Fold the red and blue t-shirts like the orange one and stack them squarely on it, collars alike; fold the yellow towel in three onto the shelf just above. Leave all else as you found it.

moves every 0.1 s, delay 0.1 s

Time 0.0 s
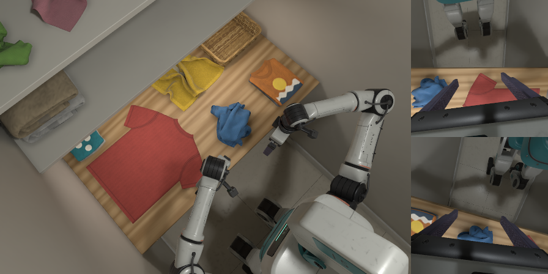C572 R569769330500600500437500422128e641714346 L505763289500600500437500422128e485709217

hold
R500497500 L500498500
R500491500e500491500 L500491500e500491500
R500483500e500482500 L500483500e500482500
R500477500e500478500 L500477500e500478500
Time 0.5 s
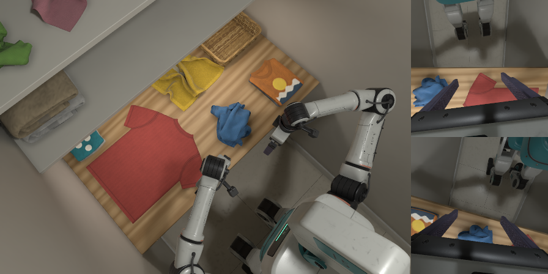C572 R569766330500600500437500422128e641712346 L505760289500600500437500422128e485707217

R500474500e499478500 L500474500e501478500
R500477500e499479500 L500476500e501478500
R500480500e500479500 L500479500e500479500
R500480500e500479500 L500480500e500479500
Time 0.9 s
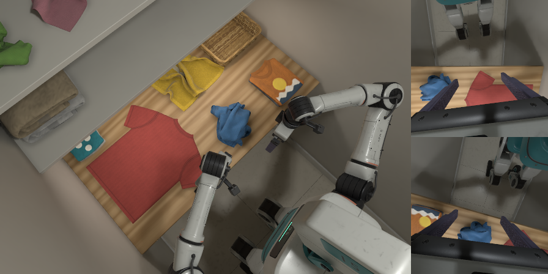C572 R569755330500600500437500422128e641703346 L505750289500600500437500422128e485697217

R500482500e500480500 L500483500e499481500
R500489500e501484501 L500489500e498485500
hold
hold
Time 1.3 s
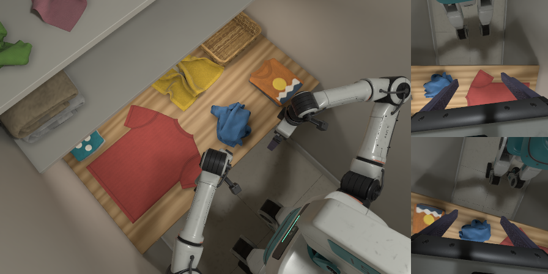C572 R569749330500600500437500422128e641694346 L505743289500600500437500422128e485689217

R500500500
hold
hold
B500500499
B500500493
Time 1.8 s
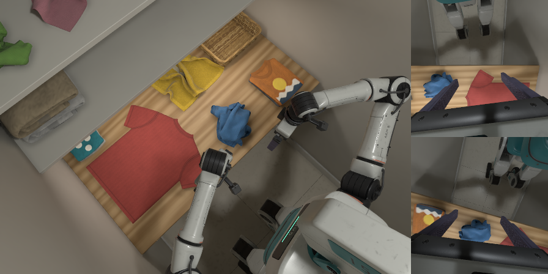C572 R569749330500600500437500422128e642694346 L505743289500600500437500422128e484689217

B500500485
B500500478
B500500470
R501500500 B500500462
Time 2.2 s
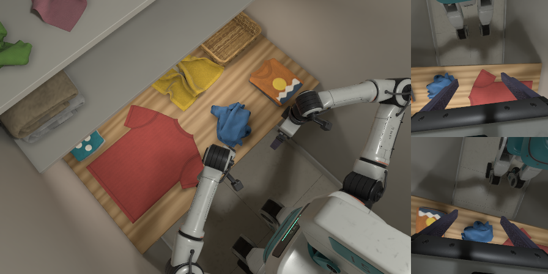C572 R575749331500600500433500426128e649694343 L508743293500600500433500426128e484689225

L501500501 B500500455
B500500449
B500500443
B500500438
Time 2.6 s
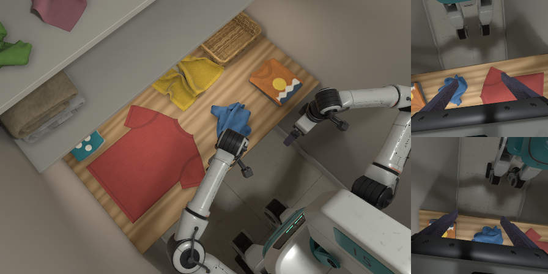C572 R589749333500600500424500434128e663694336 L518743303500600500424500435128e485689237

R501500500 B500500433
B500500429
L501500500 B500500425
B500500423
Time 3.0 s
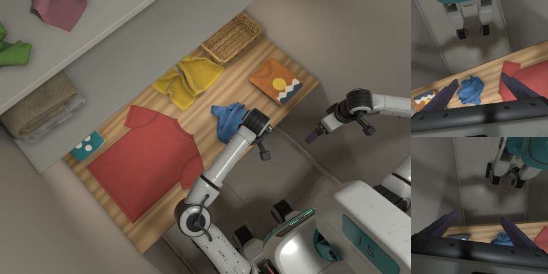C572 R611749331500600500413500451128e685694319 L536744317500600500412500452128e490689258

B500500421
B500500419
B500500419
B500500420
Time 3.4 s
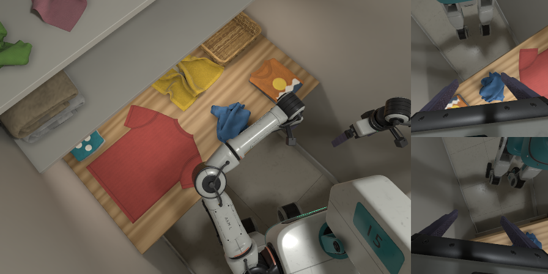C572 R640749322500600500403500477128e709694286 L564744329500600500403500478128e506689288

B500500421
B500500423
B500500426
B500500429
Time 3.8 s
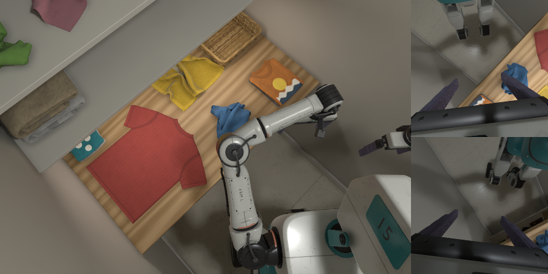C572 R661749310500600500400500499128e719694264 L587744333500600500400500499128e520689303

B500500433
B500500439
B500500444
B500500450
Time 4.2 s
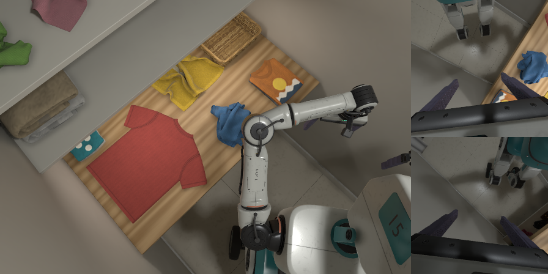C572 R679749292500600500402500521128e725694231 L613744331500600500402500522128e542689318

B500500457
R500500501 L499500501 B500500464
B500500471
B500500479
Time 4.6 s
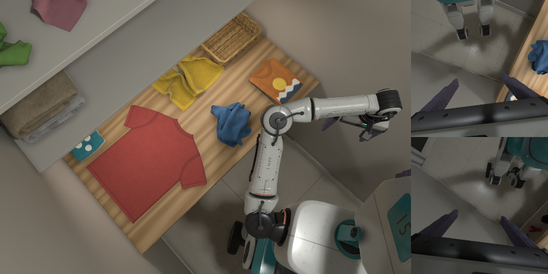C572 R686749281500600500405500533128e726694219 L625743328500600500406500533128e551689323

R499500500 B500500487
R499500501 L499500500 B500500494
hold
hold
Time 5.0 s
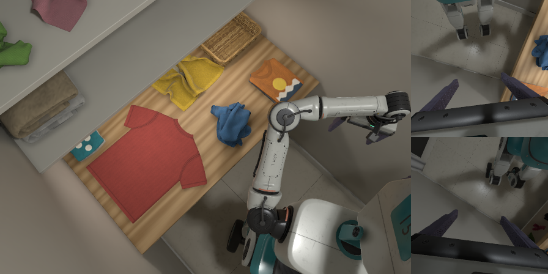C572 R688749277500600500407500537128e725694213 L630744327500600500407500537128e555689325

hold
hold
R496501503500503500496 L496501503500497500496
R491502507500507500491 L491503506500493500491
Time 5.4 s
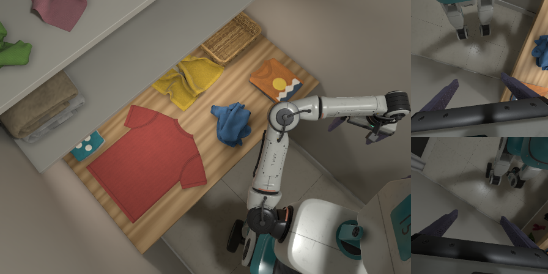C572 R688749278500600500408500539128e725694214 L629744327500600500407500535128e555689325

R487503510500509500500 L487504508500491500500
R486503511500510500485 L486505509500490500484
R484503512500511500500 L484505510500489500500
R482504513500513500492 L482506511500487500492
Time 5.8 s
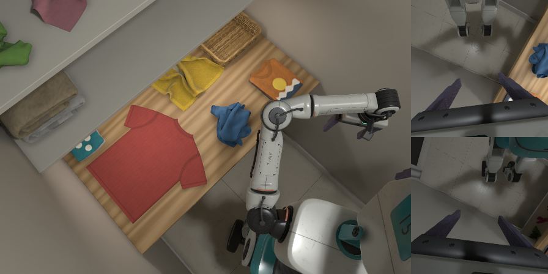C572 R683751282500600500414500551113e723691218 L624746330500600500403500523112e550689326

R480504514500514500500e490486518 L481506512500486500500
R480504516500515500492e489486519 L480506513500485500492
R479504517501516500500e487487521 L478507514500484500500
R477505517501516501492e486488522 L477507515500483500491
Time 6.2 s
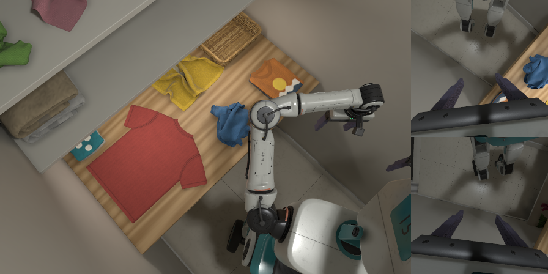C572 R673753290501600500429501571097e717683230 L614749337500600500400500497096e539691327

R476505518500517501500e485488523 L477507515500483500500
R476506519500518500491 L477507515500483500490
R476506519501518500500 L476508516500482501500
R476505518501517501491 L476508516500482501491
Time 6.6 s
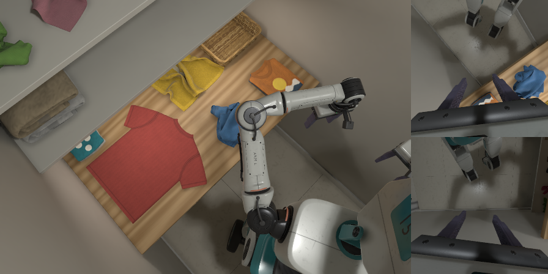C572 R662755298501600500451501587080e710678241 L603752344500600500404500470077e530693327

R476505518500517501500 L476508515500483500500
R476505519500518500492e477491522 L476508515500483500492e481503497
R476505519501517500500e476491520 L476508515500483500500e483502496
R477504518501516500492 L477507514500483500492e484503497
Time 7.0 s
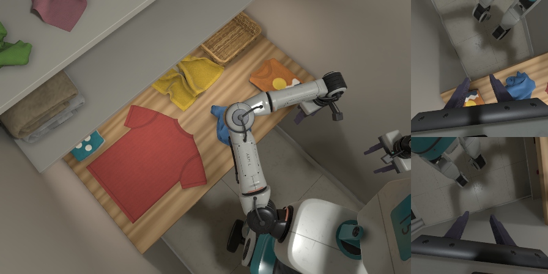C572 R651757306500600500476500597063e700675251 L593756351500600500416500446060e522695326

R479505516500516500500 L479507514500484500500
R479505516500516501494 L480507514500485500493
R481505515501514501500 L480506513500485500500
R482504514501513500495 L482505511500486500495
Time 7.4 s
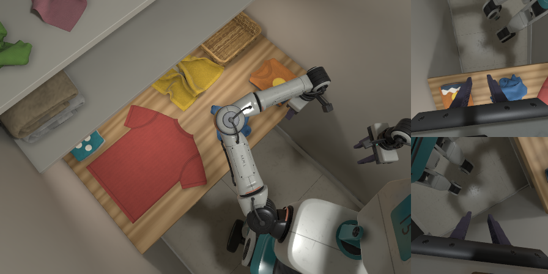C572 R643759313500600499497501600049e692674258 L584758356500600500429500429045e516696325

R483503512501512500500 L484505510500488501500
R485503511500511500496 L485505510500490501496
R488503510500509500500 L488504508500491500500
R490502508501507500500 L490504506500493500500
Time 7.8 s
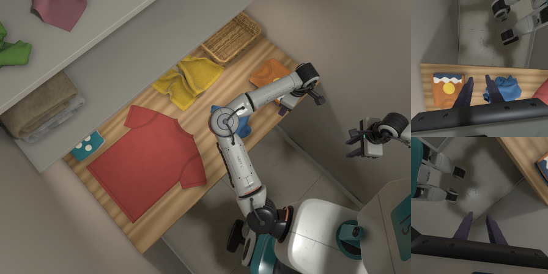C572 R636761318500600499516501599040e685674263 L577760360500600500443500418036e512698324

R495501504 L494502503500496500500
R499500501500501500500
hold
R500500500
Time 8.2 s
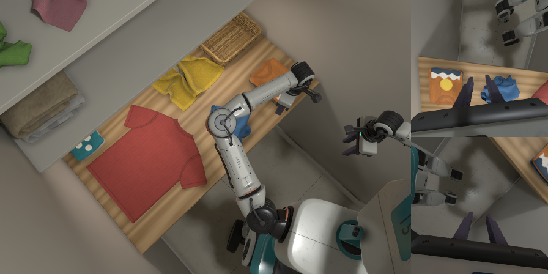C572 R634761319500600500520500598040e682674265 L575761362500600500447500415036e510699324

B501500500
B509500500
B524500500
B539500500
B549500500
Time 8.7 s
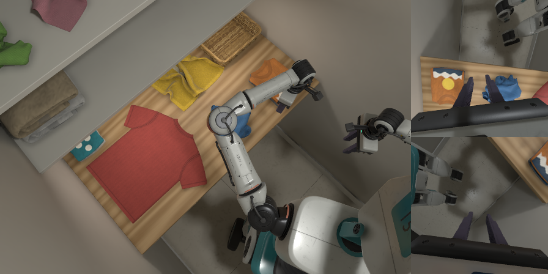C572 R636761325501600500520500598040e685674274 L578761367500600500447500415036e514699333

B551500500
L500500500 B547500500
B536500500
B520500500
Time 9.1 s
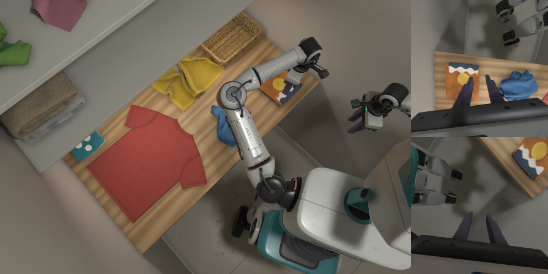C572 R644761344500600500520500598040e692674290 L585761386500600500447500415036e520699348

B505500502
L499498498501500500500 B499500507
B500500514
B502500522
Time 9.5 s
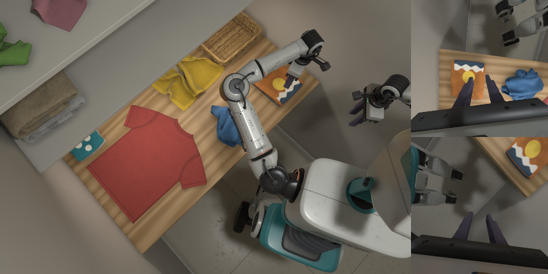C572 R645761349500600500519500598040e693674295 L586761391500600500448500415036e521699352

R500501502 L499501501 B503500529
R499500500 B504500537
B505500544
B506500550
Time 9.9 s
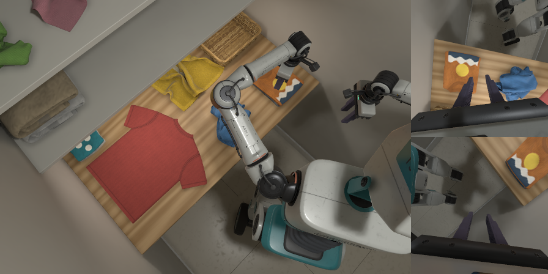C572 R635761354500600500509500600040e687674308 L571761389500600500457500410036e510699343

B507501556
R499500500 B507501561
L499500500 B507500566
L499500499 B507500571
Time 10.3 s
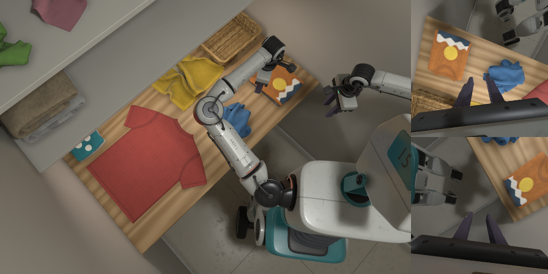C572 R619761360500600500494500600040e680674321 L551761385500600500472500404036e499699331

B508501574
L499500500500499500500 B508501577
B508500579
B508500581
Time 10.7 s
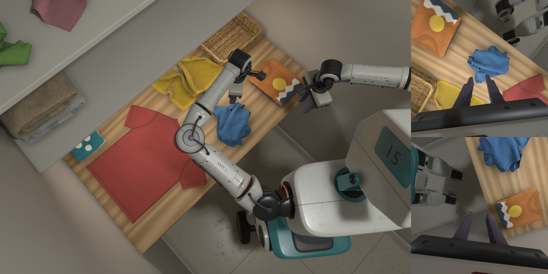C572 R595761364501600500471500596040e663674339 L523761373500600500495500400036e484699308

R500499500 B509501581
B509501581
B509501580
B508500579
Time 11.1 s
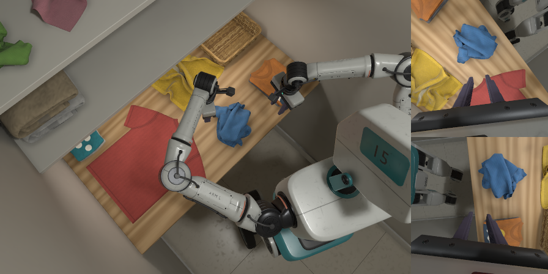C572 R565761361501600500445500584040e634674358 L493761350500600500523500403036e474699273

B508500576
B508501573
B507501569
B506500565
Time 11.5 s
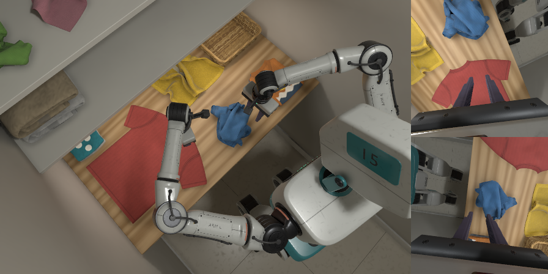C572 R544761354501600500429500571040e616674364 L477761328500600500543500410036e473699253

L501500500 B506500560
B506500555
B506501549
B505501542
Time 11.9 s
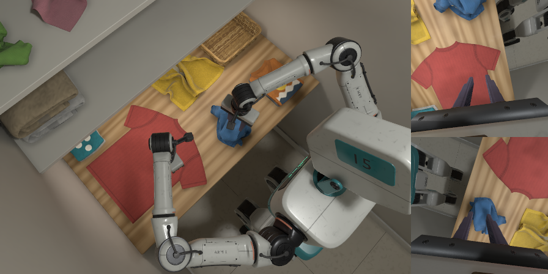C572 R525761342501600500416500555040e591674367 L465761303500600500561500420036e477699226

R501500501 B503500534
R501500501 L501499501 B502500527
B502500520
L500500501 B502500512
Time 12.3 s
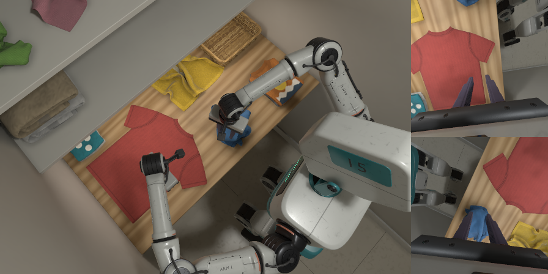C572 R517761335500600500411500546040e582674367 L461761290500600500568500427036e480699216

L499501501500501500500 B501500505
R501500501 L500500501
hold
R500500500
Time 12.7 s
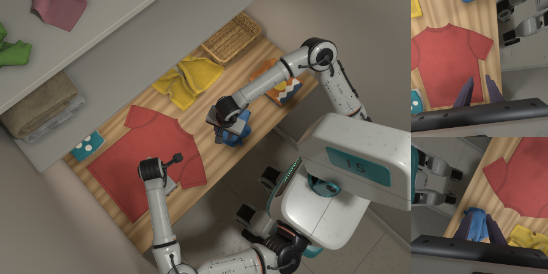C572 R516761334500600500410500545040e581674367 L460761288500600500569500427036e481699216

hold
hold
R496506495499501500500 L494505496499500501500
R492512489499503501500 L488512491
R489516484499505501500 L482517488498500502500
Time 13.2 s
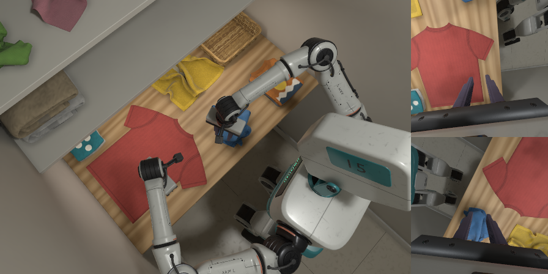C572 R516762333500600500411500545040e580675366 L460762288499600500569500427036e480700216

R487519481498505502500 L479519485497500503500
R486522479497506502500 L477522483497500503500
R484524477497507502500 L475524482497500503500
R482525474497507503500 L473526481497500504500
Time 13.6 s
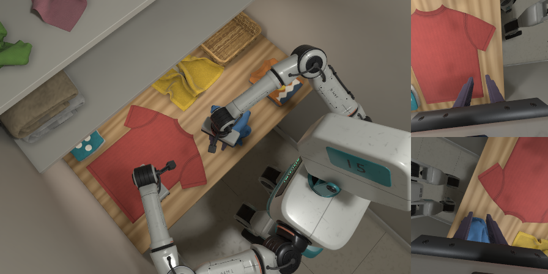C572 R509772324498600496415500553040e571680361 L449772280496600496569500427036e479705213

R482526473497507503500 L472527480497500504500
R482527474497507503500e481513481 L472527480496500504500
R482527474497507503500 L471526479496500504500
R483526475497507502500 L472525481497500504500e499506500
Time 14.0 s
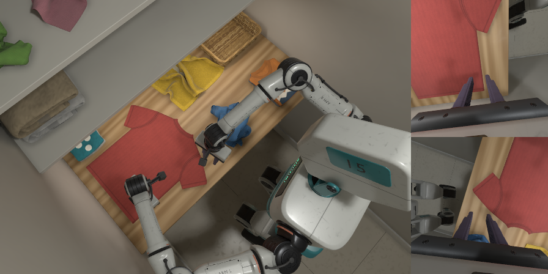C572 R502782314494600493421499561040e564685355 L438782273491599491569500427036e479708212

R483524476497507502500e484521487 L474525481497500504500
R484522478497506503500e486525494 L476522483497501504500
R486520480497505503503e488527498 L479520485497501503503
R489516483498504502500e490525498 L483516488498500503500
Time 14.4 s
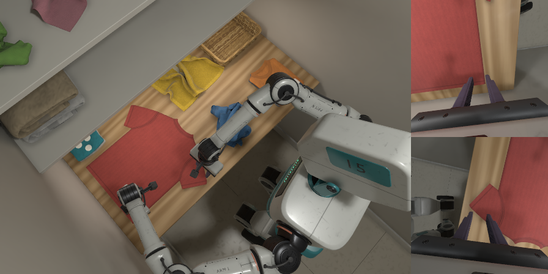C572 R495793303490599490428500569040e557695349 L427793264485598486568500427036e478712213

R491513488499504501500e493520498 L486513491
R495507493e496511498 L492507495499500501500
L498502499499500501500
hold
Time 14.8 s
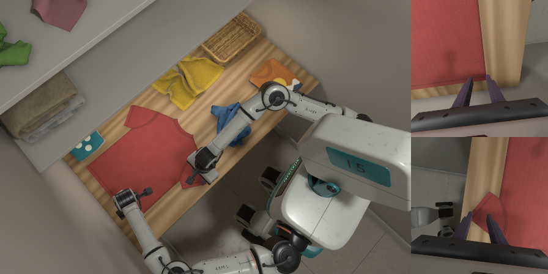C572 R491799297488599488432500573043e553703348 L420799260483597484568500427039e477715214

hold
hold
hold
R500502500 L499502500
R499505501 L498505500
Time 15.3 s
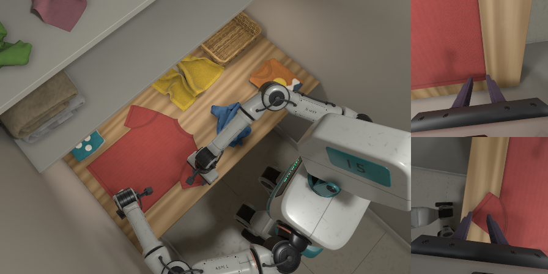C572 R491799297488599488432500573043e553703348 L421799260482597483568500427039e477715214

R498508502 L498508500
R498509502 L497509500
R499508501 L497508500
R499505500 L499505499
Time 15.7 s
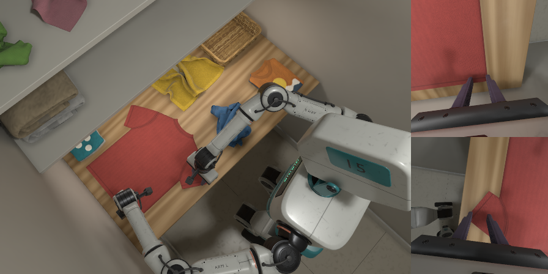C572 R490802298488599488432500573043e553706348 L419802260482597483568500427039e477716216

R499503500 L500503499
R500503500 L500503499
R500503500 L499504500500500500497
R500502499500500501497 L499504500500500500509
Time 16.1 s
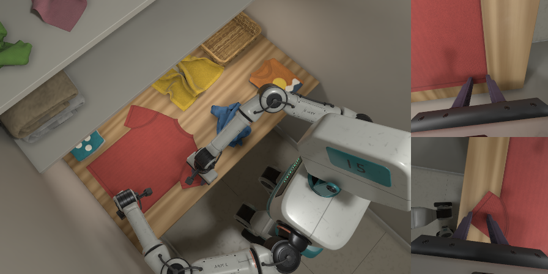C572 R490804298488599488432500573043e552707348 L419804260482597483568500427039e477717216

R499503499500500500496
R499504500500500500509 L500504499
R500504500
hold
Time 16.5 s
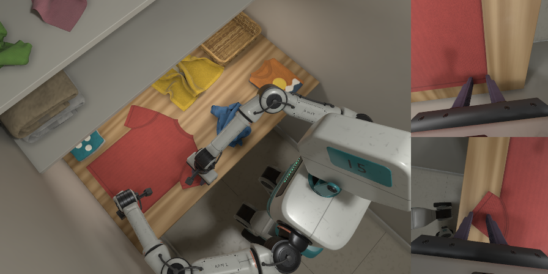C572 R490804298487598488432500573039e552707348 L419804260482597484568501427038e477717216

hold
L500504499
R500503500500500499494 L500504499500500499494
hold
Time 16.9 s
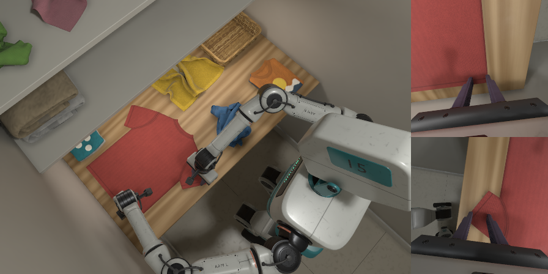C572 R490804298487598488432500573042e552707348 L419804260482597484568501427038e477717215

hold
hold
hold
hold
R500503499500500500495 L500504499499500500496
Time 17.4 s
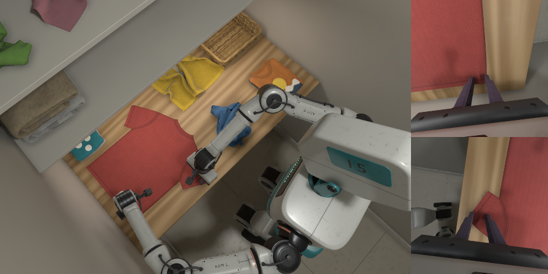C572 R490804298487599488432500573036e552707348 L419804260482597484568501427032e477717215

hold
hold
hold
R501503500500500500494 L500504498499500499495
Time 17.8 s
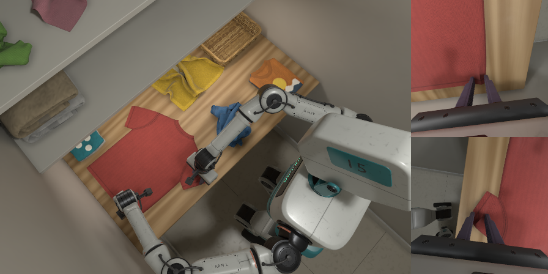C572 R490804298487599488432500573031e552707347 L419804260482597484568501427028e477717215

hold
hold
R500504500
R500504500500500499495 L501504499500500500495
hold
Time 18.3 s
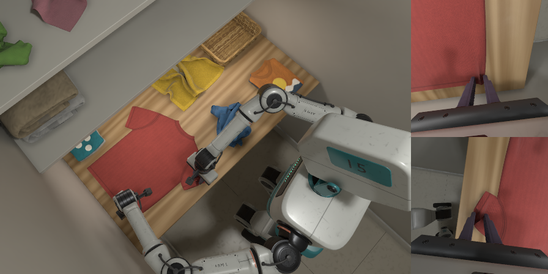C572 R490804298487598488432500573021e552707348 L419804260482597484568501427019e477717215

hold
hold
R501504500500500500495 L500504499499500499495
hold
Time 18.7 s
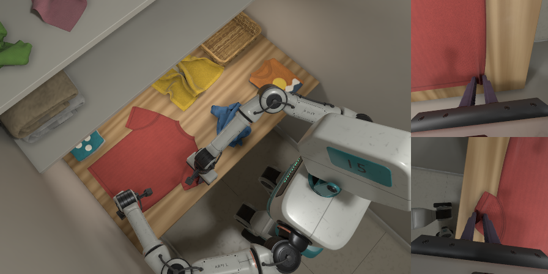C572 R490804298487598488432500573016e552707347 L419804260481597484568501427014e477717215

hold
hold
R501504500500499499494 L501504498500500499496
hold
L501504499499500499497
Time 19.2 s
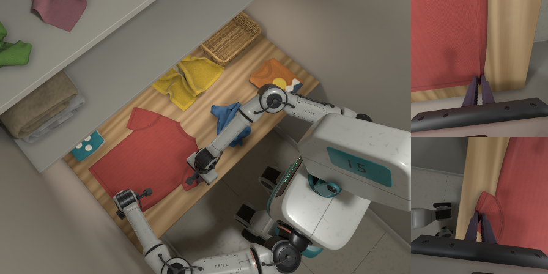C572 R490804298487598488431500573010e552707348 L419804260482597484568501427010e477717215

hold
R500504500500500500497 L500504499
L500504499500500500500
hold
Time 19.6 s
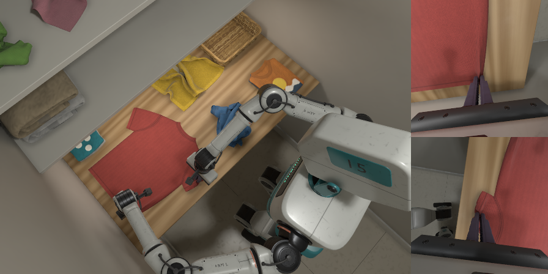C572 R489804298487598488431500573005e552707348 L419804260482597484568500427006e477717216

hold
R501504500500500499495 L500505499
hold
hold
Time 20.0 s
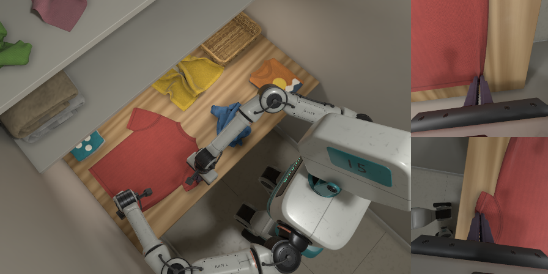C572 R490804298487598488431500573003e552707348 L419804260482597484568501427006e477717215

L500504499
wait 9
L500505499
R501505500
L500504499
hold
R501504500
hold
hold
hold
hold
hold
L500505499
hold
R501505500 L500504499
hold
hold
R501504500
hold
L500505499
hold
L500504499
R501505500
hold
hold
R501504500
hold
L500505499
hold
L500504499
hold
R501505500
hold
R501504500
hold
hold
L500505499
hold
L500504499
R501505500
hold
hold
R501504500
hold
hold
R501503500 L500503499
R501501499e500504503 L500502499
R502498499e501504505 L502498498
R504494498e502501506 L504494497
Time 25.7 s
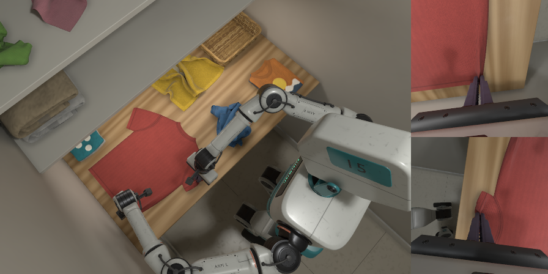C572 R490804298487599488431500573003e552708348 L419804260482597484568501427006e477717215

R507490496 L507491496500500500495
R510490495 L510490495
R512493493498500498500 L512494494497499499500
R512495493496500496500 L512497493494499497500
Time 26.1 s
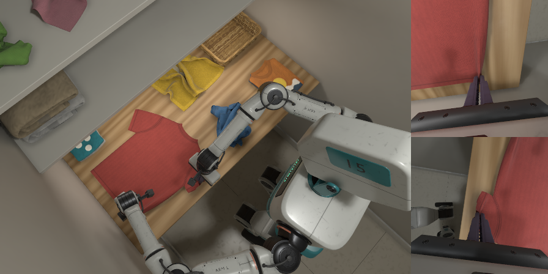C572 R493801296487599488431500573003e553706350 L422801258482597484568500427005e478715211

R513497494494499495500 L512498493493499497500
R514498493494499495500 L513499493493499497500
R515498492494500494500 L515499492492499496500
R516499492495499494500 L516499492492499496500
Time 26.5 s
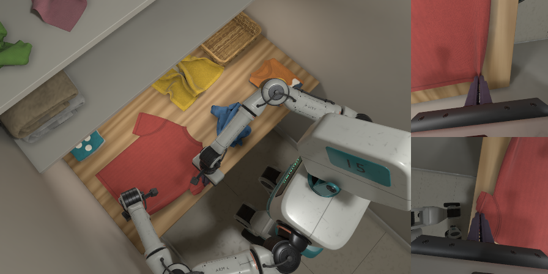C572 R499799293495598480431511572003e555707354 L428799255487595473569489428004e478714213

R517499491494499495500 L517500492492499497500
R517498491494499495500 L517500491492499497500
R517498491495499494500 L517499491493499496500
R517499491495499494500 L517500491493499496500
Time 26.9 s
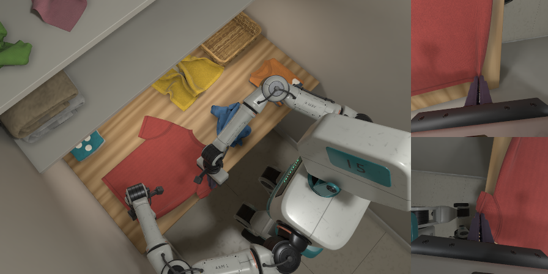C572 R506798289502596472432521570003e556709357 L435799251491592463569479431004e477714215

R517499491495500495500 L517500491493499497500
R516500492495500496500 L517500492494499497500
R516500492496499496500 L516500492495499498500
R514500492496499496500 L514500492495499498500
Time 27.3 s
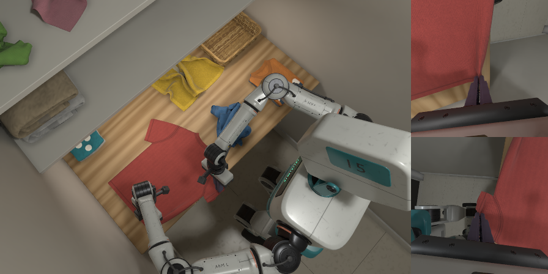C572 R513798286509594466433531568003e556711360 L442799248496589454569469435004e477714215

R512500493497500497500 L512500494496499498500
R509500495497500498500 L510500495497500498500e500496502
R506500497 L505500497498500499500e500497502
hold
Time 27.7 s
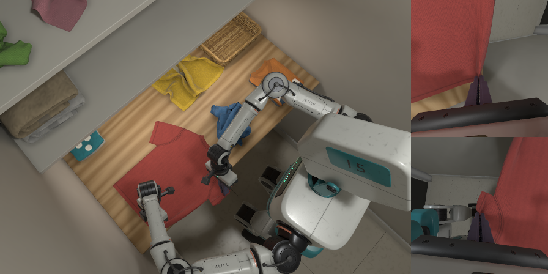C572 R519798282513591461434538565003e557713362 L448799244498586448569463437004e477713216

L500500500
hold
hold
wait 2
R499495501 L500500500499500499500
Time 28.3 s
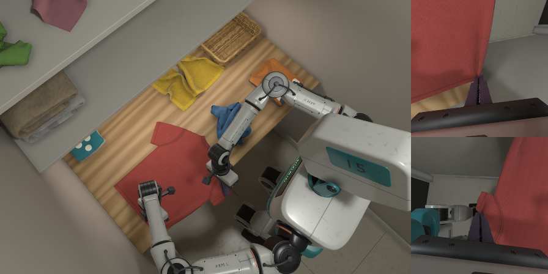C572 R519798282513591461434538565003e557713362 L448799244499586448569463437004e477713216

R497491503 L499499500
R495488504 L499499501499500499500
R495487505 L499499501499499498500
R494486506499500501500 L499498500499499498500
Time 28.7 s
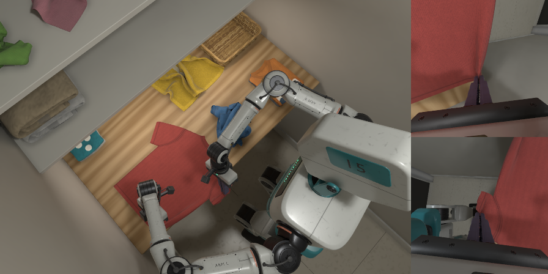C572 R517793284513591461434538565003e558711363 L448798245500585447568461438004e477713217

R493485506 L498498501499500498500
R493485508499500501500 L498498502498500498500
R491486509 L498498502
R489487510499500501500 L498498502499499498500
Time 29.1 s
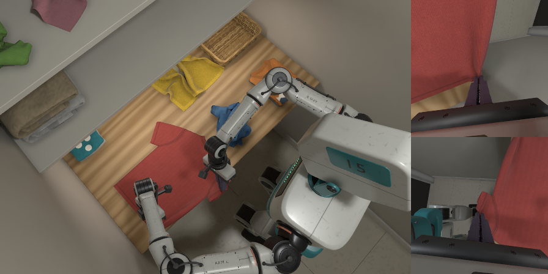C572 R514787287512591460434537565003e560709365 L447798245503584445568458439004e477714220

R489488511499501501500e502495502 L497498502499499498500
R487488513499501501500e503493502 L496498502498500498500
R485488515499500501500e503498503 L497497503498500498500
R484490517499500501500 L496497504498499498500
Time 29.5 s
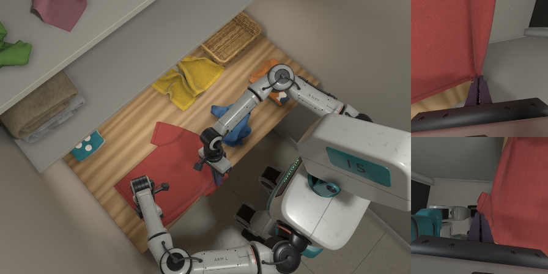C572 R509781292510590458434537565003e561707366 L445797246506583444567455441004e476714224

R483491518499500501500 L496497505499499498500
R483493518499500502500 L496498504499500498500
R483496518499501502500 L496499504498500498500
R482500519498501502500 L495500504498499498500
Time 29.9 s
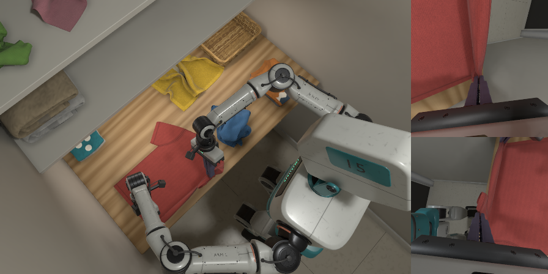C572 R502778299508590457433537564003e561708367 L444795248509581443566452442004e476715227

R482503518 L495501505498499498500
R482506518499500501500 L496501505498500498500
R482509517499500502500 L496501504498500499500
R484511517499501502500 L496501504498500499500
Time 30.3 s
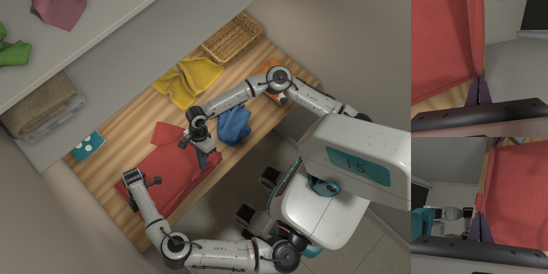C572 R493779309506589454433537564003e559713366 L442796250512579440565448444003e476717235

R485512516499501501500 L496502504498500498500
R487513513499500501500 L496502504498500498500
R489513511499500501500 L496502503498499499500
R491513510499501501500 L497503503497499499500
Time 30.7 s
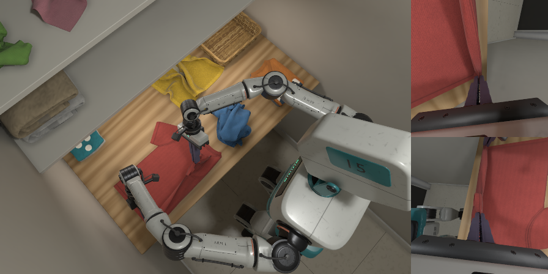C572 R488784314504588453432537564003e558718364 L440796252514577438564445446003e476719239

R491514509 L498503503498500498500
R492516508500500501500 L498503503498500498500
R494516507500500502500 L498504502
R495515505 L498504502498500499500
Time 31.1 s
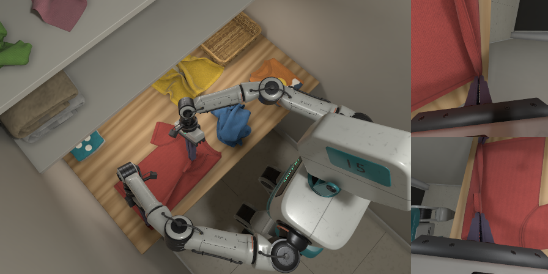C572 R483791319502588452432537564003e556724361 L439798253517575436563442449003e478724246

R496514505499500501500 L498503502
R497513503 L498503502499500499500
R497510503 L498502501499500499500
R498506502
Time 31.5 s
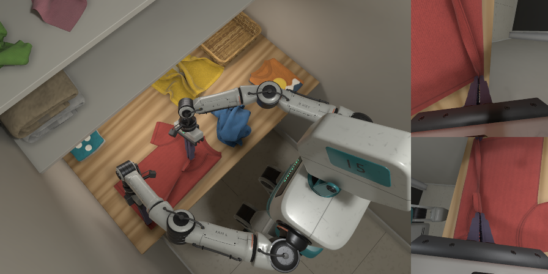C572 R482797321501587451432537563003e555728359 L438799254518573434562440450003e479727250

hold
L500500500
hold
hold
R502499499
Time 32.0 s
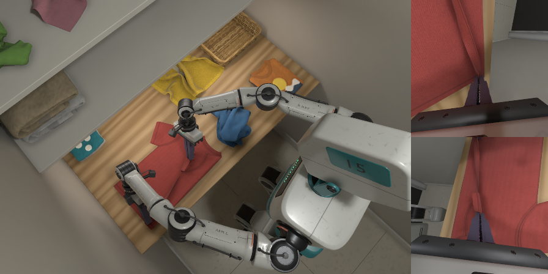C572 R481798321501587451432536563003e555728359 L438799254518573434562440450003e479727251

R503499497 L499501501
R503500496
R504500496 L499501502
R505500496 L498501502
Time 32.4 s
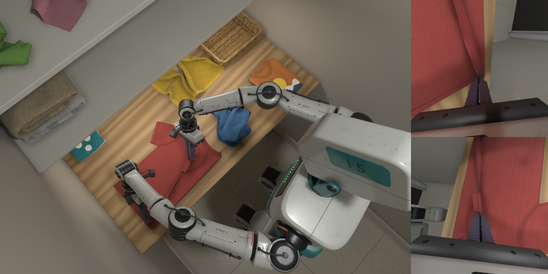C572 R483798320501587451432536563003e556727361 L437800255518573434562440450003e479728252

R505500495499500500500
R505500495 L499501501
R505500495 L498501501
R504500496 L498501502
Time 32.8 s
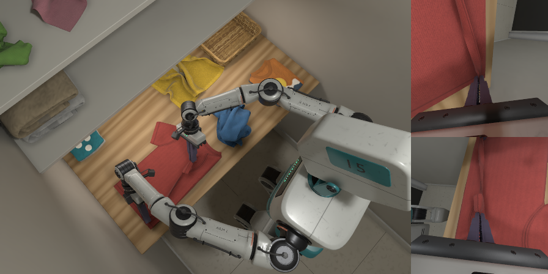C572 R485798318501587451432537563003e557727364 L437800255518573434562440450003e480729254

R503500497 L499501501
hold
hold
hold
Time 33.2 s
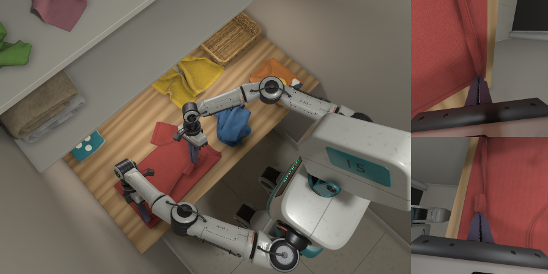C572 R486798317501587450432537563003e558727365 L436800256518573434562440450003e480730255

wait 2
R501495499
R501490499
R502487498
R503486497
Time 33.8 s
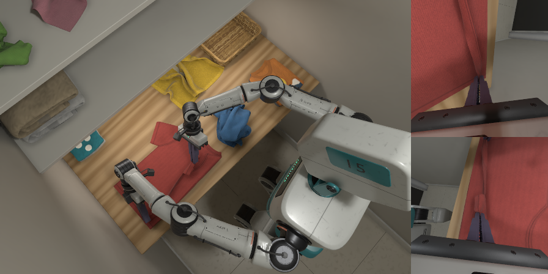C572 R486795316501587451432537563003e558725366 L436800256518573434562440450003e480730255

R503486496500500499500
R505487495e501487501
R508488492501500499500e502487503
R510489490501500499500e501490503
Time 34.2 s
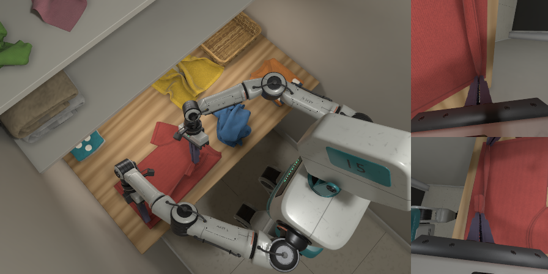C572 R488790315501587451432537563003e559721366 L436800256518573434562440450003e480730255

R513490487501499498500
R516491484502499498500
R517492482502499498500
R518494481501499497500
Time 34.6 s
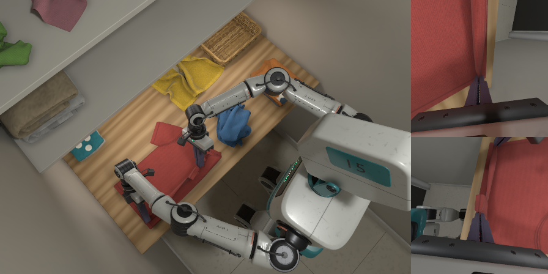C572 R493786309503588453432537564003e560716368 L436800256518573434562440450003e480730255

R519499481501500497500
R519503480501500498500
R520507479501499498500
R522510477501499498500
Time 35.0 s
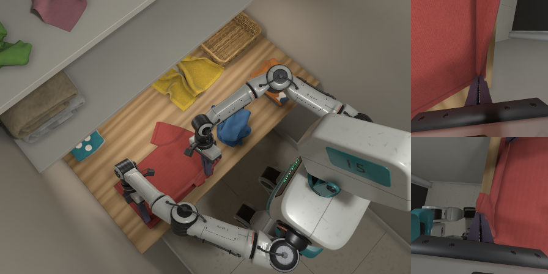C572 R502785299507589456433537565003e561712368 L436800256518573434562440450003e480730255

R520510479
R515509485501500499500
R506505494500500499500
R498501502499500499500
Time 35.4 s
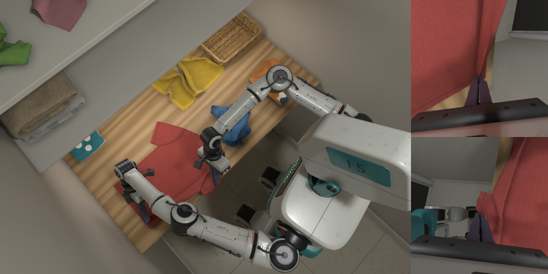C572 R510789291509590457434537565003e560712367 L436800256518573434562440450003e480730255

R489498512497500499500
R482496520497500500500
R478497522497500501500
R479498521497500501500
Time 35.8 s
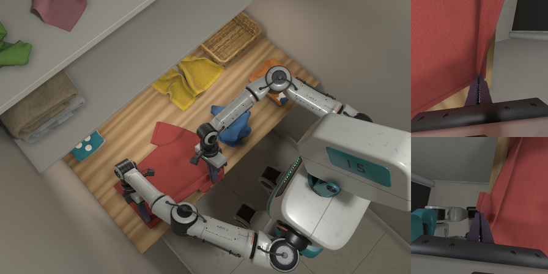C572 R505789296509589455434540564003e560714368 L436800256518573434562440450003e480730255

R481501519497500500500 L500500500
R483503518497500500500
R484506516498500500500
R485507515498500500500
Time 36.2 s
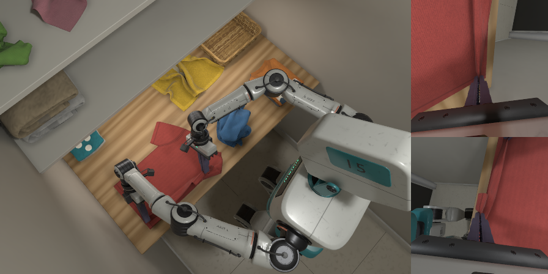C572 R496789306509586450434543561003e559721366 L436800256518573434562440450003e480730255

R486508514497501500500
R488509512497501500500
R490509511498500499500
R491510509498500499500
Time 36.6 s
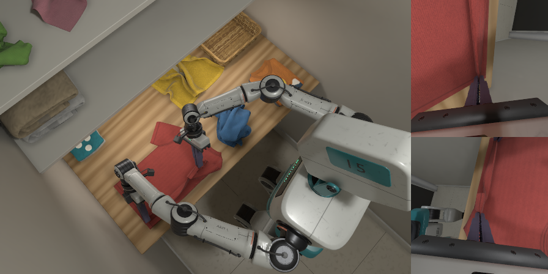C572 R490793312509584446434546560003e557726362 L436800256518573434562440450003e480730255

R492510508497500500500
R493511507
R494510506498500500500
R496508504
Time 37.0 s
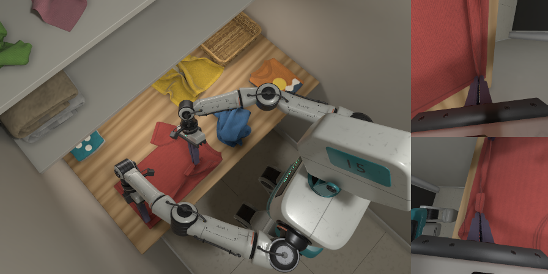C572 R487797315510582443434548558003e555730359 L436800256518573434562440450003e480730255

R498504503
R499502501500500500500
hold
hold
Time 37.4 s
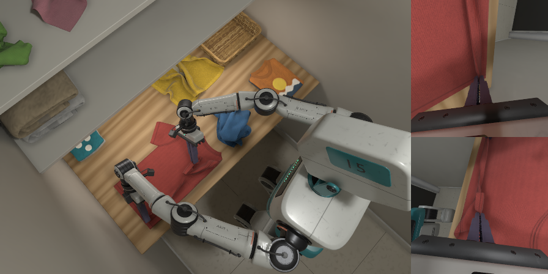C572 R486799316510581442434549558003e554732355 L436800256518573434562440450003e480730255

R500499500
hold
hold
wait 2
R499500501
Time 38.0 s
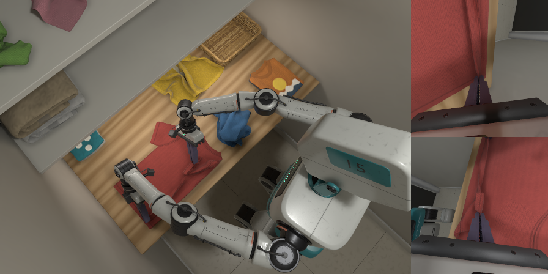C572 R486799316510581442435549558003e554732355 L436800256518573434562440450003e480730255

R498500503
R497500504500500501500
R496500504501500501500
R495500505501500501500
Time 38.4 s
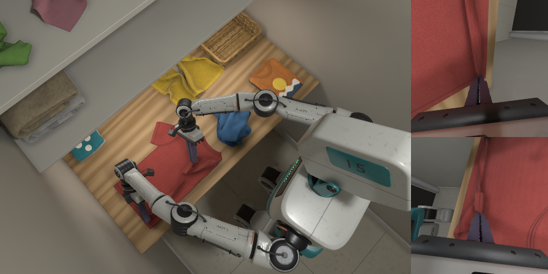C572 R485799318509582443434548558003e553732354 L436800256518573434562440450003e480730255

R495500504501500501500
R496500504
R497500503
hold
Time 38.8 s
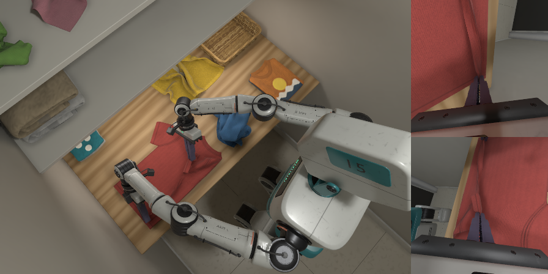C572 R483799320508582443434547559003e551733349 L436800256518573434562440450003e480730255

R500501500
hold
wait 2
R500499500500500500510 L500499500500500500510
R499499501500500500515 L499498501500500500514
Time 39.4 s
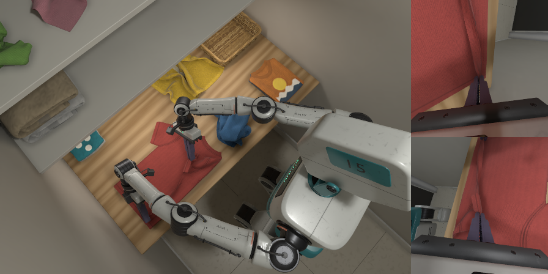C572 R483799320508582444434547559003e551733348 L436800256518573434562440450003e480730255

R499499501 L499497502
R499499500500500500522 L499497502500500500521
R499498502501500501500 L498496502
R498497503503500502506 L497495503502500501500
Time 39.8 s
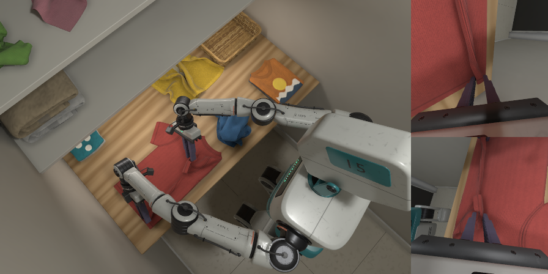C572 R482798320507583444433546559025e551732348 L436799257518573434562440450024e481730256

R496495505504501504500 L496494505504501503500
R494494505505501505500 L495493506505501505504
R494493507505501505500 L494493507506501505500
R493493508506502505504 L493493508506501505500
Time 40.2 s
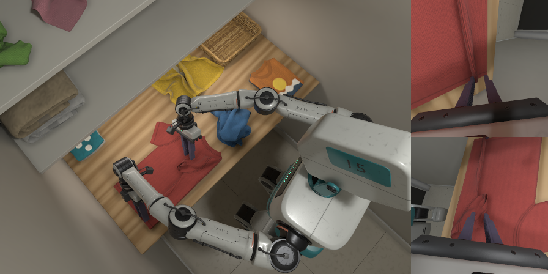C572 R480796323501587450431537563026e554728356 L433796259512579440565448445028e479724251

R492492509506502505500 L494492508506501505500
R492491508506501506500 L494492509506501505503
R493491508506501506500e505484510 L494491507507501505500
R494492507506502505504 L494491507507501505500
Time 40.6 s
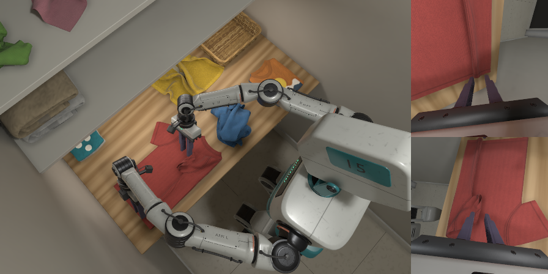C572 R477792327492591459430525567030e556722361 L431792263505585447567458439031e477717245

R494492506507502505500 L494492506507501505500
R494492506507501505500 L495492507506501505500
R494491506506501504500 L495491507506501505500
R495491505505501504504 L495492506506501504503
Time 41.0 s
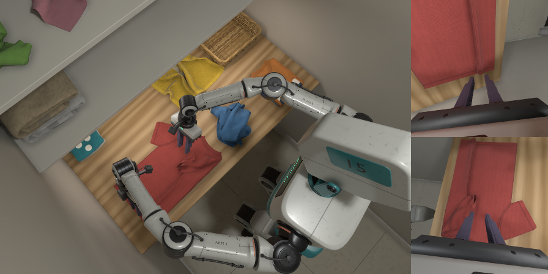C572 R474788329485594469431512571034e557716364 L428788266497590456569470434031e477713239

R496492504505501504500 L495492504506501504500
R496492505506501504500 L496492505506501504504
R496492505505501504500 L496492505505501504500
R497493504504501504500 L497494504505501503500
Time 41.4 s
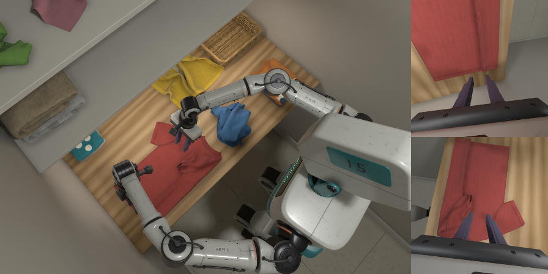C572 R472785331479595476431503572038e559712364 L427785268491593463570479431035e477710234

R497494503504501503500 L497494503504501502500
R497495502504501502503 L498495502503500502500
L499498502502500502500
hold
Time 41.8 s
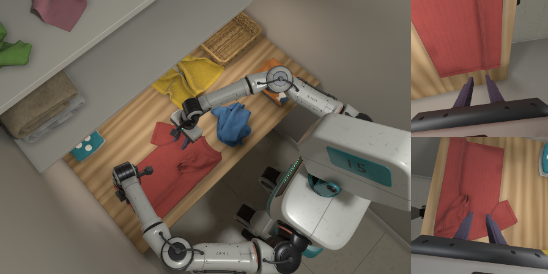C572 R471783332475595482432496574038e559708365 L426783269487594469570486430035e477708230

hold
hold
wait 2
R503500496500500499496
R506500491501500499492
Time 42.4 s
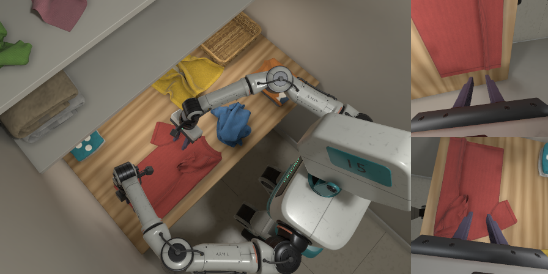C572 R471783332475595482432496574041e559708365 L425783269487594469570486430035e477708229

R508500488502499498500
R508501487502500497487
R509503486502500497500
R510503485502500497495
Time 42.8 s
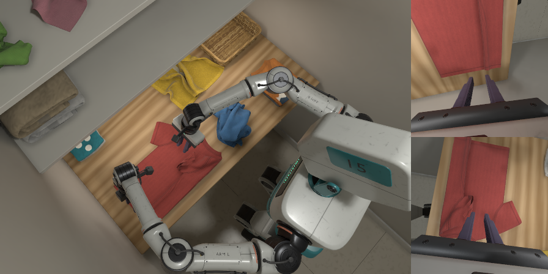C572 R474783327478596484432497573028e559706363 L426783269487594469570486430035e477708230

R511504484502500497500
R511506484502500496494
R511507484502500496500
R510507485502500496493
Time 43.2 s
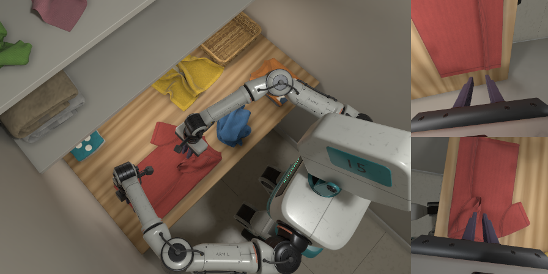C572 R479785321483598487432498573017e558705360 L426783269487594469570486430035e477708230

R511508486502500496500e495498488
R512510486502499496500e496497488
R512514487e496501493
R511518488500500499496
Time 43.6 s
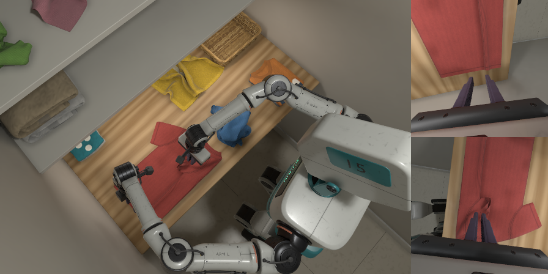C572 R484790313489599490431500573010e555704354 L425783269487594469570486430035e477708230

R507521493
R501521499
R493517507
R486511514
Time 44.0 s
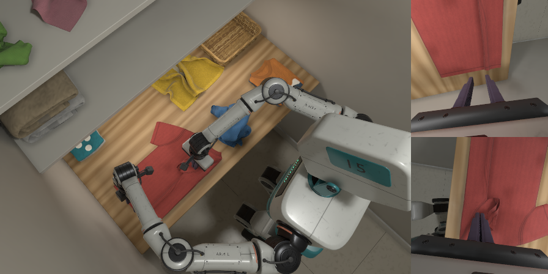C572 R486799311490599490431500573002e554709354 L426783269487594469570486430035e477708229

R483505517
R481501518
R481500518500500501500
R481500517
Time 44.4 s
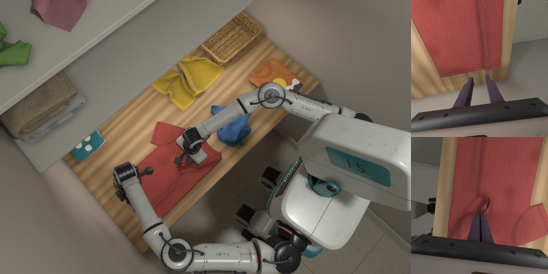C572 R478800319490599490431500573002e552715352 L425783269487594469570486430035e477708229

R480501516499500502500
R480501516498500503500
R482501515498500503500
R484500514498500503508
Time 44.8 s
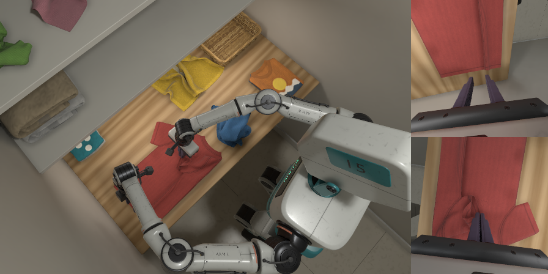C572 R470801326487598488431500573002e551721349 L425783269487594469570486430035e477708229

R487498513499500504500
R489495511501501506517
R491491510502501506500
R493487509502501506506
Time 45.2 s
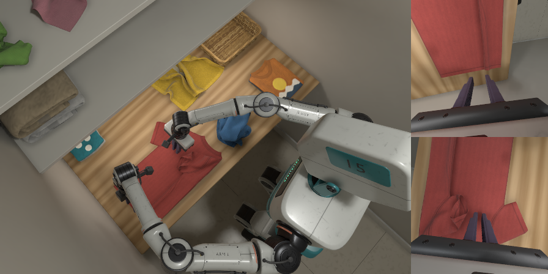C572 R465800331480597487432496573019e551721351 L425783269487594469570486430035e477708229

R495485508502501506500
R497484508502500505505
R498485506501500504500
R498488504501500503500
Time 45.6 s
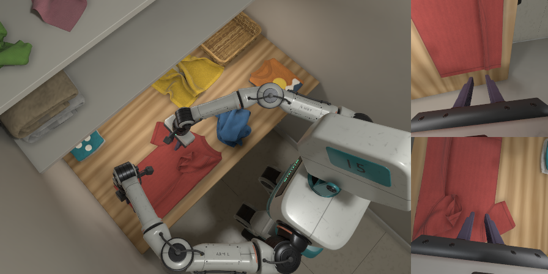C572 R463794335473596490433489573030e553716355 L426783269487594469570486430035e477708229

R499493503
hold
hold
hold
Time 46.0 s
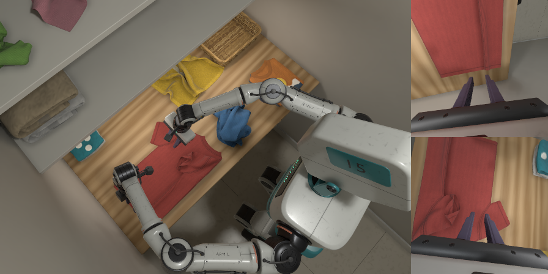C572 R462790336471595491433486573030e555713357 L425783269487594469570486430035e477708229

R504501496
R508501493501499499497
R510500493501499498500
R511499492501498497500
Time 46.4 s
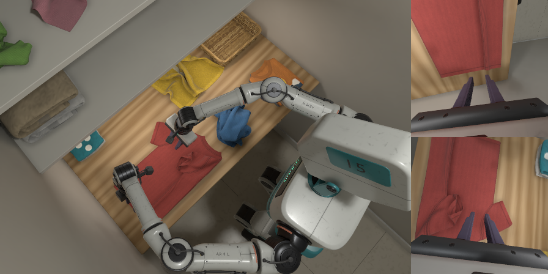C572 R464790334472595492432486572030e555712358 L426783269487594469570486430035e477708230

R512500490501498497500
R513500489500498497496
R514500489500498496500
R514500489501498496497
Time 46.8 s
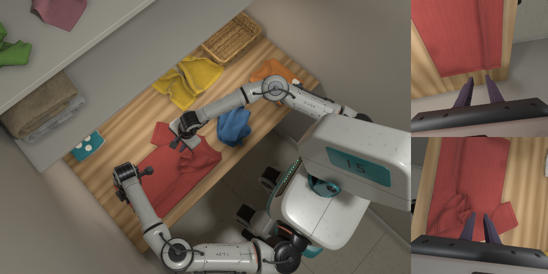C572 R471790329477597492430489570024e556709358 L426783269487594469570486430035e477708230

R515500488501497496500e501491497
R516500488501497496497
R516500488501497496500
R517501488501497496497
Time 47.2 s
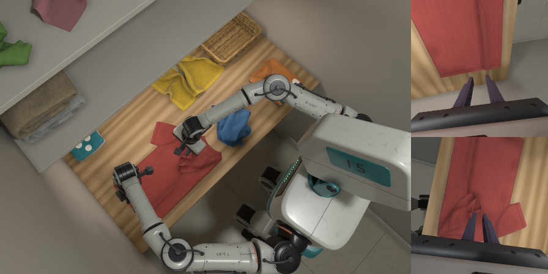C572 R477790324482598492426492567018e556706357 L426783269487594469570486430035e477708230

R517500488501497496500
R517500489502497495497
R517500488502497495500
R517501488501497495500
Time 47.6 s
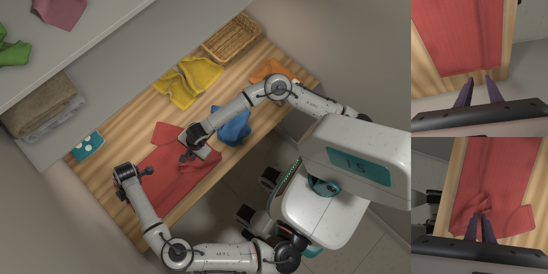C572 R485790319490599495423495563012e556704356 L425783269487594469570486430035e477708230

R517502489501497496500
R518504489501497497496
R518510490501499497500
R516515492
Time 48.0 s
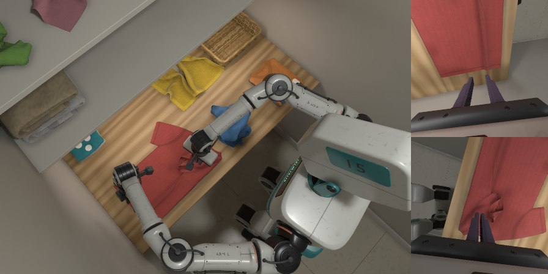C572 R492792314495600496420498560005e556703355 L426783269487594469570486430035e477708230

R510511494e499511506
Re499523512
Re500527513
Re500527510
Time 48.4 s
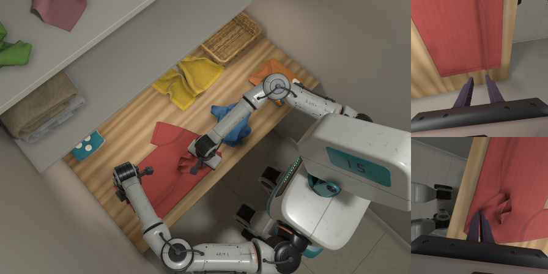C572 R496795312496600496420499560005e556708358 L425783269487594469570486430035e477708229

Re500529508
R500500500500499500505e500530506
R498507501500500500505e499527502
R496517502501500500505e498518497
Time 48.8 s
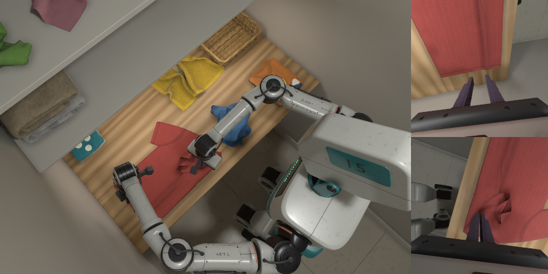C572 R495796312496600496420499560005e556720362 L425783269487594469570486430035e477708229

R492518503e497512493 Le501496501
R487512504500500500497
R482506507 L500499500
R478504509500500500496
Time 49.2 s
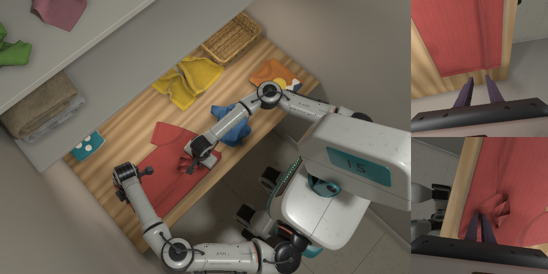C572 R490802315496600496420499560004e555727358 L425783269487594469570486430035e477707230

R477501510
R478500512500501501500
R478500513500502503500
R478500514501503504500
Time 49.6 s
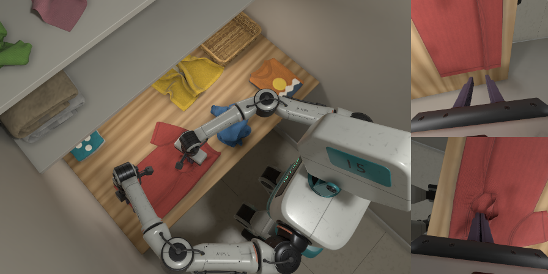C572 R480803320495600496421499561002e552728352 L425783269487594469570486430035e477707230

R479500514501503503500
R480501514501503503500
R482500513500503504500
R487500511500502503500
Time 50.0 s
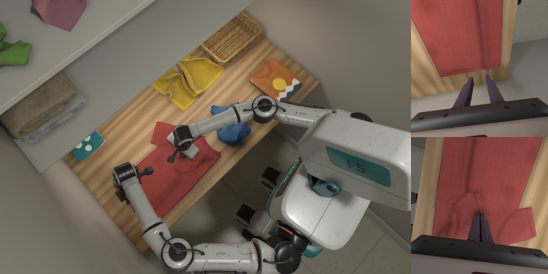C572 R471803326490599497424495565002e550729346 L425783269487594469570486430035e477707230

R493500506501501502500
hold
hold
hold
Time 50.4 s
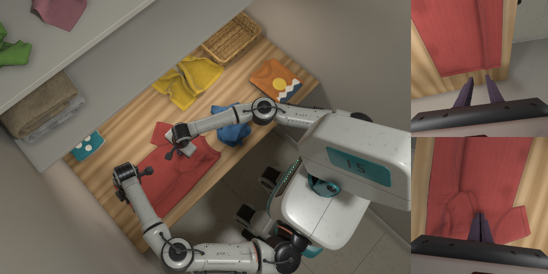C572 R469803327489599498425493566002e550729345 L425783269487594469570486430035e477707230

R500495501498502501506
R500489501496504503509
R500486501495505504500
R500485501495506505514
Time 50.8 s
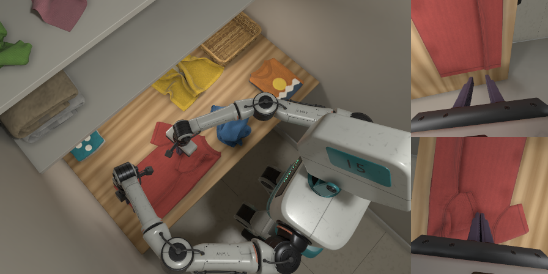C572 R469799328485599494429493570011e552727352 L425783269487594469570486430035e477707230

R500485502494507505500
R500486504493508506508
R500489507493507507500
R500491510493506507506
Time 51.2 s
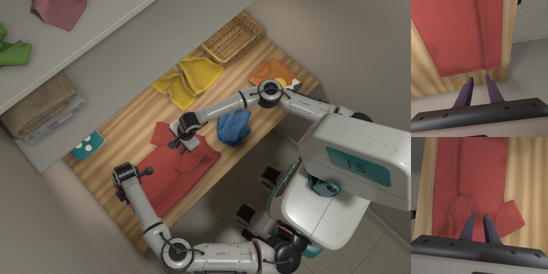C572 R469793330474596487437493578024e557726364 L425783269487594469570486430035e477707230

R500493513493506506500
R500495515494506505504
R500497515496505505500
R500498512497504504500
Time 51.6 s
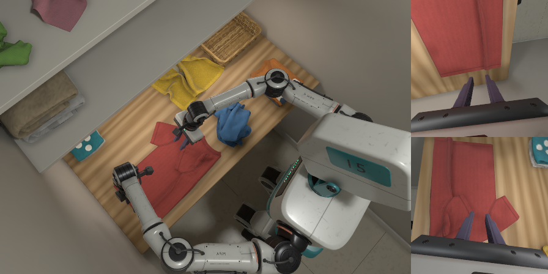C572 R469790336464592482445495583034e564727374 L425783269487594469570486430035e477707230

R500499507498502502500
hold
hold
B501500500
B510500500
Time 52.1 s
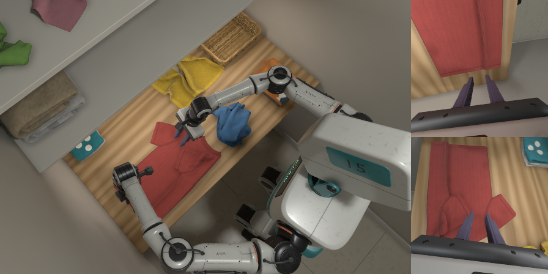C572 R469790338462591481447496585034e566727376 L425783269487594469570486430035e477707230

B525500500
B539500500
B545500500
B541500500
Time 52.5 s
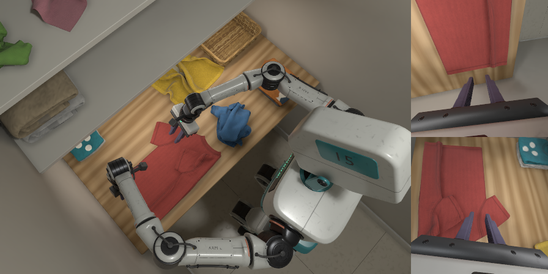C572 R462790343462591481447495585034e558727381 L418783275487594469570487430035e469707235

B529500500
B512500500
hold
hold
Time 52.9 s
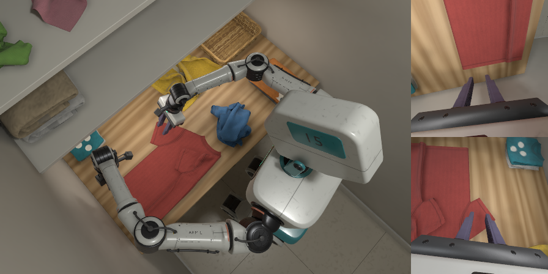C572 R450791352463591481447496585034e547727389 L406783283487594469570486430035e459707244

hold
hold
hold
hold
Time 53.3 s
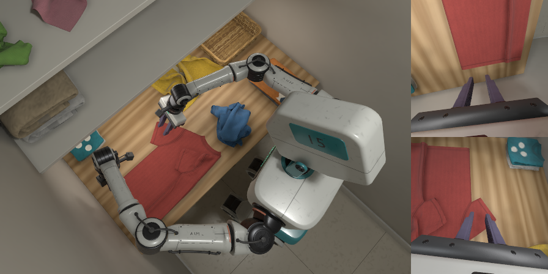C572 R451790351462591481447496585034e548727389 L407783282487594469570486430035e459707243

R497504503499501500500 L499506503501500501500
R494508507 L498514507503501502500
R492511510498501501500 L497520509504501502500
R491512512497502502500 L496522510505501502500
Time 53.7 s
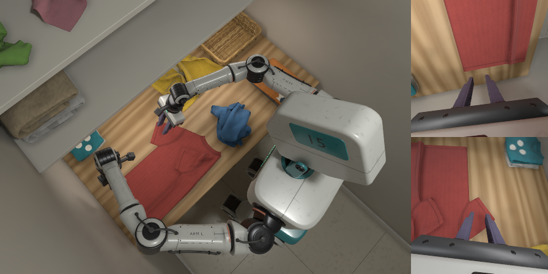C572 R450792353462590480448497585034e547729388 L407787284485595472569490429035e459708243

R490514513498503501500 L496523511505501503500
R490514512498502501500 L496522511505501503500
R492511510498502501500 L497519510505501502500
R494509508498502501500 L498515508504501502500
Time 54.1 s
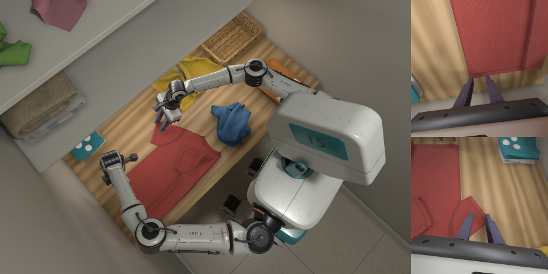C572 R445799359460589478451500587034e546734386 L405798290481596479569498427035e458714243

R496504504 L499509504
hold
R500500501
hold
L500500500
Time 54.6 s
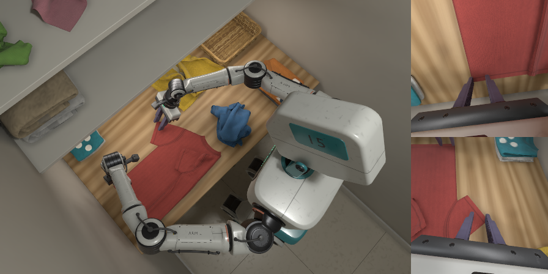C572 R444800360459588477452500587034e546735386 L405800291480596481568500427035e458715243

R501503500 L499503500
R502505499 L498506500
R503506499 L499507500
R503506500 L499507499
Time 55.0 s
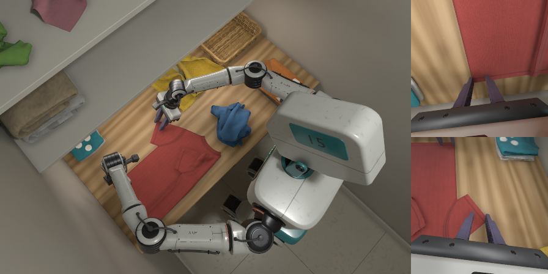C572 R445802360459588477452500588034e547736386 L404802291480596481568500427035e458716243

R501504500 L498506499
R499503499 L499504500
R499502499 L499503500
R499502499 L499504499
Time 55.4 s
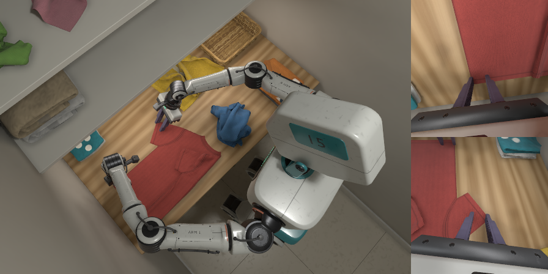C572 R445803360459588477452500588034e547736386 L404804290480596481568500427036e458717244

R499503499 L499505499
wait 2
R499503500500500500495 L500505499500500500494
hold
R499504500
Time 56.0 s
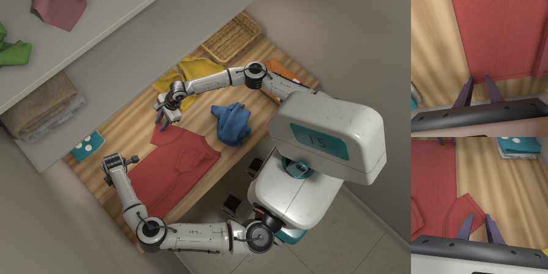C572 R445803360458588477452500587034e547737386 L404804290480596481568500427036e458717244

hold
hold
hold
R500503500
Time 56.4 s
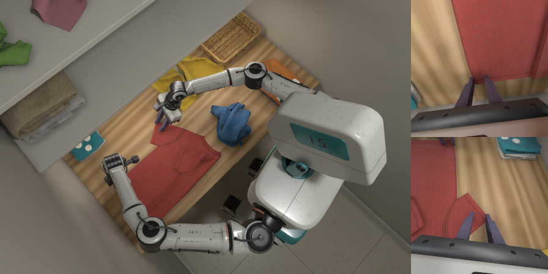C572 R445803359458588477452500587029e546737386 L404804290480596481568500427030e458717244

L499506499
R499504500501500499496 L499505499500500500496
hold
hold
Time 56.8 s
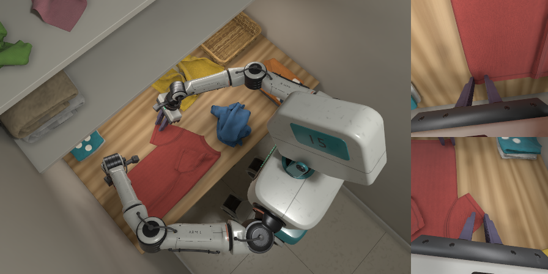C572 R445803359459588477451500587025e546737386 L404804290480596481568500427030e458717244

hold
R499504501500500500496 L500505500500500500495
R499505501
L499506499
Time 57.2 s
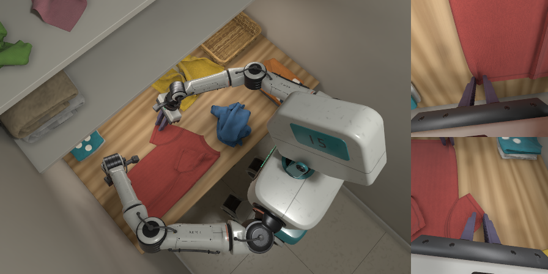C572 R444803359459588477451500587021e546737385 L404804290480596481568500427021e458717244

hold
R499505501500500499496 L500505500500500500496
R499506501
L499506499
hold
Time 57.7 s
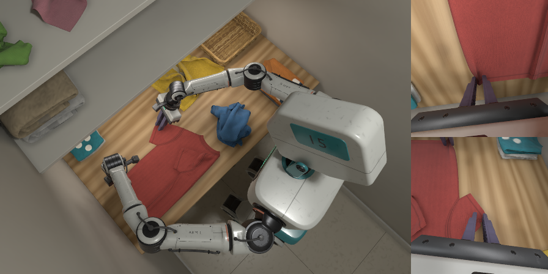C572 R444803359459588477451500587017e546737385 L404804290479596481568500427018e458717244

R500506501501500500495 L500506500500500499495
hold
R500506501500501499497 L500505500500500500496
R500506501500501499500
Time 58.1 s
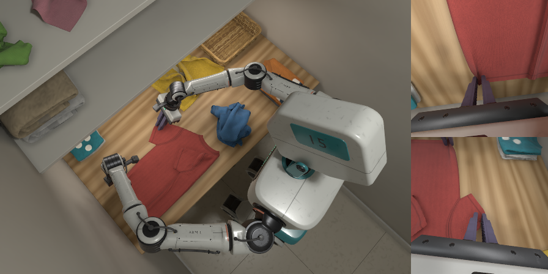C572 R444803359458588477451500587012e546737385 L404804290480596481568500427013e458717244

R500506501501500499497 L499506500500500500497
hold
L500505499
hold
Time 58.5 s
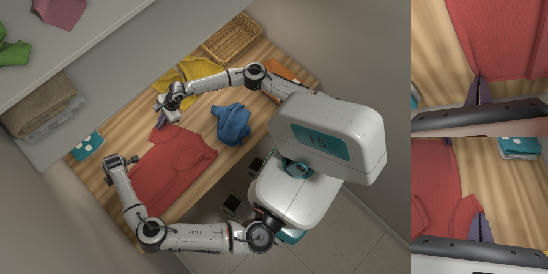C572 R444803359459588477451500587003e546737385 L404804290479596481568501427005e458717244

R500505502
hold
hold
R500506501
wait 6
R500505502
hold
R500506501
hold
hold
hold
L500506499
hold
L500505499499500499490
hold
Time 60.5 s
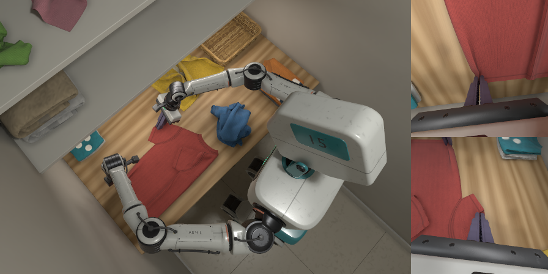C572 R444803359459588477451500587003e546737385 L404804290479596482568501427005e458717244

hold
L500506499500500500500
R500505502
L500505499
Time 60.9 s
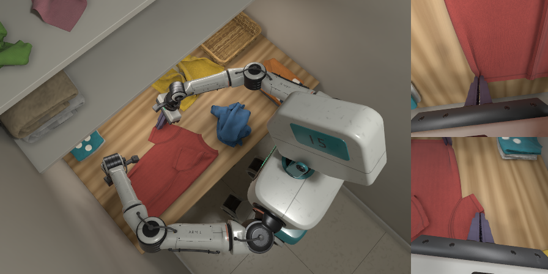C572 R444803359459588477451500587003e546737385 L404804290480596481568501427004e458717244

R500506501
hold
hold
hold
L500506499
hold
hold
L500505499
hold
hold
L500506499
R500505501
hold
L500505499
R500506501
hold
hold
hold
L500506499
hold
hold
hold
L500505499
hold
hold
hold
R500505501 L500506499
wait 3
R500504501 L500504499
R500501501500500500500 L500503499
R501497500502500501500 L500501499
R502492498504500502495 L501499499499500501500
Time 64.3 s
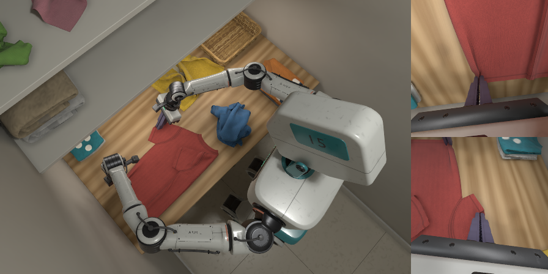C572 R444803359459588478451499587003e546736386 L404804290480596481568500427004e458717243

R505487495505499503500 L502497498
R508483492505499503500 L502495497500500502500
R510482491505499504500 L503495497500501502500
R511482488506499504500 L503495496500501502500
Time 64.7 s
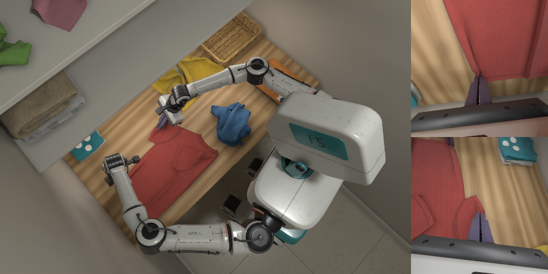C572 R447797356455588484451490586002e550731391 L404802289477595481568502427004e458715241

R511483488506498503500 L503496496500500502500
R511486488506497502500 L504496496500500502500
R511488488505497501500 L504497496500500502500
R512488487505497501500 L504497496500500502500
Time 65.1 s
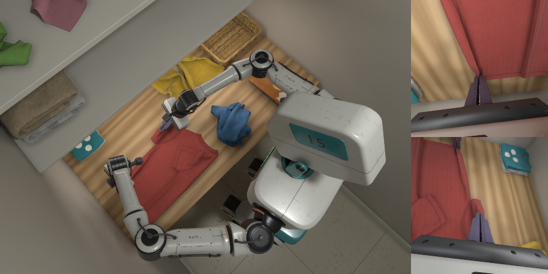C572 R452790351451586491448480583002e551725393 L406800288474595481567504426004e458714237

R512489487505497501500 L504498496501500502500
R512491487505497501500 L503498496
R512493488504497501500 L503498496500500501500
R510494489504497501500 L503498497500500501500
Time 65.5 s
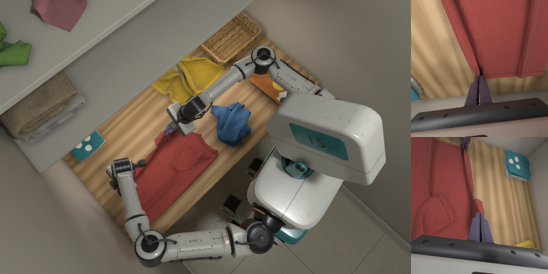C572 R457786346450586494446473580002e551722393 L407799286472594482567506426004e459713234

R509495491503498501500 L503499497500500501500
R507496492502498500500 L502500497500500501500
R504498496501499500500
hold
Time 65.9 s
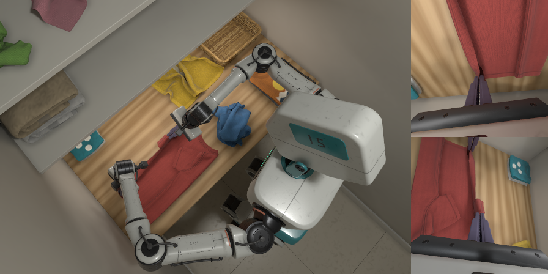C572 R461783342449586497443469576002e552720393 L409799285470594482567508426004e459712232

hold
hold
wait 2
B499500500
R498500501 L499500501 B498500500
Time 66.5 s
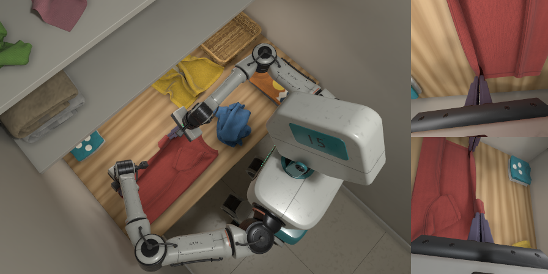C572 R461783341449586497443469576002e552719393 L409799285470594482567508426004e459712232

R496500502 L497500503 B496500500
R495500503 L494500504 B493500500
R493500505 L493500505 B491500500
R492499506 L492499506 B490500500
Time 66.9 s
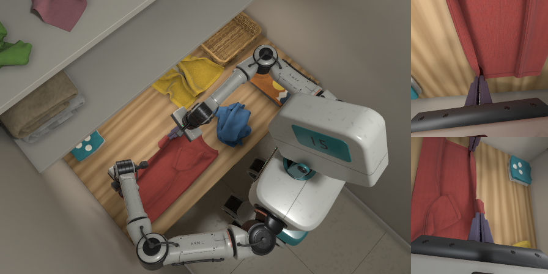C572 R461783341449586497443469576002e553720391 L409799285470594482567507426004e461713233

R490500507 L490500507 B489500500
R489500508 L489500508 B487500500
R489500508 L489500508 B486500500
R488500508 L489500508 B485500500
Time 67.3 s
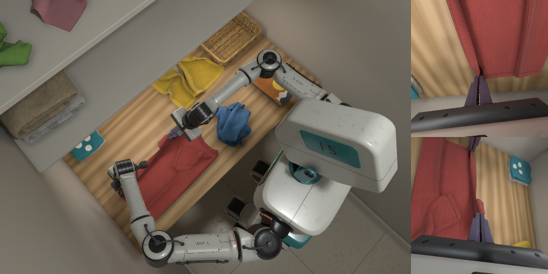C572 R461783342449586497443469576002e556720388 L408799285470594482567507426004e464714234

R487500509 L488500509 B485500500
R488500509 L487500509 B485500500
R489500509 L488500510 B485500500
R488500509 L488500509 B485500500
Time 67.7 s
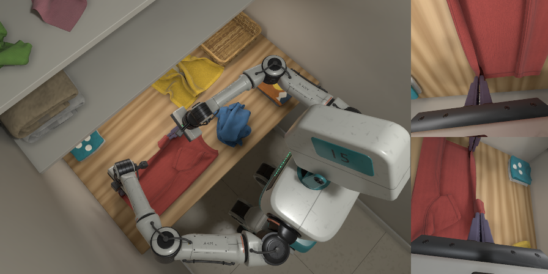C572 R461783341449586497443469576002e561722381 L409799285470594482567507426004e470716237

R489500508 L488500508 B486500500
R490500507 L490500507 B487500500
R490500507 L491500507 B489500500
R492499506 L492500506 B491500500
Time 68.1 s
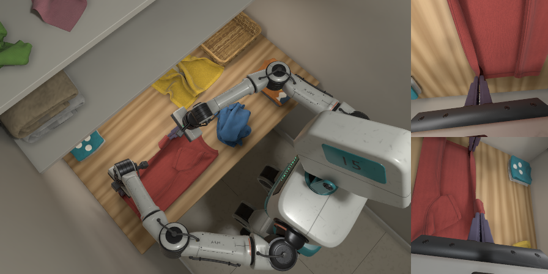C572 R461783341449586497443469576002e563722375 L409799285470594482567507426004e475718240

R494500505 L494500505 B492500500
R495500503 L495500503 B494500500
R497500502 L497500502 B496500500
hold
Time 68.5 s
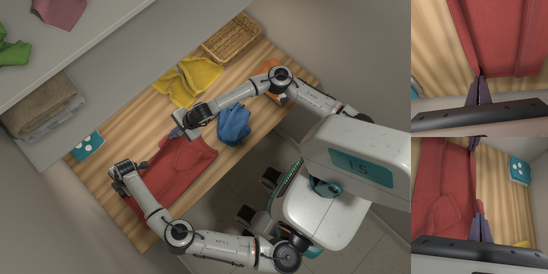C572 R461783341449586497443469576002e565723373 L409799285470594482567508426004e478719242

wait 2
R500500500
hold
R501500498
R505500495502499501500 L501499498501500502500
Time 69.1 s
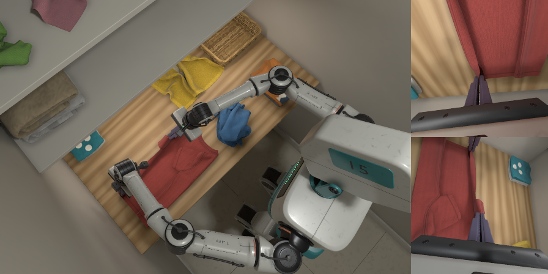C572 R461783341449586497443469576002e565723373 L409799285470594482567508426004e478719242

R508500492504498502500 L503497497501501503500
R510500489505498503500 L504496496502501504500
R511501487505498503500 L504497495502500505500
R512502486506497503500 L504498495502501505500
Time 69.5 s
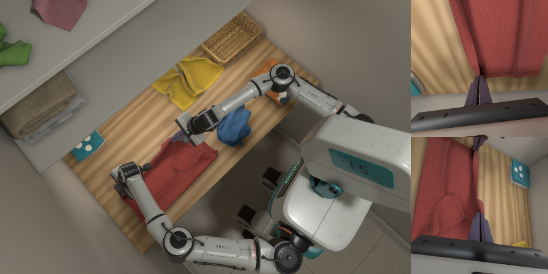C572 R465783337445584501443462573002e566722374 L410797283465592485566513426004e477717236

R514503485507497503500 L505499494503501505500
R514504485507497504500 L506499494503501506500
R514506485507497503500 L506500493503501506500
R515511485507497503500 L506501493504501506500
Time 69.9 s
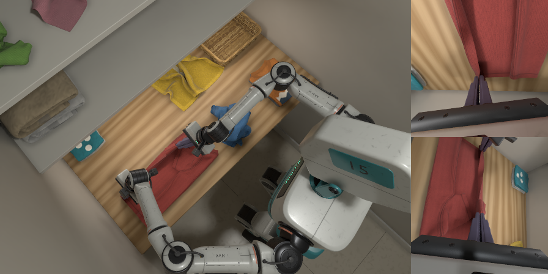C572 R471785330440580507442451565002e567720375 L413797280455589490563523426004e477714224

R514514485507498503500 L506502493504501506500
R512515486507498502500 L506503493504502507500
R511515488508498502500 L506503494504502507500
R510513489508498503500 L506503494505501506500
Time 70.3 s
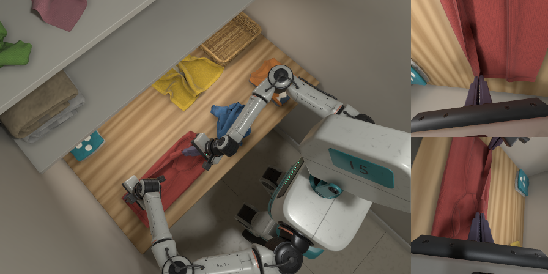C572 R477792324437576514442441556002e564722372 L416798277446584496558534426004e478714215

R509512491507498503500 L505503495505501505500
R507511493507498502500 L504503495504501505500
R505509494507499502500 L504504495503501504500
R504508495505499502500 L503503497503501503500
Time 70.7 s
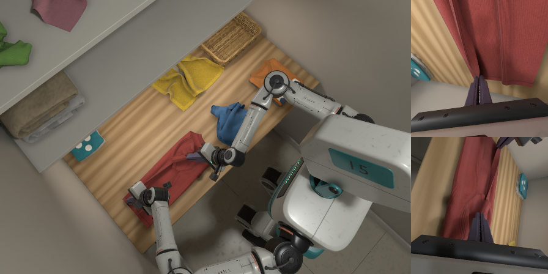C572 R480796320433572521443433548002e561724368 L418799275440580502554543428004e480716208

R503506497503499502500 L502502498502501503500
L501501499
R500500500501500500500
hold
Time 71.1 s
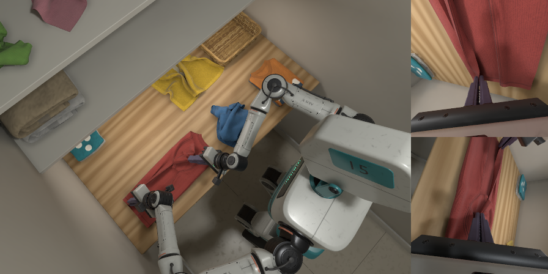C572 R481798319432570522444431545002e561726367 L418800274438578504552545428004e480716206

hold
hold
R502500499
R503501497500501501500 L500500500501500501500
R504501496500502502500 L501500500502500501500
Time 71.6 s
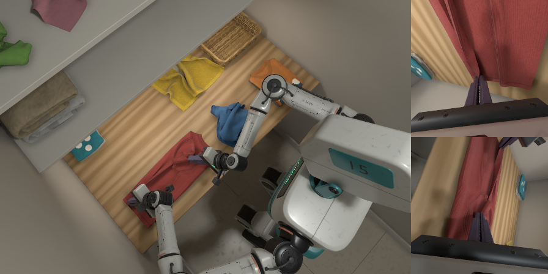C572 R481798319432570523444431545002e560726366 L418800275438578504552546428004e480717206

R505501494500502502500 L501501499502501502500
R506501494500502502500 L500501500502501502500
R506501494500502502500 L500501499502500502500
R506501494500502502500 L501500499502501502500
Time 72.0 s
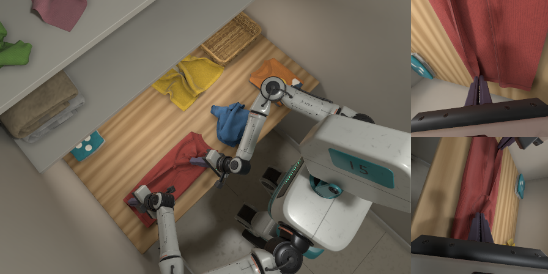C572 R484798317430567525448429547002e559727364 L418800274436577507551549429004e481717204

R506501494e497499495 L501500500502501502500
R505501495500501501500
R503500497500501501500 L500500500501500501500
R502500498500501501500
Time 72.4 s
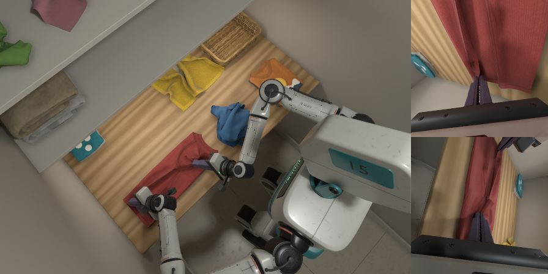C572 R486799314430566526450428548002e558728363 L419800274435575509549552430004e481718202

hold
hold
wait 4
R500500500500500500510 L500499500500500500510
R500499500500500500517 L500499499500500500515
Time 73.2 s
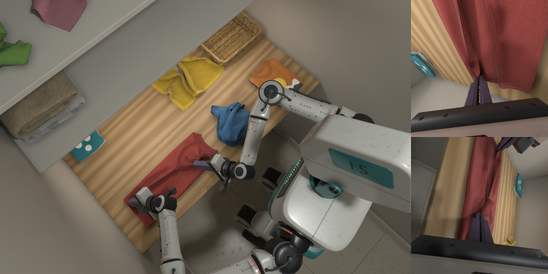C572 R486799314429566526451428549002e558728362 L419800274434575510549552430004e481718202

R500499499 L501498499
R501498498500500500521 L501497499499500499521
R503497497499500499500 L502496498498499498500e499492505
R504496496498500498500 L503495497496499496500e499491505
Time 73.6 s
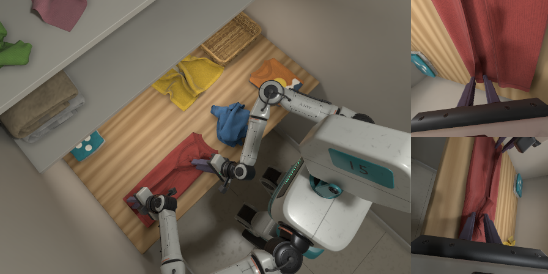C572 R486798314429566526451428549025e558728362 L419799274435575509549551430025e482718202

R507495495497500497500 L505494496495499495500
R509494494497501496504 L507492495495499494505
R511491493496501495500 L508490494495498494500
R512490493495500494500 L509490494495498494500
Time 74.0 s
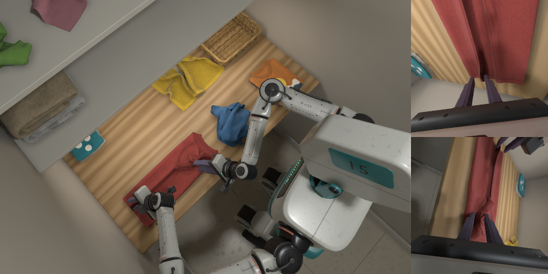C572 R490795311433571524448433552029e559726363 L422796272441581502555542427030e481713203

R510490496495500494500 L508490496495498493500
R509490498496501494504 L507490497495498493503
R509490499496501493500 L506489499496499493500
R509489501495500492500 L506490500497499493500
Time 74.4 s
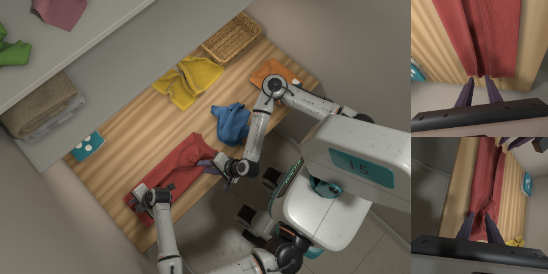C572 R495791309440578519442442557033e560723366 L425791270450586494560530426033e481710206

R510489503495500492500 L507490502497499493500
R510489504495500492503 L508489503496499494503
R511489505496501492500 L508490503496499494500
R511489505496501493500 L508491503497499493500
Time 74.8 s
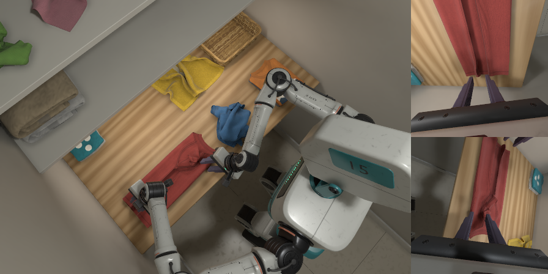C572 R499786310449585513436453561036e563720370 L428787271458590490563521426036e481708209

R511489506496500493500 L508490504497499494500
R511489507496500493500 L508490505497499495503
R511490508496501493500 L507491505497499495500
R510491508496501493503 L507492505497499494500
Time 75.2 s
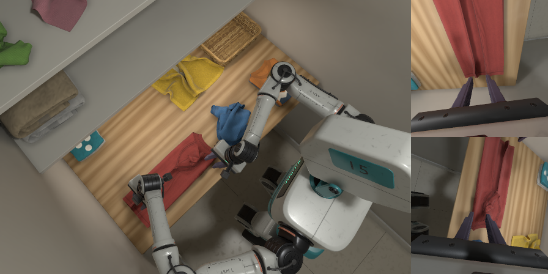C572 R504781313460591507432465564036e567718375 L432782273467593484566511426039e480705215

R509491508497500494500 L507492505497499495500
R509491508497500495504 L506493505498499496500
R509492507497500496500 L506494505498499496500
R507493506498500496500 L505495504498499497500
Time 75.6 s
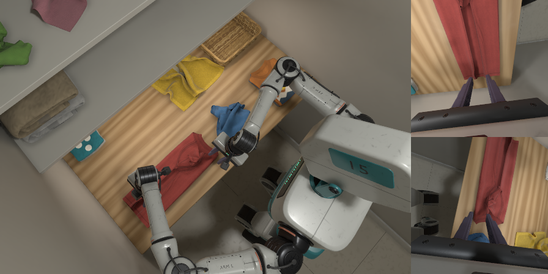C572 R508777316467594503429474566040e570717378 L435779275474595481568504426039e480704218

L503497503499500498500
hold
hold
hold
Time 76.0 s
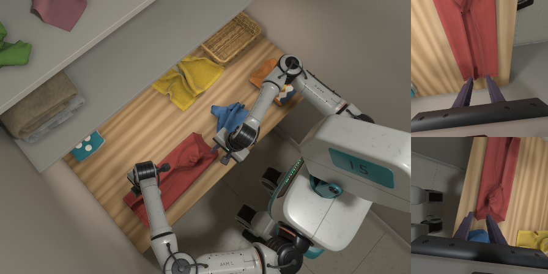C572 R510775318471596501429478566040e571716379 L436778276477595479568500427039e480704221

hold
R501500501500501500500 L500500502 B500500501
R501500502 L500500503 B500500504
R501500503 L500500504 B500500507
R502500503500501500500 L500500505500501500500e501496504 B500500510
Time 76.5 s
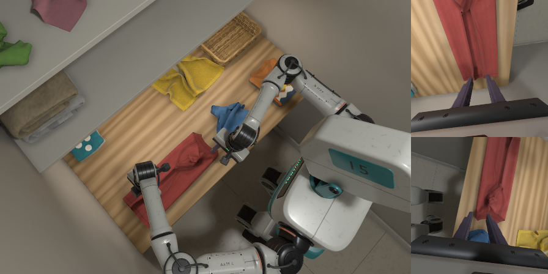C572 R510776318471596501429478566040e571716380 L436778275477595479569500427039e480704221

R502500503 L500500507500502500500 B500500513
R503500505500502500500 L500500509500502500500 B500500515
R504500507500503500500 L500501513500502500500 B500500517
R505500509500503500500 L501500516500503500500 B500500518
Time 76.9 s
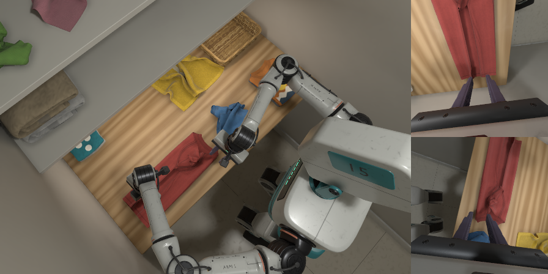C572 R509776316471596500428478565040e567716380 L436778272478595478570500429039e482703219

R505500510500503500500 L501500518500503500500 B500500520
R506500512500503500500 L501500520501503500500 B500500521
R506500512500504499500 L500500521501504500500 B500500522
R506500512500504499500 L500500523500504500500 B500500522
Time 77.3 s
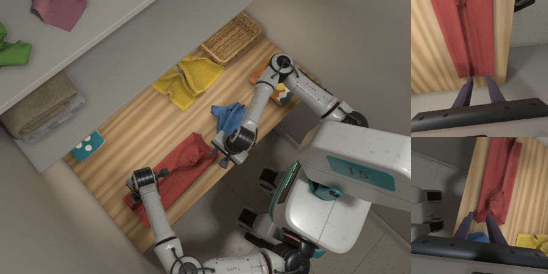C572 R508776315471596500427478564040e563716381 L436778270478595479571500429039e485703218

R506500513500504500500 L500500524500504500500 B500500522
R507500514500504500500 L501500524500504501500 B500500522
R507500513500504500500 L501500523500504501500 B500500521
R507500513500504500500 L500500523500505500500 B500500520
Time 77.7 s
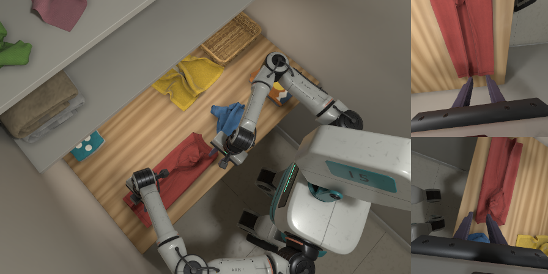C572 R508775314471596500426478564040e560717382 L436778269478595478571500430039e488704219

R507500513500504500500 L500500523500505500500 B500500519
R506500512500504500500 L500500522500504500500 B500500517
R506500511500504500500 L500500520500503500500 B500500514
R505500510501503500500 L500500519500503500500 B500500512
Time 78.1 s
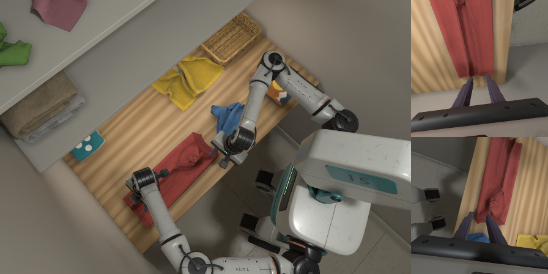C572 R508775315471596500427478564040e558717384 L436778270478595478571500429039e490704221

R505500509501503500500 L501500517500503500500 B500500510
R504500508 L501500514501502500500 B500500507
R503500506500502499500 L500500511501502500500 B500500504
R503500505 L500500509500502500500
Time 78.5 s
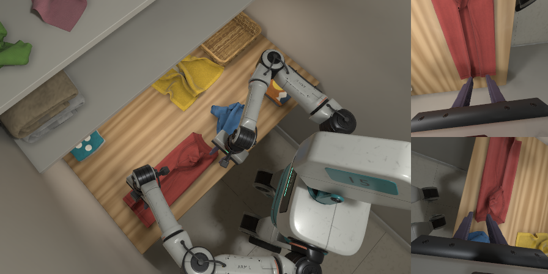C572 R509775316471596501427477565040e557717385 L436778273478595479570500428039e491705224

R502500504500501500500 L500500506
R501500503 L500500505500501501500
L500500503
L500500500500500500500
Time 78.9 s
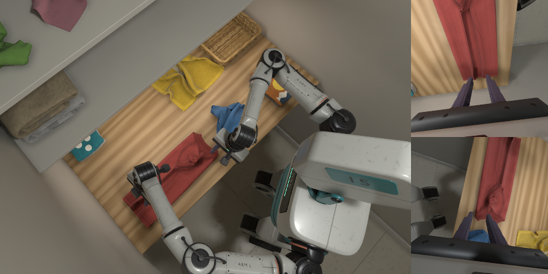C572 R510775318471596501428478566040e558717386 L436778275477595479568501427039e492706226

hold
L500500500
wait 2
R502499505500499499500 L502501503500503500500
R505498510 L504501507500505499500
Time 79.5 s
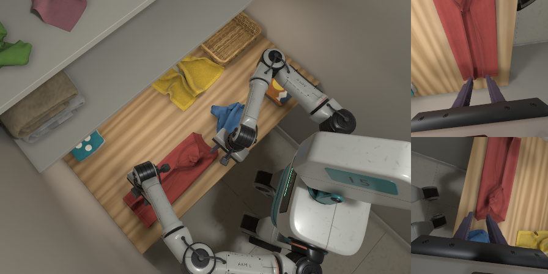C572 R510775318471596501428478566040e558717386 L436778275477595479569500427039e492706226

R506498513501498499500 L505501509500507499500
R506498514501498498500 L506502510500508499500
R507497515501498498500 L506502511500508499500
R508497517501497498500 L506502513500509499500
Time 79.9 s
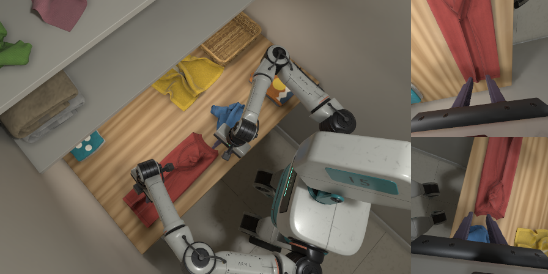C572 R512774324473596501426479564040e563717391 L438779279476595482560499420039e492706227

R508497518501497497500 L507502514501510498500
R508497519501497497500 L508503514501511498500
R509497521502497497500 L508504515500511498500
R510497522502497497500 L509503516500512499500
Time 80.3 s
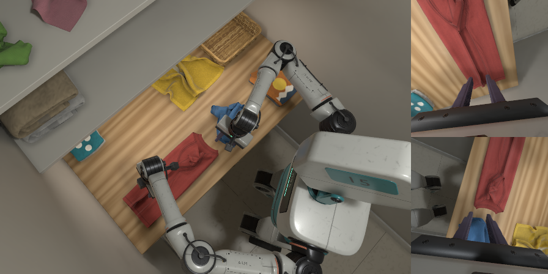C572 R516773332477597501422481560040e570717396 L442780285476596486546499411039e492707229

R510497523501497497500 L509503516500512499500
R510497524501496497500 L509503516501513498497
R510498525502496497500 L510504517501514497500
R510498525502496496500 L511505518500514498500
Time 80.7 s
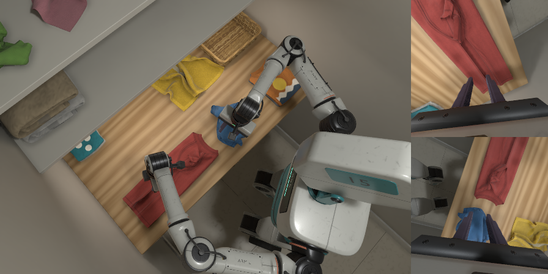C572 R521772342481598502418483555040e579717400 L446781293476597491528498404039e492708231

R511498526502496496500 L511505518500514498500
R511498527502496497500 L511505518501514498500
R511498528502496497500 L512505519501515498500
R511498528502496496500 L512505519500516498500
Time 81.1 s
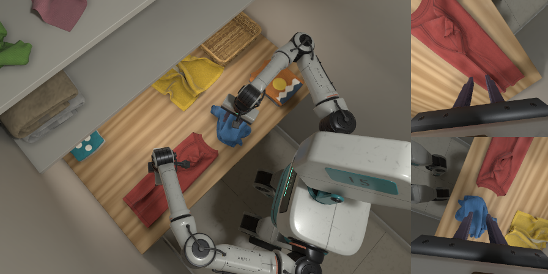C572 R525771352485599503414486550040e586717403 L450783300478597496509498400036e492709233

R511499529502496495500e519497505 L512506519500516498500
R512500530502496495500 L513506520500517498500
R513500533502496495500 L515505521500518498500
R514500536501496495500 L515504522501518499500
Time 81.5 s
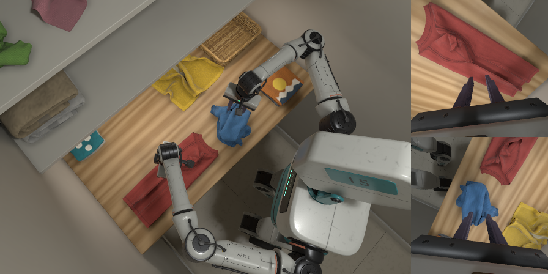C572 R531770367493600505410491543040e597718406 L457786310481598502480498402036e493712238

R514500538501496494500 L516505524501518499500
R514500538502496494500 L516506524500518499500
R512500535502495494500 L515506522500519500500
R511500532502495494500 L514506520501519500500
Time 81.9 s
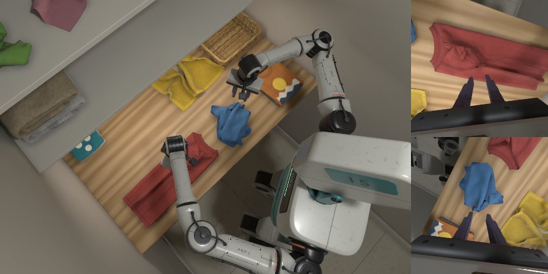C572 R536770382500600506407498538040e604719407 L463788319483598507456499410036e494713242

R509500526502496494500 L512508516501519499500
R506500519502496495500 L510511512500517499500
R503500510501497496500 L508517507500513499500
R502500504501498497500 L507522502500508500500
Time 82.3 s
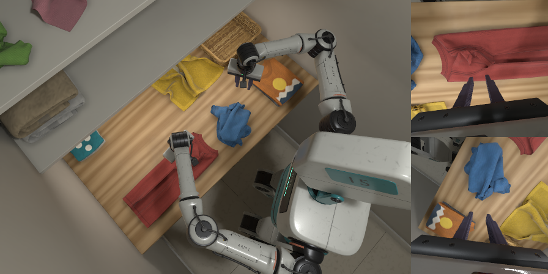C572 R540770394509599509405506530040e605719407 L469793327487598512431500428036e495718246

L508520495500504500500
L512514490
L516507484e494496482
L519502480e494490479
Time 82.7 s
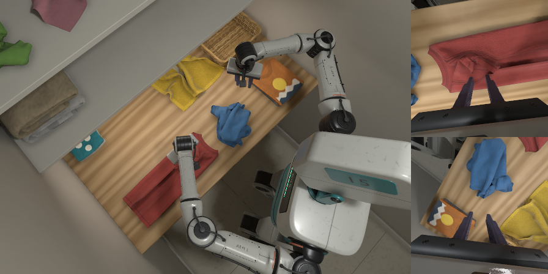C572 R541770395510599509405507529040e605719407 L474800324488599512427500432036e493719241

L521500478500500500497
L522500477499500499500
L523500476497500497500
L523500476496500495509
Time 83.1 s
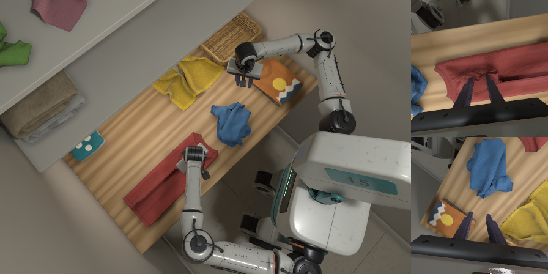C572 R541770395510599509405507529040e605719407 L482800315488598512427500432036e491716234

L520500481495500495500
L516499487495500496500
L510497494497500497500
L506494500
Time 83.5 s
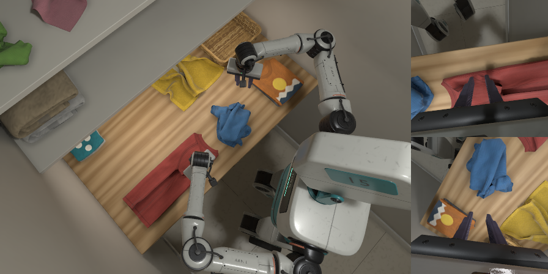C572 R541770395510599509405507529040e605719407 L491800307494600506427500432034e491715230

L504489505
L505485507
L505483508
L504483508
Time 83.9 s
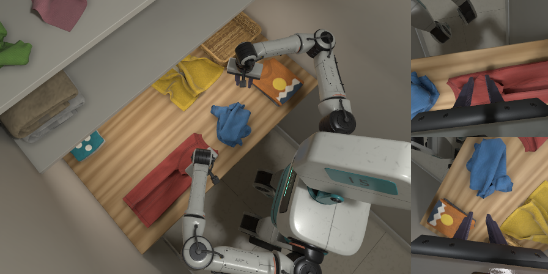C572 R541770395510599509405507529040e605719407 L493795309495600505427500432035e491712232

L504483508
L503485507
L502491504
hold
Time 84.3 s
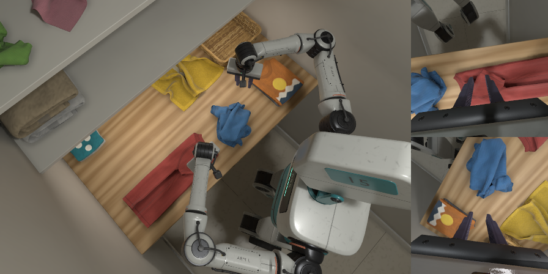C572 R541770395510599509405507529040e605719407 L495789311495600505427500432035e492710234

hold
hold
L500501507
L500501514
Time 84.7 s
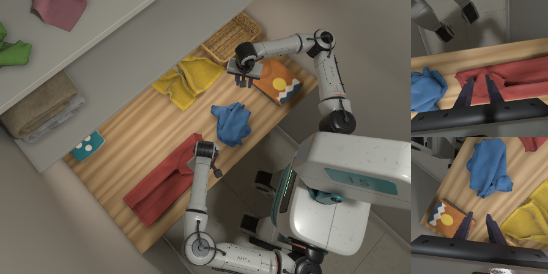C572 R541770394510599509405507529040e605719407 L495788313495600505427500432035e492710235

L500502519501500501500
L500503521
L501505522501500501500
L501507522501500501500
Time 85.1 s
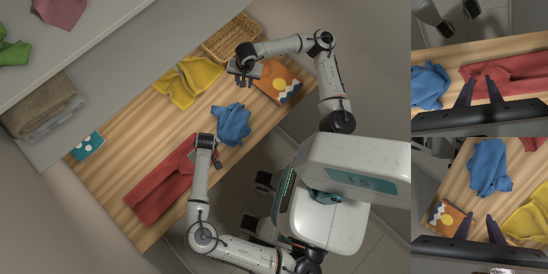C572 R541770394510599509405507529040e605719407 L495789322494600506427500432035e495711243

L500509520501500501500
L500510518501500501500
L500513515
L500516513
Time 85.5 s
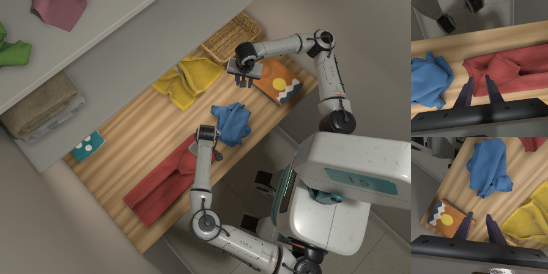C572 R541770395510599509405507529040e605719407 L495794330493600507427500432035e497715251

L500515510
L501512506
L500508503
hold
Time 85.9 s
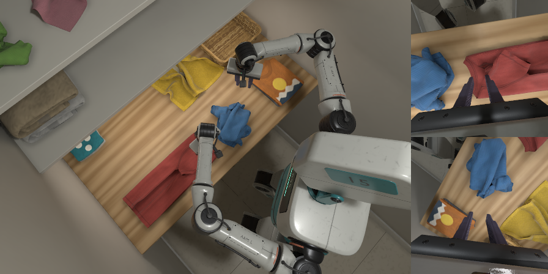C572 R541770395510599509405507529040e605719407 L495799333493600507427500432035e499718254

L500500500
hold
L500500500
L501504501
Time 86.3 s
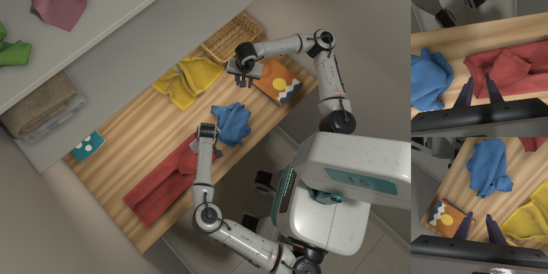C572 R541770394510599509405507529040e605719407 L495800333493599507427500432035e499719254

L501508502
L501510503
L502509503
L501506502
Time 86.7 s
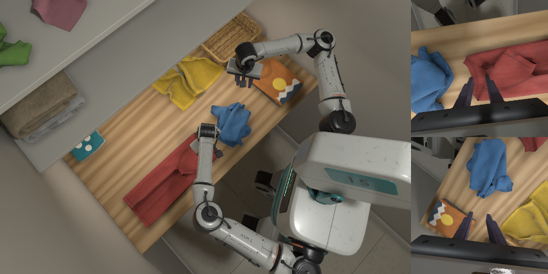C572 R541770395510599509405507529040e605719407 L496803334493600507427500432035e499721256

L500504500
L500503500
L500503500
hold
L500503500501500500494
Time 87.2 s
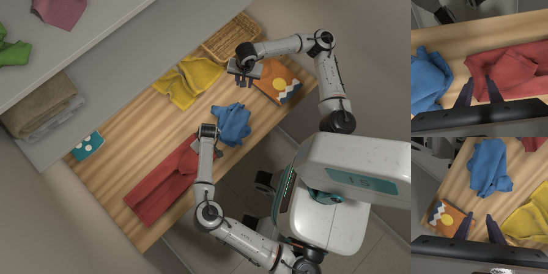C572 R541770394510599509405507529040e605719407 L496804334493599507427500432035e500721256

hold
hold
hold
L500503500500500500496
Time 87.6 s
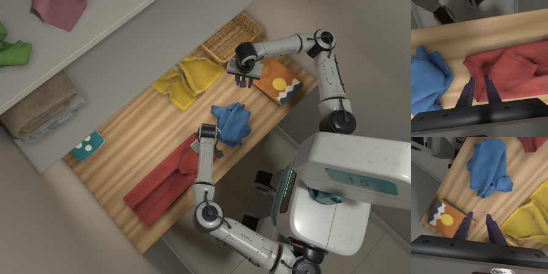C572 R541770394510599509405507529040e605719407 L496804334492599508427500432029e499721256

hold
L501503501500500499496
hold
L501503500501500499495
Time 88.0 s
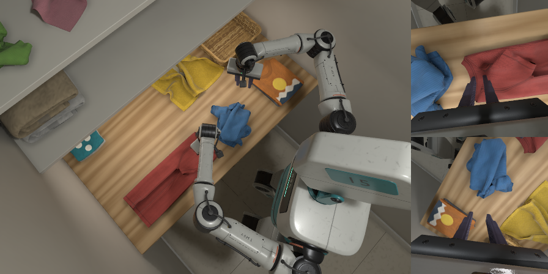C572 R541770394510599509405507529040e605719407 L496804334492599507427499431021e500721256

L501503500
L501503500500500500496
hold
L501503500500500499497
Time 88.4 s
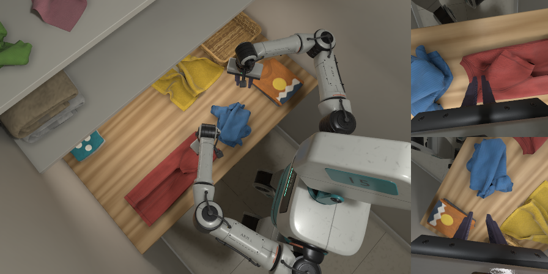C572 R541770394510599509405507529040e605719407 L496804334492599507427499431012e500721256

hold
L501503501501500499497
hold
L501504500500500500507
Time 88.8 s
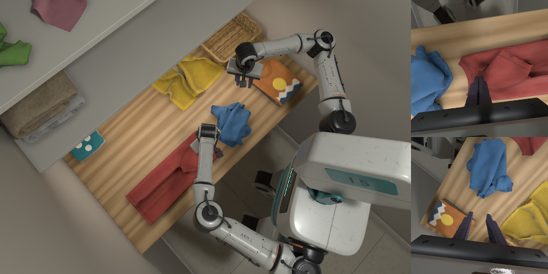C572 R541770394510599509405507529040e605719407 L496804334493599508427500431003e499721256

hold
L501503500
hold
L500504499500500499497
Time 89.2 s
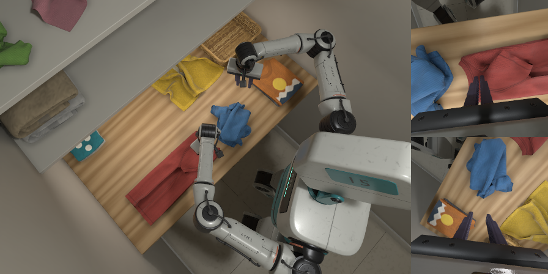C572 R541770395510599509405507529040e605719407 L496804335492599508427500431009e500721256

hold
hold
L500503500500500500500
hold
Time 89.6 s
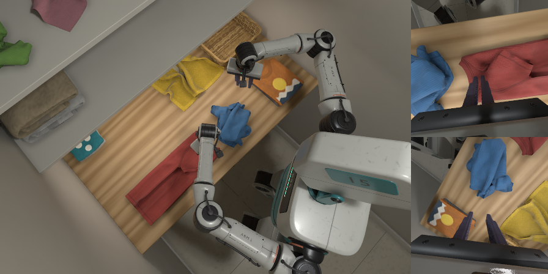C572 R541770394510599509405507529040e605719407 L496804335493599508427500431003e499721256

L501504500500500500505
L501503500500500500495
hold
L501504500
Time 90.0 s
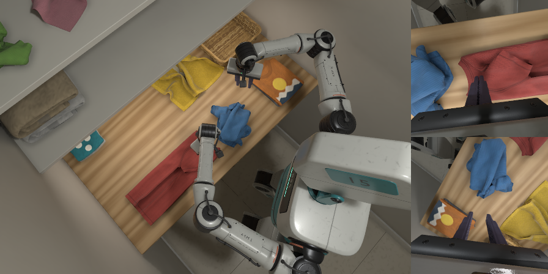C572 R541770394510599509405507529040e605719407 L496804334492599507427499431002e500721256

hold
hold
hold
L501503500
hold
hold
L501504500
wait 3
L501498500500500500500
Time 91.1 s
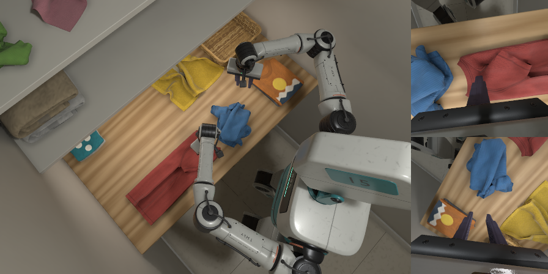C572 R541770394510599509405507529040e605719407 L496804334492599507427499431000e500721256

L501496500499500500510
L501494501498500501508
L501491501498500502515
L501492501498500503500
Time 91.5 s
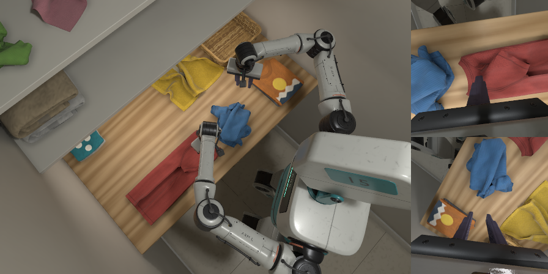C572 R541770395510599509405507529040e605719407 L496802335491599505427497431000e500720257

L501495501498500503527
L502496502497500502500
L502496502497500502522
L501497501498500503500
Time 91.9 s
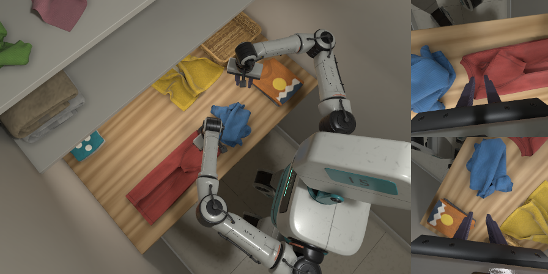C572 R541770395510599509405507529040e605719407 L497799335487599501428491432036e503718261

L501498501498500502506
L502499501498500502500
L502500502
hold
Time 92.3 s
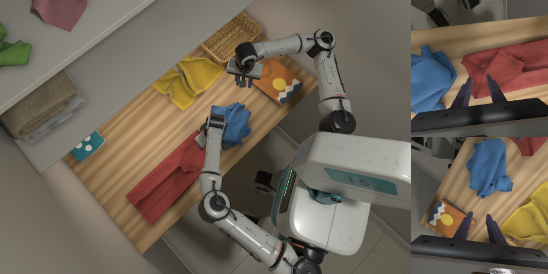C572 R541770395510599509405507529040e605719407 L498799336484599499428487432042e505717263

hold
hold
L499503500
L499507499
L498510499
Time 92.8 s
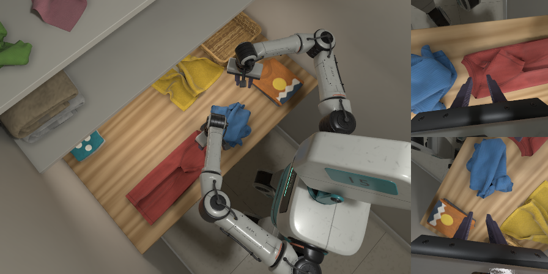C572 R541770395510599509405507529040e605719407 L497799336484599499428487432042e505717263

L498511499
L498509499
L499506499
L499504500
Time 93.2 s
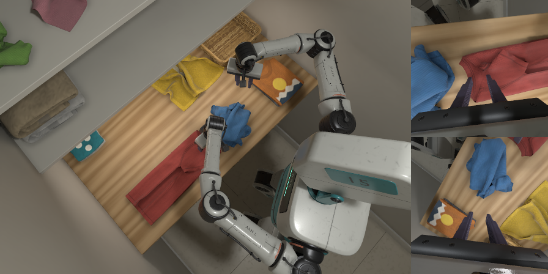C572 R541770395510599509405507529040e605719407 L497803336484599499428487432042e504720263

L499504500
hold
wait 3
L499503499499500501494
hold
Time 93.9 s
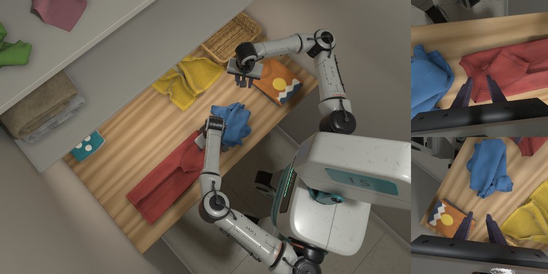C572 R541770394510599509405507529040e605719407 L496804336484599499428488432042e504720263

hold
hold
hold
L500503500
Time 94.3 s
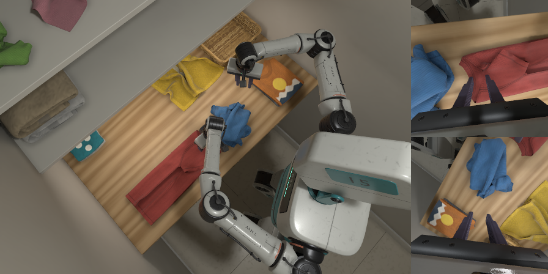C572 R541770394510599509405507529040e605719407 L496804336484599499428487432036e504720263

L500503500500500500495
hold
hold
L499503499
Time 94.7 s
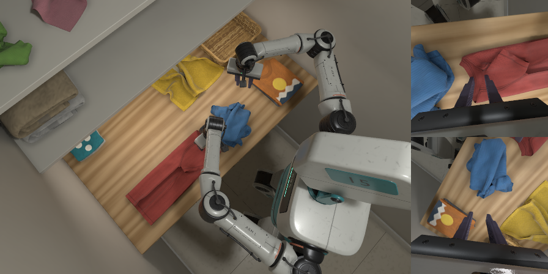C572 R541770394510599509405507529040e605719407 L496804336484599499428488432031e504720263

L499503499499500501494
hold
hold
L500504499
L500504499500500500495
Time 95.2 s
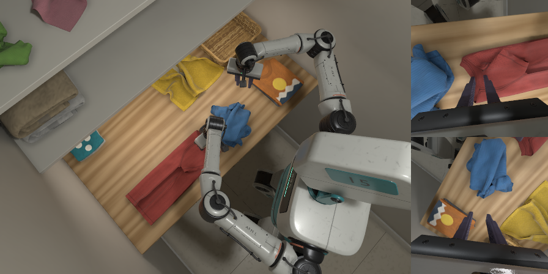C572 R541770394510599509405507529040e605719407 L496804336484599499428487432025e504720264

hold
L499503499
hold
L500503499499500500495
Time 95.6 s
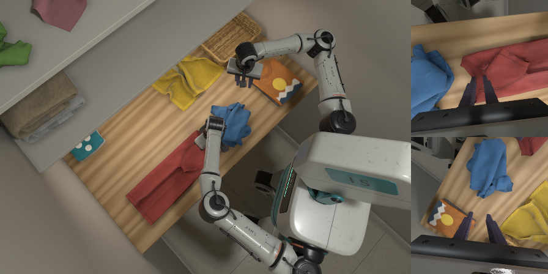C572 R541770394510599509405507529040e605719407 L496804336484599499428488432020e504720263

L500504499
hold
hold
L500504499500500500495
hold
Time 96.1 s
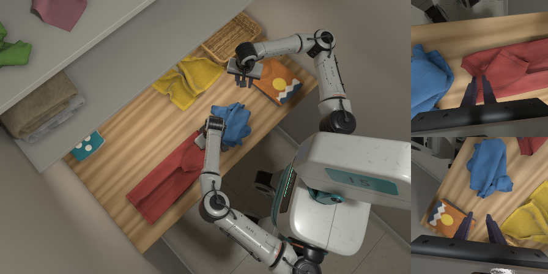C572 R541770394510599509405507529040e605719407 L496804336484599499428487432015e504720263

hold
hold
L500503499499500501497
hold
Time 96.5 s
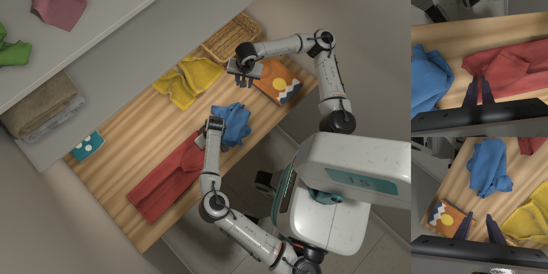C572 R541770394510599509405507529040e605719407 L496804336484599499428488432005e504720263

L499504499
hold
L500503499500500500495
hold
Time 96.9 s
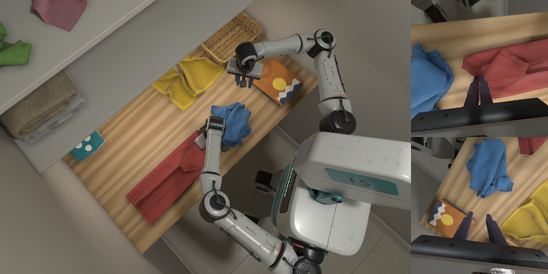C572 R541770394510599509405507529040e605719407 L496804336483599499428487432000e505720264

L499503499
hold
L499504499
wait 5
L500498500500500499500
L500496500500500498510
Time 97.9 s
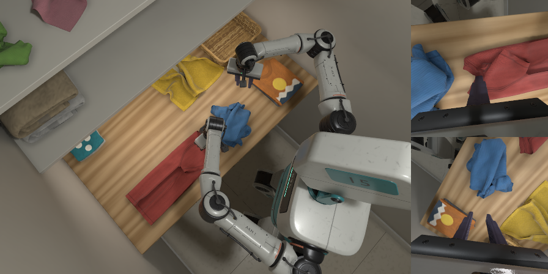C572 R541770394510599509405507529040e605719407 L496804336484599499428488432000e504720263

L500494500500500498507
L501492500501500497514
L502492500502500496500
L504493500502500496523
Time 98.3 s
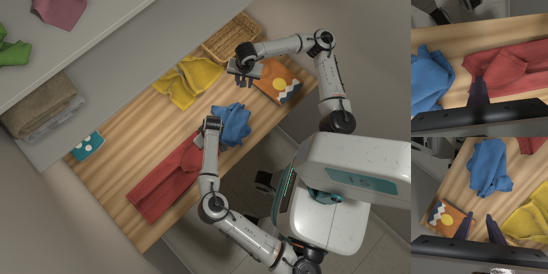C572 R541770395510599509405507529040e605719407 L497801336489599500427492432010e503719261

L505495500502500496500
L505497500501500496509
L505499500501500496500
L504500499501500497500
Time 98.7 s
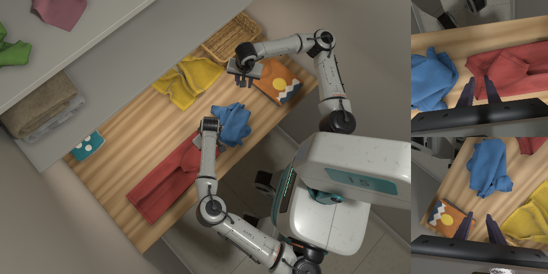C572 R541770394510599509405507529040e605719407 L499799336494600502427497432028e502719260

L503500499
hold
hold
hold
L499503500500500500497
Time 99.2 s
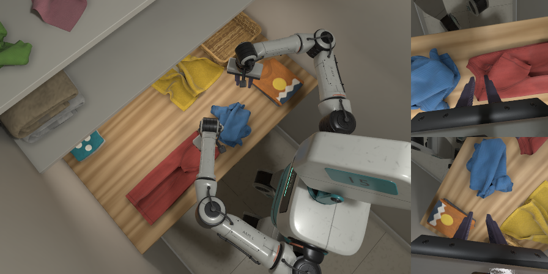C572 R541770395510599509405507529040e605719407 L500799335496600503427499432028e501719259

L499509499
L500514499
L500514499
L500512499
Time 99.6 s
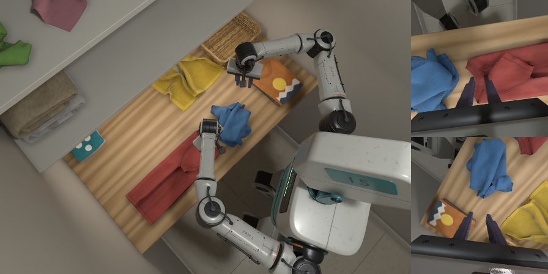C572 R541770395510599509405507529040e605719407 L500803335496600503427499432025e501721259

L500509500
R499501500
L500507499
hold
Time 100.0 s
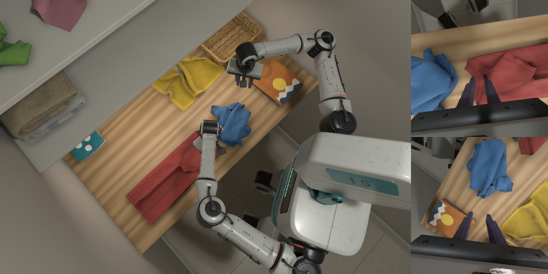C572 R541770394510599509405507529040e605719407 L499804335495600503427499431025e502722260

L500506499
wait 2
L500505499500500499496
hold
L500506500
hold
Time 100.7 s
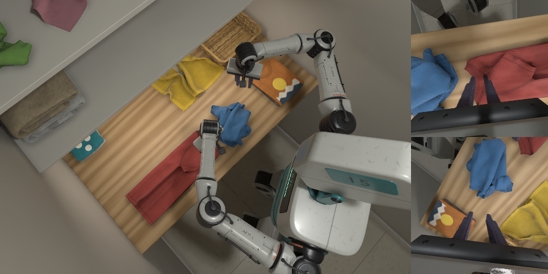C572 R541770394510599509405507529040e605719407 L499804335495600503427498431023e502722260

hold
hold
L501505500501501499496
hold
hold
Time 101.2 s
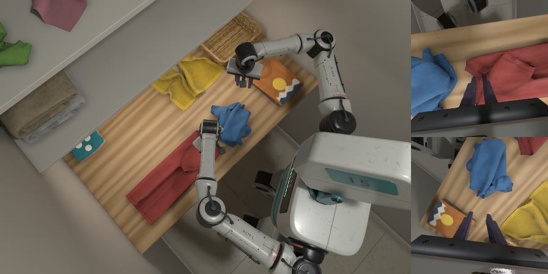C572 R541770394510599509405507529040e605719407 L499804335495600503427498432017e501722259

L502506500
L502506500501500499496
hold
L502506501
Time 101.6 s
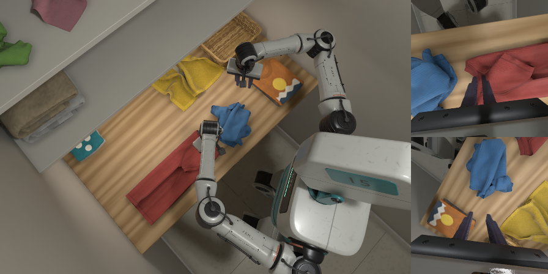C572 R541770394510599509405507529040e605719407 L499804335495600503427499432014e501722259

hold
L502505501500500499496
hold
L502506501
hold
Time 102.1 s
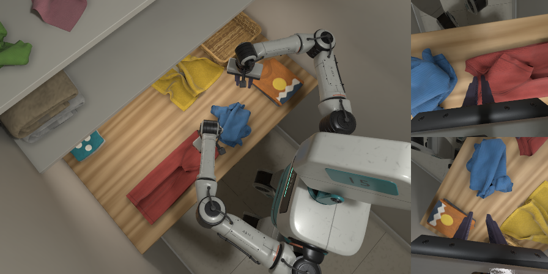C572 R541770394510599509405507529040e605719407 L499804335495600503427498432010e502722259

L502506501501500498497
hold
L502506500500500499504
hold
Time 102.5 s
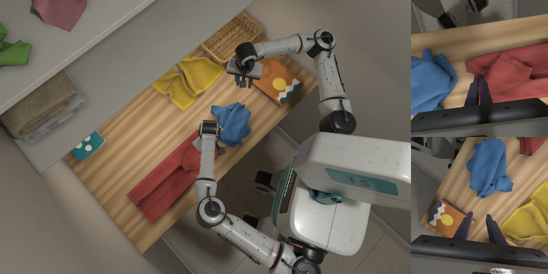C572 R541770394510599509405507529040e605719407 L499804335495600503427498431004e501722259

L502506501501500499497
L501506500501500499497
hold
L502506500500501499505
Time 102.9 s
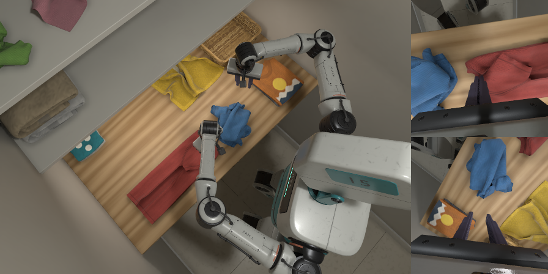C572 R541770394510599509405507529040e605719407 L499804335495600503427499431002e501722259

hold
L502506500500500499500
L501506500500500499495
hold
hold
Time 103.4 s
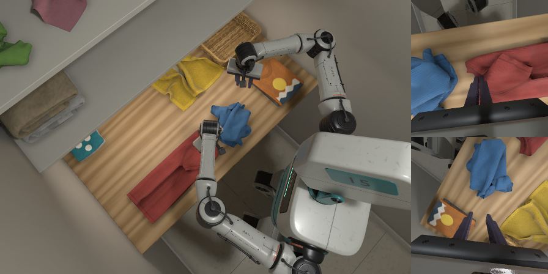C572 R541770394510599509405507529040e605719407 L499804335495600503427499432004e502722259

hold
hold
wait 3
L501501501
L502500501
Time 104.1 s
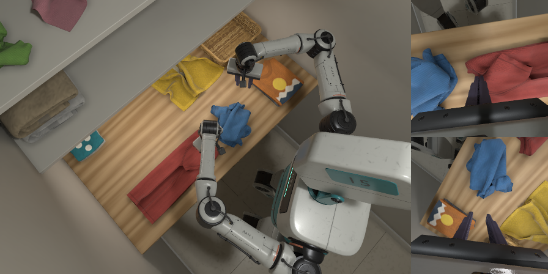C572 R541770394510599509405507529040e605719407 L499804335495600503427499432002e502722259

L503497502502500499500
L504493503503500499500
L505489505504500500500
L507487507504500500500
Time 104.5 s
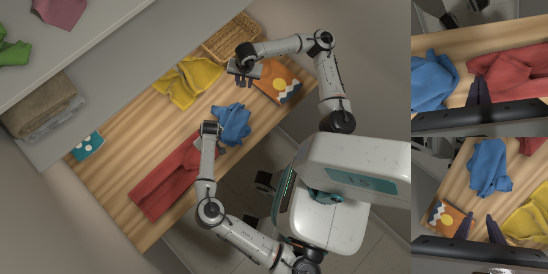C572 R541770394510599509405507529040e605719407 L501802336497600506427502432002e501721258

L507485507504500500500
L507485507504500500500
L508485507504500499500
L508485508503500499500
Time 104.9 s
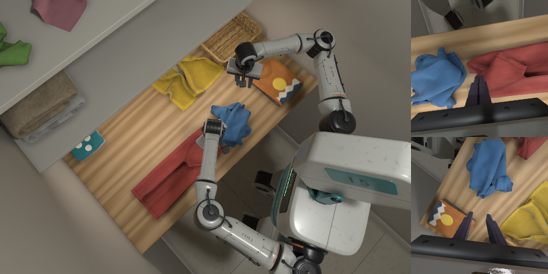C572 R541770394510599509405507529040e605719407 L504796339496599512427506432002e500718256

L509484509503500499500
L510485509504500499500
L510486509504500499500
L509486509503500499500
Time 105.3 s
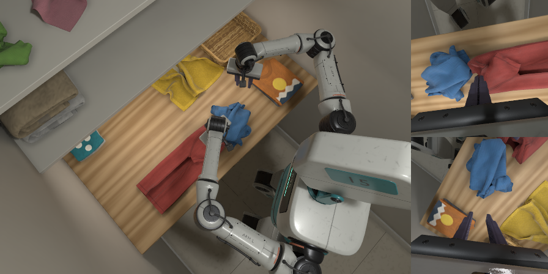C572 R541770394510599509405507529040e605719407 L508789343498598517427510432002e500715257

L510488510503500499500
L510489510504500500500
L510490510504500500500
L510491509503500499500
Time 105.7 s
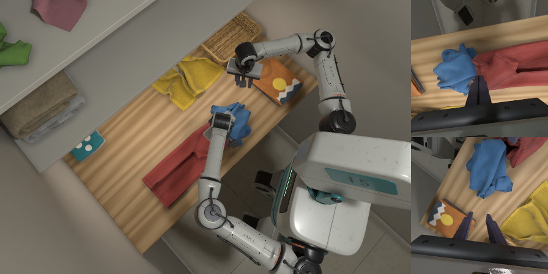C572 R541770394510599509405507529040e605719407 L512783347498597523427514433002e502713258

L509492508502500499500
L508493508502500499500
L507495507503500499500
L506496506
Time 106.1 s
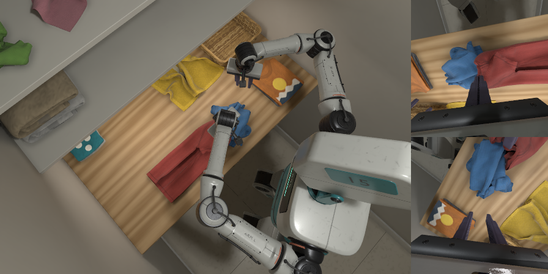C572 R541770394510599509405507529040e605719407 L516780351499597526427517433002e503712259

L503498503501500500500
hold
L500500500
hold
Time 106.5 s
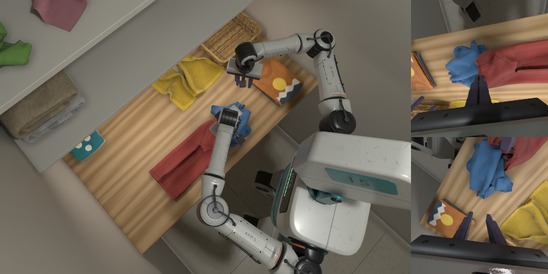C572 R541770394510599509405507529040e605719407 L517779352499596527427518434002e503712260

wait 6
L500500499
L497498497
L494495495501500499500
L493493493502499498500
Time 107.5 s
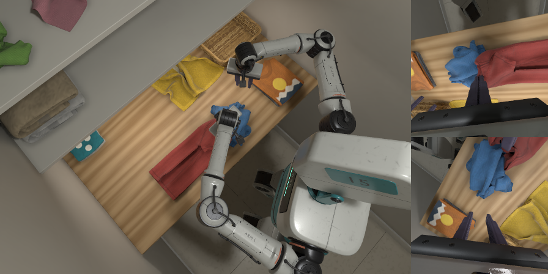C572 R541770394510599509405507529040e605719407 L516778351500596528427519434002e502711258

L492492492502499497500
L490491491501499497500
L489491490501499497500
L488491489502499498500
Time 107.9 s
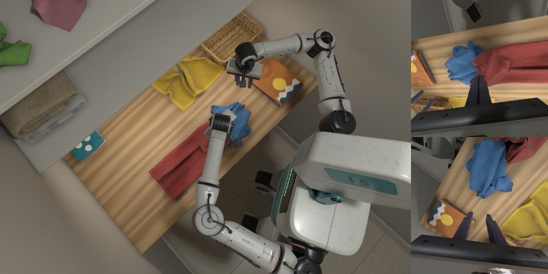C572 R541770394510599509405507529040e605719407 L512774347503595530429523433002e498711252

L487491488502499497500
L486491487502499497500
L485492486502498497500
L485492486502498496500
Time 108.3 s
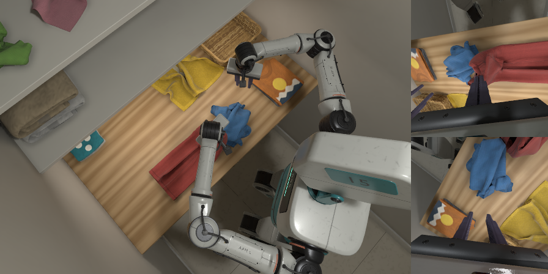C572 R541770394510599509405507529040e605719407 L506770341506594533432529433002e495711243

L484491485502498496500
L482491484502498496500
L482491483502499495500
L481492482502499495500
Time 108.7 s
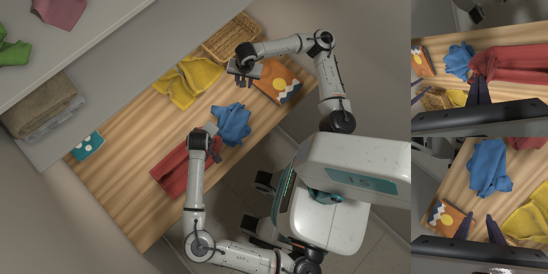C572 R541770394510599509405507529040e605719407 L499767335511593536435534432002e492712237

L481494482502498496500
L481497482502498496500
L481499482502498495500
L480502481502498495500
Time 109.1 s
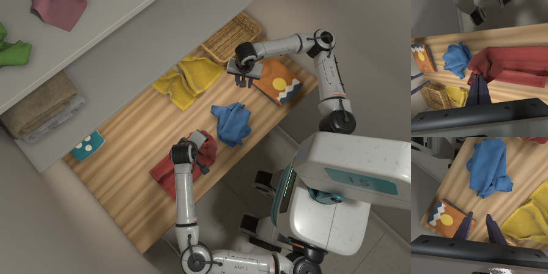C572 R541770394510599509405507529040e605719407 L489765326517590540440542432002e490716225

L480504481502498496500
L479505481502498496500
L480507481502499495500e500507482
L480508482502499495500
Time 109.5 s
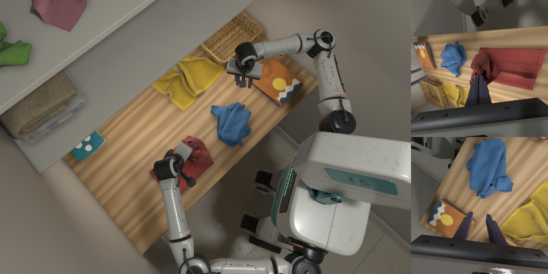C572 R541770394510599509405507529040e605719407 L481767318521588543445547432002e489719219

L480508482502498496500
L483509483502498496500
L484512484502498496500
L484514485502498496500
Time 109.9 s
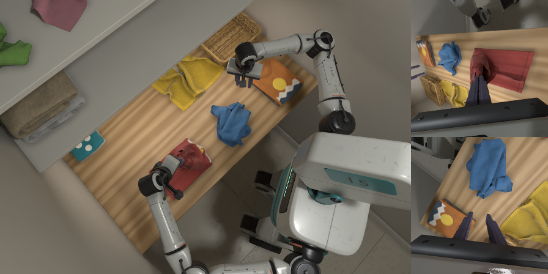C572 R541770394510599509405507529040e605720407 L472771310527584547450554432002e489724212

L484516486502499496500
L486516487502499496500
L487517488501498496500
L488518489501498497500
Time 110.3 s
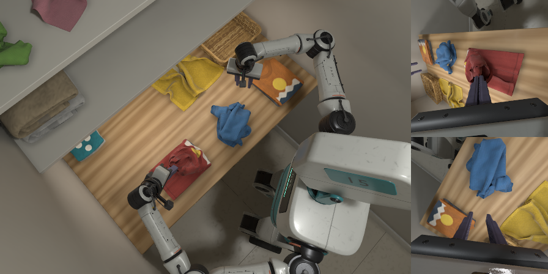C572 R541770394510599509405507529040e605720407 L466779304531581550455559432002e490729210

L489517490501499497500
L491517491501499497500
L492516493501499498500
L493516493501499499500
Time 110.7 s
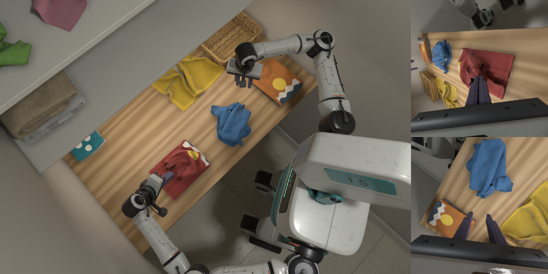C572 R541770394510599509405507529040e605720407 L461786300534579552459562433002e490734210

L493515494501500499500
L494515495501500498500
L495513496
L496512496500499499500
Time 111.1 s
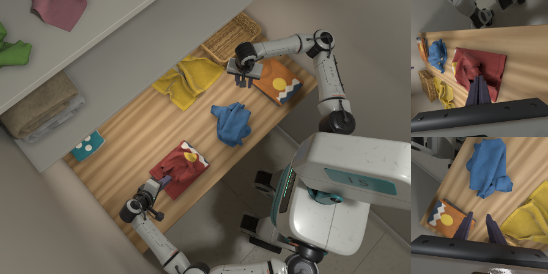C572 R541770394510599509405507529040e605720407 L459793297535577553460564434002e490737211

L497510497500499499500
hold
hold
L500500500
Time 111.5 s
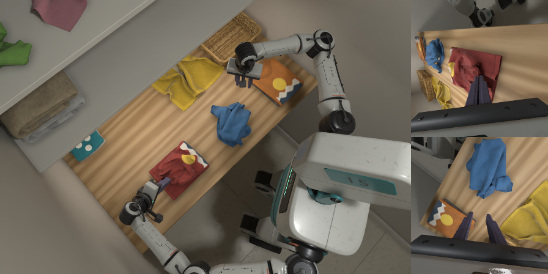C572 R541770394510599509405507529040e605720407 L458795297536577553461564433002e491738211

hold
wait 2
L499500499
L497500497499499500500
L495500496498499501500
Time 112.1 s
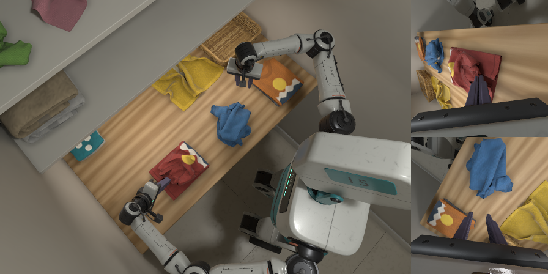C572 R541770394510599509405507529040e605720407 L458795296535577553461564433002e491738211

L494500495497499501500
L494501495497498501500
L493501494497498502500
L493500494498498502500
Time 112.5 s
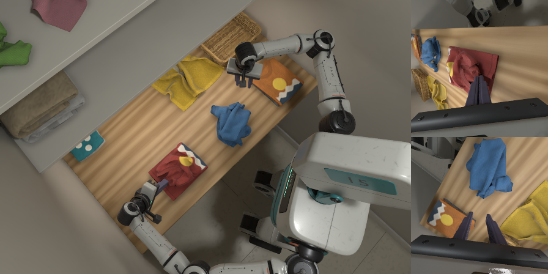C572 R541770394510599509405507529040e605720407 L455796294532580550462560429002e490737212

L494500495498498501500
L495501496497499501500
L497501497498499501500
L498500499
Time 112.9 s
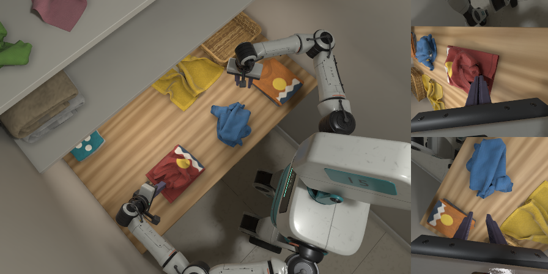C572 R541770394510599509405507529040e605720407 L452796292530582548462557427002e490736212

L499500499
hold
hold
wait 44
R497500494499498501500 L500500500500500500510
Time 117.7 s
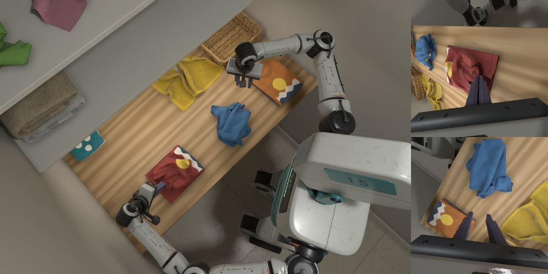C572 R541770394510599509405507529040e605720407 L452796292530582548462557427002e490736211

R493500487498495502500 L500499500500500500511
R490500481497493503500
R489499478496492503503 L499499499500500500516
R488497475496490503500
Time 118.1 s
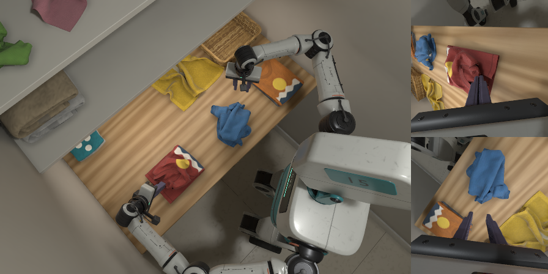C572 R537770388506600507402505521040e603720407 L452796292530582548462557427002e490736211

R487495473496489503506 L499499499499500500522
R487494471496488503500e487496498 L499498499498500501500
R486493469497487504503e485494497 L497495497497499503504
R485493467499485503500e478494495 L494487491495499507500
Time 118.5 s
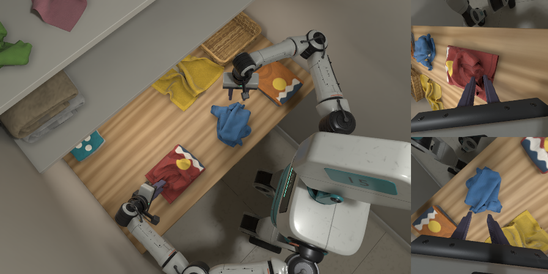C572 R531768374500600501400500501049e596718406 L451794291528584546461554425028e490734211

R485493468501484502500e473496493 L492480486492499510505
R486494471501485501500e475496493 L495476489492501511500
R488495476501487501500e479495493 L499476495493505511504
R489496479501489501500 L504476500495508512500
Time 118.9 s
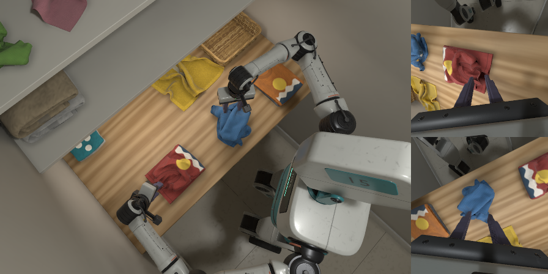C572 R525765361498600503402498478049e585716402 L449785286514592536452538421037e490725206

R490497481501490501500 L508476504496510511505
R491496483501491501500 L512477509496510510500
R492497485501492500500 L515478513496510510503
R494498487500492500500 L517479515496509510500
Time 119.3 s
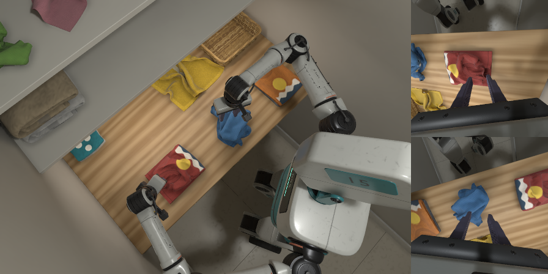C572 R521763353497600504407498465049e577714399 L454774290503596529435524428045e490718206

R495498489500492500500 L519480516497509509503e500482509
R496499493501493501500 L520482518497508508500
R496499495501494501500 L519483518497507507500
R497499497500495500500 L518486517498506506500
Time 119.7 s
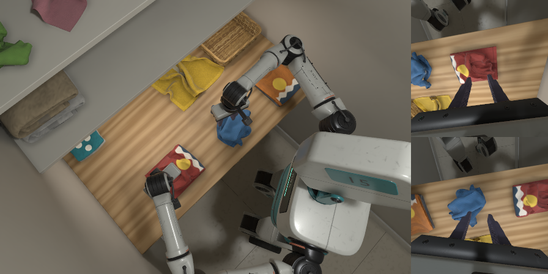C572 R519763350495600505411498455049e574714398 L462767297494597525425512435048e490713209

R498499498500496500500 L516489514499505505500
L509494508499503502500
L502498503500501500503
L499500501500500500500
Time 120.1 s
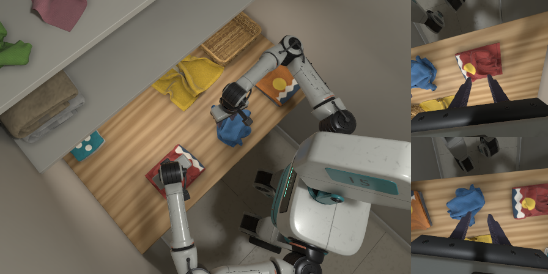C572 R518763349495600505413498451049e573714397 L467763302490597523421506439048e491709213

hold
hold
hold
hold
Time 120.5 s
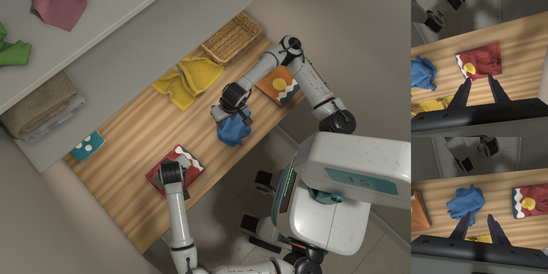C572 R518763349495600505413498451049e573714397 L467763302490597523421506439051e491709214

hold
B503500505
B510500518
R499501499 L499501499 B519501536
B527501550
L499501498 B531501557
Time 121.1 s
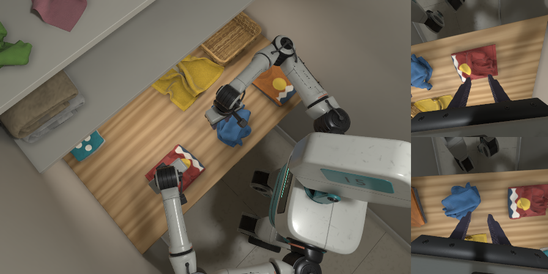C572 R507763345495600504417498445049e554714396 L460763293488597522426506433051e489709205

R499500500 B530501555
B525501546
B516501531
B506501514
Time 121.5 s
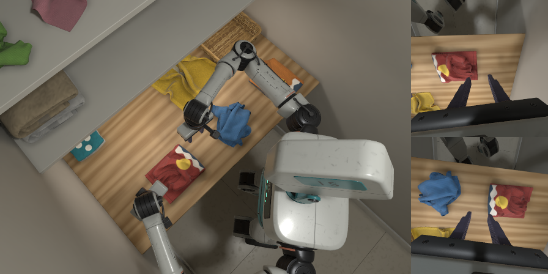C572 R486763334495600504425498433049e529714392 L446763276485597520436506423051e489709195

R502499501 L501499502
hold
hold
hold
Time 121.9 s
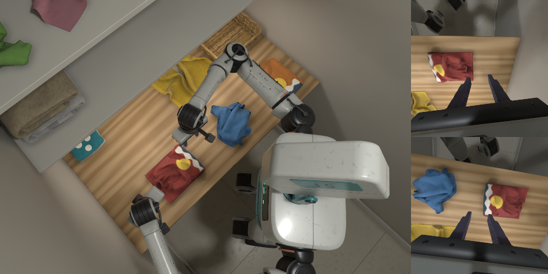C572 R483763331494600504427498432049e525714391 L445763273485597520438506422051e489709193

hold
hold
hold
Le503489499
Le505477501
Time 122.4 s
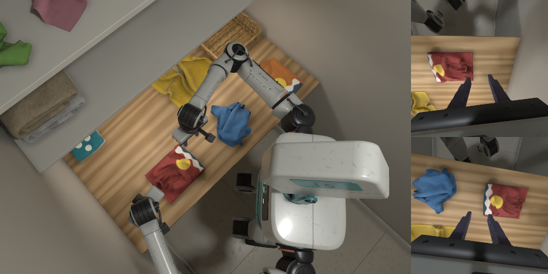C572 R483763331494600504427498432049e525714391 L445763273485597520438506422051e490707193

Le507473502
Le507475503
Le508474504
Le509474506
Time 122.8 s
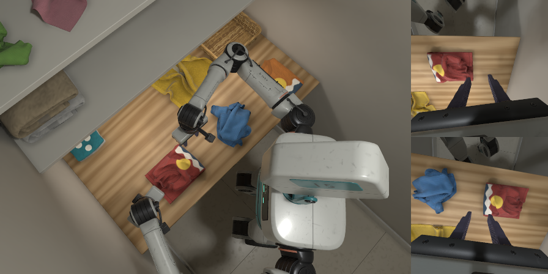C572 R483763331494600504427498432049e525714391 L445763273484597520438506422051e492698194

Le509475508
Le510475510
Le508481508
hold
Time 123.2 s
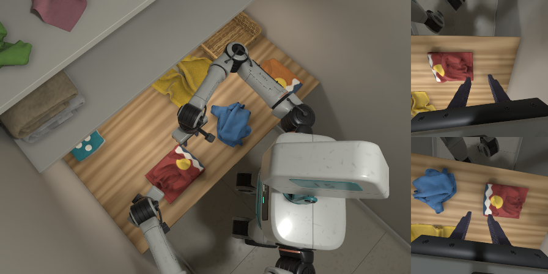C572 R483763331494600504427498432049e525714391 L445763273485597520438506422051e496687197

hold
R499500499 L501501500
R493501497e497495496 L505502503
R485501494499500499500e494490492 L509503505500501501500
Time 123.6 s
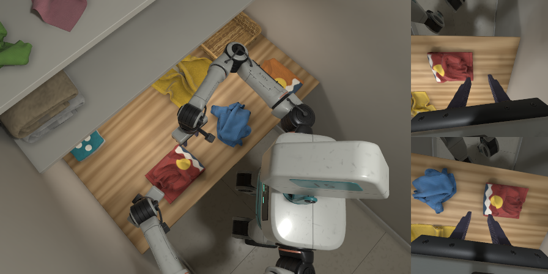C572 R483763331494600504427498432049e525714391 L445763273485597520438506422051e497685198

R479502491498500498500e489495488 L512505507500502501500
R476504488498500498500e485499484 L513507508500502501500
R474507487498500498500 L515509509500502502500
R472509486498500497500 L516510509500502502500
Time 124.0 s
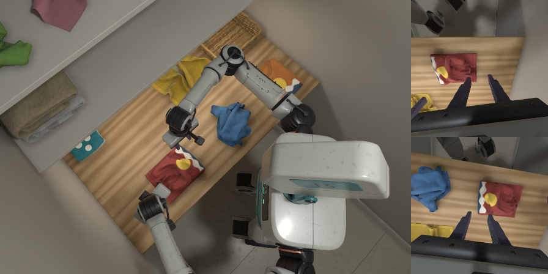C572 R474764327497600501427499432049e520712386 L450765276483597520436505423051e498684198

R471511484498500497500 L516512510500502501500
R472512483497500498500 L515514510500503501500
R473514482497500498500 L514515510500503502500
R475515481497500498500 L513516510500502502500
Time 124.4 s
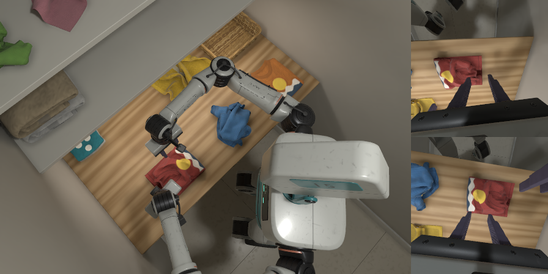C572 R460769320503600497427500432049e510715372 L458771280481596521433503426051e497683201

R477517480498500498500 L510517508500502501500e499499509
R479519481498500499500 L508518507500503501500
R481520482498500499500 L507518508500503501500
R483521483 L506519507501503501500
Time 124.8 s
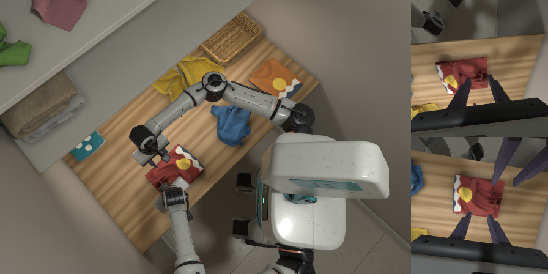C572 R452776312506600494427501432049e505718363 L462778284480596521431501428051e497683204

R485522484499500500500 L505519506500503501500
R488521486498500500500 L504517505500502501500
R491519489 L502515504500502501500
R493515491499500500500 L501512502
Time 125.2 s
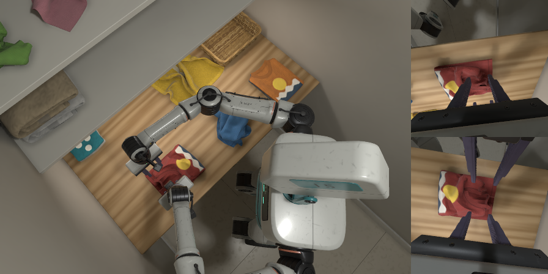C572 R445787304508599491427500432049e502723351 L464787287479595522428500431051e494686209

R497508495 L501506501
R499502499
R500500500
hold
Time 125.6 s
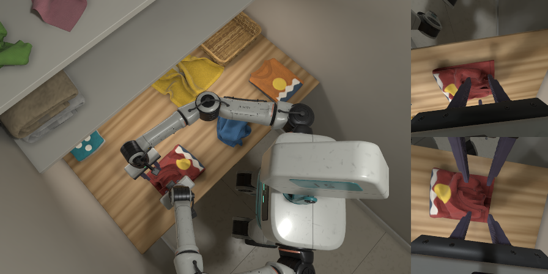C572 R443790303508599491427500432049e501724349 L464790287479595522427500432051e494687209

L500501500500500500497
R500503501 L501503501
R500506502500500500497 L502506502
R500509503 L503509503e500500507
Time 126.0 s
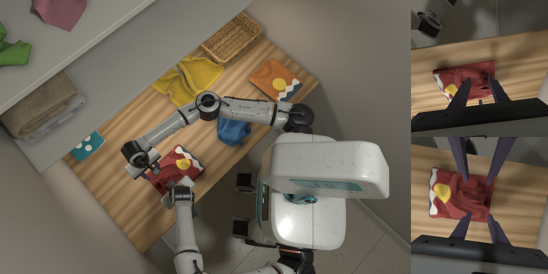C572 R443791303508599491427500432049e501725349 L465791288479595522427500432051e494687210

R500511503 L503511503
R501512502 L502511503
R501512501 L501512502e494511501
R500512500 L500512501e493513499
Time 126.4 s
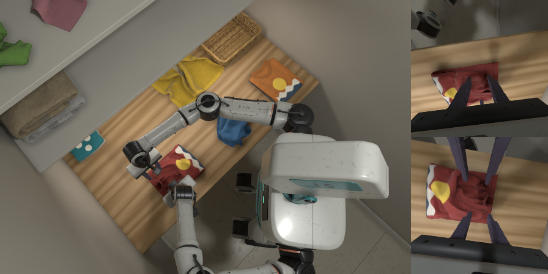C572 R444795304508599491427500432046e501727350 L466795289479595522427500432048e493688213

R500513500 L499511501e495511499
R501511500 L499509501500500500497
R500508500 L499507501
R500504500 L500504501
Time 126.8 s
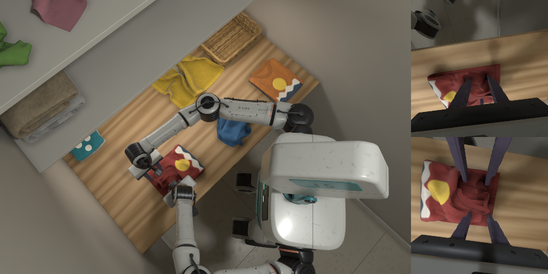C572 R444800304508599491427500432046e502730350 L465800289479595522427500432048e491693213

hold
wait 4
R500500500500500500492 L500500500500500500491
hold
hold
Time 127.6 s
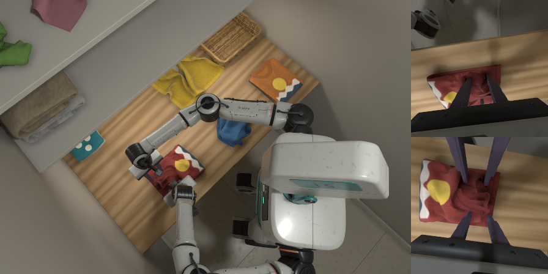C572 R444801304508599491427500432046e502730350 L466801289479595522427500432045e491694213

hold
hold
hold
hold
hold
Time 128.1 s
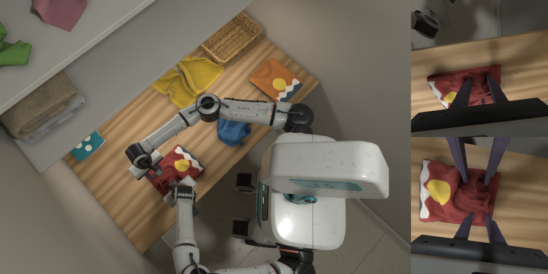C572 R444801304508599491427500432038e502730350 L466801289479595522427500432036e491694213

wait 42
R500500500500500500490 L500500500500500500493
R500500500500500500490
R500500500500500500490
L500500500500500500504
L500500500500500500504
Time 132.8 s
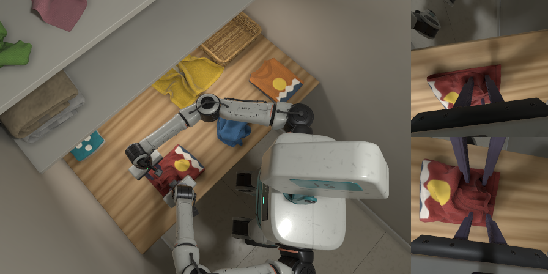C572 R444801304508599491427500432028e502730350 L466801289479595522427500432029e491694213

hold
R500500500500500500494 L500501500500500500493
hold
L500500500
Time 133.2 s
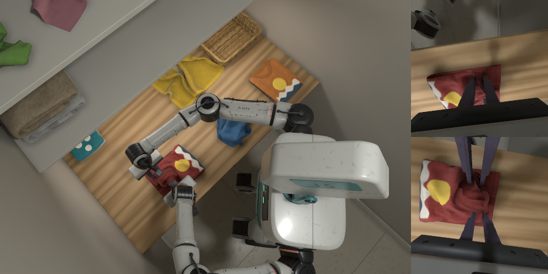C572 R444801304508599491427500432022e502730350 L466801289479595522427500432022e491694213

hold
R500500500500500500492 L500500500500500500492
hold
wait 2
R500500500500500500494 L500500500500500500494
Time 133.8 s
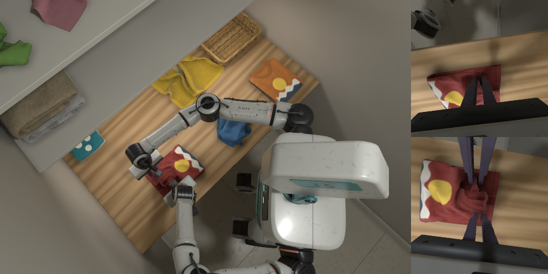C572 R444801304508599491427500432014e502730350 L466801289479595522427500432014e491694213

hold
hold
hold
R500501500500500500495 L500500500500500500495
hold
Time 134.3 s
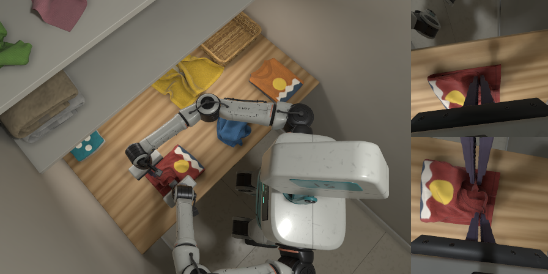C572 R444801304508599491427500432003e502730350 L466801289479595522427500432004e491694213

hold
hold
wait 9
R500494501 L500496499
R501489503 L501491499
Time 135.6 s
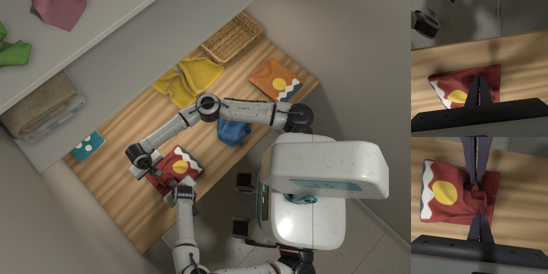C572 R444800304508599491427500432003e502730350 L466800289479595522427500432004e491693213

R502485504 L502487499
R503483504 L502485499
R504481505501500499500 L502482500
R505479507502500499500 L504480501501501499500
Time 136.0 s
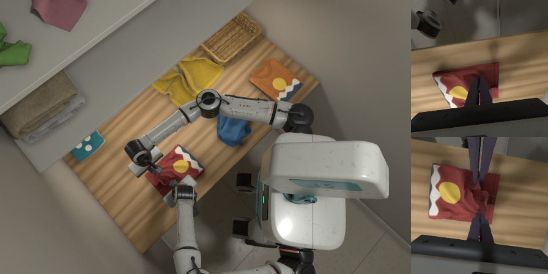C572 R445793306509599492427501432003e502726353 L467793289479595522427500432004e492690211

R506477509502500499500 L506478502501501498500
R508476510502499499500 L507477504501500498500
R509476511503499499500 L509476506501500498500
R510476511503500498500 L510475507502501497500e506490496
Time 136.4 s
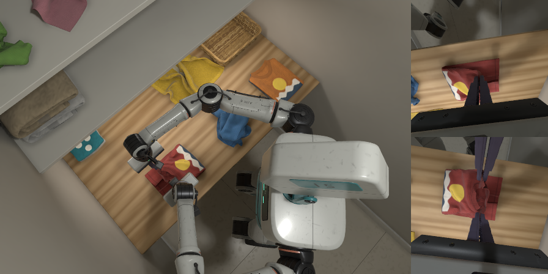C572 R448784310509599495428503431003e503722356 L469784290482595524427503432004e494688208

R511476511503500498500 L511476508e505491498
R512477513503500499500 L511477509501500498500e504492499
R513479514502500499500 L512478510501500497500e504492501
R513479514502500498500 L512479511
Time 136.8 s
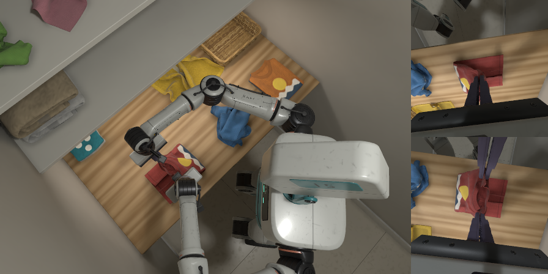C572 R453773315511599499428507431003e504716360 L474774294485595526426507433004e496683207

R513480513502500498500e506485510 L513481511501500498500
R513482513502500498500e508482511 L514482512502501498500
R514484514502500498500e508484511 L514483512501501498500
R514485514e509484512 L513485512501500498500
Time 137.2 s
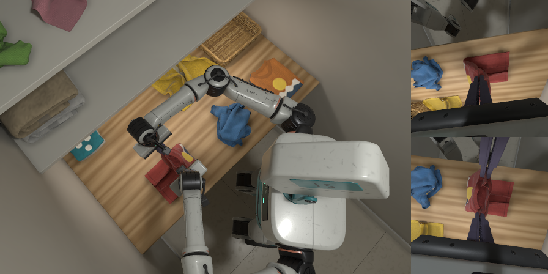C572 R460764322513599502428511432003e508708367 L481764300488595528426511433004e498679209

R513487513501499499500e509484511 L512488512501500498500
R511488511502499499500e509484508 L512489511
R510491509e507486506 L510490509501501499500
R508493507501500499500e507490506 L508493507
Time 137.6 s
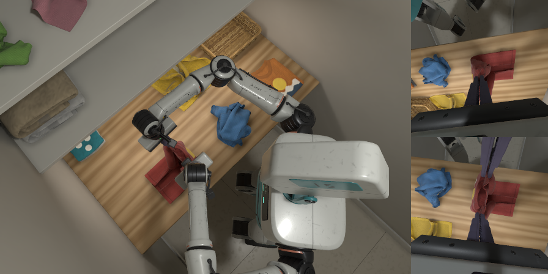C572 R465759327514599504429513431003e513702372 L486759304490595529426513434004e500677212

R504496504 L505496504501500499500
hold
L500500500
R500500500
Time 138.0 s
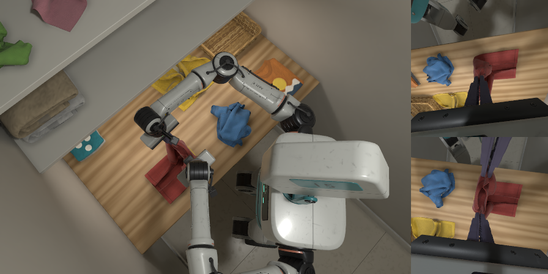C572 R466758328515599505429514431003e513700372 L487758306491595530426514434004e500677212

hold
hold
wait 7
R502496502500500501500 L502497502
R505493505499500502500 L505493505499500500500
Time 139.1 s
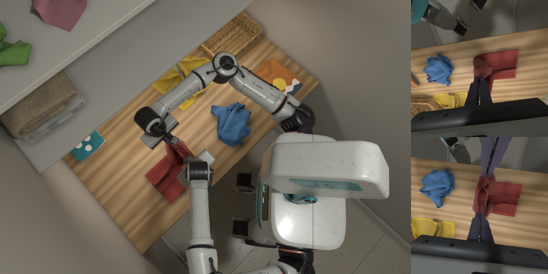C572 R466757328514599505428514431003e514700373 L487758306491595530426514434004e500677213

R508490508499501502500 L508490507499500501500
R509490509499501502500 L509490509499500501500
R510491510499500503500 L510490510499499501500
R512492511498500504500 L511491511
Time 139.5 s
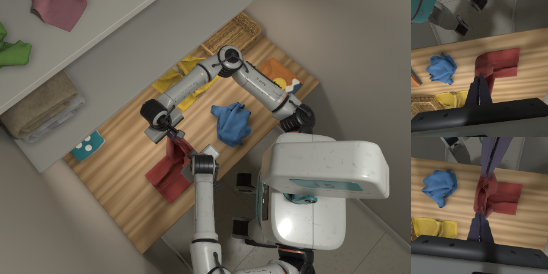C572 R470754331511599503427510432003e517699377 L491754309490595528426512433004e502675216

R513494512498500503500 L513494513499500501500
R514497513499500502500 L514498513
R514500514500500502500 L514500513499500501500
R514501514500500502500 L515500514e509494517
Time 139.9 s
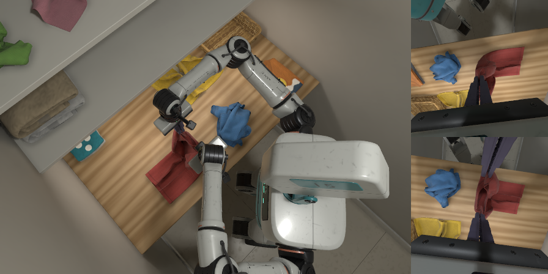C572 R475752337505600501427505432003e524699386 L496752314488596526427510433004e504672222

R515501514499500502500 L516501514
R515502514499500502500 L514502513500500501500
R513503512500500501500 L513503512
R512504511500500501500 L512504511499500500500
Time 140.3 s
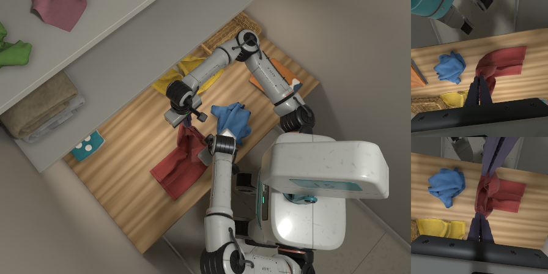C572 R483753344502600500427501432003e534701395 L504753321487596526426508433004e508670231

R510504510 L510504510499500500500
R508503508500500501500 L509504508
R504502504 L505502504
R501501501e503497501
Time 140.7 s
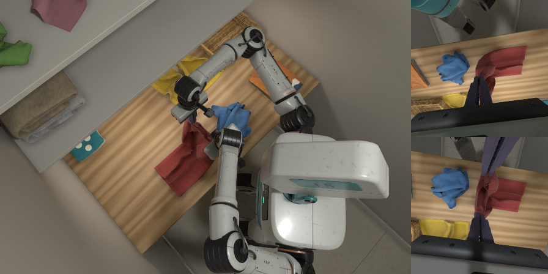C572 R486754347500600500427500432003e538703398 L507754324487596525426507433004e510670235

hold
hold
hold
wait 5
R504500495 L504500496
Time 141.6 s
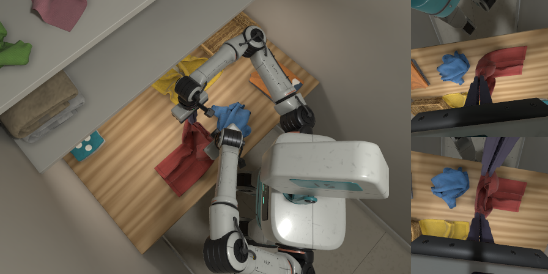C572 R486754347500600500427500432003e538702398 L507754324487596525426507433004e510670235

R508500490499500499500 L508501491499500500500
R510500487 L509502488
R510502486498500499500 L509503488499500499500
R509503486498500499500 L508504487
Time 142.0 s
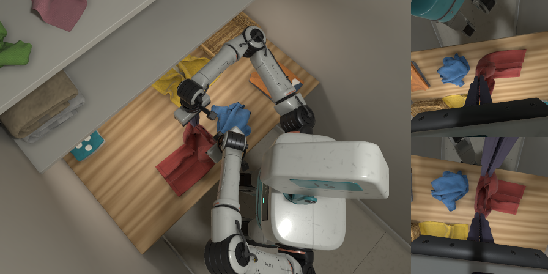C572 R489754343501600499427500432003e538702398 L510755320487596524427507432004e510668232

R508504486498500498500 L507506487499500499500
R505506487 L503508489
R500508489499500499500 L499509490499500499500e500499496
R496512489 L495513490
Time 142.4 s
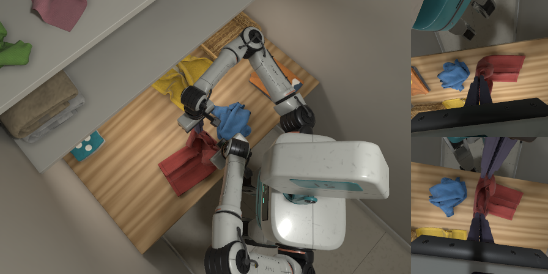C572 R492756337503600497427500432003e536702397 L513757316488597523427507432004e510668230

R493517489499499500500 L492517490
R490519488 L489518489
R488518487 L487517488
R485514488 L485513488500500501500
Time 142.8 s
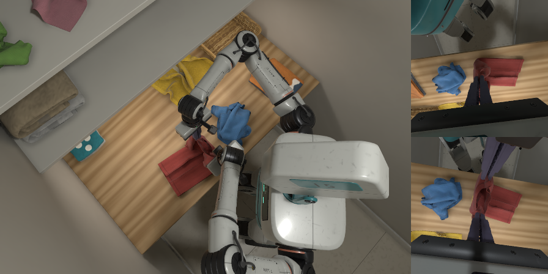C572 R489763332504600496428500431003e532704394 L509764311488597523427507432004e508669227

R481511489 L482509489500500502500
R478509491e485499486 L478507490500499502500
R476509491 L476507491
R476508492 L476507491501500502500
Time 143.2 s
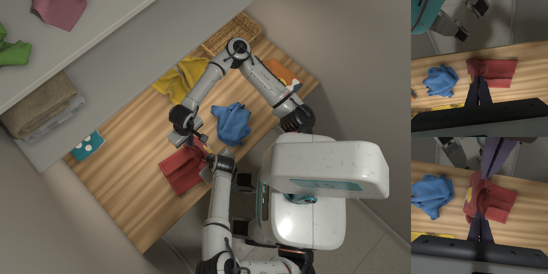C572 R481768327504600496427500431003e525705389 L501769306486596522427506432004e505672223

R476509492 L476508490
R477510491 L477509491500500502500e496505492
R477511491 L478510491e496505494
R478512492499501500500 L478510491500499502500e495506493
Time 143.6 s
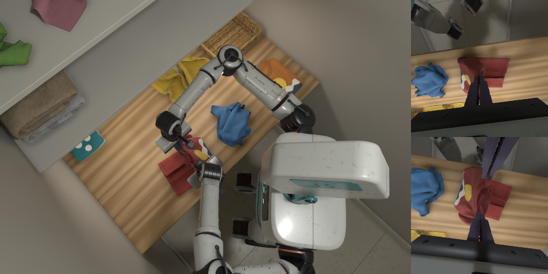C572 R471773324504600496428500431003e518707382 L491773302485596523427505432004e502675219

R478512491 L479512490e494508493
R480512491 L482513490500500501500e494508493
R483513491 L484513490500500501500e495507494
R485513491 L486513490e496506495
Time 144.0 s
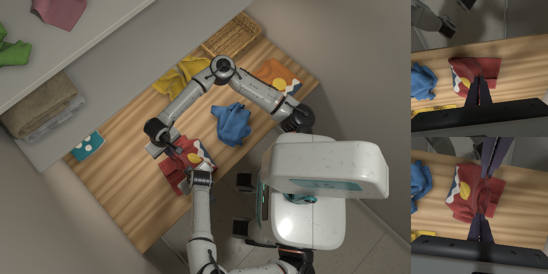C572 R460779319505600495427500432003e511711373 L481779297483596523427503432004e499679215

R487514491500499500500 L488514490500500502500
R488514491 L489514491
R489515492 L490514491499500501500
R490515493 L491514492499499501500
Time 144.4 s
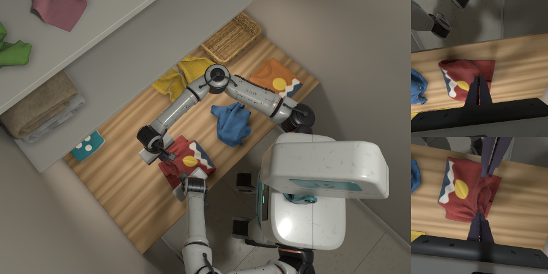C572 R455785315505600495427500431003e507714367 L475785293481595523427502432004e497682213

R492514494 L492514493
R493513494 L494514493500500501500
R494512495 L494512495500500502500
R495511496 L495511495
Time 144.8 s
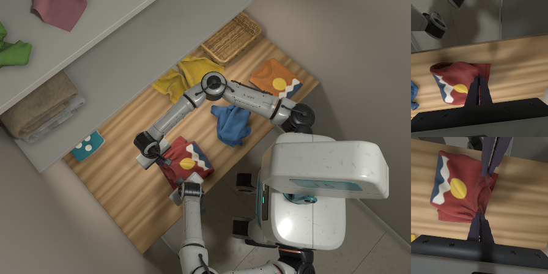C572 R451791312505600495427500431003e505718363 L472791290479595523427501431004e495684213

R496509497 L497509497
R498505498 L498505498
hold
hold
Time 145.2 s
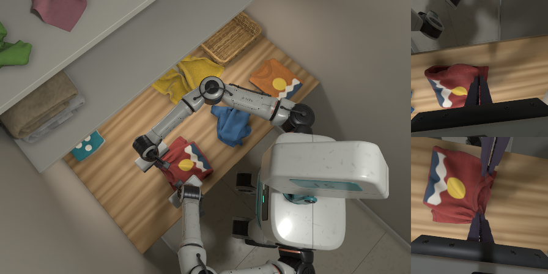C572 R450794311505600495427500431003e505719361 L471794289478595523427500431004e494686213

R500500500
hold
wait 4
R500503500 L499503500
R499506500 L499506500e496507500
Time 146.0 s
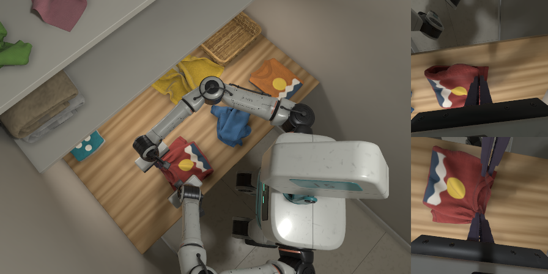C572 R450795311505600495427500431003e505719361 L471795289478595523427500431004e494686214

R499509500501501501500 L499508501e494511499
R499510500 L499509501e494511499
R500510500501500501500 L499510501
R499509501501500501500 L499510501
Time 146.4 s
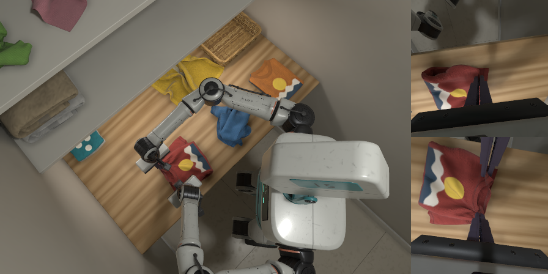C572 R449798311504600496427500432003e504721361 L470798289479595522427500431004e492689213

R499509500 L500508501
R500507500500500501500 L500506500
R500504501 L499504500
hold
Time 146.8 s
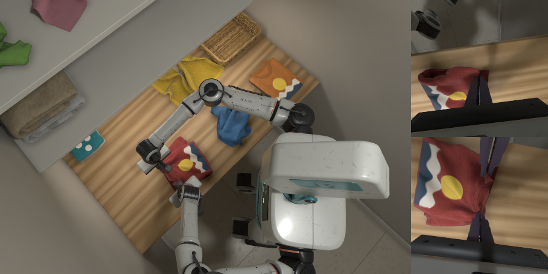C572 R449802311502600497427500432003e504722361 L470801289478595523427500431004e491692214

L500501500
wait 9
R498501498 L498501498
R495501495501500501500 L495501496
R491501492 L491502493
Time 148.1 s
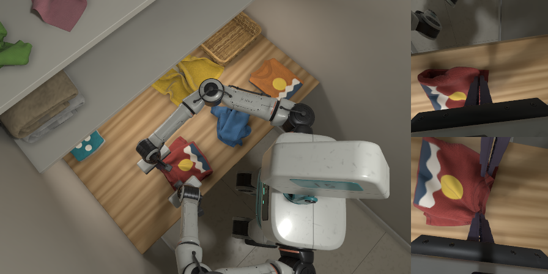C572 R449802311502600497427500432003e504722361 L470801289478595523427500431004e491692214

R489501491501500501500 L489502490500499500500
R489501490501500501500 L489501489
R488501489501500502500 L488501489500499500500
R487502489501500502500 L487502489500499500500
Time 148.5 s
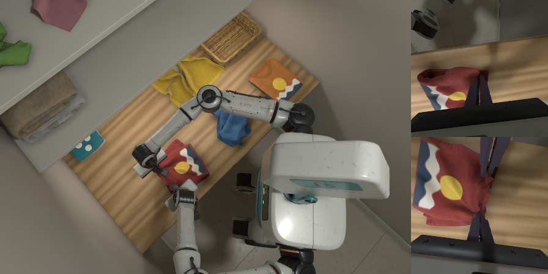C572 R444802307501600499427500432003e502723352 L465801285478595523428500431004e491693209

R487501489502500501500 L486502488501498499500
R487501489 L487503488
R488502490501500501500 L488503489500499500500
R490502492501500502500 L490502491
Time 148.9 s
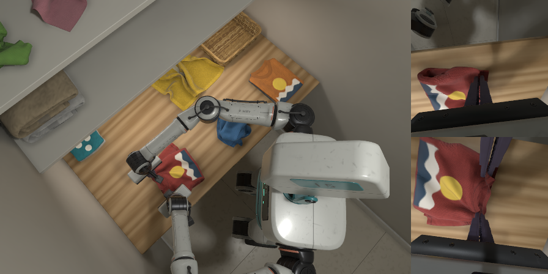C572 R439802303500600501427501432003e500724344 L460801281479595524429502430004e491695205

R492501493 L492502492500499500500
R495501496
hold
L499502499
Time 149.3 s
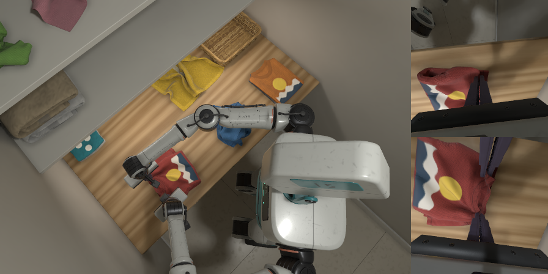C572 R436802300499600502427501432003e500725338 L457801278478595524430502429004e491696202

hold
R499501500
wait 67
R500501501 L500502500
R500501502 L500502501499500500500 B500500502
R500501503 L500502502 B500500505
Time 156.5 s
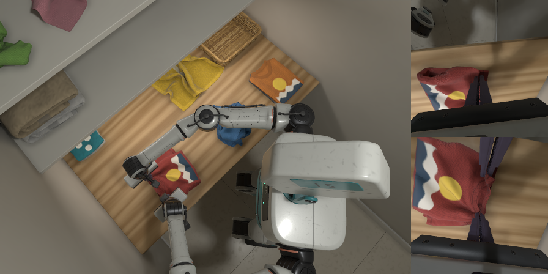C572 R436802300499600502427500432003e500725338 L457801278478595524430502429004e491696202

R501501504 L501502502 B501500507
R502501505500501500500 L502502503500501500500 B501500509
R502501507500502500500 L502502505500502500500 B501500512
R503501509500502500500 L502502507499502500500 B502500515
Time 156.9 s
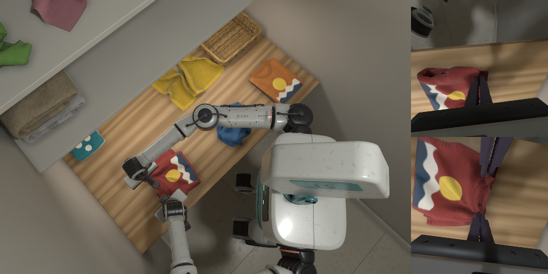C572 R436802299499600502428501431003e498725339 L457801277478595524431502428004e492696202

R504501511500502500500 L502502509499502500500 B502500517
R504501514500503500500 L502502511500503500500 B502500518
R505501516500503500500 L503502513500503500500 B502500519
R506501518499504500500 L504502515499503500500 B503500521
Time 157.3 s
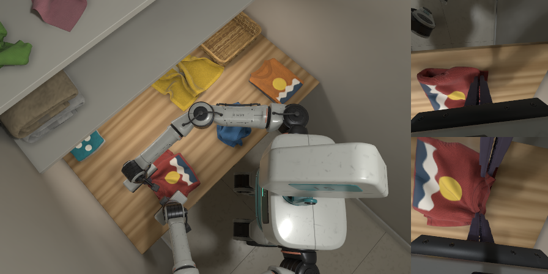C572 R435802296499600502429501430003e495724341 L457801275477594523432502427004e494697200

R506501520499504500500 L504502516499504499500 B503500522
R506501520500504500500 L503502517500504499500 B503500522
R506501521500504500500 L503502517500504500500 B502500522
R506501522500504500500 L503502518500504500500 B502500523
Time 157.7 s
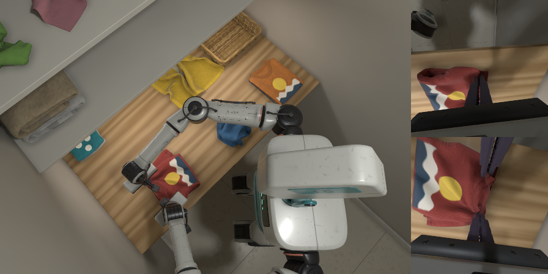C572 R435802295498600502429500429003e489722346 L457801274477595523433502426004e497699199

R506501522500504500500 L504502519500504500500 B503500523
R506501522500505499500 L504502518499505500500 B503500522
R506501522500505499500 L503502518499505500500e497502516 B502500520
R506501522500504500500 L503502519500504500500e497502515 B502500519
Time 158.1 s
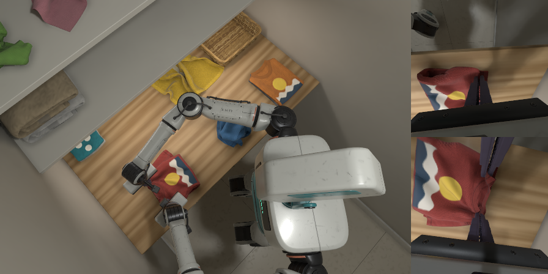C572 R435802295499600502429500429003e485722350 L457801273477595523433501426004e499700199

R505501521500504500500 L503502518500504500500e497503513 B502500517
R504501519500504500500 L503502517500504499500e497504512 B502500516
R504501518501503500500 L503502516500503499500 B502500514
R504501517501503500500 L502502515500503500500 B501500511
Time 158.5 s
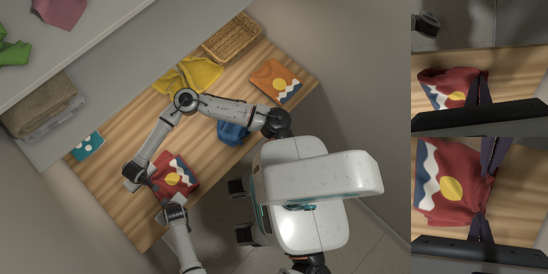C572 R435802296498600501429500430003e482721353 L457801274477595523432501426004e501701200

R503501515500503499500 L502502513500503500500 B501500509
R503501512500502500500 L502502512500503500500 B501500507
R502501509500502500500 L501502509 B501500504
R501501507 L501502507
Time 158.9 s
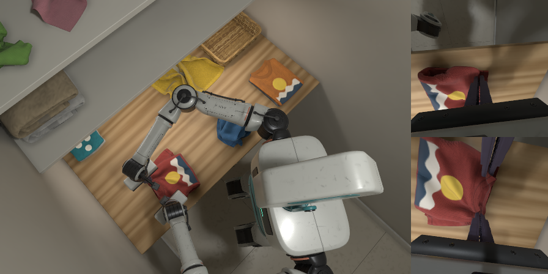C572 R436802298498600502428500430003e481721356 L456801276477595523431501427004e501702201

R501501506500501500500 L501502507500501500500
R500501504 L501502505
R500501503 L501502503501501499500
hold
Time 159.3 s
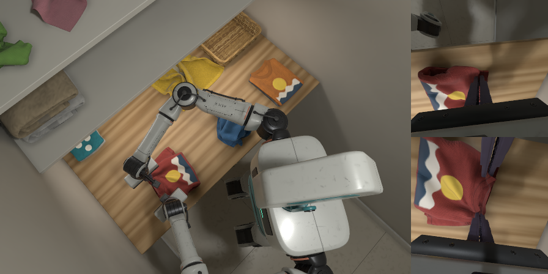C572 R436802300498600501427500432003e482721357 L457801277477595523430501428004e501703202

hold
R500500500 L500500500500500500500
hold
hold
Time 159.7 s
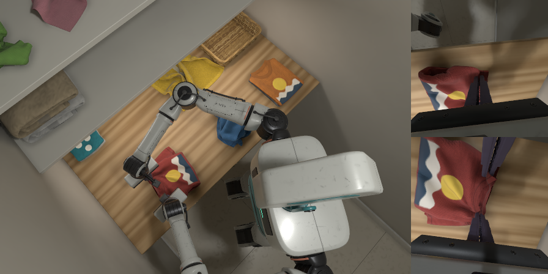C572 R436802300498600502427500432003e482720358 L457801277478595524430502428004e501703202

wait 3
R498501499 L498501499
R495501497 L495501497500499500500
R492501494 L492502494
R489501491499500500500 L489502492500498500500
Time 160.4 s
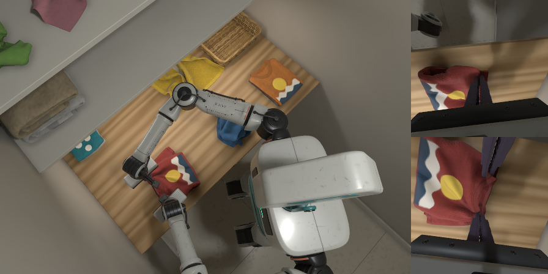C572 R435802299499600502427500432003e481721355 L455801277478595524431502428004e501703201

R488501490 L487501490501497499500
R487501490 L487501489
R486501489500500500500 L486502488500498500500
R485501489 L485502487500497500500
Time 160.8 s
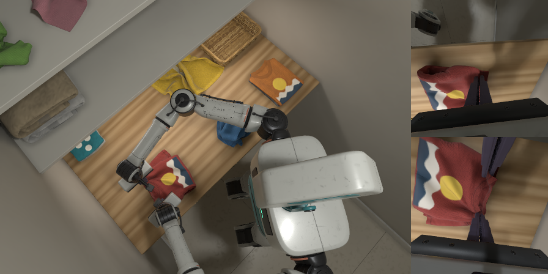C572 R430802295499600501427500432003e480722350 L451801273478595524432503426004e501705199

R486502489 L485501487500497499500
R486502489499500500500 L486501488500497499500
R487501489 L486501489500497500500
R488501491 L487501490500497500500
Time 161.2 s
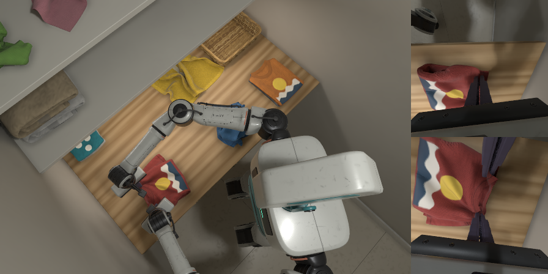C572 R424802291500600500427500432003e478723341 L445801268478595524436504424004e501708196

R489501492 L489502491
R491502493 L491502493500499500500
R494502496 L494501495500499500500
L498501498500499500500
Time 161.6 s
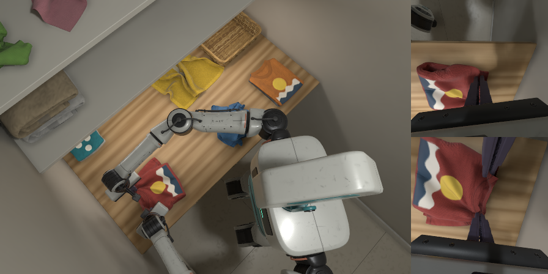C572 R420802287500600500427500432003e477725334 L440801264478595524438505422004e500710195

R499501500
hold
hold
R500497500 L500499499
R500492501 L501494499
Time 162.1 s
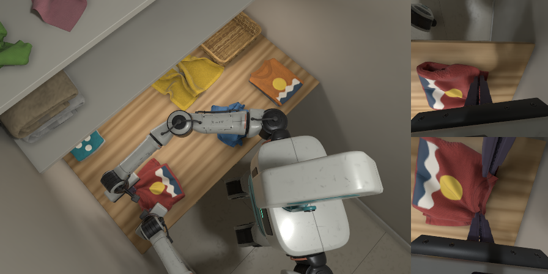C572 R419802287500600500427500431003e477724333 L439801264478595524438505422004e500710195

R500486501 L502489500
R501482502 L503485502
R503479503499500500500 L504481504499500500500
R505477504 L505478505499501501500
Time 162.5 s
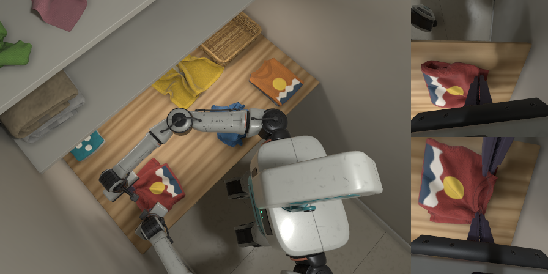C572 R419797287500600500427500432003e477722335 L440797264478595523438505422004e501707194

R507475506499500501500 L508476507498501501500
R509474508499500501500 L510475508498501501500
R511474511499500501500 L512474511498501501500
R514475512498500501500 L513473512498501501500e506479508
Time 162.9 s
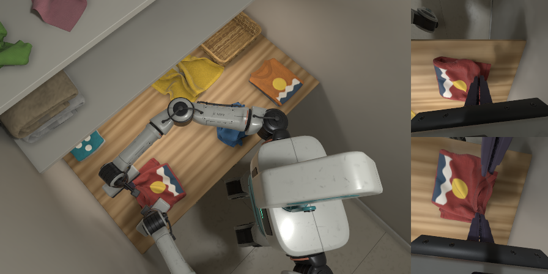C572 R423784290498600498427497432003e479714345 L444785267476595521437501423004e503698196

R515476513498500501500 L515475513497502501500e506479510
R515478513498500501500 L515478514497502501500e506481510
R516480514499500501500 L516480515497502501500
R517482516499500501500 L517481516497502502500
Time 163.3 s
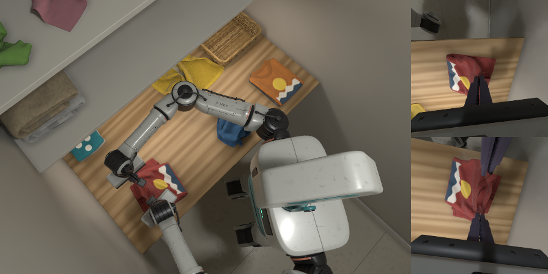C572 R429775295495600495427494432003e482711354 L450775272475595518435497424004e506691199

R517483516498500502500 L518483517497502502500
R518484517497500502500 L518483517497502502500
R519485518498500502500 L518485518497502502500
R519487518498500501500 L519487518497502502500
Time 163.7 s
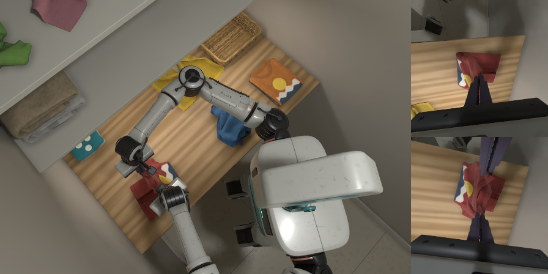C572 R436767302492599492428489432003e488708366 L458767280472595515433492426004e508684204

R519488517498500501500 L519489518498501502500
R519490517499500501500 L518490517498501502500
R517492516499500501500 L517491516498502501500
R516494515499500501500 L516493515498502501500e508490516
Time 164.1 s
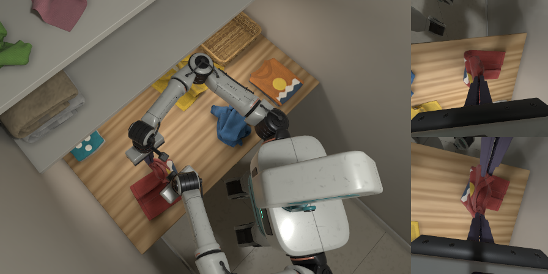C572 R446761311489599490428485432003e497707380 L467762289469595511431486429004e512679213

R514495513499500501500 L514495513498501501500e508491515
R512496512499500501500e514498514 L512497511498501501500
R508498508e509499509 L508498507499501501500
Re503500503 L503499503
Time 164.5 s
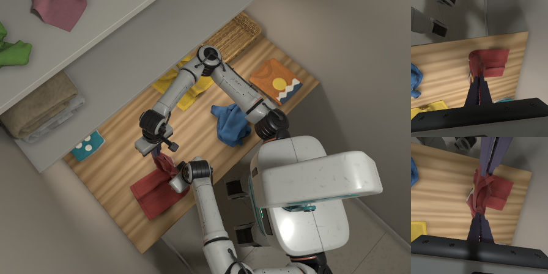C572 R451760316487598488428483433003e502708385 L472760294468594510430484430004e514676218

hold
hold
hold
hold
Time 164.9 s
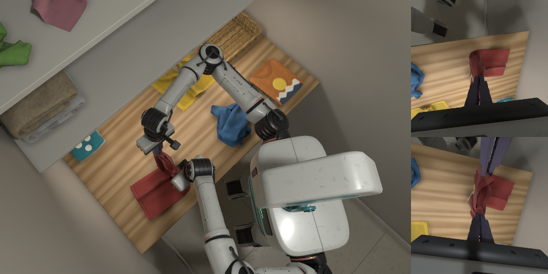C572 R452760317487599488428483433003e502708386 L473759294468594510430483431004e514676218

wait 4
R499500499 L499500499 B500500498
R499500498500499500500 L499500498 B499500497
R499500498 L499500498499499500500 B499500495
R498499497 L499500498 B499500494
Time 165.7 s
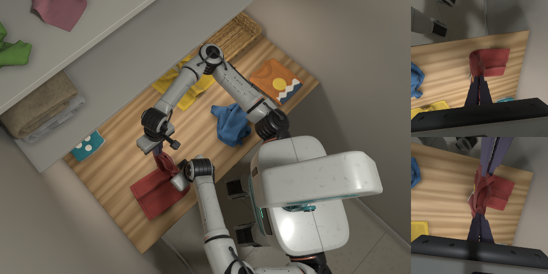C572 R453760317488599488428483433003e503707386 L473759295468594509430483431004e514676219

R497499496499499500500 L498500497500499501500 B499500492
R496500495 L497500495 B499500491
R496500493500499500500 L497500494500498500500 B498500490
R495500492500498501500 L497500493 B498500488
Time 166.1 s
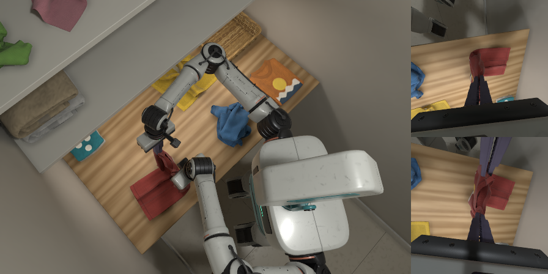C572 R453759319488599488427483434003e505707386 L473759296468594510429483431004e513675219

R495500491500498501500 L496500492500498500500 B498500486
R494500490500498500500 L496500491500498500500 B497500485
R493500488500497500500 L496500490500497500500 B497500485
R493500487500497500500 L495500489499497500500 B497500484
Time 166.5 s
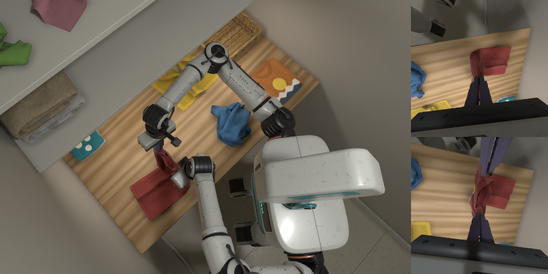C572 R453759320487598488427483434003e508706386 L474759297468594510429483432004e512675219

R493500486500497500500 L494500489499497500500 B497500482
R492500486500497501500 L494500488500497500500 B497500481
R491499485500496501500 L495500487500496501500 B497500480
R490500483500496500500 L494500486500496501500 B497500479
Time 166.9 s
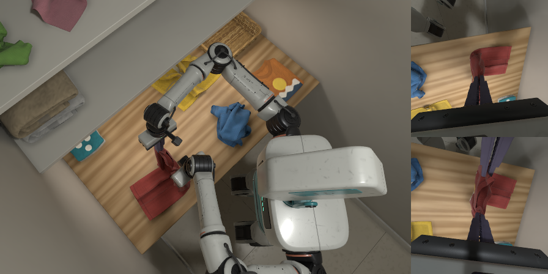C572 R453759321487598489426483435003e511706385 L474759298468594510428483433004e510675220

R491500482499496500500 L494500486500496500500 B496500478
R490500482499496501500 L493499485500496500500 B496500478
R490500482500496501500 L493500484499496500500 B496500478
R489500481500496500500 L492500483499496500500 B496500477
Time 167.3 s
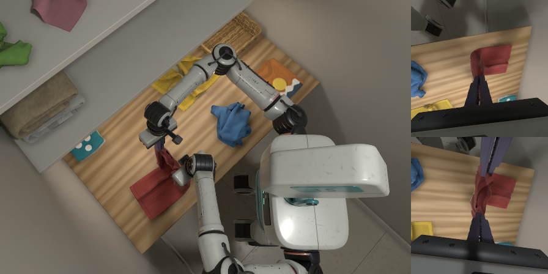C572 R454759322487598488426482435003e514706384 L474759299468594511428483433004e508674220

R489500480500496500500 L492500483500496500500e502496489 B496500476
R489500480500496500500 L493500483500495500500 B496500476
R489500479500495501500 L493500483500495500500 B496501476
R488500479500495501500 L492500482500495500500 B496501476
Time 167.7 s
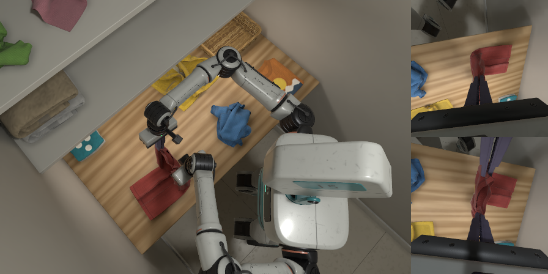C572 R454759322487599488425483436003e517705381 L474760299468594511428483433004e506673221

R488500479500496500500 L492500482499495500500 B496500476
R489500479500495500500e488496480 L493500482499496500500 B496500476
R489500480500495501500 L493500483500496500500 B496500477
R489499479500495501500 L492499483500495500500 B496500477
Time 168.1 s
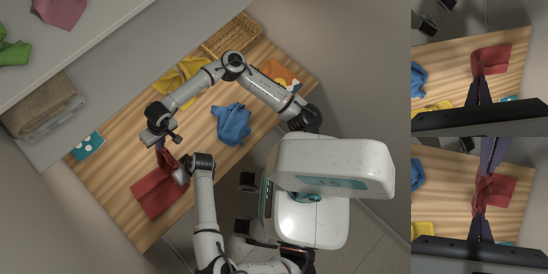C572 R454760323487599489426483435003e521704376 L474760299468594511427483434004e504673221

R489500479500496500500 L492500483500495500500 B497500477
R489500480499496500500 L493500483499495501500 B497500478
R488500480499495501500 L493500483499495501500e503496489 B496500478
R489500481500496501500 L494500483500496500500e503497488 B496500479
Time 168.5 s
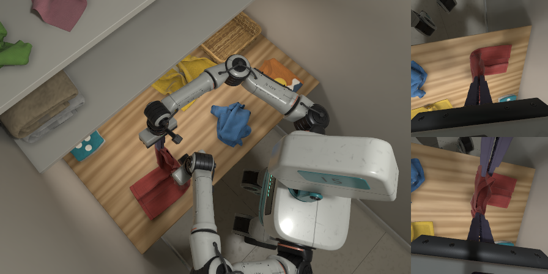C572 R454760322487598488426482435003e525704371 L474760299468594510428482433004e502672221

R490499481500496501500 L493500484500496500500e501498487 B497500480
R490500481500496500500 L493500484500496500500e500499489 B497500481
R490501482500496500500 L494500485499496500500e501499489 B497500481
R492500483500496500500 L494500486499496500500e501499490 B497500482
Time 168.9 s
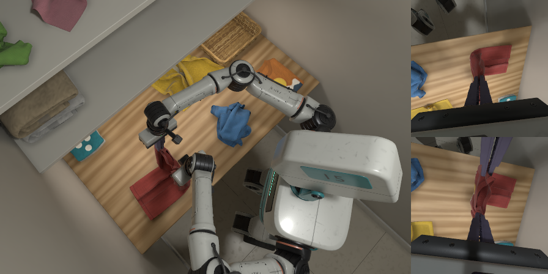C572 R454760322487598488426482435003e528705366 L474759299468594510428483433004e500672220

R492499484500496501500 L494500486500496500500e501499490 B497500484
R491500484500497501500 L495500487500497500500 B497500485
R492500485500497500500 L495500487500497500500 B498500486
R493500486500497500500 L495500488500497500500 B498500488
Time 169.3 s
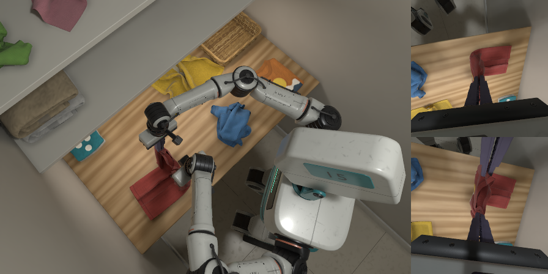C572 R454759321487598488426482435003e530705360 L474759298468594510428483433004e499672220

R493500488500497500500 L496500489499497500500 B498500489
R494499489 L497500490499497500500 B498500490
R495499490500498501500 L497500492 B499500492
R496500491500498501500 L497500493500498501500 B499500493
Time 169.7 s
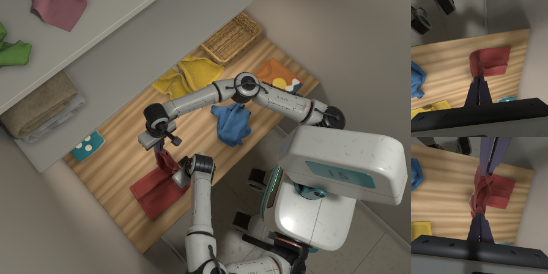C572 R453759320487598488426482435003e531705356 L474760297468594510429483432004e498672219

R496500492500498500500 L498500493 B499500495
R497500494 L499500495500499500500 B499500496
R498500494500499500500 L499500495500499500500
R498500496 L499500496
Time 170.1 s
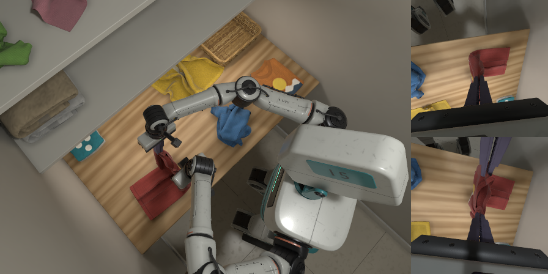C572 R453759319487598488427482434003e531705353 L474759296468594510429483432004e498672218

R499500497500499500500 L499500497500499500500
R500500498
R500500499 L500500499
hold
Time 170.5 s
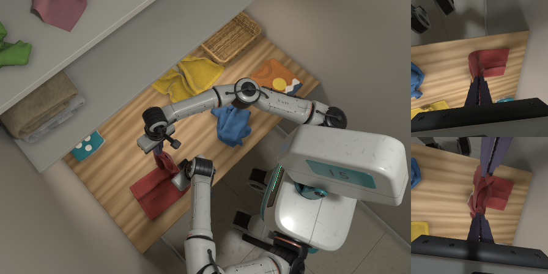C572 R453759317487598488428482433003e531706351 L474760295468594510430483431004e498672217

hold
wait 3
Le494507498
Le485518494
Le481526493
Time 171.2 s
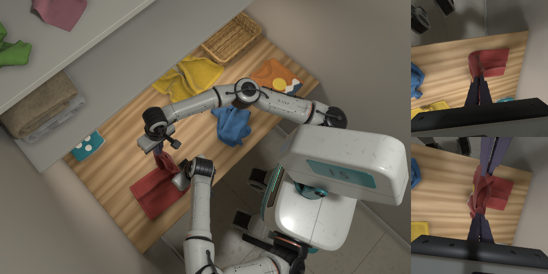C572 R453759317487598488428482433003e531706351 L474759295468594510430483431004e497673217

Le481528494
Le482529496
Le483530498
Le485530499
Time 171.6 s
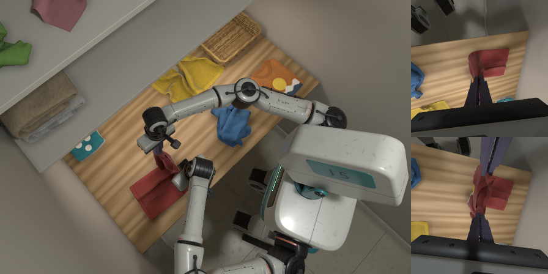C572 R453759317487598488428482433003e531706351 L474759295468594510430483431004e486689214

Le487530500
R501500501 L501501501e489527502
R504501504499500501500 L504502504e494514507
R508502508498500502500 L508502508499500501500
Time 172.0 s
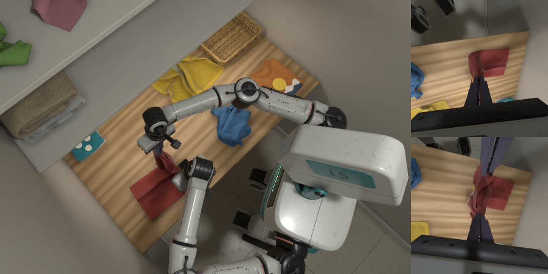C572 R453760318487598488428482433003e531705354 L474760295468594510430483431004e482699215

R511504510497500502500 L511503511
R512505511496500502500 L512504511499500501500
R513506512496500502500 L513506512499500501500
R514506513496499502500 L514507514498500501500
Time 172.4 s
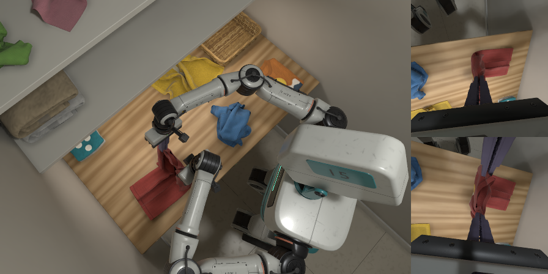C572 R458761322484597483429477434003e535706364 L479761299466594508430481431004e482698220

R515507514496499503500 L515507515
R516509515496500503500 L516508515499500501500
R517510516495500503500 L517510516498500501500
R517511516495500503500 L517511516
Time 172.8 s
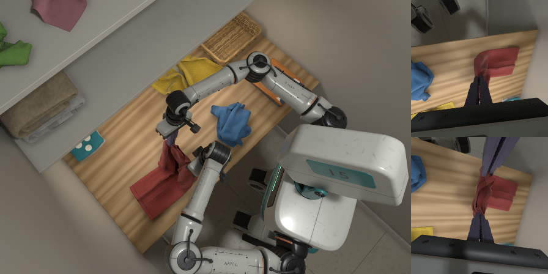C572 R466765329478595477431468435003e545711382 L486765307465593505431478431004e483698233

R517512516495500503500 L517512516498499501500
R517513515495500503500 L517513516
R517514516495500503500 L518514516498500501500
R517515516496499503500 L517515516498500502500
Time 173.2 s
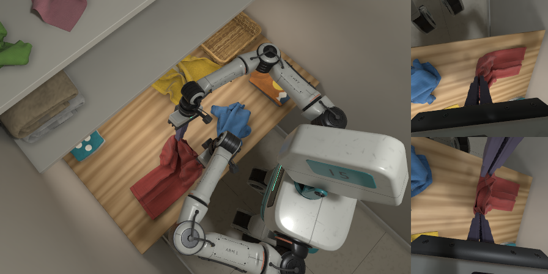C572 R472770336474592471432461438003e553715391 L493770313464593503432476431004e485699242

R517517516496499502500 L516517516498500502500
R516518515496500502500 L516518515498500501500
R515519514496500502500 L515518514499500501500
R513519512496500502500 L514519512499500501500
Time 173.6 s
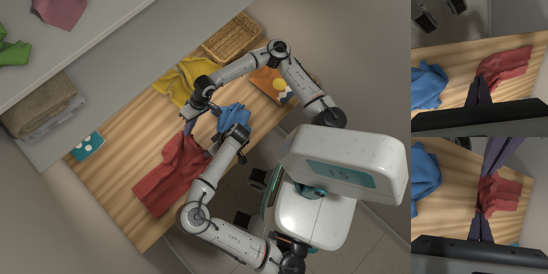C572 R480779343470588464434454440003e568723401 L501779321461592500433471432004e490703258

R511518511496500503500 L512518511498500501500
R510518510496500503500 L510518510498500501500
R509518509496500503500 L509518508499499502500
R508517507496500503500 L507517507
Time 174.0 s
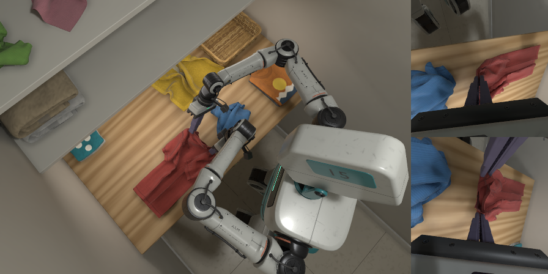C572 R484786347467585460436448443003e575728404 L506786325460592497433469432004e493706264

R507516506496500502500 L506516506499500501500
R505515505497500502500 L505514505
R504513504498500502500 L505513504
R503510503498500502500 L503510503500500501500
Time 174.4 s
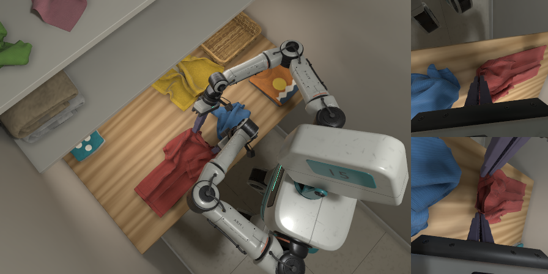C572 R487794350463581455439442446003e583733406 L508794328459591496434467432004e496711270

R502505501
L501501500
hold
hold
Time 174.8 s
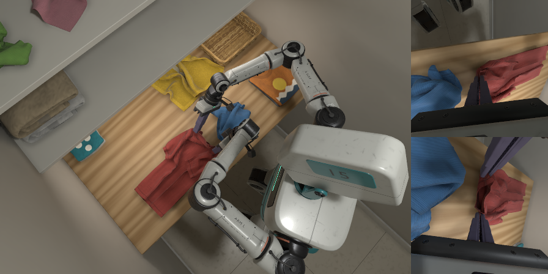C572 R488795350463581454439441447003e584734406 L509795328458591496434467432004e497712271

hold
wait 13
R500503500500500500510e499498500 L500502500499500500510
R500505501500500500515e499498500 L501504501499500500513
R501504501 L501504501500500500500
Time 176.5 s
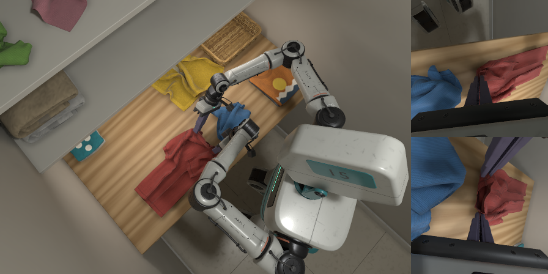C572 R488796350463581454439442446004e583733406 L509796328458591495434466433004e497712271

R501501501500500500512 L501503501501500500521
R502500502 L502501502
R503498504501500499500 L504499504501500498500
R507493507503500497500 L509493507502501497503
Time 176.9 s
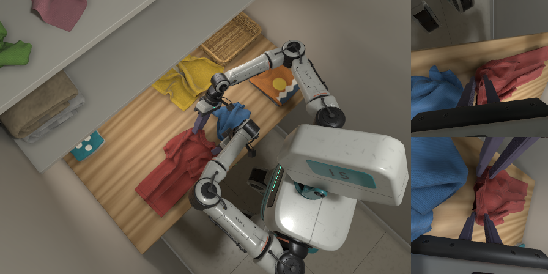C572 R489797352463581455439442446026e584733407 L510797329459591496434468432025e497713272

R510488509504500496505 L512488508503501496505
R511485511504500495500 L512485507504501496500
R511485512504500495500 L509484506504500496500
R510485511504502495500 L505484502504499496500
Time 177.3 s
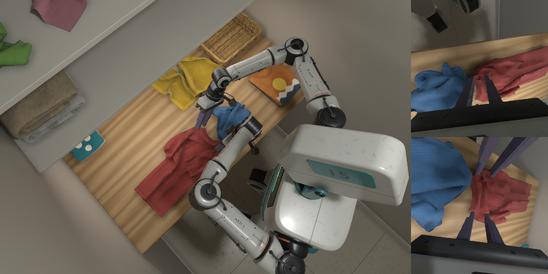C572 R493791356468586459435449443031e585730407 L515791332464593501432474432030e497711271

R509486510504504495500 L503485497503498497500
R508486510504505496500 L502485495503497498500
R507487510504504496503 L501485494503497498503
R507487510504504495500 L501485492503497497500
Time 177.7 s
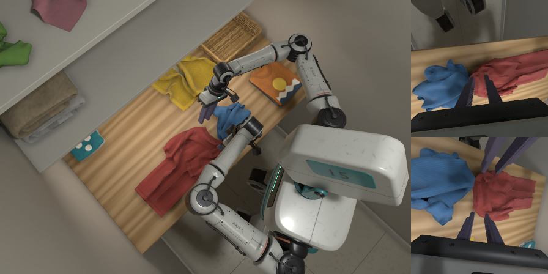C572 R497784361472590467428458445031e587725408 L516784330468595505433482428030e494707266

R506487510504505495500 L500486491503497497500
R505487509504505495500 L499486489503498498500
R505488509504504495500 L498486487503498498504
R504488509504504496500 L497487486503497498500
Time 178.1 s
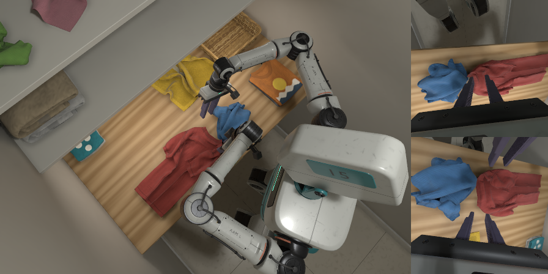C572 R500778365477594475421467448034e586721408 L516777326472595509436488425034e490705259

R503489509504504496500 L496488485503497498500
R502490508503504496500 L495488484503498498500
R502491507503504496503 L494489483502498498500
R501491506503503497500 L493490482502498498500
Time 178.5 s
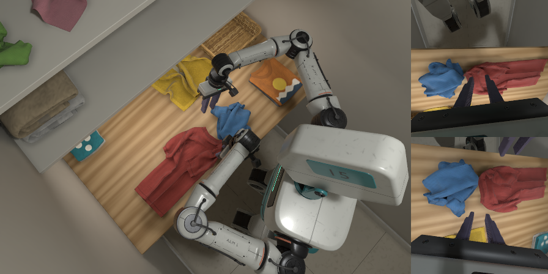C572 R501774369481596481417474451034e584718407 L513772319474596513438494422034e486703250

R501492505503503497500 L493490482502498498500
R500493504503503497500 L492491484
R500495504502502498500 L493493486501499499500
R500497503501501499500 L496497492
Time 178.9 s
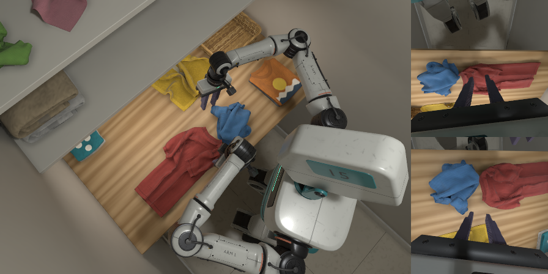C572 R501771371485598485414479454037e581716406 L510768311476596515440498420034e483702240

hold
L500500500
hold
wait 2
L497500500500497499503
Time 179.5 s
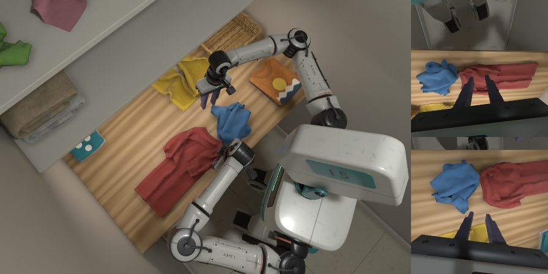C572 R501770371485598486413480454037e581716406 L510768311476596515440498420034e483702239

L494500500500493498504
L492501500500491497500
L491502500500489496506
L490503500501488496500
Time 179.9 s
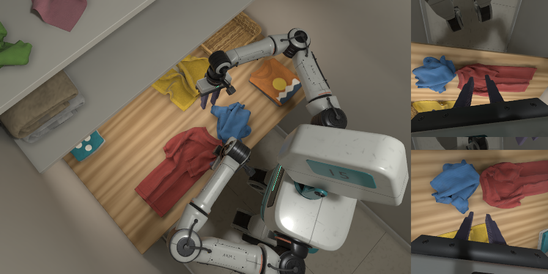C572 R501770371485598486414480454037e581716406 L507768311478597513449500414040e483703238

L489504500501487496500
L487505501501486495500
L486506501500485495504
L486508501500484495500
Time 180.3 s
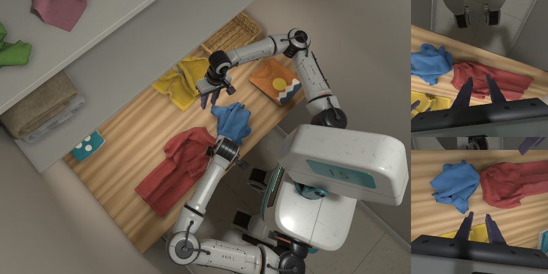C572 R501770371485598486413480454037e581716406 L502770311483598510468504405044e482705236

L486509502501484495500
L486509502501484495500
L485509502501484495500
L486511502500484495500
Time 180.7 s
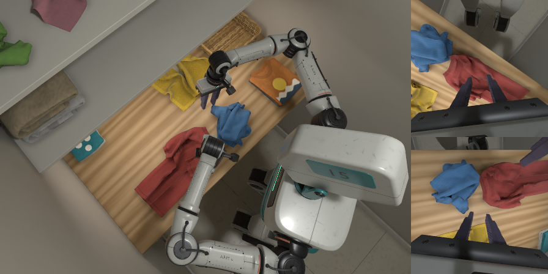C572 R501770371485598486413480454037e581716406 L495774312490599507496506400044e480709235

L486514502499484495500
L487516503498485496500
L488518503498487496500e500507505
L488519503499488497500
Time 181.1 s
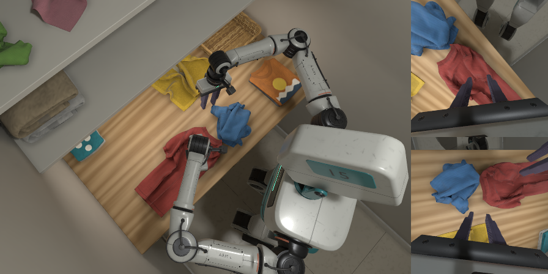C572 R501770371485598486413480454037e581716406 L490780313496600503517503402044e480713236

L489519502499489498500
L491516502499491498500
L493513502499493498500
L497508501499496499500
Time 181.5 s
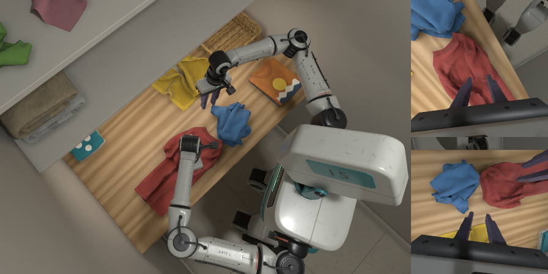C572 R501770371485598486413480454037e581716406 L485789314500600500534500406044e480717239

L499502501
hold
hold
L500504500
L499509500
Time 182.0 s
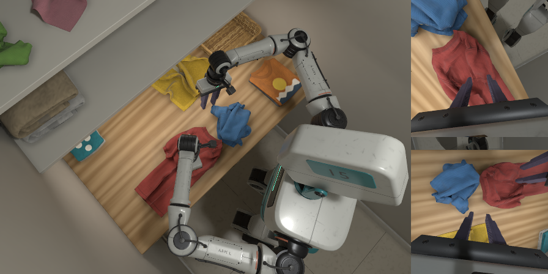C572 R501770371485598486413480454037e581716406 L484789314500600500535500406044e480718239

L499514501
L499517501501500500500
L499518501
L499516501
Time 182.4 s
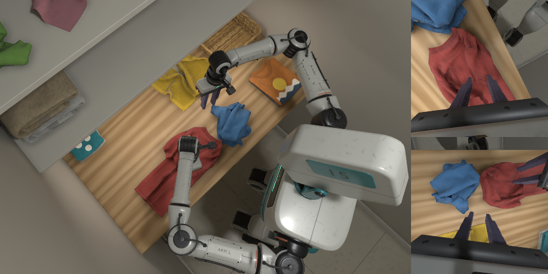C572 R501770371485598486413480454037e581716406 L484796314500600500535500406044e480722239

L499514502
L499511501
L500507500
hold
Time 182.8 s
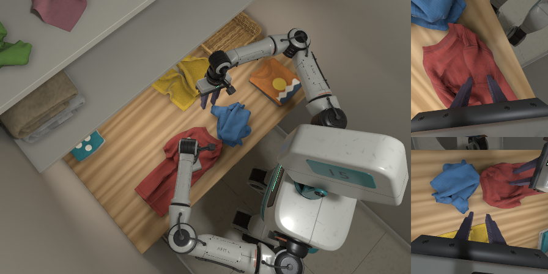C572 R501770371485598486413480454037e581716406 L484801315500600500534500406044e480724240

hold
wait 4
L500500500500500500493
hold
hold
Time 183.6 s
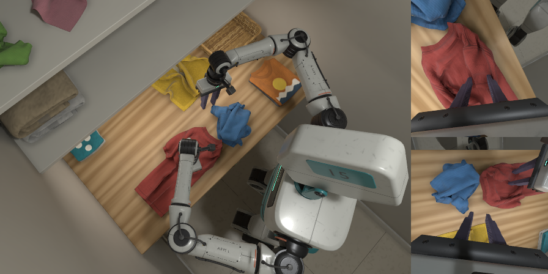C572 R501770371485598486413480454037e581716406 L484802315500600500534501406044e480724240

L500500500500500500504
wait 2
L500500500500500500493
hold
L500500500500500500491
hold
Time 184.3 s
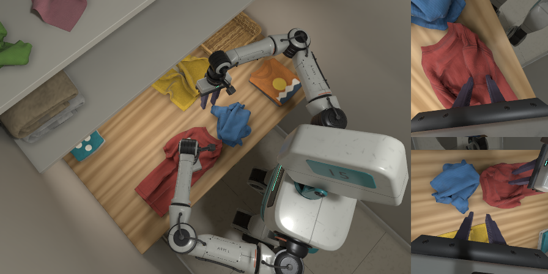C572 R501770371485598486413480454037e581716406 L484802315500600500534500406034e480724240

L500500500500500500493
hold
L500500500500500500492
hold
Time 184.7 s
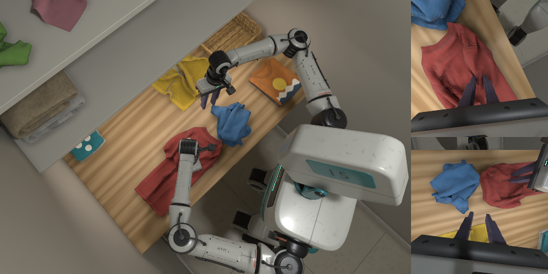C572 R501770371485598486413480454037e581716406 L484802315500600500534500406014e480724240

L500500500500500500494
hold
L500500500500500500495
hold
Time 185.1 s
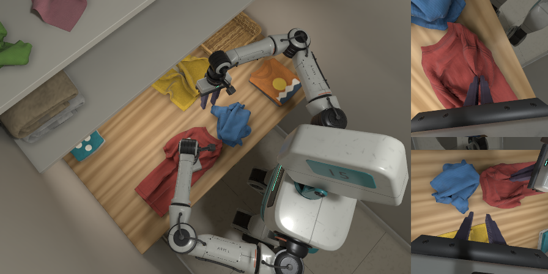C572 R501770371485598486413480454037e581716406 L484802315500600500534500406004e480724240

hold
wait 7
L500496502500502500500
L500491503500504500500
L500488504500505500500
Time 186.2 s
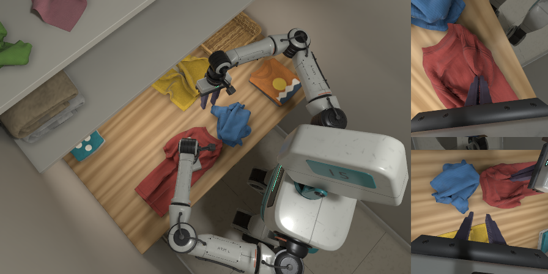C572 R501770371485598486413480454037e581716406 L484800316500600500532500405004e480723241

L501487505500505500500
L501489507500506500500
L501492508500508500500
L500497509500509500500
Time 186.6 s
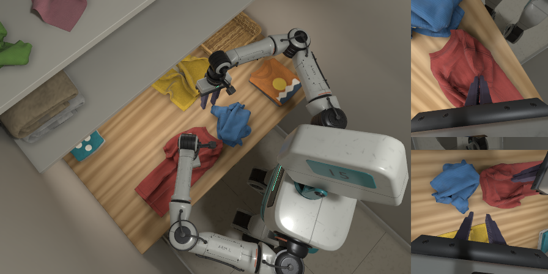C572 R501770371485598486413480454037e581716406 L484795318500600500524500403004e481721242

L500499510500510500500
L501500511500512500500
L501500512500512500500
L500501513500511500500
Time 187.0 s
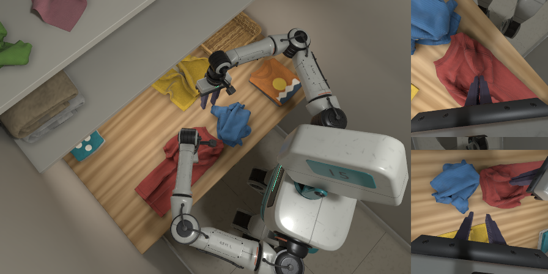C572 R501770371485598486413480454037e581716406 L484795323500600500505500400004e483722248

L500501513501511501500
L500501512501511501500
L500502511500510500500
L499505509500509500500
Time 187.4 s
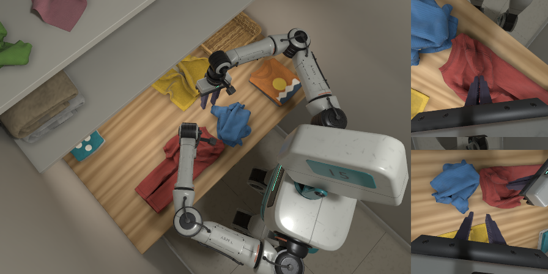C572 R501770371485598486413480454037e581716406 L484795329500600500489500401004e485722254

L499507508500508500500
L499508507500507500500
L499507506501506500500
L499504503
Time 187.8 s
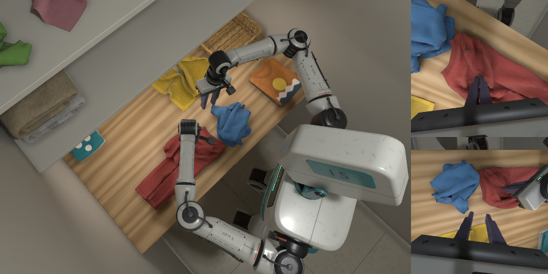C572 R501770371485598486413480454037e581716406 L484799332500600500478500402004e486724257

L500501501500501500500
hold
hold
hold
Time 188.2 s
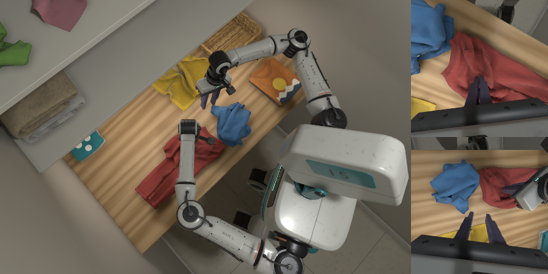C572 R501770371485598486413480454037e581716406 L484799332500600500478500403004e486725257

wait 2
L501500499500498500500
L501500497500496500500
L502500496500495500500
L502500495500494500500
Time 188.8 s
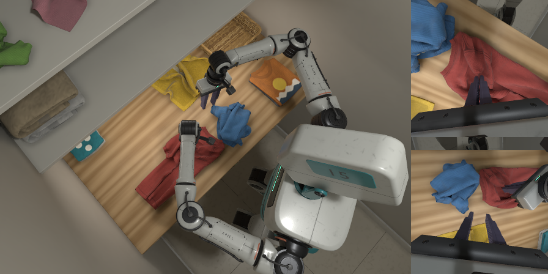C572 R501770371485598486413480454037e581716406 L484799331500600500482500402004e486724256

L502500494500492500500
L503500494499492500500
L503500495499492500500
L503500495500492500500
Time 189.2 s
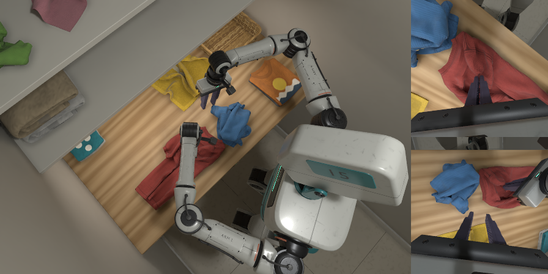C572 R501770371485598486413480454037e581716406 L486799329500600500495500400004e485724254

L503500494500492500500
L503500494500492499500
L502500496500494499500
L502500497500496500500
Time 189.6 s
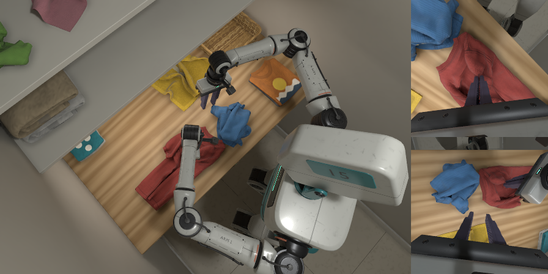C572 R501770371485598486413480454037e581716406 L487799326500600500506500400004e484724251

L501500498500497500500
hold
hold
hold
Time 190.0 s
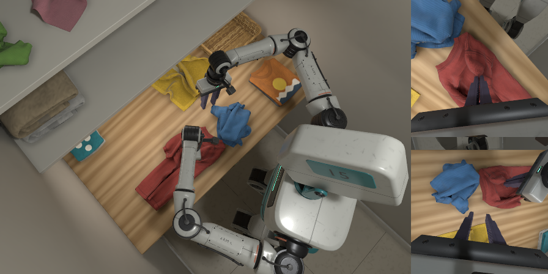C572 R501770371485598486413480454037e581716406 L487799326500600500509500400004e484724251

R500500500500503499500 L500498500500500500510
R501500500500506499497e499495499 L500497500500500500531
R501500500500507498500 L499495500
R500500500499509498500 L499493499500501501532
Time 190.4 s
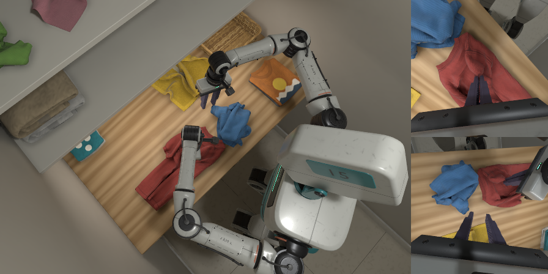C572 R501770371486598487410482461037e581715406 L487798326500600500509500400006e484723251

R498500499499511498500 L497490497500503501500
R497501497500513498497 L495486494500506501500
R494501495501515499500 L491481491501509501500
R491502493500516499500 L488478487501510501500
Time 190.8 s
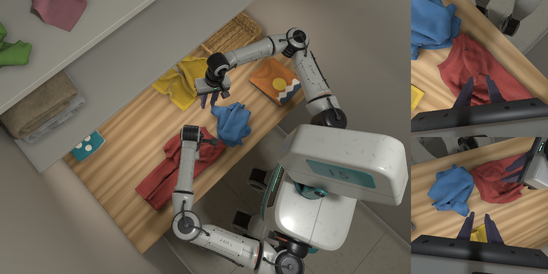C572 R500771370486598489403484479031e579714405 L484791323499600501500501400036e482720248

R487503490500517498500 L484476483500510501500
R484505488500518498500 L480477481500511500500
R483505487500518498500 L478482479500512500500
R482505486500518498497 L478487479500512501500
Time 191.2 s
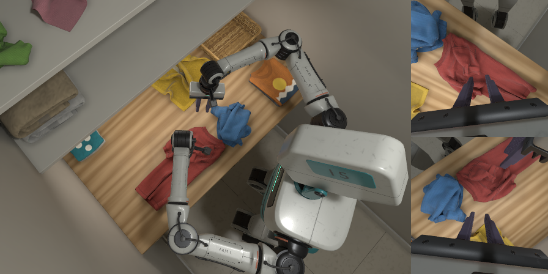C572 R493772365487599493401487506031e570713401 L476782315498600502483501402036e480715239

R480507484499518498500 L477492478499514502500
R478509482498517498500 L476495477497515502500
R476511480498517498500 L475497476496515502500
R474513479498517498500 L474497476497516502500
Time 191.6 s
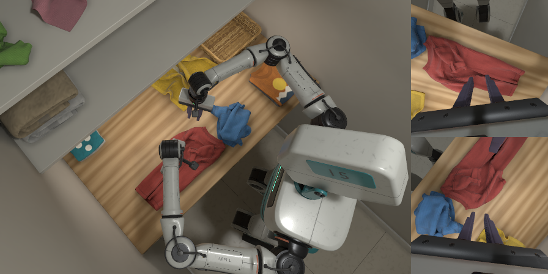C572 R485775358488599494405491530028e561713396 L467779306496600500464499407036e479714232

R472514477498516498500e472502477 L474498475497515502500
R471514476498515498500 L474498475497514501500
R472515477498514498500 L474498476497513501500
R473516478498513499500 L474499477498513502500
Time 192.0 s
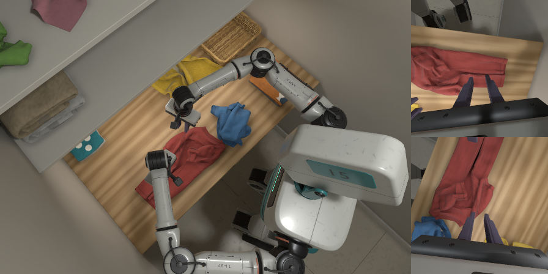C572 R471783347492599493416497554028e545716382 L454778294493600497442493419036e478714224

R474515479499512499500 L476499478498512502500
R476513480499511499500 L479499479498510501500
R479512482499509500500 L482500482498508501500
R483510486499507500500 L485500486498507501500
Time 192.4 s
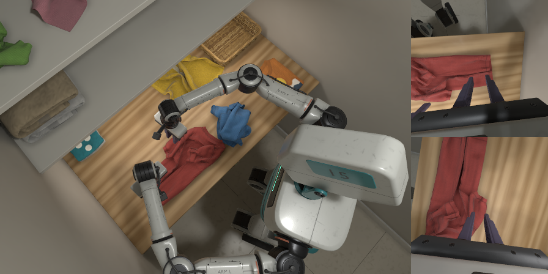C572 R460789338493599493427500568028e536719369 L444778285491599496430490429036e478714218

R490506492500504500500 L492500493499504501500
hold
L500500500
hold
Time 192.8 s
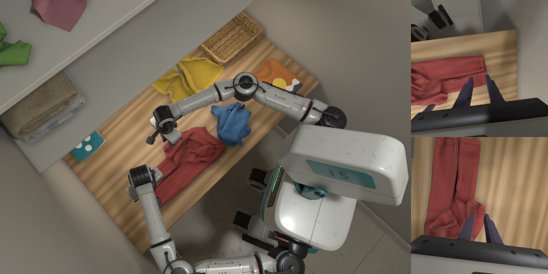C572 R458791336493599493429500571028e534721365 L442778283490599495427489432036e478714217

hold
R499505500
R499510501
R498515500
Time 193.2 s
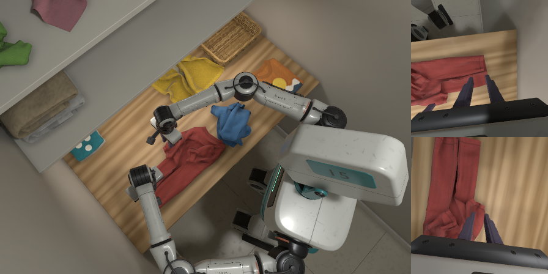C572 R458793336493599493429500570028e534722366 L442778283490599495428489432036e478714217

R498517500
R498515500
R498512501
R499507500
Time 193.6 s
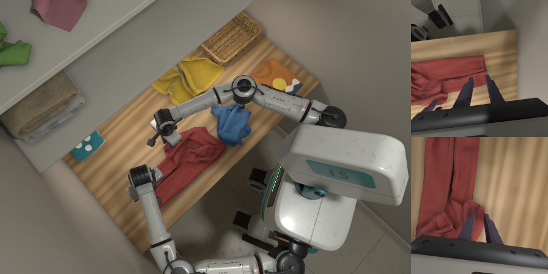C572 R457799336493599493429500570028e533725364 L442778283490599495428489432036e478714217

hold
hold
R500500500
R500505500
R500511499
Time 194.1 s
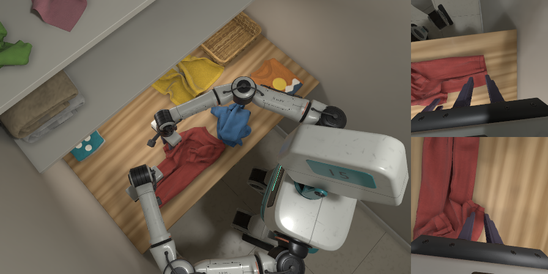C572 R457801336493599493429500570028e533726364 L442778283490599495428489432036e478714217

R499513498
R499512499
R500508499
R500506499
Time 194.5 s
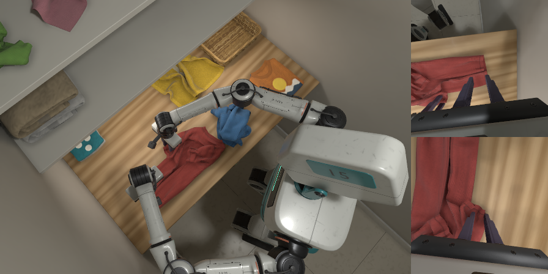C572 R456804335492599493429500571028e532728363 L442777283489599495428489432036e478714217

hold
R500505500
R500504500
R500504500500500501496
hold
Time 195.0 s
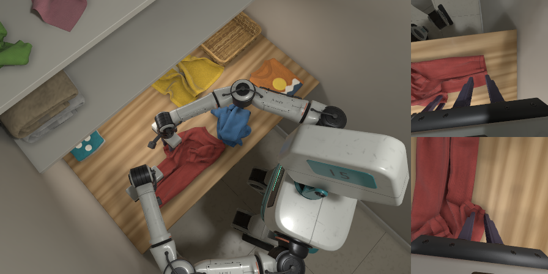C572 R456804335493599493429500570028e532728363 L442778283489599495428489432036e478714217

R500503500
hold
R500503500
hold
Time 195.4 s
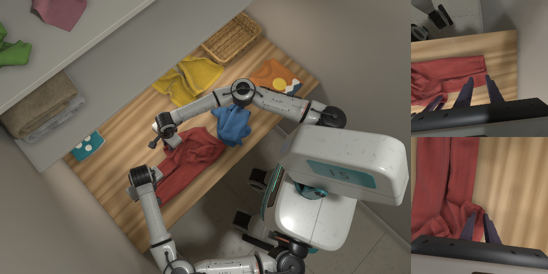C572 R457804335492599493429499570024e533728363 L442778283489599495428489432036e478714217

R500503500500500500496
hold
R500502501500500500496
R500503501
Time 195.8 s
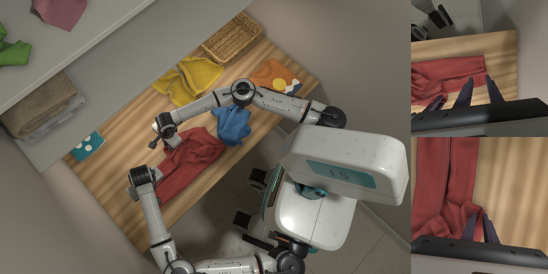C572 R457804335492599493429499570016e533728363 L442778283489599495428489432036e478714217

R500503501500501500496
hold
R500504500500500500497
hold
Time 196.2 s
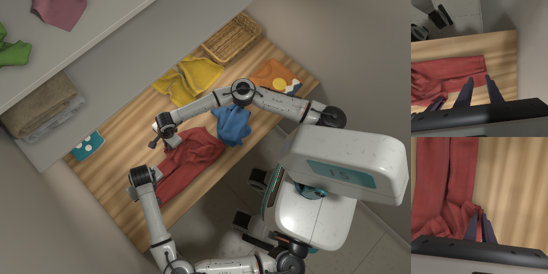C572 R457804335492599493429500571009e533728363 L442778283489599495428489432036e478714217

R500504501500500500497
hold
hold
hold
hold
R500503500
hold
hold
R500504501
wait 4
R500503500
hold
hold
R500504501
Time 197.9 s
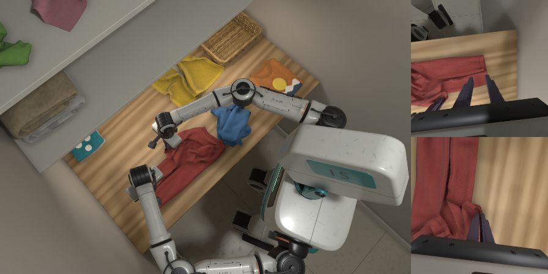C572 R456804335492599493429500571005e533728363 L442777283489599495428489432036e478714217

hold
hold
hold
hold
R500503500
hold
hold
R500504501
hold
hold
hold
hold
R500503500
hold
hold
R500504501
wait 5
R500503500
hold
hold
R500504501
hold
hold
hold
hold
R500503500
hold
hold
R500504501
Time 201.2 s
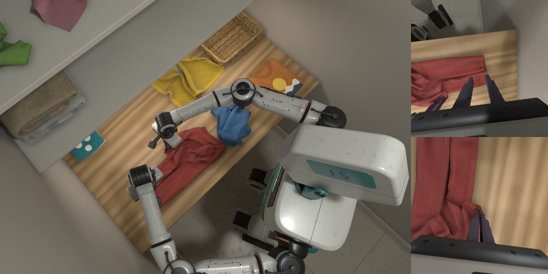C572 R456804335492599493430500571005e533728363 L442778283489599495428489432036e478714217

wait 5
R500503500
hold
hold
R501496501500498500500
R502491502500497500500
R502486503501496500500
R503483503501495500500
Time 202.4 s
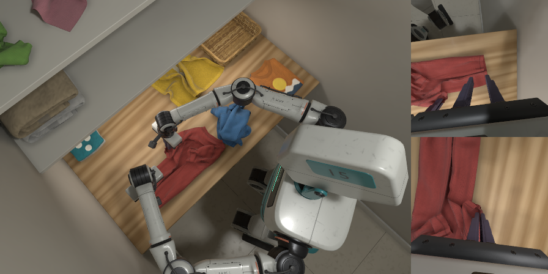C572 R457802336492599493427499569005e533726365 L442778283490599495428489432036e478714217

R505481504500495500500
R506481505500494501500
R509481504501492502500
R513480503502491504500
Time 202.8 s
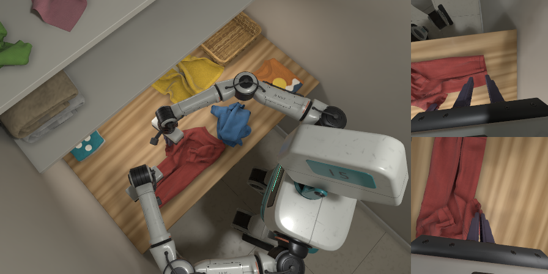C572 R459795338492599493422498563005e535723368 L442778283490599495428489432036e478714217

R517480501502490505500
R521482499502489505500
R523487497502489505500
R523491495502489505500
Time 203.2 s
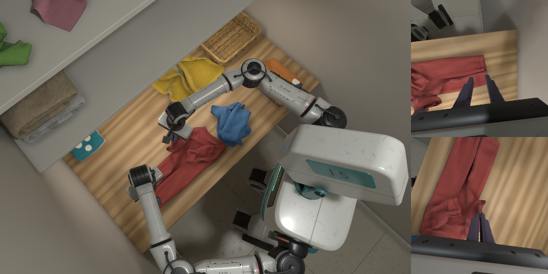C572 R467785338484599495413489548005e544716381 L442778283490599495428489432036e478714217

R522496494502489506500
R521500493503489507500
R520502492503490507500
R519502491502490507500
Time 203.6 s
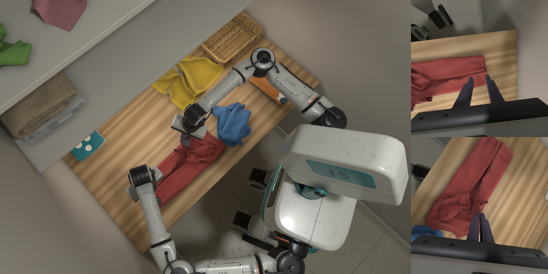C572 R477784335475597495408477533005e551715389 L442778283490599495428489432036e478714217

R517503492502491506500
R516505492502492505500
R513505492501493504500
R511504494501495503500
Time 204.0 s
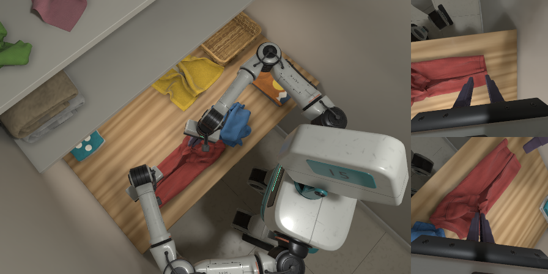C572 R485785331466594495407468519005e556716393 L442778283490599495428489432036e478714217

R506503497
R502501499500499501500
hold
R500500500
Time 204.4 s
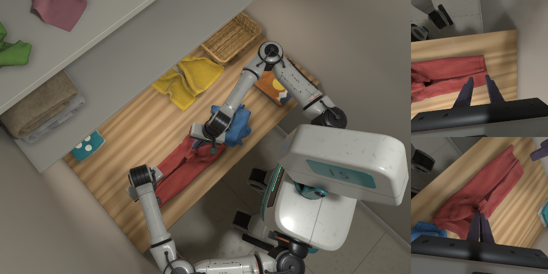C572 R487786330464593494408465516005e557716394 L442778283490599495428489432036e478714217

hold
hold
R503501498501499501500
R506503497501498502500
R508504496502497504500
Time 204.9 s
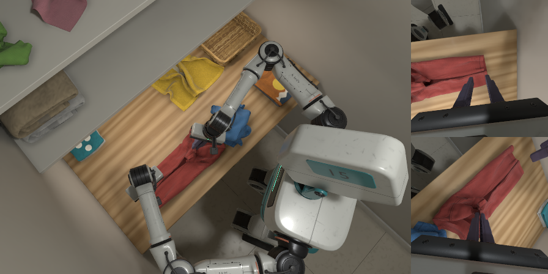C572 R487786330463593494408464515005e557716393 L442778283490599495428489432036e478714217

R509505496502496505500
R510506495502496505500e505499504
R510507494502496505500e504502504
R510507494502496505500e504505504
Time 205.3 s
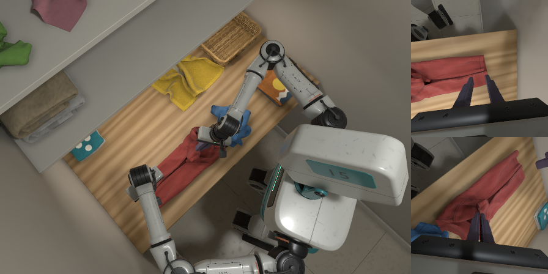C572 R491789328457590495410458509005e559717395 L442778283490599495428489432036e478714217

R510509495502496505500e504506504 L500500500
R509510497502497505500
R507509497502497505500
R506508497502497504500
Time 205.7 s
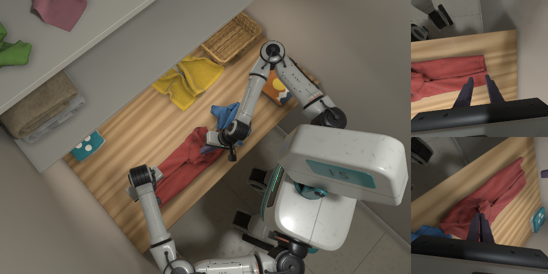C572 R495792326450587495413450503005e560720396 L442778283490599495428489432036e478714217

R505506498501498503500
R503503499
hold
hold
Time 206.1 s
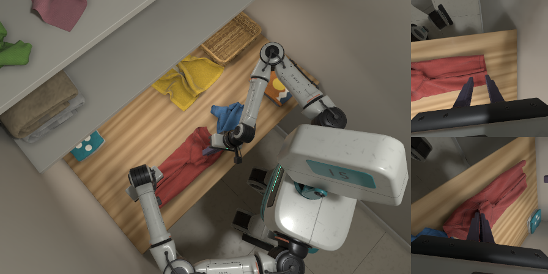C572 R497795325446584495416446500005e561722397 L442777283490599495428489432036e478714217

hold
hold
R504499501500500500510 L500500500500499500500
R508497503500500500523 L500500500501497500500
R511493505500500499500 L500500500502495500500
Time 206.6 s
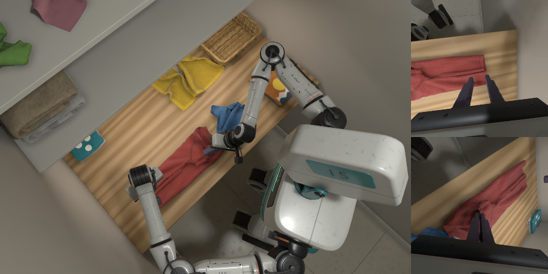C572 R499795325447584495416446500005e561722397 L442778283490599495428489431036e478714217

R513489506501499497517 L501501500502495500500
R515482509502499494500 L503502500503495500500
R516476511502498492500 L504504500503495500500
R516476513501497491500 L504504499503495499500
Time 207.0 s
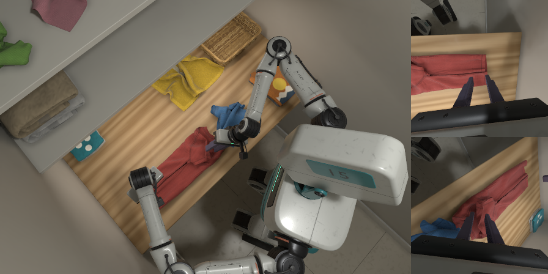C572 R506787329453588495412453497032e567715400 L443778283490599499435492425036e479715215

R515481516501497490500 L504503498503495499500
R512486520502496489500 L503502498503496500500
R508488523501495489503e517488505 L501502498502497500500
R504490528501495490500e517494506 L501502498502497500500
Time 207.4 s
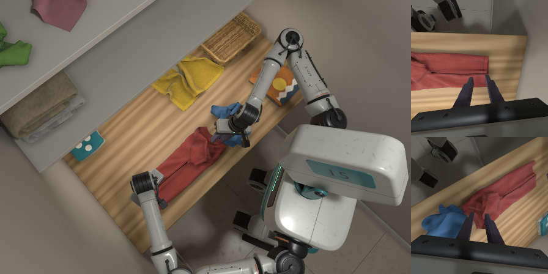C572 R511779338468595494406468490032e575710403 L444780282490600502440496420036e479716211

R501492531501495490500e513499505 L502502498502497500500
R497494533501495490500e508499503 L502501498501497500500
R494494535501495491500 L501501499501498500500
R493497534502496492500 L501501499501498500500
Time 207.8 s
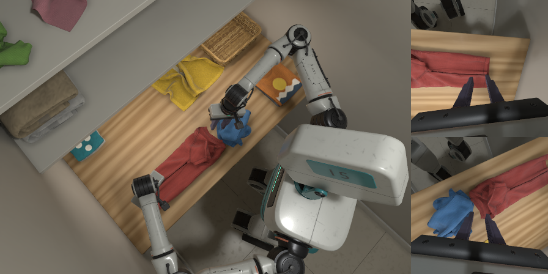C572 R510776352483598493403482483035e580709405 L445780281490599504443498418036e479717209

R492498532502496493500 L501501499501498499500
R492499528501497494500 L501500499501498499500
R493499522501498495500 L501500499501499500500
R496500512
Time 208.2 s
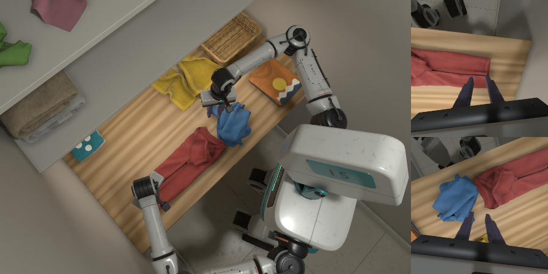C572 R507775364493600493403492478035e578710404 L445780281491599505445499416036e479717207

R499500504
hold
R500500500500500500500
hold
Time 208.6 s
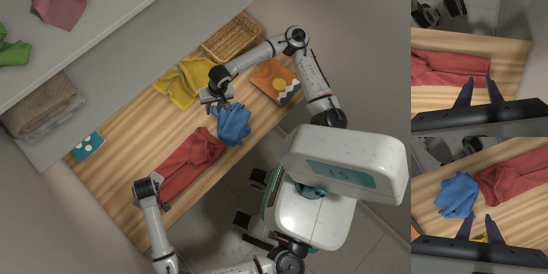C572 R507775365493600494403492478035e578710404 L445780281490599505445499416036e479717207

R500500500
R502500501 L500500502 B500500502
R504500502500501500500 L501500504 B501500507
R505500502 L503500504500501500500 B502500511
R506500503500501500500 L503500505 B503500515
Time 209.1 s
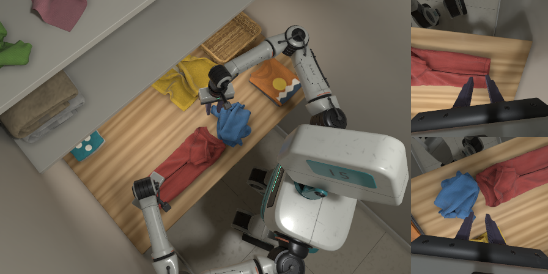C572 R506775365493600494403492477035e576710404 L445780280490599505446499416036e480717206

R509500504500502500500 L504500508500502500500 B504500517
R512500505500503500500 L504500511500503500500 B504500519
R513500507500503500500 L504500513500503500500 B504500519
R513500508500503500500 L504500514500503500500 B504500519
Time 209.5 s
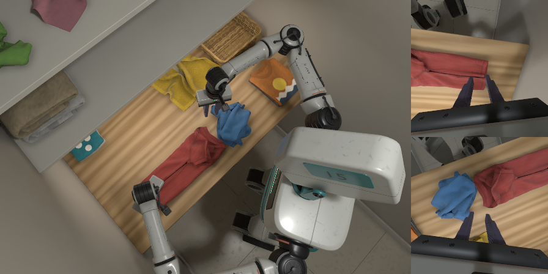C572 R504775363493600494403492475035e573711406 L445780277490599505448499415036e481717205

R513500508500503500500 L504500515500503500500 B503500517
R512500508500503499500 L503500515500503500500 B503500514
R511499508500503499500 L503500514500503500500 B502500510
R509500507500502500500 L501500512500502500500 B501500506
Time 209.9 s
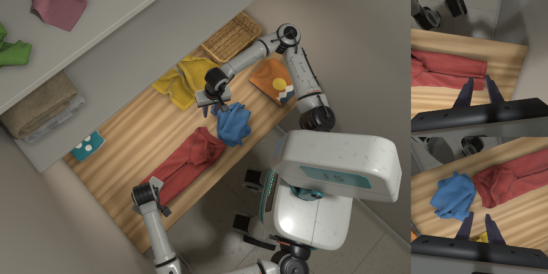C572 R504775363494600494403492475035e571712408 L445780277490599505448499415036e482717205

R507500506500502500500 L501500510501502500500
R506500505500502500500 L501499508501502500500
R504500503 L500500506
R502500502 L500500504
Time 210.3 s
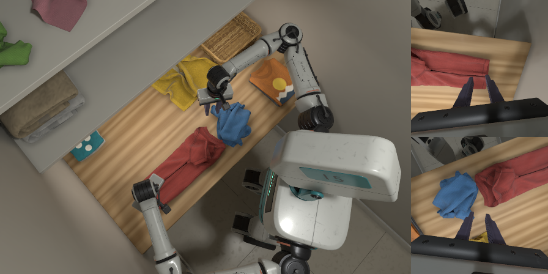C572 R506775365493600494403492477035e574712409 L445780280491599506446500416036e482717207

R501500501
hold
hold
L500500501
B500500502
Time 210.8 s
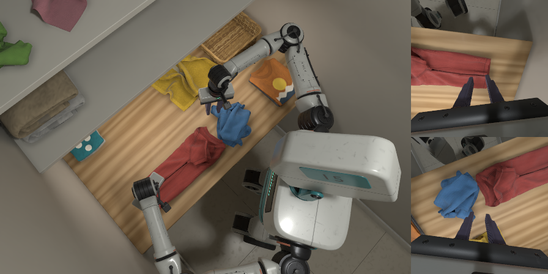C572 R507775365493600494403492477035e575713409 L445780281491599506446500416036e482717208

R499500499 L501500502 B501500504
R497500498500499500500 L502500503500501500500 B501500506
R497500497 L502500504 B502500508
R497500497 L502500505500501500500 B502500510
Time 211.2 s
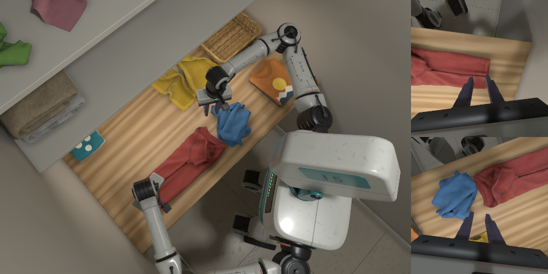C572 R504775363494600494404492475035e571712409 L446780280491599506447500415036e483717207

R497500497500499500500 L502500507500502500500 B502500512
R497500498 L503500509500502500500 B502500514
R498500498500499500500 L504500511500502500500 B503500516
R498500497 L504500512500503500500 B504500517
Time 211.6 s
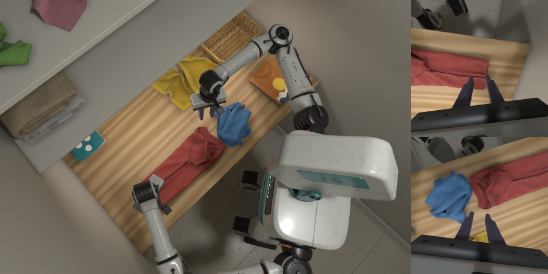C572 R499775360494600493405492470035e565712408 L446780278490599505448500415036e484717206

R497500497500499500500 L504500514500503500500 B504500518
R498500498 L504500516500503500500 B504500520
R499500498 L505500517500504500500 B504500521
R498500498 L505500517500504500500 B504500522
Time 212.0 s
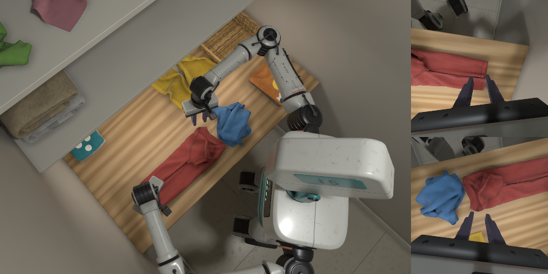C572 R490775353495600493407492463035e551712406 L445780277490599505449499414036e485717206

R498500498500499500500 L505500519500504500500 B504500522
L505500520500504500500 B504500523
L505500520500504500500 B504500523
R499500499 L505500521501505500500 B505500523
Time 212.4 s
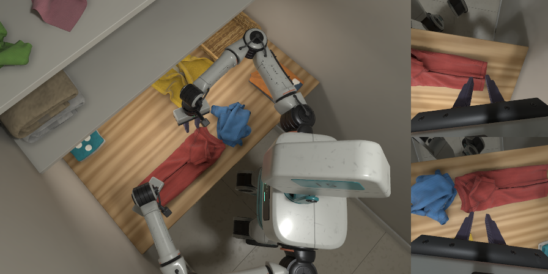C572 R483775345495600493411493455035e539712403 L446780276491599505449499414036e488717206

L505500522501505500500 B505500523
L504500521500504500500 B504500523
L505500521500504500500 B504501523
R501500501 L505500521500505500500 B504501522
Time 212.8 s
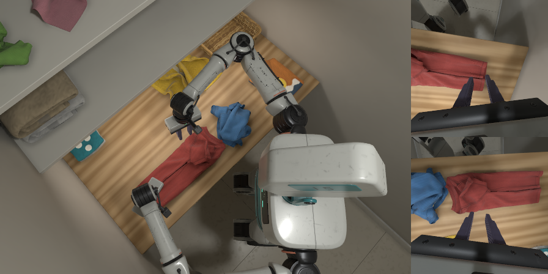C572 R476775339496600492414493450035e530712400 L445780276491599505450500414036e489717207

R501500501 L504500520500505500500 B504500520
R501500503 L504500521500504500500 B504500519
R501500503 L504500521500504501500 B503500518
R501500502500501500500 L503500518500504501500 B503500516
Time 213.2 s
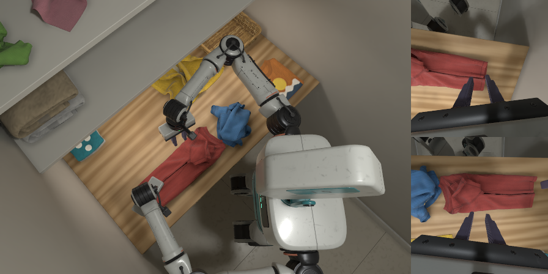C572 R470775332496600492417492444035e520712396 L445780277491599505449500414036e491717209

R502500502 L503500516500503500500 B503500515
R501500503 L503500516500503500500 B503500513
R501500503500501500500 L503500514501503500500 B502500511
R502500503 L502500512501503500500 B501500509
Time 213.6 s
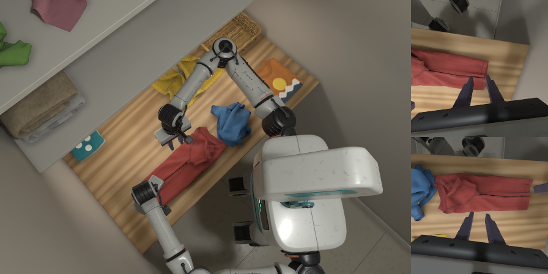C572 R468775329497600492419493442035e515712395 L445780278491599505448499415036e492717211

R502500503 L502500510500502500500 B501500507
R502500503500501500500 L502500509500502500500 B501500505
R502500504 L500500506 B501500503
R502500504500501500500 L500500505500501500500
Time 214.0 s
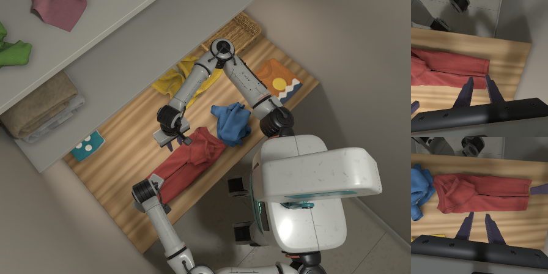C572 R467775328497600492419493442035e513713394 L445780279491599506447500415036e493717213

R501500503 L500500504
R501500502 L500500503500501500500
R501500501
hold
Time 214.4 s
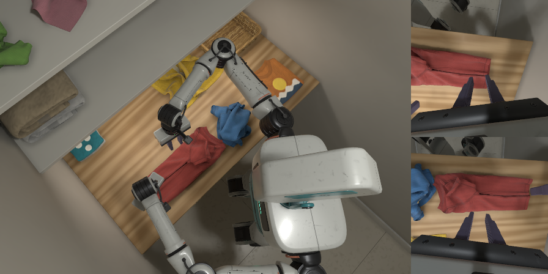C572 R468775329496600492419492442035e514713395 L445780281491599506446500416036e493717214

hold
R494500496500499499500 L500503498502502502500
R487501491500498499500 L501506496503503504500
R482501487501497498500 L501508493505504505500
R479501485501496497500 L502509493506506506500
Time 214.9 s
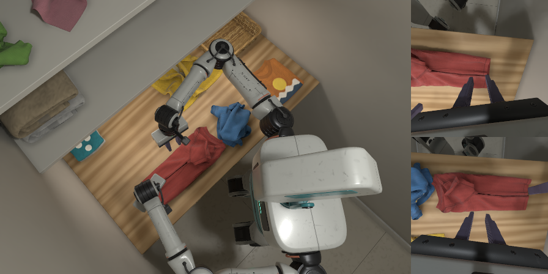C572 R464776327498600492420494441035e509712391 L446782280487599509443500418036e493719207

R477503483500495497500 L502509493507507507500
R475504481500495498500 L502509493507507508500
R474505479501495498500 L502510494508507508500
R474506477501495497500 L501509495508507508500
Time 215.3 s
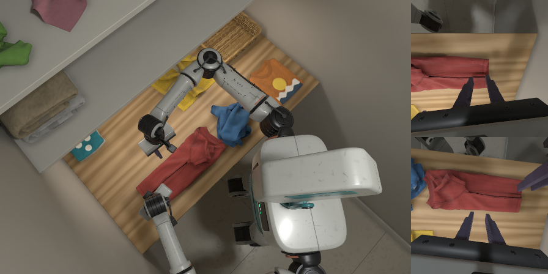C572 R455777320503600493424498435035e501712383 L446786277479596520436502423036e495722196

R475507475500497498500 L501508497505506506500
R476509474 L501507498
R477512475 L501507499500502501500
R478514474499500501500 L500506498501501501500
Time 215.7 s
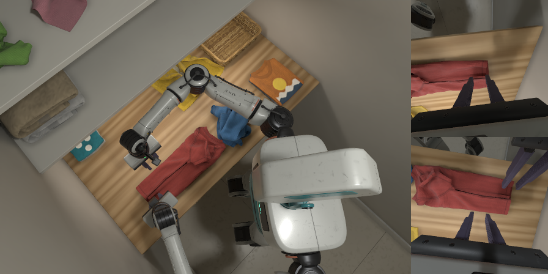C572 R442780308507600494427501432035e489714364 L447790275472592529429501429036e497727187

R480515474 L500506498501501501500
R483516475 L501505499501501502500
R486516477 L501504500
R488515479 L500503500500501501500
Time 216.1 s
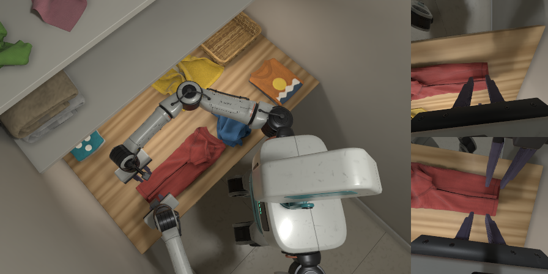C572 R435786298507599493427500432035e485717354 L447792275471590531428501430036e498728185

R489513482 L500502500500502501500
R492511486499500500500 L500501500
R496506492
hold
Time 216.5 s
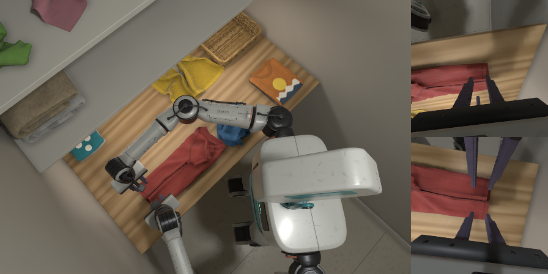C572 R430793289507599492427500432035e482721343 L447793275470590532427500432036e498729185

R500500500
hold
L500501500
R500503500 L500503500
R500507500500500500503 L500507500
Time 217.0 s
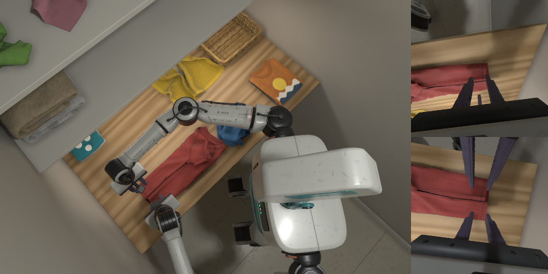C572 R430793289507599492427500432035e482721343 L447793275470590532427500432036e498729185

R501511501 L501510499
R501512501 L501511499501500500503
R500511501501500500500 L501510499
R500509500 L501508500
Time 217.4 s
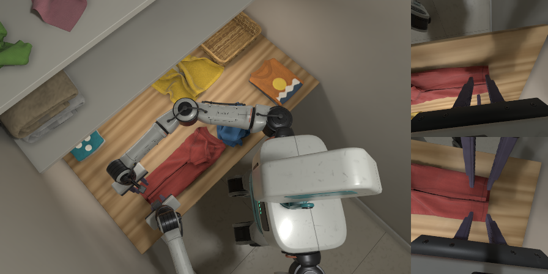C572 R430797289507599492427500432038e482723343 L447797275470590532427500432036e499731185

Re499498500
R500502500
R500500500 L500500500
hold
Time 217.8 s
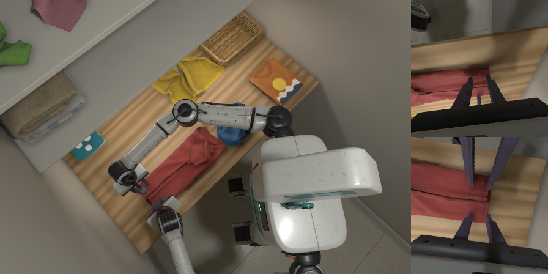C572 R430800289507599493427500432038e482724343 L448799275470590533427501432039e499732184

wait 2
R500502500 L500502500
R500505500 L499507501
R500507500 L499510501
R501507500 L499511501500500500497
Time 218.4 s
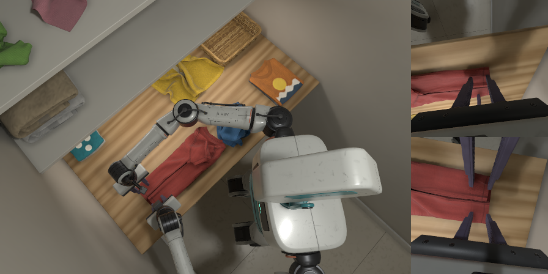C572 R430801289507599493427500432038e482725342 L447801275470590533427501432039e499733185

R501505500 L499509501
L499507501
R499502500
hold
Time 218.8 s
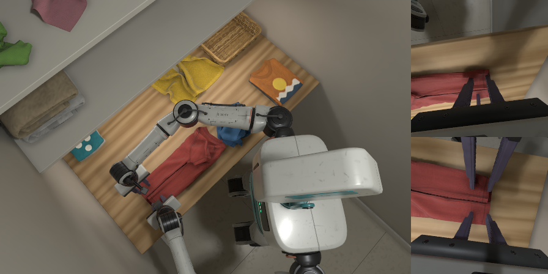C572 R431803289507599493427500432038e482725343 L447803275469589533427500432036e499734185

R499502499 L501505500
R500502499
R500503500500500500494 L501506500500500499496
hold
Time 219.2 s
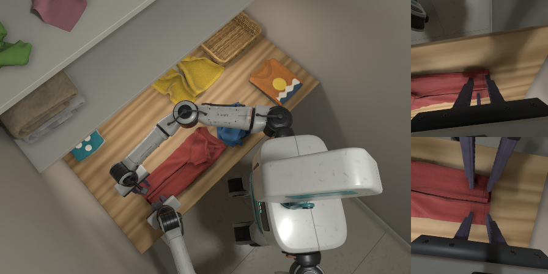C572 R431803289507600493427500432038e482726342 L447802275469589532427500432036e499734186

L501505500
R500502500
R500503500
R500503500
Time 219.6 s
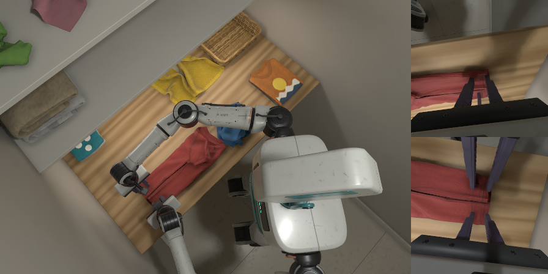C572 R431804289507600493427500432032e482726342 L447802275469589532427499432032e499734186

R500503500500500500495 L501506500500500499494
R500504500
hold
hold
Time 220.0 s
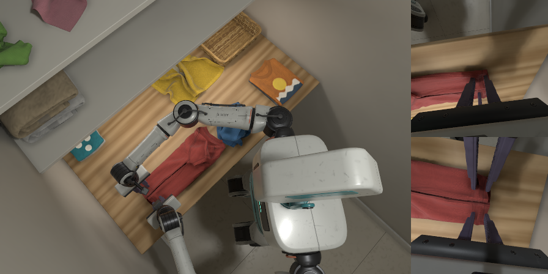C572 R431804289506600493427500432027e482726343 L447803275469589532427499432026e499734186

R500504500500500499494 L501506500500500498495
hold
L502506501
hold
R500505500500500500494 L502506500500500499494
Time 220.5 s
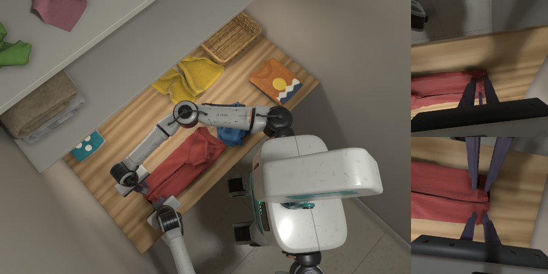C572 R430804289507600493427500432022e482726342 L446803275469589532427499431022e499734186

R500504500
hold
L502506501
R500504501500500499494 L502506501500500498494
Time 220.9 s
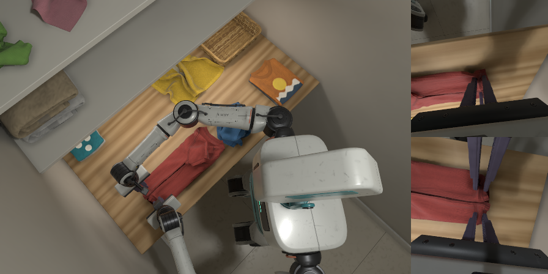C572 R430804289506600493427500432016e482726343 L446802275469589532427499431016e499734186

hold
hold
hold
R500504501500500500496 L502507500500501499497
hold
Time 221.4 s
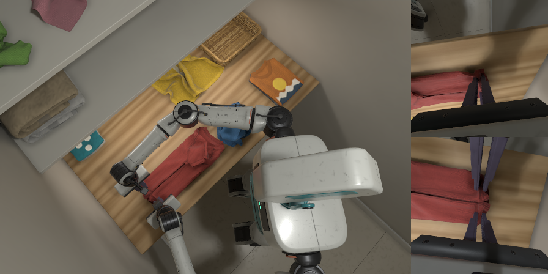C572 R430804289507599492427500432009e482726343 L446803275469589532427499431007e499734186

hold
hold
hold
L502506500
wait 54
R502498502 L503501502
R504492504 L505496504
R505486506 L506489506500500498495
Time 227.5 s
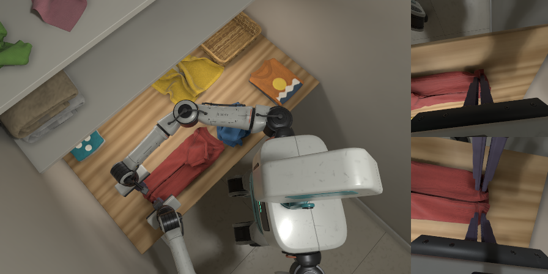C572 R431803289507599492427500432009e482725344 L447802276469590532427500432006e498733186

R506482507 L507483507
R508480508500500499500 L508480508
R509480509 L509479509499500499500
R511479511500500500500 L511479511499499500500
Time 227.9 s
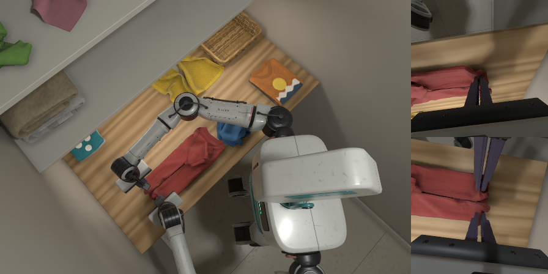C572 R434796292507599493427500432008e483722349 L450796278471590532427501432004e498730187

R513479513499500501500 L513480513499499501500
R515479515498500501500 L515480515498500501500
R516481516498500501500 L516480516498500501500
R517483517498500501500 L517482517498499501500
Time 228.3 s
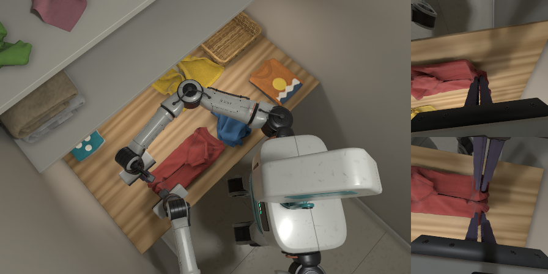C572 R439787298506599491427498432008e486717359 L455787284469590530427498431004e496725191

R518484517499500502500 L517485517498499502500
R518487518498500502500 L518487518498500502500
R518489518498500502500 L518488518498499502500
R517490517498500501500 L517490517498499502500
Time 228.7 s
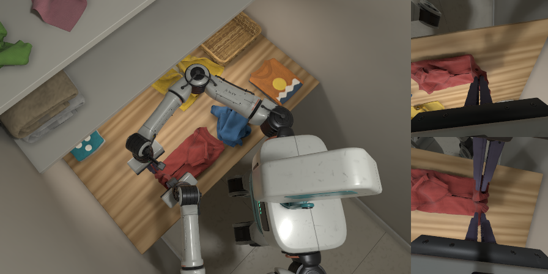C572 R448779307501599488427493432008e495714375 L464779292466590527428494431004e494718201

R516492516498500501500 L517492516498500502500
R515494515498500501500 L515493515498500502500
R514495514498500501500 L514494514499499502500
R512496512499500501500 L512496512499499502500
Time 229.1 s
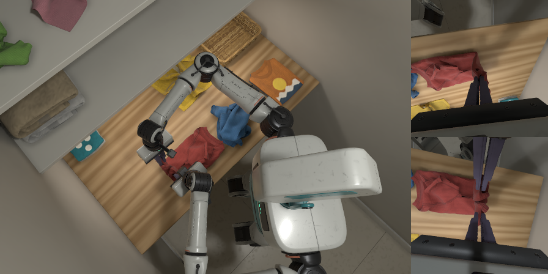C572 R455776314499599485427489432008e502714385 L471775299463590524429489430004e494714209

R510497509499500501500 L509498509
R505499505 L505499505
hold
hold
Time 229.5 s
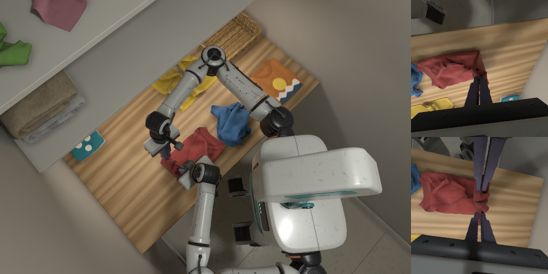C572 R459774317497599483427486433008e505714388 L475774303462590523430488430004e494713213

hold
hold
L500501500499500501500
hold
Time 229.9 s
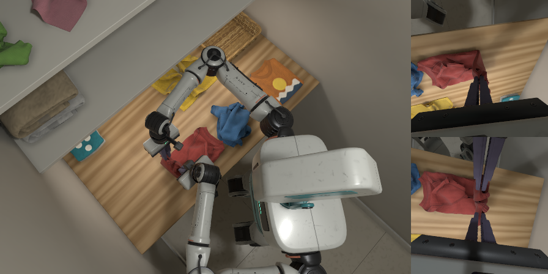C572 R458775317498599483427487433008e505714388 L475774303462590523430488430004e494713212

R500500499 L500500499 B500500499
B500500498
R499500498 L499500499500499500500 B499500496
R498500497500499500500 L498500498 B499500494
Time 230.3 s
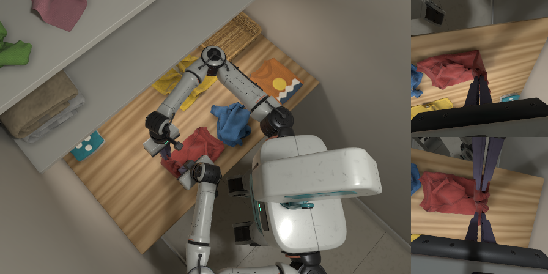C572 R459775317498599483427487433008e506714388 L475774303461589522430487430004e493713213

R497500497 L498500497500499500500 B499500493
R496500496500499500500 L497500496 B498500492
R496500494500499500500e496495495 L497500495500498500500 B498500490
R496499493500498501500 L497500494 B498500488
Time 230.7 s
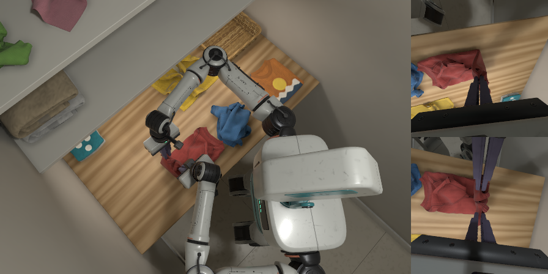C572 R459775318498599483426487434008e508713388 L475774304461589523429487431004e493713214

R495499492500498501500 L496500492500498500500 B498500487
R494500490500498500500 L495500491500498500500 B498500486
R494500489500497500500 L495500491500497500500 B497500485
R493500488500497500500 L494500490500497500500 B497500483
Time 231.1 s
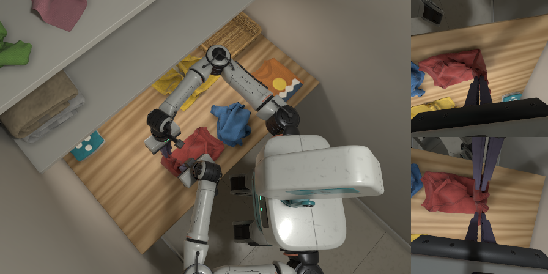C572 R459775319497599484426487434008e510713387 L475774305462589523428487431004e491713215

R493500487500497500500 L494500489500497500500 B497500482
R492500487500497500500 L493500488499497500500 B497500481
R491500486500497500500 L492500487499496500500 B496500480
R490500484500496500500 L493500486500496500500 B496500479
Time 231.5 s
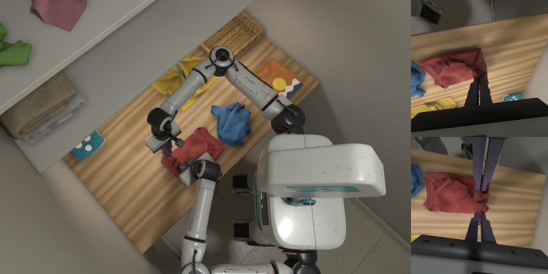C572 R460774321497599484425487435008e513712386 L476774306462590523428487432004e489713216

R490500483500496501500 L492500485500496500500 B496500479
R490500482500496501500 L491501484500496500500 B497500478
R489500482499496500500 L492500484500495500500 B497500477
R489500482499496500500 L492500484500495500500 B496500477
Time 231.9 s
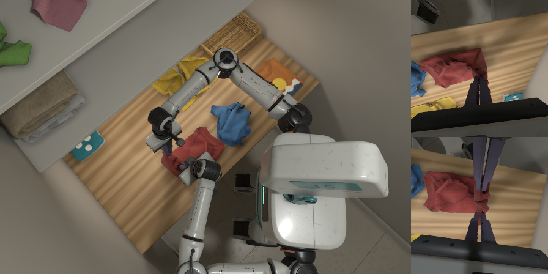C572 R460775321497599483425487435008e517713384 L476774306462589524428487432004e486713217

R489500481500495501500 L491500484499495500500 B495500477
R489500481500495501500 L491500483499496500500 B496500476
R489500481500496500500 L491500483500496500500 B496501476
R488500480500496500500 L490500483500495500500 B496501476
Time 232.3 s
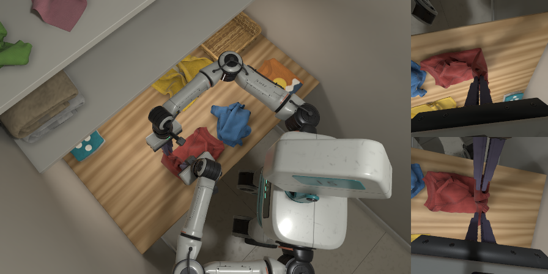C572 R460775322497599483425487435008e520713380 L476774307462590524427487433004e484713217

R488500479500495500500 L491500483500495500500 B496500476
R489500481500495500500 L492500483500495500500 B496500476
R489500482500495501500 L491500483500495500500 B496500477
R488500480500496501500 L491500483500495500500 B496500477
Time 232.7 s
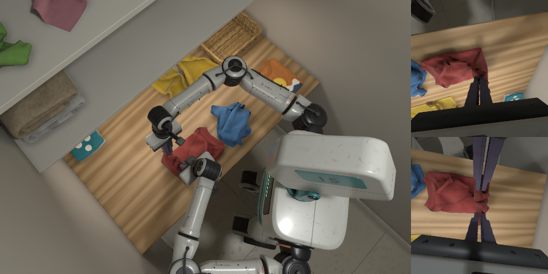C572 R460775322497599483425487435008e524713376 L476774307462590524427488432004e482713218

R488500480500496500500 L491500483499495500500 B496500478
R489500481500495500500 L491500483499495500500 B496500478
R490500481500495501500 L492500484500496500500 B496500479
R490500482500496501500 L492500484500496500500 B497500480
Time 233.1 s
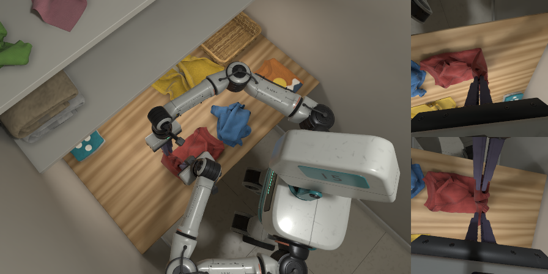C572 R460775321497599483425487435008e527713370 L476774307463590524427487432004e480713219

R490500482500496500500 L492500484500495500500 B497500481
R490500483500496500500 L492500485500496500500 B497500481
R491500484500497500500 L493500486500496501500 B497500482
R491500485500497501500 L494500487500496501500 B497500484
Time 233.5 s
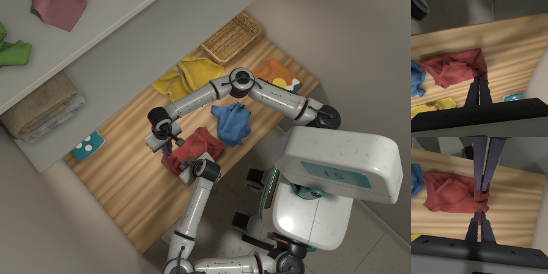C572 R460774321497599483425487435008e529714364 L476774306462589524428487432004e478713219

R491500485500496501500 L494500487499496500500 B497500485
R492500485500496500500 L494500487499497500500 B497500486
R494500487500497500500 L494500489500497500500 B498500488
R494500488500498500500 L495500490500497500500 B498500489
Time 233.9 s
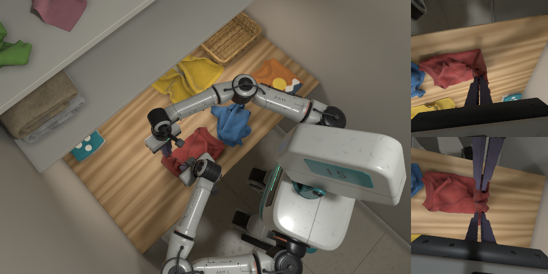C572 R460775319497599483426487434008e531714358 L475774305462589523429487431004e477713219

R494500489500498500500 L496500491500497500500 B499500490
R495500490500498500500 L497500492500498500500 B499500492
R495500492500498501500 L496500492500498500500 B499500494
R496500493500498501500 L497500493 B499500495
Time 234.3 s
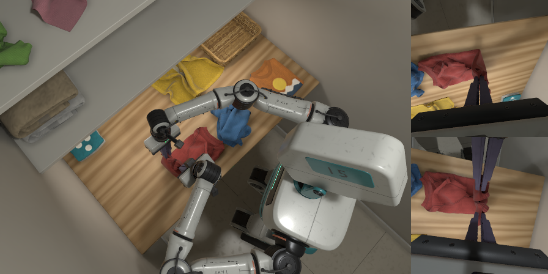C572 R459775318497599483427486434008e532714354 L475774304462590523429487431004e476714218

R498499494 L498500495500499500500 B499500497
R498500495500499500500 L499500496500499500500 B500500498
R498500497 L499500497500499500500
R499500498 L499500498
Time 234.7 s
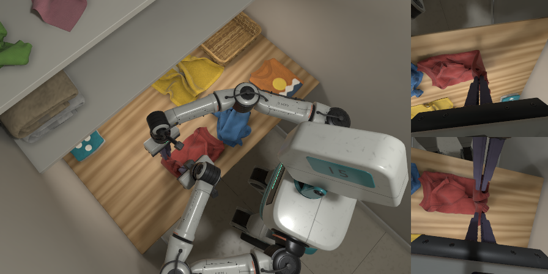C572 R459774317497599483427486433008e532714352 L475774303462589523430488430004e476714217

R499500498 L500500498
hold
hold
hold
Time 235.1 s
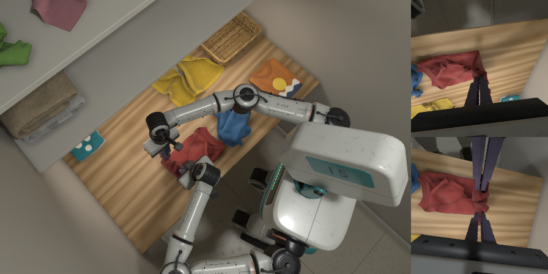C572 R458775316497599483427486433008e531714351 L475774302462589523430487430004e476714216

hold
R503500504499500501500 L504500504499500501500
R508501508498500502500 L508500507498499502500
R511502511497500502500 L510501511498499503500
R512502512497500503500 L512502512497499503500
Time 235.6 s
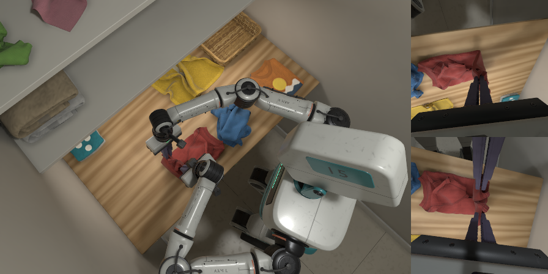C572 R460775319495598481428484433008e533715356 L477774305460589521431485430004e476713220

R513503513497501503500 L514503513497499504500
R516504515496501503500 L515504515497499504500
R517506516496500504500 L516505516497499504500
R517507517496500504500 L517506516496499504500
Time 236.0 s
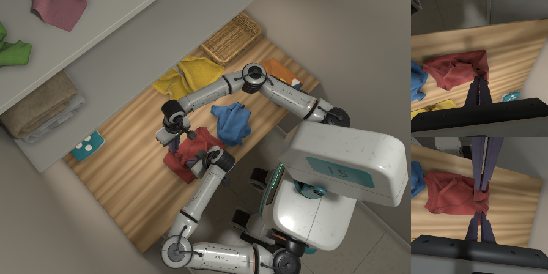C572 R467776325489597477428476435008e540716371 L483776311454587516433478429004e476712233

R517507517495500504500 L517507516496499505500
R517508517495500504500 L517507517496499505500
R517509517496501504500 L517508517496499505500
R517509517496501504500 L517509516496499504500e517496536
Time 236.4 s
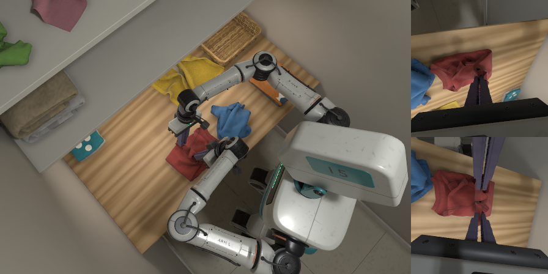C572 R475780334482594470430466437008e554721389 L492780319447584509436467430004e482712254

R517510516496500503500 L517510515497499504500e519492534
R516511515496500503500 L516511515497499504500e519495531
R514513514496500503500 L514512514497499504500e518502528
R513513514496500503500 L513513513497499503500e517510526
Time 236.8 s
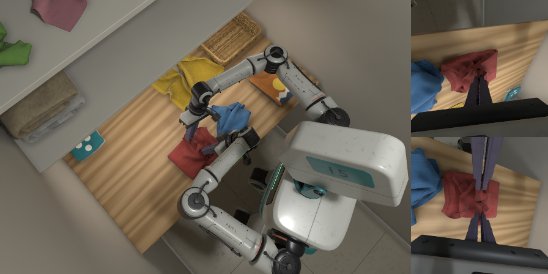C572 R482785340477591465431459440008e563725396 L498784325442581504440461431004e489710265

R511512512497500503500 L512513511497499503500e516511523
R510511510498500503500 L511512509497500503500
R509510508498500502500 L509510508498500503500
R507508507498500502500 L507507507
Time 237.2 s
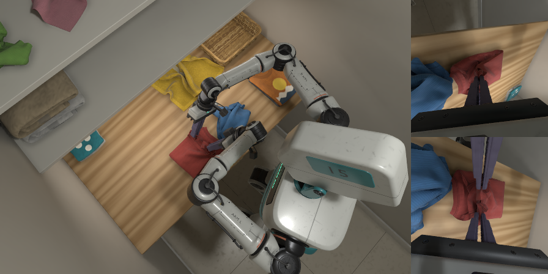C572 R486790345473588461434453442008e573729401 L503789330438579500442454432004e496714275

L504504504499500501500
R501501501
L500500500500500500500
L500500500
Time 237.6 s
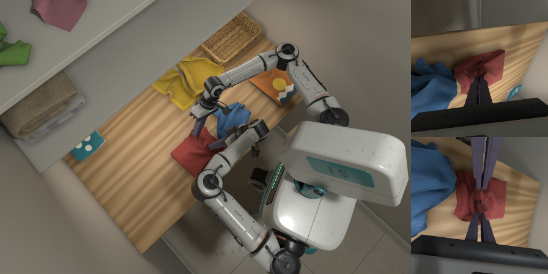C572 R488792346471587460434452442008e576731402 L504791331437578499443453432004e499715279

hold
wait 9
R501502501500500500507 L501502501500499500511
R502503503500500500515 L503503502500499500519
R505504506 L506503505500500499500
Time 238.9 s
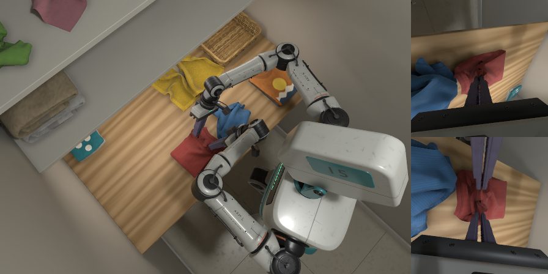C572 R488792347472587460434452442008e577731403 L505792332437578499444453432013e500716279

R508503507501500499500 L507502507501500498500
R506502505 L505501505e499512500
Le495523497
Re500500500 Le495527496
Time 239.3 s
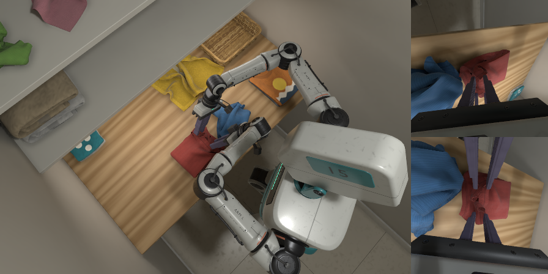C572 R491793349472588461434453442023e579732403 L507792334439579499443455432023e500722280

Le496527495
R505501504501500499500 L504501504501501500503e501520500
R513502512502500498503 L511501511502501499500e506515504
R516500515503500496504 L514499513503501497504
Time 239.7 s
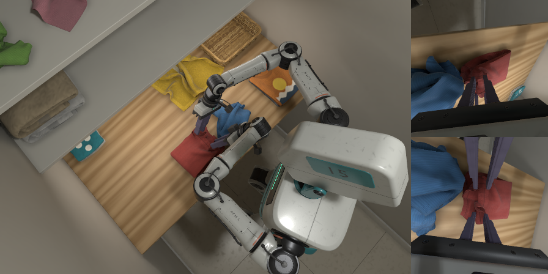C572 R493794351474589462433455441023e581731404 L509792336440580501442457431024e500731280

R512494511503500496500 L512495509504501496500
R506488505504499496507 L507489505504502496503e496485498
R503479503505499495500 L505479501504502496500e492471495
R500475501505500495500e492490498 L504476498504501495500e490467491
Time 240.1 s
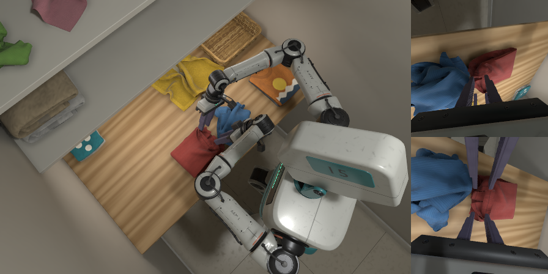C572 R497788354480592467431463438030e580727404 L513787338445583507438464430030e499725279

R498477499504500495500e485485495 L501479496504501495500e489472488
R495481496504500495503e480482491 L497483494504501495503e488475485
R492484493504500495500 L494485490504501496500e487475481
R490487490504499496500 L491487487503501496500e485479477
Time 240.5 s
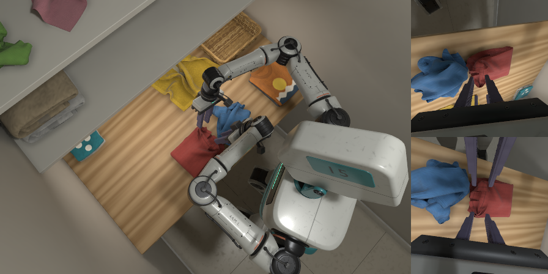C572 R495779353487595473428472436033e572721401 L512779335451586514434474429033e494713272

R488487489504499497500 L489488486503501496500e483489475
R487489488503500497500 L488490485503501496500
R487492488503500497500 L487493485502501497500
R487494489503500497503 L487495486502501498503
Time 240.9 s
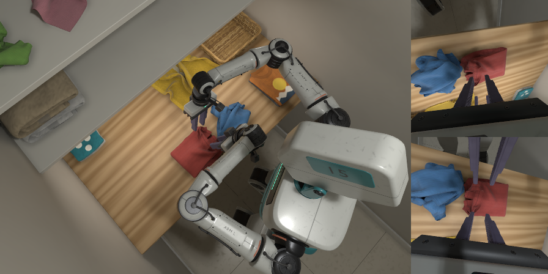C572 R489774348492597478428479434033e562716395 L507774329456588518432481430033e486710261

R488495490502500498500 L489495488502501498500
R492497493501500499500 L492497492
R497499497
R499500500 L500500499
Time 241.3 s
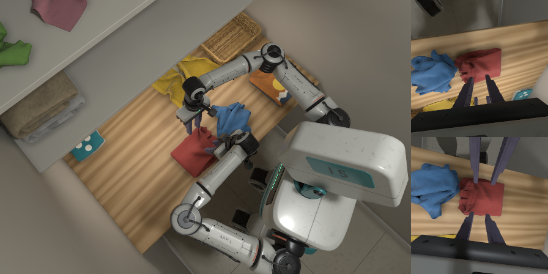C572 R486773345494598480427483434036e557715391 L503773325458588521431483430036e483710255

hold
hold
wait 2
B502500504
B506500517
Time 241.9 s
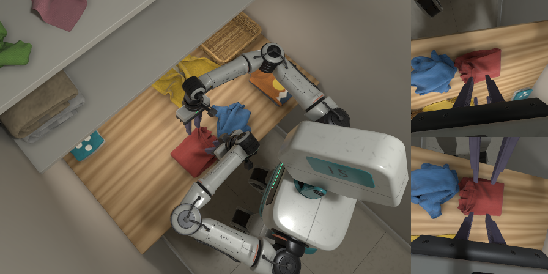C572 R485773345494598480427482434036e556715390 L504773325458588520431483430036e483710254

B512500534
R499501499 L498501499 B518501550
R499500498 B522501559
B523501562
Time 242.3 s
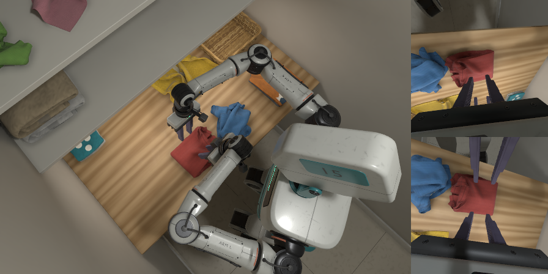C572 R475773336496598480434482427036e541715389 L495773319456588516438483424036e481710246

B522501560
R500500500 B519501552
B513501538
R501500501 B507501520
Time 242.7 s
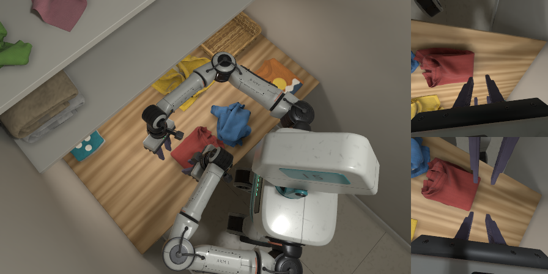C572 R454773316500598479449482416036e507715379 L477773302454588507454483413036e478710228

L501499501
R501499502
hold
L500500500
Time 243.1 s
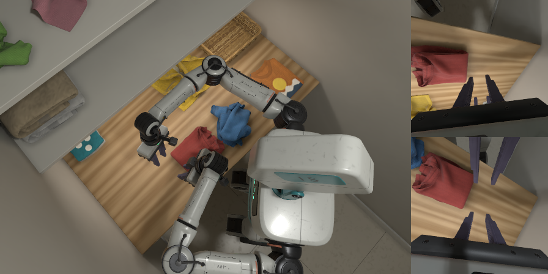C572 R453773313501598479451482415036e506715379 L476773301454588506456483412036e478710227

hold
hold
R502501502502501499503 L502501501501502499503
R505502504503503498508 L504502502503504497508
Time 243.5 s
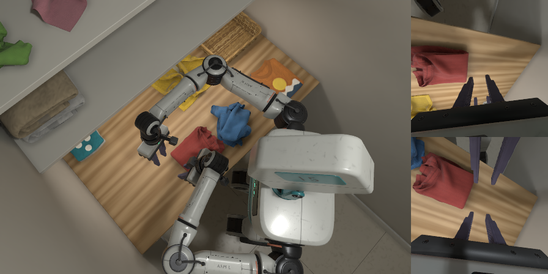C572 R453773314501598480450483415036e506715379 L476773301454589507454484413036e478710227

R507504506505504497500 L505504502505505495500
R508507508506505497513 L507507503505506494513
R509510509506505496500 L508509504506507494500
R511512510507505496519 L508511504506508494506
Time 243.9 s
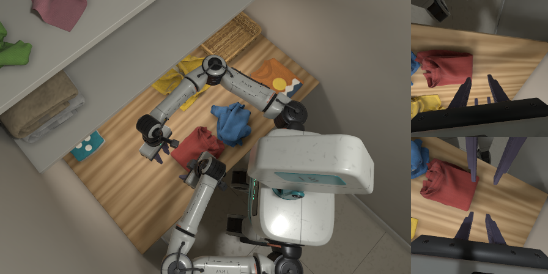C572 R457776317504599488444493418036e506714379 L479776302463591518446495416049e477714220

R512515510508506496500 L509515505506509493500
R512517510507506495510 L509517506507509492506
R511518511507506495500 L508518506507508493500
R511518511507506496500 L508518506506508494500
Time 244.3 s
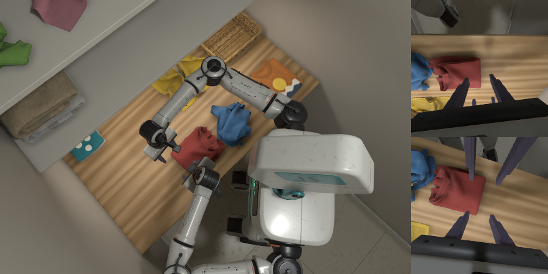C572 R462783322511599499436506423061e505716378 L483783305476592532435509424061e476722212

R510519510506505497500 L507518506504507495500
R509519509504503498500 L506518506503505497500
R507517508503502500500 L505518505501503499500
R505514507502502500500 L505515503500502500500
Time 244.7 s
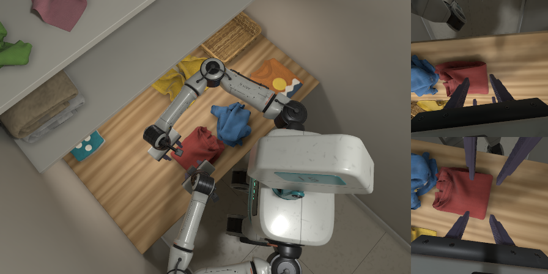C572 R466791326514599505432513428061e506718379 L485791307483591537430515431061e477729209

R503508504 L503508502
R501503501500501500500
hold
hold
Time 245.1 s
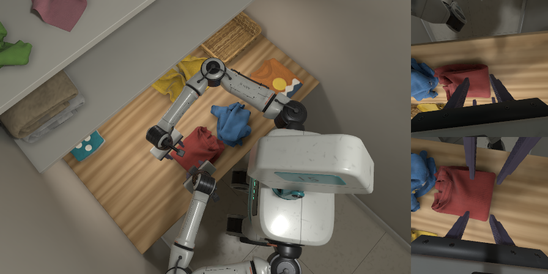C572 R467793327514599506431514429061e506719380 L486793308484591538429516431061e477730210

R500503501 L500503501
R500506501 L500506501
R500508501 L500507501
R500508500 L500507502
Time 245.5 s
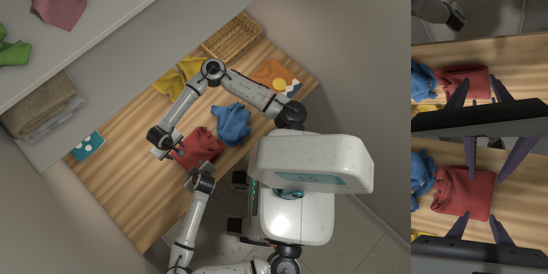C572 R467796327514599506431514429061e506720380 L486795308484591537429515431061e477731210

R500508500 L500507502
R500506500 L500506501
R500503500
R500501500 L500501500
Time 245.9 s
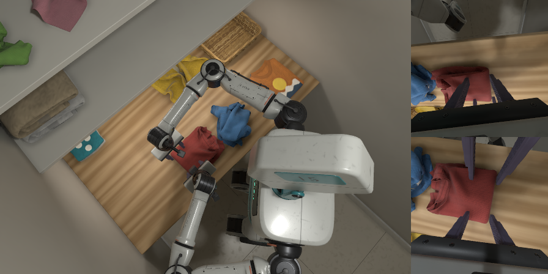C572 R467798327514599506431514429061e506722380 L486798308484591537429515431061e477733211

hold
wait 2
R500503500 L499503501
R500508500 L499507501
R500511500 L499510501
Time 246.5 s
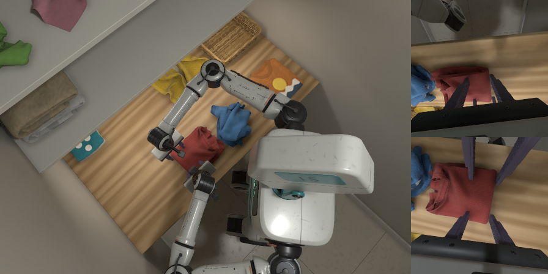C572 R467800327514599506431514429061e506723380 L486799309484591537429515431061e477734211

R500512500 L499510501
R500510500 L500508501
R500507500 L500506501
R500505500
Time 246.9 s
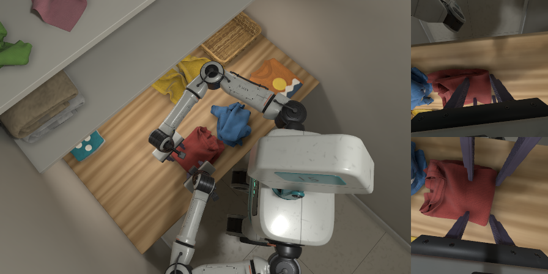C572 R467804327514599506431514429061e506724379 L486803309483591538429515431061e477735211

L499503500
R501505501500500500503
R501504501500500500503
R500504500500500499495 L499503501500500500493
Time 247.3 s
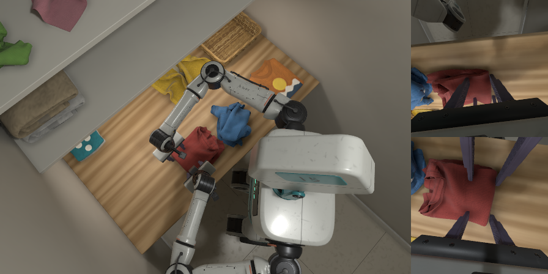C572 R467804327512599505431513429061e506725380 L486803309483591538429515431061e477736212

hold
R500504500
hold
L500502500
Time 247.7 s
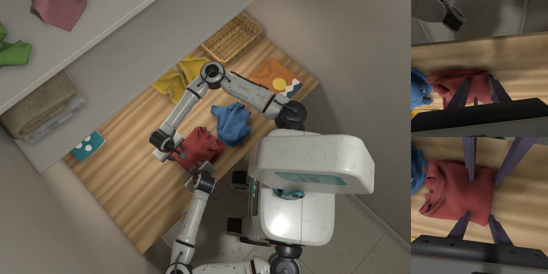C572 R467804327513599505431513429055e506725380 L486803309483591537429515431054e477736212

hold
R500503501500500499492 L500502500500500499493
hold
L499502500500500500500
R500504501 L499503500
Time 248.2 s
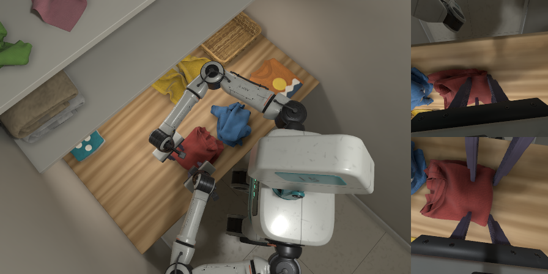C572 R467804327514599505431513429048e506725380 L486803309483591538429516431047e477736212

R500504501501500500493 L499503500500500500493
hold
R501504500
hold
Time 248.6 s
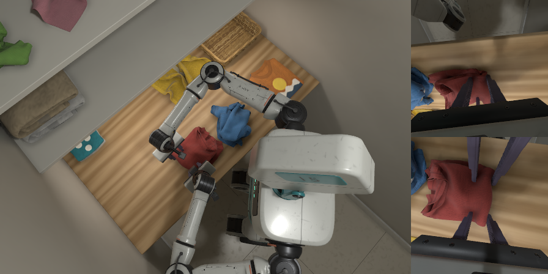C572 R467804327513599506431514429041e506725379 L486803309483591538429516431041e478736211

R501505500500500500492 L499503500499500500493
hold
R500504500
hold
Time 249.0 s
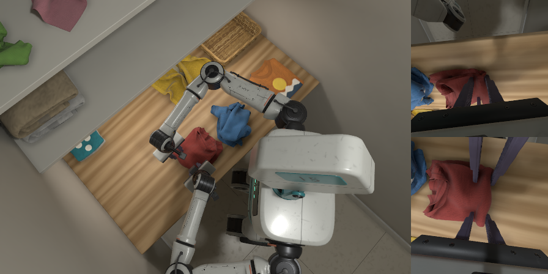C572 R467804327513599506431514429034e506725379 L486803310483591538429516431034e477736212

R499503500499500500493 L499503499500500500492
hold
hold
R500504500
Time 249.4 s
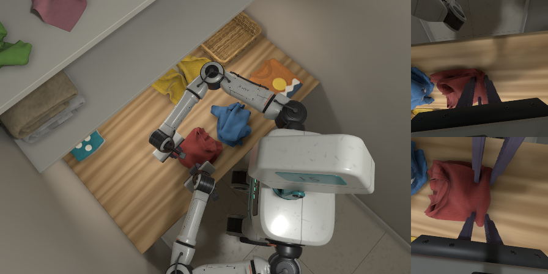C572 R467804327514599506431514429028e506725379 L486803310484591539429516432027e478736211

R500504500499500500492 L498504499499500500492
hold
R499504499
L499504498498499500490
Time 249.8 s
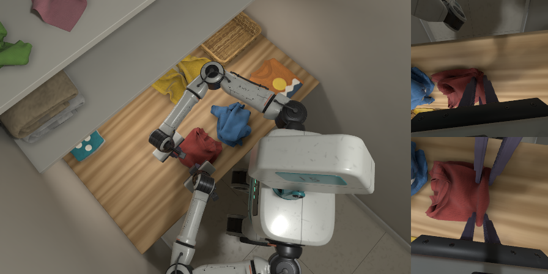C572 R467804327514599506431514429021e506725379 L486803310484591539429517432021e478736211

R499504499500500501492 L499504498498499500492
L498505498
hold
R499504500
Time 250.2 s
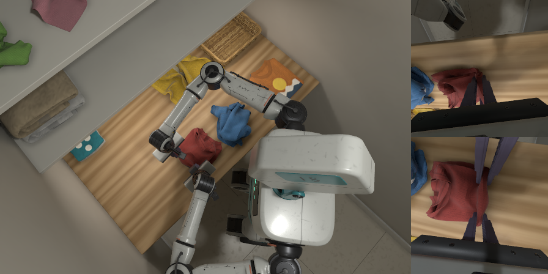C572 R467804327514599506431514429015e506725379 L486803310484591538429516431016e477736212

R499504500499500500492 L499505498499500500492
hold
hold
R499504500
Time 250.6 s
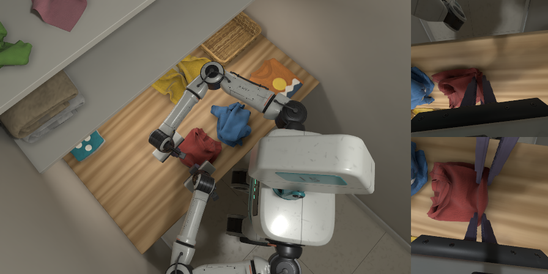C572 R467803327514599506431514429011e506725379 L486803310484591539429516432013e478736211

hold
R499503500500500500505
R499503500500500500490 L499505498499500500494
hold
hold
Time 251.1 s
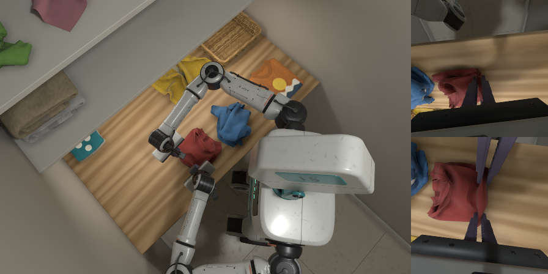C572 R467803327514599506432514429011e506724379 L486802310484591539429517432012e478736211

L499505498498499500500
hold
hold
hold
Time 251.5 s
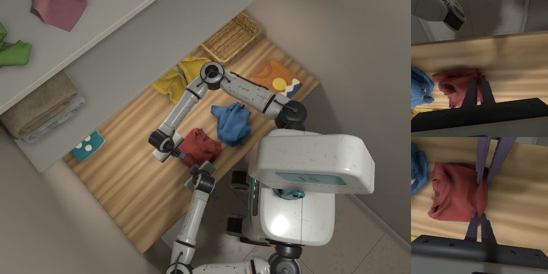C572 R467803327514599506432514429010e506724379 L486802310483591539429516431012e477736212

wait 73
R499502500 L499504498
R500498501499500501500 L500499499
R501492502499500502500 L501493499498500501500
R502486503499500502500 L502487501498500502500
R503481503498500502500 L503482502
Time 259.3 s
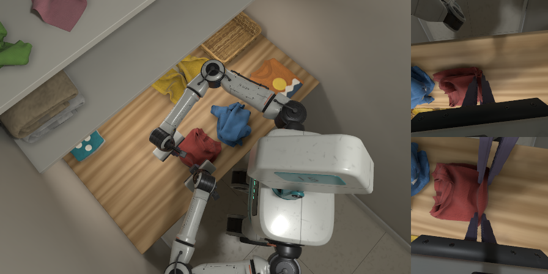C572 R467800328512599505432512428010e507723381 L486799310482591537429514431011e477734213

R503477503498501502500 L503477503499500502500
R503475503498501502500 L503475502498500502500
R502474503498500502500 L503474502498499502500
R501472502498500502500 L502472501498499502500
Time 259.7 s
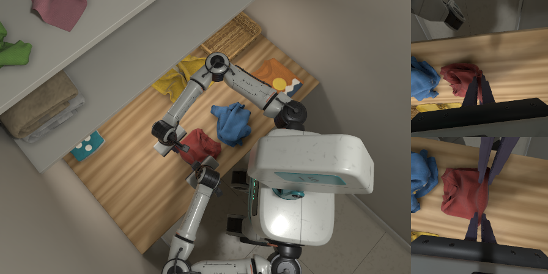C572 R469789329509600502431507428010e511718386 L488789311479591534429510430011e476727217

R501471500499501502500 L501470500498500503500
R500470499499502502500 L501470499498501503500
R500469499498502502500 L500469497498501503500
R500468499498501503500 L499469497498501503500
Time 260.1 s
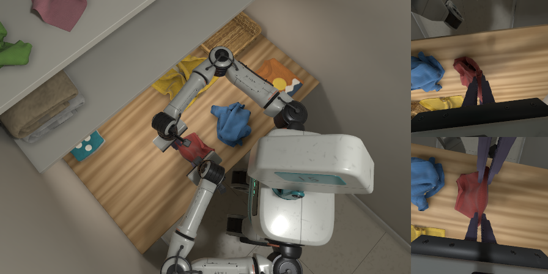C572 R469775329505600499429503429010e513713388 L488775310475591532429505430011e476717219

R499469498499501503500 L499469497498501503500
R498470498499502502500e503484499 L498470496498501503500
R497471497499502502500 L497471495
R497473496 L496472494500500501500
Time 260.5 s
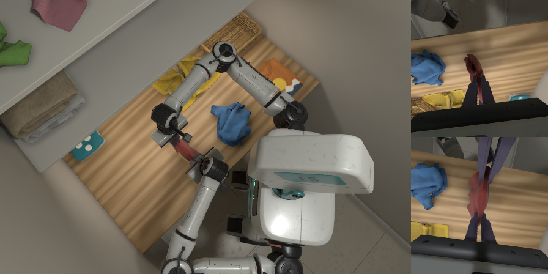C572 R468762328502600497428499431010e514706387 L487761309472591530428500431011e477709219

R496475494501501500500 L495474493
R494476493501501500500 L494477493500501501500
R493479493 L494479493
R494482494 L494481493
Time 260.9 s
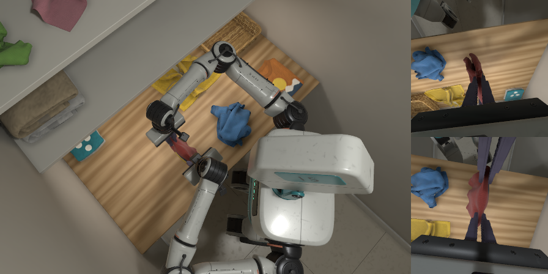C572 R466752325501600498427500431010e513702384 L485752306471591531427500432011e478705217

R495485495500501501500 L494485493
R496488496 L495488495501500501500
R497493498 L498493497
hold
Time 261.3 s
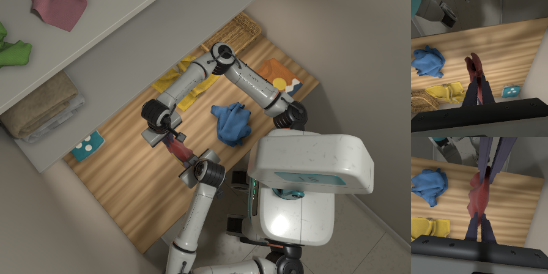C572 R465746323501600498427499432010e511698380 L482745304470590532427500432011e479702213

hold
L500500500
hold
hold
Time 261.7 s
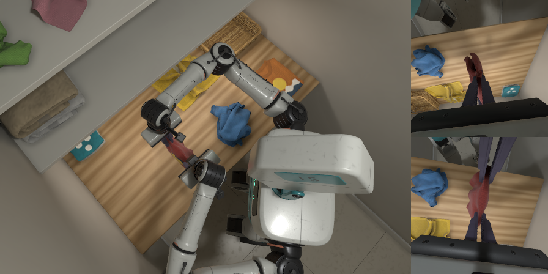C572 R464746323501600498427499432010e511698380 L482745304470590532427500432011e479702213

hold
R500500500
hold
hold
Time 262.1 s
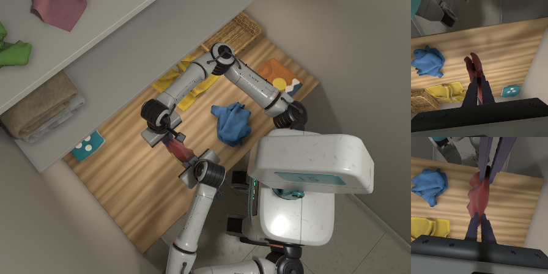C572 R464746323501600498427499432010e511699380 L482745304470590532427500432011e479702213

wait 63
R500498500 L500498500
R500492500e501490499 L500492500e500493501
R500484500e501482499 L500483500e500484501
R500477500e500478499 L501477500e500479501
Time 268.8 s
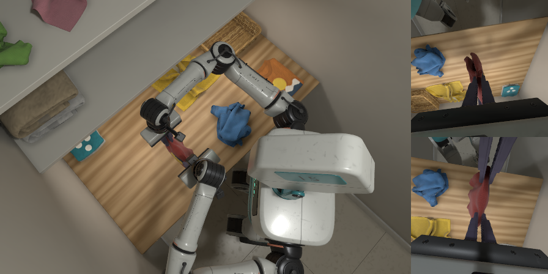C572 R464742323501600498427499432010e511694379 L482741304470590532427500432011e479699213

R500477500e500478499 L501476500e500478500
R500479500e500479499 L500478499e500479500
R500481500e500481500 L500482499e500481500
R500487501e499484501 L500488500e499484499
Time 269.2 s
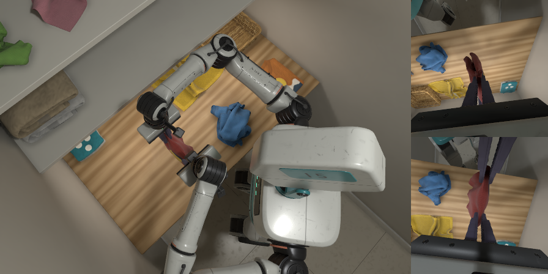C572 R464732323501600498427499432010e511685379 L482731304470590532427500432011e479690213

Re499493502 L500495500
hold
R499500500
hold
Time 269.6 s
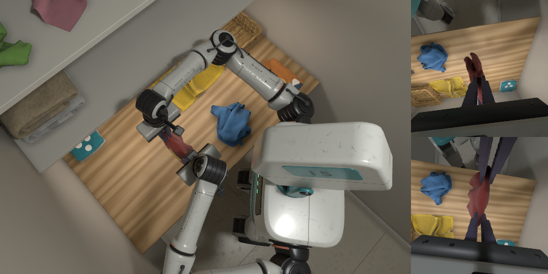C572 R464731323501600498427499432010e511683380 L482731304470590532427500432011e479688213

hold
hold
hold
hold
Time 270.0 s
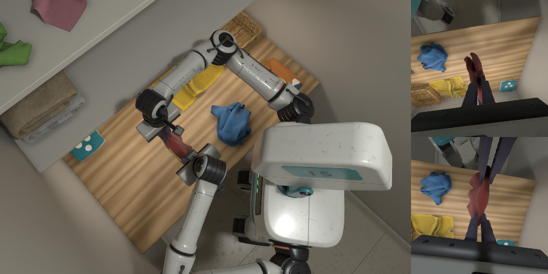C572 R464731323501600498427499432010e511683380 L482730304470590532427500432011e479687213

hold
B500500498
B500500491
B500500481
B500500469
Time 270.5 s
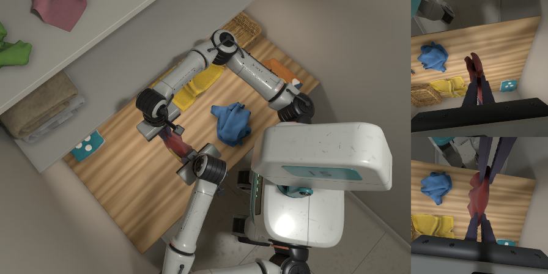C572 R465731325501600498426499433010e514683381 L483730305471590532426500433011e477687216

B500500458
R500500501 L501500501499501500500 B500500449
B500500441
R501500501 B500500434
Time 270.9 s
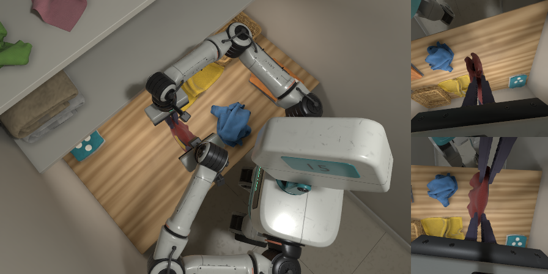C572 R473731340500600498417499444009e531683390 L488730318476590535417499444011e469687232

R501500501 B500500429
R500500501501501500500 B500500425
B500500424
B500500424
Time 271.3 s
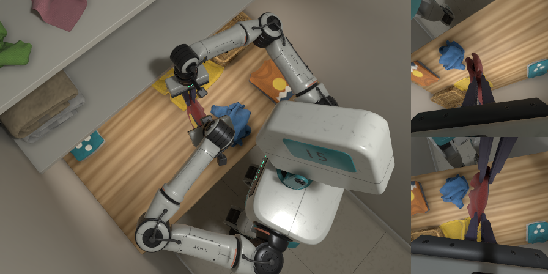C572 R490731361500600498407499464009e558683397 L499730336484590540407499464011e462687257

B500500426
L501499500 B500500430
B500500435
B500500442
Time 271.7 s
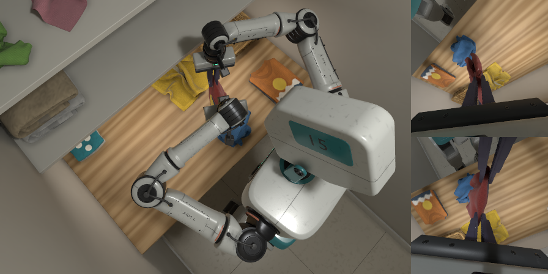C572 R511731378499600498401499486009e585683397 L515730352493590542401499486011e461687283

B500500451
L499500499 B500500460
B500500471
R499499499500500500500 B500500482
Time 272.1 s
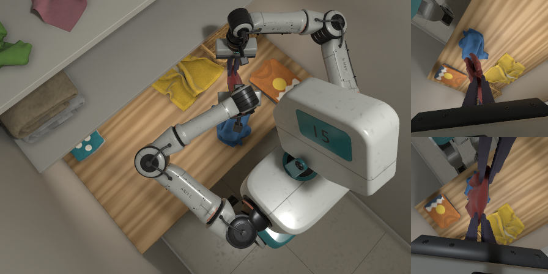C572 R527731386499600498400499500009e600683395 L526730360499590543400499501010e462687297

L499500499500500499500 B500500492
R499500500 B499500493
B498500485
B498500473
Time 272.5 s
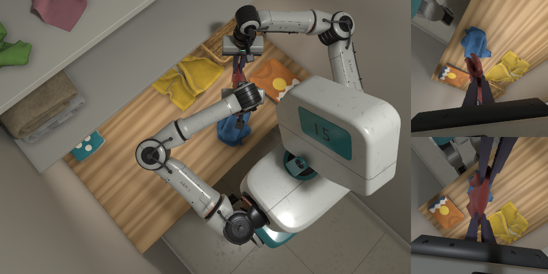C572 R530731387499600498400499503009e604683394 L529730361502590543400500504010e463688300

B497500461
R501500501 B496500452
L501499500 B495500443
B494500436
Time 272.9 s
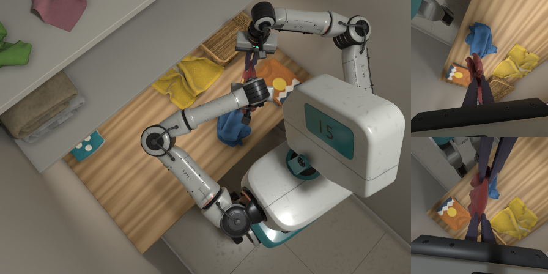C572 R543731391499600499401499514009e616683390 L539730364506590542401500514010e467688310

R501500500 B493500431
R501500500 B493501427
B493501424
B493501424
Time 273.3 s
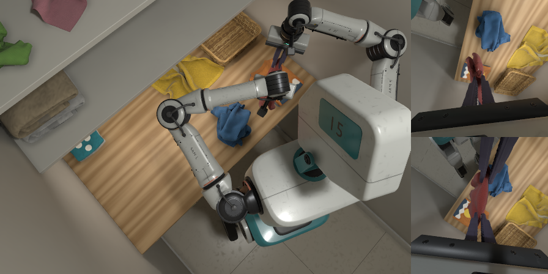C572 R573731392498600499407499537009e647683371 L563730368516590540407500537010e482687335

L501500500 B494500426
B494500429
B494500433
L499500499 B494501439
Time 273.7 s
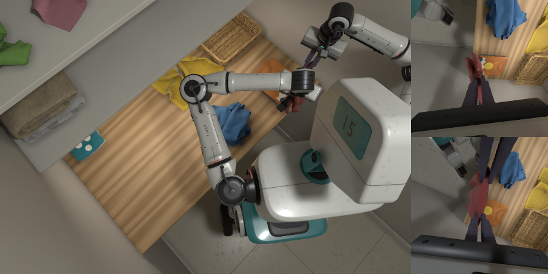C572 R598731388498600499416499555009e664683356 L583730366523590536417500555010e495687348

B495501447
B496500457
B498500467
R500500501 B498500477
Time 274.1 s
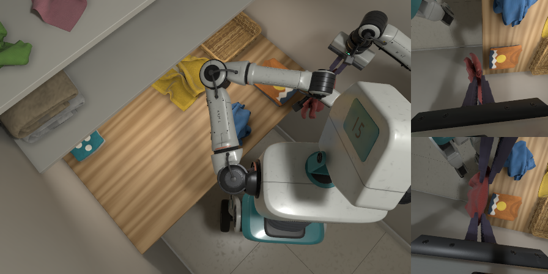C572 R617731381498600500427499568009e677683338 L599730361529590532427500568010e509687359

R499500501 B499500489
R498500500 L498499500
hold
R500500501
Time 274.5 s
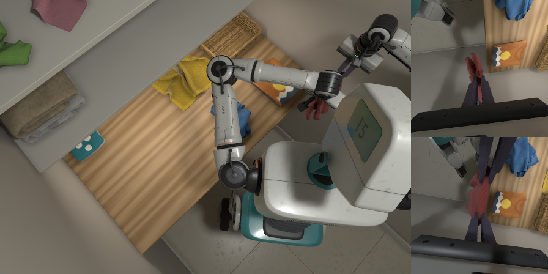C572 R622731378498600500430499571009e679683333 L603730360531590530430500571010e512687361

hold
hold
hold
R500500500500500500500
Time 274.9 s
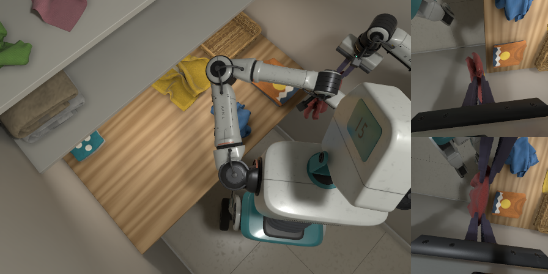C572 R622731379498600500430499571009e679683333 L603730360531590530430500571010e512687361

hold
hold
hold
hold
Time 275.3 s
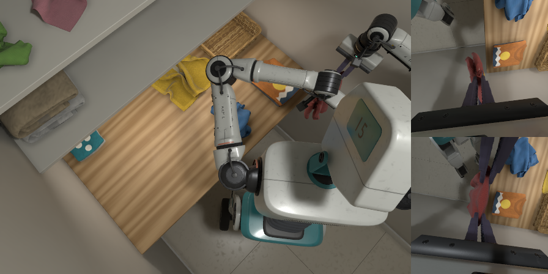C572 R622731379498600500429499571009e679683333 L603730360531590530430500571010e512687361

hold
hold
hold
hold
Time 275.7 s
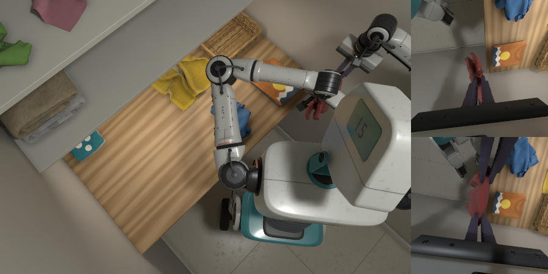C572 R622731379498600499429499571009e679683333 L603730360531590530430500571010e512687361

hold
hold
hold
hold
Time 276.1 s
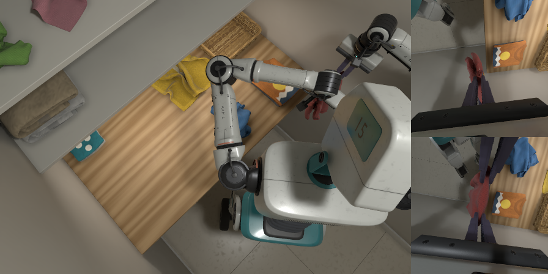C572 R622731379498600499429499571009e679683333 L603730360531590530430500571010e512687361

hold
hold
hold
hold
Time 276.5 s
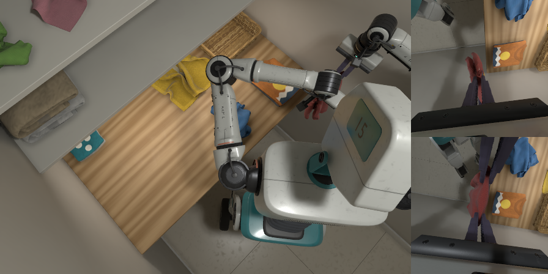C572 R622731379498600499429499571009e679683333 L603730360531590530430500571010e512687361

hold
hold
R496500507501501501500 L496500506501500501500
R491501514502501502500 L491501514502500503500
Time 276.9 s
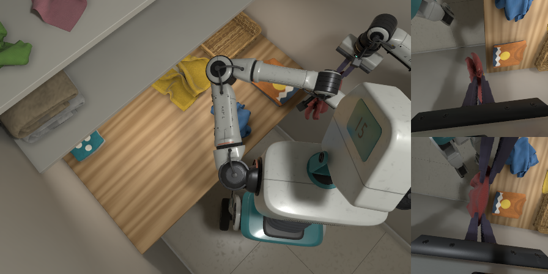C572 R622731379498600499429499571009e679683333 L603730360531590530430500571010e512687361

R488501519503500503500 L487502519503500504500
R486502522504500504500 L485502521504500504500
R484502525505501505500 L484502524504500505500
R482503527505501505500 L482503527504500505500
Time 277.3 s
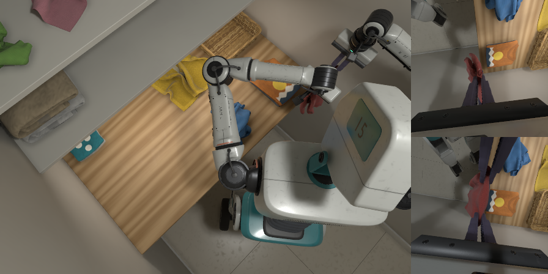C572 R617731386494600503430493571009e675684336 L598731368526590534430493571010e509688361

R481504530506500505500 L480504529505500506500
R479504532506500506500 L478505530506500506500
R478504532507501506500 L478505531506500507500
R477506532507501506500 L477506531506500507500
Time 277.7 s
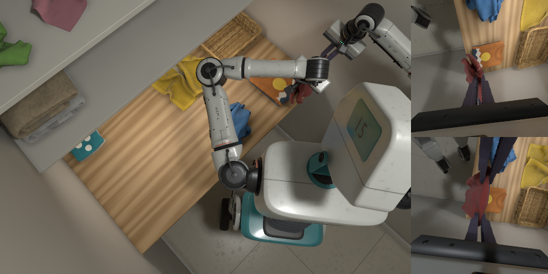C572 R608733399486598511431482570009e669687340 L589733381518589541431482570010e504689360

R477506533507500507500 L476507532506500507500
R476506533507500507500 L476507532506500507500
R476507532507501506500 L476508531506500506500
R477507532506501506500 L476508530506500506500
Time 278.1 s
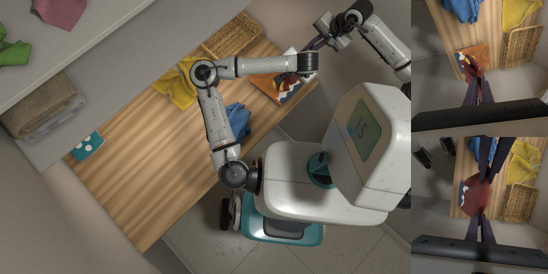C572 R596736415475595521433468567009e658691345 L578736397508586550434468568010e497691359

R477509530506500506500 L476509530506500506500
R478510529506500505500 L477510528505500505500
R480510527506500505500 L479510526505500505500
R481509525506500505500 L480509524505500505500
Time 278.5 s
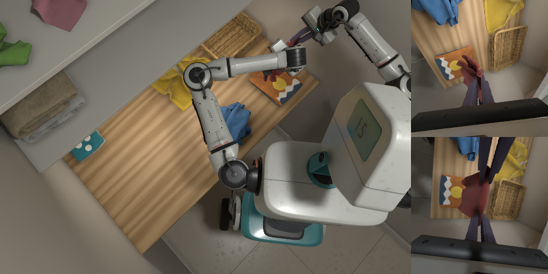C572 R586740428468590528436457564008e647695348 L567740410502583556437457565010e492693358

R483509523505501504500 L482509521504500504500
R484507520505501504500 L484508519504500503500
R486506517504500503500 L486507516504499503500
R490506513503500502500 L490506512503499503500
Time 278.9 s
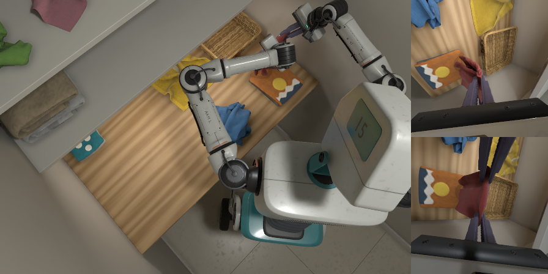C572 R579744437463587533439450562008e639698349 L560744418497579561440450562010e490695357

R494503508502501502500 L494503507
hold
hold
hold
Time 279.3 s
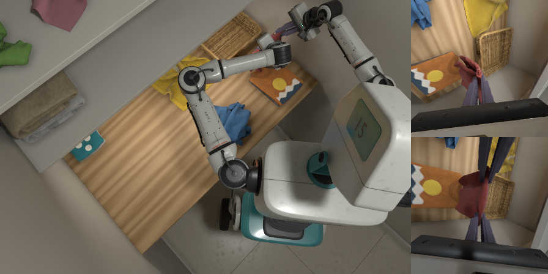C572 R576745440461585536441447561008e634700349 L557745422495578563440447560010e489696357

hold
hold
hold
hold
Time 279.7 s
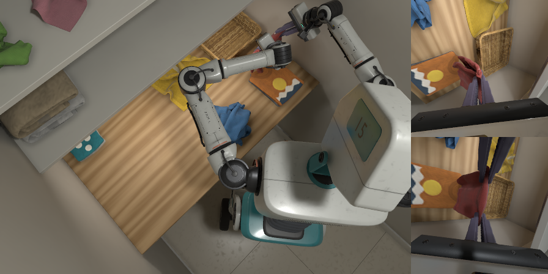C572 R576745440461585536441447561008e634700349 L557745422495578563440447560010e489696357

hold
hold
hold
hold
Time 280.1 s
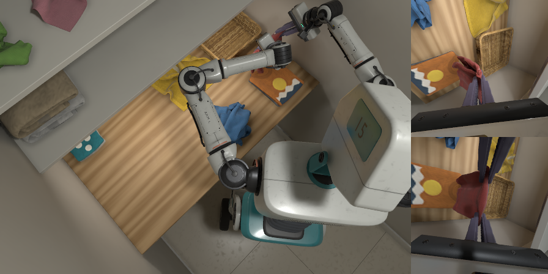C572 R576745440461585536441447561008e634700349 L557745422495578563440447560010e489696357

hold
hold
hold
hold
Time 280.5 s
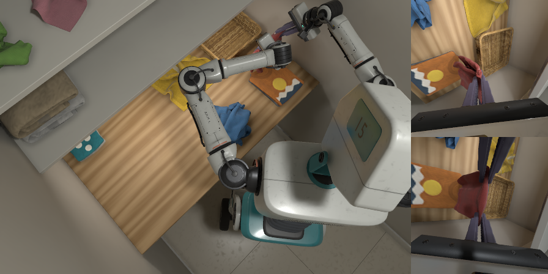C572 R576745440461585536441447561008e634700349 L557745422495578563440447560010e489696357

hold
hold
hold
hold
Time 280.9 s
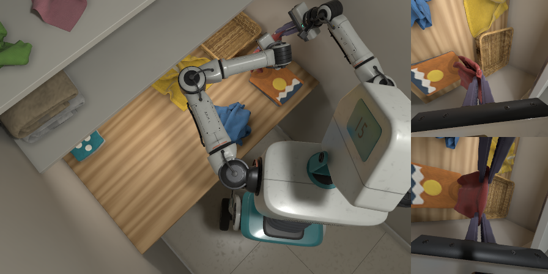C572 R576745440461585536441447561008e634700349 L557745422495578563440447560010e489696357

hold
hold
hold
hold
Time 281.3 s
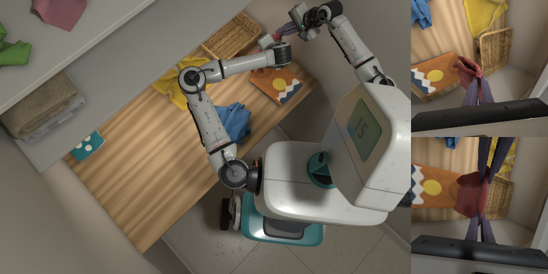C572 R576745440461585536441447561008e634700349 L557745422495578563440447560010e489696357

hold
hold
hold
hold
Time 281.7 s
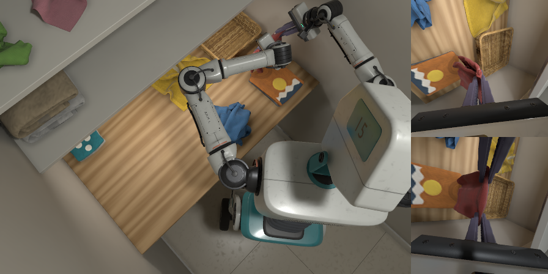C572 R576745440461585536441447561008e634700349 L557745422495578563440447560010e489696357

hold
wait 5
R500500501 L499500501
R497500505501500501500 L496501504501500501500
R493501509502500502500 L493502507502500502500
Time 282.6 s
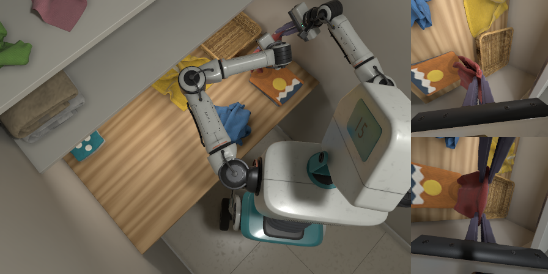C572 R576745441461585536441447561008e633700349 L557745422495577563440447560010e489696357

R490503511503500502500 L490503510503500503500
R490504512504500503500 L490504511503500503500
R490505513504501504500 L490505511504500504500
R491508511504501504500 L491507510504500504500
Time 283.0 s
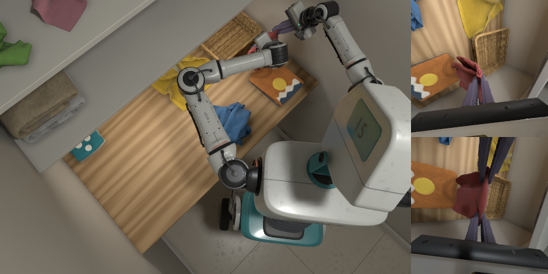C572 R572747445457581539443442558008e623701348 L553747427492575566443442558010e488697357

R493509510505500503500 L492509508504500504500
R495510509505500504500 L494511507504500504500
R496515507 L496515505503500503500
R497519505502500502500 L497520503502500502500
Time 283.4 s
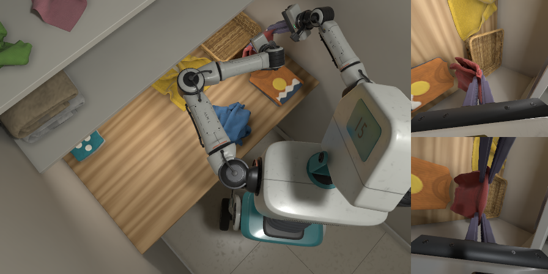C572 R569752449453577544446436555008e623705348 L550751430488570570446436555010e488700357

R497520503502500502500 L497520501502500502500
R501517501502501502500 L500517499502500502500
R506510496502501502500 L505511494
R511505490 L510506489501500501500
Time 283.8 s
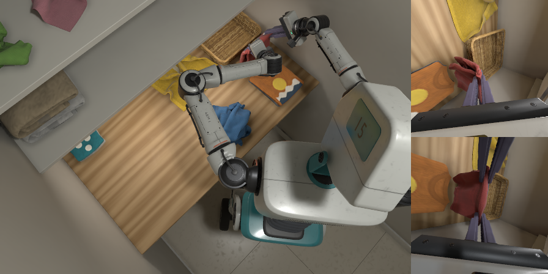C572 R568759450452575546448434553008e628710349 L549759431486568572448433553010e488703358

R517503484 L515502484
R520502480501500501500 L518502480500500501500
R521502479 L519502479500500501500
R519502481500499501500 L518502481501500501500
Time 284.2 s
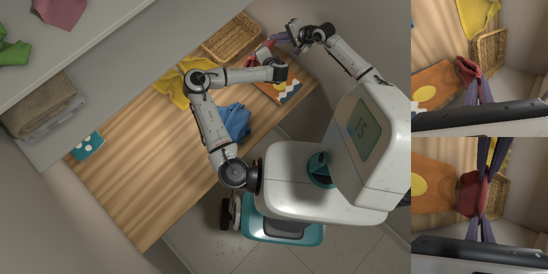C572 R575761444451573548448432552008e649713349 L556761424486567573449432552010e492704359

R518503482500499501500 L516503482
R517503482500500501500 L516503483500500501500
R517503483 L516503484
R516504485500500501500 L514505484501499501500
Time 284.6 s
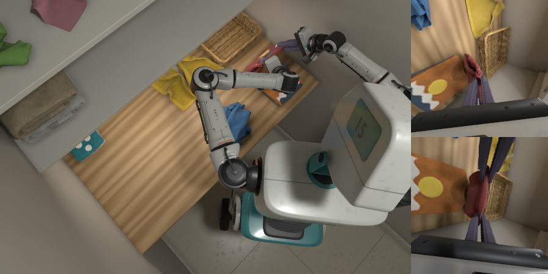C572 R583762434450572548449431551008e667714344 L564762416485566574449431552010e501704362

R514508486 L513508485
R514511487 L513511487
R513513488 L512513488
R512514488 L510514488
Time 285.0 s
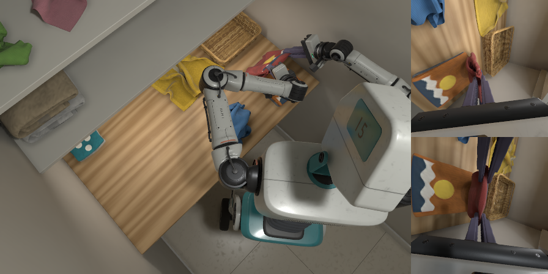C572 R589766428449572548450430551008e675716340 L570766409484565574449430551010e508707363

R511513489e514502492 L509513489
R510512490501500500500 L509512490e513501502
R510511492 L508512491500500501500e515497502
R509511493 L508511492e514498502
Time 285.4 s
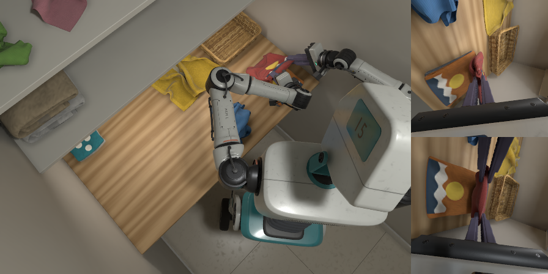C572 R593772424449572548449430551008e680717337 L574772405484565574450430551010e514708364

R507511493500500501500 L507510493e511503500
R506510494 L505509494
R505508495501500501500 L504508495501500501500
R505507497 L504507496e509498501
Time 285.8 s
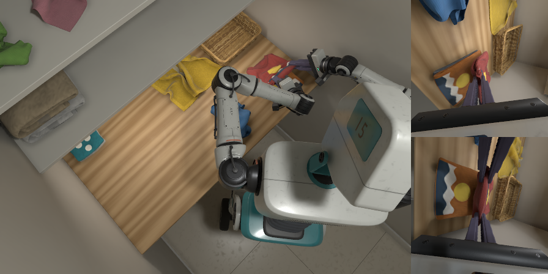C572 R596776421449571548450430551008e683719335 L577776402484565574450430551010e518710364

R503504498 L502504497
hold
hold
L500500500
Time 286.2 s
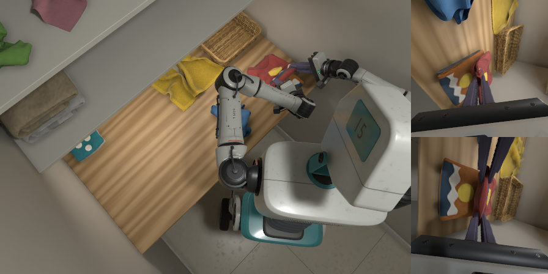C572 R597778420448571548450429550008e684721334 L578778401484564575450429550010e520709364

hold
hold
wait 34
R502500499 L501500498
R503499496 L502500495499500500500
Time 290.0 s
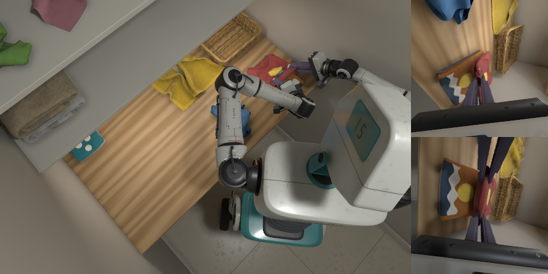C572 R597778420449571548450429550008e685720334 L578778401484564575450429550010e520709364

R504499493500500499500 L504499493499500499500
R505499492 L505499492
R505500492499501499500 L505499491499500499500
R506500491 L506499490e507495501
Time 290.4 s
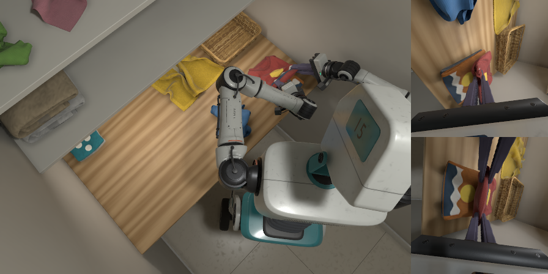C572 R599778417450572548449430551008e687720332 L580778398484565574450430551010e521710364

R506499491499500500500 L505499491e509491500
R505500492499500500500e504498497 L505500492499500500500e508491500
R504501494 L504501493
R503500495 L503500494499500499500
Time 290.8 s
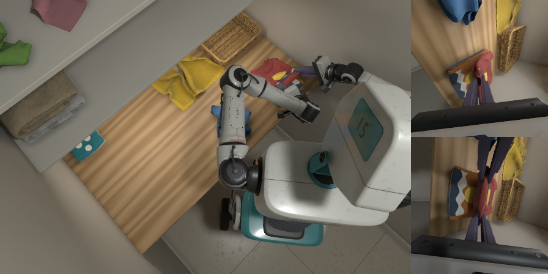C572 R601778413450573547449431552008e690718330 L582778394485567573449431552010e525707364

R502498497500500500500
hold
hold
hold
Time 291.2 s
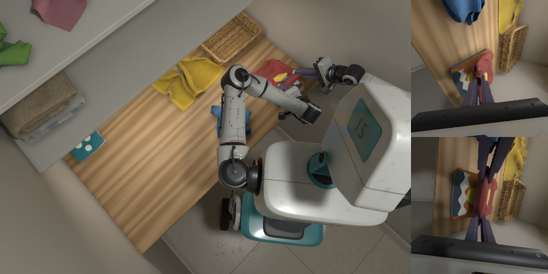C572 R602777412451573547449432552008e690718330 L583777393486567573449432553010e525707364

R500500500
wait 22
R501503500 L500503499
R501507500 L501506499501500501500
R501510499 L501509499
R501511499501500501500 L501511498501500501500
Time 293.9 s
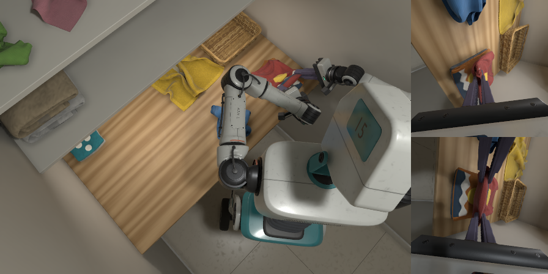C572 R602779412450573547449432552008e690719329 L583779393485567573449431552010e526708364

R502512499 L501512498501500501500
R502513499501500501500 L501513499501500501500
R502513499501500501500 L501513499501500501500
R501511500501500501500 L501511498501500501500
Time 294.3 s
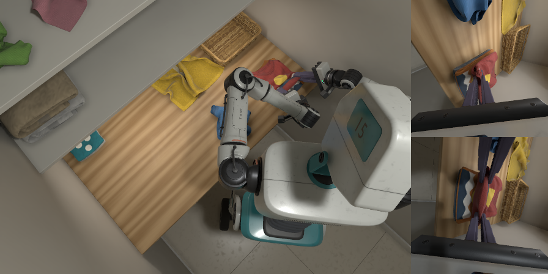C572 R603785411449572548449431551008e691723328 L584785392484565574450430551010e529712364

R502510500501500501500 L501509498
R501508499 L500508499500500501500
L500505500
hold
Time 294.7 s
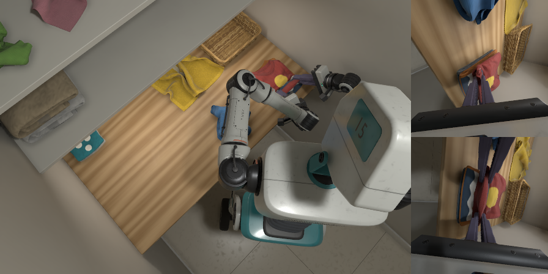C572 R603789411449571548450430551008e691725327 L584789392484565575451429551010e530713363

hold
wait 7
R500500501501500500516 L500500500500500500514
hold
hold
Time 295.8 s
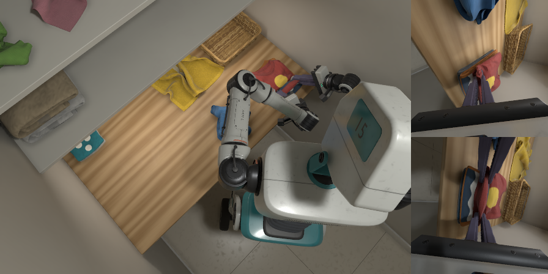C572 R603789411449571548450430550008e691724327 L584789392484565575451429551010e530713363

hold
hold
R500501500
hold
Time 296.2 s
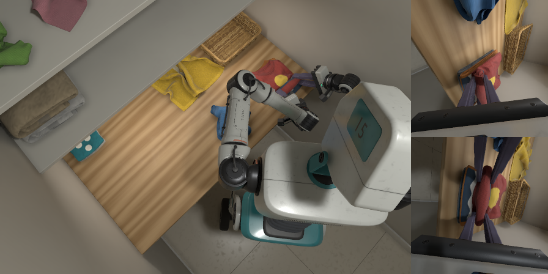C572 R603789411449571549450429550024e691725327 L584789392484565575451429551024e530713363

hold
R500500500
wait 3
R501499500 L500500500500499500500
R502498499499501500500 L502499498
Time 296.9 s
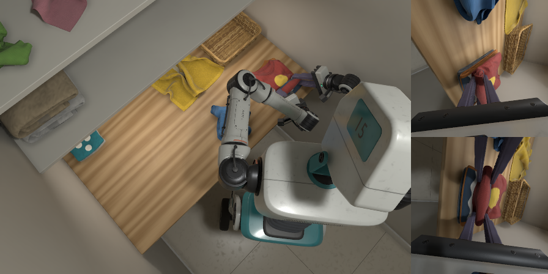C572 R603789411449571549450429550024e691725327 L584789392484565575451429551024e530713363

R503498497 L504499496499500499500
R508498491498500498500 L508498491498500498500
R514498484497500497503 L513498485497500497503
R515497482496500496500 L515497482496500496500e508496499
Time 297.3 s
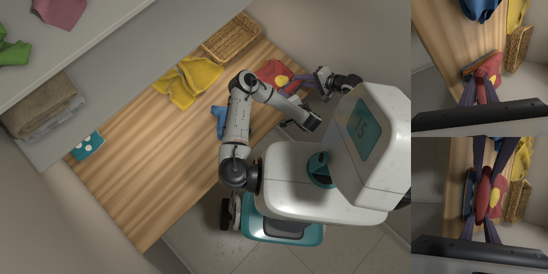C572 R606788408450573547449431552024e692724326 L587788389485566573449431552024e532713363

R513496483495500495506 L514495483495500495506
R508490485493500494500 L509489485494500494500
R502482486492500492507 L502482486492500492504
R496477489492499492500 L496478489492500492500
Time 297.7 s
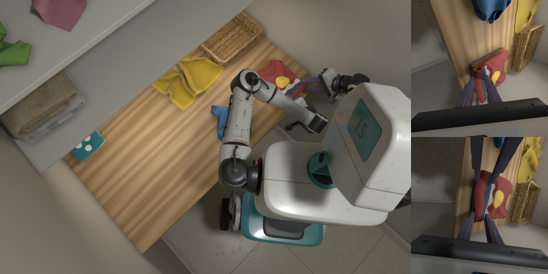C572 R611784401457580541444440558031e696719324 L592784381491574567444440557031e533712363

R493478491492499493500 L493478492493500493500
R492479493493500493500e486480515 L492479493494500494500
R492478494494500494500e486480514 L492479494494500494500
R492479494494500494500 L492479494494500494500
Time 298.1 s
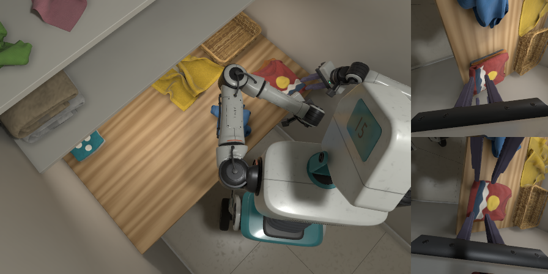C572 R608773396467589530437455564031e690709331 L588773377500581558437455564031e519705364

R491480495494500495503 L491480495494499495503
R490481496495500495500 L491482496495499495500
R491482497496500495500 L491482497495500495500
R491484497496500495500 L491483498495500496500
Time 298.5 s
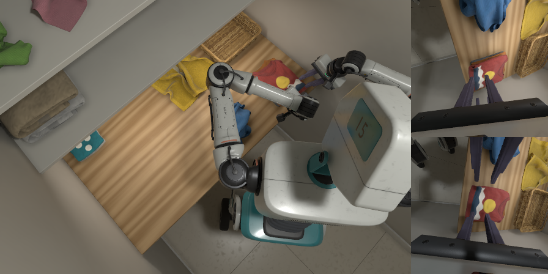C572 R604765394474594523434465567034e683702336 L584764375507586551434466567031e508701363

R491485498496500496500 L491485498496500497500
R492487499496500497500 L492488499497500497500
R493489500497500497500 L493490499497500497500
R495493500498500498500 L495493500498500498500
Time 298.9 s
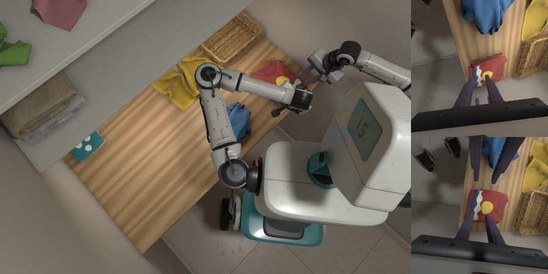C572 R600759394479596518433473569034e676698340 L581759374512588546432473569034e500699361

hold
hold
hold
hold
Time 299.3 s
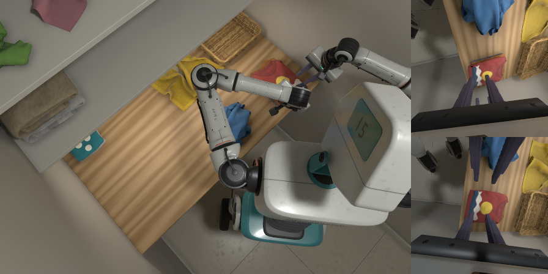C572 R599758394480596517432474569034e675697340 L580758375512588546432474569034e499699361

L495500499499497499500
L490500497498494498503
L487500496497492498500
L485500496496491497505
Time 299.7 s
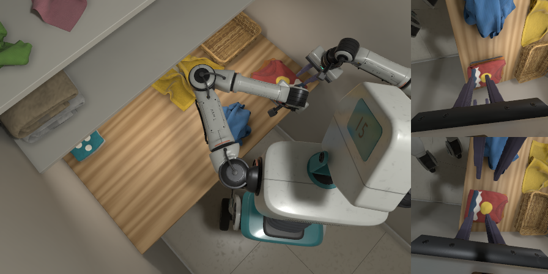C572 R599758394480596517432474569034e675697340 L577758374511589545428477565034e497699361

L483500496496490497500
L482500495495489497503
L481500495495488496500
L479500495495487495503
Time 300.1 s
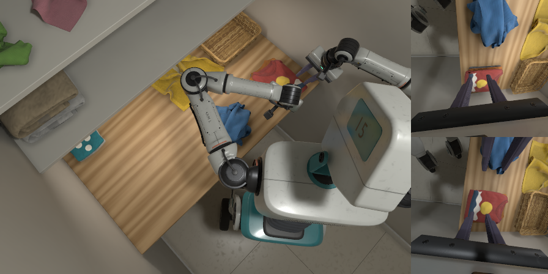C572 R599758394480596517432474569034e675697340 L569758372509591539416486552042e489701358

L478500495494486495500
L477501495493486496504
L476500496494485496500
L476500496494485495503
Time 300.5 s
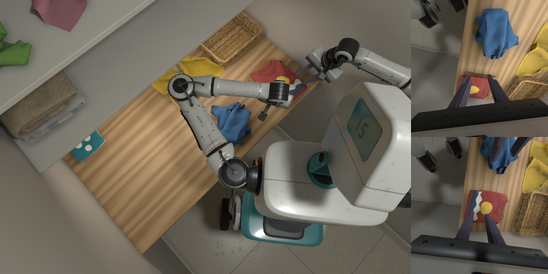C572 R599758394480596517432474569034e675697340 L559758370508594533405497532049e479702353

L476500496493484495500
L476500496493484496500
L475501497494483497500
L475502498494483498500
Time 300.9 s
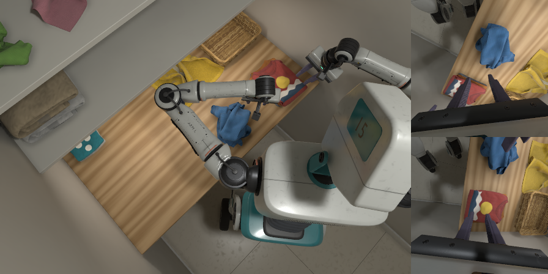C572 R599758394480596517432474569034e675697340 L549758368508596526401505511052e471704347

L475503499494483499500
L476504499494483499500
L476505500494483499500
L477506500494483500500
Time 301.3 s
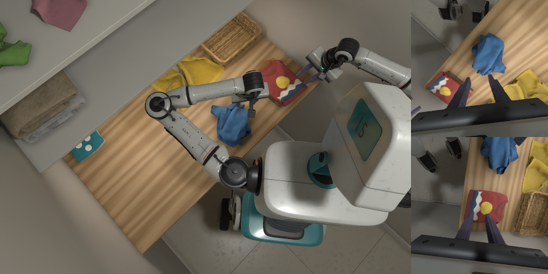C572 R599758394480596517432474569034e675697340 L537760368504598517402507481052e462705339

L478507500495484500500
L479508500495484499500
L481508500495485499500
L483509500495486500500
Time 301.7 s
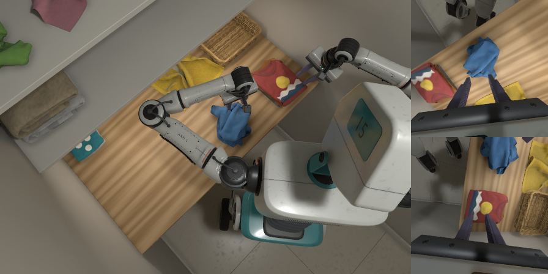C572 R599758394480596517432474569034e675697340 L528763368502599511409506459052e458707334

L485510499495487500500
L486511500496488500500
L488514500497489500500
L490516500497490501500
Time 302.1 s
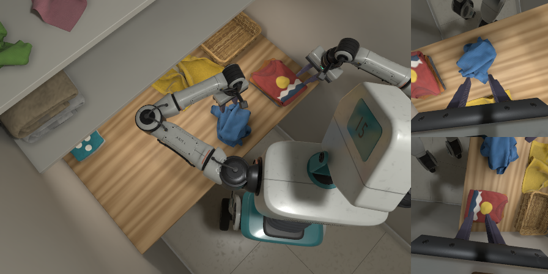C572 R599758394480596517432474569034e675697340 L521768367501600504420503440052e455709330

L492516500497492501500
L494514500498493500500
L496508500499496500500
hold
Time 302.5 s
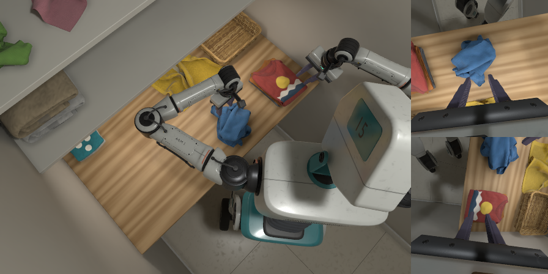C572 R599758394480596517432474569034e675697340 L518774367500600500426500432052e454711329

L500500500
hold
L500500500
L500504500
L501508500
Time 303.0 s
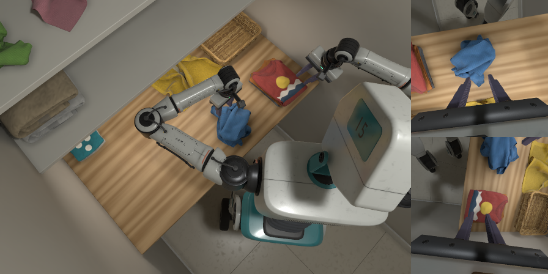C572 R599758394480596517432474569034e675697340 L518775367500600500426500433052e454711329

L501512499
L502514499
L501516500
L502516500
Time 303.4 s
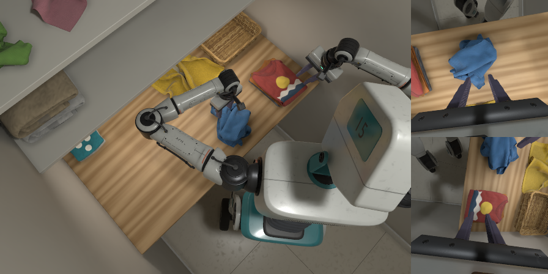C572 R599758394480596517432474569034e675697340 L519781367500600500426500433052e454713329

L502516499
L501515499
L501512500
L501509500
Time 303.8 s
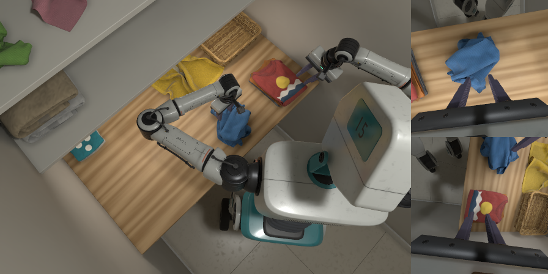C572 R599758394480596517432474569034e675697340 L520787367500600500426500432052e455715329

L501505500
hold
hold
L500500500500500500491
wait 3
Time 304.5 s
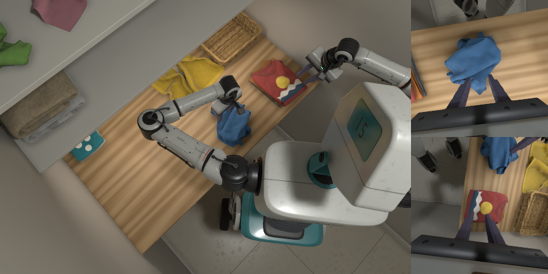C572 R599758394480596517432474569034e675697340 L520789367500600500426500432052e455715330

hold
hold
L500500500500500500491
hold
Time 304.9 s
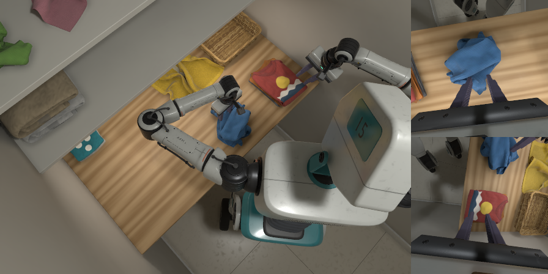C572 R599758394480596517432474569034e675697340 L520789367500600500426500432034e455715330

L500500500500500500492
hold
L500500500500500500490
hold
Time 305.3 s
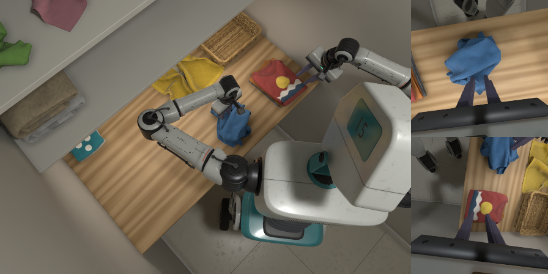C572 R599758394480596517432474569034e675697340 L520789367500600500426500432017e455715330

hold
hold
L500500500500500500492
hold
L500500500500500500503
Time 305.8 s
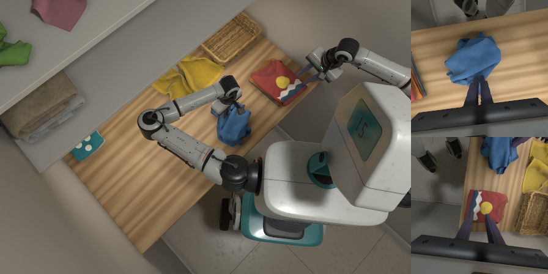C572 R599758394480596517432474569034e675697340 L520789367500600500426500432006e455715330

hold
L500500500500500500494
hold
hold
hold
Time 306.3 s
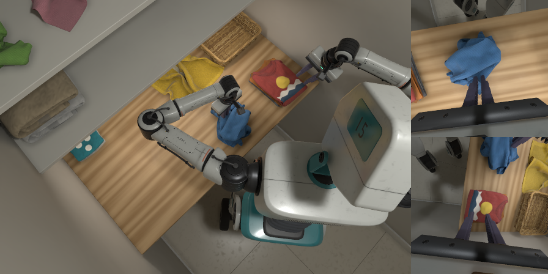C572 R599758394480596517432474569034e675697340 L520789367500600500426500432003e455715330

hold
hold
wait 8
L497497498501502497510
L494493497502503494511
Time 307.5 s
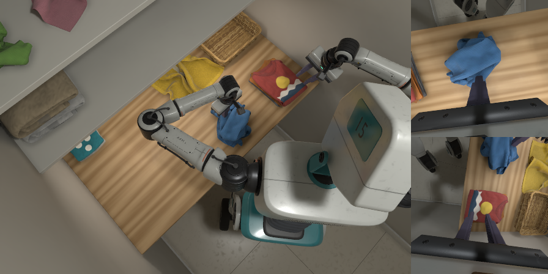C572 R599758394480596517432474569034e675697340 L520788367500600500426501433000e455715330

L492490496503504492500
L492490496503506491519
L492491496503507489500
L492493496504507488503
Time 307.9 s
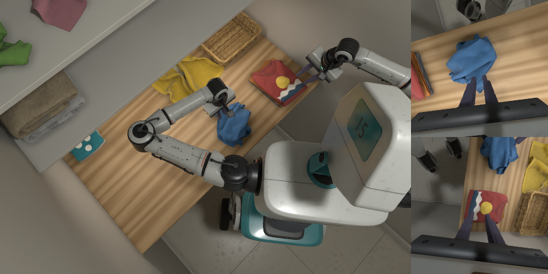C572 R599758394480596517432474569034e675697340 L516784365516599505421515440019e447712315

L492496496505508488500
L493499497507508488503
L494501498508508487500
L494501497507508487500
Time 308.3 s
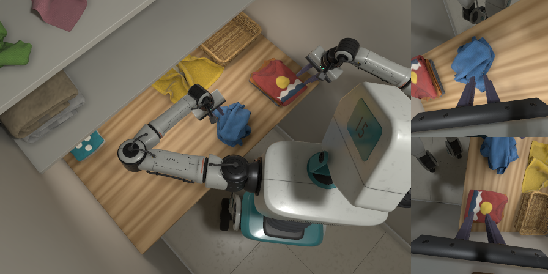C572 R599758394480596517432474569034e675697340 L513783363535593511420536453025e442708298

L494501498507508487500
L495502498508508488504e498497477
L495502499508508489500
L496502499507507489500
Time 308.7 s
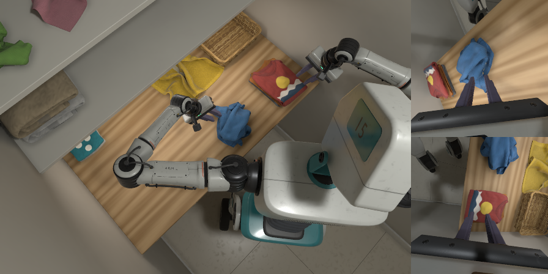C572 R599758394480596517432474569034e675698340 L510784363554583516424556467029e442706288

L497504499506507490500
L498504500506506491503
L499503500505505492500
L499503500504504494500
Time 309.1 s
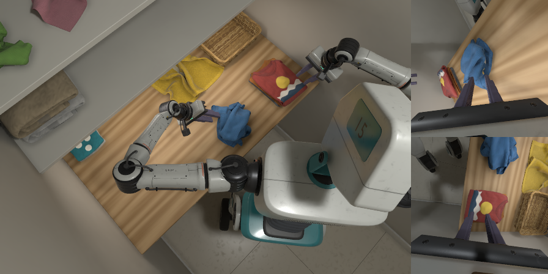C572 R599758394480596517432474569034e675697340 L509785363566573517430569479032e442706286

hold
hold
hold
L502503501500500500497
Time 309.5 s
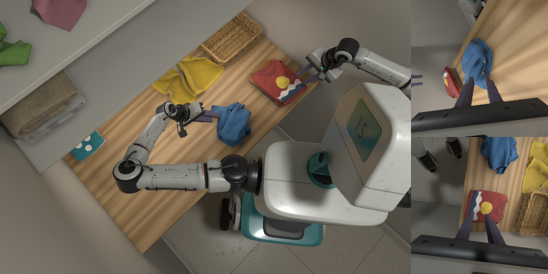C572 R599758394480596517432474569034e675697340 L509786363568571518432571482032e442706286

L504505502500500500494
L506507502
L508508502501501500492
L509507503
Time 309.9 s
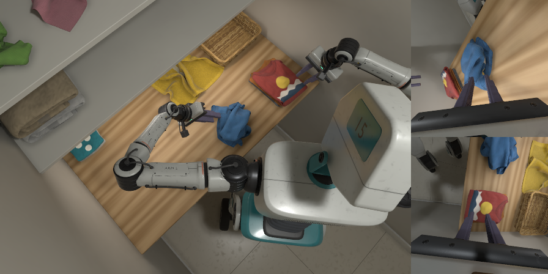C572 R599758394480596517432474569034e675697340 L512789364569571518432571483024e442707289

L510505504
L511503504
L512503504
L512502503
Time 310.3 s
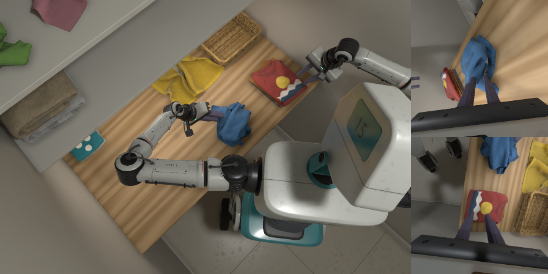C572 R599758394480596517432474569034e675697340 L517790365569570518432571483024e442708293

L511501502
L510501502
L508501502
L504500501
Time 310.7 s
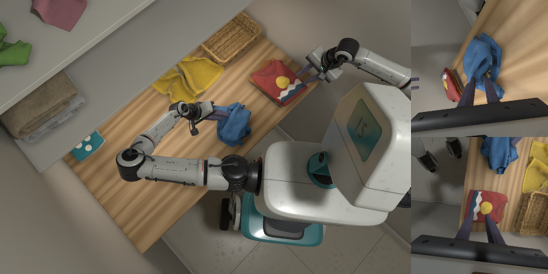C572 R599758394480596517432474569034e675697340 L521791366569571518432571483024e442709296

hold
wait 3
L500500500500500500493
hold
hold
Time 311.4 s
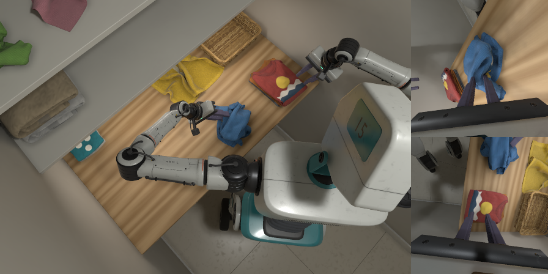C572 R599758394480596517432474569034e675697340 L521791366569570518432571483024e442709296

hold
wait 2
L500500500500500500494
hold
hold
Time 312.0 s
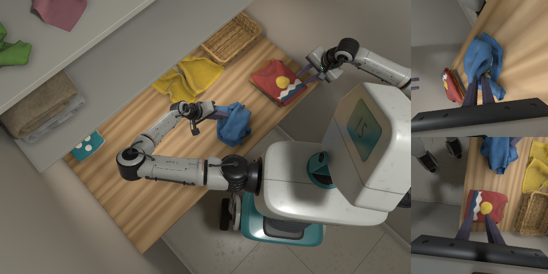C572 R599758394480596517432474569034e675697340 L521791366569571518432571483011e442709296

hold
L500500500500500500497
L500500500500500500504
L500500500500500500490
hold
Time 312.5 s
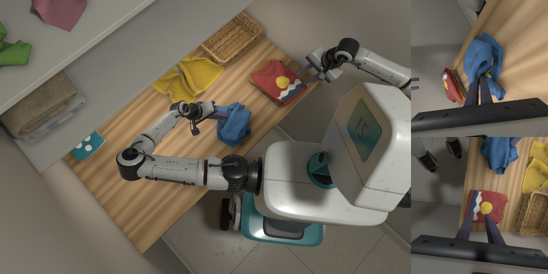C572 R599758394480596517432474569034e675697340 L521791366569571518432571483004e442709296

hold
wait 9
L498493500499498502500
L496486499499495503500
L494481498499494504500
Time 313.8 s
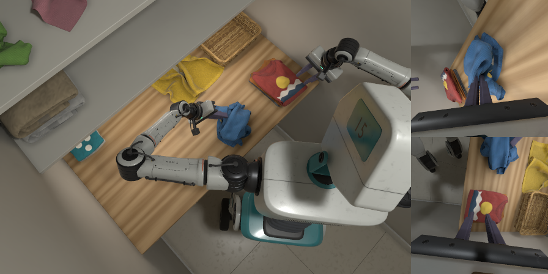C572 R599758394480596517432474569034e675697340 L521789366567572519431570481004e442708293

L494479497499494504500
L494476497499493505500
L494472497498492505500
L494469498498491506500
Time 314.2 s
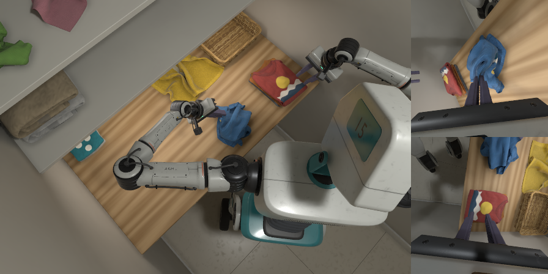C572 R599758394480596517432474569034e675697340 L518779365559577525428564472004e442705285

L496468499499491506500e500501487
L498466499502494506500
L500464500505497505500
L501462500507499504500
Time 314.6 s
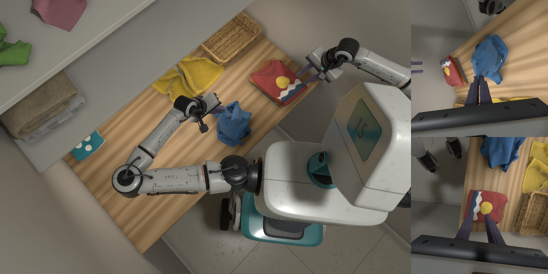C572 R599758394480596517432474569034e675697340 L516764364549581532426558465004e442705280

L501460500509500504500
L501459501509501505500
L502459501509501505500
L502459501509500505500
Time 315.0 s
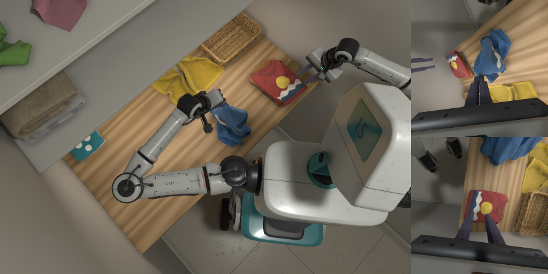C572 R599758394480596517432474569034e675697340 L517746365543580543422556473004e442706278

L502458501509500505500
L503457502509501505500
L503458503509501505500
L504458503509500505500
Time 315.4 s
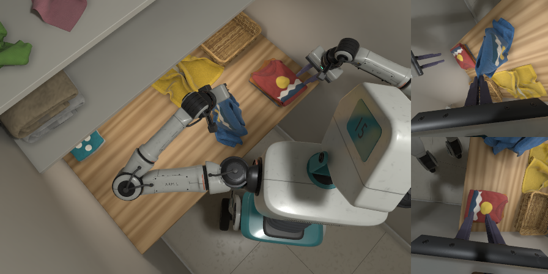C572 R599758394480596517432474569034e675697340 L517727365536576554417553481004e442706284

L505459502509500505500
L506460503508500505500
L506461504508500505500
L506463504508501505500
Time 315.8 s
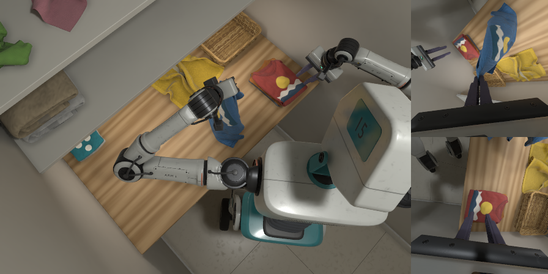C572 R599758394480596517432474569034e675697340 L520708366531571563414549487004e443704302

L506464504508501505500e510487536
L507466504507500504500e512483533
L508469504507500504500e514482530
L507472505506500504500e514483526
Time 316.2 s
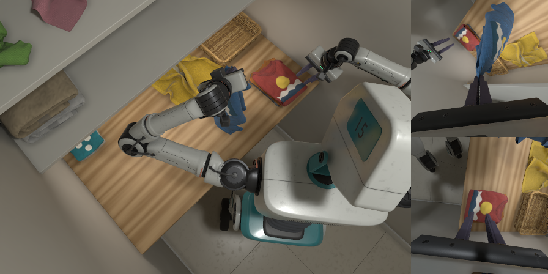C572 R599758394480596517432474569034e675697340 L522693368526565571410544493004e449697317

L506474504505500503500e513484521
L506478503505500502500e511486515
L505483503504500502500e508487508
L503490502e503492502
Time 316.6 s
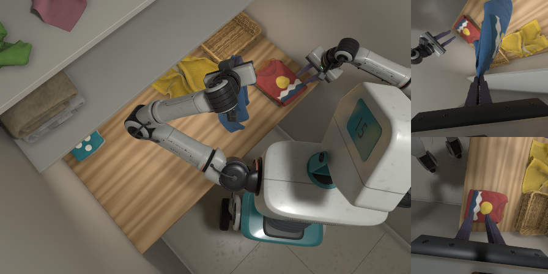C572 R599758394480596517432474569034e675697340 L525682369524561576408540496004e454690324

hold
L500500500501500500500
hold
hold
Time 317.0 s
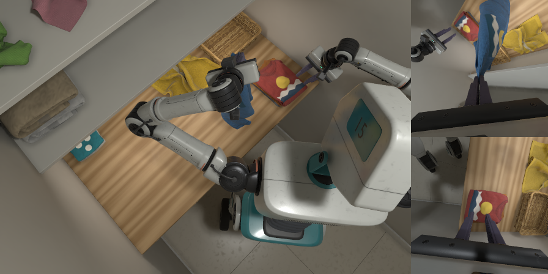C572 R599758394480596517432474569034e675697340 L526680370523560577408540497004e454689324

hold
hold
hold
hold
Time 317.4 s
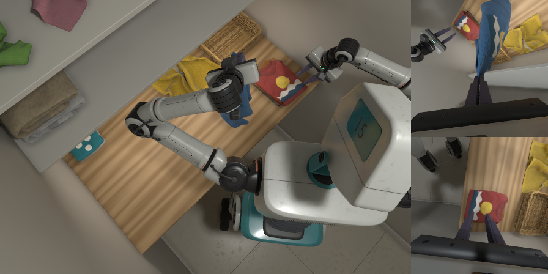C572 R599758394480596517432474569034e675697340 L526680370523560577408540497004e454689324

hold
hold
hold
hold
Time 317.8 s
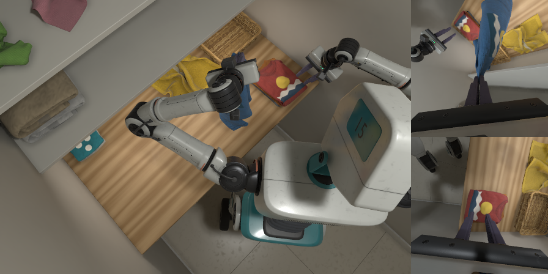C572 R599758394480596517432474569034e675697340 L526680370523560577408540497004e454689324

hold
hold
hold
hold
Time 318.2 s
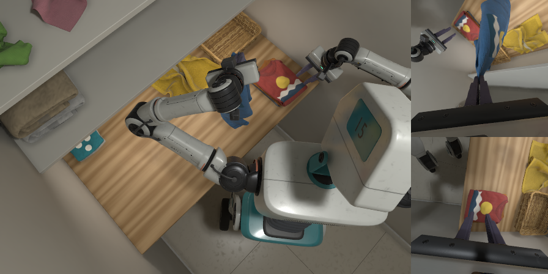C572 R599758394480596517432474569034e675697340 L526680370523560577408540497004e454690324

hold
hold
hold
hold
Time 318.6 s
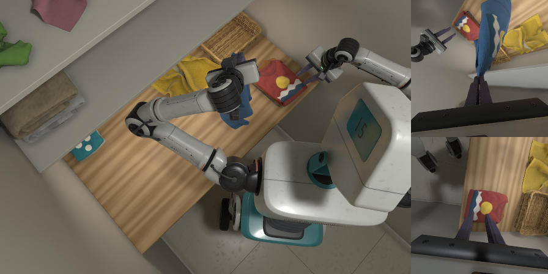C572 R599758394480596517432474569034e675697340 L526680370523560577408540497004e454689324

hold
hold
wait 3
B500500506
B500500519
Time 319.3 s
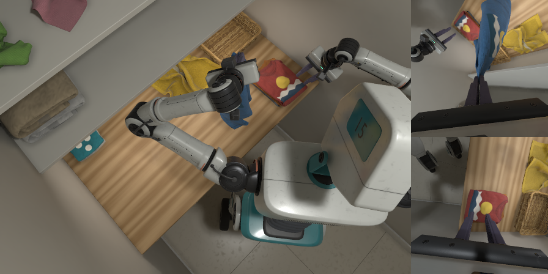C572 R599758394480596517432474569034e674697341 L526680370523560577408540497004e453689323

R499500500 B500500534
R498500500 L498500499 B500500547
B500500557
B500500565
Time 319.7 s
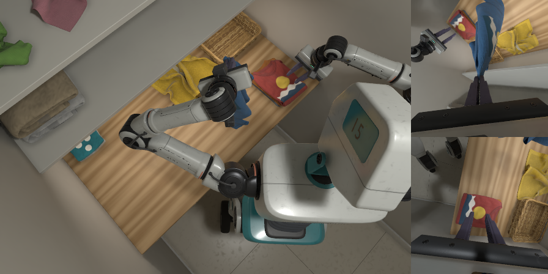C572 R587758395478596515426474562034e667698349 L516680364516560579409540488004e449690312

R499500500 B500500569
B500500570
B500500567
B500500561
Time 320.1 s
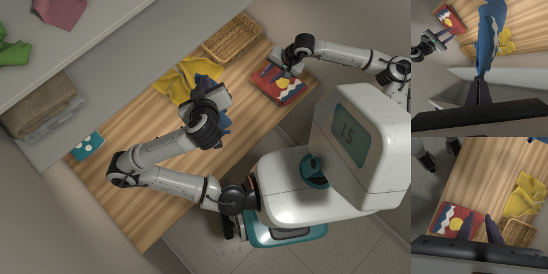C572 R560758394476597510415474545034e648698366 L497681349499560580413540470004e442690284

B500500551
R501500500 B500500539
B500500526
B500500511
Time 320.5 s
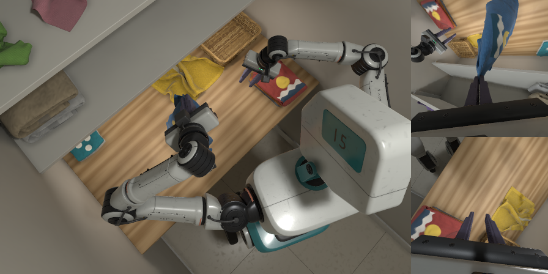C572 R538758389475597506408474530034e629697377 L484681334485560579420540455004e441690259

R502500501 L501499501
hold
L500500501
hold
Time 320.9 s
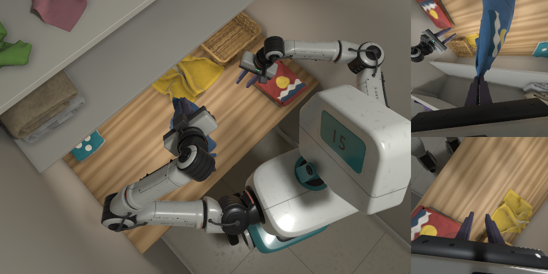C572 R538758389474596506408474529034e630698377 L484680334485560579420539454004e442689259

hold
hold
hold
hold
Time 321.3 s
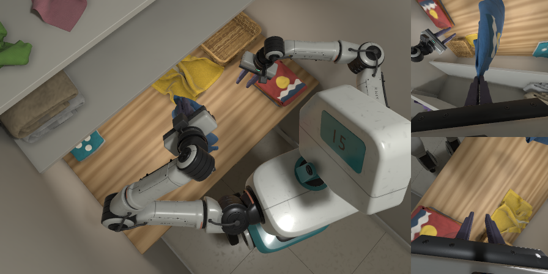C572 R538758389474596506408474529034e630698377 L484680334485560579420540454004e441690259

hold
hold
hold
hold
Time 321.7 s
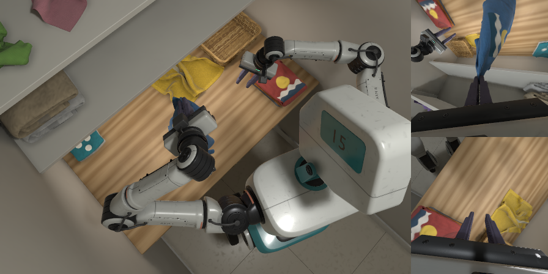C572 R538758389474596506408474529034e630698377 L484680334485560579420540454004e441690259

hold
hold
hold
hold
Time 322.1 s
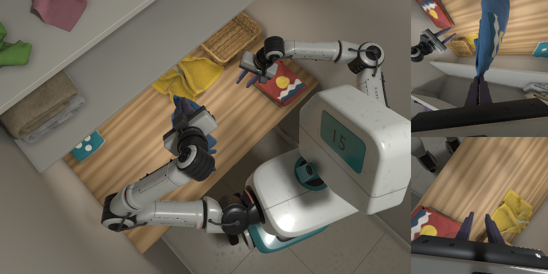C572 R538758389474596506408474529034e629698377 L484680334485560579420540454004e441690259

hold
hold
hold
hold
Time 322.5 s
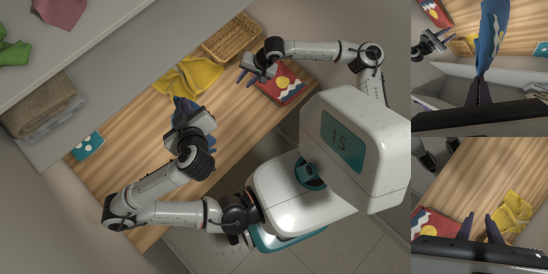C572 R538758389474596506408474529034e629698377 L484680334485560579420540454004e441690259

hold
hold
hold
hold
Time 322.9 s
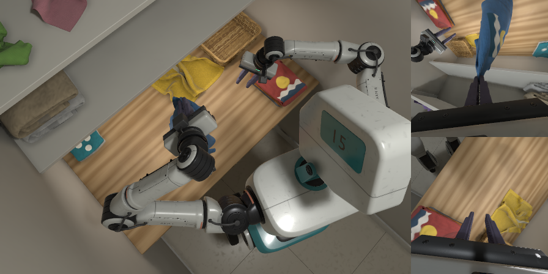C572 R538758389474596506408474529034e629698377 L484680334485560579420540454004e441690259

hold
hold
hold
hold
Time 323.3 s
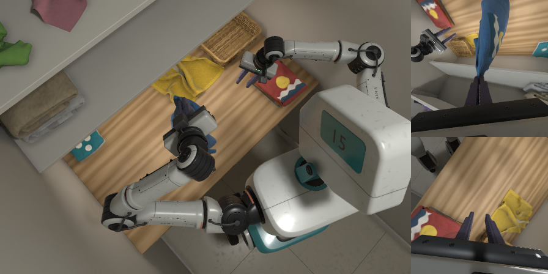C572 R538758389474596506408474529034e629698377 L484680334485560579420540454004e441690259

hold
hold
hold
hold
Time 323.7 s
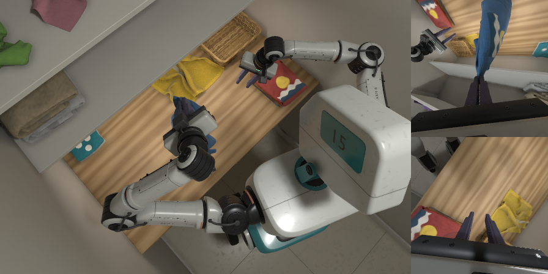C572 R538758389474596506408474529034e629698377 L484680334485560579420540454004e441690259

hold
hold
hold
hold
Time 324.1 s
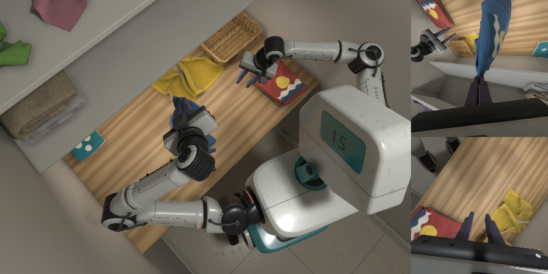C572 R538758389474596506408474529034e629698377 L484680334485560579420540454004e441690259

hold
hold
hold
hold
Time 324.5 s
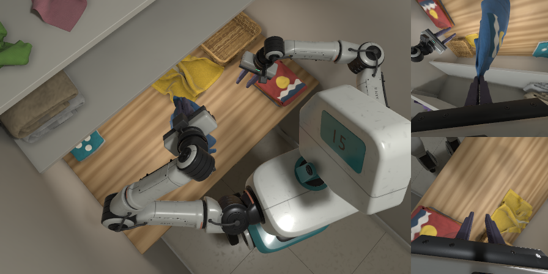C572 R538758389474596506408474529034e629698377 L484680334485560579420540454004e441690259

hold
hold
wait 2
R500500500500501500500
R499499499498504501500 L500502500499498498500
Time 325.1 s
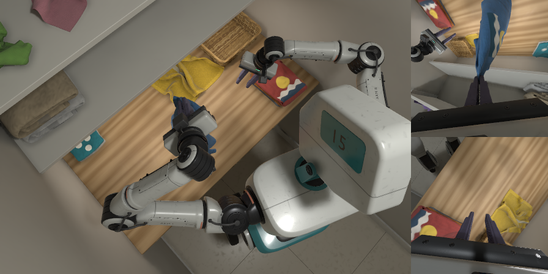C572 R538758389474596506408474530034e629698377 L484680334485560579420540454004e441690259

R498499497496508502500 L499504500497497497500
R498499497495511502500 L499504500496497496500
R498498497495512502500 L499504499497497495500e501497499
R498498497495512502500 L498505499497496496500e501496496
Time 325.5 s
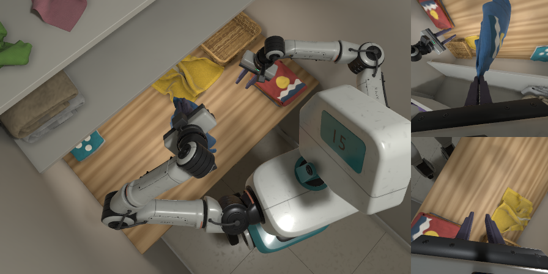C572 R537758388473596504412474541034e630698377 L483682334485563576423541450004e442689261

R498498496494511502500 L498505499497496496500e501496497
R498498496494512503500 L499505500496496495500e501496499
R498498496494513503503 L499505500496496495500e501496499
R497498495494513503500 L499505500496496495500
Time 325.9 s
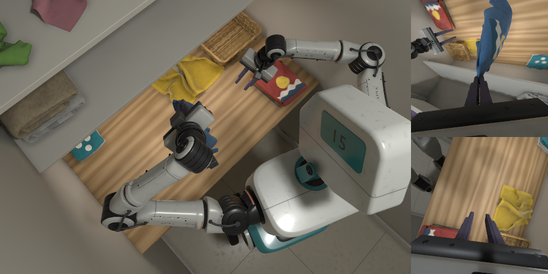C572 R536757386469595501424475560034e631698377 L483684333485569571430544443004e442687259

R497498496494512503500 L498505500496496495500
R498499496494513502500 L498505500496496495500
R497498495494514502500 L498505500496496495500
R497497494494514503500 L498505500496496495500
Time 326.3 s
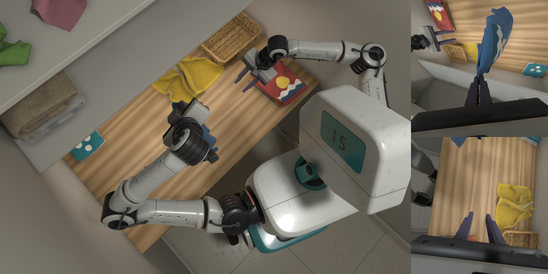C572 R535756385466594499437478575037e632699377 L482686333487573567436545437004e442687260

R497498495493514503500 L498505500496495494500e501497499
R497498495493514503500 L499506500496495494500
R497498494493514503500 L498505500496496495500
R497497494493514503500 L498505501495496495500
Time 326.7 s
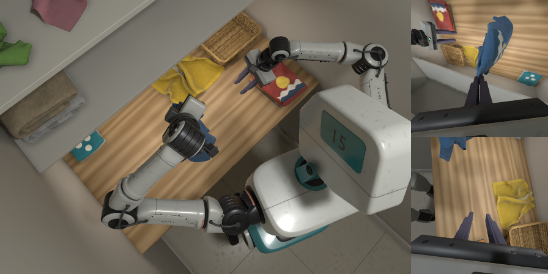C572 R533755382461592497459485590037e635700377 L481689333489579560446546430004e443686261

R497497494493515503503 L498505501495495494500e501497502
R496497494493515503500 L498506500496495494500e500499499
R496497494493515503500 L497505500496495494500
R496498494494514503500 L497505500496494494500
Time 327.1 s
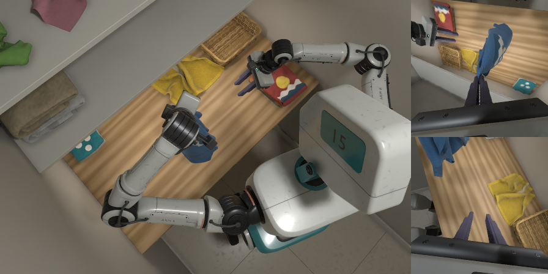C572 R532753379456590497481494598037e636700377 L480691334492584554455545423004e443685262

R497498494495511503500 L498505501496493494500e501497498
R497497493496506504500 L498505501498489493500e502495496
R496496492498500504500 L497504500499485493500e501496495
R495496492499498505500 L497505501499484493500e500499500
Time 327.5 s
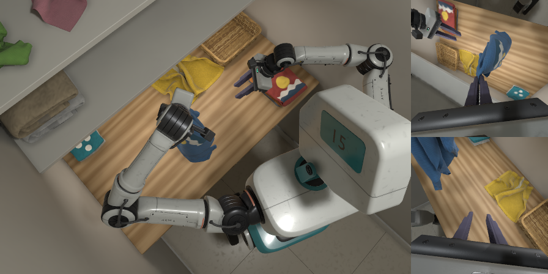C572 R530753377451587497495500600040e638700377 L479693334494587549468545417004e443685261

R496497492499498505500 L497505502500484493500e500500501
R496497492500497504500 L497505502500483493500
R496497491500497504500 L497505501499483492500
R495497490499498505500 L497505502499483492500
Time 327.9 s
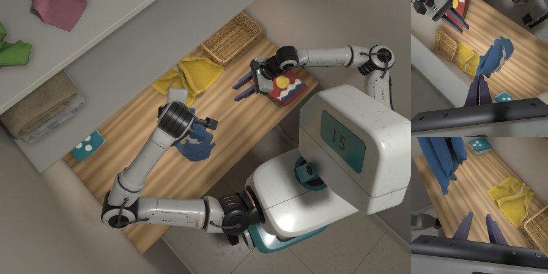C572 R528751373445583495491500600040e640702377 L478696335491588546498546411004e443684261

R495497491499498505500 L497505503499483493500
R495496491499497505500 L497505502499483493500
R495496490499497505500 L496505502500483492500
R495496490499498504500 L496505502500483492500
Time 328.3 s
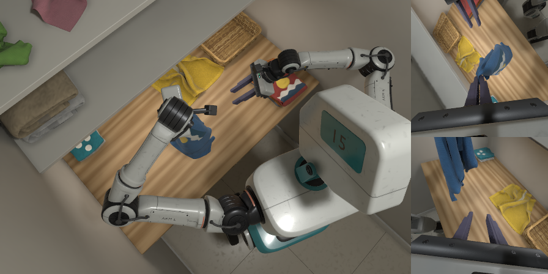C572 R526749369439579491487501599040e642704377 L476698336490590542527544414004e443684263

R496496491500498504500 L496504502500484493500
R497498495 L498502501500490496500
hold
hold
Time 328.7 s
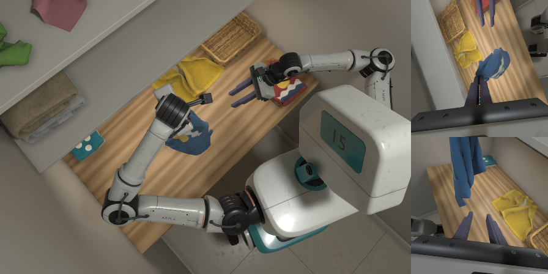C572 R525748366436576490485500599040e642705377 L475700336490591541546540421004e443684263

hold
hold
hold
hold
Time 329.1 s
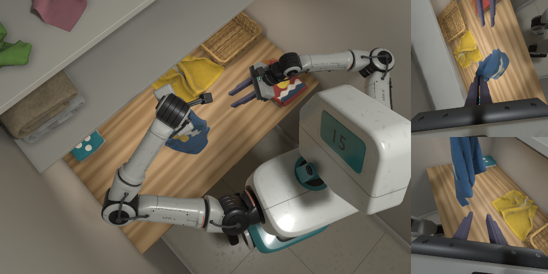C572 R524748366436576490485500599040e642705377 L475700336490591541546541421004e443684263

R500500499500500501500 L500500500500499499500
R498498496499499502500 L498502501499493497500
R497497492499498504500 L497504502499486494500
R496497491499498505500e502500499 L497504502499483492500
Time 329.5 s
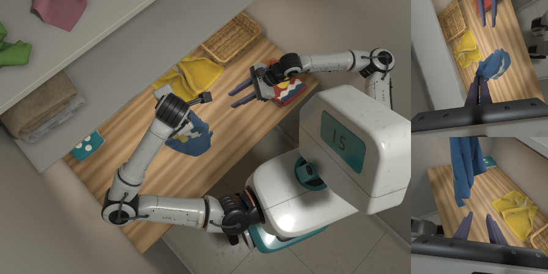C572 R524748365435575489484501599040e643706377 L475700336490591540550539423004e443684263

R496496491500498505500e503501499 L497504502500482492500e501497499
R496495491500497505500e502505500 L497503502500483493500
R496497491499497505500e502504499 L497503501500483493500
R496498493499498504500e502505500 L497504501500483493500
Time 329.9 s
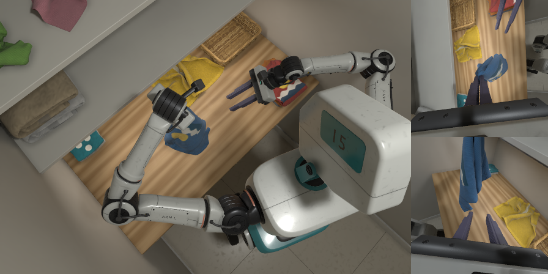C572 R522746361430570486480500598040e644707376 L473702337491593536572531439004e444683263

R497497493499498504500 L498503501500483493500
R497496492499498503500 L498502501500483493500
R497497493499498503500 L498502501501483494500
R496497493499498503500 L498503501501483495500
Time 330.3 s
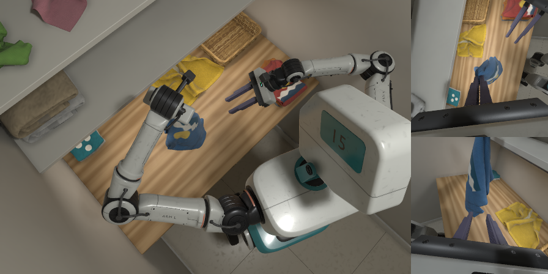C572 R521745357426565482477500597040e645709376 L472703338492594534590521463004e444683264

R497497493499499503500 L498503500501483495500
R498497493499499503500 L498502500501483495500
R498497494499499503500 L498502501501483494500
R497497494499498503500 L498502501501483494500
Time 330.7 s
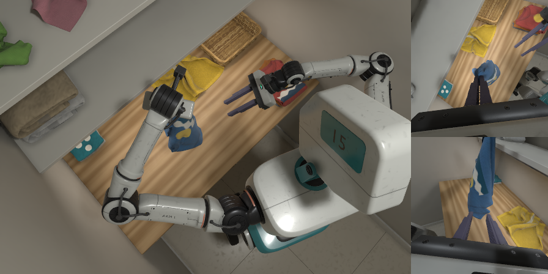C572 R519744354424562480475500597040e645710376 L471705338490594533598515485004e444683264

R497497494 L498502501501484495500
R497497493499499502500 L499502500501484495500
R498497493499498503500 L499502500501484495500
R498498495499498503500 L498502501501484495500
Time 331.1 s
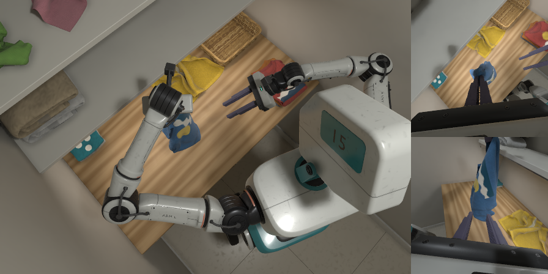C572 R518742352422559478473501596040e645712376 L471706338490594532599507510004e444684264

R498497495500499503500 L498502501501484495500
R498497494500499503500 L499502500501485495500e501497498
R498497495499499502500 L499501500501485495500
R498498495499498502500 L499501500501485495500
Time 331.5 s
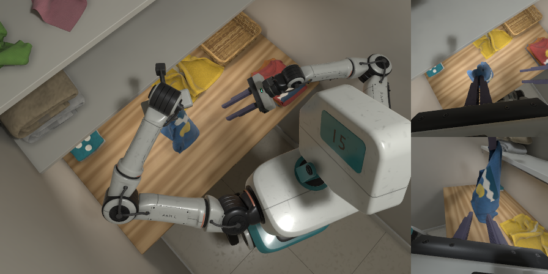C572 R517741349420555476471500596040e645713376 L470707339490595530594499534004e444683264

R498498495499498503500 L498501500501485495500
R498497495 L498501500500486495500
R499497495499499502500 L499501500500486496500
R499498495499499503500 L499501500501486496500
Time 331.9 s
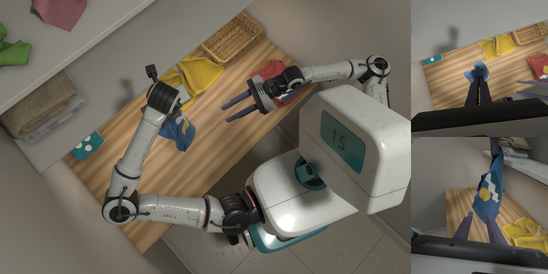C572 R516740347419552473469500595040e645715376 L469707339491595529584492554004e444683264

R499498496499499502500 L499501501501487496500
R499498496500499502500 L499501500501487496500
R498498497500499502500 L499501500501487496500
R499499497499498502500 L500500500501488496500
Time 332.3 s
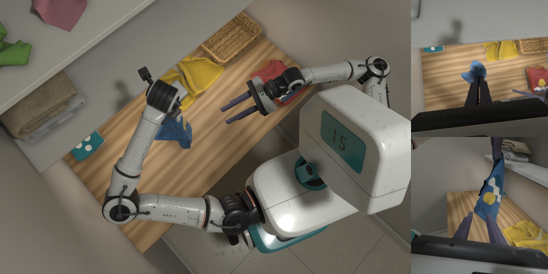C572 R516739345418549471467500594040e645716376 L469708339490595528570486570004e444683264

R499498496499498502500 L500500500501488496500
R499498497499499502500 L499500500501488496500
R499498497 L499500500500489497500
R500499498500500501500 L499500500500494498500
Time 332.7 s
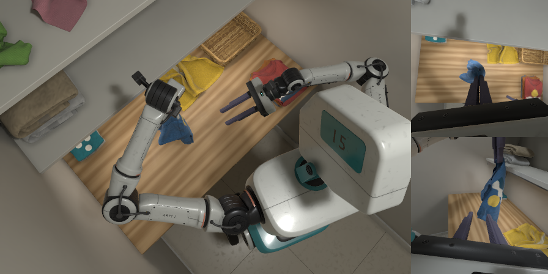C572 R515738343417546469465500594040e645718376 L468708339491596528553481583004e444683264

L500500500
hold
hold
L500500500500499500500
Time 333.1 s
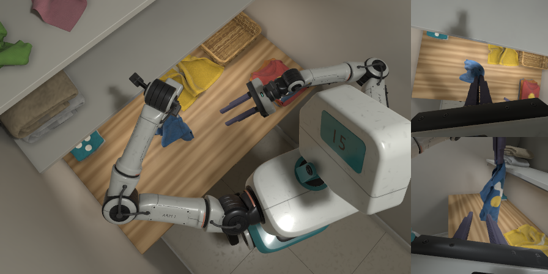C572 R515738343417545469465500594040e645718376 L468708339491596527550481584004e444683264

hold
hold
hold
hold
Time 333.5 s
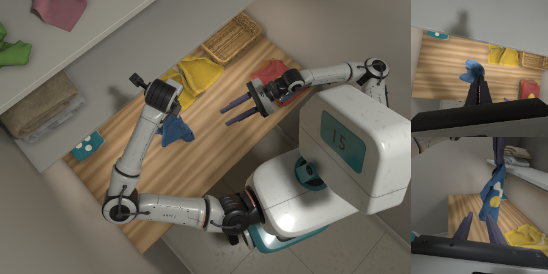C572 R515738343417545469465500594040e645718376 L468708339491596527550481585004e444683264

hold
hold
hold
hold
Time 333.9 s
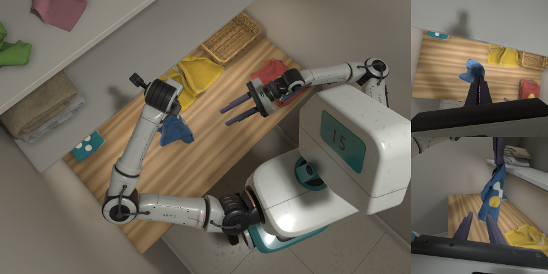C572 R515738343417546469465500594040e645718376 L468708339491596527550481585004e444683264

hold
hold
hold
hold
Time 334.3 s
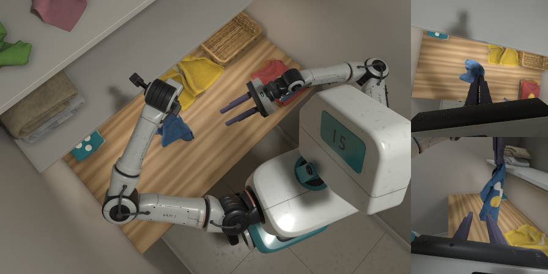C572 R515738343417546469465500594040e645718376 L468708339491596527550481585004e444683264

hold
hold
hold
hold
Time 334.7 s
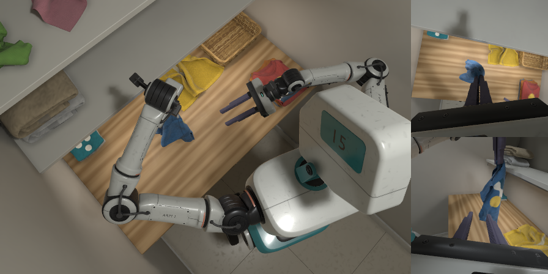C572 R515738343417546469465500594040e645718376 L468708339491596527550481585004e444683264

hold
hold
hold
R495501499499499500500
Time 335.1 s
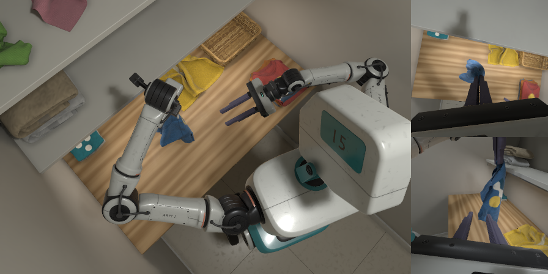C572 R515738343417546469465500594040e645718376 L468708339491596527550481585004e444683264

R489503498497499500497
R485504498496499501500
R483504498496499501500
R481505498495498500500
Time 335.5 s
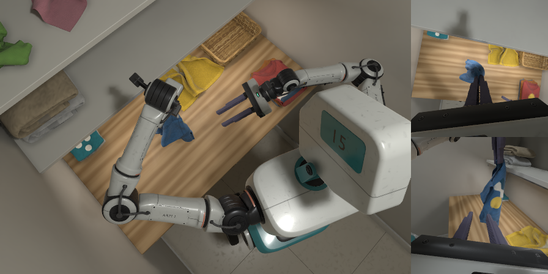C572 R511739342417544466464503593040e641720376 L468708339491596527550481585004e444683264

R479506497495498500500
R477506497495499501496
R477506497495499501494
R477506497494498501500
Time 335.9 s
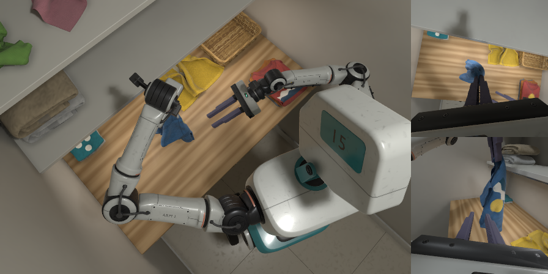C572 R502741341418541460461510591033e631725376 L468708339491596527550481585004e444683264

R478505497494498501500
R480505497495499500500
R482505497496499500497
R485504498497499501500
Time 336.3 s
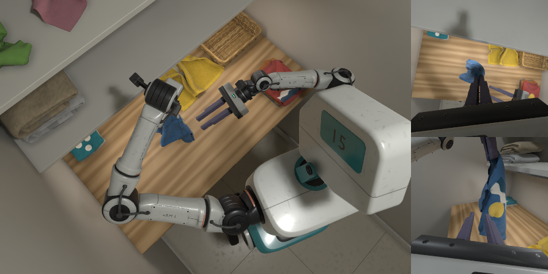C572 R491744339419536454458519589028e619732373 L468708339491596527550481585004e444683264

R489503498497499501500
R494502499
hold
hold
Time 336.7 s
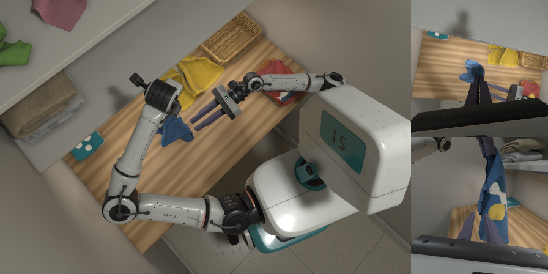C572 R487745339419534452456521587028e616734372 L468708339491596527550481585004e444683264

hold
hold
hold
hold
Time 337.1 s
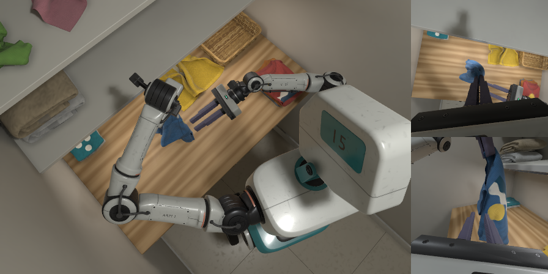C572 R487745339419534452457521588028e616734372 L468708339491596527550481585004e444683264

hold
hold
R497500499
R495500497
R493501495
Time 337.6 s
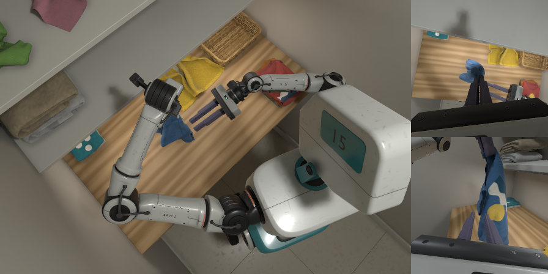C572 R486745338419534452457521588028e615734372 L468708339491596527550481585004e444683264

R491501494
R489501494
R489501494
R489501493
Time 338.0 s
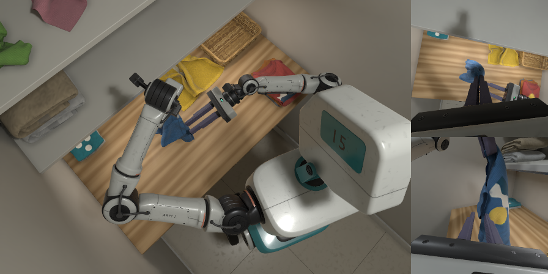C572 R482746336419534452456521588028e610733371 L468708339491596527550481585004e444683264

R488501493500501499500
R488501493
R489501493
R490501494
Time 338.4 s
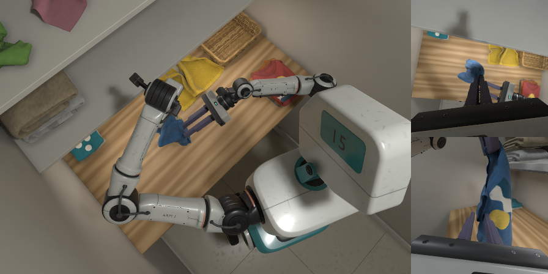C572 R476746332419534452457522588028e605732370 L468708339491596527550481585004e444683264

R491501495
R492501495
R494501496
hold
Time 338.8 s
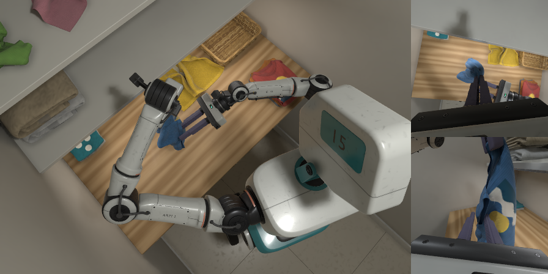C572 R473747330419534452457522588028e602732369 L468708339491596527550481585004e444683264

R499500500
hold
hold
hold
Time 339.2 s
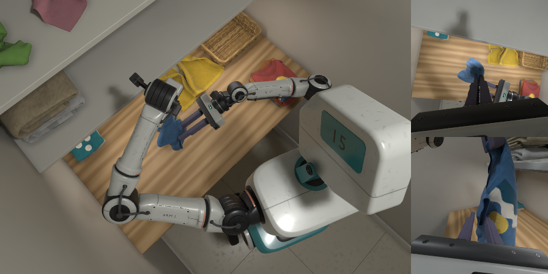C572 R472747330419534452457522588028e601732369 L468708339491596527550481585004e444683264

hold
hold
hold
hold
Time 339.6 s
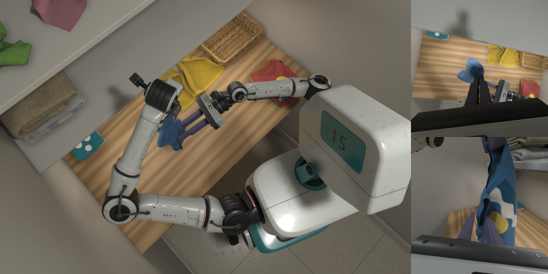C572 R472747330419534452457521588028e602732369 L468708339491596527550481585004e444683264

hold
hold
hold
hold
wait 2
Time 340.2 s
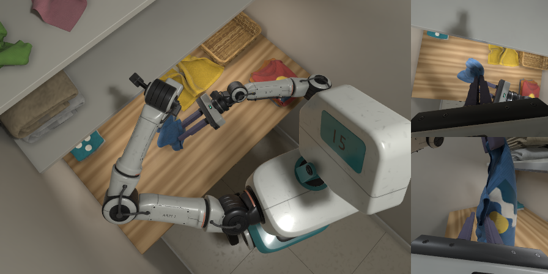C572 R473747330419534452457521588028e602732369 L468708339491596527550481585004e444683264

hold
hold
hold
R500500500500500500491
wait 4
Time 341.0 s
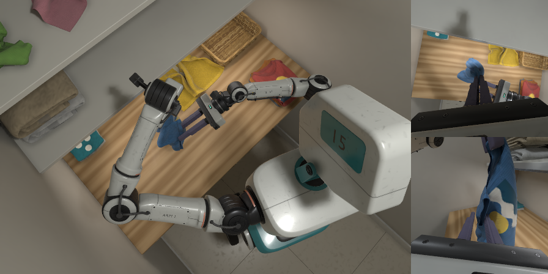C572 R473747330419534452457521588019e602732369 L468708339491596527550481585004e444683264

hold
R500500500501500500494
hold
R500500500500500500500
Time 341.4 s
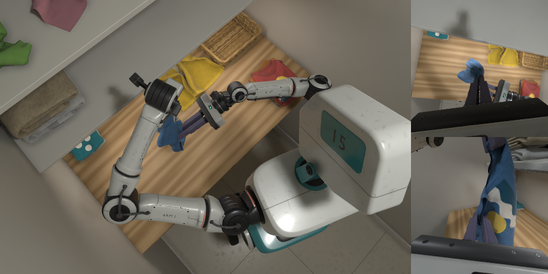C572 R472747330419535453457521588013e602732369 L468708339491596527550481585004e444683264

R500500500500500500495
hold
hold
R500500500500500500495
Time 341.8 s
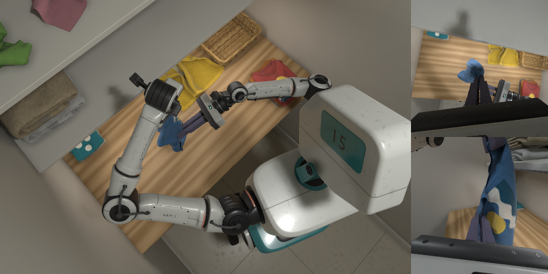C572 R472747330419535453457521588006e602732369 L468708339491596527550481585004e444683264

hold
hold
hold
hold
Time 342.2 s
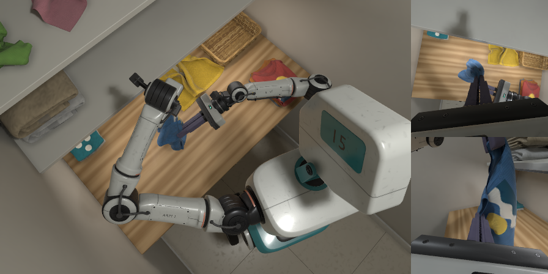C572 R472747330419535453457521588003e601732369 L468708339491596527550481585004e444683264

hold
hold
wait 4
R505499503502500500500 L501499501500501499500
R511498507504500499500 L503500503
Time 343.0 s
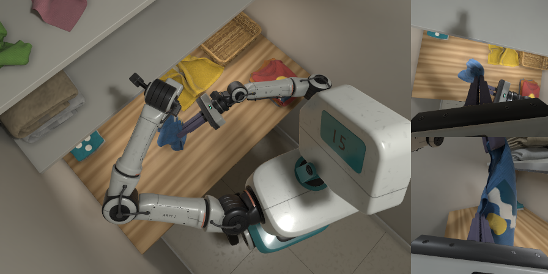C572 R472747330419535453457521588003e601732369 L468708339491596527550481585004e444683264

R514498510505500499500 L504500504501501498500
R516498510506500499500e515486509 L505500504501502498500
R518497511507500499500 L505501504501502498500e501498499
R519496513508500498500 L507501505501502497500
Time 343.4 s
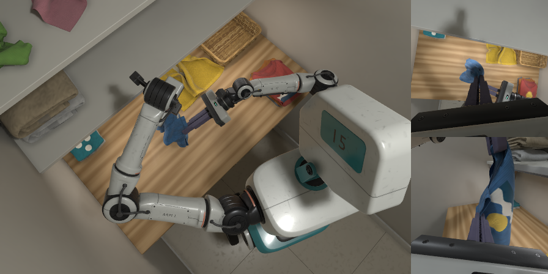C572 R478746334419539456458515590003e607727372 L470708340494596528551479583004e444683265

R520495515509501498500 L508500506502503497500
R522495515510501498500 L508501507502503497500
R523494516510500498500 L509502508501503496500
R524492517510500498500 L510502509501503496500
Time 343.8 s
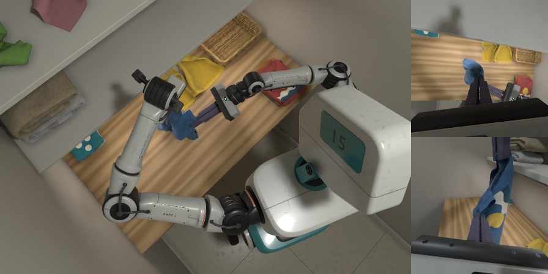C572 R487744340420547463459503591003e616720376 L473709343500595530554475580004e444683265

R524491517511501498500 L511503509501503497500
R524491517511501498500 L512503509502503497500
R525491518511501498500 L513503510502503496500
R525490519512501498500 L514504511502503496500
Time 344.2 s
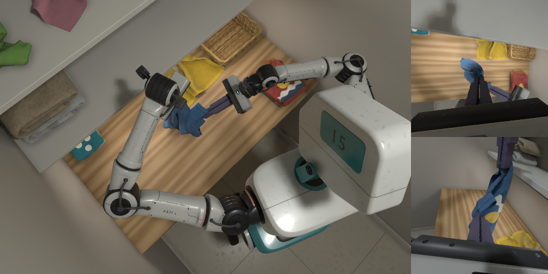C572 R500739349421555473461488591003e628710378 L479710347507595532556470577004e444683268

R526489519512501496500 L514504512502504495500
R525488519510502495500 L514504511503505495500
R524487519508504492500 L515506511505507495500
R525485518507505488500 L517508512506508494500
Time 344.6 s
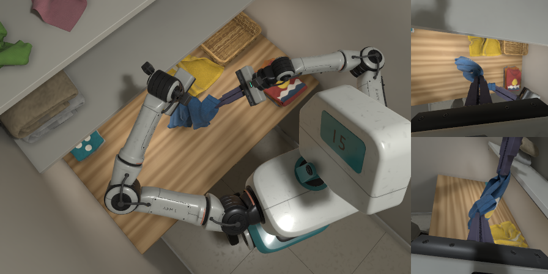C572 R510735356423562484462476589003e635704377 L484712352515593533559465573004e444684270

R524484518507506486500e504466495 L518511513507508493500
R523483518506507487500e501465493 L518512513507508493500
R522483517506506487500e499470493 L519513513507508494500
R522483517506506487500e496475493 L520514513507508494500
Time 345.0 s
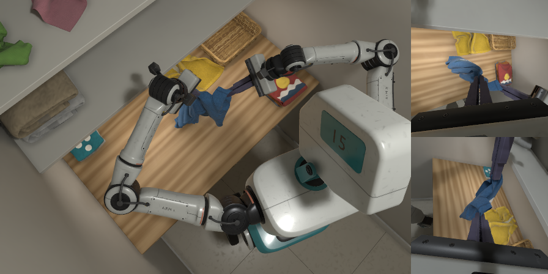C572 R522727365437578499465474590003e637687374 L493717358529587540564451560004e442690270

R520484517506506488500e494477493 L519514513506507494500
R517485516506506489500 L518514512506507494500
R516485515507505489500 L518514511507507495500
R515486513507504490500 L517514511507507495500
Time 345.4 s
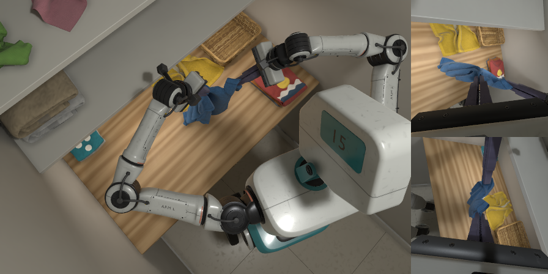C572 R530720373453587511468472591003e634678371 L502723364541580544565441547004e442695271

R513487512507504491500 L516513510507506495500
R512488512507503492500 L516513509506506495500
R510489510506503493500 L515513508506505496500
R509490509506503494500 L514512508506504496500
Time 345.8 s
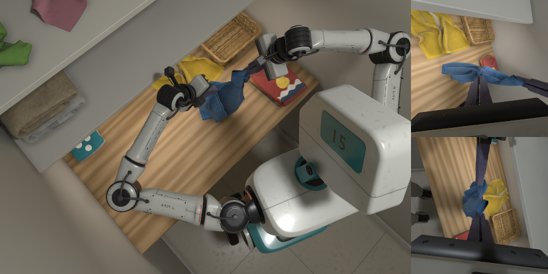C572 R536714378466591522469467589003e631671368 L509729368551572547564432535004e441700272

R508491507505503494500 L511510507505504497500e500503501
R507493506504502495500 L509508505503504498500e500502502
R504496504503501498500 L505504503502502499500
L502502501
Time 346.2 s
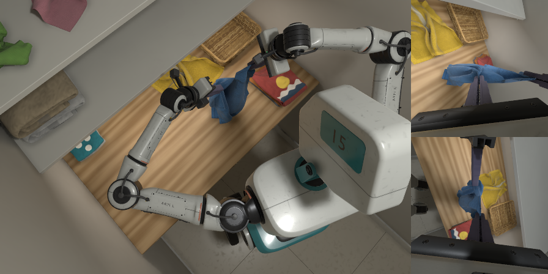C572 R539711381474592529469464588003e629668366 L513733371556568548563428528004e441701273

R500499500
hold
hold
hold
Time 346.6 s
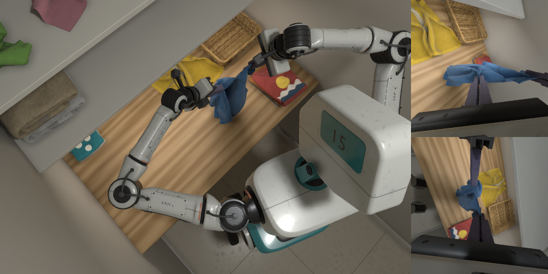C572 R540710381474592530469463588003e630668366 L514734371556567548563427527004e441702273

hold
hold
hold
hold
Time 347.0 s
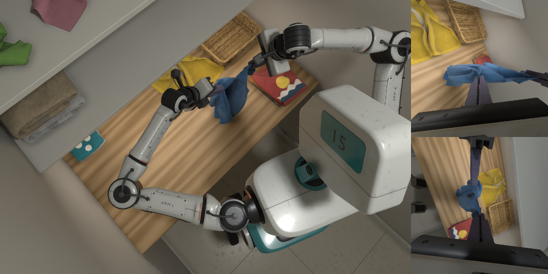C572 R540710381474592530469463588003e630668366 L514734371556567548563427527004e441702273

hold
hold
hold
L501503501500500500511
L502506502500500500528
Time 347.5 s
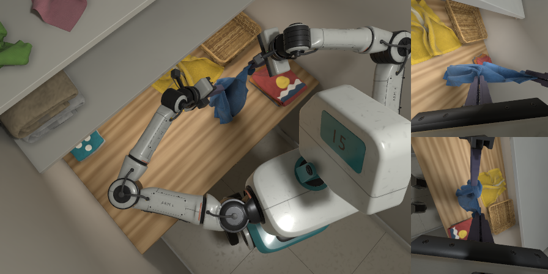C572 R540710381474592530469463588003e630668366 L514734371556567548563427527004e441702273

L502507502
L502505501
L500502499
L498500498
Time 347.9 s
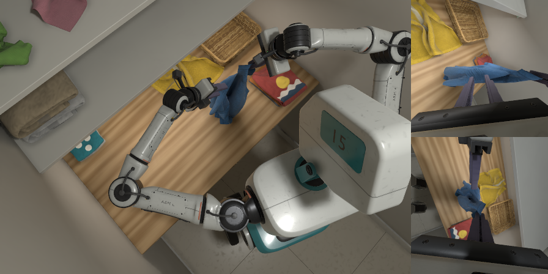C572 R540710381474592530469463588003e630668366 L515736372556567548563428527032e441703274

L495499497
L493497495
L490495493
L488494491
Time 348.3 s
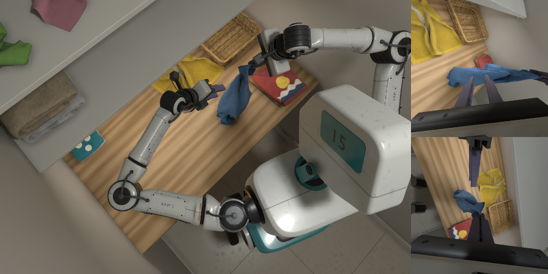C572 R540710381474592530469463588003e630668366 L512736370556567548563427527032e441703272

L485492490
L484490489
L484489488
L484489488
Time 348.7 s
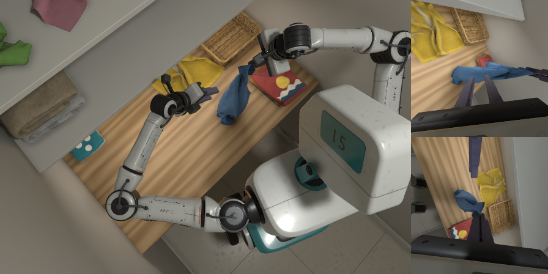C572 R540710381474592530469463588003e630668366 L506732365556567548563427527032e440703266

L485489489
L487490491
L493494495
hold
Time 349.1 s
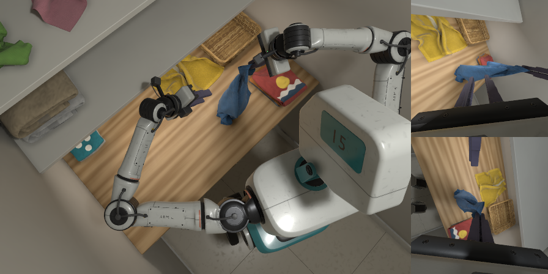C572 R540710381474592530469463588003e630668366 L499727361556567548563427527032e439703259

hold
hold
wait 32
L500501500
L502502500500502500500
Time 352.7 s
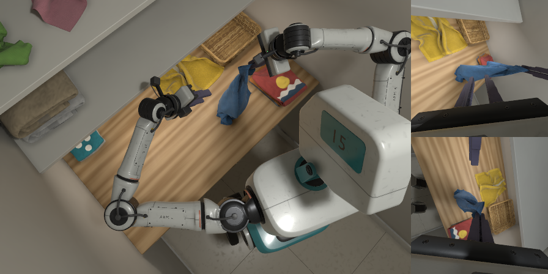C572 R540710381474592530469463588003e630668366 L499727361556567548563427527032e439703259

L504503500501503501500
L506504501503504502500
L508506501503506503500e499506504
L509507500504507503500e500509507
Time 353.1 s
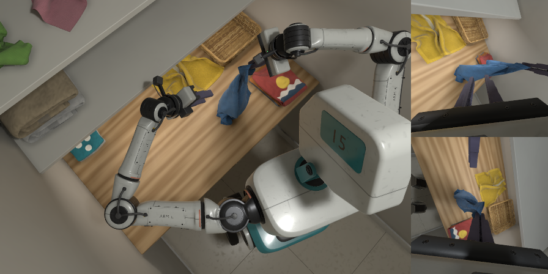C572 R540710381474592530469463588003e630668366 L501729361557567547566428522032e439703260

L511509500505508504500e500510507
L513509501505509504500e500511509
Re500501500 L514510501506511504500e501513510
L514510500508512503500e502517509
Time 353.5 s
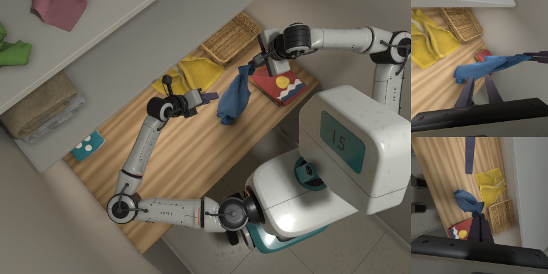C572 R540710381474592530469463588003e630668366 L507733361560567544572431507032e439708264

L515511500509512503500e502518508
L516511500509512503500e502520507
L517511500510512503500e503522507
L516511500511511503500e504525505
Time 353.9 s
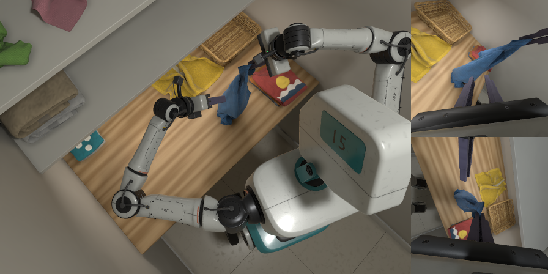C572 R540710381474592530469463588003e630668366 L515738361565564541575436481032e441718268

L515510500512511502500e505527503
L513509500513511501500e507529502
L511509500513510501500e508531499
L509510499513508501500e509531496
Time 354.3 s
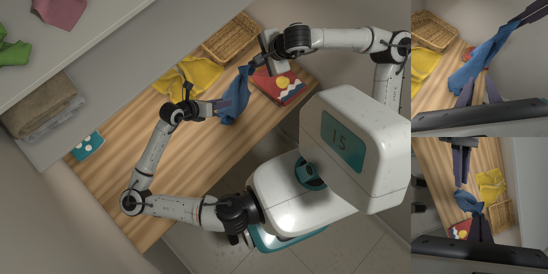C572 R540710381474592530469463588003e630668366 L520742361570558542572443460032e443728269

L506509500514506501500e510531493
L502509500514505502500e512531491
L498510500513504502500e513530488
L495511499513502502500e515529485
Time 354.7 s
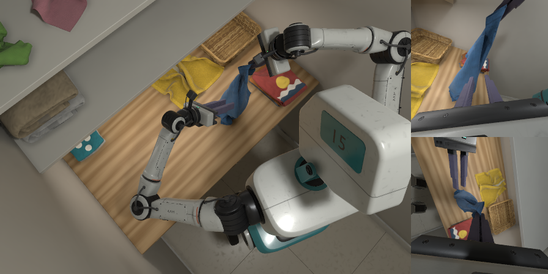C572 R540710381474592530469463588003e630668366 L521746361573550548568457441032e449745265

L492512499512500502500e515528482
L489513498511499503500e516526480
L486515497510498504500e517523479
L483516496509497505500e517520477
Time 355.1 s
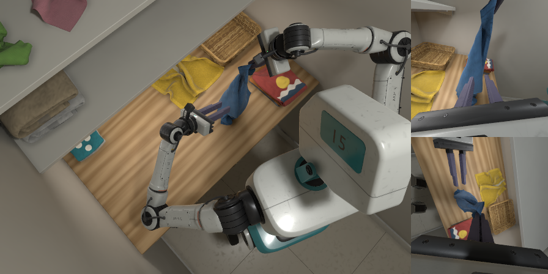C572 R540710381474592530469463588003e630668366 L517751360571544556570470435032e454754258

L482516495508497505500e516517477
L480517494507496506500e516515477
L480517493506496506500e516512477
L480517491504496506500e515509478
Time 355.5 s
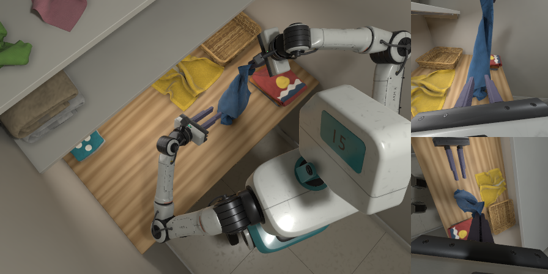C572 R540710381474592530469463588003e630668366 L508760358563542566576485437032e463763245

L481517491503496506500e513507479
L482516491502496506500e512505481
L484514491502496506500e511504483
L486512491501497505500e509503485
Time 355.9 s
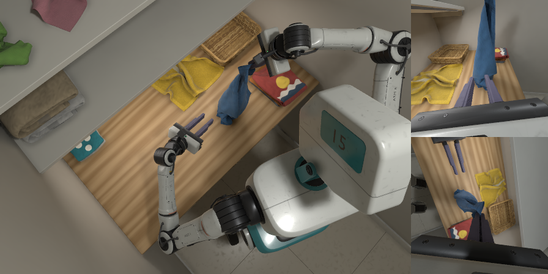C572 R540710381474592530469463588003e630668366 L499767353554545571581495441032e469766236

L488510492500498504500e507502489
L491507494500498503500
L494505496500499503500
L497503498
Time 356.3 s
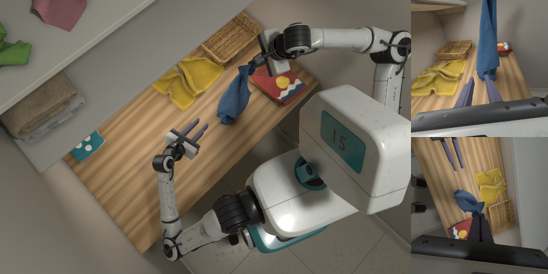C572 R540710381474592530469463588003e630668366 L495770351550547573583500444032e471766232

hold
L499501500500499500500
hold
hold
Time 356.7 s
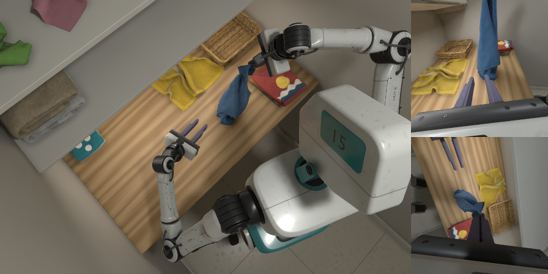C572 R540710381474592530469463588003e630668366 L495770350549547573583500444032e471766232

B500500501
B500500508
B500500520
L500500499 B500500534
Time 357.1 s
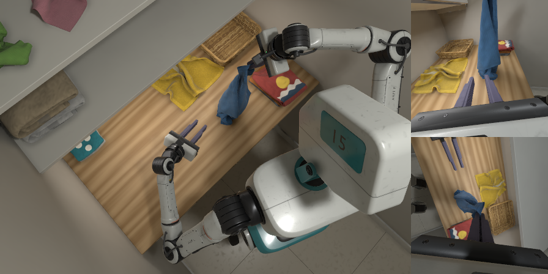C572 R536710380473592529467463587003e627668368 L493770348547547575585500447032e473766229

R499500499 B500500546
L499500499 B500500556
R499500500 B500500564
R499500500 B500500570
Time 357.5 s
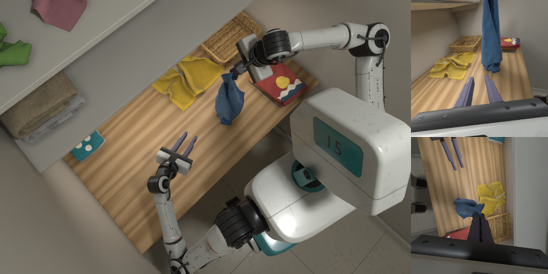C572 R521710373469592525455463581003e615668373 L482770335536547580591500459032e478766217

B500500573
B500500573
R500499500500499500500 B500500570
B500500564
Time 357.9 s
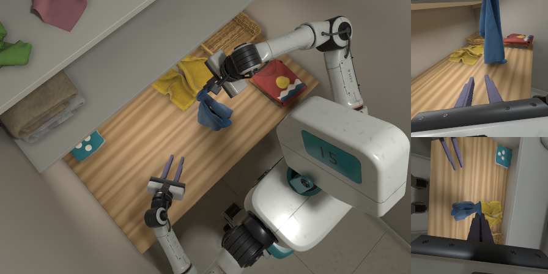C572 R498711357464592518438463569003e590668378 L469770312517547587598500480032e491766196

B500500557
B500500547
B500500536
B500500523
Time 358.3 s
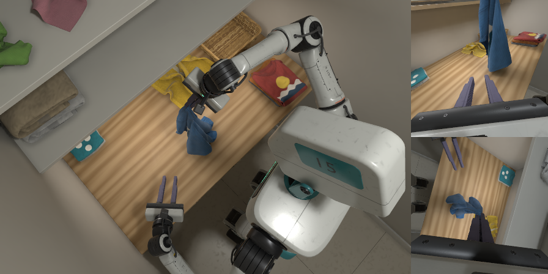C572 R484710342462592511426463557003e567668378 L463770292502547588600500498032e508766180

R501500501 L501500501 B500500510
L501500502 B495500499
R501500501 B484500492
B472500487
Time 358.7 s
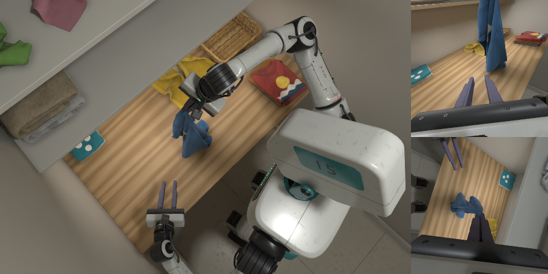C572 R485711340462592510426463556003e569668377 L465771290501547588600500499032e511766178

B461501483
B451501480
R501499500500501500500 B444501477
B440501474
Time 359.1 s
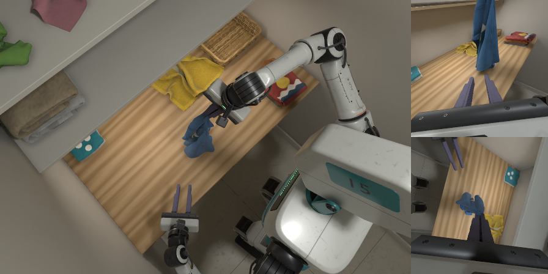C572 R507711333463592513430463561003e592668365 L483771284507547588600500493032e522766170

B437502472
B437502473
B439502474
B444501475
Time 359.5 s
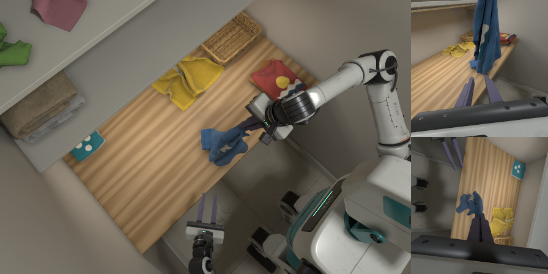C572 R535710321464592516436463567003e623668346 L507770275514547587599500484032e536766157

B450501478
B459501482
R498501500 B469500486
R498501500 B480500491
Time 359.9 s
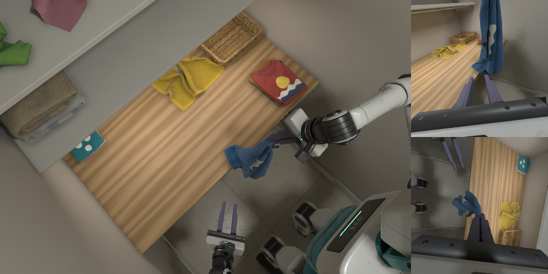C572 R552710313465592518439463570003e639668334 L522770268518547586598500479032e543766150

B492500497
hold
hold
hold
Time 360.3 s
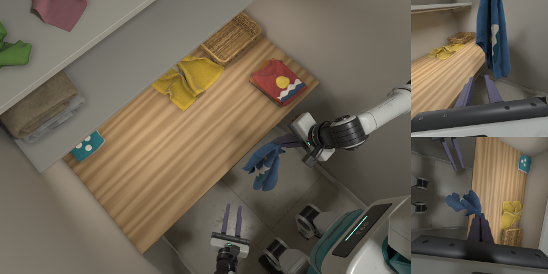C572 R555711312465592518440463571003e644668330 L524771267519547586598500478032e546766148

hold
hold
hold
hold
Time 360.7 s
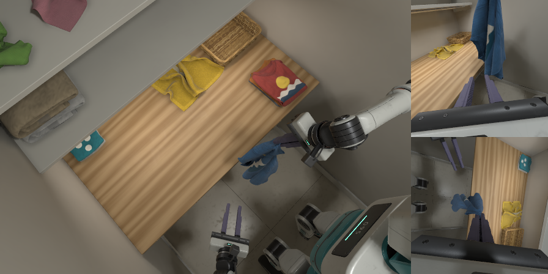C572 R555710311465592518440463571003e644668330 L524770267519547586598500478032e546766148

hold
hold
hold
hold
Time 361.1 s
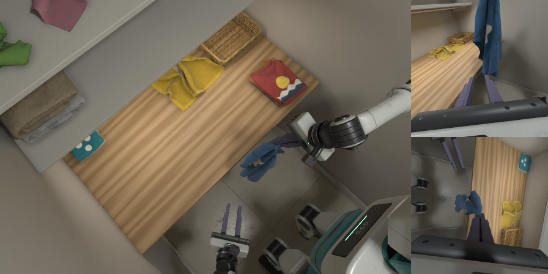C572 R555710311465592518440463571003e644668330 L524770267519547586598500478032e546766148

hold
hold
hold
hold
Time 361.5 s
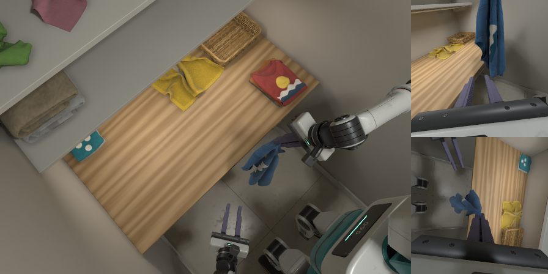C572 R555710311465592518440463571003e644668330 L524770267519547586598500478032e546766148

hold
hold
hold
hold
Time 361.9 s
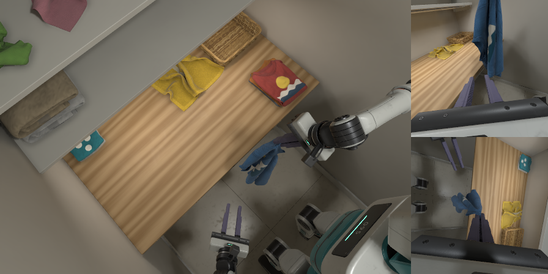C572 R555710311465592518440463571003e644668330 L524770267519547586598500478032e546766148

hold
hold
hold
hold
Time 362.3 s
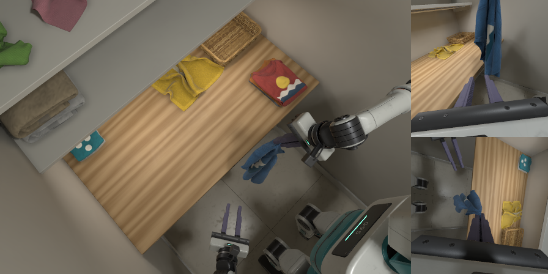C572 R555710311465592518440463571003e644668330 L524770267519547586598500478032e546766148

hold
hold
hold
hold
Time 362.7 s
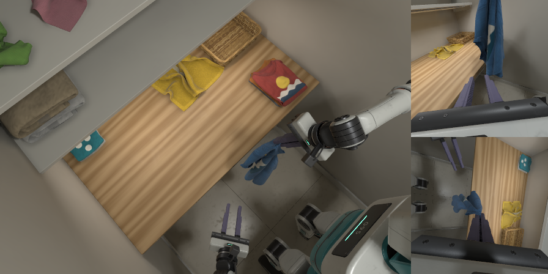C572 R555710311465592518440463571003e644668330 L524770267519547586598500478032e546766148

hold
hold
hold
hold
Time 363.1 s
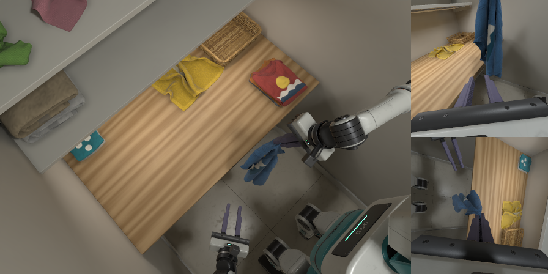C572 R555710311465592518440463571003e644668330 L524770267519547586598500478032e546766148

hold
hold
hold
hold
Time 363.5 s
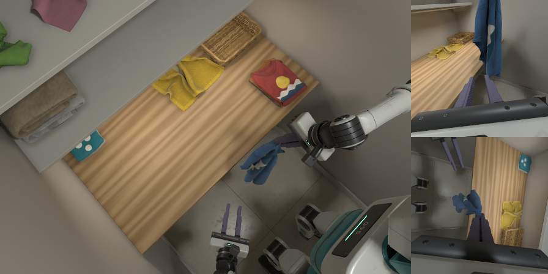C572 R555710311465592518440463571003e644668330 L524770267519547586598500478032e546766148

hold
hold
hold
hold
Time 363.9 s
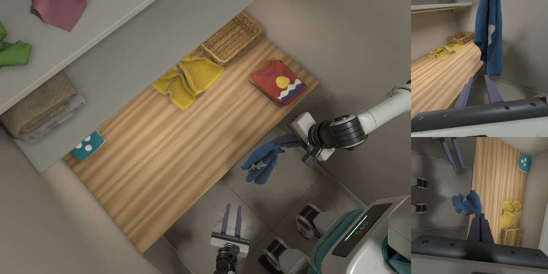C572 R555710311465592518440463571003e644668330 L524770267519547586598500478032e546766148

hold
hold
hold
hold
hold
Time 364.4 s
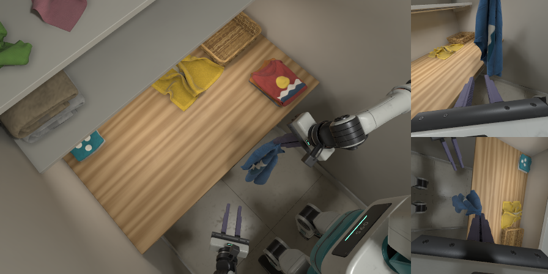C572 R555710311465592518440463571003e644668330 L524770267519547586598500478032e546766148

hold
hold
hold
hold
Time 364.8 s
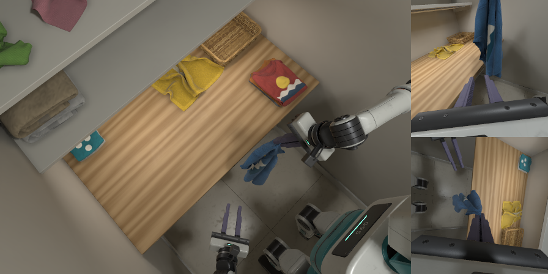C572 R555710311465592518440463571003e644668330 L524770267519547586598500478032e546766148

hold
hold
hold
hold
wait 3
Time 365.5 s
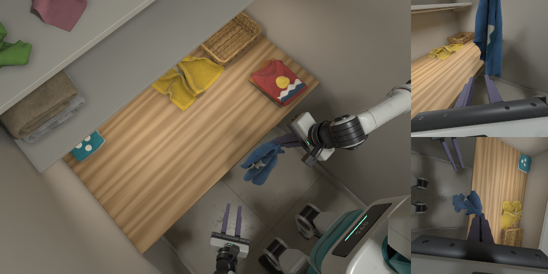C572 R555710311465592518440463571003e644668330 L524770267519547586598500478032e546766148

hold
hold
hold
hold
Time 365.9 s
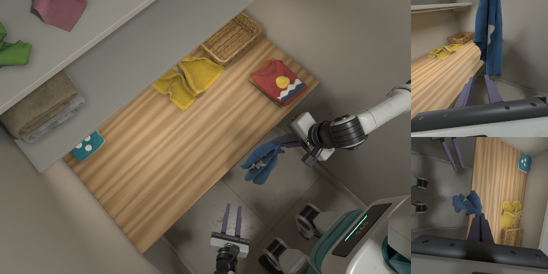C572 R555710311465592518440463571003e644668330 L524770267519547586598500478032e546766148

hold
hold
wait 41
R500500500499502500500
R500500500498505501500 L501501500
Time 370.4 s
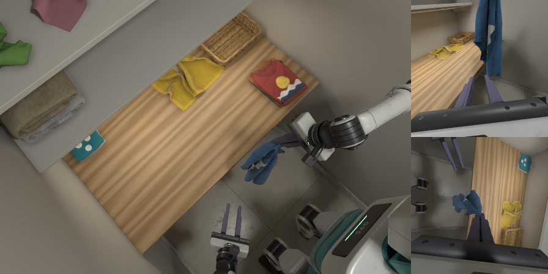C572 R555710311465592518441463572003e644668330 L524770267519547586598500478032e546766148

R501500499498507501500
R501499499498507501500 L502501500501500500500
R500500499497508501500
R500500500496509501500 L501501501
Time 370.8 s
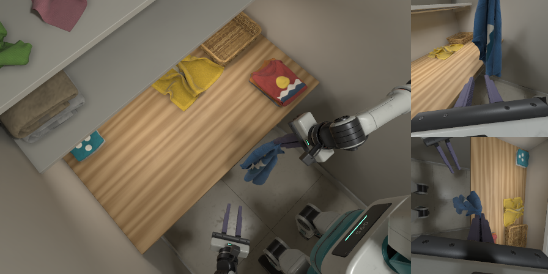C572 R555710311466592519450465579003e644667330 L525771267519546586598500478032e547767147

R501500500496509501500 L501501501
R501500500497510501500 L502501500
R501499500497510501500 L502502500501500499500
R501499499496511502500 L502502500
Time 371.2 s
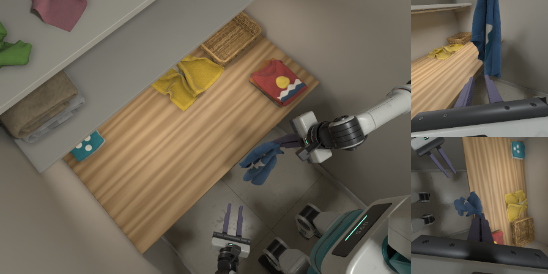C572 R555710311467593519462469587003e643667329 L526772267520546587598500478032e548767147

R501500499495512502500 L502502500501500500500
R501500499495512501500 L502502500
R501500499495512501500 L502502500
R501500499496513502500 L502502500501500500500
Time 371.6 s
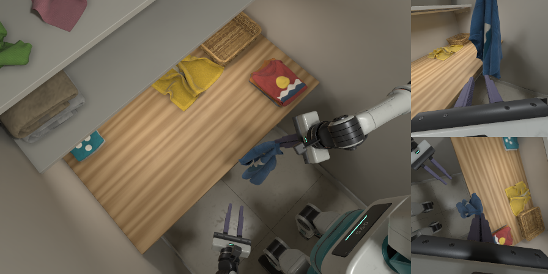C572 R556710311468593518478474594003e643666329 L527772267520545587598500478032e549767147

R501500500496513502500 L502501501
R501500499495513502500 L502501501
R501500499494514502500 L502502500501500499500
R501499500494514502500 L503502500
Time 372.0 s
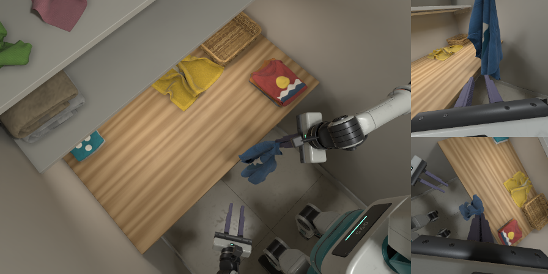C572 R556711310469594517498481598003e643666328 L527773267520544588598500478032e550768147

R501499500495515501500 L503502500501500500500
R501500500495515501500 L503503500
R501500499495515502500 L502502500501500500500
R501500499495515503500 L502502501
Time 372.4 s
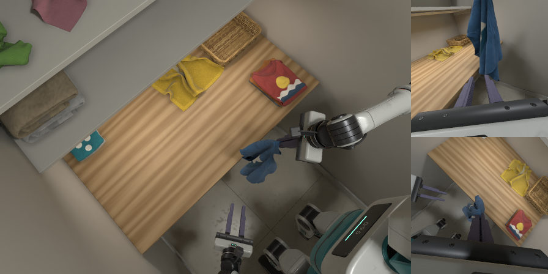C572 R557710310471594517524490597003e643665328 L529774267520542588598500478032e553769146

R502500499496516502500e502494497 L502502501501500500500
R502500499495516502500 L503502500
R501500499495516502500 L503502500501500499500
R501500500495516502500 L503503500
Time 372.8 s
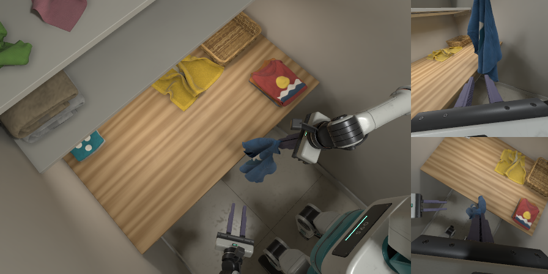C572 R557710310472594517544498590003e644663327 L530775267520541589598500478032e554769146

R501499499495516502500 L502503500501500500500
R501499499495515502500 L502502500
R502500499495515502500 L503502500
R502501500495516502500 L503502501501500500500
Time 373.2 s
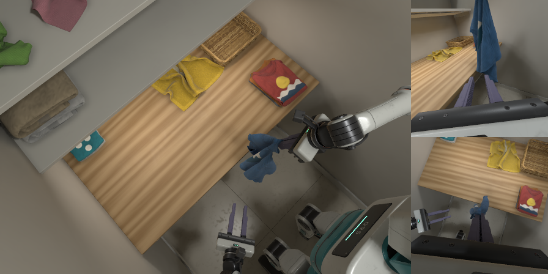C572 R558710309473595516566507574003e644662326 L531776268520540589598500478032e556770146

R501500500496516502500 L503502501
R501499499496515502500 L503502500501500499500
R501499499495515502500 L502502500
R501500499495516502500 L502502500
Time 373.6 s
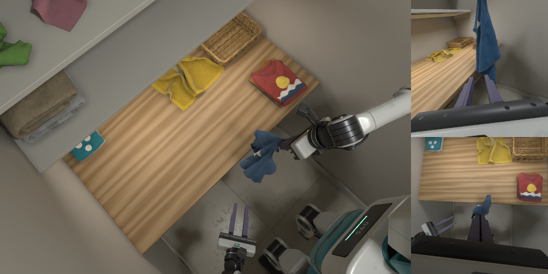C572 R559710309474595515582513556003e645661326 L532777268520538590598500478032e558770146

R501500500496515502500 L503502500501500500500
R501500499497514502500 L503502500
R501500499496514502500 L502502501501499500500
R501500499496514502500e502495496 L502502501
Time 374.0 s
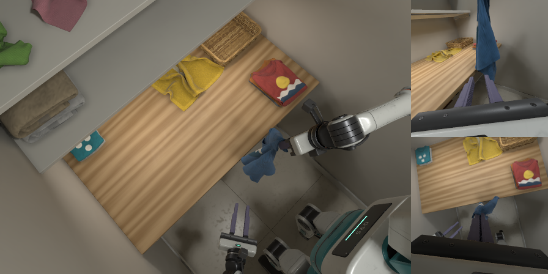C572 R559710309475595516592519535003e645660325 L533778268520537591598500479032e560771146

R501500500496514502500 L502502500501500500500
R502499499497514502500 L502502500
R501499499497513502500 L502502500
R501500500497512501500 L502502500
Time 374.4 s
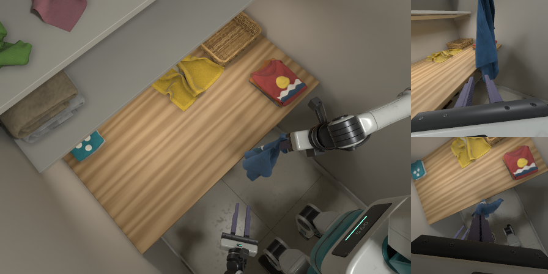C572 R560710308475595516596523514003e646658323 L534779268520536591598500479032e561771145

R501500500497512501500 L502501500501500500500
R501500500497512502500 L502501500
R501500499497511502500 L501501500
R501500499497510501500 L501502501501500499500
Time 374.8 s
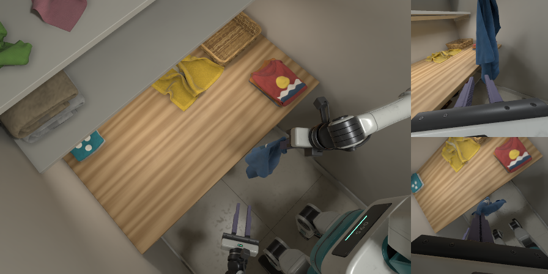C572 R560710308475596516597526495003e646657323 L535779268520536591598500479032e563771145

R500500499497509501500 L501502501
R500500500498509501500 L502501500
R501499500498509501500 L502501500
R501499500498508501500
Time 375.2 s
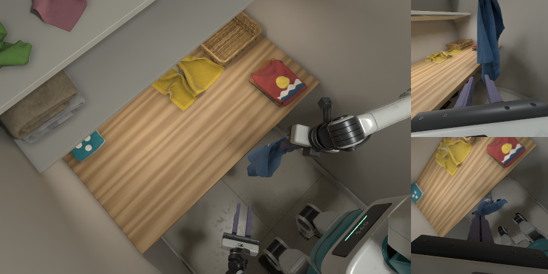C572 R560710308476596515595526482003e646657322 L536780268520535592598500479032e563772145

R501500500499506501500 L501501500
R500500500499505501500 L501501500
R500500500499504501500 L501501500501500500500
hold
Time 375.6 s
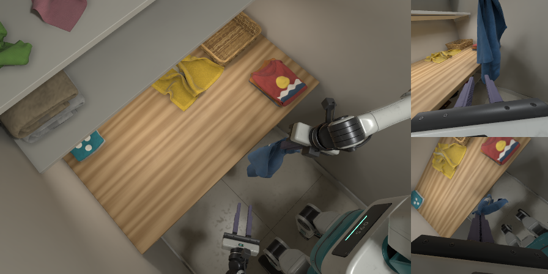C572 R560710308476596516592527473003e647656322 L536780268520534592598500479032e564772145

hold
hold
hold
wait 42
R499502499499501500500 L500504500500499500500
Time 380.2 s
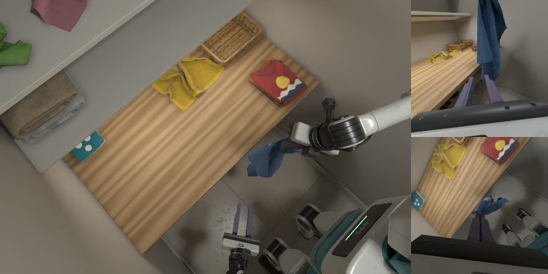C572 R560710308476596516592527473003e647656322 L536780268520534592598500479032e564772145

R498505498499503501500 L500508501500497500500
R497508498499504501500 L499510501500496500500
R497509497499504501500 L499511502500496500500
R496510497498505501500 L500513502499496500500
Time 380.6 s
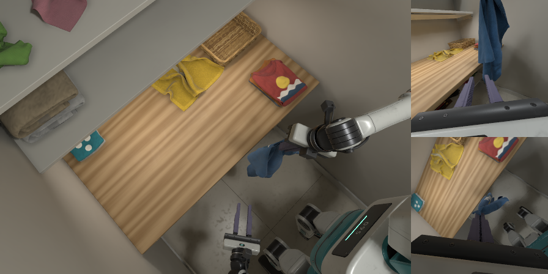C572 R559714307476596515590528468003e646657322 L536785269515534593599500484032e568773145

R496510497498506502500 L500514502500496500500
R495512497498506502500 L500515502500495500500
R495513497498507502500 L500516503500494500500
R495513497497507502500 L500516503500494500500
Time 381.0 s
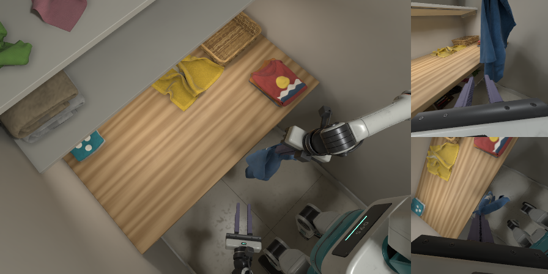C572 R557718306475596514587529460003e645657322 L536790270509534594600500490032e573773146

R495513496497507503500 L501515503500494500503
R495514496497508503500 L501515504499494501500
R494515496497508502500 L501515504499493500500e521504507
R494515496497507502500 L501514503500493500500e522504508
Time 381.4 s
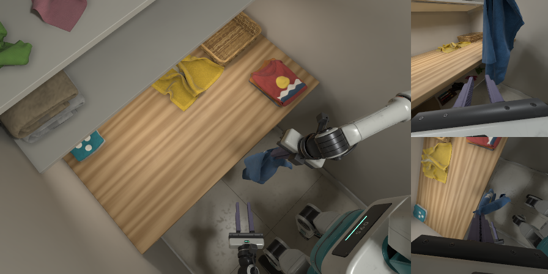C572 R555725304473595513579530447003e643659323 L536798272499535594600500501035e582775148

R494515496497508503500e496500498 L501513503500493500500
R494515496497508503500 L502512504500493500500
R494515495497508502500 L503512504500494500500
R494515496497508502500 L502511504500494500500
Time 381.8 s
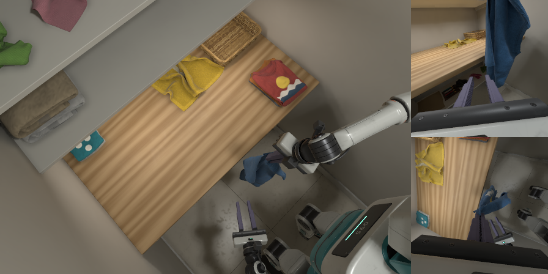C572 R552731303471595512572530438003e641659323 L537803273490534593599500510035e589776151

R494514496497508502500 L502510504500493500500
R495514496497507502500 L504509504500494500500
R494514496497507502500 L504509504500494500503
R494514496497507502500e494500496 L503508505500494500500
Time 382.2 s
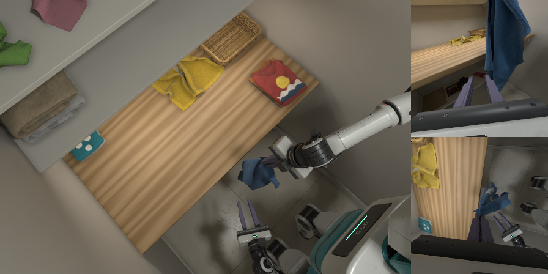C572 R549739301470595511563529428003e638661322 L538808275480534592598500521035e599776156

R495513496498506502500e496485484 L504507505500494500500
R496511495498506502500e497475473 L504506504500495500500
R497509497498506502500e497477471 L503504503500496500500
R498505500e498487482 L502503502499497500500e504500501
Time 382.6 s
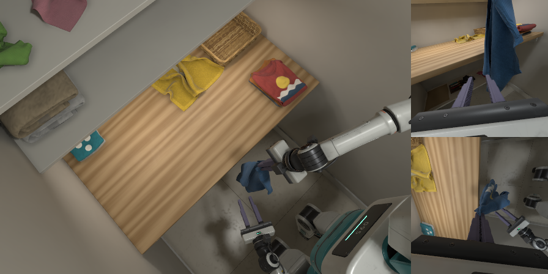C572 R547744299468594511555528421003e636653313 L540811277473534590596500529038e606776160

R499501501 Le492500493
R499500500499501500500 L500500500500500500500
R498503498499502500500e497496494 L501501501500499500500e497500497
R498507498499504501500e495492486 L502503503500497500500e505499503
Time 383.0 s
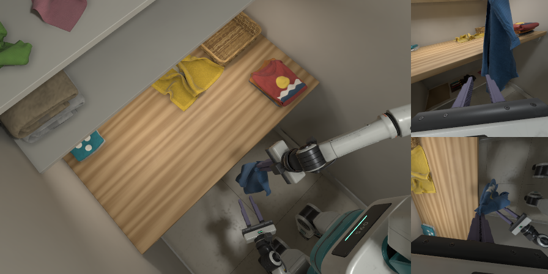C572 R547745299468594511553527420003e635652310 L540811278471535589595500531038e604775158

R498507499499504501500e495492484 L503503503500497500500e508499505
R498506499499503501500e496494487 L503502502500497500500e507499504
R498504499499502501500e497497492 Le504499502
hold
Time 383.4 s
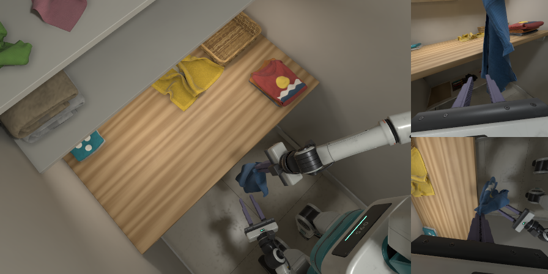C572 R546748298467594511549527417003e633649305 L541812279468535588594500534038e607775159

L500500500
hold
hold
hold
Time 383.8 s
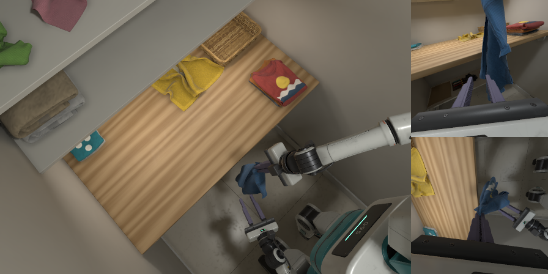C572 R546748298467594511549527417003e633649305 L541812279468535588594500534038e607775159

hold
hold
hold
hold
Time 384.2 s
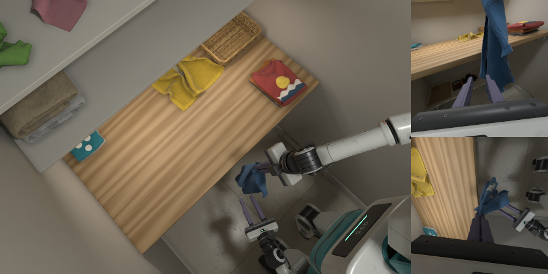C572 R546748298467594511549527417003e633649305 L541812279468535588594500534038e607775159

hold
hold
hold
hold
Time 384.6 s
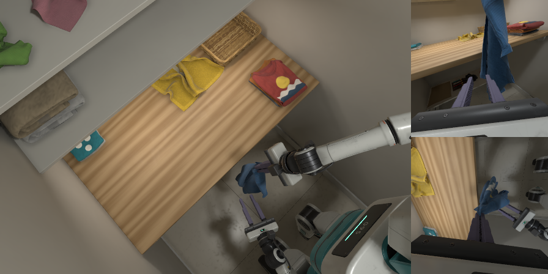C572 R546748298467594511549527417003e633649305 L541812279468534588594500534038e607775159

hold
hold
hold
hold
hold
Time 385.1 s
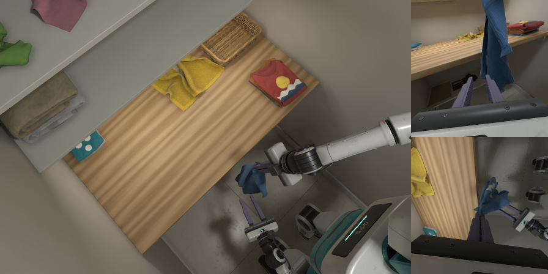C572 R546748298467594511549527417003e633649305 L541812279468534588594500534038e607775159

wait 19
R500499500501501499500
R500499501501501498500
R500499501502500497500
R501500501503500497500
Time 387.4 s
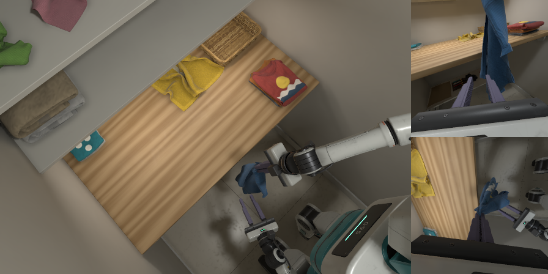C572 R546748298468594512549527417003e632649304 L541812278468534588594500534038e607775159

R501500500503501496500
R501499500503501496500
R501499501503501496500
R501499501504501496500
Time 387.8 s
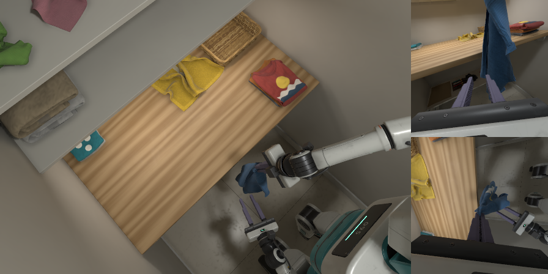C572 R546748298474595516550527418003e629650301 L541812278468534588594500534038e607775159

R501499501504501495500
R501499501504501495500
R501500501504500495500
R501500501504500495500
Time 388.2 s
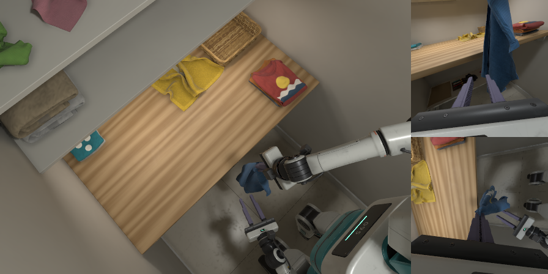C572 R547747299482596523551529419003e625650296 L541812279468535588594500534038e607775159

R501499501503501496500
R501499500503501496500
R500500501503501496500
R500500501503501496500
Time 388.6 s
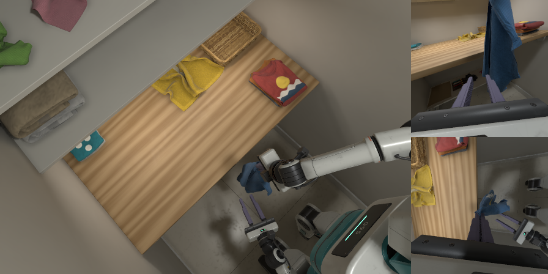C572 R547747299489595527552529420003e621652293 L541812279468535588594500534038e607775159

R501499501502500497500
R501500500502500498500
hold
hold
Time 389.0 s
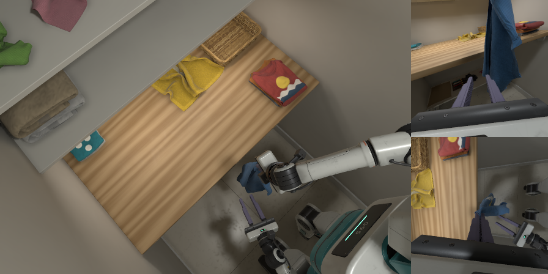C572 R547747299493595531553530421003e619652292 L541812279468534588594500534038e607775159

hold
hold
hold
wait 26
L500503501
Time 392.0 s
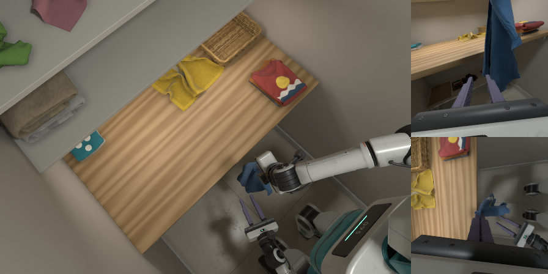C572 R547747300493595531553530421003e620652292 L541812279468534588594500534038e607775159

L499506501
L499507501500501500500
L499509501
L499510502
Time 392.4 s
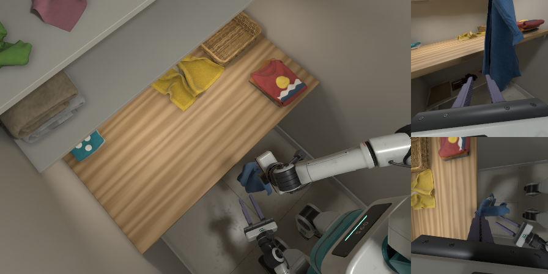C572 R547747300493595531553530421003e620652292 L541815279468534588594500534038e604776159

L498510502500501500500
L498510502
L497511503499501499500
L497510504
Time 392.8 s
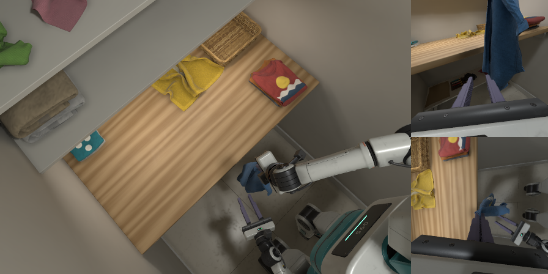C572 R547747299493595531553530421003e620652292 L540819280469535589595500533038e600777158

L497510504500501500500
L497510504500501500500
L495508505
L496508506499501500500
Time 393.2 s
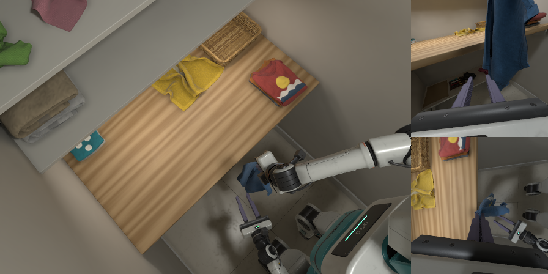C572 R547747299493595531553530421003e620652292 L538823282471535589595500531038e594779159

L496508507
L496507509
L496506511
L496505512
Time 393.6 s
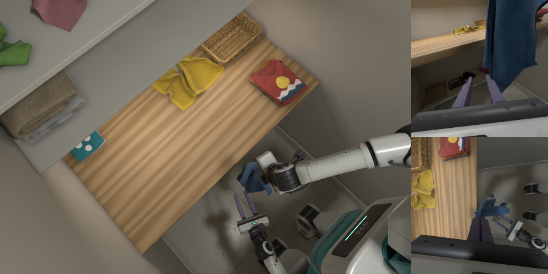C572 R547747300493595531553530421003e620652292 L536827286471536589595500531038e590781163

L496504512
L498504512
L499503512
Re500503507 L499502507
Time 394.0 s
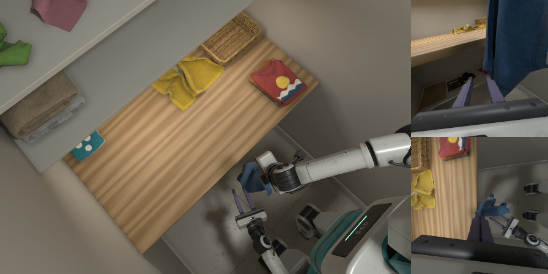C572 R547747300493595531553530421003e620652292 L535829291471536589595500531038e589783167

Re500506514
Re500507514 L500501501
R499500500 L500501505
R497499500 L500501509
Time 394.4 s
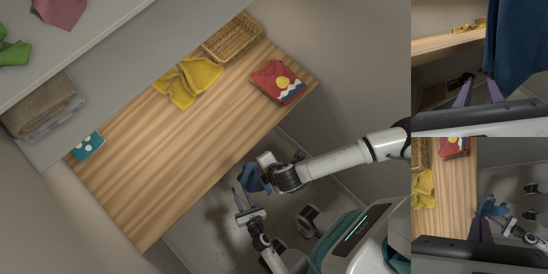C572 R547747300493595531553530421003e619655296 L535829293471536589595500531038e590783170

R496499498 L501501509
R495500497 L502501508
R494500497 L504501506
R493500498 L504500503
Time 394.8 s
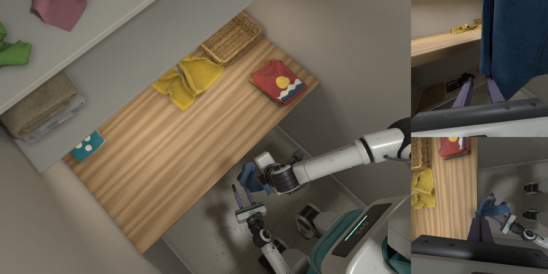C572 R545747299493595531553530421003e618656296 L536830297471536589595500531038e590784173

R493500498 L503499502e498500499
R495500498 L503499501
R497500499
hold
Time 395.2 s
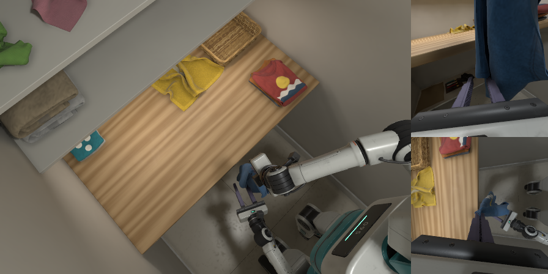C572 R542747298493595531553530421003e616657294 L537829297471536589595500531038e591784174

hold
L500500500
hold
hold
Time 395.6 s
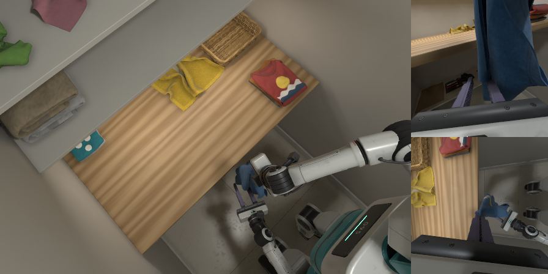C572 R542747298493595531553530421003e616657294 L537829297471536589595500531038e591784174

hold
hold
hold
hold
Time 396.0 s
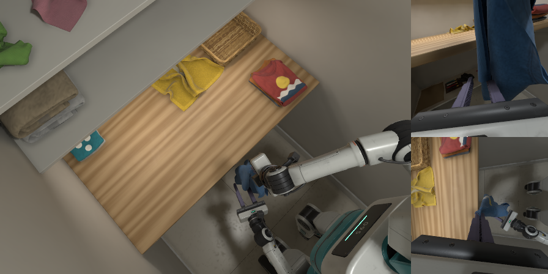C572 R542747298493595531553530421003e616657294 L537829297471536589595500531038e591784174

hold
hold
hold
hold
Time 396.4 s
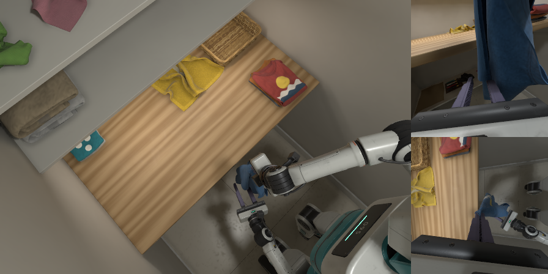C572 R542747298493595531553530421003e616657294 L537829297471536589595500531038e591784174

hold
hold
hold
hold
hold
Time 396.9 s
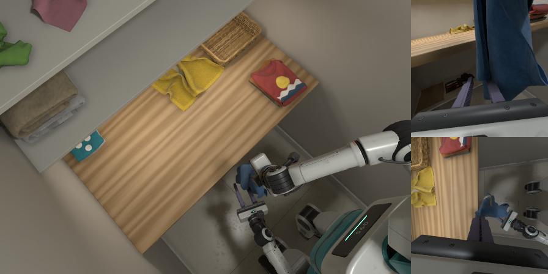C572 R542747298493595531553530421003e616657294 L537829297471536589595500531038e591784174

hold
hold
hold
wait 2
L499502500501500500500
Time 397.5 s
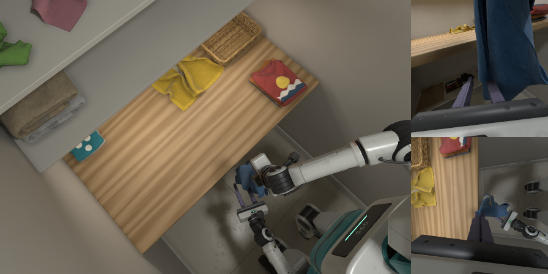C572 R542747298493595531553530421003e616657294 L537829297471536589595500531038e591784174

L499505499
L499506499501501500500
L500506499502501500500
L500505499502501500500
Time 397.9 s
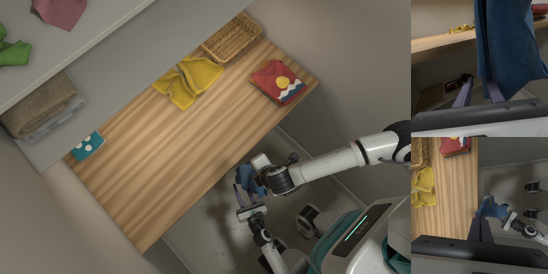C572 R542747298493595531553530421003e616657294 L537831297472534590595500530038e586784172

L501505498502502501500
L503502500502503501500
L506502500501503500500
L507500501501503500500
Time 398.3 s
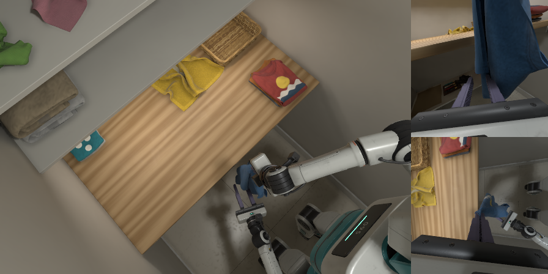C572 R542747298493595531553530421003e616657294 L538833297474531591596500527038e575784168

L506500500
L503500500500501500500
L502500500500501500500
hold
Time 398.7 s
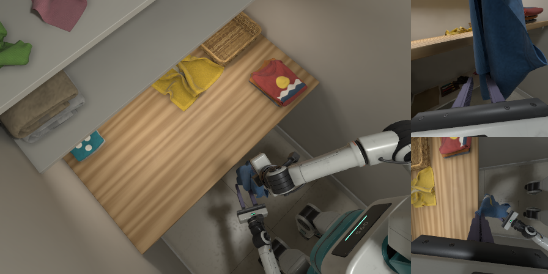C572 R542747298493595531553530421003e616657294 L540833297477531592597500525038e572783167

hold
hold
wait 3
L501500497
L501500494500500500503
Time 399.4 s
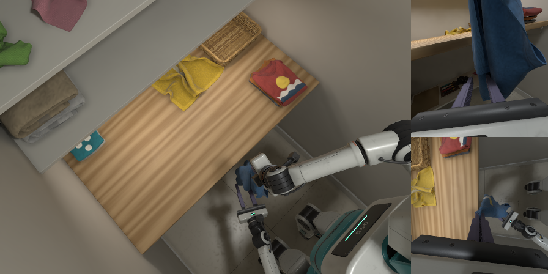C572 R542747298493595531553530421003e616657294 L540833297477531592597500524038e571783167

L502499491
L502498490500500500504
L502498489
L502497489500500501506
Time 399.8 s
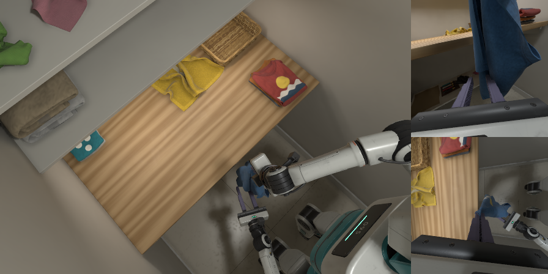C572 R542747298493595531553530421003e616657294 L541833293477531592597500524038e571782164

L503496489
L503494490
L503494490
L503492490500500500505
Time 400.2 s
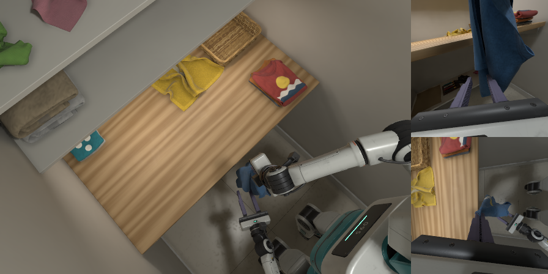C572 R542747298493595531553530421003e616657294 L542831288477531592597500524044e573780159

L503490491
L503487494
L502487497
L501487499
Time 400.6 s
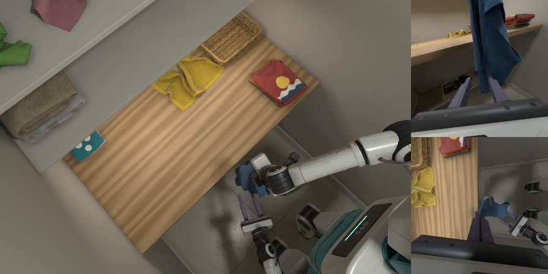C572 R542747298493595531553530421003e616657294 L543826284477531592597500524049e580779155

L501488500
L501488500
L501489500
L501490501
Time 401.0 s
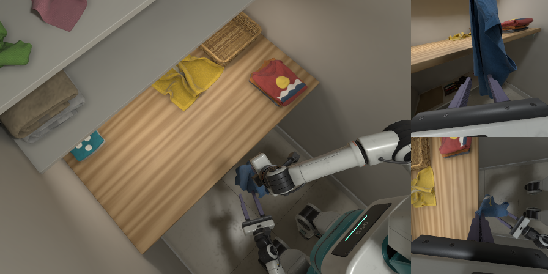C572 R542747298493595531553530421003e616657294 L543821284477531592597500524049e585778155

L501492501
L501494500
L500496500
hold
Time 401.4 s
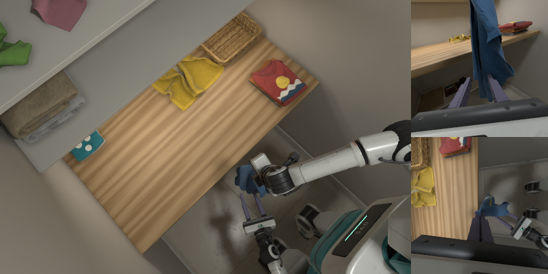C572 R542747298493595531553530421003e616657294 L544817284477531592597500524049e590778156

hold
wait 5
L500499498
L499499496
L499500494
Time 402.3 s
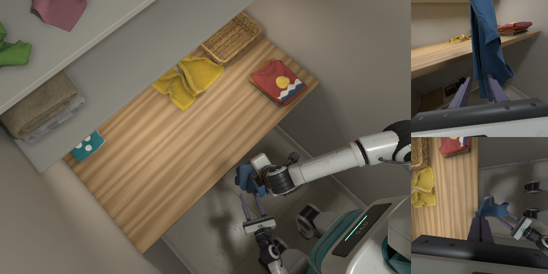C572 R542747298493595531553530421003e616657294 L544817284477531592597500524049e590778155

L498500494501500500497
L496500495
L493500495500500500496
L492500496
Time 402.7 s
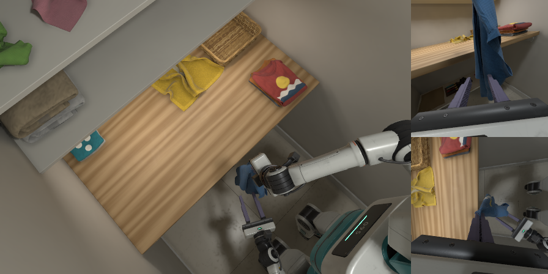C572 R542747298493595531553530421003e616657294 L542817281477530592597500524045e586777152

L491500499
L492501502
L495502505
L497502509
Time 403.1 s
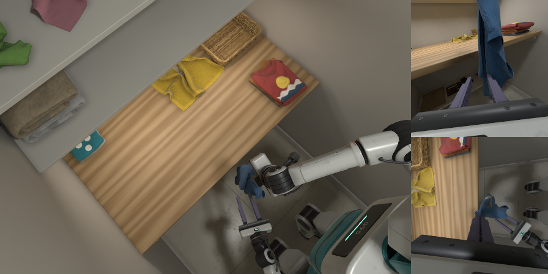C572 R542747298493595531553530421003e616657294 L539817281477530592597500524045e583777152

L498502511
L498502511
L498502511
L498502511
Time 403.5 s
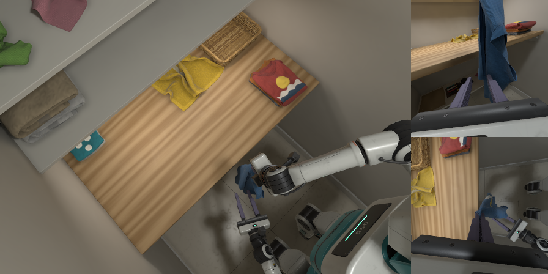C572 R542747298493595531553530421003e616657294 L538818286477531592597500524045e584780158

L498502511
L498502510
L498501509
L498502508
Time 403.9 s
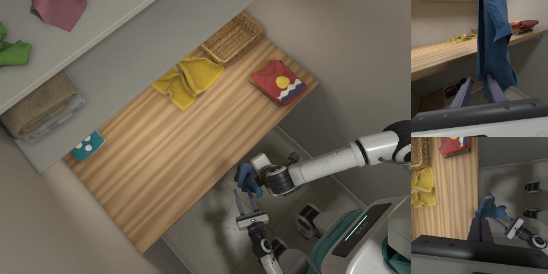C572 R542747298493595531553530421003e616657294 L537819291477530592597500524045e584782163

L498501508
L498501507
L499502506
L499501506
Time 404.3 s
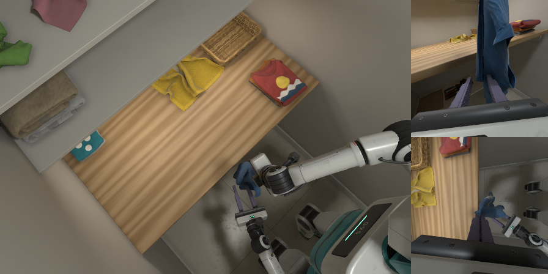C572 R542747298493595531553530421003e616657294 L536819294477531592597500524045e584783166

L499500505
hold
hold
hold
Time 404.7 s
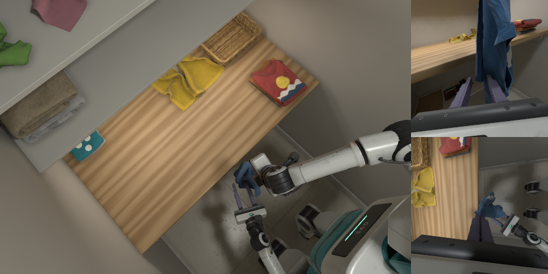C572 R542747298493595531553530421003e616657294 L536820296477531592597500524045e584783167

hold
hold
hold
hold
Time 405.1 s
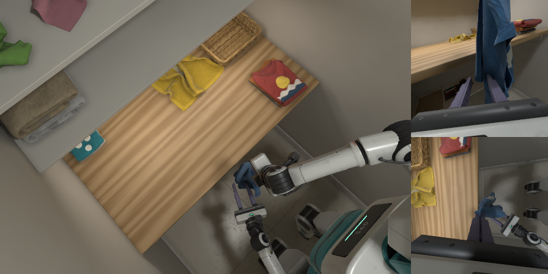C572 R542747298493595531553530421003e616657294 L536820296477531592597500524045e584783167

hold
hold
hold
hold
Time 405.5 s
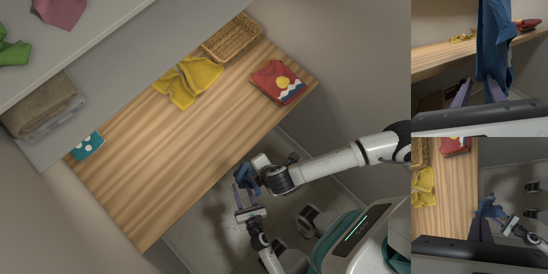C572 R542747298493595531553530421003e616657294 L536820296477531592597500524045e584783167

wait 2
R500499500499500499500 L501500497
R501499500498500499500 L501499495
R502500501497501499500 L502498493500501500500
R502500501496501498500 L502497492
R502500501496500498500 L503498491
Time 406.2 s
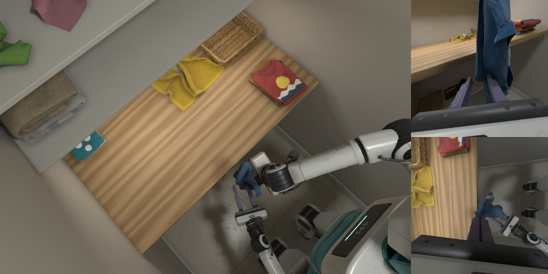C572 R543747298494596527553526419003e616658297 L537819293478531593597500523045e583782164

R503500502496500498500 L502498490
R503499501495500498500 L503497489
R503499501495500498500 L503497489
R503499501495501497500 L503497489
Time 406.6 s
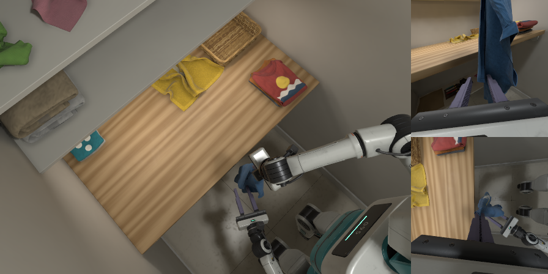C572 R544747299497598521554520418003e616659299 L538818289478531593597500523045e584781160

R503500501494501497500 L503497489500501499500
R502500501494500497500 L503497490
R502499501494500497500 L503498491
R503499501494500497500 L503498491
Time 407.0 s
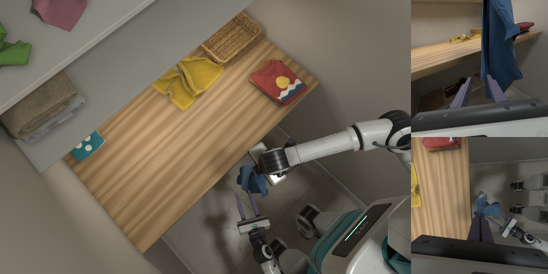C572 R545747299502599512554509417003e616663304 L539817284479531593597499523045e583778154

R503500500494501497500 L503497492
R502500500494502497500 L503498493
R502499500495503497500 L502498494
R502499500495504498500 L502498494500501500500
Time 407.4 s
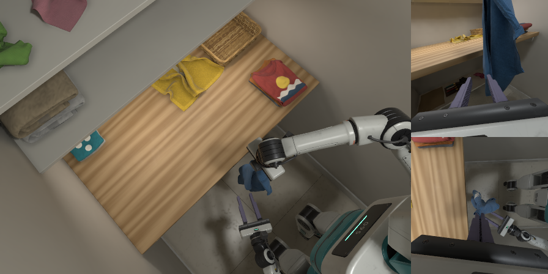C572 R546746299506600503553499415003e615666307 L540816280479531593597499523045e584776150

R502499500495504498500 L503499494
R502499500495504497500 L503499495499500500500e501497495
R502500499495504497500 L503498496e503497496
R501499499495504498500 L502498496e503497496
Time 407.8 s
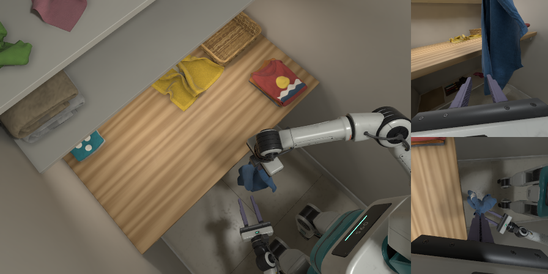C572 R547746299509599495548491413003e615668308 L541815278479532593598500522045e583775148

R501498500496504498500 L502499496
R502499500496504498500 L502499497
R502500499496504498500 L501499497
R501499500496503498500 L501499498
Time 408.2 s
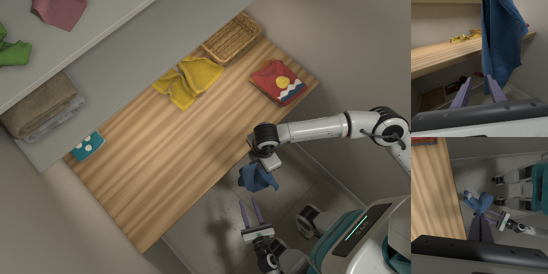C572 R548746299512598487542483411003e614671310 L542815276479532592598499522045e584774146

R501499500496503498500 L501499498
R501499499497503498500
R500499499497502498500 L500500499499500500500
R500499499497502499500
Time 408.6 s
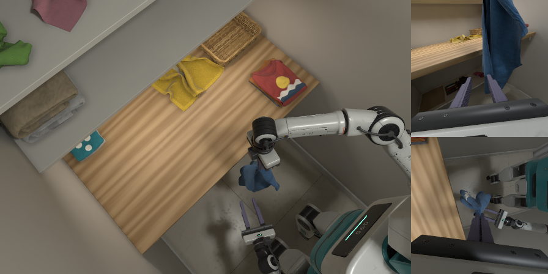C572 R548745299514597481537477410003e613673311 L543814276479532592598500522045e585774146

R501500500498502499500
R501500500
hold
hold
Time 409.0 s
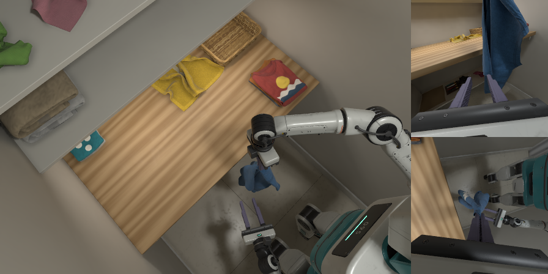C572 R548745299515597479535475410003e613674311 L543814276479533592598500522045e585774146

hold
hold
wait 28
Le494499497
Le489498495
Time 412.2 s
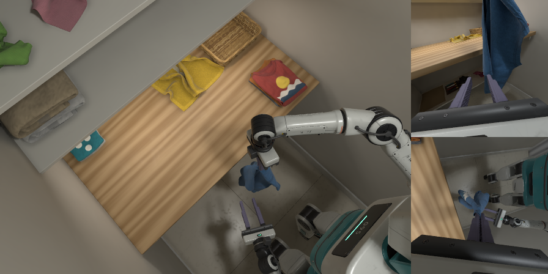C572 R548745299515597479535475410003e613674311 L543814276479533592598500522045e584773146

Le488498495
hold
Le496499498
R500500500499501500500 L501499501
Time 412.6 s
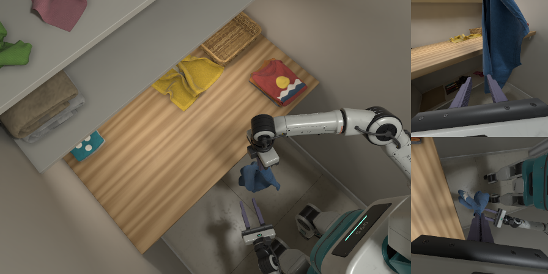C572 R548745299515597479535475410003e613674311 L543814276479533592598500522045e581773145

R500500499499502499500 L502499502500499500500
R500500499499503499500 L502500502
R500500500499503499500 L502500502500499500500
R500500500499503499500 L502500502
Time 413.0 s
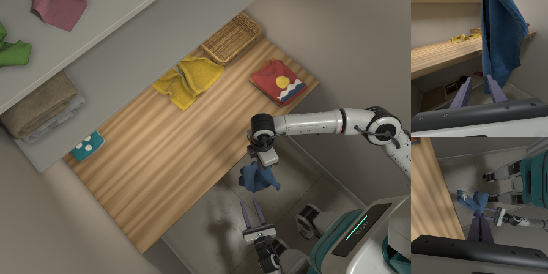C572 R548745298515596477532473409003e613674311 L543814276478533592597500523045e583773145

R500500500500503499500 L502499502500499500500
R500500499500503499500 L502499502501499500500
R500499499499503499500 L502499503501498500500
R500500500499504499500 L502500503
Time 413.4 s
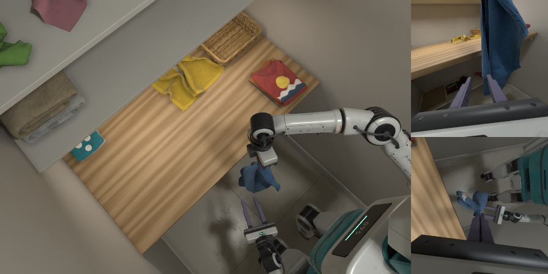C572 R548745298516596476528472408003e613675311 L544814277477532592597500525045e586774147

R500500500499504499500 L502500503500499500500
R500500499499504499500 L502500503500499500500
R500500499499504499500 L502499503500498500500
R500500499499504499500 L503499503
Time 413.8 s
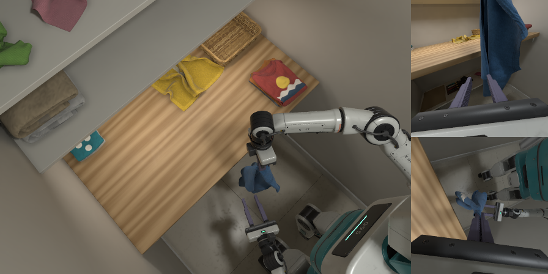C572 R548745298515595473521470407003e613675312 L545814279474532591596499527045e592775150

R500500500499503499500 L503499503500499501500
R500500500499503499500 L502499503500499501500e503501503
R500500499499503499500 L502499503501499500500e503501502
R500500499499503500500 L502499503501499500500e505501503
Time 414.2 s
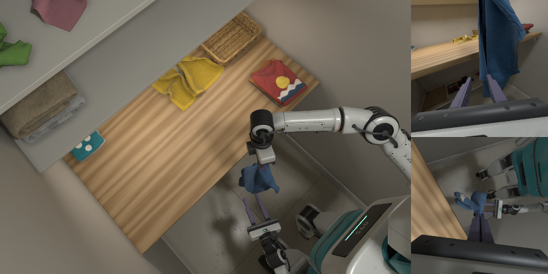C572 R548745298515595471517469406003e613676312 L546813280473531591596500529045e594775151

R500500499499503500500 L502500502500499500500e506500504
R500499500499503499500 L502500502500499500500e506500503
R500500500 L501500502e505500503
R500501499500502499500 Le504500502
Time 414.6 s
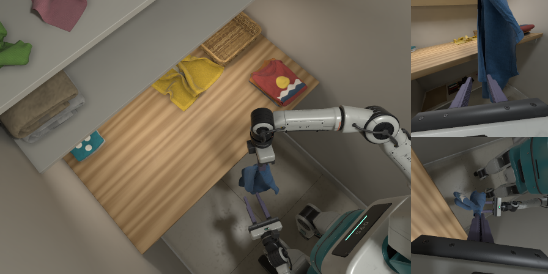C572 R548745298515594469513467406003e613676312 L547813281471531591595500530045e597775153

hold
hold
R500499500 L500499500
hold
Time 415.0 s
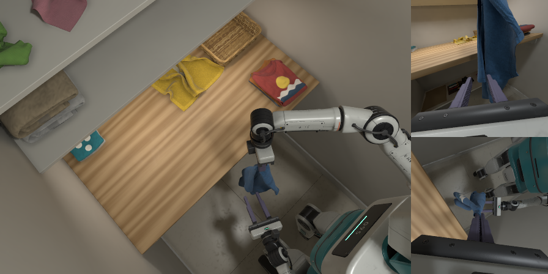C572 R548745297515594469511467406003e613676312 L547813281471531591595500530045e597775153

hold
hold
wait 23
L500502501500499500500
L499503503
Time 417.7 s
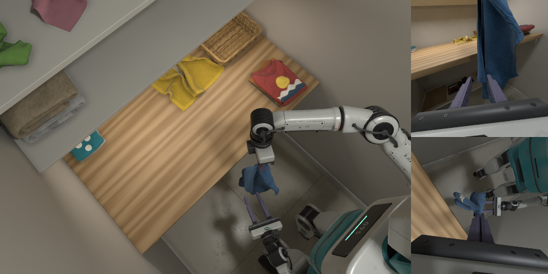C572 R548745297515594469511467406003e613676312 L547813281471531591595500530045e597775153

L499503504e494503501
L499503504501500500497e491503500
L498504504e493503502
L498505505e495503504
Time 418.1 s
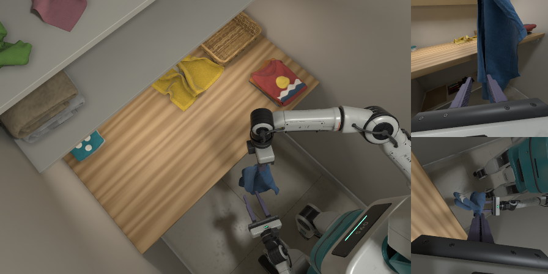C572 R548745297515594469511467406003e613676312 L547814283470530591595500531045e596776154

L498504506e495503505
L498504507e495503506
L498504507e496504506
L498503507e497504506
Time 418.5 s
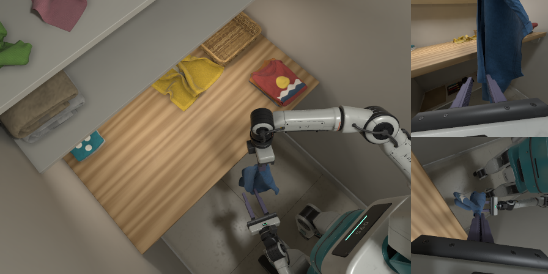C572 R548745297515594469511468406003e613676312 L546816286470530591595500531042e593778157

L498503507e497504506
L497502507e496503507
L497502507e496503507
L498503507e497503506
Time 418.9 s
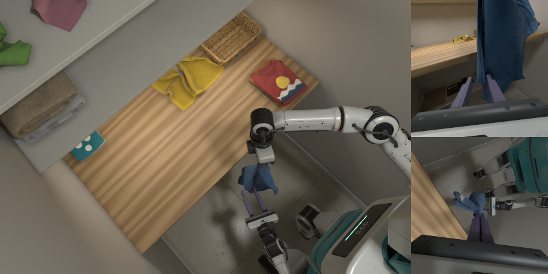C572 R548745297515594469511468406003e613676312 L544818289470530591595500531042e591780160

L498502507e498503506
L498500506e499502505
L498501504e498502504
L499501504e498501503
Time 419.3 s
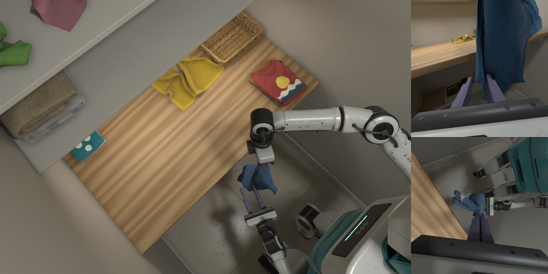C572 R548745297515594469511468406003e613676312 L544818292470530591595500531042e590781162

hold
hold
hold
hold
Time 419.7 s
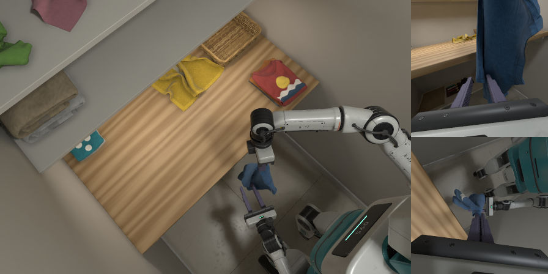C572 R548745297515594469511467406003e613676312 L544818293470530591595500531042e590781163

hold
hold
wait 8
L499500500501500501497
L498501500501500501494
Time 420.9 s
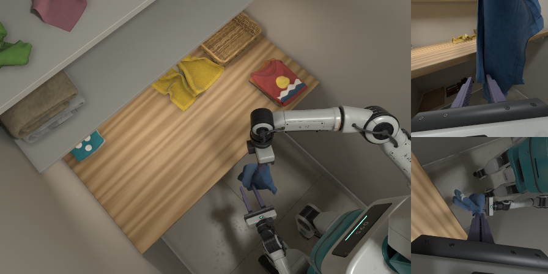C572 R548745297515594469511467406003e613676312 L543818293470530591595500531042e590781163

L498502500
L499503500500501500497
L499504499
L498503499500500500496
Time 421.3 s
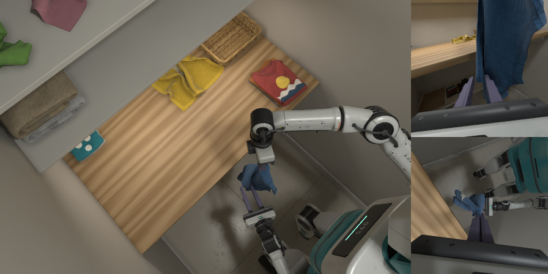C572 R548745297515594469511467406003e613676312 L543819292471529591595500530033e588781163

L498502500
L498502500e500501502
L498502500e500501501
L498502500e500501501
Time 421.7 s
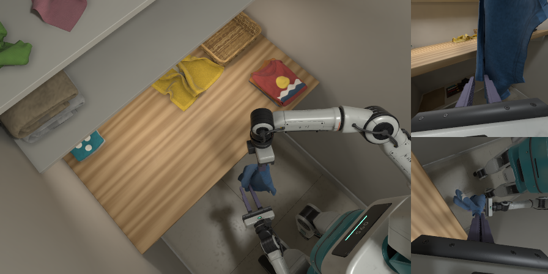C572 R548745297515594469511467406003e613676312 L542820292471529591595500531029e587781163

Le499500501
L500500500500500500497
hold
hold
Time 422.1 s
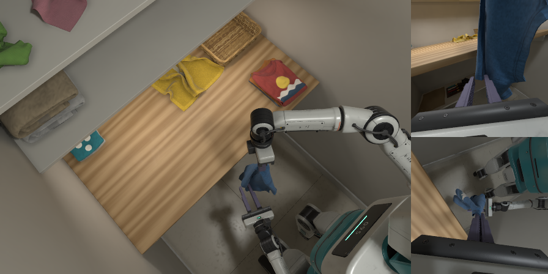C572 R548745297515594469511468406003e613676312 L541821292471529591595500531026e587781163

hold
hold
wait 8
L499500501500500500503
L497500503500501500508
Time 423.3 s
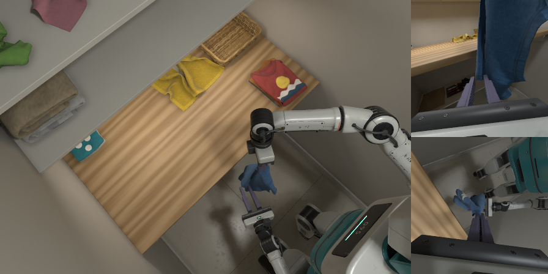C572 R548745297515594469511467406003e613676312 L541821292471529591595500531026e587781163

L496500504e499502504
L497500504e502502506
L497499505
L496500506
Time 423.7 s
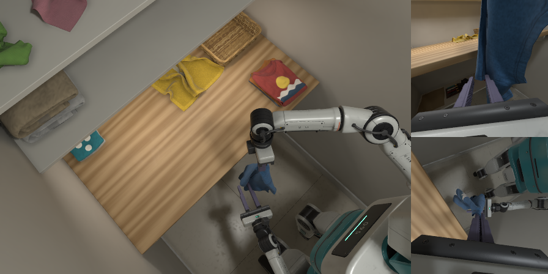C572 R548745297515594469511467406003e613676312 L540821294472529591596500530034e586782165

L497500506
L498500505
L499500505e505501507
L499500504
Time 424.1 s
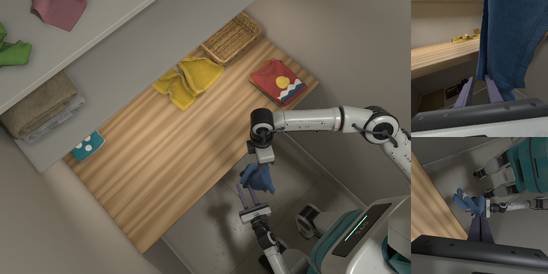C572 R548745297515594469511468406003e613676312 L539821297472529591596500530034e586783168

L500500503
L500500501
hold
hold
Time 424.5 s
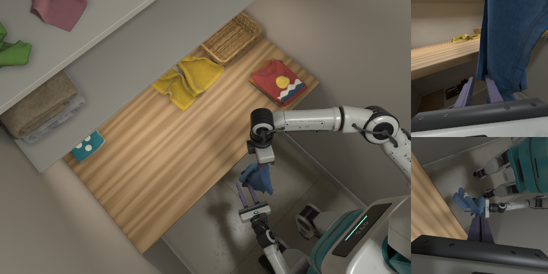C572 R548745297515594469511468406003e613676312 L539821298471529591595500530034e587783169

hold
hold
hold
hold
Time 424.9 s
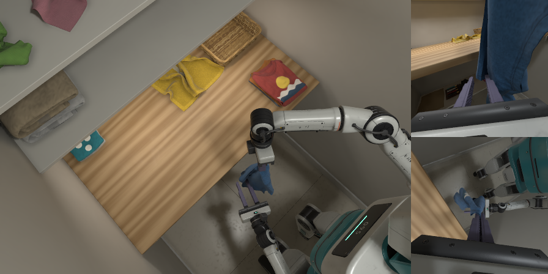C572 R548745297515594469511467406003e613676312 L539821298471529591595500530034e587783169

hold
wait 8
L499500499
L498501499500499499503
L496501499
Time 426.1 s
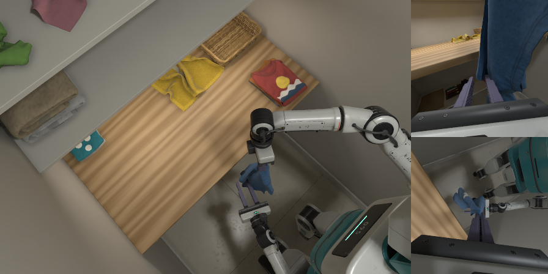C572 R548745297515594469511467406003e613676312 L539821297471529591595500530034e587783169

L496501498499499500506
L495501498499498500500
L496501498500498500500
L497501498
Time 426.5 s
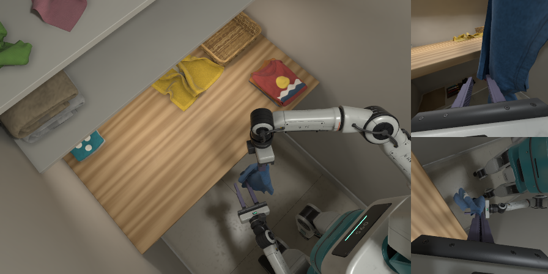C572 R548745297515594469511467406003e613676312 L537821297469530590595500532040e588783169

L497501498500499500500
hold
hold
hold
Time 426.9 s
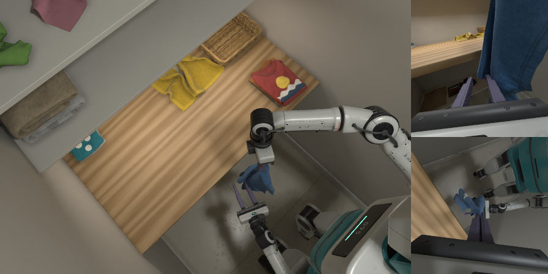C572 R548745297515594469511467406003e613676312 L536821296468530590594500533040e588783169

hold
hold
hold
hold
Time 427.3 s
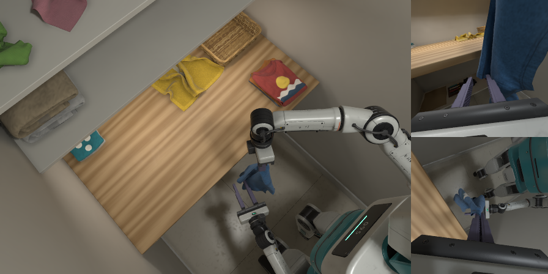C572 R548745297515594469511467406003e613676312 L536821296468530590594500533040e588783169

hold
hold
hold
hold
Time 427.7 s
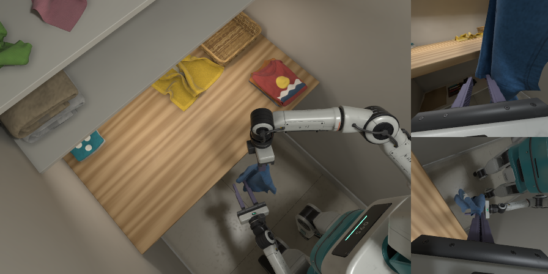C572 R548745297515594469511467406003e613676312 L536821296468530590594500533040e588783169

hold
hold
hold
hold
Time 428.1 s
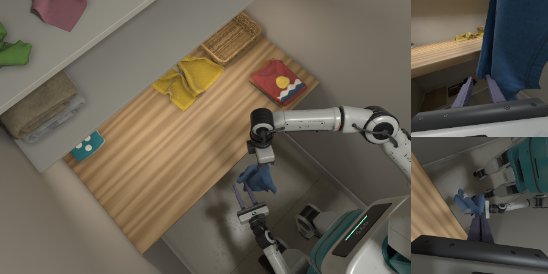C572 R548745297515594469511467406003e613676312 L536821296468530590594500533040e588783169

hold
hold
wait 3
L500500500500501500500
L500500500500503500500
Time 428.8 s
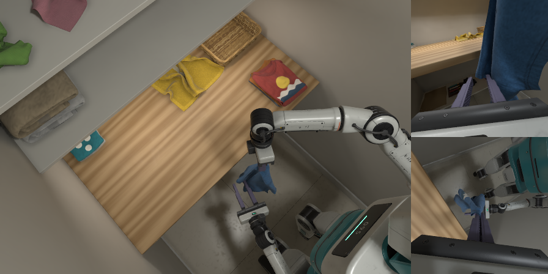C572 R548745297515594469511467406003e613676312 L536821296469530590595500533040e588783169

L500500501500504500500
L500499501500505500503
L501499501500505500500
L501499501501506500500
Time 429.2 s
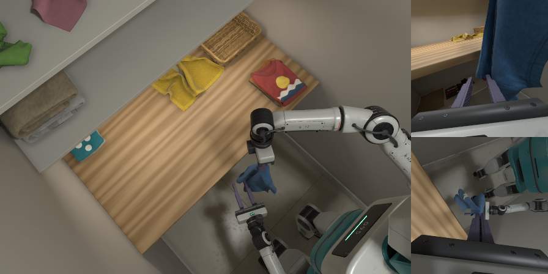C572 R548745297515594469511467406003e613676312 L536821296474530592596500527040e582783167

L501500501501506500500
L500500500500507500500
L501499501500508500500
L501499501500507500500
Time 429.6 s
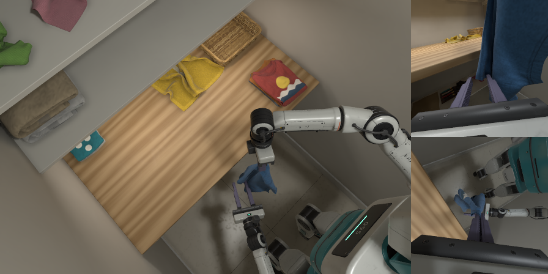C572 R548745297515594469511468406003e613676312 L536821297485529595599500516043e563780163

L502500501500507500500
L502500501500508500500
L502499501500508500500
L501499500500507500500
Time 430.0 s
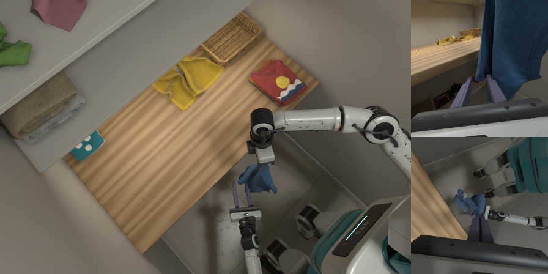C572 R548745297515594469511468406003e613676312 L537821297494529596600500506043e549776163

L501500501500507500500
L501500500500507500500
L501500500500507500500
L501501500499506500500
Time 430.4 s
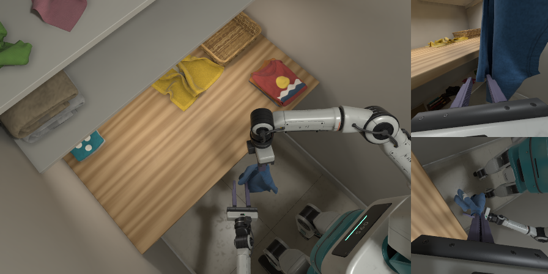C572 R548745297515594469511468406003e613676312 L537821297504529596600500496043e531766166

L501500501499506500500
L502500501500505500500
L501500500500504500500
L502500500500504500500
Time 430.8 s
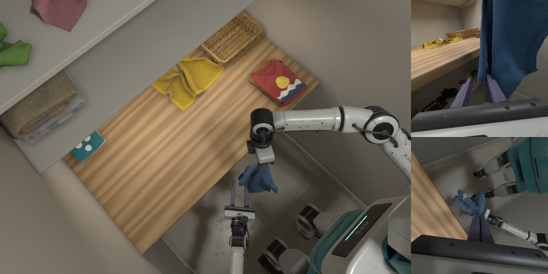C572 R548745297515594469511468406003e613676312 L538821298512529595599500487043e521758172

hold
L500500500
hold
hold
hold
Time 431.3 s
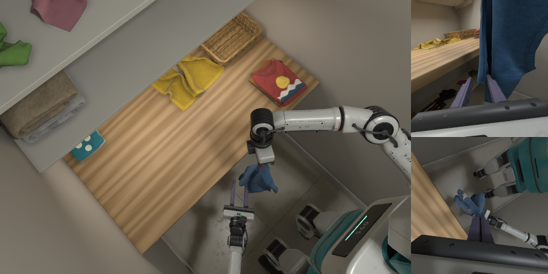C572 R548745297515594469511467406003e613676312 L538821298514529595599500485043e520757173

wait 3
L501500500500500500493
L502500500500500500487
hold
L501500500500500500482
L502500500
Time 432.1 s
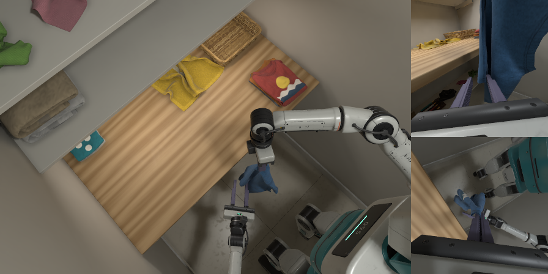C572 R548745297515594469511467406003e613676312 L538821298514529595599500485024e520757173

L502500500500500500494
L501500499
L501500499500500500492
L501500500
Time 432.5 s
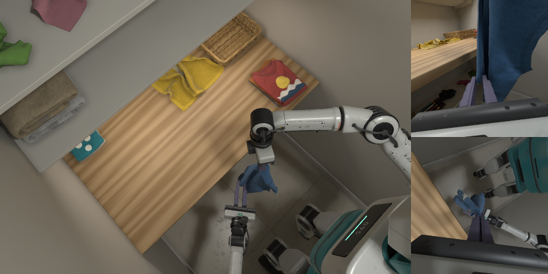C572 R548745297515594469511467406003e613676312 L539821297514529595599500485010e520758173

L502500500500500500497
hold
L502500500500500500495
hold
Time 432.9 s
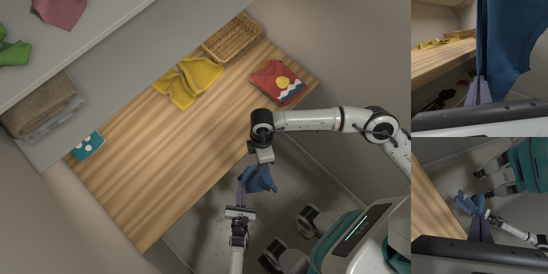C572 R548745297515594469511467406003e613676312 L540821297514529595599500485003e521758173

L501500500
hold
hold
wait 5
R502500503500495502500 L500498499498500501500
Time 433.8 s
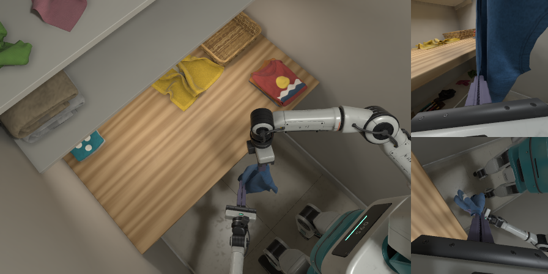C572 R548745297515594469511467406003e613676312 L540821297514529595599500485003e521758173

R505499505500490504500 L499496498497501503500
R506499506500489504500 L499496498496501504500
R506499507501488504500 L499495498496501503500
R506499507501487504500 L498495497496502503500
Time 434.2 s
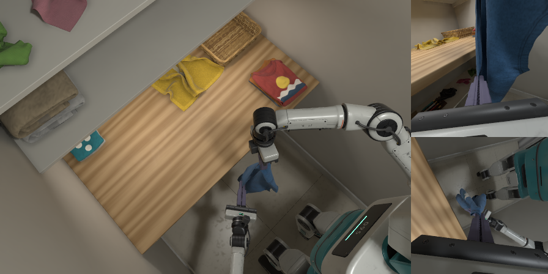C572 R550745300514595472526469409003e616674315 L540819297514534593599503484003e522758169

R506498506501487505500 L498495498496502504500
R506499507501487505500 L499494499496501504500
R506499507500487504500 L500494498496501504500
R506499507500486505500 L499494497495502504500
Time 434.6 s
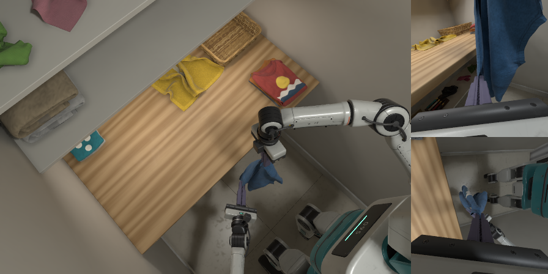C572 R553745303512596476546473416003e620673318 L539817296514541590598507482003e524759166

R507499507501486505500 L498494498495502504500
R507499507501485505500 L498494498495501504500e507505496
R506499507501485505500 L499494498495501504500e507506497
R506499508501485505500 L499494498495502505500
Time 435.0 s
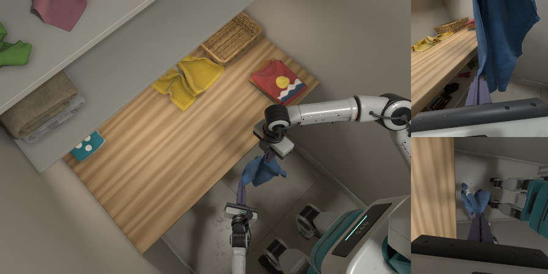C572 R556745305510597479563477426003e623671320 L539814295513548587597511479003e526760164

R507498508501485505500 L498493498495502505500
R508498508501484504500 L498492499495501504500
R508499508502483504500 L499493498495501504500
R508499508502483504500 L499492499495502505500
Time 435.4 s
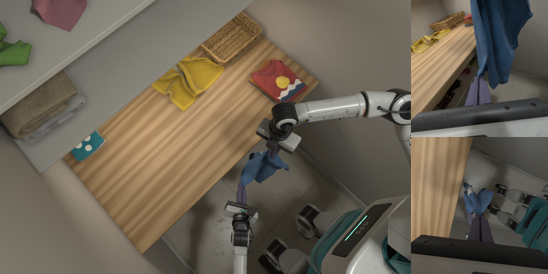C572 R559744309508598482580484443003e628671323 L538812294512555582596516475003e526761164

R508498509502483503500 L499492499494502505500
R508498509502483503500 L499491499494502505500
R507499508502483504500 L499491499495502505500
R507499508503483504500 L499491499495502505500
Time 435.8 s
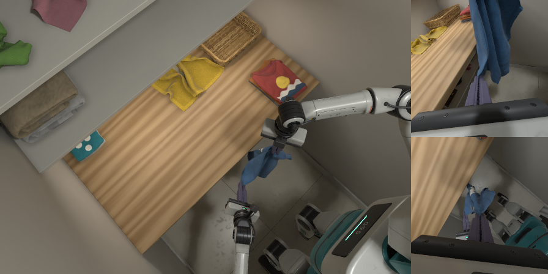C572 R562743313506599487593490466003e633670326 L537808293509563577594521471003e525760166

R507499508503483504500 L499492498494502505500
R506499507502483504500 L499491498494502505500
R505499507502482504500 L499491498494502505500
R504500506502482503500 L498491498494502504500
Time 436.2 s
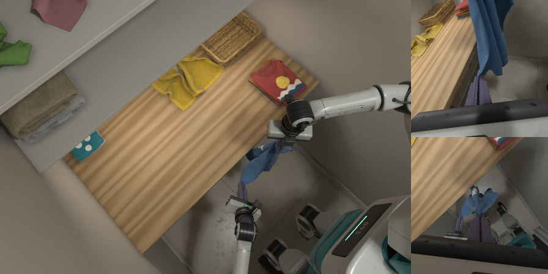C572 R565743316502600492600497491003e638670329 L537804292506570571591525467003e522759170

R504500504503482502500 L497490497494502504500
R504500505504482501500 L496490496494502505500
R504499505504482502500 L495490496494501505500
R503500504503482502500 L495491496494501505500
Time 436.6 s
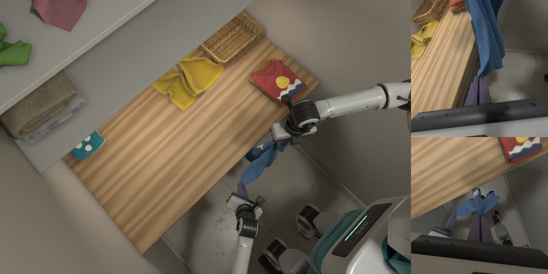C572 R567743319500600498597500523003e642671331 L535799291502577563588529461003e518756175

R503500504503482502500e506498501 L495491495494502505500
R503500504503482501500 L494490494494502505500
R502499503504481502500 L494490494494502505500
R501500502504482502500 L494490495494502505500
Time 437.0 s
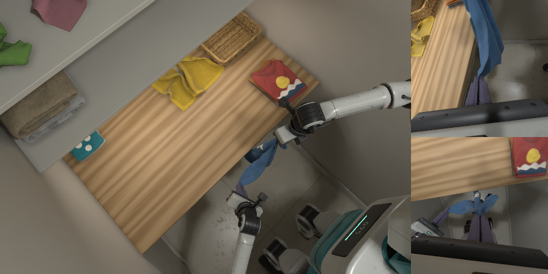C572 R568743321497600502587501549003e645670332 L533795288498583556584532457003e516753180

R501500502503482501500 L494490495494502505500
R500501501503482500500 L493491494494502505500
R499501501504482500500 L492491494494502505500
R499501500505482500500 L492491493494502505500
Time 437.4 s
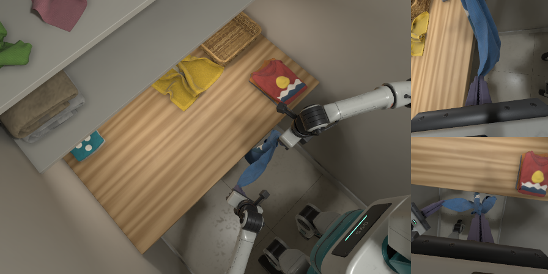C572 R569743321495600507570499571003e646671333 L530791286493587548580534451003e513750184

R499501500505483500500 L492491493494502505500
R498502500505483500500 L492491493494502505500
R498502500504483500500 L492491493494502505500
R498503500504483499500 L492491493494501505500
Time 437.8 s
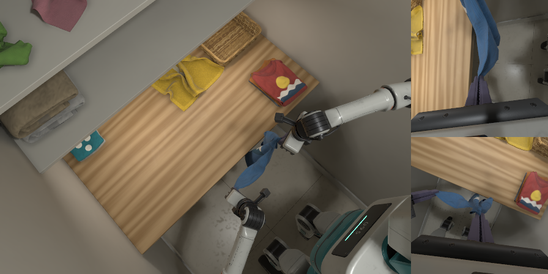C572 R568744322492599512549493587003e646672333 L526786283487590541576535446003e511747188

R498503500504483499500 L492491493495501505500
R499502499504483500500 L492492493495502504500
R499502499504483500500 L492492493494502504500
R498502500505484499500e500498499 L492491494495502504500
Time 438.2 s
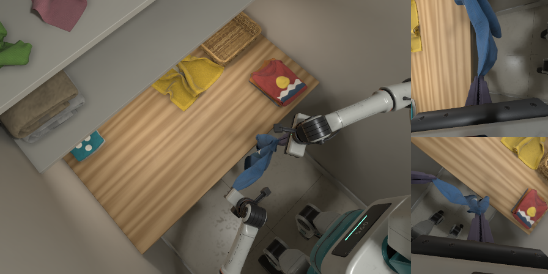C572 R567745321489598516524487596003e646673334 L522783280482592534572536441003e509743191

R498502500505485499500 L492491494495501504500
R498502499505485498500 L492491493495501504500
R498502499505485498500 L493491494496501504500
R498502499505485498500 L493491494496501503500
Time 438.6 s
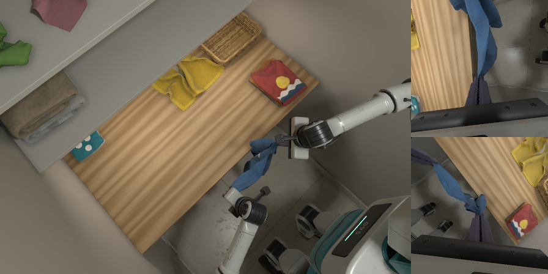C572 R566746321487597521500479598003e645672333 L519779277477593527569536437003e508740193

R498502499504486498500 L493490495496501503500e494488501
R497501499504486498500 L493491495497501503500e494486500
R497501499505486498500 L493491495497501503500e495487500
R498501498505487498500 L493491495496502503500e495487501
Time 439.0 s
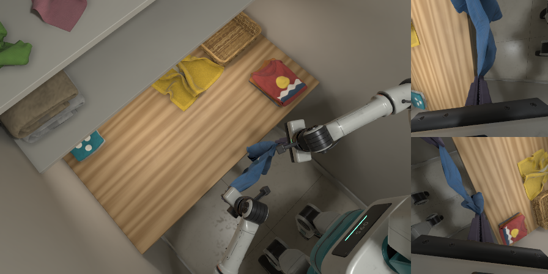C572 R565747321485596524478473594003e644672333 L516775274473593523567536434003e506735194

R498502498504487498500 L494491495496502503500e495487501
R497502499504488498500 L494492495497501502500e496488500
R498501499504488498500 L494492495497500502500e497488502
R498501498504488498500 L494492495497501503500e497488502
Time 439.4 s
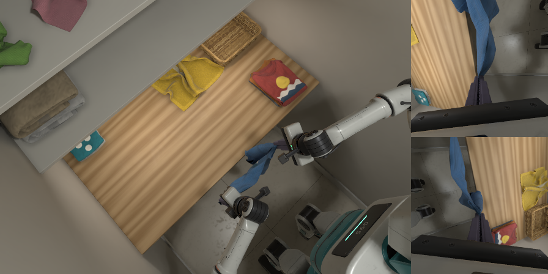C572 R564748320483595528460468586003e643672333 L513771272469593519564535431003e504729194

R498501499504490498500 L495492496497501503500e497489501
R498501500502494499500 L497496497
hold
R500500500 L500500500
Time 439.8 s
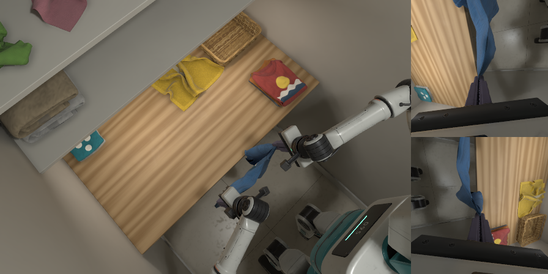C572 R563748320481594530449465579003e642672332 L511768271467593515562534430003e503726195

hold
hold
hold
hold
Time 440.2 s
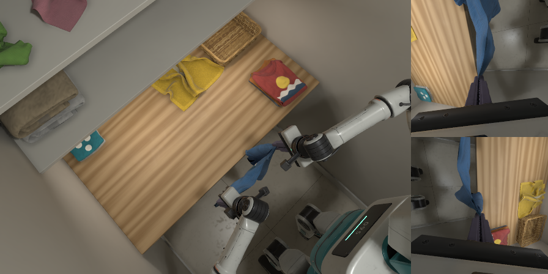C572 R563748320481594529449465579003e642672332 L511768271467593516562534430003e503726195

hold
hold
hold
hold
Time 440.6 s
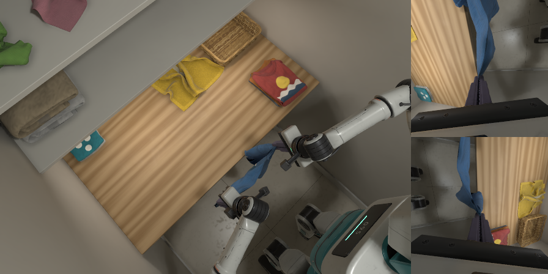C572 R563748320481594529449465579003e642672332 L511768271467593516562534430003e503726195

hold
hold
hold
hold
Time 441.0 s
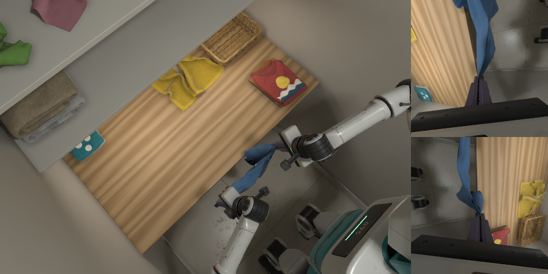C572 R563748320481594529449465579003e642672332 L511768271467593516562534430003e503726195

hold
hold
hold
hold
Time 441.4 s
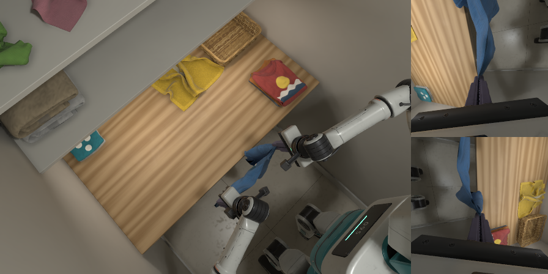C572 R563748320481594529449465579003e642672332 L511768271467593516562534430003e503726195

hold
hold
hold
hold
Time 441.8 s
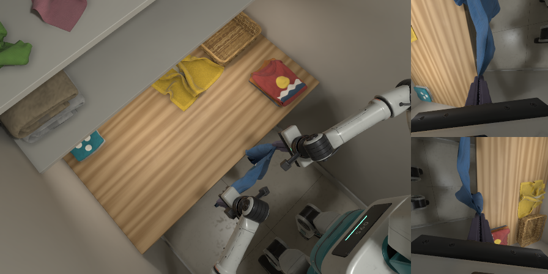C572 R563748320481594529449465579003e642672332 L511768271467593516562534430003e503726195

hold
R501500500499502501500
R501500500498505501500 Le498494498
R500499499497507501500
R500499499497508502500 Le498492498
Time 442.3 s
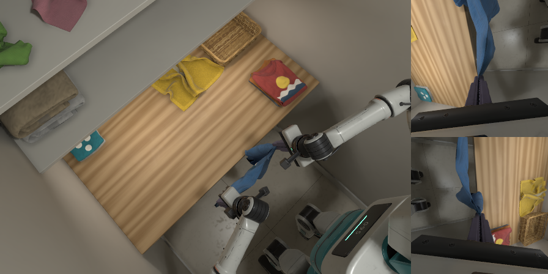C572 R563748320482594528455467583003e643673333 L511768271466593516562534430003e503725194

R501500500497509502500
R501500500496510502500 Le498492498
R501499500495511502500
R501499500495512503500 Le499493499
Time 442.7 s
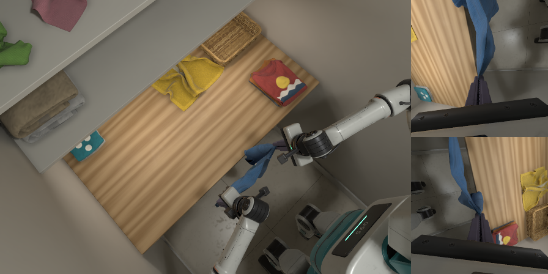C572 R564748319483595525467470590003e643673333 L511768271466593516562534430003e502722194

R500499500495513503500
R501500499494514503500 L501500499
R501500499494514503500
R501499500494514503500
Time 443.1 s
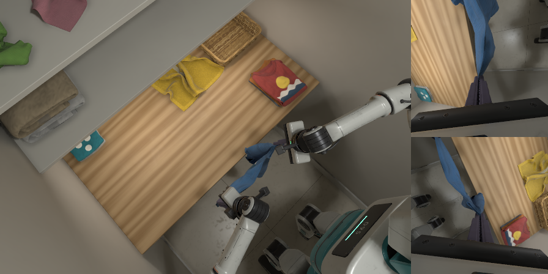C572 R564748319483597520490478597003e644674334 L512768270467593516562534430003e502720193

R500499499494515503500
R500499499494516503500
R501499500494516503500e505498500
R501499500494516504500 L501500499
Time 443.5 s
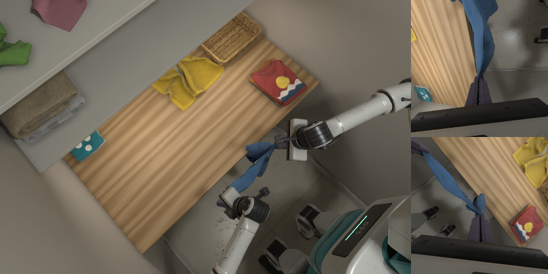C572 R564747319483597515515487598003e646674334 L512768270467593516562534430003e502721193

R501499500494516503500
R501500499494516503500
R501500499494516503500
R501499499495516502500
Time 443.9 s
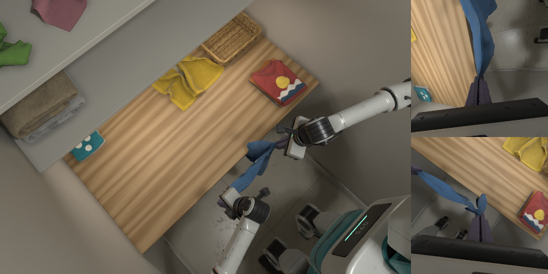C572 R565747319481598511539497592003e648674335 L512768270467593516562534430003e502721193

R501499500495517502500
R501499500495517502500 L501500499
R501500500495516502500
R500500499496515502500
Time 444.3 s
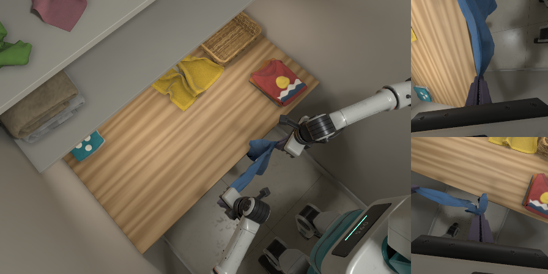C572 R565747319481598508559505581003e649674335 L512768270467593516562534430003e502721193

R500499499496514502500
R501499500496514502500
R501499500495514501500
R501499499496513501500
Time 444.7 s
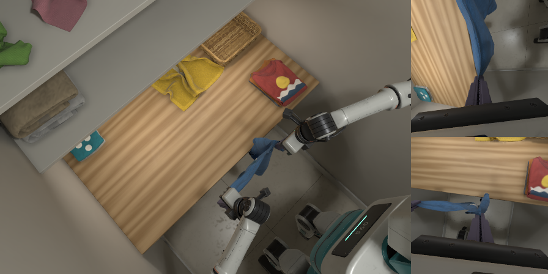C572 R565747318480598506575511565003e650674336 L512768270467593516562534430003e502721193

R500500500497512501500e503496499
R500500500497511502500 L501500499
R500499499497510502500
R501500500497509501500
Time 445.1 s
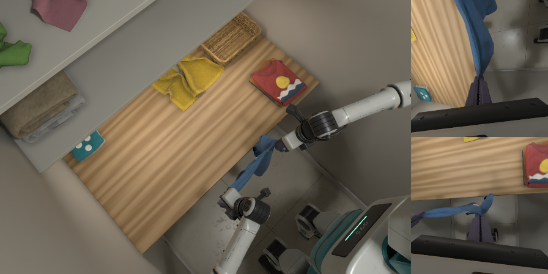C572 R565746318478598504586517549003e652673336 L512768270467593516562534430003e502721193

R501500500497508501500
R500500500498506501500
R500499500499504500500
hold
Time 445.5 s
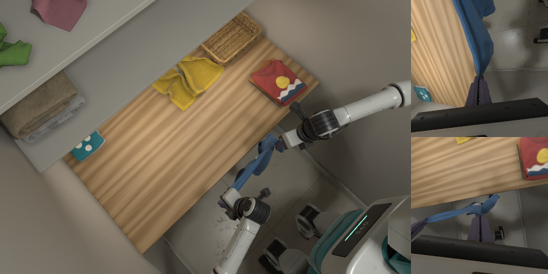C572 R566746318478598503590519540003e653673336 L512768270467593516562534430003e502721193

R500500500500500500500
hold
hold
hold
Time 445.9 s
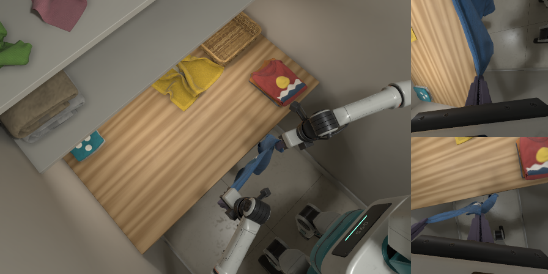C572 R566746318478598503590519540003e653673336 L512768270467593516562534430003e502721193

hold
hold
hold
hold
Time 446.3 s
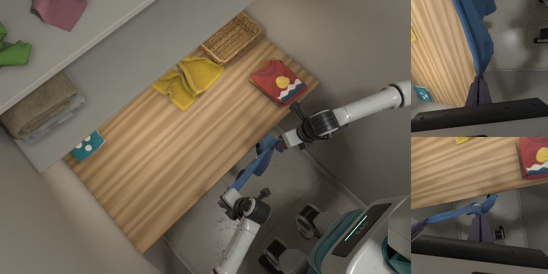C572 R566746318478598503590519540003e653673336 L512768270467593516562534430003e502721193

hold
hold
hold
hold
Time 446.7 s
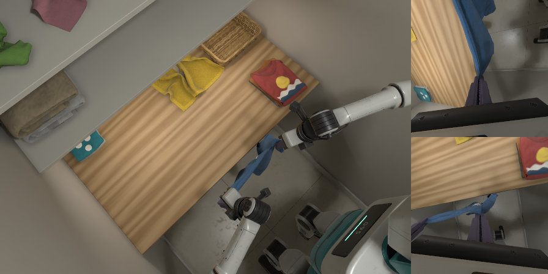C572 R566746318478598503590519540003e653673336 L512768270467593516562534430003e502721193

hold
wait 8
R500503500500501500500 L500503500
R500507500500502501500 L500507500
R500509500500503501500 L500510500
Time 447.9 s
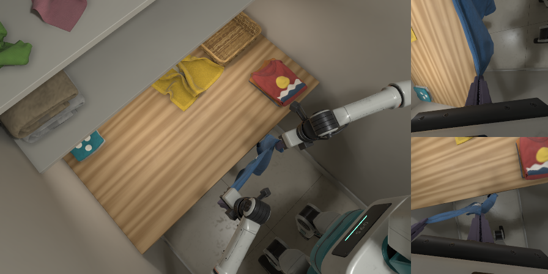C572 R566747318478597504590519539003e653673336 L512769270467593516562534430003e502721193

R500510501499504501500 L500510501
R500511501499504500500 L499511501
R499512502499504500500 L499512502
R498513502500505501500 L498513502
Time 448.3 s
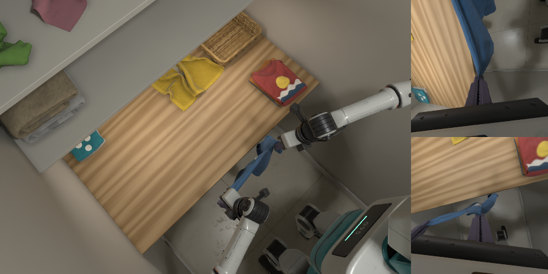C572 R566751318477597504592520534003e652675337 L512773270467593516562534430003e502723193

R498513503500505501500 L498513502
R498513503499505501500 L498513502
R497513503499506501500 L498513503
R497512503500506501500 L497512504
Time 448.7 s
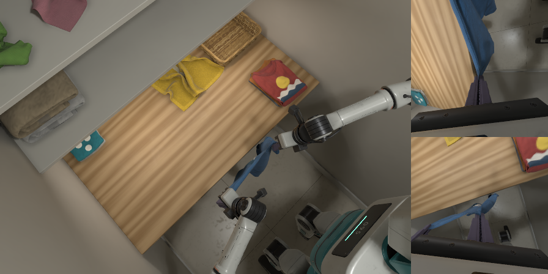C572 R565757320477597505594521527003e651677337 L511779271467593515562534430003e503725193

R496512504500506501500 L496512504
R495512505500504502500 L495512504
R494511507501503502500e495501499 L495511506501501501500
R491510509502503502500 L492509507
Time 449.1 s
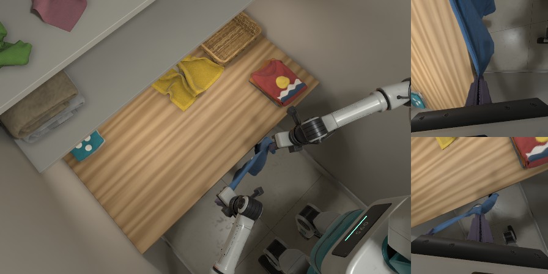C572 R563763321475597506595523520003e649679338 L510785273467593515562534430003e503727193

R489510510 L491509508
R488510511502502501500 L490509509501500501500
R487509512502502502500 L489508510
R487506512502502502500 L489506509501500501500
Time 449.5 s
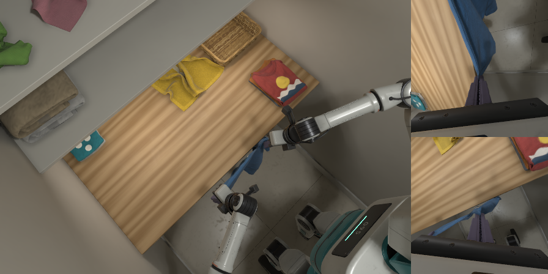C572 R558768326474596510595525517003e645681337 L505789277465592517562536430003e504729195

R487504511502501501500 L489503509502500501500
R487504511503499501500 L489502509
R488503511504498501500 L490501509
R488502511504497501500 L490500508501501501500
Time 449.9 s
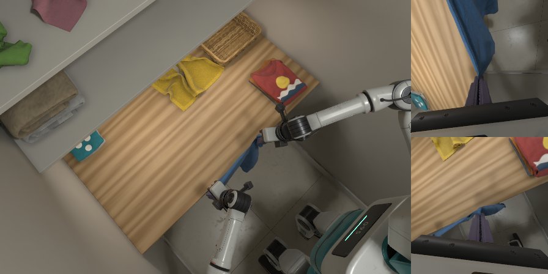C572 R552770331472595513595525518003e640683337 L500791281465592518561537431003e504730196

R488502510504497500500 L490500508
R488502509504497500500 L490500507501500501500
R488501510504497500500 L490500507
R489501509503497501500 L491501507
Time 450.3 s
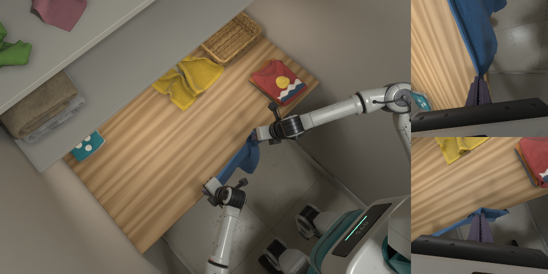C572 R547771336471594518594524524003e636685335 L496791284464591520561539431003e505730198

R489501508503497501500 L492501506
R489501508503497500500 L492500506501500501500
R490500508503498500500 L492500505
R491500507503498501500 L493500505
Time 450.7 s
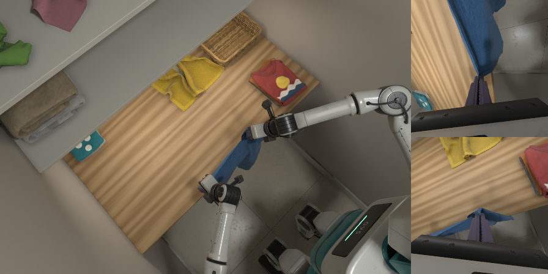C572 R542772339470593520593523529003e633686334 L493791287463591520561540431003e505729199

R492500506503498501500 L494500505
R493500506502498500500 L494500504
R494500505501498500500 L495500503
R497500503501499500500
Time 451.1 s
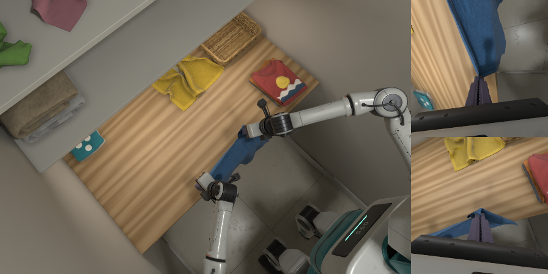C572 R538772342469592523592522533003e631688333 L489792289463591520561540431003e505729201

hold
R500499500
hold
hold
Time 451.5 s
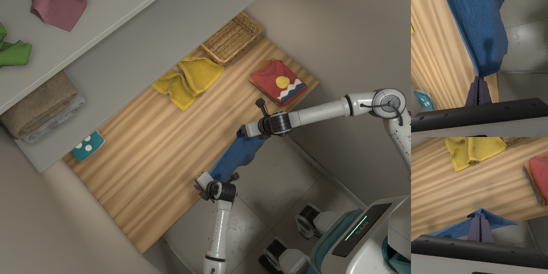C572 R538772343469592523592522533003e630688333 L489791289463591520560540431003e505729201

hold
hold
hold
hold
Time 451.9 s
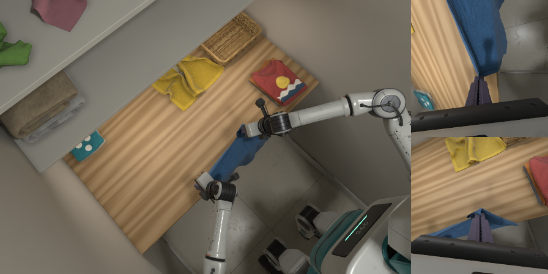C572 R538772343469592523592522533003e630688333 L489792289463591520560540431003e505729201

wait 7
B501500500
B507500500
B519500500
L499501501 B533500500
B545500500
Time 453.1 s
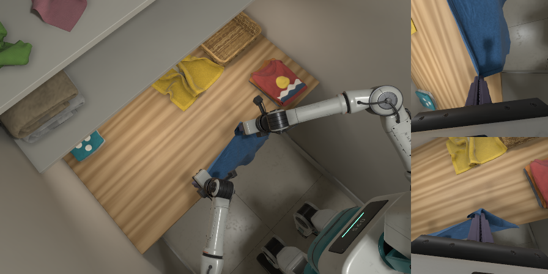C572 R533771348469592523592522533003e625688339 L484791295463590521560540431003e500729207

B554500500
B558500500
B558500500
B554500500
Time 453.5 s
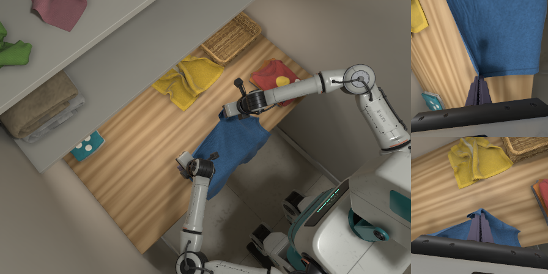C572 R516772367469592523592522533003e608688358 L467792314463591520561540431003e483729225

B546500500
B536500500
B523500500
hold
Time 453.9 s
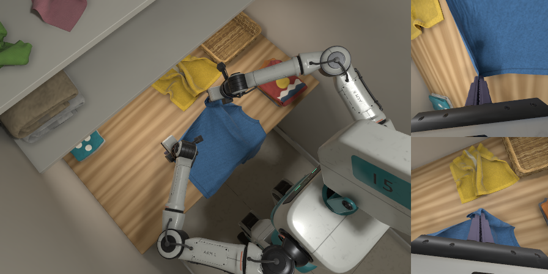C572 R504772380470592523592522533003e597688370 L455792327463591520561540431003e472729238

L501499499501501501500
L501498499
hold
hold
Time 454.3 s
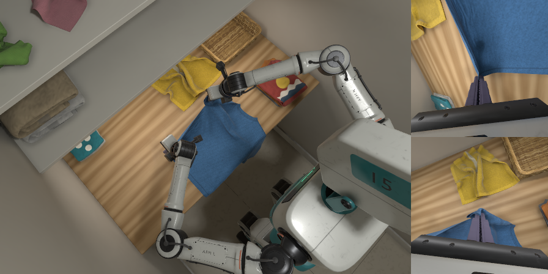C572 R505772379469592523592522533003e597688370 L456791326463590521560541431003e472729237

hold
hold
hold
hold
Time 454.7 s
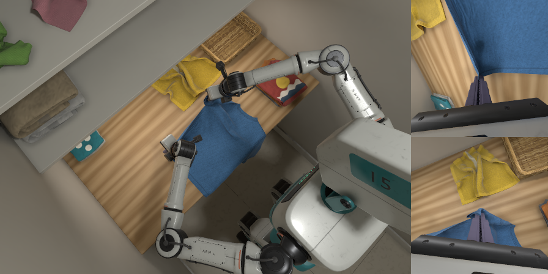C572 R505772379469592523592522533003e597688370 L456791326463590521560541431003e472729237

hold
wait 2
R499500501501498499500 L499500501
R498500502502495499500 L498500502
R497501503503493499500 L498500502
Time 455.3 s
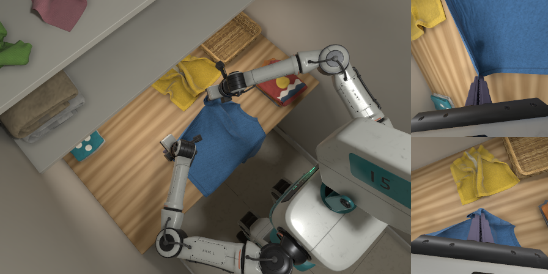C572 R504772380470592523591521536003e597688370 L456791326463590521560541431003e472729238

R497501503504493498500 L497500503501500501500
R497501503504492498500 L497500503
R497501504504491498500 L497501503
R497501505505490498500 L496500504501500501500
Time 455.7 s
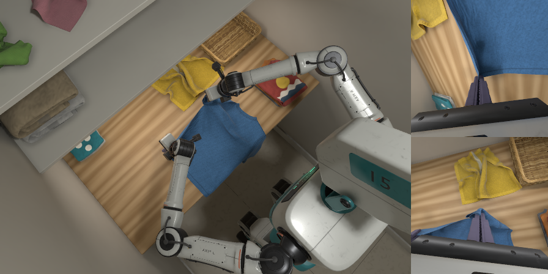C572 R503772381469592525587517546003e596689369 L455791327462590522560542431003e472729238

R496501504505490497500 L496499504
R496502504505489497500 L496500504501500501500
R495502505506489497500 L495500504
R495501506506488497500 L495500504501500501500
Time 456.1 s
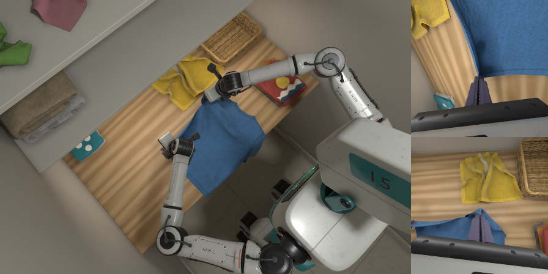C572 R502773383469591526580510560003e595690369 L453791329461589523559543432003e472730239

R495501506506487497500 L495500505
R495501506506487497500 L496501505501500501500
R495502506507487497500 L496500505
R494502506507487497500 L495500505501501502500
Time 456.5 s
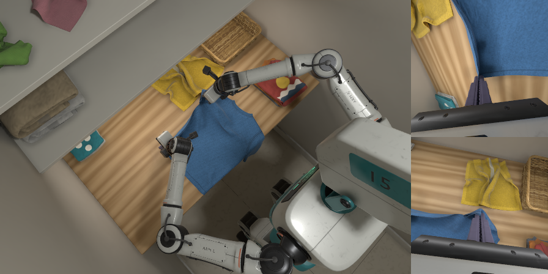C572 R500773386468590529567500574003e593691368 L451792331460589524559545433003e472730240

R494502506507487496500 L494500505
R494502506507486495500 L494501505501500501500
R494502507508486496500 L495500505501500501500
R494502507508486496500 L495500505501500501500
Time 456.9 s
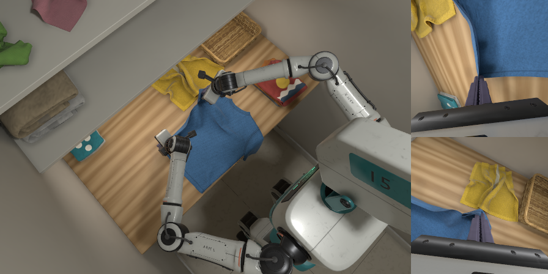C572 R497774388468589532550487586003e591693367 L448792333459588525558546433003e473730242

R494502506508487496500 L495500505501500501500
R494502507508487496500 L495500506501500501500
R494502507507486495500 L495500506502500501500
R494502507507486495500 L495501505
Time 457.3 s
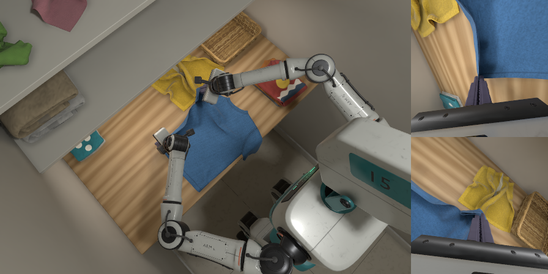C572 R494775391466587536530474592003e589694366 L446792336458587526557548433003e473730243

R494502506507487496500 L495501505501500501500
R494502506508488496500 L495500505501501502500
R494502507508488495500 L494500505
R494502507508488495500 L495501505501500501500
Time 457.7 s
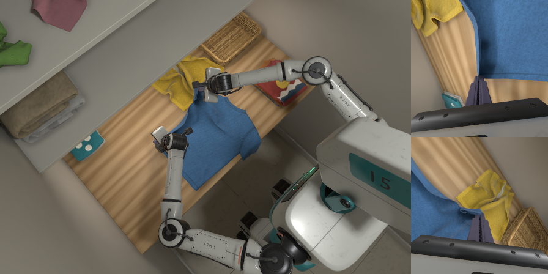C572 R491776395465585539506461592003e586696364 L444792338456585528556550434003e474730245

R495503506507488495500 L495501505
R495502506507489495500 L496500505501500501500
R495502506507490495500 L495500505
R495502506506491495500 L495501504501500501500
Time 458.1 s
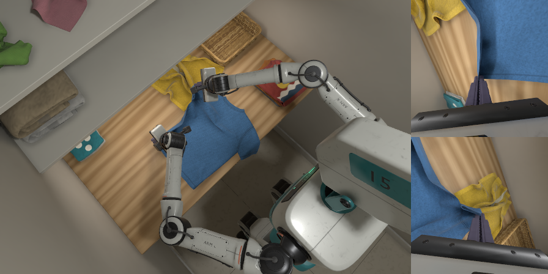C572 R489777398465584542487451586003e584698363 L442792341455585529556552435003e474730247

R495502505506491496500 L496501504
R495501505506491496500 L497500504501500501500
R495501505506492496500 L497500504
R496501504505493497500 L496500504501500501500
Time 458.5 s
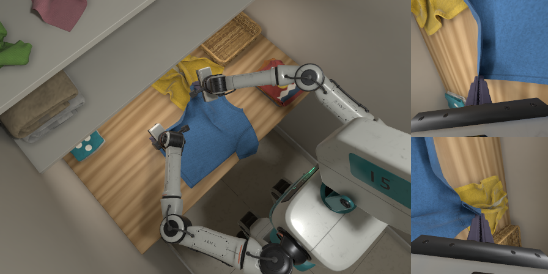C572 R487778400465582544473446580003e582700361 L440793342454584529555553435003e475731247

R496501504504493497500 L496500503
R497502504503494497500 L497500502501500501500
R498502503503495498500 L498500502
hold
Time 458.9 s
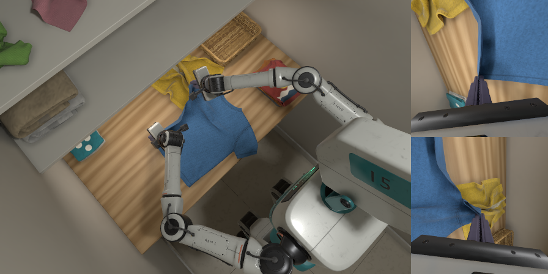C572 R485779402464581546463443573003e581702360 L438793344453583530555554436003e475731248

R500499500501499500500 L500500501
R500499500
hold
hold
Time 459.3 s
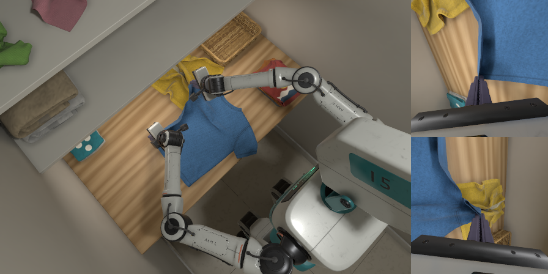C572 R485779402463581546461441571003e581701360 L438793344453583531555554436003e475731249

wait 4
R498501500 L498500499
R495502499501499501500 L497501498
R493503498 L495501496500501501500
R493503498501499501500 L495501495
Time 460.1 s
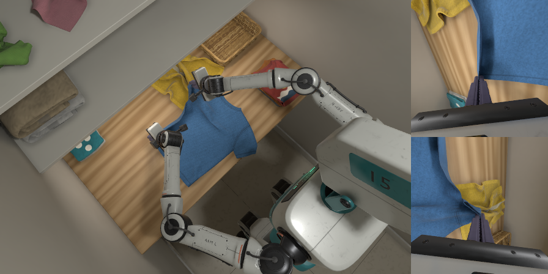C572 R484780402462580547461441570003e580702360 L437793343453583531554554436003e475731248

R492502498502498502500 L494501495500500501500
R492503499502498502500 L494501496
R491504498501498502500 L493501495500500501500
R490504497502498503500 L492501495501500502500
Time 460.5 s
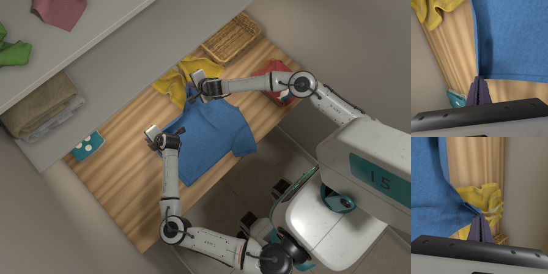C572 R480781401459578547460438568003e578704358 L435794341452582531553555436003e474731246

R490503496 L492501495
R491503496501499502500 L493500494500500501500
R491502496501498502500 L493500494500500501500
R491502496501498503500 L493501495500500501500
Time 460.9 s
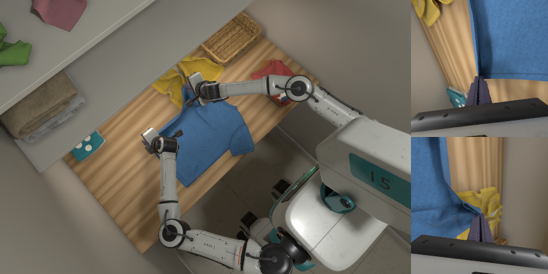C572 R476783399455576548461435566003e576707356 L431794339451581531552556436003e473731243

R492502496501498502500 L493501495500500501500
R493502497501498502500 L494501496
R494502497 L495501497500500501500
R496502497 L496501497
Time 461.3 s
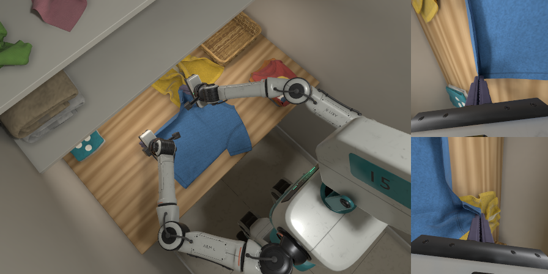C572 R473783398452574548462433564003e575708355 L428794337450581531552557436003e473731242

hold
R499499500
hold
R500500500
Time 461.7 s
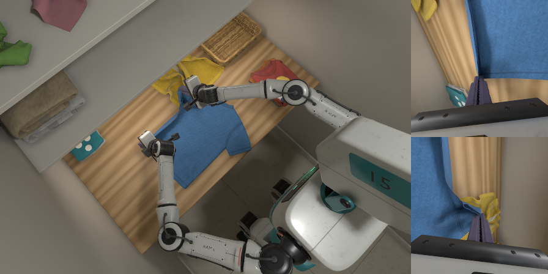C572 R472783397452574548462433564003e574709354 L428794336449581531552557436003e473731241

hold
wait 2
R502499498
R504498496501499500500 L501500499501500501500
R505497496501499499500
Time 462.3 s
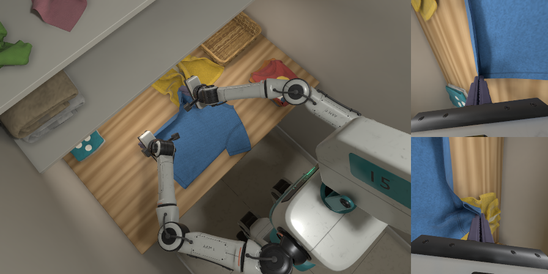C572 R473783396452573548461433563003e575708355 L428794336449580531551558436003e473731241

R506497494e505495506 L501501498501500500500
R506496494501499499500 L501501498501500500500
R506496493501499499500 L502500498502500501500
R507497491500499498500 L502500499
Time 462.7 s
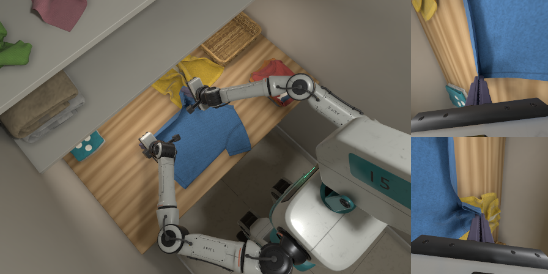C572 R475781393452573548459433562003e577705357 L429795335449579533551559438003e473732239

R508498491501499498500 L502501498501500500500
R509500491 L503501498502500500500
R509500490501499499500 L503500498502500501500
R510501490501499499500 L502500498502501502500
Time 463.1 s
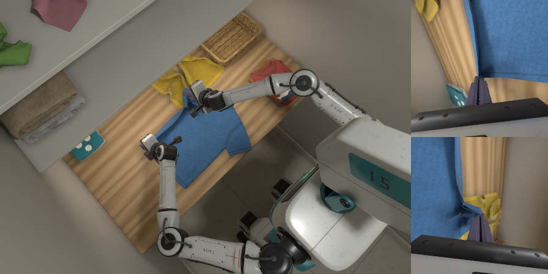C572 R479781389453574548457433561003e579701359 L430795334448578535551561439003e473732237

R510502490501499499500 L502501498502501502500
R510502489502499499500 L503502497502500501500
R510503488 L503501497502500501500
R510504488501500499500 L503501497503500501500
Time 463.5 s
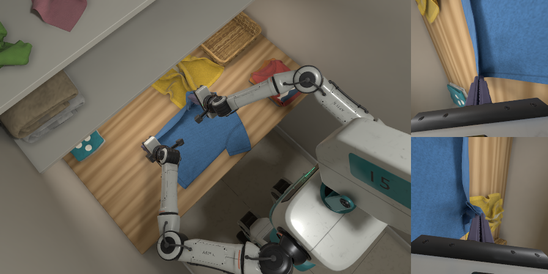C572 R483782385453573549456432559003e581698360 L431795333447576537549563440003e472733235

R510504490502499499500e504500504 L503501498503501502500
R510505490502499500500e506506507 L502501498
R509506490502499500500e504506505 L502501498502500501500
R508507490502499500500 L503502497503500501500
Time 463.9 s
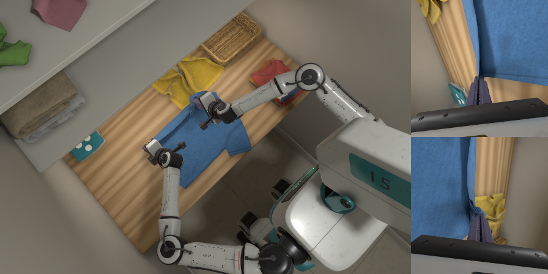C572 R487784380453572551455431557003e583699362 L432796333446574540547566442003e472734232

R508508491503499500500 L503502497503500501500
R509510491 L503502497503500501500
R508510491502500500500 L503502498503500501500
R508508492502500500500 L502502498502500501500
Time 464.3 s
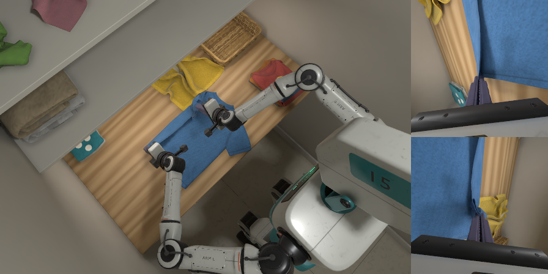C572 R491788376452570553455429553003e583700362 L433797331444571544546570446003e473735228

R507508492502499500500 L502502498502500501500
R507508493502499500500 L502502498503500501500
R506508494502499500500 L502502499
R505508494502499500500 L502502498502499501500
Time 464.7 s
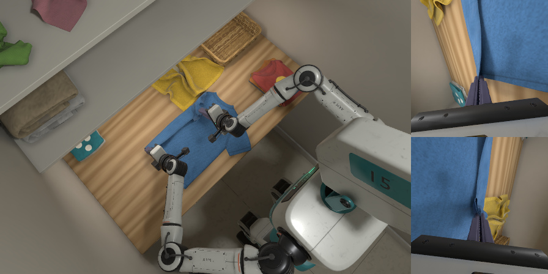C572 R494791372451568555454427551003e583702362 L434798330443569546545572448003e473736226

R505508494502500500500
R505507495502500499500 L501501499502500500500
R504506496 L501501499
R504506496501499500500 L501501499501500501500
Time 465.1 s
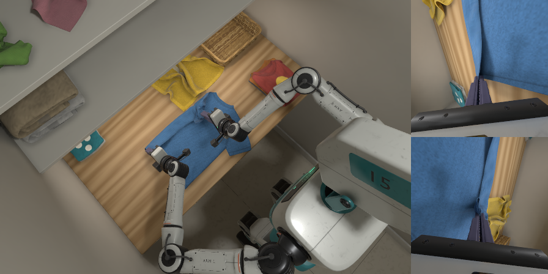C572 R496795370452567556454426549003e582704361 L435798330443567547545574450003e473737224

R503505497 L501501500501500501500
R502502499501500500500 L501501500
hold
R500500499
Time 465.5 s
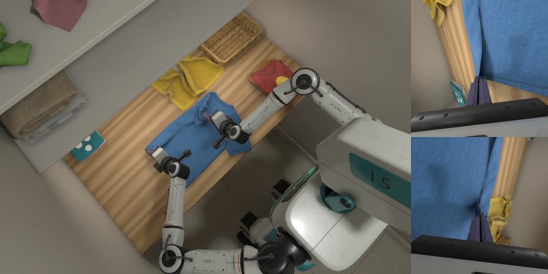C572 R497796369451566557454425548003e581705361 L435799330442566548545574451003e473738224

hold
hold
R500500499500501500500
R502499498500502500500 L500500500501500500500
R503499497501503500500 L500500499501501499500
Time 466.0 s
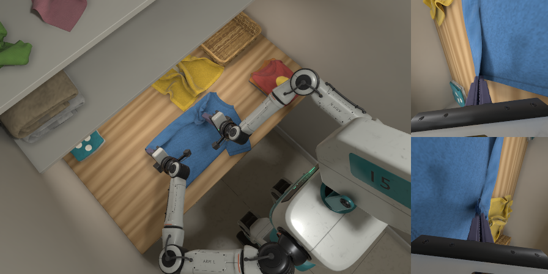C572 R498796369452567557454426549003e581705361 L435799330442566548545575451003e473738224

R503499497501504500500 L500500499501501499500
R504499497500506500500
R504499496500506501500 L500500500501500499500
R504500496501506501500
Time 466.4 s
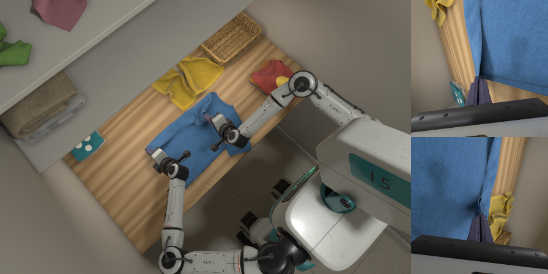C572 R499795368456566561458425551003e580706360 L435799329444566549545575451003e473737223

R505500496501506500500 L501500499501501499500
R505500496501506500500 L501501499502501498500
R504501496501506500500
R504501497501506501500 L500500500502500499500
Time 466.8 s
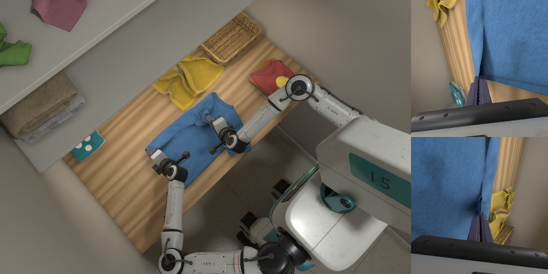C572 R501796365462565566464424554003e577708356 L435799329446567551547574452003e473737221

R504501497500506501500 L500500500502500498500
R504502497500505500500
R504502498501504500500e495501494 L500500499501501499500
R503502498501504500500
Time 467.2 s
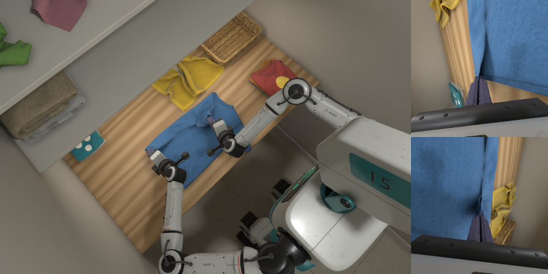C572 R503796364467564569469424556003e575709354 L435799329448567553548574454003e473737220

R502501499500503500500 L501501500501500499500
R501501499500502500500
hold
hold
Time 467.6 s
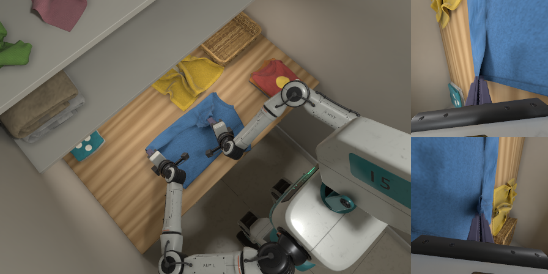C572 R504797364470564570470424557003e574710353 L436799329448567553549574454003e473737220

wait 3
R500500500500500501510 L500499499500500500510
R500500500500500501507 L500498499500500500507
R501501500500500500500 L501498499
R501501499500500500512 L501498499
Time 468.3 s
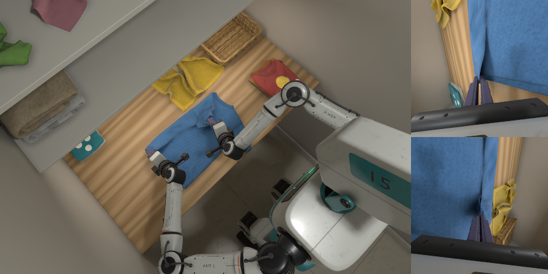C572 R504797364469564570471423557003e574710353 L436798329448567553549574454013e473737219

R501501498 L501499498500500500506
R501501497500500500511 L501499498500500500511
R501501497 L502499498
R502500496 L503499497
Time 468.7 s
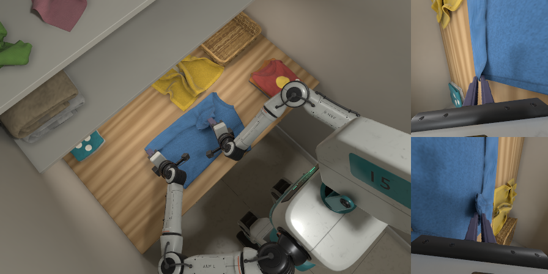C572 R504797363469564570471423557019e574710353 L436798328448567553549574454010e473736218

R504500494499500499500 L505499495
R505500492 L506500493499500499500
R505501492498499499500 L508500492
R506501491 L508500491498500499500
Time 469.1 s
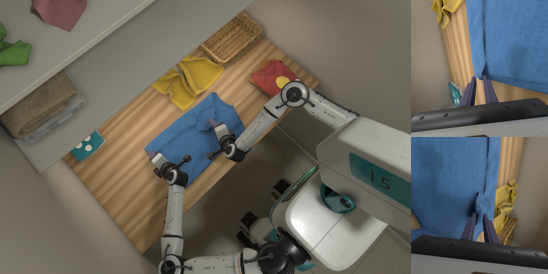C572 R506797360469565569470424558020e574710353 L439798326449568553549574454020e473736216

R507500491498500500500 L508500491
R507500490498500499500 L508500491498499499500
R508500491498500499500 L509500491
R509500491497499499500 L508499492498500499500
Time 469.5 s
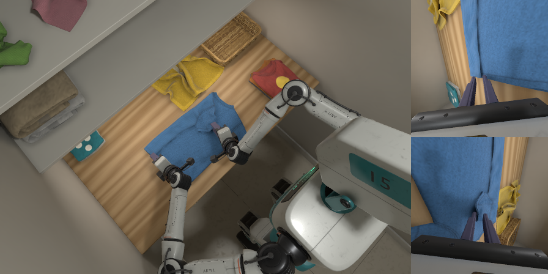C572 R509797356469567567469426560020e574709353 L442798322449570551551572452020e473735214

R509499491497499498500 L508499491497500499500
R509498491496499498503 L509498492497500498503
R510497491496499498500 L508497491496499498500
R511495492496499498500 L507494492496499498500
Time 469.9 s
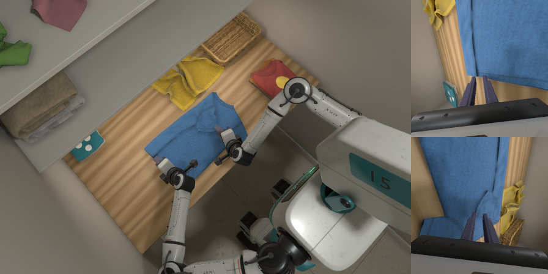C572 R513797352470572563466431563020e576707356 L446797317451573548552568449020e473734212

R511494492496499497500 L507493492496500498500
R510493492496499497504 L507493492496500498500
R511493492496499498500 L508493492497499498500
R511493492496499498500 L508493492496499498500
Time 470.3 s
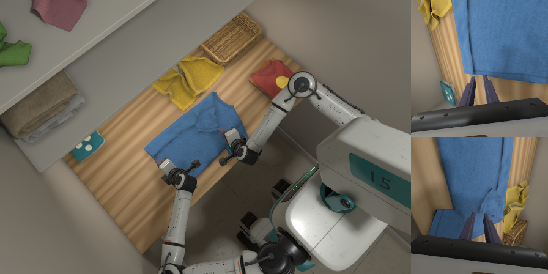C572 R517794348472576558462435566024e578704358 L449794314452577543554564446023e473732211

R510492493496500498500 L508493492496500498500
R510492494496499498500 L507493493496500498503
R510492494496499498503 L507493493495499498500
R509493494496499499500 L508493493495499499504
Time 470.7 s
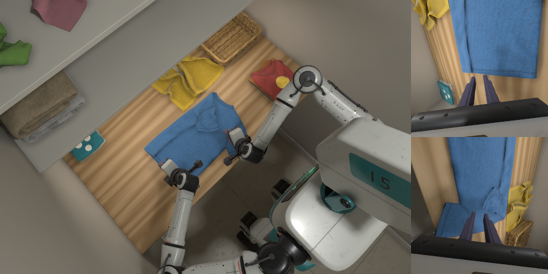C572 R523790345473581552459441570027e583700362 L453791310455581538557559442023e472729211

R509493494496499499500 L508493493496500499500
R509492494496499498500 L507492493496500498505
R509491495496499498500 L507492494496500498500
R508492496497499499500 L507492495496500499500
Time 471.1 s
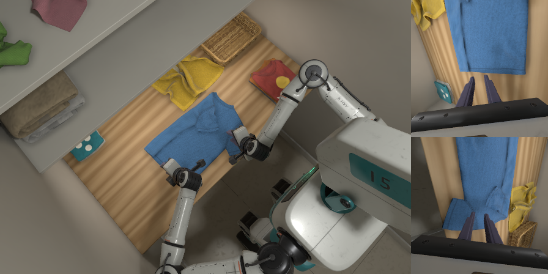C572 R526787342474584547457446573027e585698364 L456788307456584533558554439028e471728212

R507492497497500499503e507491504 L507492495496499499500
R507492496497500499500 L507493495497499498500
R507493496497499499500 L506493495497500498500
R506494498497499498500 L504494496497500499503
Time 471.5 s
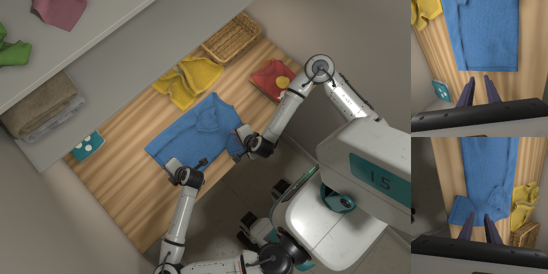C572 R530784341474587543456450575030e589695366 L459784305458586528560550437028e471727213

R503496499 L503497498
L501499499499500500500
L500500500
Le499496501
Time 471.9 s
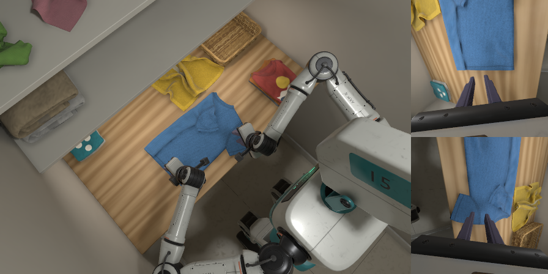C572 R531782340476588540454453576030e591694367 L460782304458587525560547435031e470726214

hold
hold
hold
R502501500498501500500 L502502498499500499500
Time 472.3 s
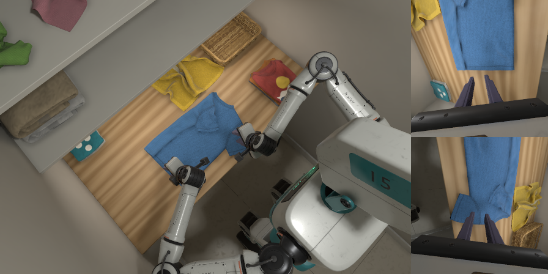C572 R531782340476588540455453576030e591694367 L460783304458587525560547435031e470725214

R504503500496502499500 L504503497497499498500
R504504500495502499500 L505503497496499498500
R504505500495502499500 L505504496495499498500
R506506500494502499500 L506505495494499497500
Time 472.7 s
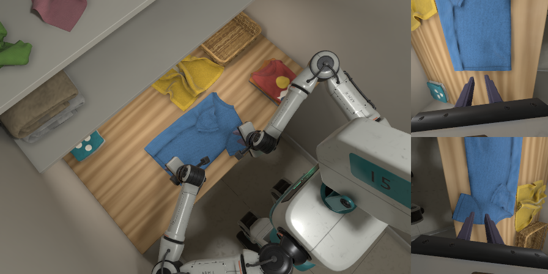C572 R533783340478591536456458579030e594695370 L462784303460589521562543434031e470725216

R506506500493503498500 L507506495494499496500
R506507500492503498500 L507507495494499496500
R506509499492503498500 L507508495493499496500
R507509499492503498500 L508508495493499496500
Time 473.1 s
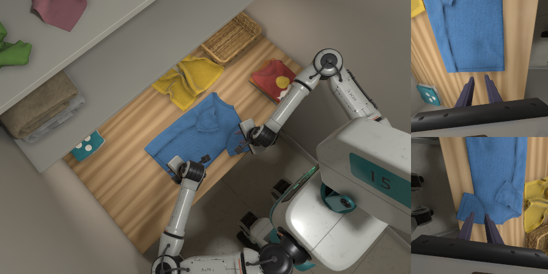C572 R535786340481594528458467585030e597697372 L465786301465593513565534432031e470726219

R507509499491504498500 L508509495493499496500
R507510500492504497500 L508509495493499496500
R506510500493504496500 L508509496493499496500
R506510499493505496500 L507510497493499496500
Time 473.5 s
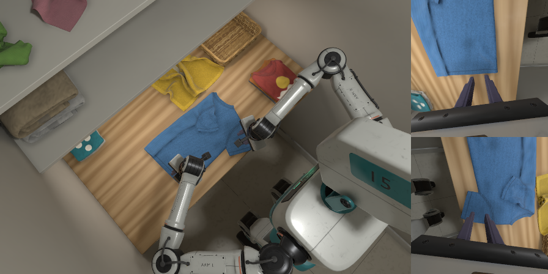C572 R538790340486598516462479590030e602701375 L468790299470596502568522430031e470727224

R505510499494505496500 L507510497494499496500
R505510499494505496500 L507510497494499496500
R504509499495504496500 L507510497494499496500
R504509499496504496500 L506509498495499496500
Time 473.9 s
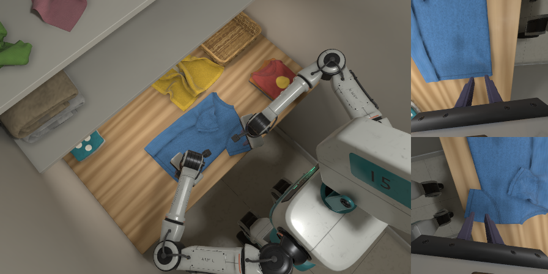C572 R541795339494600506469492595030e604706376 L472795297477597491570510429031e471729230

R504508499496504496500 L505508499496500497500
R503506499496503497500 L503507499496500498500
R503505499497502498500 L503506499497500498500
R501504500 L502503500
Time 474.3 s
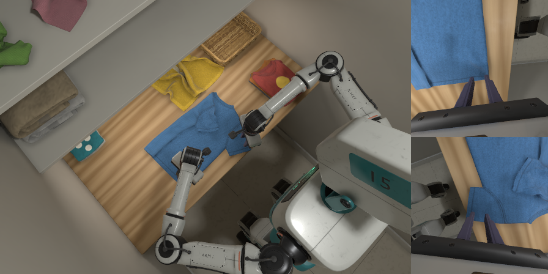C572 R542798339499600500474499596030e604708376 L474799297482597484570502429031e472731234

hold
R500500500 L500500500
hold
R500500500 L500501500
R500505500 L499505499
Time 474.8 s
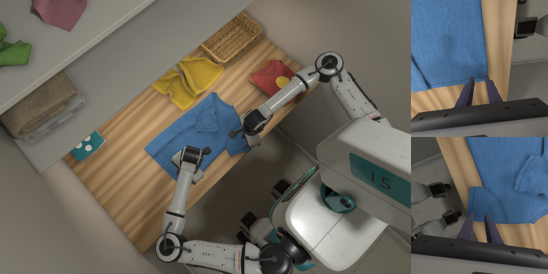C572 R542799339500600500474500597030e604708376 L474799296482597484570501429031e472731234

R500510500 L498510499
R500513500 L497513499
R500512500 L498512500
R500508500 L498508499500500500500
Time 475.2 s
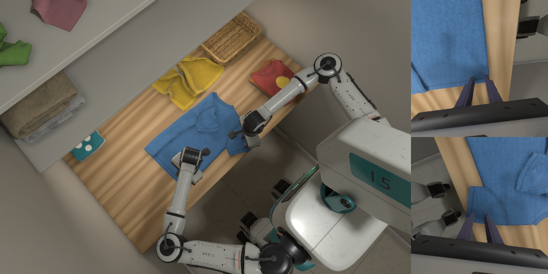C572 R542803339500600500474500597030e603711376 L473803296482597484571501429031e472732233

R500505500 L499505499500500500497
R500504500 L499504499500500500496
R500504500 L499504500500500500509
hold
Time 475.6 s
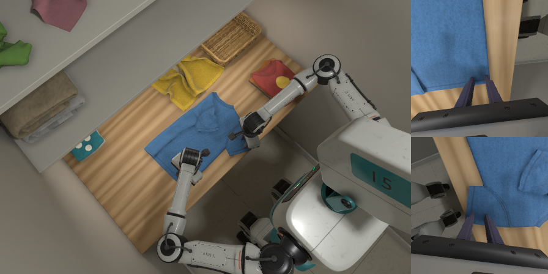C572 R542805339499600500474500597030e603712376 L473804296482597484570501429027e472732233

hold
hold
R500503500500500499496 L500503499499500500496
hold
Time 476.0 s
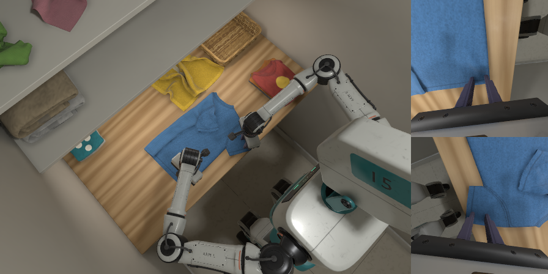C572 R542805339500600500474500597030e603712376 L473804296482597484570501429030e472733233

R500503500500500500496
L500504499
hold
R500502500
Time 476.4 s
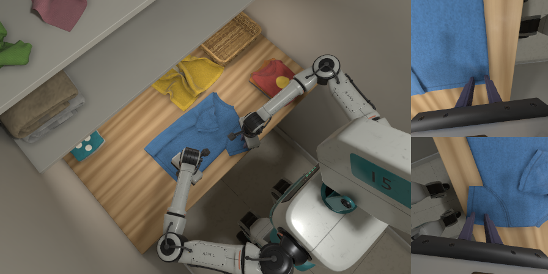C572 R542805339500600500474500597027e603712376 L473804296482597483571501429030e472733234

hold
hold
R500503500500500500496 L500503499500500500496
hold
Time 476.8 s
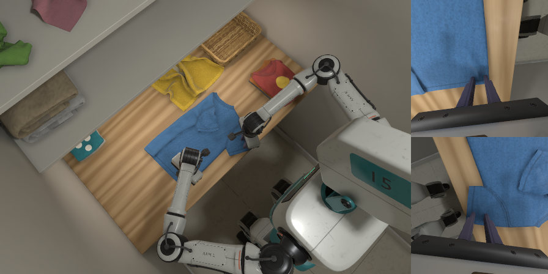C572 R542805339500600500474500597027e603712376 L473804296482597484571501429022e472733233

hold
R500502500 L500504499
hold
hold
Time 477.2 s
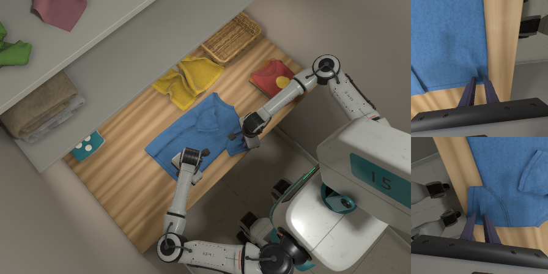C572 R542805339500600500474500597023e603712376 L473804296482597484571501429023e472733233

R500503500499500500496 L499504499500500500496
hold
hold
hold
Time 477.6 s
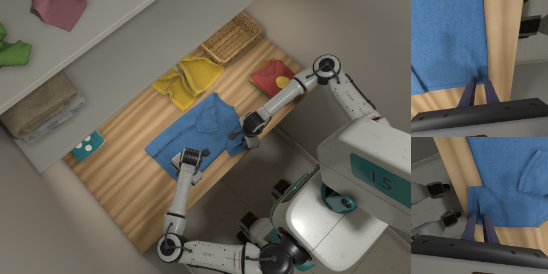C572 R542805339499600500474500597019e603712376 L473804296482597484570501429023e472733233

hold
hold
R501504500500500499496 L500503500499500500495
hold
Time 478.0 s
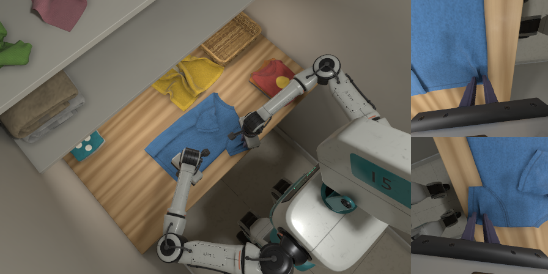C572 R542805339500600500474500597019e603712376 L473804296482597484571501429014e472733233

R501503500500500500495 L500504499
hold
R500504501
hold
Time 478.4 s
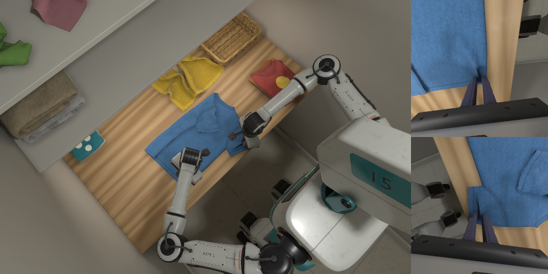C572 R542805339499600500474500597015e603712376 L473804296482597483571501429014e472733234

R501504500500500499496 L500504500500500499497
L500504500500500499497
R501503500
hold
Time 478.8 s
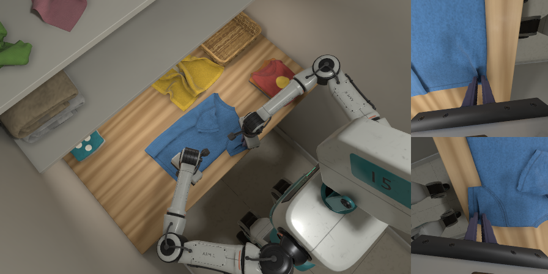C572 R542805339500600500474500597011e603712376 L473804296482597484571501429012e472733233

R501504500500500500497 L500504499500500500497
R501504500500500500506 L500503499500500500497
R501504500500500500497 L500503499500500500497
L500504499
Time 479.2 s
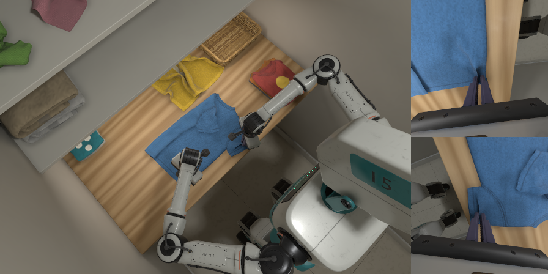C572 R542805339499600500474500597007e603712376 L473804296482597484571501429003e472733233

L500504499499500500504
hold
R501503500 L500504499500500500495
hold
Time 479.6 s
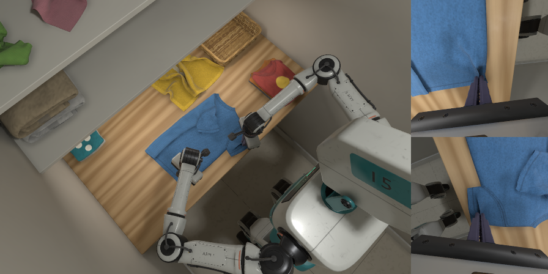C572 R542805339499600500474499597003e603712376 L473804296482597484571502429003e472733233

hold
L500503499499500499500
R501504500
hold
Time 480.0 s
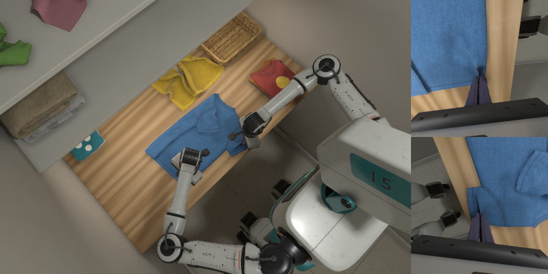C572 R542805339499600500474499597003e603712376 L473804296482597484571501429002e472732233

L500504500
R501503500
hold
R501504500
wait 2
R501501500 L500501499
R501498500 L500499499
R501496500 L500496499
R501493499 L501494499
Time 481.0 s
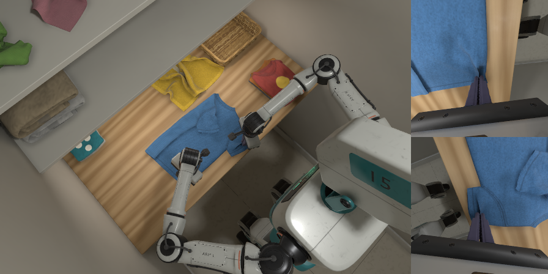C572 R542804339499600500474500597003e603712376 L473804296483597484571501429002e472732233

R501493498 L502494498
R502495498 L502496497
R504497497 L503497496
R505498495 L505498495
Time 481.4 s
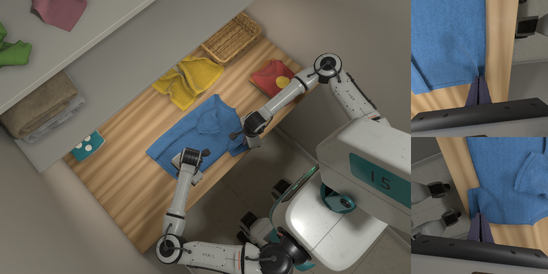C572 R543802338499600500474500597003e604710376 L474801295482597484571501429002e472731232

R506498494 L507498493
R507498493 L508499491
R508499492 L509499490
R508499492 L508499490
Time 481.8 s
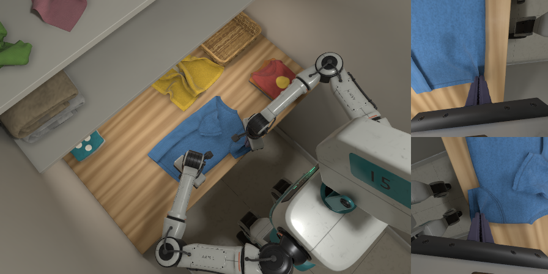C572 R546801335499600500474500597003e605710377 L477800292482597484571501429002e471731229

R508500493 L508499491
R507500494 L507500492500500500500
R506500494 L507500492500501501500
R506500494501500500500 L507500492
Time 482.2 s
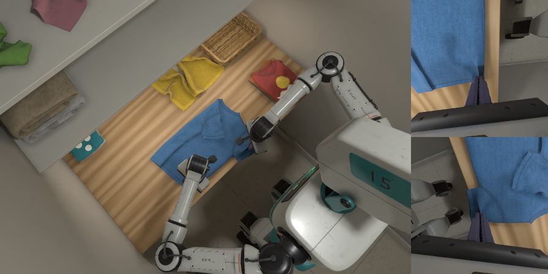C572 R549800332499600500474500597003e605710377 L480800288482597484571501429002e471731227

R506500494 L506500493501500501500
R505500495500499500500 L505500494
R505500495500499500500 L505500495500501500500
R505500496 L504500495500501500500
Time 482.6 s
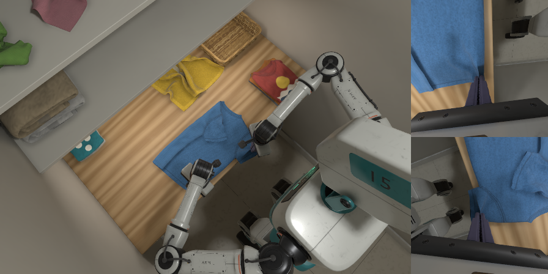C572 R551800330499600501474499596003e605709377 L483800285481597485570503429002e471731224

R503500497 L504500495
R502500497501500500500 L503501496
R502500498
hold
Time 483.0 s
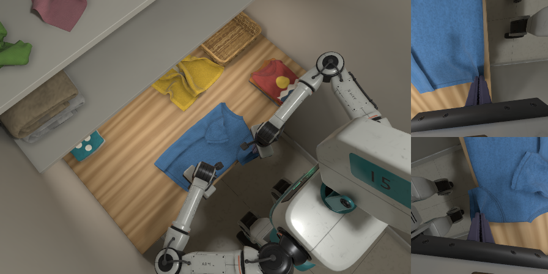C572 R553800328499600502473498596003e605709377 L484800283480597486569503428002e471731222

hold
hold
R499497501500499500500 L500499500
R498494502500498500500 L500498500500501500500
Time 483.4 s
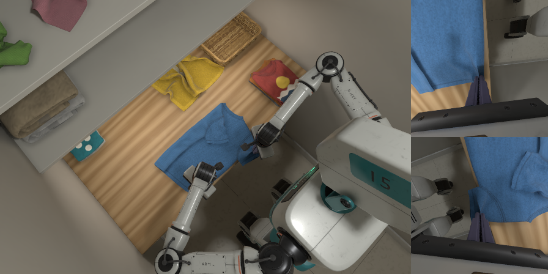C572 R553800328499600502473498596003e605709377 L485800283481597485569503428002e471731222

R498492502499497500500 L500498500
R498491503499497500500 L499498501
R497490503500497500500 L499497501
R496489504500497500500 L499497501499500499500
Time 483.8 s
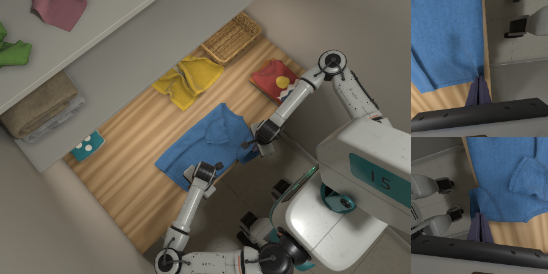C572 R552796329499600501469498595003e606708377 L484799283480597486569503427002e471731222

R496489504500496500500 L499497501
R495489505499495500500 L498496502499500499500
R494488506499495499500 L498495502499500499500
R494487507499495499500 L497495503498500499500
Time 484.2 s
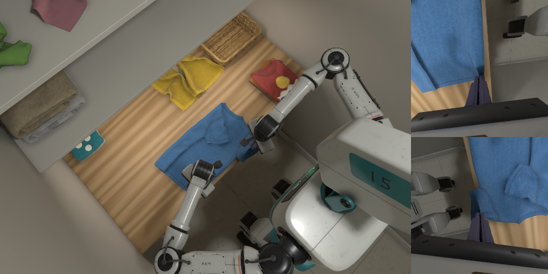C572 R550791332499600500462500592003e607704377 L484797284482597484569501427002e471730224

R493487508499494499500 L496495504498500499500
R492488509499493499500 L497494504498500498500
R491489509499493499500 L496494504
R491489510499494499500 L495495504498500498500e498493506
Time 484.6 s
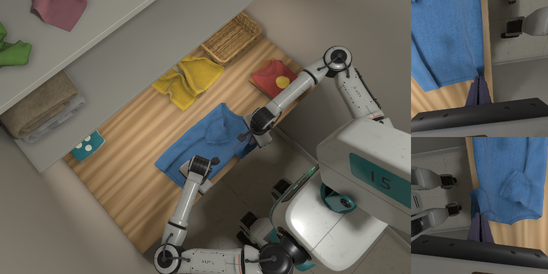C572 R547786335500600499454502589003e607703377 L482795285484597482569497427002e471730226

R490491511499493499500e498494498 L495496505498500498500e498490508
R489493512499493499500 L495497506498500498500e498491508
R488494512499493499500 L495497505
R488494513499492499500 L495497506498500498500
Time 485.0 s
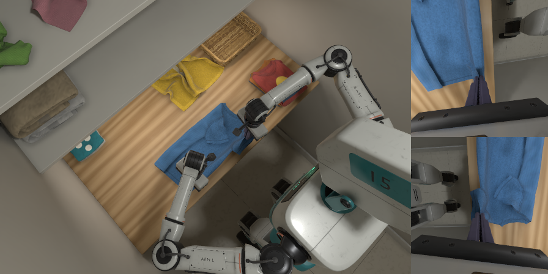C572 R542781341503600497444504583003e606701377 L480793288487597479569493427002e470726229

R487495514499492500500 L494498506498500498500
R487496514499493500500 L494499506498500498500e500495509
R487498514499493499500 L494499506498500498500e499491509
R487500514499492499500 L494500506498500499500e500494510
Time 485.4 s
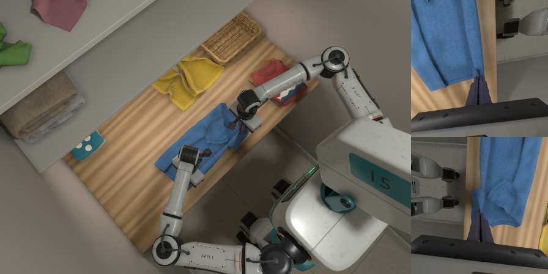C572 R536780347504600495435507576003e603701375 L477792291490596475568488428002e470724233

R487502514498492499500 L494501506498500499500e501499509
R487504514498493500500 L494502506498500498500e501499509
R487506513499493500500 L495503506498500498500
R488506513499492500500 L495503506498500498500
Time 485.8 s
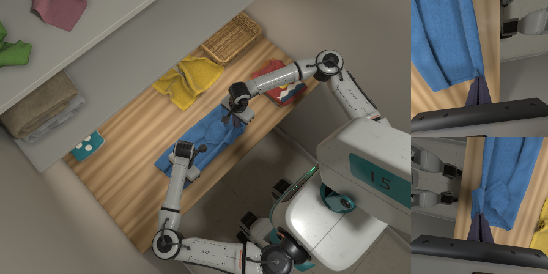C572 R531781352506600493428509568003e600703374 L475793293492596473568485428002e470723237

R489507512499492500500 L495503505498500498500
R489508511499493500500 L495504504
R490509510499494499500 L496505504499500499500
R491510510498494499500 L496505503498500498500
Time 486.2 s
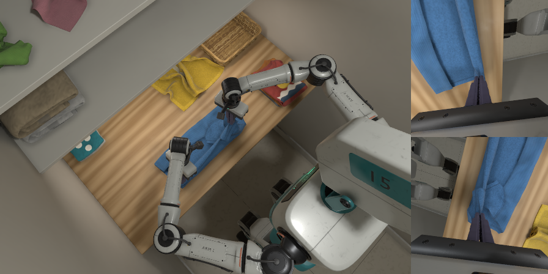C572 R525785358508599491420512559003e594707371 L472795295495595470568481429002e471724241

R492511509498493500500 L497505503498500498500
R493512508499494500500 L497505504498500499500
R494512506499494500500 L497505503499500499500
R495512505499494500500 L498504502499500499500
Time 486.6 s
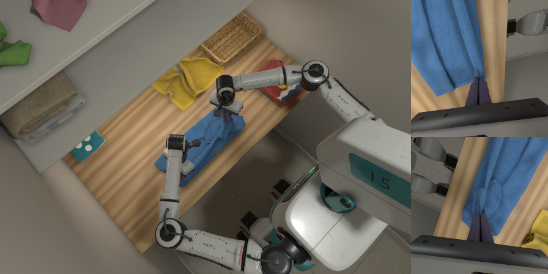C572 R522790361510599489415514550003e590711368 L471797297497594467567477430002e472725244

R495511505499495500500 L498504502499500499500
R496510504499496500500 L498503502498500498500
R497509503499496500500 L498503502
R498509503499496500500 L499502502499500499500
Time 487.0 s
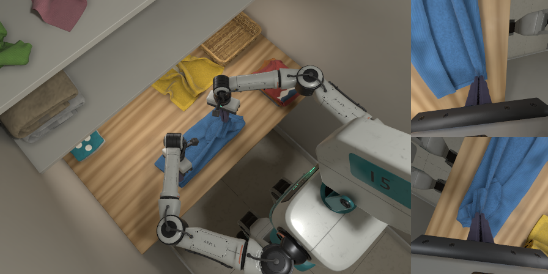C572 R521794363511599488412515544003e587713366 L470798298500594465567474430002e473725246

R498509502499496500500 L499502501
R498507501500497500500
R499504501 L500501500499500500500
R500501501500499500500
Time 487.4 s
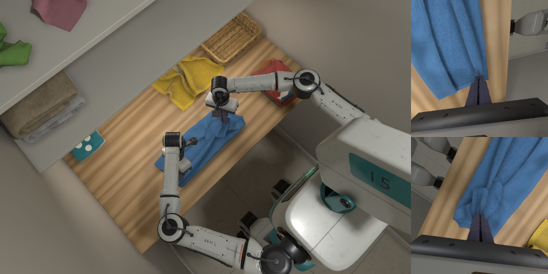C572 R520797364512599487410516540003e585716365 L470799298500594465567474430002e473726247

hold
R500500500
hold
R502500498501501501500 L501500498502501501500
R505500495503501502500 L502501496504501503500
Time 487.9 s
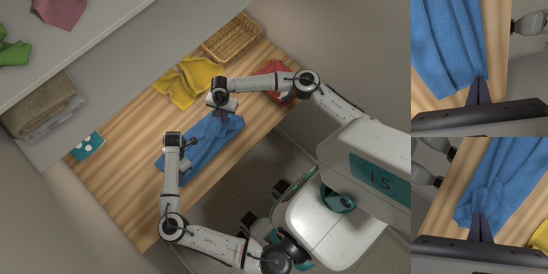C572 R520798364511599487409515540003e586716365 L470799298500593464567474430002e473726247

R506499494504501503500 L503501495505500504500
R505499494503501503510 L503501495505500503510
R503500498502501502505 L502501498504501502505
R500501500502501502507 L500500500504501502508
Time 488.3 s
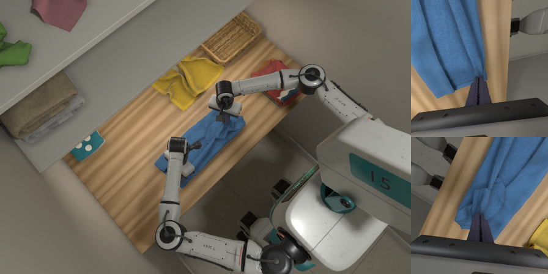C572 R522797361507599493410509542003e591714369 L471800296494596472567483428002e471726240

R498502501502500502500 L499500502504500502500
R497501501503500503500 L498501502503500502509
R497501501503500503500 L498501502503501503500
R496501502502500502508 L497501502504500503506
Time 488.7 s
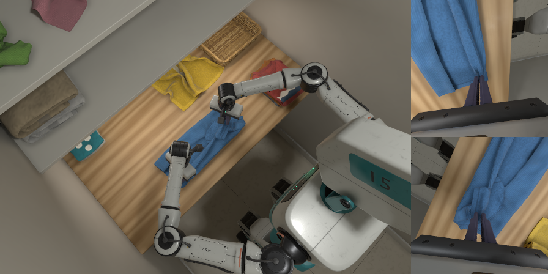C572 R521798362504600496410505543010e592714370 L471800297491597477567488427012e471725238

R495502502502500502500 L497501503504500502500
R495502502503500502504 L496501504504501502504
R495501502503500503500 L497501504504501502500
R494501503502500503500 L497500504504500502500
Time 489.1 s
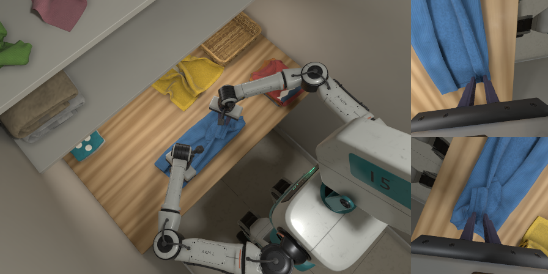C572 R520799363500600500410500543022e592713370 L469800298487598483567495426022e470725236

R493501504502500502500 L495501505503500502500
R491501503502500502500 L494501505503500501500
R491501503502501502500 L494501506503500501500
R491501504503501502500 L494501507503500501500
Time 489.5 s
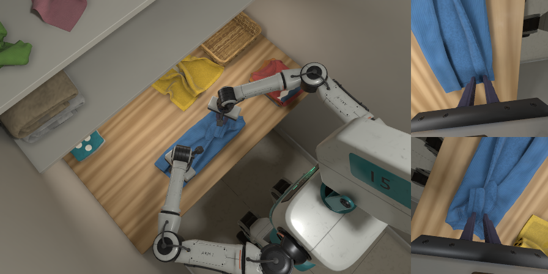C572 R516799364496600504410495543022e591714369 L467801300485598488567501426022e470725234

R490501504503501503500 L494501507502501501500
R490500504502501503500 L494500507502501501500
R490500504502501502500 L493500507503500501500
R490500504503501502500 L493500507503500502500
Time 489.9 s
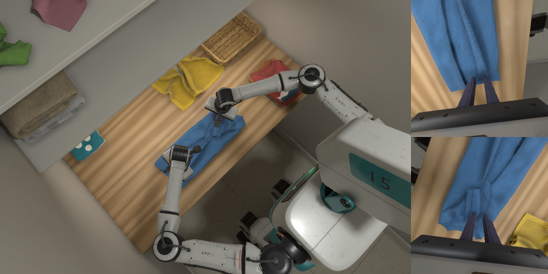C572 R512799366493599508411490544022e589714367 L464801304483598492566505425022e470726235

R489500505503502503500 L493500507503500502500
R489500505502502503500 L493500509
R489499505502501502500 L492499509502500501500
R488498506502501502500 L492498509502501502500
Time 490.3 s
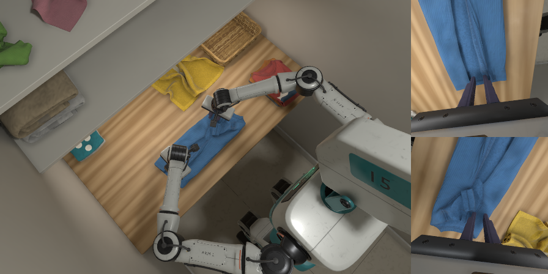C572 R507799368490599511412486546022e587714366 L462801307481598495566509425022e470726235

R489498505502501502500 L492498508502501502500
R491498504502501502500 L493498507
R493497504502501502500 L495497506501500501500
R494496503501501502503 L496496505
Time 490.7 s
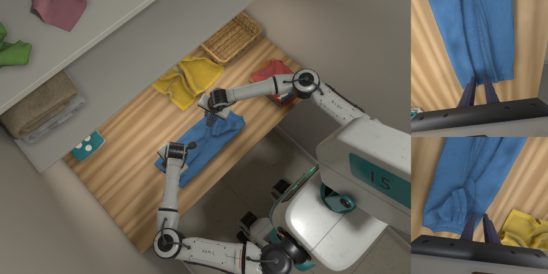C572 R503799370487598514413482547022e584714364 L458800310479598498565512425022e471725237

R496495502501501502500 L496495504
R496493502501502502500 L496493504500500500503
R497492502 L497492504
R498491502501501501500 L498491504
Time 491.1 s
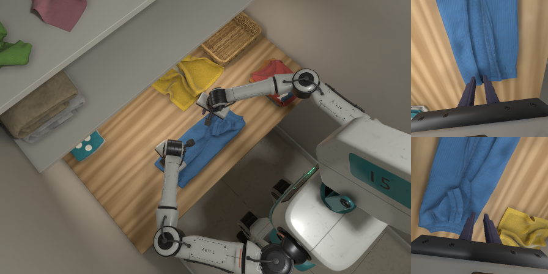C572 R500796371485597516415478549025e584713364 L456797312479598498565513425022e471724239

R498490501 L498490503
R498489501501501501500 L499489502
R499489500501501501500 L499489502
R500490501501501501500 L500490502
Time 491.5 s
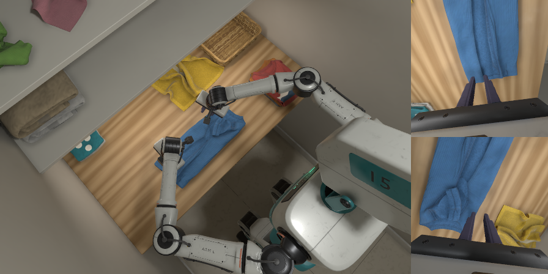C572 R500791372483597518416477549025e584710364 L456793314479598498565513425025e471722240

R500494501 L500493501
hold
hold
L500501499
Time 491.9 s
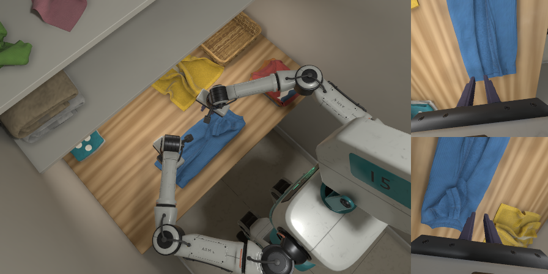C572 R500789372483597519417476550025e585709364 L455790314479598498565513425025e470721240

L500501499500500500497
R504501497 L502501497
R507500494499499499496 L504500494
R508500493498499498500 L506500492499500499500
R509500493498500498493 L506501492499499499495
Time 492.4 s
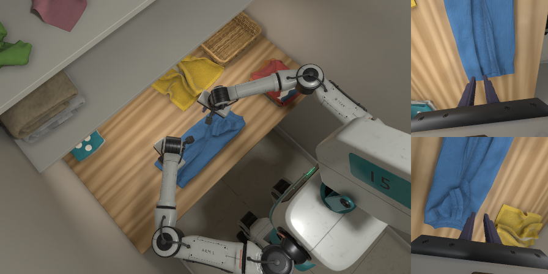C572 R502789370484597517416477549021e586709365 L457790312479598498565512425022e470722238

R510501492498500498500 L506501492499499499500
R510500492497499498496 L506501492499500499496
R510500492497499497500 L506501492499500499500
R510501493498500497497 L506501492499500499497
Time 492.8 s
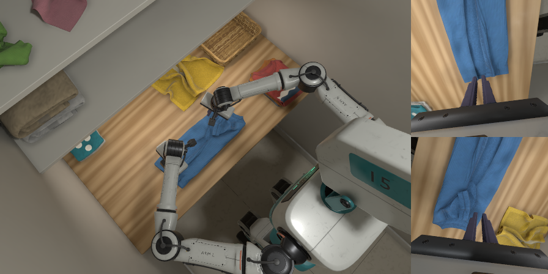C572 R506789366487598513415482549014e588709367 L460791308480598497566511425013e470722235

R510501492498500498500 L507501492
R511501492497499498500e504496503 L507502491498500499500e500501496
R511501491497499497500 L508502490e500501496
R512502491498500497497 L508503490499500499497e499500493
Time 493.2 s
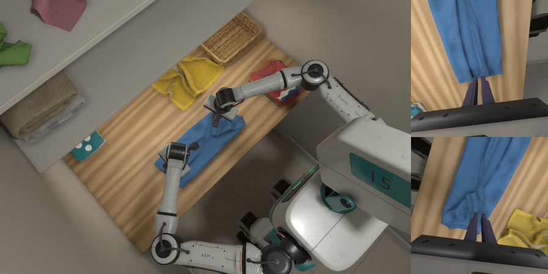C572 R510790363490599510414486549011e590708368 L462791305481598495566508425010e470722234

R514503490498500498500 L508504489
R514504491498499498500 L509503490499499499500
R513505491498499498500 L510504490
R512506491498499498495 L508505490499500499495
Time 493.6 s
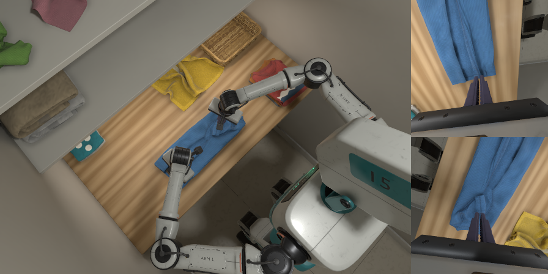C572 R516791359493599507413490549006e592708370 L466793300482598493567507426005e469722230

R509507493498499498500 L506506493
R507508495498500498500 L505508495499500499500
R504512497 L502512497
R502515498500500500500 L500515499500500501500
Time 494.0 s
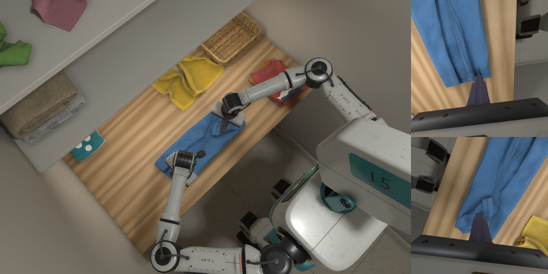C572 R520795356496600505413494548000e594710371 L469797297484598492567505426000e469724228

R500514499 L500514500501500501500
R499511500501500501500 L501510501
R496506502502500502500 L498506503501500501500
R493502505502500502500 L495502505
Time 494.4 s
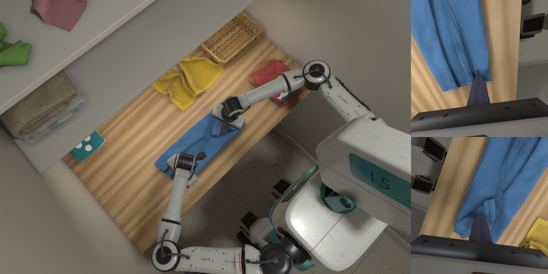C572 R520800356494600506413492548000e593712371 L469802298482598493566507426000e470726228

R488501508502500502500 L492500508501500501500
R485501509502500502500 L490500511502500501500
R483500509503500502500 L489500512
R482500510503500503500 L488500512501500501500
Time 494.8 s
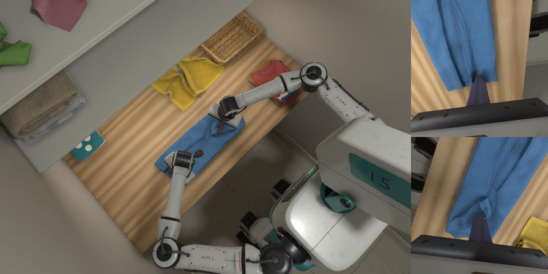C572 R514801360492599510413488548000e590713368 L465802302481598495566509426000e470726231

R483500510502500503500 L490500511501501501500
R485500510502500503500 L491500510501501501500
R485499509503500503500 L491499510502500502500
R485500509503500502500 L491499510
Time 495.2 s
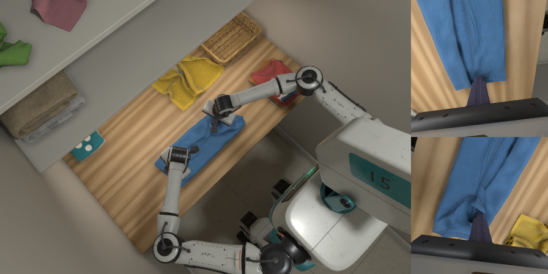C572 R507801364488598513414483548000e587714366 L461802306480598496566511425000e470726234

R485500509503500502500 L491500509501500501500
R486500509503500503500 L491500509501500501500
R488500507503500503500 L492499508502500502500
R490499506502500502500 L494499507
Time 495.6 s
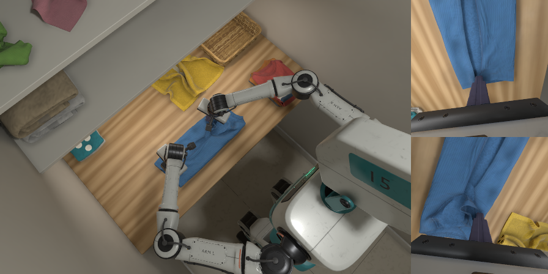C572 R501801368485597517414478547000e584715363 L457802310478597498566514426000e471726236

R491498503502499502500 L496499505501502501500
R493498502502498502510 L497498504500503501510
R495495502502497501508 L497495503500504501508
R496492502502496500510 L498492504499504500510
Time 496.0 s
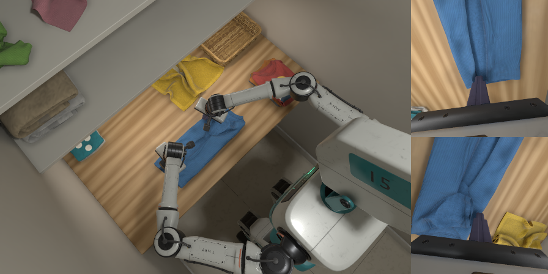C572 R497799369481596519414475544000e582715362 L455801313476597500562516423000e471726238

R496490501502496500500 L499490504499504500500
R497489500501497500500 L500489504499505500500
R497487500501497500506 L501487503499505500505
R497486500501497500505 L501486503500504501509
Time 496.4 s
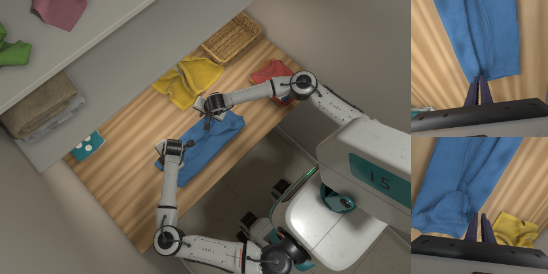C572 R496795369481596520412474539012e582713361 L455796314476597500557514419012e471724239

R498486500501497500500 L501487502500504501500
R499487500501497500500 L501488502499503500500
R500492500 L501492501499502500500
hold
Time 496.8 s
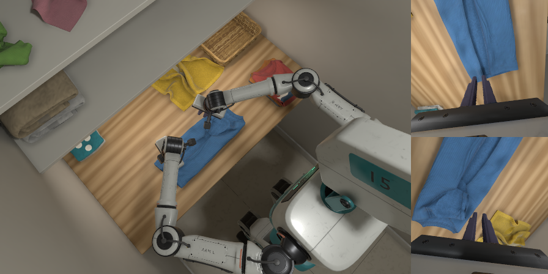C572 R495789369479596521410473534015e582710362 L455791315475597501553514416015e470722239

hold
hold
L500500501
R501500501 L501500502 B500500501
R502500501 B500500503
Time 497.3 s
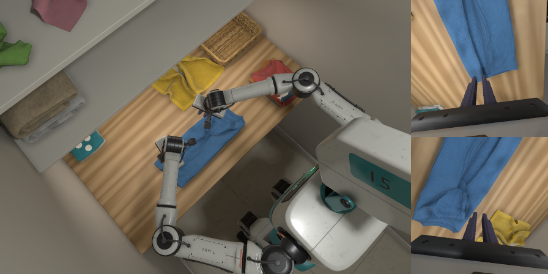C572 R495789369480596521410473534015e582709362 L455790315475597501553514416015e470721239

R502500501501501500500 L501500501 B501500505
R503500501 L502500502500501500500 B501500507
R504500502 L503501504 B501500508
R506500504500501500500 L504500505500501500500 B501500510
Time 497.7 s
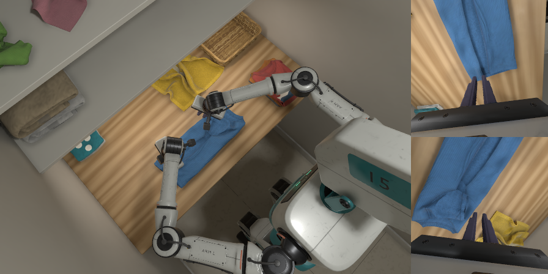C572 R494789368480595522410473533015e581709363 L455791314475597500553514417015e470721238

R508500504500502500500 L504500507500502500500 B502500511
R509500505500502500500 L504500508 B502500512
R510500507500502500500 L506500509500502500500 B502500514
R511500507499503500500 L507500510500503500500 B503500515
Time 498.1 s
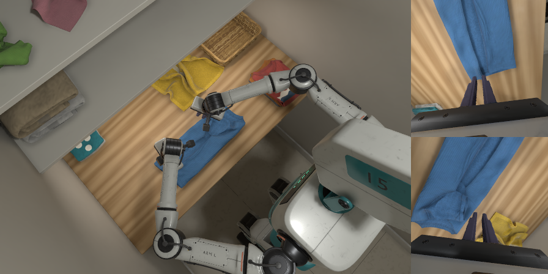C572 R493789367479595522409473533015e579708366 L454791312475597500554514417015e471722237

R512500507499503500500 L507500511501503500500 B503500516
R513500509500503499500 L508500513501503500500 B503500517
R515500509500503499500 L509500514500503500500 B503500519
R516500510500503500500 L509500515500503500500 B503500520
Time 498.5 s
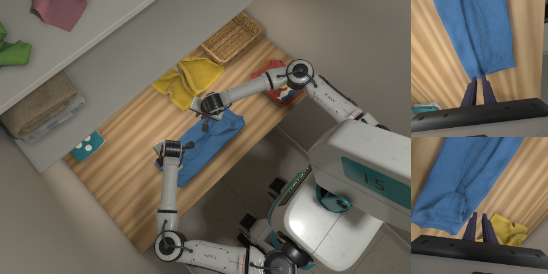C572 R492789367479596521409473532015e578707369 L454790311475597501555515418015e472722236

R516500511500503500500 L509500516500503500500 B503500521
R517500512500504500500 L510500517500504500500 B503500521
R518500512500504500500 L510500517500504500500 B503500522
R519500513500504500500e515493511 L510500518500504500500 B504500522
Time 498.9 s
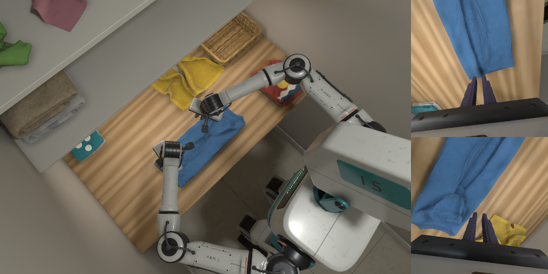C572 R491789366479595521409473531015e575706375 L453791310475597500556514418015e474722235

R520500514500505500500 L511500519500505500500 B504500523
R520500514500505499500 L511500520500505500500 B504500524
R520501513500505499500 L512500520500504500500 B504500524
R520500514500505500500 L512499521500504500500 B504500524
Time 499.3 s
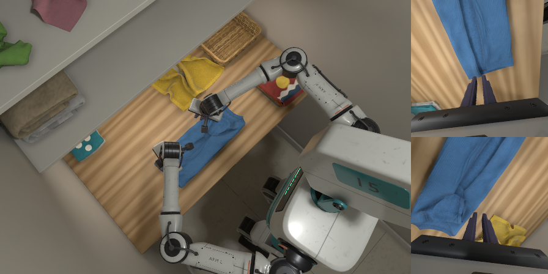C572 R491789365479596521409473531015e571704379 L453791309475597500556514419015e477722235

R521500515500504500500 L512500521500505500500 B504500524
R521500515500504500500 L512500521501505500500 B503501524
R521500514500505500500 L512500521501505500500 B503501523
R521500514500505499500 L511500521500505500500 B504500523
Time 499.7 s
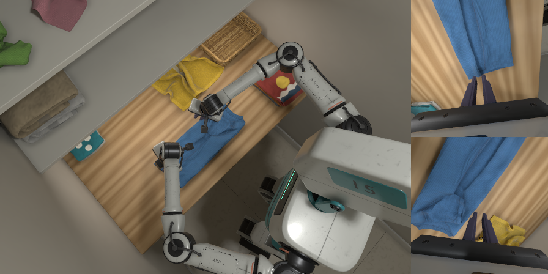C572 R491789365478595521409473531015e570703383 L453791309476597500556514419015e478722234

R521500515500505499500 L512500522500505500500 B504500523
R521501515500505500500 L512500522500504500500 B504500522
R520500514500504500500 L511500520500504500500 B503500522
R519500514500504500500 L511500519500505500500 B503500521
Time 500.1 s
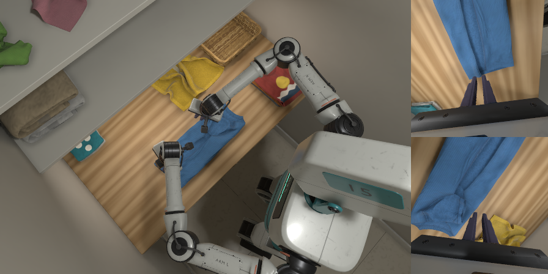C572 R491789366479595521409473531015e567703388 L453790310476597500556514418015e482722236

R519500513500504499500 L511500519500505500500 B503500520
R518500513500504499500 L510500519500504500500 B503500519
R517500513500504500500 L509500518500504500500 B503500519
R517500512500504500500 L509500517501504500500 B503500517
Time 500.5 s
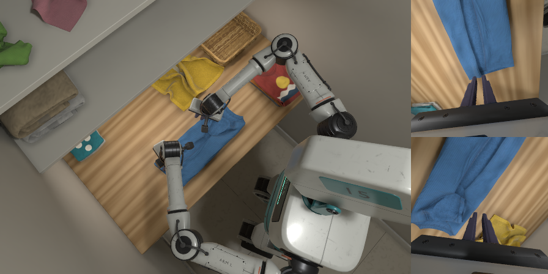C572 R492789366479596521409473531015e566703391 L453791310476597500556514418015e485721237

R516500511500504500500 L509500516501503500500 B503500516
R515500511500504500500 L509500515500503500500 B502500515
R514500510500503500500 L508500514500503500500 B502500514
R513500509500503500500e511496504 L507500514500503500500 B502500512
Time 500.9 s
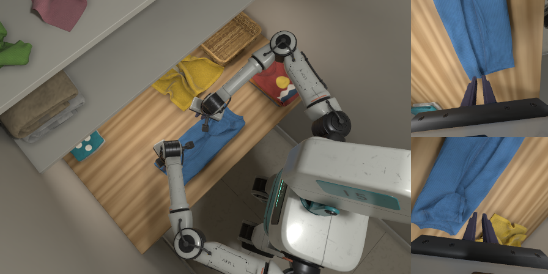C572 R492789367479595521409473532015e566703394 L454791311476597500555514418015e487721238

R511500509500503499500e510497504 L506500512500503500500 B502500510
R510500508500503499500e511500505 L506500511500503500500 B502500509
R509500506500502500500e509501504 L505499510500502501500 B501500508
R508500505500502500500e506500502 L504500508500502501500 B501500506
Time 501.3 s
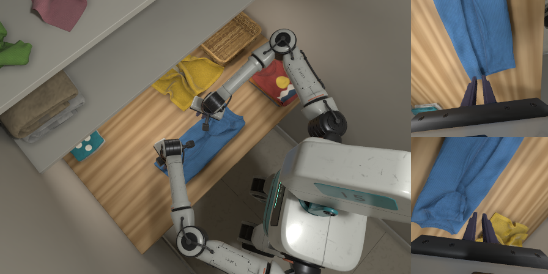C572 R493789368479596521409473533015e565702395 L454791312475597500554514417015e489721239

R507500505 L503500507 B501500504
R505500504500501500500 L502500506500501500500 B500500503
R503500504 L502500505
R503500502500501500500 L502500503500501500500
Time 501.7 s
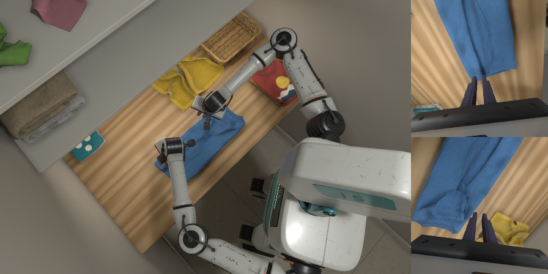C572 R494789368480596521410473534015e566702396 L455791314475597500554514417015e489721240

R502500502 L501500503
hold
hold
hold
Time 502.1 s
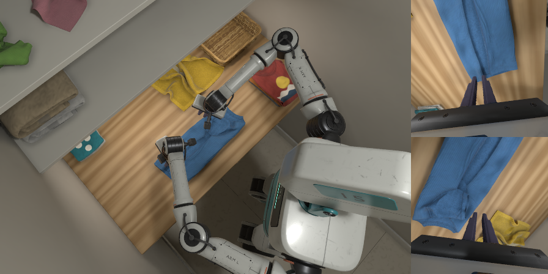C572 R495789369480596521410473534015e567702396 L455791315475597501553514416015e490721241

R498498498499498499500 L503499497500503501500
R496497496499496498503 L506498494501505501503
R494496494499494497500 L507497491501507502500
R493495493498493497505 L508496490501508502505
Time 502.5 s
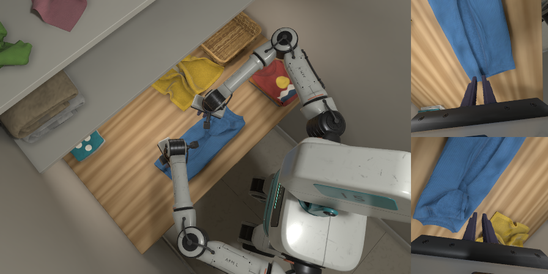C572 R494788368481596519408476531016e567702396 L457790313474596503548516414015e489721238

R493495493498492497500 L510496490501509502500
R492495492498492496500 L510496490500510502500
R491495490498491496500 L510496489500511502500
R489495489498490496504 L511496488501511503504
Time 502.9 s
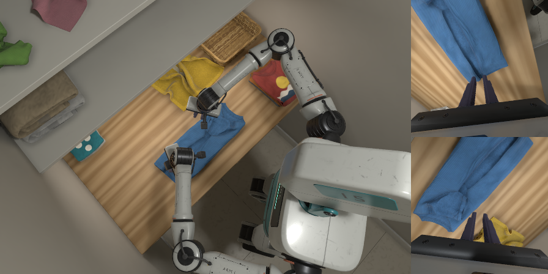C572 R490786364485598513403482518020e562701394 L462788308470595509532518407020e485721227

R488495488498490495500 L511496488501512503500
R488495487497489495503 L511496489501513503503
R487496486497489495500 L509497490501514503500
R486497486497489494503 L509497492501514503503
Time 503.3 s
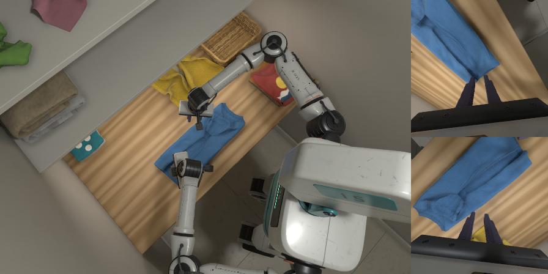C572 R484784358491599507400490502027e554700390 L466786303468593517512522403027e483720216

R485498485497488494500 L507498493501514503500
R485498484497487495500 L505499494501514504500
R484499482498487496500 L504499496500515504500
R482500480498488498503 L504500498498515503503
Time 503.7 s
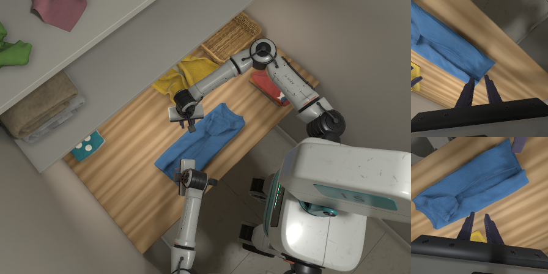C572 R477783351498600502401499483030e544701383 L469785300467591525488523403030e482719208

R481501478498488499500 L502500498497515503500
R481501477498487499500 L502500498496515504500
R480501475498487499500 L503501499496514504500
R480501474498488499503 L503501499497514504503
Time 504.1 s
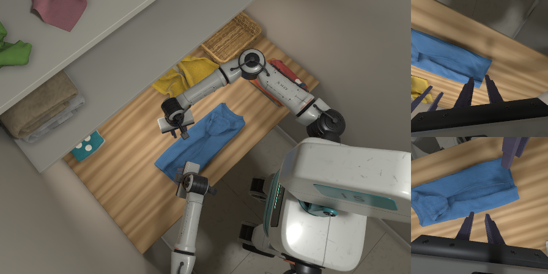C572 R470783342500600499406500466033e537702376 L470785299468590528468517407033e482718206

R481503474497488499500 L501501499497514504500
R482502475498488499500 L501501499497514503500
R484503478498489499500 L502501499497513503500
R485503479498489499500 L501501500497513503500
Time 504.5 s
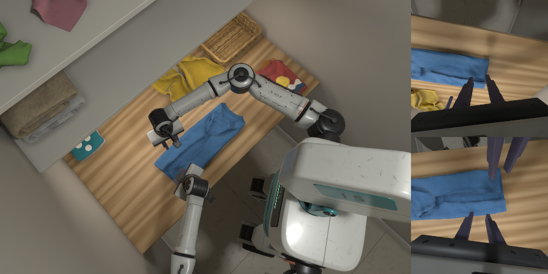C572 R461784329504600495415501448036e527706362 L471786299469590531446510416036e482716204

R486503481498489499500 L500502500497512503500
R488504483499491499503 L500503500497511503503
R490509485499494500500 L501507500498509503500
R492514487499495500500 L500512500498506502500
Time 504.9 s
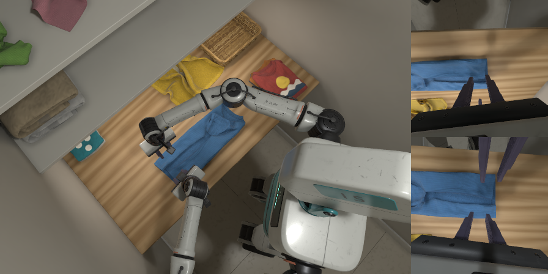C572 R456787322506600493423501436036e521709351 L471788299470590532432504427036e482715204

R493519489499496500500 L500517500498504501500
R494521490499497500500 L500520501499504501500
R495520492500498500500 L500519500499504502500
R496517494500498500500 L500515500
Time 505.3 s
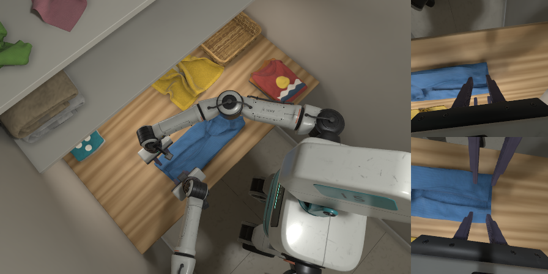C572 R453794318507599492426500433039e519714345 L471795299470590532428501431039e482718204

R498510497 L500508500500501500500
L500502500500501500500
hold
L500500500
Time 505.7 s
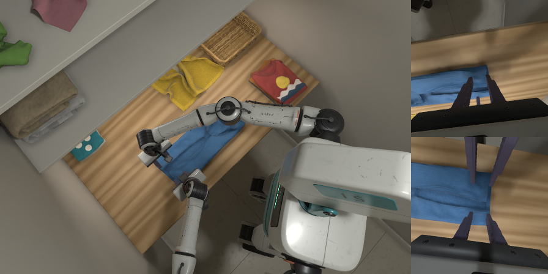C572 R453798316507599492427500432039e519717341 L471798299470590532427500432039e482720205

R500501500 L500501501
R499506501 L500505502
R499511503 L501509503
R499513504 L502511503
R499512504 L502511503
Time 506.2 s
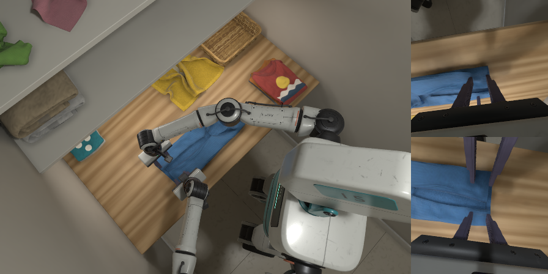C572 R452801317507599492427500432039e519719340 L471801300470590532427500432039e482722206

R499509502 L501508503500500500497
R500505500500500501497 L500505502
R500504500500500500496 L500504501
R500504500500500500509 L500504500500500500496
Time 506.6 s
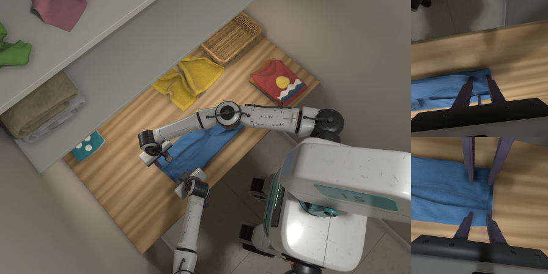C572 R452804318507599492427500432038e519721339 L472803301470590532427500432038e483723207

hold
L500504500500500499503
hold
R500503500500500499495 L499504499500499499497
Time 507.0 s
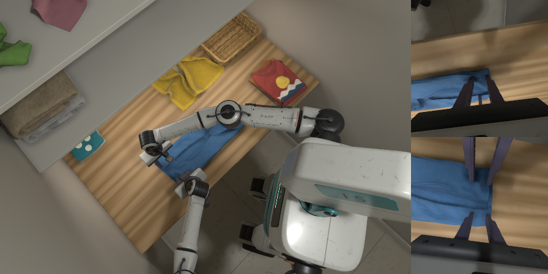C572 R452804318506600493427500432038e519721339 L472803301470590532426500432035e483723207

R501504500
L500504499499500500500
hold
L500504500
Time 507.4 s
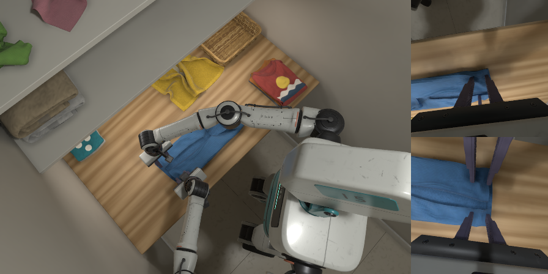C572 R452804318507600493427500432033e519721339 L471803301470590532427499432032e483723208

L500504500500500499500
R500504500500500500495 L500504500500500499496
hold
R501503500500500499495 L500505499500500499494
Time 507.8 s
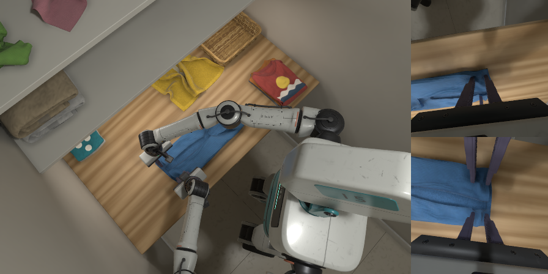C572 R452804318506600493427500432029e519721339 L471803301470590532427500432029e483723207

hold
R501504500500500499495 L500505499499500500495
hold
R500504500499500500494 L500504499500500499495
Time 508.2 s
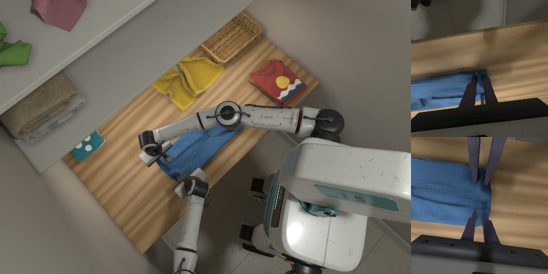C572 R452804318507600493427500432019e519721339 L471803301469590532427499432019e483723207

hold
R501504500500500500496 L500505499499500499495
hold
R500504500500500499500
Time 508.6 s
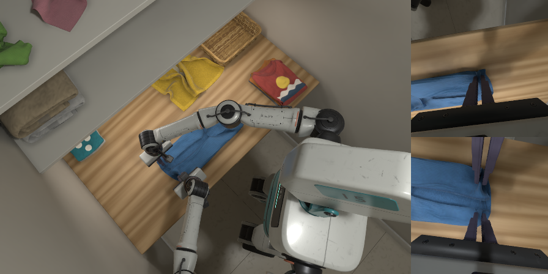C572 R452804318506600493427499432011e519721340 L471803301470590532426500432010e483723207

hold
R500504500500500499496 L500506500500500499497
R501505500
hold
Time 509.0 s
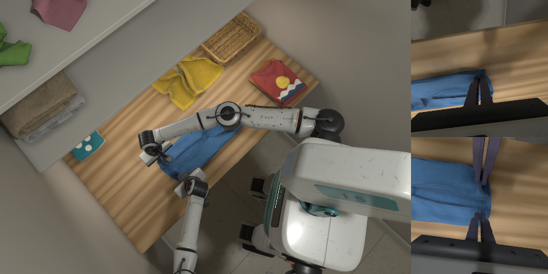C572 R452804318507599493427500432007e519721338 L471803301470590533427500432006e483723207

L500505499
R500504500
L500506499499500500490
hold
hold
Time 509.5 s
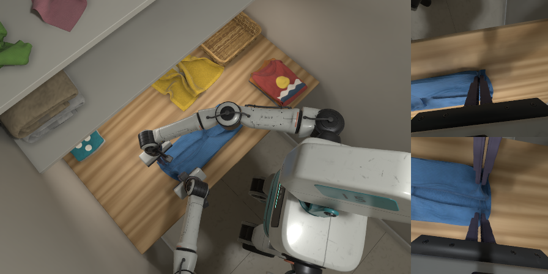C572 R452804318507599493427500432007e519721338 L471803301470590532426500432004e483723208

hold
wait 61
R502498501 L501502501500499499500
R503492502 L503497502
R504486504 L504490504
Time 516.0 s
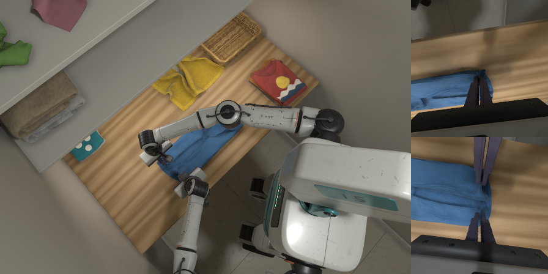C572 R452803318507599493427500432007e519720339 L471803302470590532427500432004e483723208

R505481504 L505484505499500499500
R507479506499501501500 L507481506
R508478508 L508479508
R511478510499500500500 L510478510
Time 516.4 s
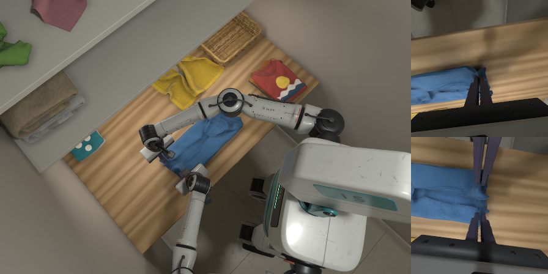C572 R455795321506599492426499432007e520715348 L474795304471590531427500432004e482720210

R513478511 L511477511499500501500
R514479514499500500500 L513479513
R516481515499500501500 L515481514499499501500
R518483517499500501500 L516482516
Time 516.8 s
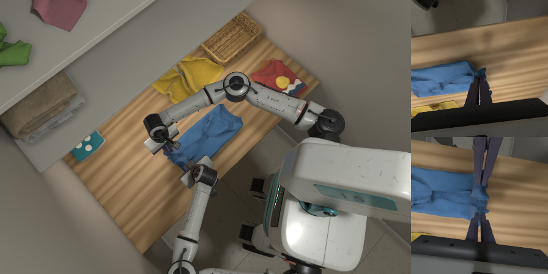C572 R461785326505599491427498432007e525709359 L479786309470590530427499432004e482715215

R520484519499500501500 L517483517499500502500
R521487520498500500500 L518487518
R521490520498500500500 L518490519499500501500
R520494519499500501500 L518494518498500501500
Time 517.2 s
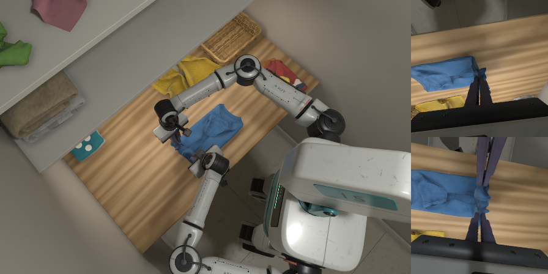C572 R471778335503599489427495432007e536704375 L488779318468590529427496431004e484710228

R519496518499500501500 L518496517498500502500
R518497518498500501500 L517497517499500502500
R518498517498500501500 L516498516499500502500
R516499515499500501500 L515499515
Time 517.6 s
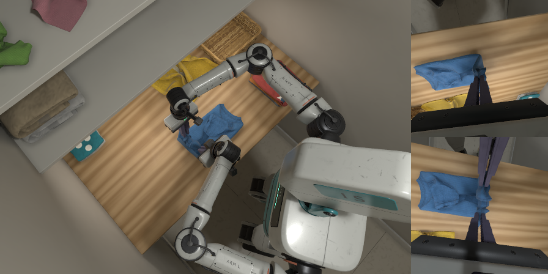C572 R478777342501599487427492432007e544704382 L495777325465590527428493432004e487709237

R514500514499500501500 L513499513499500501500
R512500512 L511499511499500501500
R510500509499500500500 L509500509
R506500505 L505500504
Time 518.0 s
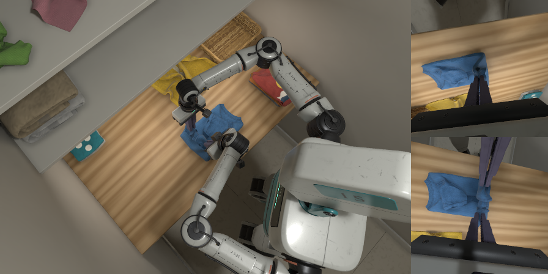C572 R485776349499599485427489432007e553704389 L501777331464590525428490432004e492709247

L502500501
hold
hold
hold
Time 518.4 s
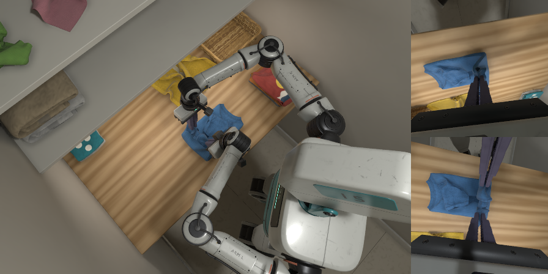C572 R485776349500599485427489432007e554705390 L502777331464590526428491432004e492709247

R499500499 L499501499
B500500498
R500500499 L500500499 B501500496
R500500499 L500500498 B501500495
R499500497500499500500 L499500497499499501500 B501500494
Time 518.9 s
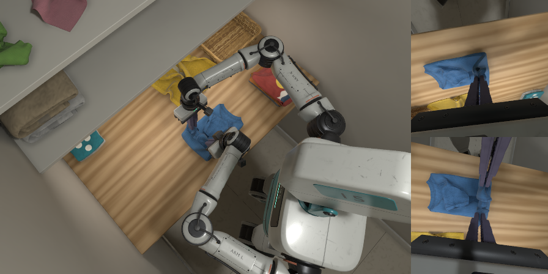C572 R485776349499599485427489433007e554705390 L502777331464590526427491432004e491709248

R498500496 L498500497 B501500492
R498500495500499500500e495497497 L499500497500498500500 B501500491
R497500494500498500500e496495497 L498500495 B501500490
R496500493e494497496 L497500494500498500500 B502500489
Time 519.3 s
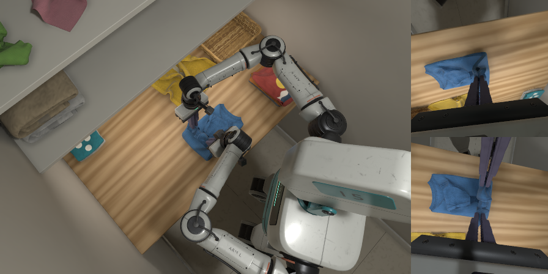C572 R486776350500599485426490433007e556703390 L503777332464590526427490433004e490708250

R496500493500498500500e493502496 L497500493500498500500 B502500487
R495500492500497500500e494500496 L497500493500498500500 B502500486
R495501491 L496500492500497500500 B502500485
R494500489500498500500 L496499491500497500500 B503500484
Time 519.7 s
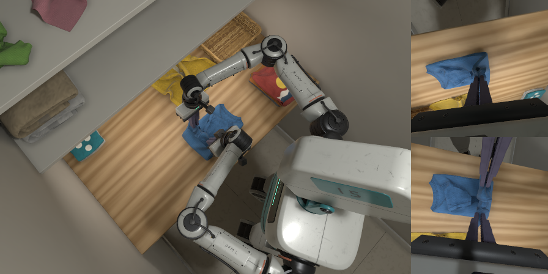C572 R487776351499599485426489434007e557703389 L503777333464590526426490433004e487709252

R493500488500497500500 L495500490499497500500 B503500483
R493500488500497500500 L494501489499497500500 B503500482
R493500487500497500500 L495500489500497500500 B503500481
R492500486500496500500 L495499489500496500500 B503500480
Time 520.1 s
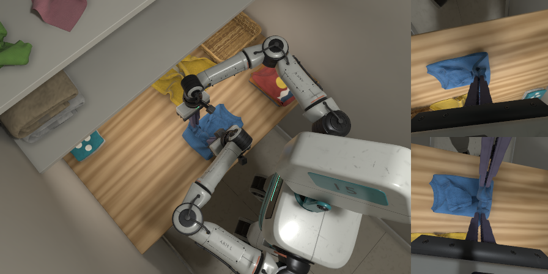C572 R487776352499599485425490435007e558703389 L503777333465590526426490434004e484708254

R491500486500496500500 L493500488500496500500 B503500480
R491500485500496501500 L493500487500496500500 B503500479
R491500484500496501500 L493500487500496500500 B503500478
R490500484500496500500 L494500487499496500500 B503500477
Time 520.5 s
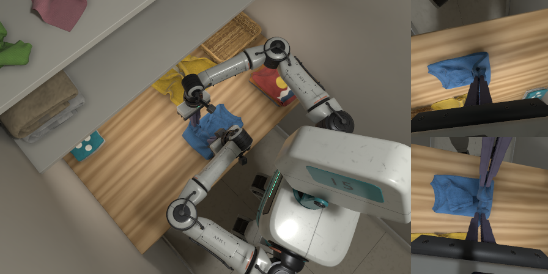C572 R488776352499599485425490435007e559704388 L504777334465590527425490434004e480708257

R490500484500496500500 L493500486499495501500 B503500477
R490500484500496500500 L492500486500495501500 B504500477
R489500483500495500500 L492500485500496500500 B504500477
R488500482499495500500 L492500485500496500500 B504500476
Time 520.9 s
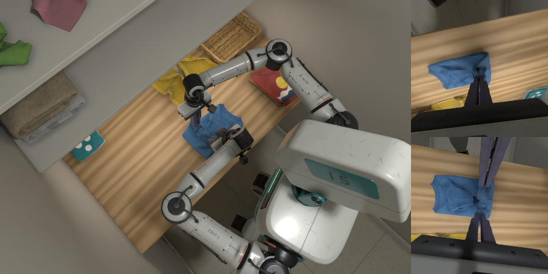C572 R488776353499599485424490435007e560704385 L504777334464590527425490434004e475708263

R489500482500496500500 L492500485500495500500e494504491 B503500476
R490500483500496501500 L492500485499495500500 B503499476
R489500482500495501500 L492500484499495500500 B504499476
R489500482500495500500 L492501485500495500500 B504500476
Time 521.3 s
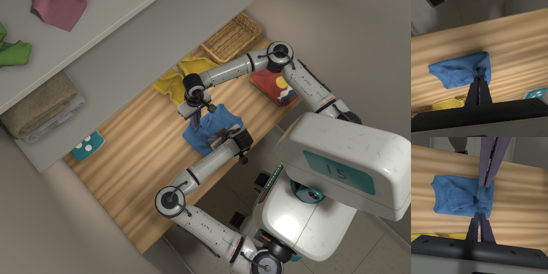C572 R489776353499599485424489436007e562704384 L504777334465590527425490435004e471708268

R488500482500495500500 L491501484500495500500 B503500476
R488500481500496500500 L492500484500495500500 B503500476
R489500482500496500500 L492499485499495500500 B504500477
R489500483500495500500 L491500485499495500500 B504500477
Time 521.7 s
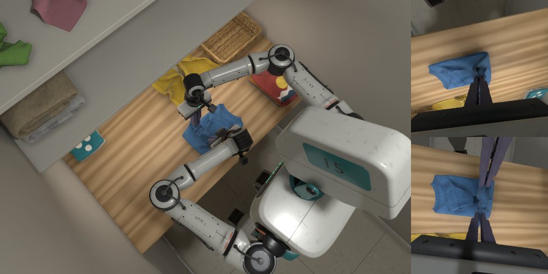C572 R489776353499599485424489436007e562705381 L504777334465590527425490435004e468708271

R488500483500495500500 L491500485500495500500 B503500478
R489499482500495500500 L493500485500496500500 B503500478
R490499483500496501500 L493500486500496500500 B503500479
R490500485500496501500 L492500487500495501500 B503500479
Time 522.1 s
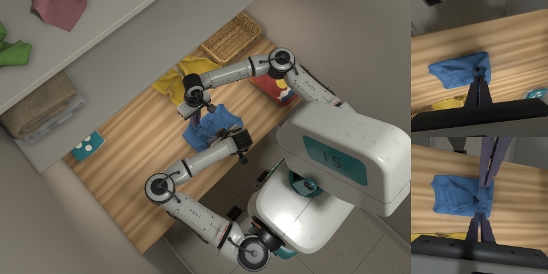C572 R488776352499599485425490435007e563705378 L504777334465590527425490435004e464708277

R490501485500496500500 L492500487499495501500 B503500480
R490500484500496500500 L493500487499496500500 B503500481
R490500485500496500500 L493500487500496500500 B503500482
R490500486500496500500 L493500488500496500500 B503500483
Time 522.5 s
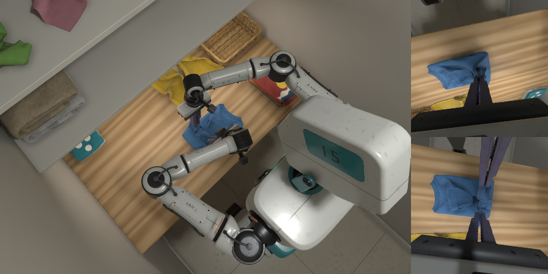C572 R488776352499599485425489435007e563705375 L504777334465590526425490434004e462708281

R491500486500497500500 L493500489500496500500 B502500484
R492500487500497500500 L494500489500497500500 B502500485
R493500488500497500500 L495500489500497500500 B502500487
R493500490500497500500 L495501491500497500500 B502500488
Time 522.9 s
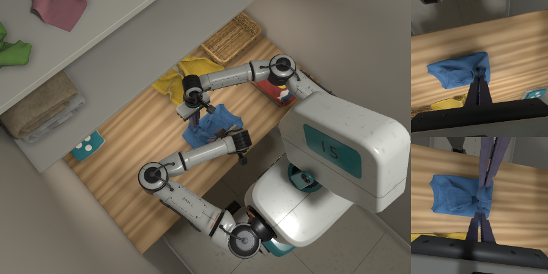C572 R487776351499599485425490435007e562706372 L503777333465590526426490434004e459708284

R493500490500497500500 L495501492499497500500 B502500489
R494500491500498501500 L495500492499497501500 B502500490
R494500492500498501500 L496499493 B501500491
R495500493500498500500 L497500494500498500500 B501500492
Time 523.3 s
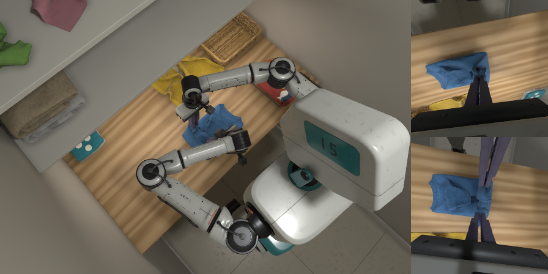C572 R487776351499599485426489434007e562706370 L503777333464590525426490433004e458708287

R496500493500498500500 L497500495 B501500494
R496500494 L497500495500498500500 B501500495
R497500496500499500500 L497500496
R497500497 L498500497500499500500 B500500498
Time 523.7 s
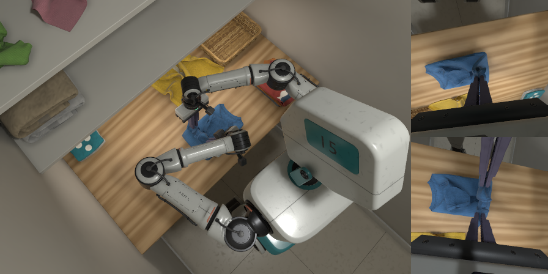C572 R486776350499599485426489434007e561706368 L502777332464590526427490433004e457709288

R498500497500499500500 L498500498
R499500498 L499500498
R499500499 L499500499500499500500
hold
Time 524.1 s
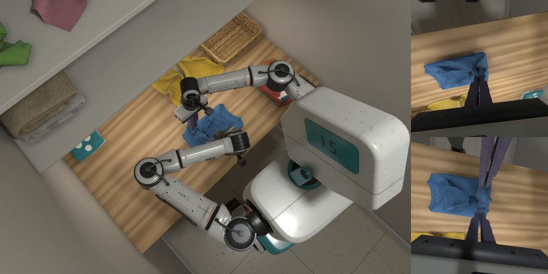C572 R485776349499599485427489433007e561706367 L502777331464590525427490432004e456709287

hold
hold
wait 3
R503501503499500501500 L504500503499500501500e504496507
R507501507 L507501506499500502500e511492515
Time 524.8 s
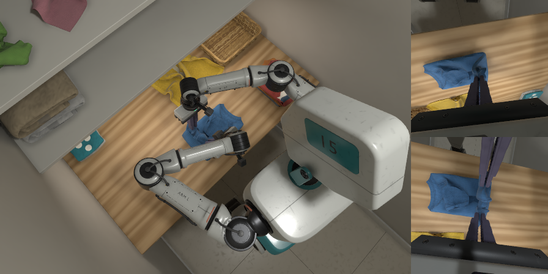C572 R485776349499599485427489433007e560706367 L502777331464590525428490432004e456709287

R510502510498500502500 L510502509498500503500e514489519
R512503511497500503500 L511503510498500503500e517491521
R513504512497500503500 L513504511497501503500e518491521
R513505513497499503500 L514504512497501503500e522488522
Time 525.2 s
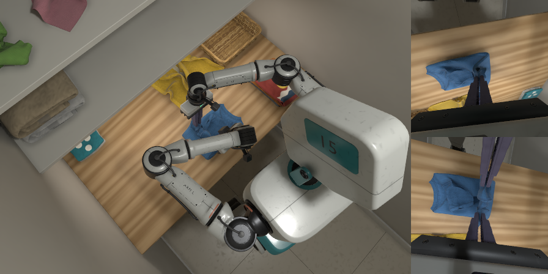C572 R491778354495598481427483433007e569708375 L507778336459589522428484433004e464704297

R515507514497499503500 L514505512497500503500e525493522
R515507515496500504500 L514506513497500504500
R515508514496500504500 L515508513496500504500
R515509514496500504500 L514509513496500504500e528500520
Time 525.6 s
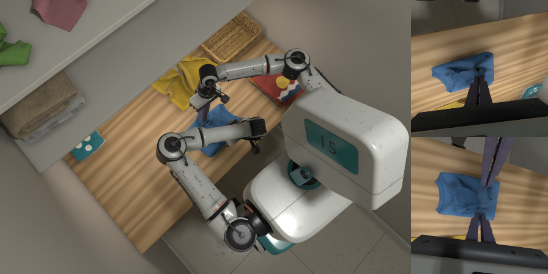C572 R497781361489596476429476434007e579712383 L513781342454587517429476434004e475703307

R515511514496500504500 L513510513496500504500e528494518
R514511514495500504500 L513511513496501504500e527500516
R513511513495500504500 L512511512496501504500e526505514
R511511512496500504500 L511511511496500504500e524508512
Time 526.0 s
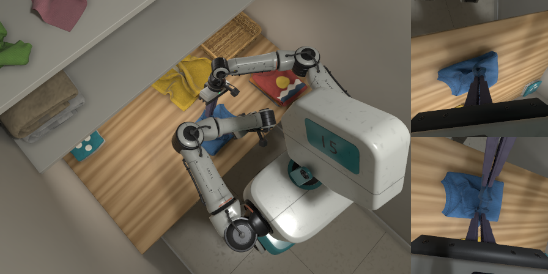C572 R504786367483594469431467436007e590716387 L519786347448585512431467436004e488703314

R510511510497500504500 L510510509497500504500e524510511
R509509508497500504500 L509509508497500504500
R508508507497500503500 L507508507497500503500
R506507506497500503500 L506507505498500502500
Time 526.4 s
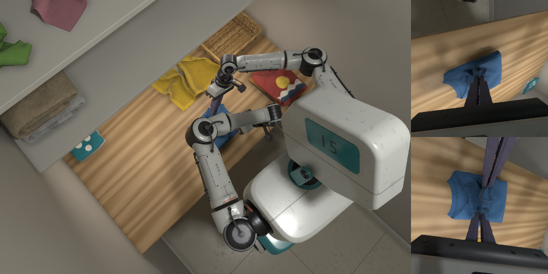C572 R508790371478591465433460438007e597720389 L523790351443582507433459437004e497707318

R503504503 L503504503499501502500
R501501501 L501501501
L500500500500500500500
hold
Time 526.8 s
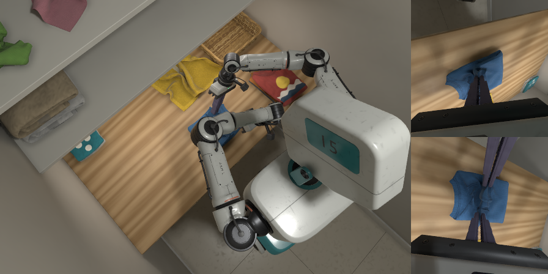C572 R509791371476590464434457438007e599722389 L524791352442581506434458438004e499708319

hold
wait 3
R502501501501500499503 L502501501500500500510
R504502503501500499511 L503502503500500499513
R505502504501500499500 L504502504501500498500
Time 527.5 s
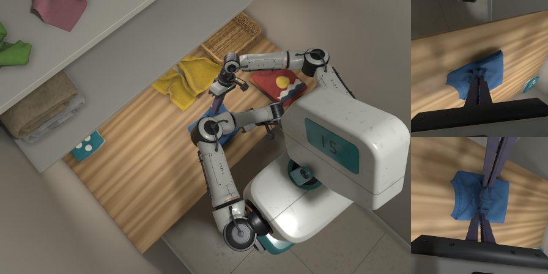C572 R509791372477591464434459438007e599721390 L524792352443582506433458438004e500708319

R506503506502500498514 L505502505502500498517
R507503506503500497500 L506503506503500497500
R508502507503500496500 L508503507503500496500
R508501508503500496500 L509502508503500496500
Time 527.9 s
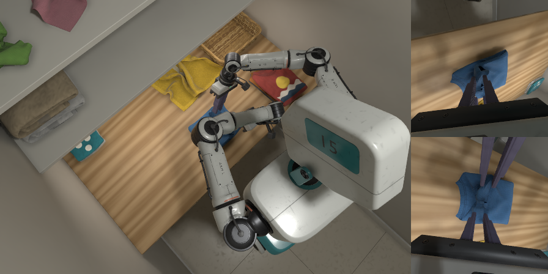C572 R513793375481593468432464436021e599720390 L527793355447584510432464437021e500709319

R508501509504500496500 L509501509504500497500
R510502510504500496500 L510501509504500497500
R511501510503500497503 L511501510503500496503
R511500510503500497500 L511501510503500496500
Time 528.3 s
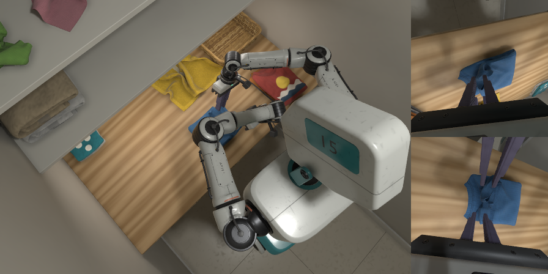C572 R516793378486595472430471435021e599719390 L531793358450586514430470435021e501709319

R511500509503500496500 L510500510503500496500
R509499508503500496500 L509499508504500497500
R506498507504500497500 L507498507504500497500
R505493505504500497500 L506493506503500496500
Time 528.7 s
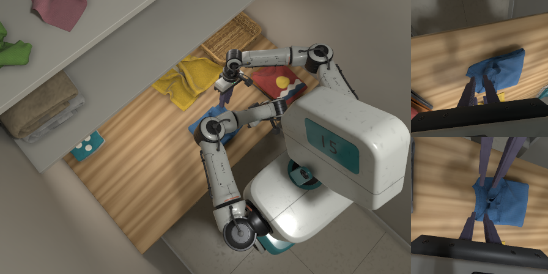C572 R520793382491597477429477434024e601717391 L535793362455587518429477433024e502709320

R504488503503500497504 L505488504503500497504
R501487501502500497500 L503487502503500498500
R500489499501500497500 L500489501502500498500
R498490499501500498500 L498490499501500498500
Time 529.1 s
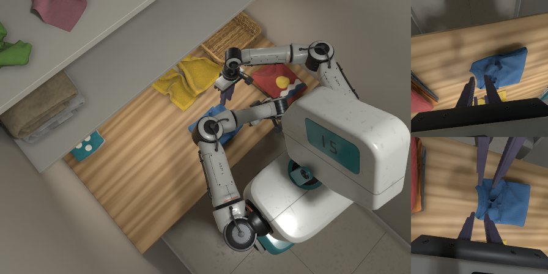C572 R522788383495598481428484433028e599713391 L537788364459589522428484433028e499706319

R497491497502500499504 L498491498501500498503
R496492496502500499500 L498491497
R496492495501500498500 L497492497501500499500
R495493495 L496493496501500499500
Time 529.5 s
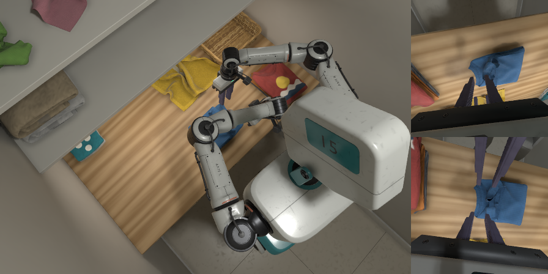C572 R520784382497599484427487432032e597711390 L536784363461589523428486432031e497704318

R494494494501500499500 L495494496501500499503
R494494494 L495494495501500499500
R494495494501500499503 L496495495501500499500
R494496494 L496496495
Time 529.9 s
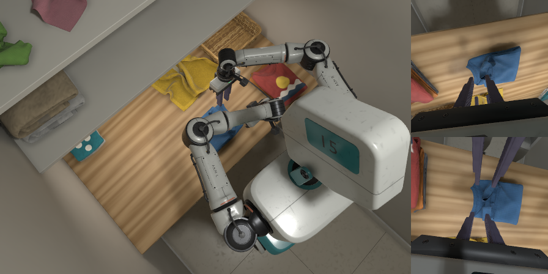C572 R518781380499599485427489432032e594709389 L534781361463589525427489432034e493702316

R496497495 L496497496
R498498497 L497499498500500500500
R499500499
L500500500
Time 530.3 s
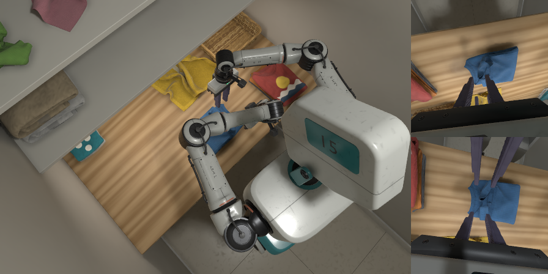C572 R516780378499599485427489432035e592709388 L533780360463590525427489432034e490701315

hold
hold
R500500500
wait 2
B500500505
B500500519
B500500534
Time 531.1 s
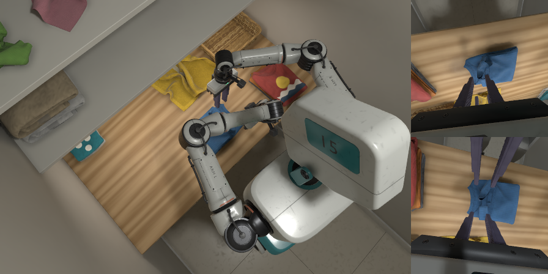C572 R514780376500599485429489431035e589709389 L531780359463589524429489431034e489701313

R499500499 B500500541
R499500499 L499500499 B500500536
B500500520
R501500501 L501500501
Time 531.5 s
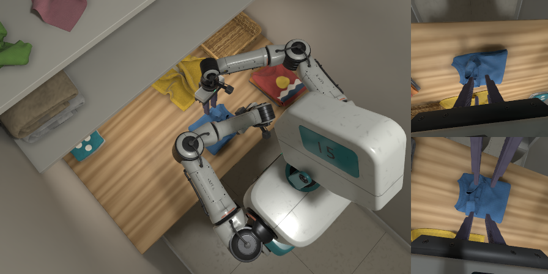C572 R503780369501599485436489424035e576709389 L522780353461590521436489424034e485701304

hold
hold
hold
R497500496501501500504 L497500494501501499505
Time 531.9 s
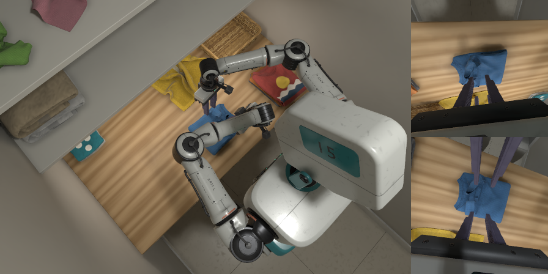C572 R503780370501599485436489424035e577709389 L522780354460590521436489424034e485701304

R494501492503502499509 L494500489501502498510
R491501489504502498500 L491501484502502496500
R489502487504503498516 L490502482502502495517
R487503486505503499500 L488504481502503496500
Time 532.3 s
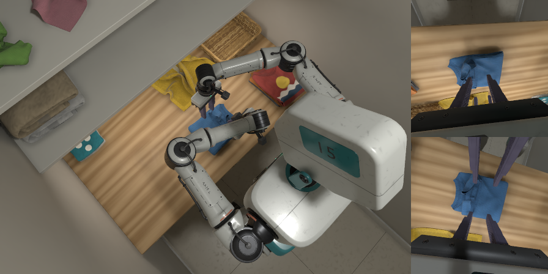C572 R500781366503599489434494425050e573708387 L519781348465591524434494425051e479701300

R486504485505503499506 L486505480502504496506
R484505484505503498500 L484506481502503495500
R483507484505503497504 L483508482503502495504
R483511484505502497500 L484511483503501495500
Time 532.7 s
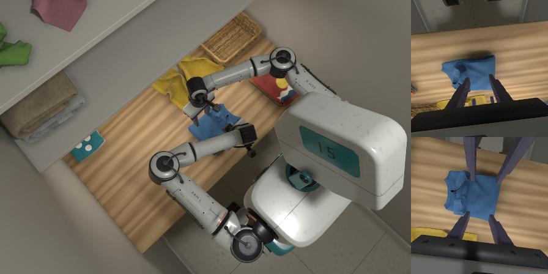C572 R494783359505600497430501428061e564708381 L513783340473592529430502429061e468701290

R485515485504501497500 L485514484503501496500
R488517489503500497500 L488517488503500497500
R492517493503499498500 L492517493503500497500
R496516496503499498500 L496516497502500498500
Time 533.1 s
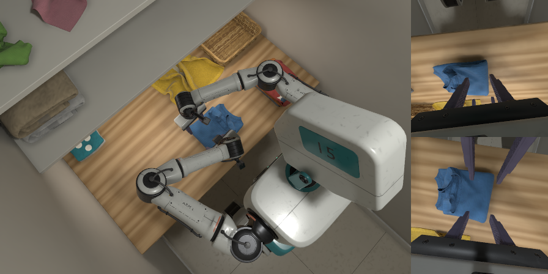C572 R487790353511599503430510430061e552711369 L507790334479591535429510430061e457707276

R498514498 L499514499501500499500
R499508500501500500500 L499509500
hold
hold
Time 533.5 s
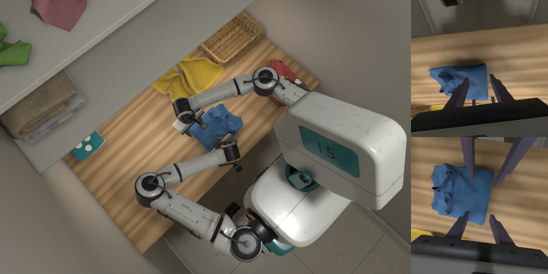C572 R487794353512599505430512430061e550713366 L506794333480591535430512430061e457709275

R501500500
hold
R500500500
R500501500 L500501500
R500507500 L500507500
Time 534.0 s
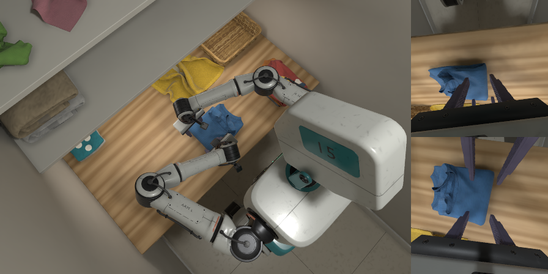C572 R487794353512599505430512430061e551713367 L506794333480591535430512430061e457709275

R499512500 L500513500
R499514499 L499516500
R499514499 L499515500
R500511500 L500510501
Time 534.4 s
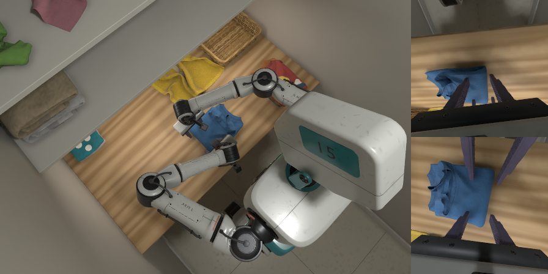C572 R487799352512599505430512430061e550716366 L506799333480591535430512430061e457712276

R501506500 L499505502
R500503501 L499503501
R500503500 L499503500
R500504500 L499503501
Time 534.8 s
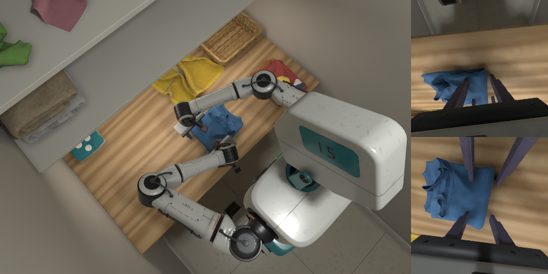C572 R487802353512599505430512430061e550718365 L506802334480591536430512430061e457714276

R500504500 L499503501
R501503500
R501503500500500500493 L500502500500500500493
hold
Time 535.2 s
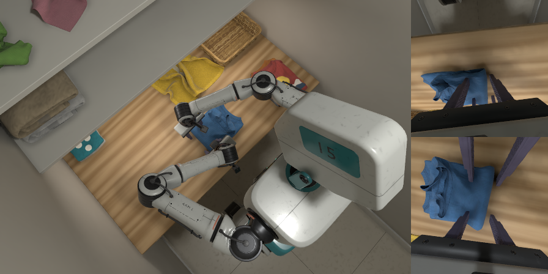C572 R487803352512599505430512430061e550719365 L506803334480591536429512430061e457715276

hold
hold
R499502500 L499502500
hold
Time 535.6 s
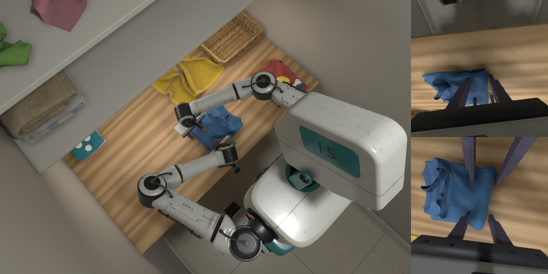C572 R487804353512599506430513430054e550719365 L506803334481591536429513430054e457715276

R500503500499500500493 L499503499499499500492
hold
R500503500499500500497
L498503499
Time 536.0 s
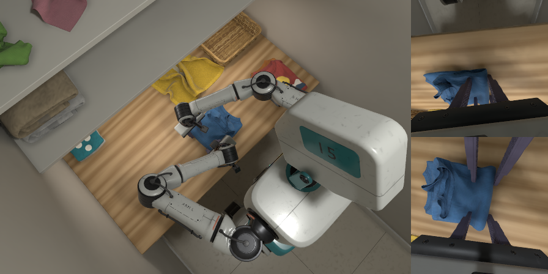C572 R487804353512599505430512430047e550719365 L506803334481591536430513430046e457715276

R499503499500500500493 L498504499499500501490
R499504499 L498504499499500501490
R499504499499500501492 L498504499499500500493
hold
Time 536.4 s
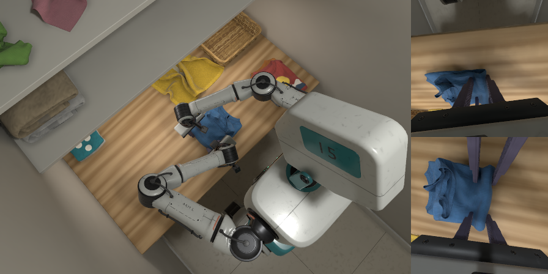C572 R487804353513599506430514430031e550719365 L506803335481591537430513430037e457715275

hold
R499504499499500500500 L498504498499500501504
R499504499499500500490 L498504498499500501491
hold
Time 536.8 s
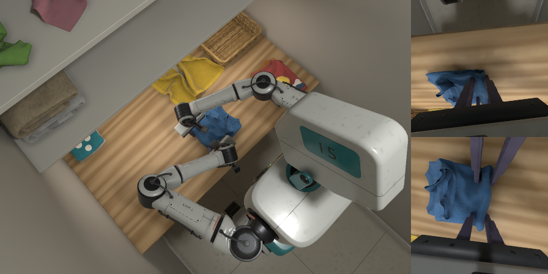C572 R487804353513599506430513430023e550719365 L506803335481591537430514430031e457715275

R499504498 L499505498498500501490
hold
R499504499499500501493 L498505498498499500492
hold
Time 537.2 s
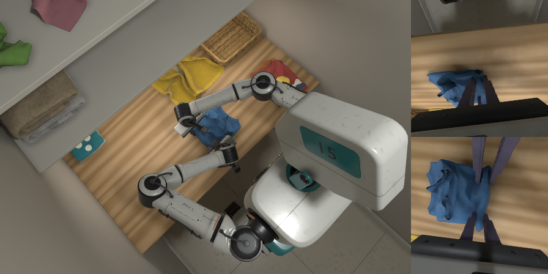C572 R487804353513599506430513430022e550719365 L506803335481591537429513430023e457715276

R499505499499500500492 L498505498499500500492
hold
R499504499499500500495 L499506498498500500494
R499504499499500500495 L499505498498500500494
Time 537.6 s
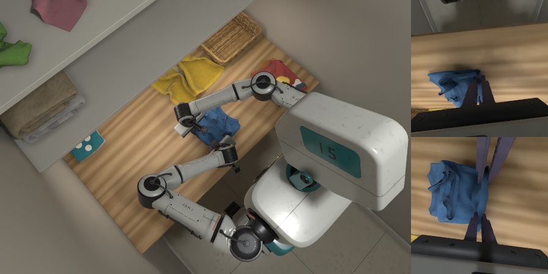C572 R487803353513599506430513430009e550719365 L506802335481591537430514430009e457715275

R499504499499500500495 L499505497498500501495
R500504499499499501495 L499506497498500501495
R500504499499499501495 L499506497498499500495
R499504500499500500500
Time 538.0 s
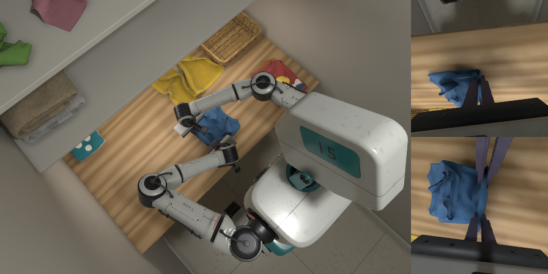C572 R487803353512599506430513430009e550719365 L506802335480591537429513430009e457715276

hold
hold
hold
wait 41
R500498500 L499500497
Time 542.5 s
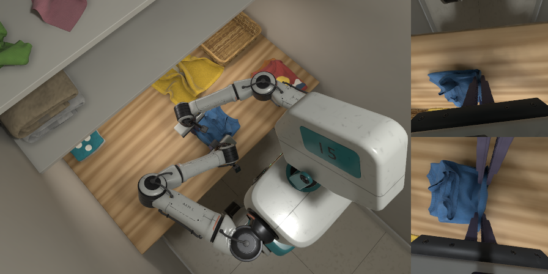C572 R487803353513599505430513430009e550719365 L506802335480591537430513430009e457715276

R501491501 L500494498
R502484502 L501488500
R503479502500500501500 L502483502
R503477503 L503479502
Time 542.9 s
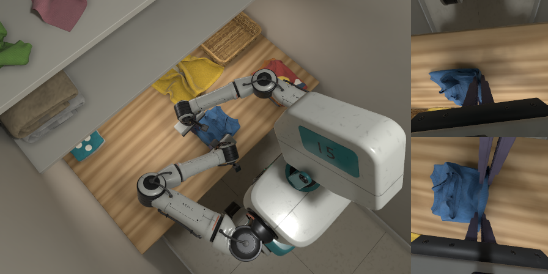C572 R488798353512599505430512430009e551715368 L506798335480591535430512430009e457711276

R503475504 L504476503
R505472505 L505474504499501500500
R506470506 L506472505
R507470506 L507470507500500500500
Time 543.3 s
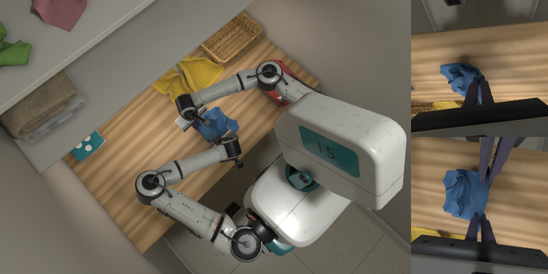C572 R490787355511599505430512430009e554708372 L508787336480592535430511430009e458704277

R507469507 L508469508
R508468508 L508468508
R509468508 L508467508
R509468509500500500500 L508467508
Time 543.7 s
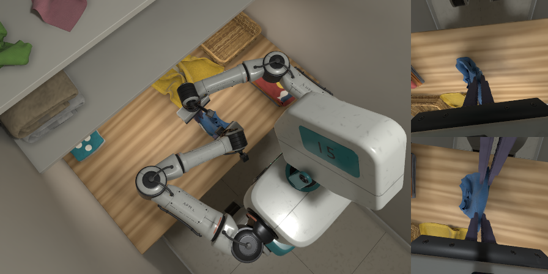C572 R493774358511599505430512430009e557702374 L511775339480592535430512430009e460698279

R509468508499501500500 L509468509499501501500
R509468509499501501500 L509469509
R509468509499501501500 L509469509499501501500
R508470508499501501500 L508470508499502501500
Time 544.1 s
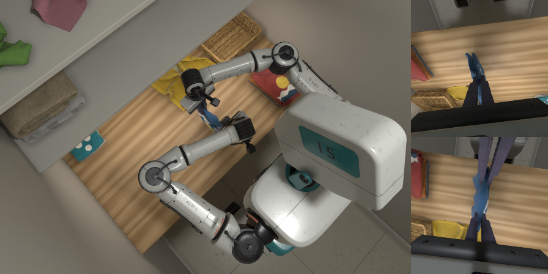C572 R497758362510599504429510430009e564693379 L515758343479592534429510430009e465688283

R508472508499502501500 L507472507499502501500
R508475507499503501500 L506475506499503501500
R508478507499504501500 L504477504499504501500
R506480506499505501500 L503480503499505501500
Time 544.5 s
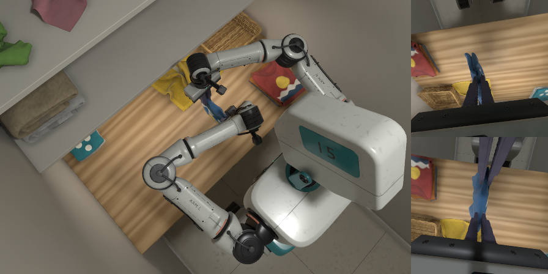C572 R501746365508600502426507433009e568688381 L518746346479592533426507433009e468682284

R506483504499505501500 L502483502499505502500
R505486503499505501500 L502486500499505501500
R504489503499504501500 L501489500499505501500
R502494502 L500494500
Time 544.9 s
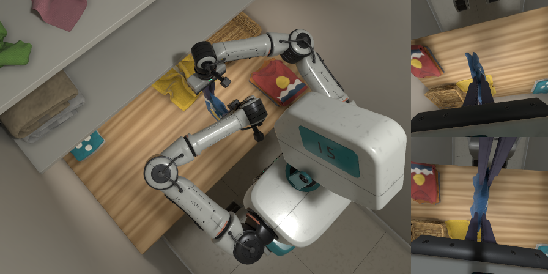C572 R504739367507600500421505439009e571686382 L519739347480592533421505439009e469679284

R501498501500501500500
hold
hold
hold
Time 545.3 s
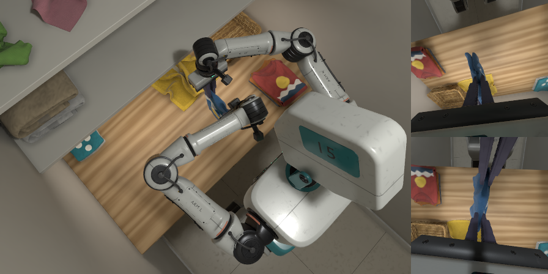C572 R504738367507600499420505440009e572685382 L519738347480592533420504440009e469679284

hold
hold
hold
hold
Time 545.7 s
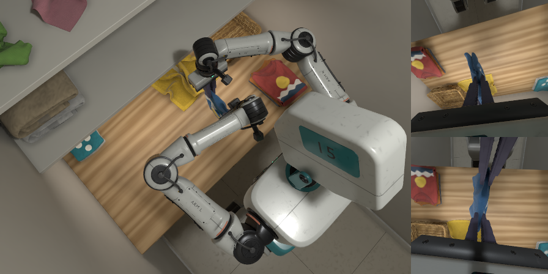C572 R504738367507600499420505440009e572685382 L519738347480592533420504440009e469679284

hold
hold
hold
hold
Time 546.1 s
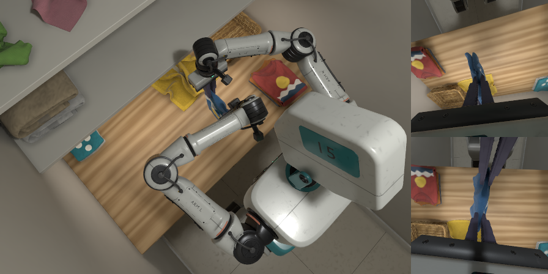C572 R504738367507600499420505440009e572685382 L519738347480592533420504440009e469679284

hold
hold
hold
hold
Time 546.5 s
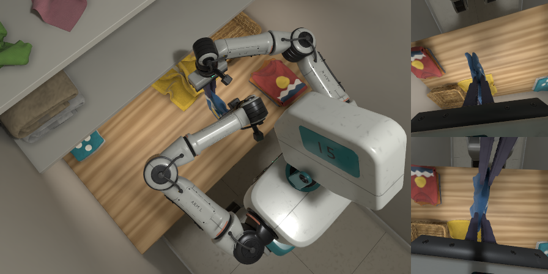C572 R504738367507600499420505440009e572685382 L519738347480592533420504440009e469679284

R500498500 L500498500e500495498
R500491500e501489500 L500491500e500489498
R500484500e501482500 L500484500e500484499
R500482500e500481500 L501482500e499482500
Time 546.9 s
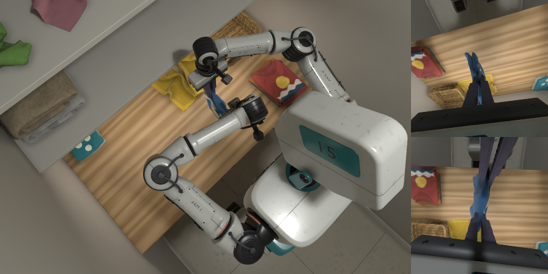C572 R504736368507600499420505440009e572683382 L519736347480592533420504440009e469677283

R500487500e500486501 L500487500e499486500
L500494500
L500499500
hold
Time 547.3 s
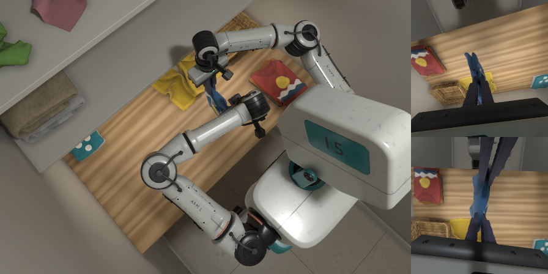C572 R504730367507600499420505440009e572677382 L519731347480592533420504440009e469671283

hold
hold
R500499500
hold
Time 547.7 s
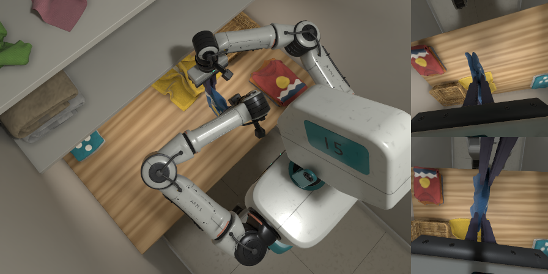C572 R504730367507600499420505440009e572678382 L519731347480592533420504440009e469671283

hold
hold
B500500498
B500500492
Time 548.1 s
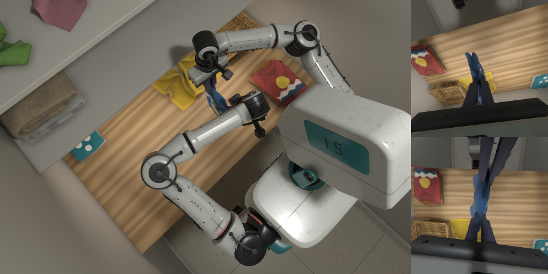C572 R504730368507600499420505440009e572678382 L519731347480592533420504440009e469671284

B500500483
B500500473
L501500500 B500500463
B500500454
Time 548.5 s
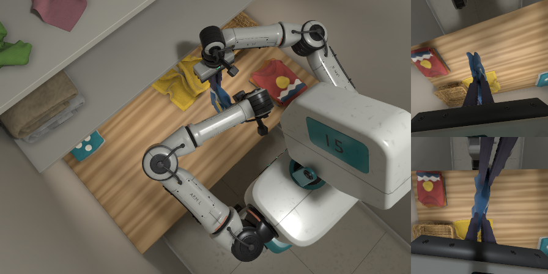C572 R510730372507600499417505445009e577678382 L524731350482592535417504445008e470671289

R501500501 L501500500500501500500 B500500445
R501500501500501500500 B500500438
L501500501 B500500433
B500500429
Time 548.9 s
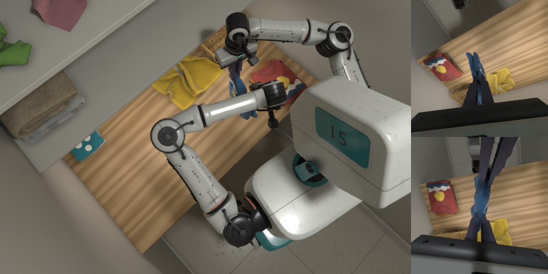C572 R530730382506600498408505461009e596678381 L539731359489592537408504461008e475671306

B500500425
B500500423
B500500422
B500500423
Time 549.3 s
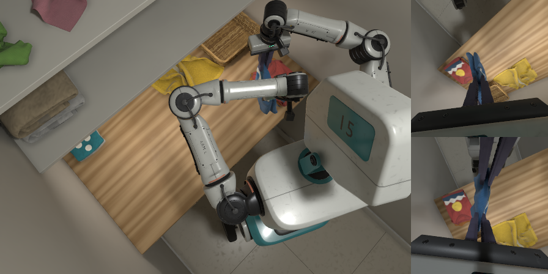C572 R557730390505600496402505483009e621678374 L561731365497592539401504483008e486671329

B500500425
B500500428
B500500433
B500500439
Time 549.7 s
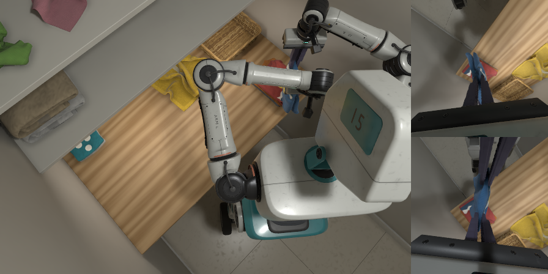C572 R585730392504600495400505506009e644678360 L583731366506592538400504506008e502671348

B500500446
B500500454
B500500462
B500500472
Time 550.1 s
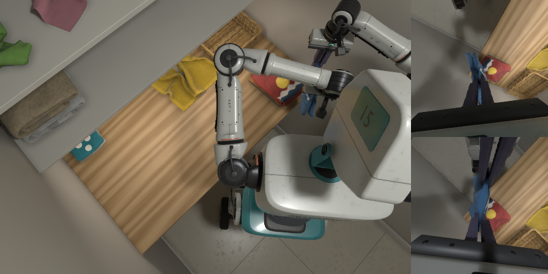C572 R604730389504600495403505522009e658678348 L598731364512592537403504522008e517671360

R499500500 L499500500 B500500482
B500500492
L499500500
R499499500
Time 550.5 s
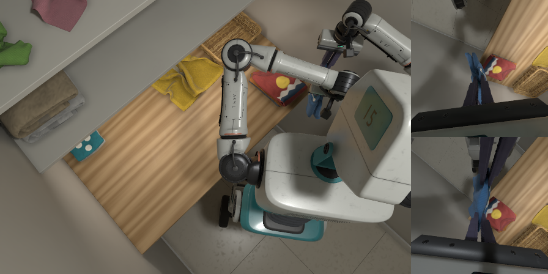C572 R610730387503600494404505526009e663678343 L603731363514592536404504527008e522671364

hold
hold
hold
hold
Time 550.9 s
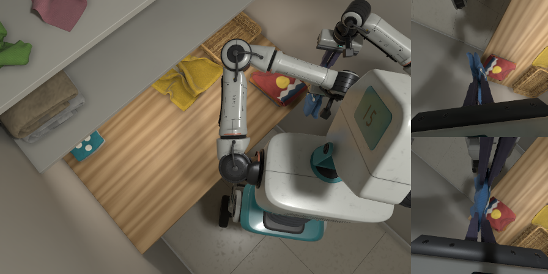C572 R610730387504600494404505526009e663678343 L602731363514592536404504527008e522671363

hold
hold
hold
hold
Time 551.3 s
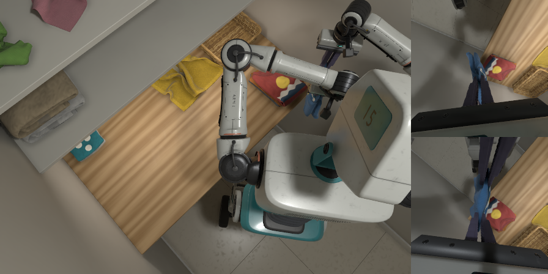C572 R610730387504600494404505526009e663678343 L602731363514592536404504527008e522671363

hold
hold
hold
hold
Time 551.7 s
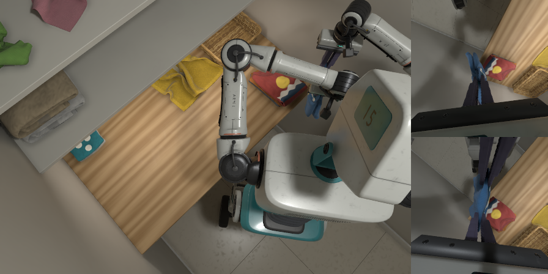C572 R610730387504600494404505526009e663678343 L602731363514592536404504527008e522671363

R498500505501502501500 L496500506501502501500
R496500510502504503500 L491500513502504503500
R494500514502505504500 L488500517502505504500
R493500516503505505500 L487500519503505505500
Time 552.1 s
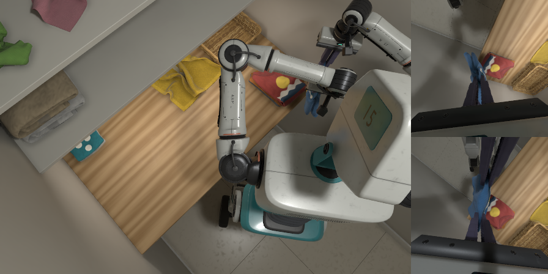C572 R608730391500600496405501531009e662678343 L599731368513592538405500531008e519672364

R492500518504506505500 L485501521503506505500
R491500521504507506500 L483500524504506506500
R489501522504507507500 L481500526504507507500
R488501523505508507500 L480500527504508507500
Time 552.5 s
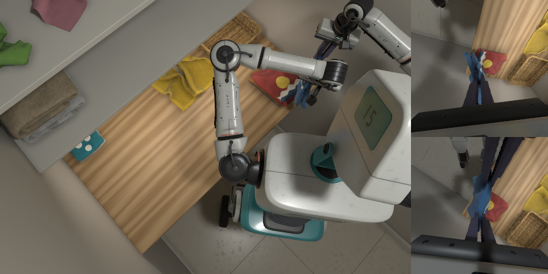C572 R604730400491600502408491539008e660680344 L592731378508591542409490540008e513673364

R486501525505509507500 L480501528505508507500
R484501526505509508500 L478501529505508507500
R483501527505509508500 L477501530505508508500
R482501527506509508500 L476501530505509508500
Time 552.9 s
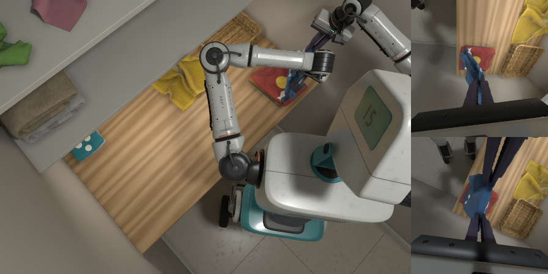C572 R597731411480597511416478550008e655682346 L582731391504588547416477550008e505674363

R481501527506509508500 L475501530505509509500
R481502528506509509500 L475501529506509509500
R479503528506510509500 L475502529506509508500
R479503527505510509500 L475503529505509508500
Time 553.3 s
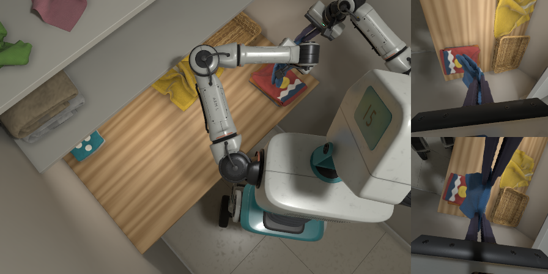C572 R589732424470593522428463558008e650685348 L571732405500584554427463558008e496676362

R477502526506509508500 L474503529505509509500
R477504527507507508500 L474503528506508509500
R475507528507504509500 L473507528507504508500
R473511528508502509500 L472512527508501508500
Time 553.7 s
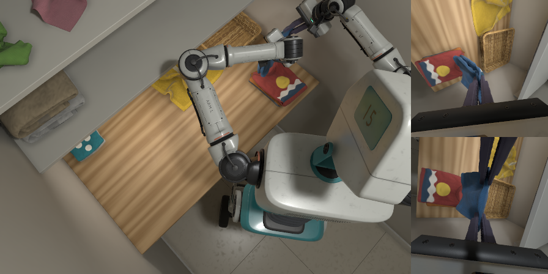C572 R578734435462586533439449561008e641689349 L560734417496579561439449561008e489679360

R476515525509501508500 L476516524508500508500
R481518520508500508500 L481517519508500508500
R487520513506500506500 L488519512506500506500
R492521509504501504500 L492521507504500504500
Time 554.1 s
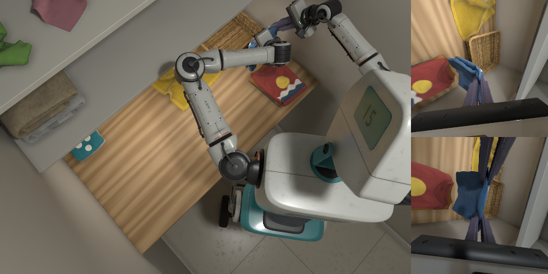C572 R570741444454578541445438556008e637695350 L551741426488572569445438555008e487682360

R495522506503501502500 L495522505
R497523504502500502500 L497523503501500502500
R498521502 L498522502502500502500
R500517501501500501500 L499518501
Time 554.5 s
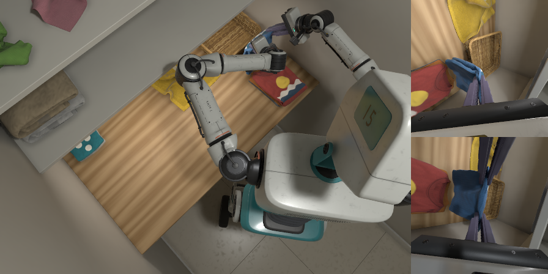C572 R568752446451575544447434553008e637703350 L549752428485569571447434553008e488688362

R500510500501500501500 L499510500
R500503500
L500500499
hold
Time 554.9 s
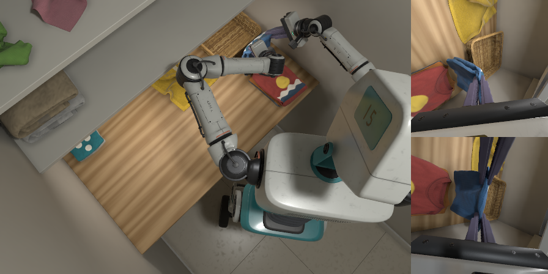C572 R567755446451574545448433553008e638705350 L549755428485568572447433553008e488689362

L500500500
L500500500500500501500
hold
hold
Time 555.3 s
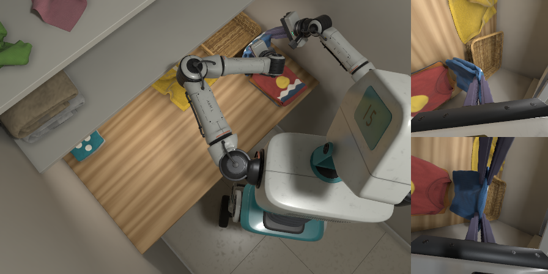C572 R567755446451574545448433553008e638705350 L549755428485568571448433553008e489689362

hold
hold
hold
hold
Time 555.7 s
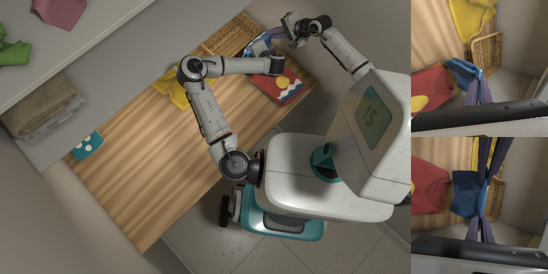C572 R567755446451574545448433553008e638705350 L549755428485568571448433553008e489689362

hold
hold
hold
hold
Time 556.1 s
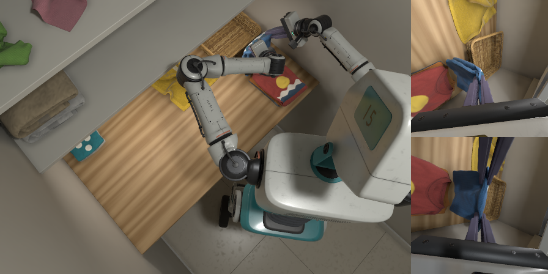C572 R567755446451574545448433553008e638705350 L549755428485568571448433553008e489689362

hold
hold
hold
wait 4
R500504500 L500504500
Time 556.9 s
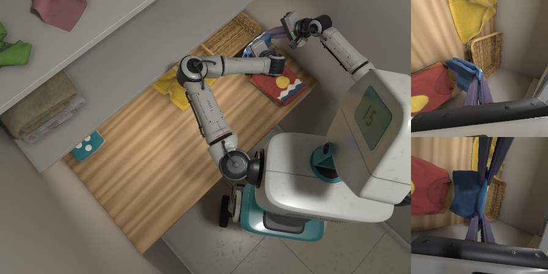C572 R567755446451574545448433553008e638705350 L549755428485568571448433553008e489689362

R500507500 L500507500
R500506500 L500507499
R502503499 L501504498
R505501496 L505501495
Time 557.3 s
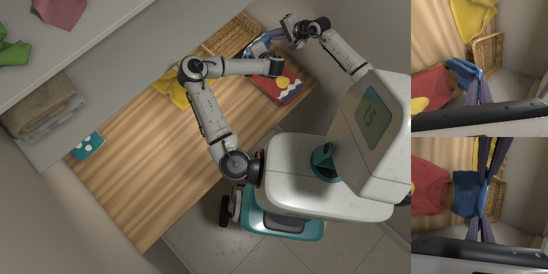C572 R567757446450574545448433553008e638706350 L549757428485568571448433553008e489690362

R508500493 L508500492
R512500489 L511500489500500501500
R514500486 L514500487
R514500486500500501500 L514500486
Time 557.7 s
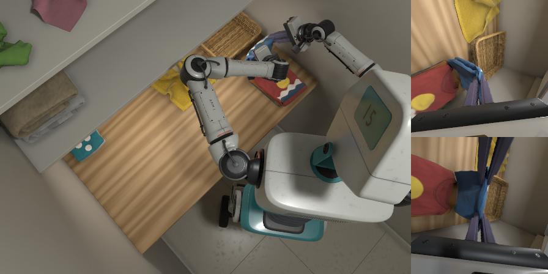C572 R572757442451574545448433553008e646707350 L553757424485568572448433553008e492690363

R513501487 L513500486501500501500
R512502487 L512501487
R512501487501500501500 L513501487
R513501487 L513502487500500501500
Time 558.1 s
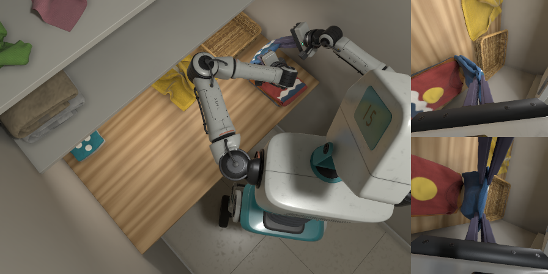C572 R578758435450573546448432552008e660707347 L560758417484567572448432552008e499691366

R513502487 L513503487
R512505488500500501500 L512504488501500501500
R512507488 L512506488
R512509488501500501500 L512509488501500501500
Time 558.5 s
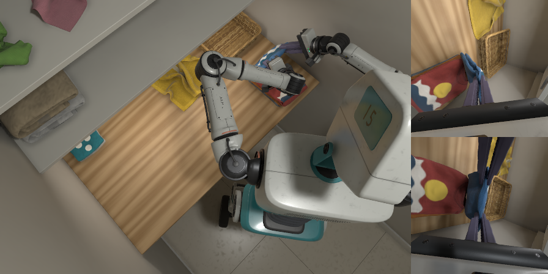C572 R583759430450573546449432552008e667707345 L565759412484567573449431552008e503691367

R512510489501500501500e517502492 L511511488
R511511489 L510511489
R510511490500500501500 L510511490501500501500
R509511491 L509511491
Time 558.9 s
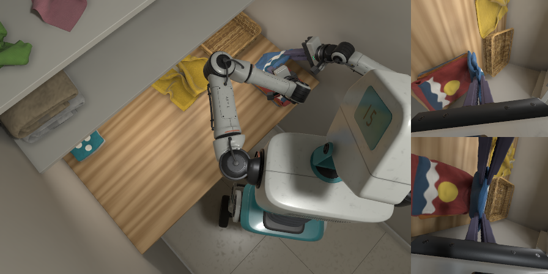C572 R588764425449572547450430551008e676709340 L570764406483566573449430551008e512695369

R509511491501500501500 L509512491
R508512492501500501500 L508511492500500501500
R508511492 L508510492
R508509492 L507510492501501501500
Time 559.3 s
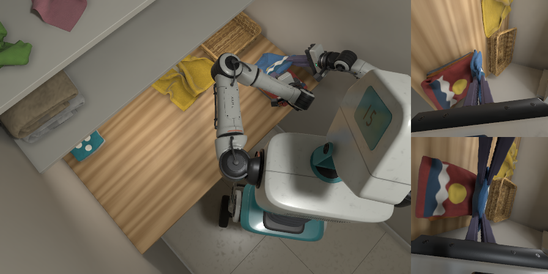C572 R592769421448571548450430550008e681712337 L574769403482565574450430550008e518698369

R507508493500500501500 L507508492
R507507493 L507507493
R506506494 L506506494
R505505495 L505505495
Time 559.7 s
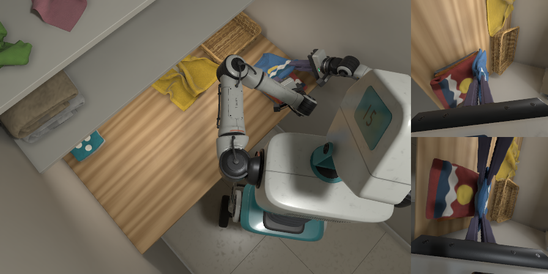C572 R595773418448571548450429550008e684713334 L577773400483565574451429550008e522701369

R504504496 L505504495
R503503497
hold
R500500500
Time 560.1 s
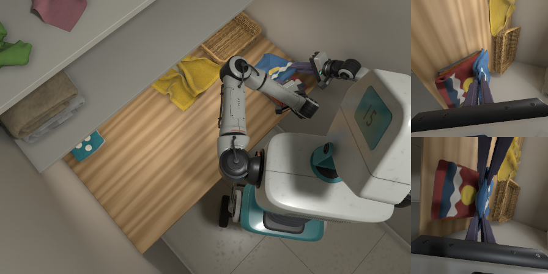C572 R596774417447571548450429550008e685714333 L578774398482565574451429550008e524702369

hold
L500500500
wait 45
R503500498 L502500498e505496500
R505500496501500500500 L504501495e510493499
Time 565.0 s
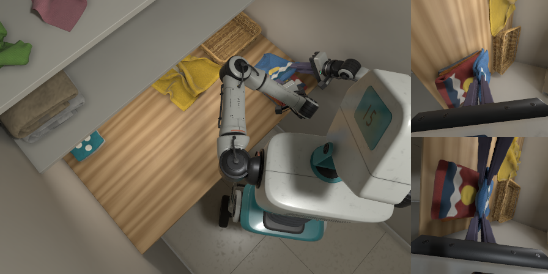C572 R597774416448571547450429550008e686714333 L579774398483565574451429550008e524701369

R506501494 L506501494500499500500e512493499
R506501494 L506501494e511495499
R506502494 L506502494
R505503495 L505503495
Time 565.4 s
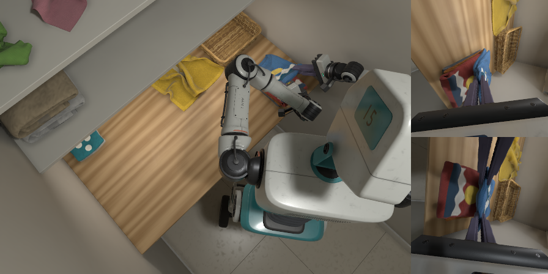C572 R599774414448570548450429550008e689714331 L581775396482565574450429550008e529699369

R505505496 L505505495
R504506497 L504506496
R503508498 L502508497
R502509498 L502509498
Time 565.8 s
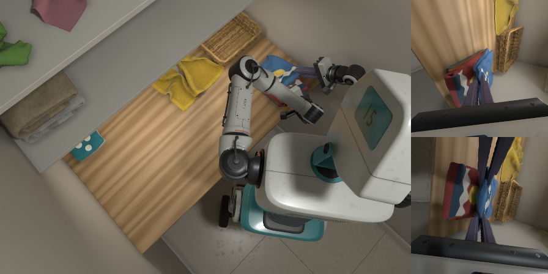C572 R601777412448570548450429550008e690715329 L583777394482565574450429550008e532702368

R501509499 L502508499
R501507499 L501507499
R500503500
L499501500
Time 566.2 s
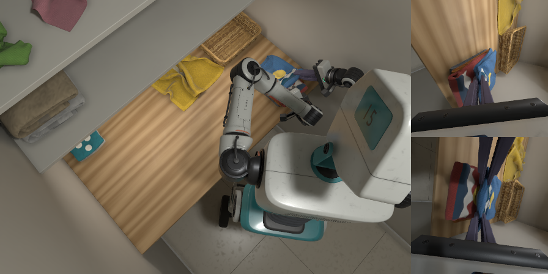C572 R602780412448570548450429550008e690716329 L583780393482565574450429550008e533703368

hold
R500500500
L500500500
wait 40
R501500500 L501500499
R501500499
R502500498 L502500498
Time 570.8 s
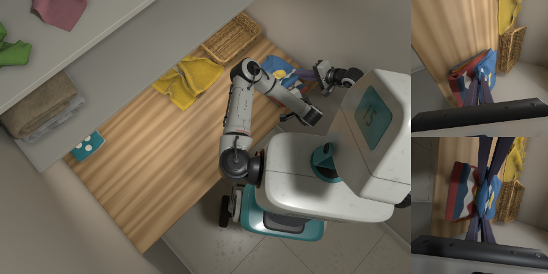C572 R602780412448570548450429550008e690716329 L583780393482565574450429550008e533703368

R503500497 L502500497
R503500497 L503500497
R503501498 L503500497
R502501498 L502500498
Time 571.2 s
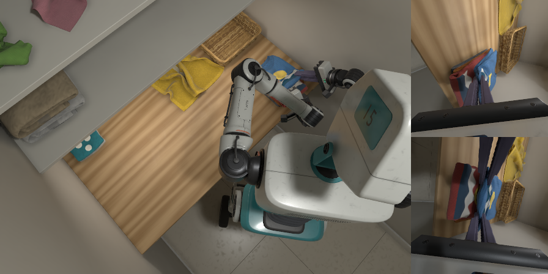C572 R603780411448570548450429550008e691716328 L585780392482565574450429550008e534704368

R501500498 L501500498500501500500
hold
L500500500
hold
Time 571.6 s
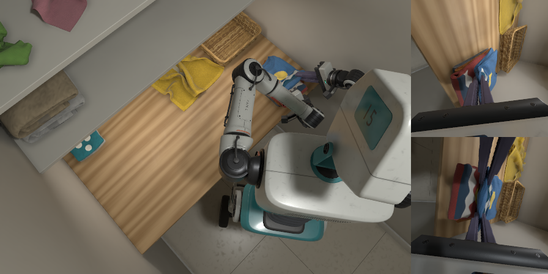C572 R603781410448570548450429550008e692716327 L585781392483565574450429550008e534704368

hold
R500500500
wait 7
R501500500500500500510 L500501500500500500510
R501501499500500500515 L501501499500500500515
R502501499 L502501498
R503500497499500500517 L503500497500500500517
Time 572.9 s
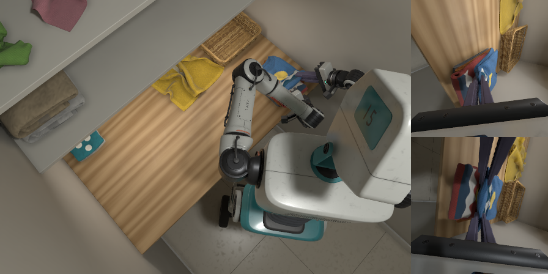C572 R603781410448571548450429550008e692716327 L585781392483565574450429550008e534704368

R506499494 L506499494
R509498492 L508499491e513498497
R510498490 L510498490e513498497
R510498489500500499500 L511497490499500500500e512498497
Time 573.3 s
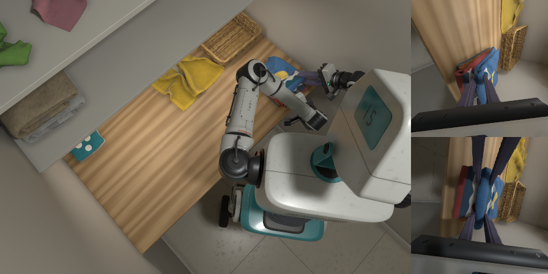C572 R607780406448571547450430550025e695715324 L589780388483565574450429550025e539704367

R510497490499500498500 L510496489498500499500
R510495491498500498500 L509495491498500498500e508493498
R507493493497500498500 L507494493498500497500
R504493496497500498500e501489501 L504492496498500497500
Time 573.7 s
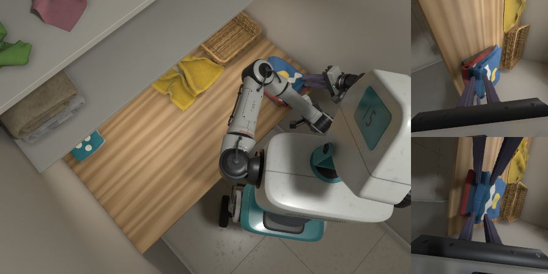C572 R611779403450573546448432552025e698714321 L592779384484567572449432552025e542702366

R501491498497500497500 L502491499497500497500
R500491499496500496503 L501490499496500497503
R500489499496500497500 L501489499497500497500
R501488500497500497500 L501489500497500497500
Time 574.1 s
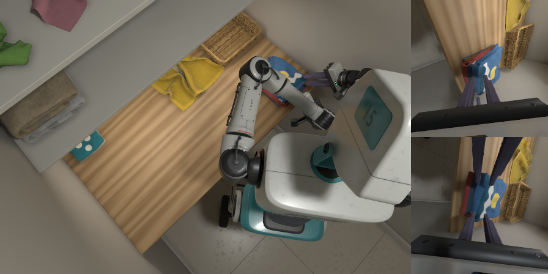C572 R611775402453578542445437555025e697709323 L593774383488571569445437555025e540699367

R501488499498500497500 L501489500497500497500
R500489499498500498500 L500489500498500497500
R500491500498499498500 L500491500498500498500
R500492501498500498500 L500492500
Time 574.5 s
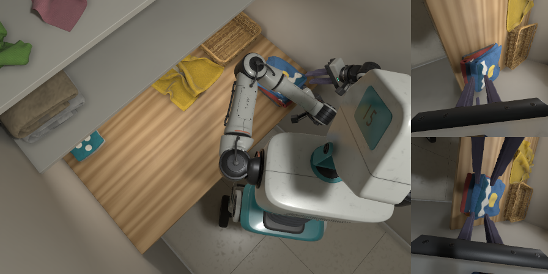C572 R612769401457581539442442557028e696705325 L594769383491575566443442558028e535695368

R500495500 L500495500
hold
hold
hold
R495497502501498499500 L492498500499497498500
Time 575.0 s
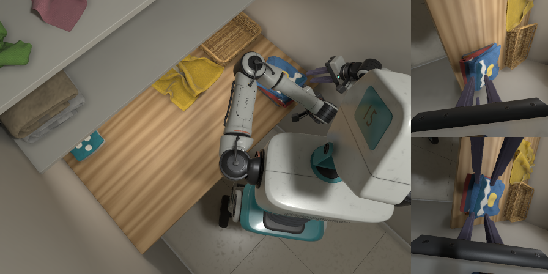C572 R612768401457582538442443558028e696704325 L594768383491575566443442558028e534694368

R490494504502495498500 L485495500499494497500
R485492505502494498500 L479493501500493497500
R484492504502494497500 L476492501501492497500
R481492504503493497500 L472491501500491496500e477492501
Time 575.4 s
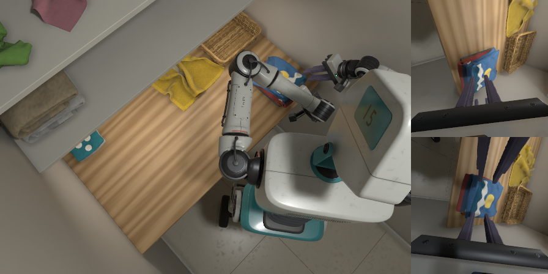C572 R607765403457582537437443553028e692703329 L587765383489575565435445553028e527693369

R478491506504491497500 L469491500500489495500e477483499
R475492506504491496500 L467492500500488495500e477479497
R473493506504491496503 L464493501500488495503
R470495505504490495500 L461495501500487495500
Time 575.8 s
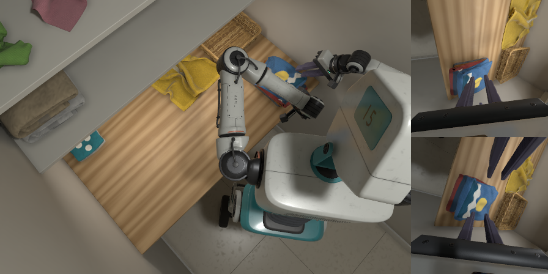C572 R597762405457583536427444541028e684701336 L573762383484576563423450541028e515686368

R468497505504489495500 L460498500500487495500
R467499505505488495500 L458500500500488495500
R465500505505487495500 L457501501500488495500
R463501504505487495500 L457501501500488495500
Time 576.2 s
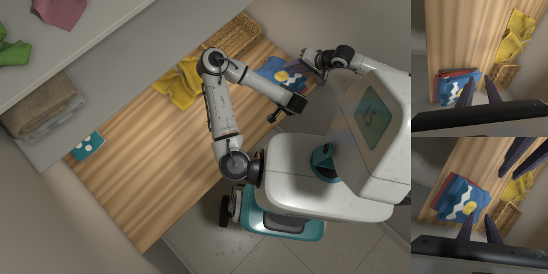C572 R584761407457584534419448526031e675701341 L557761384480578560414457527031e502686366

R462502503505488495500 L457502500501489495500
R461503502505488495500e464497512 L457503500501489496500
R461503502505488495500e463496510 L457504500500489496500
R462504502505488495500 L459505500500489496500
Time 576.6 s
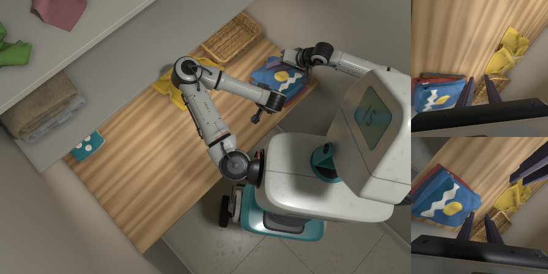C572 R567762409458585531412454505031e660700347 L537762384476579556408464512031e483688359

R462506501505488495500 L460506500500490496500
R463506500505489496500 L462506500500490496500
R466507500504490496500 L465507500500491496500
R469507500504491497500 L468508500500492497500
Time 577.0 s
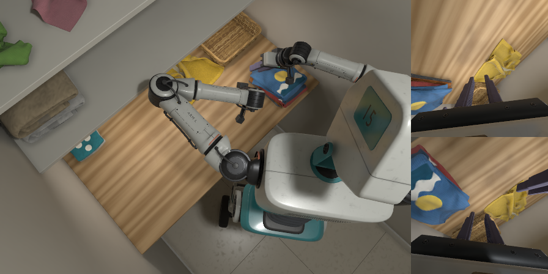C572 R550764409458586530409461486031e643701350 L520764384473581552405470497031e465692346

R471507500504493497500 L471508500500493497500
R475507500503494497500 L475507500500494498500
R480506499502495498500 L480506499500495498500
R489503500502497499500 L489503500
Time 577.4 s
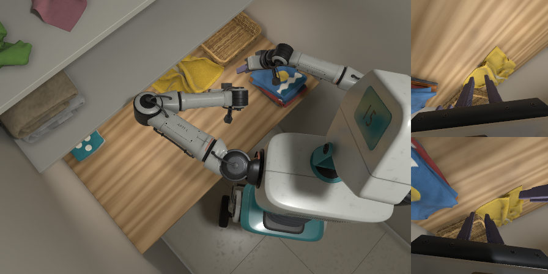C572 R536767409459587529410467472031e626703349 L506768384471583549404475485031e453696332

hold
hold
L501500500
hold
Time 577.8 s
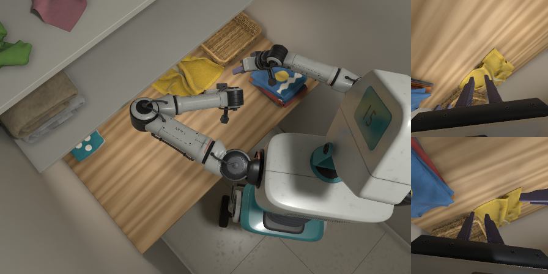C572 R535768409459587529410468470031e625703349 L504768384471583548404476484031e453697331

R501500500 L501500500 B500500501
B500500502
R501500501 L501500501 B500500503
R502500501 L502500502 B500500504
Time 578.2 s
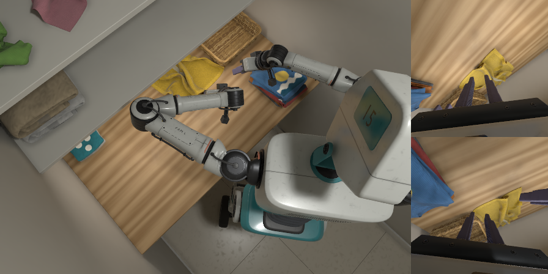C572 R534768409459587529410468469031e625703349 L504768384471583548404476483031e453697331

R503500501499501500500 L503500502500501500500 B500500506
R504500501 L503500502 B500500507
R505500501500501500500 L504500502500501500500 B500500508
R507500502 L505500503500501500500 B500500509
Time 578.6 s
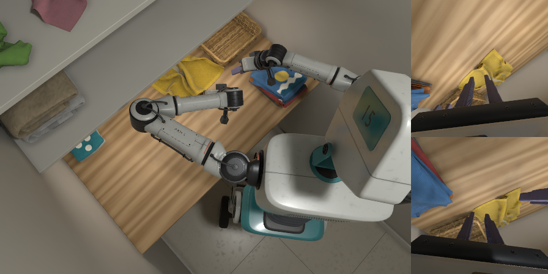C572 R533768409459587528411468469031e625703351 L503768383470583548405476483031e452696330

R508500503500502500500 L506500504500502500500 B500500511
R509500503 L507500505500502500500 B500500512
R509500503500502500500 L508500505500502500500 B500500513
R511500503500502500500 L509500506500502500500e507495510 B500500513
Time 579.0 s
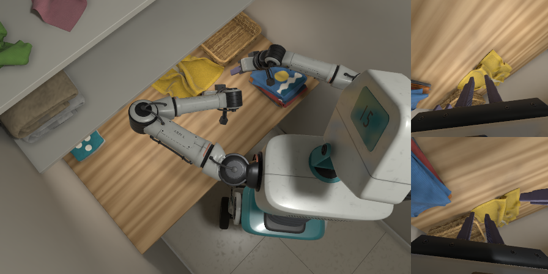C572 R532768408459587528411468468031e625703353 L502768383470583548405476482031e452696328

R513500504500503500500 L510500507500502500500 B500500514
R513500504500503500500 L511500507500503500500 B500500516
R513500505500503500500 L511500507500503500500 B500500517
R514500505500503500500 L512500508501503500500 B500500518
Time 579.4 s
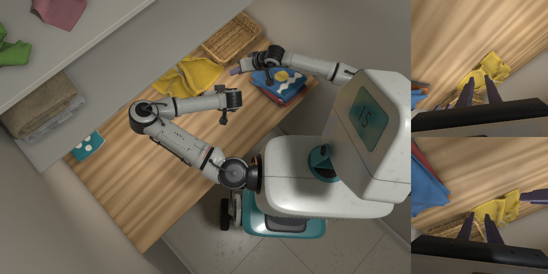C572 R531768408459587528411468468031e626702355 L501768382469583547405476481031e453694328

R516500505500503500500 L513500509501504500500 B500500519
R517500505500503500500 L514500509500504499500 B500500519
R518500506500504500500 L515500509500504499500 B500500520
R519500506500504500500 L515500510500504500500 B500500521
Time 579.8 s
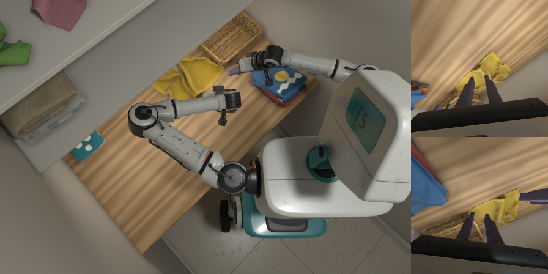C572 R530768408458586528411468467031e627701360 L500768381470583548405476481031e452694325

R519501506500504500500 L515500511500504500500 B500500521
R520501506500504500500 L516500511500504500500 B500500522
R520500506500504500500 L517500511500504500500 B500500523
R520499507500504500500 L517500511500504500500 B500500523
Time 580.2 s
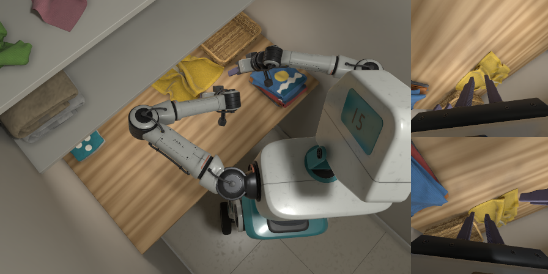C572 R529768407458586528412468466031e628700364 L500768381469582547405476480031e453693322

R521500507500504499500 L517500512500504500500 B500500523
R522500507499505499500 L518500512500505500500 B500500523
R523500508499505500500 L518500512500505500500e510495513 B500500524
R523500507500504500500 L518500512500505500500 B500500524
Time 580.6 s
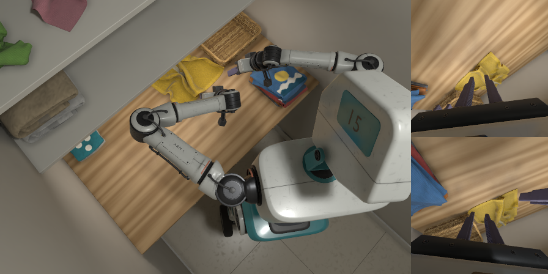C572 R529768407458587527411468467031e629699368 L500769381469583547405476480031e454693321

R522500507500504500500 L518499513500505500500 B500500524
R522501508500505500500 L519500512500505499500 B500500524
R523501508500505500500 L519500512500505499500 B500500525
R523500507500505500500 L519500513500505500500 B500500524
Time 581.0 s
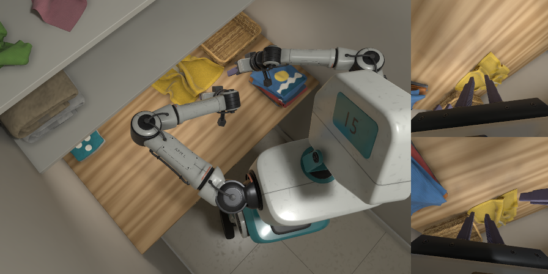C572 R529768407458587527412468466031e630699372 L499768381469583547405476480031e455691318

R523500507500505500500 L519500513501505500500 B500500524
R524500508500505500500 L519500513501505500500 B500500524
R523500508500505500500 L518500513500505500500 B500500524
R522500508500504499500 L518500512500505500500 B500500523
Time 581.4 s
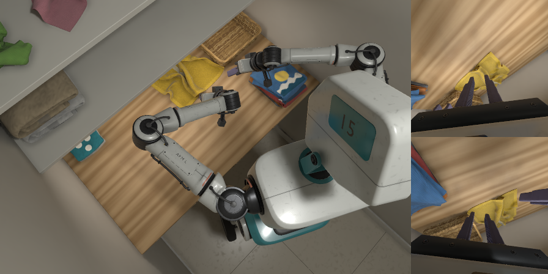C572 R529768407458586528412467466031e631698376 L499768381469582547405476480031e457692314

R522500507500504499500 L519500512500505500500 B500500522
R522500507500505500500 L518500512500504500500 B500500522
R522500507500505500500 L518500512500504500500 B500500522
R521500507500504500500 L517500512500505500500 B500500521
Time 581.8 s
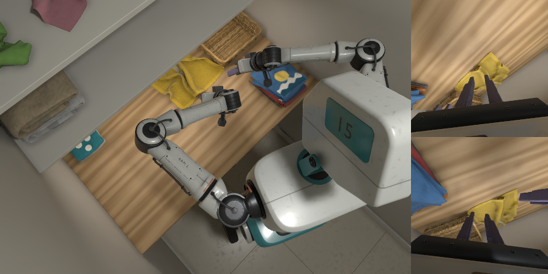C572 R529768407458586528412468466031e631697381 L499768381469582547405476480031e459692311

R521500507499504500500 L517500511500505500500 B500500521
R521501507499504500500 L517500511500504500500 B500500520
R520500506500504500500 L516500511500504499500 B500500519
R519500506500504499500 L515500510500504499500 B500500518
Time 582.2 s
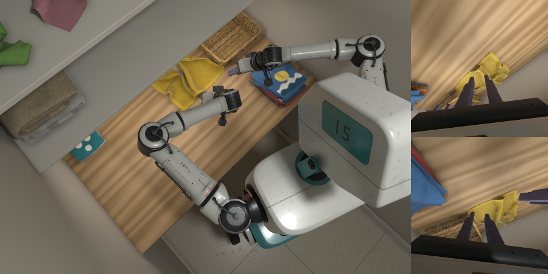C572 R530768407458586527412467466031e632697384 L500769381469583547405476480031e461692309

R518500506500504499500e513494498 L515500510501504500500 B500500517
R517500506500504500500e514496498 L514500510501504500500e509498509 B500500516
R516500506500504500500e513500499 L513499509500503500500 B500500516
R515500505500503500500e512500499 L512499509500503500500 B500500515
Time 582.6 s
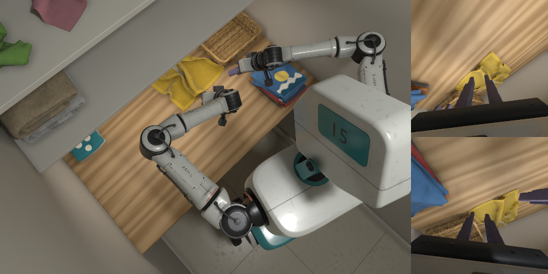C572 R530768408458587528411468467031e632696386 L500768382469582548405476480031e462692307

R515502504500503500500e514499498 L513502507500503500500 B500500513
R514500505500503500500e513498498 L512500508500503500500 B500500512
R514499505500503500500 L511499507500503500500 B500500511
R512499504500502500500 L509498507500503500500 B500500510
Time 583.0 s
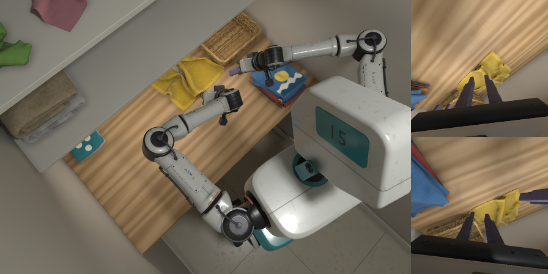C572 R531768408458586528411467468031e633695388 L501768382470583548405476481031e465692305

R511501503500502499500 L509500506500502500500 B500500509
R509500503500502500500 L508501505500502500500 B500500508
R508500503500502500500 L507501504500502500500 B500500507
R507500502 L506500504 B500500505
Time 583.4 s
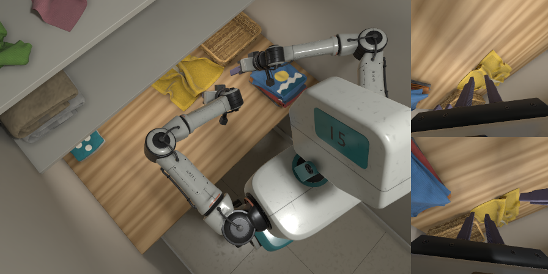C572 R532768408458586528411468468031e634696388 L502769382470583548405476482031e466693305

R507500502500501500500 L505500504500501500500 B500500504
R506500502500502500500 L504500503500502500500
R504500501 L504500502
R503500501 L503500502
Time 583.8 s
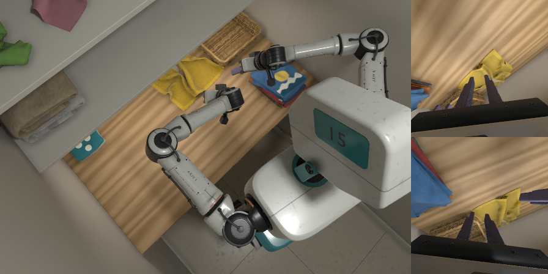C572 R533768409459587529410468469031e635696389 L503768383470583548404476483031e467693305

hold
hold
R500500500
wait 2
R499501501501498499500 L497501499500498499500
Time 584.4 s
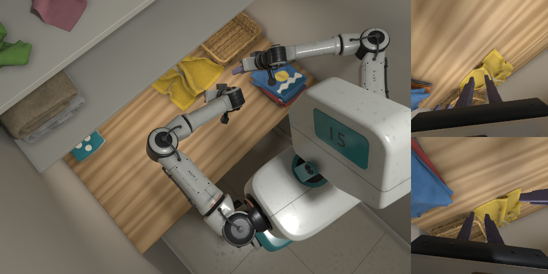C572 R534768409459587529410468469031e635696389 L503768384471583548404476483031e467693305

R498502503502496498500 L493502498500496498500
R496504504502495498500 L490503497500495498500
R495505505502493498500 L489504497500494497500
R495506506503492497500 L487506497500492497500
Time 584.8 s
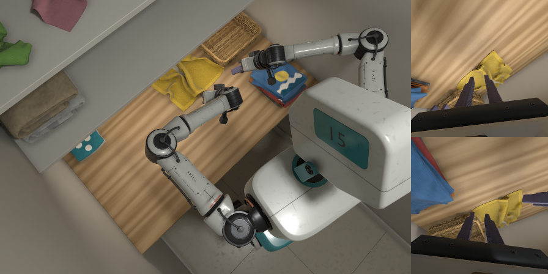C572 R533769410460587528412471463031e633696389 L500770383470583546405479477031e465694304

R495507508503492496500 L486507497501492496500
R493508508503491496500 L485509497501491496500
R492510508504490496500 L484510498500491496500
R492512510504490496500 L484511499500491496500
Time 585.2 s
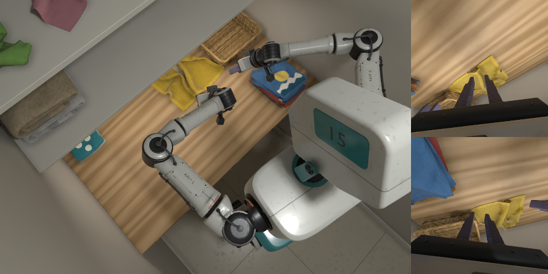C572 R530773414461588527416478450031e629697390 L494773381469585543408484465031e463697301

R491514510504490496500 L484512500501490495500
R491515510504490496500 L484515500500489495500
R490515511504490496500 L484515501500489496500
R490515512504489496500 L486515503501490496500
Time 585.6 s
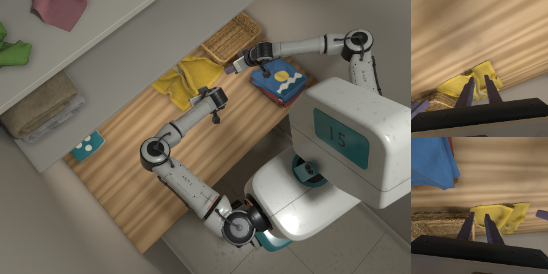C572 R527778418462589526423486438031e624699390 L487778381469587539413490452031e461700300

R490516512504490496500 L486516504501491495500
R489516511504491497500 L486516504500492496500
R489517510503493497500 L487516504500493497500
R490517511503495498500 L489517505500494498500
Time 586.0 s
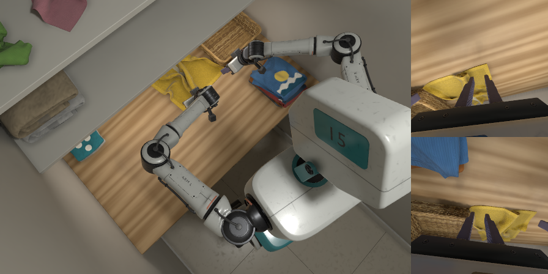C572 R521786423464590526434495425031e615704390 L480786383469589534421496439031e461706300

R490517511502496499500 L489518506500496498500
R491517510502496499500 L490517506501497498500
R491516509502497499500 L491516505501497499500
R492514509501498499500 L493514505500497499500
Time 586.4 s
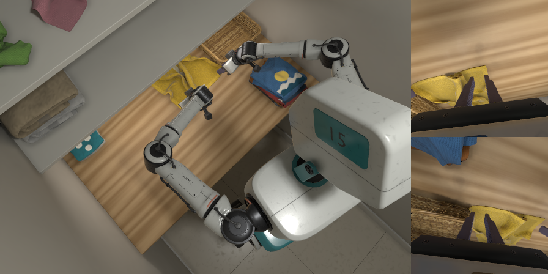C572 R518793427464590526439498421031e610708389 L476793385470590533425499434031e462709300

R494512507501498499500 L494512504500498499500
R497507504 L497507503
hold
R500505499
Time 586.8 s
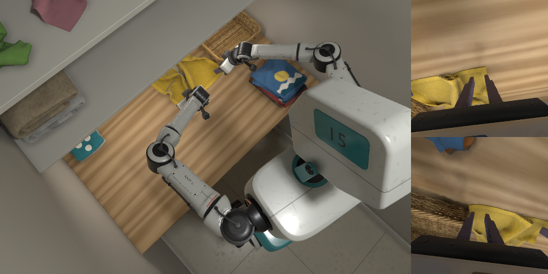C572 R515797430465590527441501419031e605711388 L473798387470590532427500432031e463712301

hold
L499500500
R500505497
R499506495498501500500
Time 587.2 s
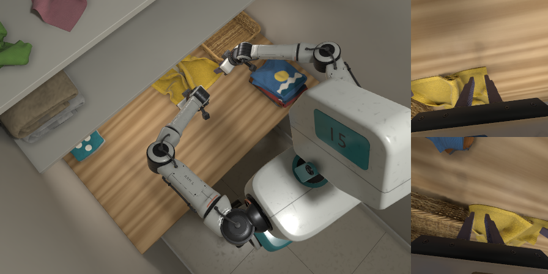C572 R515797430465590527441501419031e605711388 L473798387470590532427500432031e463712301

R498506493
R497502494499501500500
R498500493499502500500
R499501493
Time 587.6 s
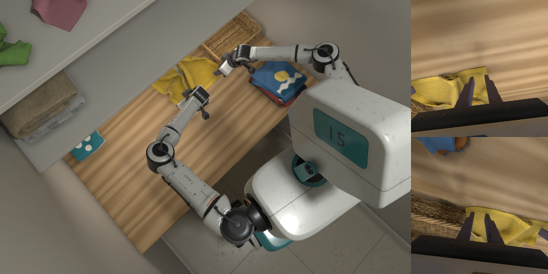C572 R514799428465590526440500420031e604711387 L473798387470590532427500432031e463712301

R499501495
R499501496500501500500
hold
hold
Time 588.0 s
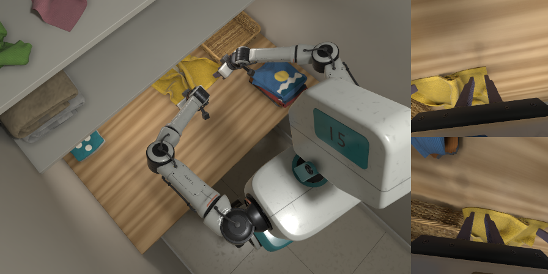C572 R514799425466590526438500421031e604711387 L473798387470590532427500432031e463712301

hold
R499502501 L501503501
R497506503 L501508501
R496508504 L501512502
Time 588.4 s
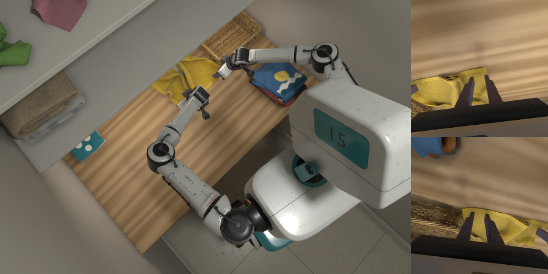C572 R513800426466590526438500421031e603712387 L474799387470590532427500432031e464713302

R496509505 L500513502
R497508505 L500510502
R498505502 L500506502
R499503501500500500497 L499505501500500500497
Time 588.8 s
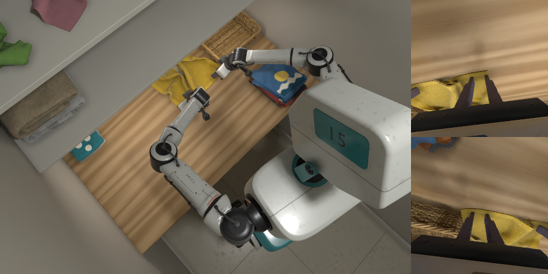C572 R512803428466590526438499421031e600714386 L474803388470590532427500432031e465715303

R499503501500500500509
hold
L500504500500500500496
R500503501 L500505500500500500509
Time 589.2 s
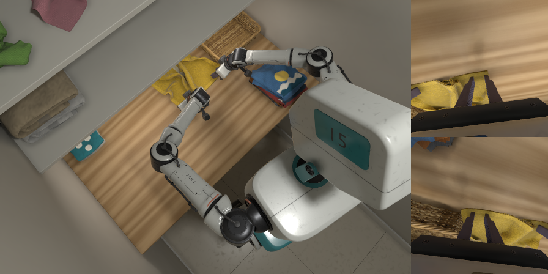C572 R511803428466590526438499421030e600715386 L474803388470590533427500432028e465716303

R500504501
R500504500500500500496 L499505500499500499497
hold
hold
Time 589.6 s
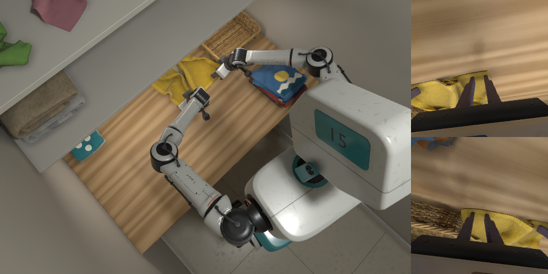C572 R511803428465590527438499421030e600715386 L474803389470590532427500432029e465716303

R500504501 L500504500500500500496
hold
L499505500
R500505500499500500496 L499505500499500500497
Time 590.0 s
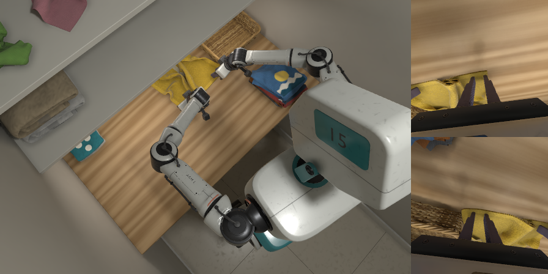C572 R511803428465590527438499421026e600715386 L474803389470590533427500432025e465716303

hold
R500504500
L500505499
R500505500500500499496 L500505499500500500496
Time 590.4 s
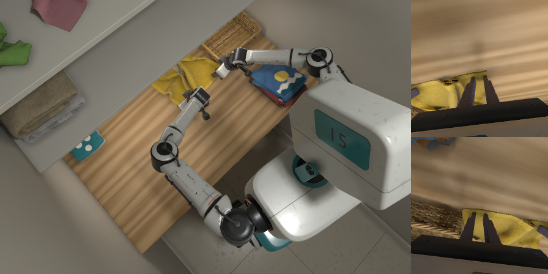C572 R511803428465590526438499421023e600715386 L474803389470590532427500432023e466716303

hold
hold
L499505499499500499500
R500505500499500500496 L499505499499500499495
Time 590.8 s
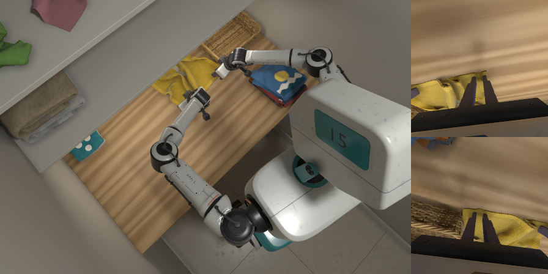C572 R511803428465590527438500421019e599715386 L474803389470589533427500432019e465716303

hold
L500506500
hold
R500505500500500500496 L500505500499500500497
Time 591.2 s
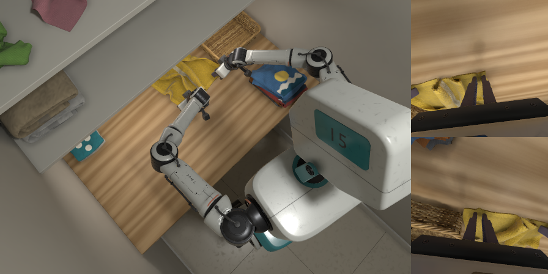C572 R511803428465590526438499421015e599715386 L474803389470590533427500432014e466716303

L500505500499500500497
hold
L500506499500500499500
R501505500499500499497 L500506499500500499497
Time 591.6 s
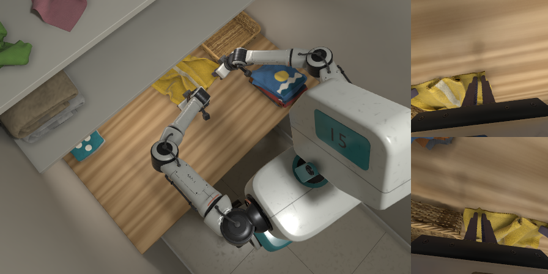C572 R511803428465590527439499421012e600715386 L474803389470590532427500432012e466716303

hold
hold
R500506500 L500505500
R500506500500500500497 L500505500499500500497
R501505500
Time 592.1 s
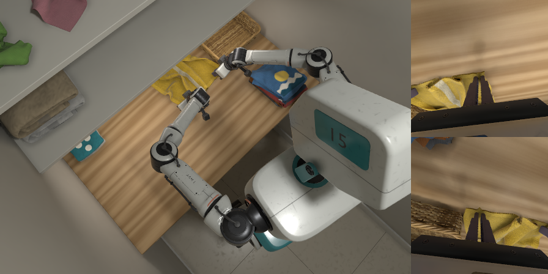C572 R511803428465590526439499421008e599715386 L474803389470590533427500432008e465716303

R501505500499500499507
hold
R500501501500500500500 L499501501500500500500
L500501501500500500490
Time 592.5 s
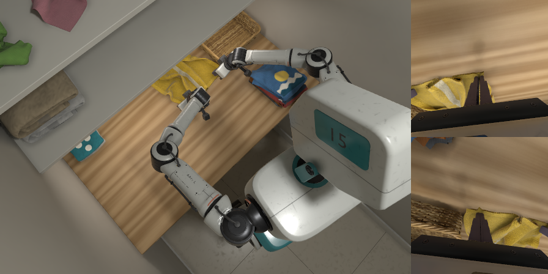C572 R511803428465590526439499421000e600715386 L474803389470589533427500432004e466715303

hold
L500501500500500500510
hold
R500502500500500500495 L500502500500500500503
hold
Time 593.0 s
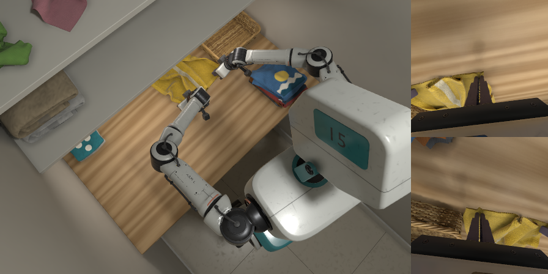C572 R511803428465590526439499421004e600715386 L473803389470589533426500432003e466715303

hold
hold
hold
hold
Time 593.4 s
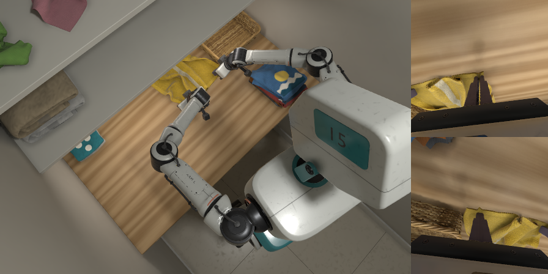C572 R511803428465590526439499421000e600715386 L474803389469589533426500432005e466715303

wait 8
R500500500500500500510
R501498499500500500512
R501496499
R500495499500500500525
R500495498
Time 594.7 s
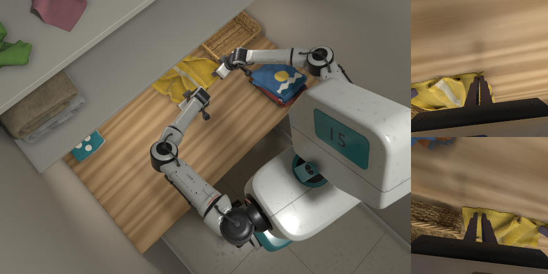C572 R511802428465590527439499421023e601714386 L474803389469589533426500432005e466715303

R500496497500500500515
R499498497
R498499497
hold
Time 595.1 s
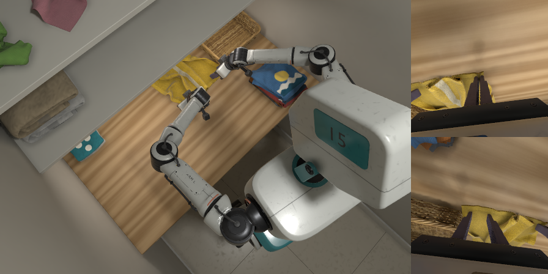C572 R511800427465590527439499421044e601713386 L474803389469589533426500432005e466715303

R499500499
hold
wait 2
R499503501
R498507503
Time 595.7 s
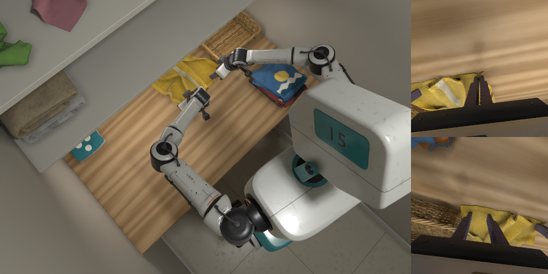C572 R511800426465590527439499421044e601713386 L474803389469589533426500432005e466715303

R498508503
R498507503
R499506503
R499505502
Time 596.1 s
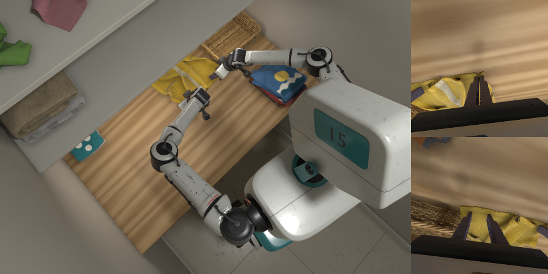C572 R510803427465590526439499421044e599715386 L474803389469589533426500432005e466715303

hold
hold
hold
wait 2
R500505501499500500494
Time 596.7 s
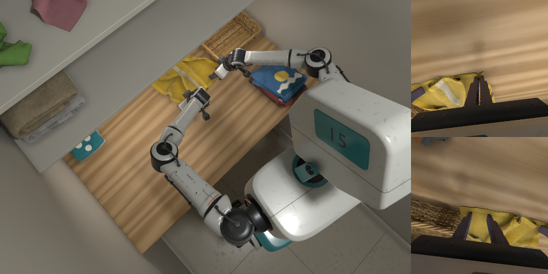C572 R509803428464590527439499421044e599715385 L474803389469589533426500432005e466716303

hold
R500504500
hold
R500505500
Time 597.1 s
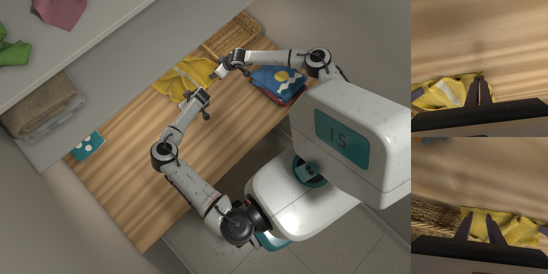C572 R509803428464590526439499421038e599715385 L474803389469589533426500432005e466715303

hold
R500505500500500500494
hold
R500504499500500500495
hold
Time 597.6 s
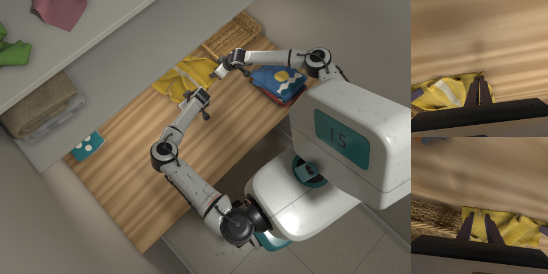C572 R509803428464589527438499421028e599715385 L474803389469589533426500432005e466716303

R500505499499500499494
hold
R500505499499499500494
hold
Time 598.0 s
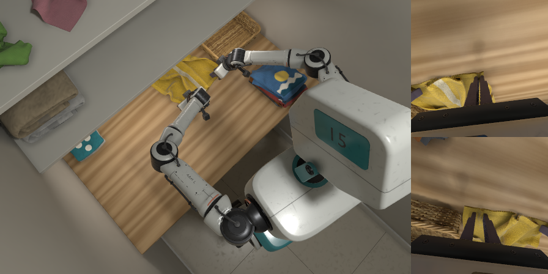C572 R509803428465590527439499421016e598715385 L474803389469589533426500432005e466715303

R501505499500500500494
hold
R501506499499500499496
R501506499499500499500
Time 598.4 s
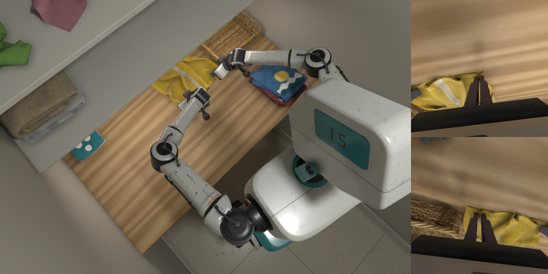C572 R509803428464589527439499421007e599715385 L474803389469589533426500432005e466715303

R501505499
hold
hold
R501506500
hold
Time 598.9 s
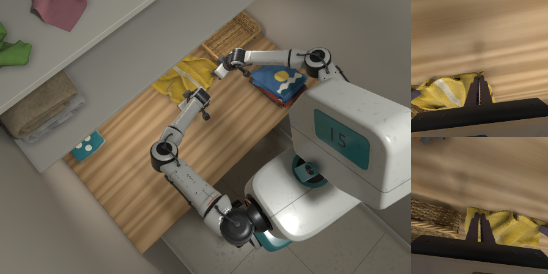C572 R509803428464589527439499421007e599715385 L474803389469589533426500432005e466715303

hold
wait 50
R502502497 L500498497
R504498495500501499500 L500493493
R505492494 L500489492
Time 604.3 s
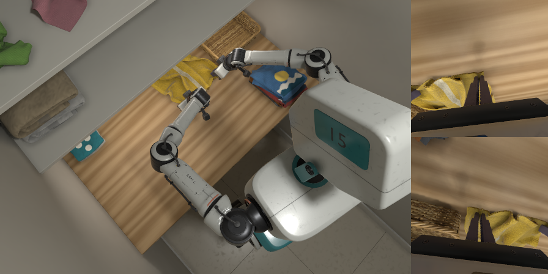C572 R509803427464590527439499421006e600714386 L474802388470589533426500432005e464714302

R505487492500502500490 L501486491
R506484492501502500500 L501484489
R506483492501502500500 L499482488500499500500
R506481492500502500500 L498482487
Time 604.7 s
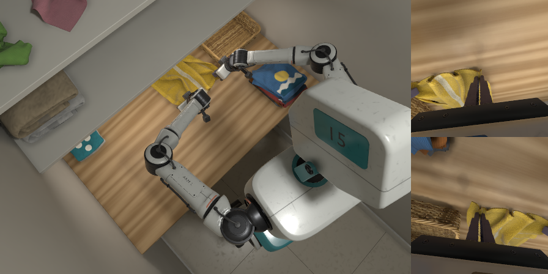C572 R512798424465589528437500423006e603711387 L474797384469589533426500432005e461711299

R507480491500502500500 L497481486
R507479491501502501500 L496480485500500501500
R507479491501502501500 L495479485
R507479491500503501500 L494479485501500501500
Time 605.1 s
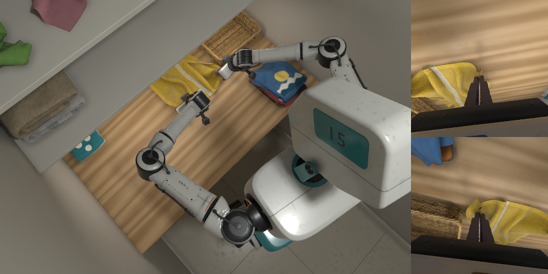C572 R515788420465589531434500425005e609703389 L472787377469589533427500432005e455705292

R507478492500503501500 L494478485
R507478492501503500500 L493477485
R506478493501503500500 L492478485500500501500
R504478495500502501500 L492478486501500501500
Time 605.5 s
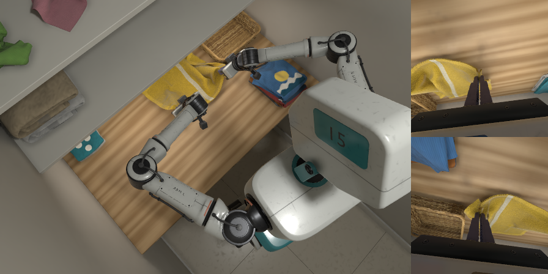C572 R518779417466588533431500427005e613699390 L470778371468588534427500432005e452701287

R504479496500502501500 L493478487
R504479496501502501500 L493478489500499501500
R503479497501502500500 L493479489500499501500
R502480498500502500500 L493481490501500501500
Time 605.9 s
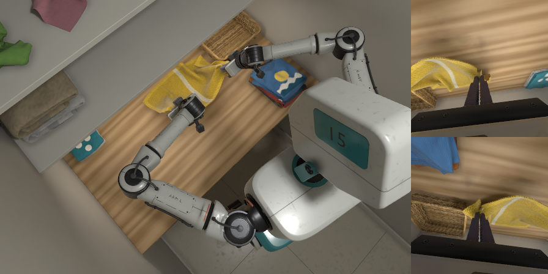C572 R520770415465587535430500429005e616694390 L467768365467587535427500432005e448696280

R502482498501502501500 L493482491
R502483498501502501500 L494484492
R501485499 L495485493500500501500
R500487499500502500500 L495487494
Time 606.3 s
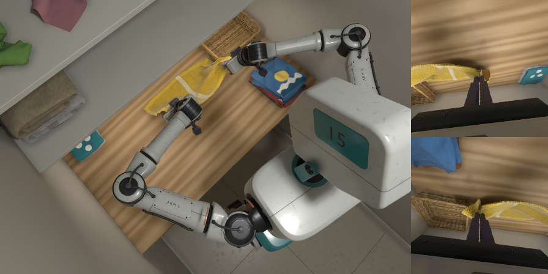C572 R521760414465586537428500431005e618689389 L463759361466587537427500432005e446692273

R500490500 L496490496
R500494500 L498494498
hold
hold
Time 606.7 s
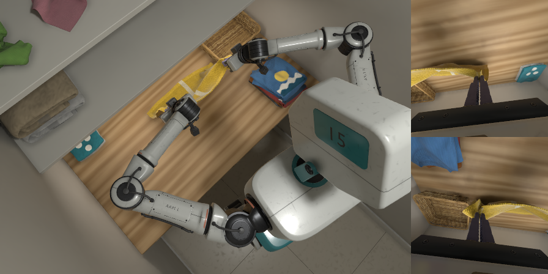C572 R521757413466586537427500432005e618688389 L462755359465586537427499432005e446691271

hold
hold
hold
L500500500501500500500
hold
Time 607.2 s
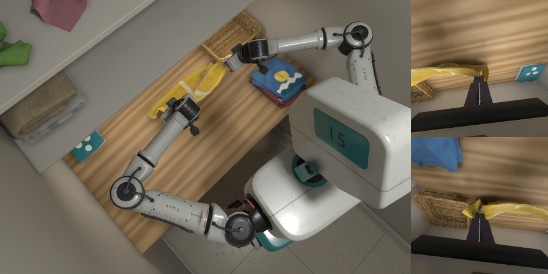C572 R521757413466586537427500432005e618688389 L462755359465586537427499432005e446691271

hold
hold
R500495500 L498496498
R499490499501500501500 L496491496
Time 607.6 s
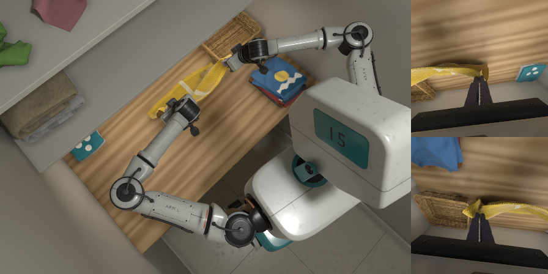C572 R521757413466586537427500432005e618688389 L462755359465586537427500432005e446691270

R498486497e500490498 L495488495
R498484497 L495486494
R497482496 L494484492
R496482495500501500500 L492484491
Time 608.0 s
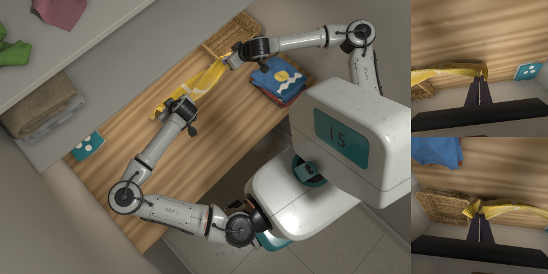C572 R520751413465586538427500432005e618685388 L460751357465586537427500432005e445689267

R494482494 L491484490501500501500
R494484493 L491485489
R493485492 L490486489
R492486491 L490487489
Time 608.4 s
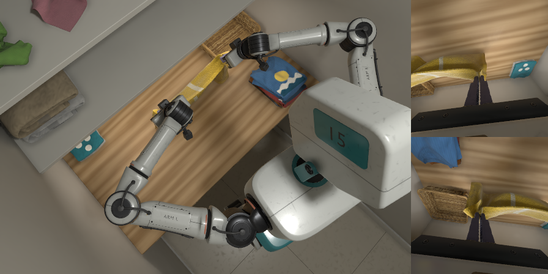C572 R518744410465586538427500432005e616681387 L456744353465585538427500432005e444687261

R492488490 L490489489
R492490491 L490490489500499500500
R493493492 L492492491
R494495493500500501500 L494495493
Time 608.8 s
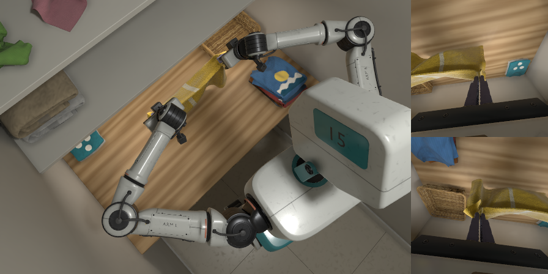C572 R514738405465586538427500432005e612678386 L451738347465585538427500432005e443687253

R496497496 L497497496
hold
hold
hold
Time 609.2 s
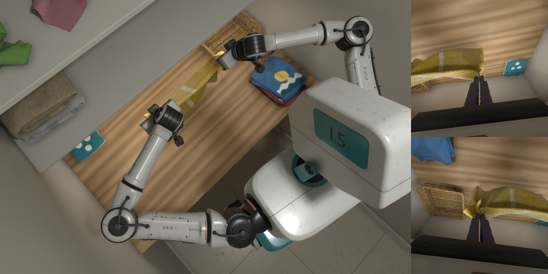C572 R512737404464585538427500432005e611678386 L450737346465586538427500432005e443687252

hold
L499500500
hold
hold
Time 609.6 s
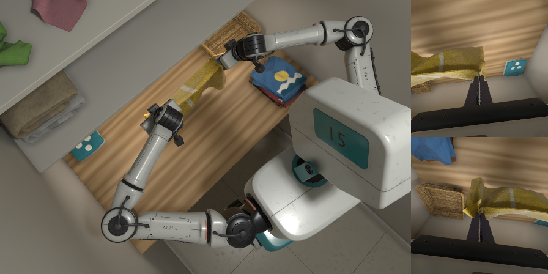C572 R512737404464585538427500432005e611678386 L450737346465586538427500431005e443687252

hold
hold
hold
hold
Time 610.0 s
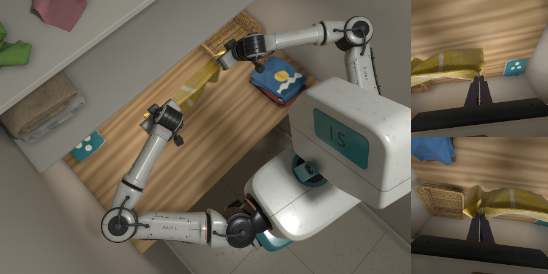C572 R512737404464585538427500432005e611678386 L450737346465586538427500431005e443687252

hold
hold
hold
hold
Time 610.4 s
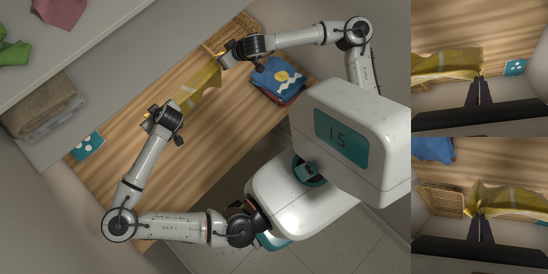C572 R512737404464585538427500432005e611678386 L450737346465586538427500431005e443687252

hold
hold
hold
hold
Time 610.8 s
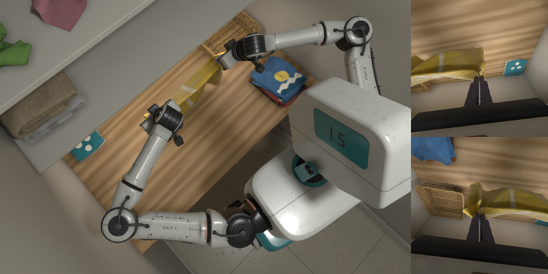C572 R512737404464585538427500432005e611678386 L450737346465586538427500431005e443687252

hold
hold
hold
hold
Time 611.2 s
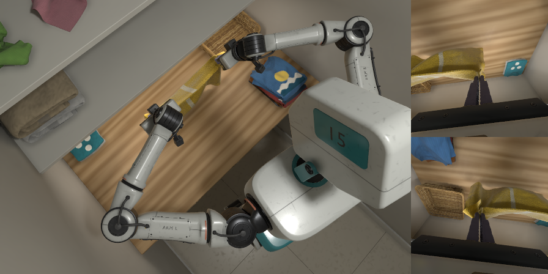C572 R512737404464585538427500432005e611678386 L450737346465586538427500431005e443687252

hold
hold
hold
hold
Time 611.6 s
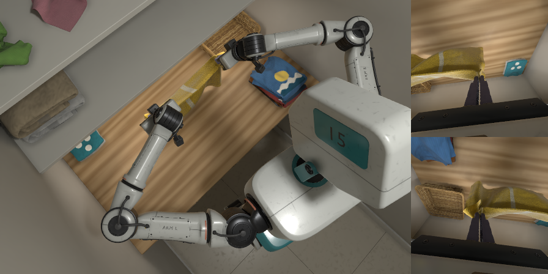C572 R512737404464585538427500432005e611678386 L450737346465586538427500431005e443687252

hold
hold
hold
hold
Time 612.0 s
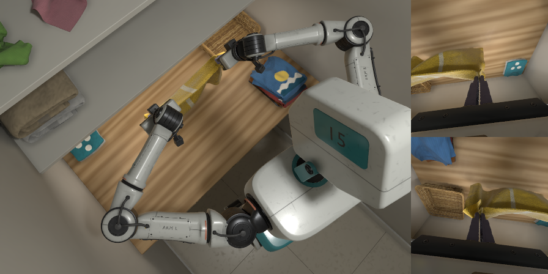C572 R512737404464585538427500432005e611678386 L450737346465586538427500431005e443687252

hold
hold
hold
hold
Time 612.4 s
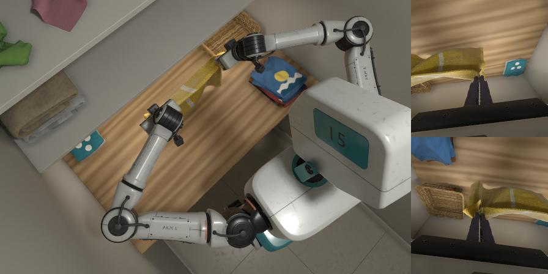C572 R512737404464585538427500432005e611678386 L450737346465586538427500431005e443687252

hold
hold
hold
hold
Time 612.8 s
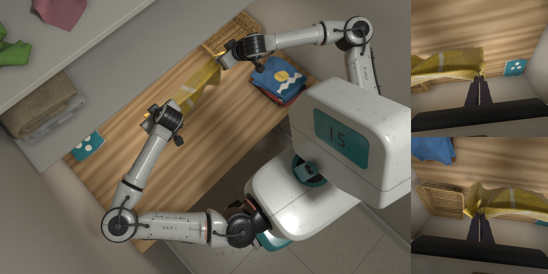C572 R512737404464585538427500432005e611678386 L450737346465586538427500431005e443687252

hold
hold
hold
hold
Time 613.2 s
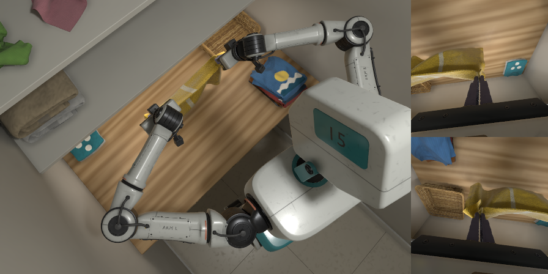C572 R512737404464585538427500432005e611678386 L450737346465586538427500431005e443687252

hold
hold
hold
hold
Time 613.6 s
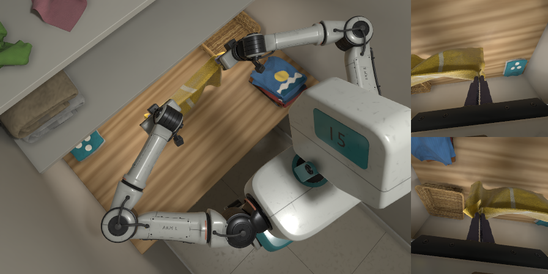C572 R512737404464585538427500432005e611678386 L450737346465586538427500431005e443687252

hold
R497500504501501500500 L497500504501500501500e500497499
R493501508501501501500 L493501508
R491502510502500502500 L491502510501500501500
R491503510502500502500 L491503510502501502500
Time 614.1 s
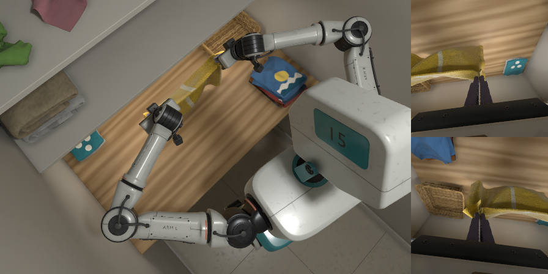C572 R510737406464585539427500432005e610678386 L448737348464585539427500431005e443686253

R492503509502500502500 L491503509503501503500
R492505507503500502500 L492505507
R495510505 L495510505501500501500
R498514503501501501500 L498514503501500501500
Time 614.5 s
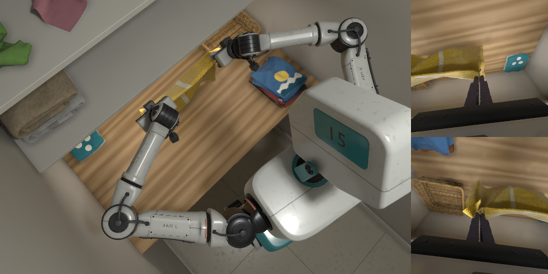C572 R507739409461582542427500432005e608681386 L444739352462583541427500432005e443688254

R501514500500501500500 L501514500
R505511496499500499500 L505512495499500499500
R510509490498500499500 L509509490498500498500
R514507485498501498500 L513507485498500498500
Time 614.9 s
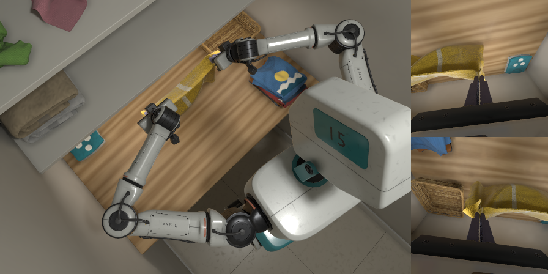C572 R508745409462583541427500432005e609683387 L446745351462583541427500432005e443690253

R515507483497501497500 L516506483498500498500
R515507483497500497500 L515507483498500498500
R515508485497500497500 L514508485497500497500
R514508486497500497500 L514508486496500497500
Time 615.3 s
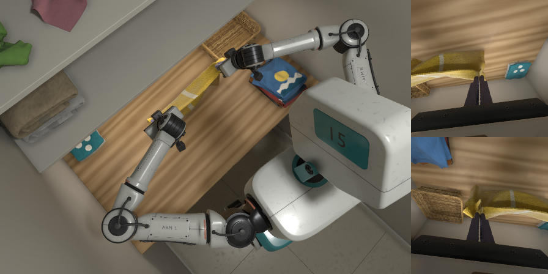C572 R514748401465586538427500432005e612682387 L452748344465585539426500432005e442691250

R513508487497500497500 L513508486496500497500
R512508487497501497500 L512508487497500497500
R512509487497501497500e503498500 L512509488497500497500e500498497
R511509488497500497500e504498500 L511509488497500497500
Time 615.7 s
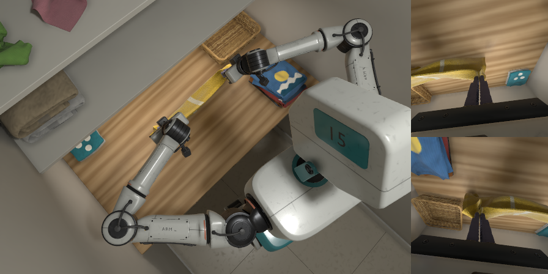C572 R520752395469589534427500432005e614682387 L458752338469589534426500432005e442691249

R510508490497500498500 L510508489497500498500
R509508491497501498500 L509508490498499498500
R508508492498501498500 L508508492498500498500
R507508492498500498500 L506508492498500498500
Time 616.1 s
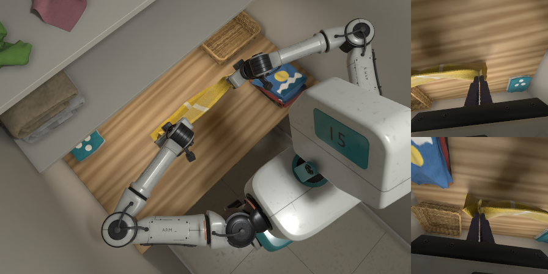C572 R524756391472591531426500432005e616683388 L462756333471591531427500432005e442692248

R506507493 L505507493498500498500
R505505495499500499500 L505505495
L503503498
R501501499
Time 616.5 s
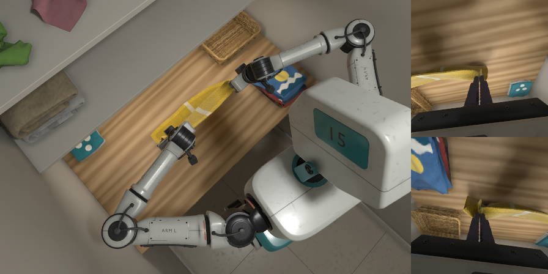C572 R527758388473592529427500432005e617684388 L465758331474592529426500432005e442693247

L500500500
hold
hold
hold
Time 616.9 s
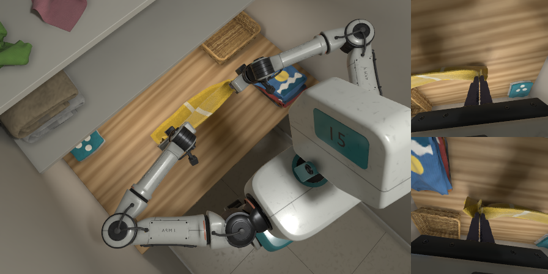C572 R527758388473592529427500432005e617684388 L465758331473592529427500432005e442693247

hold
hold
hold
hold
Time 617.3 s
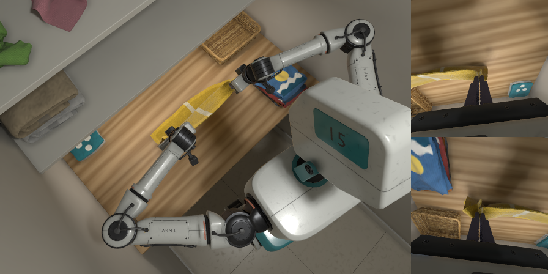C572 R527758388473592529427500432005e617684388 L464758331473592529427500432005e442693247

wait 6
R501500501500501500500 L500500501 B500500501
R501500502 L500500502 B499500503
R501500502 L500500503 B499500504
R501500502500501500500 L501500503500501500500 B498500505
R502500503 L501500505 B498500507
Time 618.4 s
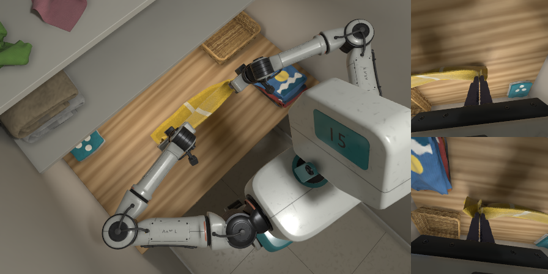C572 R526758388473592529427500432005e616684388 L464758330473592529427500432005e443693247

R503500504500502500500 L501500506500501500500 B498500509
R504500505 L501500507500501500500 B497500510
R505500506500502500500 L501500509500502500500 B497500511
R507499506500502500500 L503499511500502500500 B496500512
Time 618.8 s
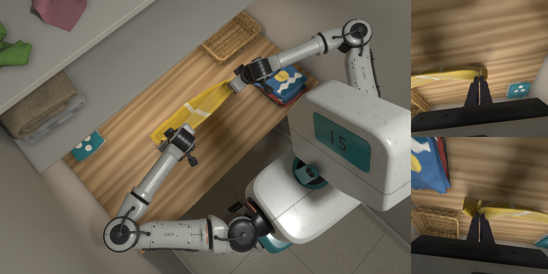C572 R525758388473592528428500431005e615684388 L463759329473592528428500431005e444692245

R507500507500503500500 L503500513500502500500 B496500514
R508500508500503500500 L503500513500502500500 B496500515
R509500509500503499500 L503500514500503500500 B496500516
R509500510500503499500 L503500516500503500500 B495500517
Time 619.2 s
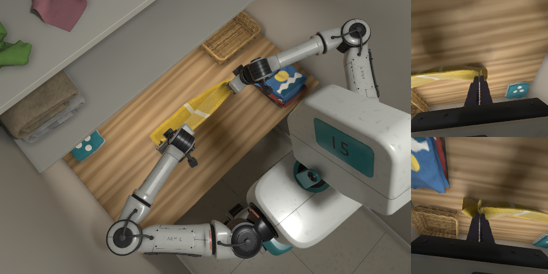C572 R524758387473592528428500430005e614685389 L463759328473592528428500430005e446692243

R510500510500504500500 L503500517500503500500 B494500518
R511500511500504500500 L504499518501504500500 B494500519
R512499511501504500500 L505499519501504500500 B494500520
R512499512500504500500 L505500520500503500500 B494500521
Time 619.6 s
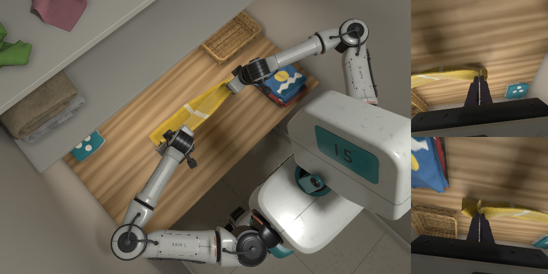C572 R523758387473592528429500430005e613685389 L462758327473592528428500430005e450692240

R513500513500504500500 L505501520500504500500 B494500521
R514500513500504500500 L505500521500504500500e502496517 B494499522
R514500513500504500500 L505500522500504500500 B494499523
R514500513500505500500e513497500 L505499523500504501500 B493500523
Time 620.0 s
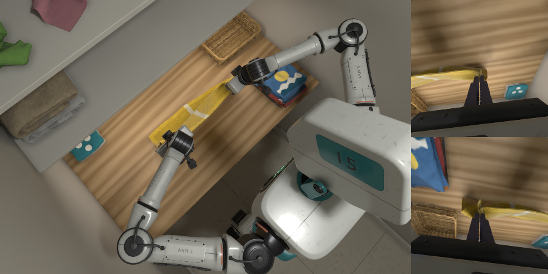C572 R523758387473592528429500429005e612686390 L462759327473592528429500429005e454691238

R514500513500505500500 L505500523501505500500 B493500523
R515499513500505500500 L505500523501505500500 B493500524
R515500514500505500500 L506500524500505500500 B493500524
R515501515500505500500 L506499525500504500500 B493500524
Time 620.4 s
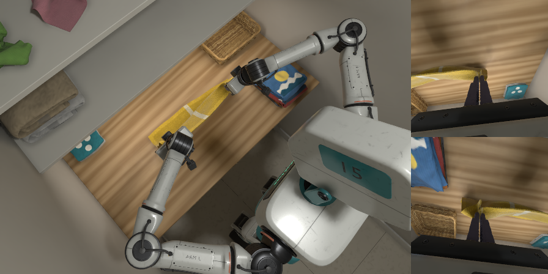C572 R522758386472592528429500429005e612686390 L462759326473592528429500430005e460691235

R516500515500505500500 L506499525500504500500 B493500524
R517500515500505500500 L506500525501505500500 B493500524
R516500515500505499500 L506500525501505500500 B494500524
R516500514501505499500 L506500524500505501500 B494500523
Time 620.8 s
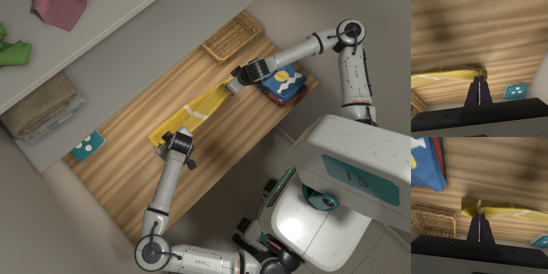C572 R522758386472592527429500429005e612687391 L462759326473592528429500429005e464691234

R516500515501505500500 L506500524500505501500 B493500523
R516500514500505500500 L506500524500505500500 B493500523
R516499514500505500500 L506499524501504500500 B494500522
R515500514500505500500 L506500523501504500500 B494499521
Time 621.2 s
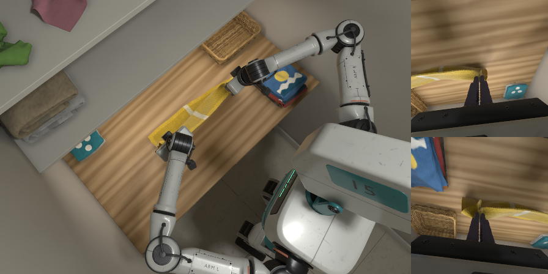C572 R522758386473592528429500429005e611689391 L462758326472592528429500430005e472692233

R515500514500505500500 L506500523500504500500 B494499521
R515500513500505500500 L506499522500504500500 B494500520
R514500511500504500500 L505500521500504500500 B494500519
R513500511500504500500 L505500519500504500500 B495500518
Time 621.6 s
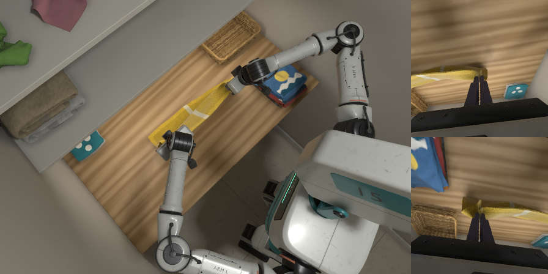C572 R523758386473592528429500430005e612690391 L462758327473592528429500430005e476692233

R513500512500504500500 L506500519501504500500 B495500518
R512500511500504500500 L505500519501504501500 B495500517
R512499510500504500500e511499499 L505500517500504501500 B496500515
R512500510500504500500 L505499517500503500500 B496500513
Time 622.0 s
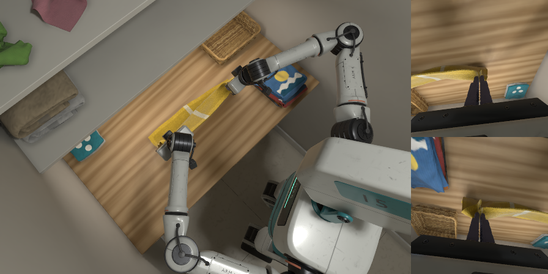C572 R523758386473592528429500430005e613692391 L462759327472592528428500430005e482693233

R511501509500503500500 L504500516500503500500 B496500512
R511500508500503499500 L504500514500503500500 B497500512
R509499507500503500500 L504500512500502500500 B497500511
R507500507500503500500 L503500511500502500500 B497500509
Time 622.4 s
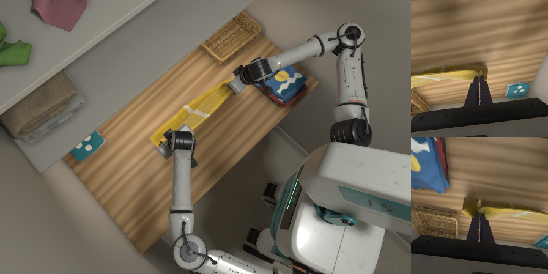C572 R524758387473592528428500431005e614693391 L463758328473592528428500431005e487694234

R508500506 L504500511500502500500 B498500507
R508500505501502500500 L504500510501502500500 B499500505
R506500505500502500500 L503500508 B499500504
R504500503500502500500 L502500505500501500500 B499500503
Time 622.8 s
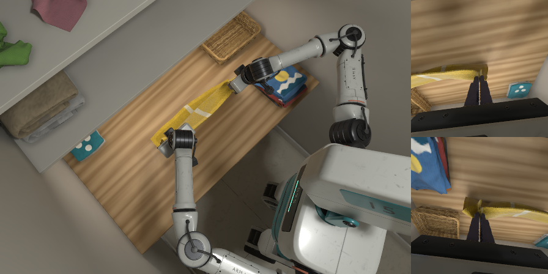C572 R526759388473592528427500431005e616694391 L464759330473592529427500431005e490695235

R504499502 L502500504
R503500502500501500500 L502500504500501500500
R502500502
L501500501
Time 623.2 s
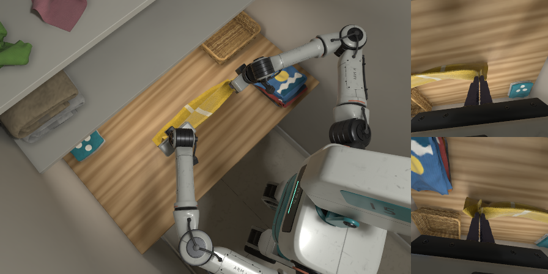C572 R527758388473592529427500432005e617694391 L465759331474592529426500432005e491695236

R501500500 L501499501
R501500500
hold
hold
hold
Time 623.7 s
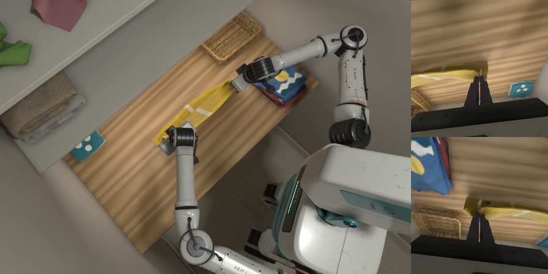C572 R527758388473592529427500432005e617694391 L465758331474592529426500432005e491695237

L500500500
hold
R502501498 L502502498
R504504495499500499500 L504504495499500499500
R506507492 L506506492
R508508491499501499500 L509508490498500499500
R510509489498501498500 L510510488498500498500
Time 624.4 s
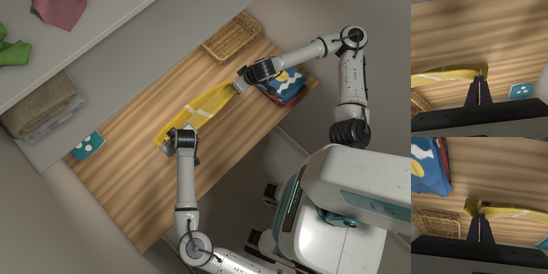C572 R529760386474593528427500432005e618695391 L467760329474592528426500432005e490695235

R510511488497500498500 L510511488498500498500
R510513487498500498500 L511513487498500498500
R512513487498500498500 L512514486497500498500
R513515487497500497500 L512515486497500497500
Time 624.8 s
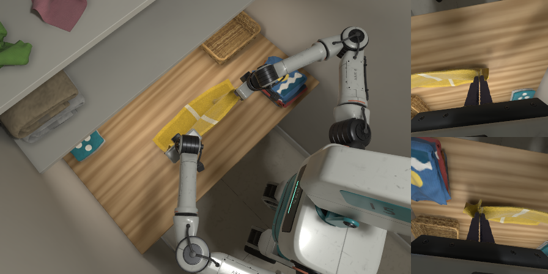C572 R534766381477594525427500432005e620697391 L472766323477594525426500432005e488697231

R513516487497501497500 L513516486497500497500
R512517486497501497500 L513517486497500497500
R513518486497500497500 L513518486497500497500
R513519486497500497500 L512519486497500497500
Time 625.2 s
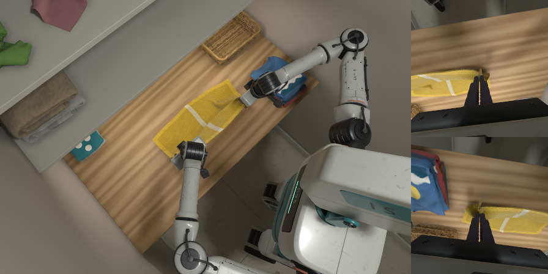C572 R539773374481596521427500432005e620698391 L478773317481596521426500432005e487700228

R512520487497500498500 L512520487497500497500
R511520487497500498500 L512520488497500498500
R512520488497500497500 L511520488497500498500
R511519489497501497500 L511519489497500497500
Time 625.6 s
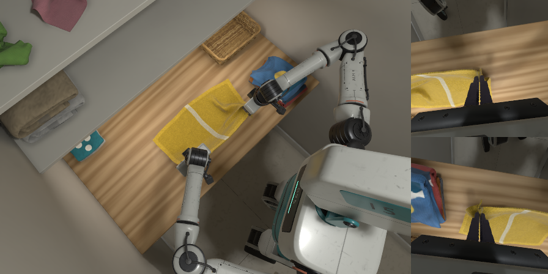C572 R544781369484597517427500432005e621700391 L482781312484597517427500432005e486703226

R510519490497501497500 L509519490497500497500
R508518491497500498500 L509519490497500497500
R508517491497500498500 L508517491497500498500
R507516492498500498500 L507516492498500498500
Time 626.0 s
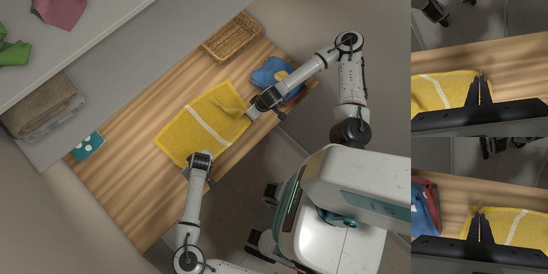C572 R549790364489599512427500432005e619702391 L487790307489599512427500432005e486707225

R506515494498500498500e494500502 L507515494498500498500
R505513495e495499501 L505513495
R504511496499501499500 L504511496499500499500
R503507497 L503507497499500499500
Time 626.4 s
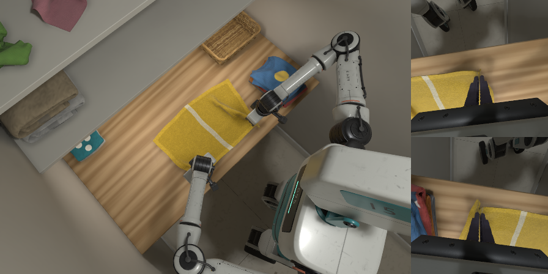C572 R552797362491599510427500432005e617702391 L490797304491599510427500432005e487710225

R502503499499500500500
hold
R500500500 L500500500
hold
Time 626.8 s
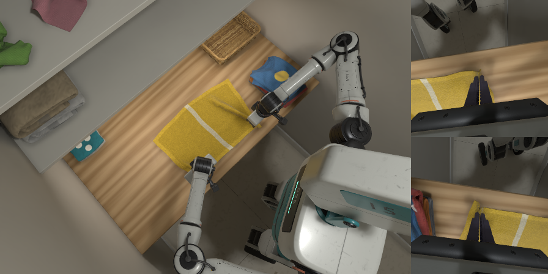C572 R552798361491599509427500432005e617702391 L490798303492599509427500432005e487711225

L500501500
R500502501 L499502500
R500504501500500499500 L499504500499500499500
R500505501 L499505500
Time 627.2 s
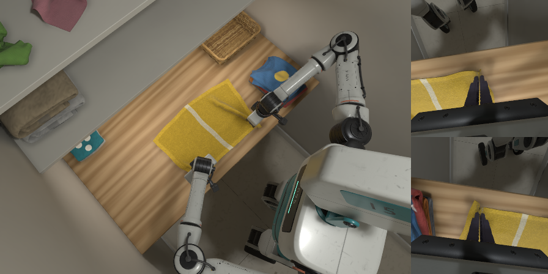C572 R552799361492599509427500432005e617702391 L490798303492599509426500432005e487711226

R499505501 L499506500
R499506501499501500500 L500507500
R500507500499501499500 L500507501
R501508500500500499510 L500508501499500500500
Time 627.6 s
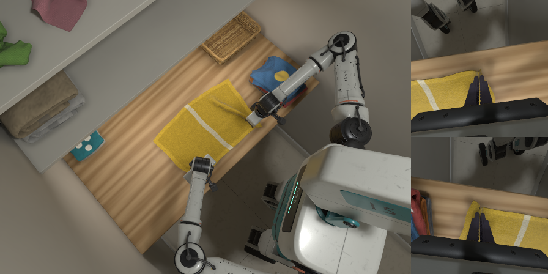C572 R552801362493599508426500432005e615703391 L490801303493599508427500432005e487713226

R501507501500500500507 L499507500499500500504
R502505502500500500525 L499504499500500500514
R504503505 L498503497
R507502507500500500534 L496502495500499499521
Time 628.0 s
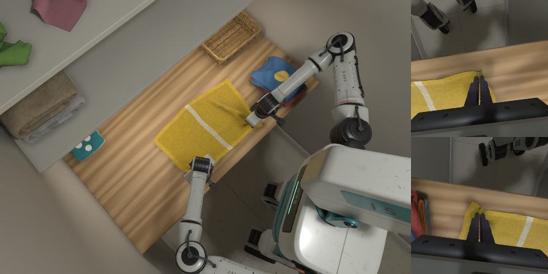C572 R553803362493599508427501432015e616703391 L489803303493599508426500432018e488714226

R509500508 L495500495
R509500508500500500540 L495500496500500500505
R506500506500500500540 L496500497
R503500504500500500540 L497499498
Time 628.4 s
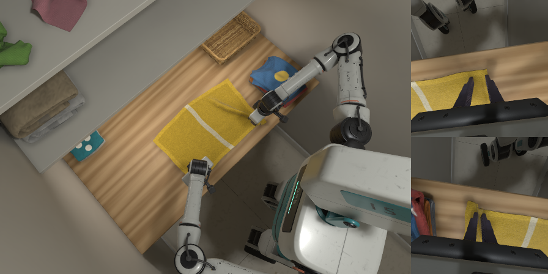C572 R556803365493599508427500432012e622704391 L487804301493599508427500432034e487714225

R501498502500500500540 L498497498
R499495501 L499496499499500500504
R498493501501500500500 L500494500
R498493501 L500492500
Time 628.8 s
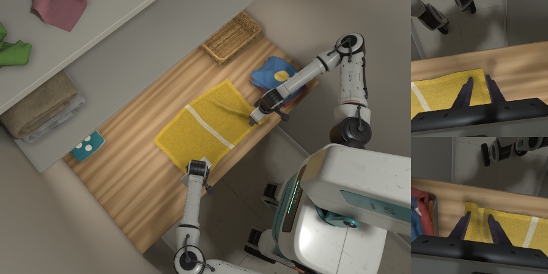C572 R557802366493599508427500432052e623704390 L487803301493600507427500432038e487713224

R497492501 L500491499
R497491501 L500491499500500499503
R498491501 L500492500
R498492501 L500492500
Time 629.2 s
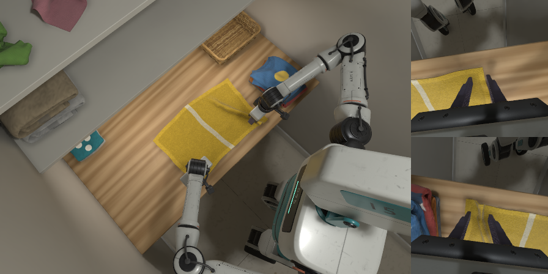C572 R555798367493599509427501432052e623703390 L487798301494600507427500432041e486711224

R497493501501500501500 L500493500
R498494501 L500494500
R499496501 L500496500499500500500
L500498500
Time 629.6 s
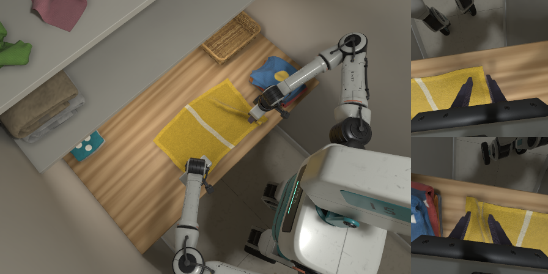C572 R554796367492599509427500432052e624703390 L487796301494600507427500432041e486710223

hold
R500500500
R500500500500500500497
R495498501
R487495502 L500500500501500501500
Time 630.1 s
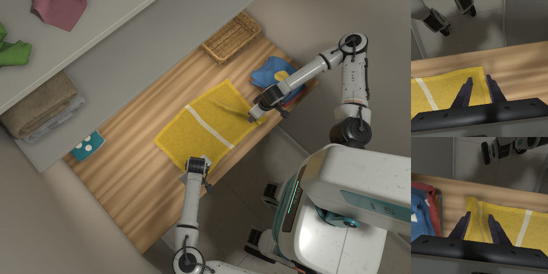C572 R554795367492599509427500432051e623702390 L487795301494600506427500432041e486709224

R481493502501500501500 L500500500502500501500
R477491503 L500500500502500501500
R473490503501501501500 L501500500501500501500
R470489503502501502500 L501499501501500502500
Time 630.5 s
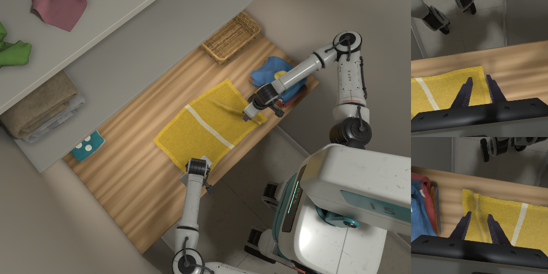C572 R545792368491599510427500432049e615701392 L487795301492599508427500432041e486709222

R468489502502500502500 L501499501502500502500
R465489502502499502497 L501500501503500502500
R463491501502500502497e467491498 L501500501503500502500
R461492499502500502500 L501500500502500502500
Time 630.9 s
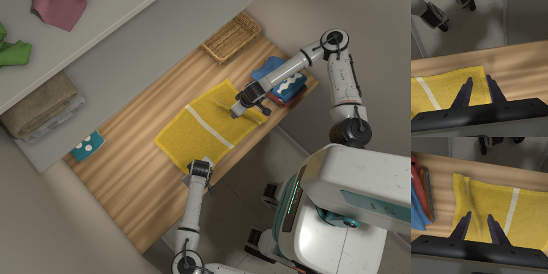C572 R530787369488598513427500432049e601698391 L487795301489599512427500432041e485709221

R460493498502500502500 L501499500502500502500
R460495496502500502500 L501499501503500502500
R459497494502500503500 L502500501502501502500
R457499492502500503500 L502501500502500502500
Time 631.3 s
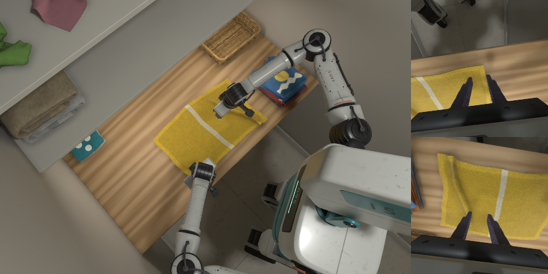C572 R513784368486598516426501432046e585697388 L488795301486598515427500432041e485709219

R456501490502500503500 L502500501502500502500
R455502487503500503500 L501500500
R454501486503500503500 L501500500501500501500
R454502485503500503497 L501500500502500502500
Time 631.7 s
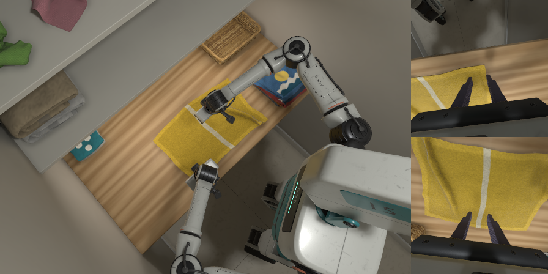C572 R493785363483596520426501432046e567698380 L489795301484597517427500432041e485709219

R455502484502500503497 L502501500502500502500
R456503484502499503497 L502501500502500501500
R459503485503499503500 L502500501502500501500
R462504485503500503500 L501500501
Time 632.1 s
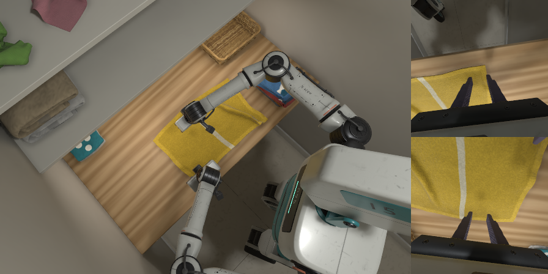C572 R475786357480595522426500432043e555701371 L489795301482596520427500432041e485709218

R465504486502500503500 L501501500501500501500
R468504487502500503500 L502501500502500502500
R473506488502500503500 L501502500
R476510489 L500503500
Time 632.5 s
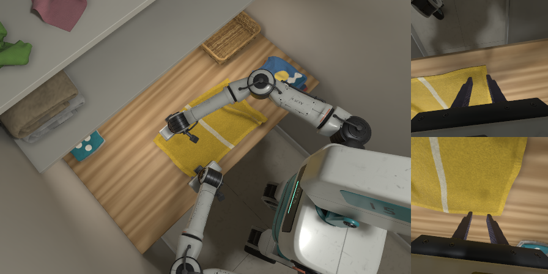C572 R459788351477594526426500433043e544705357 L490795302480595523427500432041e485709217

R479515491 L500504501
R482518491501500501500 L500506502
R486519492 L500506501
R488518494 L499506501
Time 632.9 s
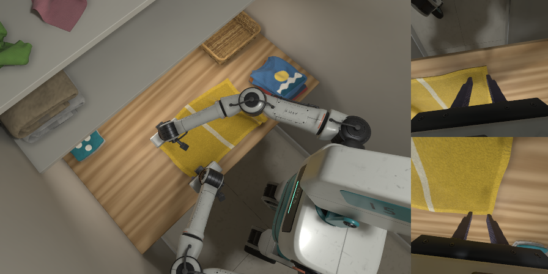C572 R449795345476593527426500433043e536713341 L490798302479595523427500432041e485711218

R492512496
R497505499 L500501500
hold
hold
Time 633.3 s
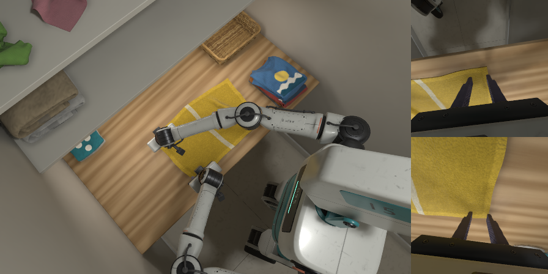C572 R447799344475593527426500433043e535716336 L490799302479595523427500432041e485712218

hold
R499502500 L500503501
R498507502 L500508502
R497511502 L499511503
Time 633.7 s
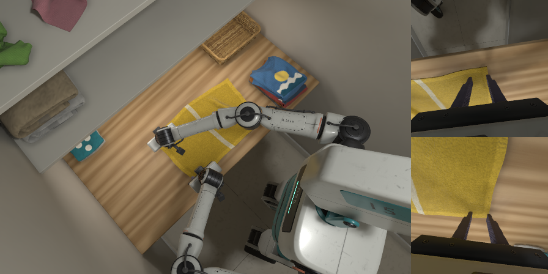C572 R446799344475593527426500433043e535716335 L490799302479595523427500432041e485712218

R497511502 L499511503
R497508502 L499509502
R498505502 L499506501
R499505501 L499505501
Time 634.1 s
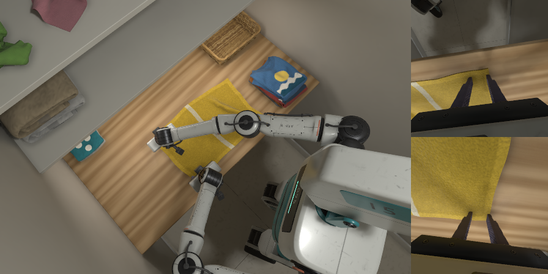C572 R445803345475593527426500432043e534720328 L489803304479595523427500432041e486714220

hold
R500504500 L500505500
hold
R500505500
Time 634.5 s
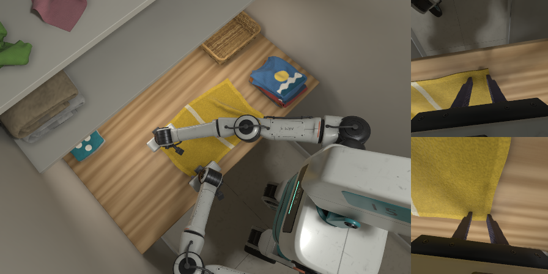C572 R445804346475593528426500432043e534721327 L489804304479595523427500432041e486715220

R500505500500500500495 L500504500500500500496
hold
R500504500500500500494
L500505499
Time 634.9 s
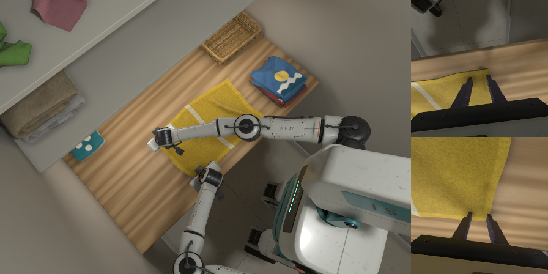C572 R445804346475593528426500432037e534720327 L489804304479595523427500432038e486715220

R500505500499500500495 L500505499499500500495
hold
L500505499500500499497
L500505499500500499490
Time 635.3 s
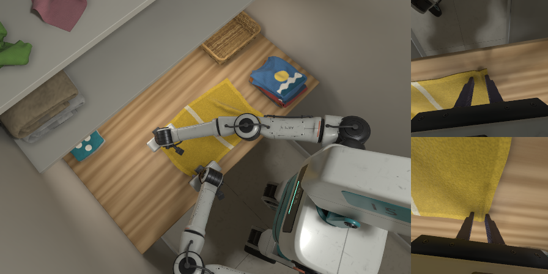C572 R445804346474593528426500432033e534720328 L489804304479595523426500432030e486715220

R500505500500500499495 L499505498499500500497
hold
R501505500500500500497
hold
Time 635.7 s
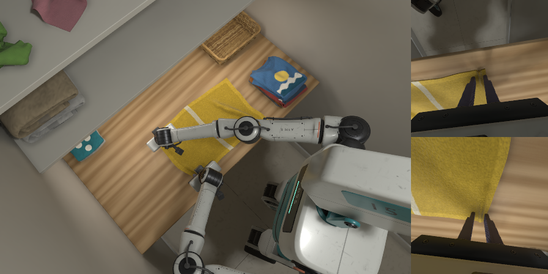C572 R445804346475593528426500432025e534721327 L489804304479595523426500432023e486715220

R501506500499500499497 L500505499499500499495
hold
L500505499500500500494
R501505499
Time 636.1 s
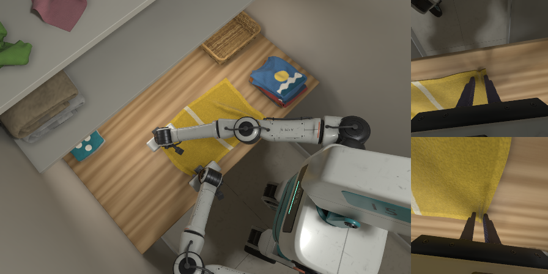C572 R445804346475593528426500432022e534721325 L489804304479595523426500432022e486715220

hold
L500506499
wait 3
R501506500 L500505498
hold
R501505499 L500506499
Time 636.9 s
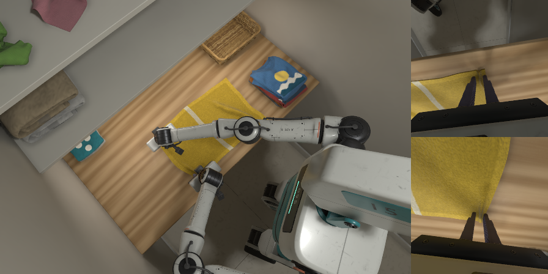C572 R445804346475593528426500432022e534721325 L489804304479595524426500432021e486715219

R501505500500500500500
hold
hold
hold
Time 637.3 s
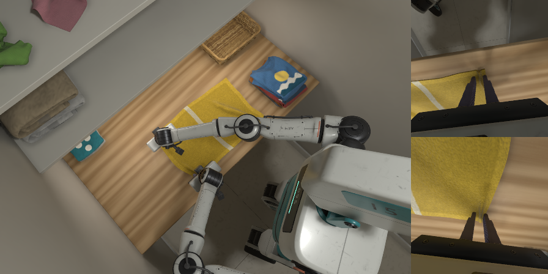C572 R445804346474593528426500432022e534721327 L489804304479595524426500432021e486715220

hold
R501506500
hold
hold
hold
R501505500
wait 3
L500505499
R501506500
hold
L500506499
R501505500
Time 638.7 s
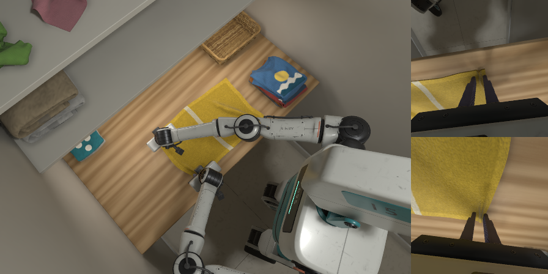C572 R445804346474593528426500432022e534721327 L489804304479595524426500432021e486715220

hold
hold
hold
R501506500 L500505499
hold
hold
R501505500 L500506499
hold
hold
hold
R501506500
L500505499
hold
L500506499
R501505500
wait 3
L500505499
R501506500
R501506500499500499493 L500506499499500499495
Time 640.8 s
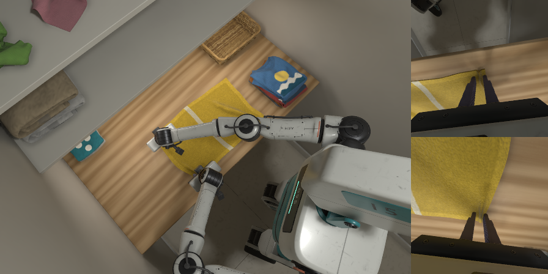C572 R445804346474593528426500432022e534721327 L489804304479595524426500432021e486715220

hold
R501505500 L500505499499499500494
R501505499500500500500
hold
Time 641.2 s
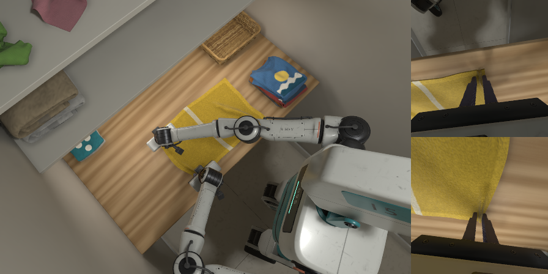C572 R445804346475593528426500432016e534721327 L489804304479595523427500432016e486715220

R501506500
R501506500499500499495 L499506498500500499495
hold
R501506499500500499496 L500505498499500500496
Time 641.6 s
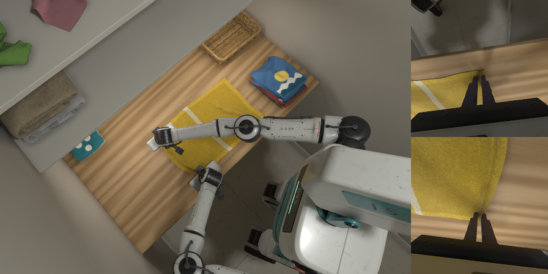C572 R445804346475593527426500432011e534721326 L489804304479595524427501432011e486715220

hold
L500506499
hold
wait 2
R501506499499500500500 L500505499
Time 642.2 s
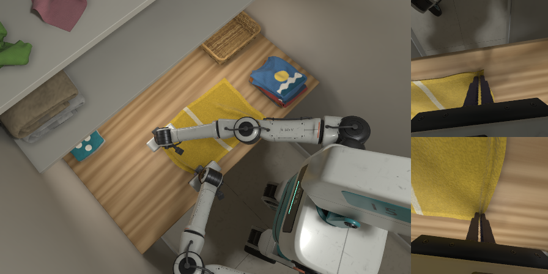C572 R445804346475593528426500432006e534721325 L489804304479595523427500432007e486715220

hold
hold
hold
hold
hold
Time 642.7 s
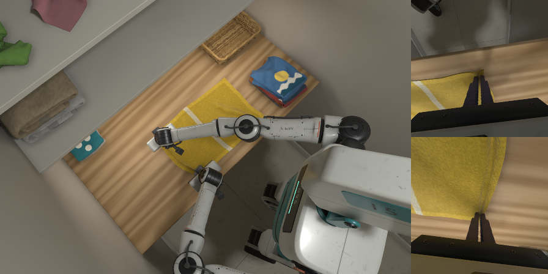C572 R445804346474593528426500432006e534721327 L489804304479595523427500432007e486715220

R501505499
hold
R501506500
hold
hold
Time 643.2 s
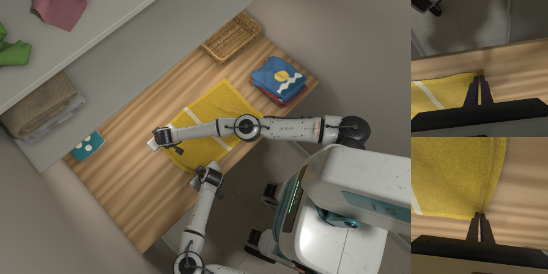C572 R445804346474593528427500432006e534721327 L489804304479595523427500432007e486715220

hold
hold
L500506499
R501505499
L500505499
R501506500
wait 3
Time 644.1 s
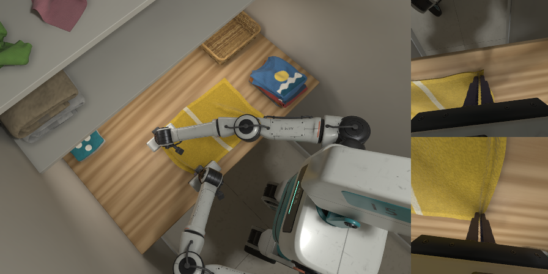C572 R445804346474593528427500432006e534721327 L489804304479595523427500432007e486715220

hold
hold
hold
R501505499
hold
R501506500
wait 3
R501505499
L500506499
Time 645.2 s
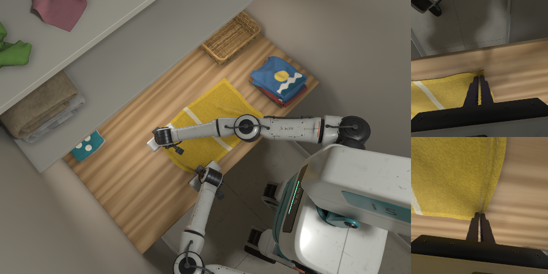C572 R445804346474593528427500432006e534721327 L489804304479595523427500432007e486715220

R501506500
L500505499
R501505499
hold
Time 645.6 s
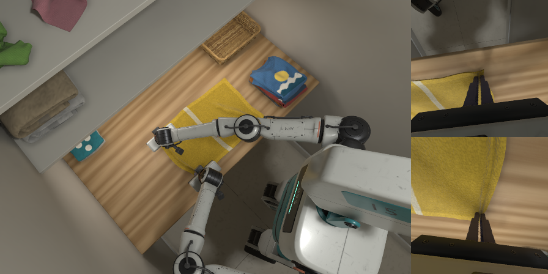C572 R445804346474593528427500432006e534721327 L489804304479595523427500432007e486715220

hold
R501506500
hold
R501505499
hold
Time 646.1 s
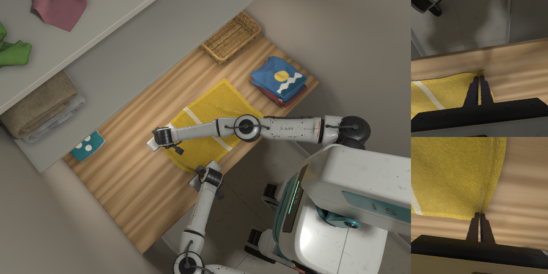C572 R445804346474593528427500432006e534721327 L489804304479595523427500432007e486715220

R501506500
hold
hold
R501505499
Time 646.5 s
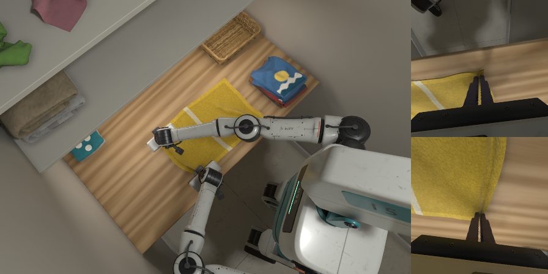C572 R445804346474593528427500432006e534721327 L489804304479595523427500432007e486715220

hold
hold
R501506500
hold
R501505499
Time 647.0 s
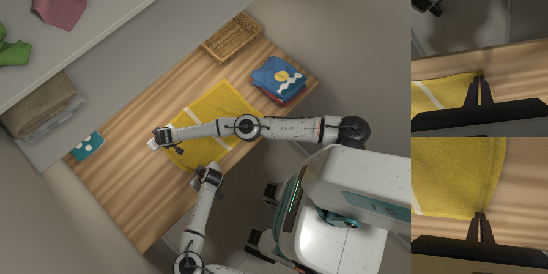C572 R445804346474593528427500432006e534721327 L489803304479595523427500432007e486715220

hold
hold
L500506499
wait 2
R502501501 L501501500
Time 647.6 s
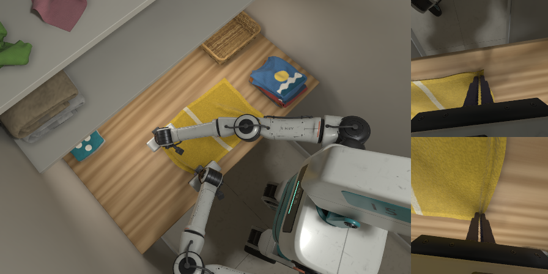C572 R445804346474593528427500432006e534721327 L489804304479595523427500432007e486715220

R503497502 L502497501
R504491504 L503491503
R506486505499500500500 L504486504499500500495
R506484506 L505484505
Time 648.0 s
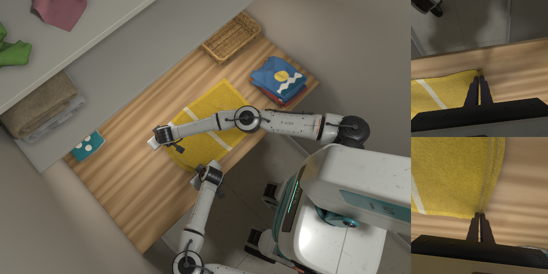C572 R446801347475593527427500432006e535718333 L490801305479595522427500432006e486713220

R507485507499500501500 L506485507499500501500
R508484508498500501500 L508484508498500501500
R510484509498500501500 L509483509498500501500
R512484510497500501500 L511484511498500502500
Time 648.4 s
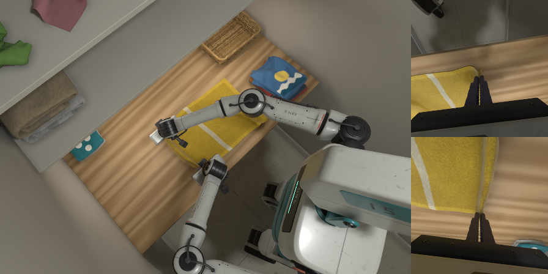C572 R449794350473593525427497432006e538712346 L493793308478595520427498432004e486710224

R513485512 L512485512498500502500
R513487513497500501500 L513487513498500502500
R513490513497500501500 L513490514498500502500
R514493513497500502500 L513493514498500503500
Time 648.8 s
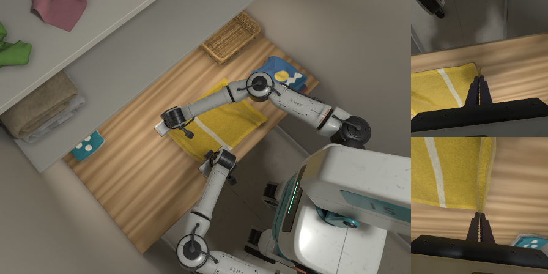C572 R456787356471593521427493432006e546705360 L499787314475595517427493432004e489705234

R514495513496500503500 L513494513497500504500
R513496513496500503500 L513496513497501504500
R512497512496500502500 L513497513497500504500
R512498511497500502500 L512498512497500503500
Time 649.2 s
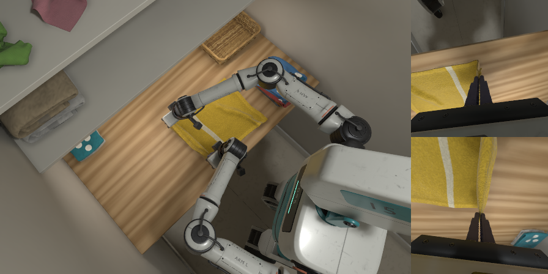C572 R461785361467593517427487433006e552704368 L504785319470594514427487433004e493704242

R511498511497500502500 L510498510497500503500
R509499509 L509499509
R507500507498500501500 L507500507499500502500
R504500504 L504500504
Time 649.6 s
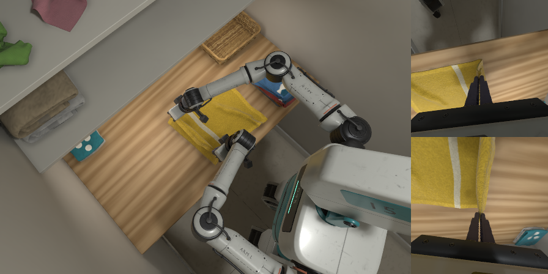C572 R465784365465593513428482433006e559704374 L509784324467594511428482433004e499704250

hold
hold
hold
hold
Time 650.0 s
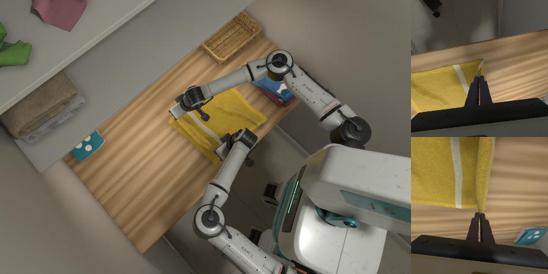C572 R466784366464593513428481434006e561704376 L510784325466594511428482433004e500704252

L500500500499500500500
hold
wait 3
R500500499
R500500498500499500500 L500500499 B500500498
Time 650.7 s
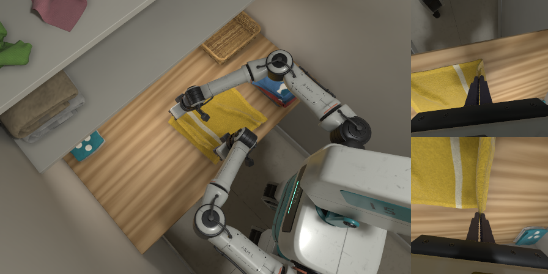C572 R466784366465593513428481434006e561704376 L510784325467594510428481433004e500704252

R499500498 L500500498 B501500496
R499500498 L500500498 B502500495
R499501496 L499500497500499501500 B502500494
R498501494500499500500 L499500496 B502500493
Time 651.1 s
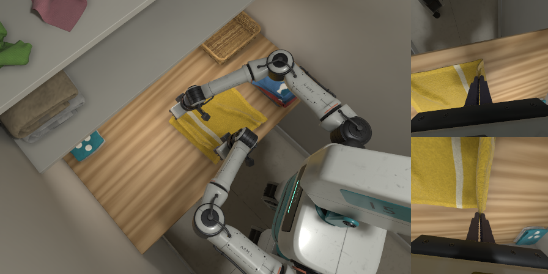C572 R467784367465593513427481434006e561704376 L510784325466594510427481434004e499704253

R497500493500498500500 L499500495499499500500 B502500491
R497500493 L498500494499498500500 B502500489
R497500492500499500500 L498500494500498500500 B503500488
R495500489500498500500 L498500493500498500500 B504500487
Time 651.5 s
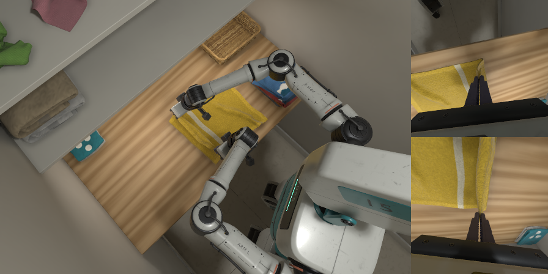C572 R468784368465593513427481434006e562704376 L510784326466594510427481434004e498703255

R493500487500497500500 L497500491500498500500 B504500486
R493500487500497500500 L497500490499497500500 B504500485
R494500486500497501500 L498500490499497500500 B504500483
R493500484500497501500 L497500489500497501500 B504500482
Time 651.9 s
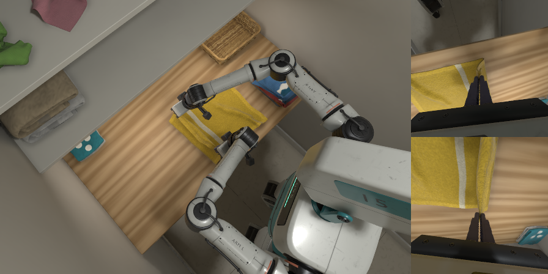C572 R468784369465593514426481435006e564704376 L511784326467594510427481435004e493703258

R492500483500497500500 L496500488500497501500 B505500481
R490500482500497500500 L496500487499497500500 B505500481
R489501481500496500500 L495501487499496500500 B505500480
R490500481500496500500 L495500486500496500500 B505500479
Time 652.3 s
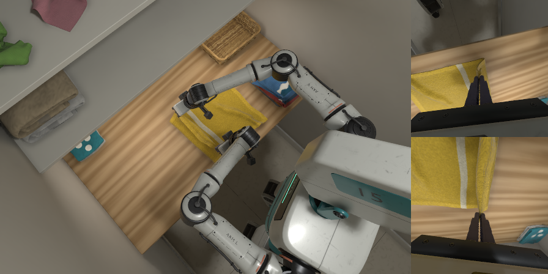C572 R469784369464592514426481436006e565705376 L512784327466594511426481436004e490703261

R490500480500496500500 L495500485500496500500 B506500478
R489500479499496500500 L495500485499496500500 B506500478
R488500479499496500500 L495500485499496500500 B506499477
R488500478500495500500 L494500484499496500500 B506499476
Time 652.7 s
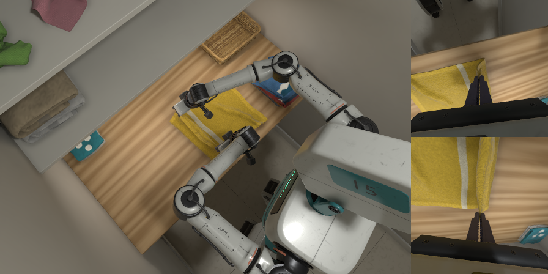C572 R470784370465593514426481436006e566705375 L512784327467594511426481436004e484702267

R487500477500495500500 L494500484500495501500 B506500476
R486500476500496500500 L494500483500495501500 B506500476
R486499475500495500500 L493500482499495500500 B506500476
R487499476500495501500 L493500483499495500500 B506500476
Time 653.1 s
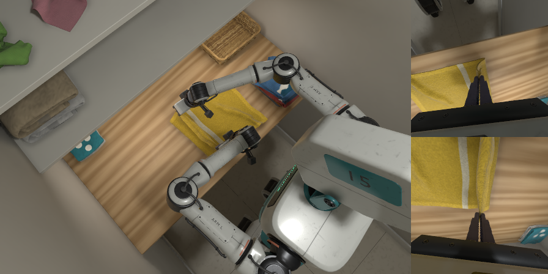C572 R470784370465593514425481436006e566706374 L512784327466593511426481436004e481702271

R487500476500495501500 L494500484500495500500 B506500476
R486500476500495500500 L494500483500496500500 B506500477
R486500476500495500500 L493500483499496500500 B506500477
R487500476500495500500 L493500483499495500500 B506500477
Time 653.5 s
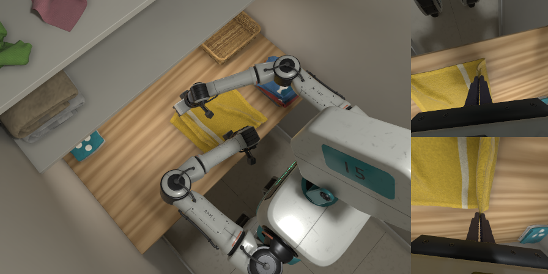C572 R470784370465593514426481436006e567707371 L512784327467594511425481436004e475701278

R488500478500496500500 L494500484499495501500 B506500477
R488500478500496500500 L495500484500496501500 B506500477
R487500477500495500500 L494500484500496500500 B505500478
R487500478500495500500 L493500485499495500500 B505500479
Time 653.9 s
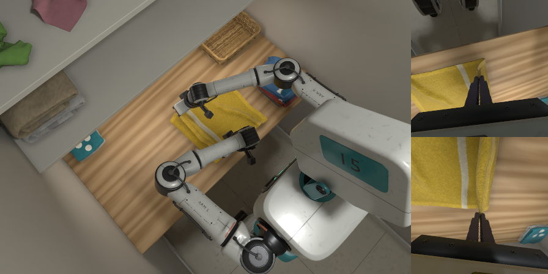C572 R470784370465593514426481436006e567707369 L512784327467594512425481436004e471701284

R487500478500496500500 L494500485499495500500 B505500480
R488500479500496500500 L494500485500496500500 B505500480
R489500480500496500500 L494500486500496501500 B505499481
R489500481500496501500 L495500487499496501500 B505499482
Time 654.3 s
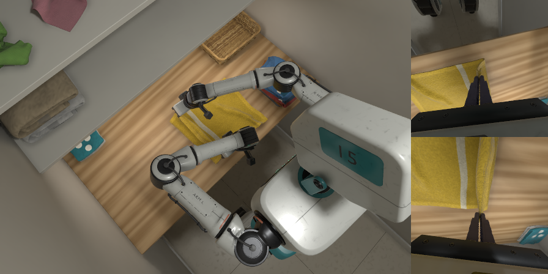C572 R470784369465593514426482435006e567708367 L511784326467594511426481436004e468701289

R489500482500496501500 L495500488499496500500e493504493 B504500483
R489500482500497500500 L494500487500497500500 B504500484
R489499482500497500500 L494500487500497500500 B504500486
R490499485500497500500 L495500489500497501500 B504500487
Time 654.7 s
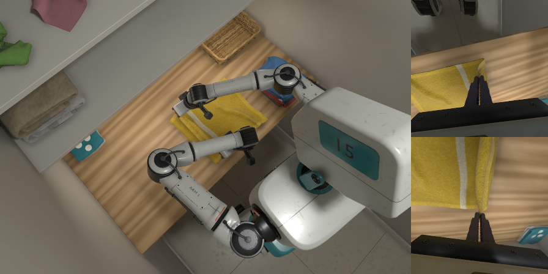C572 R469784368465593514426481435006e566709365 L511784326467594511426481435004e465702293

R492500487500497500500 L496500491499497501500 B503500488
R493500487500497500500 L497500492499497500500 B502500489
R493500488500497500500 L497500492500498500500 B502500491
R493500490500498500500 L497500492500498500500 B502500492
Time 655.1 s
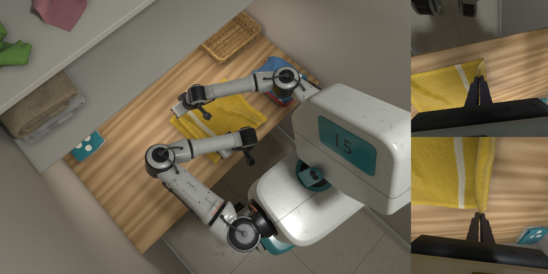C572 R468784368464593513427481434006e566709362 L511784325466594510427481435004e464702296

R494501491500498500500 L497500494500498500500 B502500494
R496501493 L498500495500498500500 B501500495
R496500494500499500500 L498500496 B501500497
R497500496500499500500 L498500497 B501500498
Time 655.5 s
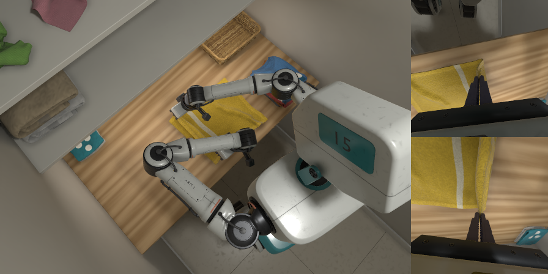C572 R467784367464593513427481434006e565710361 L510784325467594511427481434004e463702297

R497500497 L498500498499499500500
R498500498
R499500497500499500500 L499500499
hold
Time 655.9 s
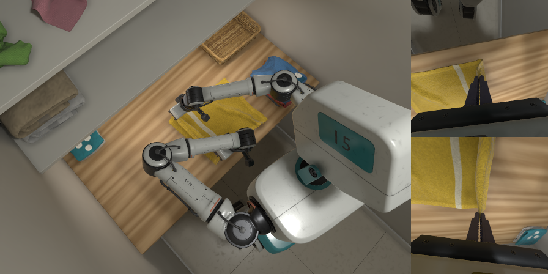C572 R466784366464593513428481433006e564710360 L510784324467594510428481433004e462702297

hold
hold
hold
hold
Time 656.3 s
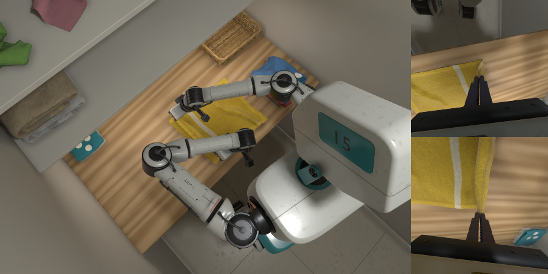C572 R466784365464593512428481433006e564710360 L509784324467594510428481433004e462702297

hold
hold
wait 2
R502501502499500501500 L502501502499500502500
R505502505497500503500 L505502505497500503500
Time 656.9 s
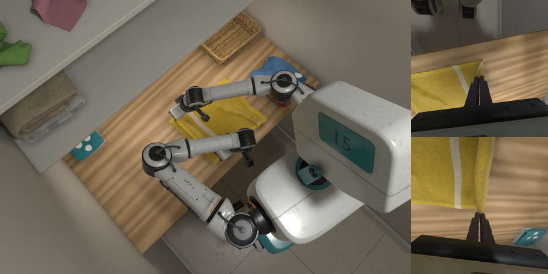C572 R466784366464592512428481433006e565710361 L510784324466593509428480434004e463703298

R507503507496500504500 L507503507496500504500
R508503508496500505495 L507504508496500505500
R508504508495500505500 L508505509496500506500
R509506509494500505500 L509505509495500506500
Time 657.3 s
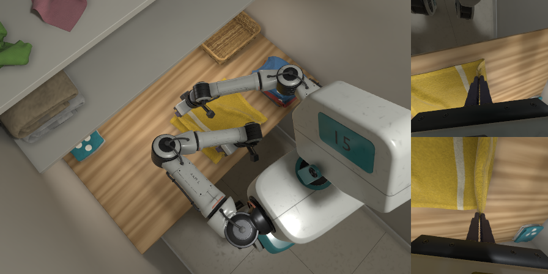C572 R469786369458591507430473434005e570711366 L512786327460592504429472435004e469704303

R509507509494500506500 L509507509495500506500e526500520
R509508509494500507500 L508508509495500506500e529495520
R508508508494500507500 L508508509495500506500e529498518
R508509508494500506500 L508509508494500506500
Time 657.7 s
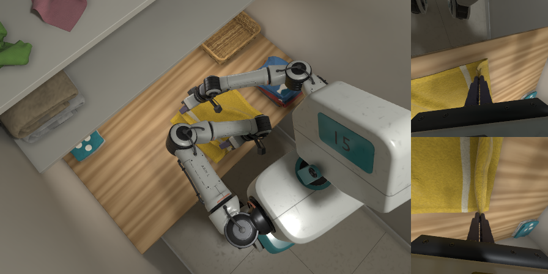C572 R474789373449586498433459438004e582717374 L517789332451587496433459438004e483704314

R507511507494500506500 L507511507494501506500
R506511506494500506500 L507511506495501506500
R506511506494500506500 L506511506495500506500
R506511505495500505500 L505510505495500505500
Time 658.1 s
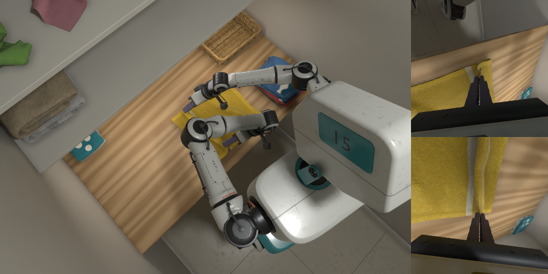C572 R477794376442581491437448442004e589724377 L520794335443581489438448442004e494709319

R504509504496500504500 L504509504496500504500
R502507503497500503500 L503507502498500503500
R502504501498500502500
L500501500
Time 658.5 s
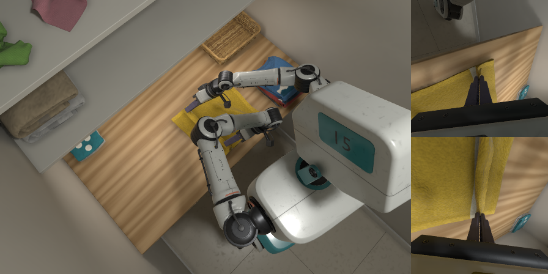C572 R478797377438577487440443444004e592728377 L521797336439578486440443444004e499712321

R500500500
L500500500499500501500
hold
hold
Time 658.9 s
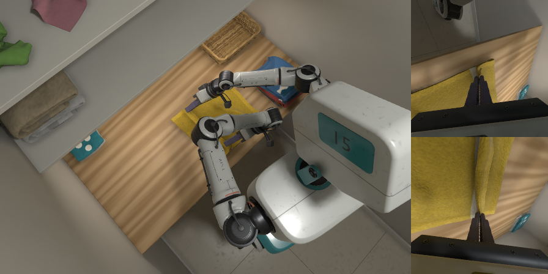C572 R478797377438577487440442444004e593728377 L521797336439578485440443444004e500712321

hold
R503501502 L503501503
R506502505 L506502506
R507502507 L507502507
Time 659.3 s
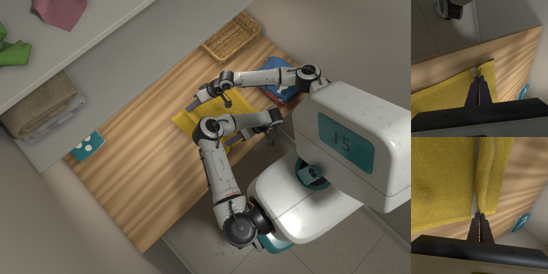C572 R479798378438577487440443444004e593728377 L522798337439578485440443444004e500712321

R507502507 L507502507
R507502506500499499500 L507502507501501499500
R506501505501499498510 L506501506501500498510
R504500504503500496508 L504500504503500496508
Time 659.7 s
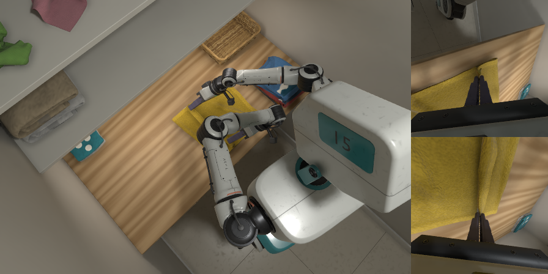C572 R482799381439578487440444443004e595728378 L526799340440579486439444444004e504713322

R503500503505500495517 L503500503505500495517
R502499502507500494500 L502500502506500494500
R503500503507500493521 L502500502507500493518
R503501503507500492500 L502501502507500492500
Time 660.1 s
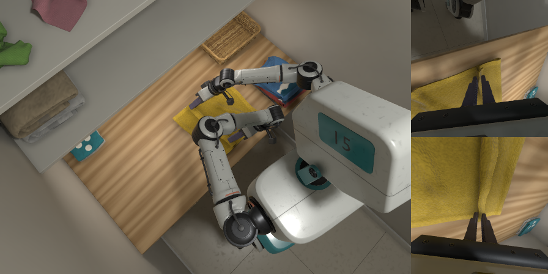C572 R484798383447584495435455439025e592724378 L527799341448585494434455439024e498711320

R502501502507500492504 L502501502507500492504
R501501502507500492500 L501502501507500492500
R501503501507500492504 L501502501507500492505
R502503501508500492500 L501503502508500492500
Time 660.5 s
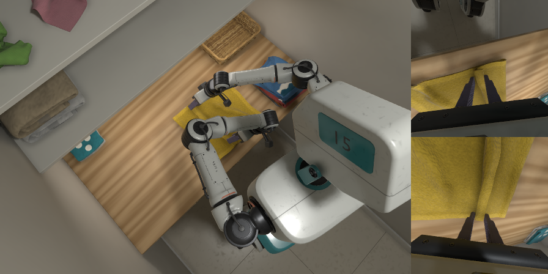C572 R484799383456590503431468435033e587720377 L527799342457590502430469436034e492710318

R503503503508500492500 L502503502508500492500
R504503504508500491500 L504503503508500491500
R506503505508500491500 L506504506508500491500
R509503508508500492500 L509504508507500492500
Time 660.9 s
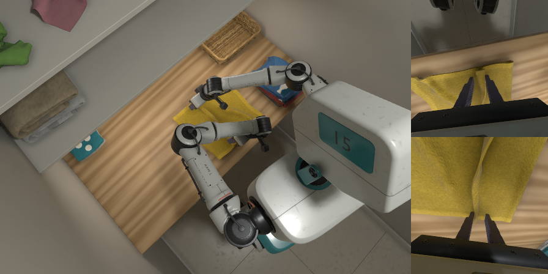C572 R486801385468594514428486432033e580717373 L529800343470594514427487433033e483709314

R511502511507500493503 L511502510506500494500
R513501512504500496500 L513501512504500496500
R514501512 L514501513
R515501514501500499500 L515500514501500499500
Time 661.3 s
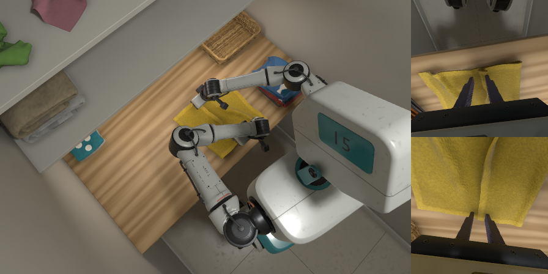C572 R491801389476594522427498431036e578715372 L534801348477595521427498432033e481711313

R514500514 L516500514
R514500513501500499500 L514500513501500499500
R513500512 L513500512501500499503
R512499512 L512499511
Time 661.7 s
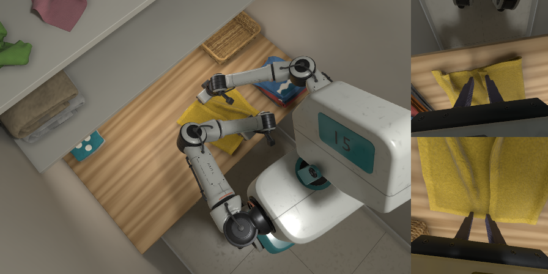C572 R497801395477594524427499431036e583714376 L540801354478595522427499432033e487712316

R511498510500501499503 L510498510501500499505
R510496509 L509496508
R509494508501500500504 L508494506500500499506
R508492507 L507492506
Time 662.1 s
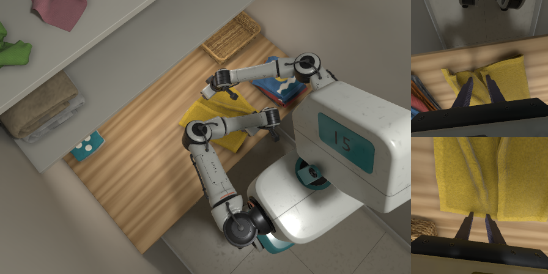C572 R502800400478594524427500432040e589712379 L545800358479595523427500432039e492712318

R508491507 L506491505
R507491506 L505491504
R506492506 L504492503
R504493504500500501500 L504493503500500500503
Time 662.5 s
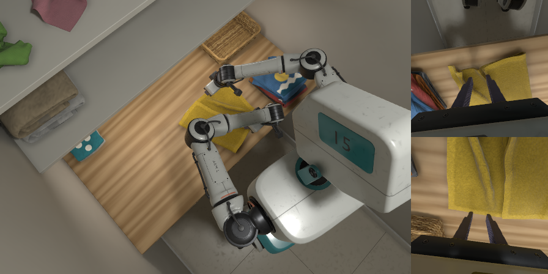C572 R506796403477594525427500432040e593710381 L548796360479595523427500432039e494710319

R504493503501500501503 L503494503
L502496502
hold
R500500501
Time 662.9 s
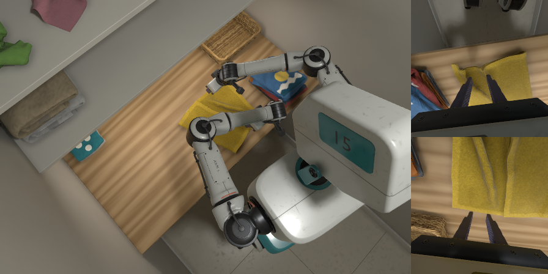C572 R507794404476594525427500432040e594709382 L549794361480595523427500432042e495709319

hold
R500500500
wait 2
B502500495
B506500481
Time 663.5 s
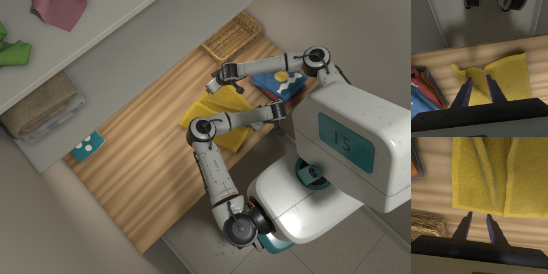C572 R507794404477594525427500432043e594709382 L549794361480595523427500432042e495709319

R501500501 B511500465
B513499456
B513499459
B509500472
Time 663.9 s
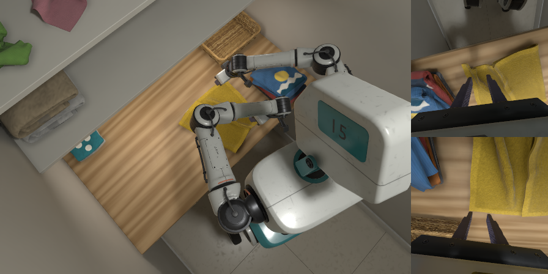C572 R522794417480594528419500441043e606709384 L558794369482595525419500441042e499709334

hold
R498500499
hold
R500500500 L500500500
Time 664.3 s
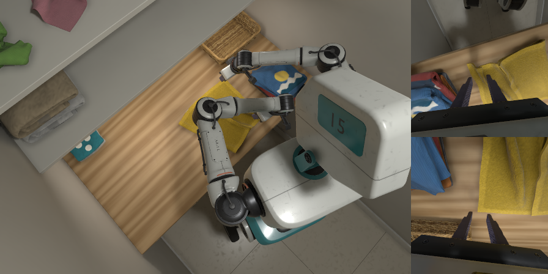C572 R523794418480594528418500443043e607709385 L559794370483595525418500443042e500709336

hold
hold
R498501498501498500500 L500500500500498500500
R496502496501496501500 L499501500500496500500
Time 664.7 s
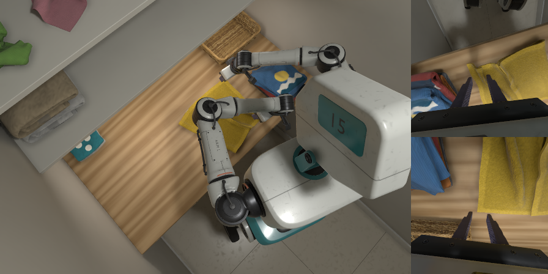C572 R523794418480594529419501442043e607709384 L559794370483595525419500442042e500709336

R495504494501495502500 L499503500501495501500
R495506493501494502500 L499505500501493501500
R495507494502493501500 L500507500501493501500
R496508496502494501500 L499509500501494501500
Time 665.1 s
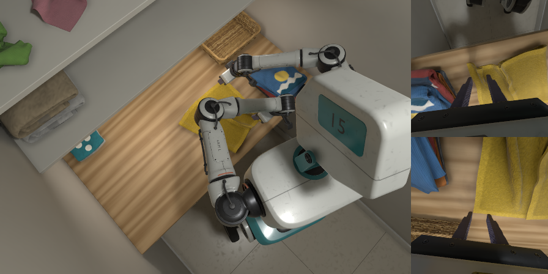C572 R521796415476593529424500436043e608710385 L558796370479595524424500435042e502710336

R496510496501496501500 L499510500
R498510498 L500511500500499500500
R498509499 L500512500
R499508499 L501511500
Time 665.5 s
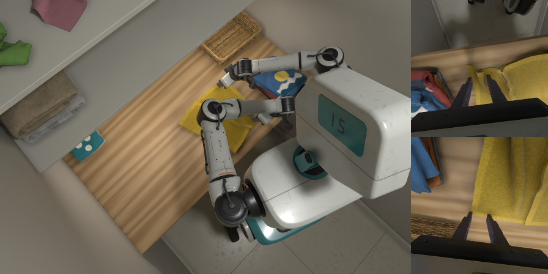C572 R520801414473592529427500432043e607713384 L558801370478594524427500432042e504714336

hold
R500501500 L500501500
L499500500
hold
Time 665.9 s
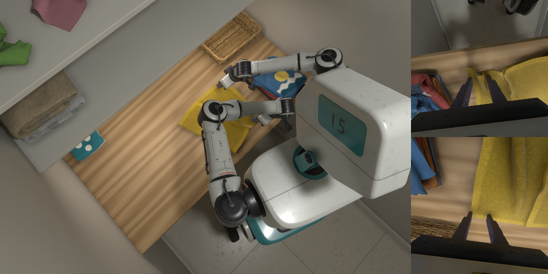C572 R520802414473592529427500432043e607713384 L558803370478594524427500432042e504715336

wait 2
L500501499
L499503499
L499504499
L498504499
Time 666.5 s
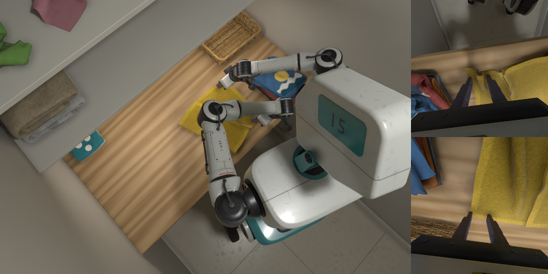C572 R520802414473592529427500432043e607713384 L558803370478594524427500432042e504715336

L498504499
L499504499
L499504499
hold
L499503499
hold
L500503499500500500505
hold
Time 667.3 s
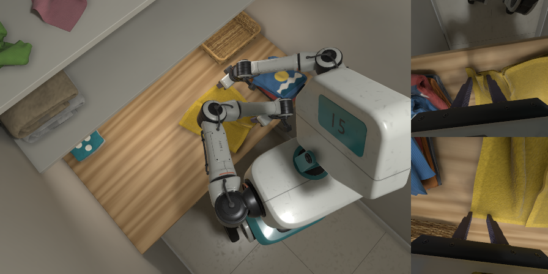C572 R520802414473592529427500432043e607713384 L558803370478594524427500432042e504715336

L501503500499500500510
L502503500
L503503500500500500505
L503503501
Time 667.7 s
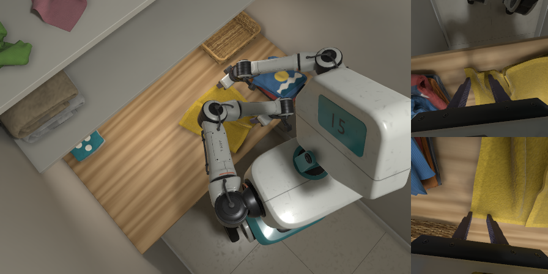C572 R519802414473592529427500432043e607713384 L558803370477594524427500432052e504715336

L503503501500500499505
L504503501
L504502501500500499505
L504503501
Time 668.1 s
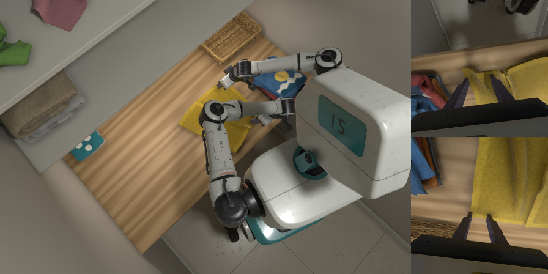C572 R519802414473592529427500432043e607713384 L559803370478594524427500432067e506715336

L503503501500500500505
L504502501
L504502500500500499505
L503503501
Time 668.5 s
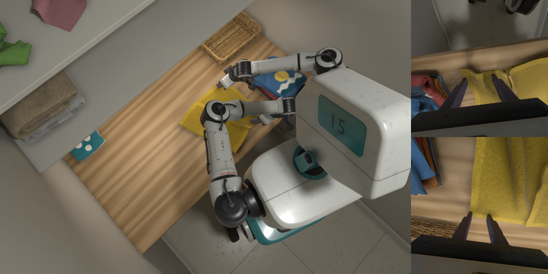C572 R519802414473592529427500432043e607713384 L560803371477594524427500432078e507715337

L503502501500500499505
L504502501
hold
L502503500500500500497
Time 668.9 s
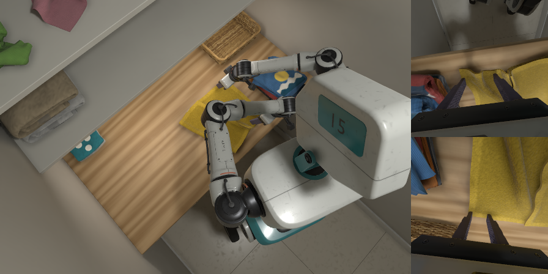C572 R519802414473592529427500432043e607713384 L561803371477594524427500432083e508716337

hold
L501503500500500499490
L501503500500500499490
L501503500500500499509
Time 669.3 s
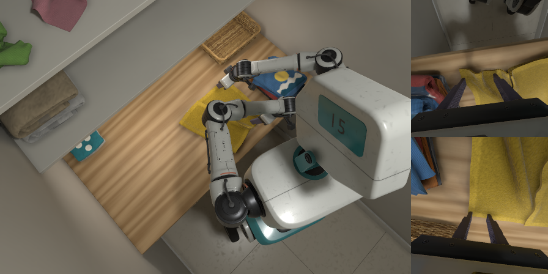C572 R520802414473592529427500432043e607713384 L561803371477594524427500432073e508716337

hold
hold
hold
hold
hold
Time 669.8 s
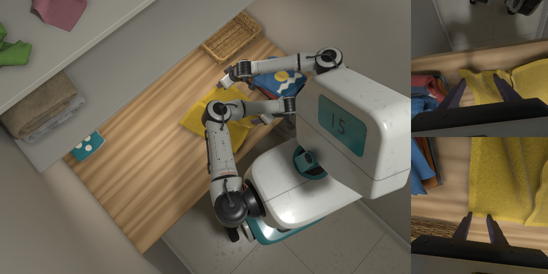C572 R520802414473592529427500432043e607713384 L561803371478594524427500432082e508716337

L500503500500500500500
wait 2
L500500500500500499497
L500497500
L501495501500500500496
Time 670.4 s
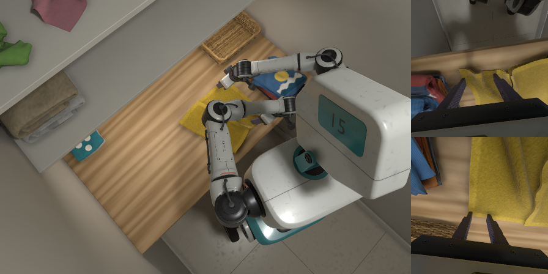C572 R520802414473592529427500432043e607713384 L561803371478595524427500432082e508716337

R501500501 L501493501500500500490
L502493501
L503494502500500500483
R501500500 L506496505
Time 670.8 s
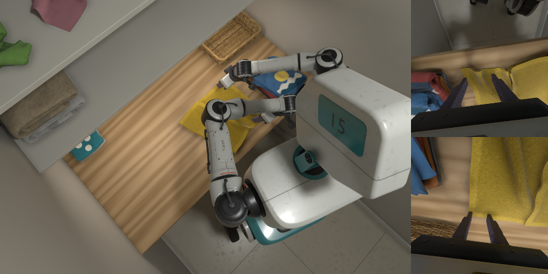C572 R520802414473592529427500432043e607713384 L562800372478595524427500432062e508714337

R502500501 L507497506500500500488
L506499505
L504501504
R501501500 L503503502
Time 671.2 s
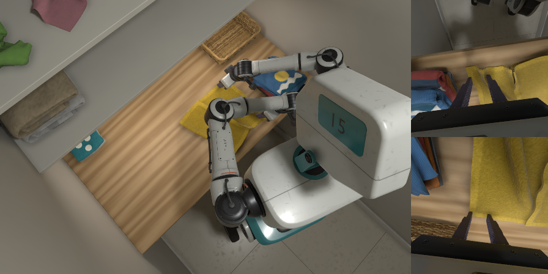C572 R520802415473592529427500432043e608713384 L564799374478595524427500432043e511714337

L501506500
L500507500
L500507500
hold
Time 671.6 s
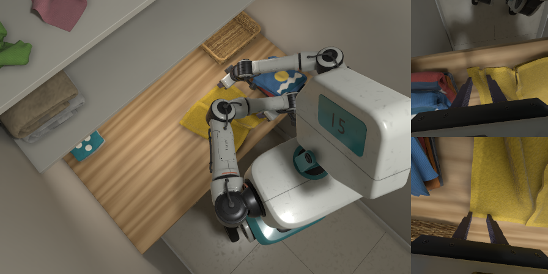C572 R520802415473592529427500432043e608713384 L565802374478595524427500432043e512715337

hold
hold
R500502501 L499501500
R499504501 L499503501
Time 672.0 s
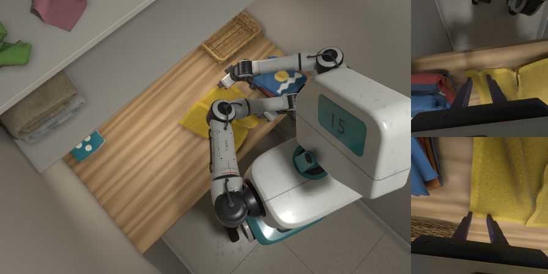C572 R521802415473592529427500432043e608714384 L565803374478595524427500432043e511716337

R499505501 L499505501
R499505501 L499505501
R499506501 L499506501
hold
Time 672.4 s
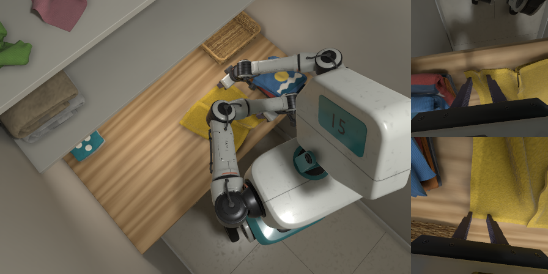C572 R520803415473592529427500432043e607714384 L565804375478595524427500432043e512716337

L499505501
L499504501
hold
R500504500
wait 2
R500505501499500500494 L499504501500500500494
hold
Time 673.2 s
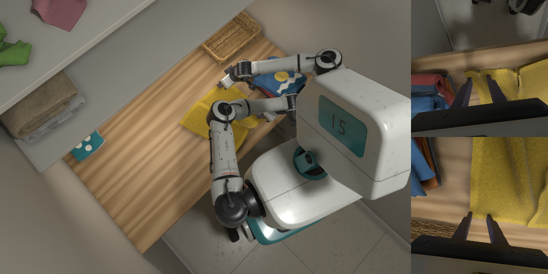C572 R520803415473592529427500432043e607715384 L565804375478595524427500432043e512716337

R500504500
hold
hold
R500505501
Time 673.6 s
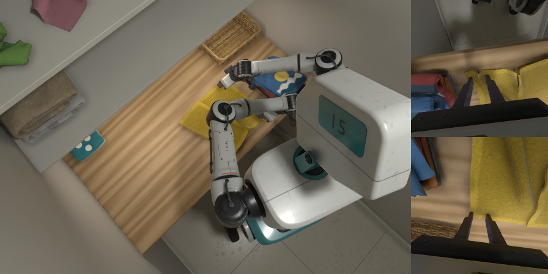C572 R520803415473592528427500432037e607715384 L565804375478595524427500432037e512716337

R500505501500500500495 L499504501499500500494
hold
hold
L499505500
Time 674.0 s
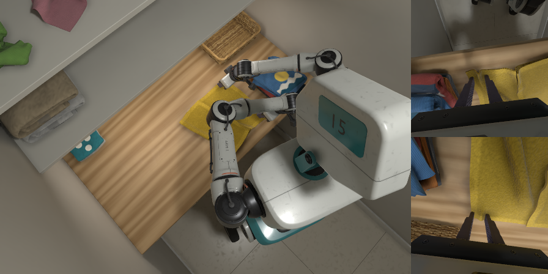C572 R520803415473592529427499432032e607715384 L565804375478595524427500432031e512716337

R501505500500500499494 L499505500500500500495
hold
L499504500
R501506500
R501506500499500500494 L499505500500500500494
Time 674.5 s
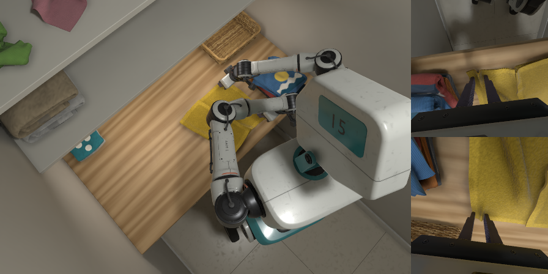C572 R520803415473592529427500432027e607715384 L565804375478595524427500432027e512716337

hold
R501505500500500499500 L499504500
hold
R501506500500500499495 L499505500499500500494
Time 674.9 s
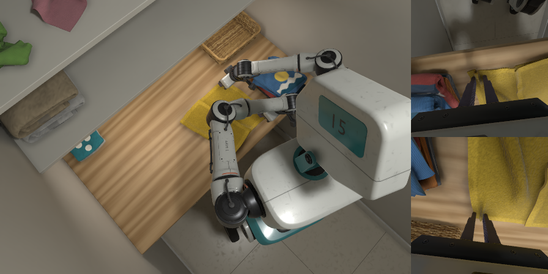C572 R520803415473592529427500432021e607715384 L565804375478594525427501432021e512716337

hold
R501505500 L499504500
hold
R501505500499500499494 L499504500500500500495
hold
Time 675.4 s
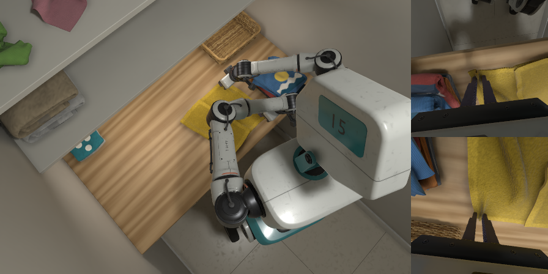C572 R520803415473592529427500432011e607715384 L565804375478595524427500432011e512716337

L499505500
hold
R501506500500500500496 L499504500499500500496
R501506500500500500504
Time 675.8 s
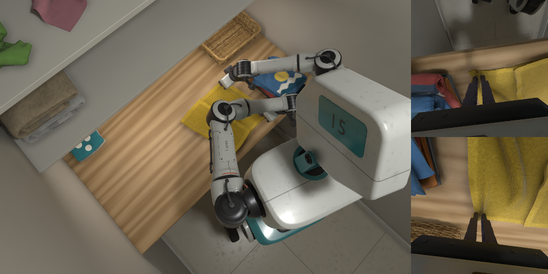C572 R520803415473592529427500432007e607715384 L565804375478594524427501432007e512716337

R502506501
hold
R502505500499500499490 L499505501
hold
R501506501 L499504500
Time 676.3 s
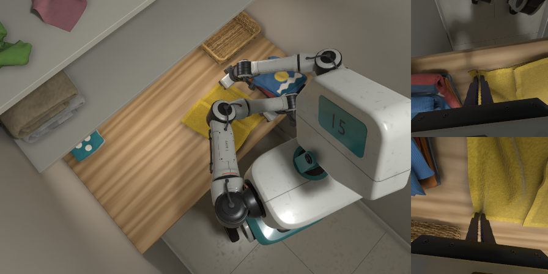C572 R520803415473592529427500432007e607715384 L565804375478595524427500432007e512716337

hold
R501505500
hold
hold
R501506500
hold
R501505500
L499505501
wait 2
L499504500
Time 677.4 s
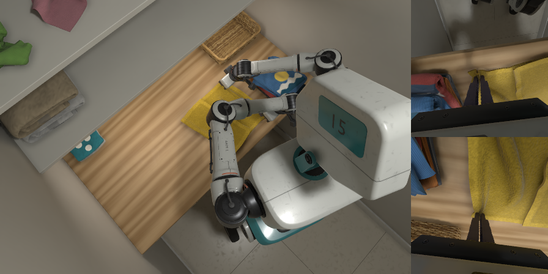C572 R520803415473592529427500432004e607715384 L565803375478595524427500432007e512716337

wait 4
L499505501
hold
L499504500
hold
hold
hold
L499505501
hold
hold
L499504500
hold
hold
hold
L499505501
hold
hold
L499504500
hold
hold
hold
L499505501
hold
L499504500
hold
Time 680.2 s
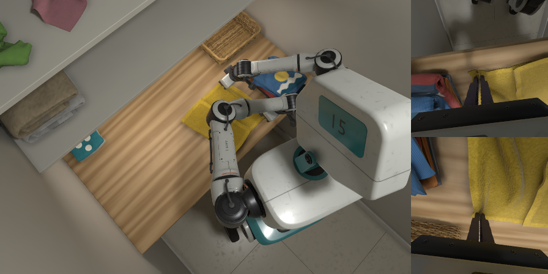C572 R520803415473592529427500432004e607715384 L565804375478595524427500432007e512716337

hold
hold
L499505501
hold
hold
L499504500
hold
hold
L499505501
hold
hold
L499504500
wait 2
R500502500 L499501500
R499498499500500499500 L498498500500500499500
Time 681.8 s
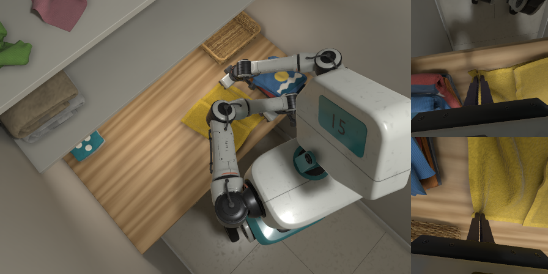C572 R520803415473592528427500432004e607714384 L565803375478595524427500432006e511716337

R498493498501500499500 L497495499
R497490497501499499500 L497491498501499499500
R496487495 L497489497501498499500
R495485495501499499500 L496489497501499499500
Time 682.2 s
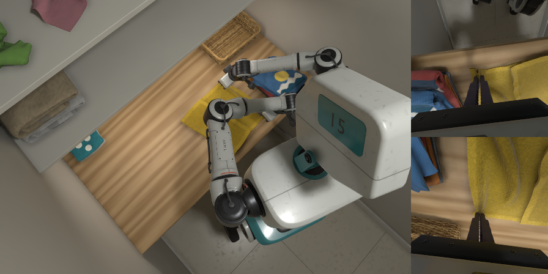C572 R519800414474592529428502431004e606713384 L564800374479595525427502431006e509714337

R494485495 L496489497501499499500
R493485494501499499500 L495488496501498499500
R493485493502498498500 L494489495501498499500
R492485492502498498500 L494489495501498498500
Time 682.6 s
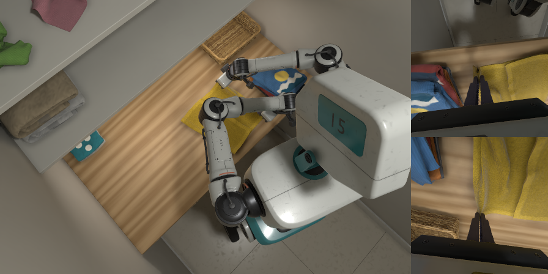C572 R516792411476592531429505430004e604708384 L561795372480595526429505430006e504711337

R491486491502498498500 L492489494502498498500
R490485491503498497500 L491489493503498498500
R489485489503497497500 L491489493503497498500
R488486489503497497500 L490490492502497497500
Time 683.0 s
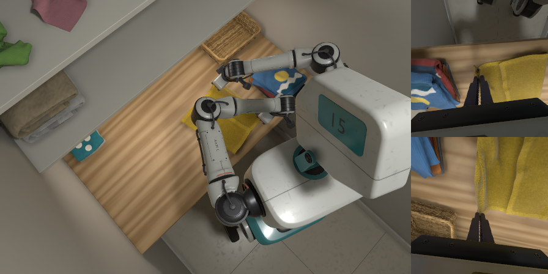C572 R511785407478592534432510428004e599704382 L557790369483594529432510427006e497708336

R487489488503497497500 L490492491502498497500
R487492488503497497500 L490494491503497498500
R487494488503497497500 L490496491503497498500
R488496488503498497500 L490498491503497497500
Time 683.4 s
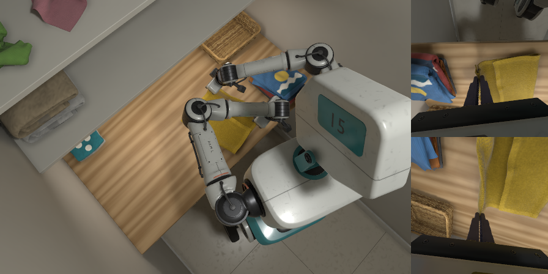C572 R506781402481591537435516425004e591701379 L553787365486593533435516425006e490706334

R488498487504498498500 L491499491503497497500
R488498488504497498500 L492499491503498498500
R489498488503497498500 L492499492503498498500
R490499489503498498500 L492499492502498498500
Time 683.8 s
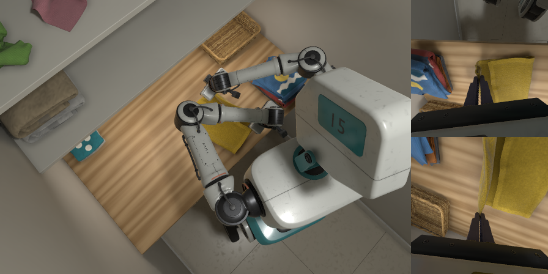C572 R500780396482590540439522424004e585700375 L549786361488592537439523424006e484706331

R490499490503498498500 L493499492502498498500
R491499491502498498500 L494500493502498498500
R492499492502499498500 L495500494
R494500493502499498500 L495500496501499499500
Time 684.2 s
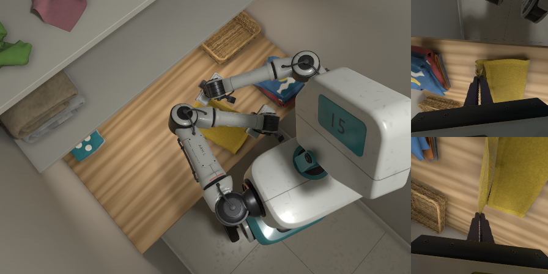C572 R496780392484589543441527424004e579700371 L546786358490592539441526423006e480706329

L497500498
R499500499
hold
hold
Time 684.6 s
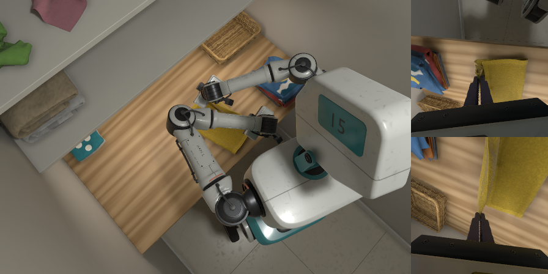C572 R495780391485589544442528424004e578700370 L546786357490591540442527423006e479706329

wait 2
L500500500501500500500
hold
R501500501500500500500 L501500500 B500500501
R502500501 B500500503
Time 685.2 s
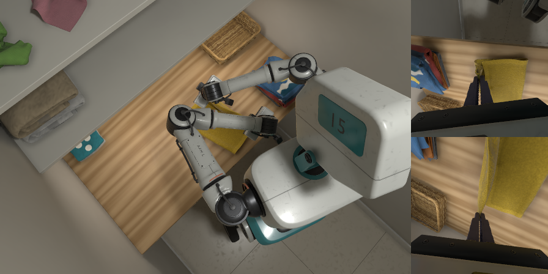C572 R495780391484589544442528424004e578700370 L546786357490591540442528423006e479706329

R502500501 L501500501 B500500505
R502500502500501500500 L502500501500501500500 B500500507
R504500503 L503500501 B500500509
R506500504500501500500 L504500501500501500500 B500500510
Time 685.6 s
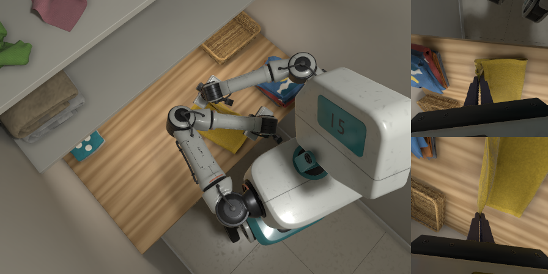C572 R495780390484589544442527423004e577700371 L545786357490591540443527423006e479706328

R507500505500501499500 L505500502500502500500 B500500512
R508500506500502499500 L506500502500502500500 B500500514
R509500507501502500500 L507500503500502500500 B500500516
R511500508501503500500 L508500503500503500500 B500500517
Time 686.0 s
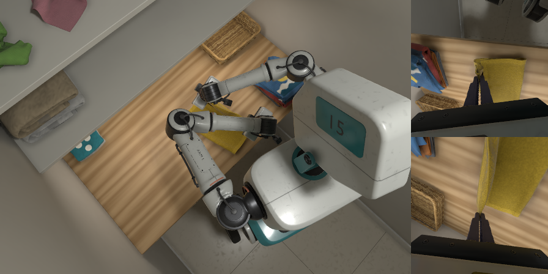C572 R493780389484589543443527422004e576700372 L544786357489591540443527422006e479706325

R513500509500503500500 L509500503500503499500 B500500518
R514500509500503500500 L510500504500503499500 B500500519
R514500510500503499500 L510500504500504500500 B500500520
R515501511500504499500 L511500504500504500500 B500500521
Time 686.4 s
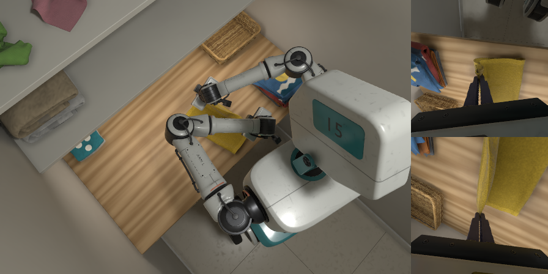C572 R492780389483588543444527422004e574699376 L543786357489591540444527422006e478707321

R516501512500504500500 L512500504500504500500 B500500522
R517500512500504500500 L512500505500504500500 B500500523
R517499512500504500500 L512500505500504500500 B500500523
R518500512500504499500 L513500505500504500500 B500500524
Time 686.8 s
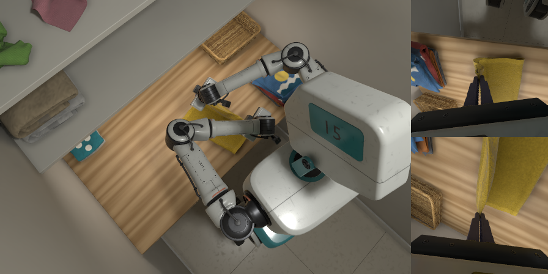C572 R491780388483589543444527421004e571698380 L543786356488591539445527421006e479707315

R519500513500504499500 L513500505501505500500 B500500524
R519500514500505500500 L514500505501505499500 B500500523
R519500514500505500500 L514500505500504499500 B500500523
R519500514500504499500 L514500506500504500500 B500500523
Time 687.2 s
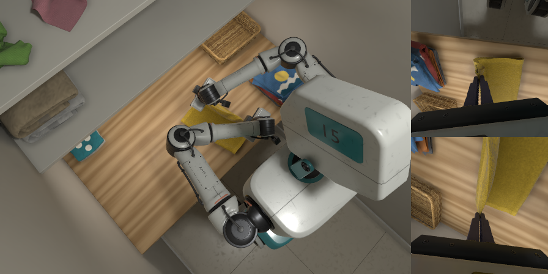C572 R491780388483589543445527421004e570697383 L542786356489591540445528421006e479707311

R518500513501504499500 L513500505500505500500 B500500522
R518500513501505500500 L513500505500505500500 B500500521
R518500513500504500500 L512500505500504500500 B500500521
R517500512500504500500 L512500505500504500500 B500500520
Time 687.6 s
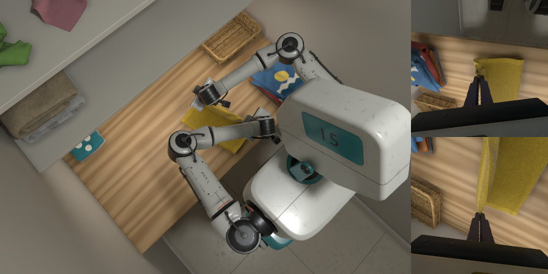C572 R491780388483588544444528422004e568696387 L543786356489591540445527421006e481707307

R516500511500504499500 L512500505500504500500 B500500519
R515500511500504499500 L512500504500504500500 B500500517
R515500511500504500500 L511500504500504499500 B500500515
R515500510500503500500 L510500504500503499500 B500500514
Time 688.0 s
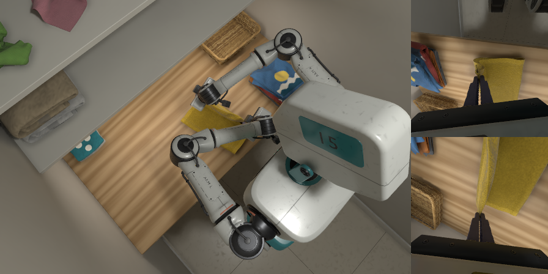C572 R492780388483589543444528422004e567695390 L543786356488591540444527421006e482707304

R513500509500503500500 L509500503500503500500 B500500513
R511500508 L508500503500503500500 B500500511
R510500508500502499500 L507500503501502500500 B500500509
R509500507500502499500 L506500502501502500500 B500500507
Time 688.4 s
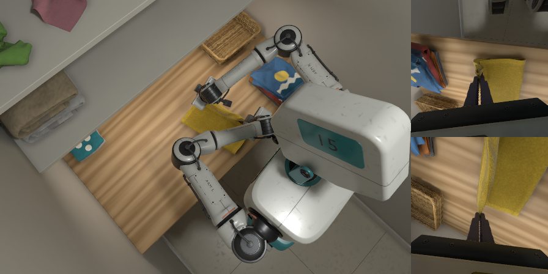C572 R493780389483589543444527422004e567694393 L544786357489591540444527422006e484707301

R507500505501502500500 L505500501500502500500 B500500505
R506500504 L504500502 B500500503
R505500503500501500500 L504500502500501500500
R503500503 L503500501
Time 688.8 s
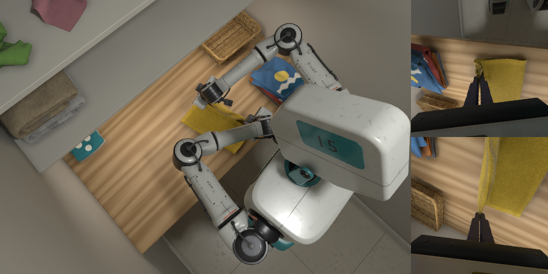C572 R495780390484588544443528423004e568694394 L545786357490591540443528423006e485707301

R502500502 L502500500500501500500
hold
hold
hold
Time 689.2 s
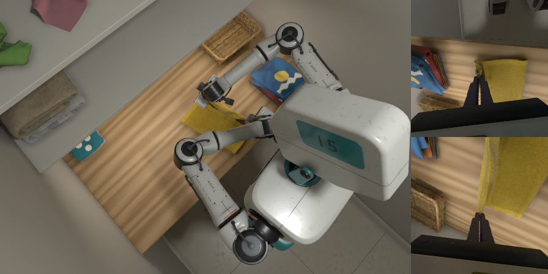C572 R496780391484589544442527423004e569694394 L546786357490591540442527423006e485707302

R498501497501500499500 L499500498501500499500
R495501495502499499500 L497501496501500498500
R493502493503499498500 L495502494501500497500
R493503491503499498500 L495502494502500496500
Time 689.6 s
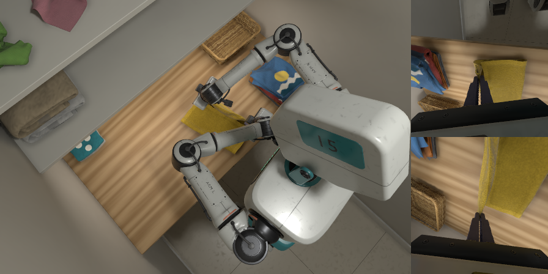C572 R494780389485588545443529423004e567694393 L545786356492591541442529424006e483708300

R492504490504499497500 L495503494503500496500
R491504490504499497500 L494503493503499496500
R491505490504499497500 L493503492502499495500
R491506490504499497500 L494504492502500495500
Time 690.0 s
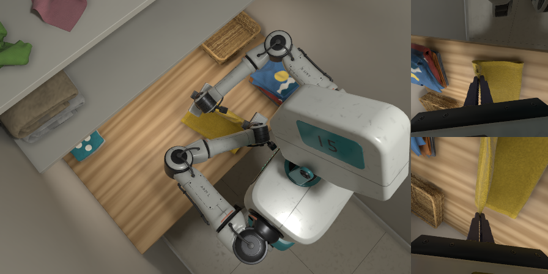C572 R490782385488586549445536424004e559695388 L542787353497589545445536425006e477709296

R491507490505499497500 L494505492503500495500
R491508490505499497500 L494506492503500495500
R491509490505499497500 L494506492503500495500
R492509491504499497500 L495506493503501496500
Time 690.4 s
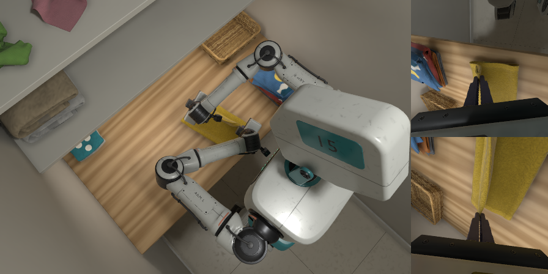C572 R486785381491583555448543426004e551698381 L540790350504587548448543426006e471712289

R493510492504500498500 L495506493503501496500
R493511492503500498500 L495506494503501496500
R493511492503499498500 L496507494502501496500
R495511493503499498500 L496507494502500497500
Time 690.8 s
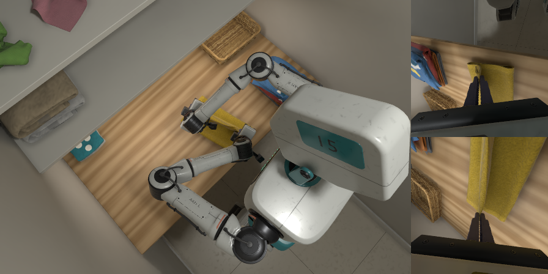C572 R483791376494580560450550429004e543704372 L537793346511585552450550429006e464717280

R495511495503500498500 L497507495502500497500
R496510495503500498500 L498506496502501497500
R497508496 L497505496
R498507497502500499500 L498504497501501499500
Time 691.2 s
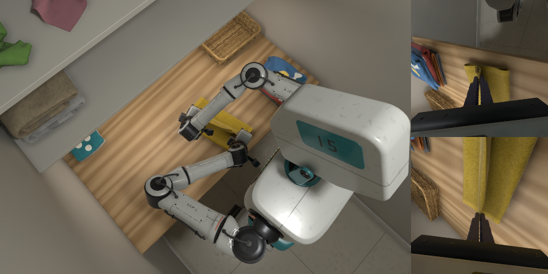C572 R481795374496578563452554431004e540708367 L536795344514583554451554431006e462720275

R498504499
L500501500500500499500
hold
hold
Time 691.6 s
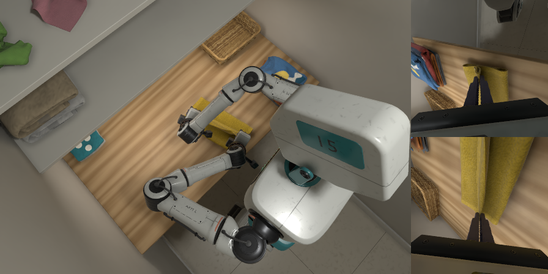C572 R481796374497577563452555431004e539709365 L536796344515582555452554431006e461720273

R500500500499500501510 L500499500500500501500
R500500500499500501509 L500499500499500501507
R500499500498500501500 L500499500498500501500
R499499500498500502510 L499499499497500502510
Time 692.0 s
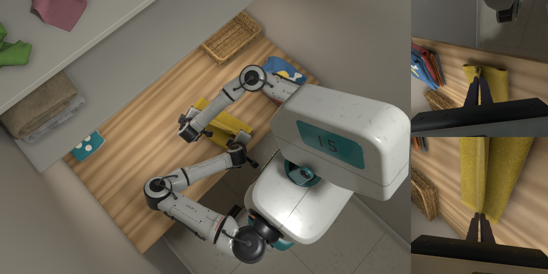C572 R481796374496579562451552430014e540708367 L536796344514583553451553430006e462719275

R500499500498500502500 L499499500498500502500
R500499500498500501507 L500500500498500501507
R500500500497500501500 L500500500498500502500
R499500499497501501500 L499500499497500502503
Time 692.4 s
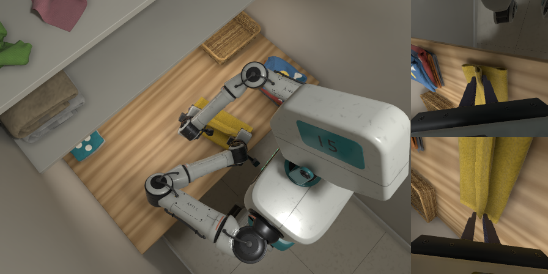C572 R480796374494581559450549428020e542707369 L535796344512586550450549429019e463717277

R499500498496501501500 L498500498497500502500
R498500498496500501505 L498500497497500502500
R499500498497500501500 L498500497497500502500
R499500497497501501500 L498500497497500502504
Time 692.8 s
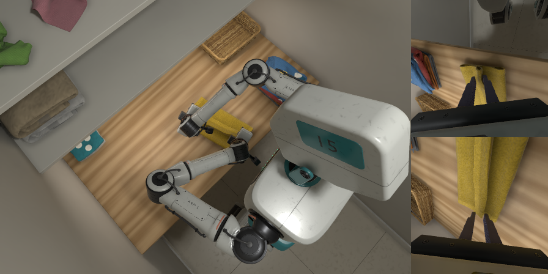C572 R480796373493583555449544427025e542707371 L535796343510588547448545427022e464716279

R498500497497501501500 L498500497497500502500
R499500498498500501500 L498500498
R500500499 L498500498
R499499500499500500500 L499500499
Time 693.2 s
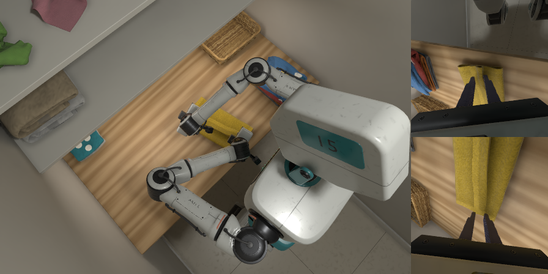C572 R479795372492585552447541425025e543707372 L534796342508590544447541425026e464714280

hold
hold
R500497500499500500503 L499496500499499501500
R500493499498499500500 L499492501498499502503
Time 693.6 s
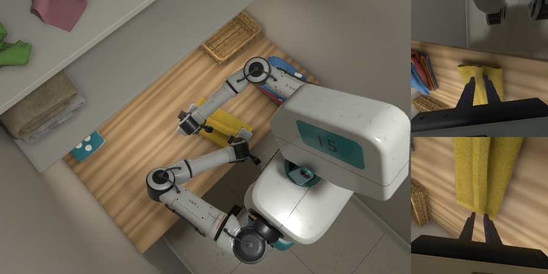C572 R479795372493586551447540425025e543706372 L534795342507590544448540425026e464713280

R500491499498499501500 L499490501498499502500
R499491499497499501505 L499491501498498502500
R499493499497499500500 L498493501498496502500
R500496499498499500500 L498496501498494500500
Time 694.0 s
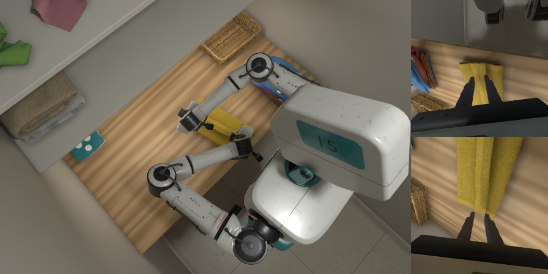C572 R479791372491587548448537423030e545704374 L533791342503591541448537423029e465711282

R499498499498499500500 L498498501499492499500
R499498499498499500500 L499499501500491498500
R499499499498500500500 L499499501500490498500
R500499499498500500503 L499498501499488497503
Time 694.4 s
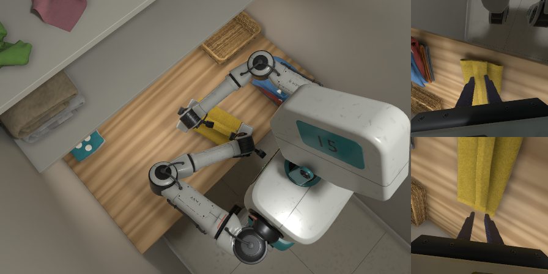C572 R479790371490589545449534421030e546703376 L532790343499592540461537415029e467711284

R500499499498499500500 L498498501499487497500
R499498499498499500500 L498499501499487497504
R499499499497499500500 L499499501499487497500
R499499499497499501504 L499499501500487497500
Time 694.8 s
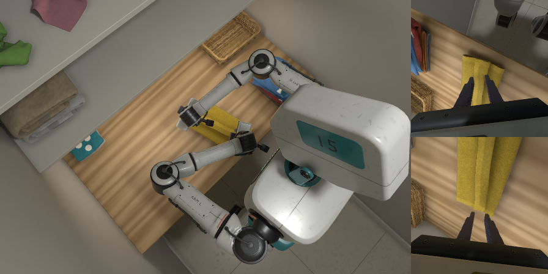C572 R478790371490590542450532419030e547703377 L532790343496592538478537409033e467713285

R500499499498499501500 L499499501500486497500
R500499500498499500505 L499499501499486497500e505502505
R499499500497499500500 L499499501499486497503
R499499499497499500500 L499499501499485497500
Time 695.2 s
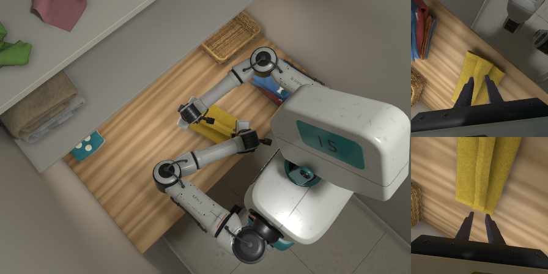C572 R478789370489592538451528417035e548703378 L531789343493593536500536407036e469715286

R499499499498499500500 L498500500499484497500
R499499499498499501503 L498499500499484496500
R500500500497499501500 L499499501499484496500
R500500500497499500500 L499500501499484497500
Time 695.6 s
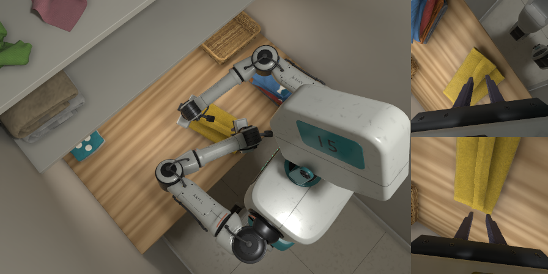C572 R478789370487593534452524415038e550703380 L530789344489594532528534410036e471718288

R499500499497499500500 L499500501500483497503
R499500498497499500500 L498500501501483497500
R500500499497499500500 L498500501501483497500
R500500500497499500503 L499500501502482497504
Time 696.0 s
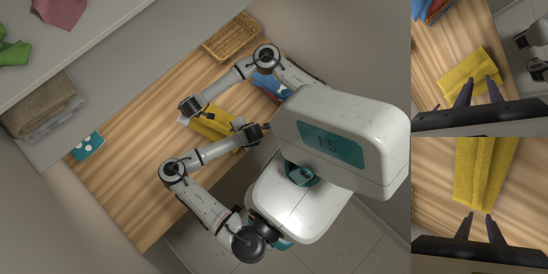C572 R478789369487595530454521414038e551703381 L530789344486595529549532419036e473721289

R499500499 L499500501502482498500
R499500498498499501504 L498500501502483498500
R499500498497499501500 L498500501502482498500
R499501499497499500500 L499500501502482498503
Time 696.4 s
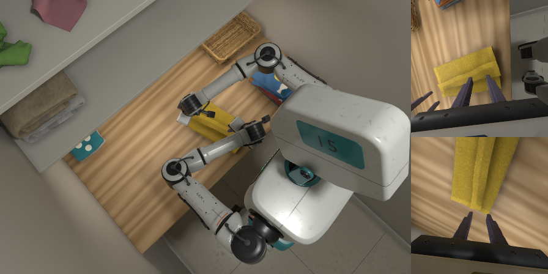C572 R477789369486595526455517412042e552703382 L529789344482594528571532437040e475724290

R500501500497499500500 L499500501502482498500
R500500500 L498500501502483498500
R500500500499500500500 L499500500501490498500
hold
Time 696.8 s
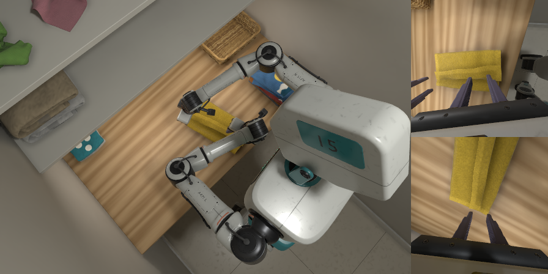C572 R477789369485596522456514411042e553704383 L529789345479594525586530459043e478727291

hold
hold
R500500499499499500503 L499500501501492499500
R499500499497499500500 L499500501502484498503
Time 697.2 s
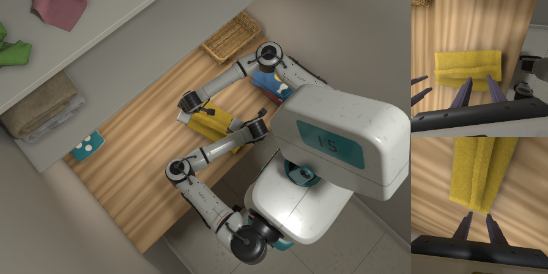C572 R477789369485596522456513411042e553704384 L528789345479594525587530460043e478727291

R499500499497499501500 L499501501502482498500e505497506
R499499499498499501504 L498501501502482498500
R499499499498499500500 L499500501502483498500e504498504
R499500500497499500500 L499499501502483498504e504496505
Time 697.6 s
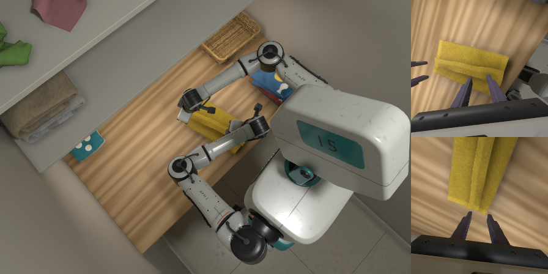C572 R477789368484597518457510410046e554704385 L528789345475595521595528486046e479728292

R500501500497499500500 L498500501502483498500
R500500499497499500503 L499500501502483498500e503496504
L499500501502483499500e503491506
R499500499498499501500 L498500501503483500500e503489507
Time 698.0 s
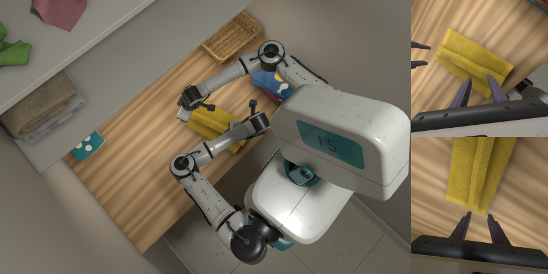C572 R476789368484598513459506409049e555705385 L527789346473595518596525513047e481726294

R499501499497499501500 L498500501504484500500
R499501499497499500500 L499500501504484500503e503495504
R500500499497499500500 L499501500504484500500
R500500499498499500503 L498501501503485500504e504496504
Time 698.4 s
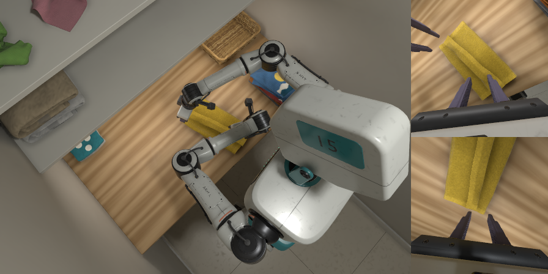C572 R476789368483598509460502408049e556706386 L527789346469594515589523538047e483723297

R500501499498500500500 L499501501503485500500
R499501499498499500500 L499500501503486500500
R499501500498499501500 L499500501503486500500e503495504
R499501499497499501500 L499501501503486500500e503491505
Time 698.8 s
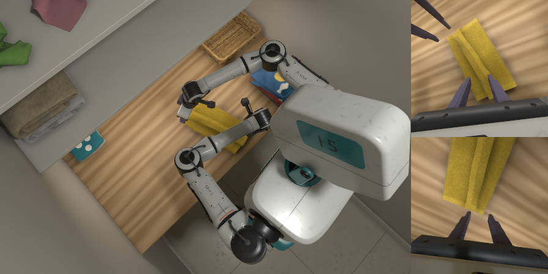C572 R476790367482598505461498408052e557707387 L526789346466593512577520561051e485722299

L499501501503487500500
R499500500498500500500 L499501500503488500503
R499501499498499500503 L499501500503488500500
R500501499498499500500 L499500501503488500500e502494503
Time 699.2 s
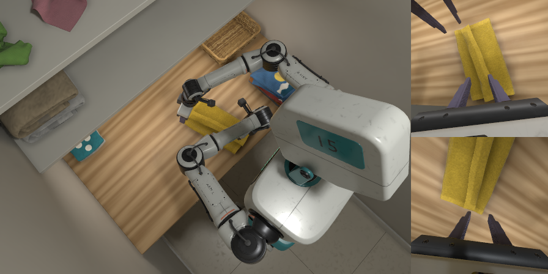C572 R475790367482598502462495407052e558707387 L525790347463593509563517576051e487722300

R500501500 L499500501503489500500
R500501500498500500500 L499501501502490500500
R499501499498499500500 L499501500502490500500
L499501500502490500500
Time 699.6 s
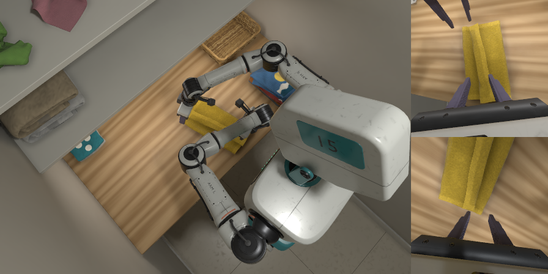C572 R475790367482598499463492407055e558708388 L525790347462592507550514586054e488721301

R500500499499500500500 L499501501502492500500
R500501499498500501500 L499500501502493500500e501495502
L499500500502493500500
R500500500499499500500 L500500500501494500500e502493503
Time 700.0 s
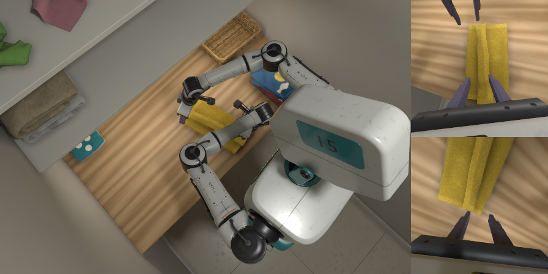C572 R475791367481598497463490407055e559709388 L525790347462592505540512591054e489721301

R499500499 L500500500501496500500
hold
hold
hold
B500500495
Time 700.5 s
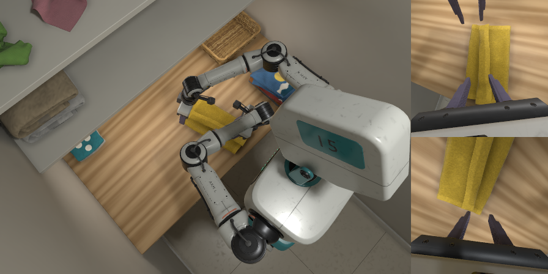C572 R475791366482598496464490407055e559709388 L525790347461592504535511593054e489719302

B500500481
R501500501 B500500464
L501500501 B500500449
B500500443
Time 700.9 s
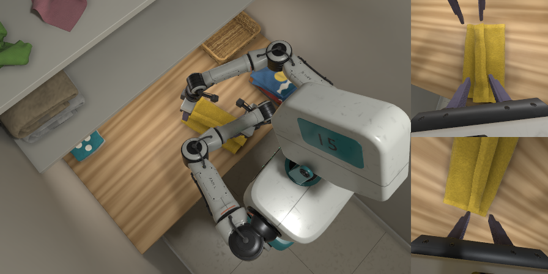C572 R483791374482598498457490410055e570709389 L530790351462592507543511590054e492719311

L501500500 B500500444
R500500500 B500500454
B500500470
R499500499 B500500488
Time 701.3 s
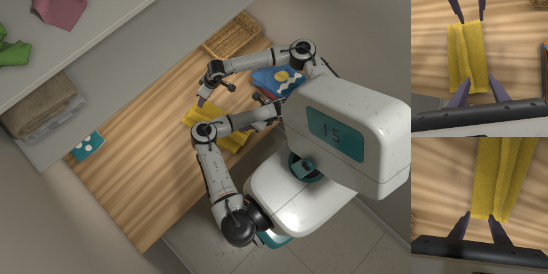C572 R500791388481598501444490418055e587709389 L543790357463592513556511582054e499719322

L498500500
R499500499
L500500500
hold
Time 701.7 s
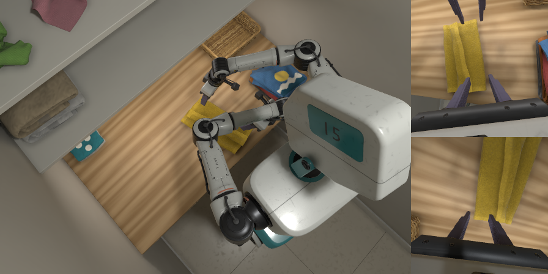C572 R500791388481598501443490419055e587709389 L544790358463592513557511582054e498719322

hold
hold
R500503500 L500503500
R500506500 L499506501
R500509499 L499508501
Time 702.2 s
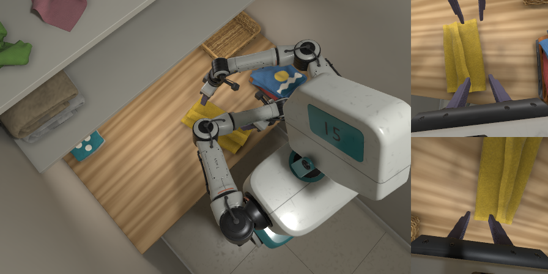C572 R501791388481598501443490419055e587709389 L544791358463592513557511582054e499719322

R499510499 L499509501
R499511499 L499510501
R500511500500500500497 L499511501
R500511500 L499511501
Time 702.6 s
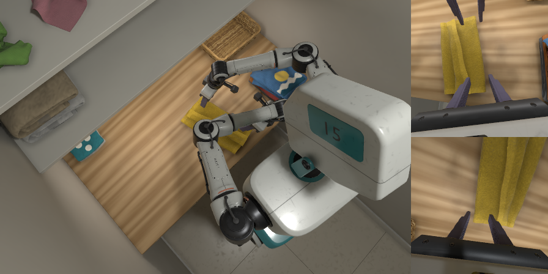C572 R500797388481598501443490419055e586712388 L543796358463592513557511582054e499722322

R499510500 L499510501
R499508500 L499508501
R500506500 L500506500
R500504499 L500504500
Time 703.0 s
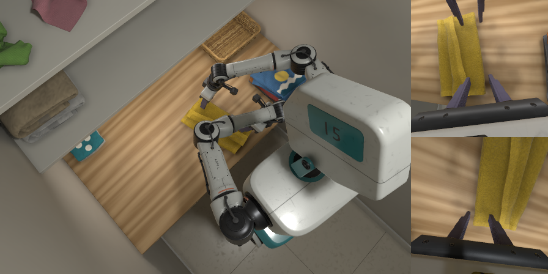C572 R500800388481598501443490419055e585714387 L543799359463592513557511582054e499723321

hold
hold
hold
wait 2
R500502500 L500502500
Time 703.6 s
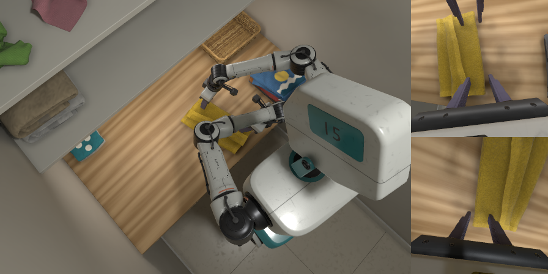C572 R500801387481598501443490419052e585714387 L543800359464592513557511582054e499724321

R500505500 L499505501
R500507500 L499507501
R499507500 L499507500
R499505501 L498506500
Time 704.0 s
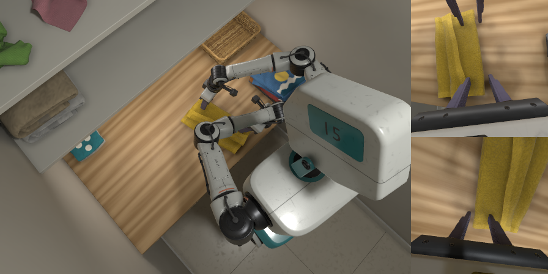C572 R500803387481598501443490419052e585716387 L543803359463592513557511582054e499725321

L498505501
R500502500 L498505501
R500503501
R500503501 L499503500
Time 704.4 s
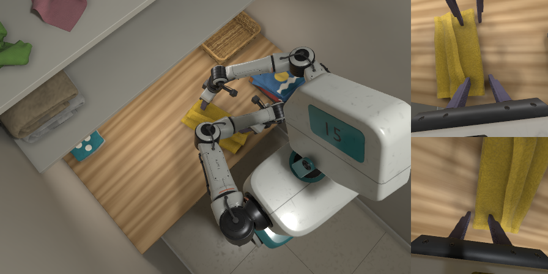C572 R500803387481598501443490418052e585716387 L542803359463592513557511582054e500725321

hold
R500503501
hold
R500503500500500500495 L498503501501500499493
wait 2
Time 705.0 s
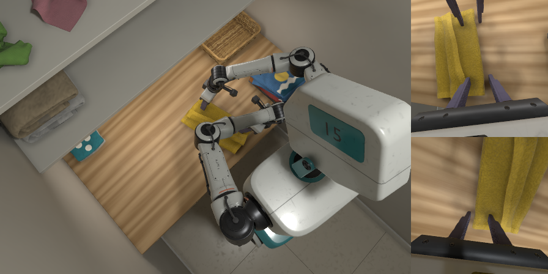C572 R500804387481598500443489418052e585716387 L542803359463592513557511582054e500725321

R500504501
L500504501
hold
R500504501501501499495 L500503501500501499494
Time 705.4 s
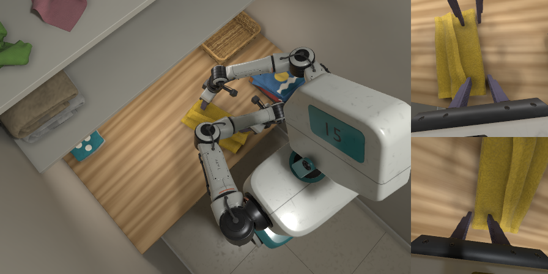C572 R500804387480598500444489418047e585716387 L542803359463592513557511582048e500725321

hold
R501505502 L500504501501500499500
hold
R501504502
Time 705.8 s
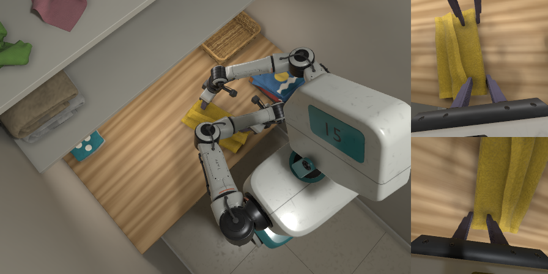C572 R499804387481598500443489419042e584716387 L542803359463592513557512581042e500725321

hold
R501503502
hold
hold
R501504502
L500503501
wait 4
L500504502
hold
hold
L500503501
hold
hold
L500504501
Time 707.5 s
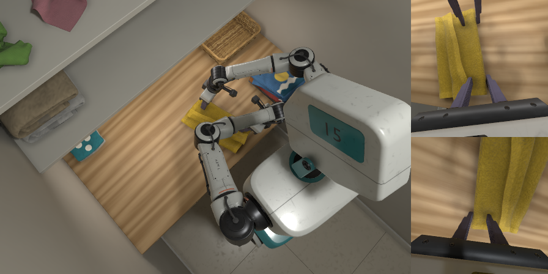C572 R499804387481598500443489419042e584716387 L542803359463592513557511581042e500725321

hold
hold
hold
hold
L500503501
hold
hold
hold
L500504501
hold
hold
hold
L500503501
hold
hold
hold
L500504501
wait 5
L500503501
hold
hold
hold
L500504501
hold
R501504502500500499493 L500504501501500499494
hold
hold
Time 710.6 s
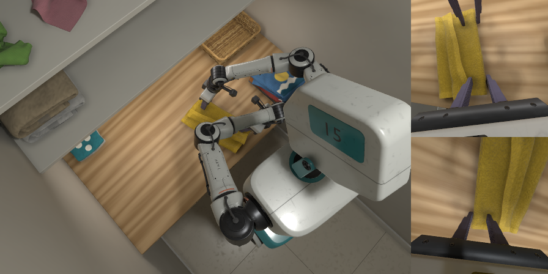C572 R499804387481598500443489418042e584716387 L542803359463592513557511581042e500725321

R501504502501501500504 L500503501
hold
R502504502501500499500
R502505502501500499495 L500504502501500499494
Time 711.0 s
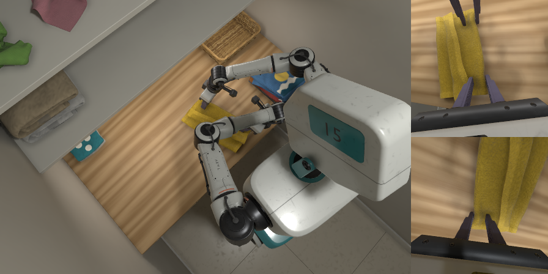C572 R499804387480598500443489419036e585716387 L542803358463592513557511581036e499725321

hold
L501504501
hold
R502506502
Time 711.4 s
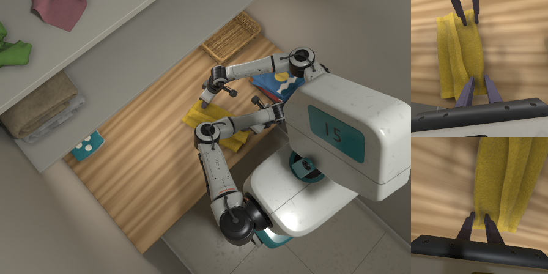C572 R499804387480598500443489419031e585716387 L542803359463592513557511582031e500725321

hold
R502506503501500499494 L501504501500500499494
hold
R502505503
hold
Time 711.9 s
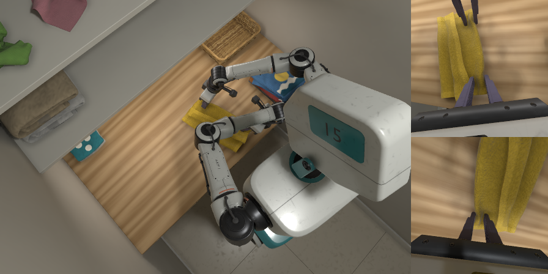C572 R499803387480598500443488419026e585716387 L542803359462592513557512582030e500725321

L501504502501501498500
hold
R502505503500500499495 L501504501501500499494
hold
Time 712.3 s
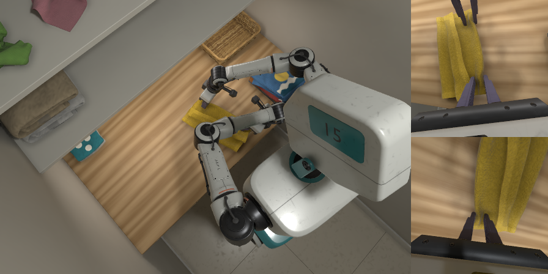C572 R499803387480598500443489418026e584716387 L542803359463592513557511581020e499725321

R503505503501501499495 L501504501
hold
R500501501500500500500 L500501501500500500500
hold
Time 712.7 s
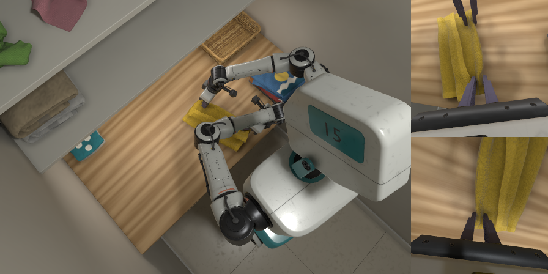C572 R499803387480598500443488419021e585716387 L542802358462592513557512581020e500725321

R500502501
hold
hold
R500502501500500500491 L500502500500500499492
R500502501500500500490
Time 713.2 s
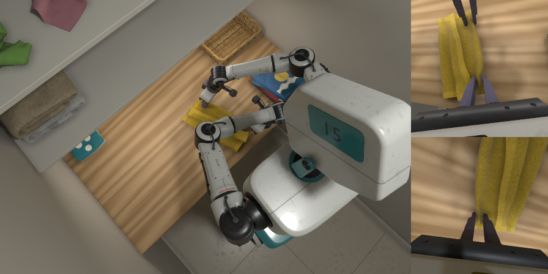C572 R499803387480598499443488419021e585716387 L542802359462592513557512581020e500725321

L500503501
R500503501
hold
hold
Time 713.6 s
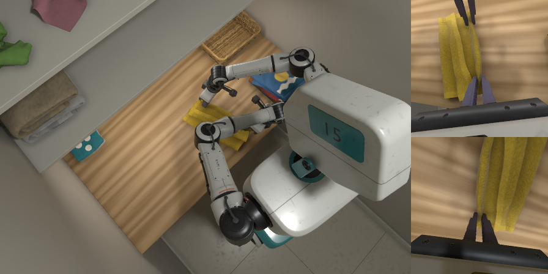C572 R499803387480598499443488419013e585716387 L542802359462592513557512581013e500725321

R501502501500500499495 L500503501500500500495
hold
R501503501500500500495 L499503500500500499495
R501503501500500500495 L500503500501500499495
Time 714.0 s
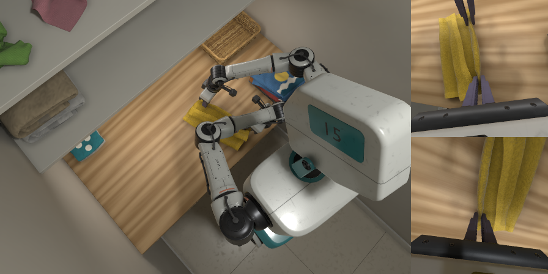C572 R499803387480598499443488419009e585716387 L542802359462592513557512581008e500724321

R501503501500500500495
R500503501500500500495 L500503500
R500504501
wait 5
R500500501501500499500 L500500500
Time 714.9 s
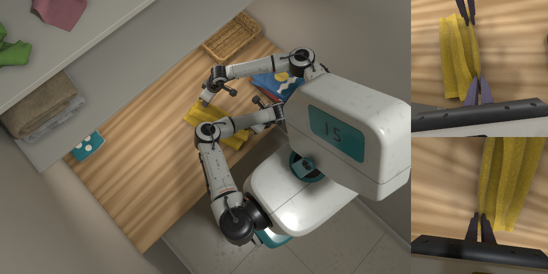C572 R499803387480598499443487419009e585716387 L542802359462591514557511581008e500724321

R500496501 L500496500500499499500
R500492500501499499500 L499493499500499498500
R500489499501499499500 L499490499500499498500
R499486498501499499500 L499487498501498499500
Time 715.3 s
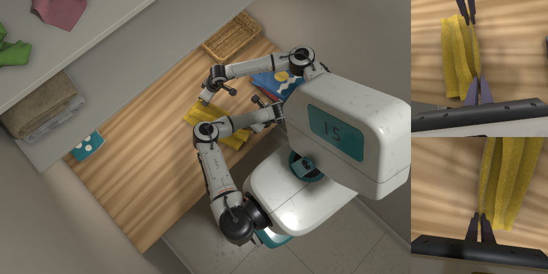C572 R499800387481598500444489418009e584715387 L541800358463592513556511582007e499724321

R499485498502498499500 L499486498501498499500
R498484497 L498485497
R498484496501499499500 L498485497500499499500
R497484496 L498485496501499499500
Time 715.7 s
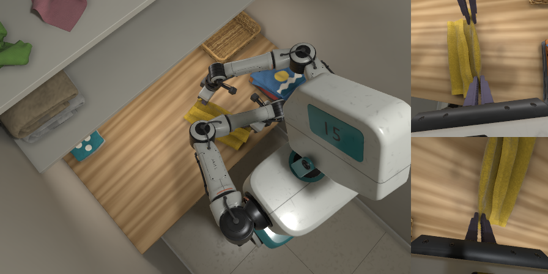C572 R498793385483598502445492417009e583710387 L541792357465593514555509583007e495720321

R497484495501500499500 L497485495501500499500
R497485494 L497485495501500499500e492486500
R496485494 L497486494e494478502
R496487494501500499500 L496487494e494480501
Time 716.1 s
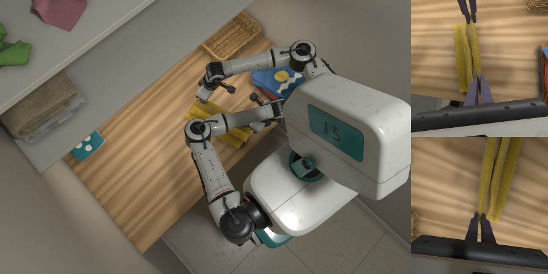C572 R497786383484599503445494417009e582706386 L540786355466593515555506583007e492714321

R497489495 L496488494501500500500e495485500
R497491496 L497490495e494488499
R498493496500499500500 L498493496e497488500
R498496498 L499496499e498492500
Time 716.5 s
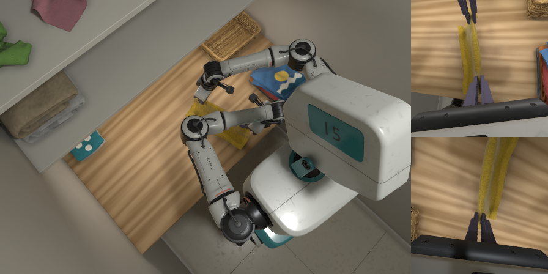C572 R495781381484599504445495416009e580704386 L538781353466593516555505583007e490708321

hold
R500500500 L500500500500499499500
hold
L501500500500500500500
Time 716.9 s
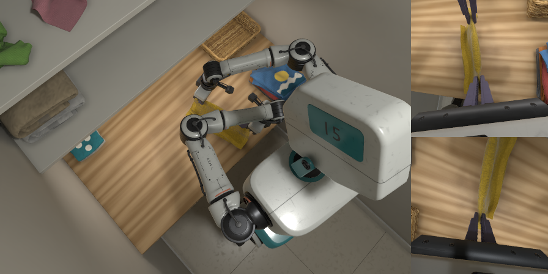C572 R495781381484599504445495416009e580704386 L538781353467593516554505584007e489707321

hold
L500500500
R500499500 L499499499
R499494499501501500500 L499494498
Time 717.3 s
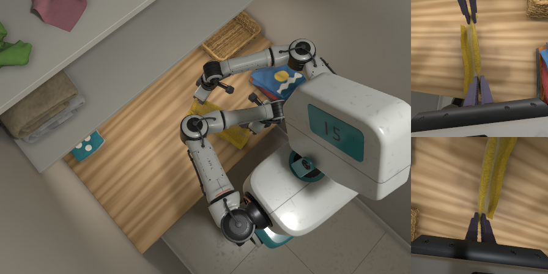C572 R495781381484599504445495416009e580704386 L538781352466593516555505584007e489707321

R498488498 L499489497500501500500
R498484497500501500500 L498485496501502499500e496483499
R498483498500502499500e500496499 L498483496501502499500e495475498
R498482498501502499500e498488498 L497482495500502500500e495480497
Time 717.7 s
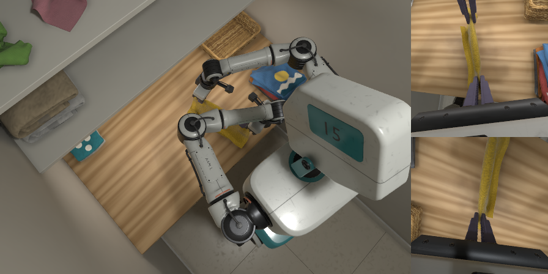C572 R495776380484599505444495418009e579701385 L537776351467593518556504583007e488703320

R499482498501502500500 L497482495500502500500e495487497
R499482498500502500500 L496482494501502499500e492488495
R499482499500503500500 L495482494501503499500e493481494
R500484500500506500500 L494484494500506500500e493478493
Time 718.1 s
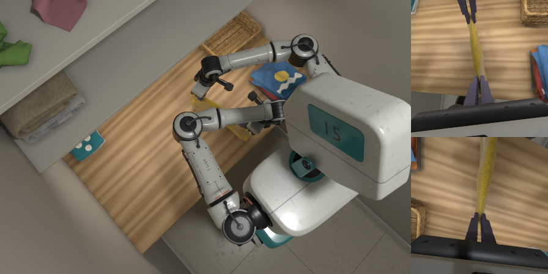C572 R494768379485599506441496419009e579696385 L536768349468593519559503581007e485696319

R501485501500509500500 L493486494499508501500e491481492
R502488502500511501500 L491488493499510501500
R503488504499512501500 L490488493499512501500
R506489506499513501500 L489489493499513501500
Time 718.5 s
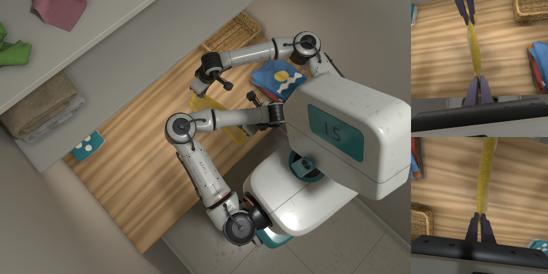C572 R495761380485599508429495430009e579692385 L531761345470593524571505570007e479687314

R508490507499513501500 L489490493499513501500
R509490508499514501500 L488490492499513501500
R509490508499514501500 L487490492499514502500
R509490508499514501500 L486490493499514502500
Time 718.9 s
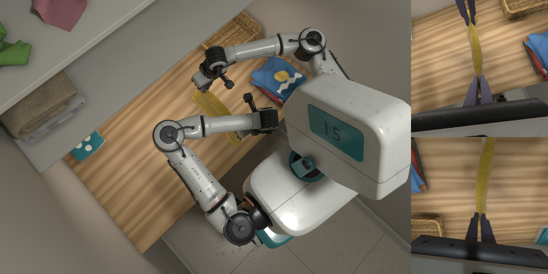C572 R499756383485598510416493446008e583690386 L526756342474592528584507554007e471684307

R509489509499515501500 L486490493499514501500
R509489509499515501500 L486489494499514501500
R509489508499515502500 L487488495499515502500
R509488507499514504500 L487488495498514504500
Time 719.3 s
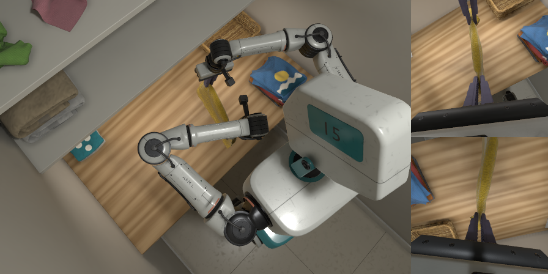C572 R502752386485598512407491463008e586688387 L521752340478592532592509537007e464683300

R508486507499514505500 L487487496498514506500
R508486506499514506500 L486486499499514507500
R508486505499514507500 L484486500499513508500
R508485505499513508500 L483486501499513508500
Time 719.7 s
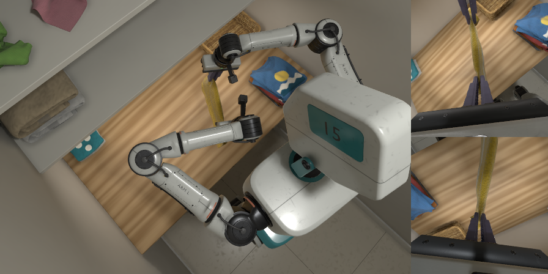C572 R506746389480597514403482484008e593685390 L515746338477591535597518517007e459680293

R509485505499513508500 L483485503499513508500
R508485505499514507500 L483485504499513507500
R508485504499514507500 L482485504499513507500
R507485503499513507500 L482485505499514508500
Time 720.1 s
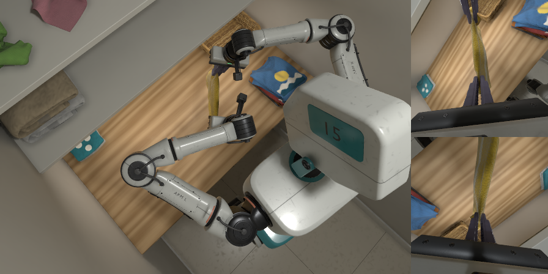C572 R510739391472594518404471504008e601683392 L507739340474588539596529497007e455678286

R507484502499513507500 L483485506499513508500
R505484502499513507500 L484484506499513508500
R504484501499513508500 L484483506499513508500e495494484
R503484500501512508500 L485484507501512508500e496494484
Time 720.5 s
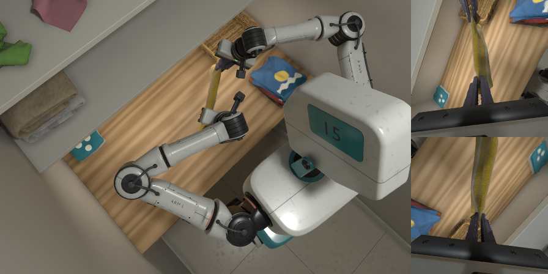C572 R512732392465591523411461522008e608681392 L499732343473586543589540478007e452677278

R503483500503511508500 L485484507502511508500
R502483500504510508500 L486483507503510508500
R501483499504510508500 L486483507504510508500
R501483499503510508500 L486484507504510508500
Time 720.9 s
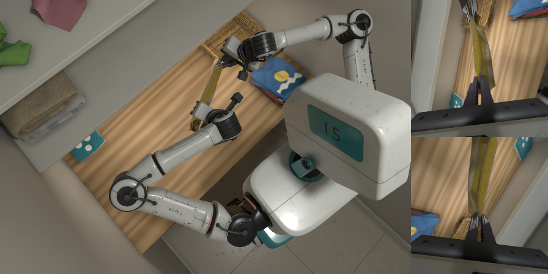C572 R513724392458584535423447535008e612677391 L492724346470580552578552465007e450676269

R501483499503509507500 L486483508504509508500
R502484500504509507500 L488483508504509507500e495506488
R502484500504509507500 L488484508504509507500
R501485499503508507500 L488485507503508507500
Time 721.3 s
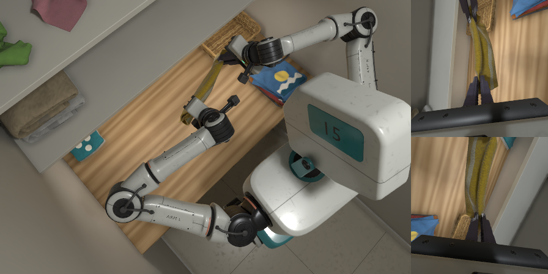C572 R514717392455578544433439541008e613674391 L487718349470574560568561459007e448677265

R500485499503507506500e500490496 L489485507503507506500
R501486500503507506500 L490486507503507506500
R501487500503507506500 L490487507503507506500
R500488499502506505500 L491488507503506505500
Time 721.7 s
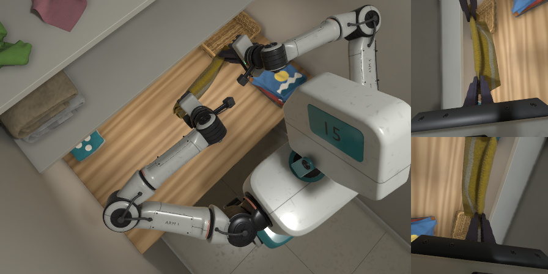C572 R515710391454571553445430545008e613670389 L482711353471568567556569454007e446679258

R500488500502506504500 L492489506502505504500
R500489500502505504500 L492490505502505504500
R501491500502504504500 L494491504502504504500
R501495500501503502500 L497495503
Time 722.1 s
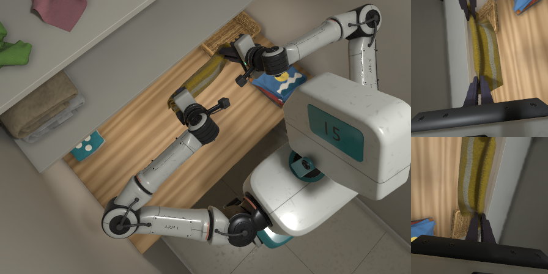C572 R515706391454567558452426547008e612667388 L478706355472564571548574453007e446680255

L499498501500501501500
hold
hold
hold
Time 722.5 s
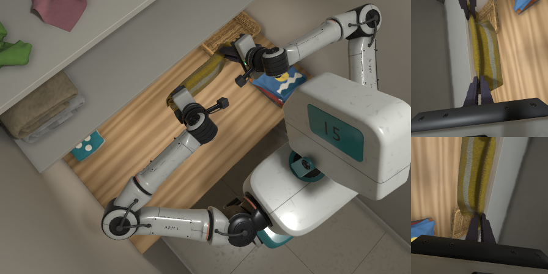C572 R515705391454567559453426547008e611667387 L478706355472564572548574452007e445680255

hold
hold
hold
hold
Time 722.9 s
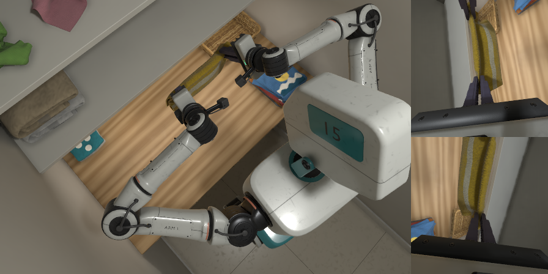C572 R515705391454567559452426547008e611667387 L478706355472564572548574452007e445680255

hold
hold
hold
hold
hold
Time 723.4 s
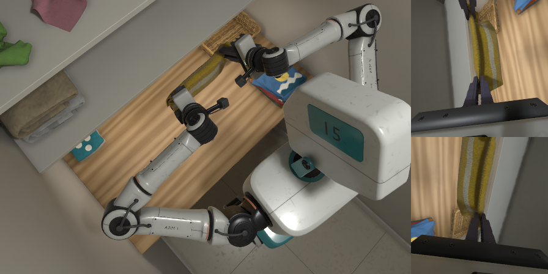C572 R515705391454567559452426547008e611667387 L478706355472564572548574452007e445680255

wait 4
R500494501502501503500 L499494501502500502500
R499489501504501504500 L498488502504501504500
R499484502505501505500 L498484503505501505500
R497482503506501506500 L496482504506501506500
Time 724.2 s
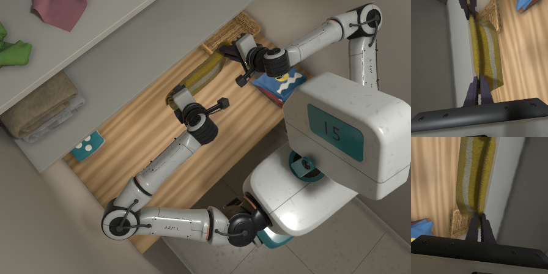C572 R514702392452563561456422545008e612666387 L478702356470560574545577455007e446679255

R496480505507501507500 L495480506507501507500
R495478506508501508500 L494478507508501508500
R494477507508501508500 L493477508508501508500
R493478508509501508500 L491477509508501508500
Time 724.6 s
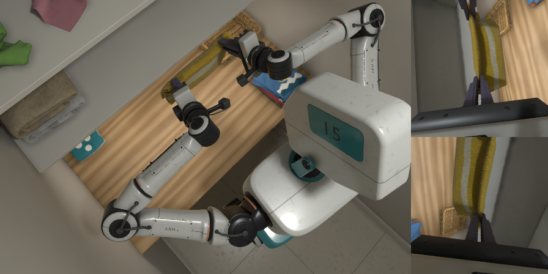C572 R513694394448552567464415538008e613665386 L476695358466550580537585462007e446679254

R491479509509501508500 L490478510508501508500
R490479510508501508500e500496498 L489480511508501508500e500500496
R489480511508500508500 L488481512508501507500
R489482512507500507500 L488482512508500507500
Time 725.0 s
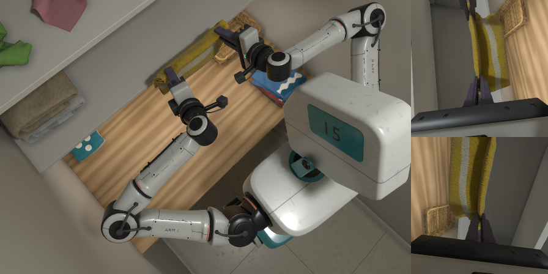C572 R508684398443536574476407526008e612663385 L471684363462535586525593473007e446679253

R488484513506500506500 L488484513507500506500
R488486513506500506500 L489487513506500505500
R490489511506500505500 L490489510505500505500
R493492509505500504500 L492491508504500504500
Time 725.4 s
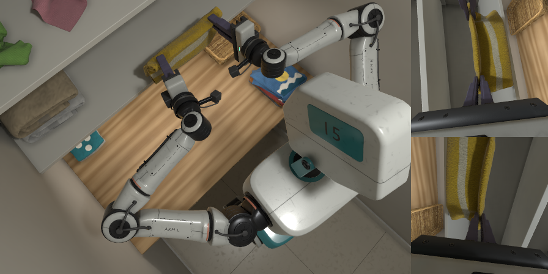C572 R503677404441524577484403518008e610664385 L466677369460523589517597482007e445681254

R496495505 L496495504
L499499501501500501500
hold
L500500500
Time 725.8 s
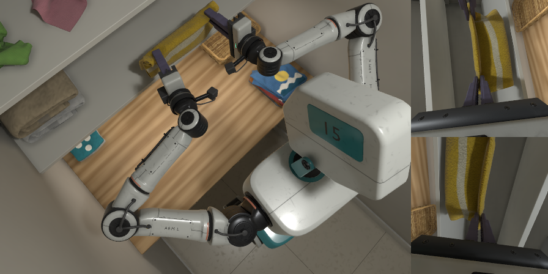C572 R502675406440520578486402515008e610664386 L464676371460520589514598485007e445681254

hold
hold
hold
hold
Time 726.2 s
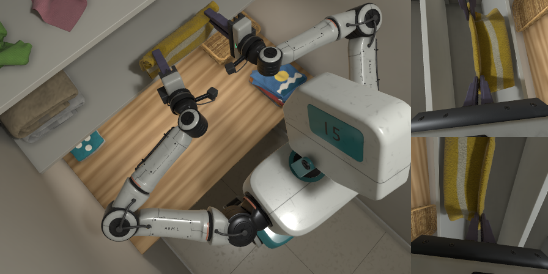C572 R502675406440520578486402515008e610664386 L464676371460520589514598485007e445681254

hold
hold
hold
hold
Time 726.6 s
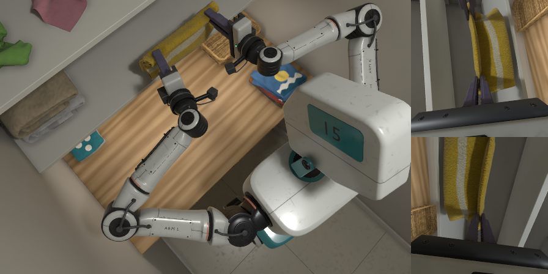C572 R502675406440520578486402515008e610664386 L464676371460520589514598485007e445681254

hold
hold
hold
hold
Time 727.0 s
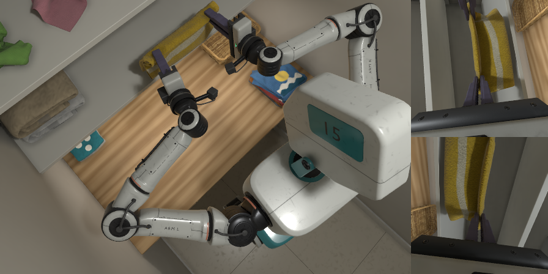C572 R502675406440520578486402515008e610664386 L464676371460520589514598485007e445681254

hold
hold
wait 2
R496500504 L496500504
R493500508 L493499508
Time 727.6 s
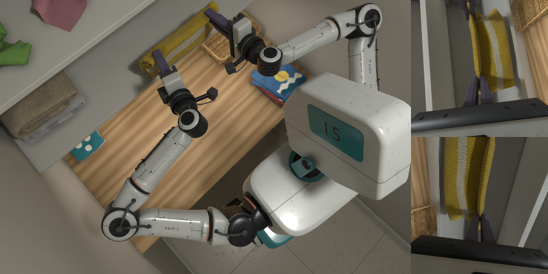C572 R502675406440520578486402515008e609665386 L464675371460520589514598485007e445681254

R490500511 L490500511501500501500
R488499512501499501500 L488500512
R487499513 L487499513501500501500
R486500515502500501500 L486499515501500501500
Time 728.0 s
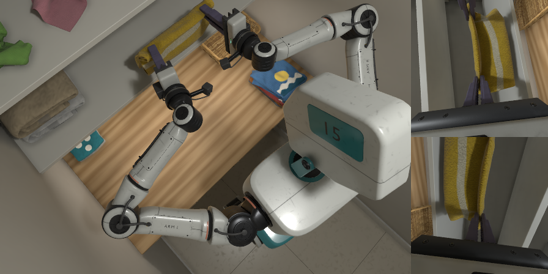C572 R497675411440520577487402515008e607666386 L459675376459519589514598485007e445682256

R484500517 L484500517502500501500e501500506
R483500518501500502500 L483500518e501500507
R483500519501500502500 L483499518502500501500
R482500519502499501500 L482500519502500502500
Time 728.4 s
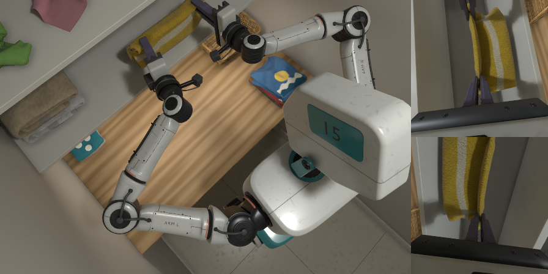C572 R491675418440518578488402514008e603668386 L453675383459517590513598487007e445683259

R481499520502499501500 L481500520
R481499520 L481499521501500501500
R481500520501500501500 L480500520
R481500520501500501500e484503496 L481500520501500501500
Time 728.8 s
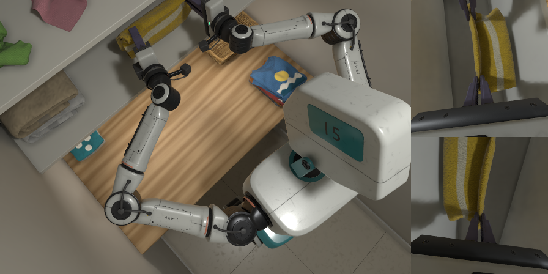C572 R482675427439517578488401512008e597671386 L445675392459516590512599488007e445684264

R481500520 L481500520
R482500519 L482501519
R483501518 L482501518
R483500518 L483500518
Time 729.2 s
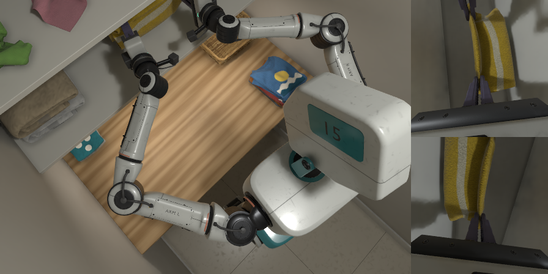C572 R473676437439516578489401512008e587673383 L435676402459515590511599488007e447685271

R484500517 L484500517e505497513
R485500516 L485501515
R487500514 L487500514
R488500512 L488501512
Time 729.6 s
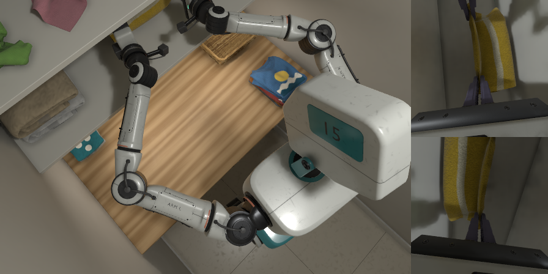C572 R466676443439516578489401512008e581676381 L429676409459515590511599489007e449684275

R490501510 L490500510
R492500508 L492500508
R496499505 L495500505
hold
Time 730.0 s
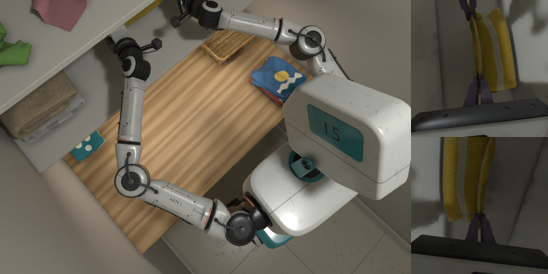C572 R462677448439516578489401512008e574678377 L424676414459515590511599489007e451685280

hold
hold
hold
hold
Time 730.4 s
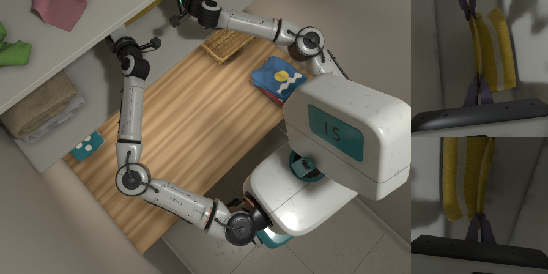C572 R462677448439516578489401512008e575678377 L424676414459515590511599489007e451685280

hold
hold
hold
hold
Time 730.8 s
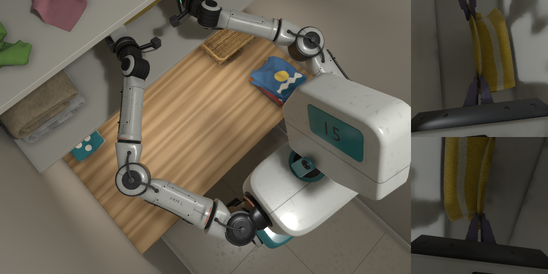C572 R462677448439516578489401512008e575678377 L424676414459515590511599489007e451685280

hold
hold
hold
hold
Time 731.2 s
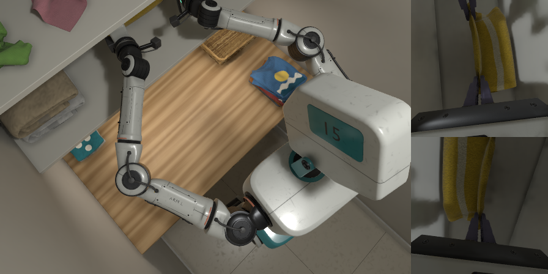C572 R462677448439516578489401512008e575678378 L424676414459515590511599489007e451685280

hold
hold
hold
hold
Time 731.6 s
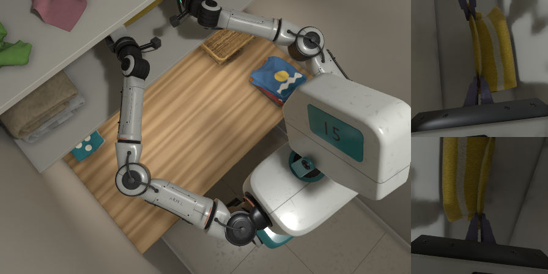C572 R462677448439516578489401512008e575678378 L424676414459515590511599489007e451685280

hold
hold
hold
hold
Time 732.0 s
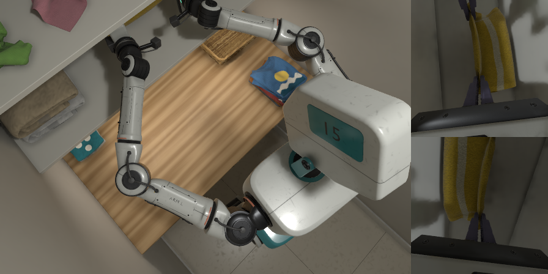C572 R462677448439516578489401512008e575678378 L424676414459515590511599489007e451685280

hold
R500503500 L500503499500500500500
R500506500500500500500 L500507499499500500500
R501509500499500499500 L501509499499500499500
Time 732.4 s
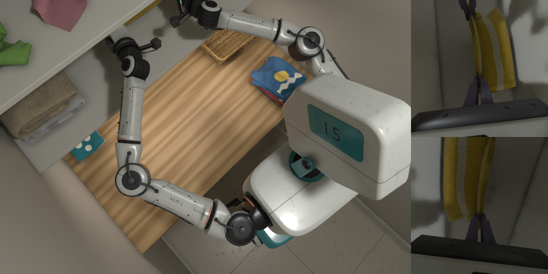C572 R462678448439516578489401512008e575678378 L424678414459516590511599488007e450685280

R502510499 L502510498499500499500
R502511498499501499500 L502511497499499499500
R503511498499501499500 L502511497498499499500
R504512495498500498500 L504512495498500498500
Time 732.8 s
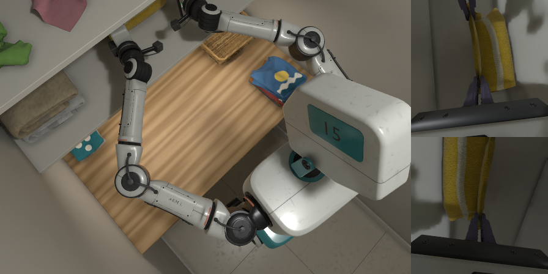C572 R462683448440519578487402514008e576679379 L425683413459519589513598486007e450686279

R506512494497500498500 L505512494498500498500
R507512492497500498500 L506512493497500498500
R508512492498500498500 L508513492497500498500
R508512492498500498500 L509513491498500498500
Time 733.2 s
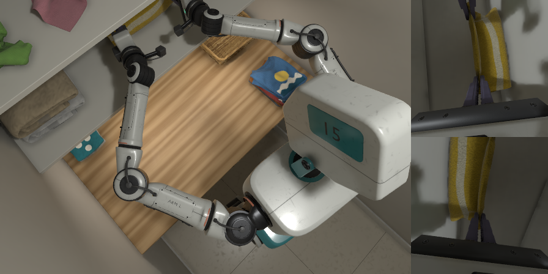C572 R465688444441524577484403518008e580680382 L428688409459523588516597482007e448688276

R509512492497500497500 L508513490498500498500
R509512490 L509512490497500497500
R510512490498500498500 L509511490497500497500
R510513490497500497500 L510511490498500498500
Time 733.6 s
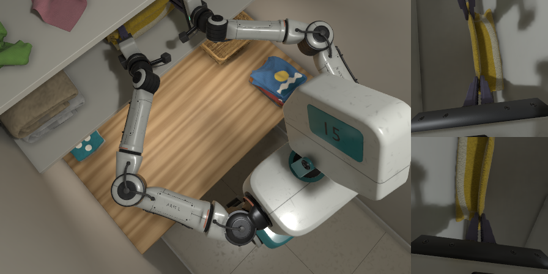C572 R469693441441527576481404520008e583679383 L431693406460527588520596479007e447689274

R510512489497500497500 L510512489498500498500e498498493
R510511489497501497500 L510512489497500498500
R510511489497501497500 L511511489496500497500
R510511489497500497500 L510512489496500497500
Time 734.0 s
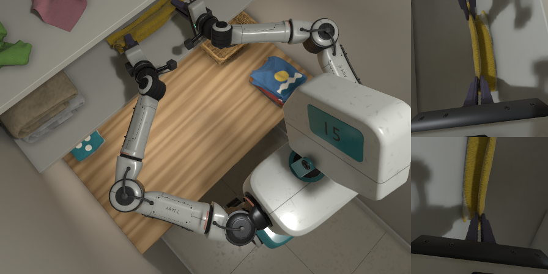C572 R473698436443533575478406524008e587679385 L436698401461532587522594476007e446689270

R510511490496500497500 L509511489497500497500
R510511490496500497500e506494501 L510510490497500496500
R510510489497500497500e506494501 L510509490496500497500
R510508490497500497500e504496501 L510508490497500497500
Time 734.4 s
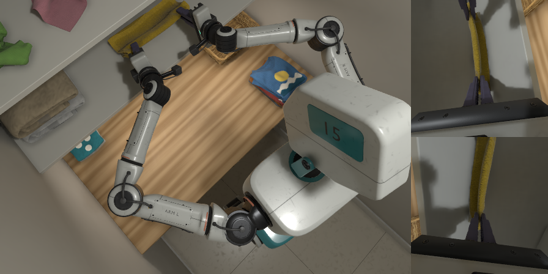C572 R478703430444539573473408529008e591678387 L441703395463538585527592471007e445689267

R509507491496500497500e505498501 L509508490497500497500
R508507491497500497500e504499501 L509507491497500497500
R508506491497500497500 L508505491497500498500
R508505492497500497500 L508504492497500498500
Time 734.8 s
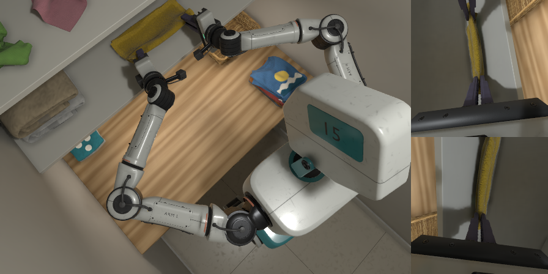C572 R482706426446544571470410533008e593677387 L445706391464543583531589467007e445689265

R507504492497500497500 L507504493497500498500
R506503493 L506503494498500498500
R505502495498500498500 L505502495499500498500
R503501497 L503501497499500499500
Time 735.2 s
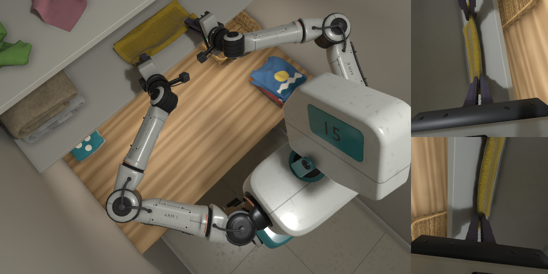C572 R485708423447548570467412535008e595676388 L448708388466546582533588465007e445689264

hold
hold
hold
R501501500500500501510 L500501500500500500506
R501501500500500501517 L501501500500501500517
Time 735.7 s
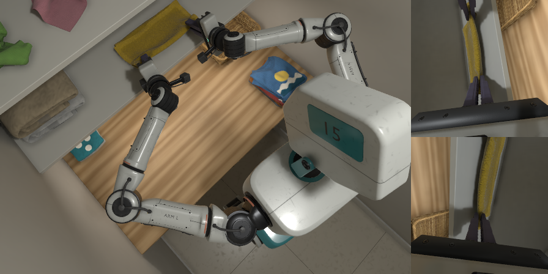C572 R485708423447548570467413535008e595676388 L448708388466546582533587464007e445688264

R502501499 L502501499
R503500498 L502500497500500500518
R504499496 L503499495
R505499494 L505499494
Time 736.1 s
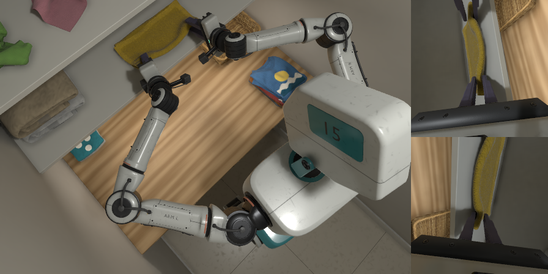C572 R486708423447548570468412536025e596676388 L449708387466546582533588464025e444689263

R506499493 L506499494
R506499493 L507499493
R507499493 L508499492
R508499492 L507499492
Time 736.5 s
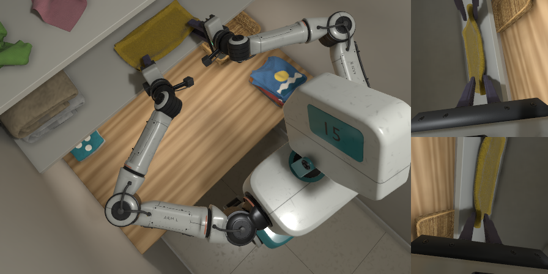C572 R488708420447548570468412535025e598676388 L451708385466546582533588464025e444689261

R508499491 L507499492
R508500491 L508499492
R508499492 L508499492
R508498492500500500503 L508498491500500500503
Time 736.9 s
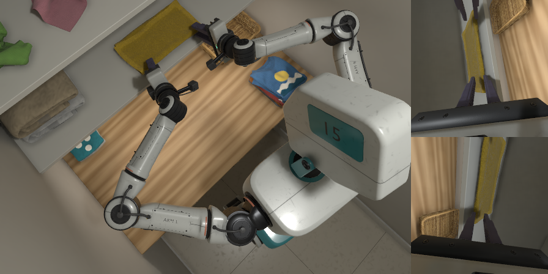C572 R492707416447548570468412535025e601675389 L455707381466546582533588464025e444688259

R508498491 L508498491
R508498491500501499506 L509498491500500499505
R508497491 L508497491
R508497491499500499503 L508496491499500499505
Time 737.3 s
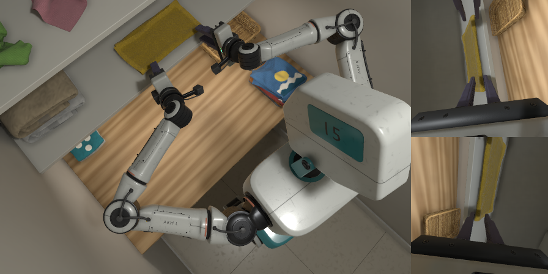C572 R496706412447548570467412536031e603674389 L458706377466546582533588465029e444688258

R509496491 L509496491e501494497
R509496491499500500503 L509496492e501493496
R508496491 L508496491499500500500
R507496492500500499500 L508496491499500499505
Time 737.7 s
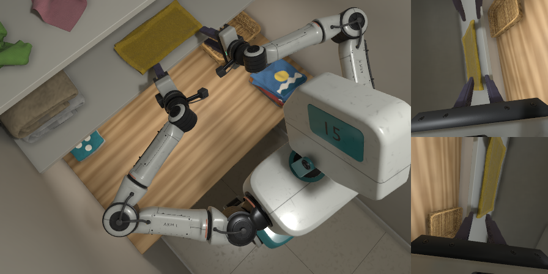C572 R500705408447549569467413537037e605672389 L462704373467547582534587464034e444686256

R507495492 L508495492
R508495492499500499505 L507495492499500500503
R508494492 L507495492499500500500
R507494492 L508494493
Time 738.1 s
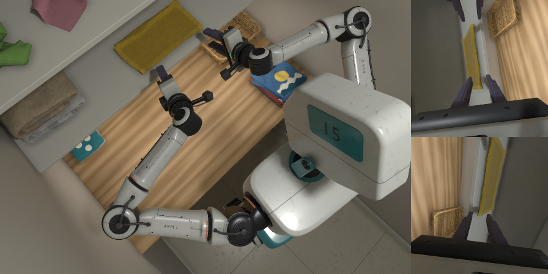C572 R503702404448550569466414537042e607670388 L465702369467548581534586463042e444684255

R507495493 L507494493499500499500
R507494493499500499504 L506494493499500499504
R506494493 L506495493
R505495494 L506495494
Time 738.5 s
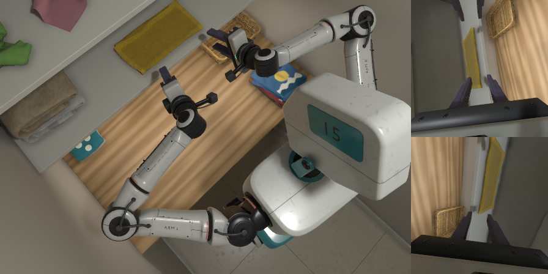C572 R507699401448551568465414538046e609668387 L469699366467549581535586462046e445682254

R505495495 L505494494
R505495495500500499504 L505494495499500499503
R505495495 L504495495
R504496495499500500500e503494497 L504496496
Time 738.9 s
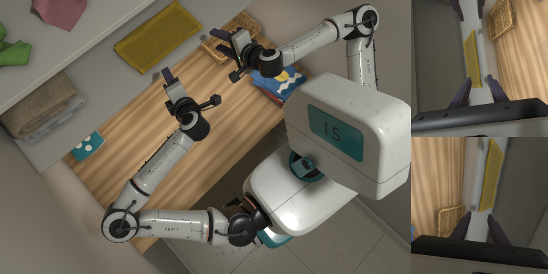C572 R509698398449552568465415538050e610667387 L471697363468550580536585462049e445681253

R503496497 L504496497
R503497497 L503497497
R502498498
hold
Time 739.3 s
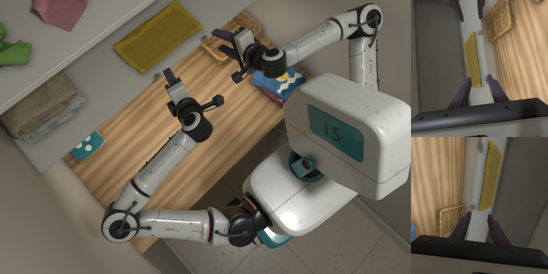C572 R510696396449552568465415539050e611665386 L472696362468550580536585461049e445680253

L500500500
hold
R500500500500500500512 L501500500500500500513
R504500497499500499500e501495501 L504500497499500499500
R508500494498500498530 L508500494498499499530
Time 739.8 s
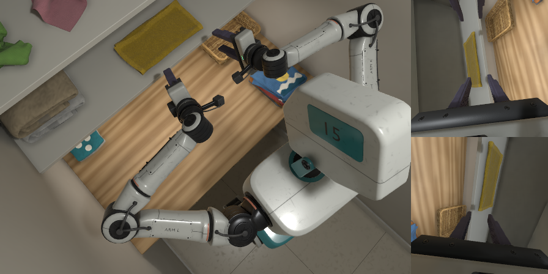C572 R510696396449553568464415539051e611664386 L473696361468550580536585461049e445679253

R512500492497499498500 L512500492497499498500
R514501490497499498520 L515500491497500498540
R516499489497499497500 L516499490496499498523
R516499488496499497517 L517499488496499497522
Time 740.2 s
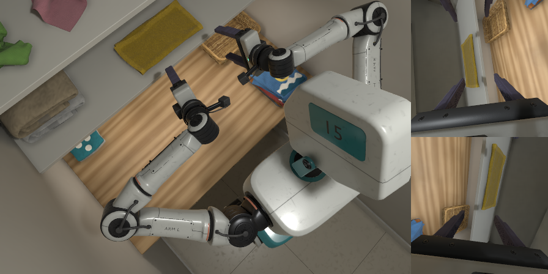C572 R516696392450557565461418542100e615663386 L478696358469555578539582458099e447675256

R516500489496499497500 L517500489496499497500
R515500490496499497511 L515500490496499498511
R512500492497500497500 L513499491497499498500
R509500494498500498500 L510500493498499498500
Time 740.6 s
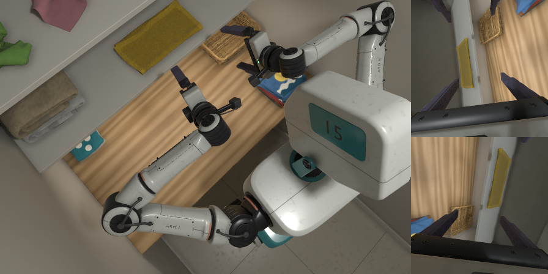C572 R523695388451563561457422546128e619662386 L485695353469560574543578454128e448671258

R505500496
L501500499
hold
L500500500
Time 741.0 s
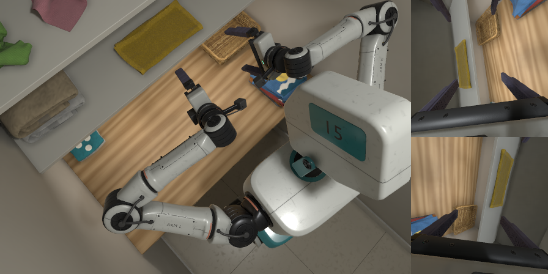C572 R525695386452564560456423547128e620662386 L487695351470562573544577453128e449671259

hold
hold
hold
hold
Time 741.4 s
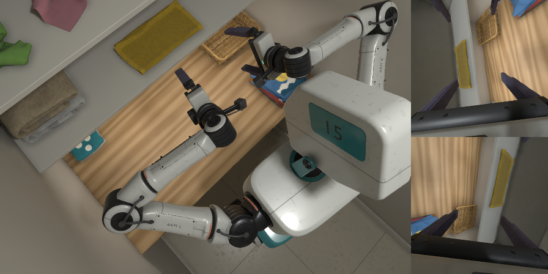C572 R525695386452564560456423547128e620662386 L487695351470562573544577453128e449671259

hold
hold
hold
hold
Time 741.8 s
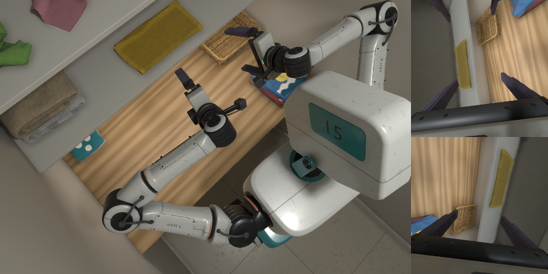C572 R525695386452564560456423547128e620662386 L487695351470562573544577453128e449671259

done
